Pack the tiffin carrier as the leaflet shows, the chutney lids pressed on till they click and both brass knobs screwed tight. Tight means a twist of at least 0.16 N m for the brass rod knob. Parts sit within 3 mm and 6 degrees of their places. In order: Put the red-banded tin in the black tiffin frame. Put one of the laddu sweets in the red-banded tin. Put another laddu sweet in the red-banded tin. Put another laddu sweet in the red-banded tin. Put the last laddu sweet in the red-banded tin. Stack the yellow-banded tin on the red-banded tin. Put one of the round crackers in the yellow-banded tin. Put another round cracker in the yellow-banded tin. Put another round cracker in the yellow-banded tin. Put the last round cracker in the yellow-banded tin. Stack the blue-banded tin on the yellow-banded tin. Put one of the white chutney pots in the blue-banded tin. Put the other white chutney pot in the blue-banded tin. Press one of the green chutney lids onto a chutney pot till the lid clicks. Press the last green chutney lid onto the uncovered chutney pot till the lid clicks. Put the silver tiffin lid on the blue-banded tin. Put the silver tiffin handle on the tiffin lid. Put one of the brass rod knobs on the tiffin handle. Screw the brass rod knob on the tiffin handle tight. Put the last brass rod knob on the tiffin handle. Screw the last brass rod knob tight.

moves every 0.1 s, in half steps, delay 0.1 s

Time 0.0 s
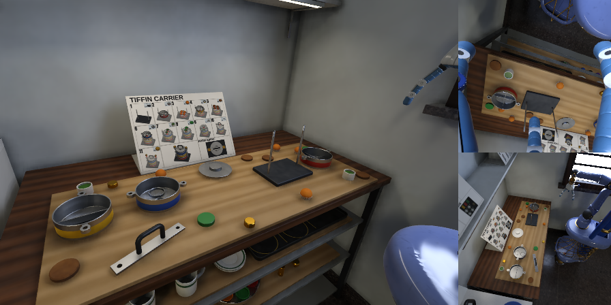C524 R638525391501600499405500468142t500418647i571541647m429541647e653461312

hold
B503498502
B511494509
B521489517
B529485524
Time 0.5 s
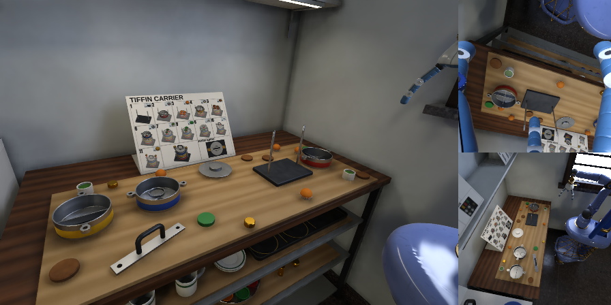C524 R637524395501600500406501466142t500418647i571541647m429541647e654461314

B536481530
B541479533
B542479534
B540480533
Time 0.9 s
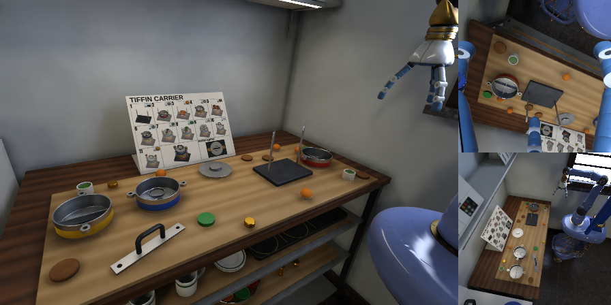C524 R631525413501600500409500458142t500418647i571541647m429541647e655461332

B536481529
B529485523
B519490515
B508495507
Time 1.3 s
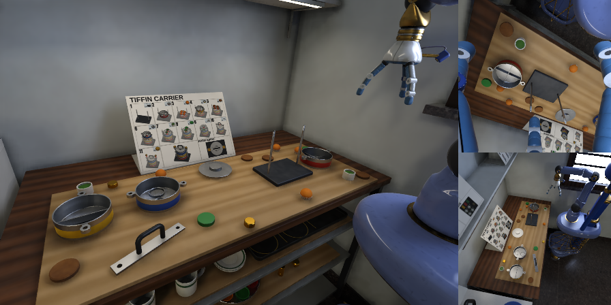C524 R625525427501600499413500451142t500418647i571541647m429541647e654461351

hold
hold
hold
hold
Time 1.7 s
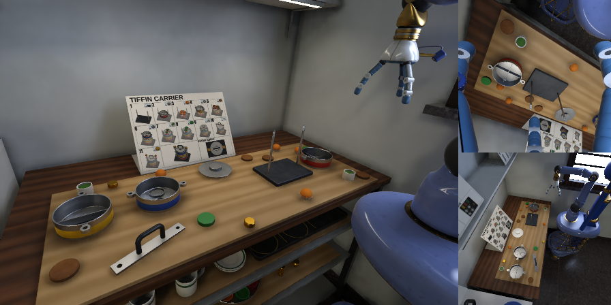C524 R624525429501600500413500450142t500418647i571541647m429541647e654461354

hold
R499504504500508500500
R496510509501520502500
R492518517501536502500
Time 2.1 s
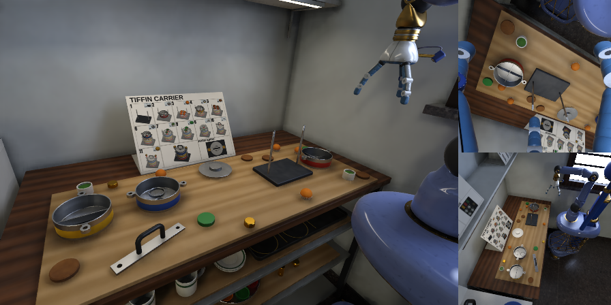C524 R624525429501600500411500454142t500418647i571541647m429541647e654461354

R489526522500550500500
R487532527500560500500
R486534531500566500500
R486536531500568500500
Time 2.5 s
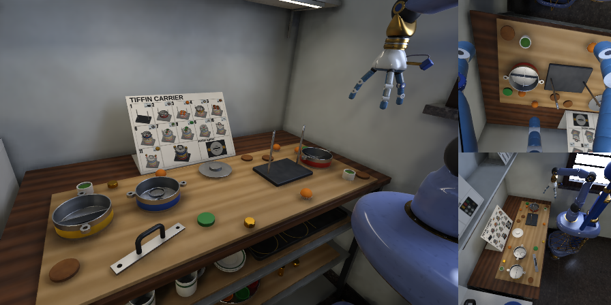C524 R621531434500600499400500492142t500418647i571541647m429541647e645459356

R486536531500570500500
R488536530502570501500
R486534531502568501500
R486534531500568500500
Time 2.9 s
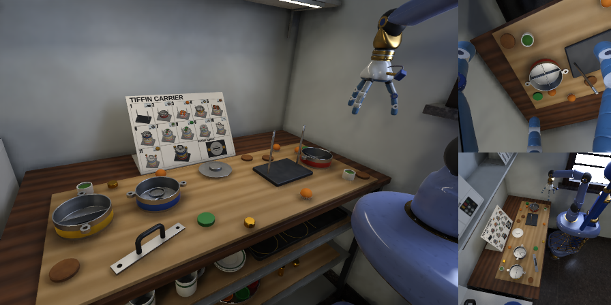C524 R618539441500600500410500544142t500418647i571541647m429541647e633458362

R486536533500570500500
R486536533501570502500
R486536531501570502500
R486536531502568499500e445516532
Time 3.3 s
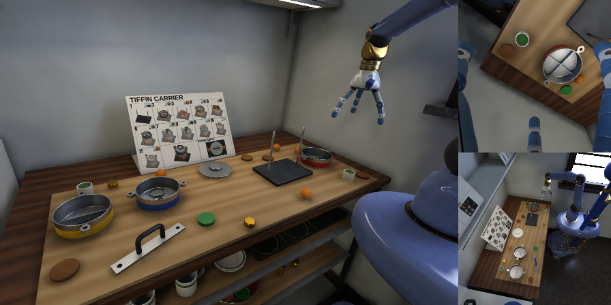C524 R615547448500600499445501583142t500418647i571541647m429541647e621460370

R486536531502568499500
R486534531500568500500
R488536530501570502500
R486536531502570501500
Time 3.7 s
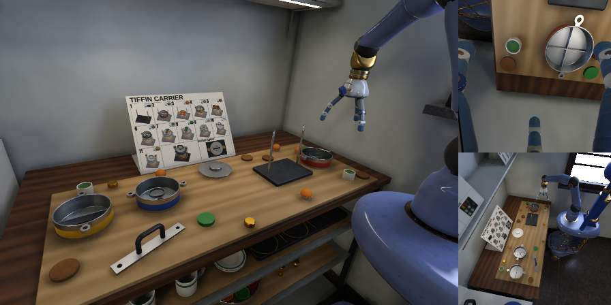C524 R612555455500600499494501600142t500418647i571541647m429541647e609464378

R486536531502568499500
R486536531500568500500
R486536531501568502500e451538534
R488536530501570502500
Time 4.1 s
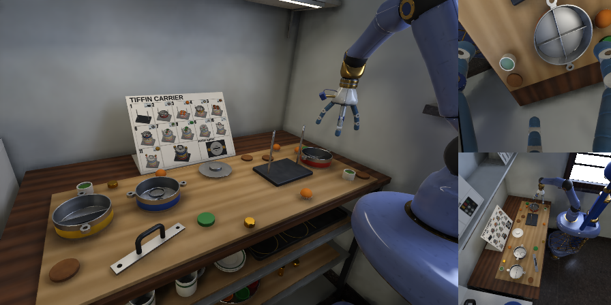C524 R609563462500600499546500589142t500418647i571541647m429541647e599471386

R486536531500570500500
R486536531500568500500
R486536531502568499500
R487536528502570499500
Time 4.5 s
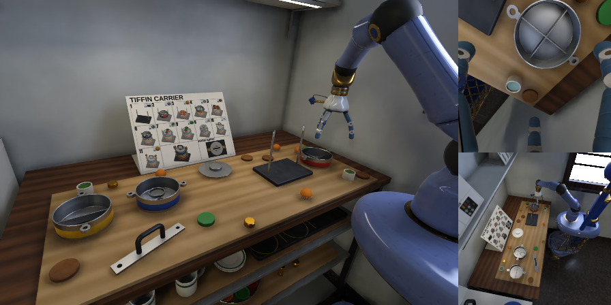C524 R606571469500600499584500554142t500418647i571541647m429541647e589480394

R487536528501568502500
R489534526501560502500
R493534519502550499500e476538519
R495534512502528499500e481530514
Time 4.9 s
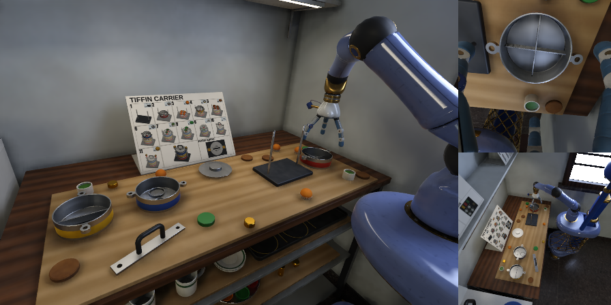C524 R603579475500600499600500508142t500418647i571541647m429541647e583489400

R495534505
R499520502
R500506500
hold
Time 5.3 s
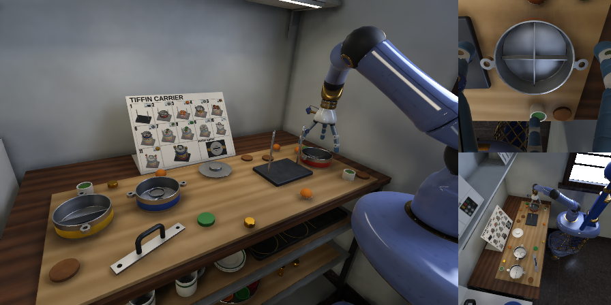C524 R602585476500600500600500500142t500418647i571541647m429541647e581494403

hold
R500512500500502500500
R499526498
R500538500500502500500
R500544500501502502500
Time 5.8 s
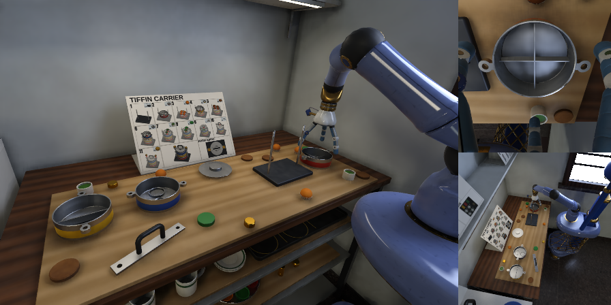C524 R602588476500600500600500499142t500418647i571541647m429541647e580495403

R500544500
R500540500
R499534498
R499526498
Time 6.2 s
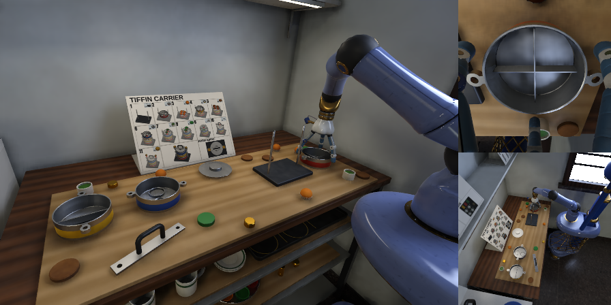C524 R602597476500600500600500498142t500418647i571541647m429541647e580499406

R500514500
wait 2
Rt500503500i498499500m502499500
Rt500508500i493496500m507496500
Rt500512500i490494500m510494500
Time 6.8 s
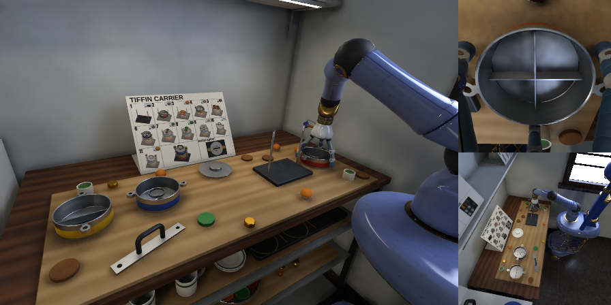C524 R602601476499600500600501498142t500419647i570541647m430541647e579501407

Rt500510500i491495500m509495500
Rt500502501i495497501m505497501
Rt500509503i485492504m514492504
Rt500518503i474485503m525486503
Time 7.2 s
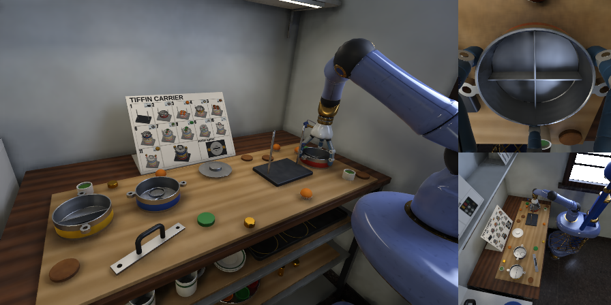C524 R602601476499600500600501498127t500429647i562536647m438536647e579501407

Rt500520502i473484502m527485502
hold
hold
R502482499
R502458499
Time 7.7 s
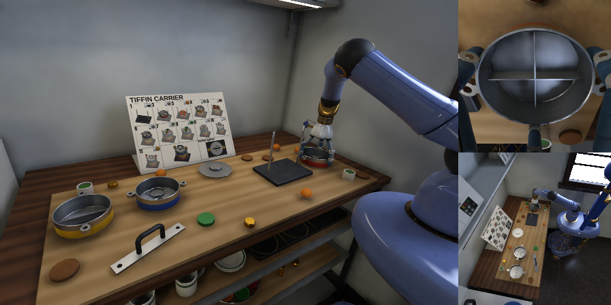C524 R602601476500600500600500498124t500430648i561536648m440535648e579501407

R500426500e502472477
R498400501
R500382500
R502370499
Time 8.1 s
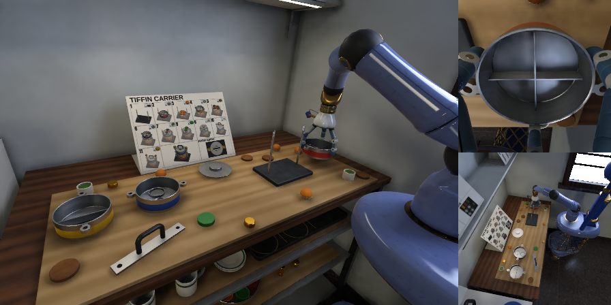C524 R602586476499600500600501498124t500430648i561536648m440535648e580494403

R500368500
R498372499499498498500e519468478
R486394495499484498500e513476480
R473424491500466500500
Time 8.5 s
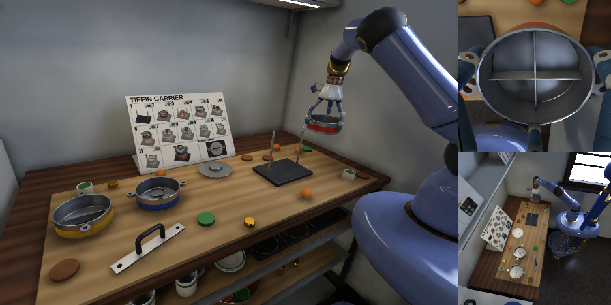C524 R602558475500600501600500499124t500430648i561536648m440535648e585485396

R470456490498446501500
R470478490498432499500
R468490490500428500500
R465494487500428500500
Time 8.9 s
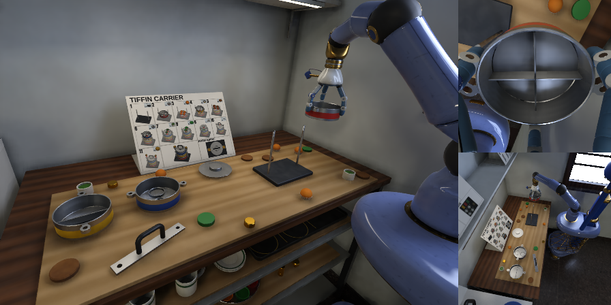C524 R596547473500600500593500536124t500430648i561536648m440535648e588480393

R465496485500428500500i474483502m526484502
R463498485501430502500e503490487
R463498487501430502500
R461498486500428500500
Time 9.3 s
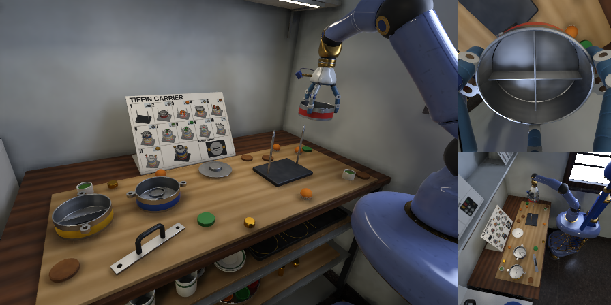C524 R588547470500600500561500579124t500430648i561535648m440535648e590477389

R463498485500428500500
R463498485500428500500
R461498486501428502500
R461498486501430502500
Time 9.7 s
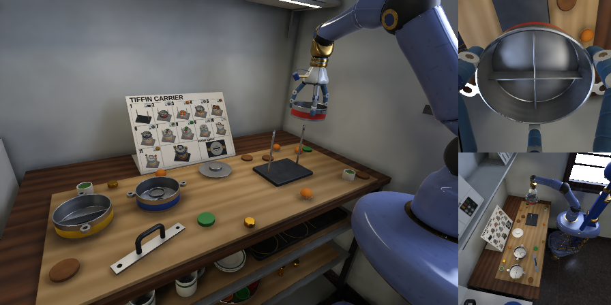C524 R580547468500600500510500599124t500430648i561535648m440535648e591475387

R463498487500428500500
R463498487500428500500
R463498485500428500500e496498495
R463498485500428500500e496500495
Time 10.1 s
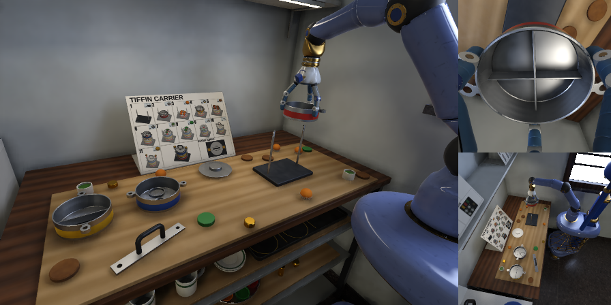C524 R571547465500600500456500590124t500430648i561535648m440535648e593474387

R463498485501428502500e499500498
R463498487501428502500
R463498485502428499500
R463498485502430499500
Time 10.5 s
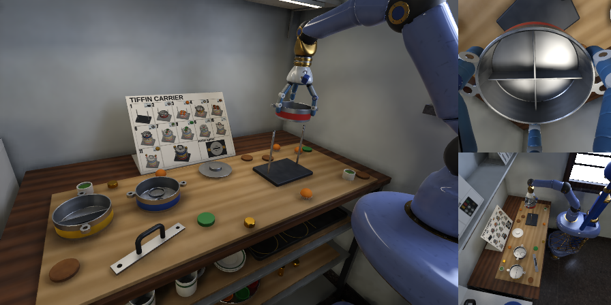C524 R564547462500600500419500559124t500430648i561535648m440535648e592474386

R466498489500436500500i473484502m524484502
R473500491500444500500
R481508493500462500500
R488514495501480502500
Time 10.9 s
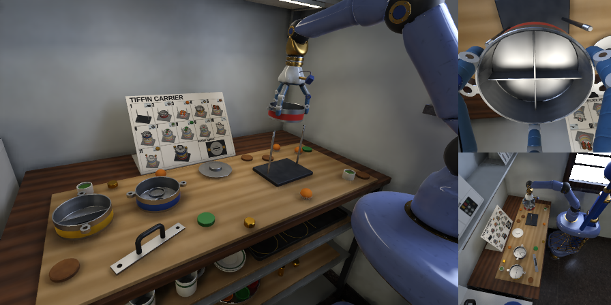C524 R556547459500600500400500507124t500430648i561535648m440534648e592475387

R495510497
hold
R500498500500500500500
R500498500
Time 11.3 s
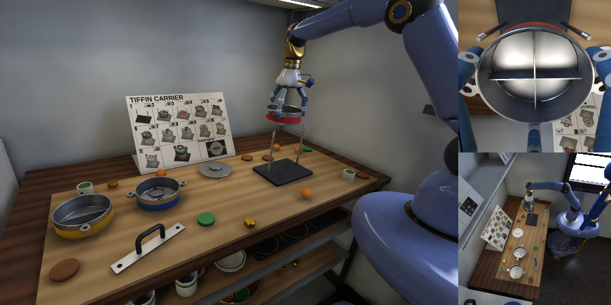C524 R554549458500600500400500498124t500430648i561535648m440534648e592475387

R501498498
R510498485
R519500472i474482502m525485502
R523506463500502500500
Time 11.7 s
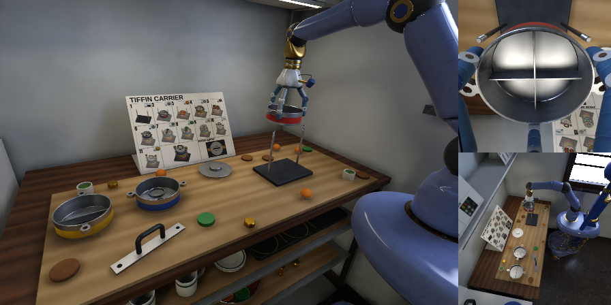C524 R555549458500600500400500498124t500430648i561535648m439534648e593474386

R524516460
R518530474499502498500
R508542490
R501544498
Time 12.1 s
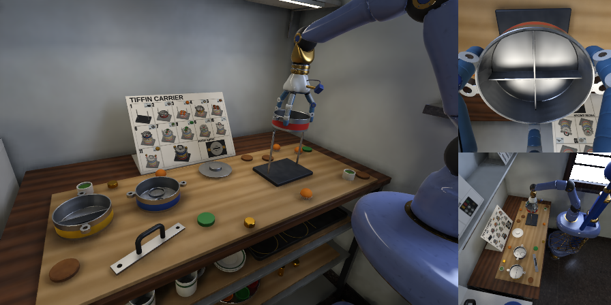C524 R559552450500600500400500499124t500430648i561535648m440534648e597469380

R500536500
R502526499
R500516500
R500510500
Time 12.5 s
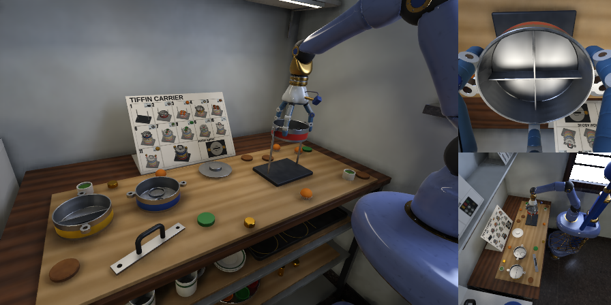C524 R560562450500600500400500499124t500430648i561535648m440534648e595471382

R500508500e491504498
R500506500
hold
hold
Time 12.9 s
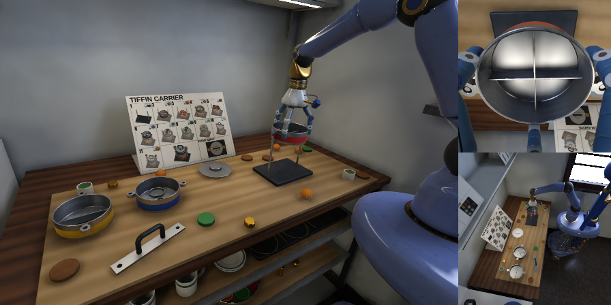C524 R560564450500600500400500499124t500430648i561535648m440534648e594472382

hold
R500514500
R500534500
R500550500
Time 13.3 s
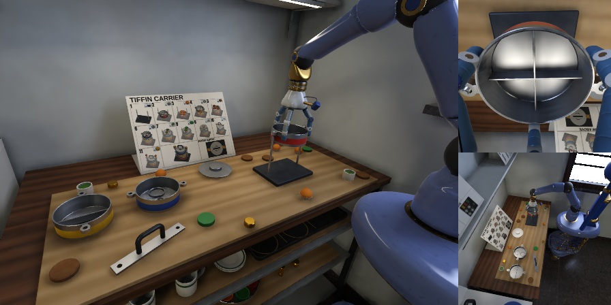C524 R560567450500600500400500499124t500430648i561535648m440534648e593472382

R500556500
R502560499
R500562500
R500562500
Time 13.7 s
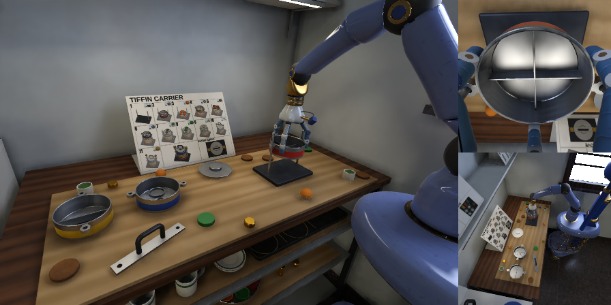C524 R560580450500600500400500499124t500430648i561535648m440534648e590475385

R500560500
R502554499
R500546500
R500532500e486516508
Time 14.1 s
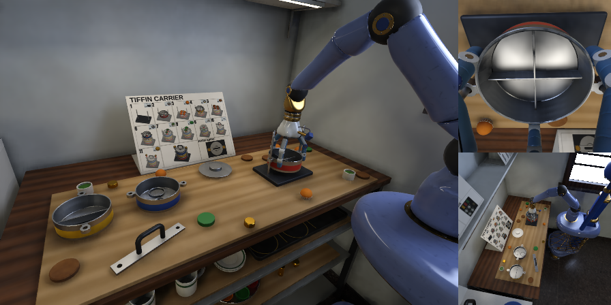C524 R560592450501600500400501499124t500430648i561534648m440534648e586480390

R502520499t500514502i480487502m518489502e488510503
R502508499t500505501i493496501m506496501
R499502498t500499500i501500500m499500500
Rt500499500i501500500m499501500
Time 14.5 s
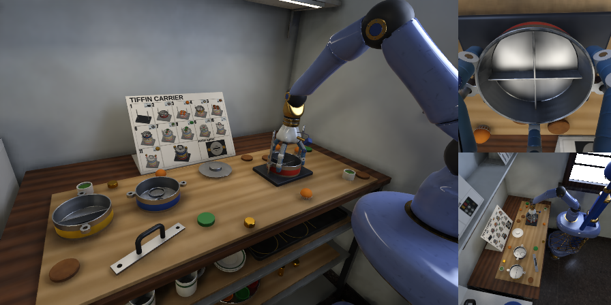C524 R560597450501600500400501499126t500429648i562535648m439535648e584482391

Rt500498500i501501500m499501500
R500500500i502501501m499501501
Rt500494500i505503501m495503501
Rt500494500i504503500m495503500
Ri502502499m497502499
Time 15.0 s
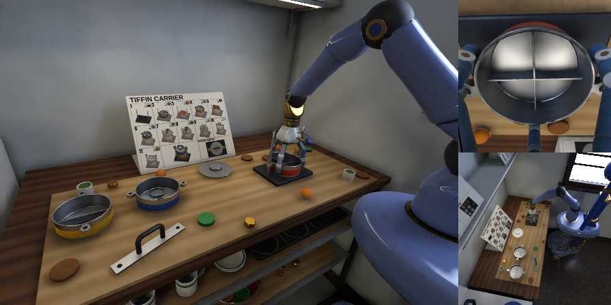C524 R560597450500600500400500499138t500423647i567538648m434538649e584483391

Rt500499499m499501498
Ri501501499
Rm499501499
hold
Rm499501500
hold
R500496500
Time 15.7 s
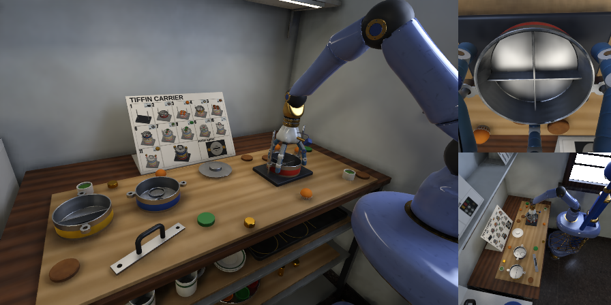C524 R560597450500600500400500499142t500421646i568539647m431540647e584482391

R500482500
R500464500
R502438499
R502412499
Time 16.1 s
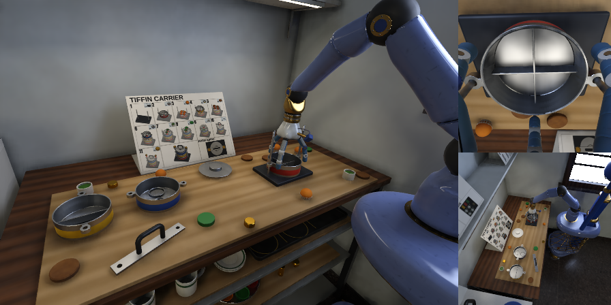C524 R560593450500600500400500499142t500421646i568539647m431540647e585481390

R500394500
R501384502498500501500t500503500i498499500m502499500
R508382512t500509500i493496500m507496500
R518390528499498498500t500512500i490494500m510494500e523486492
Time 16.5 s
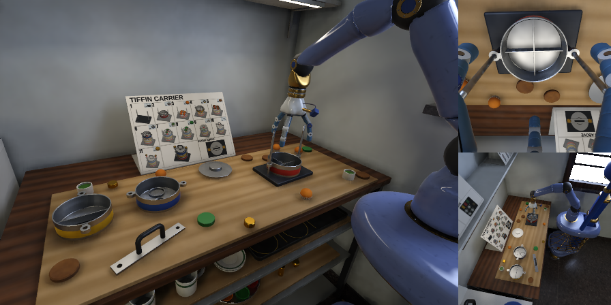C524 R560568450500600500400500499139t500423647i567539647m433539647e592473384

R537426558499494498500t500510500i491495499m509495499e510504520
R555466586500490500500t500507500i491495499m509495499e504520551
R564492605498488501500t500504500i491495500m509494500
R567498606500488500500t500504500i490494500m510494500
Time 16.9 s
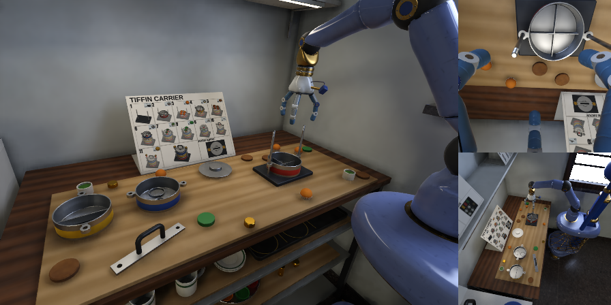C524 R567555461500600500400500495114t500435647i556532647m444533647e596473387

R567500606502488499500t500506500i489494500m511494500
R566506602502490499500t500508500i490494500m510494500
R559532592502490499500t500508500i490494500m510494500
R547562574502492501500t500508500i490494500m510494500
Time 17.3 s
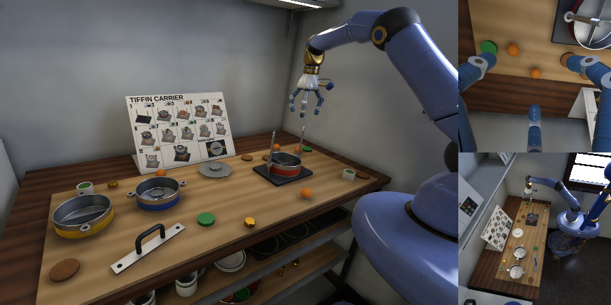C524 R583556487500600499401500485088t500443647i542525647m457525647e598483406

R524592543t500508500i491494500m510494500
R506612515t500508500i496497500m504498500e485534521
R498610501t500511500i496498500m504498500
R499594498502500499500i499500500m501500500
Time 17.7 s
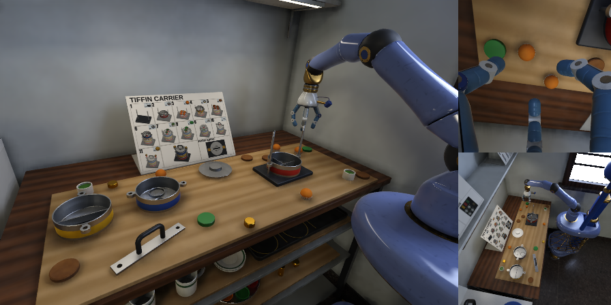C524 R588576494500600499402499483067t500453647i534519647m466519647e599494416

R502568499t500504499i491495498m509495498
R500544500t500502500i499500500m501499500
R498520499t500503499i497498499m503498499
R499506498t500511498i491495497m509494497
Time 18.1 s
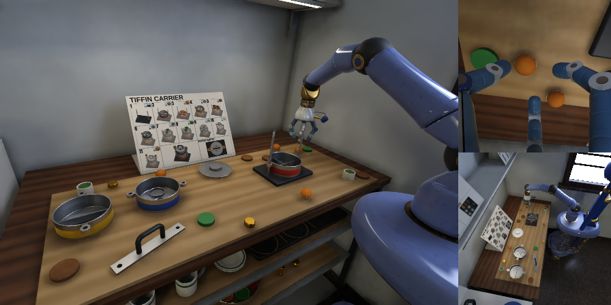C524 R588590494500600499402500482056t500460646i529517646m471517646e598498419

Rt500500501i501501500m499501500
Rt500500501i505503501m495503501
R500502500t500497501i507504502m493504502
R501514498
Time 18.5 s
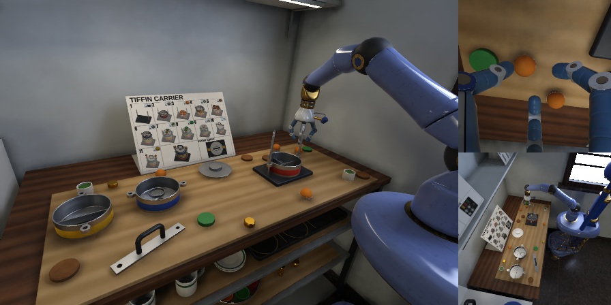C524 R588590494500600500402500482054t500464647i529517646m470517646e597498419

R503528497
R503540497
R501544498
R501538498
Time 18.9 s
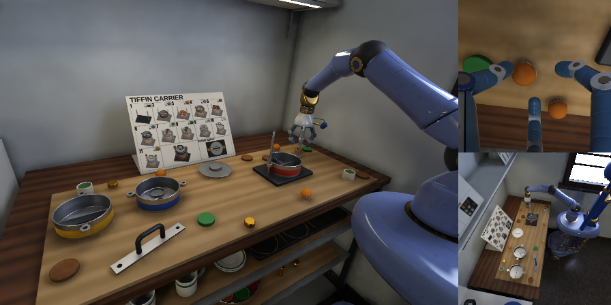C524 R589597494500600500402500483057t500463647i531518646m469518646e597500420

R501530498
R500516500
R500504500
R500500500
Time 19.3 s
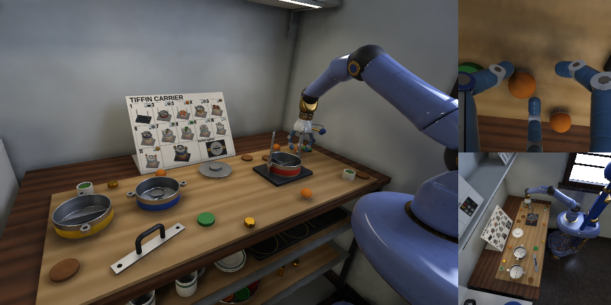C524 R589602494500600500402500482057t500463647i531518646m469518646e597503421

Rt500503500i498499500m502499500
Rt500508500i493496500m507496500
Rt500512500i490494500m510494500
Rt500503499i497498499m504498499
Rt500504498i494496498m506497498
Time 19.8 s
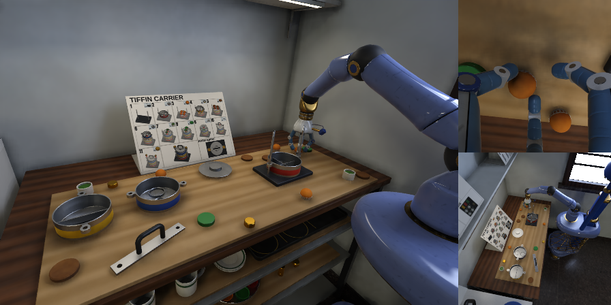C524 R589602494500600500402500482044t500471647i526515647m474515647e597503421

Rt500503499
Rt500505499i495497499m505497499
hold
Rm503497499
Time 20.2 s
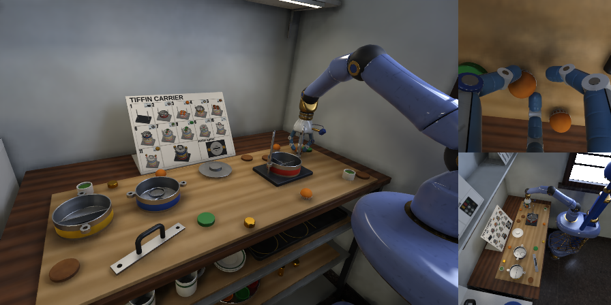C524 R589602494500600500402500482035t500474646i520512645m478514645e597503421

Rm503496499
Ri499500500
R500496500
R499480498t500504499
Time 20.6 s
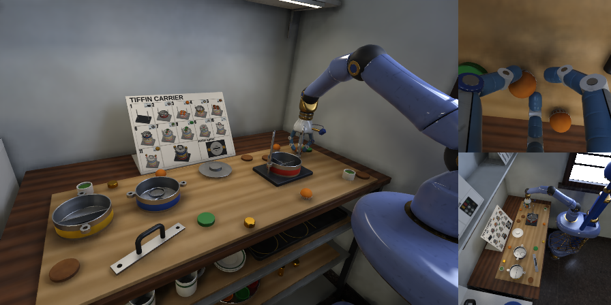C524 R589602494500600500402500482033t500474646i519511645m478514646e597503421

R498460494
R494430485e494462472
R487406475500498500500
R478392458500496500500t500502500i499499500m503498499
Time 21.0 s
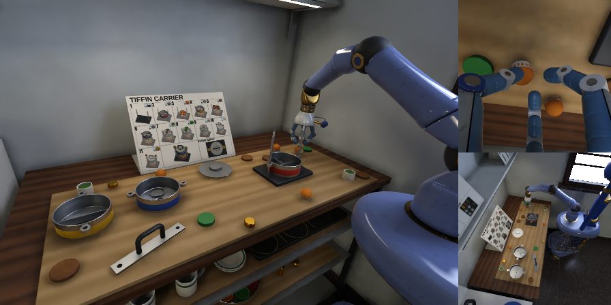C524 R588591491500600500402500482029t500477645i518511645m480511645e597498418

R473388447499496498500
R508528512500502500500t500497502i503501502m498502502
Rt500501500i498499500m502499500
Rm503499499
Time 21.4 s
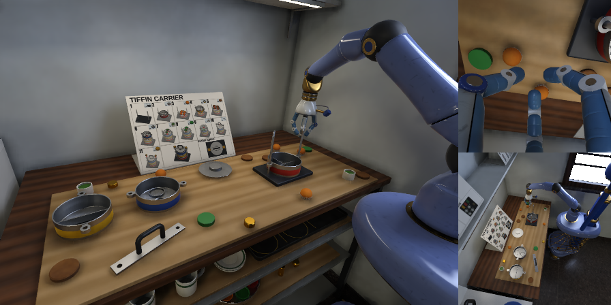C524 R587585489500600501402500482029t500477646i519511645m481511646e597490411

Rt500503499i496498499m504498499
hold
R505504505500498500500t500493501i508505502m492505502
R520502505499494498500t500487501i514508502m487508502
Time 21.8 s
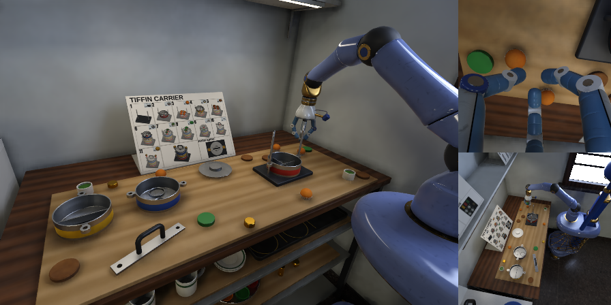C524 R587586490499600501402499482022t500479645i515509645m484509645e597493414

R531504506499490498500t500486501i515509501m485508501
R522520506m490505501
R509528502
R502518499i502501500
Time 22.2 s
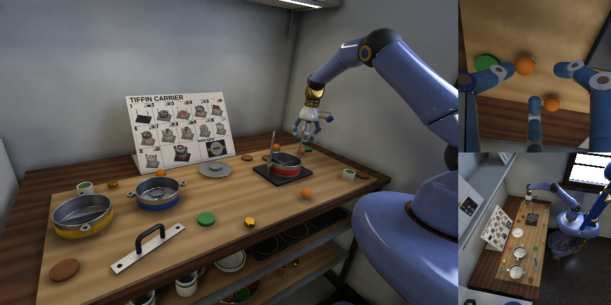C524 R591588491500600500403500477055t500464646i531518646m470517647e599493416

Rm499501500
hold
R500500500
R500504500
R500518500
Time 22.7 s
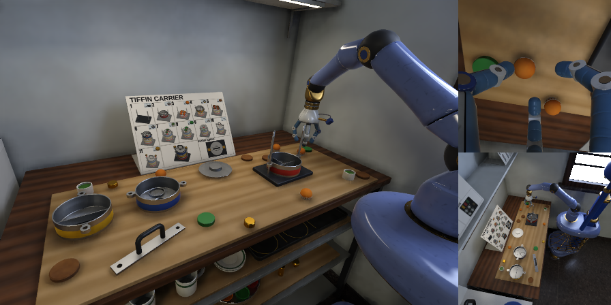C524 R592590491500600500403500477057t500464646i531518646m468518647e599494416

R501532502e490518509
R501540502
R500542500
R500538500
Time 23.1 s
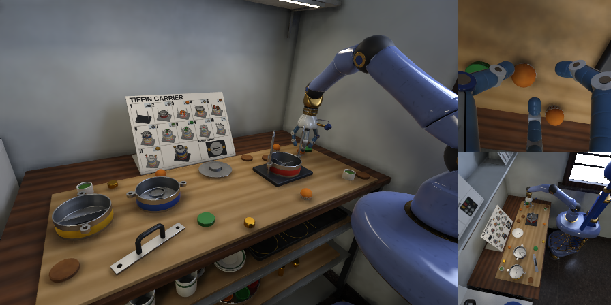C524 R591597491500600500403500477057t500464646i531518646m468518647e598497418

R500528500
R500514500
hold
hold
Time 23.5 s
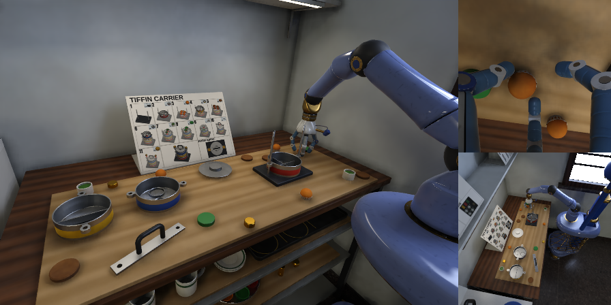C524 R592602491500600500403500477057t500464646i531518646m468518647e597500420

Rt500503500i497498500m504498500
Rt500509500i493496500m509495500
Rt500512500i490494500m510494500
Rt500502500i498499500m503498499
Rt500504499i494496499m506496498
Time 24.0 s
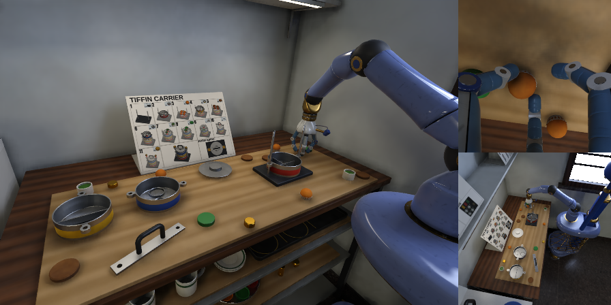C524 R591602491500600500403500477042t500472646i526515646m475515647e597500420

hold
Rt500505498i495497498
Rt500505499i497498499m504497499
Rm504496499
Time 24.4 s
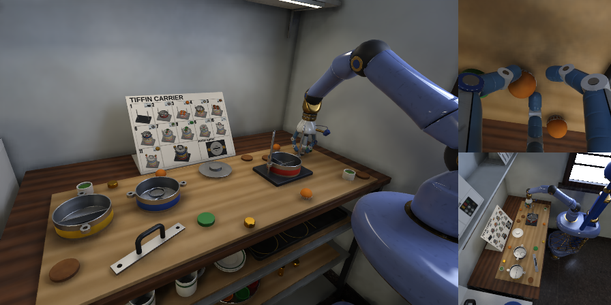C524 R591602491500600500403500477035t500473646i520512645m478514646e597500420

hold
Ri499500500m504494498
R500494500
R499478498
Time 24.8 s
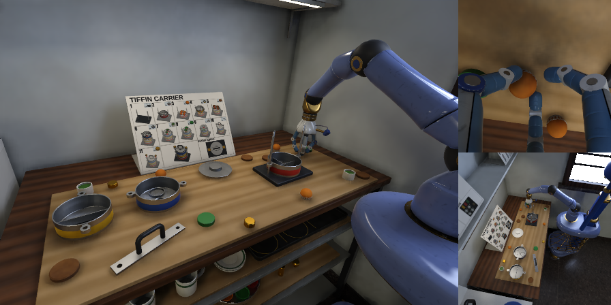C524 R591602491500600500403500477033t500474646i519511645m479514646e597500420

R498454494
R494424485
R484400473498498501500
R474388459m503494498
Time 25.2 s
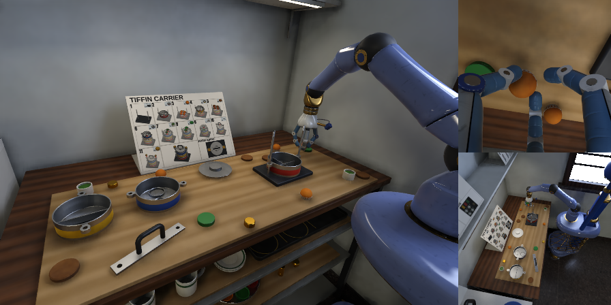C524 R591595490500600501403500477033t500474646i518511645m479514646e598494416

R470384450e497438437
R468382445499496498500e498442432
R466386443e507448434
R464390437498496501500e511452437
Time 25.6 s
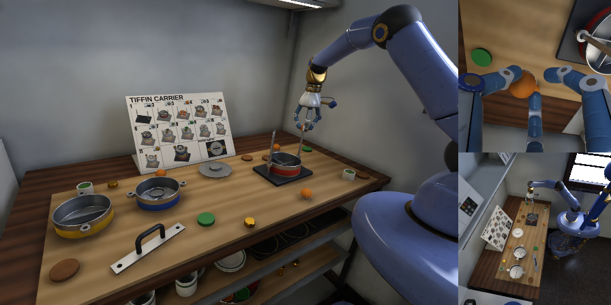C524 R585568480500600501403500475033t500474646i518511645m478513646e598481402

R456406425
R445444407498496499500
R438490397498494499500
R442540402498494499500
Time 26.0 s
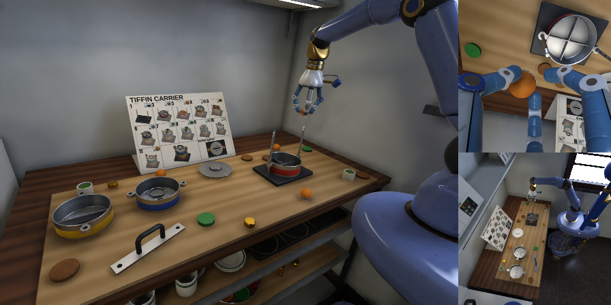C524 R577550466500600501404500473033t500474646i518511645m478513646e601470387

R450578416498496501500
R459600433498496501500t500505498m502494499
R466606443
R472602450500498500500
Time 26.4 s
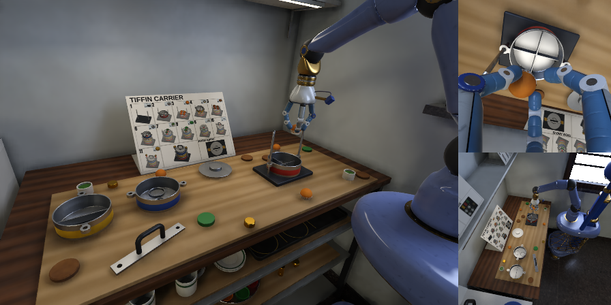C524 R564564445500600500405500469033t500474646i518511645m478513646e600468379

R476588459500498500500e465518501
R484564473e469516502
R492540488
R499518496m505495498
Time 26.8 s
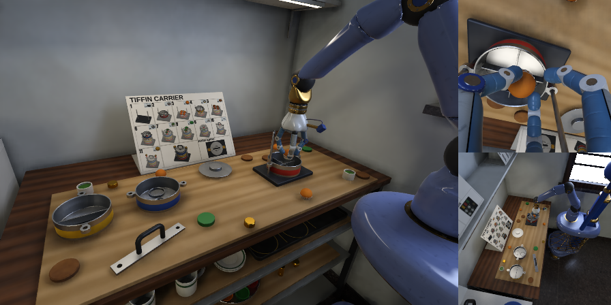C524 R559583436501600500405501468033t500475646i518511645m477513647e593472380

hold
hold
hold
hold
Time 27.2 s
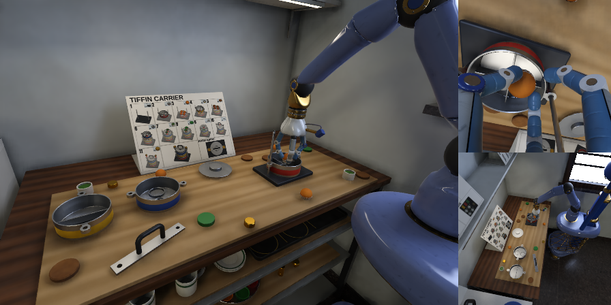C524 R559585436500600500405500468033t500475646i518511645m477513647e592472381

R494510502
R488522503
R489528505
R496530501
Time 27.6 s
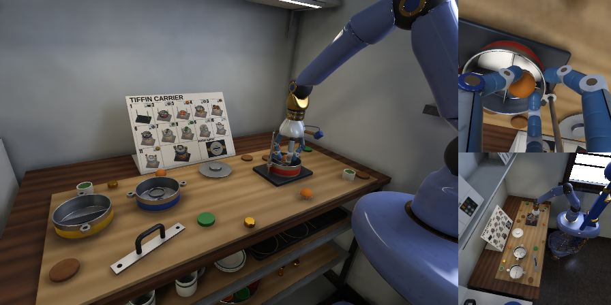C524 R557588436500600500405500468033t500475646i518511645m477513647e590473382

R500528500
R500528500
R500528500
R500524500t500503499m503496498
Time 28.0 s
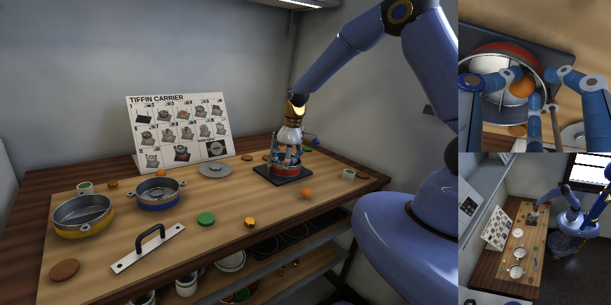C524 R557594436500600500405500468033t500475646i518511645m477513647e587476384

R502514499t500501500m501499500
Rt500499500m499500500
Rt500498500i501501500m499500500
Rt500498500i502501500m498500500
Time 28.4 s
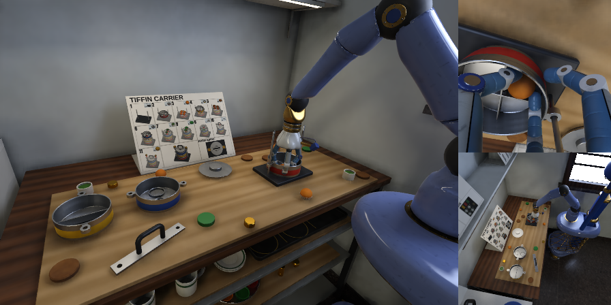C524 R557597436500600500405500468033t500475646i518511645m477514647e586478386

hold
hold
hold
Rt500501501i503502502m502499500
Rt500503499i499499500m506497498
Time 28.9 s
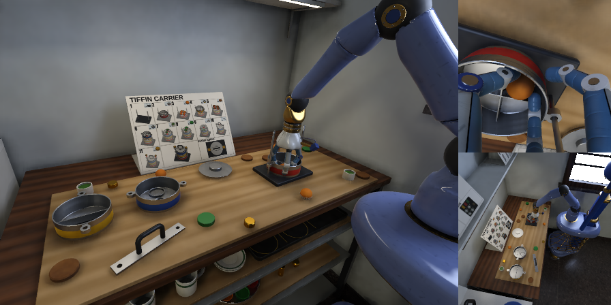C524 R557598436500600500405500468037t500472646i520512645m475514647e586478386

hold
Rt500503499i497498499m505497498
Rm503497499
Rm502496499
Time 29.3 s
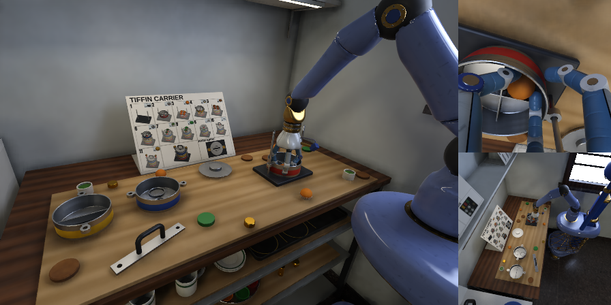C524 R557598436500600500405500468034t500473646i519511645m479514646e586478386

Rt500503499
R499500498
R499500496
R499498496t500502499m501498499
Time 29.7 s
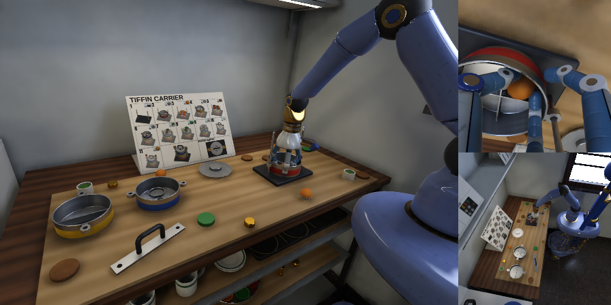C524 R557598436500600500405500468033t500474646i518511645m478513646e586478386

Rt500499500m501500500
Ri501501500m499500500
R500500500t500499500m499501500
hold
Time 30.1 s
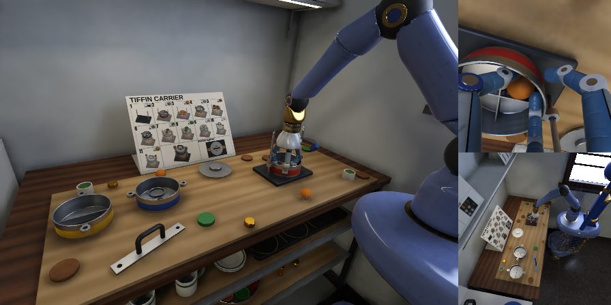C524 R557597436500600500405500468034t500472646i519511645m478514646e586478385

hold
hold
R500484500
R500464500
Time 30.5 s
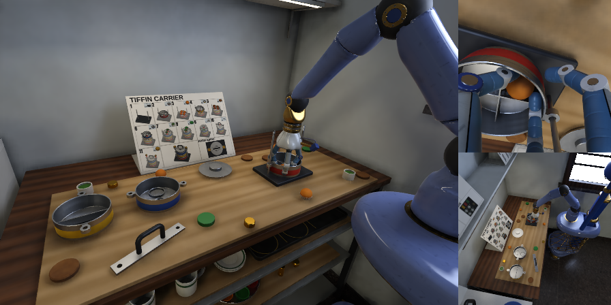C524 R557597436500600500405500468036t500472646i519512645m477514646e586478385

R500438500i502501500m499500500
R500416500i503502501
R502398499498498501500i504502501m499500500e538466465
R501388498t500497500i506503501m496501500
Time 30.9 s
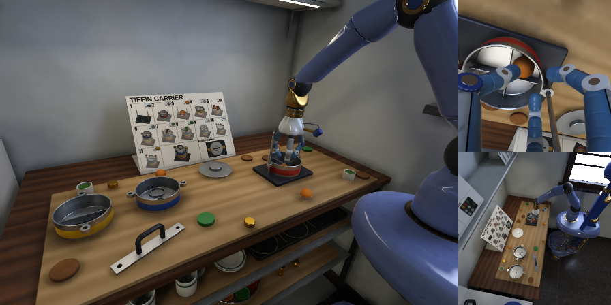C524 R557582436500600500405500468038t500472646i521513645m477514646e592472381

R503388487500498500500t500492500i509505501m492504500
R510408475499494498500
R517478450499488498500
R523548431499482498500i503501500
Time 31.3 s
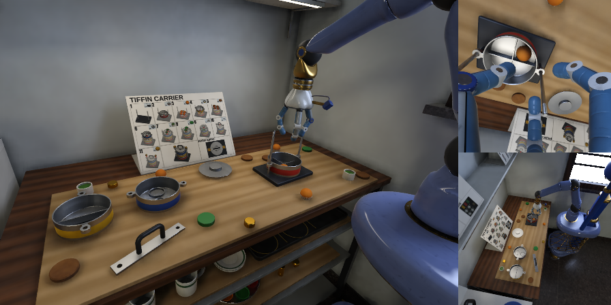C524 R558561432499600501407500464054t500465646i530517646m470518646e602465373

R524582423498480499500
R525588427498482501500
R522582438500484500500
R516572452500488500500
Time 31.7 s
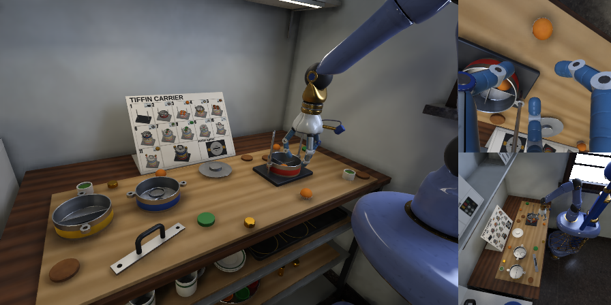C524 R563579416500600500412500452057t500464646i532518646m469518646e605463369

R508556471500494500500
R505538488
R503518497
hold
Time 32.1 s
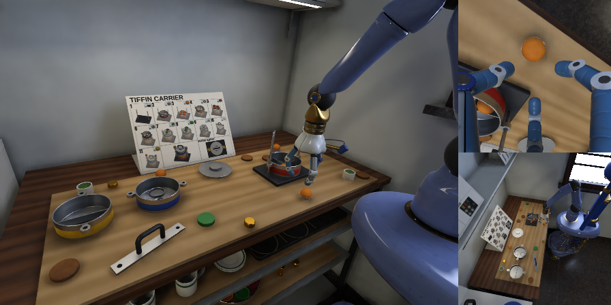C524 R565590410500600500415500448057t500464646i532518646m469518646e601465371

hold
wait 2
R500516500
R501532502
R501540502
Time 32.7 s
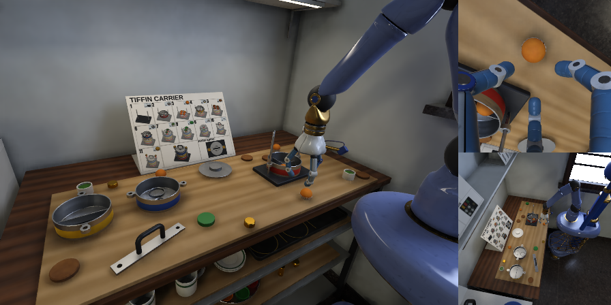C524 R565590410500600500414500448057t500464646i532518646m469518646e600466371

R502542501e469518515
R502540501
R502530499
R502516499
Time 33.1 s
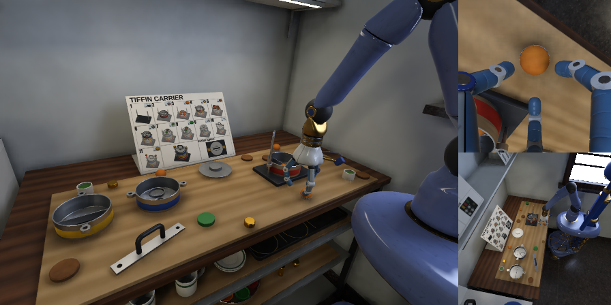C524 R566599411500600500414500448057t500464646i532518646m469518646e593469375

hold
hold
Rt500502500i498499500m502499500
Rt500507500i493496500m507496500
Rt500511500i490495500m510494500
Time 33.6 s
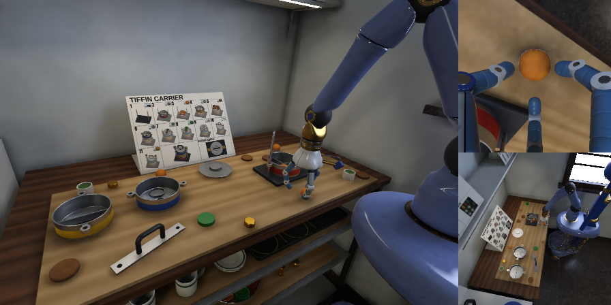C524 R566602411500600500414500448056t500464646i531518646m469518646e592470376

Rt500501500i498499500m502499500
Rt500504499i494497498m505497498
Rt500499500i500500501m503498500
Rt500502500i497498500m503498500
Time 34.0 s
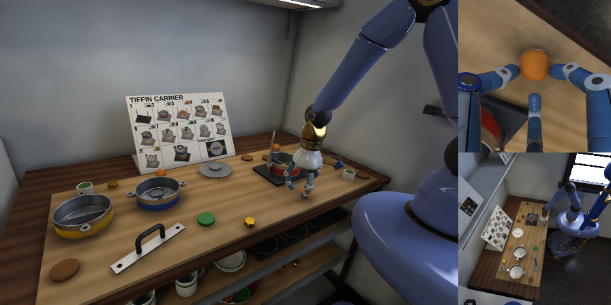C524 R566602411500600500414500448042t500471646i525514646m476514646e592470376

Rt500503499i496497498m504498499
Rt500504499i495497498
Rt500505499m503498499
R500500500i497497499
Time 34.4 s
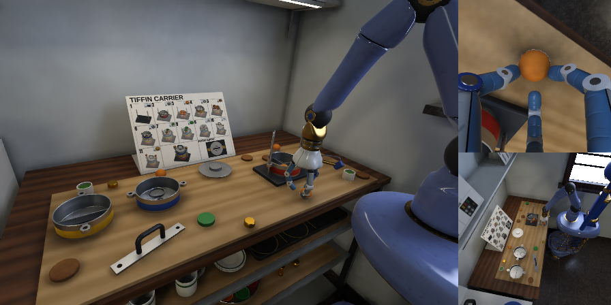C524 R566602411500600500414500448035t500472646i522514646m480512645e592470376

Ri497496499
Ri497495499m501499500
R500496500i496495499
R501480502
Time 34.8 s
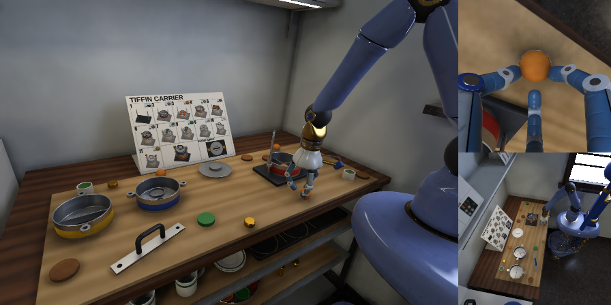C524 R566602411500600500414500448033t500474646i522514646m482510645e592470376

R499460504
R494432514500498500500
R487410528500494500500
R480396547500492500500
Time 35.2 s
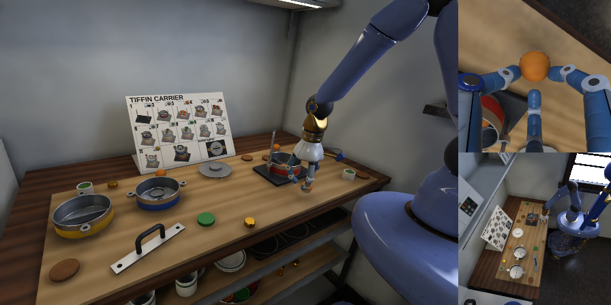C524 R565594412499600500415500448032t500473646i521514646m482510645e598467373

R475392561499492498500
R471392568499490498500
R470392571500488500500t500504499i498494498
R466404580500488500500e479514520
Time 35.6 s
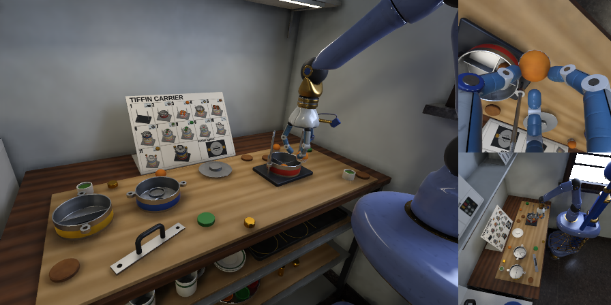C524 R560571424500600500418500442032t500473646i521514646m482510645e604464371

R459424592500486500500
R452464605500482500500
R455504608500482500500
R466560580502488499500
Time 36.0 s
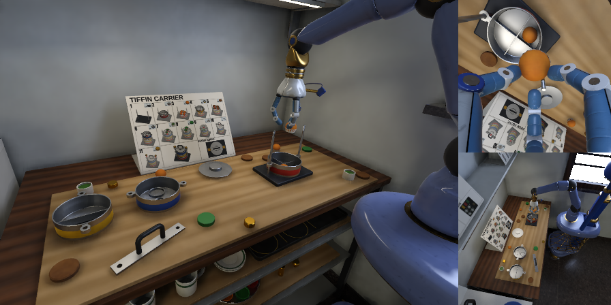C524 R551555443500600499425500434033t500473646i522513646m482510645e597469380

R481604543502494501500
R492614517
R500604506
R500580500e477524513
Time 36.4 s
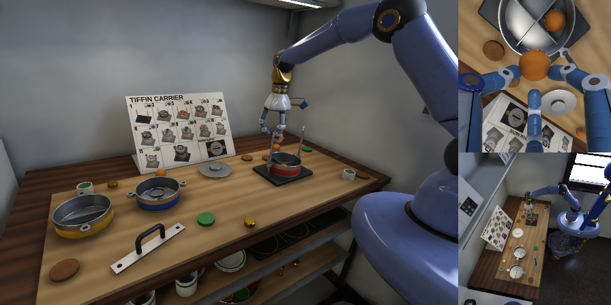C524 R547573455500600499429500429033t500473646i522513646m482510645e588480391

R499552498
R499526498
hold
hold
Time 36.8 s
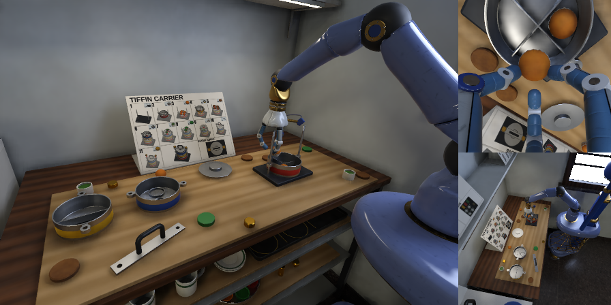C524 R547585455500600500429500429033t500473646i522513646m482510645e584484393

hold
R498512494
R499524488i496496499
R497528490
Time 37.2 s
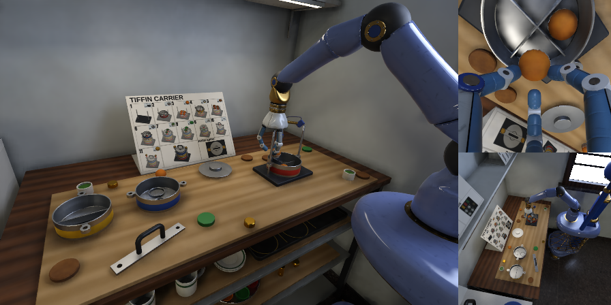C524 R547587454500600500429500429033t500473646i522513646m482510645e584484393

R499528496
R500528500
R500528500
R500526500
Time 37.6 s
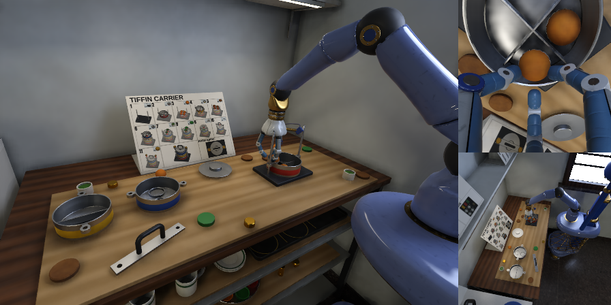C524 R546593453500600500429500429033t500474646i522513647m482510645e583486394

R502524499t500503499i498496499
Rt500501500i499499500
R500502500t500499500i501500500
Rt500499500i501501500m499501500
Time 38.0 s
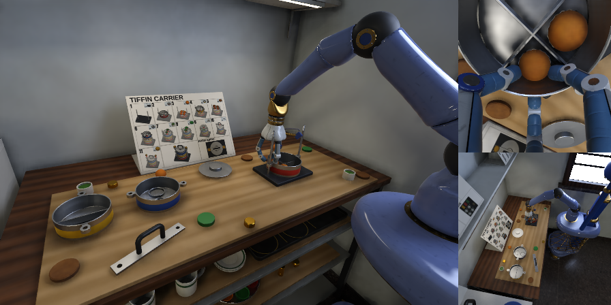C524 R546597453500600500429500429033t500473647i523514647m482510645e581488396

Rt500498500i502501500m498501500
hold
Rm498501500
Rm496502501
R500500500m496503501
Rm496503502
Rm497502501
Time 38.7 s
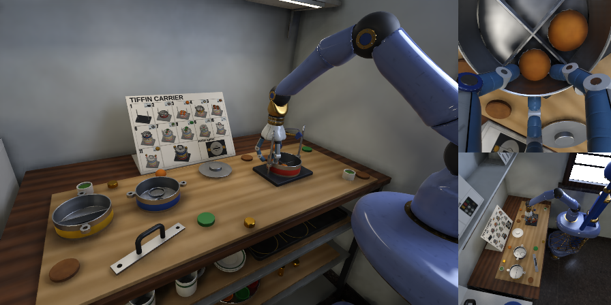C524 R546597453500600500429500429039t500471647i525515647m478512645e581488396

hold
hold
R500484500
R500462500
R500436500
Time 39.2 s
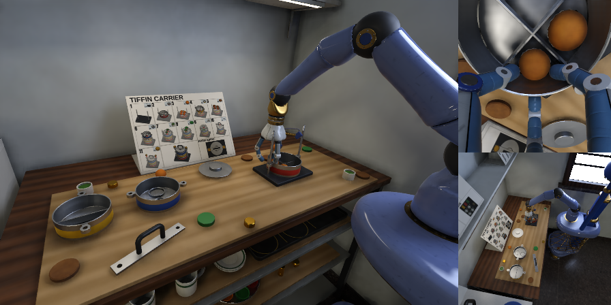C524 R546596453500600500429500429042t500471647i525515647m475514646e582487395

R500416500
R502396499e520468474
R502388499
R499394498
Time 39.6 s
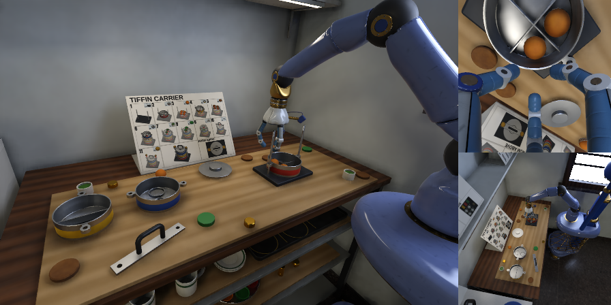C524 R546578453499600500429500429042t500471647i525515647m475514646e586480391

R500408500
R500434500
R500458500
R500480500
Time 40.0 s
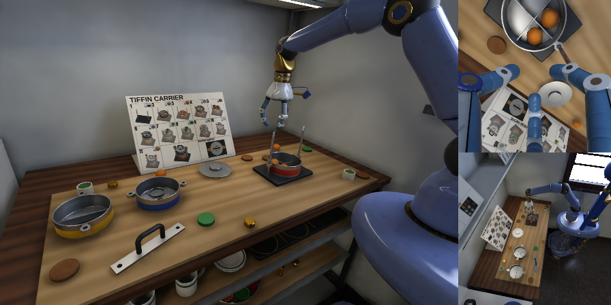C524 R546559453499600501429500430042t500471647i525515647m475514646e591476387

hold
hold
hold
B503503500
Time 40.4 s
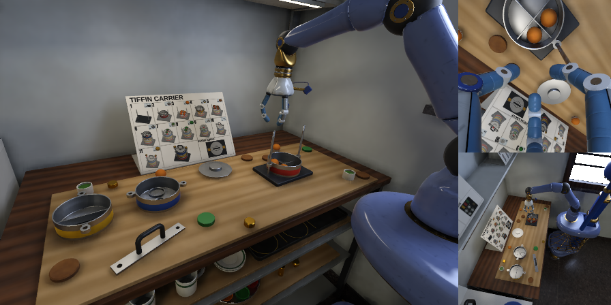C524 R546556453500600500429500430042t500471647i525515647m475514646e591475387

B511512499
B520523499
R494502502499500498500 B526529499
B526528499
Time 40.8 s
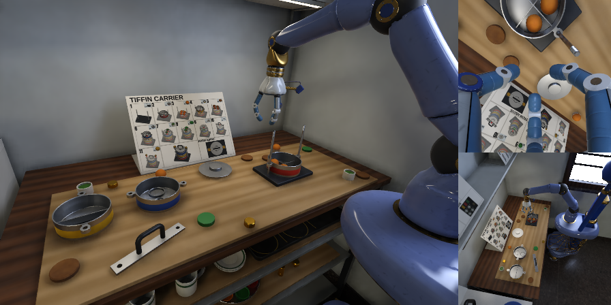C524 R537556455500600500429500430042t500471647i525515647m475514646e585475388

B519522499
B509511499
hold
hold
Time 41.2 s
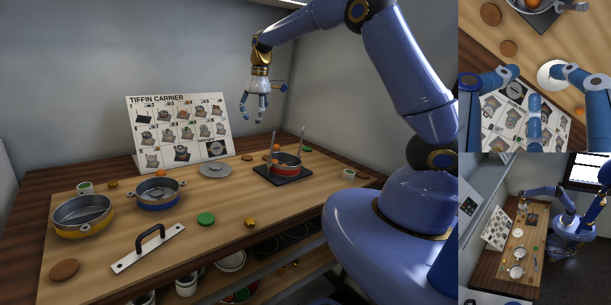C524 R528556457500600500429500430042t500471647i525515647m475514646e572476391

hold
hold
hold
R509504510500510500500t500498500i502500499m498501500
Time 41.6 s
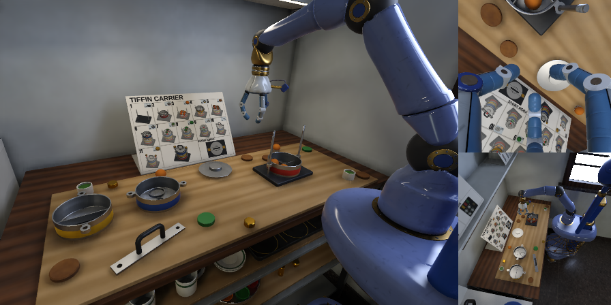C524 R528556457500600500429500430042t500471647i525515647m475514646e572476391

R516512520500522500500t500493500i507503499m493504500
R527520536500536500500t500493500i507503500
R539526549500550500500
R548534559500560500500
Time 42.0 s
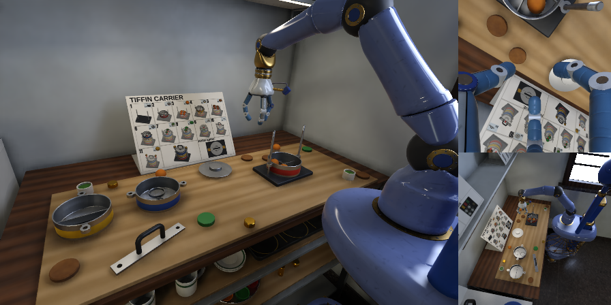C524 R533559463500600500416500446055t500465647i530517646m470518646e572477394

R551536565501568502500
R554538566501570502500
R554538568500570500500
R554538568500570500500
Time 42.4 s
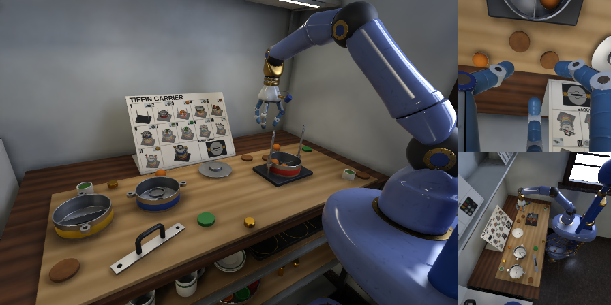C524 R544567477500600500400500494057t500464647i532518647m468518646e571483402

R552538569500570500500e494546547
R554538568500568500500e497550549
R552538567500568500500
R554538566502570501500
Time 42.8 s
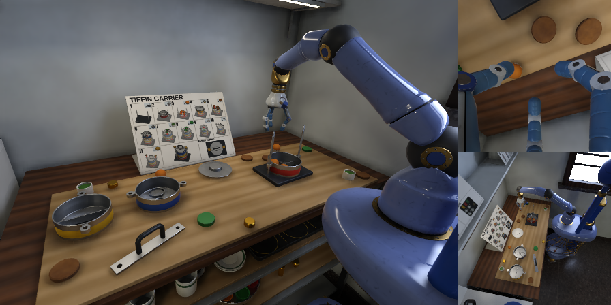C524 R555576492500600499411501545057t500464647i532518647m468518646e571493413

R554538566502568501500
R545538558500562500500
R536538546500550500500
R520538528502530501500
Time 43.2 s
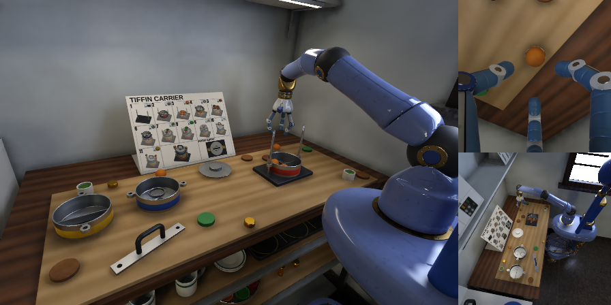C524 R565583504500600499439501579057t500464647i532518647m468518646e575506425

R510532512
R503520503
hold
hold
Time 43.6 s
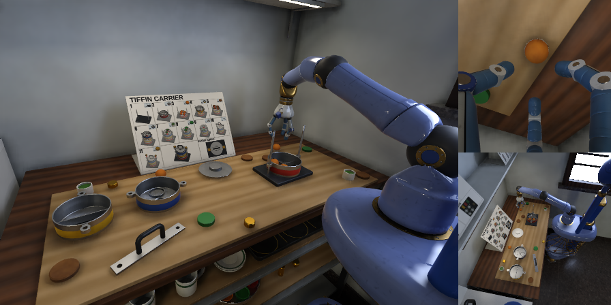C524 R568590508500600500450500587057t500464647i532518647m468518646e576511428

R500498500
R500502500
R498514501
R497528503
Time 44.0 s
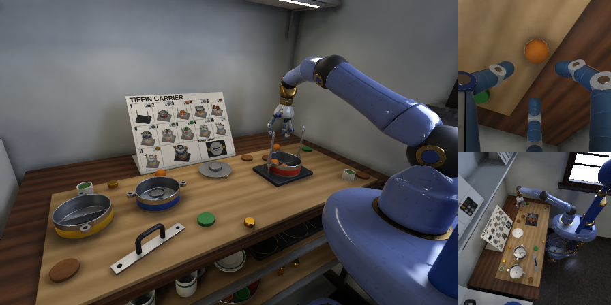C524 R568591508499600500450500587057t500464647i532518647m468518646e576511428

R499540502499500498500
R499544502
R498538501
R500530500
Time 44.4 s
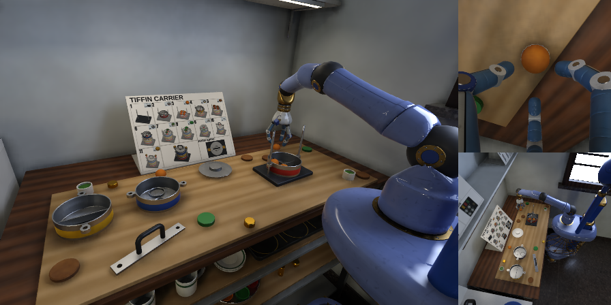C524 R567599508500600500450501587057t500464647i532518647m468518646e576515430

R500516500
R500506500
hold
Rt500503500i497499500m502499500
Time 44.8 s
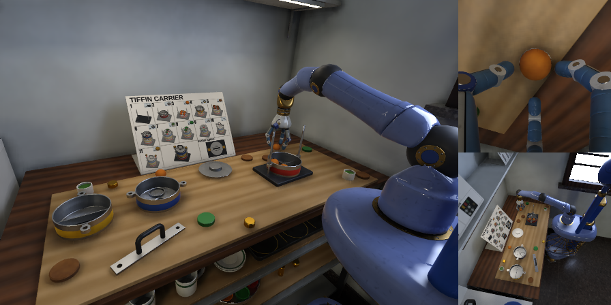C524 R567602508500600500450500587057t500464647i532518647m468518646e575517431

Rt500508500i492496500m507496500
Rt500512500i490494500m510494500
Rt500502499i497498499m502499499
Rt500505498i493496497m506496498
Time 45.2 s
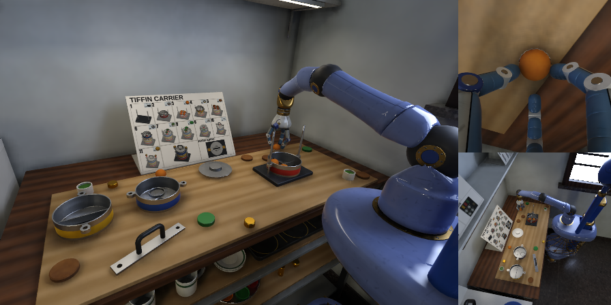C524 R567602508500600500450500587041t500472647i525514647m475514647e575517430

hold
Ri495497499
hold
Ri498496499
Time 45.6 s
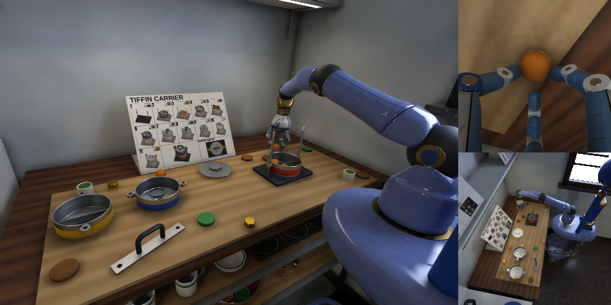C524 R567602508500600500450500587035t500473646i522514646m479512645e575517430

Ri497495499m501500500
hold
R500496500
R500480500
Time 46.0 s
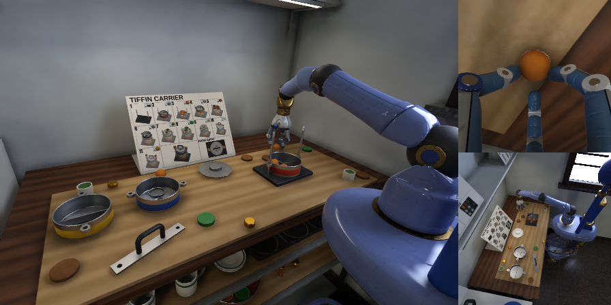C524 R567602508500600500450500587035t500473646i522514646m480512645e575517430

R500460500
R500436500e499478488
R500422500
R499432498
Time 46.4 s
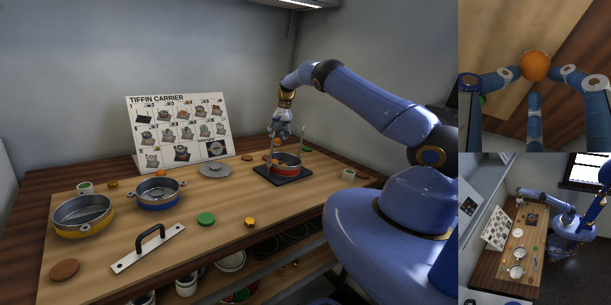C524 R567592508500600500450500587034t500473646i521514646m480512645e575514429

R504452499500500500500
R502474499t500504499i498495498
hold
hold
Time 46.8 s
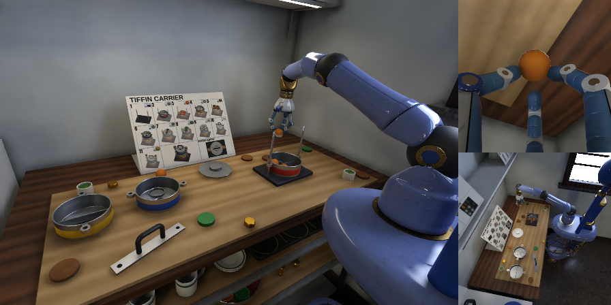C524 R567583508500600500450500587034t500473646i522513646m480512645e576509428

hold
R500500500 B500503500
B500509500
B500518500
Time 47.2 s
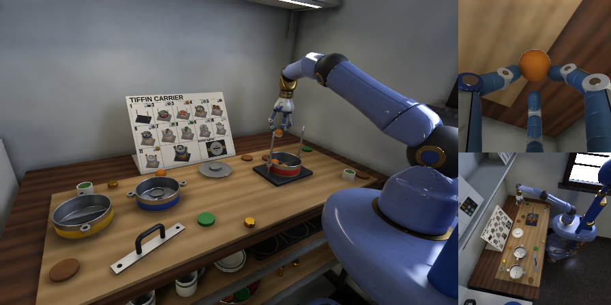C524 R567583508500600500450500587035t500473646i522513646m480512645e576510428

B501528500
B501537501
B500544501
B500548500
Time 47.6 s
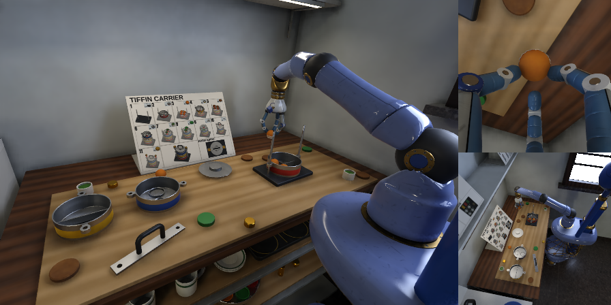C524 R554583501500600500450500586035t500473646i522513646m480512645e566510422

B501551500
B501553501
B501553501
B500550501
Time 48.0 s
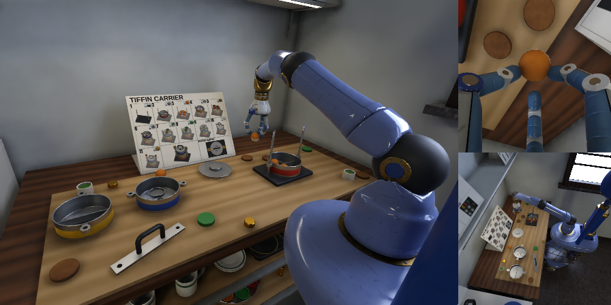C524 R535583490500600500450500586035t500473646i522513646m480512645e547510411

B500546500
B501539500
B501531500
B500523500
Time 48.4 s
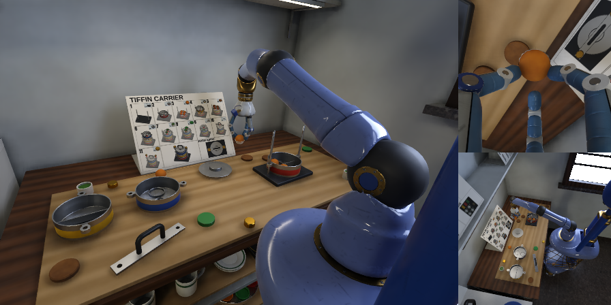C524 R518583481500600500450500586035t500473646i522513646m480512645e529510401

B500513500
hold
hold
hold
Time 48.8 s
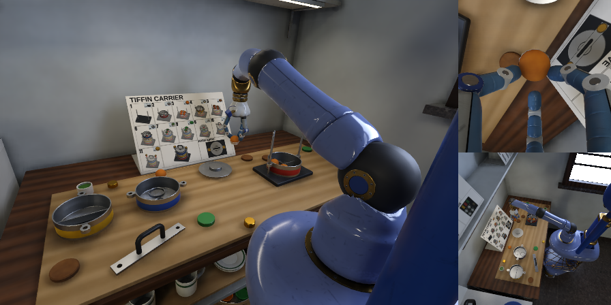C524 R514583479500600500450500586035t500473646i522513646m480512645e523510398

hold
hold
hold
R513496496500498500500
R530494490500494500500
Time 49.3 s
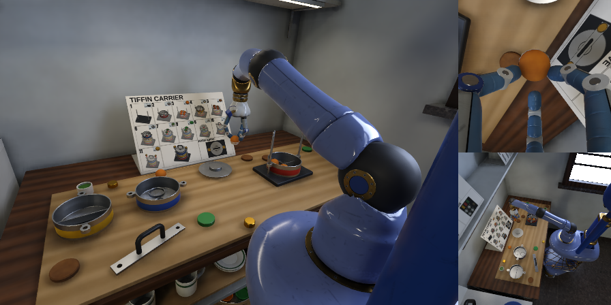C524 R514583479500600500450500586035t500473646i522513646m480512645e524510398

R553494483500488500500
R573496478500484500500
R594498472500480500500
R607498466500478500500
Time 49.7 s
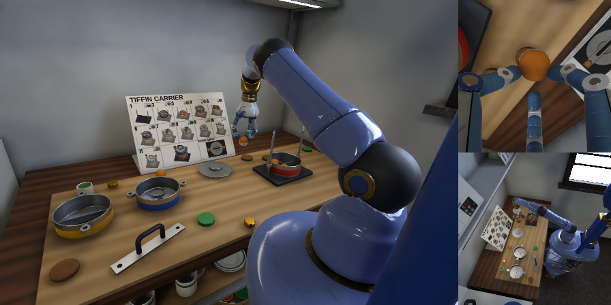C524 R525582475500600500443500582035t500473646i522513646m480512645e526502396

R613498465499478498500
R608498464499478498500
R597500469499480498500e535472492
R580500474499482498500e528482496
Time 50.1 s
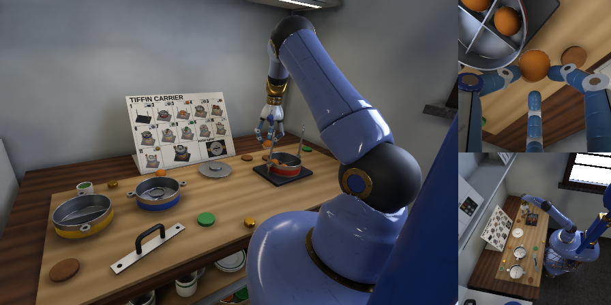C524 R549582468500600501430499571034t500473646i522513646m480512645e535492392

R553508483499488498500
R528516490
R512512497
R502504499
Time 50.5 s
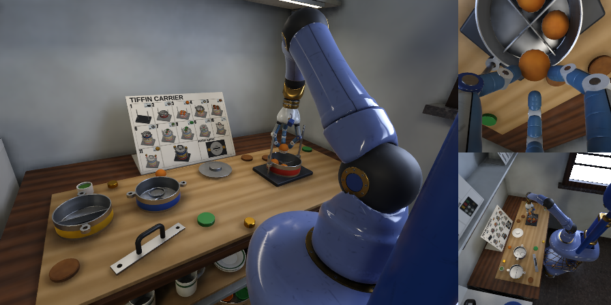C524 R561584464500600501424500564034t500473646i522513646m480512645e540489392

hold
hold
R500500500500498500500t500504499i498495499
R500502500
R505512496
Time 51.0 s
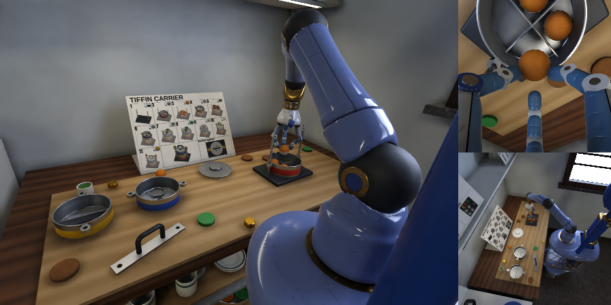C524 R561585464500600500424500564034t500473646i522513646m480512645e540489392

R509522495
R508528498
R504528499
R500528500
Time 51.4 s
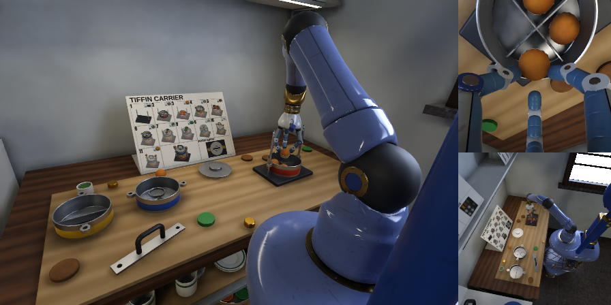C524 R563589463500600500423500564035t500474646i523513646m480512645e540491393

R500528500
R500528500
R500524500t500503499i497497499
R499514498t500501500i499499500
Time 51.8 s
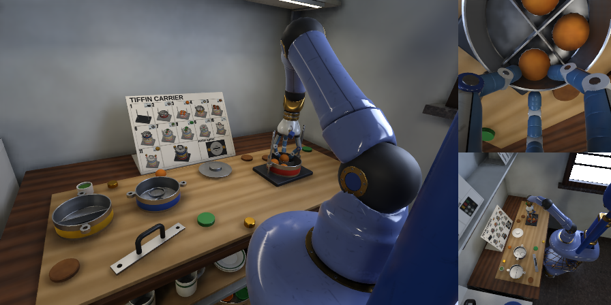C524 R563596463500600500423500564035t500474646i523513646m480512645e540493395

Rt500499500i501500500
Rt500498500i501500500m499501500
Rt500498500i502500500m498501500
Rt500498500
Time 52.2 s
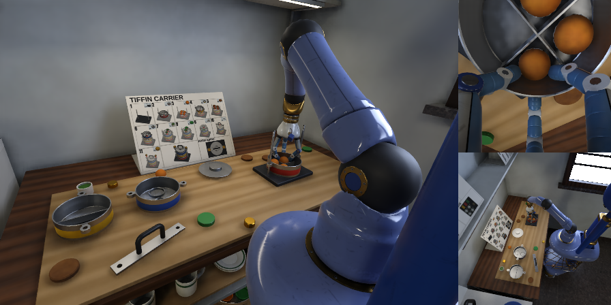C524 R563597463500600500423500564036t500473646i524514646m480512645e540494396

Rm498501500
hold
Rt500501500
Rt500501500
Rt500499500i501501500m498501501
R500496500m497501501
R500480500
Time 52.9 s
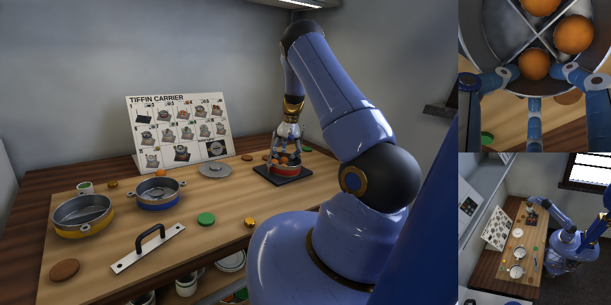C524 R563597463500600500423500564041t500471646i526514647m477513645e540494396

R500460500m498501501
R500432500m498501501
R500408500498500501500t500500501e499470475
R502388499e502466470
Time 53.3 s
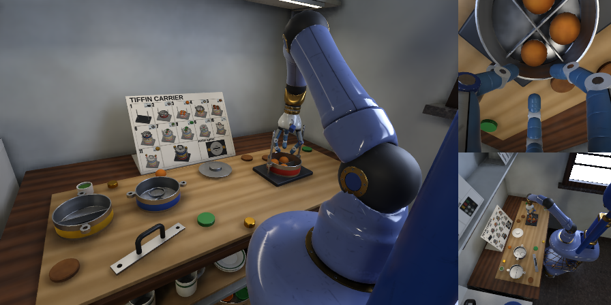C524 R563586463500600500423500564044t500470646i526515647m474514646e541490393

R493382498t500497500i503502500m497502500e504466468
R459404488500510500500t500494500i506503500m494504500
R419438479498518501500i505503500m495503500
R393476472498522501500
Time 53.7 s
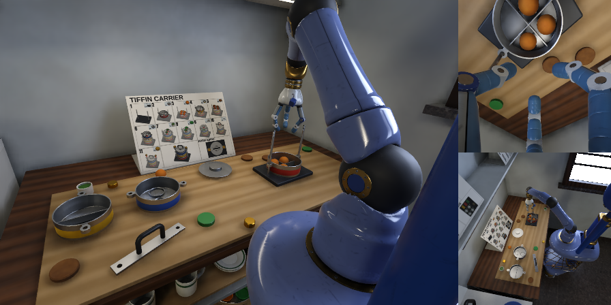C524 R557564461500600501426500568053t500466647i530517647m470517647e540482385

R381506469498526501500
R379522467498526501500
R379526467498526501500e442506470
R381528467499526502500e440510471
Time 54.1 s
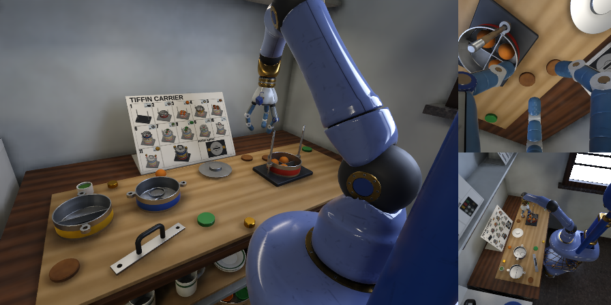C524 R531566455500600500440500580057t500464647i531518647m469518647e530480377

R381528467501526502500
R381528467500526500500
R379526467498526501500
R381526467498526501500
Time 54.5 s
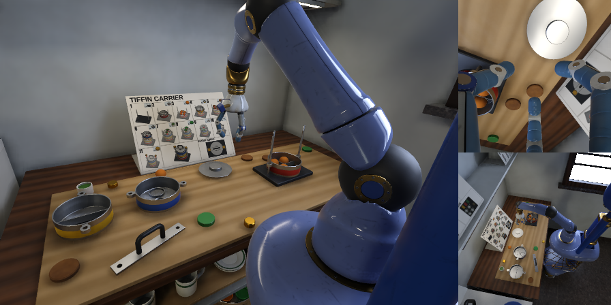C524 R505572447500600500458500591057t500464647i531518647m469518647e517483371

R381526467501526502500
R379528467501526502500e447538480
R381528467501526502500e445546482
R379528467501526502500e451548487
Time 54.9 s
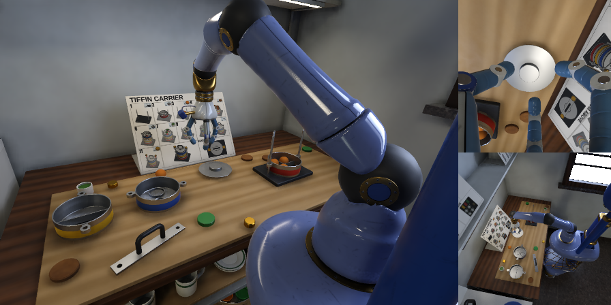C524 R479578440501600500477500597057t500464647i532518647m469518647e505490367

R383526466499524502500e454552492
R394528471499522502500
R413532477501520502500
R446534486501512502500
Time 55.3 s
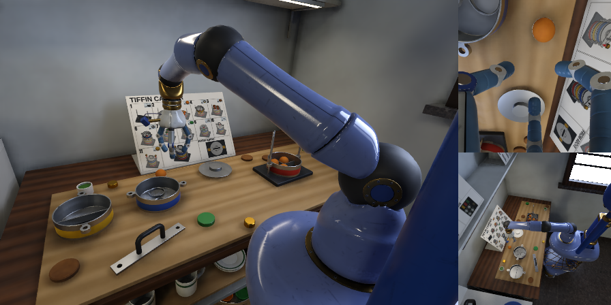C524 R454584433501600499495501600057t500464647i532518647m469518647e495502365

R476532496501504502500
R494518502
R500506500
hold
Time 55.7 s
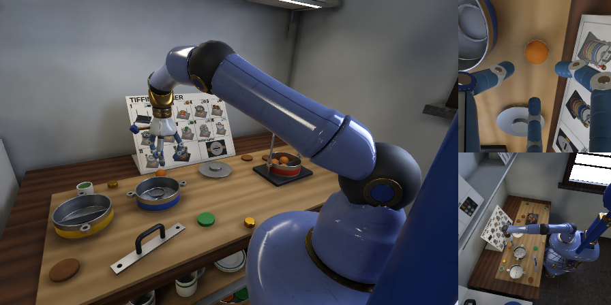C524 R449589432500600500498500600057t500464647i532518647m469518647e492508366

hold
R501516502
R501532504
R502540506
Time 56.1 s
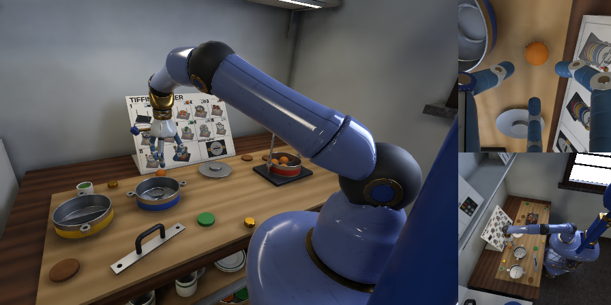C524 R449592432500600500498500600057t500464647i532518647m469518647e492508366

R503542503
R500540500
R500532500
R500518500
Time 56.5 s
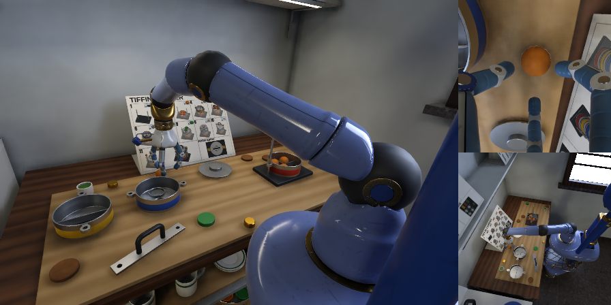C524 R449601433500600500498500600057t500464647i532518647m469518647e491512367

hold
hold
Rt500503500i497499500m502499500
Rt500509500i493496500m507496500
Rt500512500i490494500m510494500
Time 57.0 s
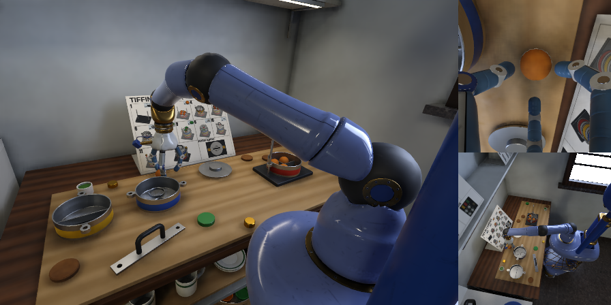C524 R449602433500600500498500600054t500466647i530518647m469518647e490513368

Rt500503499i496497499m504498499
Rt500501500i499499500m501500500
Rt500501500m503498500
Rt500505499i495497499m504497499
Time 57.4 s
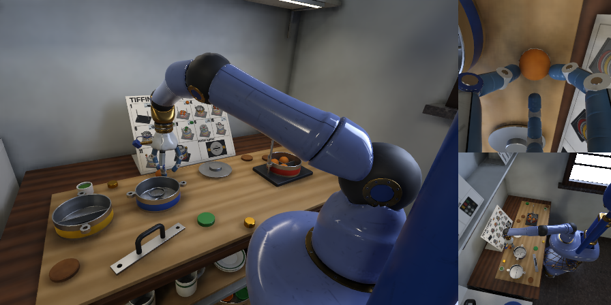C524 R449602433500600500498500600041t500472647i525514647m475514646e490513367

Rt500505498i493496498m506496498
Rt500504499i495497499m503498499
hold
Ri498496499
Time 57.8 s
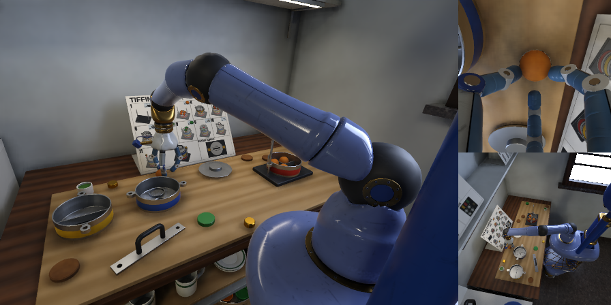C524 R449602433500600500498500600034t500474646i522515647m481511645e490513367

hold
hold
R502482499
R508462500500502500500
R526444503500506500500i497495499m501500500
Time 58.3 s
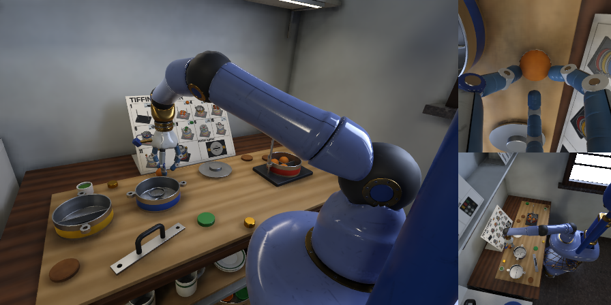C524 R450599433500600500498500600034t500474647i522514647m481511645e491512367

R549432505500510500500t500504499e518448483
R578434505500514500500i497494498
R600442508499518498500i496494498
R611446511499522498500m501499499
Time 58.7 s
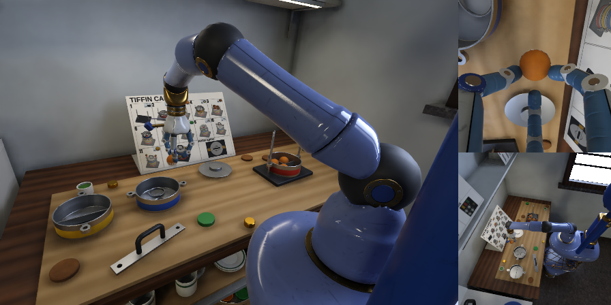C524 R460587434499600500505500600033t500475647i523514647m481511645e495501364

R613448512499522498500
R613448510499520498500e539450491
R613448512499522498500e539456491
R613448510499522498500e543460496
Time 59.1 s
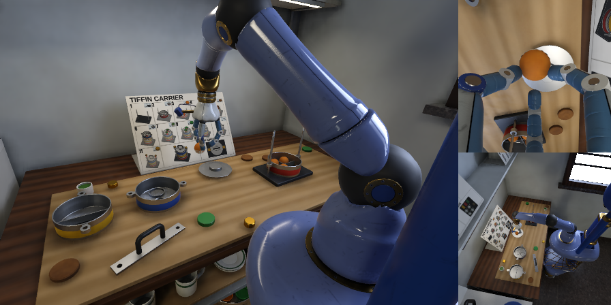C524 R487575436499600501523500597032t500474647i523514647m482510644e504487361

R615448510498522499500e543462498
R615448510498522499500
R613448512499522498500
R613448512499522498500
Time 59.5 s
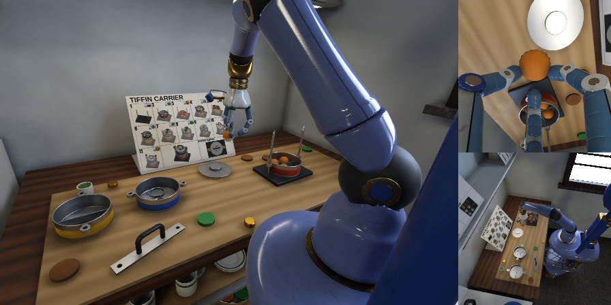C524 R511563438499600500539500592032t500474647i523514647m482510644e514478360

R615448512499520496500
R613448512499520498500
R613454510499522498500e533490514
R617474511499522498500e527498524
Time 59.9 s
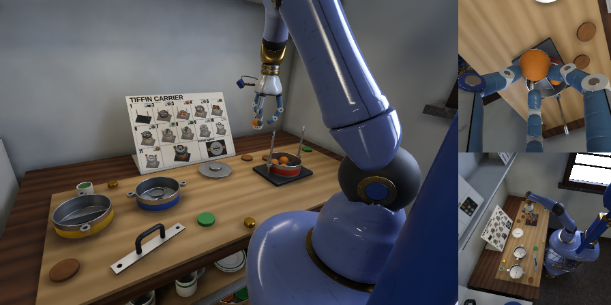C524 R536552440499600500553500585032t500474647i523514647m482510644e524473361

R615500512499522498500e526504532
R607538510499520498500e520514542
R592570510499518498500e514522550
R579590509499518498500e511530555
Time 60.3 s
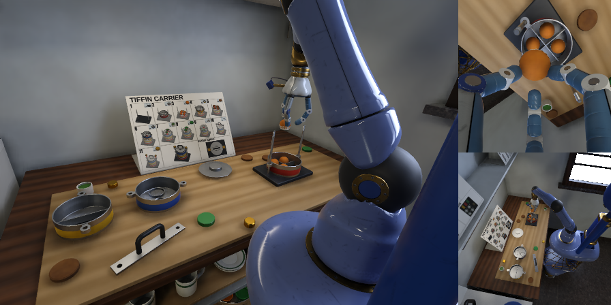C524 R560556442499600500565501576032t500474647i522513647m482510644e530474368

R571596507502516499500t500505498i497494498e509534556
R549594503
R525588501502502499500
R509568502
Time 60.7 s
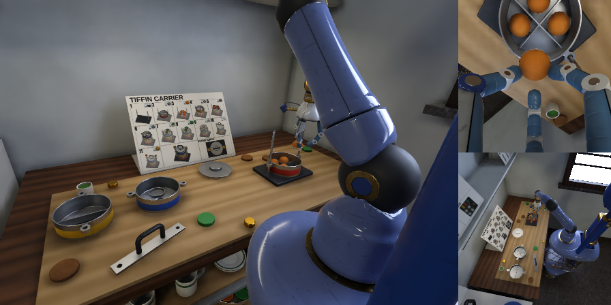C524 R573576444499600499572501570032t500475646i523513647m482510644e532481380

R500544500
R498520501
hold
R500500500
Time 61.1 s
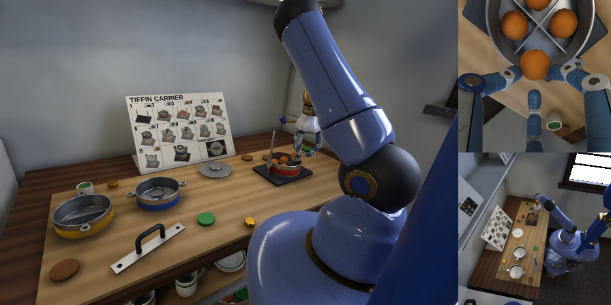C524 R573584444499600500572501569032t500475646i523513647m482510644e533484384

hold
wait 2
R500512506
R499526511
R501530510500502500500
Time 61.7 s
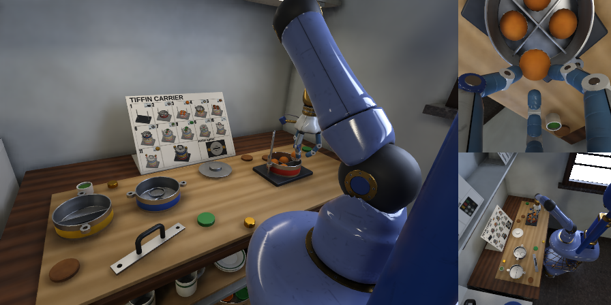C524 R573585444500600500572500570032t500475646i523513647m482510644e533485385

R499528504
R501528502
R500528500
R500528500
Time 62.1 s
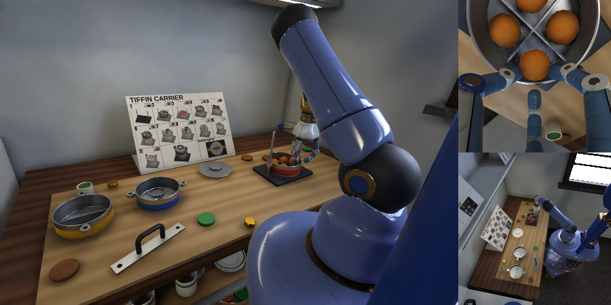C524 R573592446500600500572500569032t500475646i523513647m482510644e533488388

R500522500t500503499i497496498
R500514500t500501500i499499500
Rt500499500i501500500
Rt500499500i501500500m499501500
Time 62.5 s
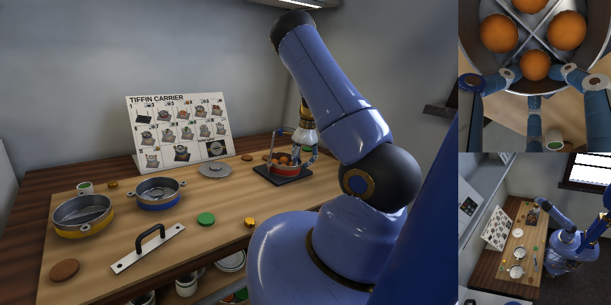C524 R573597446500600500572500569033t500474647i523514647m482510644e533490390

Rt500498500i502501500m498501500
Ri501500500
Ri501500500
hold
hold
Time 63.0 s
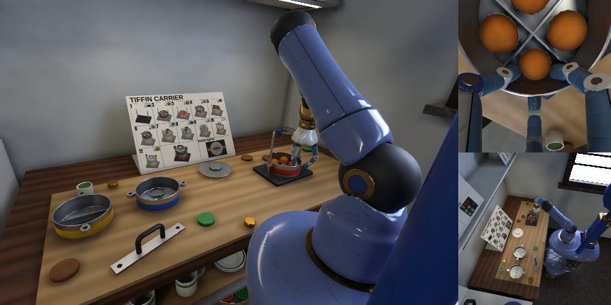C524 R573597446500600500572500569037t500472647i525515647m481511644e533490390

R500480500
R500456500e493484483
R499426498i499500500m498501501
R500402500m497502502
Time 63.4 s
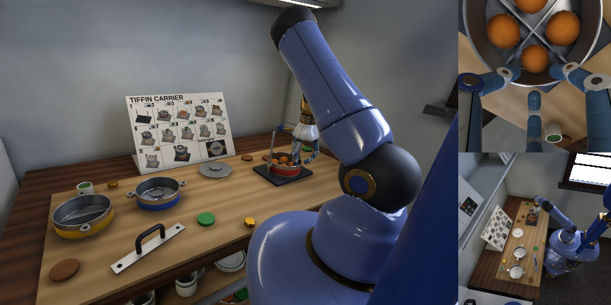C524 R573590446500600500572500569037t500472647i525515647m480511644e532489388

R500382500m496502502
R495374495498498499500t500497500i502501500m495503501e502460454
R466386482498494499500t500492500i507504500m491505501e490460443
R431410469498490501500t500487500i511506500m488508500e484458428
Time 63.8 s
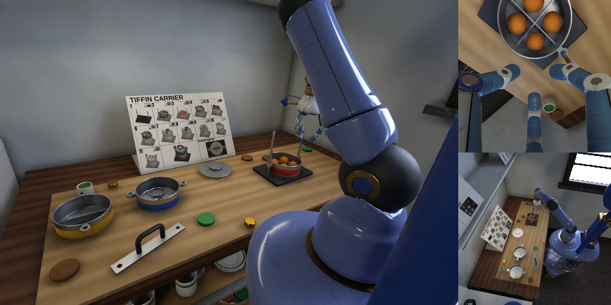C524 R572565445500600500572500570042t500470647i525515647m476514646e533479379

R403442456498486501500t500484500i514508500m485509500e479462419
R388468448498484501500t500483500i516509500m484509500e477468417
R379488444498482501500t500482500i516509500m484509500
R376500443498482501500t500482500i516509500m484509500
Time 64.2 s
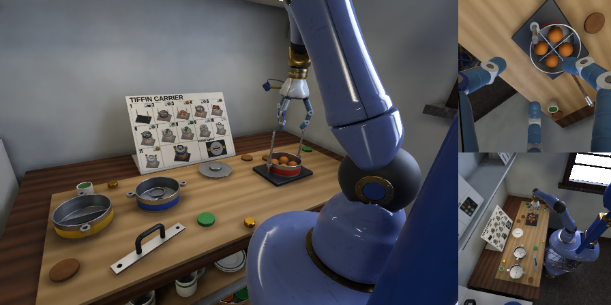C524 R551554435500600501564499577081t500451647i542524647m458524647e529471362

R378512442498482501500t500483500i516509500m484510500
R381520444498482501500t500485500i516509499m484510500e479494448
R381524444498482501500t500483499i516509499m484509499
R381526446498482501500i512507499m488506499
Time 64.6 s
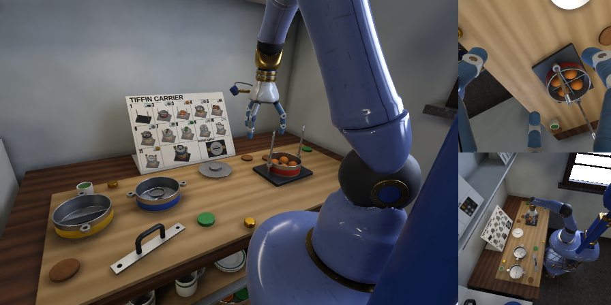C524 R524557423500600501553499585127t500429647i562536647m438536647e526467347

R381526446498482501500t500493500
R381524446499484502500t500497500i502501500
R381524444499484502500e464516468
R383526443499482502500e457522471
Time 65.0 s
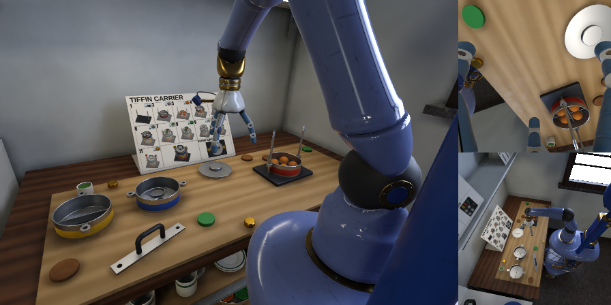C524 R498563411501600500541500591142t500418647i571541646m429541646e520469340

R383526445501482502500
R383526445501482502500
R381524446499482502500
R382524448499482502500
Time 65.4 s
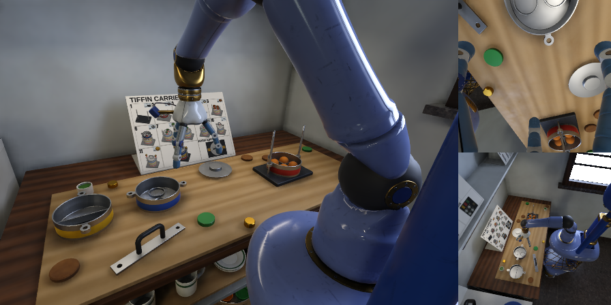C524 R473568399501600500529499596142t500418646i571541646m429541646e510474333

R381526446499482502500e450544483
R381526446501482502500e448550483
R381526446501484502500e449552489
R384524447499482502500e451558495
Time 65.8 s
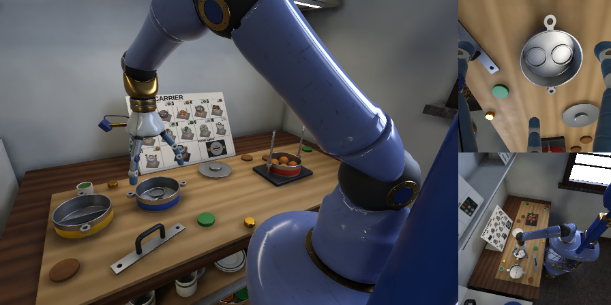C524 R447574387501600500516499599142t500418646i571541646m429541646e499484330

R382526448499482502500
R384526447501482502500
R394526453499484504500
R411528462499486504500
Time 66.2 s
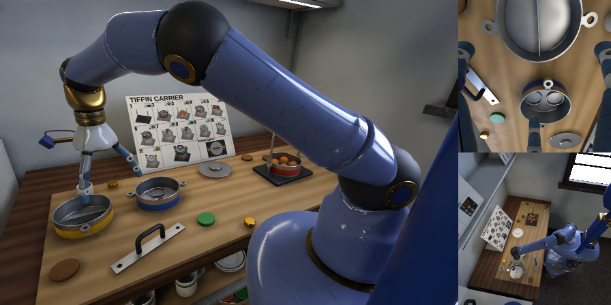C524 R421580375502600500503500600142t500418646i571541646m429541646e488499330

R444532478
R475534490
R492520500
hold
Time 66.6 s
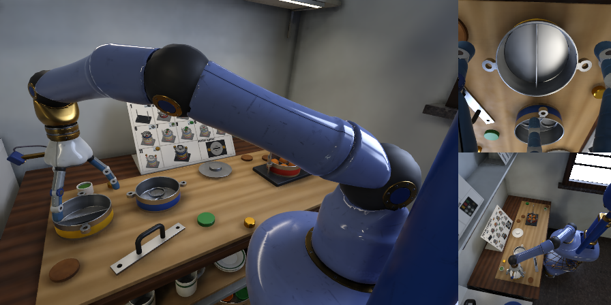C524 R411586371501600500498500600142t500418646i571541646m429541646e482510333

R501500502
hold
R500502500
R501518502
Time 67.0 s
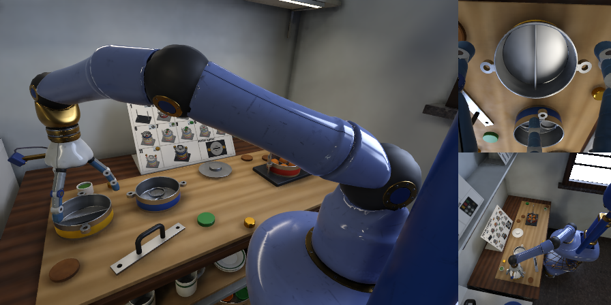C524 R411587371500600500498500600142t500418646i571541646m429541646e482511333

R501536502
R501546502
R502548501
R501544502
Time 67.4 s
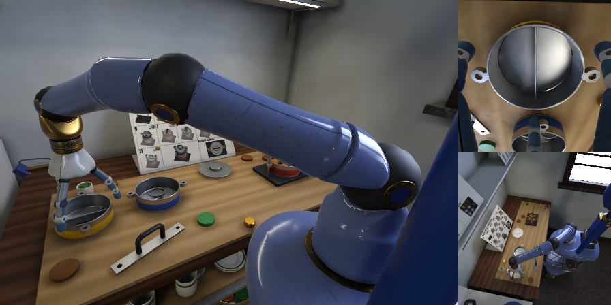C524 R411595371500600500498500600142t500418646i571541646m429541646e481513333

R500536500
R500520500
R502506499
hold
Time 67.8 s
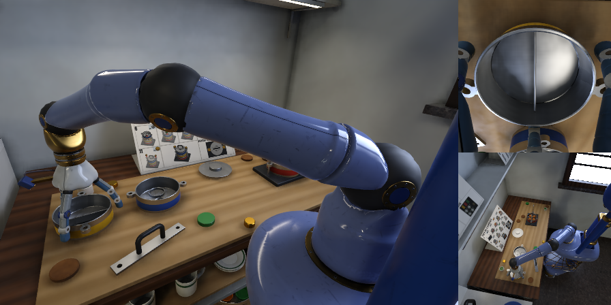C524 R411602371500600500498500600142t500418646i571541646m429541646e480516333

Rt500504500i497498500m503499500
Rt500509500i492496500m508496500
Rt500512500i490494500m511494500
Ri495497500m505497500
Rt500503501i494496502m506496502
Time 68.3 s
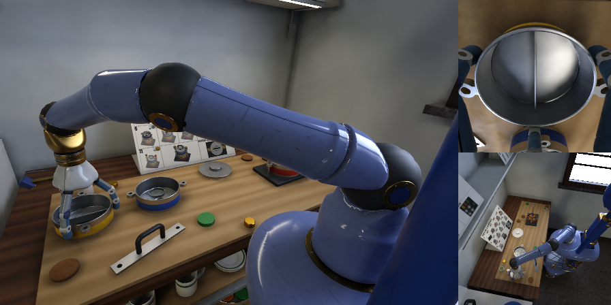C524 R411602371500600500498500600128t500428647i563536647m438536647e480516333

Rt500510503i483490504m516491504
Rt500519503i472484503m528484503
Rt500520502
Rt500519502
Ri473484502
hold
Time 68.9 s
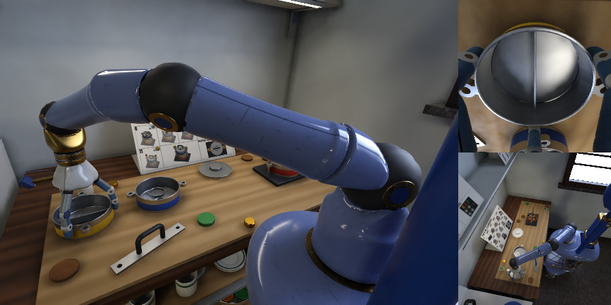C524 R411601371500600500498500600124t500430648i561536648m440534648e480516333

hold
R502482501
R507462504500502500500e506480492
R528438511500508500500e515456487
R552426523500516500500e527434486
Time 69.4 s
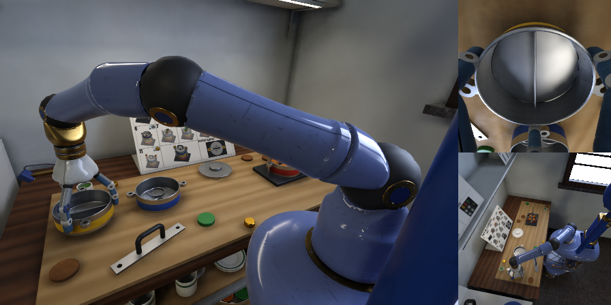C524 R413596372500600500499500600124t500430648i561536648m440534648e480514333

R579428536500522500500e537422484
R598438546499528498500
R606444547499532498500
R611444550499532498500i474482502
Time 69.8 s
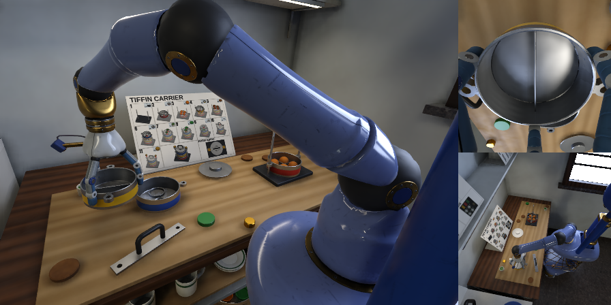C524 R427583379499600500514500599124t500430648i561536648m440534648e488498329

R611444548499532498500
R609446549501532498500e548446499
R609446551501532498500e546454500
R609444551499532496500
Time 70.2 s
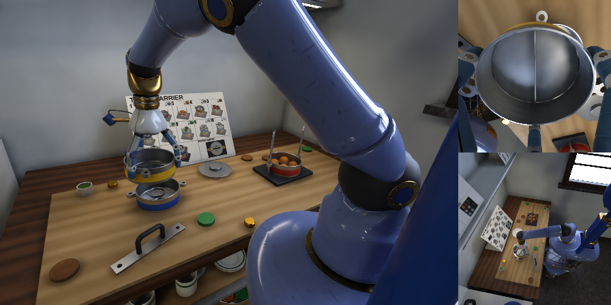C524 R454570390499600500540500591124t500430648i561536648m440534648e500483329

R611444548499532496500
R609446549499532498500
R609446551499532498500
R612448552501532498500e539474512
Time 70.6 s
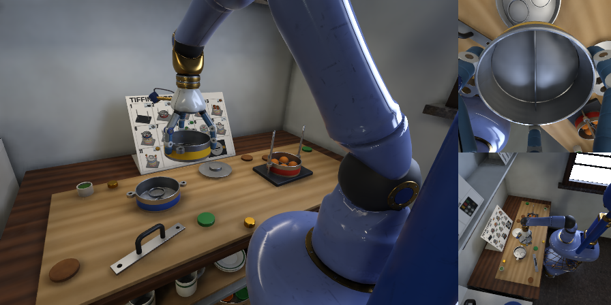C524 R477559401499600500561501579124t500430648i562535648m441534648e511474331

R614456551501532498500
R614462551499532498500
R617470555499534498500
R621478554499536498500
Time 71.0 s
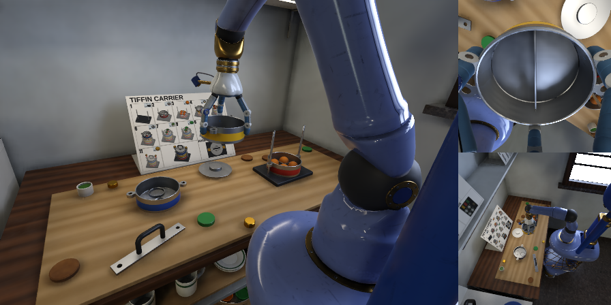C524 R502550412499600500578501562124t500430648i562535648m441534648e520468335

R621484554501536498500i473482502m525487501
R619492554501534498500e502506543
R619496554499534498500
R619498554499534498500
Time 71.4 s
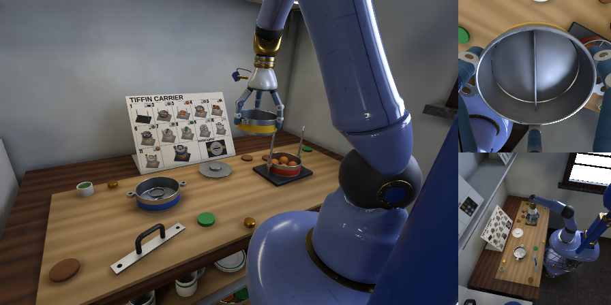C524 R528547423499600500592501540124t500430648i562536648m441534648e524467343

R621498554501534498500
R616498551501534498500
R607498549501532498500
R593500543501528498500
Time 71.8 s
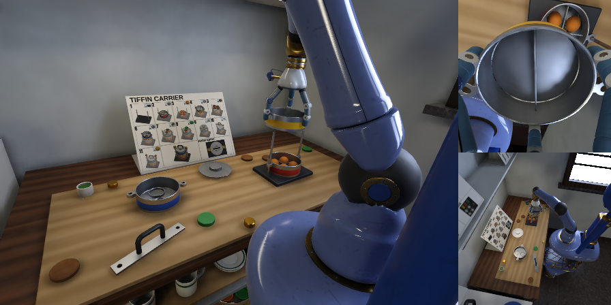C524 R553547435499600499599501515124t500430648i562536648m441534648e526470357

R564508530502518499500
R535516515502510499500
R514512506
hold
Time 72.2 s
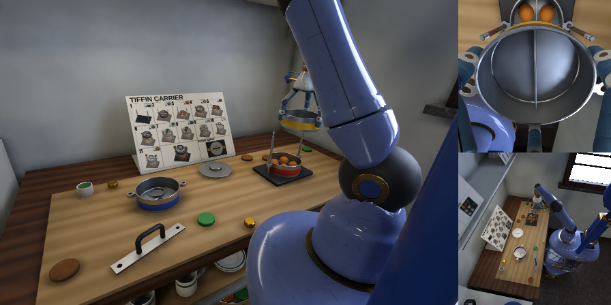C524 R565550440499600499600501502124t500430648i562536648m441534648e529474368

hold
hold
hold
R491498513t501519502i473481502m524487501e491512511
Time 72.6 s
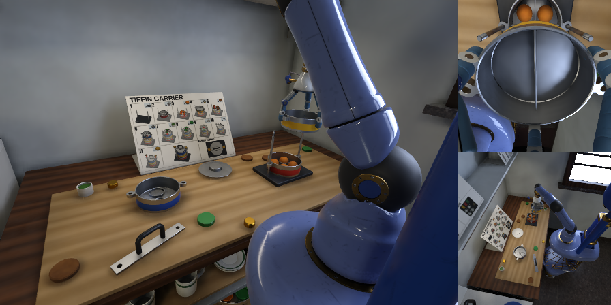C524 R565550440500600500600500503124t500430648i562536648m441534648e529474369

R481500528500502500500
R475510538
R477520537
R484532525502502499500
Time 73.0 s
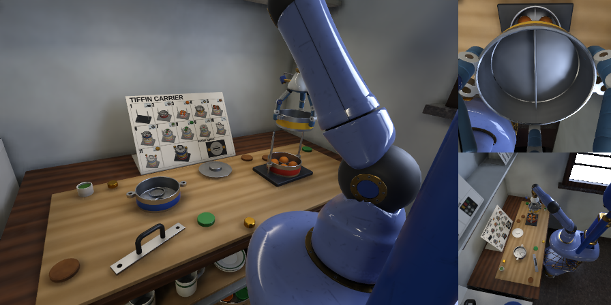C524 R561551446500600499600500502124t500430648i562536648m441534648e527478373

R492542510
R499542502
R502536499
R500526500
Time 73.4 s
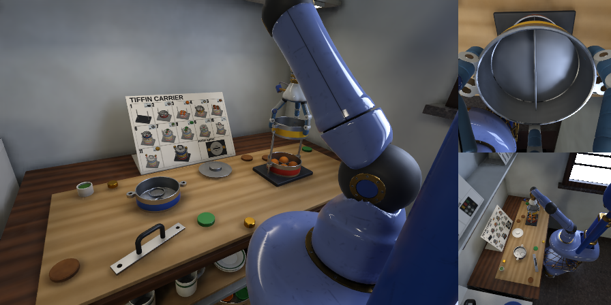C524 R560560449500600500600500501124t500430648i562536648m441534648e525482377

R499516498
R500510500
R500508500t501519502i473480502
R500506500
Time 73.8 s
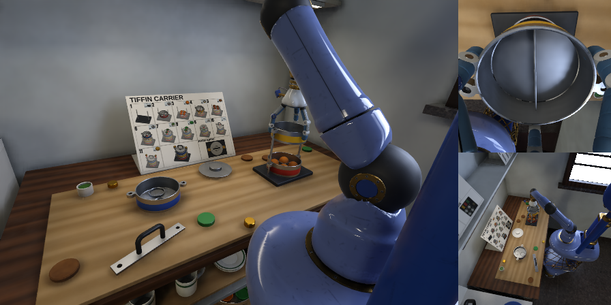C524 R560564449500600500600500501124t500430648i562536648m441534648e525483377

hold
hold
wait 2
R500512500t501519502i473480502m523487501
R500526500t501519502
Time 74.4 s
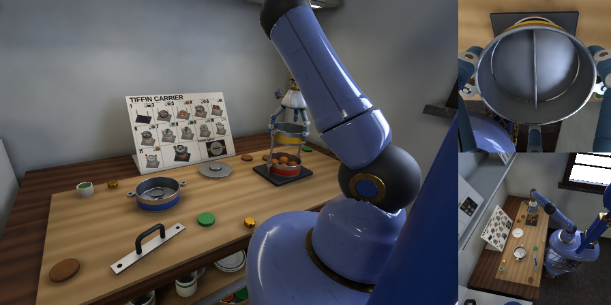C524 R560565449500600500600500501124t500430648i562535648m441534648e525483378

R500540500t501519502
R499548498t501519502
R502552499t501520502i472480502m522487501e490522517
R500552500t501520502
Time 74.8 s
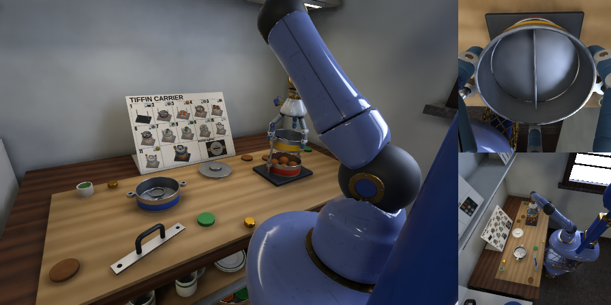C524 R560572449500600500600500501124t500430648i562535648m441534648e524485380

R500544500t501520502
R502534499t501520502
R500524500t502520502
R500516500t501515502i479485503m516491502
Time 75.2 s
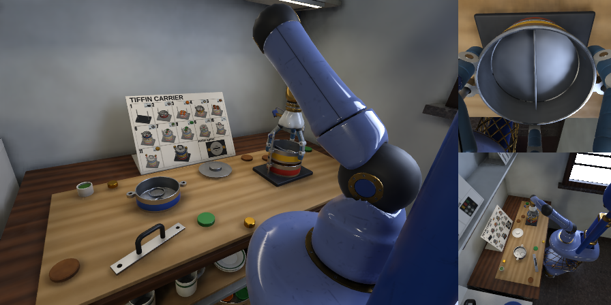C524 R560583449500600500600500501124t500430648i562535648m441534648e523490384

R499506498t500505501i493495502m505497501
Rt500499500i501500500m499500500
Ri501500500m499500500
Rt500498500i501501500m499501500
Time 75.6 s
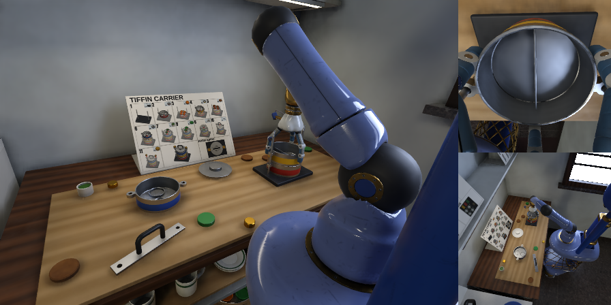C524 R560586449501600501600499501126t500429648i563536648m441535648e522490384

R500502500t500498500i501501500m498501500
Rt500494500i504503500m495503500
Rt500494500i505503500m494503500
Rm495503499
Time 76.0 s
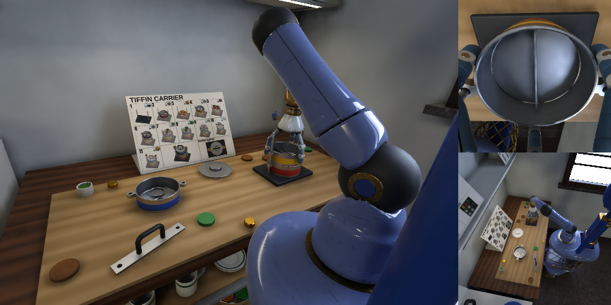C524 R560586449500600500600500501134t500424647i566538647m437536648e522490384

Ri500500499
Rm498501499
Rt500500499
hold
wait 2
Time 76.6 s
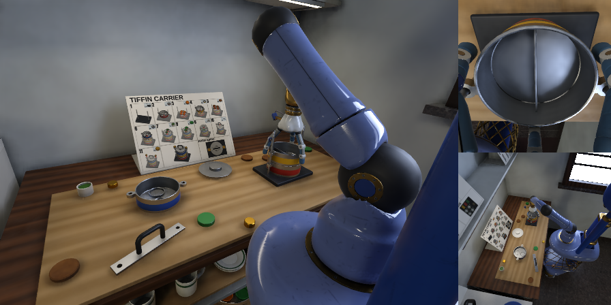C524 R560586449500600500600500501142t500420646i569539646m432539647e522490384

R500482500
R501462502
R498438509
R495426526498498501500
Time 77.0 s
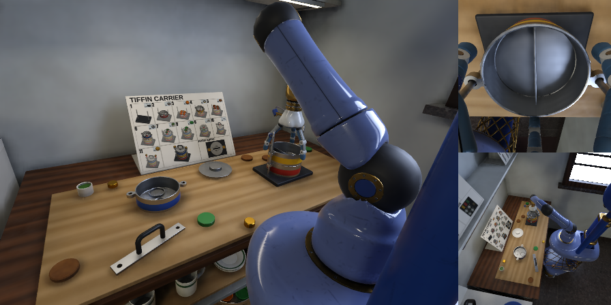C524 R560580449500600500600500501142t500420646i569540646m432539647e523489383

R488450561498492501500
R482484598500486500500t500504501i496498501m502499500
R477506618500484500500t500509501i492495501m507496500e531576581
R477520618500486500500t500512500i489494500m510494500e542590586
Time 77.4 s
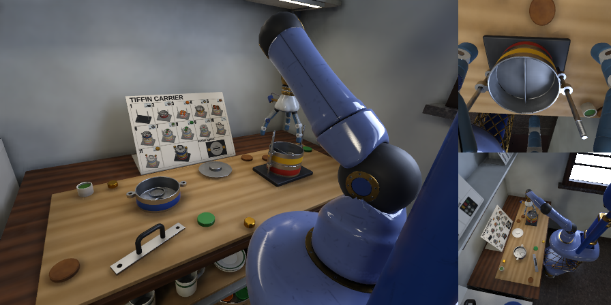C524 R557572465500600500600500508139t500422647i567538647m433539647e527492388

R479546605501488502500t500510500i490494500m509495500e550596577
R485570587503490503500t500507500i491495500m509495500e551596565
R490584553t500505500i490494500m509495500
R495588520t500505500i490494500m509495500
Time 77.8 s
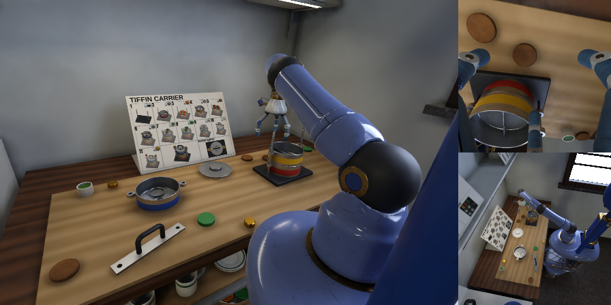C524 R553583486501600498599500516112t500435647i554531647m445532647e537513405

R499568502502498501500t500506500i490494500m509495500
R500546500t500507500i490494500m510494500
R500522500t500508500i496498500m510494500
R500508500t500508500i496498500m504498500
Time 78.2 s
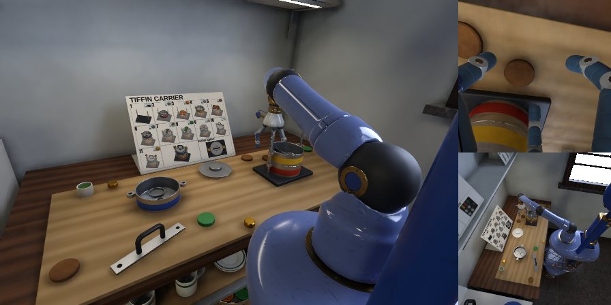C524 R553596487500600499599500517088t500443647i542524647m456525647e537520408

Rt500509500i497499500m504498500
Rt500508500
Rt500501499i494496499m506496499
Rt500506499i487493498m512493498
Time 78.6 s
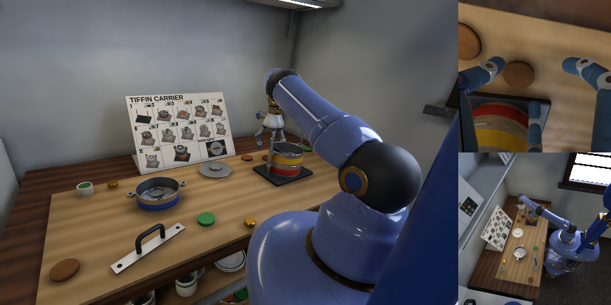C524 R553596487500600500599500517075t500453647i539523647m461522647e537521408

R499506498t500503500i498498500m502499500
R499518496t500502500i504502500m496503500
R501530496i507504501m493504501
R501536496
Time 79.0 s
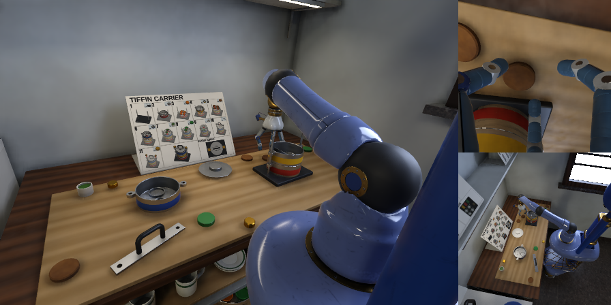C524 R552599486500600500599500517068t500456647i536520646m464521646e537521408

R499534498
R500528500
R502518499
hold
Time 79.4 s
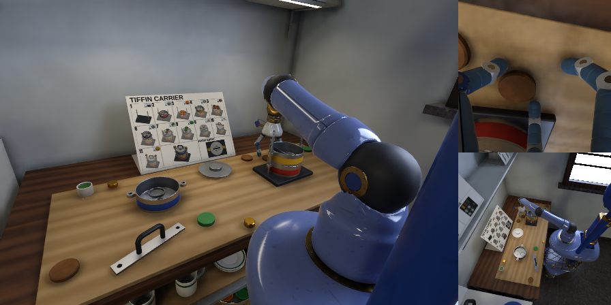C524 R552606486500600499599500517073t500455646i538522647m462522647e536524408

hold
R500502500t500503500i497498500m503498500
Rt500509500i492496500m508495500
Rt500512500i489494500m510494500
Rt500502500i497498500m503498500
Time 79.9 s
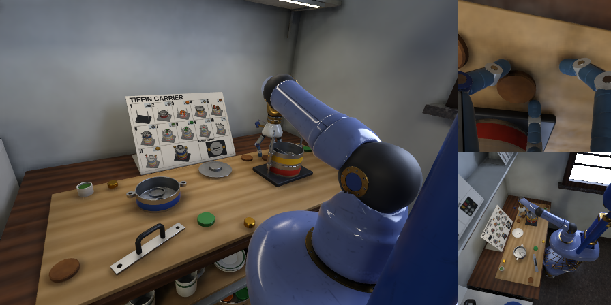C524 R553606486500600500599500517064t500461647i535520647m465520647e536524408

Rt500504499i493496498m507496498
Rt500504499
Ri495497499m507496499
Rt500504499
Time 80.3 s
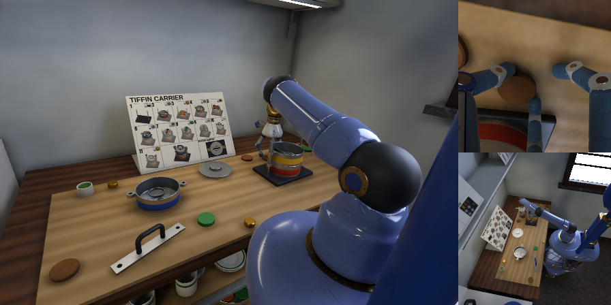C524 R553606486500600499599500517052t500465646i527516645m470518646e536524408

Rt500504499i498499500m505496499
Rt500505499i498499500m505495499
hold
R500498500
R500482500
R500460500
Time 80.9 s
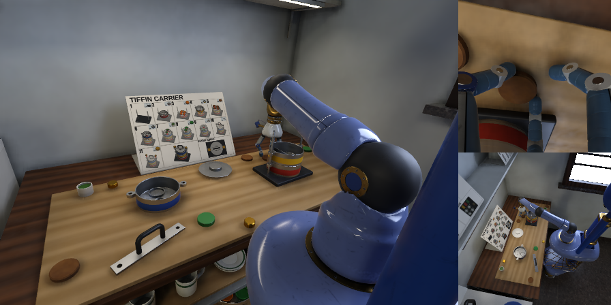C524 R553605486500600499599500517049t500466646i524514645m471518646e536524408

R500430500
R500406500
R501388498e507460488
R501378498
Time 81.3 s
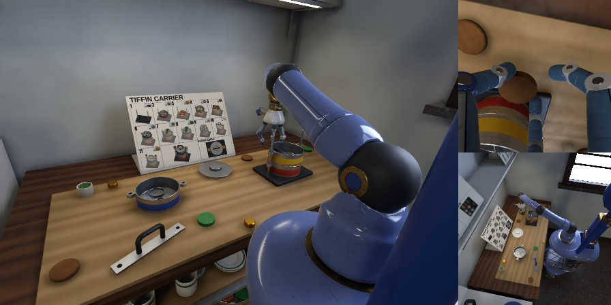C524 R552592486500600500599500517049t500466646i524514645m471518646e537517407

R499374498500500500500
R503380487500504500500m504494499
R506406453498520501500
R508438417498538501500
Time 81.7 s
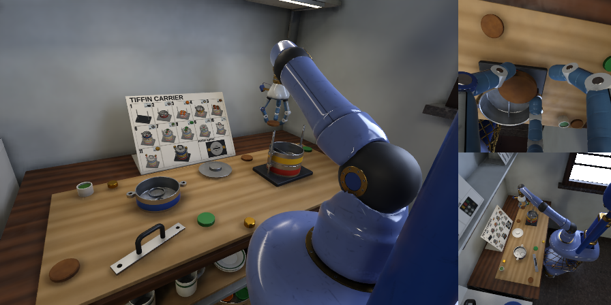C524 R553563483500600501599500514048t500466646i524514645m471518646e540508404

R513470389498550501500e428414414
R514496380498554499500e431428409
R514524386498552499500e445448420
R512550401498544499500
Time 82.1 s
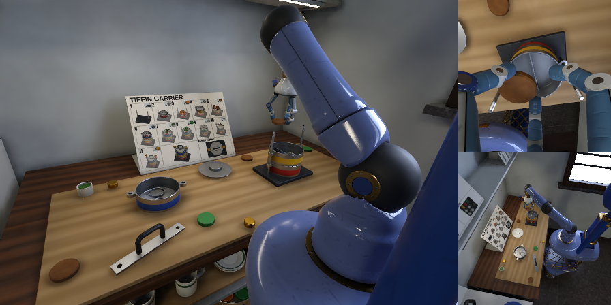C524 R556558460499600501597501477049t500466646i524514645m471518647e527489386

R507572442498526499500
R502584479
R501570496
R501544498m503493498
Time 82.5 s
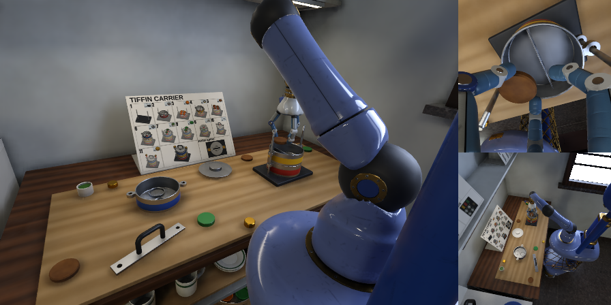C524 R557571450499600501592501462048t500466646i524514645m471518647e521487380

R500520500
R500506500
hold
hold
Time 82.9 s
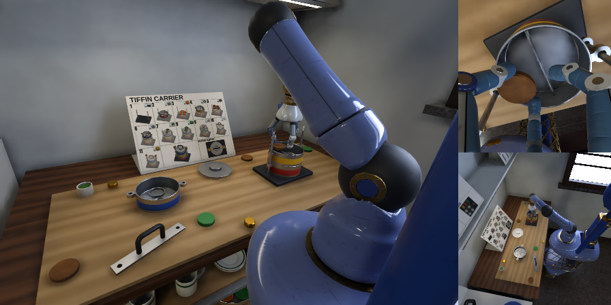C524 R557577449500600500593500462049t500466646i524514645m470517646e520489381

R504512501
R509524502t500503500i501501500m504496499
R508530500i502501500m503496499
R504530499
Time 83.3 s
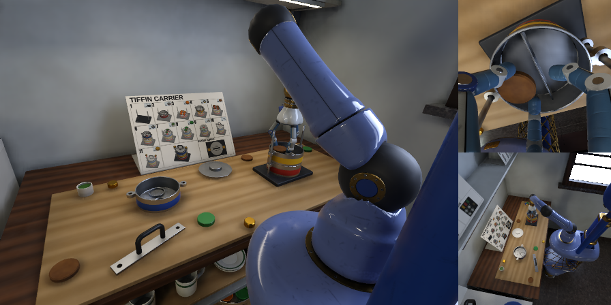C524 R558580449500600500593500462049t500465646i524514645m470517646e520490382

R500528500t500503499m503497499
R500526500t500502499m502498499e492518510
Rt500501500m501499500e493512506
R500504500500500500500t500499500m499500500
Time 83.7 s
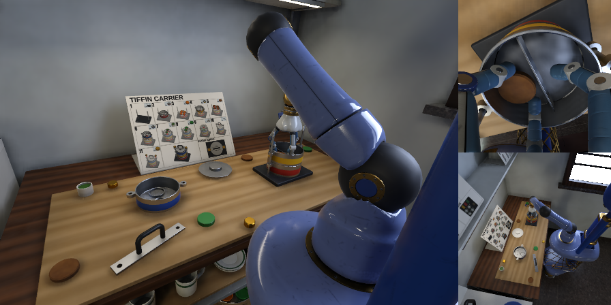C524 R558587449500600500593500462051t500465647i526515645m470518646e520493385

Rt500499500i501501500
Rt500498500i502501500m498501500
Rt500499500i504502500
Ri504502501m499500500
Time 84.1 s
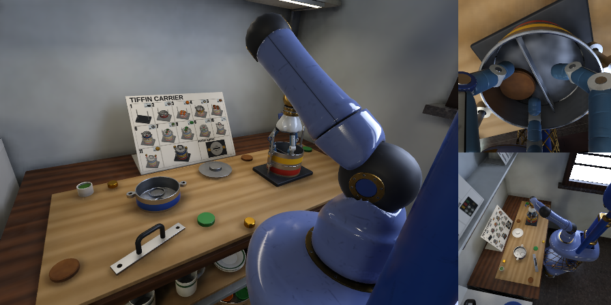C524 R558587449500600500593500462054t500463647i527516645m468518646e519493385

hold
hold
R500482500
R500460500
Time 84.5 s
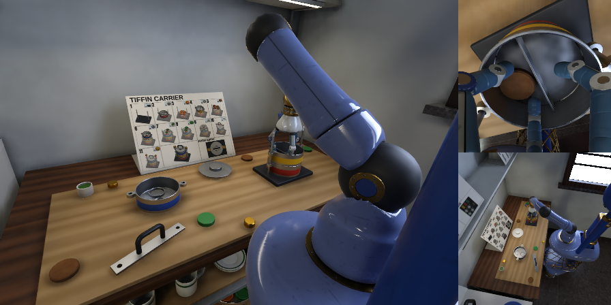C524 R558586449500600500593500462057t500463647i530518646m468518646e519493385

R499434498
R498416501500498500500i501501500
R491416507500486500500
R485428513498472501500t500498500i503502500m498502500
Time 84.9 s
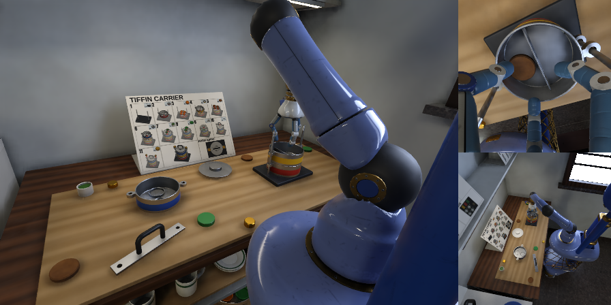C524 R558571450500600501593500464057t500463647i531518646m468518646e521488381

R474456520498454501500t500492500i508504500m494504500
R468486526500440500500t500493500m494504500e506502507
R462506527500432500500
R460516530500432500500
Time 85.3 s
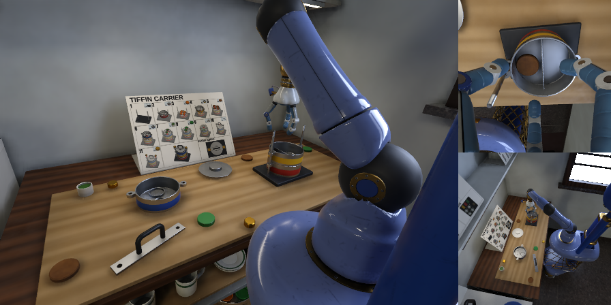C524 R552564454500600500600500501070t500457647i537521646m463521646e523485379

R462524529502432499500
R462532529502432499500
R462534527501432502500
R462534529501432502500
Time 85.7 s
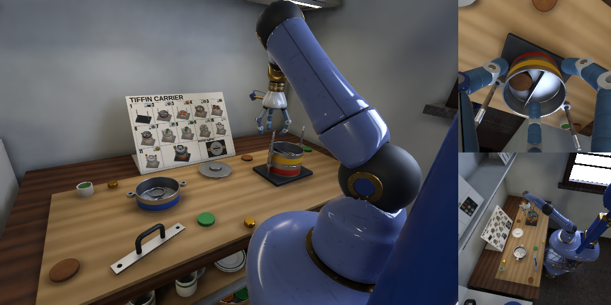C524 R544570460501600500586500551072t500456647i539522646m462522646e524488383

R462534529502432501500
R460534528502432499500e496528522
R462532527502432499500e496530522
R462534529502432501500
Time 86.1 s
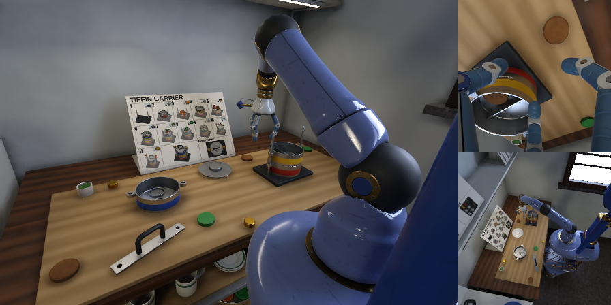C524 R535577467501600499549500587073t500456647i539522646m462522646e525493388

R462534529501432502500
R460534530500432500500
R462534529502432499500
R464532527502434501500
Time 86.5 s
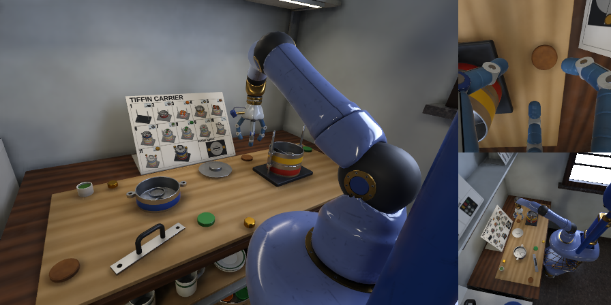C524 R527585473501600499499501600073t500456647i539522646m462522646e525501394

R471532523501442502500
R476534517501452502500
R484534511502472501500
R493532506
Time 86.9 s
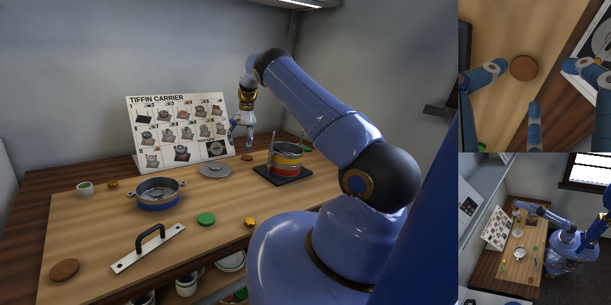C524 R521591477500600499462501593073t500456647i539522646m462522646e527508399

R499520502
hold
hold
hold
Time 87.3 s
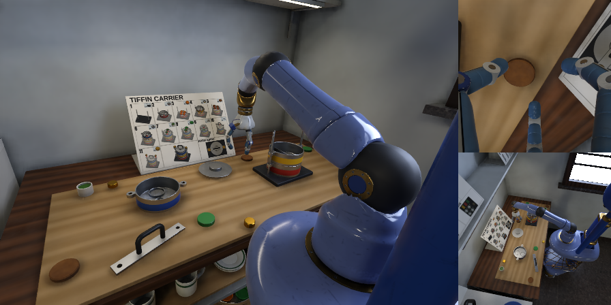C524 R520596478500600500458500591073t500456647i539522646m462522646e526511400

hold
R499510498
R499524498
R499534498
R500536500
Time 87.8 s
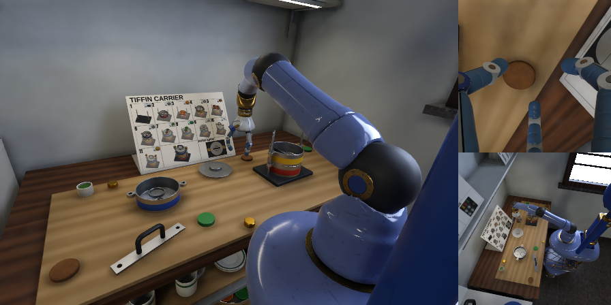C524 R520598478500600500459500591073t500456647i539522646m462522646e526512400

R500532500
R500526500
R500514500
hold
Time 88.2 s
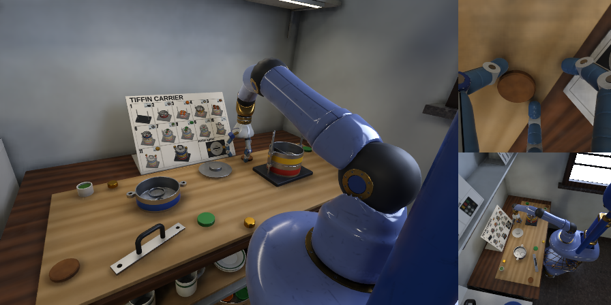C524 R520606478500600500459500591073t500456647i539522646m462522646e526515401

Rt500503500i498499500m502499500
Rt500509500i493496500m507496500
Rt500512500i490494500m510494500
R500502500t500505500i497498500m503498500
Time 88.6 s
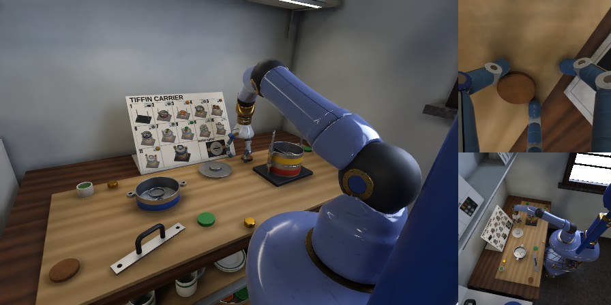C524 R520606478500600500459500591064t500460647i535520646m465520646e526515402

Rt500505499i495497499m505497499
Rt500505499i495497499m505497499
Ri494497499m506497499
R500498500t500505499m505497499
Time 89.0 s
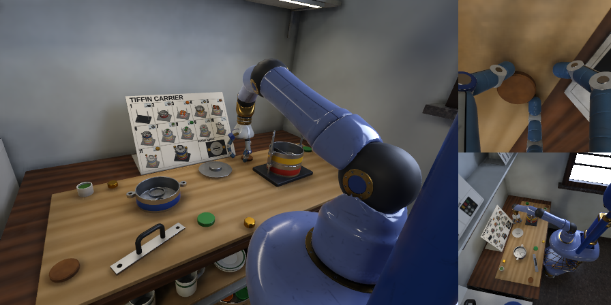C524 R520606478500600500459500591053t500465647i528516646m470518646e526515402

R500486500t500506499i497499500m504496499
R503466497i498499500m504494499e493482491
R514440490500494500500
R526422482500488500500
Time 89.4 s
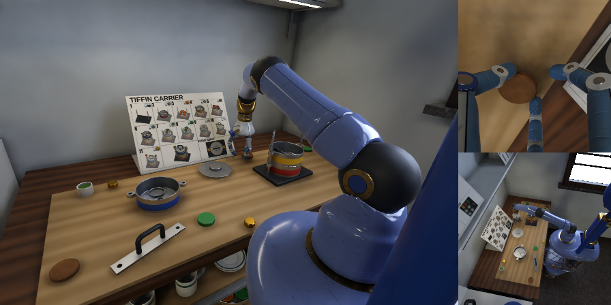C524 R521601477500600500458500591049t500466646i525514645m471519646e525513401

R546414471500478500500
R562414460499470498500
R570414454499466498500
R572414453498466499500
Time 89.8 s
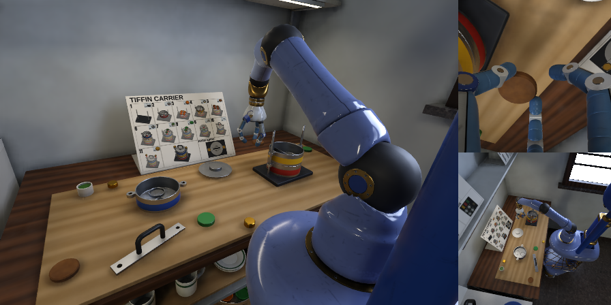C524 R531583470500600501443499582048t500466647i524514645m471519646e529497394

R574414453498466499500
R574416453499466498500
R575418450499464498500
R577432450498464499500
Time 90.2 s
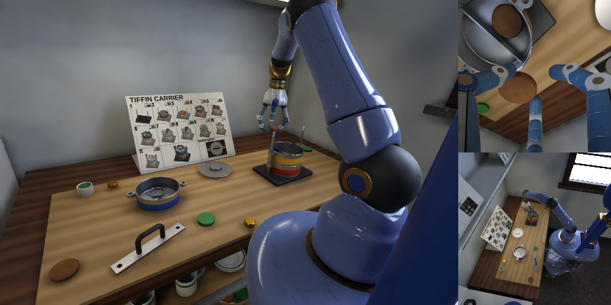C524 R547564460499600501423499564048t500466647i524514645m471518646e538481383

R574482453498466499500
R564536460498470499500e519488486
R535570478
R513578494499494498500
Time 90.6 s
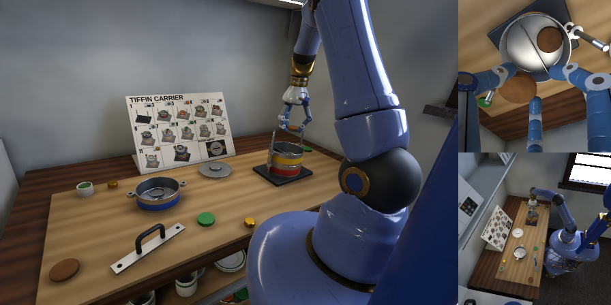C524 R561564450499600500411499545048t500466647i524514645m471518646e546473375

R502564499
R500542500t500505499m504493499
R500520500
hold
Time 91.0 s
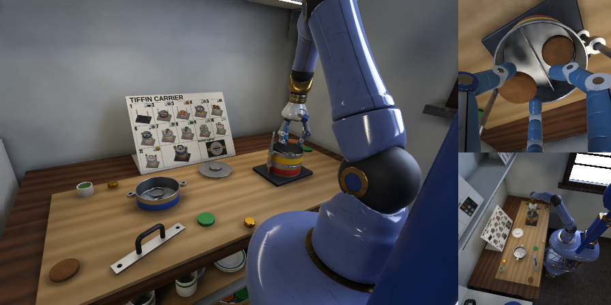C524 R562577450500600500410500544048t500466647i524514645m471518647e545476380

hold
hold
R497512497t500504499m504494498
R494526493t500503499i501501500m503495498
R495530495
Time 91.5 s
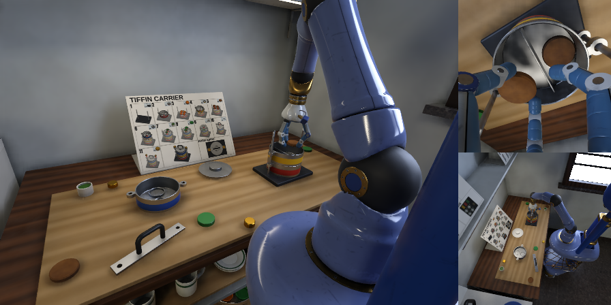C524 R562577450500600500410500544048t500466647i524514645m470518647e545477380

R498530499i502501500m502496499
R499528498
R500526500500502500500t500502499m502497499
R500514500t500501500i499500500m501499500
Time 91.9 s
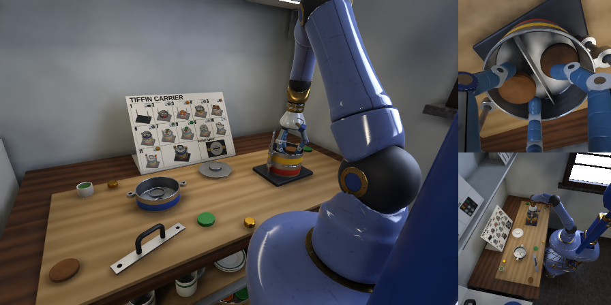C524 R561584449500600500410500544050t500466647i526515645m470518646e544478382

R500504500t500499500i499500500m499500500
Rt500499500i501500500
Rt500498500i502501500m499501500
Rt500499500i504502500m499500500
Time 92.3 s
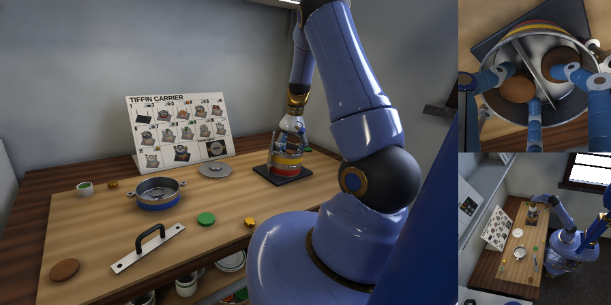C524 R561586449500600500410500544052t500465647i526515645m469518647e544479383

Ri504502501m499500500
Ri503502501
Ri502501501
R500496500
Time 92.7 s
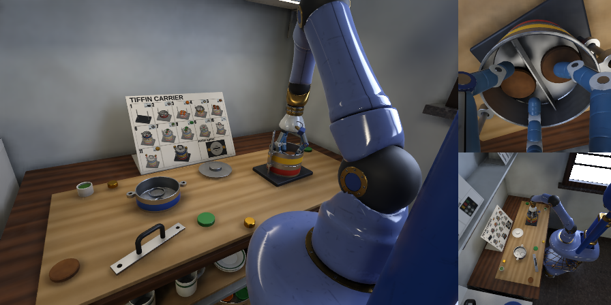C524 R561586449500600500410500544056t500464647i530517646m468518646e544479383

R500482500i501501500
R500464500
R500438500
R500414500
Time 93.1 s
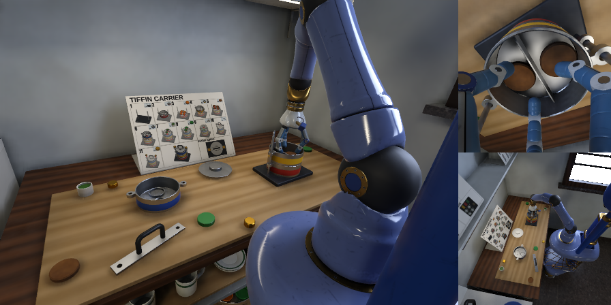C524 R561581449500600500410500544057t500464647i531518646m468518646e545478381

R501398496
R505402486
R517466458500508500500e503474460
R526536430498516501500t500497500i503501500m498501500
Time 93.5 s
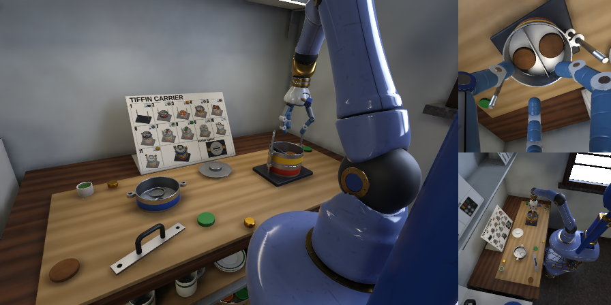C524 R562561447500600501411500545057t500464647i531518646m468518647e547471373

R529564426498518501500t500491500i508504500m493504500
R526560435498514499500t500486500i512507500m488507500
R517546456499508498500t500484500i514508500m486508500
R508534477500504500500
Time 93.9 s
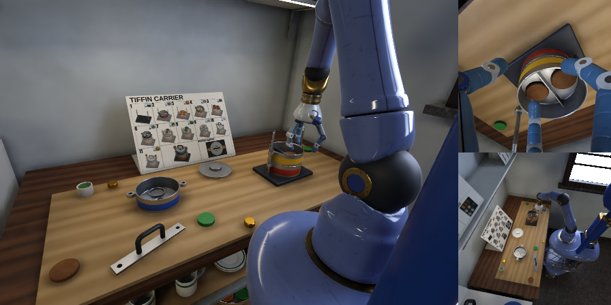C524 R567574432500600500416500555077t500453647i540523647m460523647e548467366

R504518491
hold
R500500500m499501500
hold
R500502500
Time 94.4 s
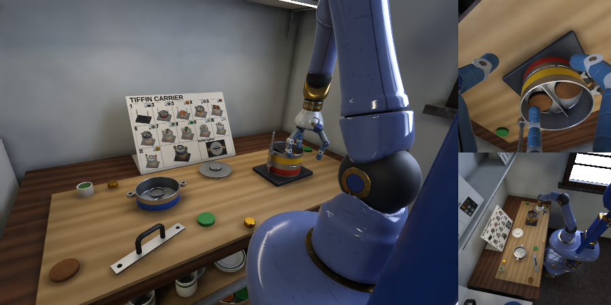C524 R568577430500600500417500556094t500445647i547527646m452527647e548468366

R500510500
R501522502
R501528502
R500526500
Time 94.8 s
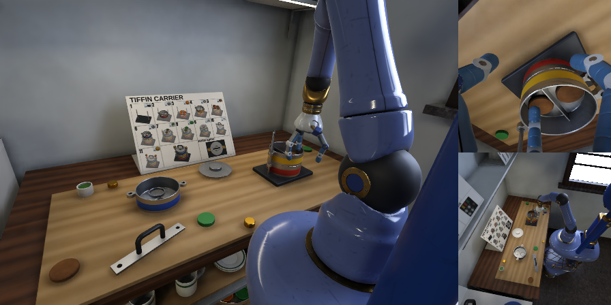C524 R568581431500600500417500556095t500445647i548527646m452528647e548468368

R500526500
R500526500500502500500
R500524500
R500522500
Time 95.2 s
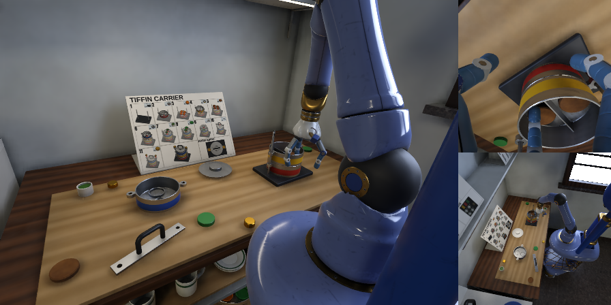C524 R568586431500600500418500557095t500445647i548527646m452528647e548470372

R500514500
hold
hold
hold
R501498502
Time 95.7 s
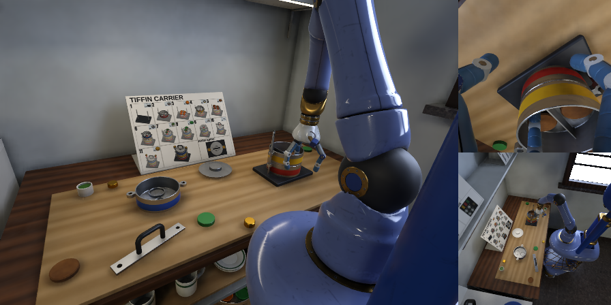C524 R568589431500600500418500557095t500445647i548527646m452528647e547472374

R499498504
R499500504
R499500502
R499500502
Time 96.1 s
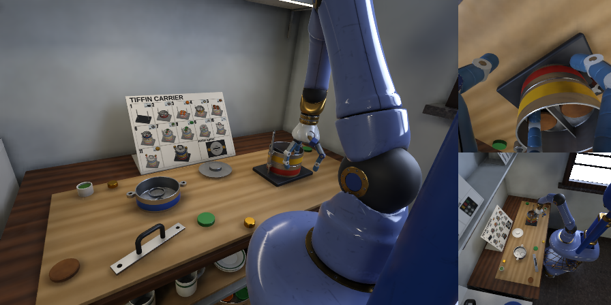C524 R568589431500600500418500557095t500445647i548527646m452528647e547472374

hold
hold
hold
R501492498
R501484496
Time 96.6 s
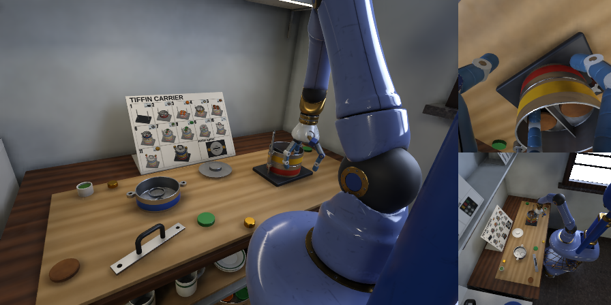C524 R568589432500600500418500557095t500445647i548527646m452528647e547472374

R501468496
R499454498
R500454500
R501462502499498498500
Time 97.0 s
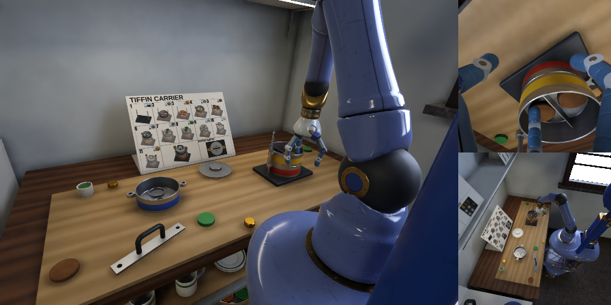C524 R568582431500600500418500557095t500445647i548527646m452528647e548469370

R501478502
R500494500500500500500
R500500500
hold
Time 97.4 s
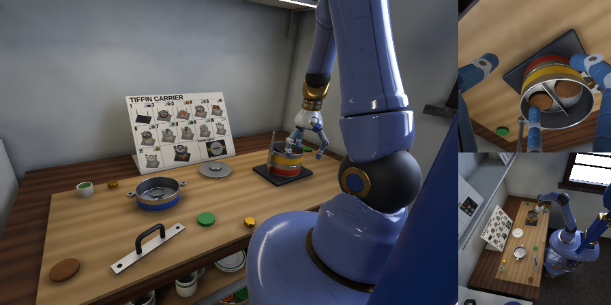C524 R568577431500600500417500556095t500445647i548527646m452528647e549468367

R502498499t500503500i497498500m502499500
R515492502500498500500t500509500i492496500m507496500
R535488505500494500500t500501500i498499500m502499500
R565498511500490500500t500502500i497498500m504498500
R592512518500486500500t500503500i497498500m503498500
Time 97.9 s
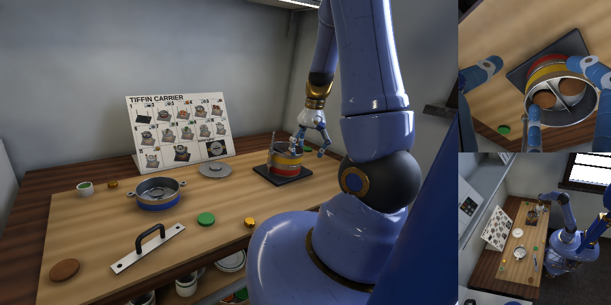C524 R572576432500600500416500554084t500450647i543525646m456525647e550468367

R612524521500482500500i496497500m504497500
R622528522499480498500t500505500i496498500m504497500e545534558
R629530522501480498500t500502500i497498500m503498500e551540558
R627532523502480499500t500502500i497498500m503498500
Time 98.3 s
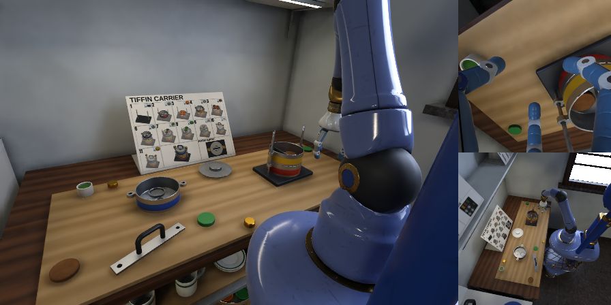C524 R591579435500600499411500545078t500452647i540523646m459523647e559473378

R628532521502480499500i498499500m502499500
R626532521501480498500i500501500m501500500
R614534520501482498500t500501500i501501500m500501500
R596534517501484498500
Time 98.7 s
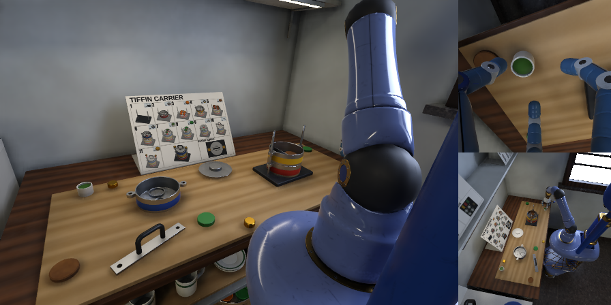C524 R622587440500600499404500529072t500455647i537522646m462522647e574484389

R561536510
R526534505
R505522503
R501506502502500499500
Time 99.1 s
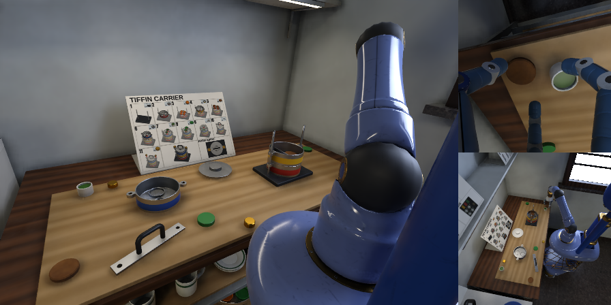C524 R636595443500600499402500522073t500455647i538522646m462522647e585493393

R500500500
hold
R500502500
R498510501
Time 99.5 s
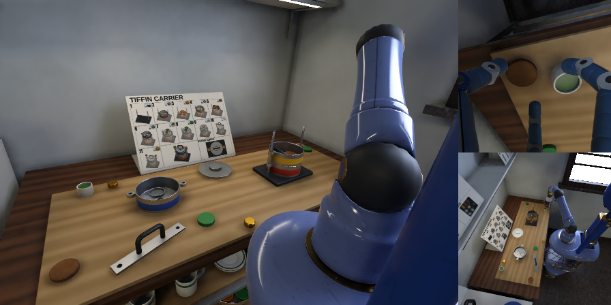C524 R636596443500600500402500522073t500455647i538522646m462522647e585494394

R498522499
R498534499
R498540499e499518513
R498534501
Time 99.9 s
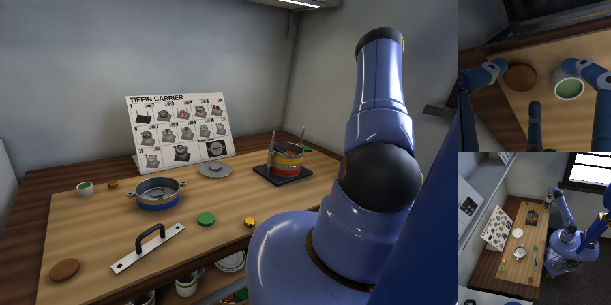C524 R636600443500600500402500522073t500455647i538522646m462522647e586495395

R498526501
hold
R500504500
Rt500503500i498498500m502498500
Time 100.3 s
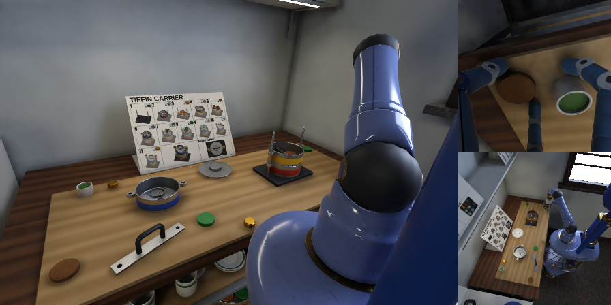C524 R636606443500600500402500522073t500455647i538522646m462522647e586498397

Rt500508500i493496500m507495500
Rt500512500i490494500m510494500
Rt500505500i490494500
Rt500505500i496498500m505497500
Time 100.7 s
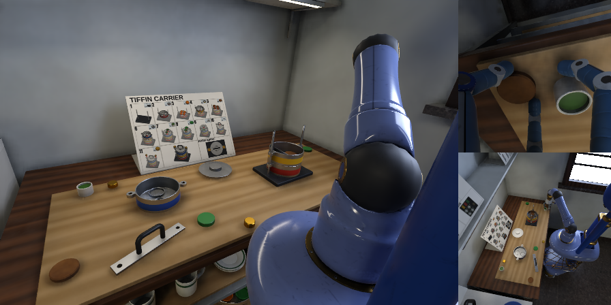C524 R636606443500600500402500522057t500464647i532519646m468518647e586498397

Rt500501500m501499500
Rt500505499i497498499m505497499
Rt500506498i496497499m506496498
Ri495497499m507495498
R499498498500500500500
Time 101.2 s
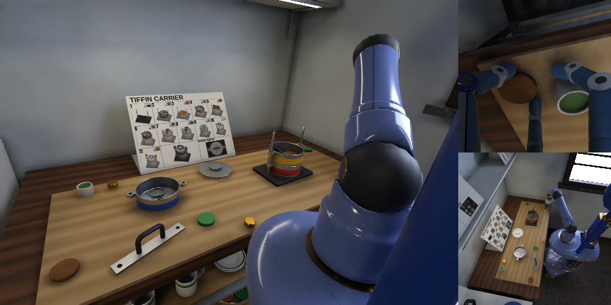C524 R636606443500600500402500522051t500466646i527515646m470519646e586498397

R499484498
R498464501
R484438502
R468418503500502500500t500505499m504493499
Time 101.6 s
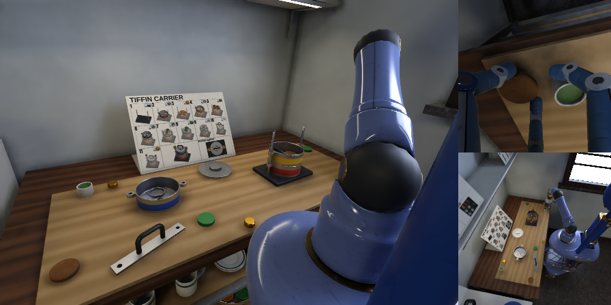C524 R635601443500600500402500522049t500466646i525514645m471519646e585496395

R441412504500506500500
R417416506498508501500
R405420510498508501500
R403422510498510501500e435458468
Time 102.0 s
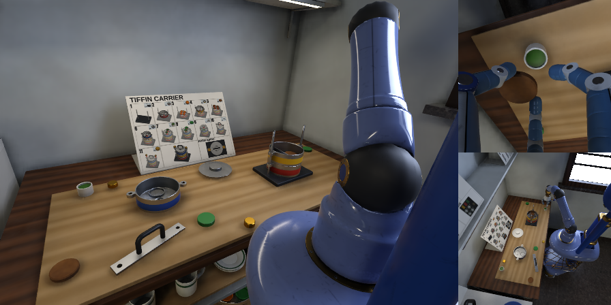C524 R621582444501600501404501526049t500466646i524514645m471519647e575484389

R401422509499510502500e438462465
R401422509499508502500
R401422509498508501500
R401422509498508501500
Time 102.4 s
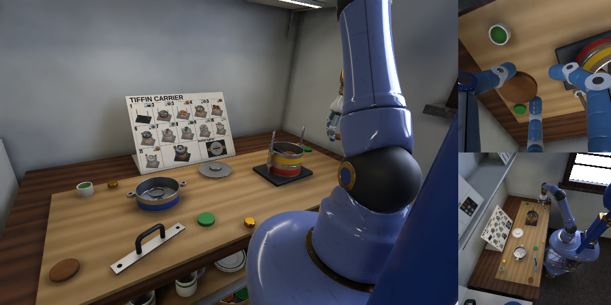C524 R600565446501600501406500533049t500466646i524514645m470519647e562475381

R397426510499510502500
R395436510499510502500
R387462513499510502500
R387496513498510501500
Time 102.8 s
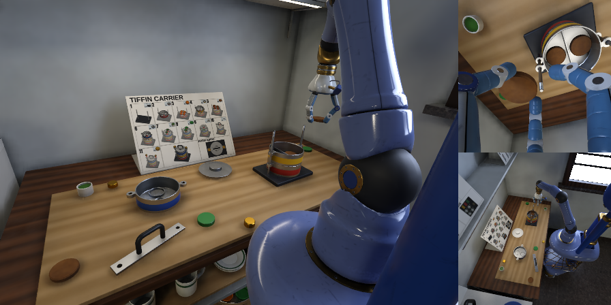C524 R578550448501600501408500540049t500466646i524514645m470519647e554470373

R417548508498508501500
R454592505
R482604503e481522528
R496594501e485522529
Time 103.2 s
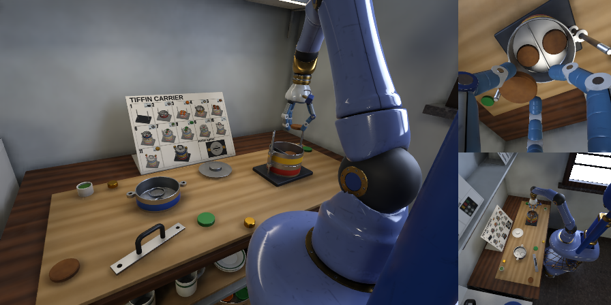C524 R562563450501600499410501544049t500466646i524514645m471519647e548472374

R500570500
R502544499
R502520499
R499506498m504492498
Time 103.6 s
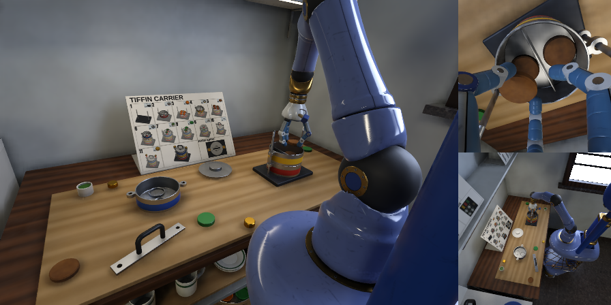C524 R562576450500600499410501544049t500466646i524514645m471519647e545476380

hold
hold
R495512497
R491524496t500504499i501501500m504495498
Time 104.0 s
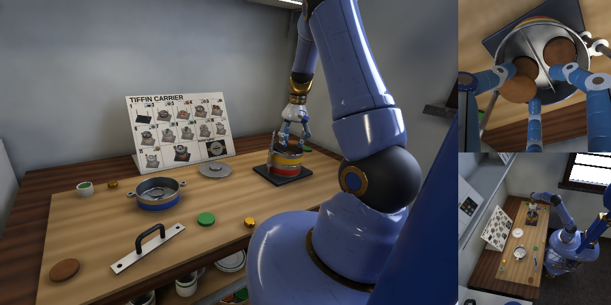C524 R562577450500600500410500544049t500466646i524514645m470518647e545476380

R491528496500502500500i502501500
R498528499t500503500
R500528500m504496499
R500526500t500502499m503497499
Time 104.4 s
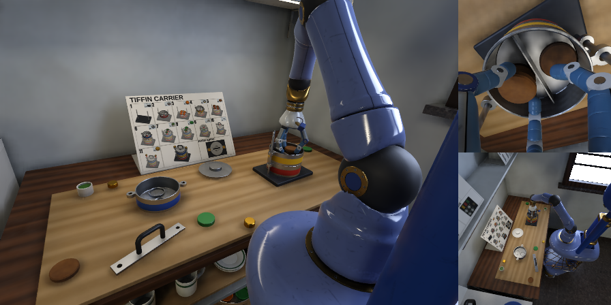C524 R561584449500600500410501545051t500465647i526515645m470518646e545478382

R500516500t500501499m501499500
R500504500t500500499m499500500
Rt500499500i501501500m498501500
Rt500499500
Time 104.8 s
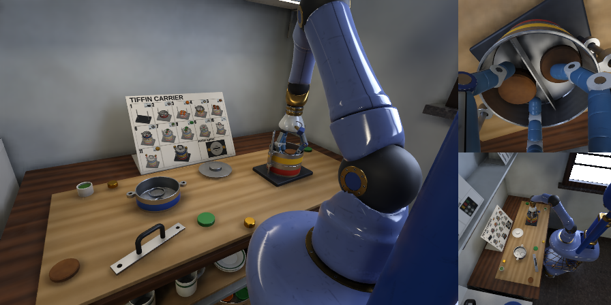C524 R561587449500600500410501545052t500465646i526515645m469519647e544479383

Ri501501500m499500500
hold
hold
R500482500
R500460500
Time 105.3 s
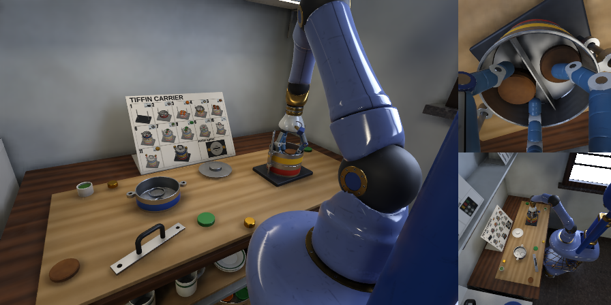C524 R561586449500600500410500545054t500464647i527516645m468519647e544479383

R499432498i503501500
R499410498i503502501m501499500
R499392498i503502501
R492386494i502501501
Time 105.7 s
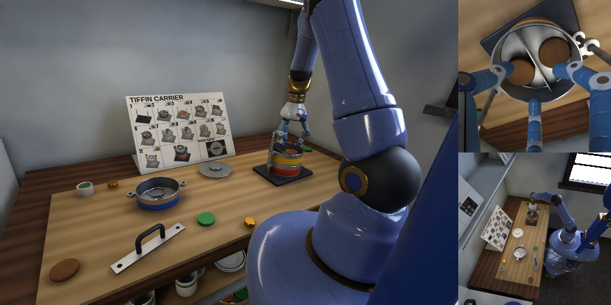C524 R560573449500600500410500545056t500464647i529517646m468519647e546474377

R461410471500510500500e494472448
R430444449500520500500t500497500i503502500m497501500e484470436
R407482434498524501500t500492500i508504500m493504500e484472436
R400508430498526501500i507504500e486478444
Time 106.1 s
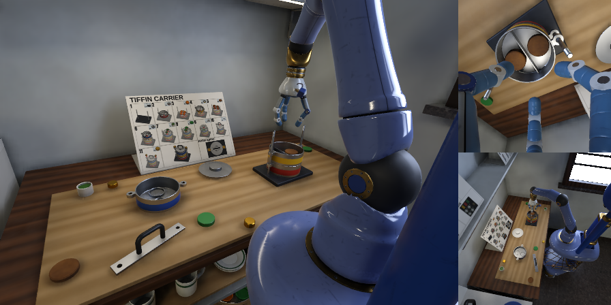C524 R552554444501600501414500551057t500463647i531518647m468518647e545468365

R398524431498526501500e488484449
R399530428499526502500e488488458
R399532428497528503500
R401530428498526501500
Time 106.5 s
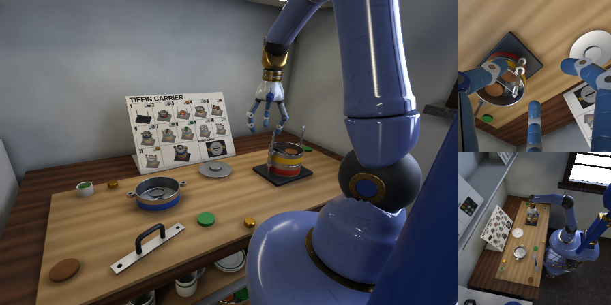C524 R531558429501600501426500567072t500456647i538522646m462522646e543463353

R401530428498526501500
R402528430499526502500
R402530430499526502500
R401530428499526502500
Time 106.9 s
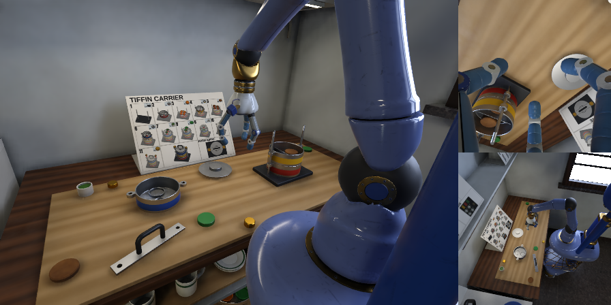C524 R509564413501600501441500580072t500456647i538522646m462522646e539463348

R403528425498528501500
R404526425498528501500
R404526425499526502500
R404526423499526502500
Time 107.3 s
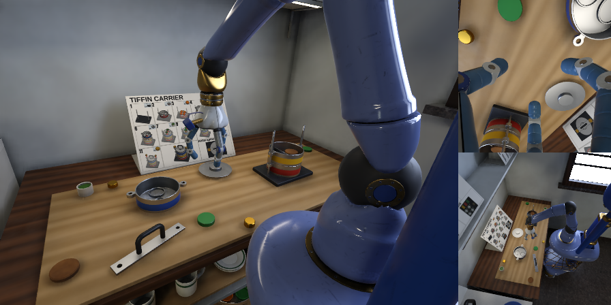C524 R488571397501600500458500591072t500456647i538522646m462522646e531464344

R404526423499526502500e447520473
R404526425499526502500
R404526425501526502500
R404526425501526502500
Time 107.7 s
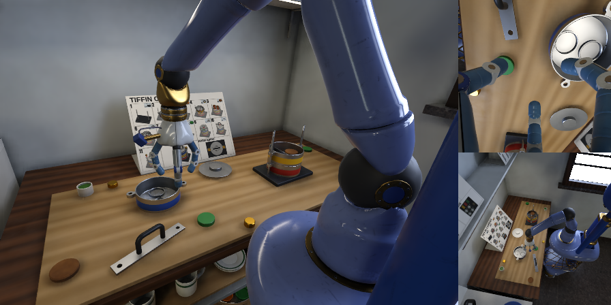C524 R467576380501600500477500597072t500456647i538522646m462522646e520469338

R402526423499528502500
R402526423499528502500
R404526425499526502500
R404526425499526502500
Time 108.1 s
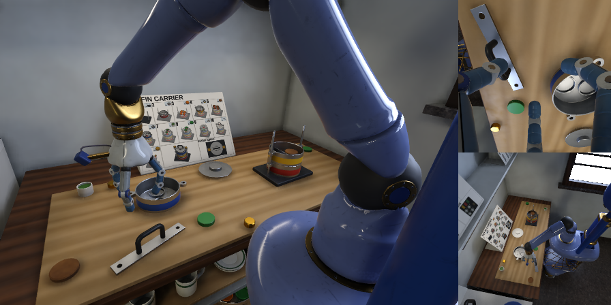C524 R446582364501600500498500600072t500456647i538522646m462522646e507477332

R404526425501526502500
R405528427501526502500
R415530434499524502500
R429530447499520502500e458564474
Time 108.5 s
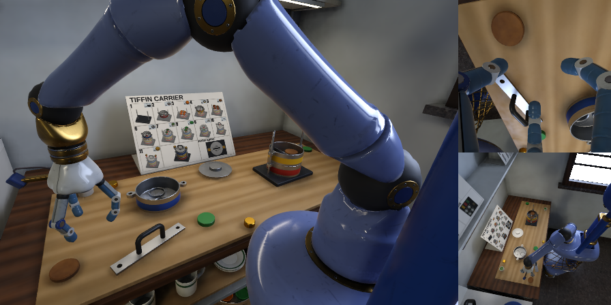C524 R425588347501600501518499598072t500456647i538522646m462522646e494490324

R456532469499512502500
R480532487
R494518500
hold
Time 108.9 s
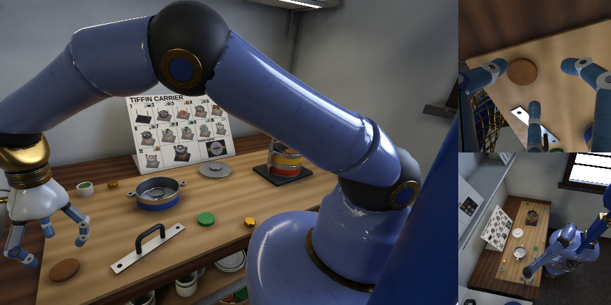C524 R415595339501600500527500596072t500456647i538522646m462522646e487501320

R501500502
hold
R501502502
R502510501
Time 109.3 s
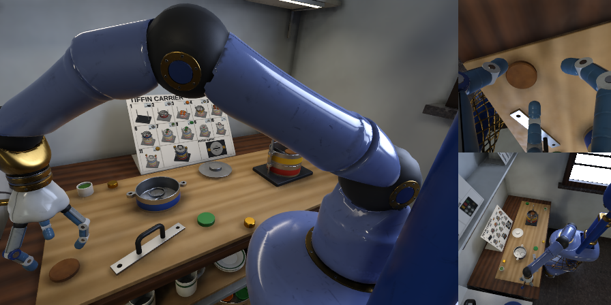C524 R414596339500600500527500596072t500456647i538522646m462522646e487501321

R503522503
R501534504
R501538504
R502532501
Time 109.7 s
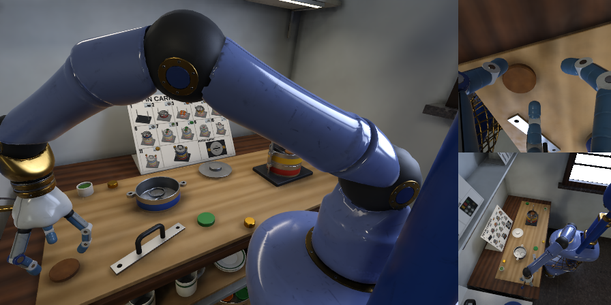C524 R415601340500600500527500596072t500456647i538522646m462522646e486503321

R502524501
R500514500
hold
Rt500506500i495497500m505497500
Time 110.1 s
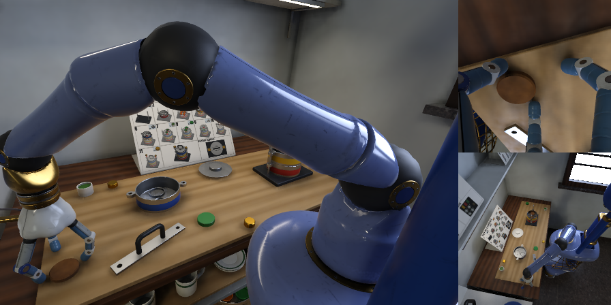C524 R415606340500600500527500596072t500456647i538522646m462522646e485505321

Rt500511500i491494500m510494500
Rt500511500i490494500
R500504500t500505500i496498500m509495500
Rt500501500i496498500m500501500
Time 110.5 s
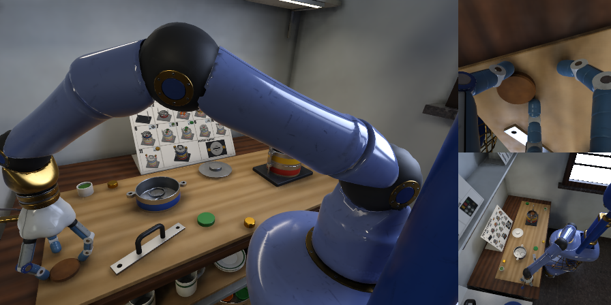C524 R415606340500600500527500596057t500465647i532518646m467519646e485505321

Rt500503499m503498499
Rt500506499i495497499m505496499
Rm506496499
hold
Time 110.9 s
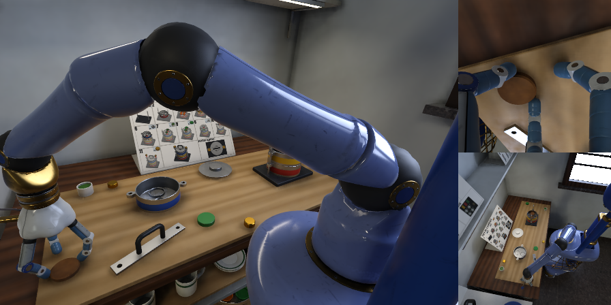C524 R415606340500600500527500596055t500466647i530517646m467519646e485505321

Ri497498499
Rm506495499
hold
hold
R502486501
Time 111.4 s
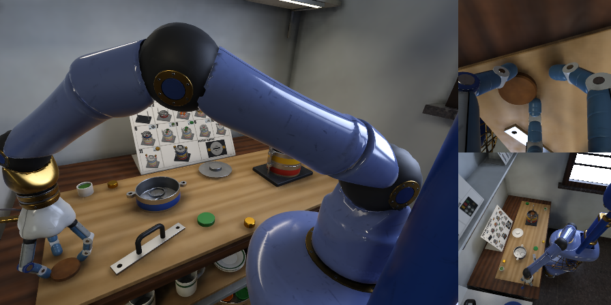C524 R415606340500600500527500596049t500468647i525514645m468519646e484505321

R508464506501502502500
R527444522501508502500
R551436540500514500500
R574444558499520498500
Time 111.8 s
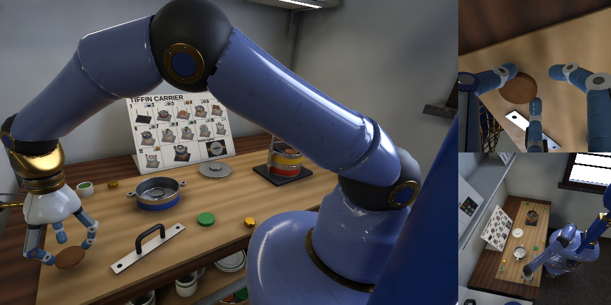C524 R419598343499600500531500595049t500468647i524514645m469519646e488499321

R591456572499524498500
R599462579499526498500
R601464580501528498500m504494499
R600464578501528498500e552452517
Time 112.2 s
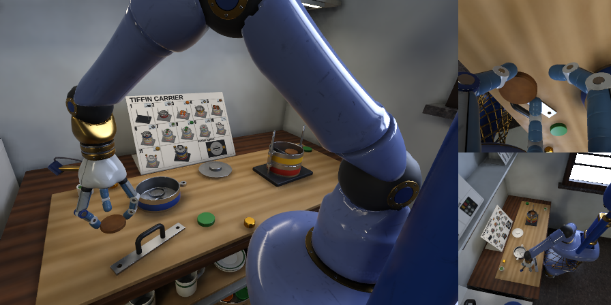C524 R439588358499600500548501588049t500468647i524514645m469519646e499484326

R600464578499526498500
R599464579499526498500
R601464580501528498500
R601464580501528498500
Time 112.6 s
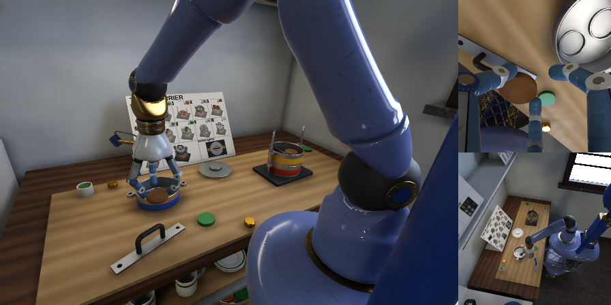C524 R460580375499600500564501576049t500468647i524514645m469519646e511473331

R601464580499526498500
R599464580499526498500
R600464578501526498500
R600464578501528498500
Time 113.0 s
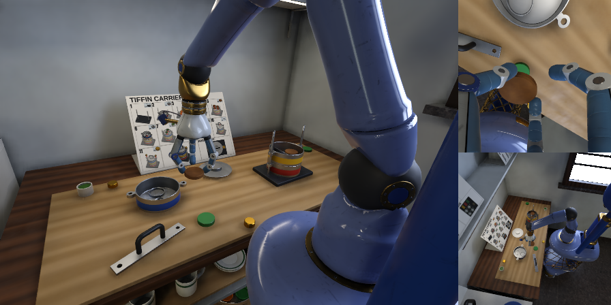C524 R482572392499600500578501562049t500468647i524514645m469519646e523467336

R601464580499528498500
R599464580499526498500e517496522
R599464579501526498500
R599466579501528498500
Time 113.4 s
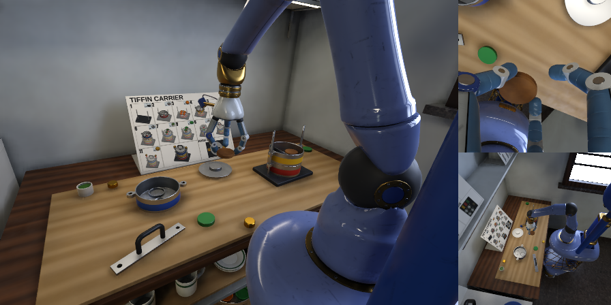C524 R503565409499600500589501545049t500467647i524514645m469519646e531464341

R601464580499528498500
R599464579499526498500
R599466579501526498500
R600466578501526498500
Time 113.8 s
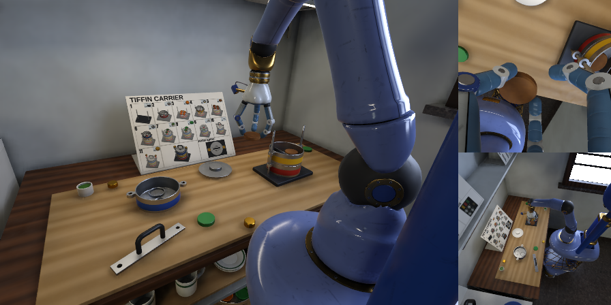C524 R525557426499600500597501526049t500467647i524514645m469519646e532465349

R600468578502526499500
R599478579502526499500m503493499
R598496577499526498500
R580538563499522498500
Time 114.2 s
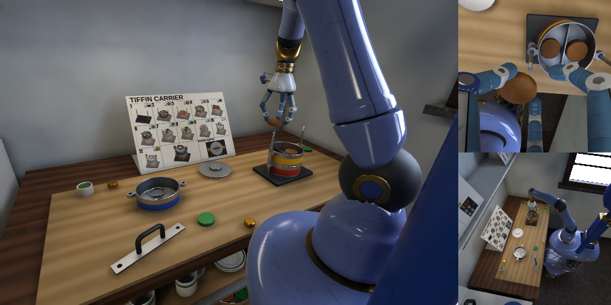C524 R547551443500600500600500506049t500467647i524514645m468518646e532470363

R556578545502516499500
R527596524
R508596506e483530530
R498576499
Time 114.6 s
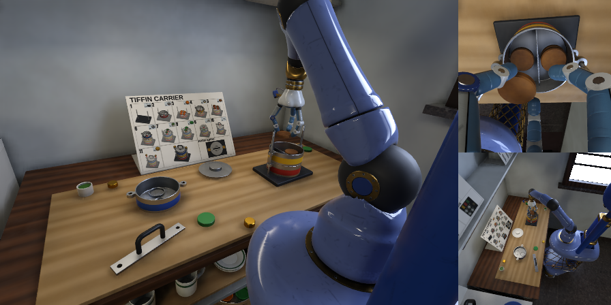C524 R558568451500600499600500496049t500467647i524514645m468518647e533479378

R498550499502500499500m506495498
R499524498
hold
hold
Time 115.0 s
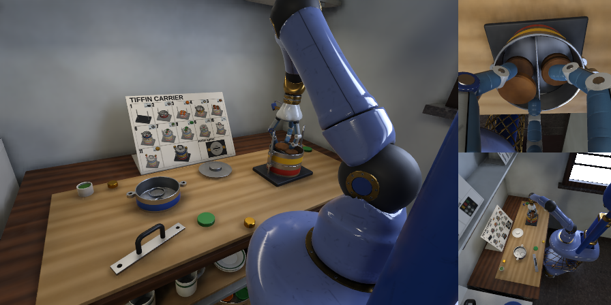C524 R557577451500600500600500496049t500467647i524514645m468518646e530483381

hold
R498508501i501501500m504495499
R498518501m503496500
R498522501t500503499i502501501
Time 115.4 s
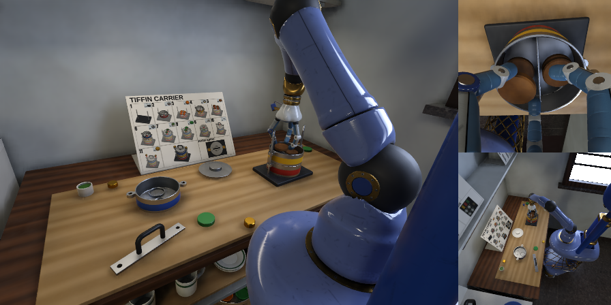C524 R557578451500600500600500496049t500467647i525514645m469518646e530483381

R499520498
R499518498m503497499
R500516500t500502499m502498499
R500510500t500501500m501499500
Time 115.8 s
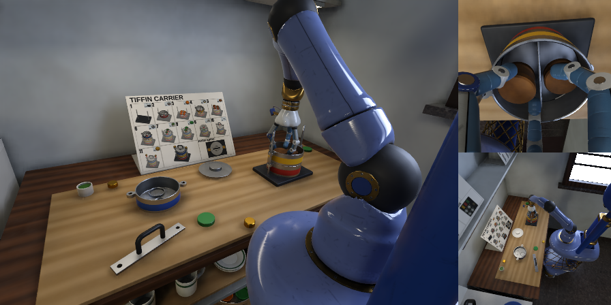C524 R557582451500600500600500496050t500468647i526515646m468518647e530484383

Rt500499500m499500500
Rt500498500i501501500m499500500
Rt500496500i503502500m498501500
Ri504502500m499501500
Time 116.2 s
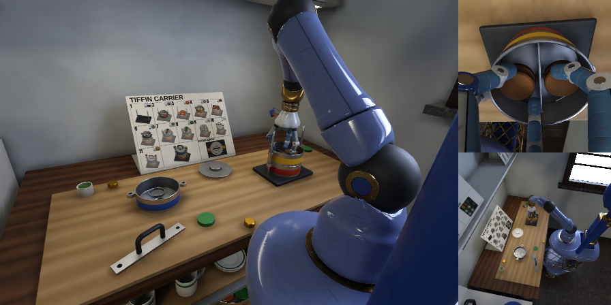C524 R557584451500600500600500496052t500466647i527515646m467519647e530485383

Ri504502501m501500500
hold
hold
R500484500m501499500
R500466500
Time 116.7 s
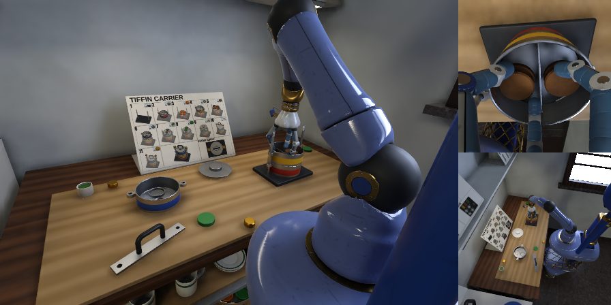C524 R557584451500600500600500496057t500463647i531518647m468519647e530485383

R502442499
R501420498t500503500i497499500m503498500
R500402492t500505500i495498500m505497500
R496398478t500505500
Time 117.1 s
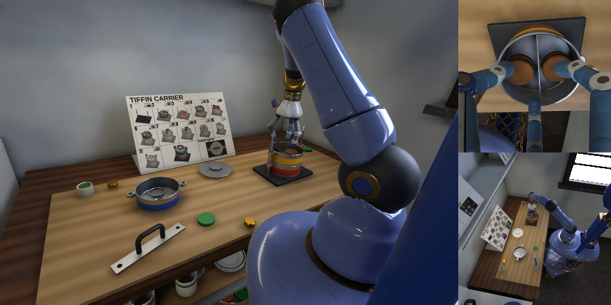C524 R557572451500600500600500496056t500464647i531518647m469518647e531480379

R493424444500494500500t500503499i497498499m504498499
R490464411500490500500t500503499i497498499m504498499
R490520411498490499500t500501500i500499500m501500500e510462431
R491564430e499486465
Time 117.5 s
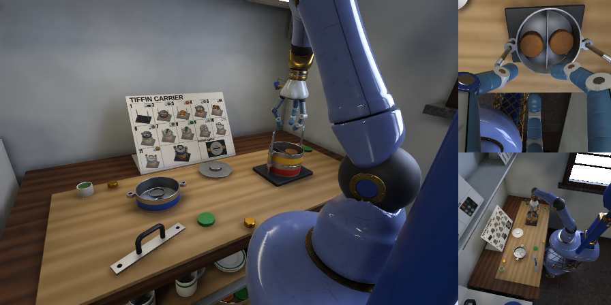C524 R555556440500600502600500500044t500469646i526515646m474515646e535469363

R494584462498496499500e488506501
R498580486m499500500e482516526
R502560499
R500538500
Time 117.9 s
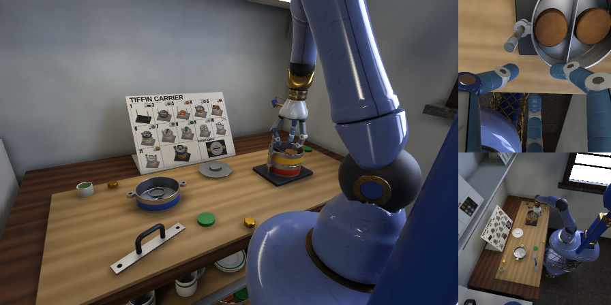C524 R554572430500600500600500504045t500470646i526515647m474515647e533469362

R499518498
R500506500
hold
hold
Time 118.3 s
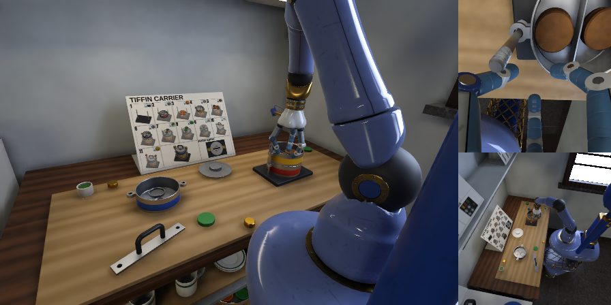C524 R554577430500600500600500503045t500470646i526515647m474515647e532471364

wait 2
R500510500
R502522499
R500528500
R500528500
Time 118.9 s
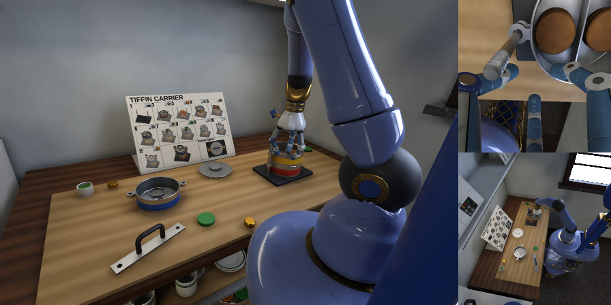C524 R554579430500600500600500504045t500470646i526515647m474515647e531472366

R500526500
R501522502
R500512500
hold
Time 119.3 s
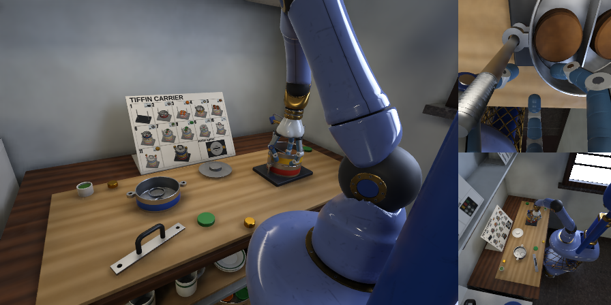C524 R554585430500600500600500504045t500470646i526515647m474515647e530474369

hold
hold
R501500502
R499500504
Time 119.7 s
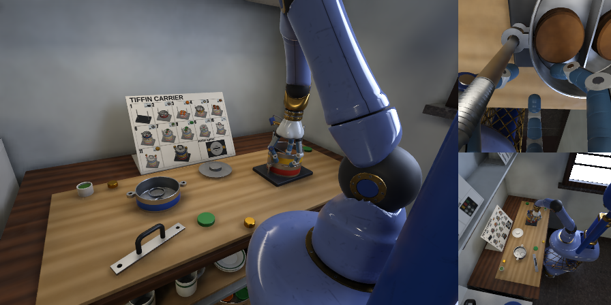C524 R554585430500600500600500504045t500470646i526515647m474515647e530474369

R497500505
R497500503
hold
hold
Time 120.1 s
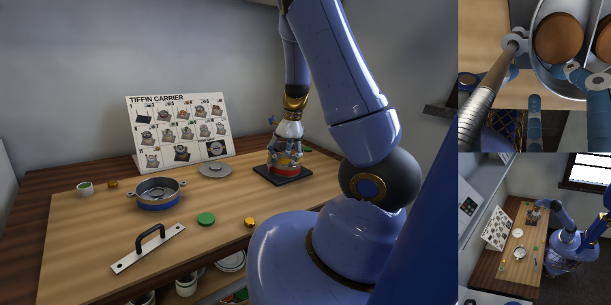C524 R554586431500600500600500504045t500470646i526515647m474515647e530474370

hold
R500494500498502501500
R501488498
R501476498
R502466499
R502464499
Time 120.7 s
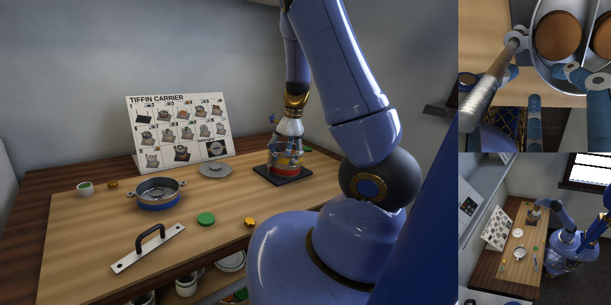C524 R554583431500600500600500503045t500470646i526515647m474515647e531473368

R500472500
R500484500
hold
hold
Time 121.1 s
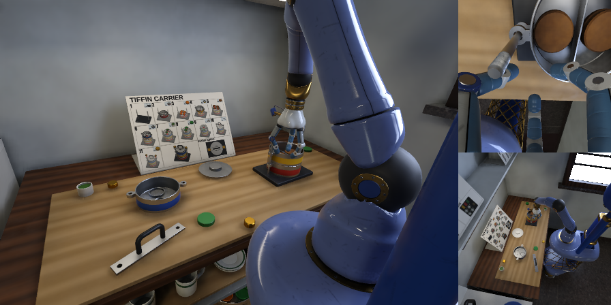C524 R554577431500600500600500503045t500470646i526515647m474515647e532471365

hold
R495490495t500494500i505503500m495503500
R489484491i506504500
R489496489t500495500
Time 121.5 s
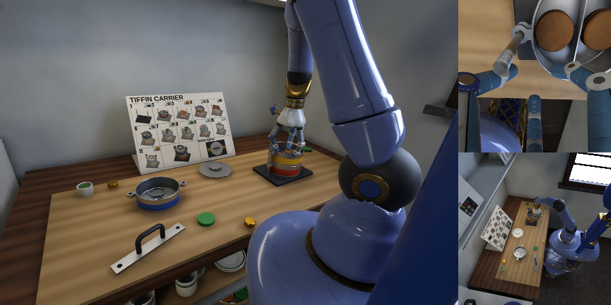C524 R553575430500600500600500503050t500466646i529516647m471516647e532471364

R491512490
R495512495m499501500
hold
hold
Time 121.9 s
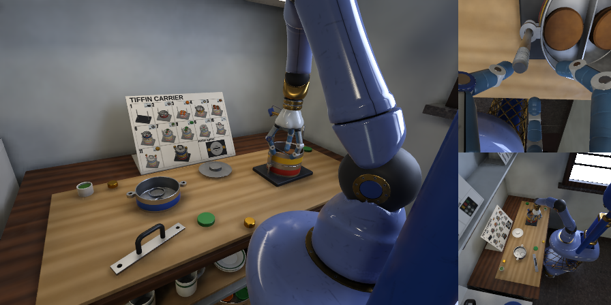C524 R552577428500600500600500503058t500463646i532519647m469518647e532470363

R500512500
R499524498
R500528500
R502526499
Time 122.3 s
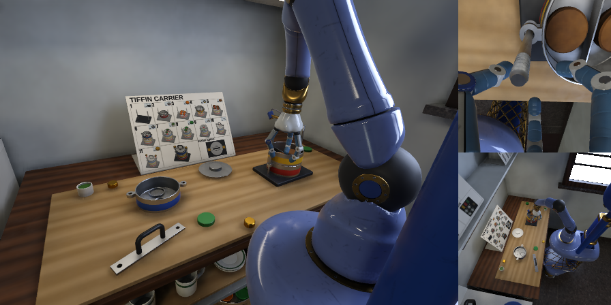C524 R552580428500600499600500503058t500463646i532519647m468518647e531471364

R500524500502500501500
R500522500
R500512500
hold
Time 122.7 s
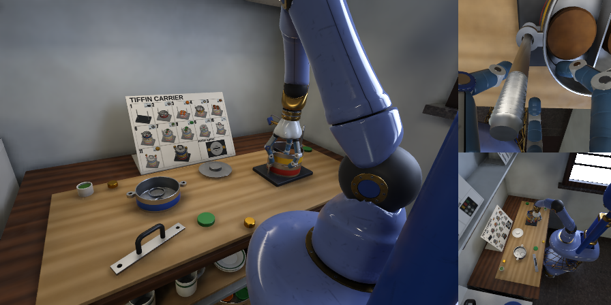C524 R552585428500600500600500503058t500463646i532519647m468518647e530473367

hold
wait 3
R499500502
hold
R499500502
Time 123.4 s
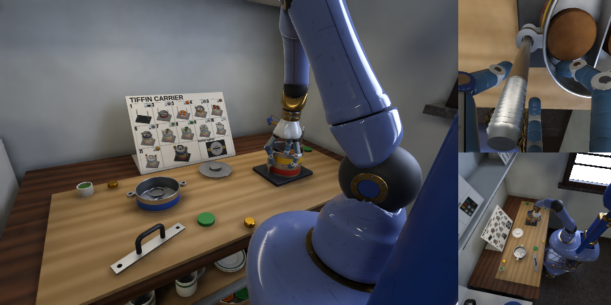C524 R552585429500600500600500503058t500463646i532519647m468518647e530473367

hold
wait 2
R502494499
R501488498
R501476498
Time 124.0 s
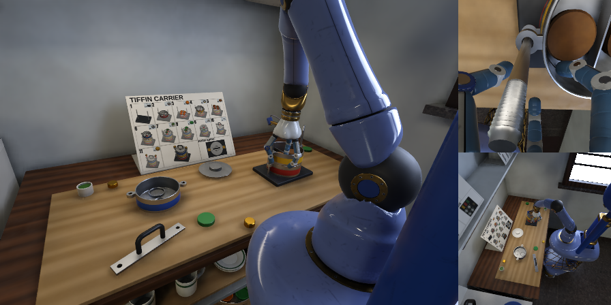C524 R552585429500600500600500503058t500463646i532519647m468518647e530473367

R501466498
R500466500498498499500
R500472500
R500484500500500500500
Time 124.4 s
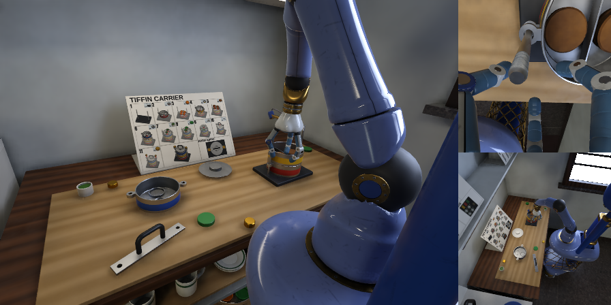C524 R552579428500600500600500503058t500463646i532519647m468518647e532471364

hold
hold
hold
hold
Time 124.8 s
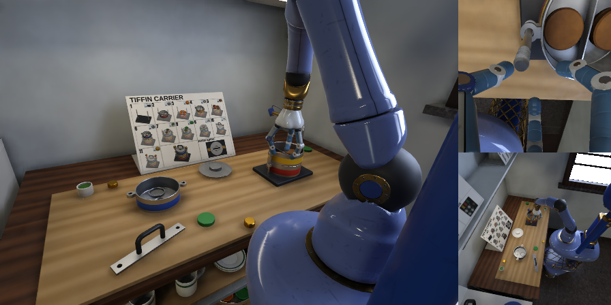C524 R552577428500600500600500503058t500463646i532519647m468518647e532470363

R500500500500494500500t500497500i502501500m497501500
R500500500500488500500t500491500i507504500m492504500
R500500500500482500500t500486500i512507500m488507500
R499500498500476500500t500484500i515508500m485509500
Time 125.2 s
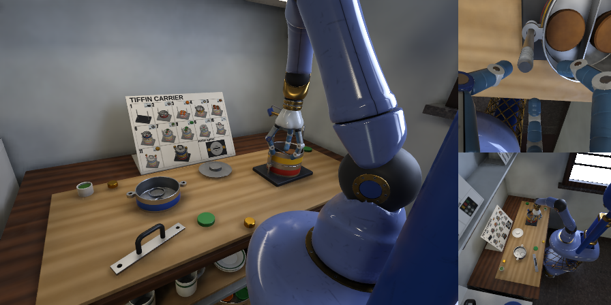C524 R552577428500600500600500508064t500460646i534520647m466520647e533470363

R499500498500470500500t500483500i516509500m484509500
R499498498500468500500t500483500i516509500m484509500
R498498499500470500500t500488500
R498500499500474500500
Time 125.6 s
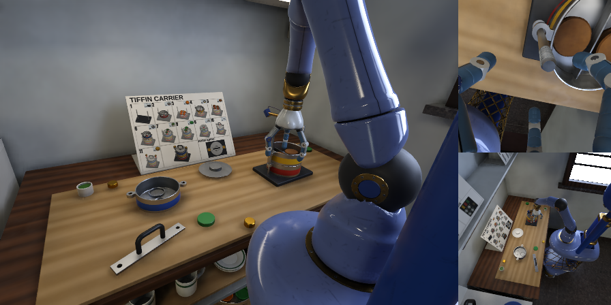C524 R552577428500600500596500528107t500438647i553530647m447530647e535469362

R499500498500480500500
R499500498500486500500
hold
hold
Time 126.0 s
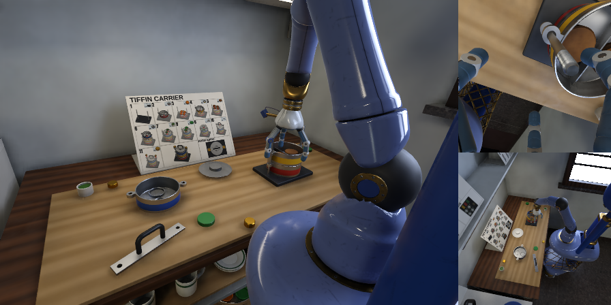C524 R551577428500600500591500543119t500432647i558534647m442533647e536468362

hold
R502508499
R502518499
R500522500
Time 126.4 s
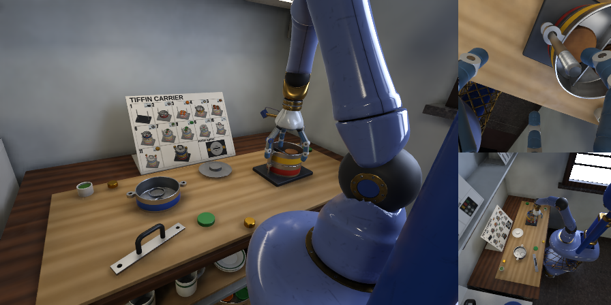C524 R551577428500600500590500544119t500432647i559534647m441534647e536468362

R500522500e487512512
R500518500e488510510
R498514501
R500508500
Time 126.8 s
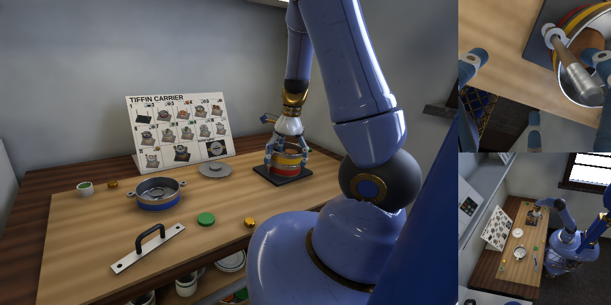C524 R551582428500600500590500544119t500432647i559534647m441534647e534471365

R500506500
R500504500
hold
hold
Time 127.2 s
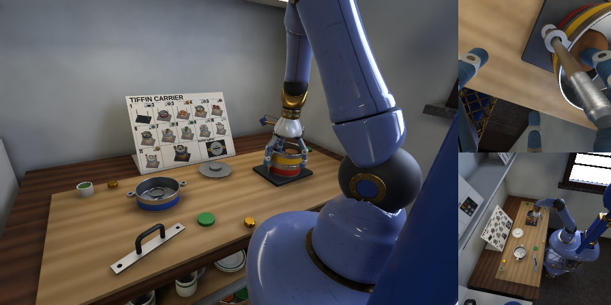C524 R551584428500600500590500544119t500432647i559534647m441534647e534471366

R500500500
R500502500
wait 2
R502502499
R502502501
R502500501
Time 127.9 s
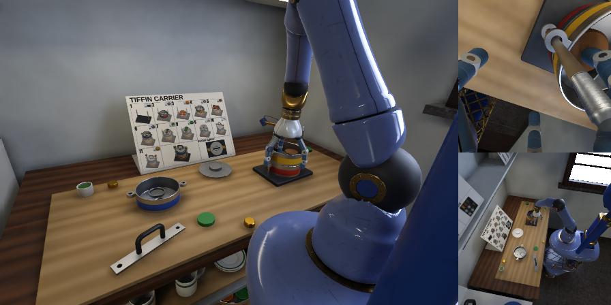C524 R551584428500600500590500544120t500432647i559533647m441534647e534471366

R503502503i500501500
R502502501
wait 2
Ri499501500
R502500501
hold
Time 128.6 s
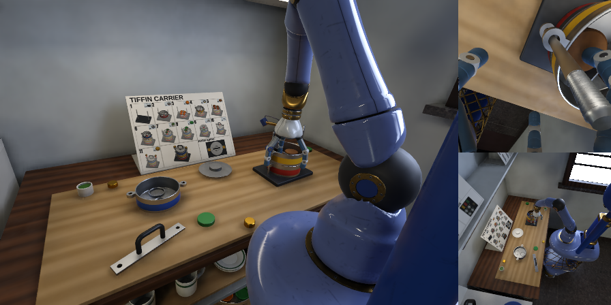C524 R552584428500600501590500544120t500432647i560534646m441534647e534471366

R502502501
hold
hold
R501502502498502499500
R501502502498506499500
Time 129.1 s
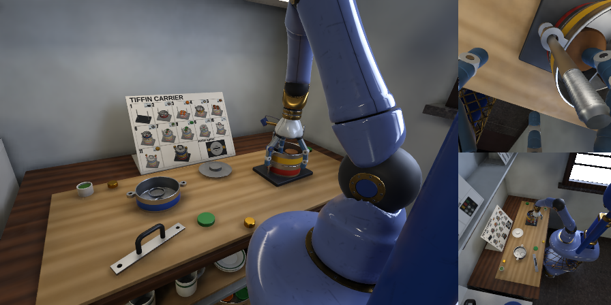C524 R552584428500600501590500544120t500432647i559534646m441534647e534471366

R501502504498506501500
R503502503498506501500
hold
R501502504498504501500
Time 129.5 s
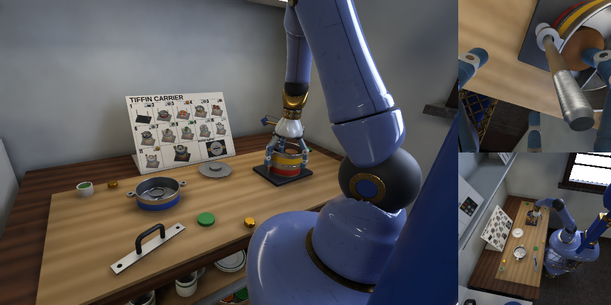C524 R552584429500600500591500541120t500432647i559534646m441534647e533472367

R501502504498506501500i498501501
R503502503
hold
hold
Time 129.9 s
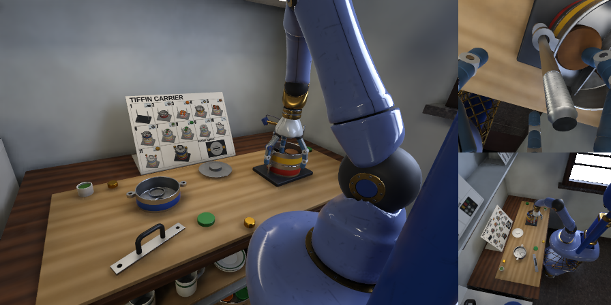C524 R553584429500600500593500538120t500432647i559534647m441534647e533472367

R500502500498502501500
hold
R500500500
R501484502
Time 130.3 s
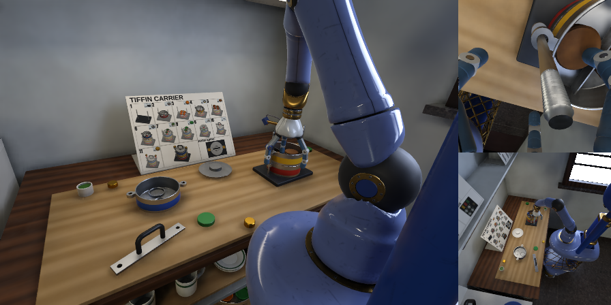C524 R553584429500600500593500537120t500432647i559535647m441534647e533472367

R501464502
R500434500i500499500
R499408498t500497500i504501500m497502500
R491392496t500491500i509504500m492505500
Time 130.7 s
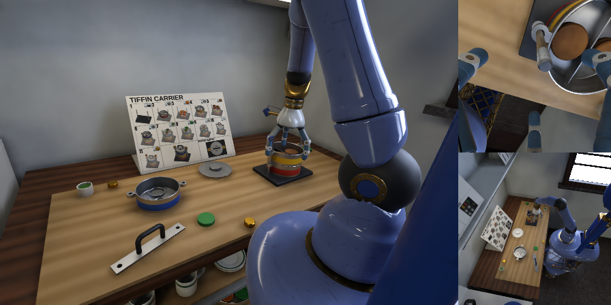C524 R553573430500600500593500537120t500432647i558535647m441534647e535469363

R475392490500502500500t500489501i512506500m488507500
R436430480499508498500
R400474468498514499500t500494500
R380508465498516501500t500497499
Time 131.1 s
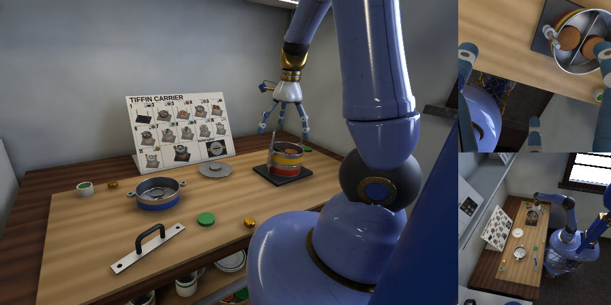C524 R543555427500600501594499533142t500421648i571541647m429541647e540463351

R382526462498516501500e463506479
R384534462498516501500e452510484
R384536462499514502500e451514487
R384536464501514502500
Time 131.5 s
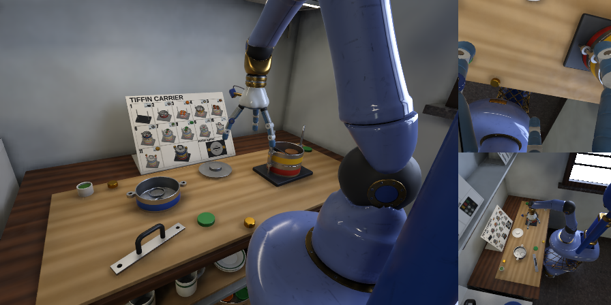C524 R517561418501600500598499521142t500418647i571541647m429541647e533464346

R384536464501514502500
R384536462499514502500
R384536464499514502500
R384536464501514502500
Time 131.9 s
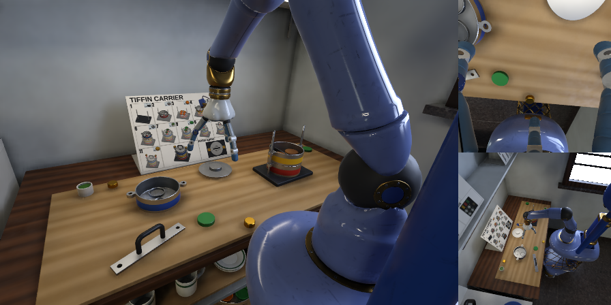C524 R492569410501600499599499510142t500418647i571541647m429541647e521469343

R384538464501516502500
R384538464501516502500
R387536465501514502500
R400536468499512502500
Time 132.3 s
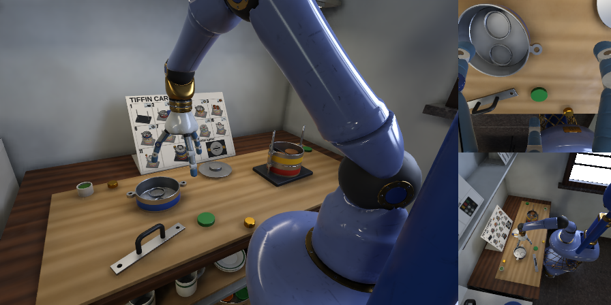C524 R467577403501600500600499499142t500418647i571541647m429541647e506478341

R416538474499510504500
R448538485501506504500
R478534494501502502500
R494520500
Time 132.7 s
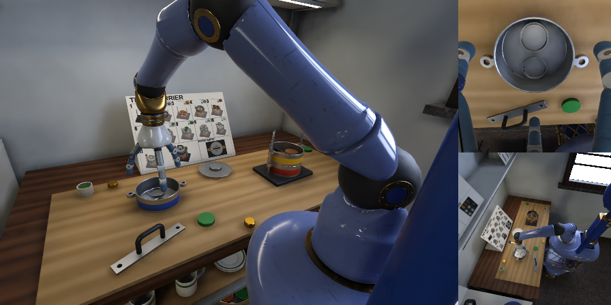C524 R452586397501600500600499492142t500418647i571541647m429541647e497487339

hold
hold
hold
R501516504
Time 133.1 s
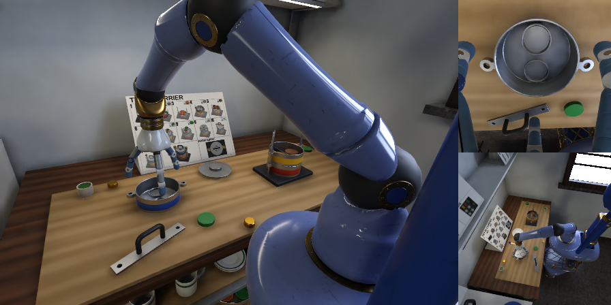C524 R451587398500600500600500492142t500418647i571541647m429541647e496489340

R502536506
R501546504
R501546502
R502542501
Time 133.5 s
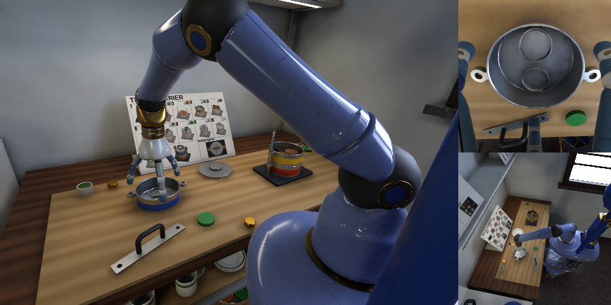C524 R451595398500600499600500492142t500418647i571541647m429541647e494492341

R502536499e487518499
R500520500
hold
hold
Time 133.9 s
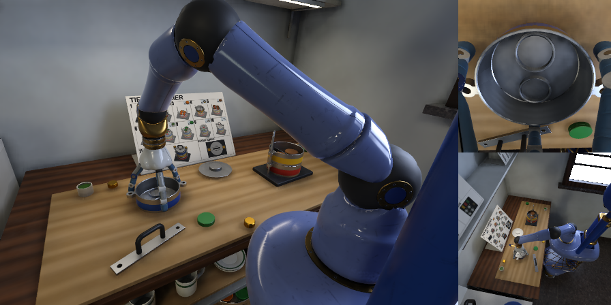C524 R451601399500600500600500492142t500418647i571541647m429541647e491495342

Rt500503500i498499500m503499500
Rt500509500i493496500m508496500
Rt500512500i490495499m510494499
Rt500510500i491495499m509495499
Rt500500501i499499501m501499501
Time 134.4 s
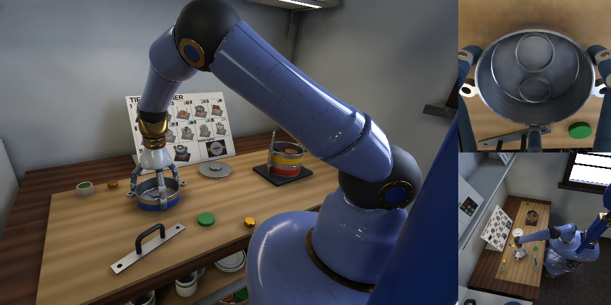C524 R451601398500600500600500492128t500428647i562536647m438536647e491495342

Rt500506503i489494504m511493504
Rt500516503i477487504m523487504
Rt500520502i473484502m528484502
Rt500520502
hold
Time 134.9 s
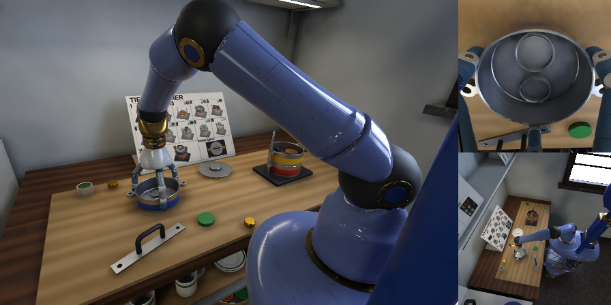C524 R451601399500600500600500492124t500430648i561535648m439535648e491495342

hold
R504484499
R509464502
R525440510
R547426520
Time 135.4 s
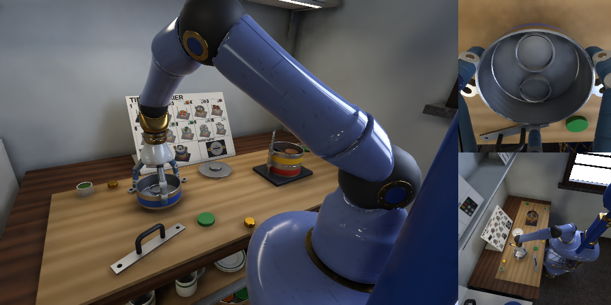C524 R453596399500600500600500492124t500430648i561535648m439535648e492493341

R576428529500498500500
R598438537
R604442540500496500500
R606444539
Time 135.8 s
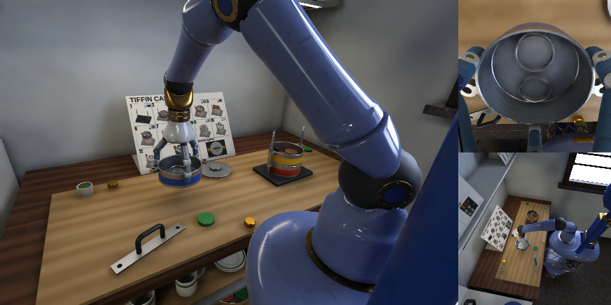C524 R470581405499600500600501494124t500430648i561535648m439535648e503481342

R609444540499498498500
R607444541
R607444541501498498500
R609444540501496498500e550474507
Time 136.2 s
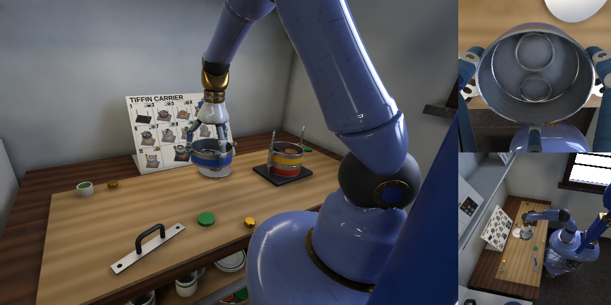C524 R493569414499600500600501496124t500430648i561535648m439535648e517472345

R609444540
R609444540499498498500
R609444540499498498500
R609444542499496498500
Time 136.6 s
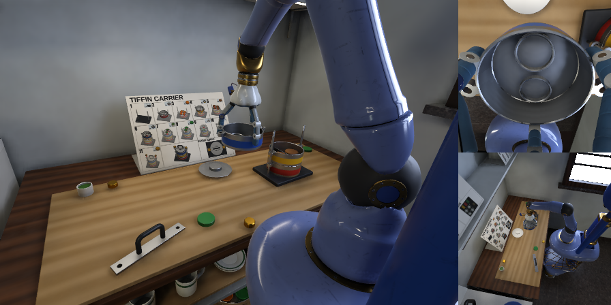C524 R517558422499600500600501498124t500430648i561535648m439535648e528466347

R612452544
R612462544501498498500
R616474545501498498500
R616484543
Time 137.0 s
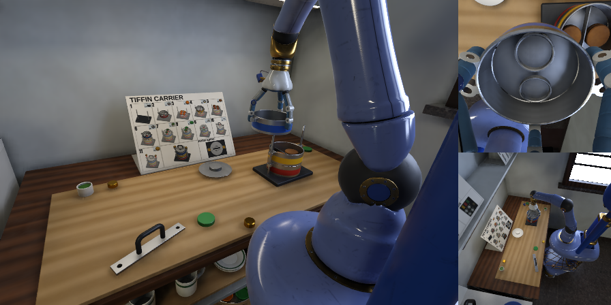C524 R541548431500600500600500500124t500430648i561535648m439535648e536465352

R606492539500498500500
R590500533502496499500
R560510523
R532516512
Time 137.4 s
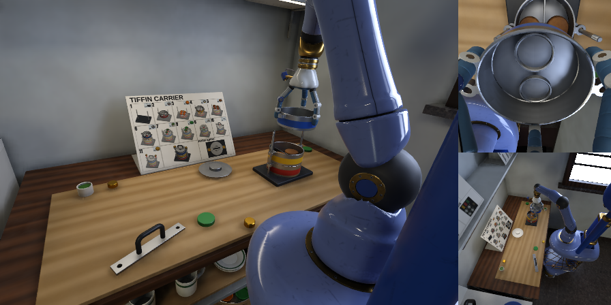C524 R563548439499600500600501502124t500430648i561535648m439535648e539468362

R512510505
R502502501
hold
hold
hold
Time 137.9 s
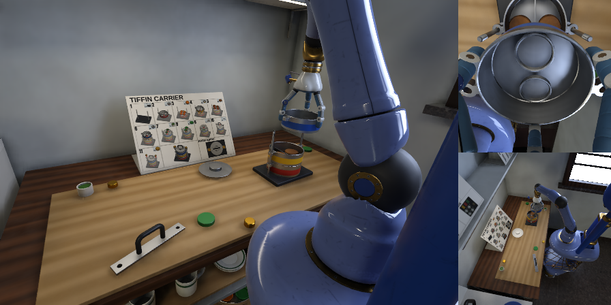C524 R565550440500600500600500502124t500430648i561535648m439535648e540469365

hold
R499498498
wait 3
R492498515
R481500530i475483502
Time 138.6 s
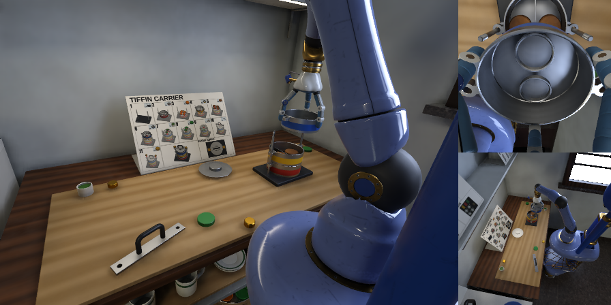C524 R565550440500600500600500502124t500430648i561535648m439535648e540469365

R476508540500498500500
R478518539
R485532527
R493542512500500500500
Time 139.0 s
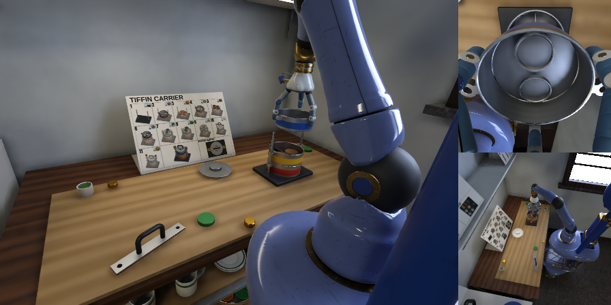C524 R561552448500600500600500503124t500430648i561535648m440535648e537473372

R499544502
R499538498e488510510
R501526498
R500516500
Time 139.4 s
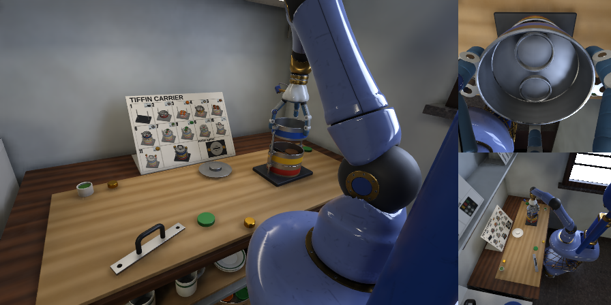C524 R560560449500600499600500503124t500430648i561535648m440535648e535476375

R500512500
R500510500
R500504500
R500500500
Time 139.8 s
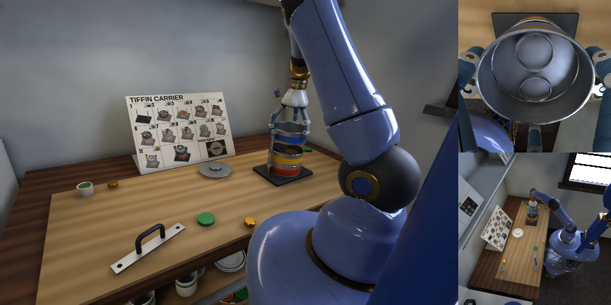C524 R560565449500600500600500503124t500430648i561535648m440535648e534477376

hold
hold
R500514500
R500528500
R500534500
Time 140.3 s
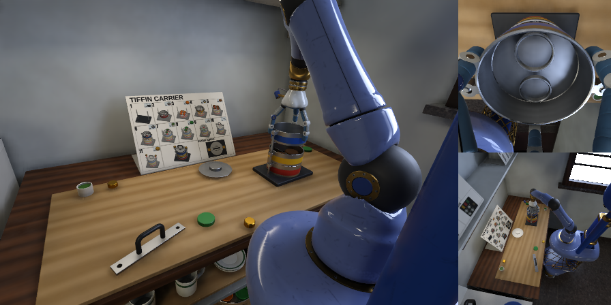C524 R560566449500600500600500503124t500430648i561535648m440535648e534478377

R500534500
R500528500500498500500
R500518500t500514501i481487502m520489502
Rt500505501i494496502m507496502
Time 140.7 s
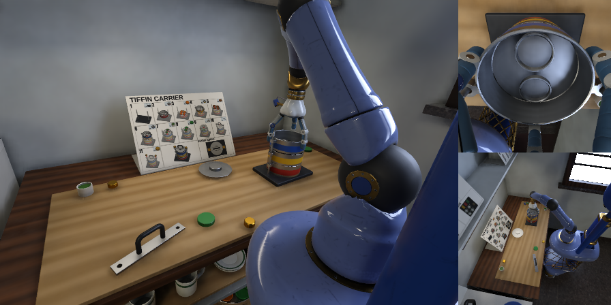C524 R560573449500600500600500503124t500430648i560535648m439535648e533480379

R500504500t500499500i501500500m500501500
Ri501501500m499501500
Rt500499500i502501500m499501500
Rt500498501m499501501
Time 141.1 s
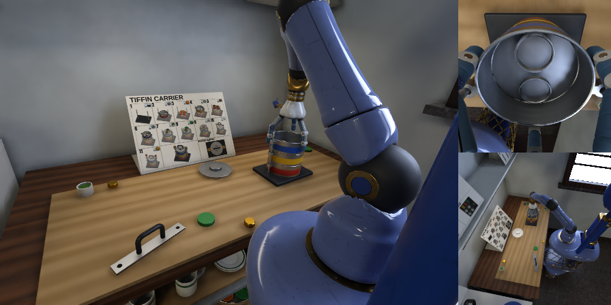C524 R560574449500600500600500503128t500428648i562536648m438536648e533480379

Rt500494500i504502500m496502500
Rt500493499i505502499m496503499
Rm497502499
Rt500498499m498501499
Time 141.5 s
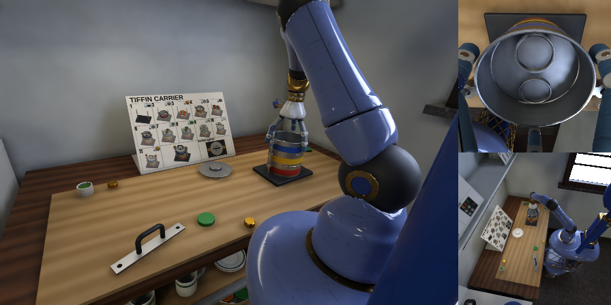C524 R560574449500600500600500504140t500421647i567539648m433539648e533480379

hold
hold
R500482500
R502460499
R506434498
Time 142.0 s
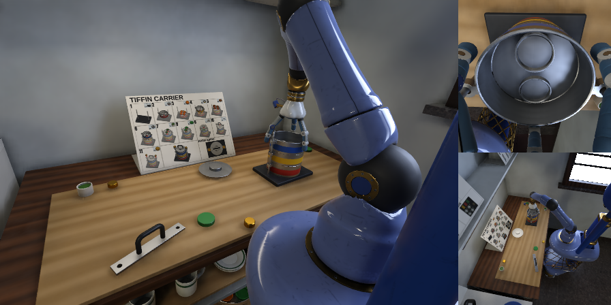C524 R560573449500600500600500504142t500420647i568539647m432539647e533479379

R516418498
R552428492
R590452488t500503500i499499500m502499500
R612486486500498500500t500509500i494497500m507496500
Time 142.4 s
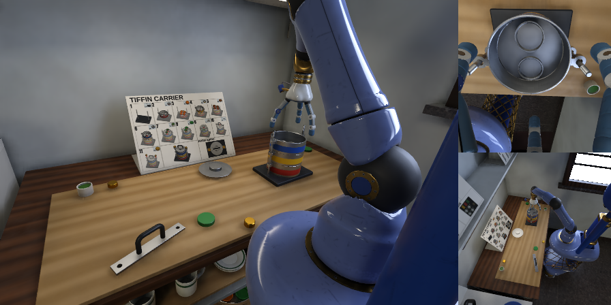C524 R565558448500600500600500504142t500420647i568539647m432539647e537475375

R618514484t500512500i491495500m510494500
R616540483499498498500t500510499i491495499m509495499
R610556484499498498500t500507499i492495499m509495499
R604566486499498498500t500505500i491495500m510494500
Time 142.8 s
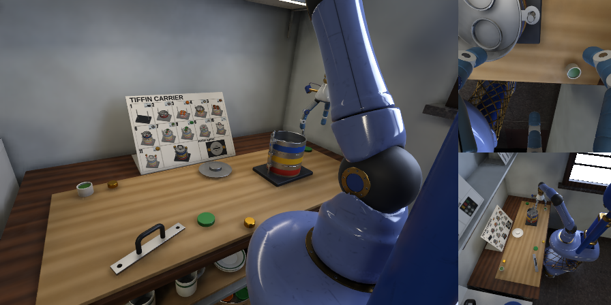C524 R590560445500600500600500505119t500432647i559534647m442533647e547475379

R602570486t500505500i490494500m511494500e544534546
R600572487502498499500t500506500i490494500m511494500e550538544
R598572485t500508500i490494500m511494500
R586568487501498498500t500508500i490494500m511494500
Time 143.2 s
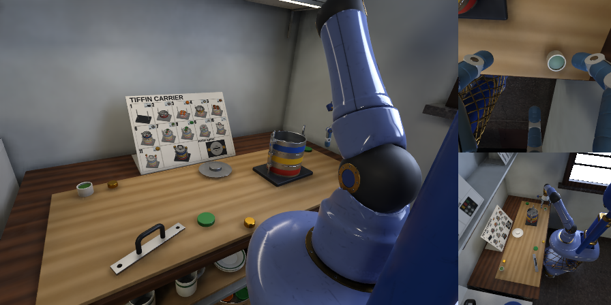C524 R612575442499600499600501507097t500439646i548527647m454527646e558483389

R568562491501498498500t500508500i490494500m504497500
R540552495t500508500i496498500m504497500
R518538497t500508500i496498500m503498500
R504520499t500507500i499500500m501500500
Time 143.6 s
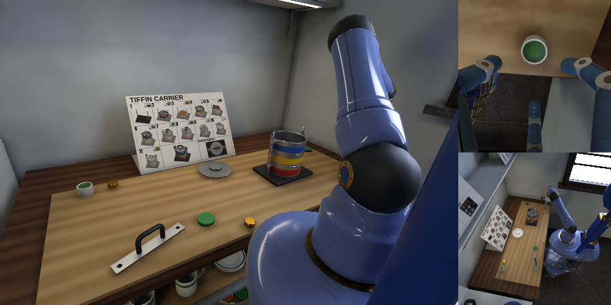C524 R627589439500600500600500508075t500450646i537521647m462522647e568490395

Ri491495499m507496499
Rt500501500i498499500m501499500
Rt500502500i498499500m502499500
R500500500t500510499i492495498m509495498
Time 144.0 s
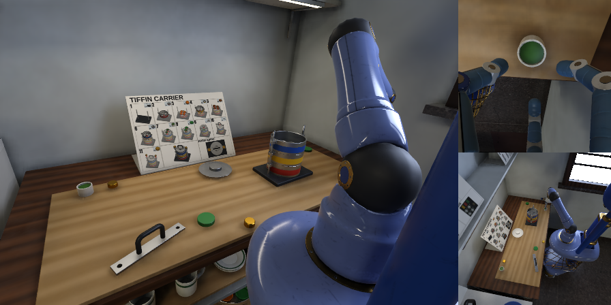C524 R627591439500600500600500508064t500456646i532519647m467519646e569491396

R499510498t500504500i502501500m499501500
R497524497
R496534495
R496538495
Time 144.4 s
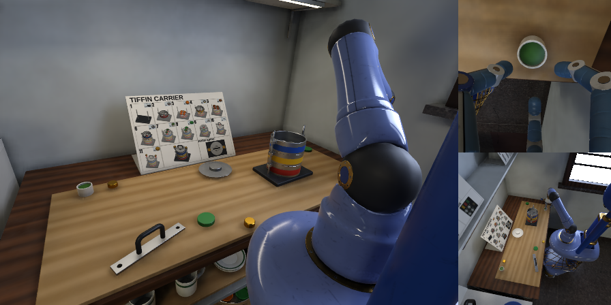C524 R627594439500600500600500508059t500461646i532519646m468518646e569492397

R499534496
R499526498
hold
R500504500
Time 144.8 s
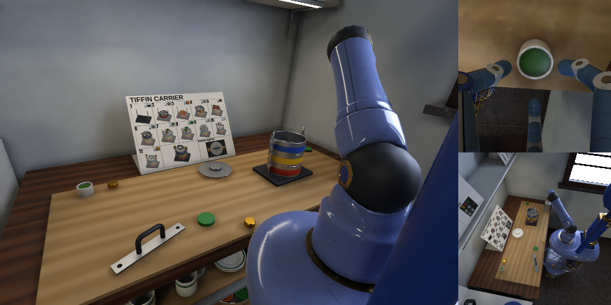C524 R627601438500600500600500508063t500461646i534520647m466520646e570495399

hold
Rt500505500i495497500m504497500
Rt500511500i490494500m509495500
Rt500511500i490494500m510494500
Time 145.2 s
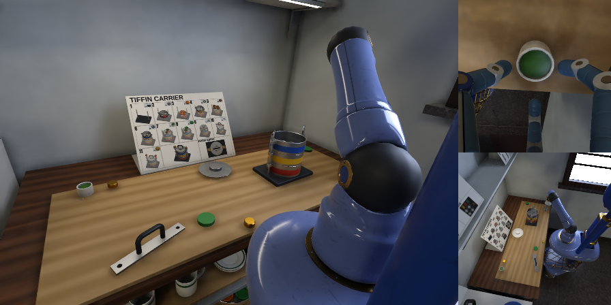C524 R627602438500600500600500508061t500462646i534519647m467519646e570495399

Rt500503499i496498499m504498499
Rt500501500i499499500m501500500
Ri499499500m500500501
Rt500505499i494497498m505497499
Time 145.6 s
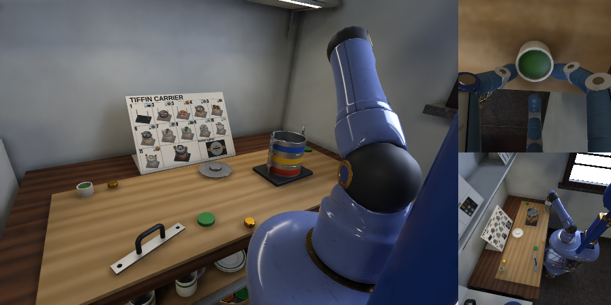C524 R627602438500600500600500508045t500470646i526515646m474515646e570495399

Rt500507498i490494497m509495497
Ri492494497
Rt500507498m505497498
Ri495493498
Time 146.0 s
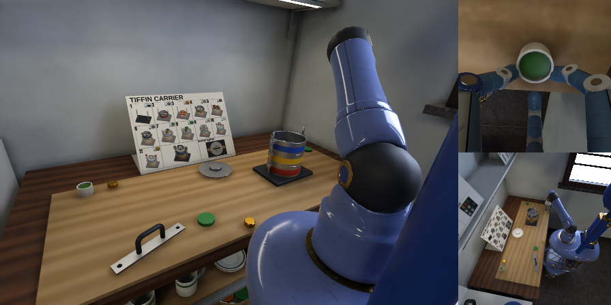C524 R627602438500600500600500508036t500472646i522515646m481511644e570495399

Rm501499500
hold
R500490500
R498474499i495491497
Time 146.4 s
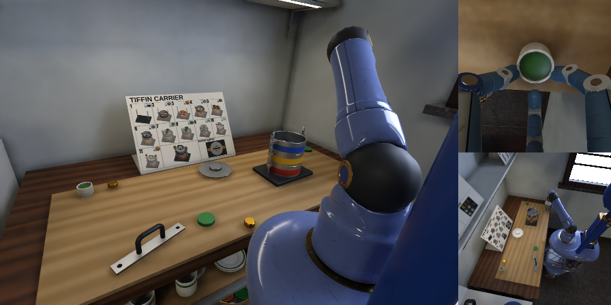C524 R627602438500600500600500508034t500472646i523516646m483510644e570495399

R487452499
R471430500
R448418500
R423418499
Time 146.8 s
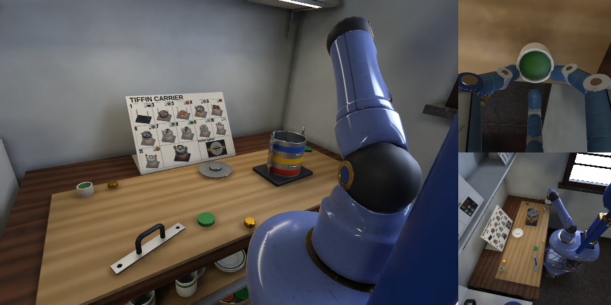C524 R625594438500600500600500508034t500472646i523515646m483510644e567489395

R406422499e433454454
R402424500
R402422500
R402422498
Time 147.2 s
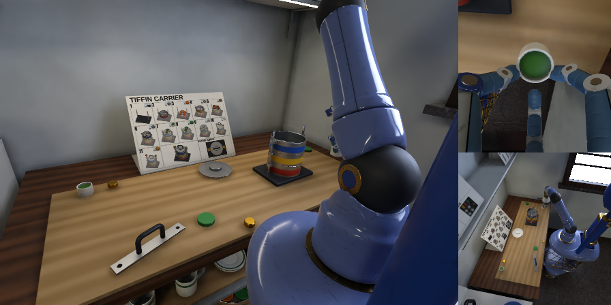C524 R605575438501600501600499508034t500472646i523515646m483510644e553479384

R398430499497502503500
R394440500
R394458500
R402484498
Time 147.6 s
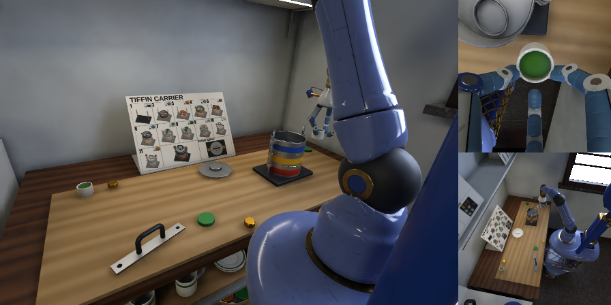C524 R584559438500600500600500507034t500472646i523515646m483510644e544471371

R425508498
R458524499
R484522500i495491497
R496510501
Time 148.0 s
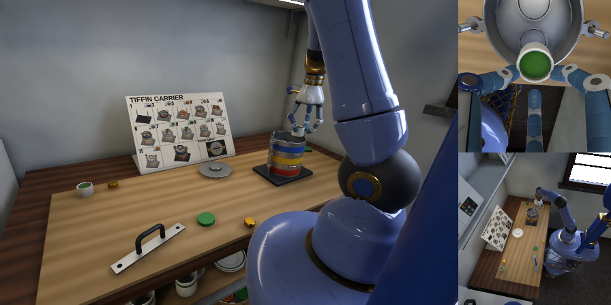C524 R568560438500600500600500507034t500472646i523515646m483510644e539470366

R500502500
hold
hold
R500512500t500505499i496492498m499501501
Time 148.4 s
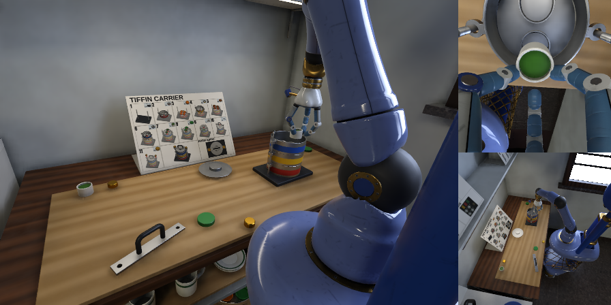C524 R567561438500600500600500507034t500472646i524514646m483510644e539470367

R500526500i497492498
R501532502i497493498m498501501
R502532499t500505498
R502530499i496495498
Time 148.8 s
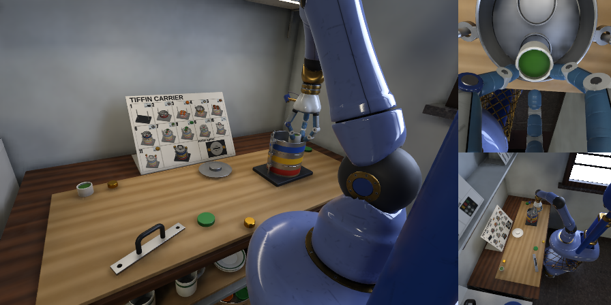C524 R567567438500600500600500507036t500472647i525514646m482510645e538471369

R500526500
R500524500
R500520500t500503499i497496499
R500512500t500501500i499498500
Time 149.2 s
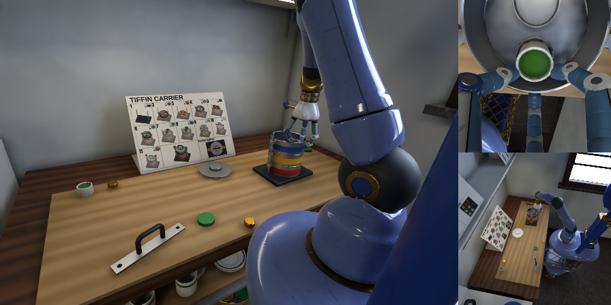C524 R567573438500600500600500507036t500472646i525514647m481511645e538473371

Rt500499500i501500500
Rt500499500i501500500m499501500
Rt500498500i502501500m498501500
Rt500498500i502501500m497502500
Rt500497500i503501500m497502500
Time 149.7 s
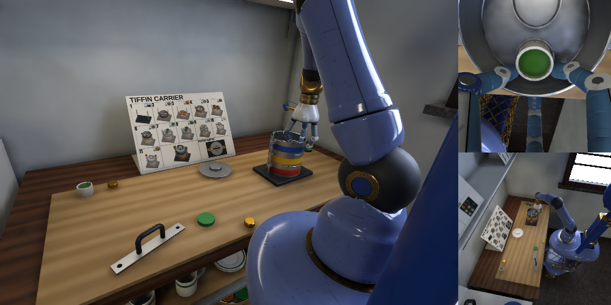C524 R567574438500600500600500507040t500470647i526515647m481511645e538473372

Rt500499500i502501500m495503501
Rt500499500m494503501
hold
Rm496502501
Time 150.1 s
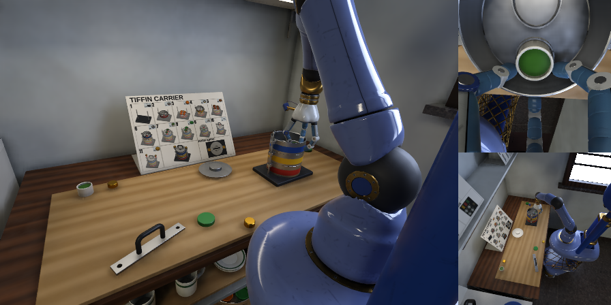C524 R567574438500600500600500507047t500468647i529516647m476514645e538473372

hold
hold
R500486500
R500470500e497492488
R500454500e499488482
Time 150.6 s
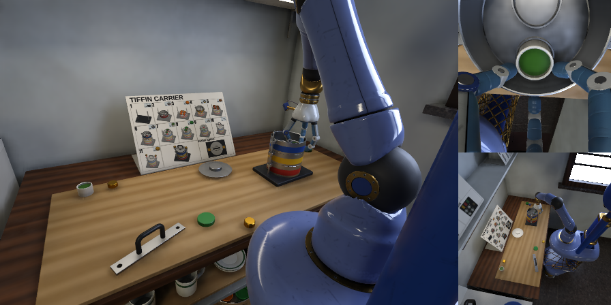C524 R567572438500600500600500507050t500467647i529516647m472516646e538473372

R500444500e504486478
R502452499
R500466500
R500484500
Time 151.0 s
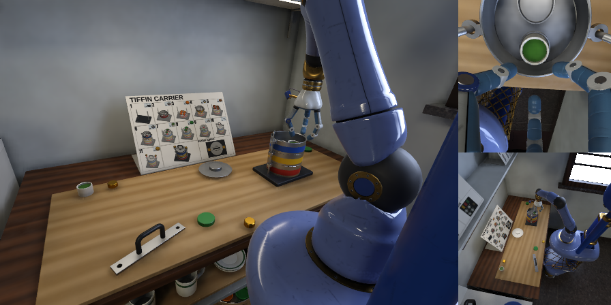C524 R567562438500600500600500507050t500467647i529516647m472516646e538470367

R500494500
hold
hold
B500501500
B500506500
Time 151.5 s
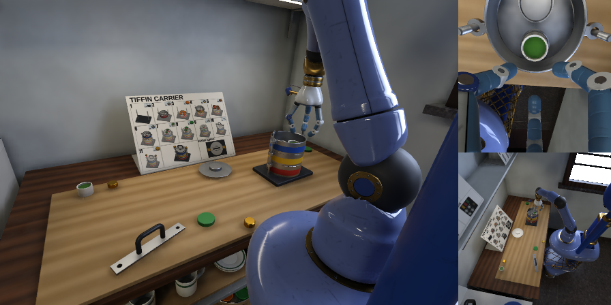C524 R567560438500600500600500507050t500467647i529516647m472516646e539470367

B500515500
B499525500
B499534499
B499541499
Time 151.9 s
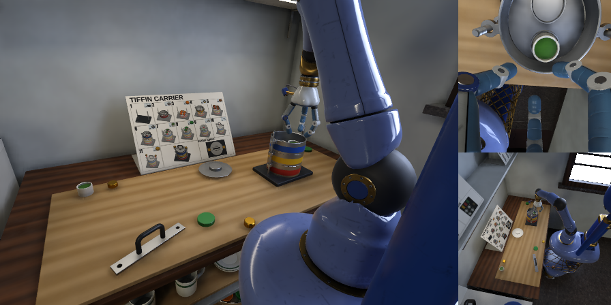C524 R562560435500600500600500507050t500467647i529516647m472516646e533470363

B499546499
B499548499
B500548500
B500545500
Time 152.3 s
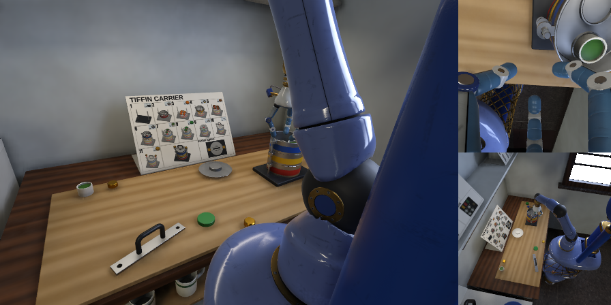C524 R546560424500600500600500507050t500467647i529516647m472516646e517470354

B499539499
B499532499
B500523500
B500512500
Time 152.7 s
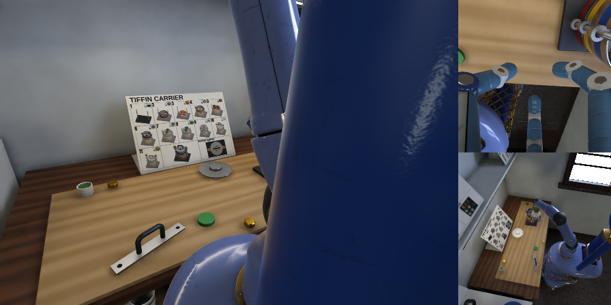C524 R531560416500600500600500507050t500467647i529516647m472516646e502470345

hold
hold
hold
R496500499m499501500
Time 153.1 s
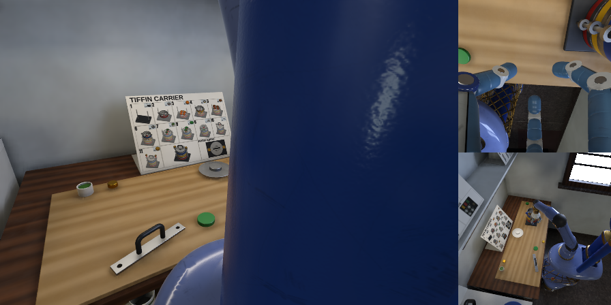C524 R529560414500600500600500507050t500467647i529516647m472516646e500470343

R485502498t500494500i505503499m494503500
R465506499t500493500i506504499m494504500
R435512497500502500500i505503500
R412518495
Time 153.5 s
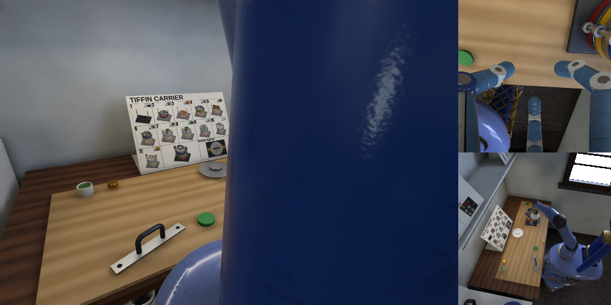C524 R525560414500600500600500507059t500463647i532518646m468518646e498470342

R395522494500502500500
R382522495
R378522494500502500500
R376524495
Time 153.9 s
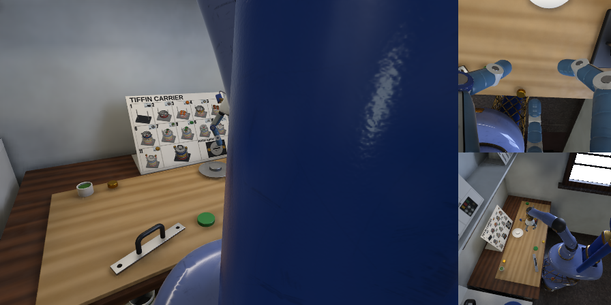C524 R503565413500600500600500505064t500460647i535520647m466520646e491471339

R378524494501502502500
R378524494501502502500
R380524494501502502500e445532495
R378524494501502502500
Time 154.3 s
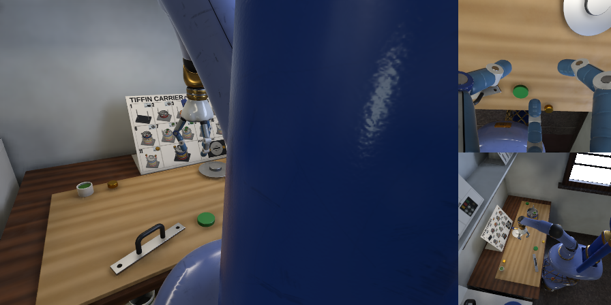C524 R480570412501600500600499503064t500460647i535520647m466520646e480476337

R378524494501502502500
R378524494501502502500
R378524494501502502500
R378522494501502502500
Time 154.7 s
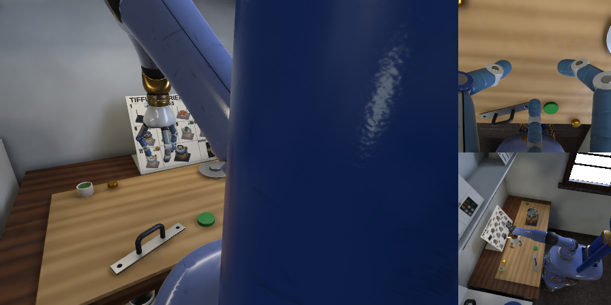C524 R453575411501600500600499502064t500460647i535520647m466520646e468484337

R378522494501504502500
R378524494
R379524496501502502500
R381524498
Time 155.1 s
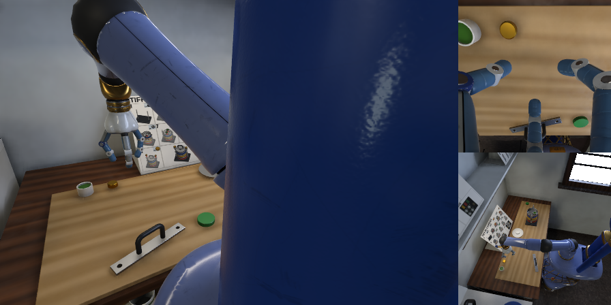C524 R426580410501600500600499499064t500460647i535520647m466520646e458497339

R394526498501502502500
R413528499
R448530500
R478532502
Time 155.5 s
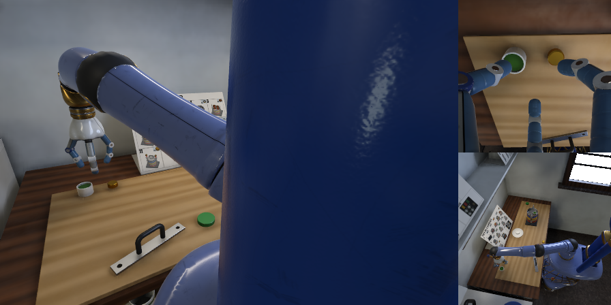C524 R399587408502600500600498498064t500460647i535520647m466520646e452517348

R495520504
R499506502
hold
hold
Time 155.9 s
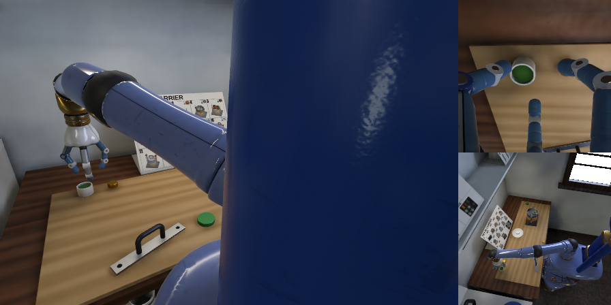C524 R396591409501600500600499498064t500460647i535520647m466520646e451522349

hold
hold
R502498501
hold
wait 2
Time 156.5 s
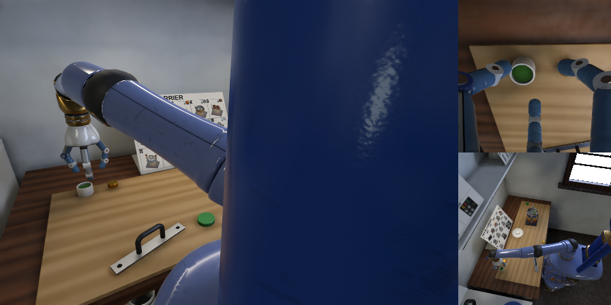C524 R396591409500600500600500498064t500460647i535520647m466520646e451521349

R500512500
R501524498
R501534498
R503538497501502502500
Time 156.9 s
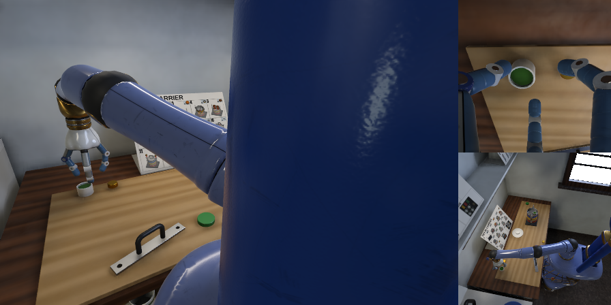C524 R397595408500600500600500498064t500460647i535520647m466520646e451522349

R502536499
R500526500500500500500
R500514500
hold
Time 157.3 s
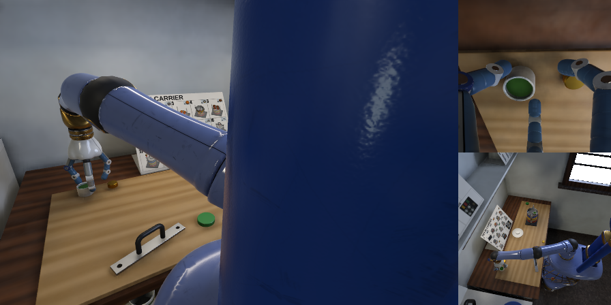C524 R397601408500600500600500498064t500460647i535520647m466520646e450524348

hold
Rt500503500i497499500m502499500
Rt500508500i492496500m507496500
Rt500512500i489494500m510494500
Rt500501500i498499500m501499500
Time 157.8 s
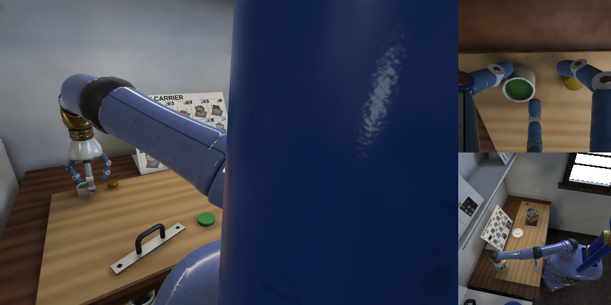C524 R397602408500600500600500498058t500464647i532518647m468519646e450524348

Rt500505499i494496498m506496499
Rt500504500i497498500m503498500
hold
Rt500501500i499500500
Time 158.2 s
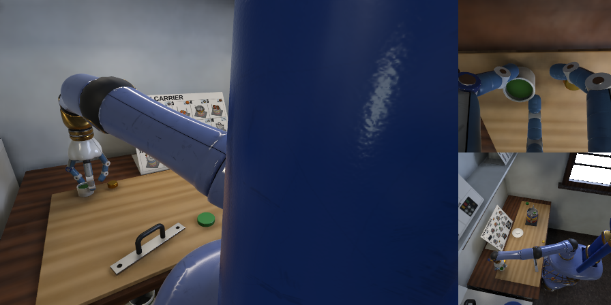C524 R397602408500600500600500498043t500470646i525514646m474515646e450524348

Rt500503498i496498498m506496498
Rt500505498i494497497m508494497
Rt500505498
Rt500507498i495497499m507493497
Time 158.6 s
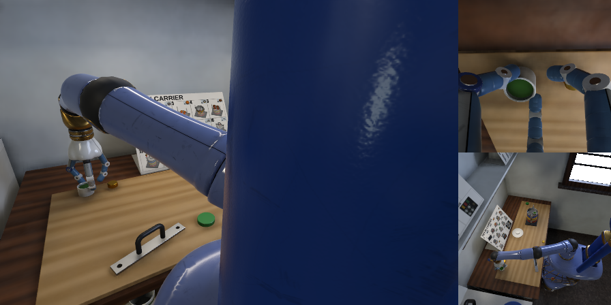C524 R397602408500600500600500498039t500471646i521512645m476516646e450524348

hold
hold
hold
R500480500
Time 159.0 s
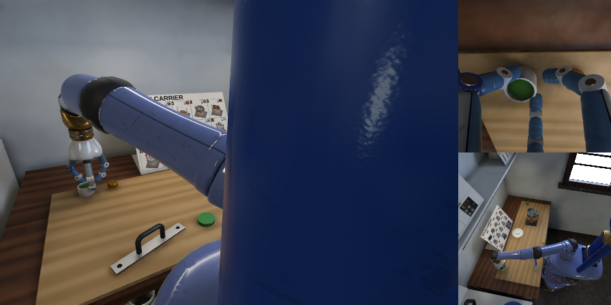C524 R397602408500600500600500498034t500472646i516509644m477516646e450524348

R500460500
R502438499
R502426501m505492497
R500434500
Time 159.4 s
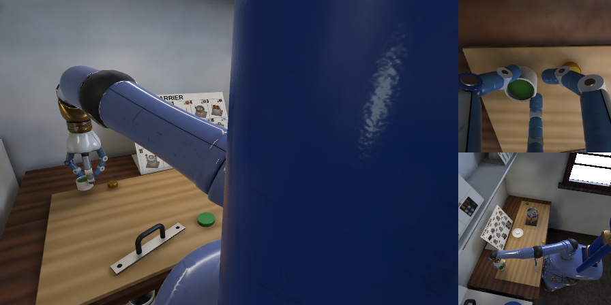C524 R397594408500600500600500498034t500472646i516509644m477516646e451520348

R502454499
R500476500
hold
hold
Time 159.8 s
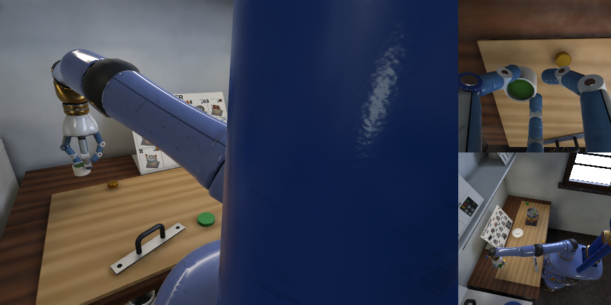C524 R397583408500600500600500498034t500472646i516509644m477516646e453517349

R502500499m505491497
hold
B500499500
B499494500
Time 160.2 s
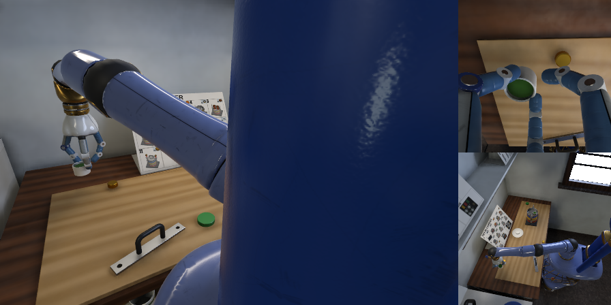C524 R397583408500600500600500498034t500472646i516509644m476515646e453517349

B498486500
B498479500
B497473500
B496466500
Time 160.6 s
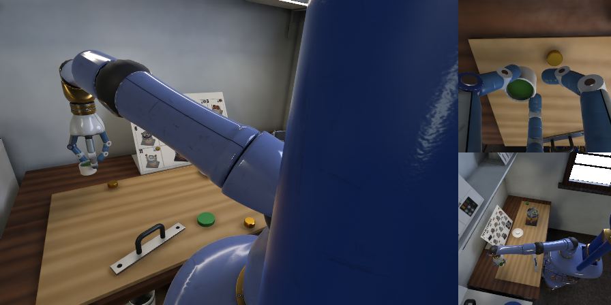C524 R401583410500600500600500498034t500472646i516509644m476515646e458517351

B496460500
B495454500
B495450500
B494445500
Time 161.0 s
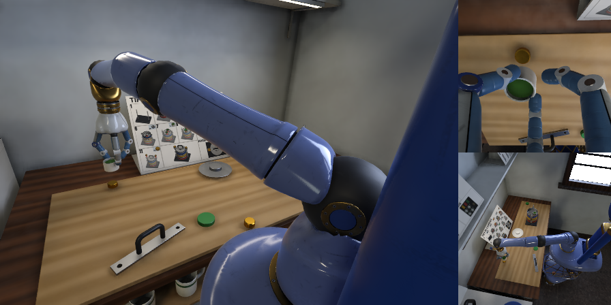C524 R415583416500600500600500498034t500472646i516509644m476515646e473517358

B494442500
B493439500
B493438500
B493437500
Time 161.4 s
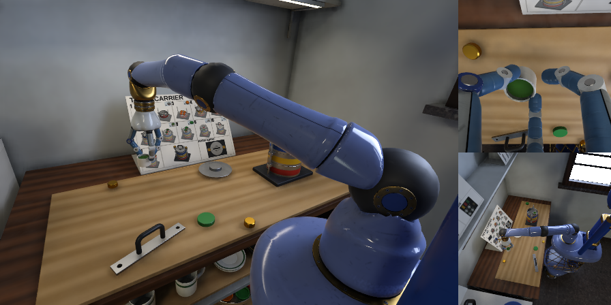C524 R441583428500600500600500498034t500472646i516509644m476515646e496517368

B493437500
B493438500
B494440500
B494442500
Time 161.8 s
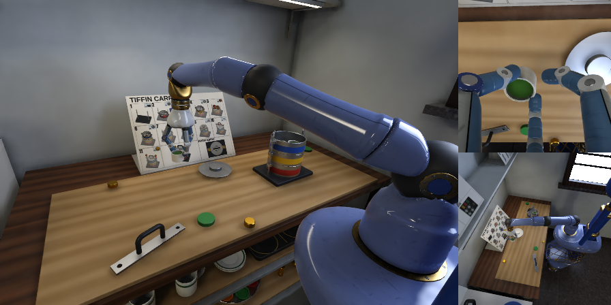C524 R466583438500600500600500498034t500472646i516509644m476515646e522517379

B494446499
Rm505491498 B495450499
B495455500
B496460500
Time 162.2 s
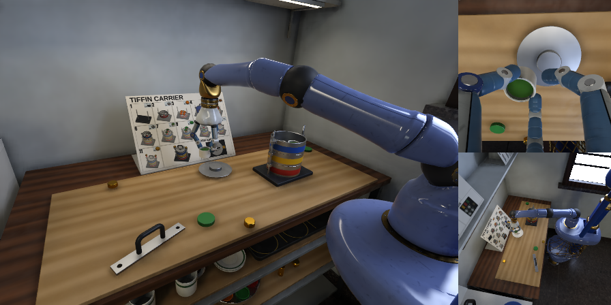C524 R488583448500600500600500497034t500472646i516509644m476515646e543517389

B496466500
B497472500
B498480500
B499487500
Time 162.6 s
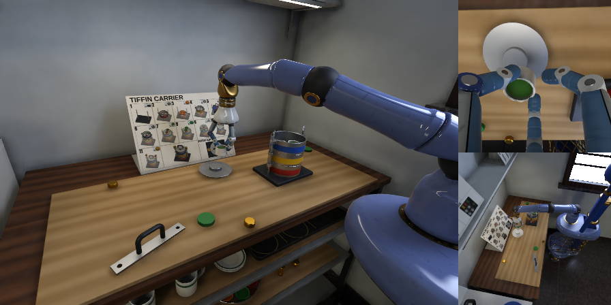C524 R502583454500600500600500497035t500472646i516509644m475514647e558517395

B499494500
hold
hold
hold
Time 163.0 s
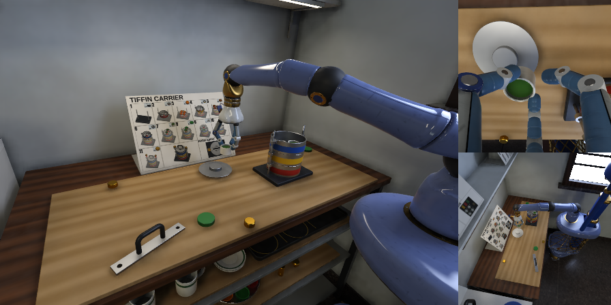C524 R505583456500600500600500497035t500472646i516509644m475514647e561517396

hold
hold
R515488502500492500500
R532474504500480500500m507492496
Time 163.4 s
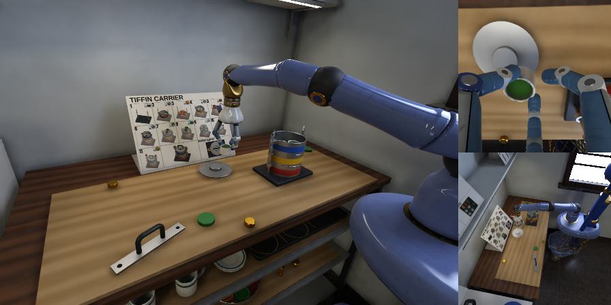C524 R505583456500600500600500497035t500472646i516509644m475514647e561517396

R555456505500466500500
R577444508500454500500
R592432510500444500500
R600426510501438498500
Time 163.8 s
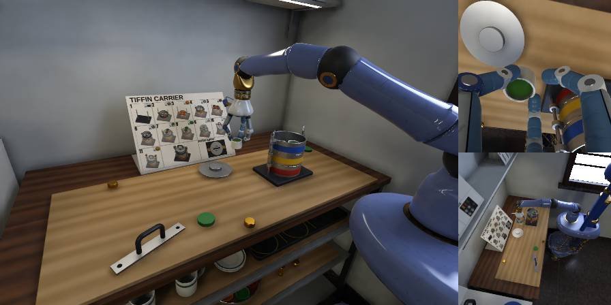C524 R517575457499600500598501521034t500472646i516509644m475514646e565503392

R607428510501436498500
R609438511499436498500
R603460511499438498500
R588484511499446498500
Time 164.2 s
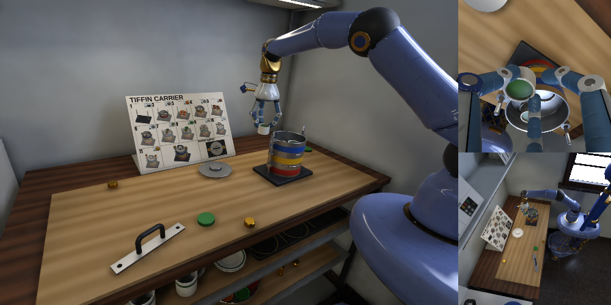C524 R536562459499600500581500559034t500472646i516509644m475514646e577485388

R560504506499464498500
R532516504499480498500
R511512503
hold
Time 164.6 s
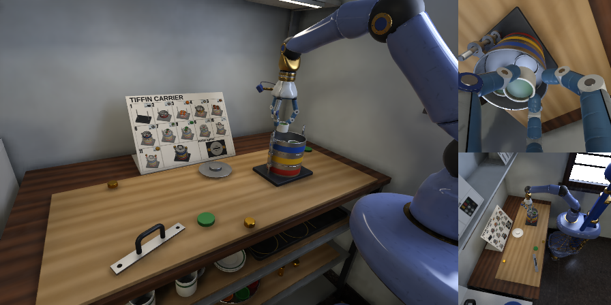C524 R552560460500600500555500583034t500472646i516509644m475514646e585479388

hold
hold
R501514502
R501526502t500505499i501501501m506493498
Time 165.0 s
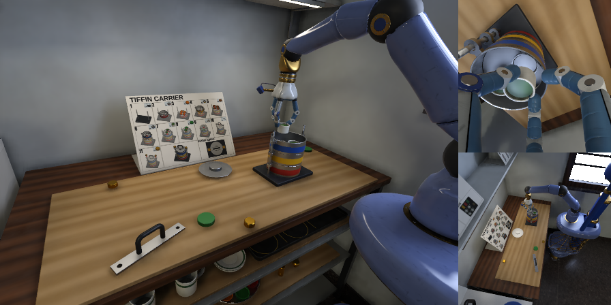C524 R553561461500600500555500584034t500472646i516509644m475514646e585480388

R499532504500498500500i502501501m506494498
R499534502t500505499m505494498
R499532502
R500526500i501501500
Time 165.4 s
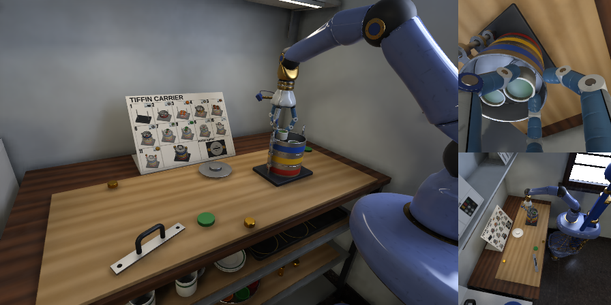C524 R553568461500600499554500584036t500471647i517510645m475514646e583482390

R500522500t500504498
R500520500t500503499m503496499
R500512500t500501500m501499500
Rt500499500m499500500
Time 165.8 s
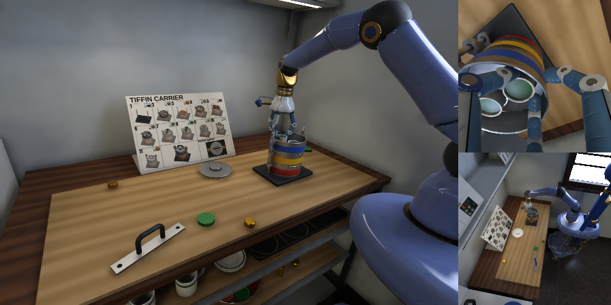C524 R553573461500600500554500584036t500471646i518511645m475514646e582483391

Rt500499500i501500500m499501500
Rt500498500i502501500m498501500
Rt500498500i503501500m498501500
Rt500497500i503502500m497501500
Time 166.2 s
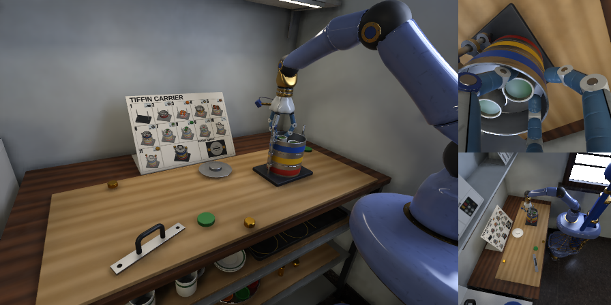C524 R553573462500600500554500584040t500469647i519511645m474515647e582483391

Ri507504501m498501500
Rt500499500m499500500
Ri506503502
hold
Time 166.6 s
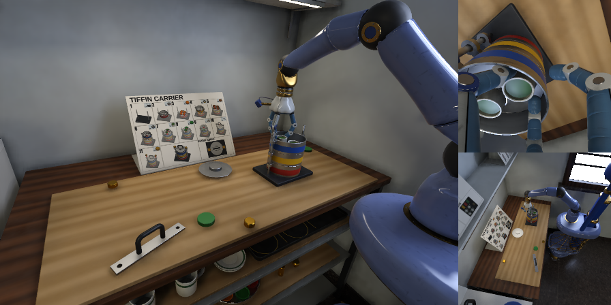C524 R553573462500600500554500584048t500467647i526515645m471516647e582483391

Ri502501501
Ri501501500
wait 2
Rt500506500i496498500m505498500
hold
Ri496498500m505498500
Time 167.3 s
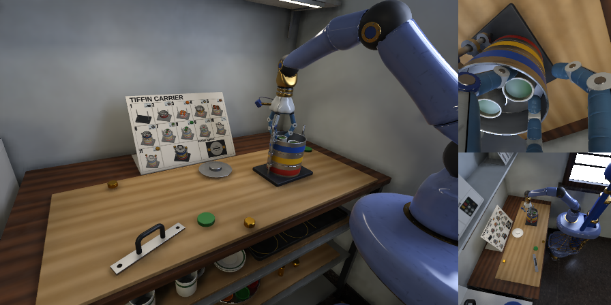C524 R553573462500600500554500584046t500470647i527516647m473515647e582483391

Rt500503499i497498499m504497499
Rm504497498
Rt500505498i496498499m505496498
hold
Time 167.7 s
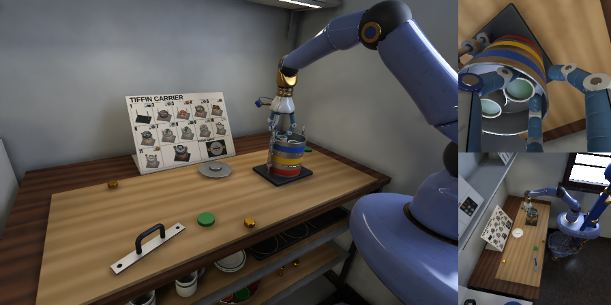C524 R553573461500600500554500584041t500472647i523514646m475515647e582483391

hold
R504500501t500504499m503495499
Rt500503499m502496499
Rt500501500m501499500
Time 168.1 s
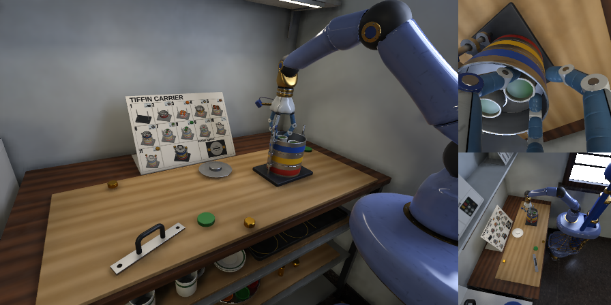C524 R553573462500600500554500584038t500472646i520512645m476516646e582483391

Rt500499500i501501500m500501500
Rt500499500i502501500m499501500
Rt500498500i503502500m498501500
Rt500498500i503502500m497501500
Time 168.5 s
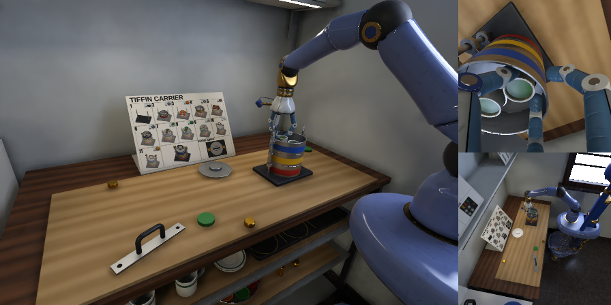C524 R553573462500600500554500584040t500471647i521513645m475517647e582483391

Rt500497500i503502500m497501500
Ri504502501
Ri504502501m499500500
Rm499499500
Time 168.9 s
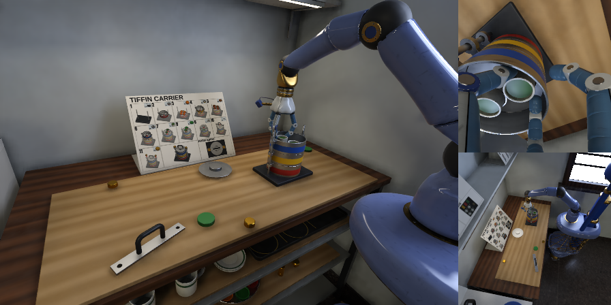C524 R553573462500600500554500584047t500468647i525515646m472518647e582483391

hold
Ri502501500
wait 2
R502482499
R502462501502500499500
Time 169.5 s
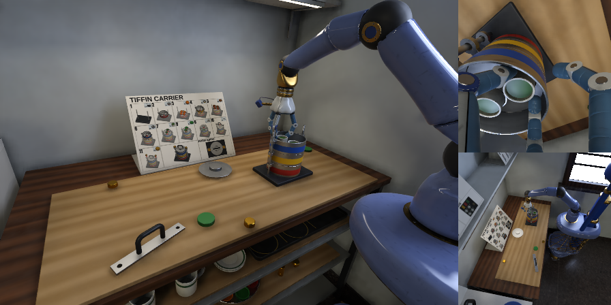C524 R553573462500600500554500584050t500467647i529517646m472517647e582483391

R508438508
R520428521500496500500e513490503
R545446550500482500500e518504526
R569476576500470500500t500497500i502501500m498501500
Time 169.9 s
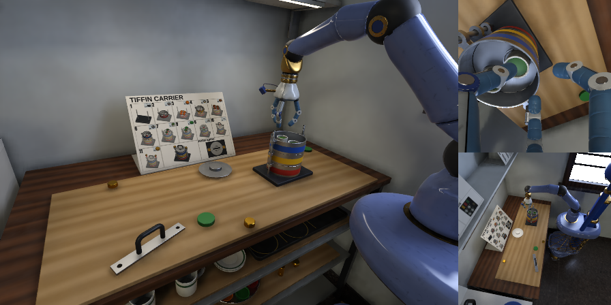C524 R556560465500600501552499586050t500467647i529517646m472517647e585480390

R580510586500468500500t500492500i507504500m493504500
R580534586500470500500t500489500i509505500m490505500
R574552581500470500500
R569564578502472499500
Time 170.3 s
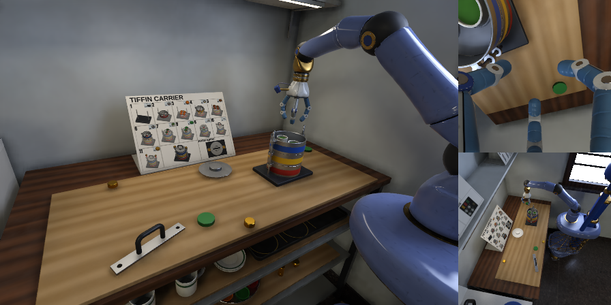C524 R573563483500600500530500595067t500458647i535521646m465520647e591486403

R568568574502474499500i502501500
R568570574502474499500m499501500
R569570576502474499500
R566570573502474501500
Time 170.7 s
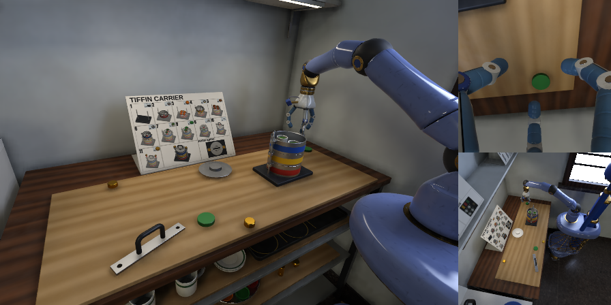C524 R586576498500600499512501599072t500456647i538522646m462522647e598499419

R557566563502476501500
R545560552502480499500
R526550532
R510538514
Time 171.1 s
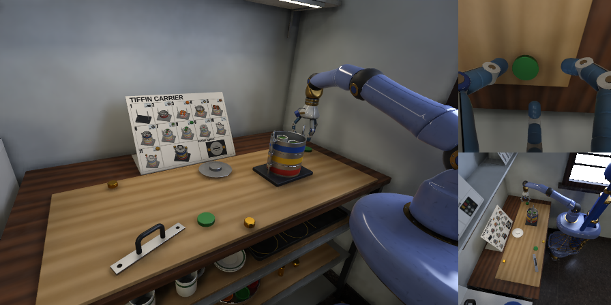C524 R600592512500600499494501600073t500456647i538522646m462522647e607518431

R503520503502500501500
hold
hold
hold
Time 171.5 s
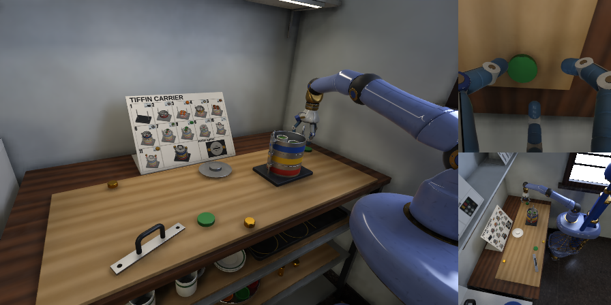C524 R601596513500600500493500600073t500456647i538522646m462522647e609522433

R498510499
R497524497
R496534495
R498538494
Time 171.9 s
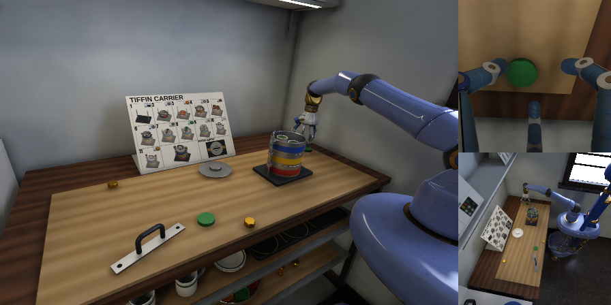C524 R600599512500600500493500600073t500456647i538522646m462522647e608522433

R499534498
R500524500
R500514500
hold
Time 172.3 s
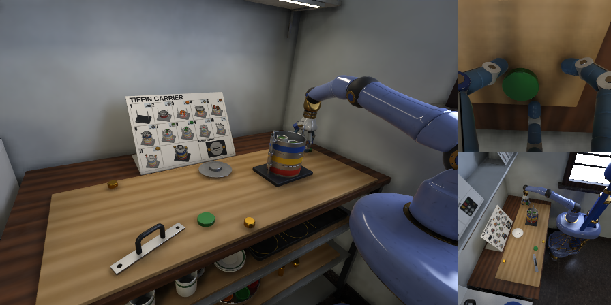C524 R600605512500600500493500600073t500456647i538522646m462522647e607524433

hold
Rt500503500i498499500m503499500
Rt500509500i493496500m508496500
Rt500512500i490494500m511494500
Rt500503499i496498499m504498499
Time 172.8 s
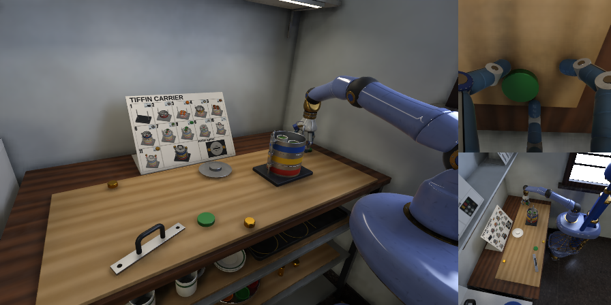C524 R600606512500600500493500600067t500459647i536521646m463521647e607525433

Rt500506498i492495498m509495498
Rt500507498i492495498m509495497
Rm508495498
Rt500507499m506494498
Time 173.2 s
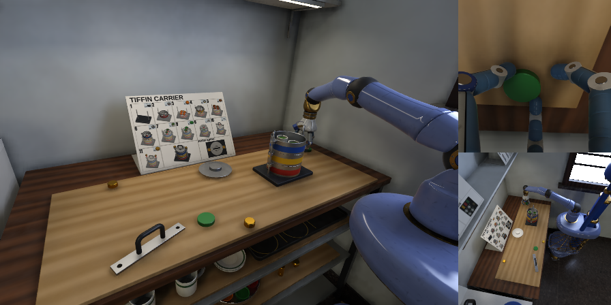C524 R600606512500600500493500600050t500466646i526515645m471518646e607525433

Ri498499500m506492499
Rm506492498
Rm506491498
R500496500
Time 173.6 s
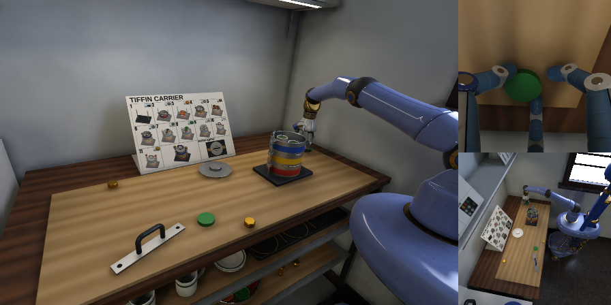C524 R600606512500600500493500600046t500467646i522513644m472519646e607525433

R500482500
R500468500
R501464498
R502468499
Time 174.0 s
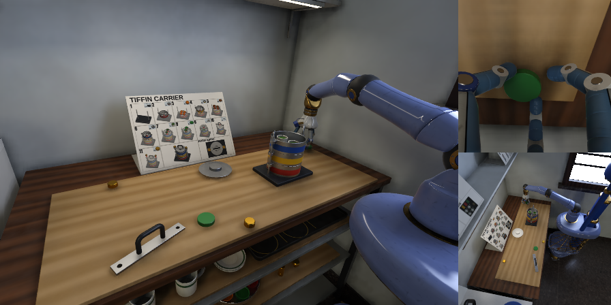C524 R600601512500600500493500600046t500467646i522513644m472519646e608523433

R500480500
hold
Rm505491498
hold
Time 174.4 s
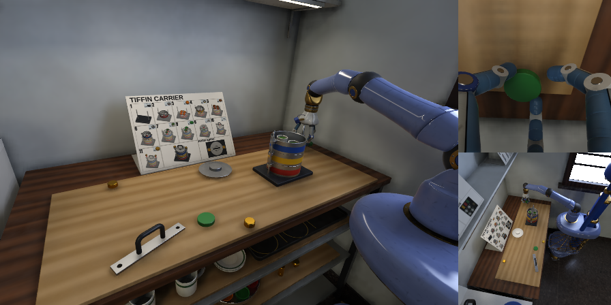C524 R600598512500600500493500600046t500467646i522513644m472519646e608521432

hold
B500507500
B500520500
B501533500
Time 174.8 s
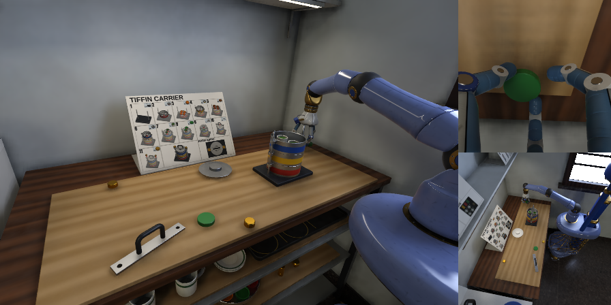C524 R598598511500600500494500600046t500467646i522513644m471518646e607521432

B501541500
B501544500
B501541500
B500534500
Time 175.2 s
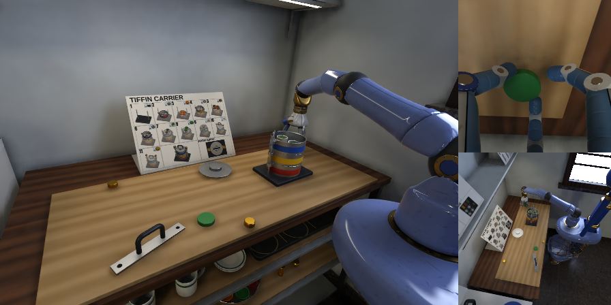C524 R582598502500600500493500600046t500467646i522513644m471518646e592521424

B500521500
hold
hold
hold
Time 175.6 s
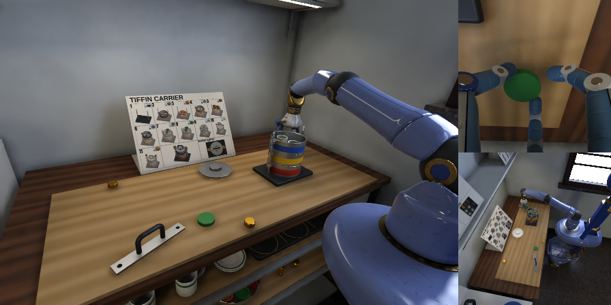C524 R576598499500600500493500600046t500467646i522513644m471518646e584521419

hold
hold
hold
R495486491500504500500
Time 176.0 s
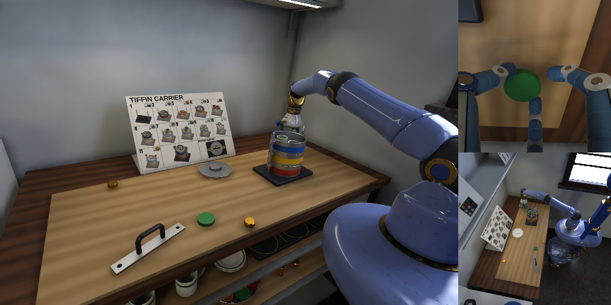C524 R576598499500600500493500600046t500467646i522513644m471518646e584521419

R489472482500508500500
R483450469500512500500
R477434461500518500500m505491498
R472416450498524501500
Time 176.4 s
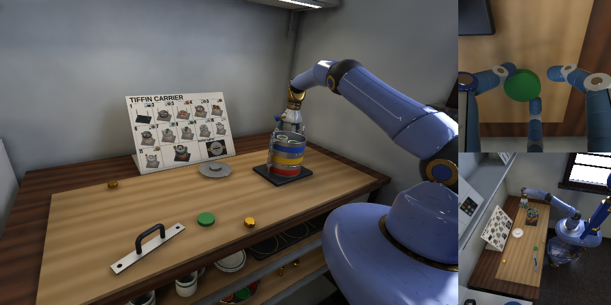C524 R574592495500600500499500600046t500467646i522513644m471518646e581513416

R467408443498526499500
R464402439498526499500
R462406438498528501500
R457424427498534501500
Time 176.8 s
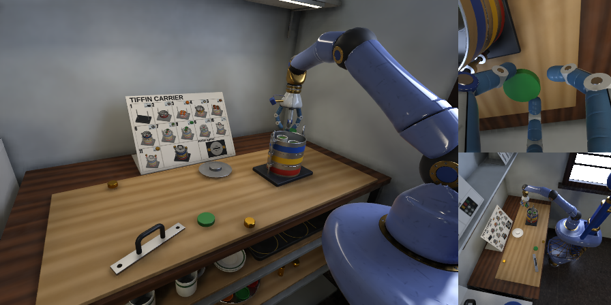C524 R566570482500600501520499598047t500466646i522513644m470518647e576495404

R452446418498538499500
R452474418498540499500
R457498429498536499500
R473518456498522499500
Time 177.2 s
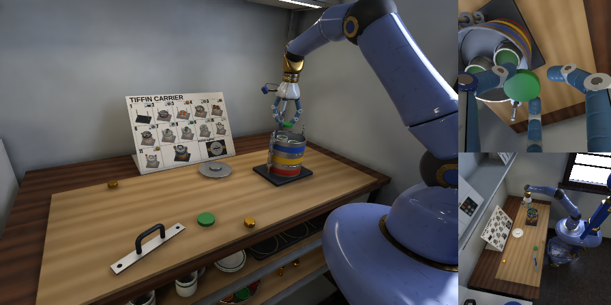C524 R557561467500600501544499590047t500466646i522513644m470518647e572482388

R488524480
R496518495498500501500
hold
hold
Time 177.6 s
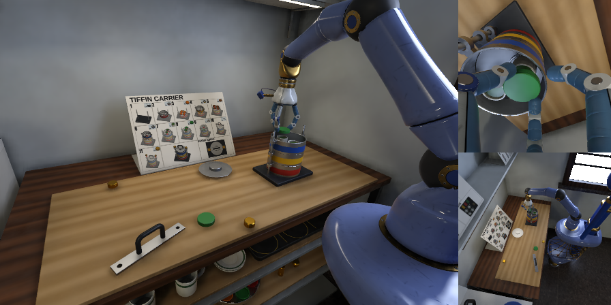C524 R554565461500600500552500585047t500466646i522513644m470518647e570480384

hold
R499510498
R499520496
R499522498
R500520500
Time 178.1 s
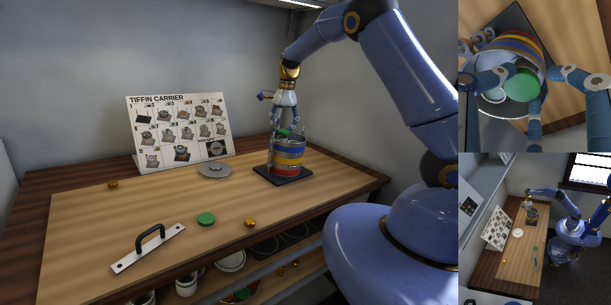C524 R553567461500600500552500586047t500466646i522513644m470518647e569480384

R500516500
R500510500
R502508499
R502508499
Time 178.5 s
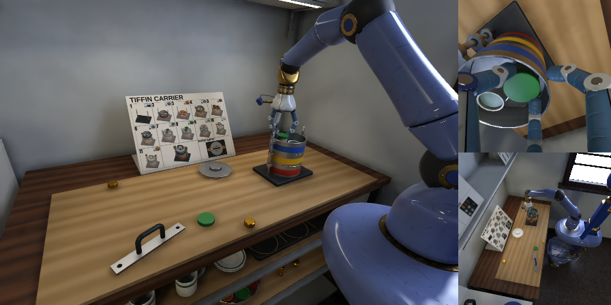C524 R553571460500600500552500586047t500466646i522513644m470518647e569481385

R500506500
hold
hold
R500500500t500505499m505494498
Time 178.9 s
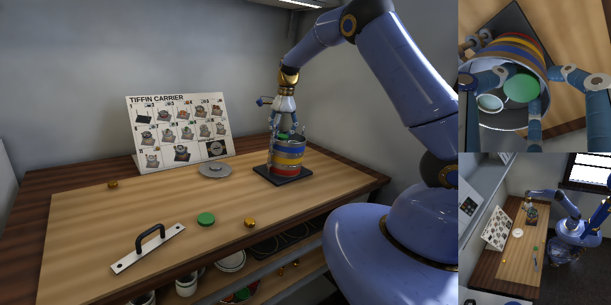C524 R553572460500600500552500586047t500466647i522513644m470518647e569481385

R500498500t500502500m502498500
Rt500499500m499500500
Rt500499500i501501500m499500500
Rt500498500i502501500m498501500
Rt500498500i503502500m498501500
Rt500497500i503502500m497501500
Ri505503501m498501500
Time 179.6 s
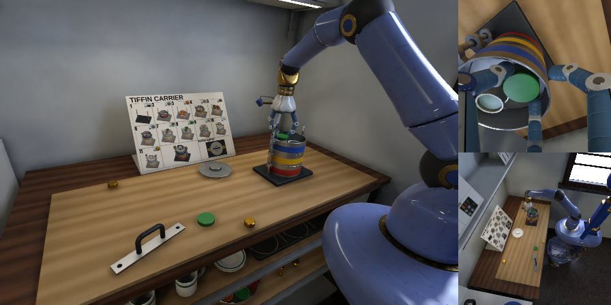C524 R553572460500600500552500586053t500463647i524514645m468519647e569481385

Rt500499500i506503502m500499500
Ri506503502m501499500
hold
Ri503502500
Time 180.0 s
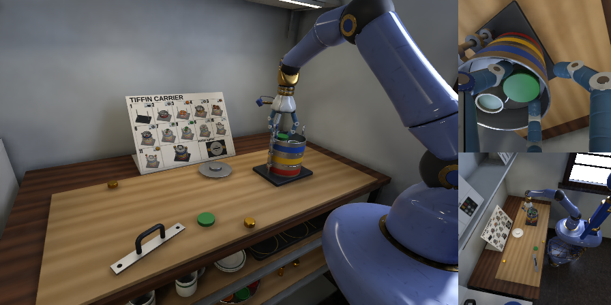C524 R553572460500600500552500586059t500462647i531518646m467519647e569481385

hold
hold
R500482500e496496493
R499460496e501490487
R492434488e508480477
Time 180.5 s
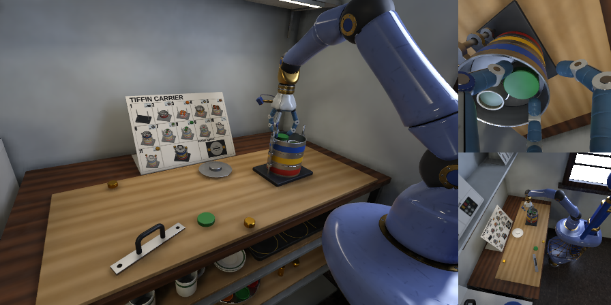C524 R553569460500600500552500586060t500462647i533519646m467519647e568481385

R485420475500504500500t500498500i502501501m498502500
R461438442500508500500t500494500i506503501m494503500
R438472411498512501500i505503500
R430500397498516501500m496502500
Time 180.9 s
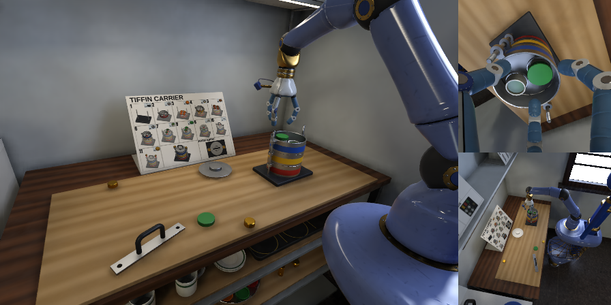C524 R547556451500600501555500583067t500458647i536521647m464521647e570475377

R429518395498516501500
R430534397498514499500
R430546399498512499500
R433550402498512501500
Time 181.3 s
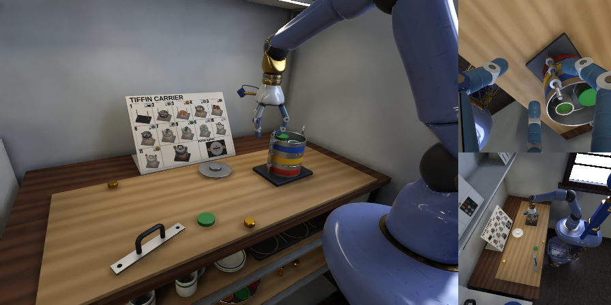C524 R532561429500600500564500577072t500456647i538522647m462522647e569470363

R436550404498514501500
R433550402498514501500
R433552402500512500500
R435552402501512502500e465514458
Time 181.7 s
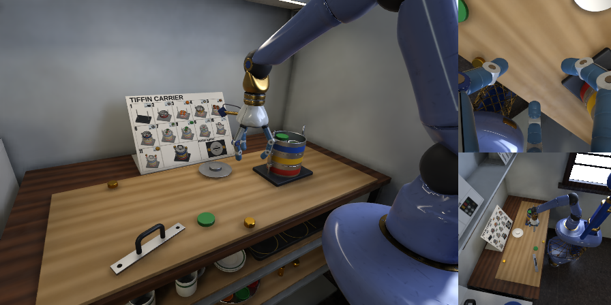C524 R517572407500600500572500570072t500456647i538522647m462522647e565470355

R433552402499512502500
R434550404498514501500
R436550406500514500500
R443550414501512502500
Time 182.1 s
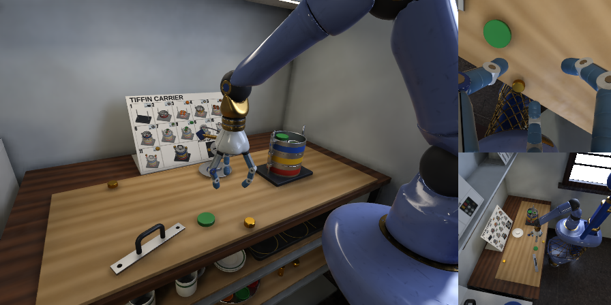C524 R503584386501600500579499562072t500456647i538522647m462522647e556474346

R451550428499510502500
R471544456
R486536481
R497520497
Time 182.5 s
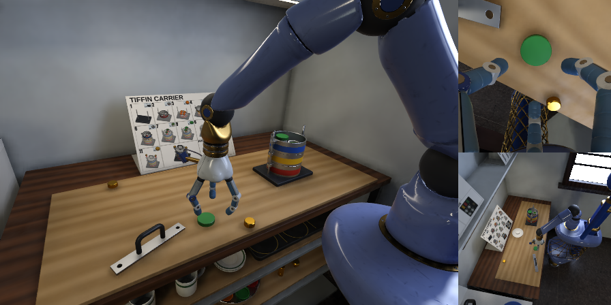C524 R494593374500600500582500557072t500456647i538522647m462522647e548480339

R500506500
hold
R500498500500500500500
hold
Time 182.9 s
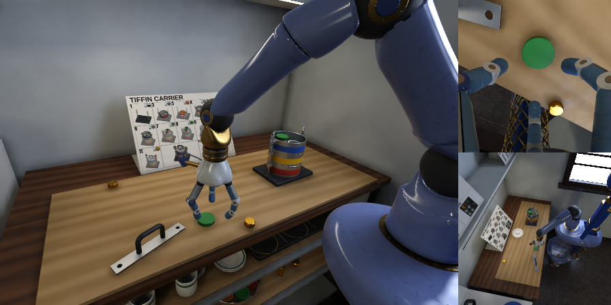C524 R494596373500600500582500557072t500456647i538522647m462522647e547481339

R501502502
R502510501
R503522503
R503532503
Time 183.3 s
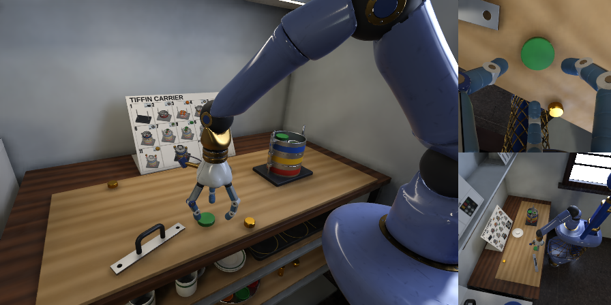C524 R494597373500600500582500557072t500456647i538522647m462522647e547482339

R503536503
R503532503
R501526502
hold
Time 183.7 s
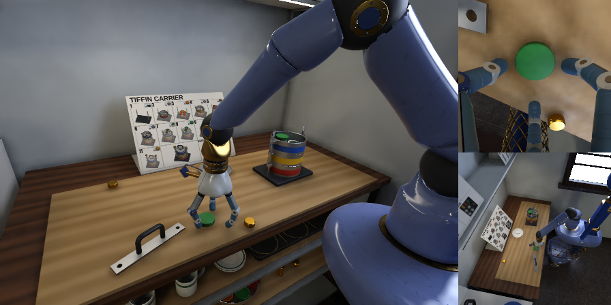C524 R495605374500600500582500557072t500456647i538522647m462522647e543485341

R500502500
Rt500503500i498499500m503499500
Rt500509500i493496500m508496500
Rt500506500i496497500m504497500
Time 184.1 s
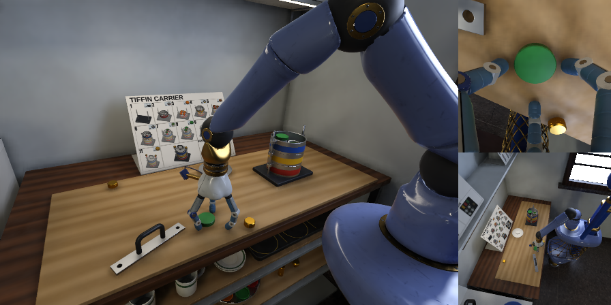C524 R494606374500600500582500557070t500458647i537522647m463522647e543486341

Rt500505499i494496499m506496499
Rt500507498i490494498m510494497
Rt500507498
Rt500507498i492495498m507496498
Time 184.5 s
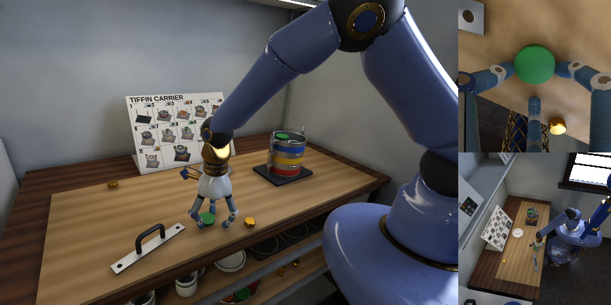C524 R494606374500600500582500557052t500465646i529518646m472516645e543486341

Rt500507499m504498500
Ri495493498
Ri495492498m502499500
hold
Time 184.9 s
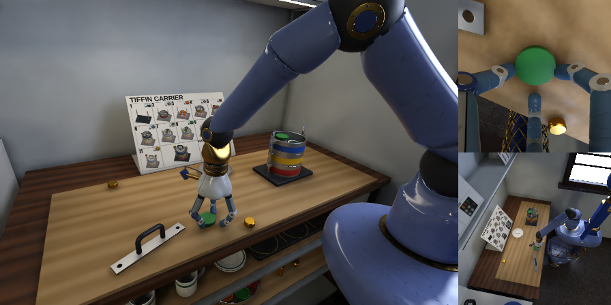C524 R494606374500600500582500557046t500466646i528519646m477513645e543486341

hold
R502482501
R506462507
R522442519500504500500
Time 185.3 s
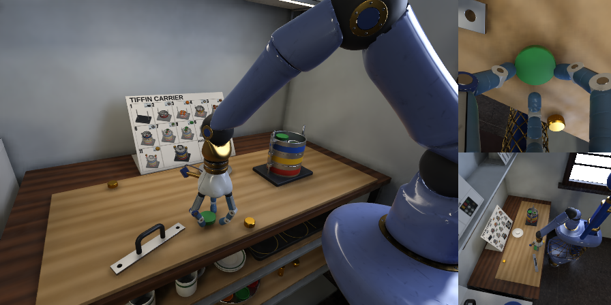C524 R495603374500600500582500558046t500466646i528518646m478513644e543485341

R541432534500508500500
R563436555500512500500i495491498
R580446571499514498500
R586450578499516498500
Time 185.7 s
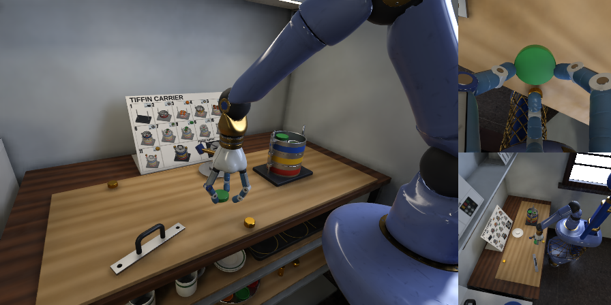C524 R505590383499600500586501552046t500466646i528518646m478513644e553476343

R588450579499516498500
R588450579499516498500
R588452579501516498500
R588452579501516498500
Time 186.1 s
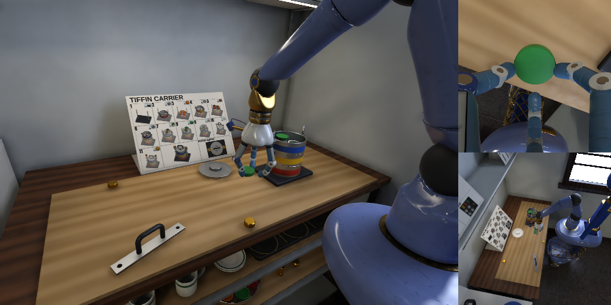C524 R522580398499600499590501543046t500466646i529517646m478513644e565469349

R588452579499516498500
R589450581499516498500
R587452582501516498500
R589460581501516498500e512500522
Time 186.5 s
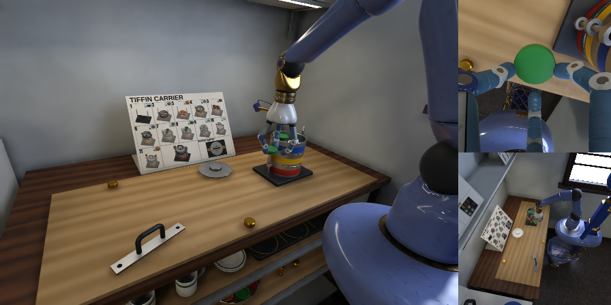C524 R543568417499600500595501530046t500466646i529517646m478513644e575465354

R589468581501516498500
R583482575499516498500
R574496565500514500500t500507498i496492498
R550510544502508499500
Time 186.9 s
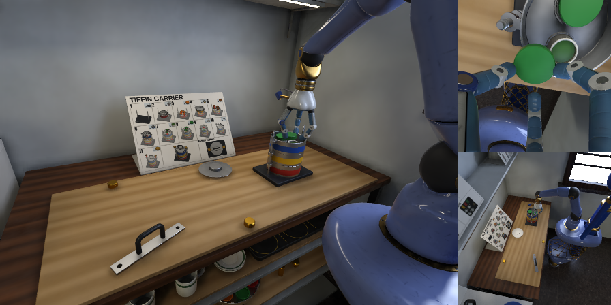C524 R562562434500600499598501518046t500466646i529517646m478513644e576466360

R527518524501504498500
R508512508
hold
R500500500t500508498i494492498m501499500
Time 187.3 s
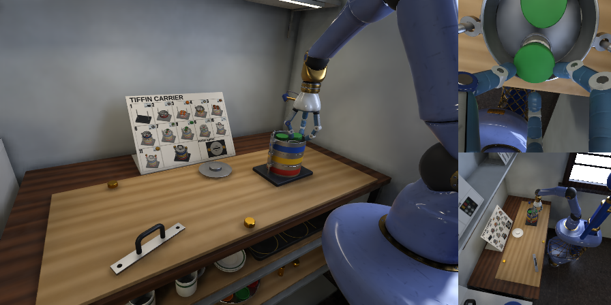C524 R567565439500600499599500515041t500470645i527513645m478513644e575468365

Rt500497502i501505502m494503502
Rt500495502
hold
R499496498501498502500t500494501i505504501m494504501
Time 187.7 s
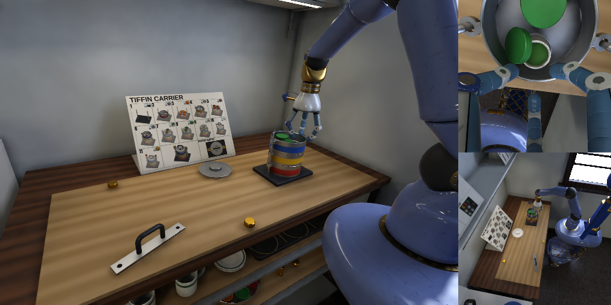C524 R567565439500600500599500515045t500469646i526515646m474515646e575468365

R497490497501492502500t500489500i510506500m490506500
R493490491500480500500t500485500i513508500m487508500
R489494489500464500500i511506500m489506500
R486498485502450499500
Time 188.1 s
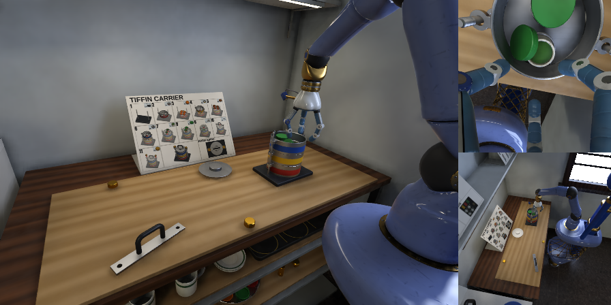C524 R566564437500600500596500526071t500456647i537522647m463521646e576467364

R483498482502442499500
R480498479500438500500t500499500
R480500479500436500500
R482502480500440500500
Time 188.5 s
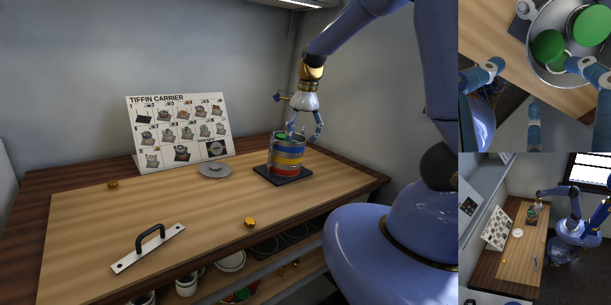C524 R562563433500600500576500566080t500452647i541524647m459524646e580465362

R483500484500448500500
R489504489500460500500
R493510491500478500500
R496510495500490500500
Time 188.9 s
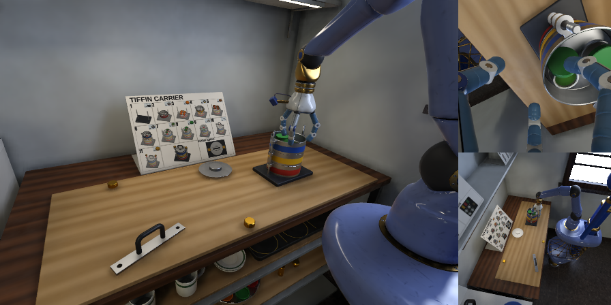C524 R559564430500600500548500588080t500452647i541524647m458524646e582464361

R498504499
hold
hold
R500512500
R500522500
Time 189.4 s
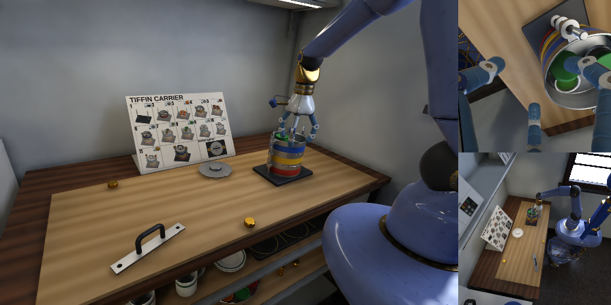C524 R558565430500600500546500589080t500452647i541524647m458524646e581464361

R500526500
R499526498
R499522498
R500518500
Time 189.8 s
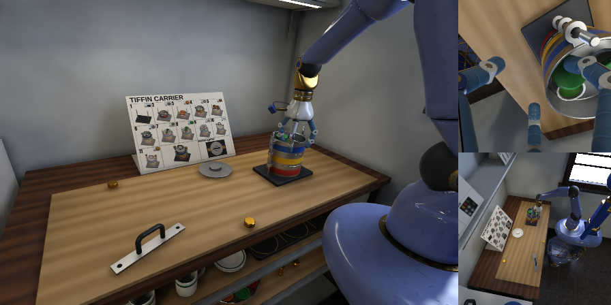C524 R558571430500600500546500589080t500452647i541524647m458524646e579465363

R500516500
R498514501
hold
hold
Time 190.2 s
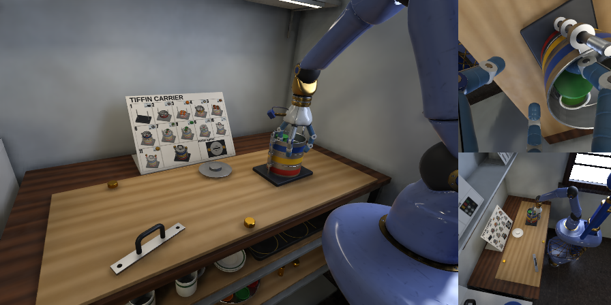C524 R558574430500600500546500589080t500452647i541524647m458524646e578466364

R502500499
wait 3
R502500501
R504500501
R504500501
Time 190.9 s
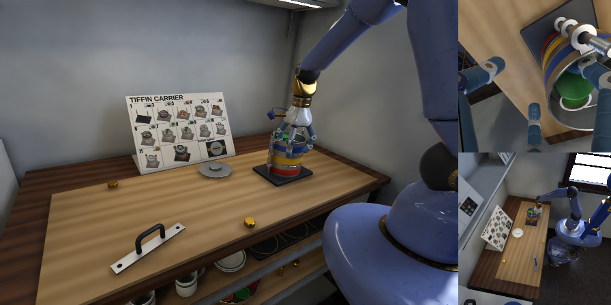C524 R558575430500600500546500589080t500452647i541524647m458524646e578466364

R504500501
R504500501
R504500501
R504500501
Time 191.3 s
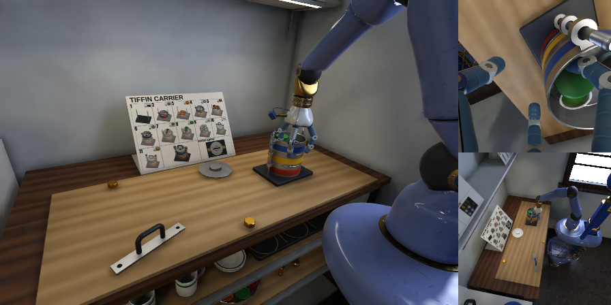C524 R559575430500600500546500589080t500452647i542523647m458524646e578466364

R504500501
R505500503
R502500501
hold
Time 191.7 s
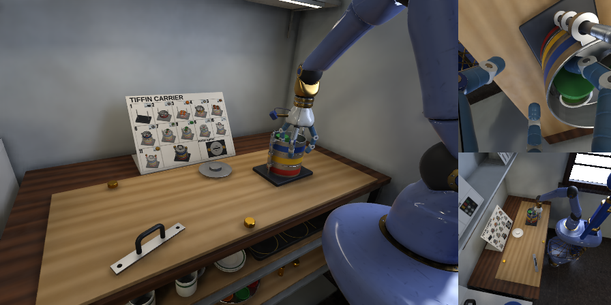C524 R560575430500600500546500589080t500452647i542524647m458524646e578466365

hold
hold
R501500502
hold
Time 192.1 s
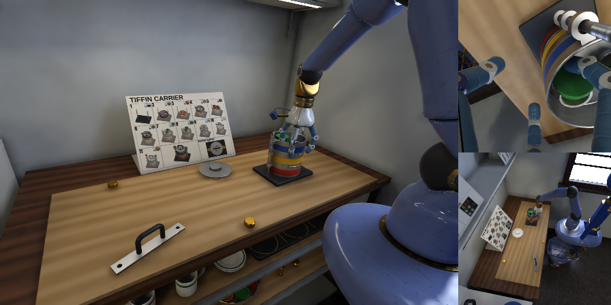C524 R560575430500600500546500589080t500452647i542524647m458524646e578466365

R502500501
R502500501498500499500
hold
R500500500500500500500
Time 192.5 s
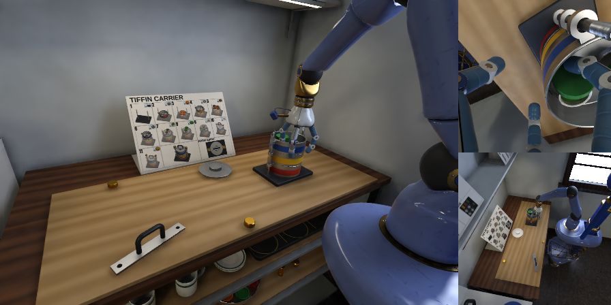C524 R561575430500600500546500589080t500452647i542524647m458524646e578467365

hold
hold
hold
hold
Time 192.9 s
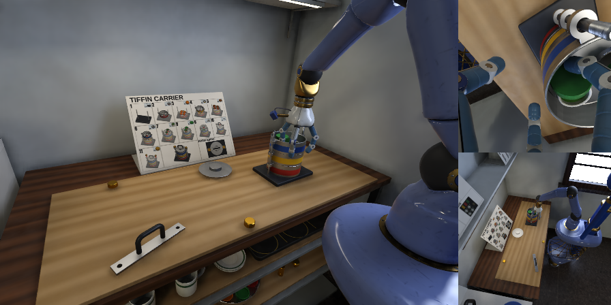C524 R561575430500600500546500589080t500452647i542524647m458524646e578467365

R500494500
R498484499
R498468499
R500454500500498500500t500503500i497499500m503499500
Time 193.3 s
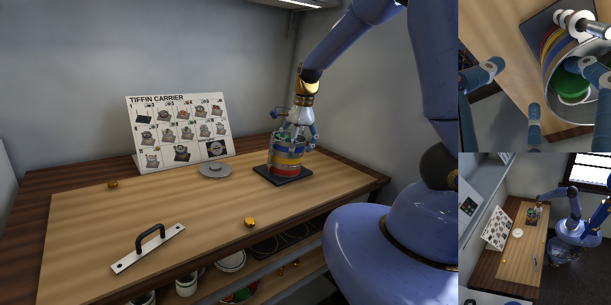C524 R561573430500600500546500589080t500452647i542524647m458524646e579466364

R501452504499496502500t500508500i493496500m507496500
R501458510497494503500t500512500i489494500m510494500
R502474522494488508500t500512500i490494500m510494500
R504490530491480511500t500512500i489494500m510494500
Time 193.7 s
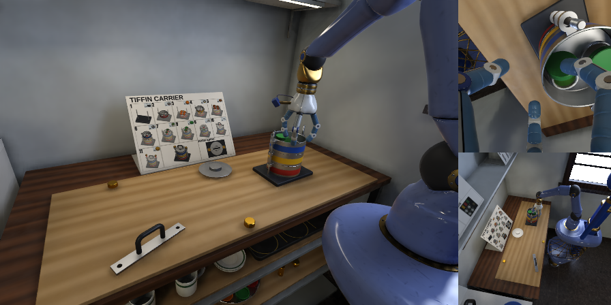C524 R561564431499600499543501590066t500460647i536521647m464520647e582464362

R505498534489478513500t500512500i489494500m510494500
R506500536490478515500t500505500i493496500
R505500534490478515500t500504498i495497498m505497498
R505498532492480515500t500502500i498499500m502499500
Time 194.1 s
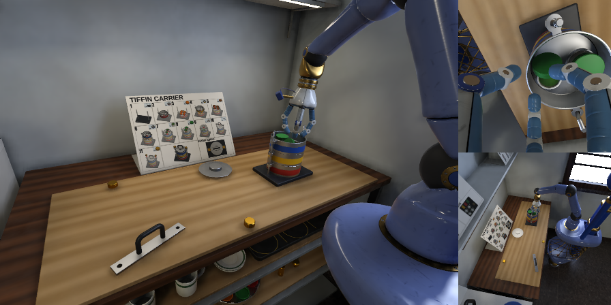C524 R561562438490599491528512595039t500473647i524514647m476514647e581468370

R503498524495484512500t500501500i499499500
R503500518496490509500t500503500i496497499m504498499
Rt500501500i499499500m501500500
Rt500501500i498499500m502499500
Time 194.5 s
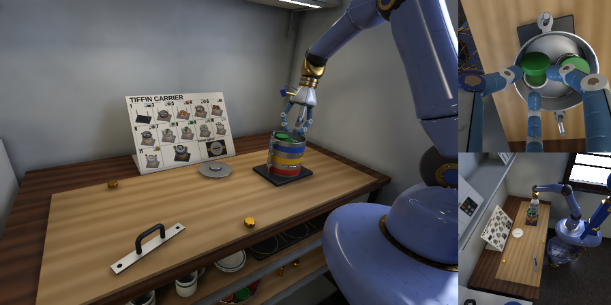C524 R562562443483597484515519597034t500475646i521512646m478512646e581471378

R502498499500500500500t500504498i495497498m505497498
Rt500500501i499500500m500500501
R500500500t500503499i496498499m503498499
Rt500499501i503502501m498501501
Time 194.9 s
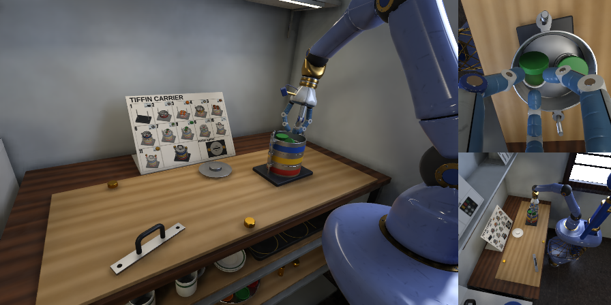C524 R562562444482597483514519597026t500478645i518510645m482511645e581471379

R500502500
R499508498499498498500i503502501
R497514497497496497500
R495516497e485508506
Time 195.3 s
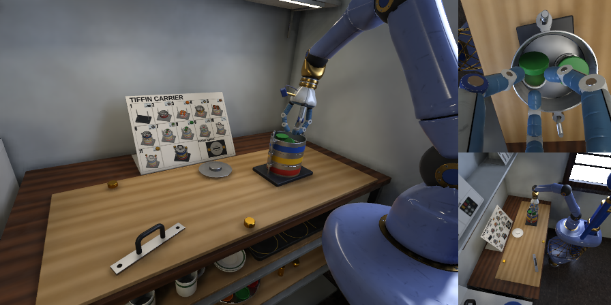C524 R562563444483597483514519597029t500477646i520511646m480511646e581472379

R496514499
R493512498
R495510497
R496510499
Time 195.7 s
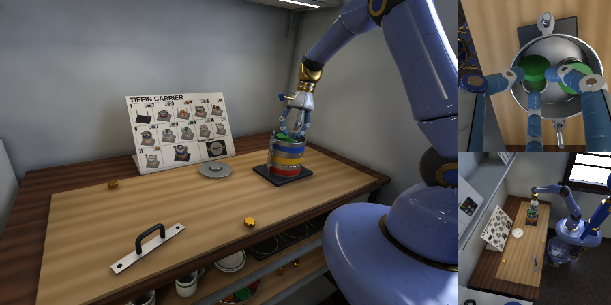C524 R561566443484597482513521597030t500477646i520512646m480511646e579473380

R496510499
R495512497
R495510497
R496510499
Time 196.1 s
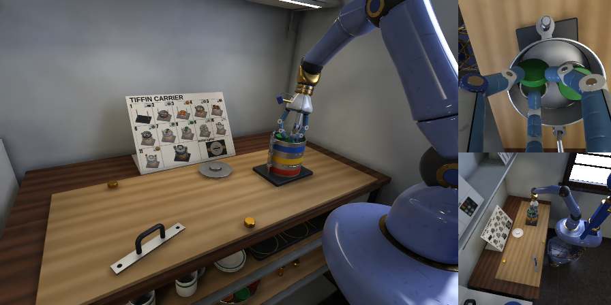C524 R560569443484597482513520597030t500477646i520512646m480511646e578473380

R496510499
R498506499
hold
hold
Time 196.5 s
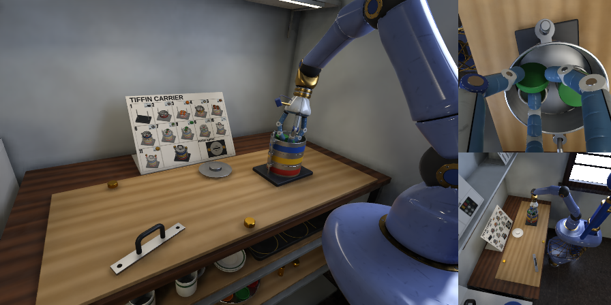C524 R559571442484597482513520597030t500477646i520512646m480511646e577474381

Rt500502500i499499500m501499500
R499498498t500508500i494496500m506497500
R499498496t500506500i495497500m505497500
Rt500503498i495497498m505497498
R501500498t500501500i499500500m501500500
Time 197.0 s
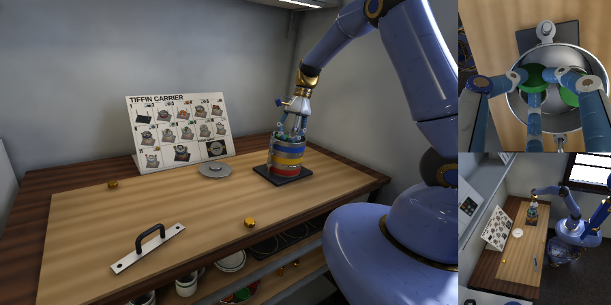C524 R559570442484597482513520597020t500483646i516509646m484509646e577474380

R501500498t500503501i497498501m503499501
Rt500502501i498499501m502499501
Rt500504500i496498500m503498500
Rt500502499i498499499
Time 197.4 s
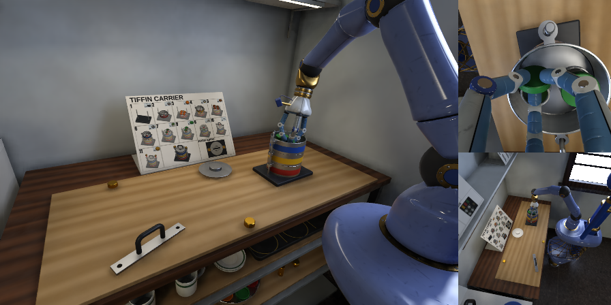C524 R559570441484597482513520597015t500486647i513508647m486508647e577473380

Rt500504498i495497497m505497497
Ri496498498
hold
Rm503498499
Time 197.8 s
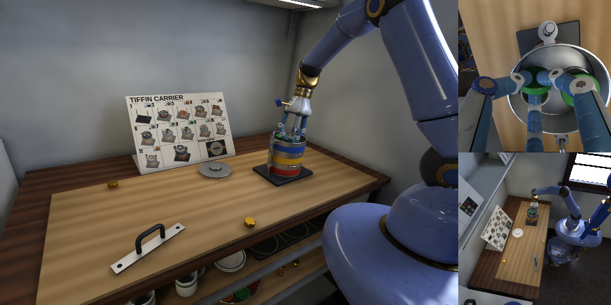C524 R559570441484597482513520597008t500488645i510505645m488507645e577473380

Ri498499499m503498499
R500498500t500502500i497499499m504497499
R500492500m505497498
R500484500t500503499m505497497
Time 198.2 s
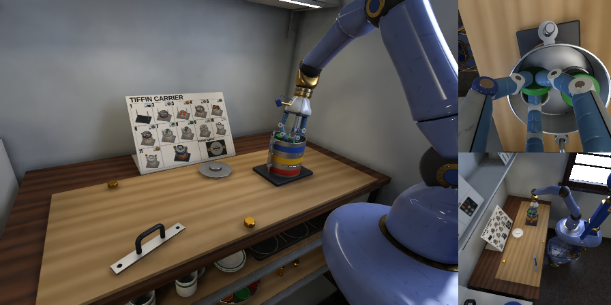C524 R559570441484597482513520597007t500489645i510504645m489507646e577473380

R499478498t500504498i496499498m506497497
R499474498
R500458500500498500500t500502499i497500499m504497498
R500444500
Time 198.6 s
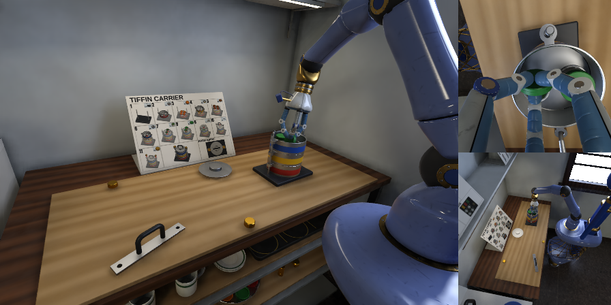C524 R559566441484597482513520597006t500490645i509504645m490507645e578472379

R500436500t500502499i497500499m505497498
R498434499t500503499i496499498m506496497
R489440497500502500500t500504499i495499498
R482450495502508499500t500504498m507495496
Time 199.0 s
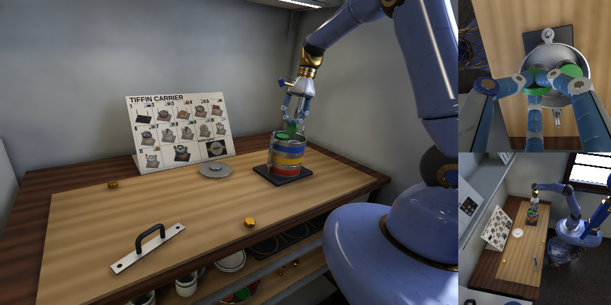C524 R558553441484597482512520597006t500490645i509504645m490506646e581469375

R478468494504518499500t500503499i496500499m506496497
R476482494506528500500t500501499i497501499m505497497
R471492492509532502500
R466496491511534503500t500502499m505496497
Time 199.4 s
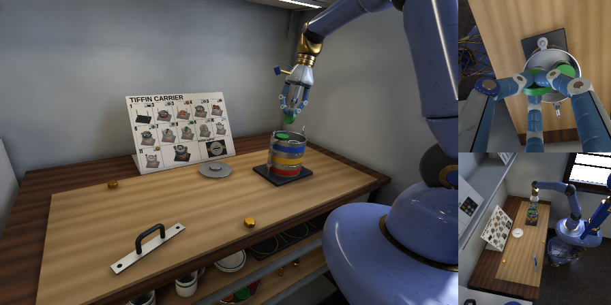C524 R554545440483598487525517595005t500490645i509504645m490506646e582467370

R464500489509534504500t500503499i496500499m506496497
R462502490510534506500t500504498i495500498m507496496
R462502490510534508500m507495496
R463502487510534508500
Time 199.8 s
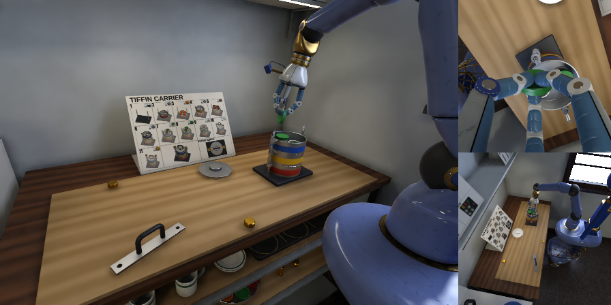C524 R545545439478598500548511587005t500491645i508504645m489506645e584464363

R461502488508534508500
R462504490508534508500m508495496
R464506491509534510500
R466506491508534512500
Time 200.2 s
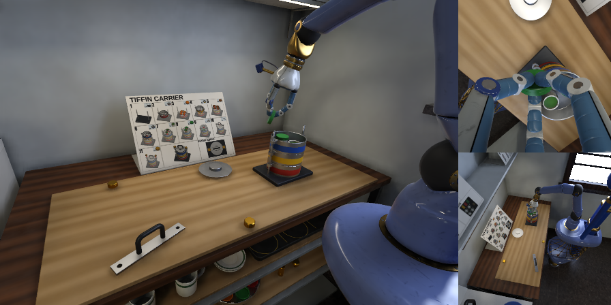C524 R537546437475596513569508572005t500491645i508504645m489506645e585462358

R470510490508534512500
R473514491508532512500
R473518491508530514500
R473526493506528515500
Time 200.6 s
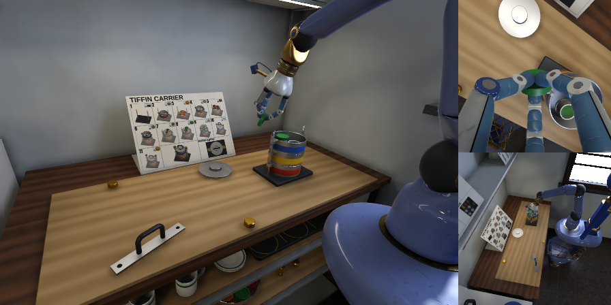C524 R530548435471592526584511553004t500491645i508504645m489506646e587461354

R469548492503520512500
R467570493503514510500
R474582495503510510500
R484588496502508508500
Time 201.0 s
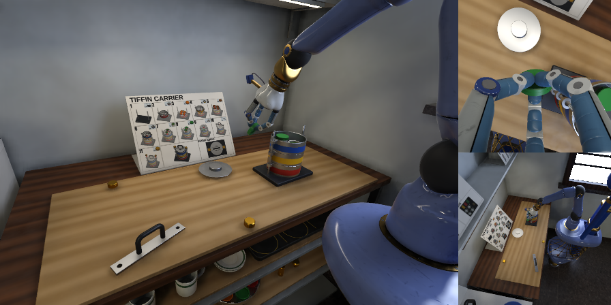C524 R523558434468589534590518539004t500491645i508504645m489506646e582462354

R491588496502508508500
R489588497502508508500
R491588496502508508500
R493586498502506508500
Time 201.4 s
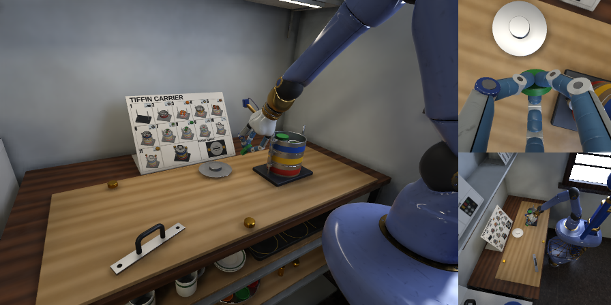C524 R520577433465586537592522533004t500491645i508504645m489506646e575467362

R493566498500504508500
R494542500500504506500
R496520499
Rt500501500i497502499m508496496
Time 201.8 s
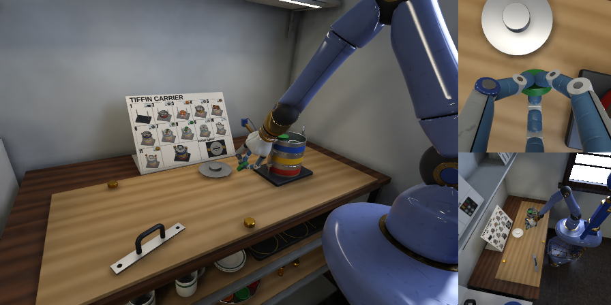C524 R518592433463584539592526529004t500491645i508504644m489506646e578472378

Rt500500501i498503500m506497496
hold
R500502500i498502500m507496496
R500510500t500500499
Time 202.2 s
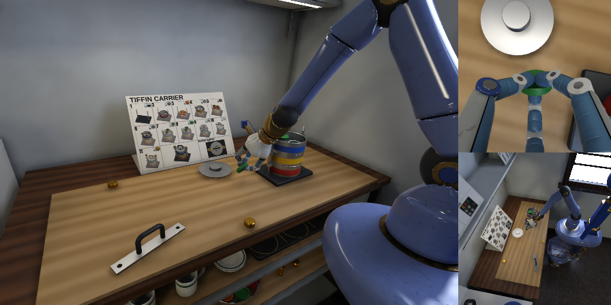C524 R518593433463584539592527529005t500491646i508504645m489507645e578473380

R500516500
R500518500501500502500
R500518500
R500516500
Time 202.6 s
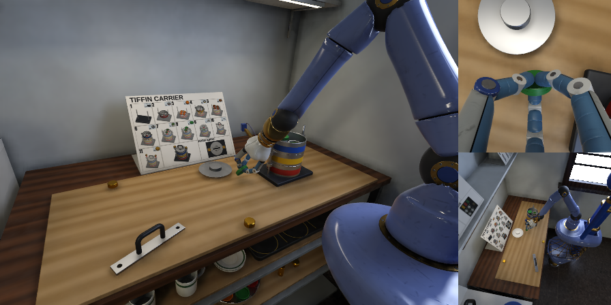C524 R518595433463584539592527529005t500491645i508504645m489507645e579475383

R499512498
hold
hold
hold
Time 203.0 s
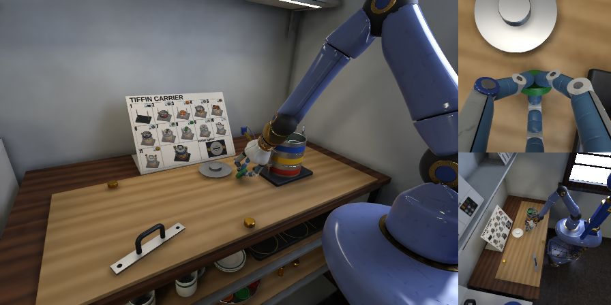C524 R518598432462584539592527530005t500491645i508504645m489506645e579477386

Rm506497497
Ri499500500m502499499
Rt500499500i501500500m499500500
Rt500498500i501501500m499501500
R501500502t500497500i502502500m499501500
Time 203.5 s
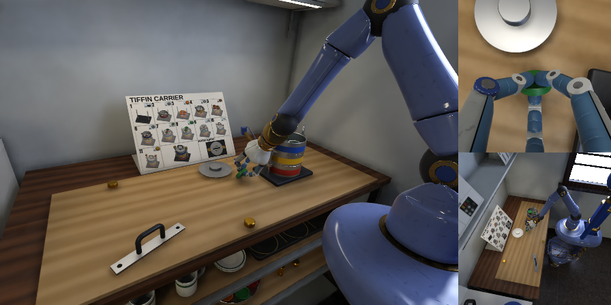C524 R518598432462584539591528530007t500490645i509504645m488507646e579477386

Rt500497500i503502500m498501500
R500500500t500494501i506504501m495503500
Rt500493501i507504501m495503500
Rt500494501i506504501m496502501
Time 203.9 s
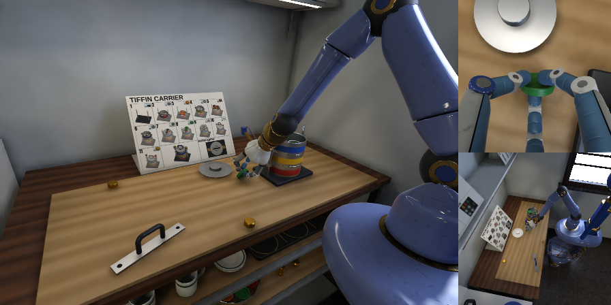C524 R518599433462584539591528530016t500485645i513507645m485509646e579477386

Rt500496501
Rt500496501i504503501m498501501
Rt500491500i508505500m493504500
Rt500492500i507504500
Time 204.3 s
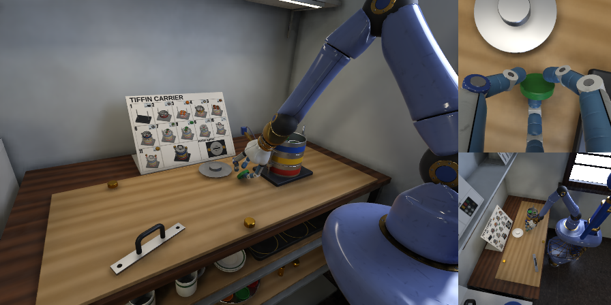C524 R518599432462584539591528530027t500478647i519511646m481511647e579477386

Ri505503500
hold
hold
Rt500497500i503502500m497501500
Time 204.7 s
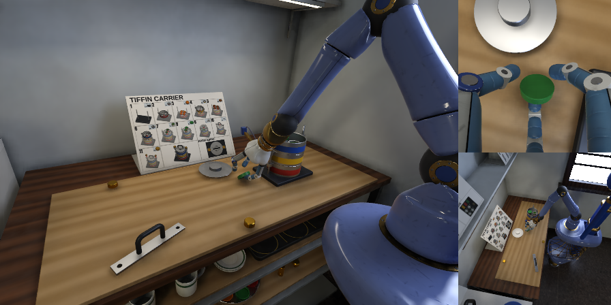C524 R518599432462584539591528530041t500471646i525514646m475514646e579477386

Rt500492500i507504500m493504500
Rt500492500i507504500m493504500
hold
hold
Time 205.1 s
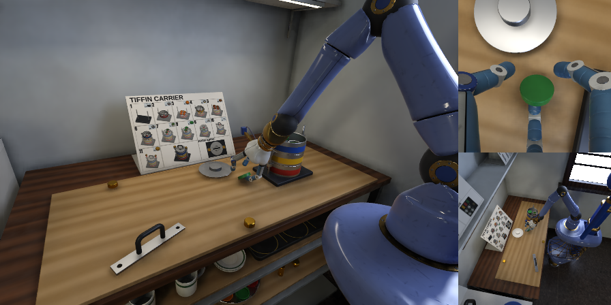C524 R518599432462584539591528530056t500464647i531518646m469518647e579477386

hold
Rt500497500i503502500m497501500
Rt500493500i506504500m494504500
hold
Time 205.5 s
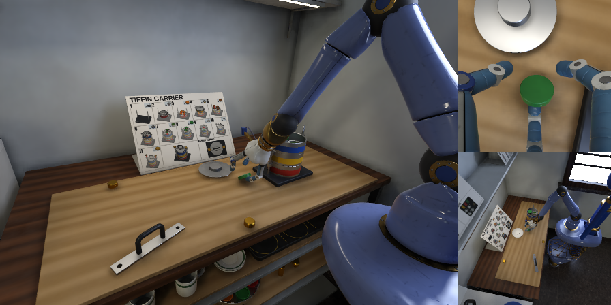C524 R518599432462584539591528530060t500462647i533519646m467519647e579477386

Ri504502500
Rt500498500m498501500
hold
hold
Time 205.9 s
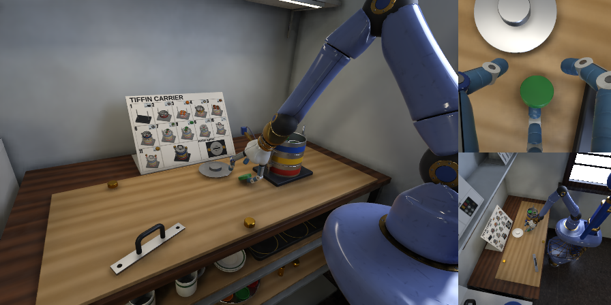C524 R518599432462584539591528530072t500456646i538522646m462522647e579477386

R503500497
R507502494
R508502492
R508500492
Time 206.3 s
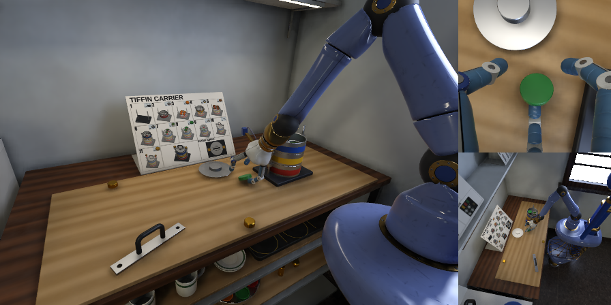C524 R519599432462584539591528530072t500456646i538522646m462522647e580477386

R509500493
R508500492
R506500492
R507500494
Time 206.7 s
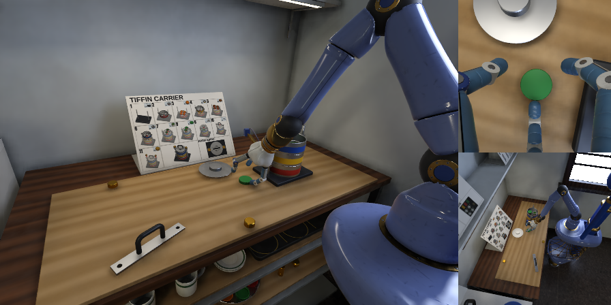C524 R520599430462584539591528530072t500456646i538522646m462522647e581476387

R505500496
hold
hold
R500498500493500491500
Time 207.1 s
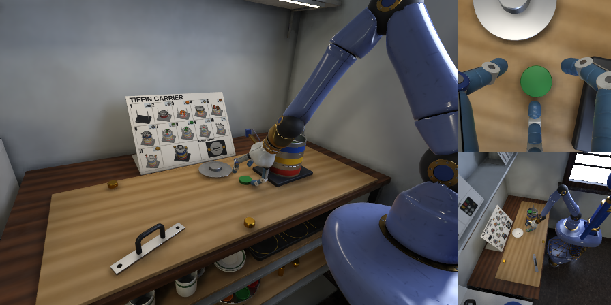C524 R521599429462584539591528530072t500456646i538522646m462522647e582476387

R500494500487500485500
R498492499484500486500
R496488501484500488500
R494484502486500487500
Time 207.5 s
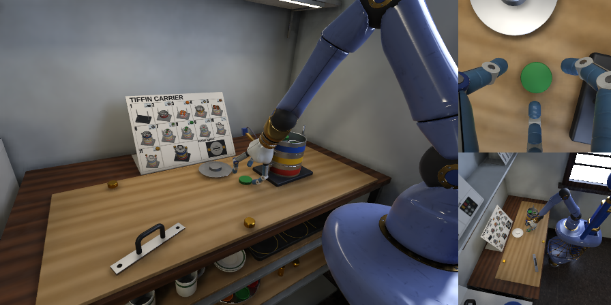C524 R522598429470590531594522527073t500456646i538522646m462522647e572474377

R494484500488500487500
R496486501482500480500
R499482502468500467500
R504478499463500463500
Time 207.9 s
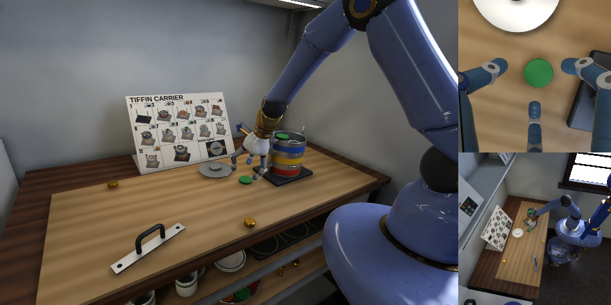C524 R521595429481597518596514525073t500456646i538522646m462522647e558477364

R520486488471502471500e463534500
R526502482483502482500
R515520487
R505526496
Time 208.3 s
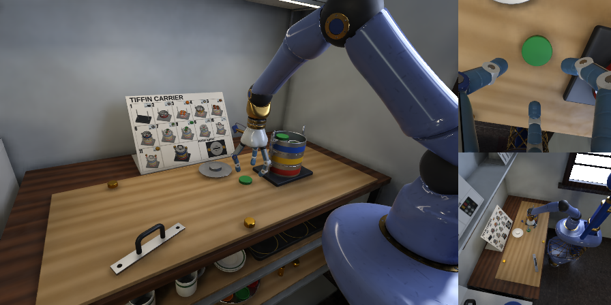C524 R525593426500600500597500523073t500456646i538522646m462522647e550483363

R502516499
hold
hold
hold
R501510502
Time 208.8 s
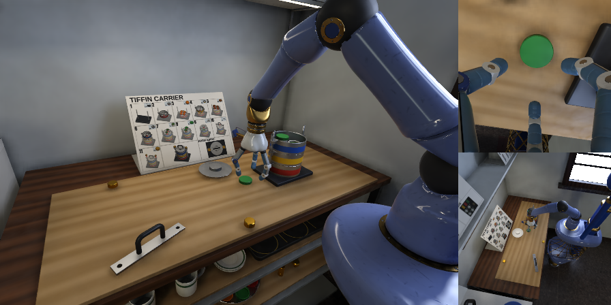C524 R525596426500600500597500523073t500456646i538522646m462522647e548485364

R501524502
R501534504
R501536504
R501532502
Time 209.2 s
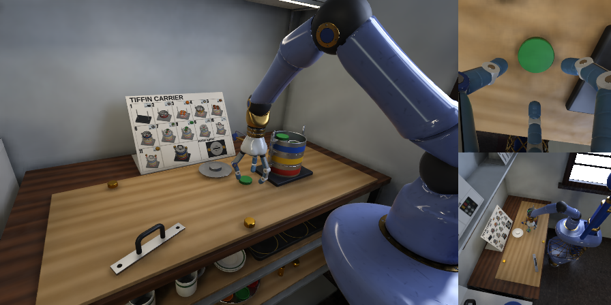C524 R525601426500600500597500523073t500456646i538522646m462522647e547487366

R500526500
R500514500
hold
Rt500506500i495498500m505497500
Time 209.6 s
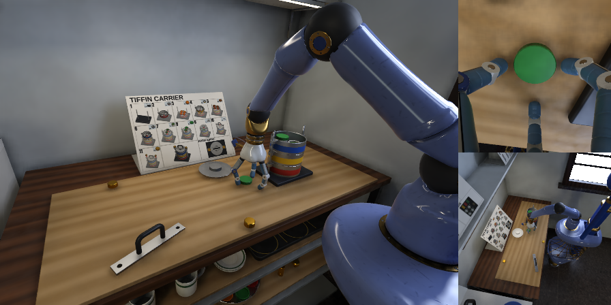C524 R525606426500600500597500523073t500456646i538522646m462522646e545490368

Rt500511500i490495500m510494500
Rt500511500i490494500
Rt500502500i497498500m503498500
Rt500505498i493496498m507496498
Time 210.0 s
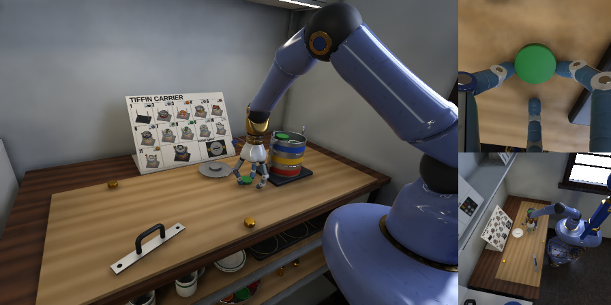C524 R525606426500600500597500523056t500465647i531518646m469518646e545490368

Rt500507498i492495498m507496498
hold
Rt500506499i493494498m505497499
Rt500506499
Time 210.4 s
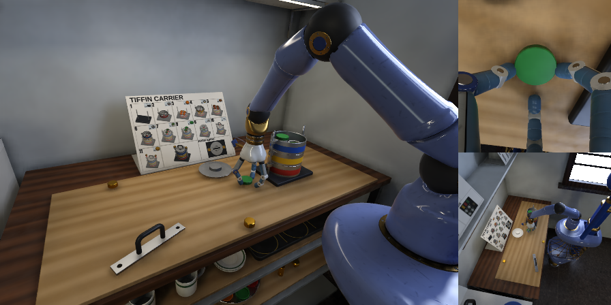C524 R525606426500600500597500523049t500467646i530519646m475514645e545490368

hold
hold
R500484500
R500462500
R502432499i494492498
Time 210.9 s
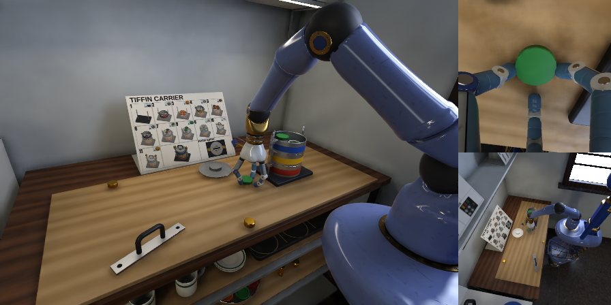C524 R525605426500600500597500523047t500467646i529519646m477513644e546489367

R500408500
R500390500
R500378500
R502372499
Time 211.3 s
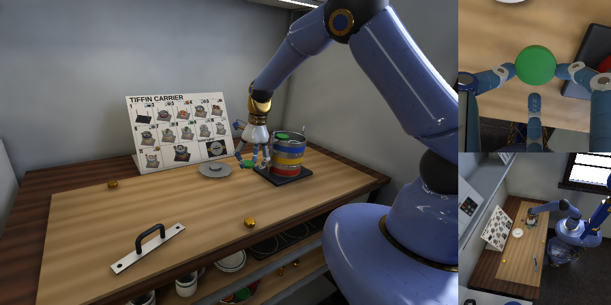C524 R525586426500600500597500523047t500467646i529519646m477513644e552481362

R507376502
R534394511
R566418519499502498500i495491498
R595454530499504498500e542476503
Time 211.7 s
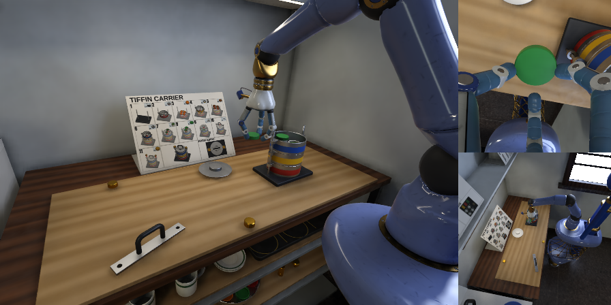C524 R528560427500600501597500523047t500467646i529519646m477513644e562472357

R613486535e538482510
R620500537499504498500e538486517
R618504536499504498500e533490520
R597524529500504500500e517498522
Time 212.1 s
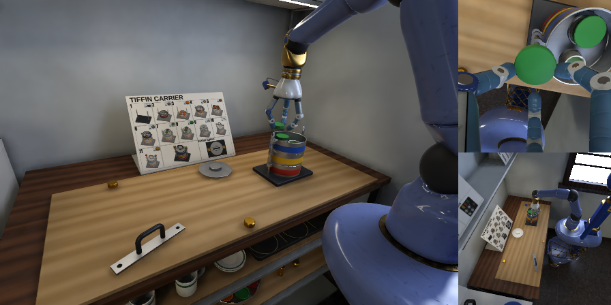C524 R551555434500600500598500520047t500467646i530518646m477513644e572467359

R570548522
R539550512
R514538505
R502520499
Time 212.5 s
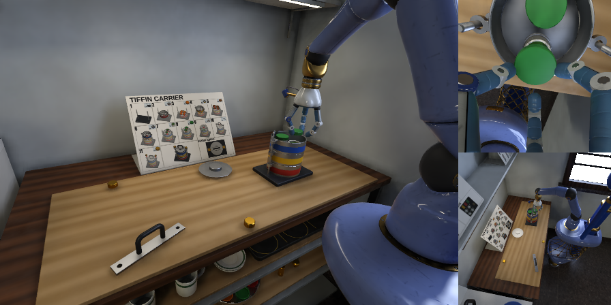C524 R567563439499600500598501519047t500467646i530518646m477513644e573468364

hold
R500500500
hold
R500502500
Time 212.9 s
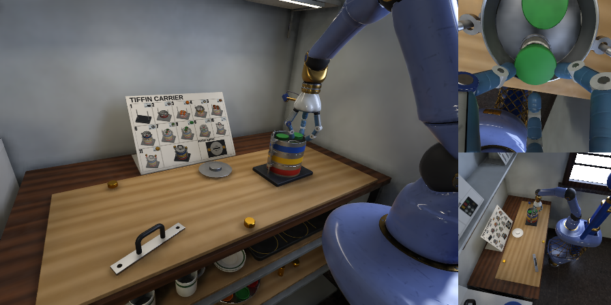C524 R568565439500600500598500519047t500467646i530518646m477513644e573469365

R498510501
R498520501
R499522502
R499520502
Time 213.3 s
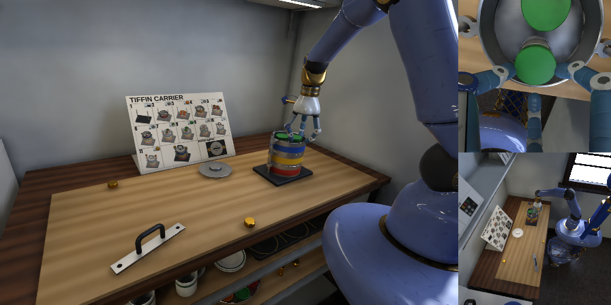C524 R567568439500600500598500519047t500467646i530518646m477513644e572469366

R498516501
R500512500
R500510500
R500508500
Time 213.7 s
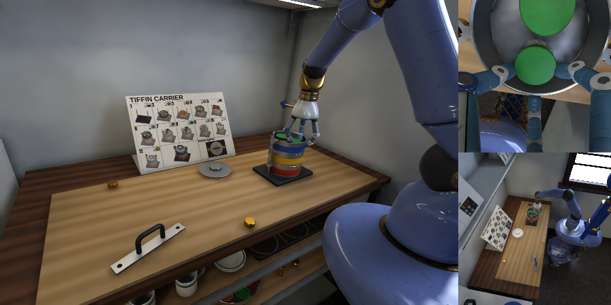C524 R567571439500600500598500519047t500467646i530518646m477513644e570471367

R500506500
hold
Ri495491499
hold
Rt500505499i496494499
R500502500t500502499i499498499
R500500500t500499500i500500499
Rt500498500i501500500m499501500
Rt500498500i502500500m498501500
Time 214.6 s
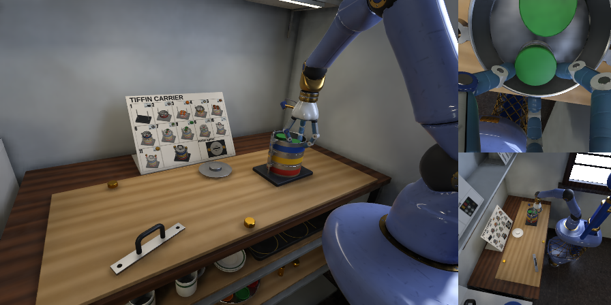C524 R567572439500600500598500519048t500466646i530519646m477513644e570471368

Rt500498500i502501500m497502500
Rt500498500i503501500
Ri502501500m498501500
Ri501500500m495503501
R502496499t500499500i499499501m494503502
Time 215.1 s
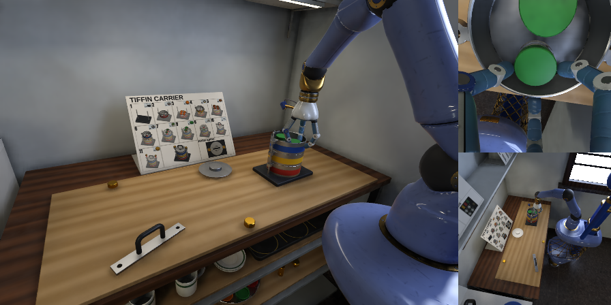C524 R567572439500600500598500519054t500463646i533520646m475515644e570471368

R502484499i500499501m494503502
R500466500
R496440501m498501501
R488422501t500499500i501500500m498502500
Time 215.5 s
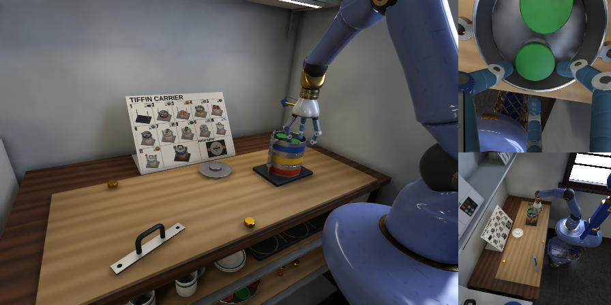C524 R567569439500600500598500519059t500462646i533519647m468518646e572470366

R457426502498502499500
R421444507498504499500m499501500
R393474511500506500500
R383500512500506500500
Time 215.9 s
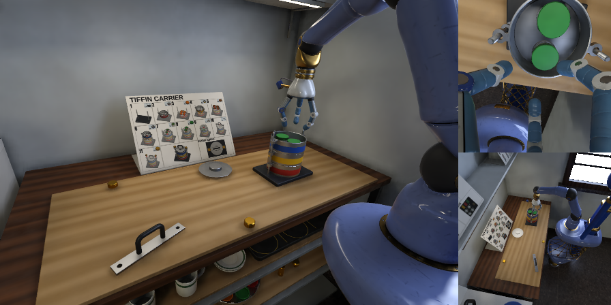C524 R558554440500600500598500517062t500461646i534519647m467520646e572468363

R383524512500504500500
R387542511501504502500
R395558510499504502500
R401568511501504502500
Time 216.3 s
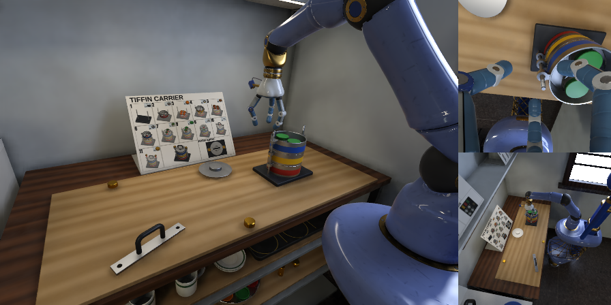C524 R533557443501600500599499514062t500461646i534519647m466520646e559477368

R403576510501504502500
R405578508501504502500
R407578509501504502500
R409578509501504502500
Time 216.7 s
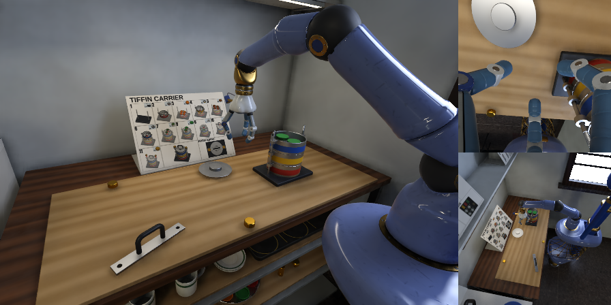C524 R512573445501600499599499511062t500461646i534519647m466520646e547492374

R423574507501504504500
R440566506501504504500
R464552504
R484540502
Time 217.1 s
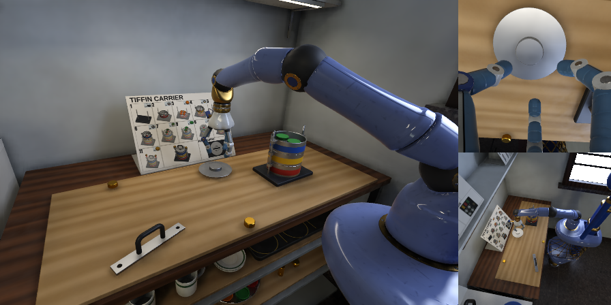C524 R497586446501600499600499508062t500461646i534519647m466520646e539508380

R496522501
hold
hold
hold
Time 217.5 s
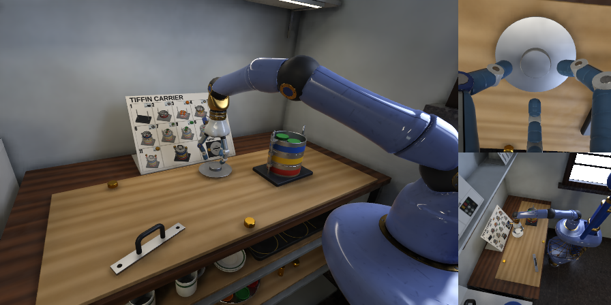C524 R494593447500600500600500507062t500461646i534519647m466520646e538512382

R501512502e493512498
R499524502
R499532504
R501536504
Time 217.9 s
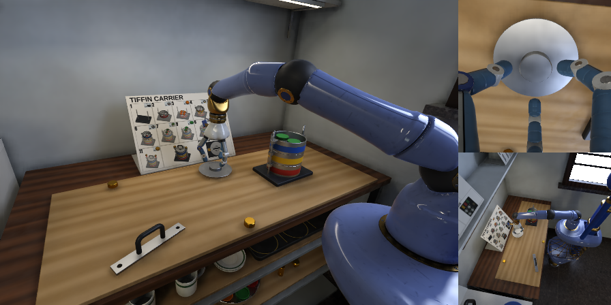C524 R493596447500600500600500507062t500461646i534519647m466520646e537514381

R501534502
R499524502
R500512500
R500504500
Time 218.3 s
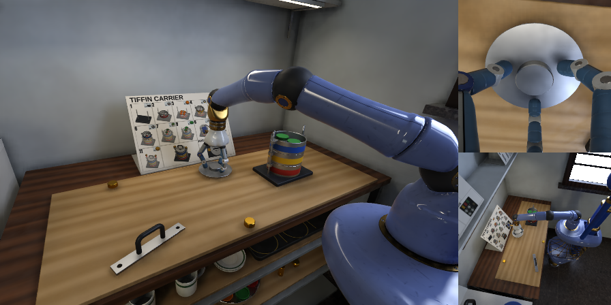C524 R494603448500600500600500507062t500461646i534519647m466520646e537518383

hold
Rt500502500i497499500m502499500
Rt500508500i493496500m507496500
Rt500511500i490494500m510494500
Rt500502500i499499500m501499500
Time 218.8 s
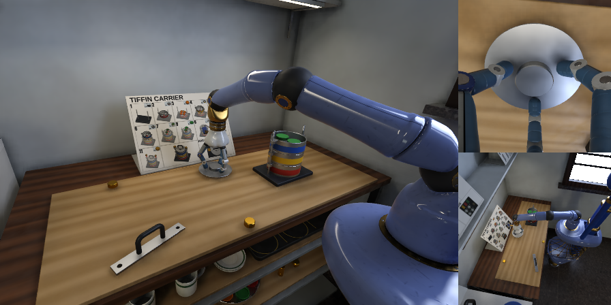C524 R494603448500600500600500507060t500462646i533519647m467519646e536518383

Rt500503499i494497498m505497498
Rt500508497i490494496m510494496
Rt500514495i483490493m517490493
Rt500513496m515491494
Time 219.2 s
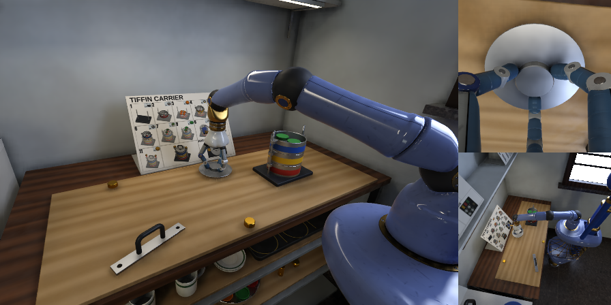C524 R493603448500600500600500507044t500470646i526515646m475515645e536518383

Ri485491494
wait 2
R502480499
R504460499
R516436498
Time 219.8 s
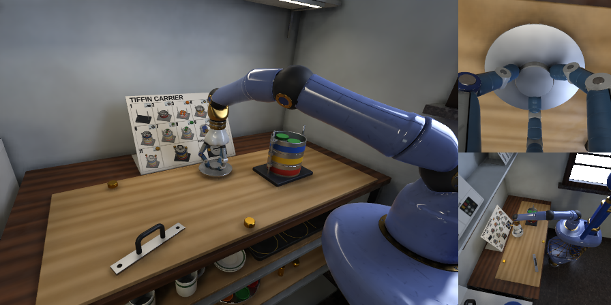C524 R494601448500600500600500507042t500470646i525515645m475514645e537517382

R531414498
R549400497
R563396495500502500500
R571396493
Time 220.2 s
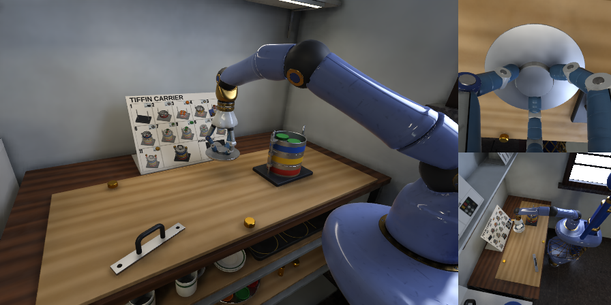C524 R502582447500600500600500507042t500470646i525515645m475514645e540504379

R575396494499502498500
R579400495
R583406494499502498500
R593418493499502498500e546444473
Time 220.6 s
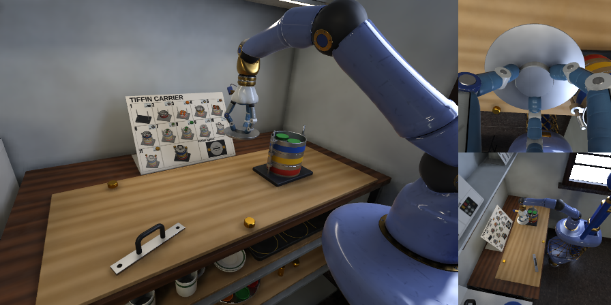C524 R516563446499600501600501506042t500470646i525514645m475514645e550488373

R606432491
R616456491499502498500
R624476491499504498500
R626492492499504498500
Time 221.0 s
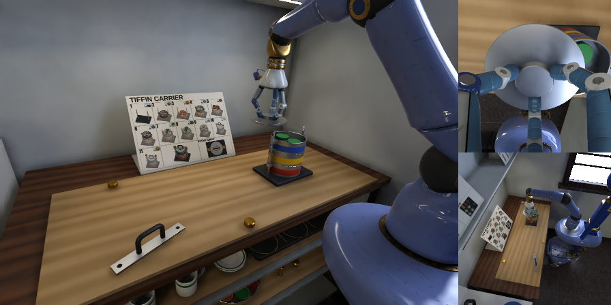C524 R538549444499600501600501504042t500470646i525514645m475514645e562475367

R618508492499504498500
R590540494
R553564496
R523560500
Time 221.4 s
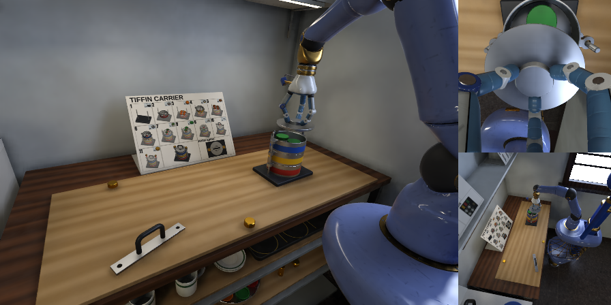C524 R562552442499600501600501502042t500470646i525514645m475514645e572468364

R508540500499500498500
R502520499
hold
hold
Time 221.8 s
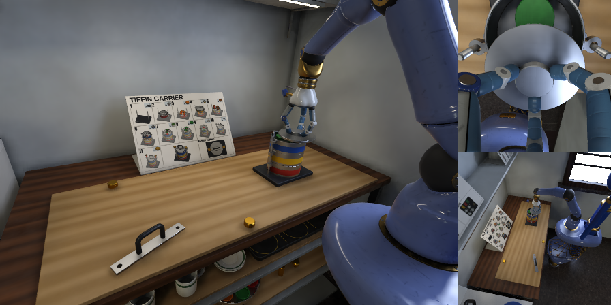C524 R565562442500600500600500502042t500470646i525514645m475514645e571470366

hold
R491498513
R483500528
R480504533
R481508530
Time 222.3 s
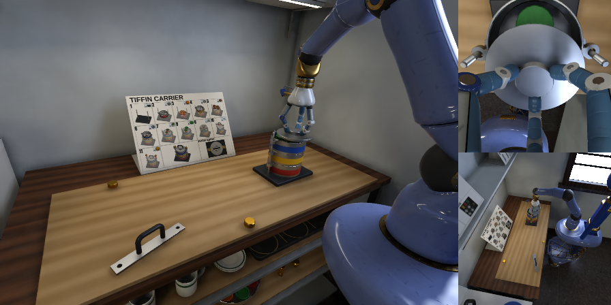C524 R563562445500600500600500502042t500470646i525514645m475514645e569472369

R489510520
R496514507
R498512501
R500510500
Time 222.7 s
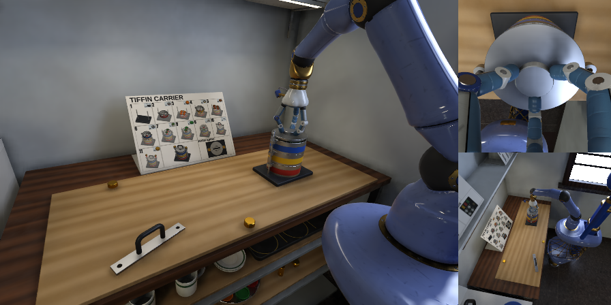C524 R560565449500600500600500502042t500470646i525514645m475514645e566475373

R500506500
hold
Rm514490495
hold
hold
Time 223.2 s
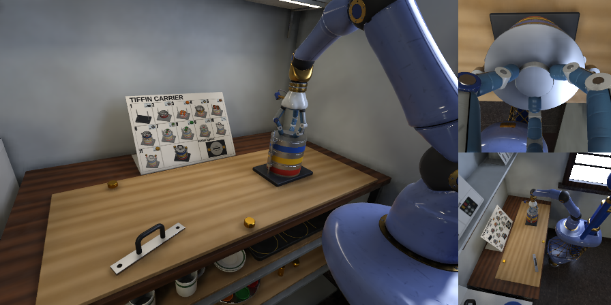C524 R560566449500600500600500502042t500470646i525514645m475514646e566476373

R500500500
R500502500t500510497i489493496m510493496
Rt500503499i496498499m504497499
Rt500499500i501500500m499500500
Rt500499500i501501500m499501500
Rt500498500i501501500m498501500
Rt500498500i502501500m498501500
Rt500497500i503502500m497502500
Rt500498500
Rm497502501
Ri502501500m497501501
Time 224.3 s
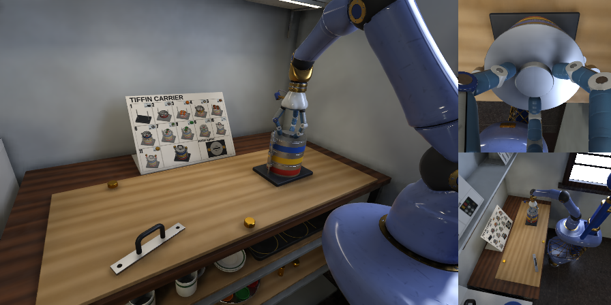C524 R560566449500600500600500502051t500466646i529517646m472516645e566476373

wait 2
R500482500i499500500
R499462496m497501501
R486442485500492500500i500500501
R467434470500480500500t500502500i499499501m502499500
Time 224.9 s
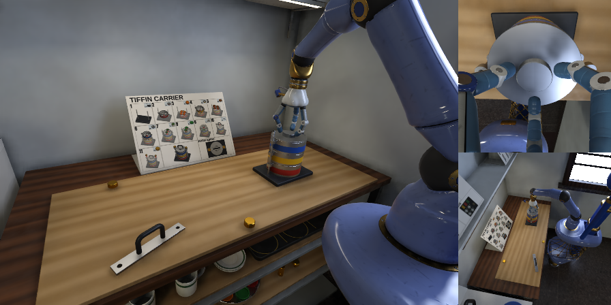C524 R560563449500600500600500502053t500465646i529517646m470517646e567474372

R441454446500460500500t500504500i497498500m504498500e509476452
R418482423500442500500i496497499m505498499
R408502414499436498500t500501500i499499500m501500500
R407512412498436499500t500502499i497498499m503498499
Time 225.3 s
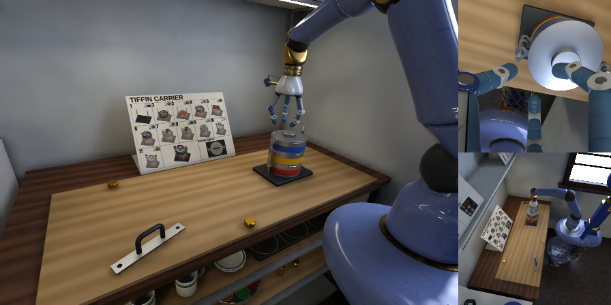C524 R548553438500600501595500530047t500469646i527516646m473516646e569469362

R409520413498438501500t500507498i491495497m509495497
R409524413499438502500t500501500i498499500m502499500
R409528413498438501500t500505499i494497498m506496498
R408530414500438500500t500496502i505503502m495503502
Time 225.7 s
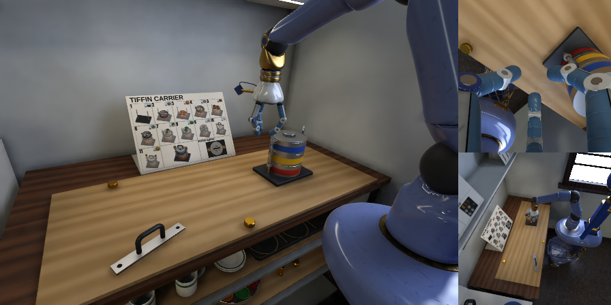C524 R528557419500600500571500571036t500473645i522513644m478513645e569467354

R408530415500440500500
R409528413498440501500m495503502
R409528413499438502500t500499500i502501501e463520479
R409528413499438502500
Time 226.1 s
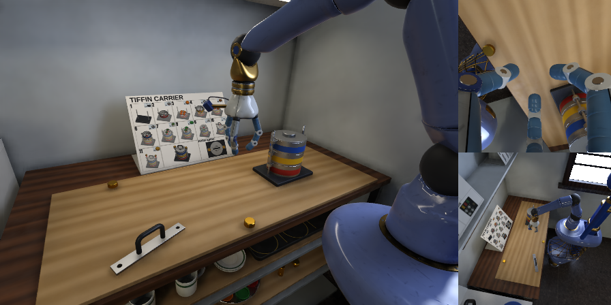C524 R508564400501600500531499595044t500470647i526515646m474515646e563470350

R409528413499438502500
R410530415499438502500
R410530415501438502500
R410528415501440502500
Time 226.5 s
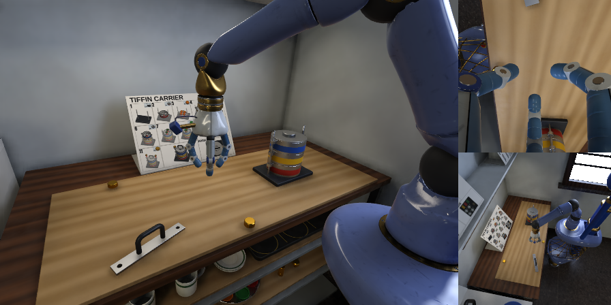C524 R488570381501600500484500599045t500470646i526515647m474515647e554476346

R408528415499440502500
R411530417499440502500
R419532425499442502500
R433532440501450502500
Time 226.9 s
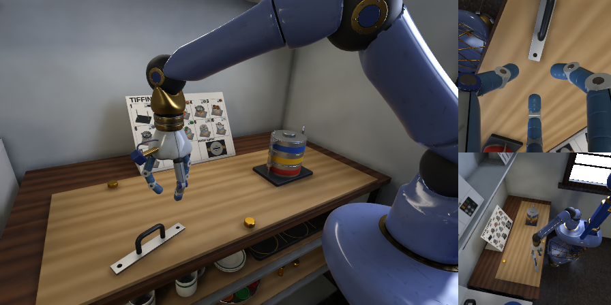C524 R468577362501600500442500581045t500470646i526515647m474515647e542487343

R459534464501472502500
R481532484499490502500
R495520495
hold
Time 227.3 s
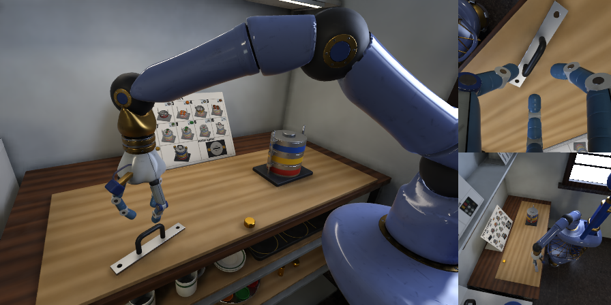C524 R458583353501600500424500565045t500470646i526515647m474515647e534496341

R501500502
hold
hold
hold
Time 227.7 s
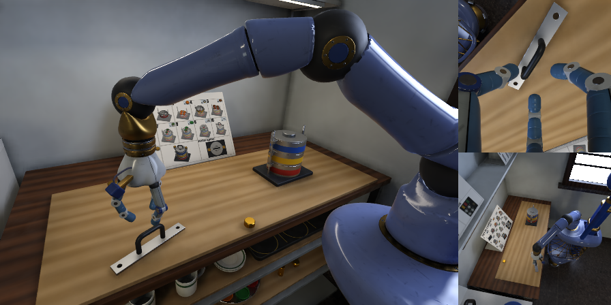C524 R458585353500600500424500565045t500470646i526515647m474515647e534497341

R501512502
R502526501
R502536501
R502540501
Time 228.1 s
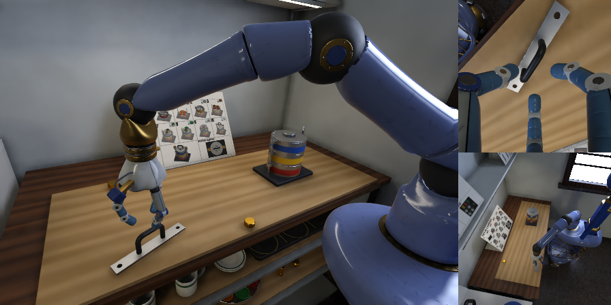C524 R458588353500600500424500565045t500470646i526515647m474515647e534497341

R501536502
R501528502
R500516500
hold
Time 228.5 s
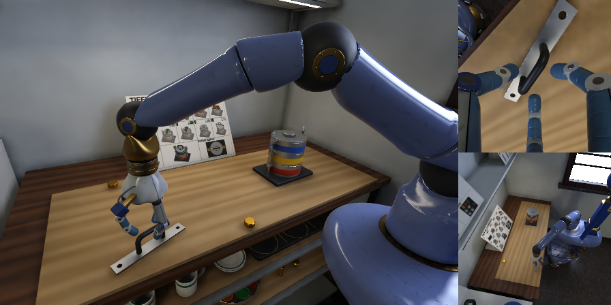C524 R458596354500600500424500565045t500470646i526515647m474515647e532500342

hold
Rt500503500i497498500m503499500
Rt500508500i493496500m507496500
Rt500512500i489494500m511494500
Rt500512500i489494500m511494500
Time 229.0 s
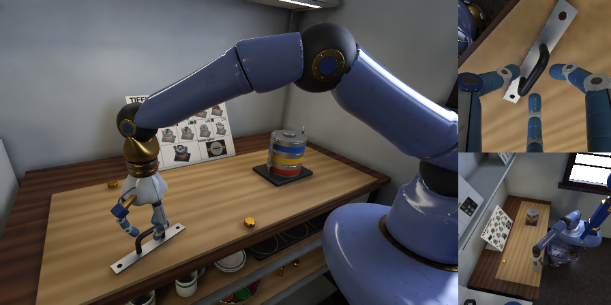C524 R458596354500600500424500565042t500471646i525515647m475515647e532501342

Rt500509500i492495500m508495500
Rt500506498i492495496m508495496
Rt500512493i485491490m515491490
Rt500519488i478486483m522486483
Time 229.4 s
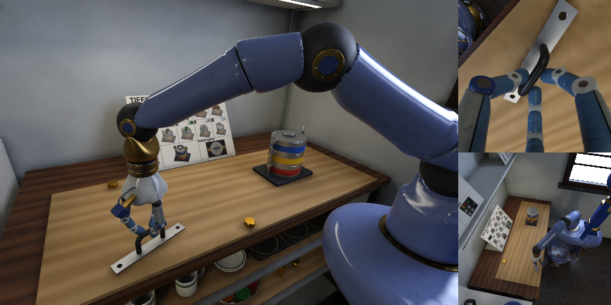C524 R458596354500600500424500565016t500483647i513508647m487508647e532501342

Rt500519488i481487485m519487485
Rt500520489i484488488m516488488
hold
hold
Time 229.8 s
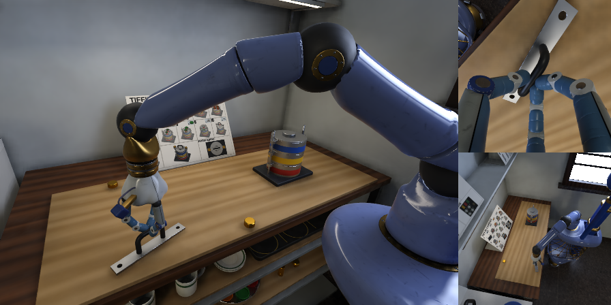C524 R458596354500600500424500565005t500485645i506506642m494506642e532501342

R502480501
R508460506
R525442524500498500500e525460501
R543430544500494500500
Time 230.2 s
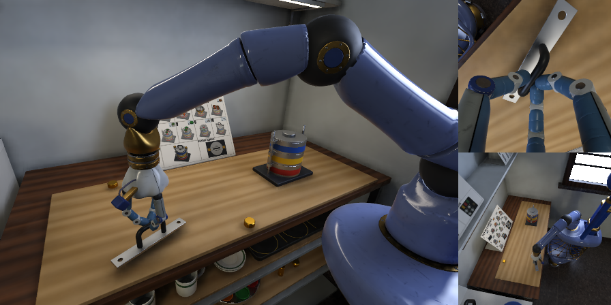C524 R459592354500600500424500565005t500485645i506506642m495507642e533498342

R563432563500492500500
R580444578501490498500
R588452584501488498500
R588452586499488498500
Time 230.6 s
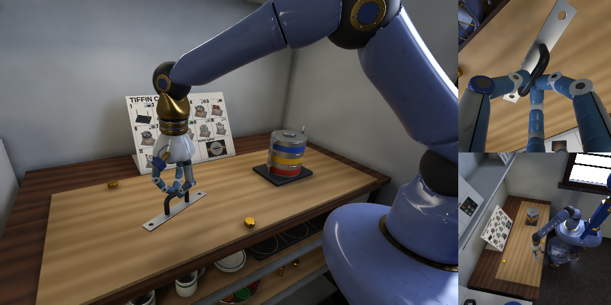C524 R474577369500600500419499559005t500485645i506506642m495507642e544484346

R589452588499488498500
R589452588501488498500
R589450588501490498500
R588450586499490498500
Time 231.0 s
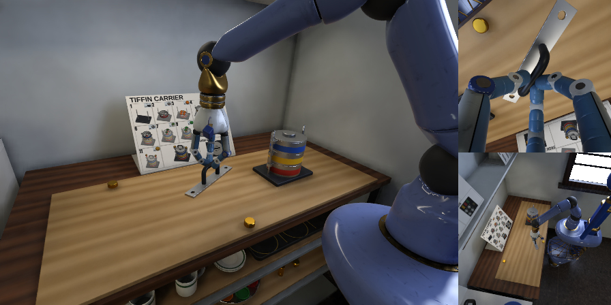C524 R491568385499600500415499553005t500486645i506507642m495507642e558473352

R588452586499488498500
R589452588501488498500
R589452588501488498500
R588452586499488498500
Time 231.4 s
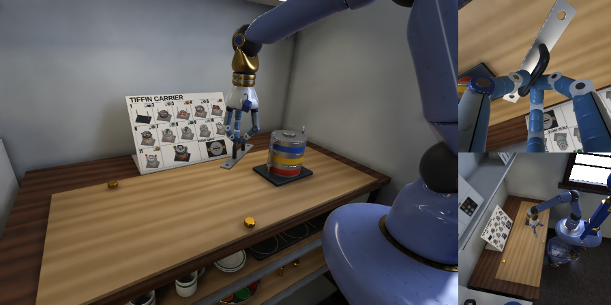C524 R512557406500600500410500544005t500486645i506507642m495507642e571467357

R586452586500490500500
R586454586502490499500
R589460588501488498500
R591468589501488498500e509504526
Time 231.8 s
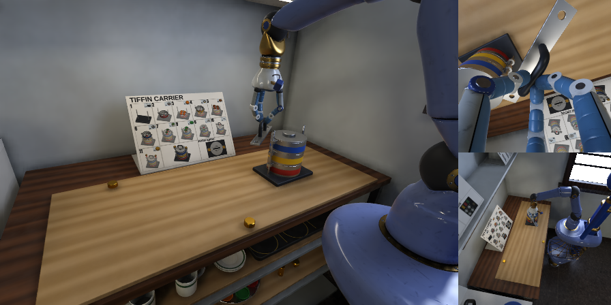C524 R531547425499600500407499536005t500486645i506507642m495507642e579465361

R592480591499488498500
R591488589500488500500
R585496582502490499500
R574500571502490499500
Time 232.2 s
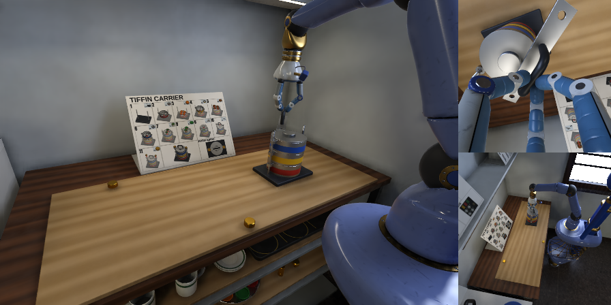C524 R551543444499600499404500528005t500486645i506507642m495507642e581467369

R548508547
R526516526501498498500
R511512511
hold
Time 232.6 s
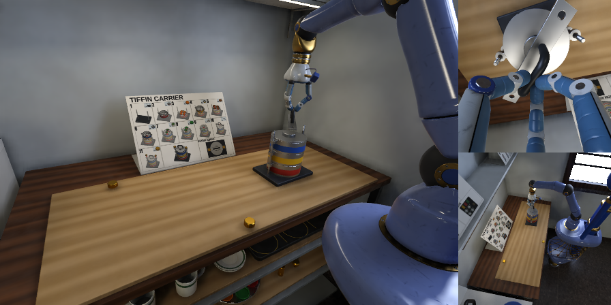C524 R560545453500600499403500524005t500486645i506507642m495507642e582470376

hold
hold
R498498499500508500500
R497498497500520500500
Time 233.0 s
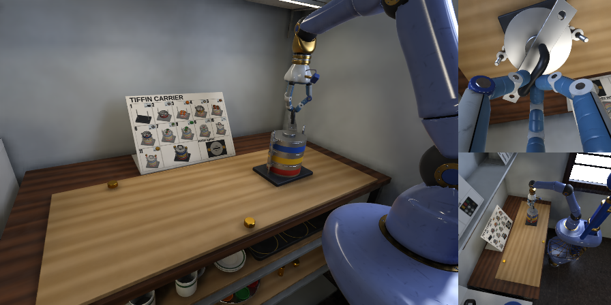C524 R560545454500600500403501525005t500486645i506507642m495507642e582470376

R498500494500536500500
R498500492501548502500
R496500493501558502500
R498500492500564500500
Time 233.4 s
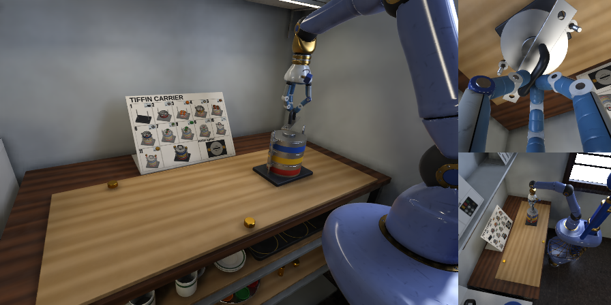C524 R560545452500600500415500552005t500486645i506507642m495507642e582469375

R498500492500558500500
R498502494500550500500
R498504494498534501500
R499508496498520501500
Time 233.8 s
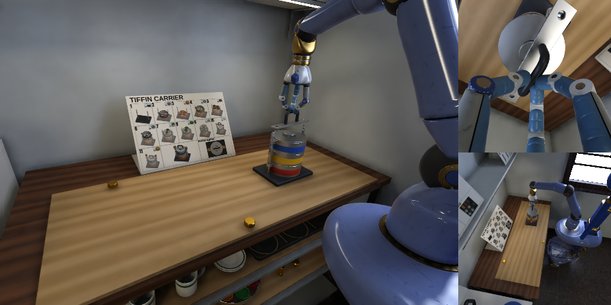C524 R559546451500600500443500582005t500486645i505507642m495507642e580469373

R499510498
R500512500500502500500
R500512500
R500510500
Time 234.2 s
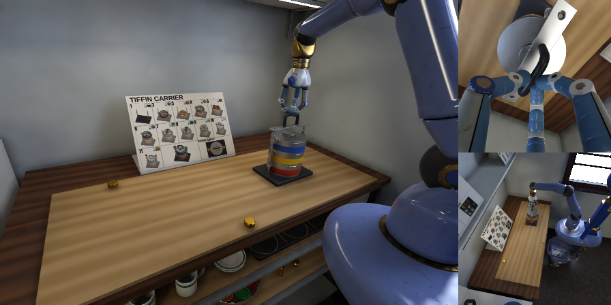C524 R559549451500600500448500585005t500486645i505507642m495507642e580469373

R500506500
hold
hold
hold
R500506500
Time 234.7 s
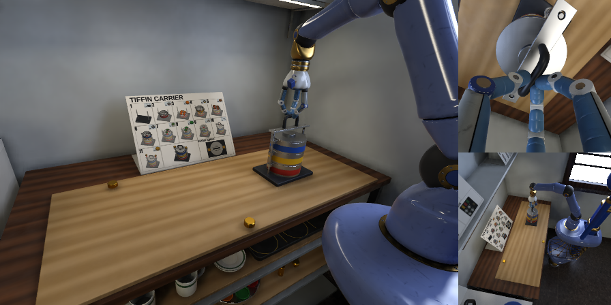C524 R559550451500600500448500585005t500486645i505507642m495507642e579470374

R500512500
R500514500
R500512500t500518490
Rt500512493i492492493m508492493
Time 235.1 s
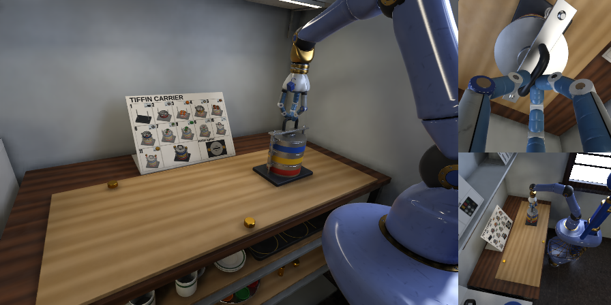C524 R559553451500600500448500585005t500486645i505507642m495507642e579470374

Rt500499499i506500501m494500501
Rt500490501i516506504m484506504
Rt500489501i516506504m484506504
R500500500t500490501i513506503m487506503
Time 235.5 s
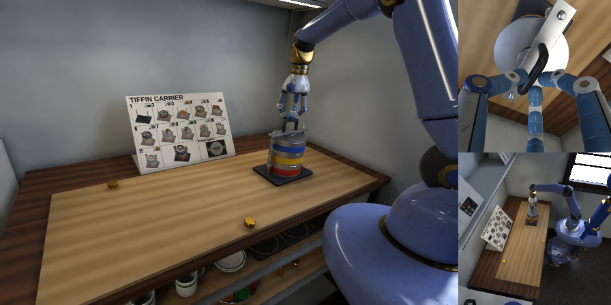C524 R559553451500600500448500585020t500480646i514509644m486509644e579470374

Rt500496501i506503502m494503502
Ri502501501m498501501
Rt500501500
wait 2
R499482498t500495500i504502500m496502500
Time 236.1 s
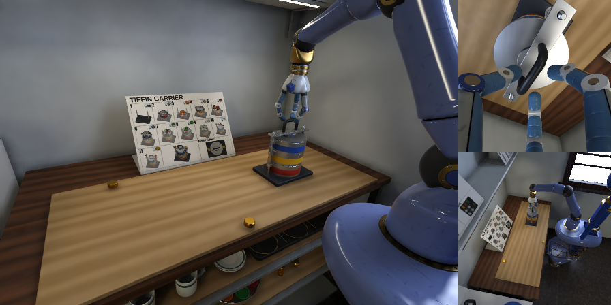C524 R559553451500600500448500585037t500474647i523513647m477513647e579470374

R498462494500498500500
R486448473500490500500
R473450447500480500500
R459476418500468500500
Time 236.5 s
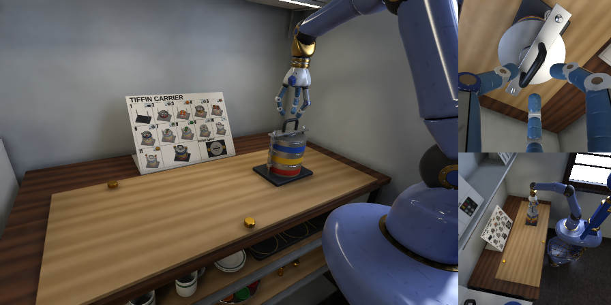C524 R558546448500600500445500584045t500469647i526515647m474515647e581468371

R449510400499460498500
R446540397499458498500
R448560402500462500500
R451570406498462501500
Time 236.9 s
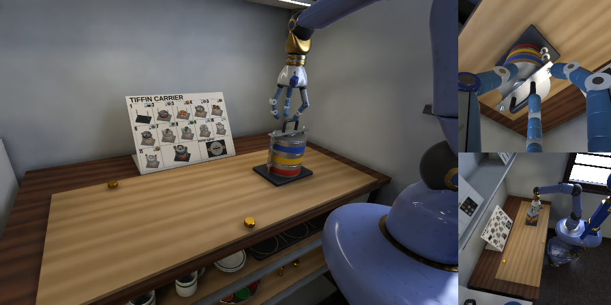C524 R548547428500600501424500565046t500469647i527515647m474515647e586463359

R453570405498462501500
R453570405498464501500
R453570405498464501500
R452570408500462500500e471504485
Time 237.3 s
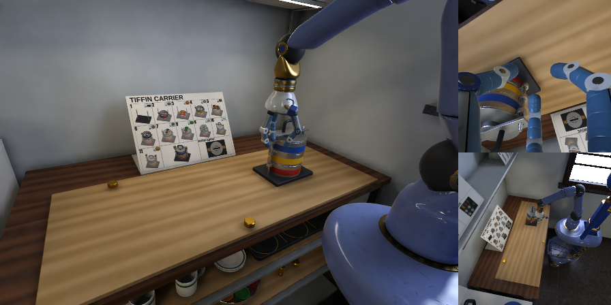C524 R537563408500600501409500542046t500469647i527515647m474515647e586462354

R452570408500462500500
R451570406498464501500
R454568409499464502500
R459566420499466502500
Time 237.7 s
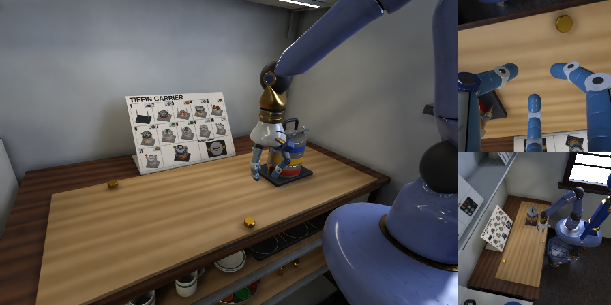C524 R526578387501600501401501514046t500469647i527515647m474515647e578463352

R467562434498472501500
R479552460498484501500
R491538484
R499520496501500502500
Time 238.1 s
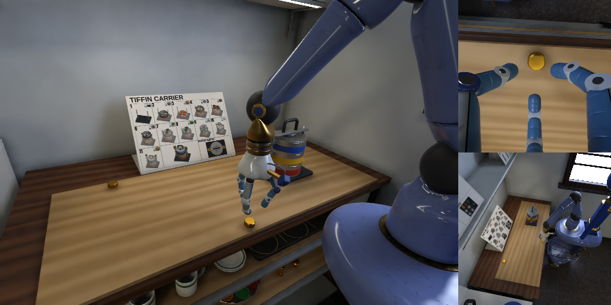C524 R519592373501600500400501494046t500469647i527515647m474515647e568468351

hold
hold
hold
R500512500
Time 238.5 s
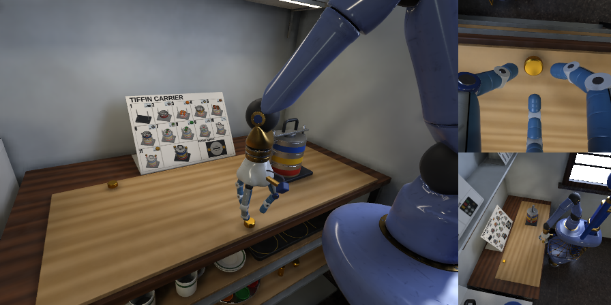C524 R519594373500600501400500494046t500469647i527515647m474515647e566468351

R501524502
R502534501
R502538501
R501534502
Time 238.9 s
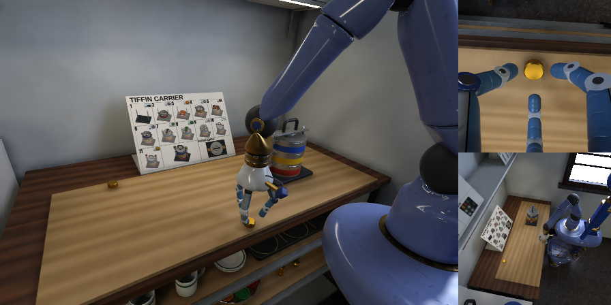C524 R519599373500600500400500494046t500469647i527515647m474515647e563470353

R501526502
R500514500
hold
hold
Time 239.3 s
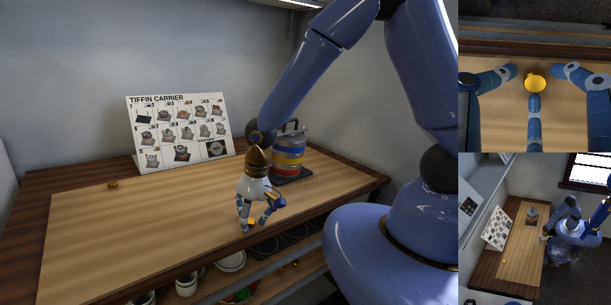C524 R519605373500600500400500494046t500469647i527515647m474515647e559473355

Rt500503500i497498500m503498500
Rt500508500i492495500m508496500
Rt500507500i495497500m505497500
Rt500504499i494497498m506497498
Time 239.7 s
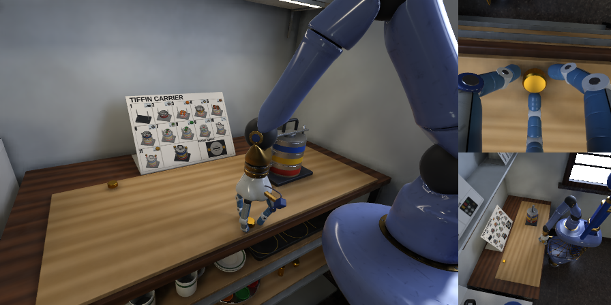C524 R519605373500600500400500494036t500474647i522513647m478513647e559473354

Rt500502500i497499500m502499500
Rt500504500i496498500m504498500
Ri501500500
Rt500501500i498499499m502499499
Rt500504498i493496497m506496497
Rt500506497i489494495m509494495
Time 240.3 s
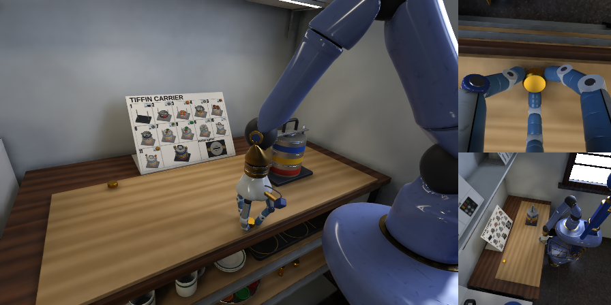C524 R519605373500600500400500494028t500478647i520511647m482511647e559473354

hold
Rt500506497i491495496m508496496
hold
hold
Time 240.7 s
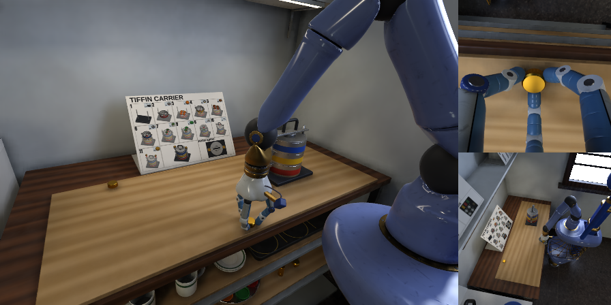C524 R519605373500600500400500494026t500478646i518510646m482510646e559473354

R502482501
R504462505
R512442520500494500500
R519428540500486500500
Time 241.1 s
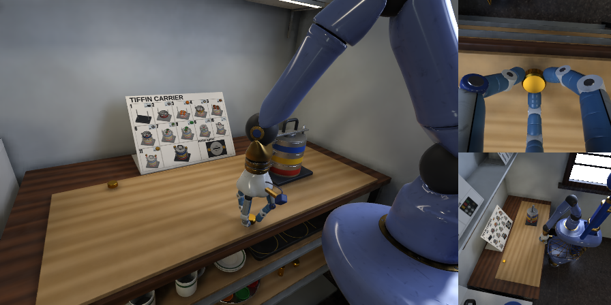C524 R520601373500600500400500494026t500478646i518510646m482510646e562471354

R532426564500478500500t500508497i490494496m510495496
R541430582499472498500t500509497i489493495m511494495
R549432588499468498500t500510496i488492494m512493494
R554434589500468500500
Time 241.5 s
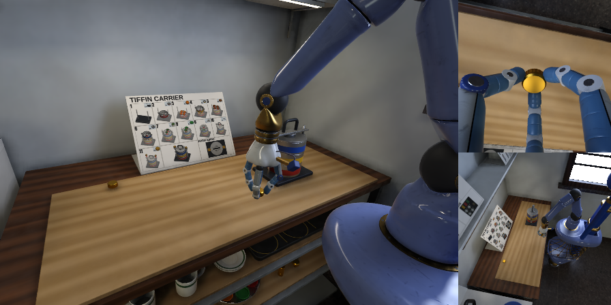C524 R526586386500600500402500479026t500479646i518510646m482510646e575465356

R556432588502468499500
R556432588501468498500
R555432586501468498500
R555432586501470498500
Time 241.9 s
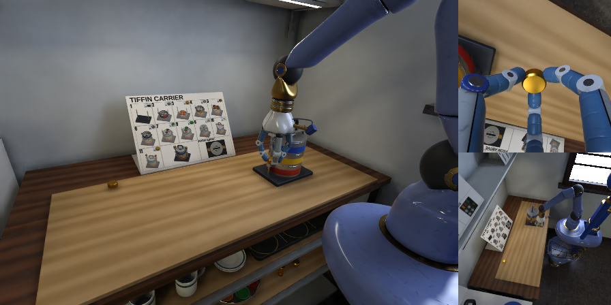C524 R538571405499600500410499456025t500479646i518510646m483510646e586462357

R555432585502470499500
R555432585500468500500
R555432586499468498500
R556434588501470498500
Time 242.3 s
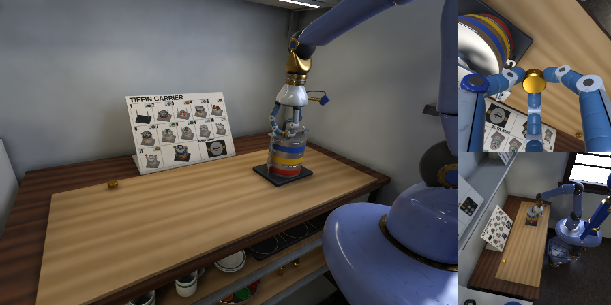C524 R550556424499600500423499436025t500479646i518510646m483510645e590462360

R558442588502468499500
R561452591502466499500e491518544
R562474597502464499500
R560500596502462499500
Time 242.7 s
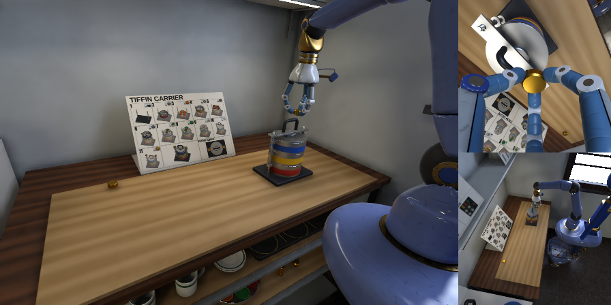C524 R563543443500600499441499419025t500479646i517510646m483510645e590464368

R545538573502474499500
R526564543502488499500
R509560516
R503544503502498499500
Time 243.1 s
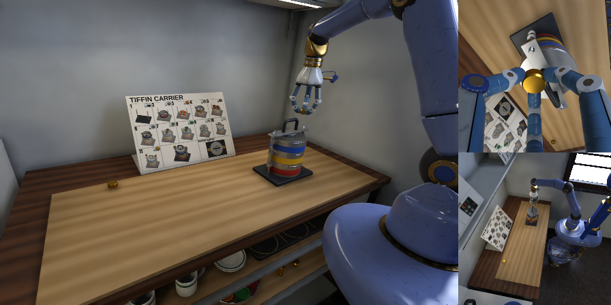C524 R572549459500600499458499409025t500479646i517510646m483510645e589470381

R499522498
hold
hold
hold
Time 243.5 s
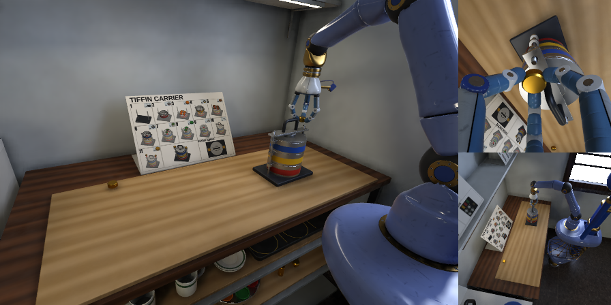C524 R573555459500600500459500409025t500479646i517510646m483510645e589471382

R511504501
R519508503i489492494m511495495
R519512501
R513514501
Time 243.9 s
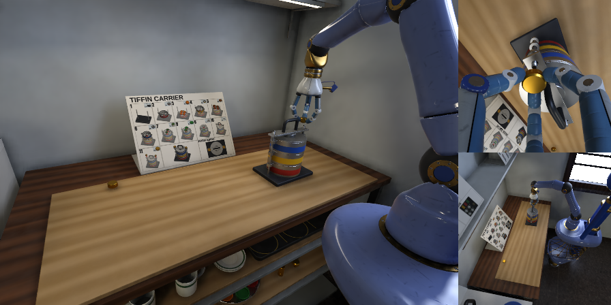C524 R575556459500600500459500409025t500479646i517510646m483510645e589471382

R506510500
hold
hold
hold
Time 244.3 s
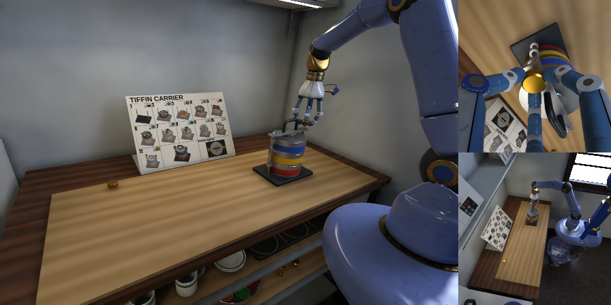C524 R577558460500600500459500409025t500479646i518509646m483510645e590471383

R500500500
R500506500
R500510500
R500510500
R500506500
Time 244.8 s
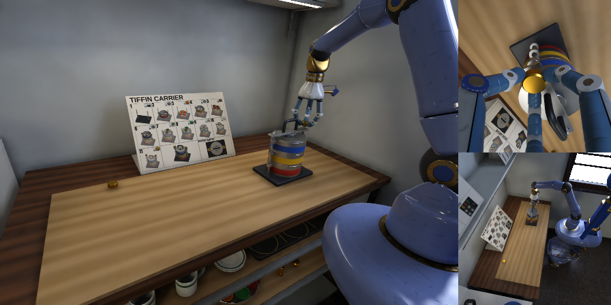C524 R577559460500600500459500409025t500479646i518509646m483510645e590472383

R500502500
hold
hold
R500500500500544500500
R500500500500588500500i488494495m511493495
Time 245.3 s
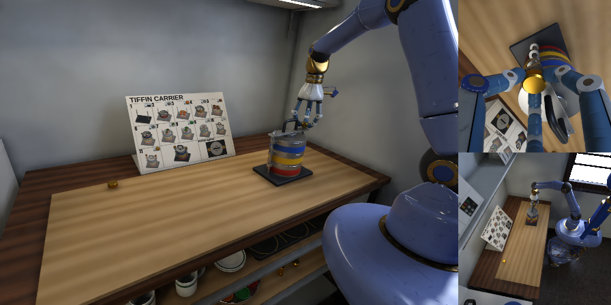C524 R576560460500600500459500409025t500479646i518509646m483510646e589472383

R500502500500604500500
R500502500498606501500
R498500501498606501500e475506499
R499502502500596500500t500507497i491495496m508494496
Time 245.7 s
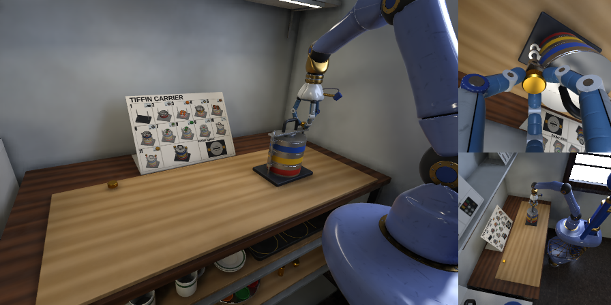C524 R576560460500600500409500459025t500479646i517510646m482510646e586472383

R500502500500560500500t500502499i497498499m503498499
R500502500500522500500t500499500i500501500m499500500
Rt500499500i501501500m499501500
Rt500498500i501501500m498501500
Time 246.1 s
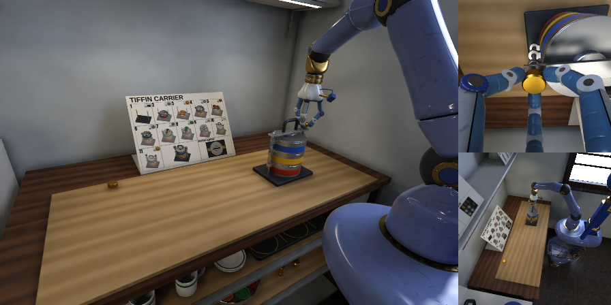C524 R576560460500600500400500505027t500478646i518510646m482510646e583473382

R500500500t500498500i502501500m498501500
Rt500496500i503502500m497502500
Rt500498500m497502500
R500492500t500498500i503502500m497502500
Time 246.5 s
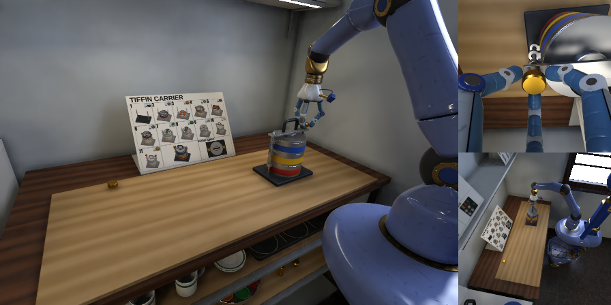C524 R576561460501600500400501505034t500474646i521512646m479512646e583473382

R502480499t500499501i500500501m499500501
R502474499t500505500i494497500m505497500
R502474501t500511500i490494500m510494500
R501482502500470500500t500512500i489494500m510494500
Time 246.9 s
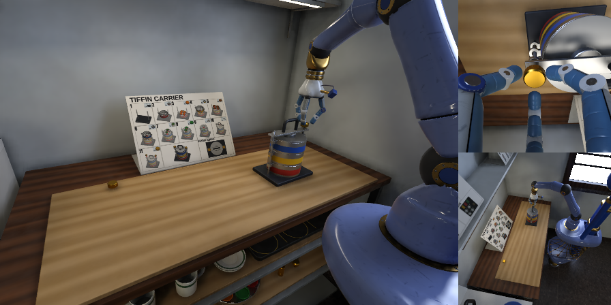C524 R576556460501600500400500505031t500476646i520511647m480512647e584472381

R500492500500424500500t500509500i495497500m504498500
R500498500500394500500i496498500m505497500
R500498500500386500500t500502499i495497498m504498498
R500498500500414500500t500507496i487493493m512493494
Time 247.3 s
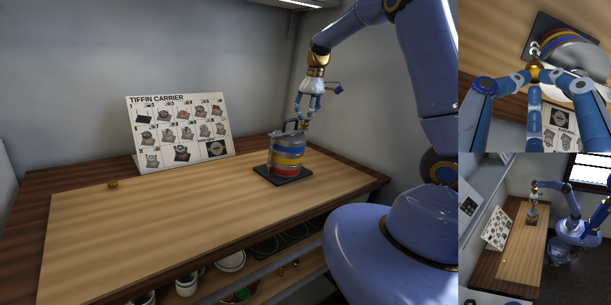C524 R576555460500600500409500458013t500487646i512507647m487508647e587471381

R500500500500462500500t500502500i497498499m503498499
R500508500t500505498i494496496m507496497
R500518500t500509496i489494493m512494493
R500516500500530500500t500498501i504503502m497502502e486502502
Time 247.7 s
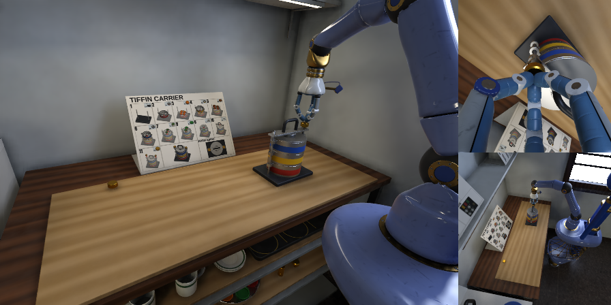C524 R576556460500600500432500427000t500491645i506503644m493503644e589471382

R500508500500576500500e479502498
R499508498498606501500t500495503e479504498
R502508499498616501500t500495503e479506498
R501508498498618501500i504503502m496502502e479506498
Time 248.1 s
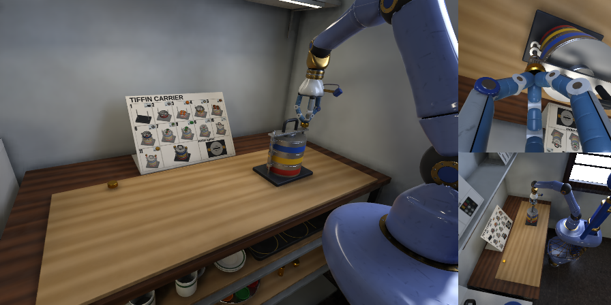C524 R576557460500600500406500466001t500491645i507504645m492504645e585472382

R499508498498616501500t500494504i504503503m496502503e479508498
R499510498498616501500t500493504i505503503m495503503e477508498
R499510498498616501500i505503503e475508499
R498510499498618501500t500492504e473510499
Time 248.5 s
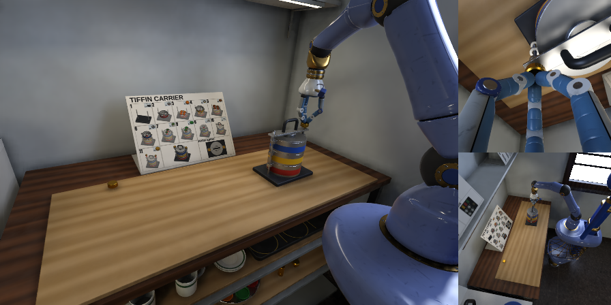C524 R577556460500600500419500559003t500491646i509505646m492505646e581473381

R498510499498616501500t500491504i505504503m494503503e473510499
R498512499499616502500i505504503e473512499
R498512501499616502500t500491504i506504503
R498512501498616501500t500490504m494504503
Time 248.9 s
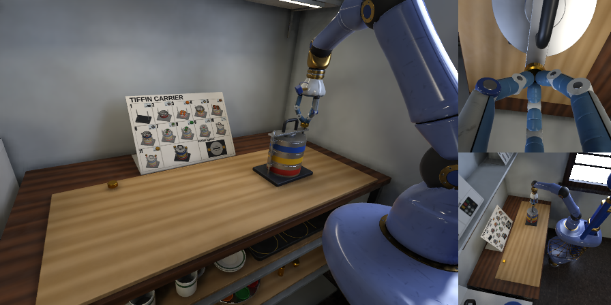C524 R577556460500600500492500600004t500490646i509505646m491505646e576475381

R498512501498618501500
R496512499498618501500i505505503
R496512501500616500500t500490504i506505503m494505503e463520500
R498514501500616500500t500490503e459522501
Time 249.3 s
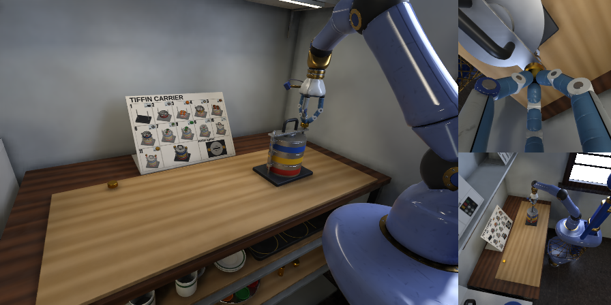C524 R577556460500600500571500570007t500489647i510506647m490505646e570477381

R498514501498616501500e463524502
R498514501498616501500e466526503
R498514501498616501500t500503499e466528503
R498514501498618501500t500507498
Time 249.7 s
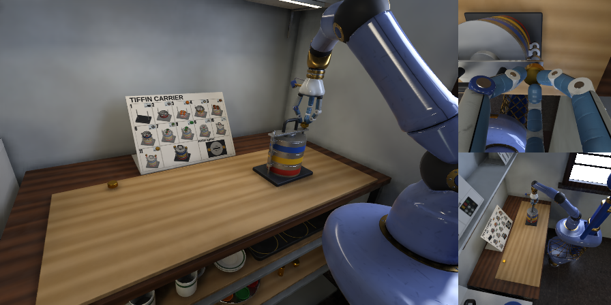C524 R577556460500600500600500492014t500480649i510506646m490506646e563482381

R499514502498618501500t500507498
R501514502498616501500
R500514500500616500500t500502499e466534505
R500514500500616500500e464538506
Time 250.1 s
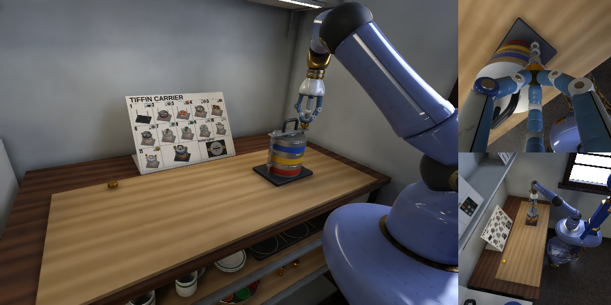C524 R577556460500600500558500419009t500487647i510506646m489507646e557487382

R498514501498616501500m495502503
R499514502498588501500
R499514502500540500500
R500514500500510500500m495501503
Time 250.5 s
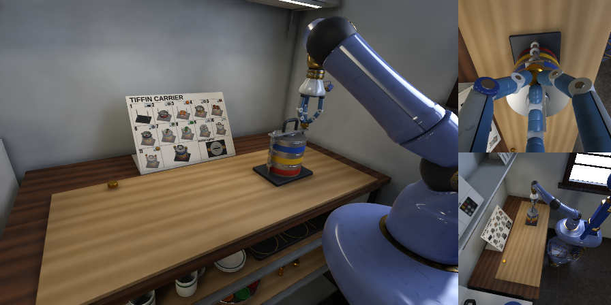C524 R577556460500600500492500400009t500488647i510506646m490508647e552493383

hold
Rt500499500i507505503m494501503
R499510502t500498500m493501503
R501502502i508505503m492501503
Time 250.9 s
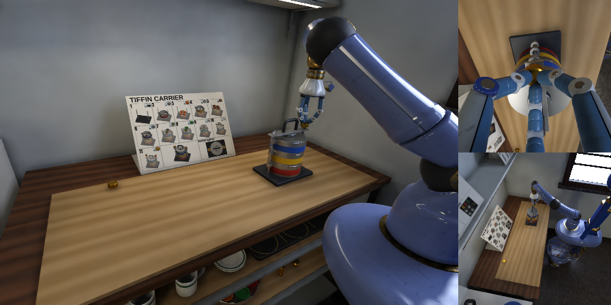C524 R577556460499600500491500400009t500487647i511506646m490507646e551493383

R500500500499470498500i508505503
R500500500499422498500
R498500501500392500500i498498499e521472494
R500500500502382501500i495496498m498502501
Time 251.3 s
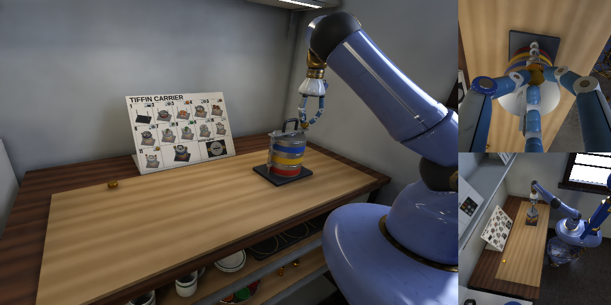C524 R577556460500600499517499402018t500486647i518511649m486506648e553491382

R499498498502382501500m504500498
R500498500502382499500i497498499m507498498e528474494
R500500500502382499500t500502499i496498498m508497497
R500500500502382499500t500506497i491495495m511494494
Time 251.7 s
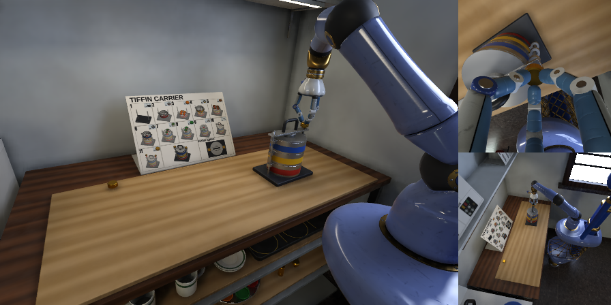C524 R577556460500600500588500452014t500486647i513507647m486507648e559485381

R502498501502382499500t500502499i496498498m506498497
R501500502500382500500t500504498i494497497m507497496e529480500
R500500500500382500500t500503499i496498498m505498498
R498500499500382500500t500504498i495497497m506497497
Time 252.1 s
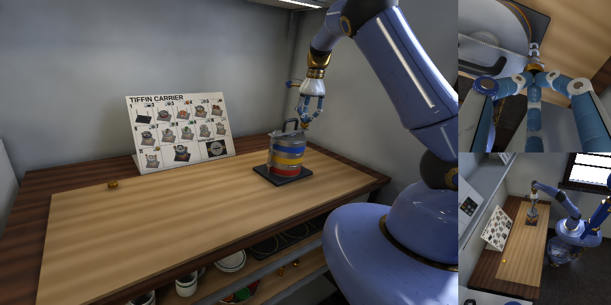C524 R577556460500600500588500548001t500490644i507504644m493503644e566479380

R500498500502382499500t500504499i494497497m506497497
R500498500502382499500t500496502i504503502m496503502
R500498500500382500500t500500501i499500500m501500500e525490501
R502500499500382500500t500497501i503502502m496503502
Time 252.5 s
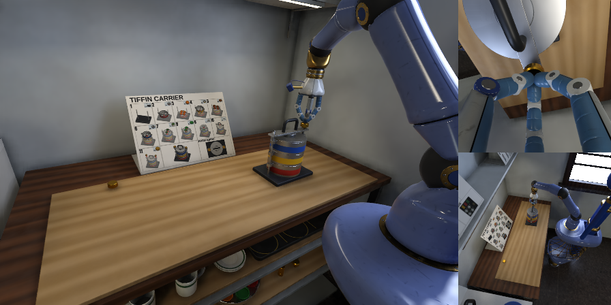C524 R576556460500600500528500596001t500491645i507504644m493503644e573475380

R500500500500382500500t500499501
R500498500502382499500
R500500500502382499500
R500500500500382500500
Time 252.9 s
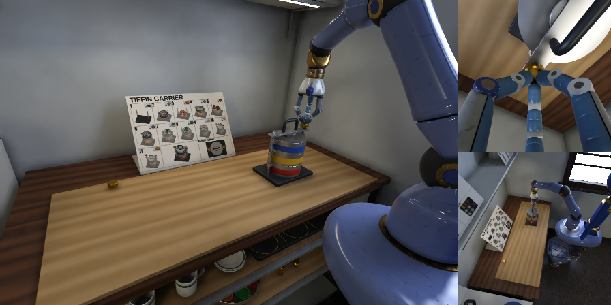C524 R576556460500600500434500575007t500488646i510505646m490506646e579473381

R500500500500382500500e516496504
R500498500502382499500
R499500498502382499500
R502500499500382500500
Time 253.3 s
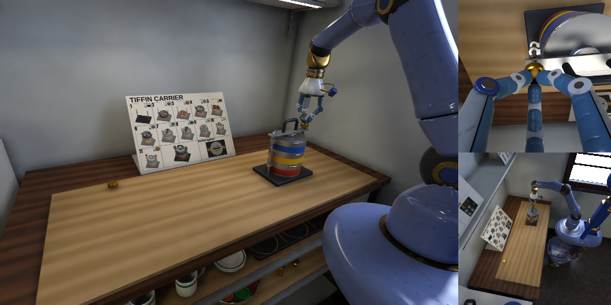C524 R576556460500600500400500495007t500488647i510505646m490506646e583472381

R500500500499382498500
R500498500502382499500
R500498500502382499500
R500500500502382499500
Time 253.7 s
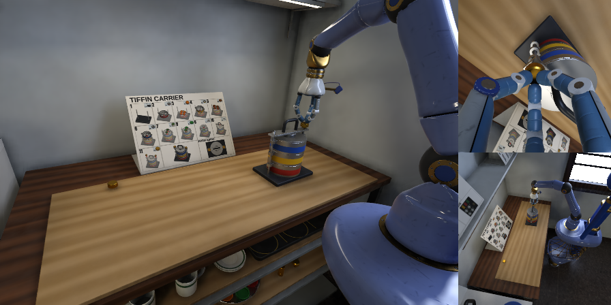C524 R577556460500600500441500419008t500488647i510505646m490506646e588471382

R500504500500412500500
R500510500500462500500
R500510500500522500500e487502499
R500508500500578500500e481504497
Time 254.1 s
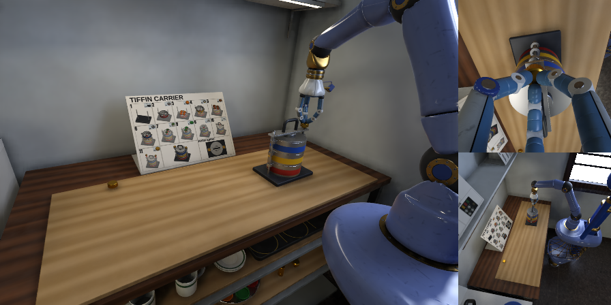C524 R577557460500600500488500401008t500488647i510506646m490506646e591471383

R500508500498612501500i501501501e479504498
R500508500498620501500m499499501e479504498
R498508501498622501500i501502502e479504498
R498508501500622500500i501503502e479506498
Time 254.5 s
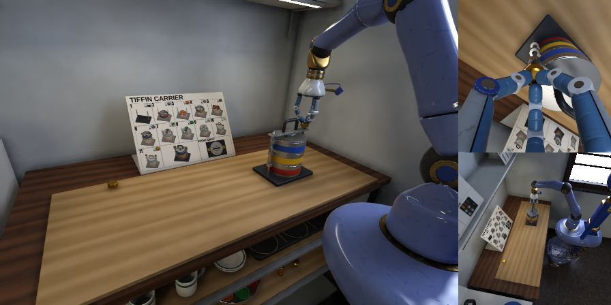C524 R577557460500600500419500441007t500488647i510504646m491507646e587471382

R501508502500622500500m498499502e477506498
R501508502498622501500i501504502m497499502e475508499
R499508502498620501500
R498508501498622501500i500505502
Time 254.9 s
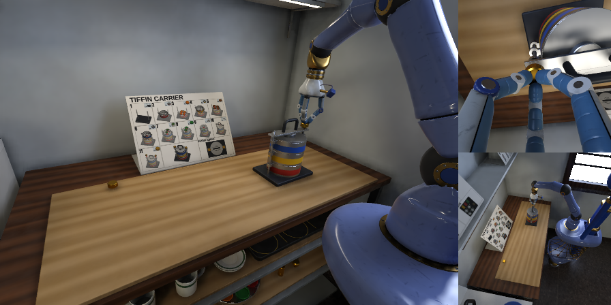C524 R577556460500600500403500526007t500488647i511504646m492506646e583472381

R500508500498622501500m496499502
R501510502498622501500i501506502m495499502
R501510502498620501500e466512499
R501510502498622501500
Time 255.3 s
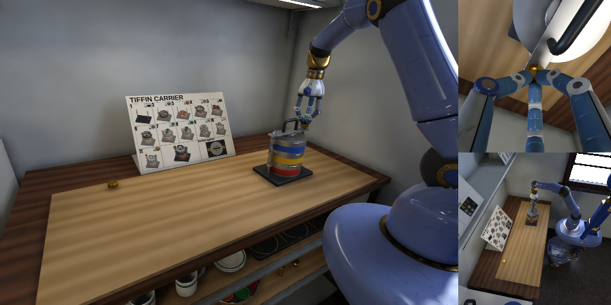C524 R576556460500600500460500592006t500488647i510504646m491506646e578474381

R501510502498622501500
R500510500500622500500i502506502m494499502
R500510500498622499500
R500510500498622501500e463524502
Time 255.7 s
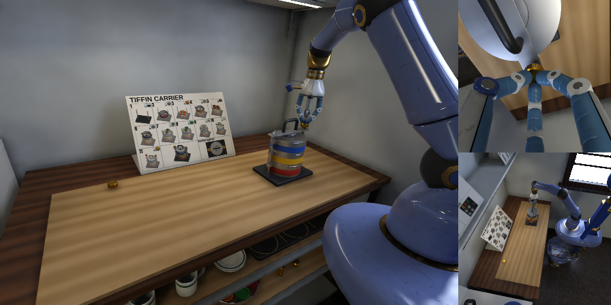C524 R576556460500600500547500588007t500488647i509506646m491506646e572476380

R501510502498620501500i503505502m493500502e461524501
R500510500498620501500e463524502
R500510500498622501500i504505502e465524501
R500510500498622501500e463528502
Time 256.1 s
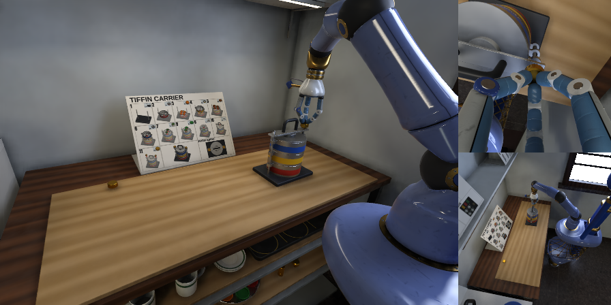C524 R576556460500600500595500530007t500488647i509506646m490506646e565480381

R500510500498620499500
R500510500498622499500i505505503m493500503
R500510500500622500500
R500510500500622500500
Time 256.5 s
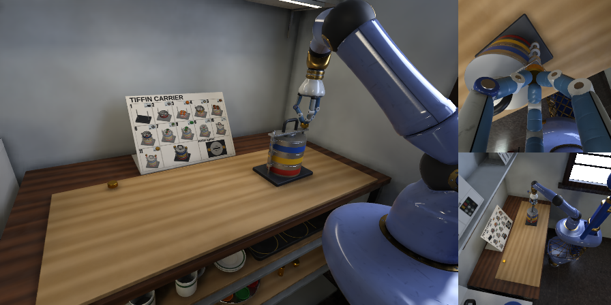C524 R577556460500600500583500444007t500488647i509506646m490506646e558486381

R500510500498622501500i506505503e467538507
R498510501498620501500e467542509
R498510501500590500500m493501503
R498510501500542500500i507504503
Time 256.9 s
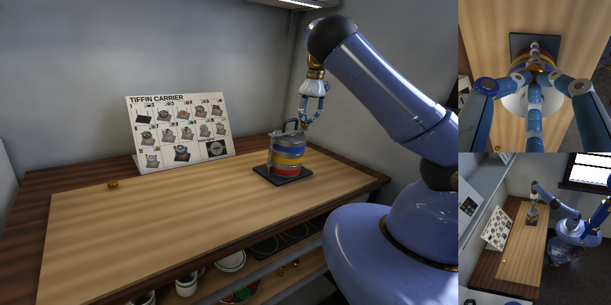C524 R577556460500600500500500400007t500488647i509507646m490506646e552493383

hold
Ri507504504
Rt500499500i508504504m491501504
R498506501t500498500i509505504m490502504
R498498501i510505504m489502504
R498496501500470500500i510505504
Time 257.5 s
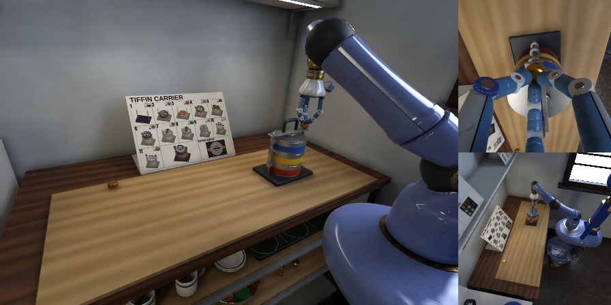C524 R577556460500600500491500400008t500487647i509507646m490506646e551494383

R500498500500422500500m492503502
R500496500502392499500i497498499m503501499
R501496502502384499500i494496497m507500497e523472494
R500498500502382499500
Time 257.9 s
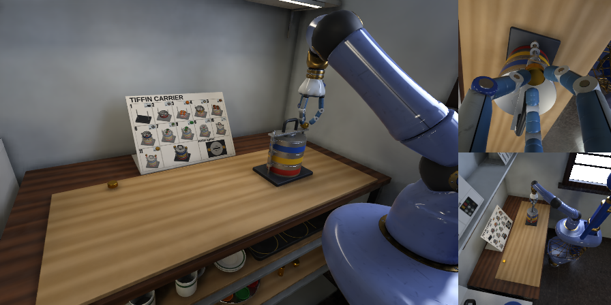C524 R577556460500600500539500408021t500486647i518511650m481508649e555489382

R500500500502382499500t500501500i496497498m505499498
R502498499502382499500t500502499i496497498m504498498
R500498500500382500500t500507497i490494495m510494495e528476496
R500500500500382500500t500502499i497499499m502498499
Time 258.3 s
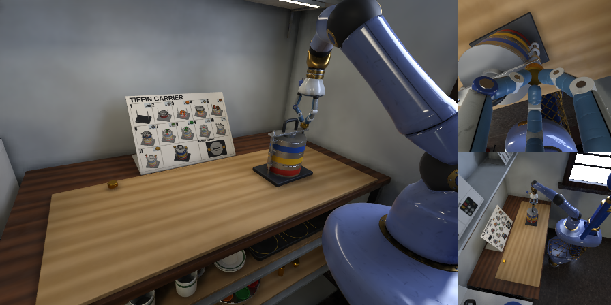C524 R577556460500600500596500473011t500487647i512506646m488507646e561483381

R500500500502382499500t500505498i493497497m506496497
R500498500502382499500t500497501i503502502m496502502
R500498500500382500500t500502499i498499499m502499499e529484500
R500500500500382500500t500497502i504502502m497502502
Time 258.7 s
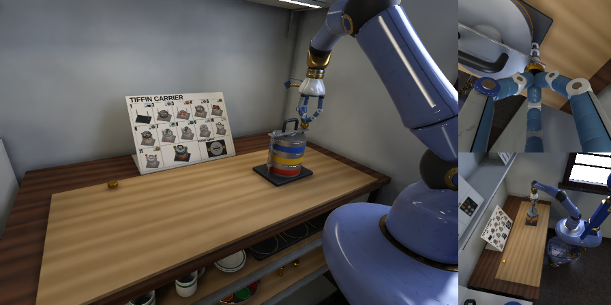C524 R576556460500600500582500558001t500491645i507504645m492504644e568478380

R500500500500382500500
R500498500500382500500
R500498500500382500500m499501501
R500500500502382499500e523490500
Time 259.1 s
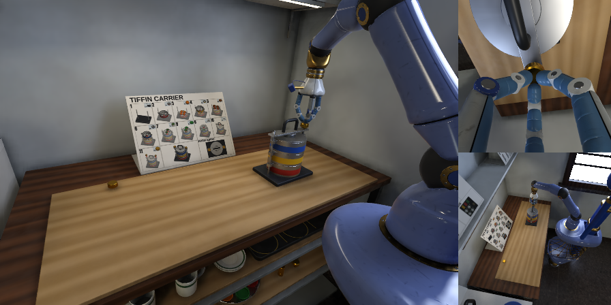C524 R576556460500600500506500600008t500488647i510506646m490506646e574475381

R500500500502382499500
R500500500500382500500
R502498499500382500500
R500500500500382500500
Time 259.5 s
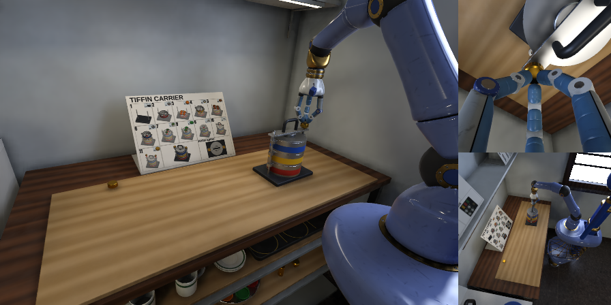C524 R576556460500600500433500575009t500488647i510506646m489506647e580473381

R500500500502382499500
R500500500502382499500e515496502
R500498500500382500500
R498498499500382500500
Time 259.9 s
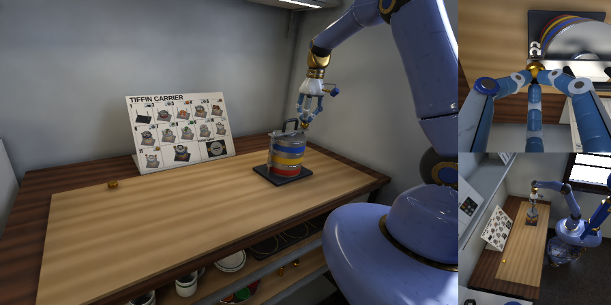C524 R577556460500600500401500484009t500488647i510506646m489506647e585472381

R502500499502382499500
R502500499502382499500
R500500500502384499500
R500504500502414499500
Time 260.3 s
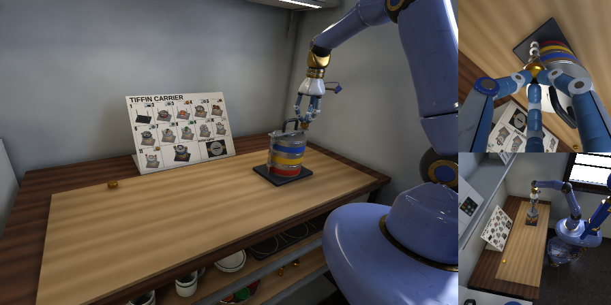C524 R576556460500600500441500419009t500488647i510506646m489506647e589471382

R500510500500462500500
R500510500500522500500
R500508500500578500500e481504497
R500508500498610501500e474504497
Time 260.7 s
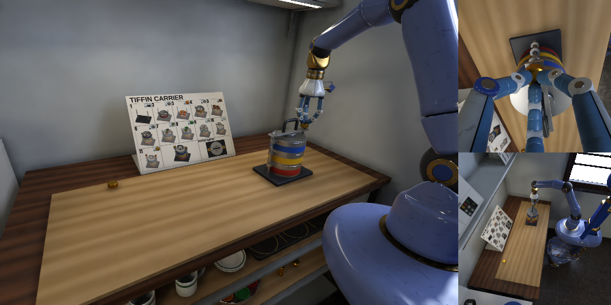C524 R577557460500600500479500402008t500488647i511505646m490507646e591471383

R498506501498620501500i500502501
R499506502498622501500
R501508502498622501500t500501500i499503501m498499501
R501508502500620500500m498498501
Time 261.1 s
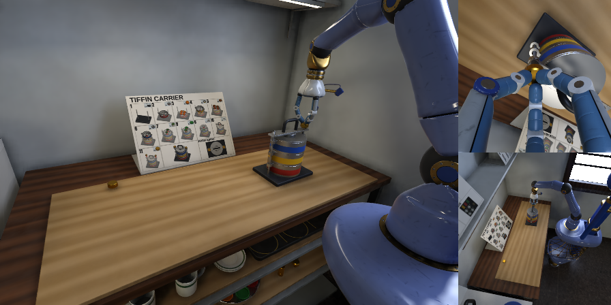C524 R577557460500600500413500451008t500487647i511504646m491507646e586472382

R498508501500620500500i499504501
R499508502498622501500m497498501e470510498
R499508502498622501500e467512501
R498508501498620501500t500501499e471510500
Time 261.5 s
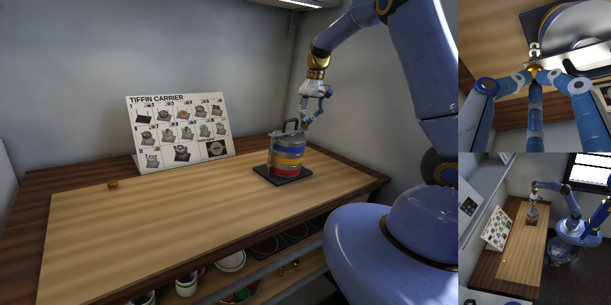C524 R577557460500600500403500526007t500488647i510505646m491507646e582473381

R500508500498620501500t500501499i500504502m496499502e473510499
R501508502498622501500e471512500
R501508502500622500500e471514500
R501508502500620500500i501504502e470514498
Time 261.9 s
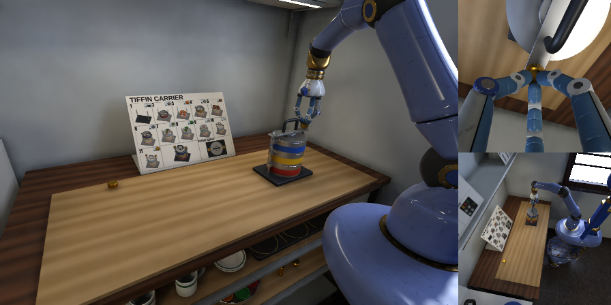C524 R576557460500600500471500596007t500488647i509505646m491505646e576475381

R500508500498620501500i502504502m496500502e469516500
R500510500498622501500e467518501
R500510500498622501500e465520501
R500510500498622501500i503505502m495501502
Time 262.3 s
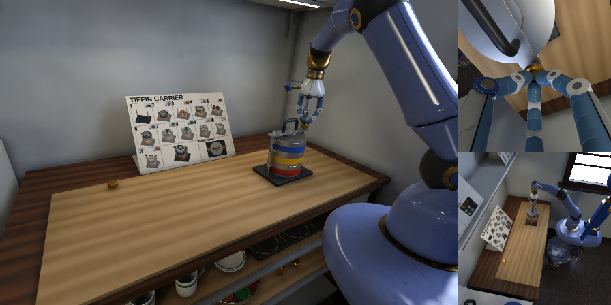C524 R576557460500600500556500583006t500488647i509505646m491505646e570478380

R500510500498622501500
R500510500498620501500i504505502
R500510500498620501500e462530504
R501510502498622501500t500501500
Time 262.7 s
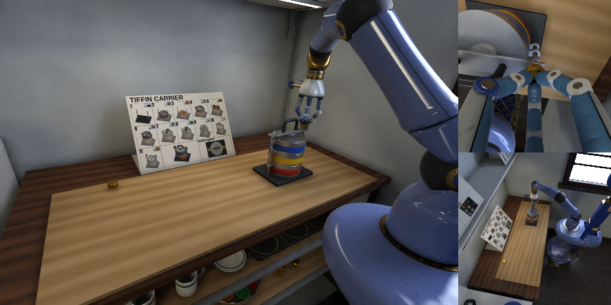C524 R576557460500600500600500508006t500488646i509506646m490505646e563481381

R500510500498622499500i504505502m494501502
R500510500498620499500i505505502m494501502
R500510500500620500500
R500510500500622500500e466538505
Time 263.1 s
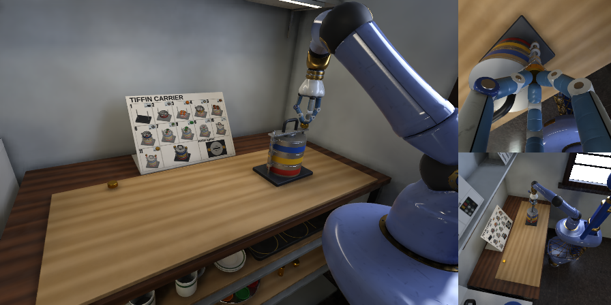C524 R576557460500600500569500427007t500488646i509506646m490506646e556488382

R500510500498622501500i505504503m494501503e467542509
R500510500498590499500
R500510500499542498500
Ri505503503
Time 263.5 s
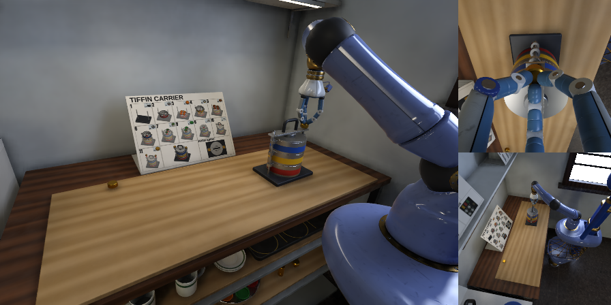C524 R577557460500600500495500400008t500488647i510507646m490506646e551494383

hold
Rt500499500i507503503m493502503
R500506500t500498500i508504503m492502503
R500498500
R498494501500470500500i508504504m492503503
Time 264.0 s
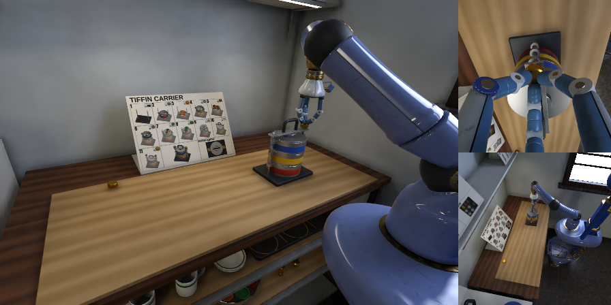C524 R577557460500600500490500400008t500487647i510507646m490506646e551494383

R498496501500422500500i504501502
R500498500500392500500i497498499m499501501
R502498499502384499500i495497497m504499498e523470494
R500498500502382501500m505499498
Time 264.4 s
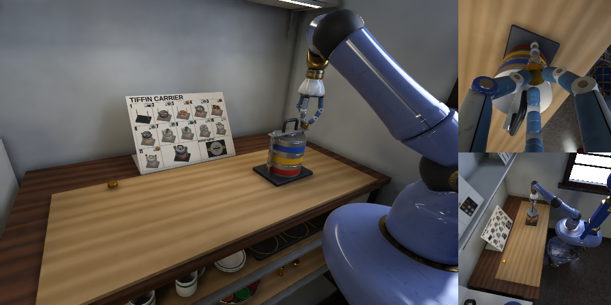C524 R577556460500600500549500413018t500486647i515509649m483508649e554490382

R498498501500382500500i497498499m505499498
R500498500500382500500t500502499i496497498m505498498
R500498500502382499500t500507497i491494495m510494495e528476494
R500498500502382499500t500502499i497498498m503498498
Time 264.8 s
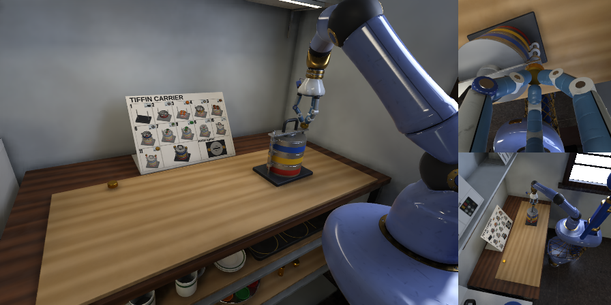C524 R576556460500600500599500484009t500488646i510506646m489506646e561484381

R500500500502382499500t500505497i493496496m507496496
R502500499500382500500t500497501i504503502m497502502
R502498499500382500500t500501500i498500500m502499500
R500498500500382500500t500505498i493496496m507496496e527484501
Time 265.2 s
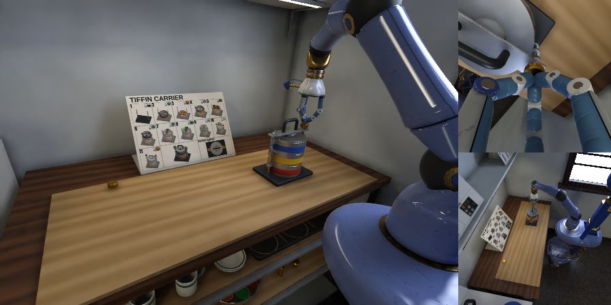C524 R577556460500600500575500567003t500490645i508504644m492504645e567479380

R500500500500382500500t500509496i489493493m512493493
R500500500500382500500t500497502i504502502m496502502
R500498500502382499500i504503503
R500498500502382499500m496503502
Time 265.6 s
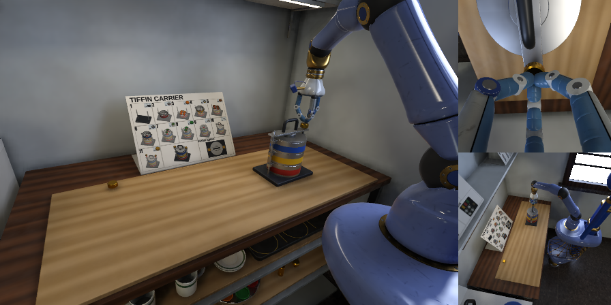C524 R577556460500600500495500600002t500490645i508504645m492504645e574475381

R500500500500382500500e521494502
R500500500500382500500
R498500499500382500500
R502500499500382500500
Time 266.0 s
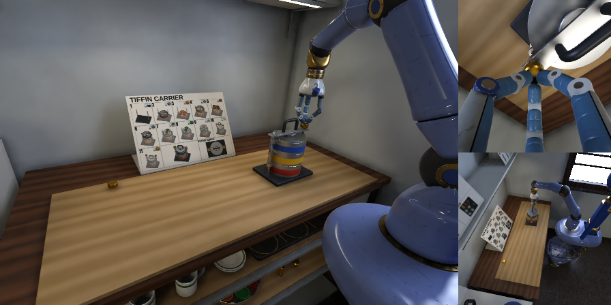C524 R576556460500600500426500567007t500488646i510506646m490506646e579473381

R502500501502382499500
R500498500502382499500
R499498498502382499500e513496503
R500500500500382500500
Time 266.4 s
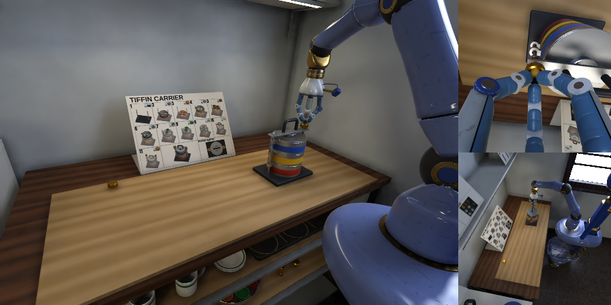C524 R576556460500600500404500473008t500488646i510506646m490506646e585472382

R500500500499382498500
R500500500502382499500
R500498500502382499500
R500504500502414499500
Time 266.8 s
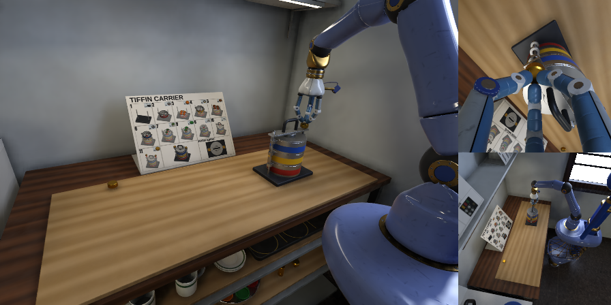C524 R576556460500600500461500408008t500488646i510506646m490506646e589471382

R500512500500462500500
R500510500500522500500
R500506500500578500500
R500506500498610501500i501501501
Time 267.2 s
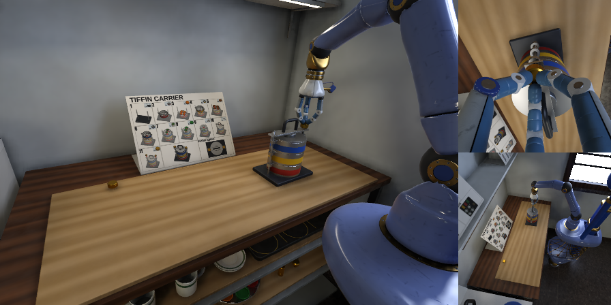C524 R577557460500600500472500404007t500488646i510505646m490506646e590471383

R498506501499620502500e474504497
R498506501500622500500i501503501
R498506501500620500500m498499501
R498506501498622501500
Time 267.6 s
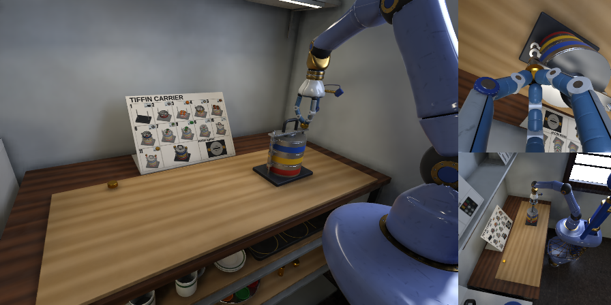C524 R577557460500600500408500460007t500488647i510503646m491507646e586472382

R501506502498622501500i501505502
R501506502498620501500i501505502m497499502
R500506500500622500500i501505502e470510498
R498506501500622500500m496499502
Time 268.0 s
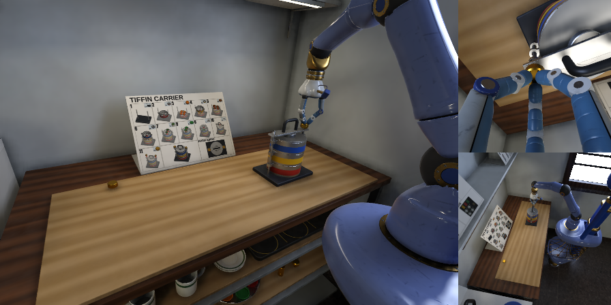C524 R577557460500600500412500547007t500488647i510505646m491506646e582473382

R498506501498620501500i501505502
R501508502498620501500
R501508502498622501500i502504502m495499502e466514499
R500508500498622501500e465516499
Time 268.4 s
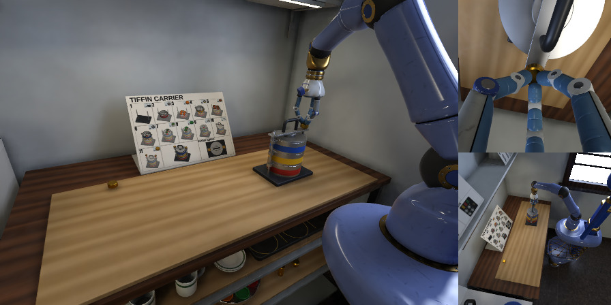C524 R576557460500600500481500598007t500487647i509506646m491506646e576475381

R500508500500620500500i503504502e466516499
R500508500500620500500e466518499
R500508500498622501500m494500502
R500508500498622501500
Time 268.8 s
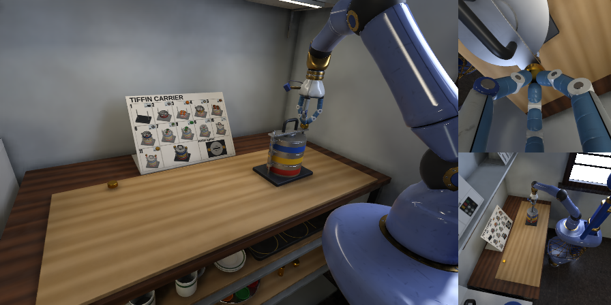C524 R576557460500600500565500576007t500487647i509506646m491505646e569478380

R500508500498622501500t500501499i504505502
R500508500498620501500e463526502
R500508500498620501500m494500503e459530503
R500508500500622500500t500501500i504504503m493500503
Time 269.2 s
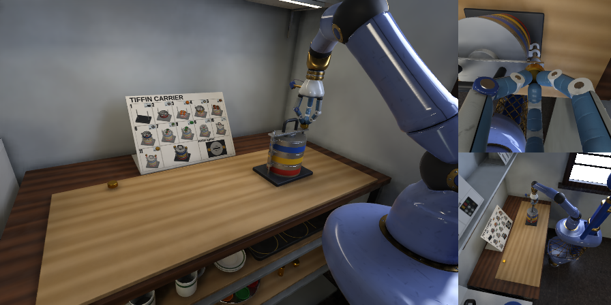C524 R577557460500600500600500497007t500488646i509506646m491505646e562482381

R500508500500622500500
R498510501498622501500i505504503m493501503
R498510501498622501500e467538509
R498510501498620501500t500501500e467540509
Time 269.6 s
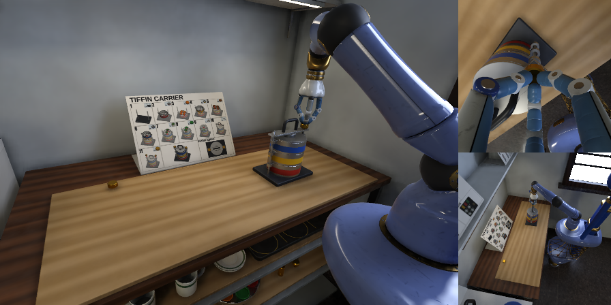C524 R577557460500600500560500420007t500488647i509507646m490505646e556488381

R498510501498620501500m493501503e471538508
R500510500498590501500i506503503
R500510500500542500500m493501503
hold
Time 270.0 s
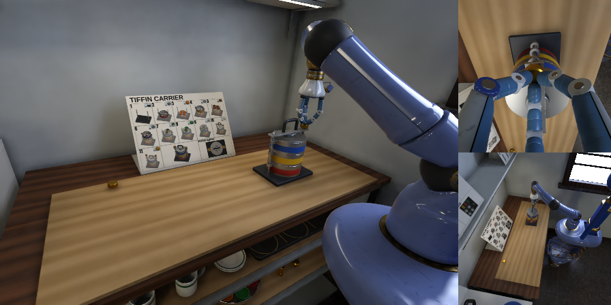C524 R577557460500600500495500400007t500488647i509507646m490506646e551494383

hold
R498502501t500499500i508503503m491502503
R498496501500494500500i509503503m491503503
R498494501500454500500t500498500
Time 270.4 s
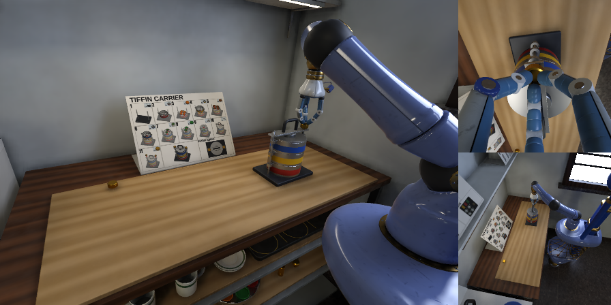C524 R577557460500600500491500400011t500488647i512508647m487506647e550494383

R500496500500410500500i501500500m497502501
R502498499502390499500i496498498m504500498e521472494
R501498502502384499500i495498498m506499498
R498498501502384499500m505499498
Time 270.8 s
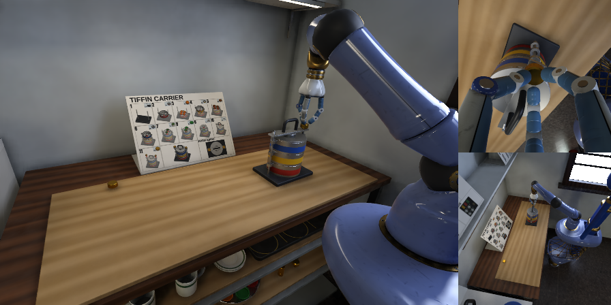C524 R577556460500600500545500411018t500486647i516509648m483508649e554490382

R500498500502386499500t500502500i497498499m504498499
R502500499502386499500t500504498i494497497m506497497
R500500500500384500500t500501500i498499500m502499500e526478497
R500498500500386500500
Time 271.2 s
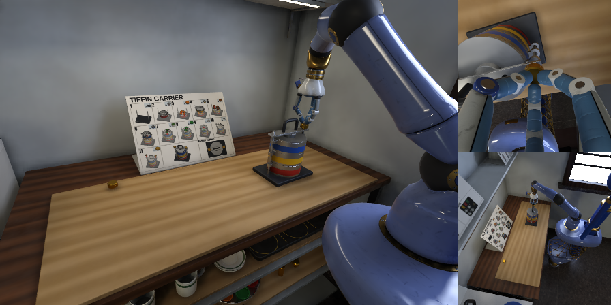C524 R577556460500600500597500477009t500488646i511506646m489506646e561483381

R500498500502386499500t500499501
R500498500502386499500
R500500500500384500500
R500500500500384500500e527486501
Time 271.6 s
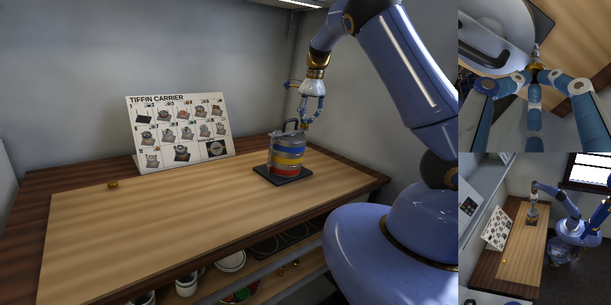C524 R576556460500600500573500568009t500488647i510506647m490506647e567479380

R500500500500394500500
R500506500500434500500
R500512500500484500500
R500510500500544500500
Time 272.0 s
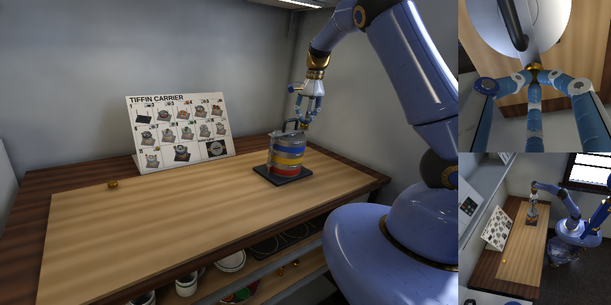C524 R577557460500600500521500598008t500488647i510506647m490506647e572476381

R499508498500590500500
R499508498498610501500e466518499
R500508500498616501500e463524502
R498508501498616501500i499501500m499499500e465524501
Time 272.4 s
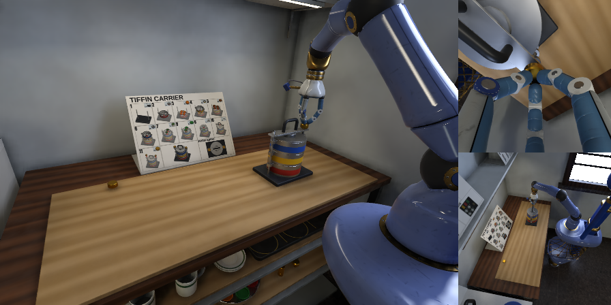C524 R577557460500600500575500566008t500488647i511505647m490507647e568478380

R498508501498608501500e467522501
R498508501500568500500e478516502
R499508498500526500500
R499508498
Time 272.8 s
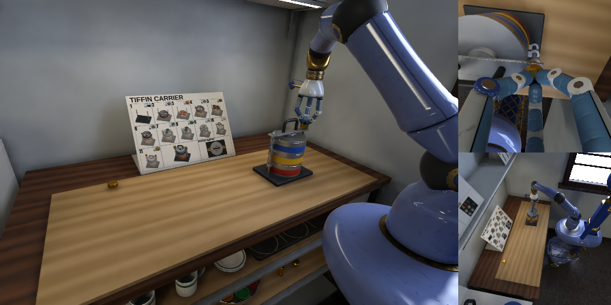C524 R577557460500600500599500511007t500489646i510505646m491507646e562482381

Ri499503500
Rt500495500i502505500m495500500
R500500500t500488500i508508500m489503500
R500492500t500481501i515511501m482507501
Ri516510501m483508501
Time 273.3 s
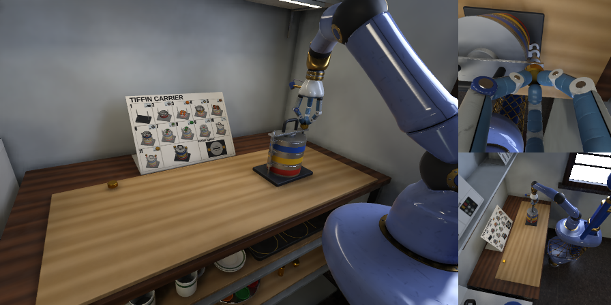C524 R577557460500600500599500510014t500484646i512508646m487507646e562482381

Rt500494500i508504500m493505500
R500508500i502500500m499502500
R499518498t500501500i499498500m502500500
R500522500m502500500
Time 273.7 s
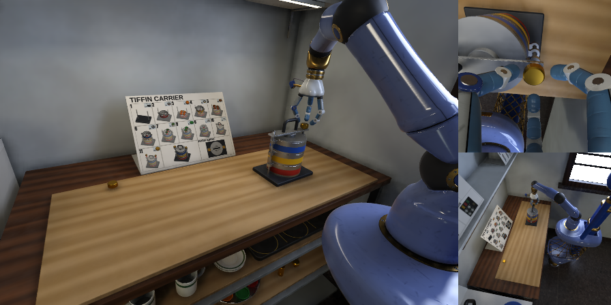C524 R577557460500600500600500510043t500471647i525516646m474514646e562482381

R500520500
R500512500
hold
hold
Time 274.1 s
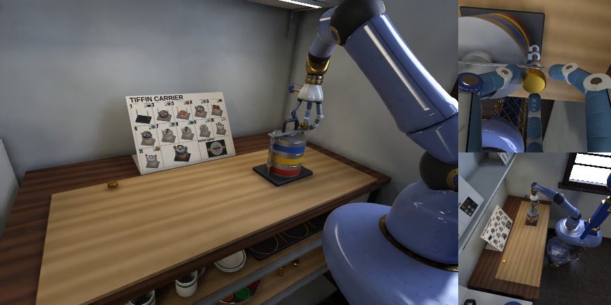C524 R577561460500600500600500510041t500472647i524514646m476514646e562483381

Rt500503500i498498500m502499500
R500500500500502500500t500508500i493496500m507496500
Rt500502499i498498499m502499499
R500500500500504500500t500508497i489494496m510494496
R500500500500512500500t500504500i497498500m503498500
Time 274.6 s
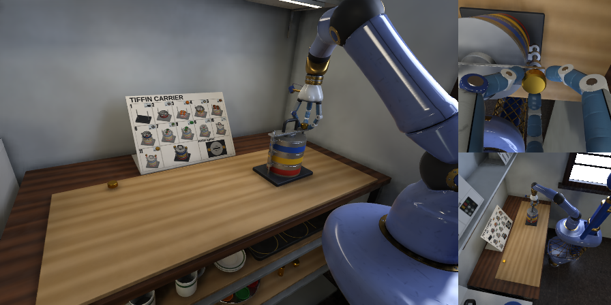C524 R577561460500600500600500509031t500477646i520512646m480512646e562483381

R500500500500522500500t500500501i501501501m497502501
R500500500500526500500t500504498i494497497m506496497
R500500500500528500500t500511494i484491491m516490491
R500500500500526500500t500514493i481490489m519489490
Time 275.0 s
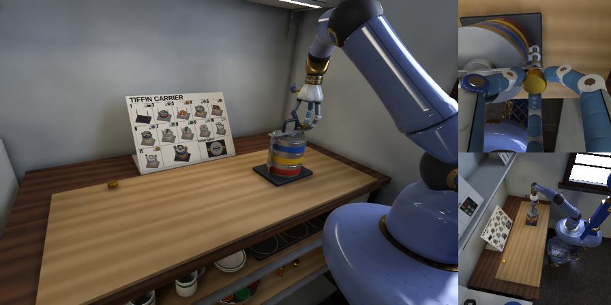C524 R576561460500600500600500495028t500478646i518510646m481512646e561484381

R500498500500522500500i482491490m517489491
R500498500500520500500
R500498500500520500500i481492490m516488491
R500498500500520500500t500514493i478491488m518487489
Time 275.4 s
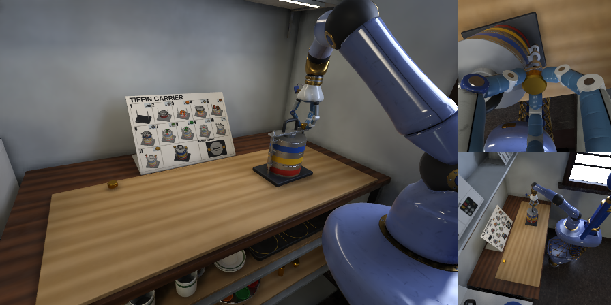C524 R576561460500600500597500478024t500480645i518508645m483512645e559485381

R500498500500522500500t500515493m518486489
R500496500500522500500
R500496500500520500500i477492488m517486489
R500498500500520500500e490510503
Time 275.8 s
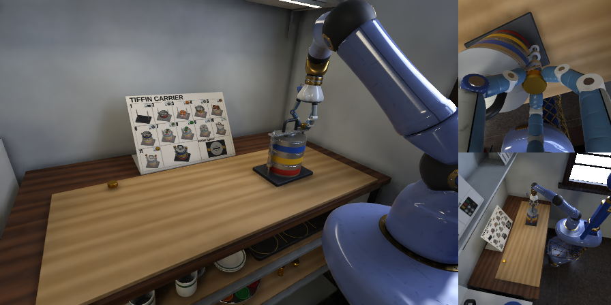C524 R576561460500600500593500464024t500480645i518508645m484512645e558486381

R500498500500520500500
R500496500500516500500i477494487m516484489
R500496500500510500500
R500498500500508500500
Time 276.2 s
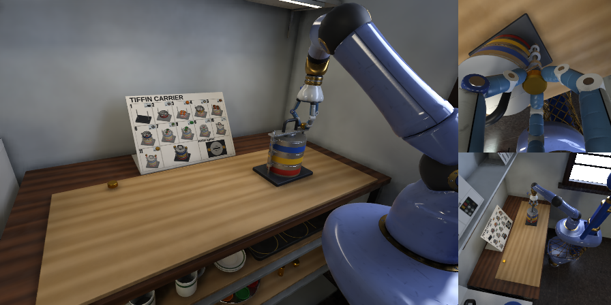C524 R576561460500600500587500450024t500481645i518507645m484513645e557487382

R500498500500508500500i476495487m515483489
R500496500500508500500
R500496500500508500500
R500498500500508500500i475496487m515482489
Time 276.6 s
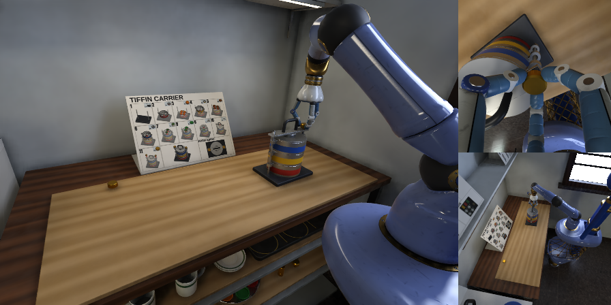C524 R576561460500600500584500446023t500481645i518507645m484513645e556488382

R500496500500508500500
R500496500500508500500
R500500500500498500500i475496487m514481489
hold
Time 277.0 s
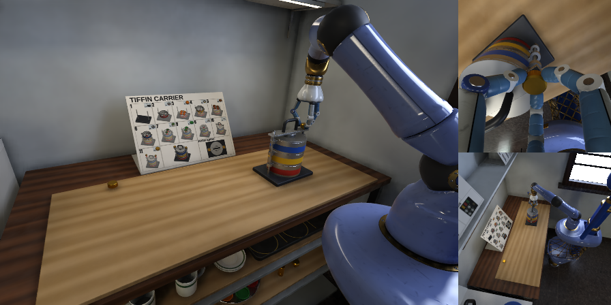C524 R576561460500600500581500442023t500481645i517508645m484513645e556488382

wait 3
Rt500510495i483495492m512489493
Rt500503499i495499498m504496498
Rt500499500i501500500m500501500
Rt500499500i501501500m499500500
Rt500498500i501501500m498500500
Rt500498500i501501500m498500500
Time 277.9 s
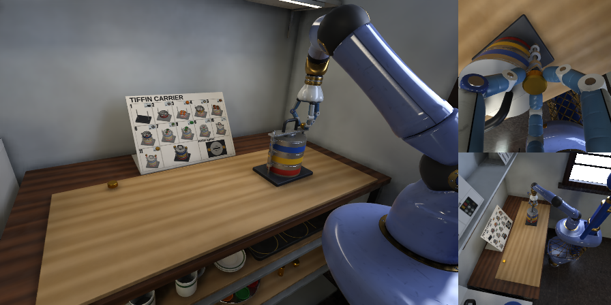C524 R576561460500600500583500444028t500479645i519510645m481513646e556488382

Rt500497500i501502500m498501500
Rt500498500
Rt500498500i502502500m498501500
Rt500498501i503502501m498500501
Rt500497501i503502501m497500501
hold
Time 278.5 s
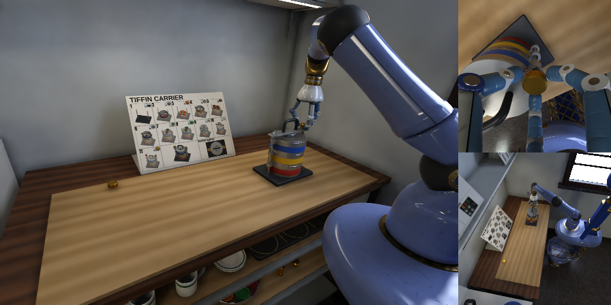C524 R576561460500600500583500444035t500475646i522513646m478513646e556488382

hold
Ri501501500m499501500
Rt500499500
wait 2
R500482500
R500460500
R499440498
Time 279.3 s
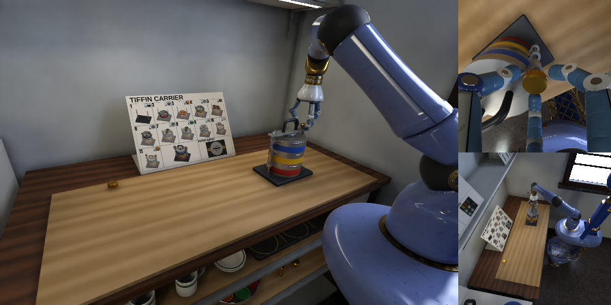C524 R576560460500600500583500444040t500472646i524514646m476514646e557487382

R499428498
R500438500
R502456501
R502478501
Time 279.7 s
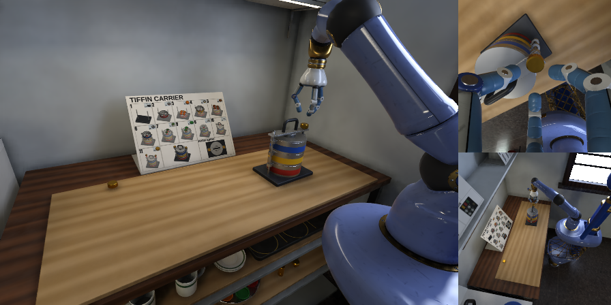C524 R576546460500600500582500443040t500472646i524514646m476514646e560484380

R500492500
hold
hold
hold
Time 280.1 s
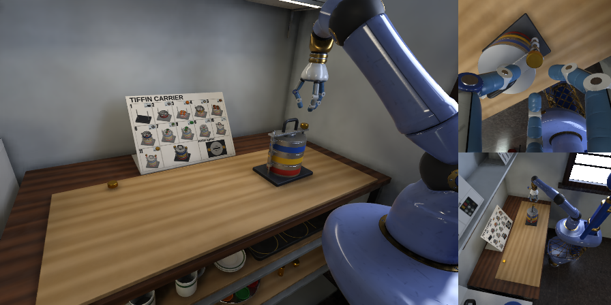C524 R576543460500600500582500443040t500472646i524514646m476514646e561483380

B501505500
B502513500
B504523500
B505531500
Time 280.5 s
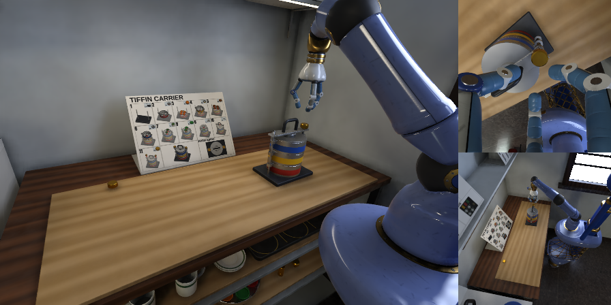C524 R573544459500600500582500443040t500472646i524514646m476514646e558483379

R498500499 B507539499
B508546499
B509551500
B509555500
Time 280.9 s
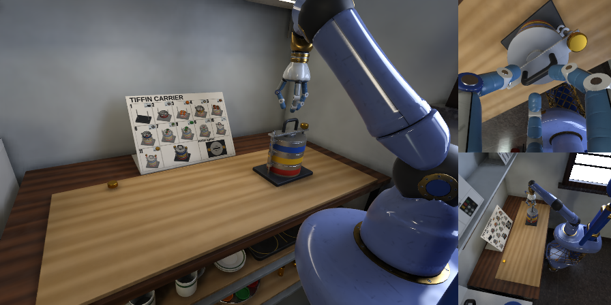C524 R556544452500600500582500443040t500472646i524514646m476514646e543483374

B510558499
B510558499
B510557500
B509554500
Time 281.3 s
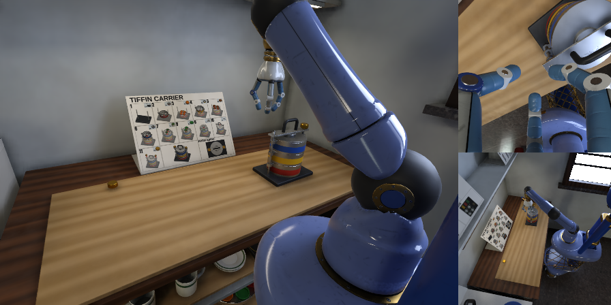C524 R532544444500600500582500443040t500472646i524514646m476514646e519483365

B509550499
B508545499
B507538500
B505530500
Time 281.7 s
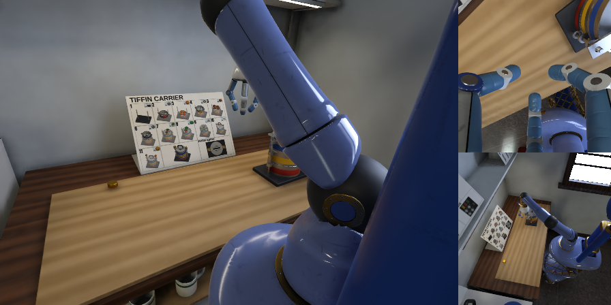C524 R512544437500600500582500443040t500472646i524514646m476514646e498483358

B503520500
B502511500
hold
hold
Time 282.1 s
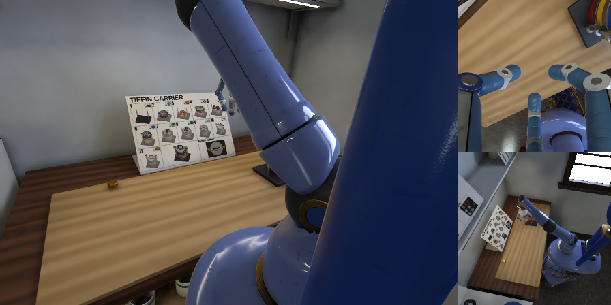C524 R505544434500600500582500443040t500472646i524514646m476514646e489483354

hold
hold
hold
hold
R487506497500490500500t500497500i503501500m497501500
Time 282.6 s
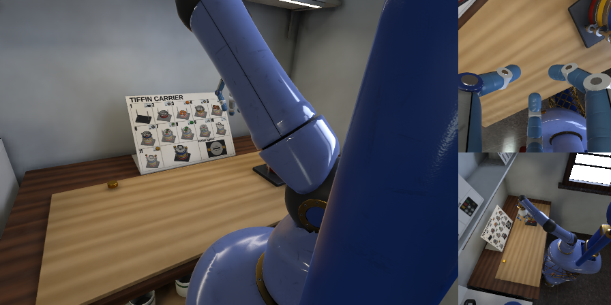C524 R505544434500600500582500443040t500472646i524514646m476514646e489483354

R471514493500478500500
R449524487500464500500
R429532484500450500500
R414540480502440499500
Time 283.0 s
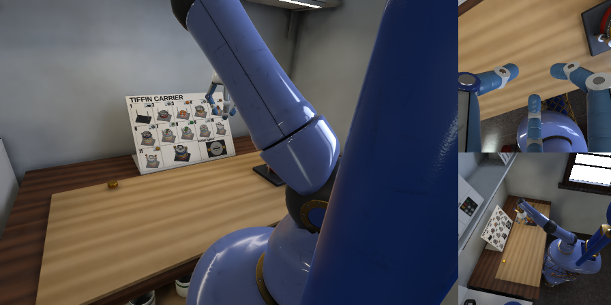C524 R497548432500600500592500461045t500469646i527515646m473515647e487483352

R405544479502432501500
R402546477501430502500
R403546479500430500500e473516487
R403546479500430500500e472520489
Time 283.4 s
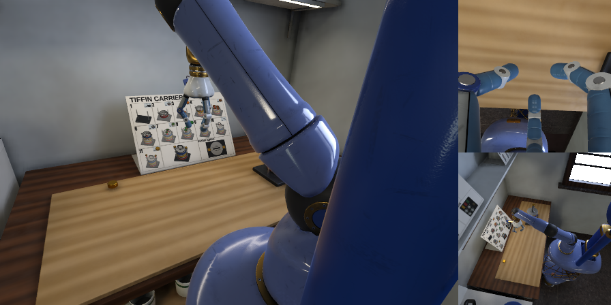C524 R476558428500600500599500511046t500469646i527515646m473515647e483484348

R400546478501430502500e475520492
R405546479501430502500
R403546479501430502500
R403546479501430502500
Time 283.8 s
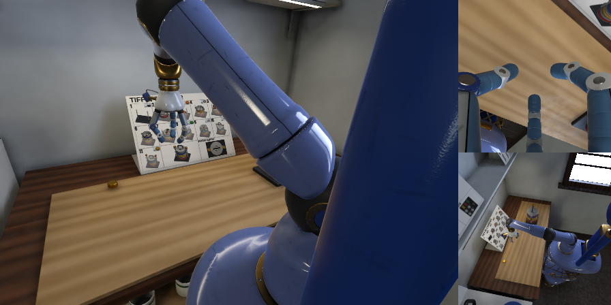C524 R455568423501600500579500561046t500469646i527515646m473515647e477489346

R402546477501430502500
R402544477501430502500
R403546479501430502500
R403546479501432502500
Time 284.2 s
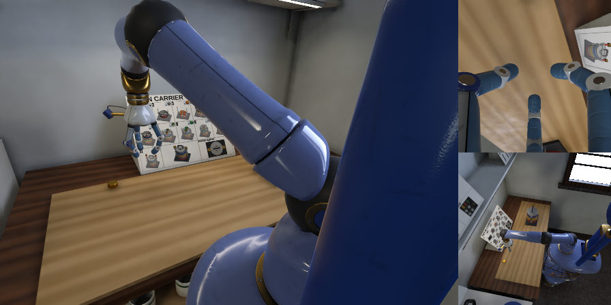C524 R436577419501600500543500590046t500469646i527515646m473515647e471496348

R405546481501432502500
R418544481501438502500
R434544487501448502500
R459540493501470502500
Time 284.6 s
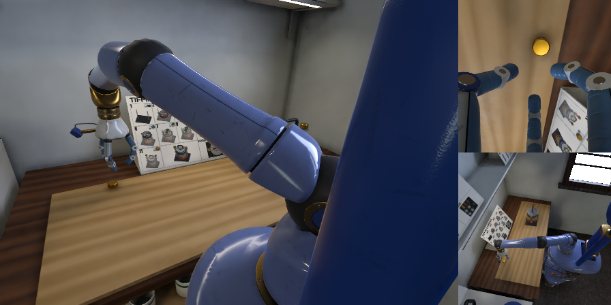C524 R416587414501600500494500600046t500469646i527515646m473515647e466509352

R482534497
R496520499
R498506501501500502500
R501500502
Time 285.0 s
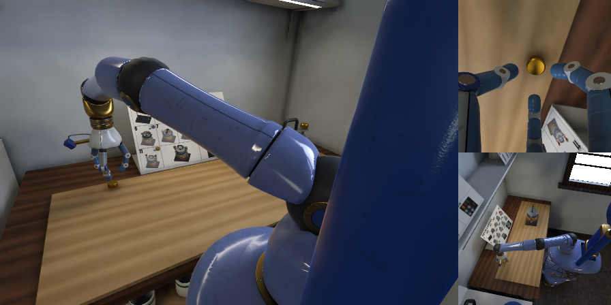C524 R410594413501600500480500598046t500469646i527515646m473515647e464516354

hold
hold
R500512500
R500524500e493514496
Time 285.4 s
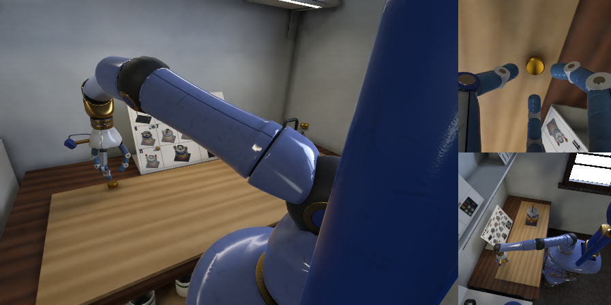C524 R410595413500600500480500598046t500469646i527515646m473515647e464516354

R501534502
R501538502
R502536501
R502526499
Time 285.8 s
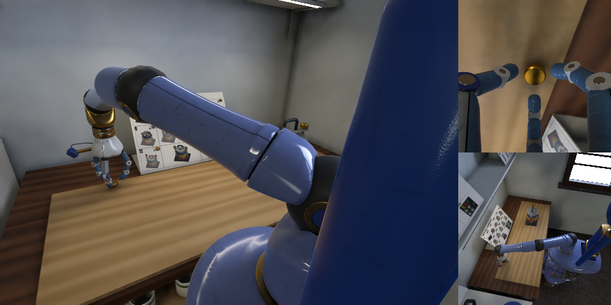C524 R410602414500600500480500598046t500469646i527515646m473515647e463519354

R500514500
hold
hold
Rt500502500i498499500m502499500
Rt500507500i493497500m507496500
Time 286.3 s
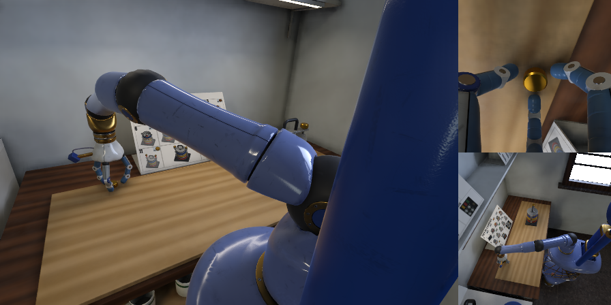C524 R410605414500600500480500598046t500469646i527515646m473515647e462521354

Rt500511500i490495500m510494500
Rt500502500i497499499m503499499
Rt500505498i493496497m508496497
Rt500499500i501500500m503499500
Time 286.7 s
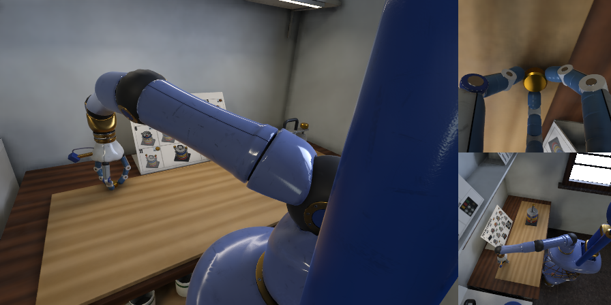C524 R410605414500600500480500598031t500476646i520512646m480511646e462521354

Rt500504499i496497499m504497499
Rt500507498i492495497m507496497
Ri491495496m508495496
hold
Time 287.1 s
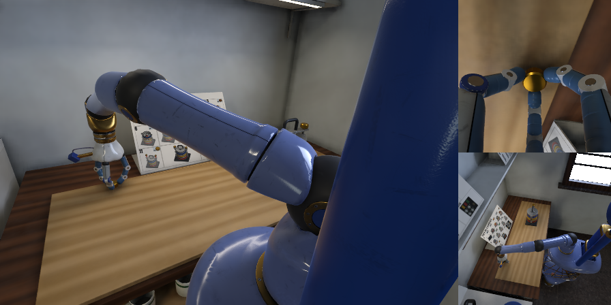C524 R410605414500600500480500598026t500479646i518510645m483510646e462521354

Rt500506498
Ri492495497
Rm508495496
R500496500t500507497i491495496
R502482499m509495496
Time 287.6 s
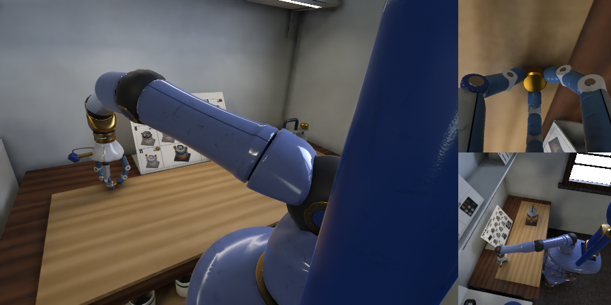C524 R410605414500600500480500598025t500479646i518510646m483510645e462521354

R509464502i490495496
R528446505501492502500t500508497
R553436510500482500500i489494495m510494495
R581440517500474500500t500509496i488493494m511493494
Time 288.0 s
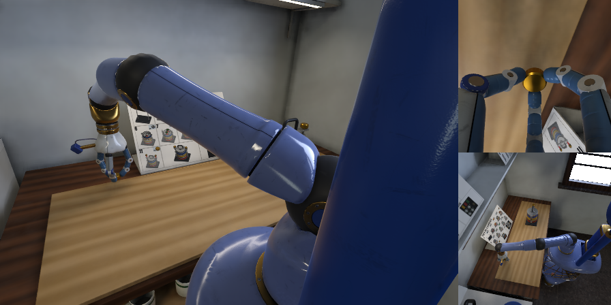C524 R415596414499600500476499597025t500479646i518511646m483510645e464515353

R604452525500468500500
R615458526499464498500
R617460526499462498500m511494495e548438501
R617460526499462498500
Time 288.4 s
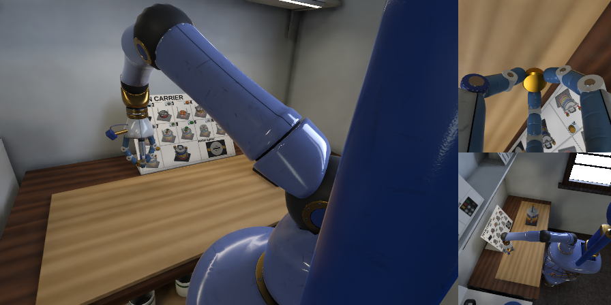C524 R437586419499600500453499588025t500479646i518510646m483510645e473497352

R617460526501462498500
R618460528501462498500
R616460528499464498500
R615460526499464498500
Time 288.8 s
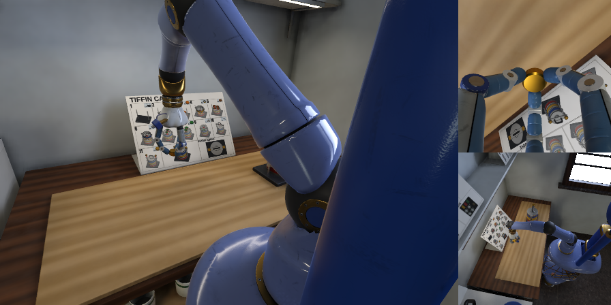C524 R462577425499600501430499571025t500479645i518510646m483510645e486485353

R617460526499462498500
R617460526501462498500
R615460526501464498500e550478507
R615460526499464498500e546484510
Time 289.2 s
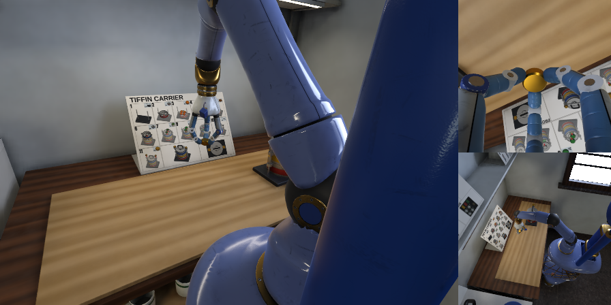C524 R487569430499600500413499549025t500479645i518510646m483510645e499477355

R615460526499464498500
R615460526501464498500
R615460524501462498500
R615462524499462498500
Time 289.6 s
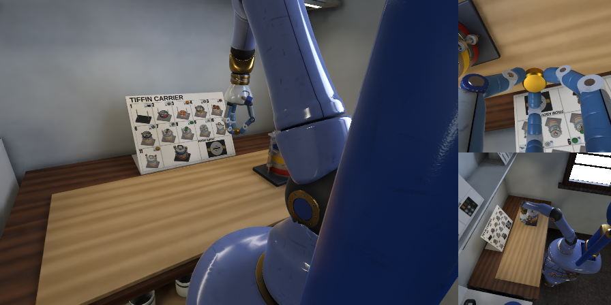C524 R509561435499600500404499526025t500479645i518510646m483510645e511474357

R613462527499464498500
R602468524500466500500
R586478518502470499500
R555500512501482498500
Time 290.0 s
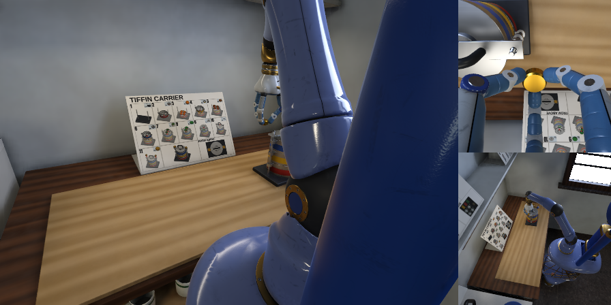C524 R536553441499600500400499496025t500479645i518510646m483510645e521474362

R527516507
R509516504500498500500
hold
hold
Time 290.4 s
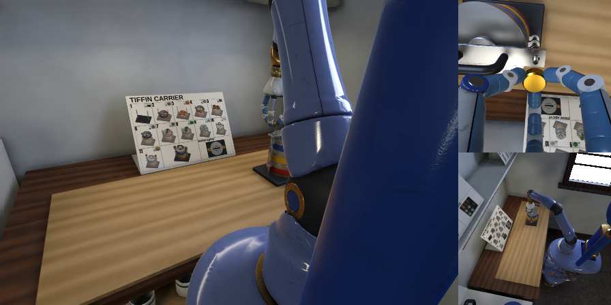C524 R541555442499600500400499490025t500479645i518510646m483510645e525475364

hold
hold
R506502490t500508497i487494494
R509508481
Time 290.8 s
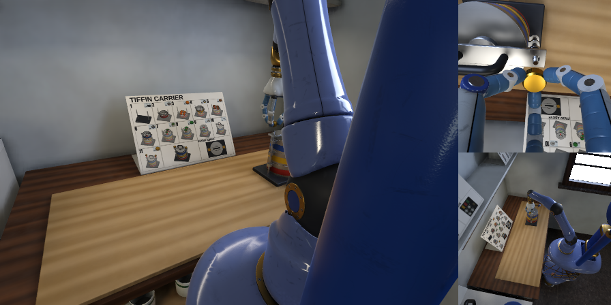C524 R541555442499600500400499490025t500479645i518510646m483510645e525475364

R510510483
R508512490e493498496
Re492500500
hold
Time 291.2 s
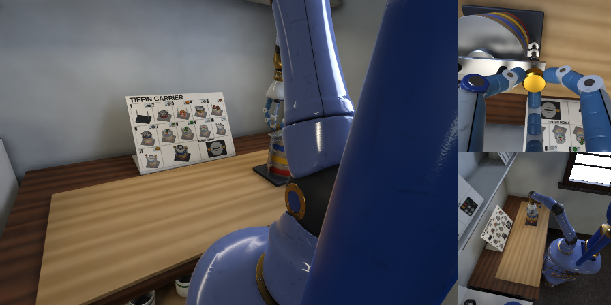C524 R543558439499600500400499490025t500479646i517511645m483510645e524474362

hold
hold
R500500500
R500504500
R500508500
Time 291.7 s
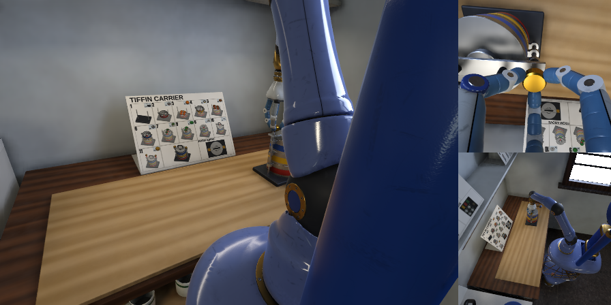C524 R543558439499600500400499490025t500479646i517511645m483510645e524474363

R500510500
R500510500
R500506500499500498500
R500498500500500500500
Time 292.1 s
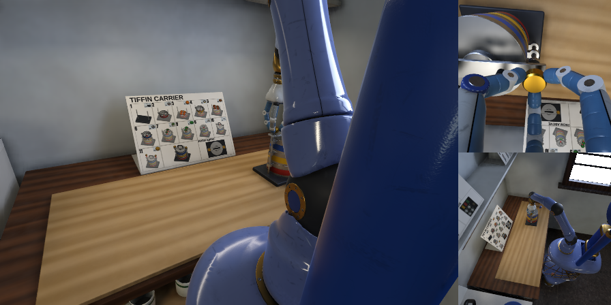C524 R543560439499600500400499490025t500480646i517511645m483510646e524474363

Rm513494494
hold
hold
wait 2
R502500499499544498500
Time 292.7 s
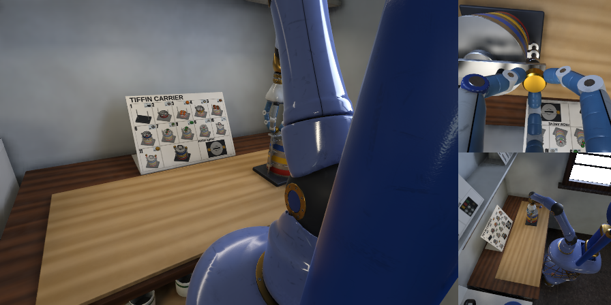C524 R543560439499600500400499490025t500480646i517511645m483510646e524474363

R502500499500588500500
R502500499500604500500
R502500499498606501500
R502500499498604501500e473510507
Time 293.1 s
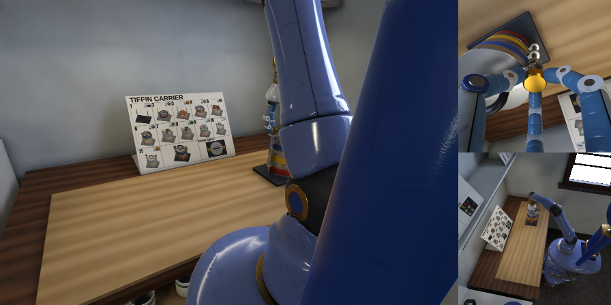C524 R543560439500600500414500550025t500480645i517511646m483511646e521475363

R502502499500596500500t500505498i490495495m509494495
R502502499500562500500t500502500i496498499m503498499
Rt500499500i500501500m499500500
Rt500499500i500501500m499501500
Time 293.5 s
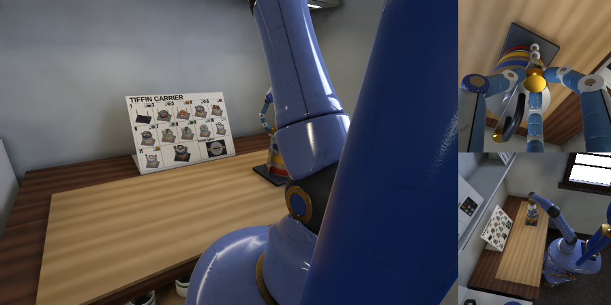C524 R543560439500600500453500588025t500480646i518511646m483511646e517477365

R500500500500500500500t500498500i501501500m498501500
R500500500t500497500m497501500
Rt500496500i502501499m497501500
Ri502501499m497501500
R500494500t500499500
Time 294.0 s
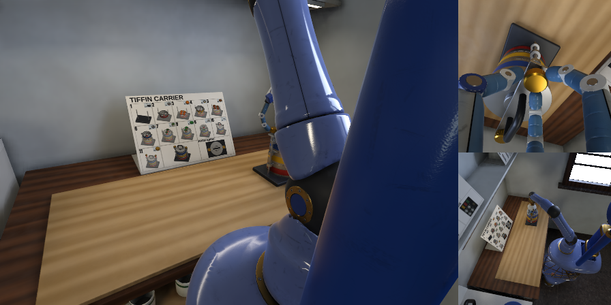C524 R544560439500600500455500589031t500477646i520512646m481513646e517477365

R500484500t500499501i502501501m498500501
R499478498t500505501i497498501m504497501
R499478498t500510501i492495501m509494501
R500484500500470500500t500512500i491494500m510494500
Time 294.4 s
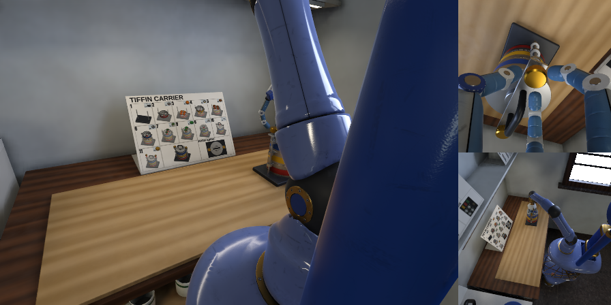C524 R544557439500600500455500589036t500474646i522513646m478513646e517476364

R500494500500422500500t500506500i491494500m505497500
R500498500500392500500t500505500i496497500m505497500
R500498500502386499500t500501499i499500499m502499499e519494495
R500498500502416499500t500507497i494497497m508495496
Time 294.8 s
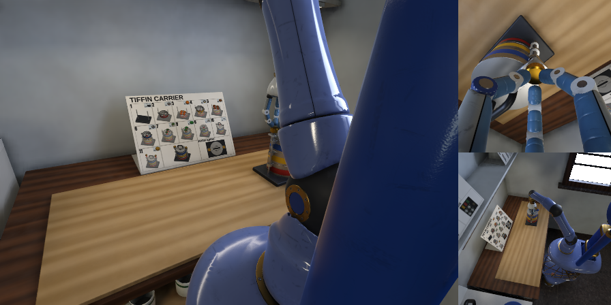C524 R543555439500600500418500557013t500486647i512507647m487508647e521474363

R500500500499462498500t500501500i498499500m501499500
R500506500
R500518500500500500500
R500518500501532502500
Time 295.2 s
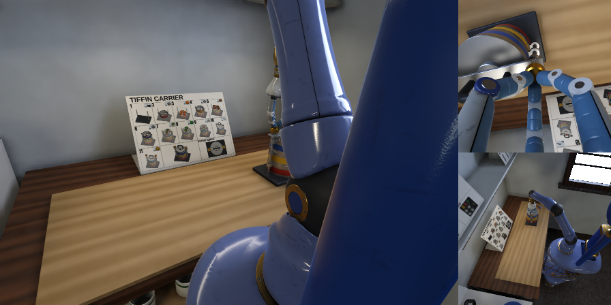C524 R543555439500600500402501522006t500489646i510506646m491506646e522474362

R500512500501580502500
R500512500498610501500
R500512500498620501500i500501501m498500501
R500512500498620501500e468516511
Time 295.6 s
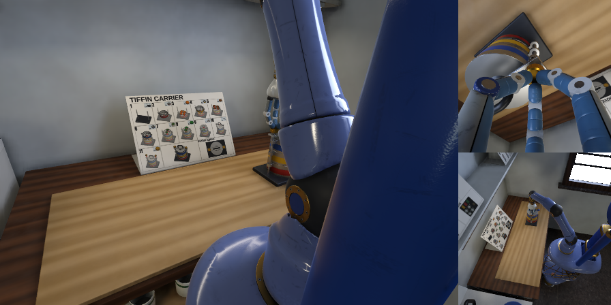C524 R543556439500600501424499565007t500488647i511505646m491506646e520475363

R500512500498620501500i500502501m497500501e464518512
R500512500498622501500e466520513
R502514499499620502500i500503501e470520512
R502514499498620501500i500503502m496499502
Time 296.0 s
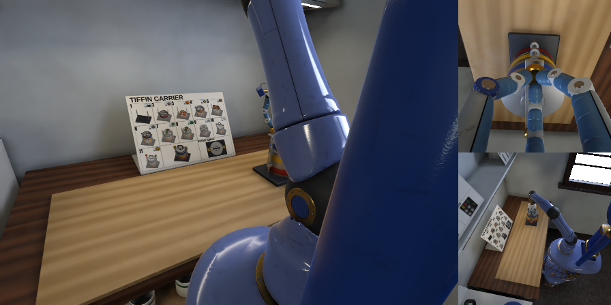C524 R543556439500600500504500600007t500488647i511505646m491506646e513478365

R502514501498620501500
R502514501498620501500t500500499
R502514499498622501500t500501499i500504502m495500502e465528516
R502514499498622501500e463532516
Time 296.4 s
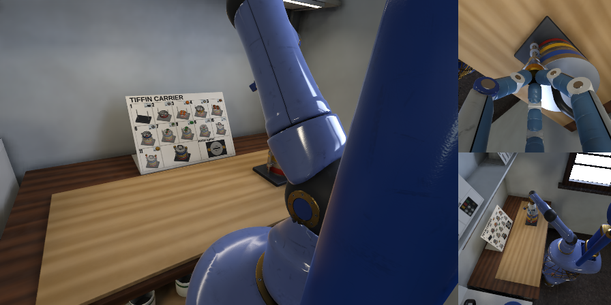C524 R543556439500600501573500569007t500487647i510504646m491506646e508481367

R499514498498620501500i501506502e467532515
R501514498498620501500t500502499e471532514
R502514499498620501500m495501503e473532516
R502514499498620501500t500503500i502507503m495502503e474534518
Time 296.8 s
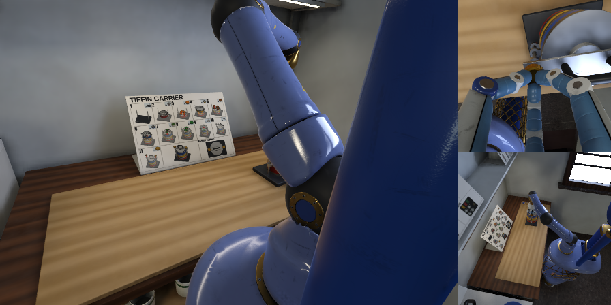C524 R543556439500600501597500475007t500487647i509504646m490505646e501487370

R502514499498622501500e476534517
R500514500498620501500t500503499i502508503m494502503e478536517
R501516498499620502500e480536516
R501516498498620501500i503508503e480536516
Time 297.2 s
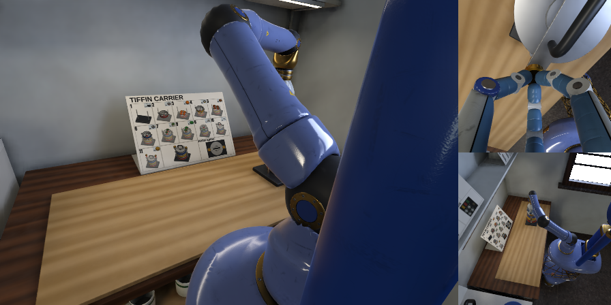C524 R543556439500600501551500414007t500488647i509505646m490505646e496494373

R500516500498620501500i504508503m495502503e481536516
R500516500498590501500e487530512
R500516500498542501500i505508503m495502503
hold
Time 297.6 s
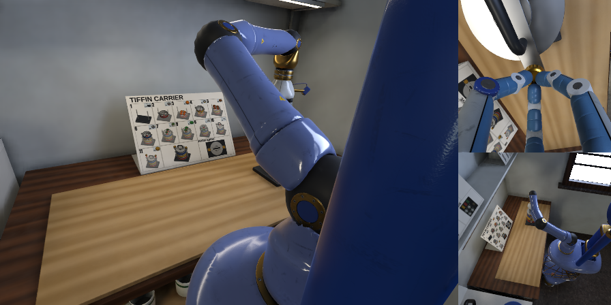C524 R543556439500600501468501405007t500488646i508505646m490506646e493500375

Ri506508504m495502504
Rt500501500i507508504m494503504
R499510498t500499500i509509504m493503504
R499502498m492504504
R500500500500470500500i509508503
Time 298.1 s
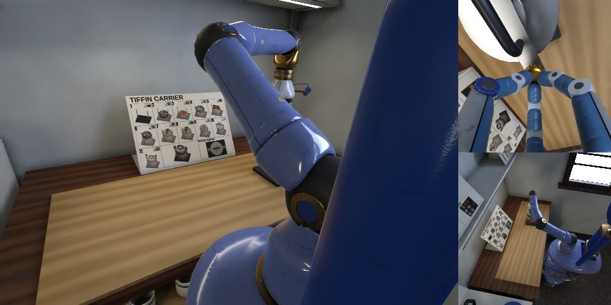C524 R544556439500600500459500409008t500488646i510508646m489506647e494500375

R498502501500422500500t500499500i506503501
R498502499499392498500t500499500i498495498e509474487
R498502499501382498500i496494498m495506502
R499502498502380499500i496495498e515472486
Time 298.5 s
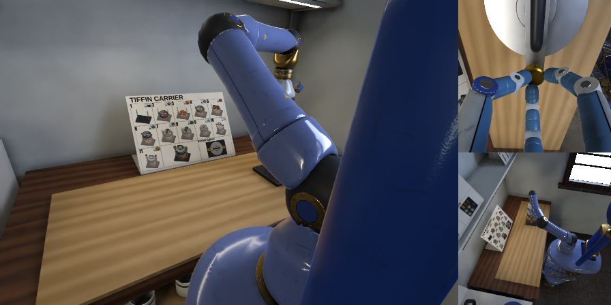C524 R544556439500600500506500400016t500487646i517512648m486504648e495496374

R501502498500380500500m499506501
R500500500500382500500t500501500i497498499m506498498
R500498500502382499500t500504498i493496496m512493494e522472488
R500498500502382499500t500506498i492495496m513492494
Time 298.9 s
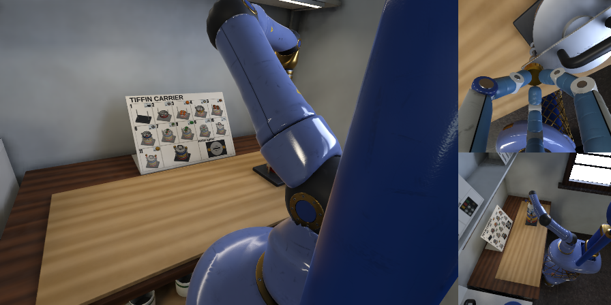C524 R543556439500600500582500443015t500487646i513508647m485509649e500490371

R498500501502382499500t500504498i495496497m508495496
R501500502502382499500t500503499i497498499m505497498
R502498499499382498500t500497502i503502503m496503502e525478491
R500498500499382498500
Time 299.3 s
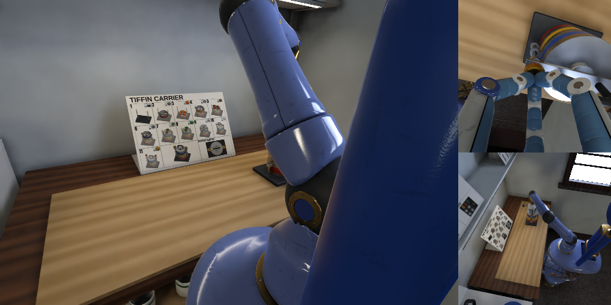C524 R543556439500600500592500539000t500491645i508504644m494503645e505483368

R498500501500382500500m496502502
R500500500500382500500
R500498500502382499500e526484491
R500498500502382499500
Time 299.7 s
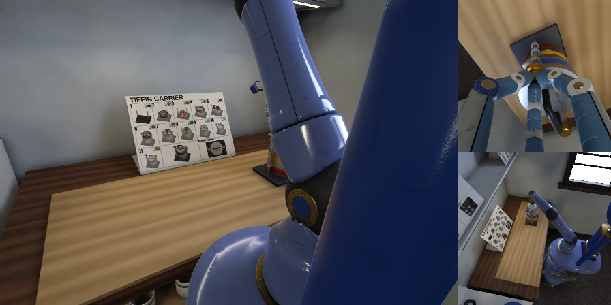C524 R543556439500600500538500593007t500488647i510506647m490506647e511479365

R500500500500382500500
R502500499500382500500
R500500500499382498500
R499498498501382498500e519490495
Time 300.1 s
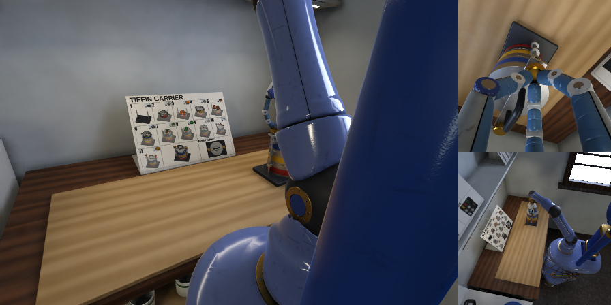C524 R544556439500600500442500581008t500488647i510506647m490506647e518476364

R500498500502382499500
R500500500500382500500
R500500500500382500500
R500500500500382500500
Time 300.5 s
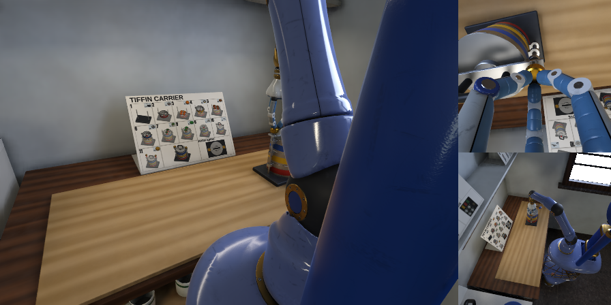C524 R543556439500600500400500505008t500488647i510506647m490506647e523474362

R500500500501382498500
R500498500501382498500e515496496
R500498500500382500500
R500504500500414500500
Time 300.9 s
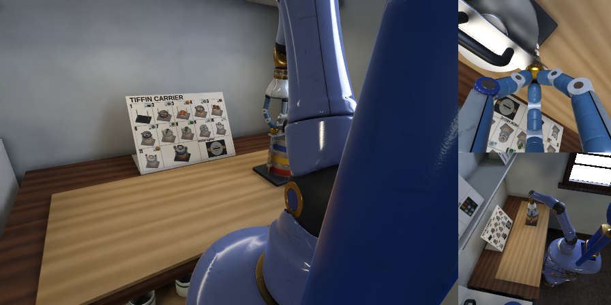C524 R543556439500600500433500425008t500488647i510506647m490506647e528473361

R500510500502462499500
R499508498500522500500
R500508500499578502500m500501500
R500508500499610502500
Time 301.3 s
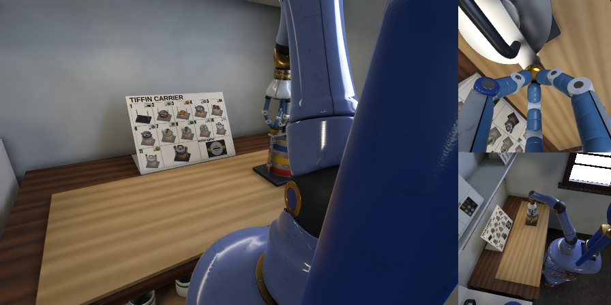C524 R544556439500600500443500418007t500488647i510504646m490506646e529472361

R498508501500620500500i500502501e471506506
R499508502500622500500i500503501m498500501e469508507
R499508502498622501500i500504501e473508507
R501508502498622501500i500505501e474510509
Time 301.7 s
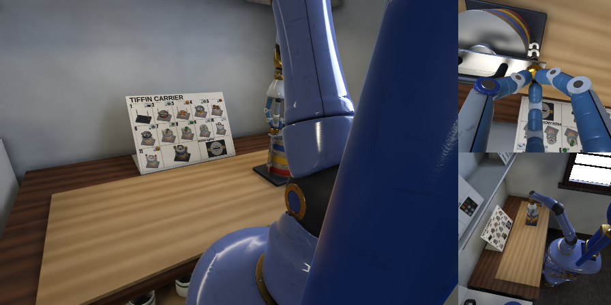C524 R544556439500600500400500492007t500488647i511503646m491507646e524473362

R499508502500622500500i500506501e473510507
R499508502500622500500m497499502e473512507
R501508502499622502500i500506502m496499502e474514509
R501508502499622502500m495499502e472514510
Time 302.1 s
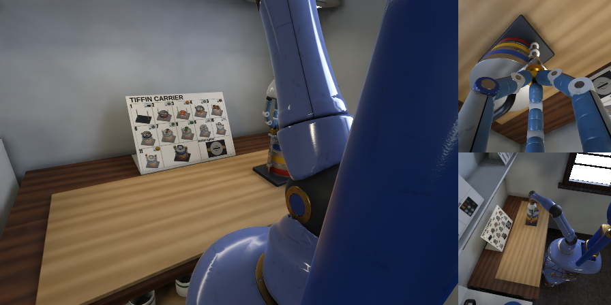C524 R543557439500600500432500573007t500488647i510506646m492507646e519475363

R500510500498620501500m494499502e470514510
R500510500498620501500i501504502m493499502e469516509
R502510499500622500500e470518510
R502510501498622501500e470520510
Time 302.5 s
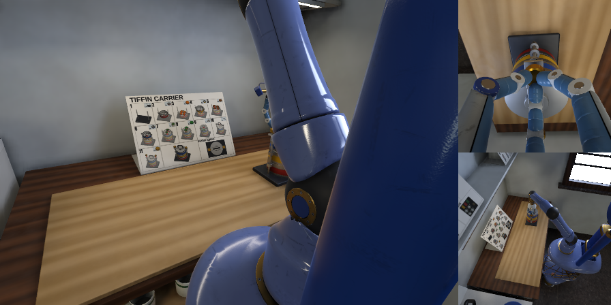C524 R543556439500600500514500599007t500488647i509506646m492506646e513478365

R502510501498622501500i502504502m493499502e468524513
R502510499498622501500i502504503m493500503e468524513
R502510499498622501500t500501499i503505503e468526513
R502510499498620501500t500501499e468528513
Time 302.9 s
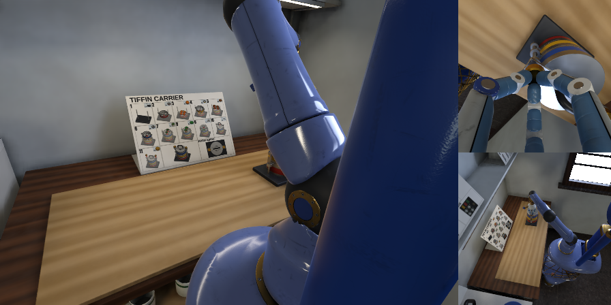C524 R543556439500600500586500551007t500488647i509506646m490505646e507482367

R502510499498620501500e469530515
R502512499498622501500e471532514
R502512499498622501500t500501500i504505503m494502503e473532514
R502512499498622501500e473534516
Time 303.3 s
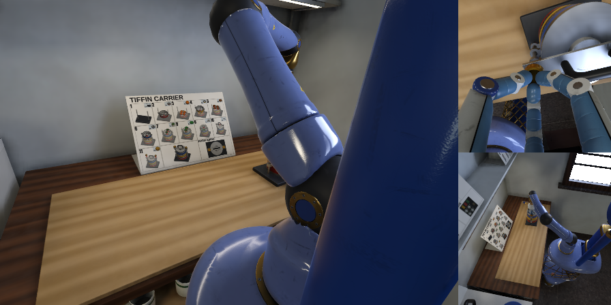C524 R543556439500600501597500475007t500488646i509505646m490504646e501487370

R502512499498622501500i505506503e473536516
R502512499498620501500m493503503e477536515
R500512500498622501500e479536514
R500512500498622501500m494504504e479536514
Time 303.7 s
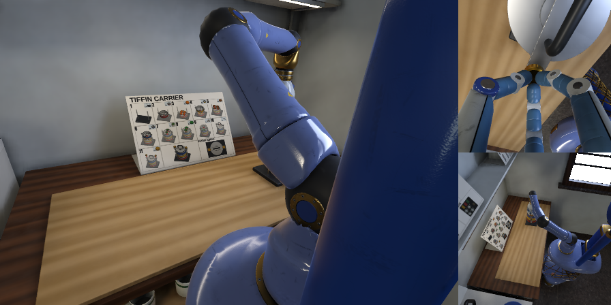C524 R543556439500600500531500405007t500488647i509505646m490505646e496494373

R499512498498620501500i506507504e479536514
R500512500500590500500
R500512500500544500500i507507504
hold
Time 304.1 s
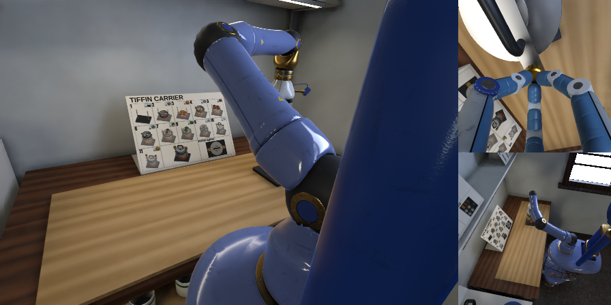C524 R544556439500600501461501408007t500488646i509506646m490506646e493500375

hold
R500504500t500498500i509508503m492505503
R500498500499494498500i510508503m491505503
R498498501499452498500
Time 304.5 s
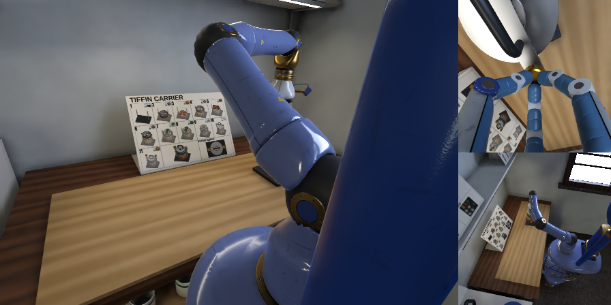C524 R544556439500600500459500409011t500488646i512509647m489506647e493500375

R496498499500406500500i500498499
R500500500500386500500i496495498m497502501e513472488
R500498500502382499500i495495498m504498498
R498498501502382499500m506497498
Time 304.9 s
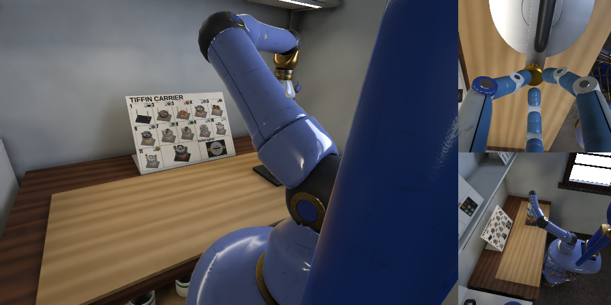C524 R544556439500600500527500404018t500487646i515509648m482510649e496496374

R500498500502382499500t500501500i497498499m507497498e519472486
R502498499502382499500t500503499i496497498m506497497
R500500500499382498500t500508497i490494495m511494494
R500498500501382498500t500501500i498499499m503498499e522474488
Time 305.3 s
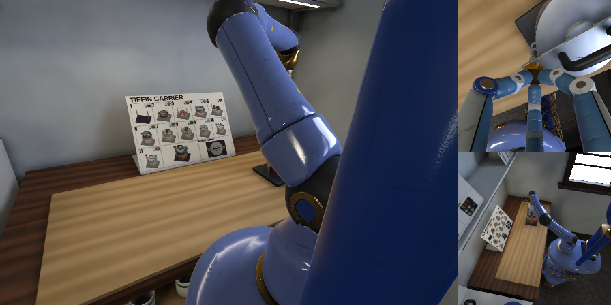C524 R544556439500600500592500460008t500489646i511506646m490506646e500489370

R500498500502380499500t500503498i495497497m506497497
R499500498500382500500t500497501i503502502m497502502
R500500500500384500500t500497501
R501500502500382500500e525482491
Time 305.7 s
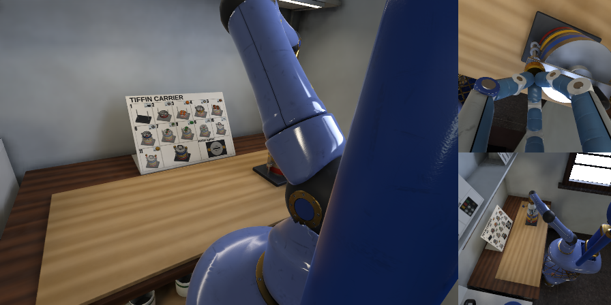C524 R543556439500600500588500547003t500490645i508505645m492505645e505483367

R500498500500382500500t500499501m498501501
R500498500502382499500
R500498500502382499500
R500500500499382498500
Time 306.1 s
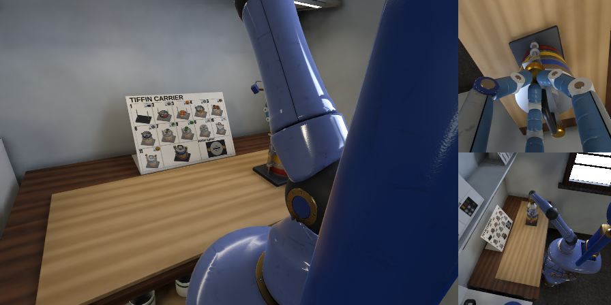C524 R543556439500600500519500598008t500488647i510506646m490506646e512479365

R500500500499382498500e523490494
R500498500500382500500
R500498500500382500500
R500500500502382499500
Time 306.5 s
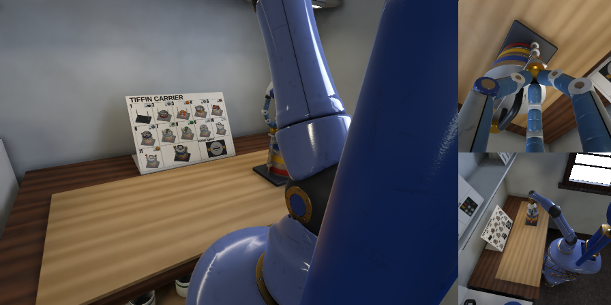C524 R543556439500600500444500583008t500488647i510506646m490506646e518476364

R500500500502380499500e521492494
R500498500499382498500
R500500500499382498500
R502500499502382499500
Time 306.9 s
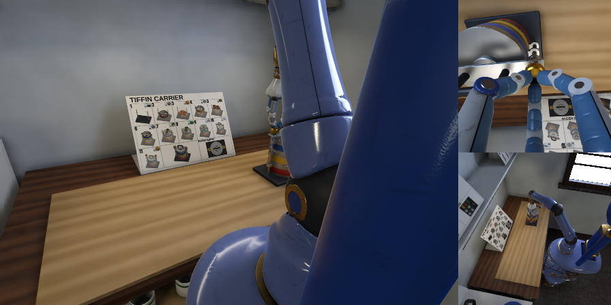C524 R543556439500600500400500497008t500488647i510506646m490506646e523474362

R501500498502382499500
R499498498500382500500
R498500501500390500500
R500506500500430500500e504500501
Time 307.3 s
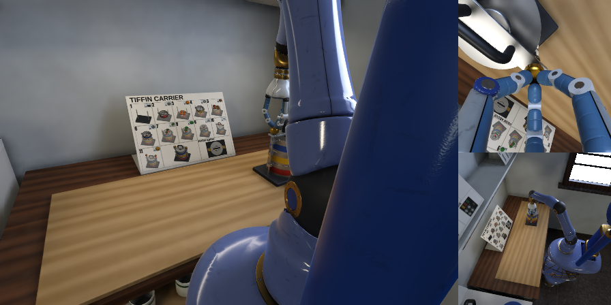C524 R543556439500600500439500421008t500488647i510506646m490506646e528472361

R500510500500484500500
R500508500500546500500
R500506500500594500500
R498506501500616500500
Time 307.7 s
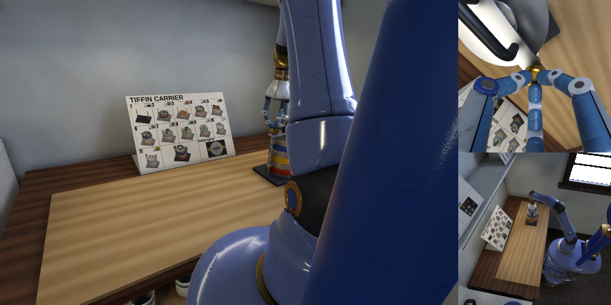C524 R544557439500600500436500423007t500488647i510505646m491507646e528473362

R498506501498622501500m498499501
R498506501499622502500i500502501
R501506502501622502500i500503502e471508506
R500506500500622500500m497499502
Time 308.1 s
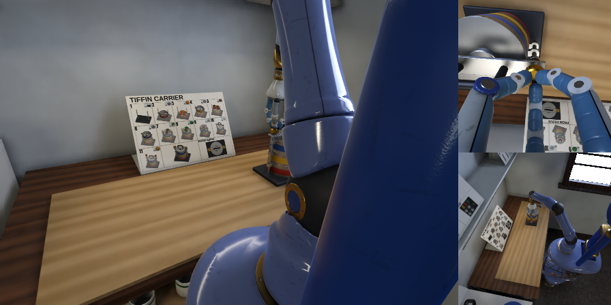C524 R543557439500600500400500501007t500488647i510504646m491507646e524473362

R498506501498620501500i501504502m496499502
R501506502498620501500i501505502
R501506502498622501500i502505502m496499502
R501506502499622502500i502506502m495499502e470516510
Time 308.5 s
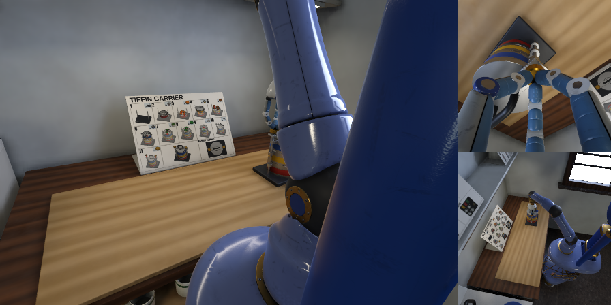C524 R543557439500600500438500579006t500488647i509504646m491506646e519475363

R502508499499620502500
R502508499498620501500
R502508499498622501500m494499502
R500508500498622501500e466522512
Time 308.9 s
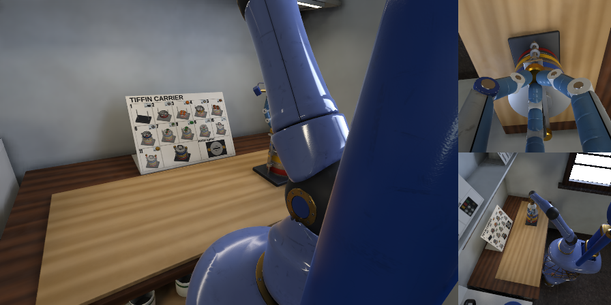C524 R543557439500600500523500597007t500488647i510506646m492506646e513478365

R502508499498620501500i503505502m493499502e462526513
R502508499498620501500
R502508499498622501500
R502508499498622501500m493500503
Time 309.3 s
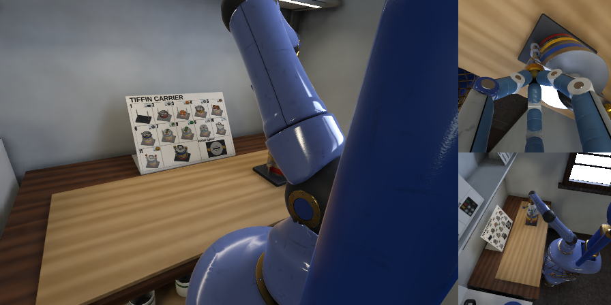C524 R543557439500600500590500543007t500488647i510505646m490505646e506483367

R502508499498622501500e469532515
R502508499498622501500e467536515
R500508500498620501500i503505503e471534514
R500510500498620501500i504505503m493502503e475532513
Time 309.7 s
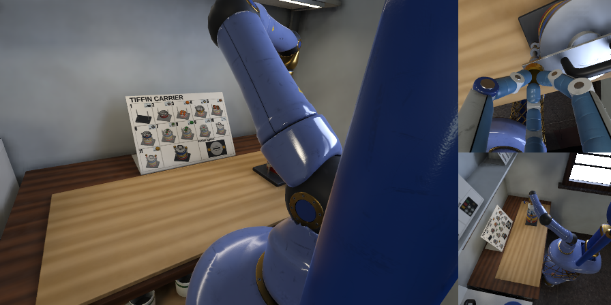C524 R543557439500600500590500456008t500487647i510506646m490504646e500488370

R502510499498620501500e475534515
R500510500498622501500t500502499m494503503e477536515
R500510500498622501500m494503503e479536514
R500510500498622501500i505505503m494503503e481534514
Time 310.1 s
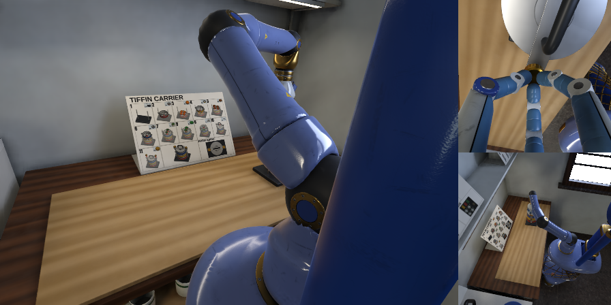C524 R543556439500600500522500402008t500487647i509506646m489505646e496495373

R500510500498612501500e485532513
R500510500500570500500m494503503
R500510500500528500500i506504503
Ri506504503
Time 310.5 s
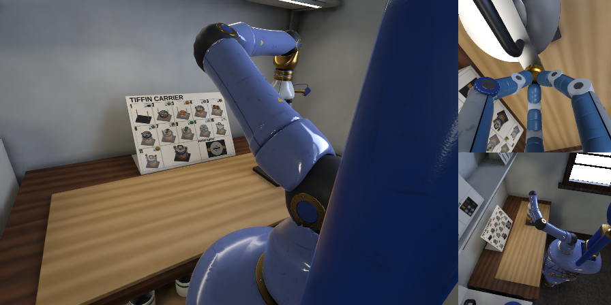C524 R544556439500600501460501408007t500489646i509507646m489506647e493500375

Rt500499501
Rt500497501i508505503m493503503
R498502501i509505503m492504503
R498496501500492500500
R500496500500452500500i508504502
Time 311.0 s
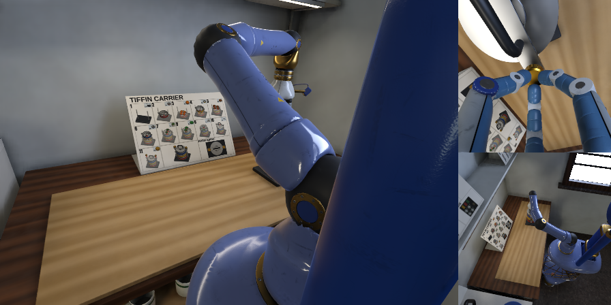C524 R543556439500600500459500409014t500486647i514509648m487507647e493500375

R500496500499408498500i498498499m496502501
R500498500501386498500i495496498m503499498e511474489
R500498500502382499500m505498498
R500498500500382500500m505498498
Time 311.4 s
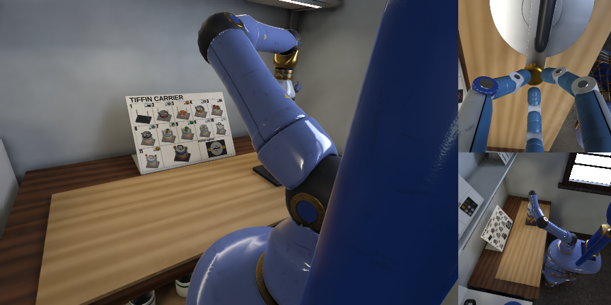C524 R543556439500600500526500404017t500486647i514508648m484509648e495496374

R500498500500380500500t500502499i497498499m505498499e519470486
R498500501502382499500t500504498i495497497m505497497
R500500500502382499500t500502500i498499500m502499500
R502498499502382499500t500503499i496498498m504498498e523474487
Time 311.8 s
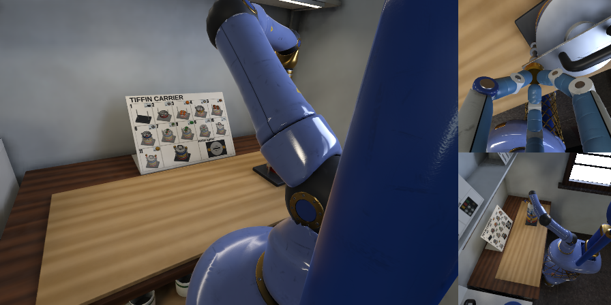C524 R543556439500600500592500461007t500488646i510506646m490506646e500489371

R500498500500382500500t500505497i493496496m507496496
R498500499499382498500t500499501i501501501m499500501
R500498500502382499500i503502502
R500498500502382499500t500497502m497502502e526478489
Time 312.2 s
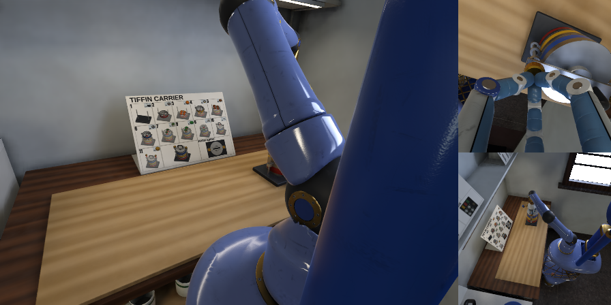C524 R543556439500600500588500547003t500490646i508505645m492505645e505483368

R502500499500382500500t500499500
R500500500499382498500
R500498500500382500500
R500498500500382500500e525486493
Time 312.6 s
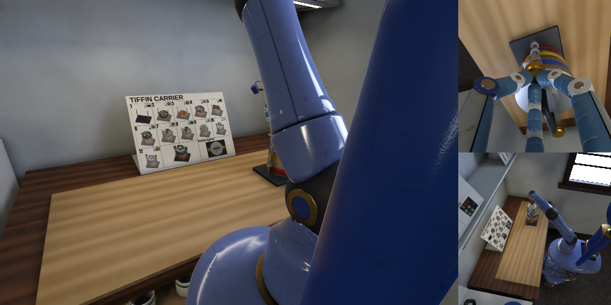C524 R543556439500600500529500596008t500488647i510506646m490506647e512479365

R500500500502382499500
R500500500502382499500
R500498500499382498500
R500500500499382498500
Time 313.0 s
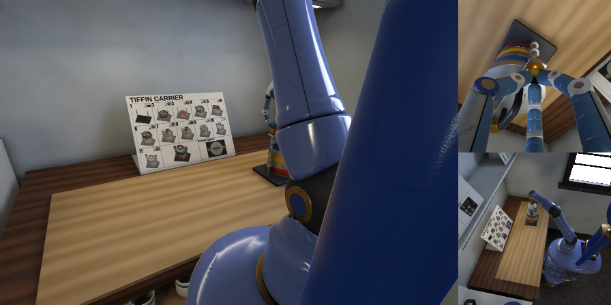C524 R543556439500600500435500576008t500488647i510506646m490506647e518475363

R500500500500382500500e519492495
R502498499500382500500
R500498500502382499500
R500500500502382499500
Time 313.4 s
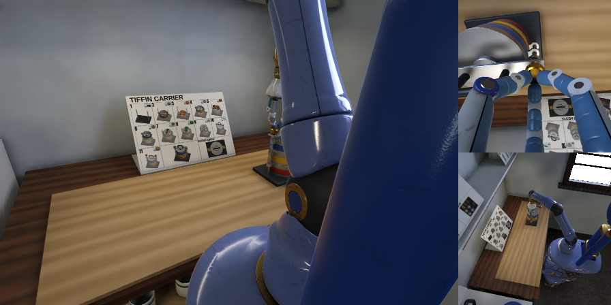C524 R543556439500600500400500497008t500488647i510506646m490506647e523474363

R499500498500382500500
R500500500499382498500
R500500500502390499500
R500506500502432499500e506500498
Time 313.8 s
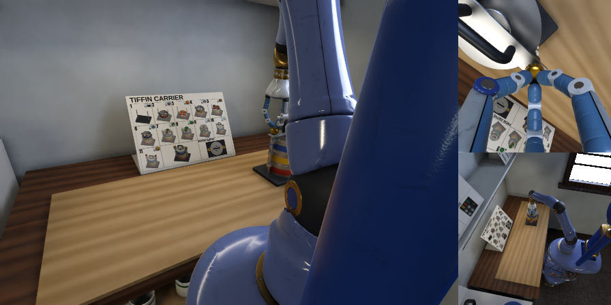C524 R543556439500600500440500420008t500488647i510506646m490506647e528472362

R500512500500484500500
R498510501500546500500
R500506500500594500500
R500506500499616502500
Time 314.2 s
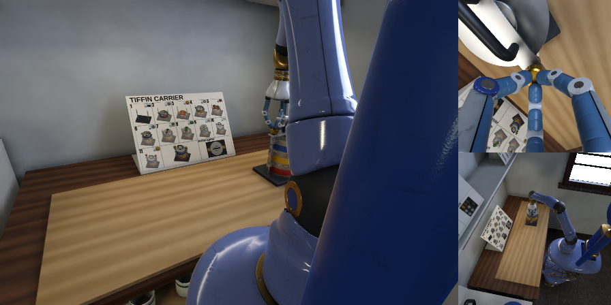C524 R544557439500600500436501423007t500488647i510505646m491507646e528473362

R498506501499622502500m498499501
R498506501500622500500i500503501e471508506
R498506501500622500500
R501506502498622501500i501504501m497498501
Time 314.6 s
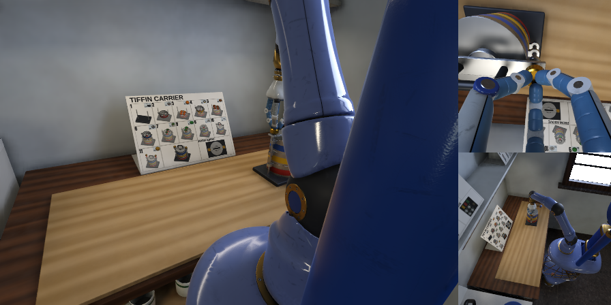C524 R543557439500600500400500501006t500488647i510504646m492507646e524474362

R501506502499622502500i501504502m496498502
R500506500498620501500i501504502e469512509
R500506500498620501500i501505502m495499502
R500508500498622501500i502504502
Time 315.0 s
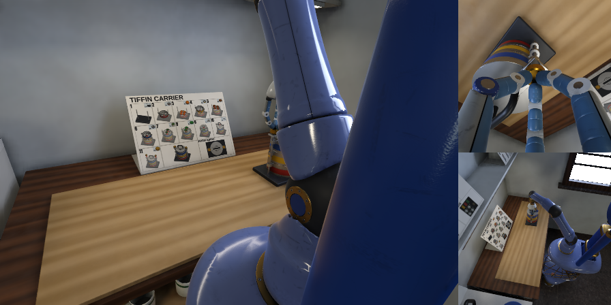C524 R543557439500600500438500579007t500488647i509505646m491506646e518475364

R502508499498622501500m495499502
R502508499498620501500e468520511
R502508499500620500500i503504502m494499502e464522512
R502508499500622500500e466522512
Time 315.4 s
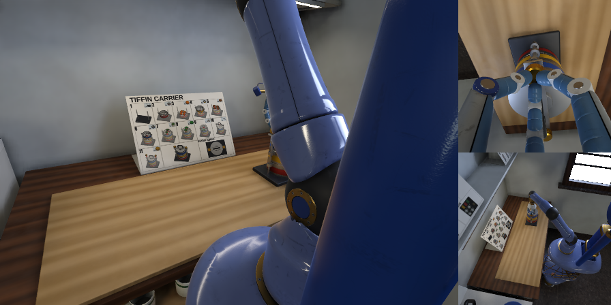C524 R543557439500600500512500599007t500488647i510505646m491506646e512478365

R502508499498622501500e470522512
R500508500498622501500m494500502e471526514
R502508499498620501500i503505502e469528515
R502508499498620501500m494501502e471528514
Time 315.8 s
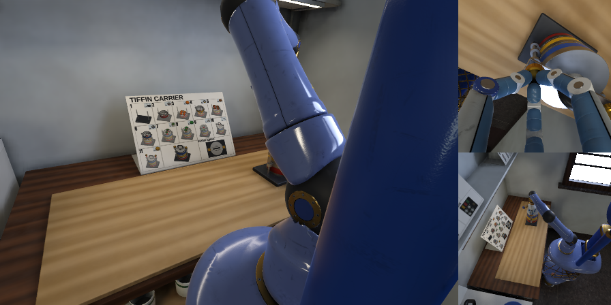C524 R543557439500600500585500552007t500488647i510505646m490505646e506483367

R502508499500622500500e471530514
R502508499500622500500t500501500i503506503m494502503e473530514
R502508499498620501500e475532515
R502508499498620501500e476534517
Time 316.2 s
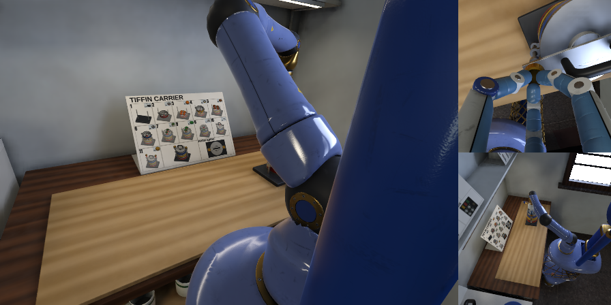C524 R543557439500600500590500456008t500487647i510505646m490504646e500489370

R502510499498622501500m494503503e478534517
R502510499500622500500e479534514
R500510500500622500500t500502499i504506503m495504503e479536514
R500510500499622502500e481536516
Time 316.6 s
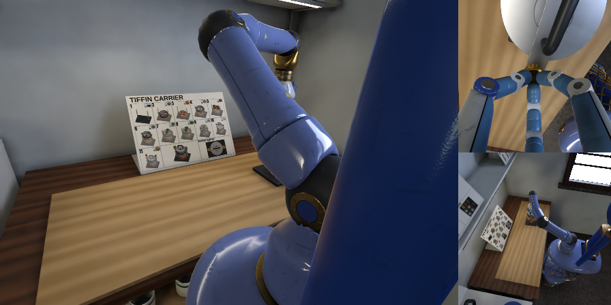C524 R544557439500600500522500402008t500487647i509506646m489505646e496495373

R500510500499612502500e485532514
R500510500498570501500
R498510501500526500500t500499501i505505503
hold
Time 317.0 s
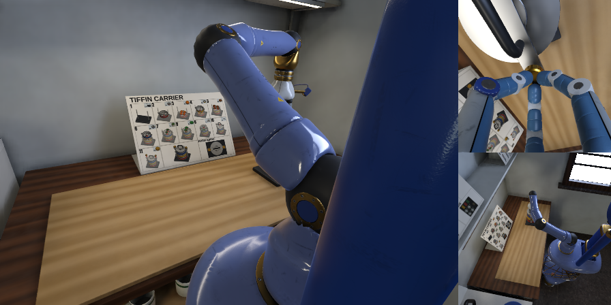C524 R544557439500600500460500408008t500489646i509506646m489506647e493501376

Rt500499500
Rt500498500i507506503m494503503
R498502501i508506503
R498496501500494500500t500499500m493503503
R499496498499454498500i506504502m493503502
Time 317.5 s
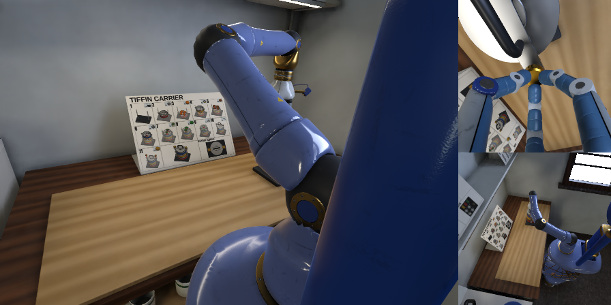C524 R544556439500600500460500408014t500486647i514510648m488507647e493500376

R499498498499410498500i498497499
R500498500500390500500i496496498m502499499e513474488
R501498502500386500500i496496498m505498498
R499498502502386499500m505498498
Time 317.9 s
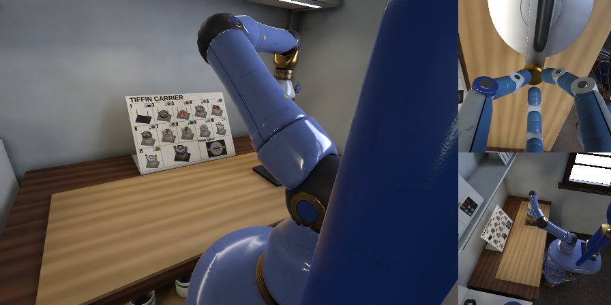C524 R544556439500600500525500403016t500486647i514509648m484509649e495496374

R500498500502386499500t500501500i498498499m504498498e517470485
R499498498500384500500t500504498i494496497m506496497
R500500500500384500500t500501500i498499500m502499500
R500498500502384499500t500503499i496498498m504498498e522474488
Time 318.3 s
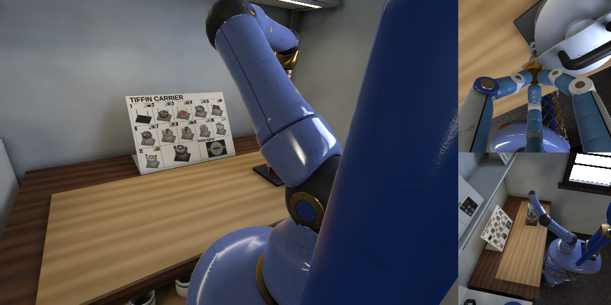C524 R543556439500600500585500447009t500488646i511506646m489506646e499490371

R500498500502384499500t500499501i501501501m499501501
R500500500500386500500
R502500499500386500500
R500498500502386499500e524480489
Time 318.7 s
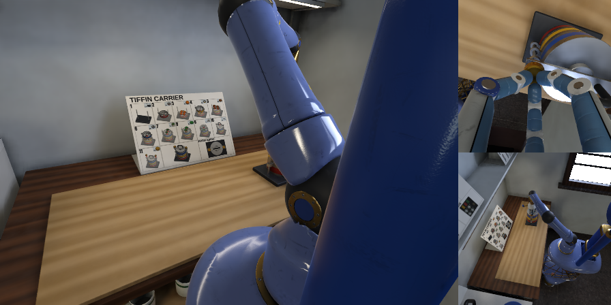C524 R544556439500600500591500541007t500488647i510506646m490506646e505484368

R498500501502394499500
R498508501500434500500
R502512499500484500500
R500510500500540500500
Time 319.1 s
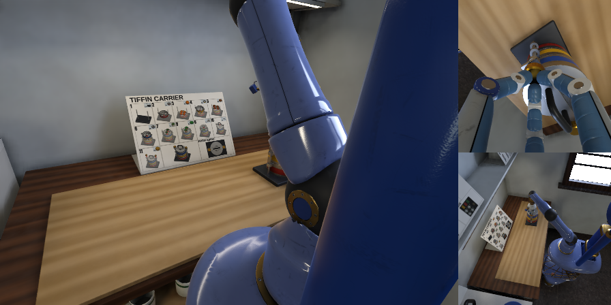C524 R543557439500600500551500586008t500488647i510506647m490506647e509480366

R500508500498584501500
R500508500498604501500e470524512
R500508500500608500500m499499500e466526513
R498510501500608500500e470526512
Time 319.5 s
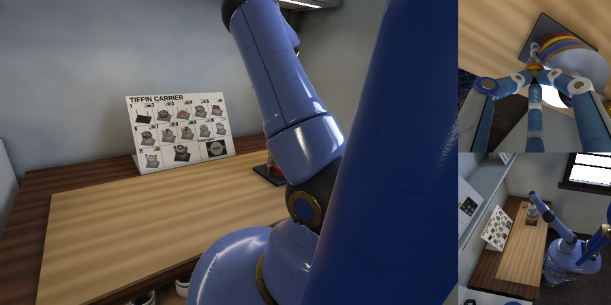C524 R544557439500600500590500543008t500488646i510505646m490507646e506483368

R501510502498610501500e473528514
R501510502498610501500e475530513
R501510502500608500500m499499501e475530513
R501510502500608500500m499499501e475530513
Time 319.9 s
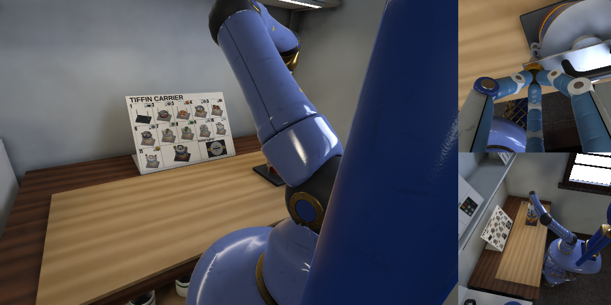C524 R543557439500600500593500464007t500488646i510505646m490506646e501488370

R501510502498602501500i501502501e479530514
R501510502498564501500
Rm498499501
R501510502499506498500t500499501
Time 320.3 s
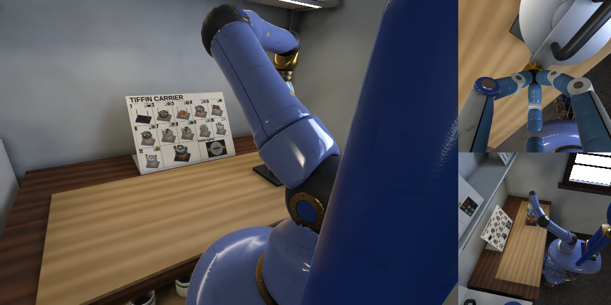C524 R543557439500600500559500420007t500489646i510505646m490506646e497493372

Ri502503501
hold
R501508502t500495501i504504501m495501501
R501502502t500488501i510507501m489504501
R500494500t500481501i517510501m482508501
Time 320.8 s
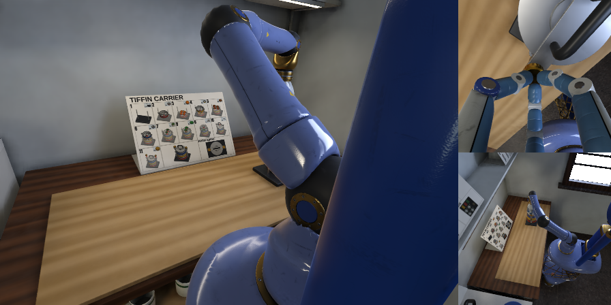C524 R543557439500600500559500419007t500489646i510506646m490506646e497493372

Rt500481500i516509500m481510500
Rt500493500i507503500m491506500
R501510502t500500499i501500500m500502500
R501520502t500503500i498498500
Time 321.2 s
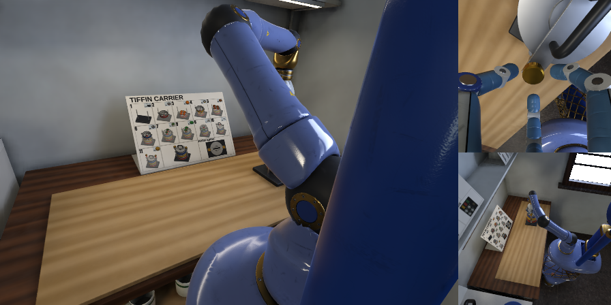C524 R543556439500600500558500419046t500469647i526516647m472515647e497493372

R500522500m503499500
R500520500t500501500
R498512501
hold
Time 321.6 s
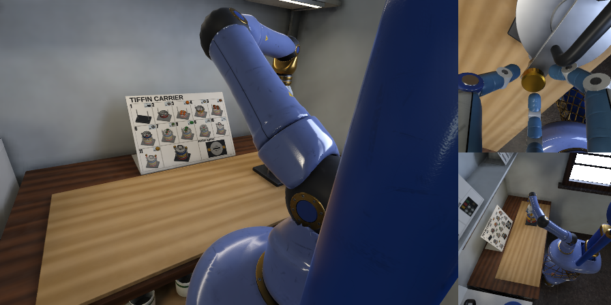C524 R543560439500600500558500419041t500472647i524514647m475514647e496494373

hold
hold
Rt500505500i495497500m505497500
hold
R502500499500502500500t500505500i495497500m505497500
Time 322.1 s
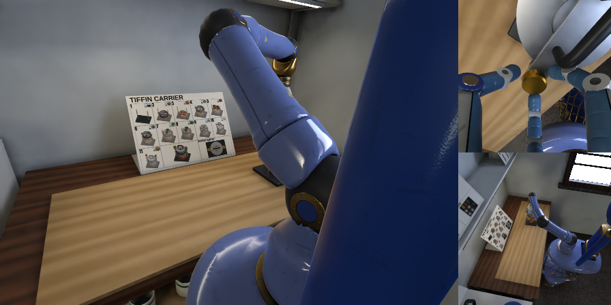C524 R543561439500600500558500419038t500473647i523513647m476514647e496494373

R500500500500504500500t500505500i495497500m505497500
R500500500500512500500t500505500m505497500
R500500500500522500500t500506497i492495496m508495496
R500500500500528500500t500511494i485491491m515491491
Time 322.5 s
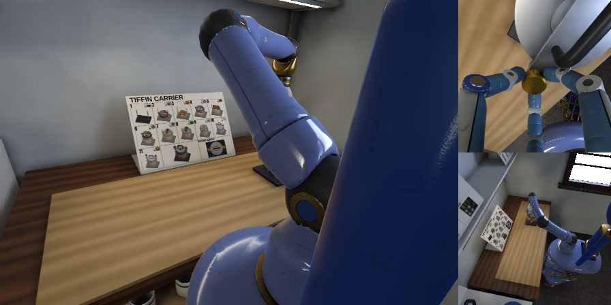C524 R543561439500600500555500416027t500479647i518510647m481511647e496495373

R500500500500528500500t500514493i482491489m517489489
R500498500500524500500t500514493i481491489m518488489
R500498500500522500500t500515493i480490489m519488489
R500498500500520500500i479490488m520487488e495510504
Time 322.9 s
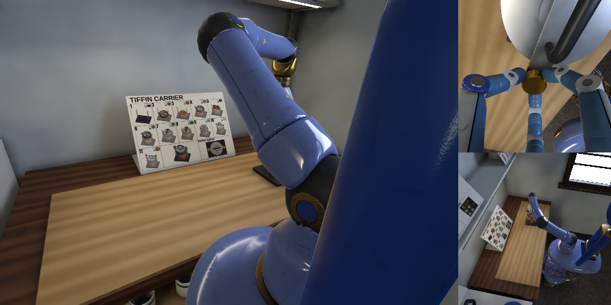C524 R543561439500600500537500407024t500480646i517509646m483510646e495496373

R500498500500520500500t500516492m520487487
R500498500500520500500i479489487
R502498499501520502500i478489487m521486487
R502498499500522500500t500517492
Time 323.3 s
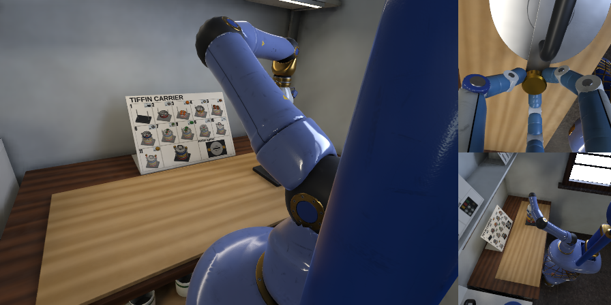C524 R543561439500600500522500402023t500480646i517509646m483510646e494498374

R500498500500522500500i477489486m521486486
R500498500500520500500
R500498500500520500500
R500498500500520500500
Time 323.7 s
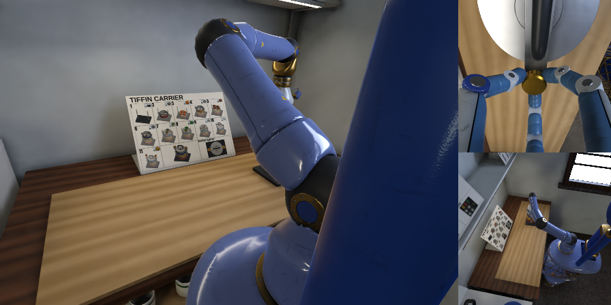C524 R543561439500600500506500400023t500480646i516509646m483510646e494498374

R500498500500520500500
R500498500500520500500
R500498500500522500500
R502498499500522500500e495510505
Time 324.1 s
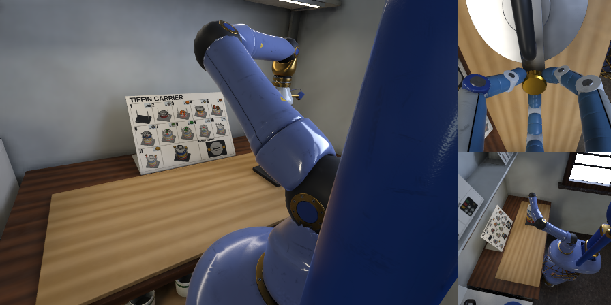C524 R543561439500600500491500400023t500480646i517509646m483510646e493499375

R502498499500520500500
R500498500500520500500
R500498500500520500500
R500498500500520500500
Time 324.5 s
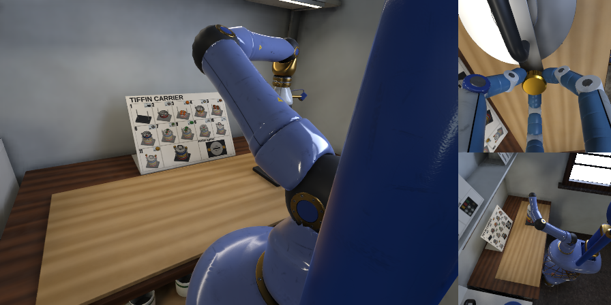C524 R543561439500600500475500403023t500480646i516509646m483510646e492501375

R502498499500520500500
R502498499500522500500
R500498500500522500500
R500498500500520500500
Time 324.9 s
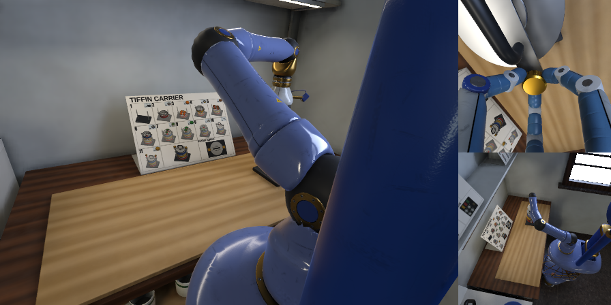C524 R543561439500600500462500407023t500480646i516509646m483510646e492502376

R500498500500518500500
R500498500500512500500
hold
hold
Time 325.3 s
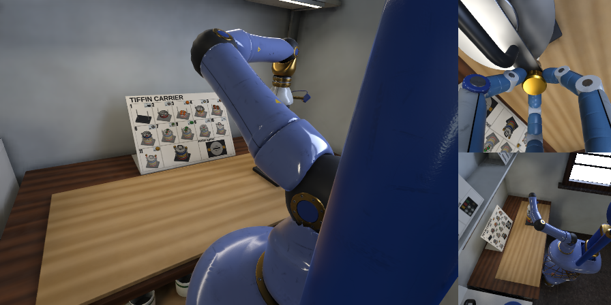C524 R543561439501600500449500414023t500480646i516509646m483510646e492503376

hold
hold
R502496499
R502496501m521485486
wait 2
Rt500508496i488494494m511492494
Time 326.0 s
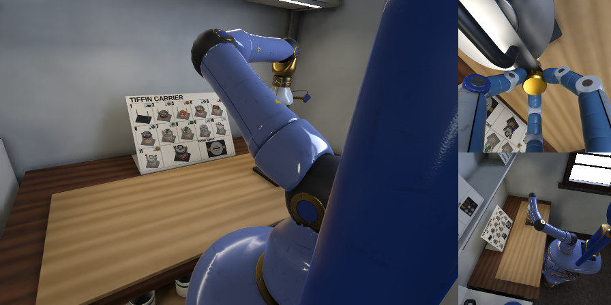C524 R543561439500600500449500414023t500481646i516510646m483510646e492503376

Rt500499500i500499500m501500500
Ri501500500m500501500
Rt500499500i501500500m499500500
Rt500498500i501501500m499500500
Rt500497500i502501499m498500499
Rt500495500i505503499m496502499
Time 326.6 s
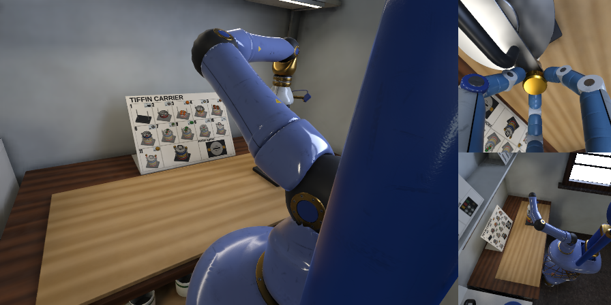C524 R543561439501600500449500414028t500479646i518511646m480512647e492503376

Ri505502500m495502499
Rt500497501i504502501m497502501
Rt500498501m499501501
hold
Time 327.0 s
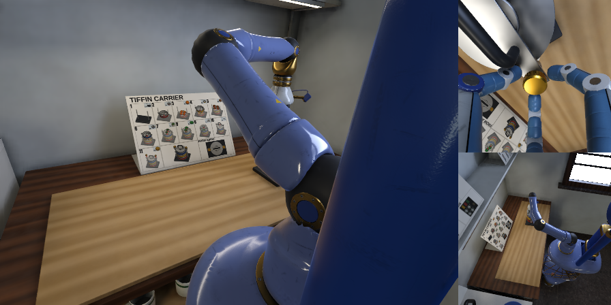C524 R544561439501600500449500414040t500473647i524514647m476514647e492503376

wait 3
R500500500500486500500
R500500500500468500500e502498499
R499498498500448500500
R499498498500432500500
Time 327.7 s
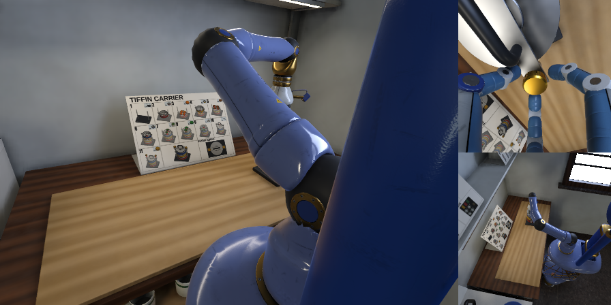C524 R544561439500600500459500409040t500472647i524514647m476514647e492502376

R500498500500418500500
R500498500500412500500e510480493
R500498500500416500500
R500498500502426499500
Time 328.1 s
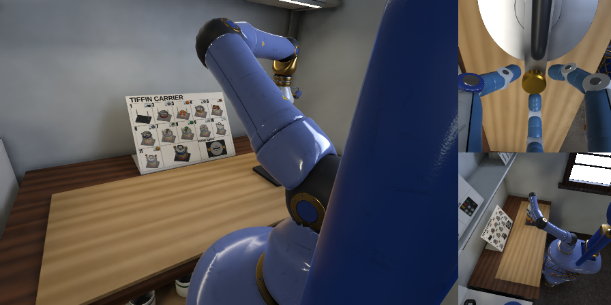C524 R543561439500600500516500401040t500472647i524514647m476514647e494498374

R500500500502444501500
R500500500500464500500
R500498500500482500500
hold
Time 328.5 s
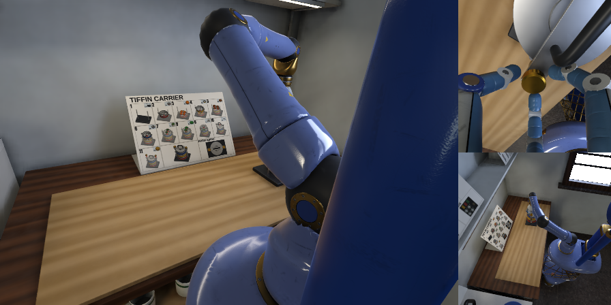C524 R543561439500600500554500416040t500472647i524514647m476514647e496494373

hold
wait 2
R500500500
R500502500
hold
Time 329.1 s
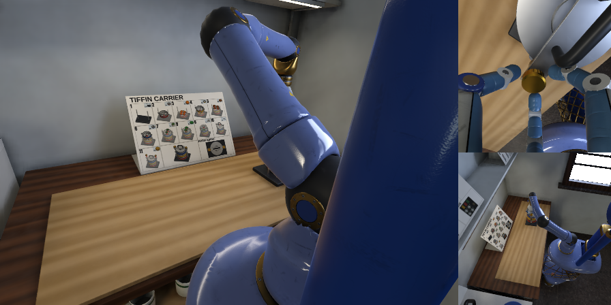C524 R543561439500600500558500419040t500472647i524514647m476514647e497494373

hold
hold
R500500500t500505500i496497500m505497500
hold
R500500500500502500500t500506500i496497500m505497500
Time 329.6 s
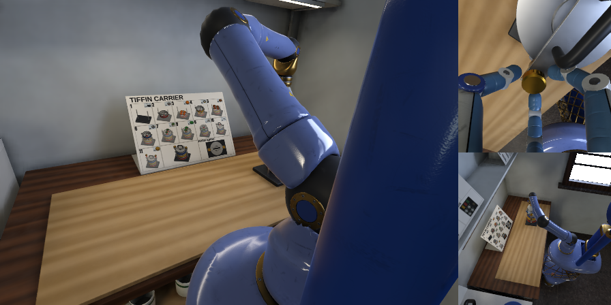C524 R543561439500600500558500419035t500475647i522513647m478513647e497494373

R500500500500504500500t500505500i495498500m505497500
R500500500500512500500t500505500i495498500
R500500500500522500500t500505497i494497497m507495496e493512504
R500500500500528500500t500509495i489494494m512492493
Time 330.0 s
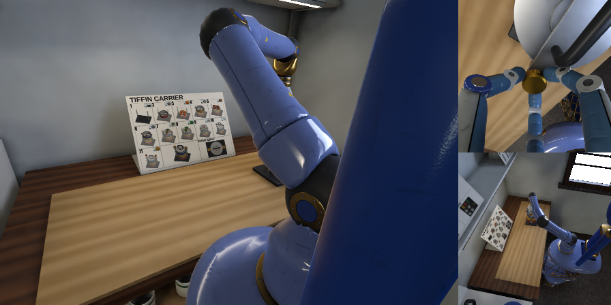C524 R543561439500600500553500415027t500479648i518510647m482511648e496494373

R500500500500528500500t500511495i487493493m514491492
R502498499500524500500t500511495i486492493m515490492
R502498499500522500500t500512494i485492492m515489491
R502498499500522500500
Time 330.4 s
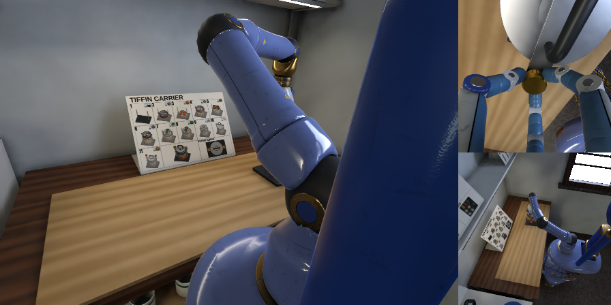C524 R543561439500600500535500406024t500480646i517509646m483511646e495496374

R502498499500520500500
R500498500500520500500t500513494i484492491m516489490
R500498500500520500500t500515493i482491490m519487489
R502498499500520500500t500514494i483492491m517488490
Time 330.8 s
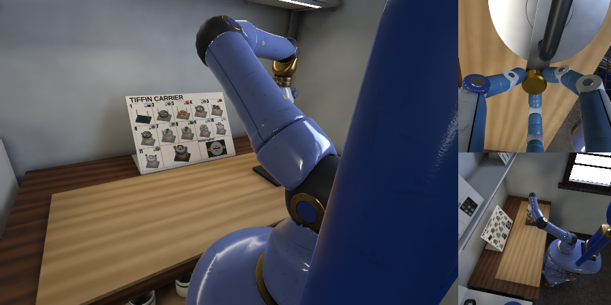C524 R543561439500600500522500402024t500480646i517509646m483511646e494497374

R502496499500520500500t500512494i485493492m515489491
R502496499498522501500
R502498499498522501500t500514494i483491491m517488490
R502498499500520500500t500513494i484492491m516488490e495510505
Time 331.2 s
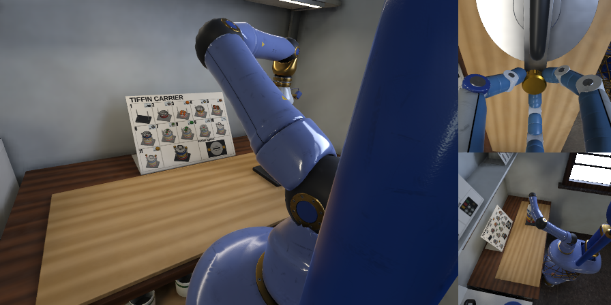C524 R543561439500600500504500400024t500480646i517509646m483510646e494498374

R500496500502520499500t500515493i482491490m519487489
R500498500500520500500t500517492i480490488m521486487
R502498499500520500500t500516493i482491490m519487489
R502496499500520500500t500512494i486493492m515489491
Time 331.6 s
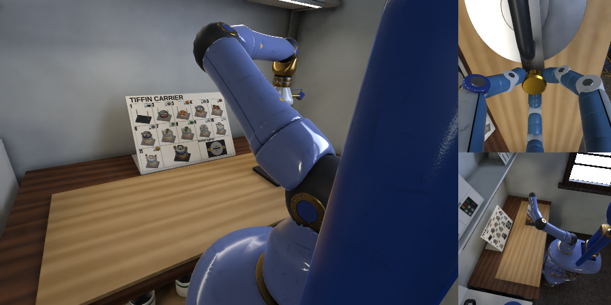C524 R543561439500600500489500401023t500480646i517509645m483510646e493500375

R502496499500522500500t500513494i485492491m516488490
R502498499500522500500t500515493i482490490m519487488
R500498500500520500500t500517492i480489489m521486487
R500496500500520500500t500518491i479489487m522485485
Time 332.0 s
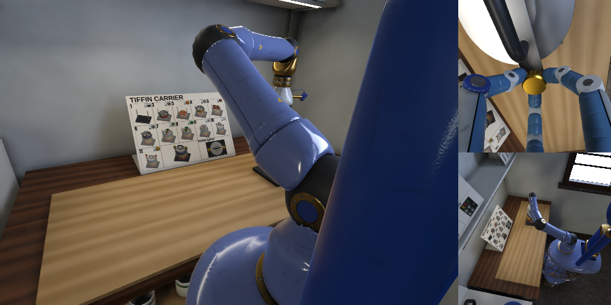C524 R543561439500600500475500403023t500480646i517509645m483510646e493501375

R502496499500520500500t500515493i482490490m519487488
R502498499500520500500t500512494i486492492m515489491
R502498499500522500500
R502496499500522500500t500514494i483491491m517487490
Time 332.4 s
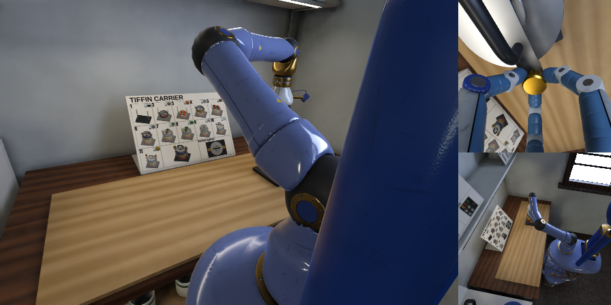C524 R543561439500600500461500408023t500480646i517509646m483510646e492502376

R500498500500518500500t500516492i481490489m520486487e497510505
R500498500500512500500t500518491i479489487m522485485
hold
Rm521484486
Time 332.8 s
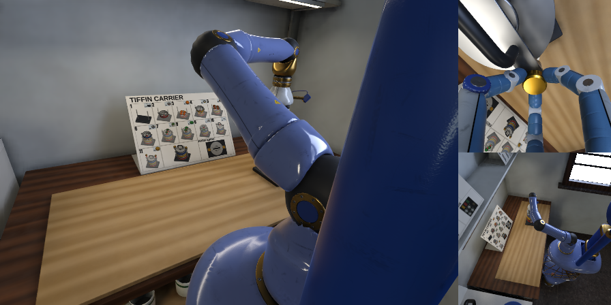C524 R543561439500600500448500414023t500481646i517509646m483511646e492503376

hold
hold
hold
R502496499
R502494499
hold
hold
R500500500
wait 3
R502498499t500511495i487493493m513490492
R502496499t500502499i498499499m502498499
R502494499t500499500i501500500m499500500
Rt500499500i501501500m499500500
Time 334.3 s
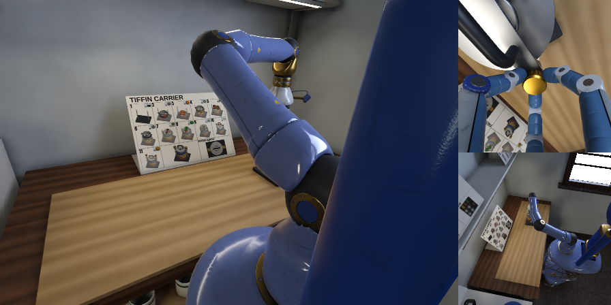C524 R543561439500600500449500414024t500480646i517509646m483511646e492503376

Rt500498500i501501500m499500500
Rt500498500i502501500m499501500
Rt500495500i504502500m496502499
Rt500495500i504503500m495502499
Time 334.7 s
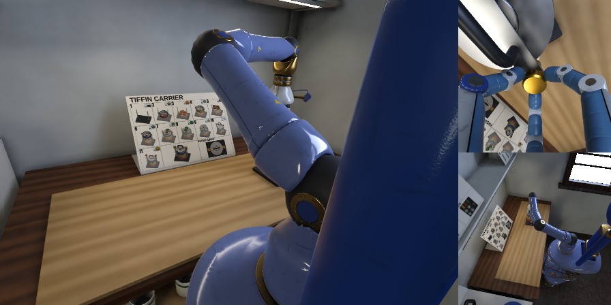C524 R543561439500600500448500414029t500478646i519511646m480512647e492503376

Rm496501500
Ri502502501
Rm500500501
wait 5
R500500500
R500502500
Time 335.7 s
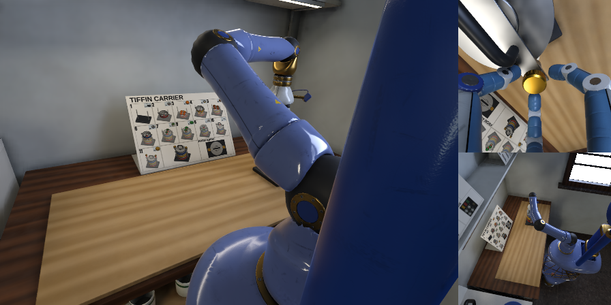C524 R543561439500600500448500414039t500473646i524514647m476514647e492503376

hold
hold
hold
R500488500
R500478500t500502501i497498500m503498500
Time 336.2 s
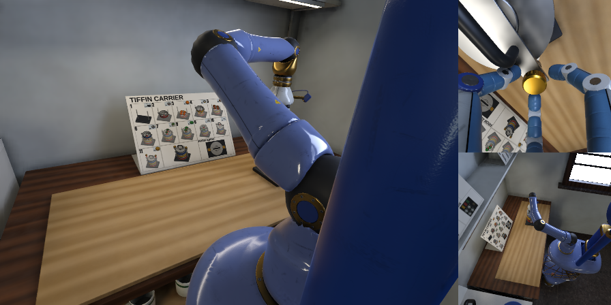C524 R543561439500600500448500414039t500473646i524514647m476514647e492503376

R500476500t500507501i492495500m508496500
R500480500498492501500t500511500i489493500m511494500
R500488500498454501500t500513500i489494500m511494500
R500496500500414500500t500506498i493496497m507496497e510478491
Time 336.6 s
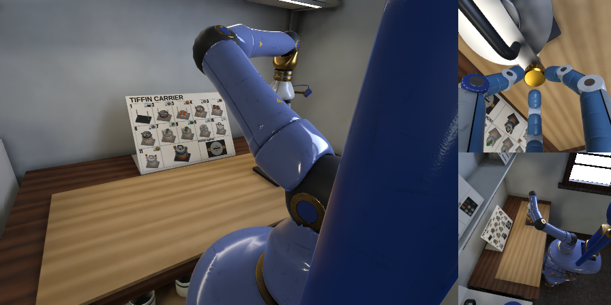C524 R543556439500600500450500413025t500479647i518510647m482510647e493501376

R500498500502394499500t500501499i498499499m502499499
R500500500502390499500t500502499i497498499m503498499e511474487
R499498498500392500500t500510497i489494495m511494495
R499498498500392500500t500500501i500500501m500500501
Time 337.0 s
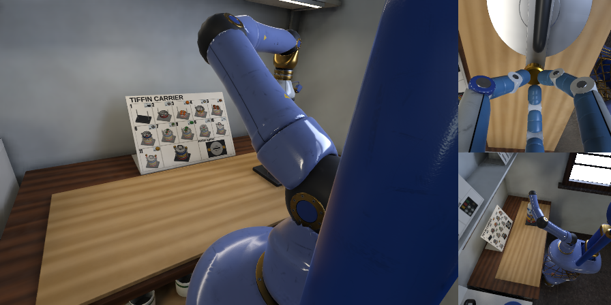C524 R544556439500600500521500402011t500486646i511507646m489507646e496496373

R500498500502392499500t500499500i499499500m501499500e517474487
R500500500502392499500t500505498i492495496m508495496
R500500500500392500500t500500501i502501501m498501501
R500498500500392500500
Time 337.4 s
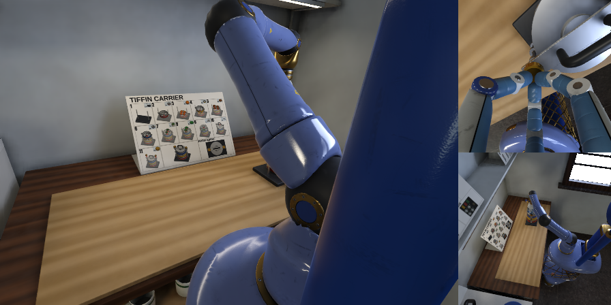C524 R543556439500600500586500449001t500490645i507504645m493504645e500490371

R500498500502392499500e520476488
R500498500502390499500
R500500500500392500500
R500500500500392500500
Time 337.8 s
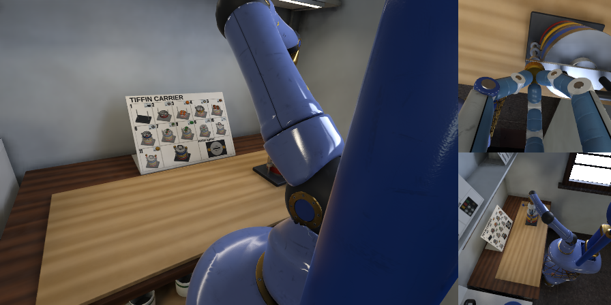C524 R543556439500600500596500528007t500488646i510505646m490506646e505484368

R500498500502392499500e523482492
R500498500502392499500
R500498500500390500500
R500500500500392500500
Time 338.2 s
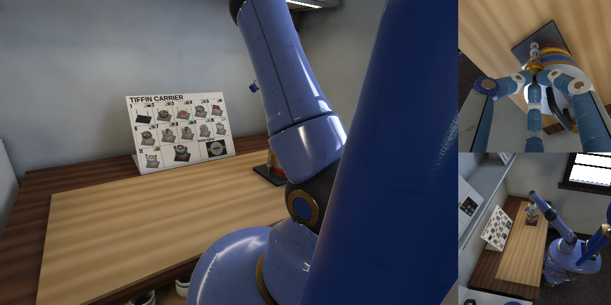C524 R543556439500600500545500590007t500488646i510506646m490506646e510480366

R500500500502392499500
R500498500501392498500e521488492
R500498500499392498500
R500498500500390500500
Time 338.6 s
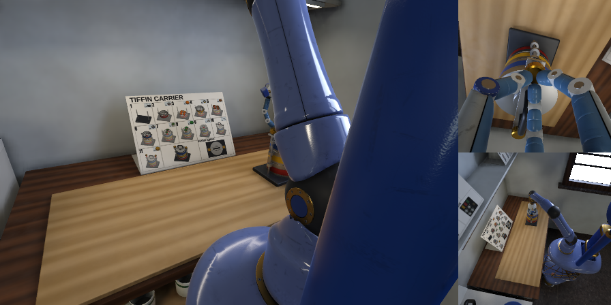C524 R543556439500600500465500594007t500488646i510506646m490506646e516476364

R502500499500392500500
R501502498500398500500
R498510501500436500500
R500518500502486499500e495504504
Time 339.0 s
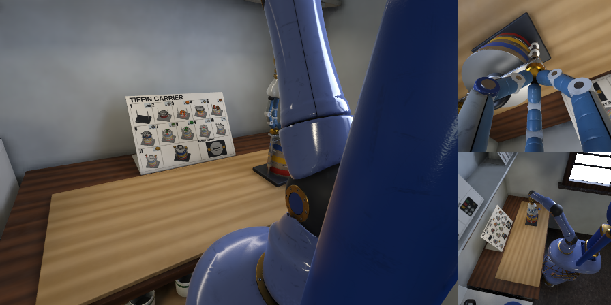C524 R543556439500600499408500539007t500488646i510506646m490506646e522474363

R500514500500544500500e483508505
R500512500498590501500e477510508
R500512500498610501500e473512507
R499512498498612501500i501503502m498498502e473514507
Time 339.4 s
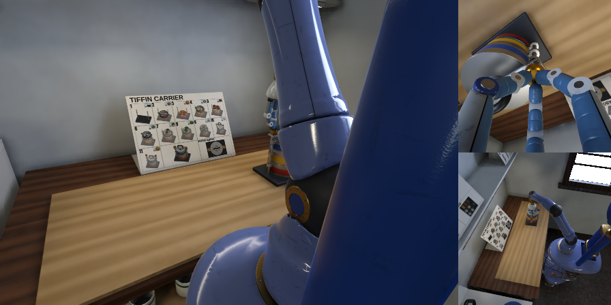C524 R543557439500600500420500560007t500488647i510504645m491508645e519475364

R498512501498614501500m497498502e472516510
R500512500498614501500i501504502m496497502e472516510
R500512500499614502500i501505502e470518510
R500512500499616502500i501506502m494496502
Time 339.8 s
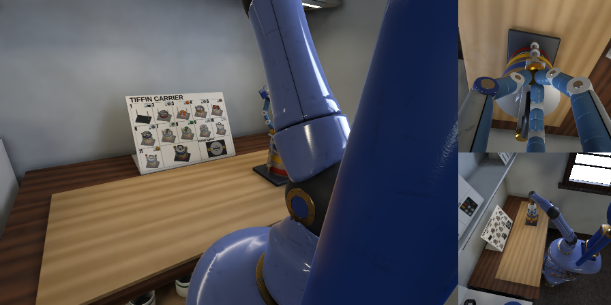C524 R543557439500600500490500600007t500487647i510503646m493508646e514478365

R500512500498616501500t500501500m493496503
R500512500498614501500i501507503m493496503
R500514500498614501500m492497503
R500514500498614501500t500502499i501507502e467528515
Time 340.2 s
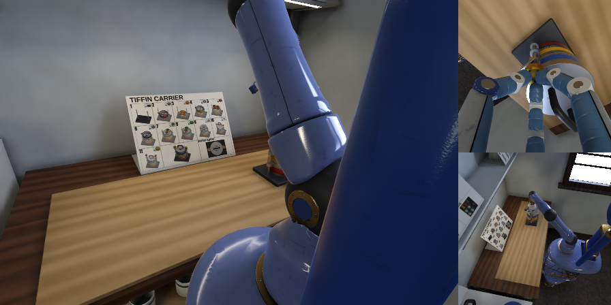C524 R543557439500600500560500580006t500487647i510504646m493507646e508481367

R500514500498614501500m491497502e465532516
R500514500498614501500i501508502e469532515
R500514500498614501500t500503499m491497503e473530516
R502514499498614501500e475532515
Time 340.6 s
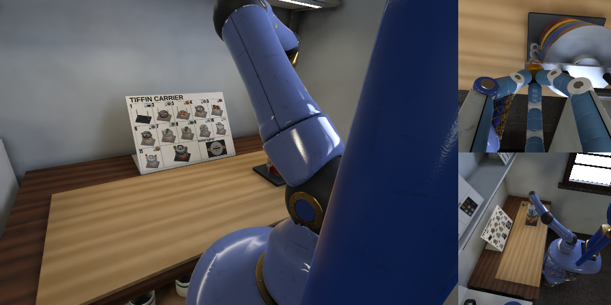C524 R543557439500600500600500499007t500487647i510505646m491505646e502487369

R501514498498614501500i502508503m492499503e475532515
R499516498498606501500m491499503e477532515
R499516498498568501500m491500503
R499514498498526501500i503508503
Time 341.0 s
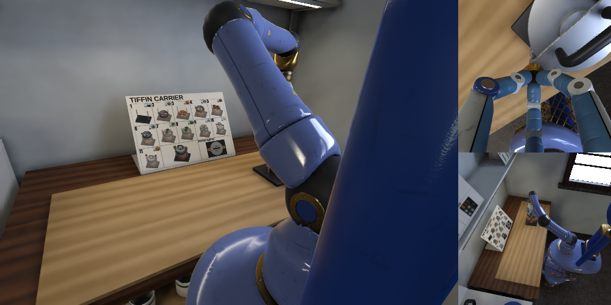C524 R543557439500600500568500426007t500487647i510505646m491504646e498492372

Rt500503498m491501503
Ri503509504m490501504
Rt500501499i505511504m488503504
R499508498t500494499i512514503m482507503
R499500498t500486499i519519503m475512503
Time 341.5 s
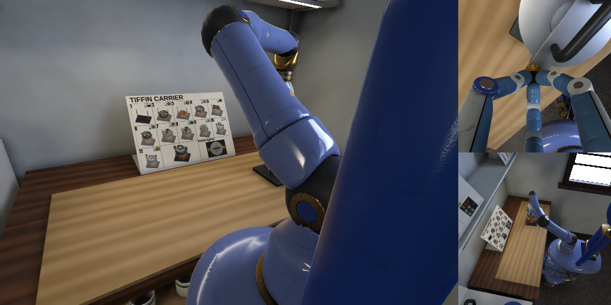C524 R544557439500600500559500420007t500487646i510505646m490504646e497493372

Rt500485500i523520502m473514502
Ri511504500m490508500
R500506500t500497501i500494498m504501498
R500514500i496492499m510498499
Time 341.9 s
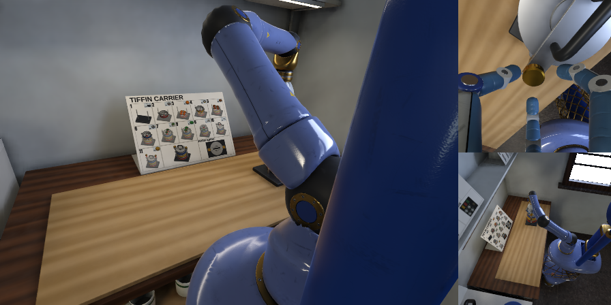C524 R543557439500600500559500419052t500473646i529523648m466516648e497493372

R500518500i496494499
R500516500
hold
R500502500
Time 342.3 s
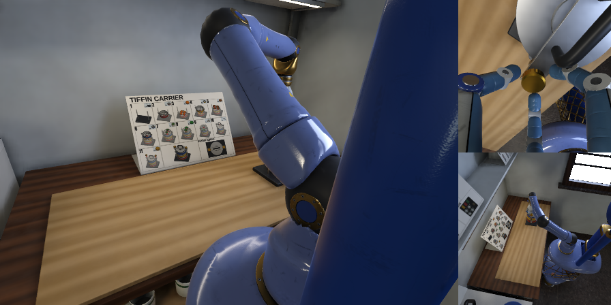C524 R543561439500600499559500419041t500472647i525514647m475514647e497494373

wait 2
R500500500500502500500t500505500i495497500m505497500
hold
Rt500505500i495497500m505497500
R500500500500504500500t500505500i495497500m505497500
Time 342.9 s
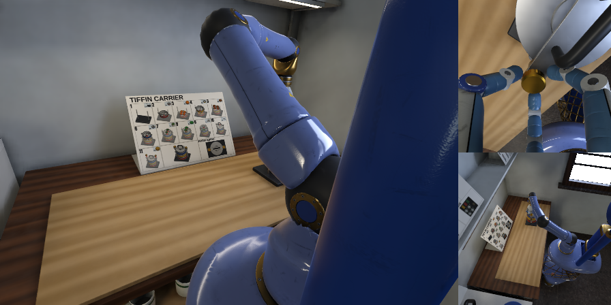C524 R543561439500600500558500419033t500476647i521512647m479512647e497494373

R500500500500512500500t500502499i497499499m503498499
R500500500500522500500t500508496i490494495m511494494
R500500500500528500500t500514493i483490490m518489489
R500500500500528500500t500517492i480489488m521487487
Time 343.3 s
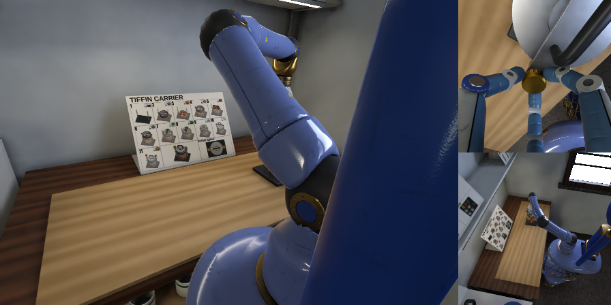C524 R543561439500600500550500414026t500478646i518510646m482511647e496495373

R500498500500524500500i480490488
R500498500500522500500i479491488m519486488
R502498499500522500500t500517492i477490487m519484487e493510504
R502496499500520500500i477491487m519483487
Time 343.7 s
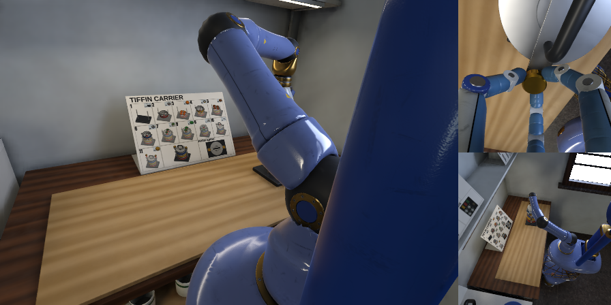C524 R543561439500600500533500406024t500480646i518508646m485512646e495496374

R502496499500520500500i476492487m518483487
R502498499500520500500i476493487m518482487
R502498499500516500500
R500496500500512500500i476494487m517481486
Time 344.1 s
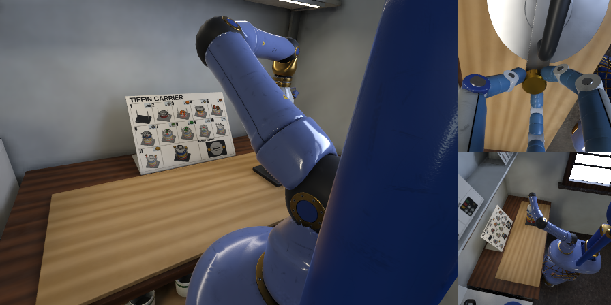C524 R543561439500600500521500402023t500480646i518507645m485512646e494498374

R500496500500508500500
R502496499500508500500
R502496499500508500500i475495487m517480487
R500500500500498500500
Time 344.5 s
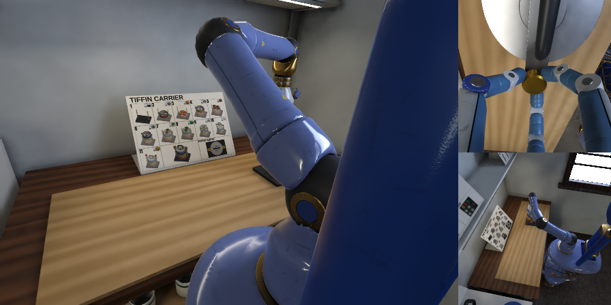C524 R543561439500600500513500401023t500480646i518507645m485512646e494498374

Rm516479486
hold
hold
hold
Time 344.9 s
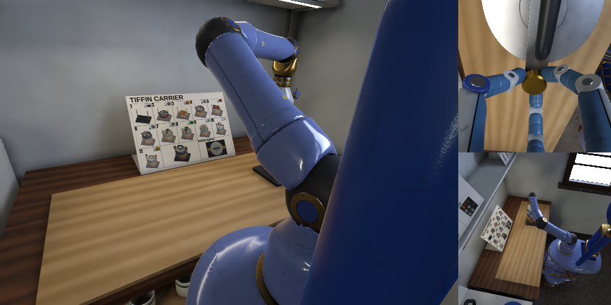C524 R543561439500600500514500401023t500480646i517508645m484511646e494498374

Rt500512494i482496491m513486491
Rt500504499i494499498m504496498
Rt500499500i501500500m500501500
Rt500499500i501501500m499500500
Rt500498500i501501500m498500500
Rt500498500i501502500m498500500
Rt500495500i504504500m495502500
Ri504504500
Ri503504500m496501500
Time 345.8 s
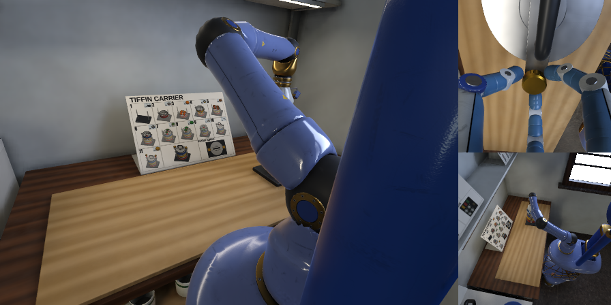C524 R543561439500600500513500401034t500475646i522511646m479513646e494498374

hold
Rt500499500
hold
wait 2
R500480500
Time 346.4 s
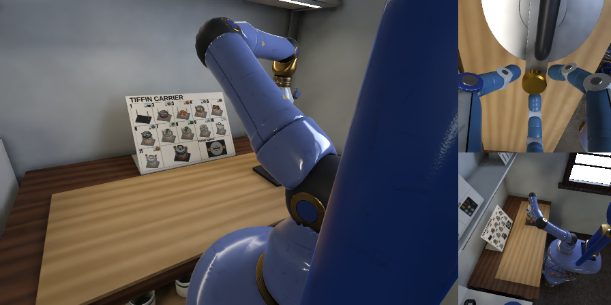C524 R543561439500600500513500401039t500472646i524514646m476514646e494498374

R500458500
R501432498
R500412494t500496500i503502500m496502500
R497412468t500491500i508505500m491505500e503466472
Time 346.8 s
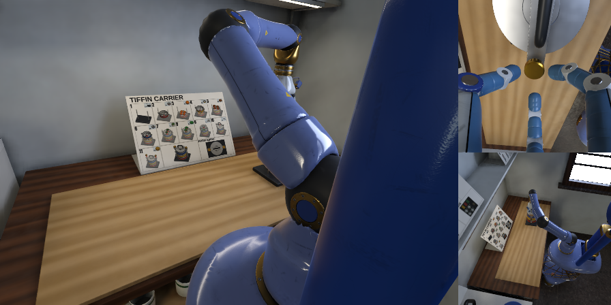C524 R543550439500600500513500401040t500472646i524514646m476514646e496494373

R496426439t500486500i513507500m487507500
R492448419t500484500i515509500m485508500
R495468414t500484500i515509500m485509500
R495480431m490506500
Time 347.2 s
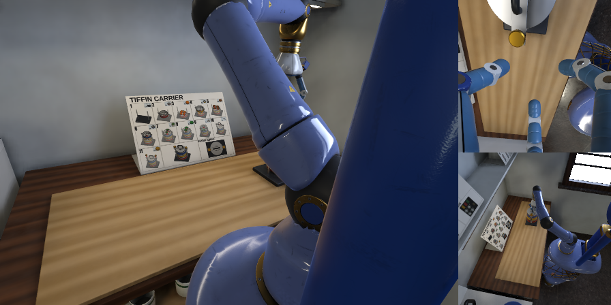C524 R542536425500600501513501401072t500455646i538522646m462522646e494486363

R497488451
R499496475
hold
hold
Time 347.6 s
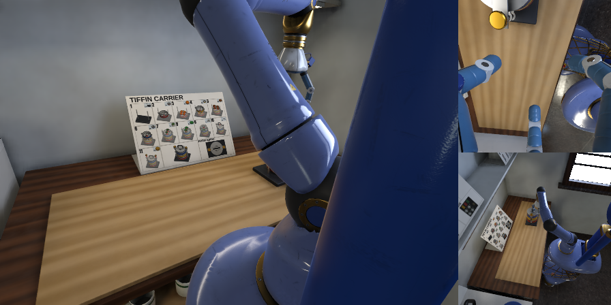C524 R542534416500600501513501401089t500448646i545526646m455526646e490482354

hold
hold
hold
hold
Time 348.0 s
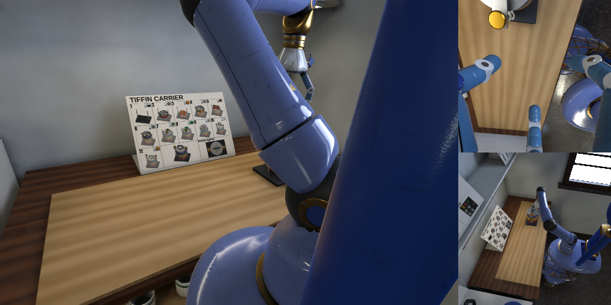C524 R542534416500600500513500401089t500448646i545526646m455526646e491482354

hold
hold
hold
hold
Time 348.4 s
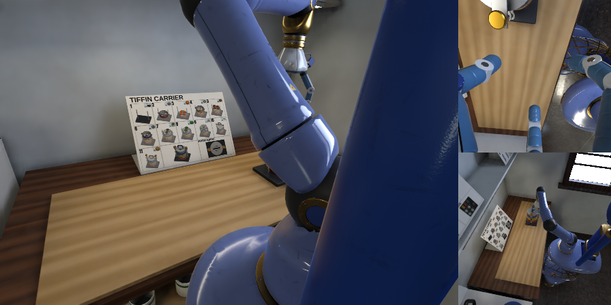C524 R542534416500600500513500401089t500448646i545526646m455526646e491482355

done
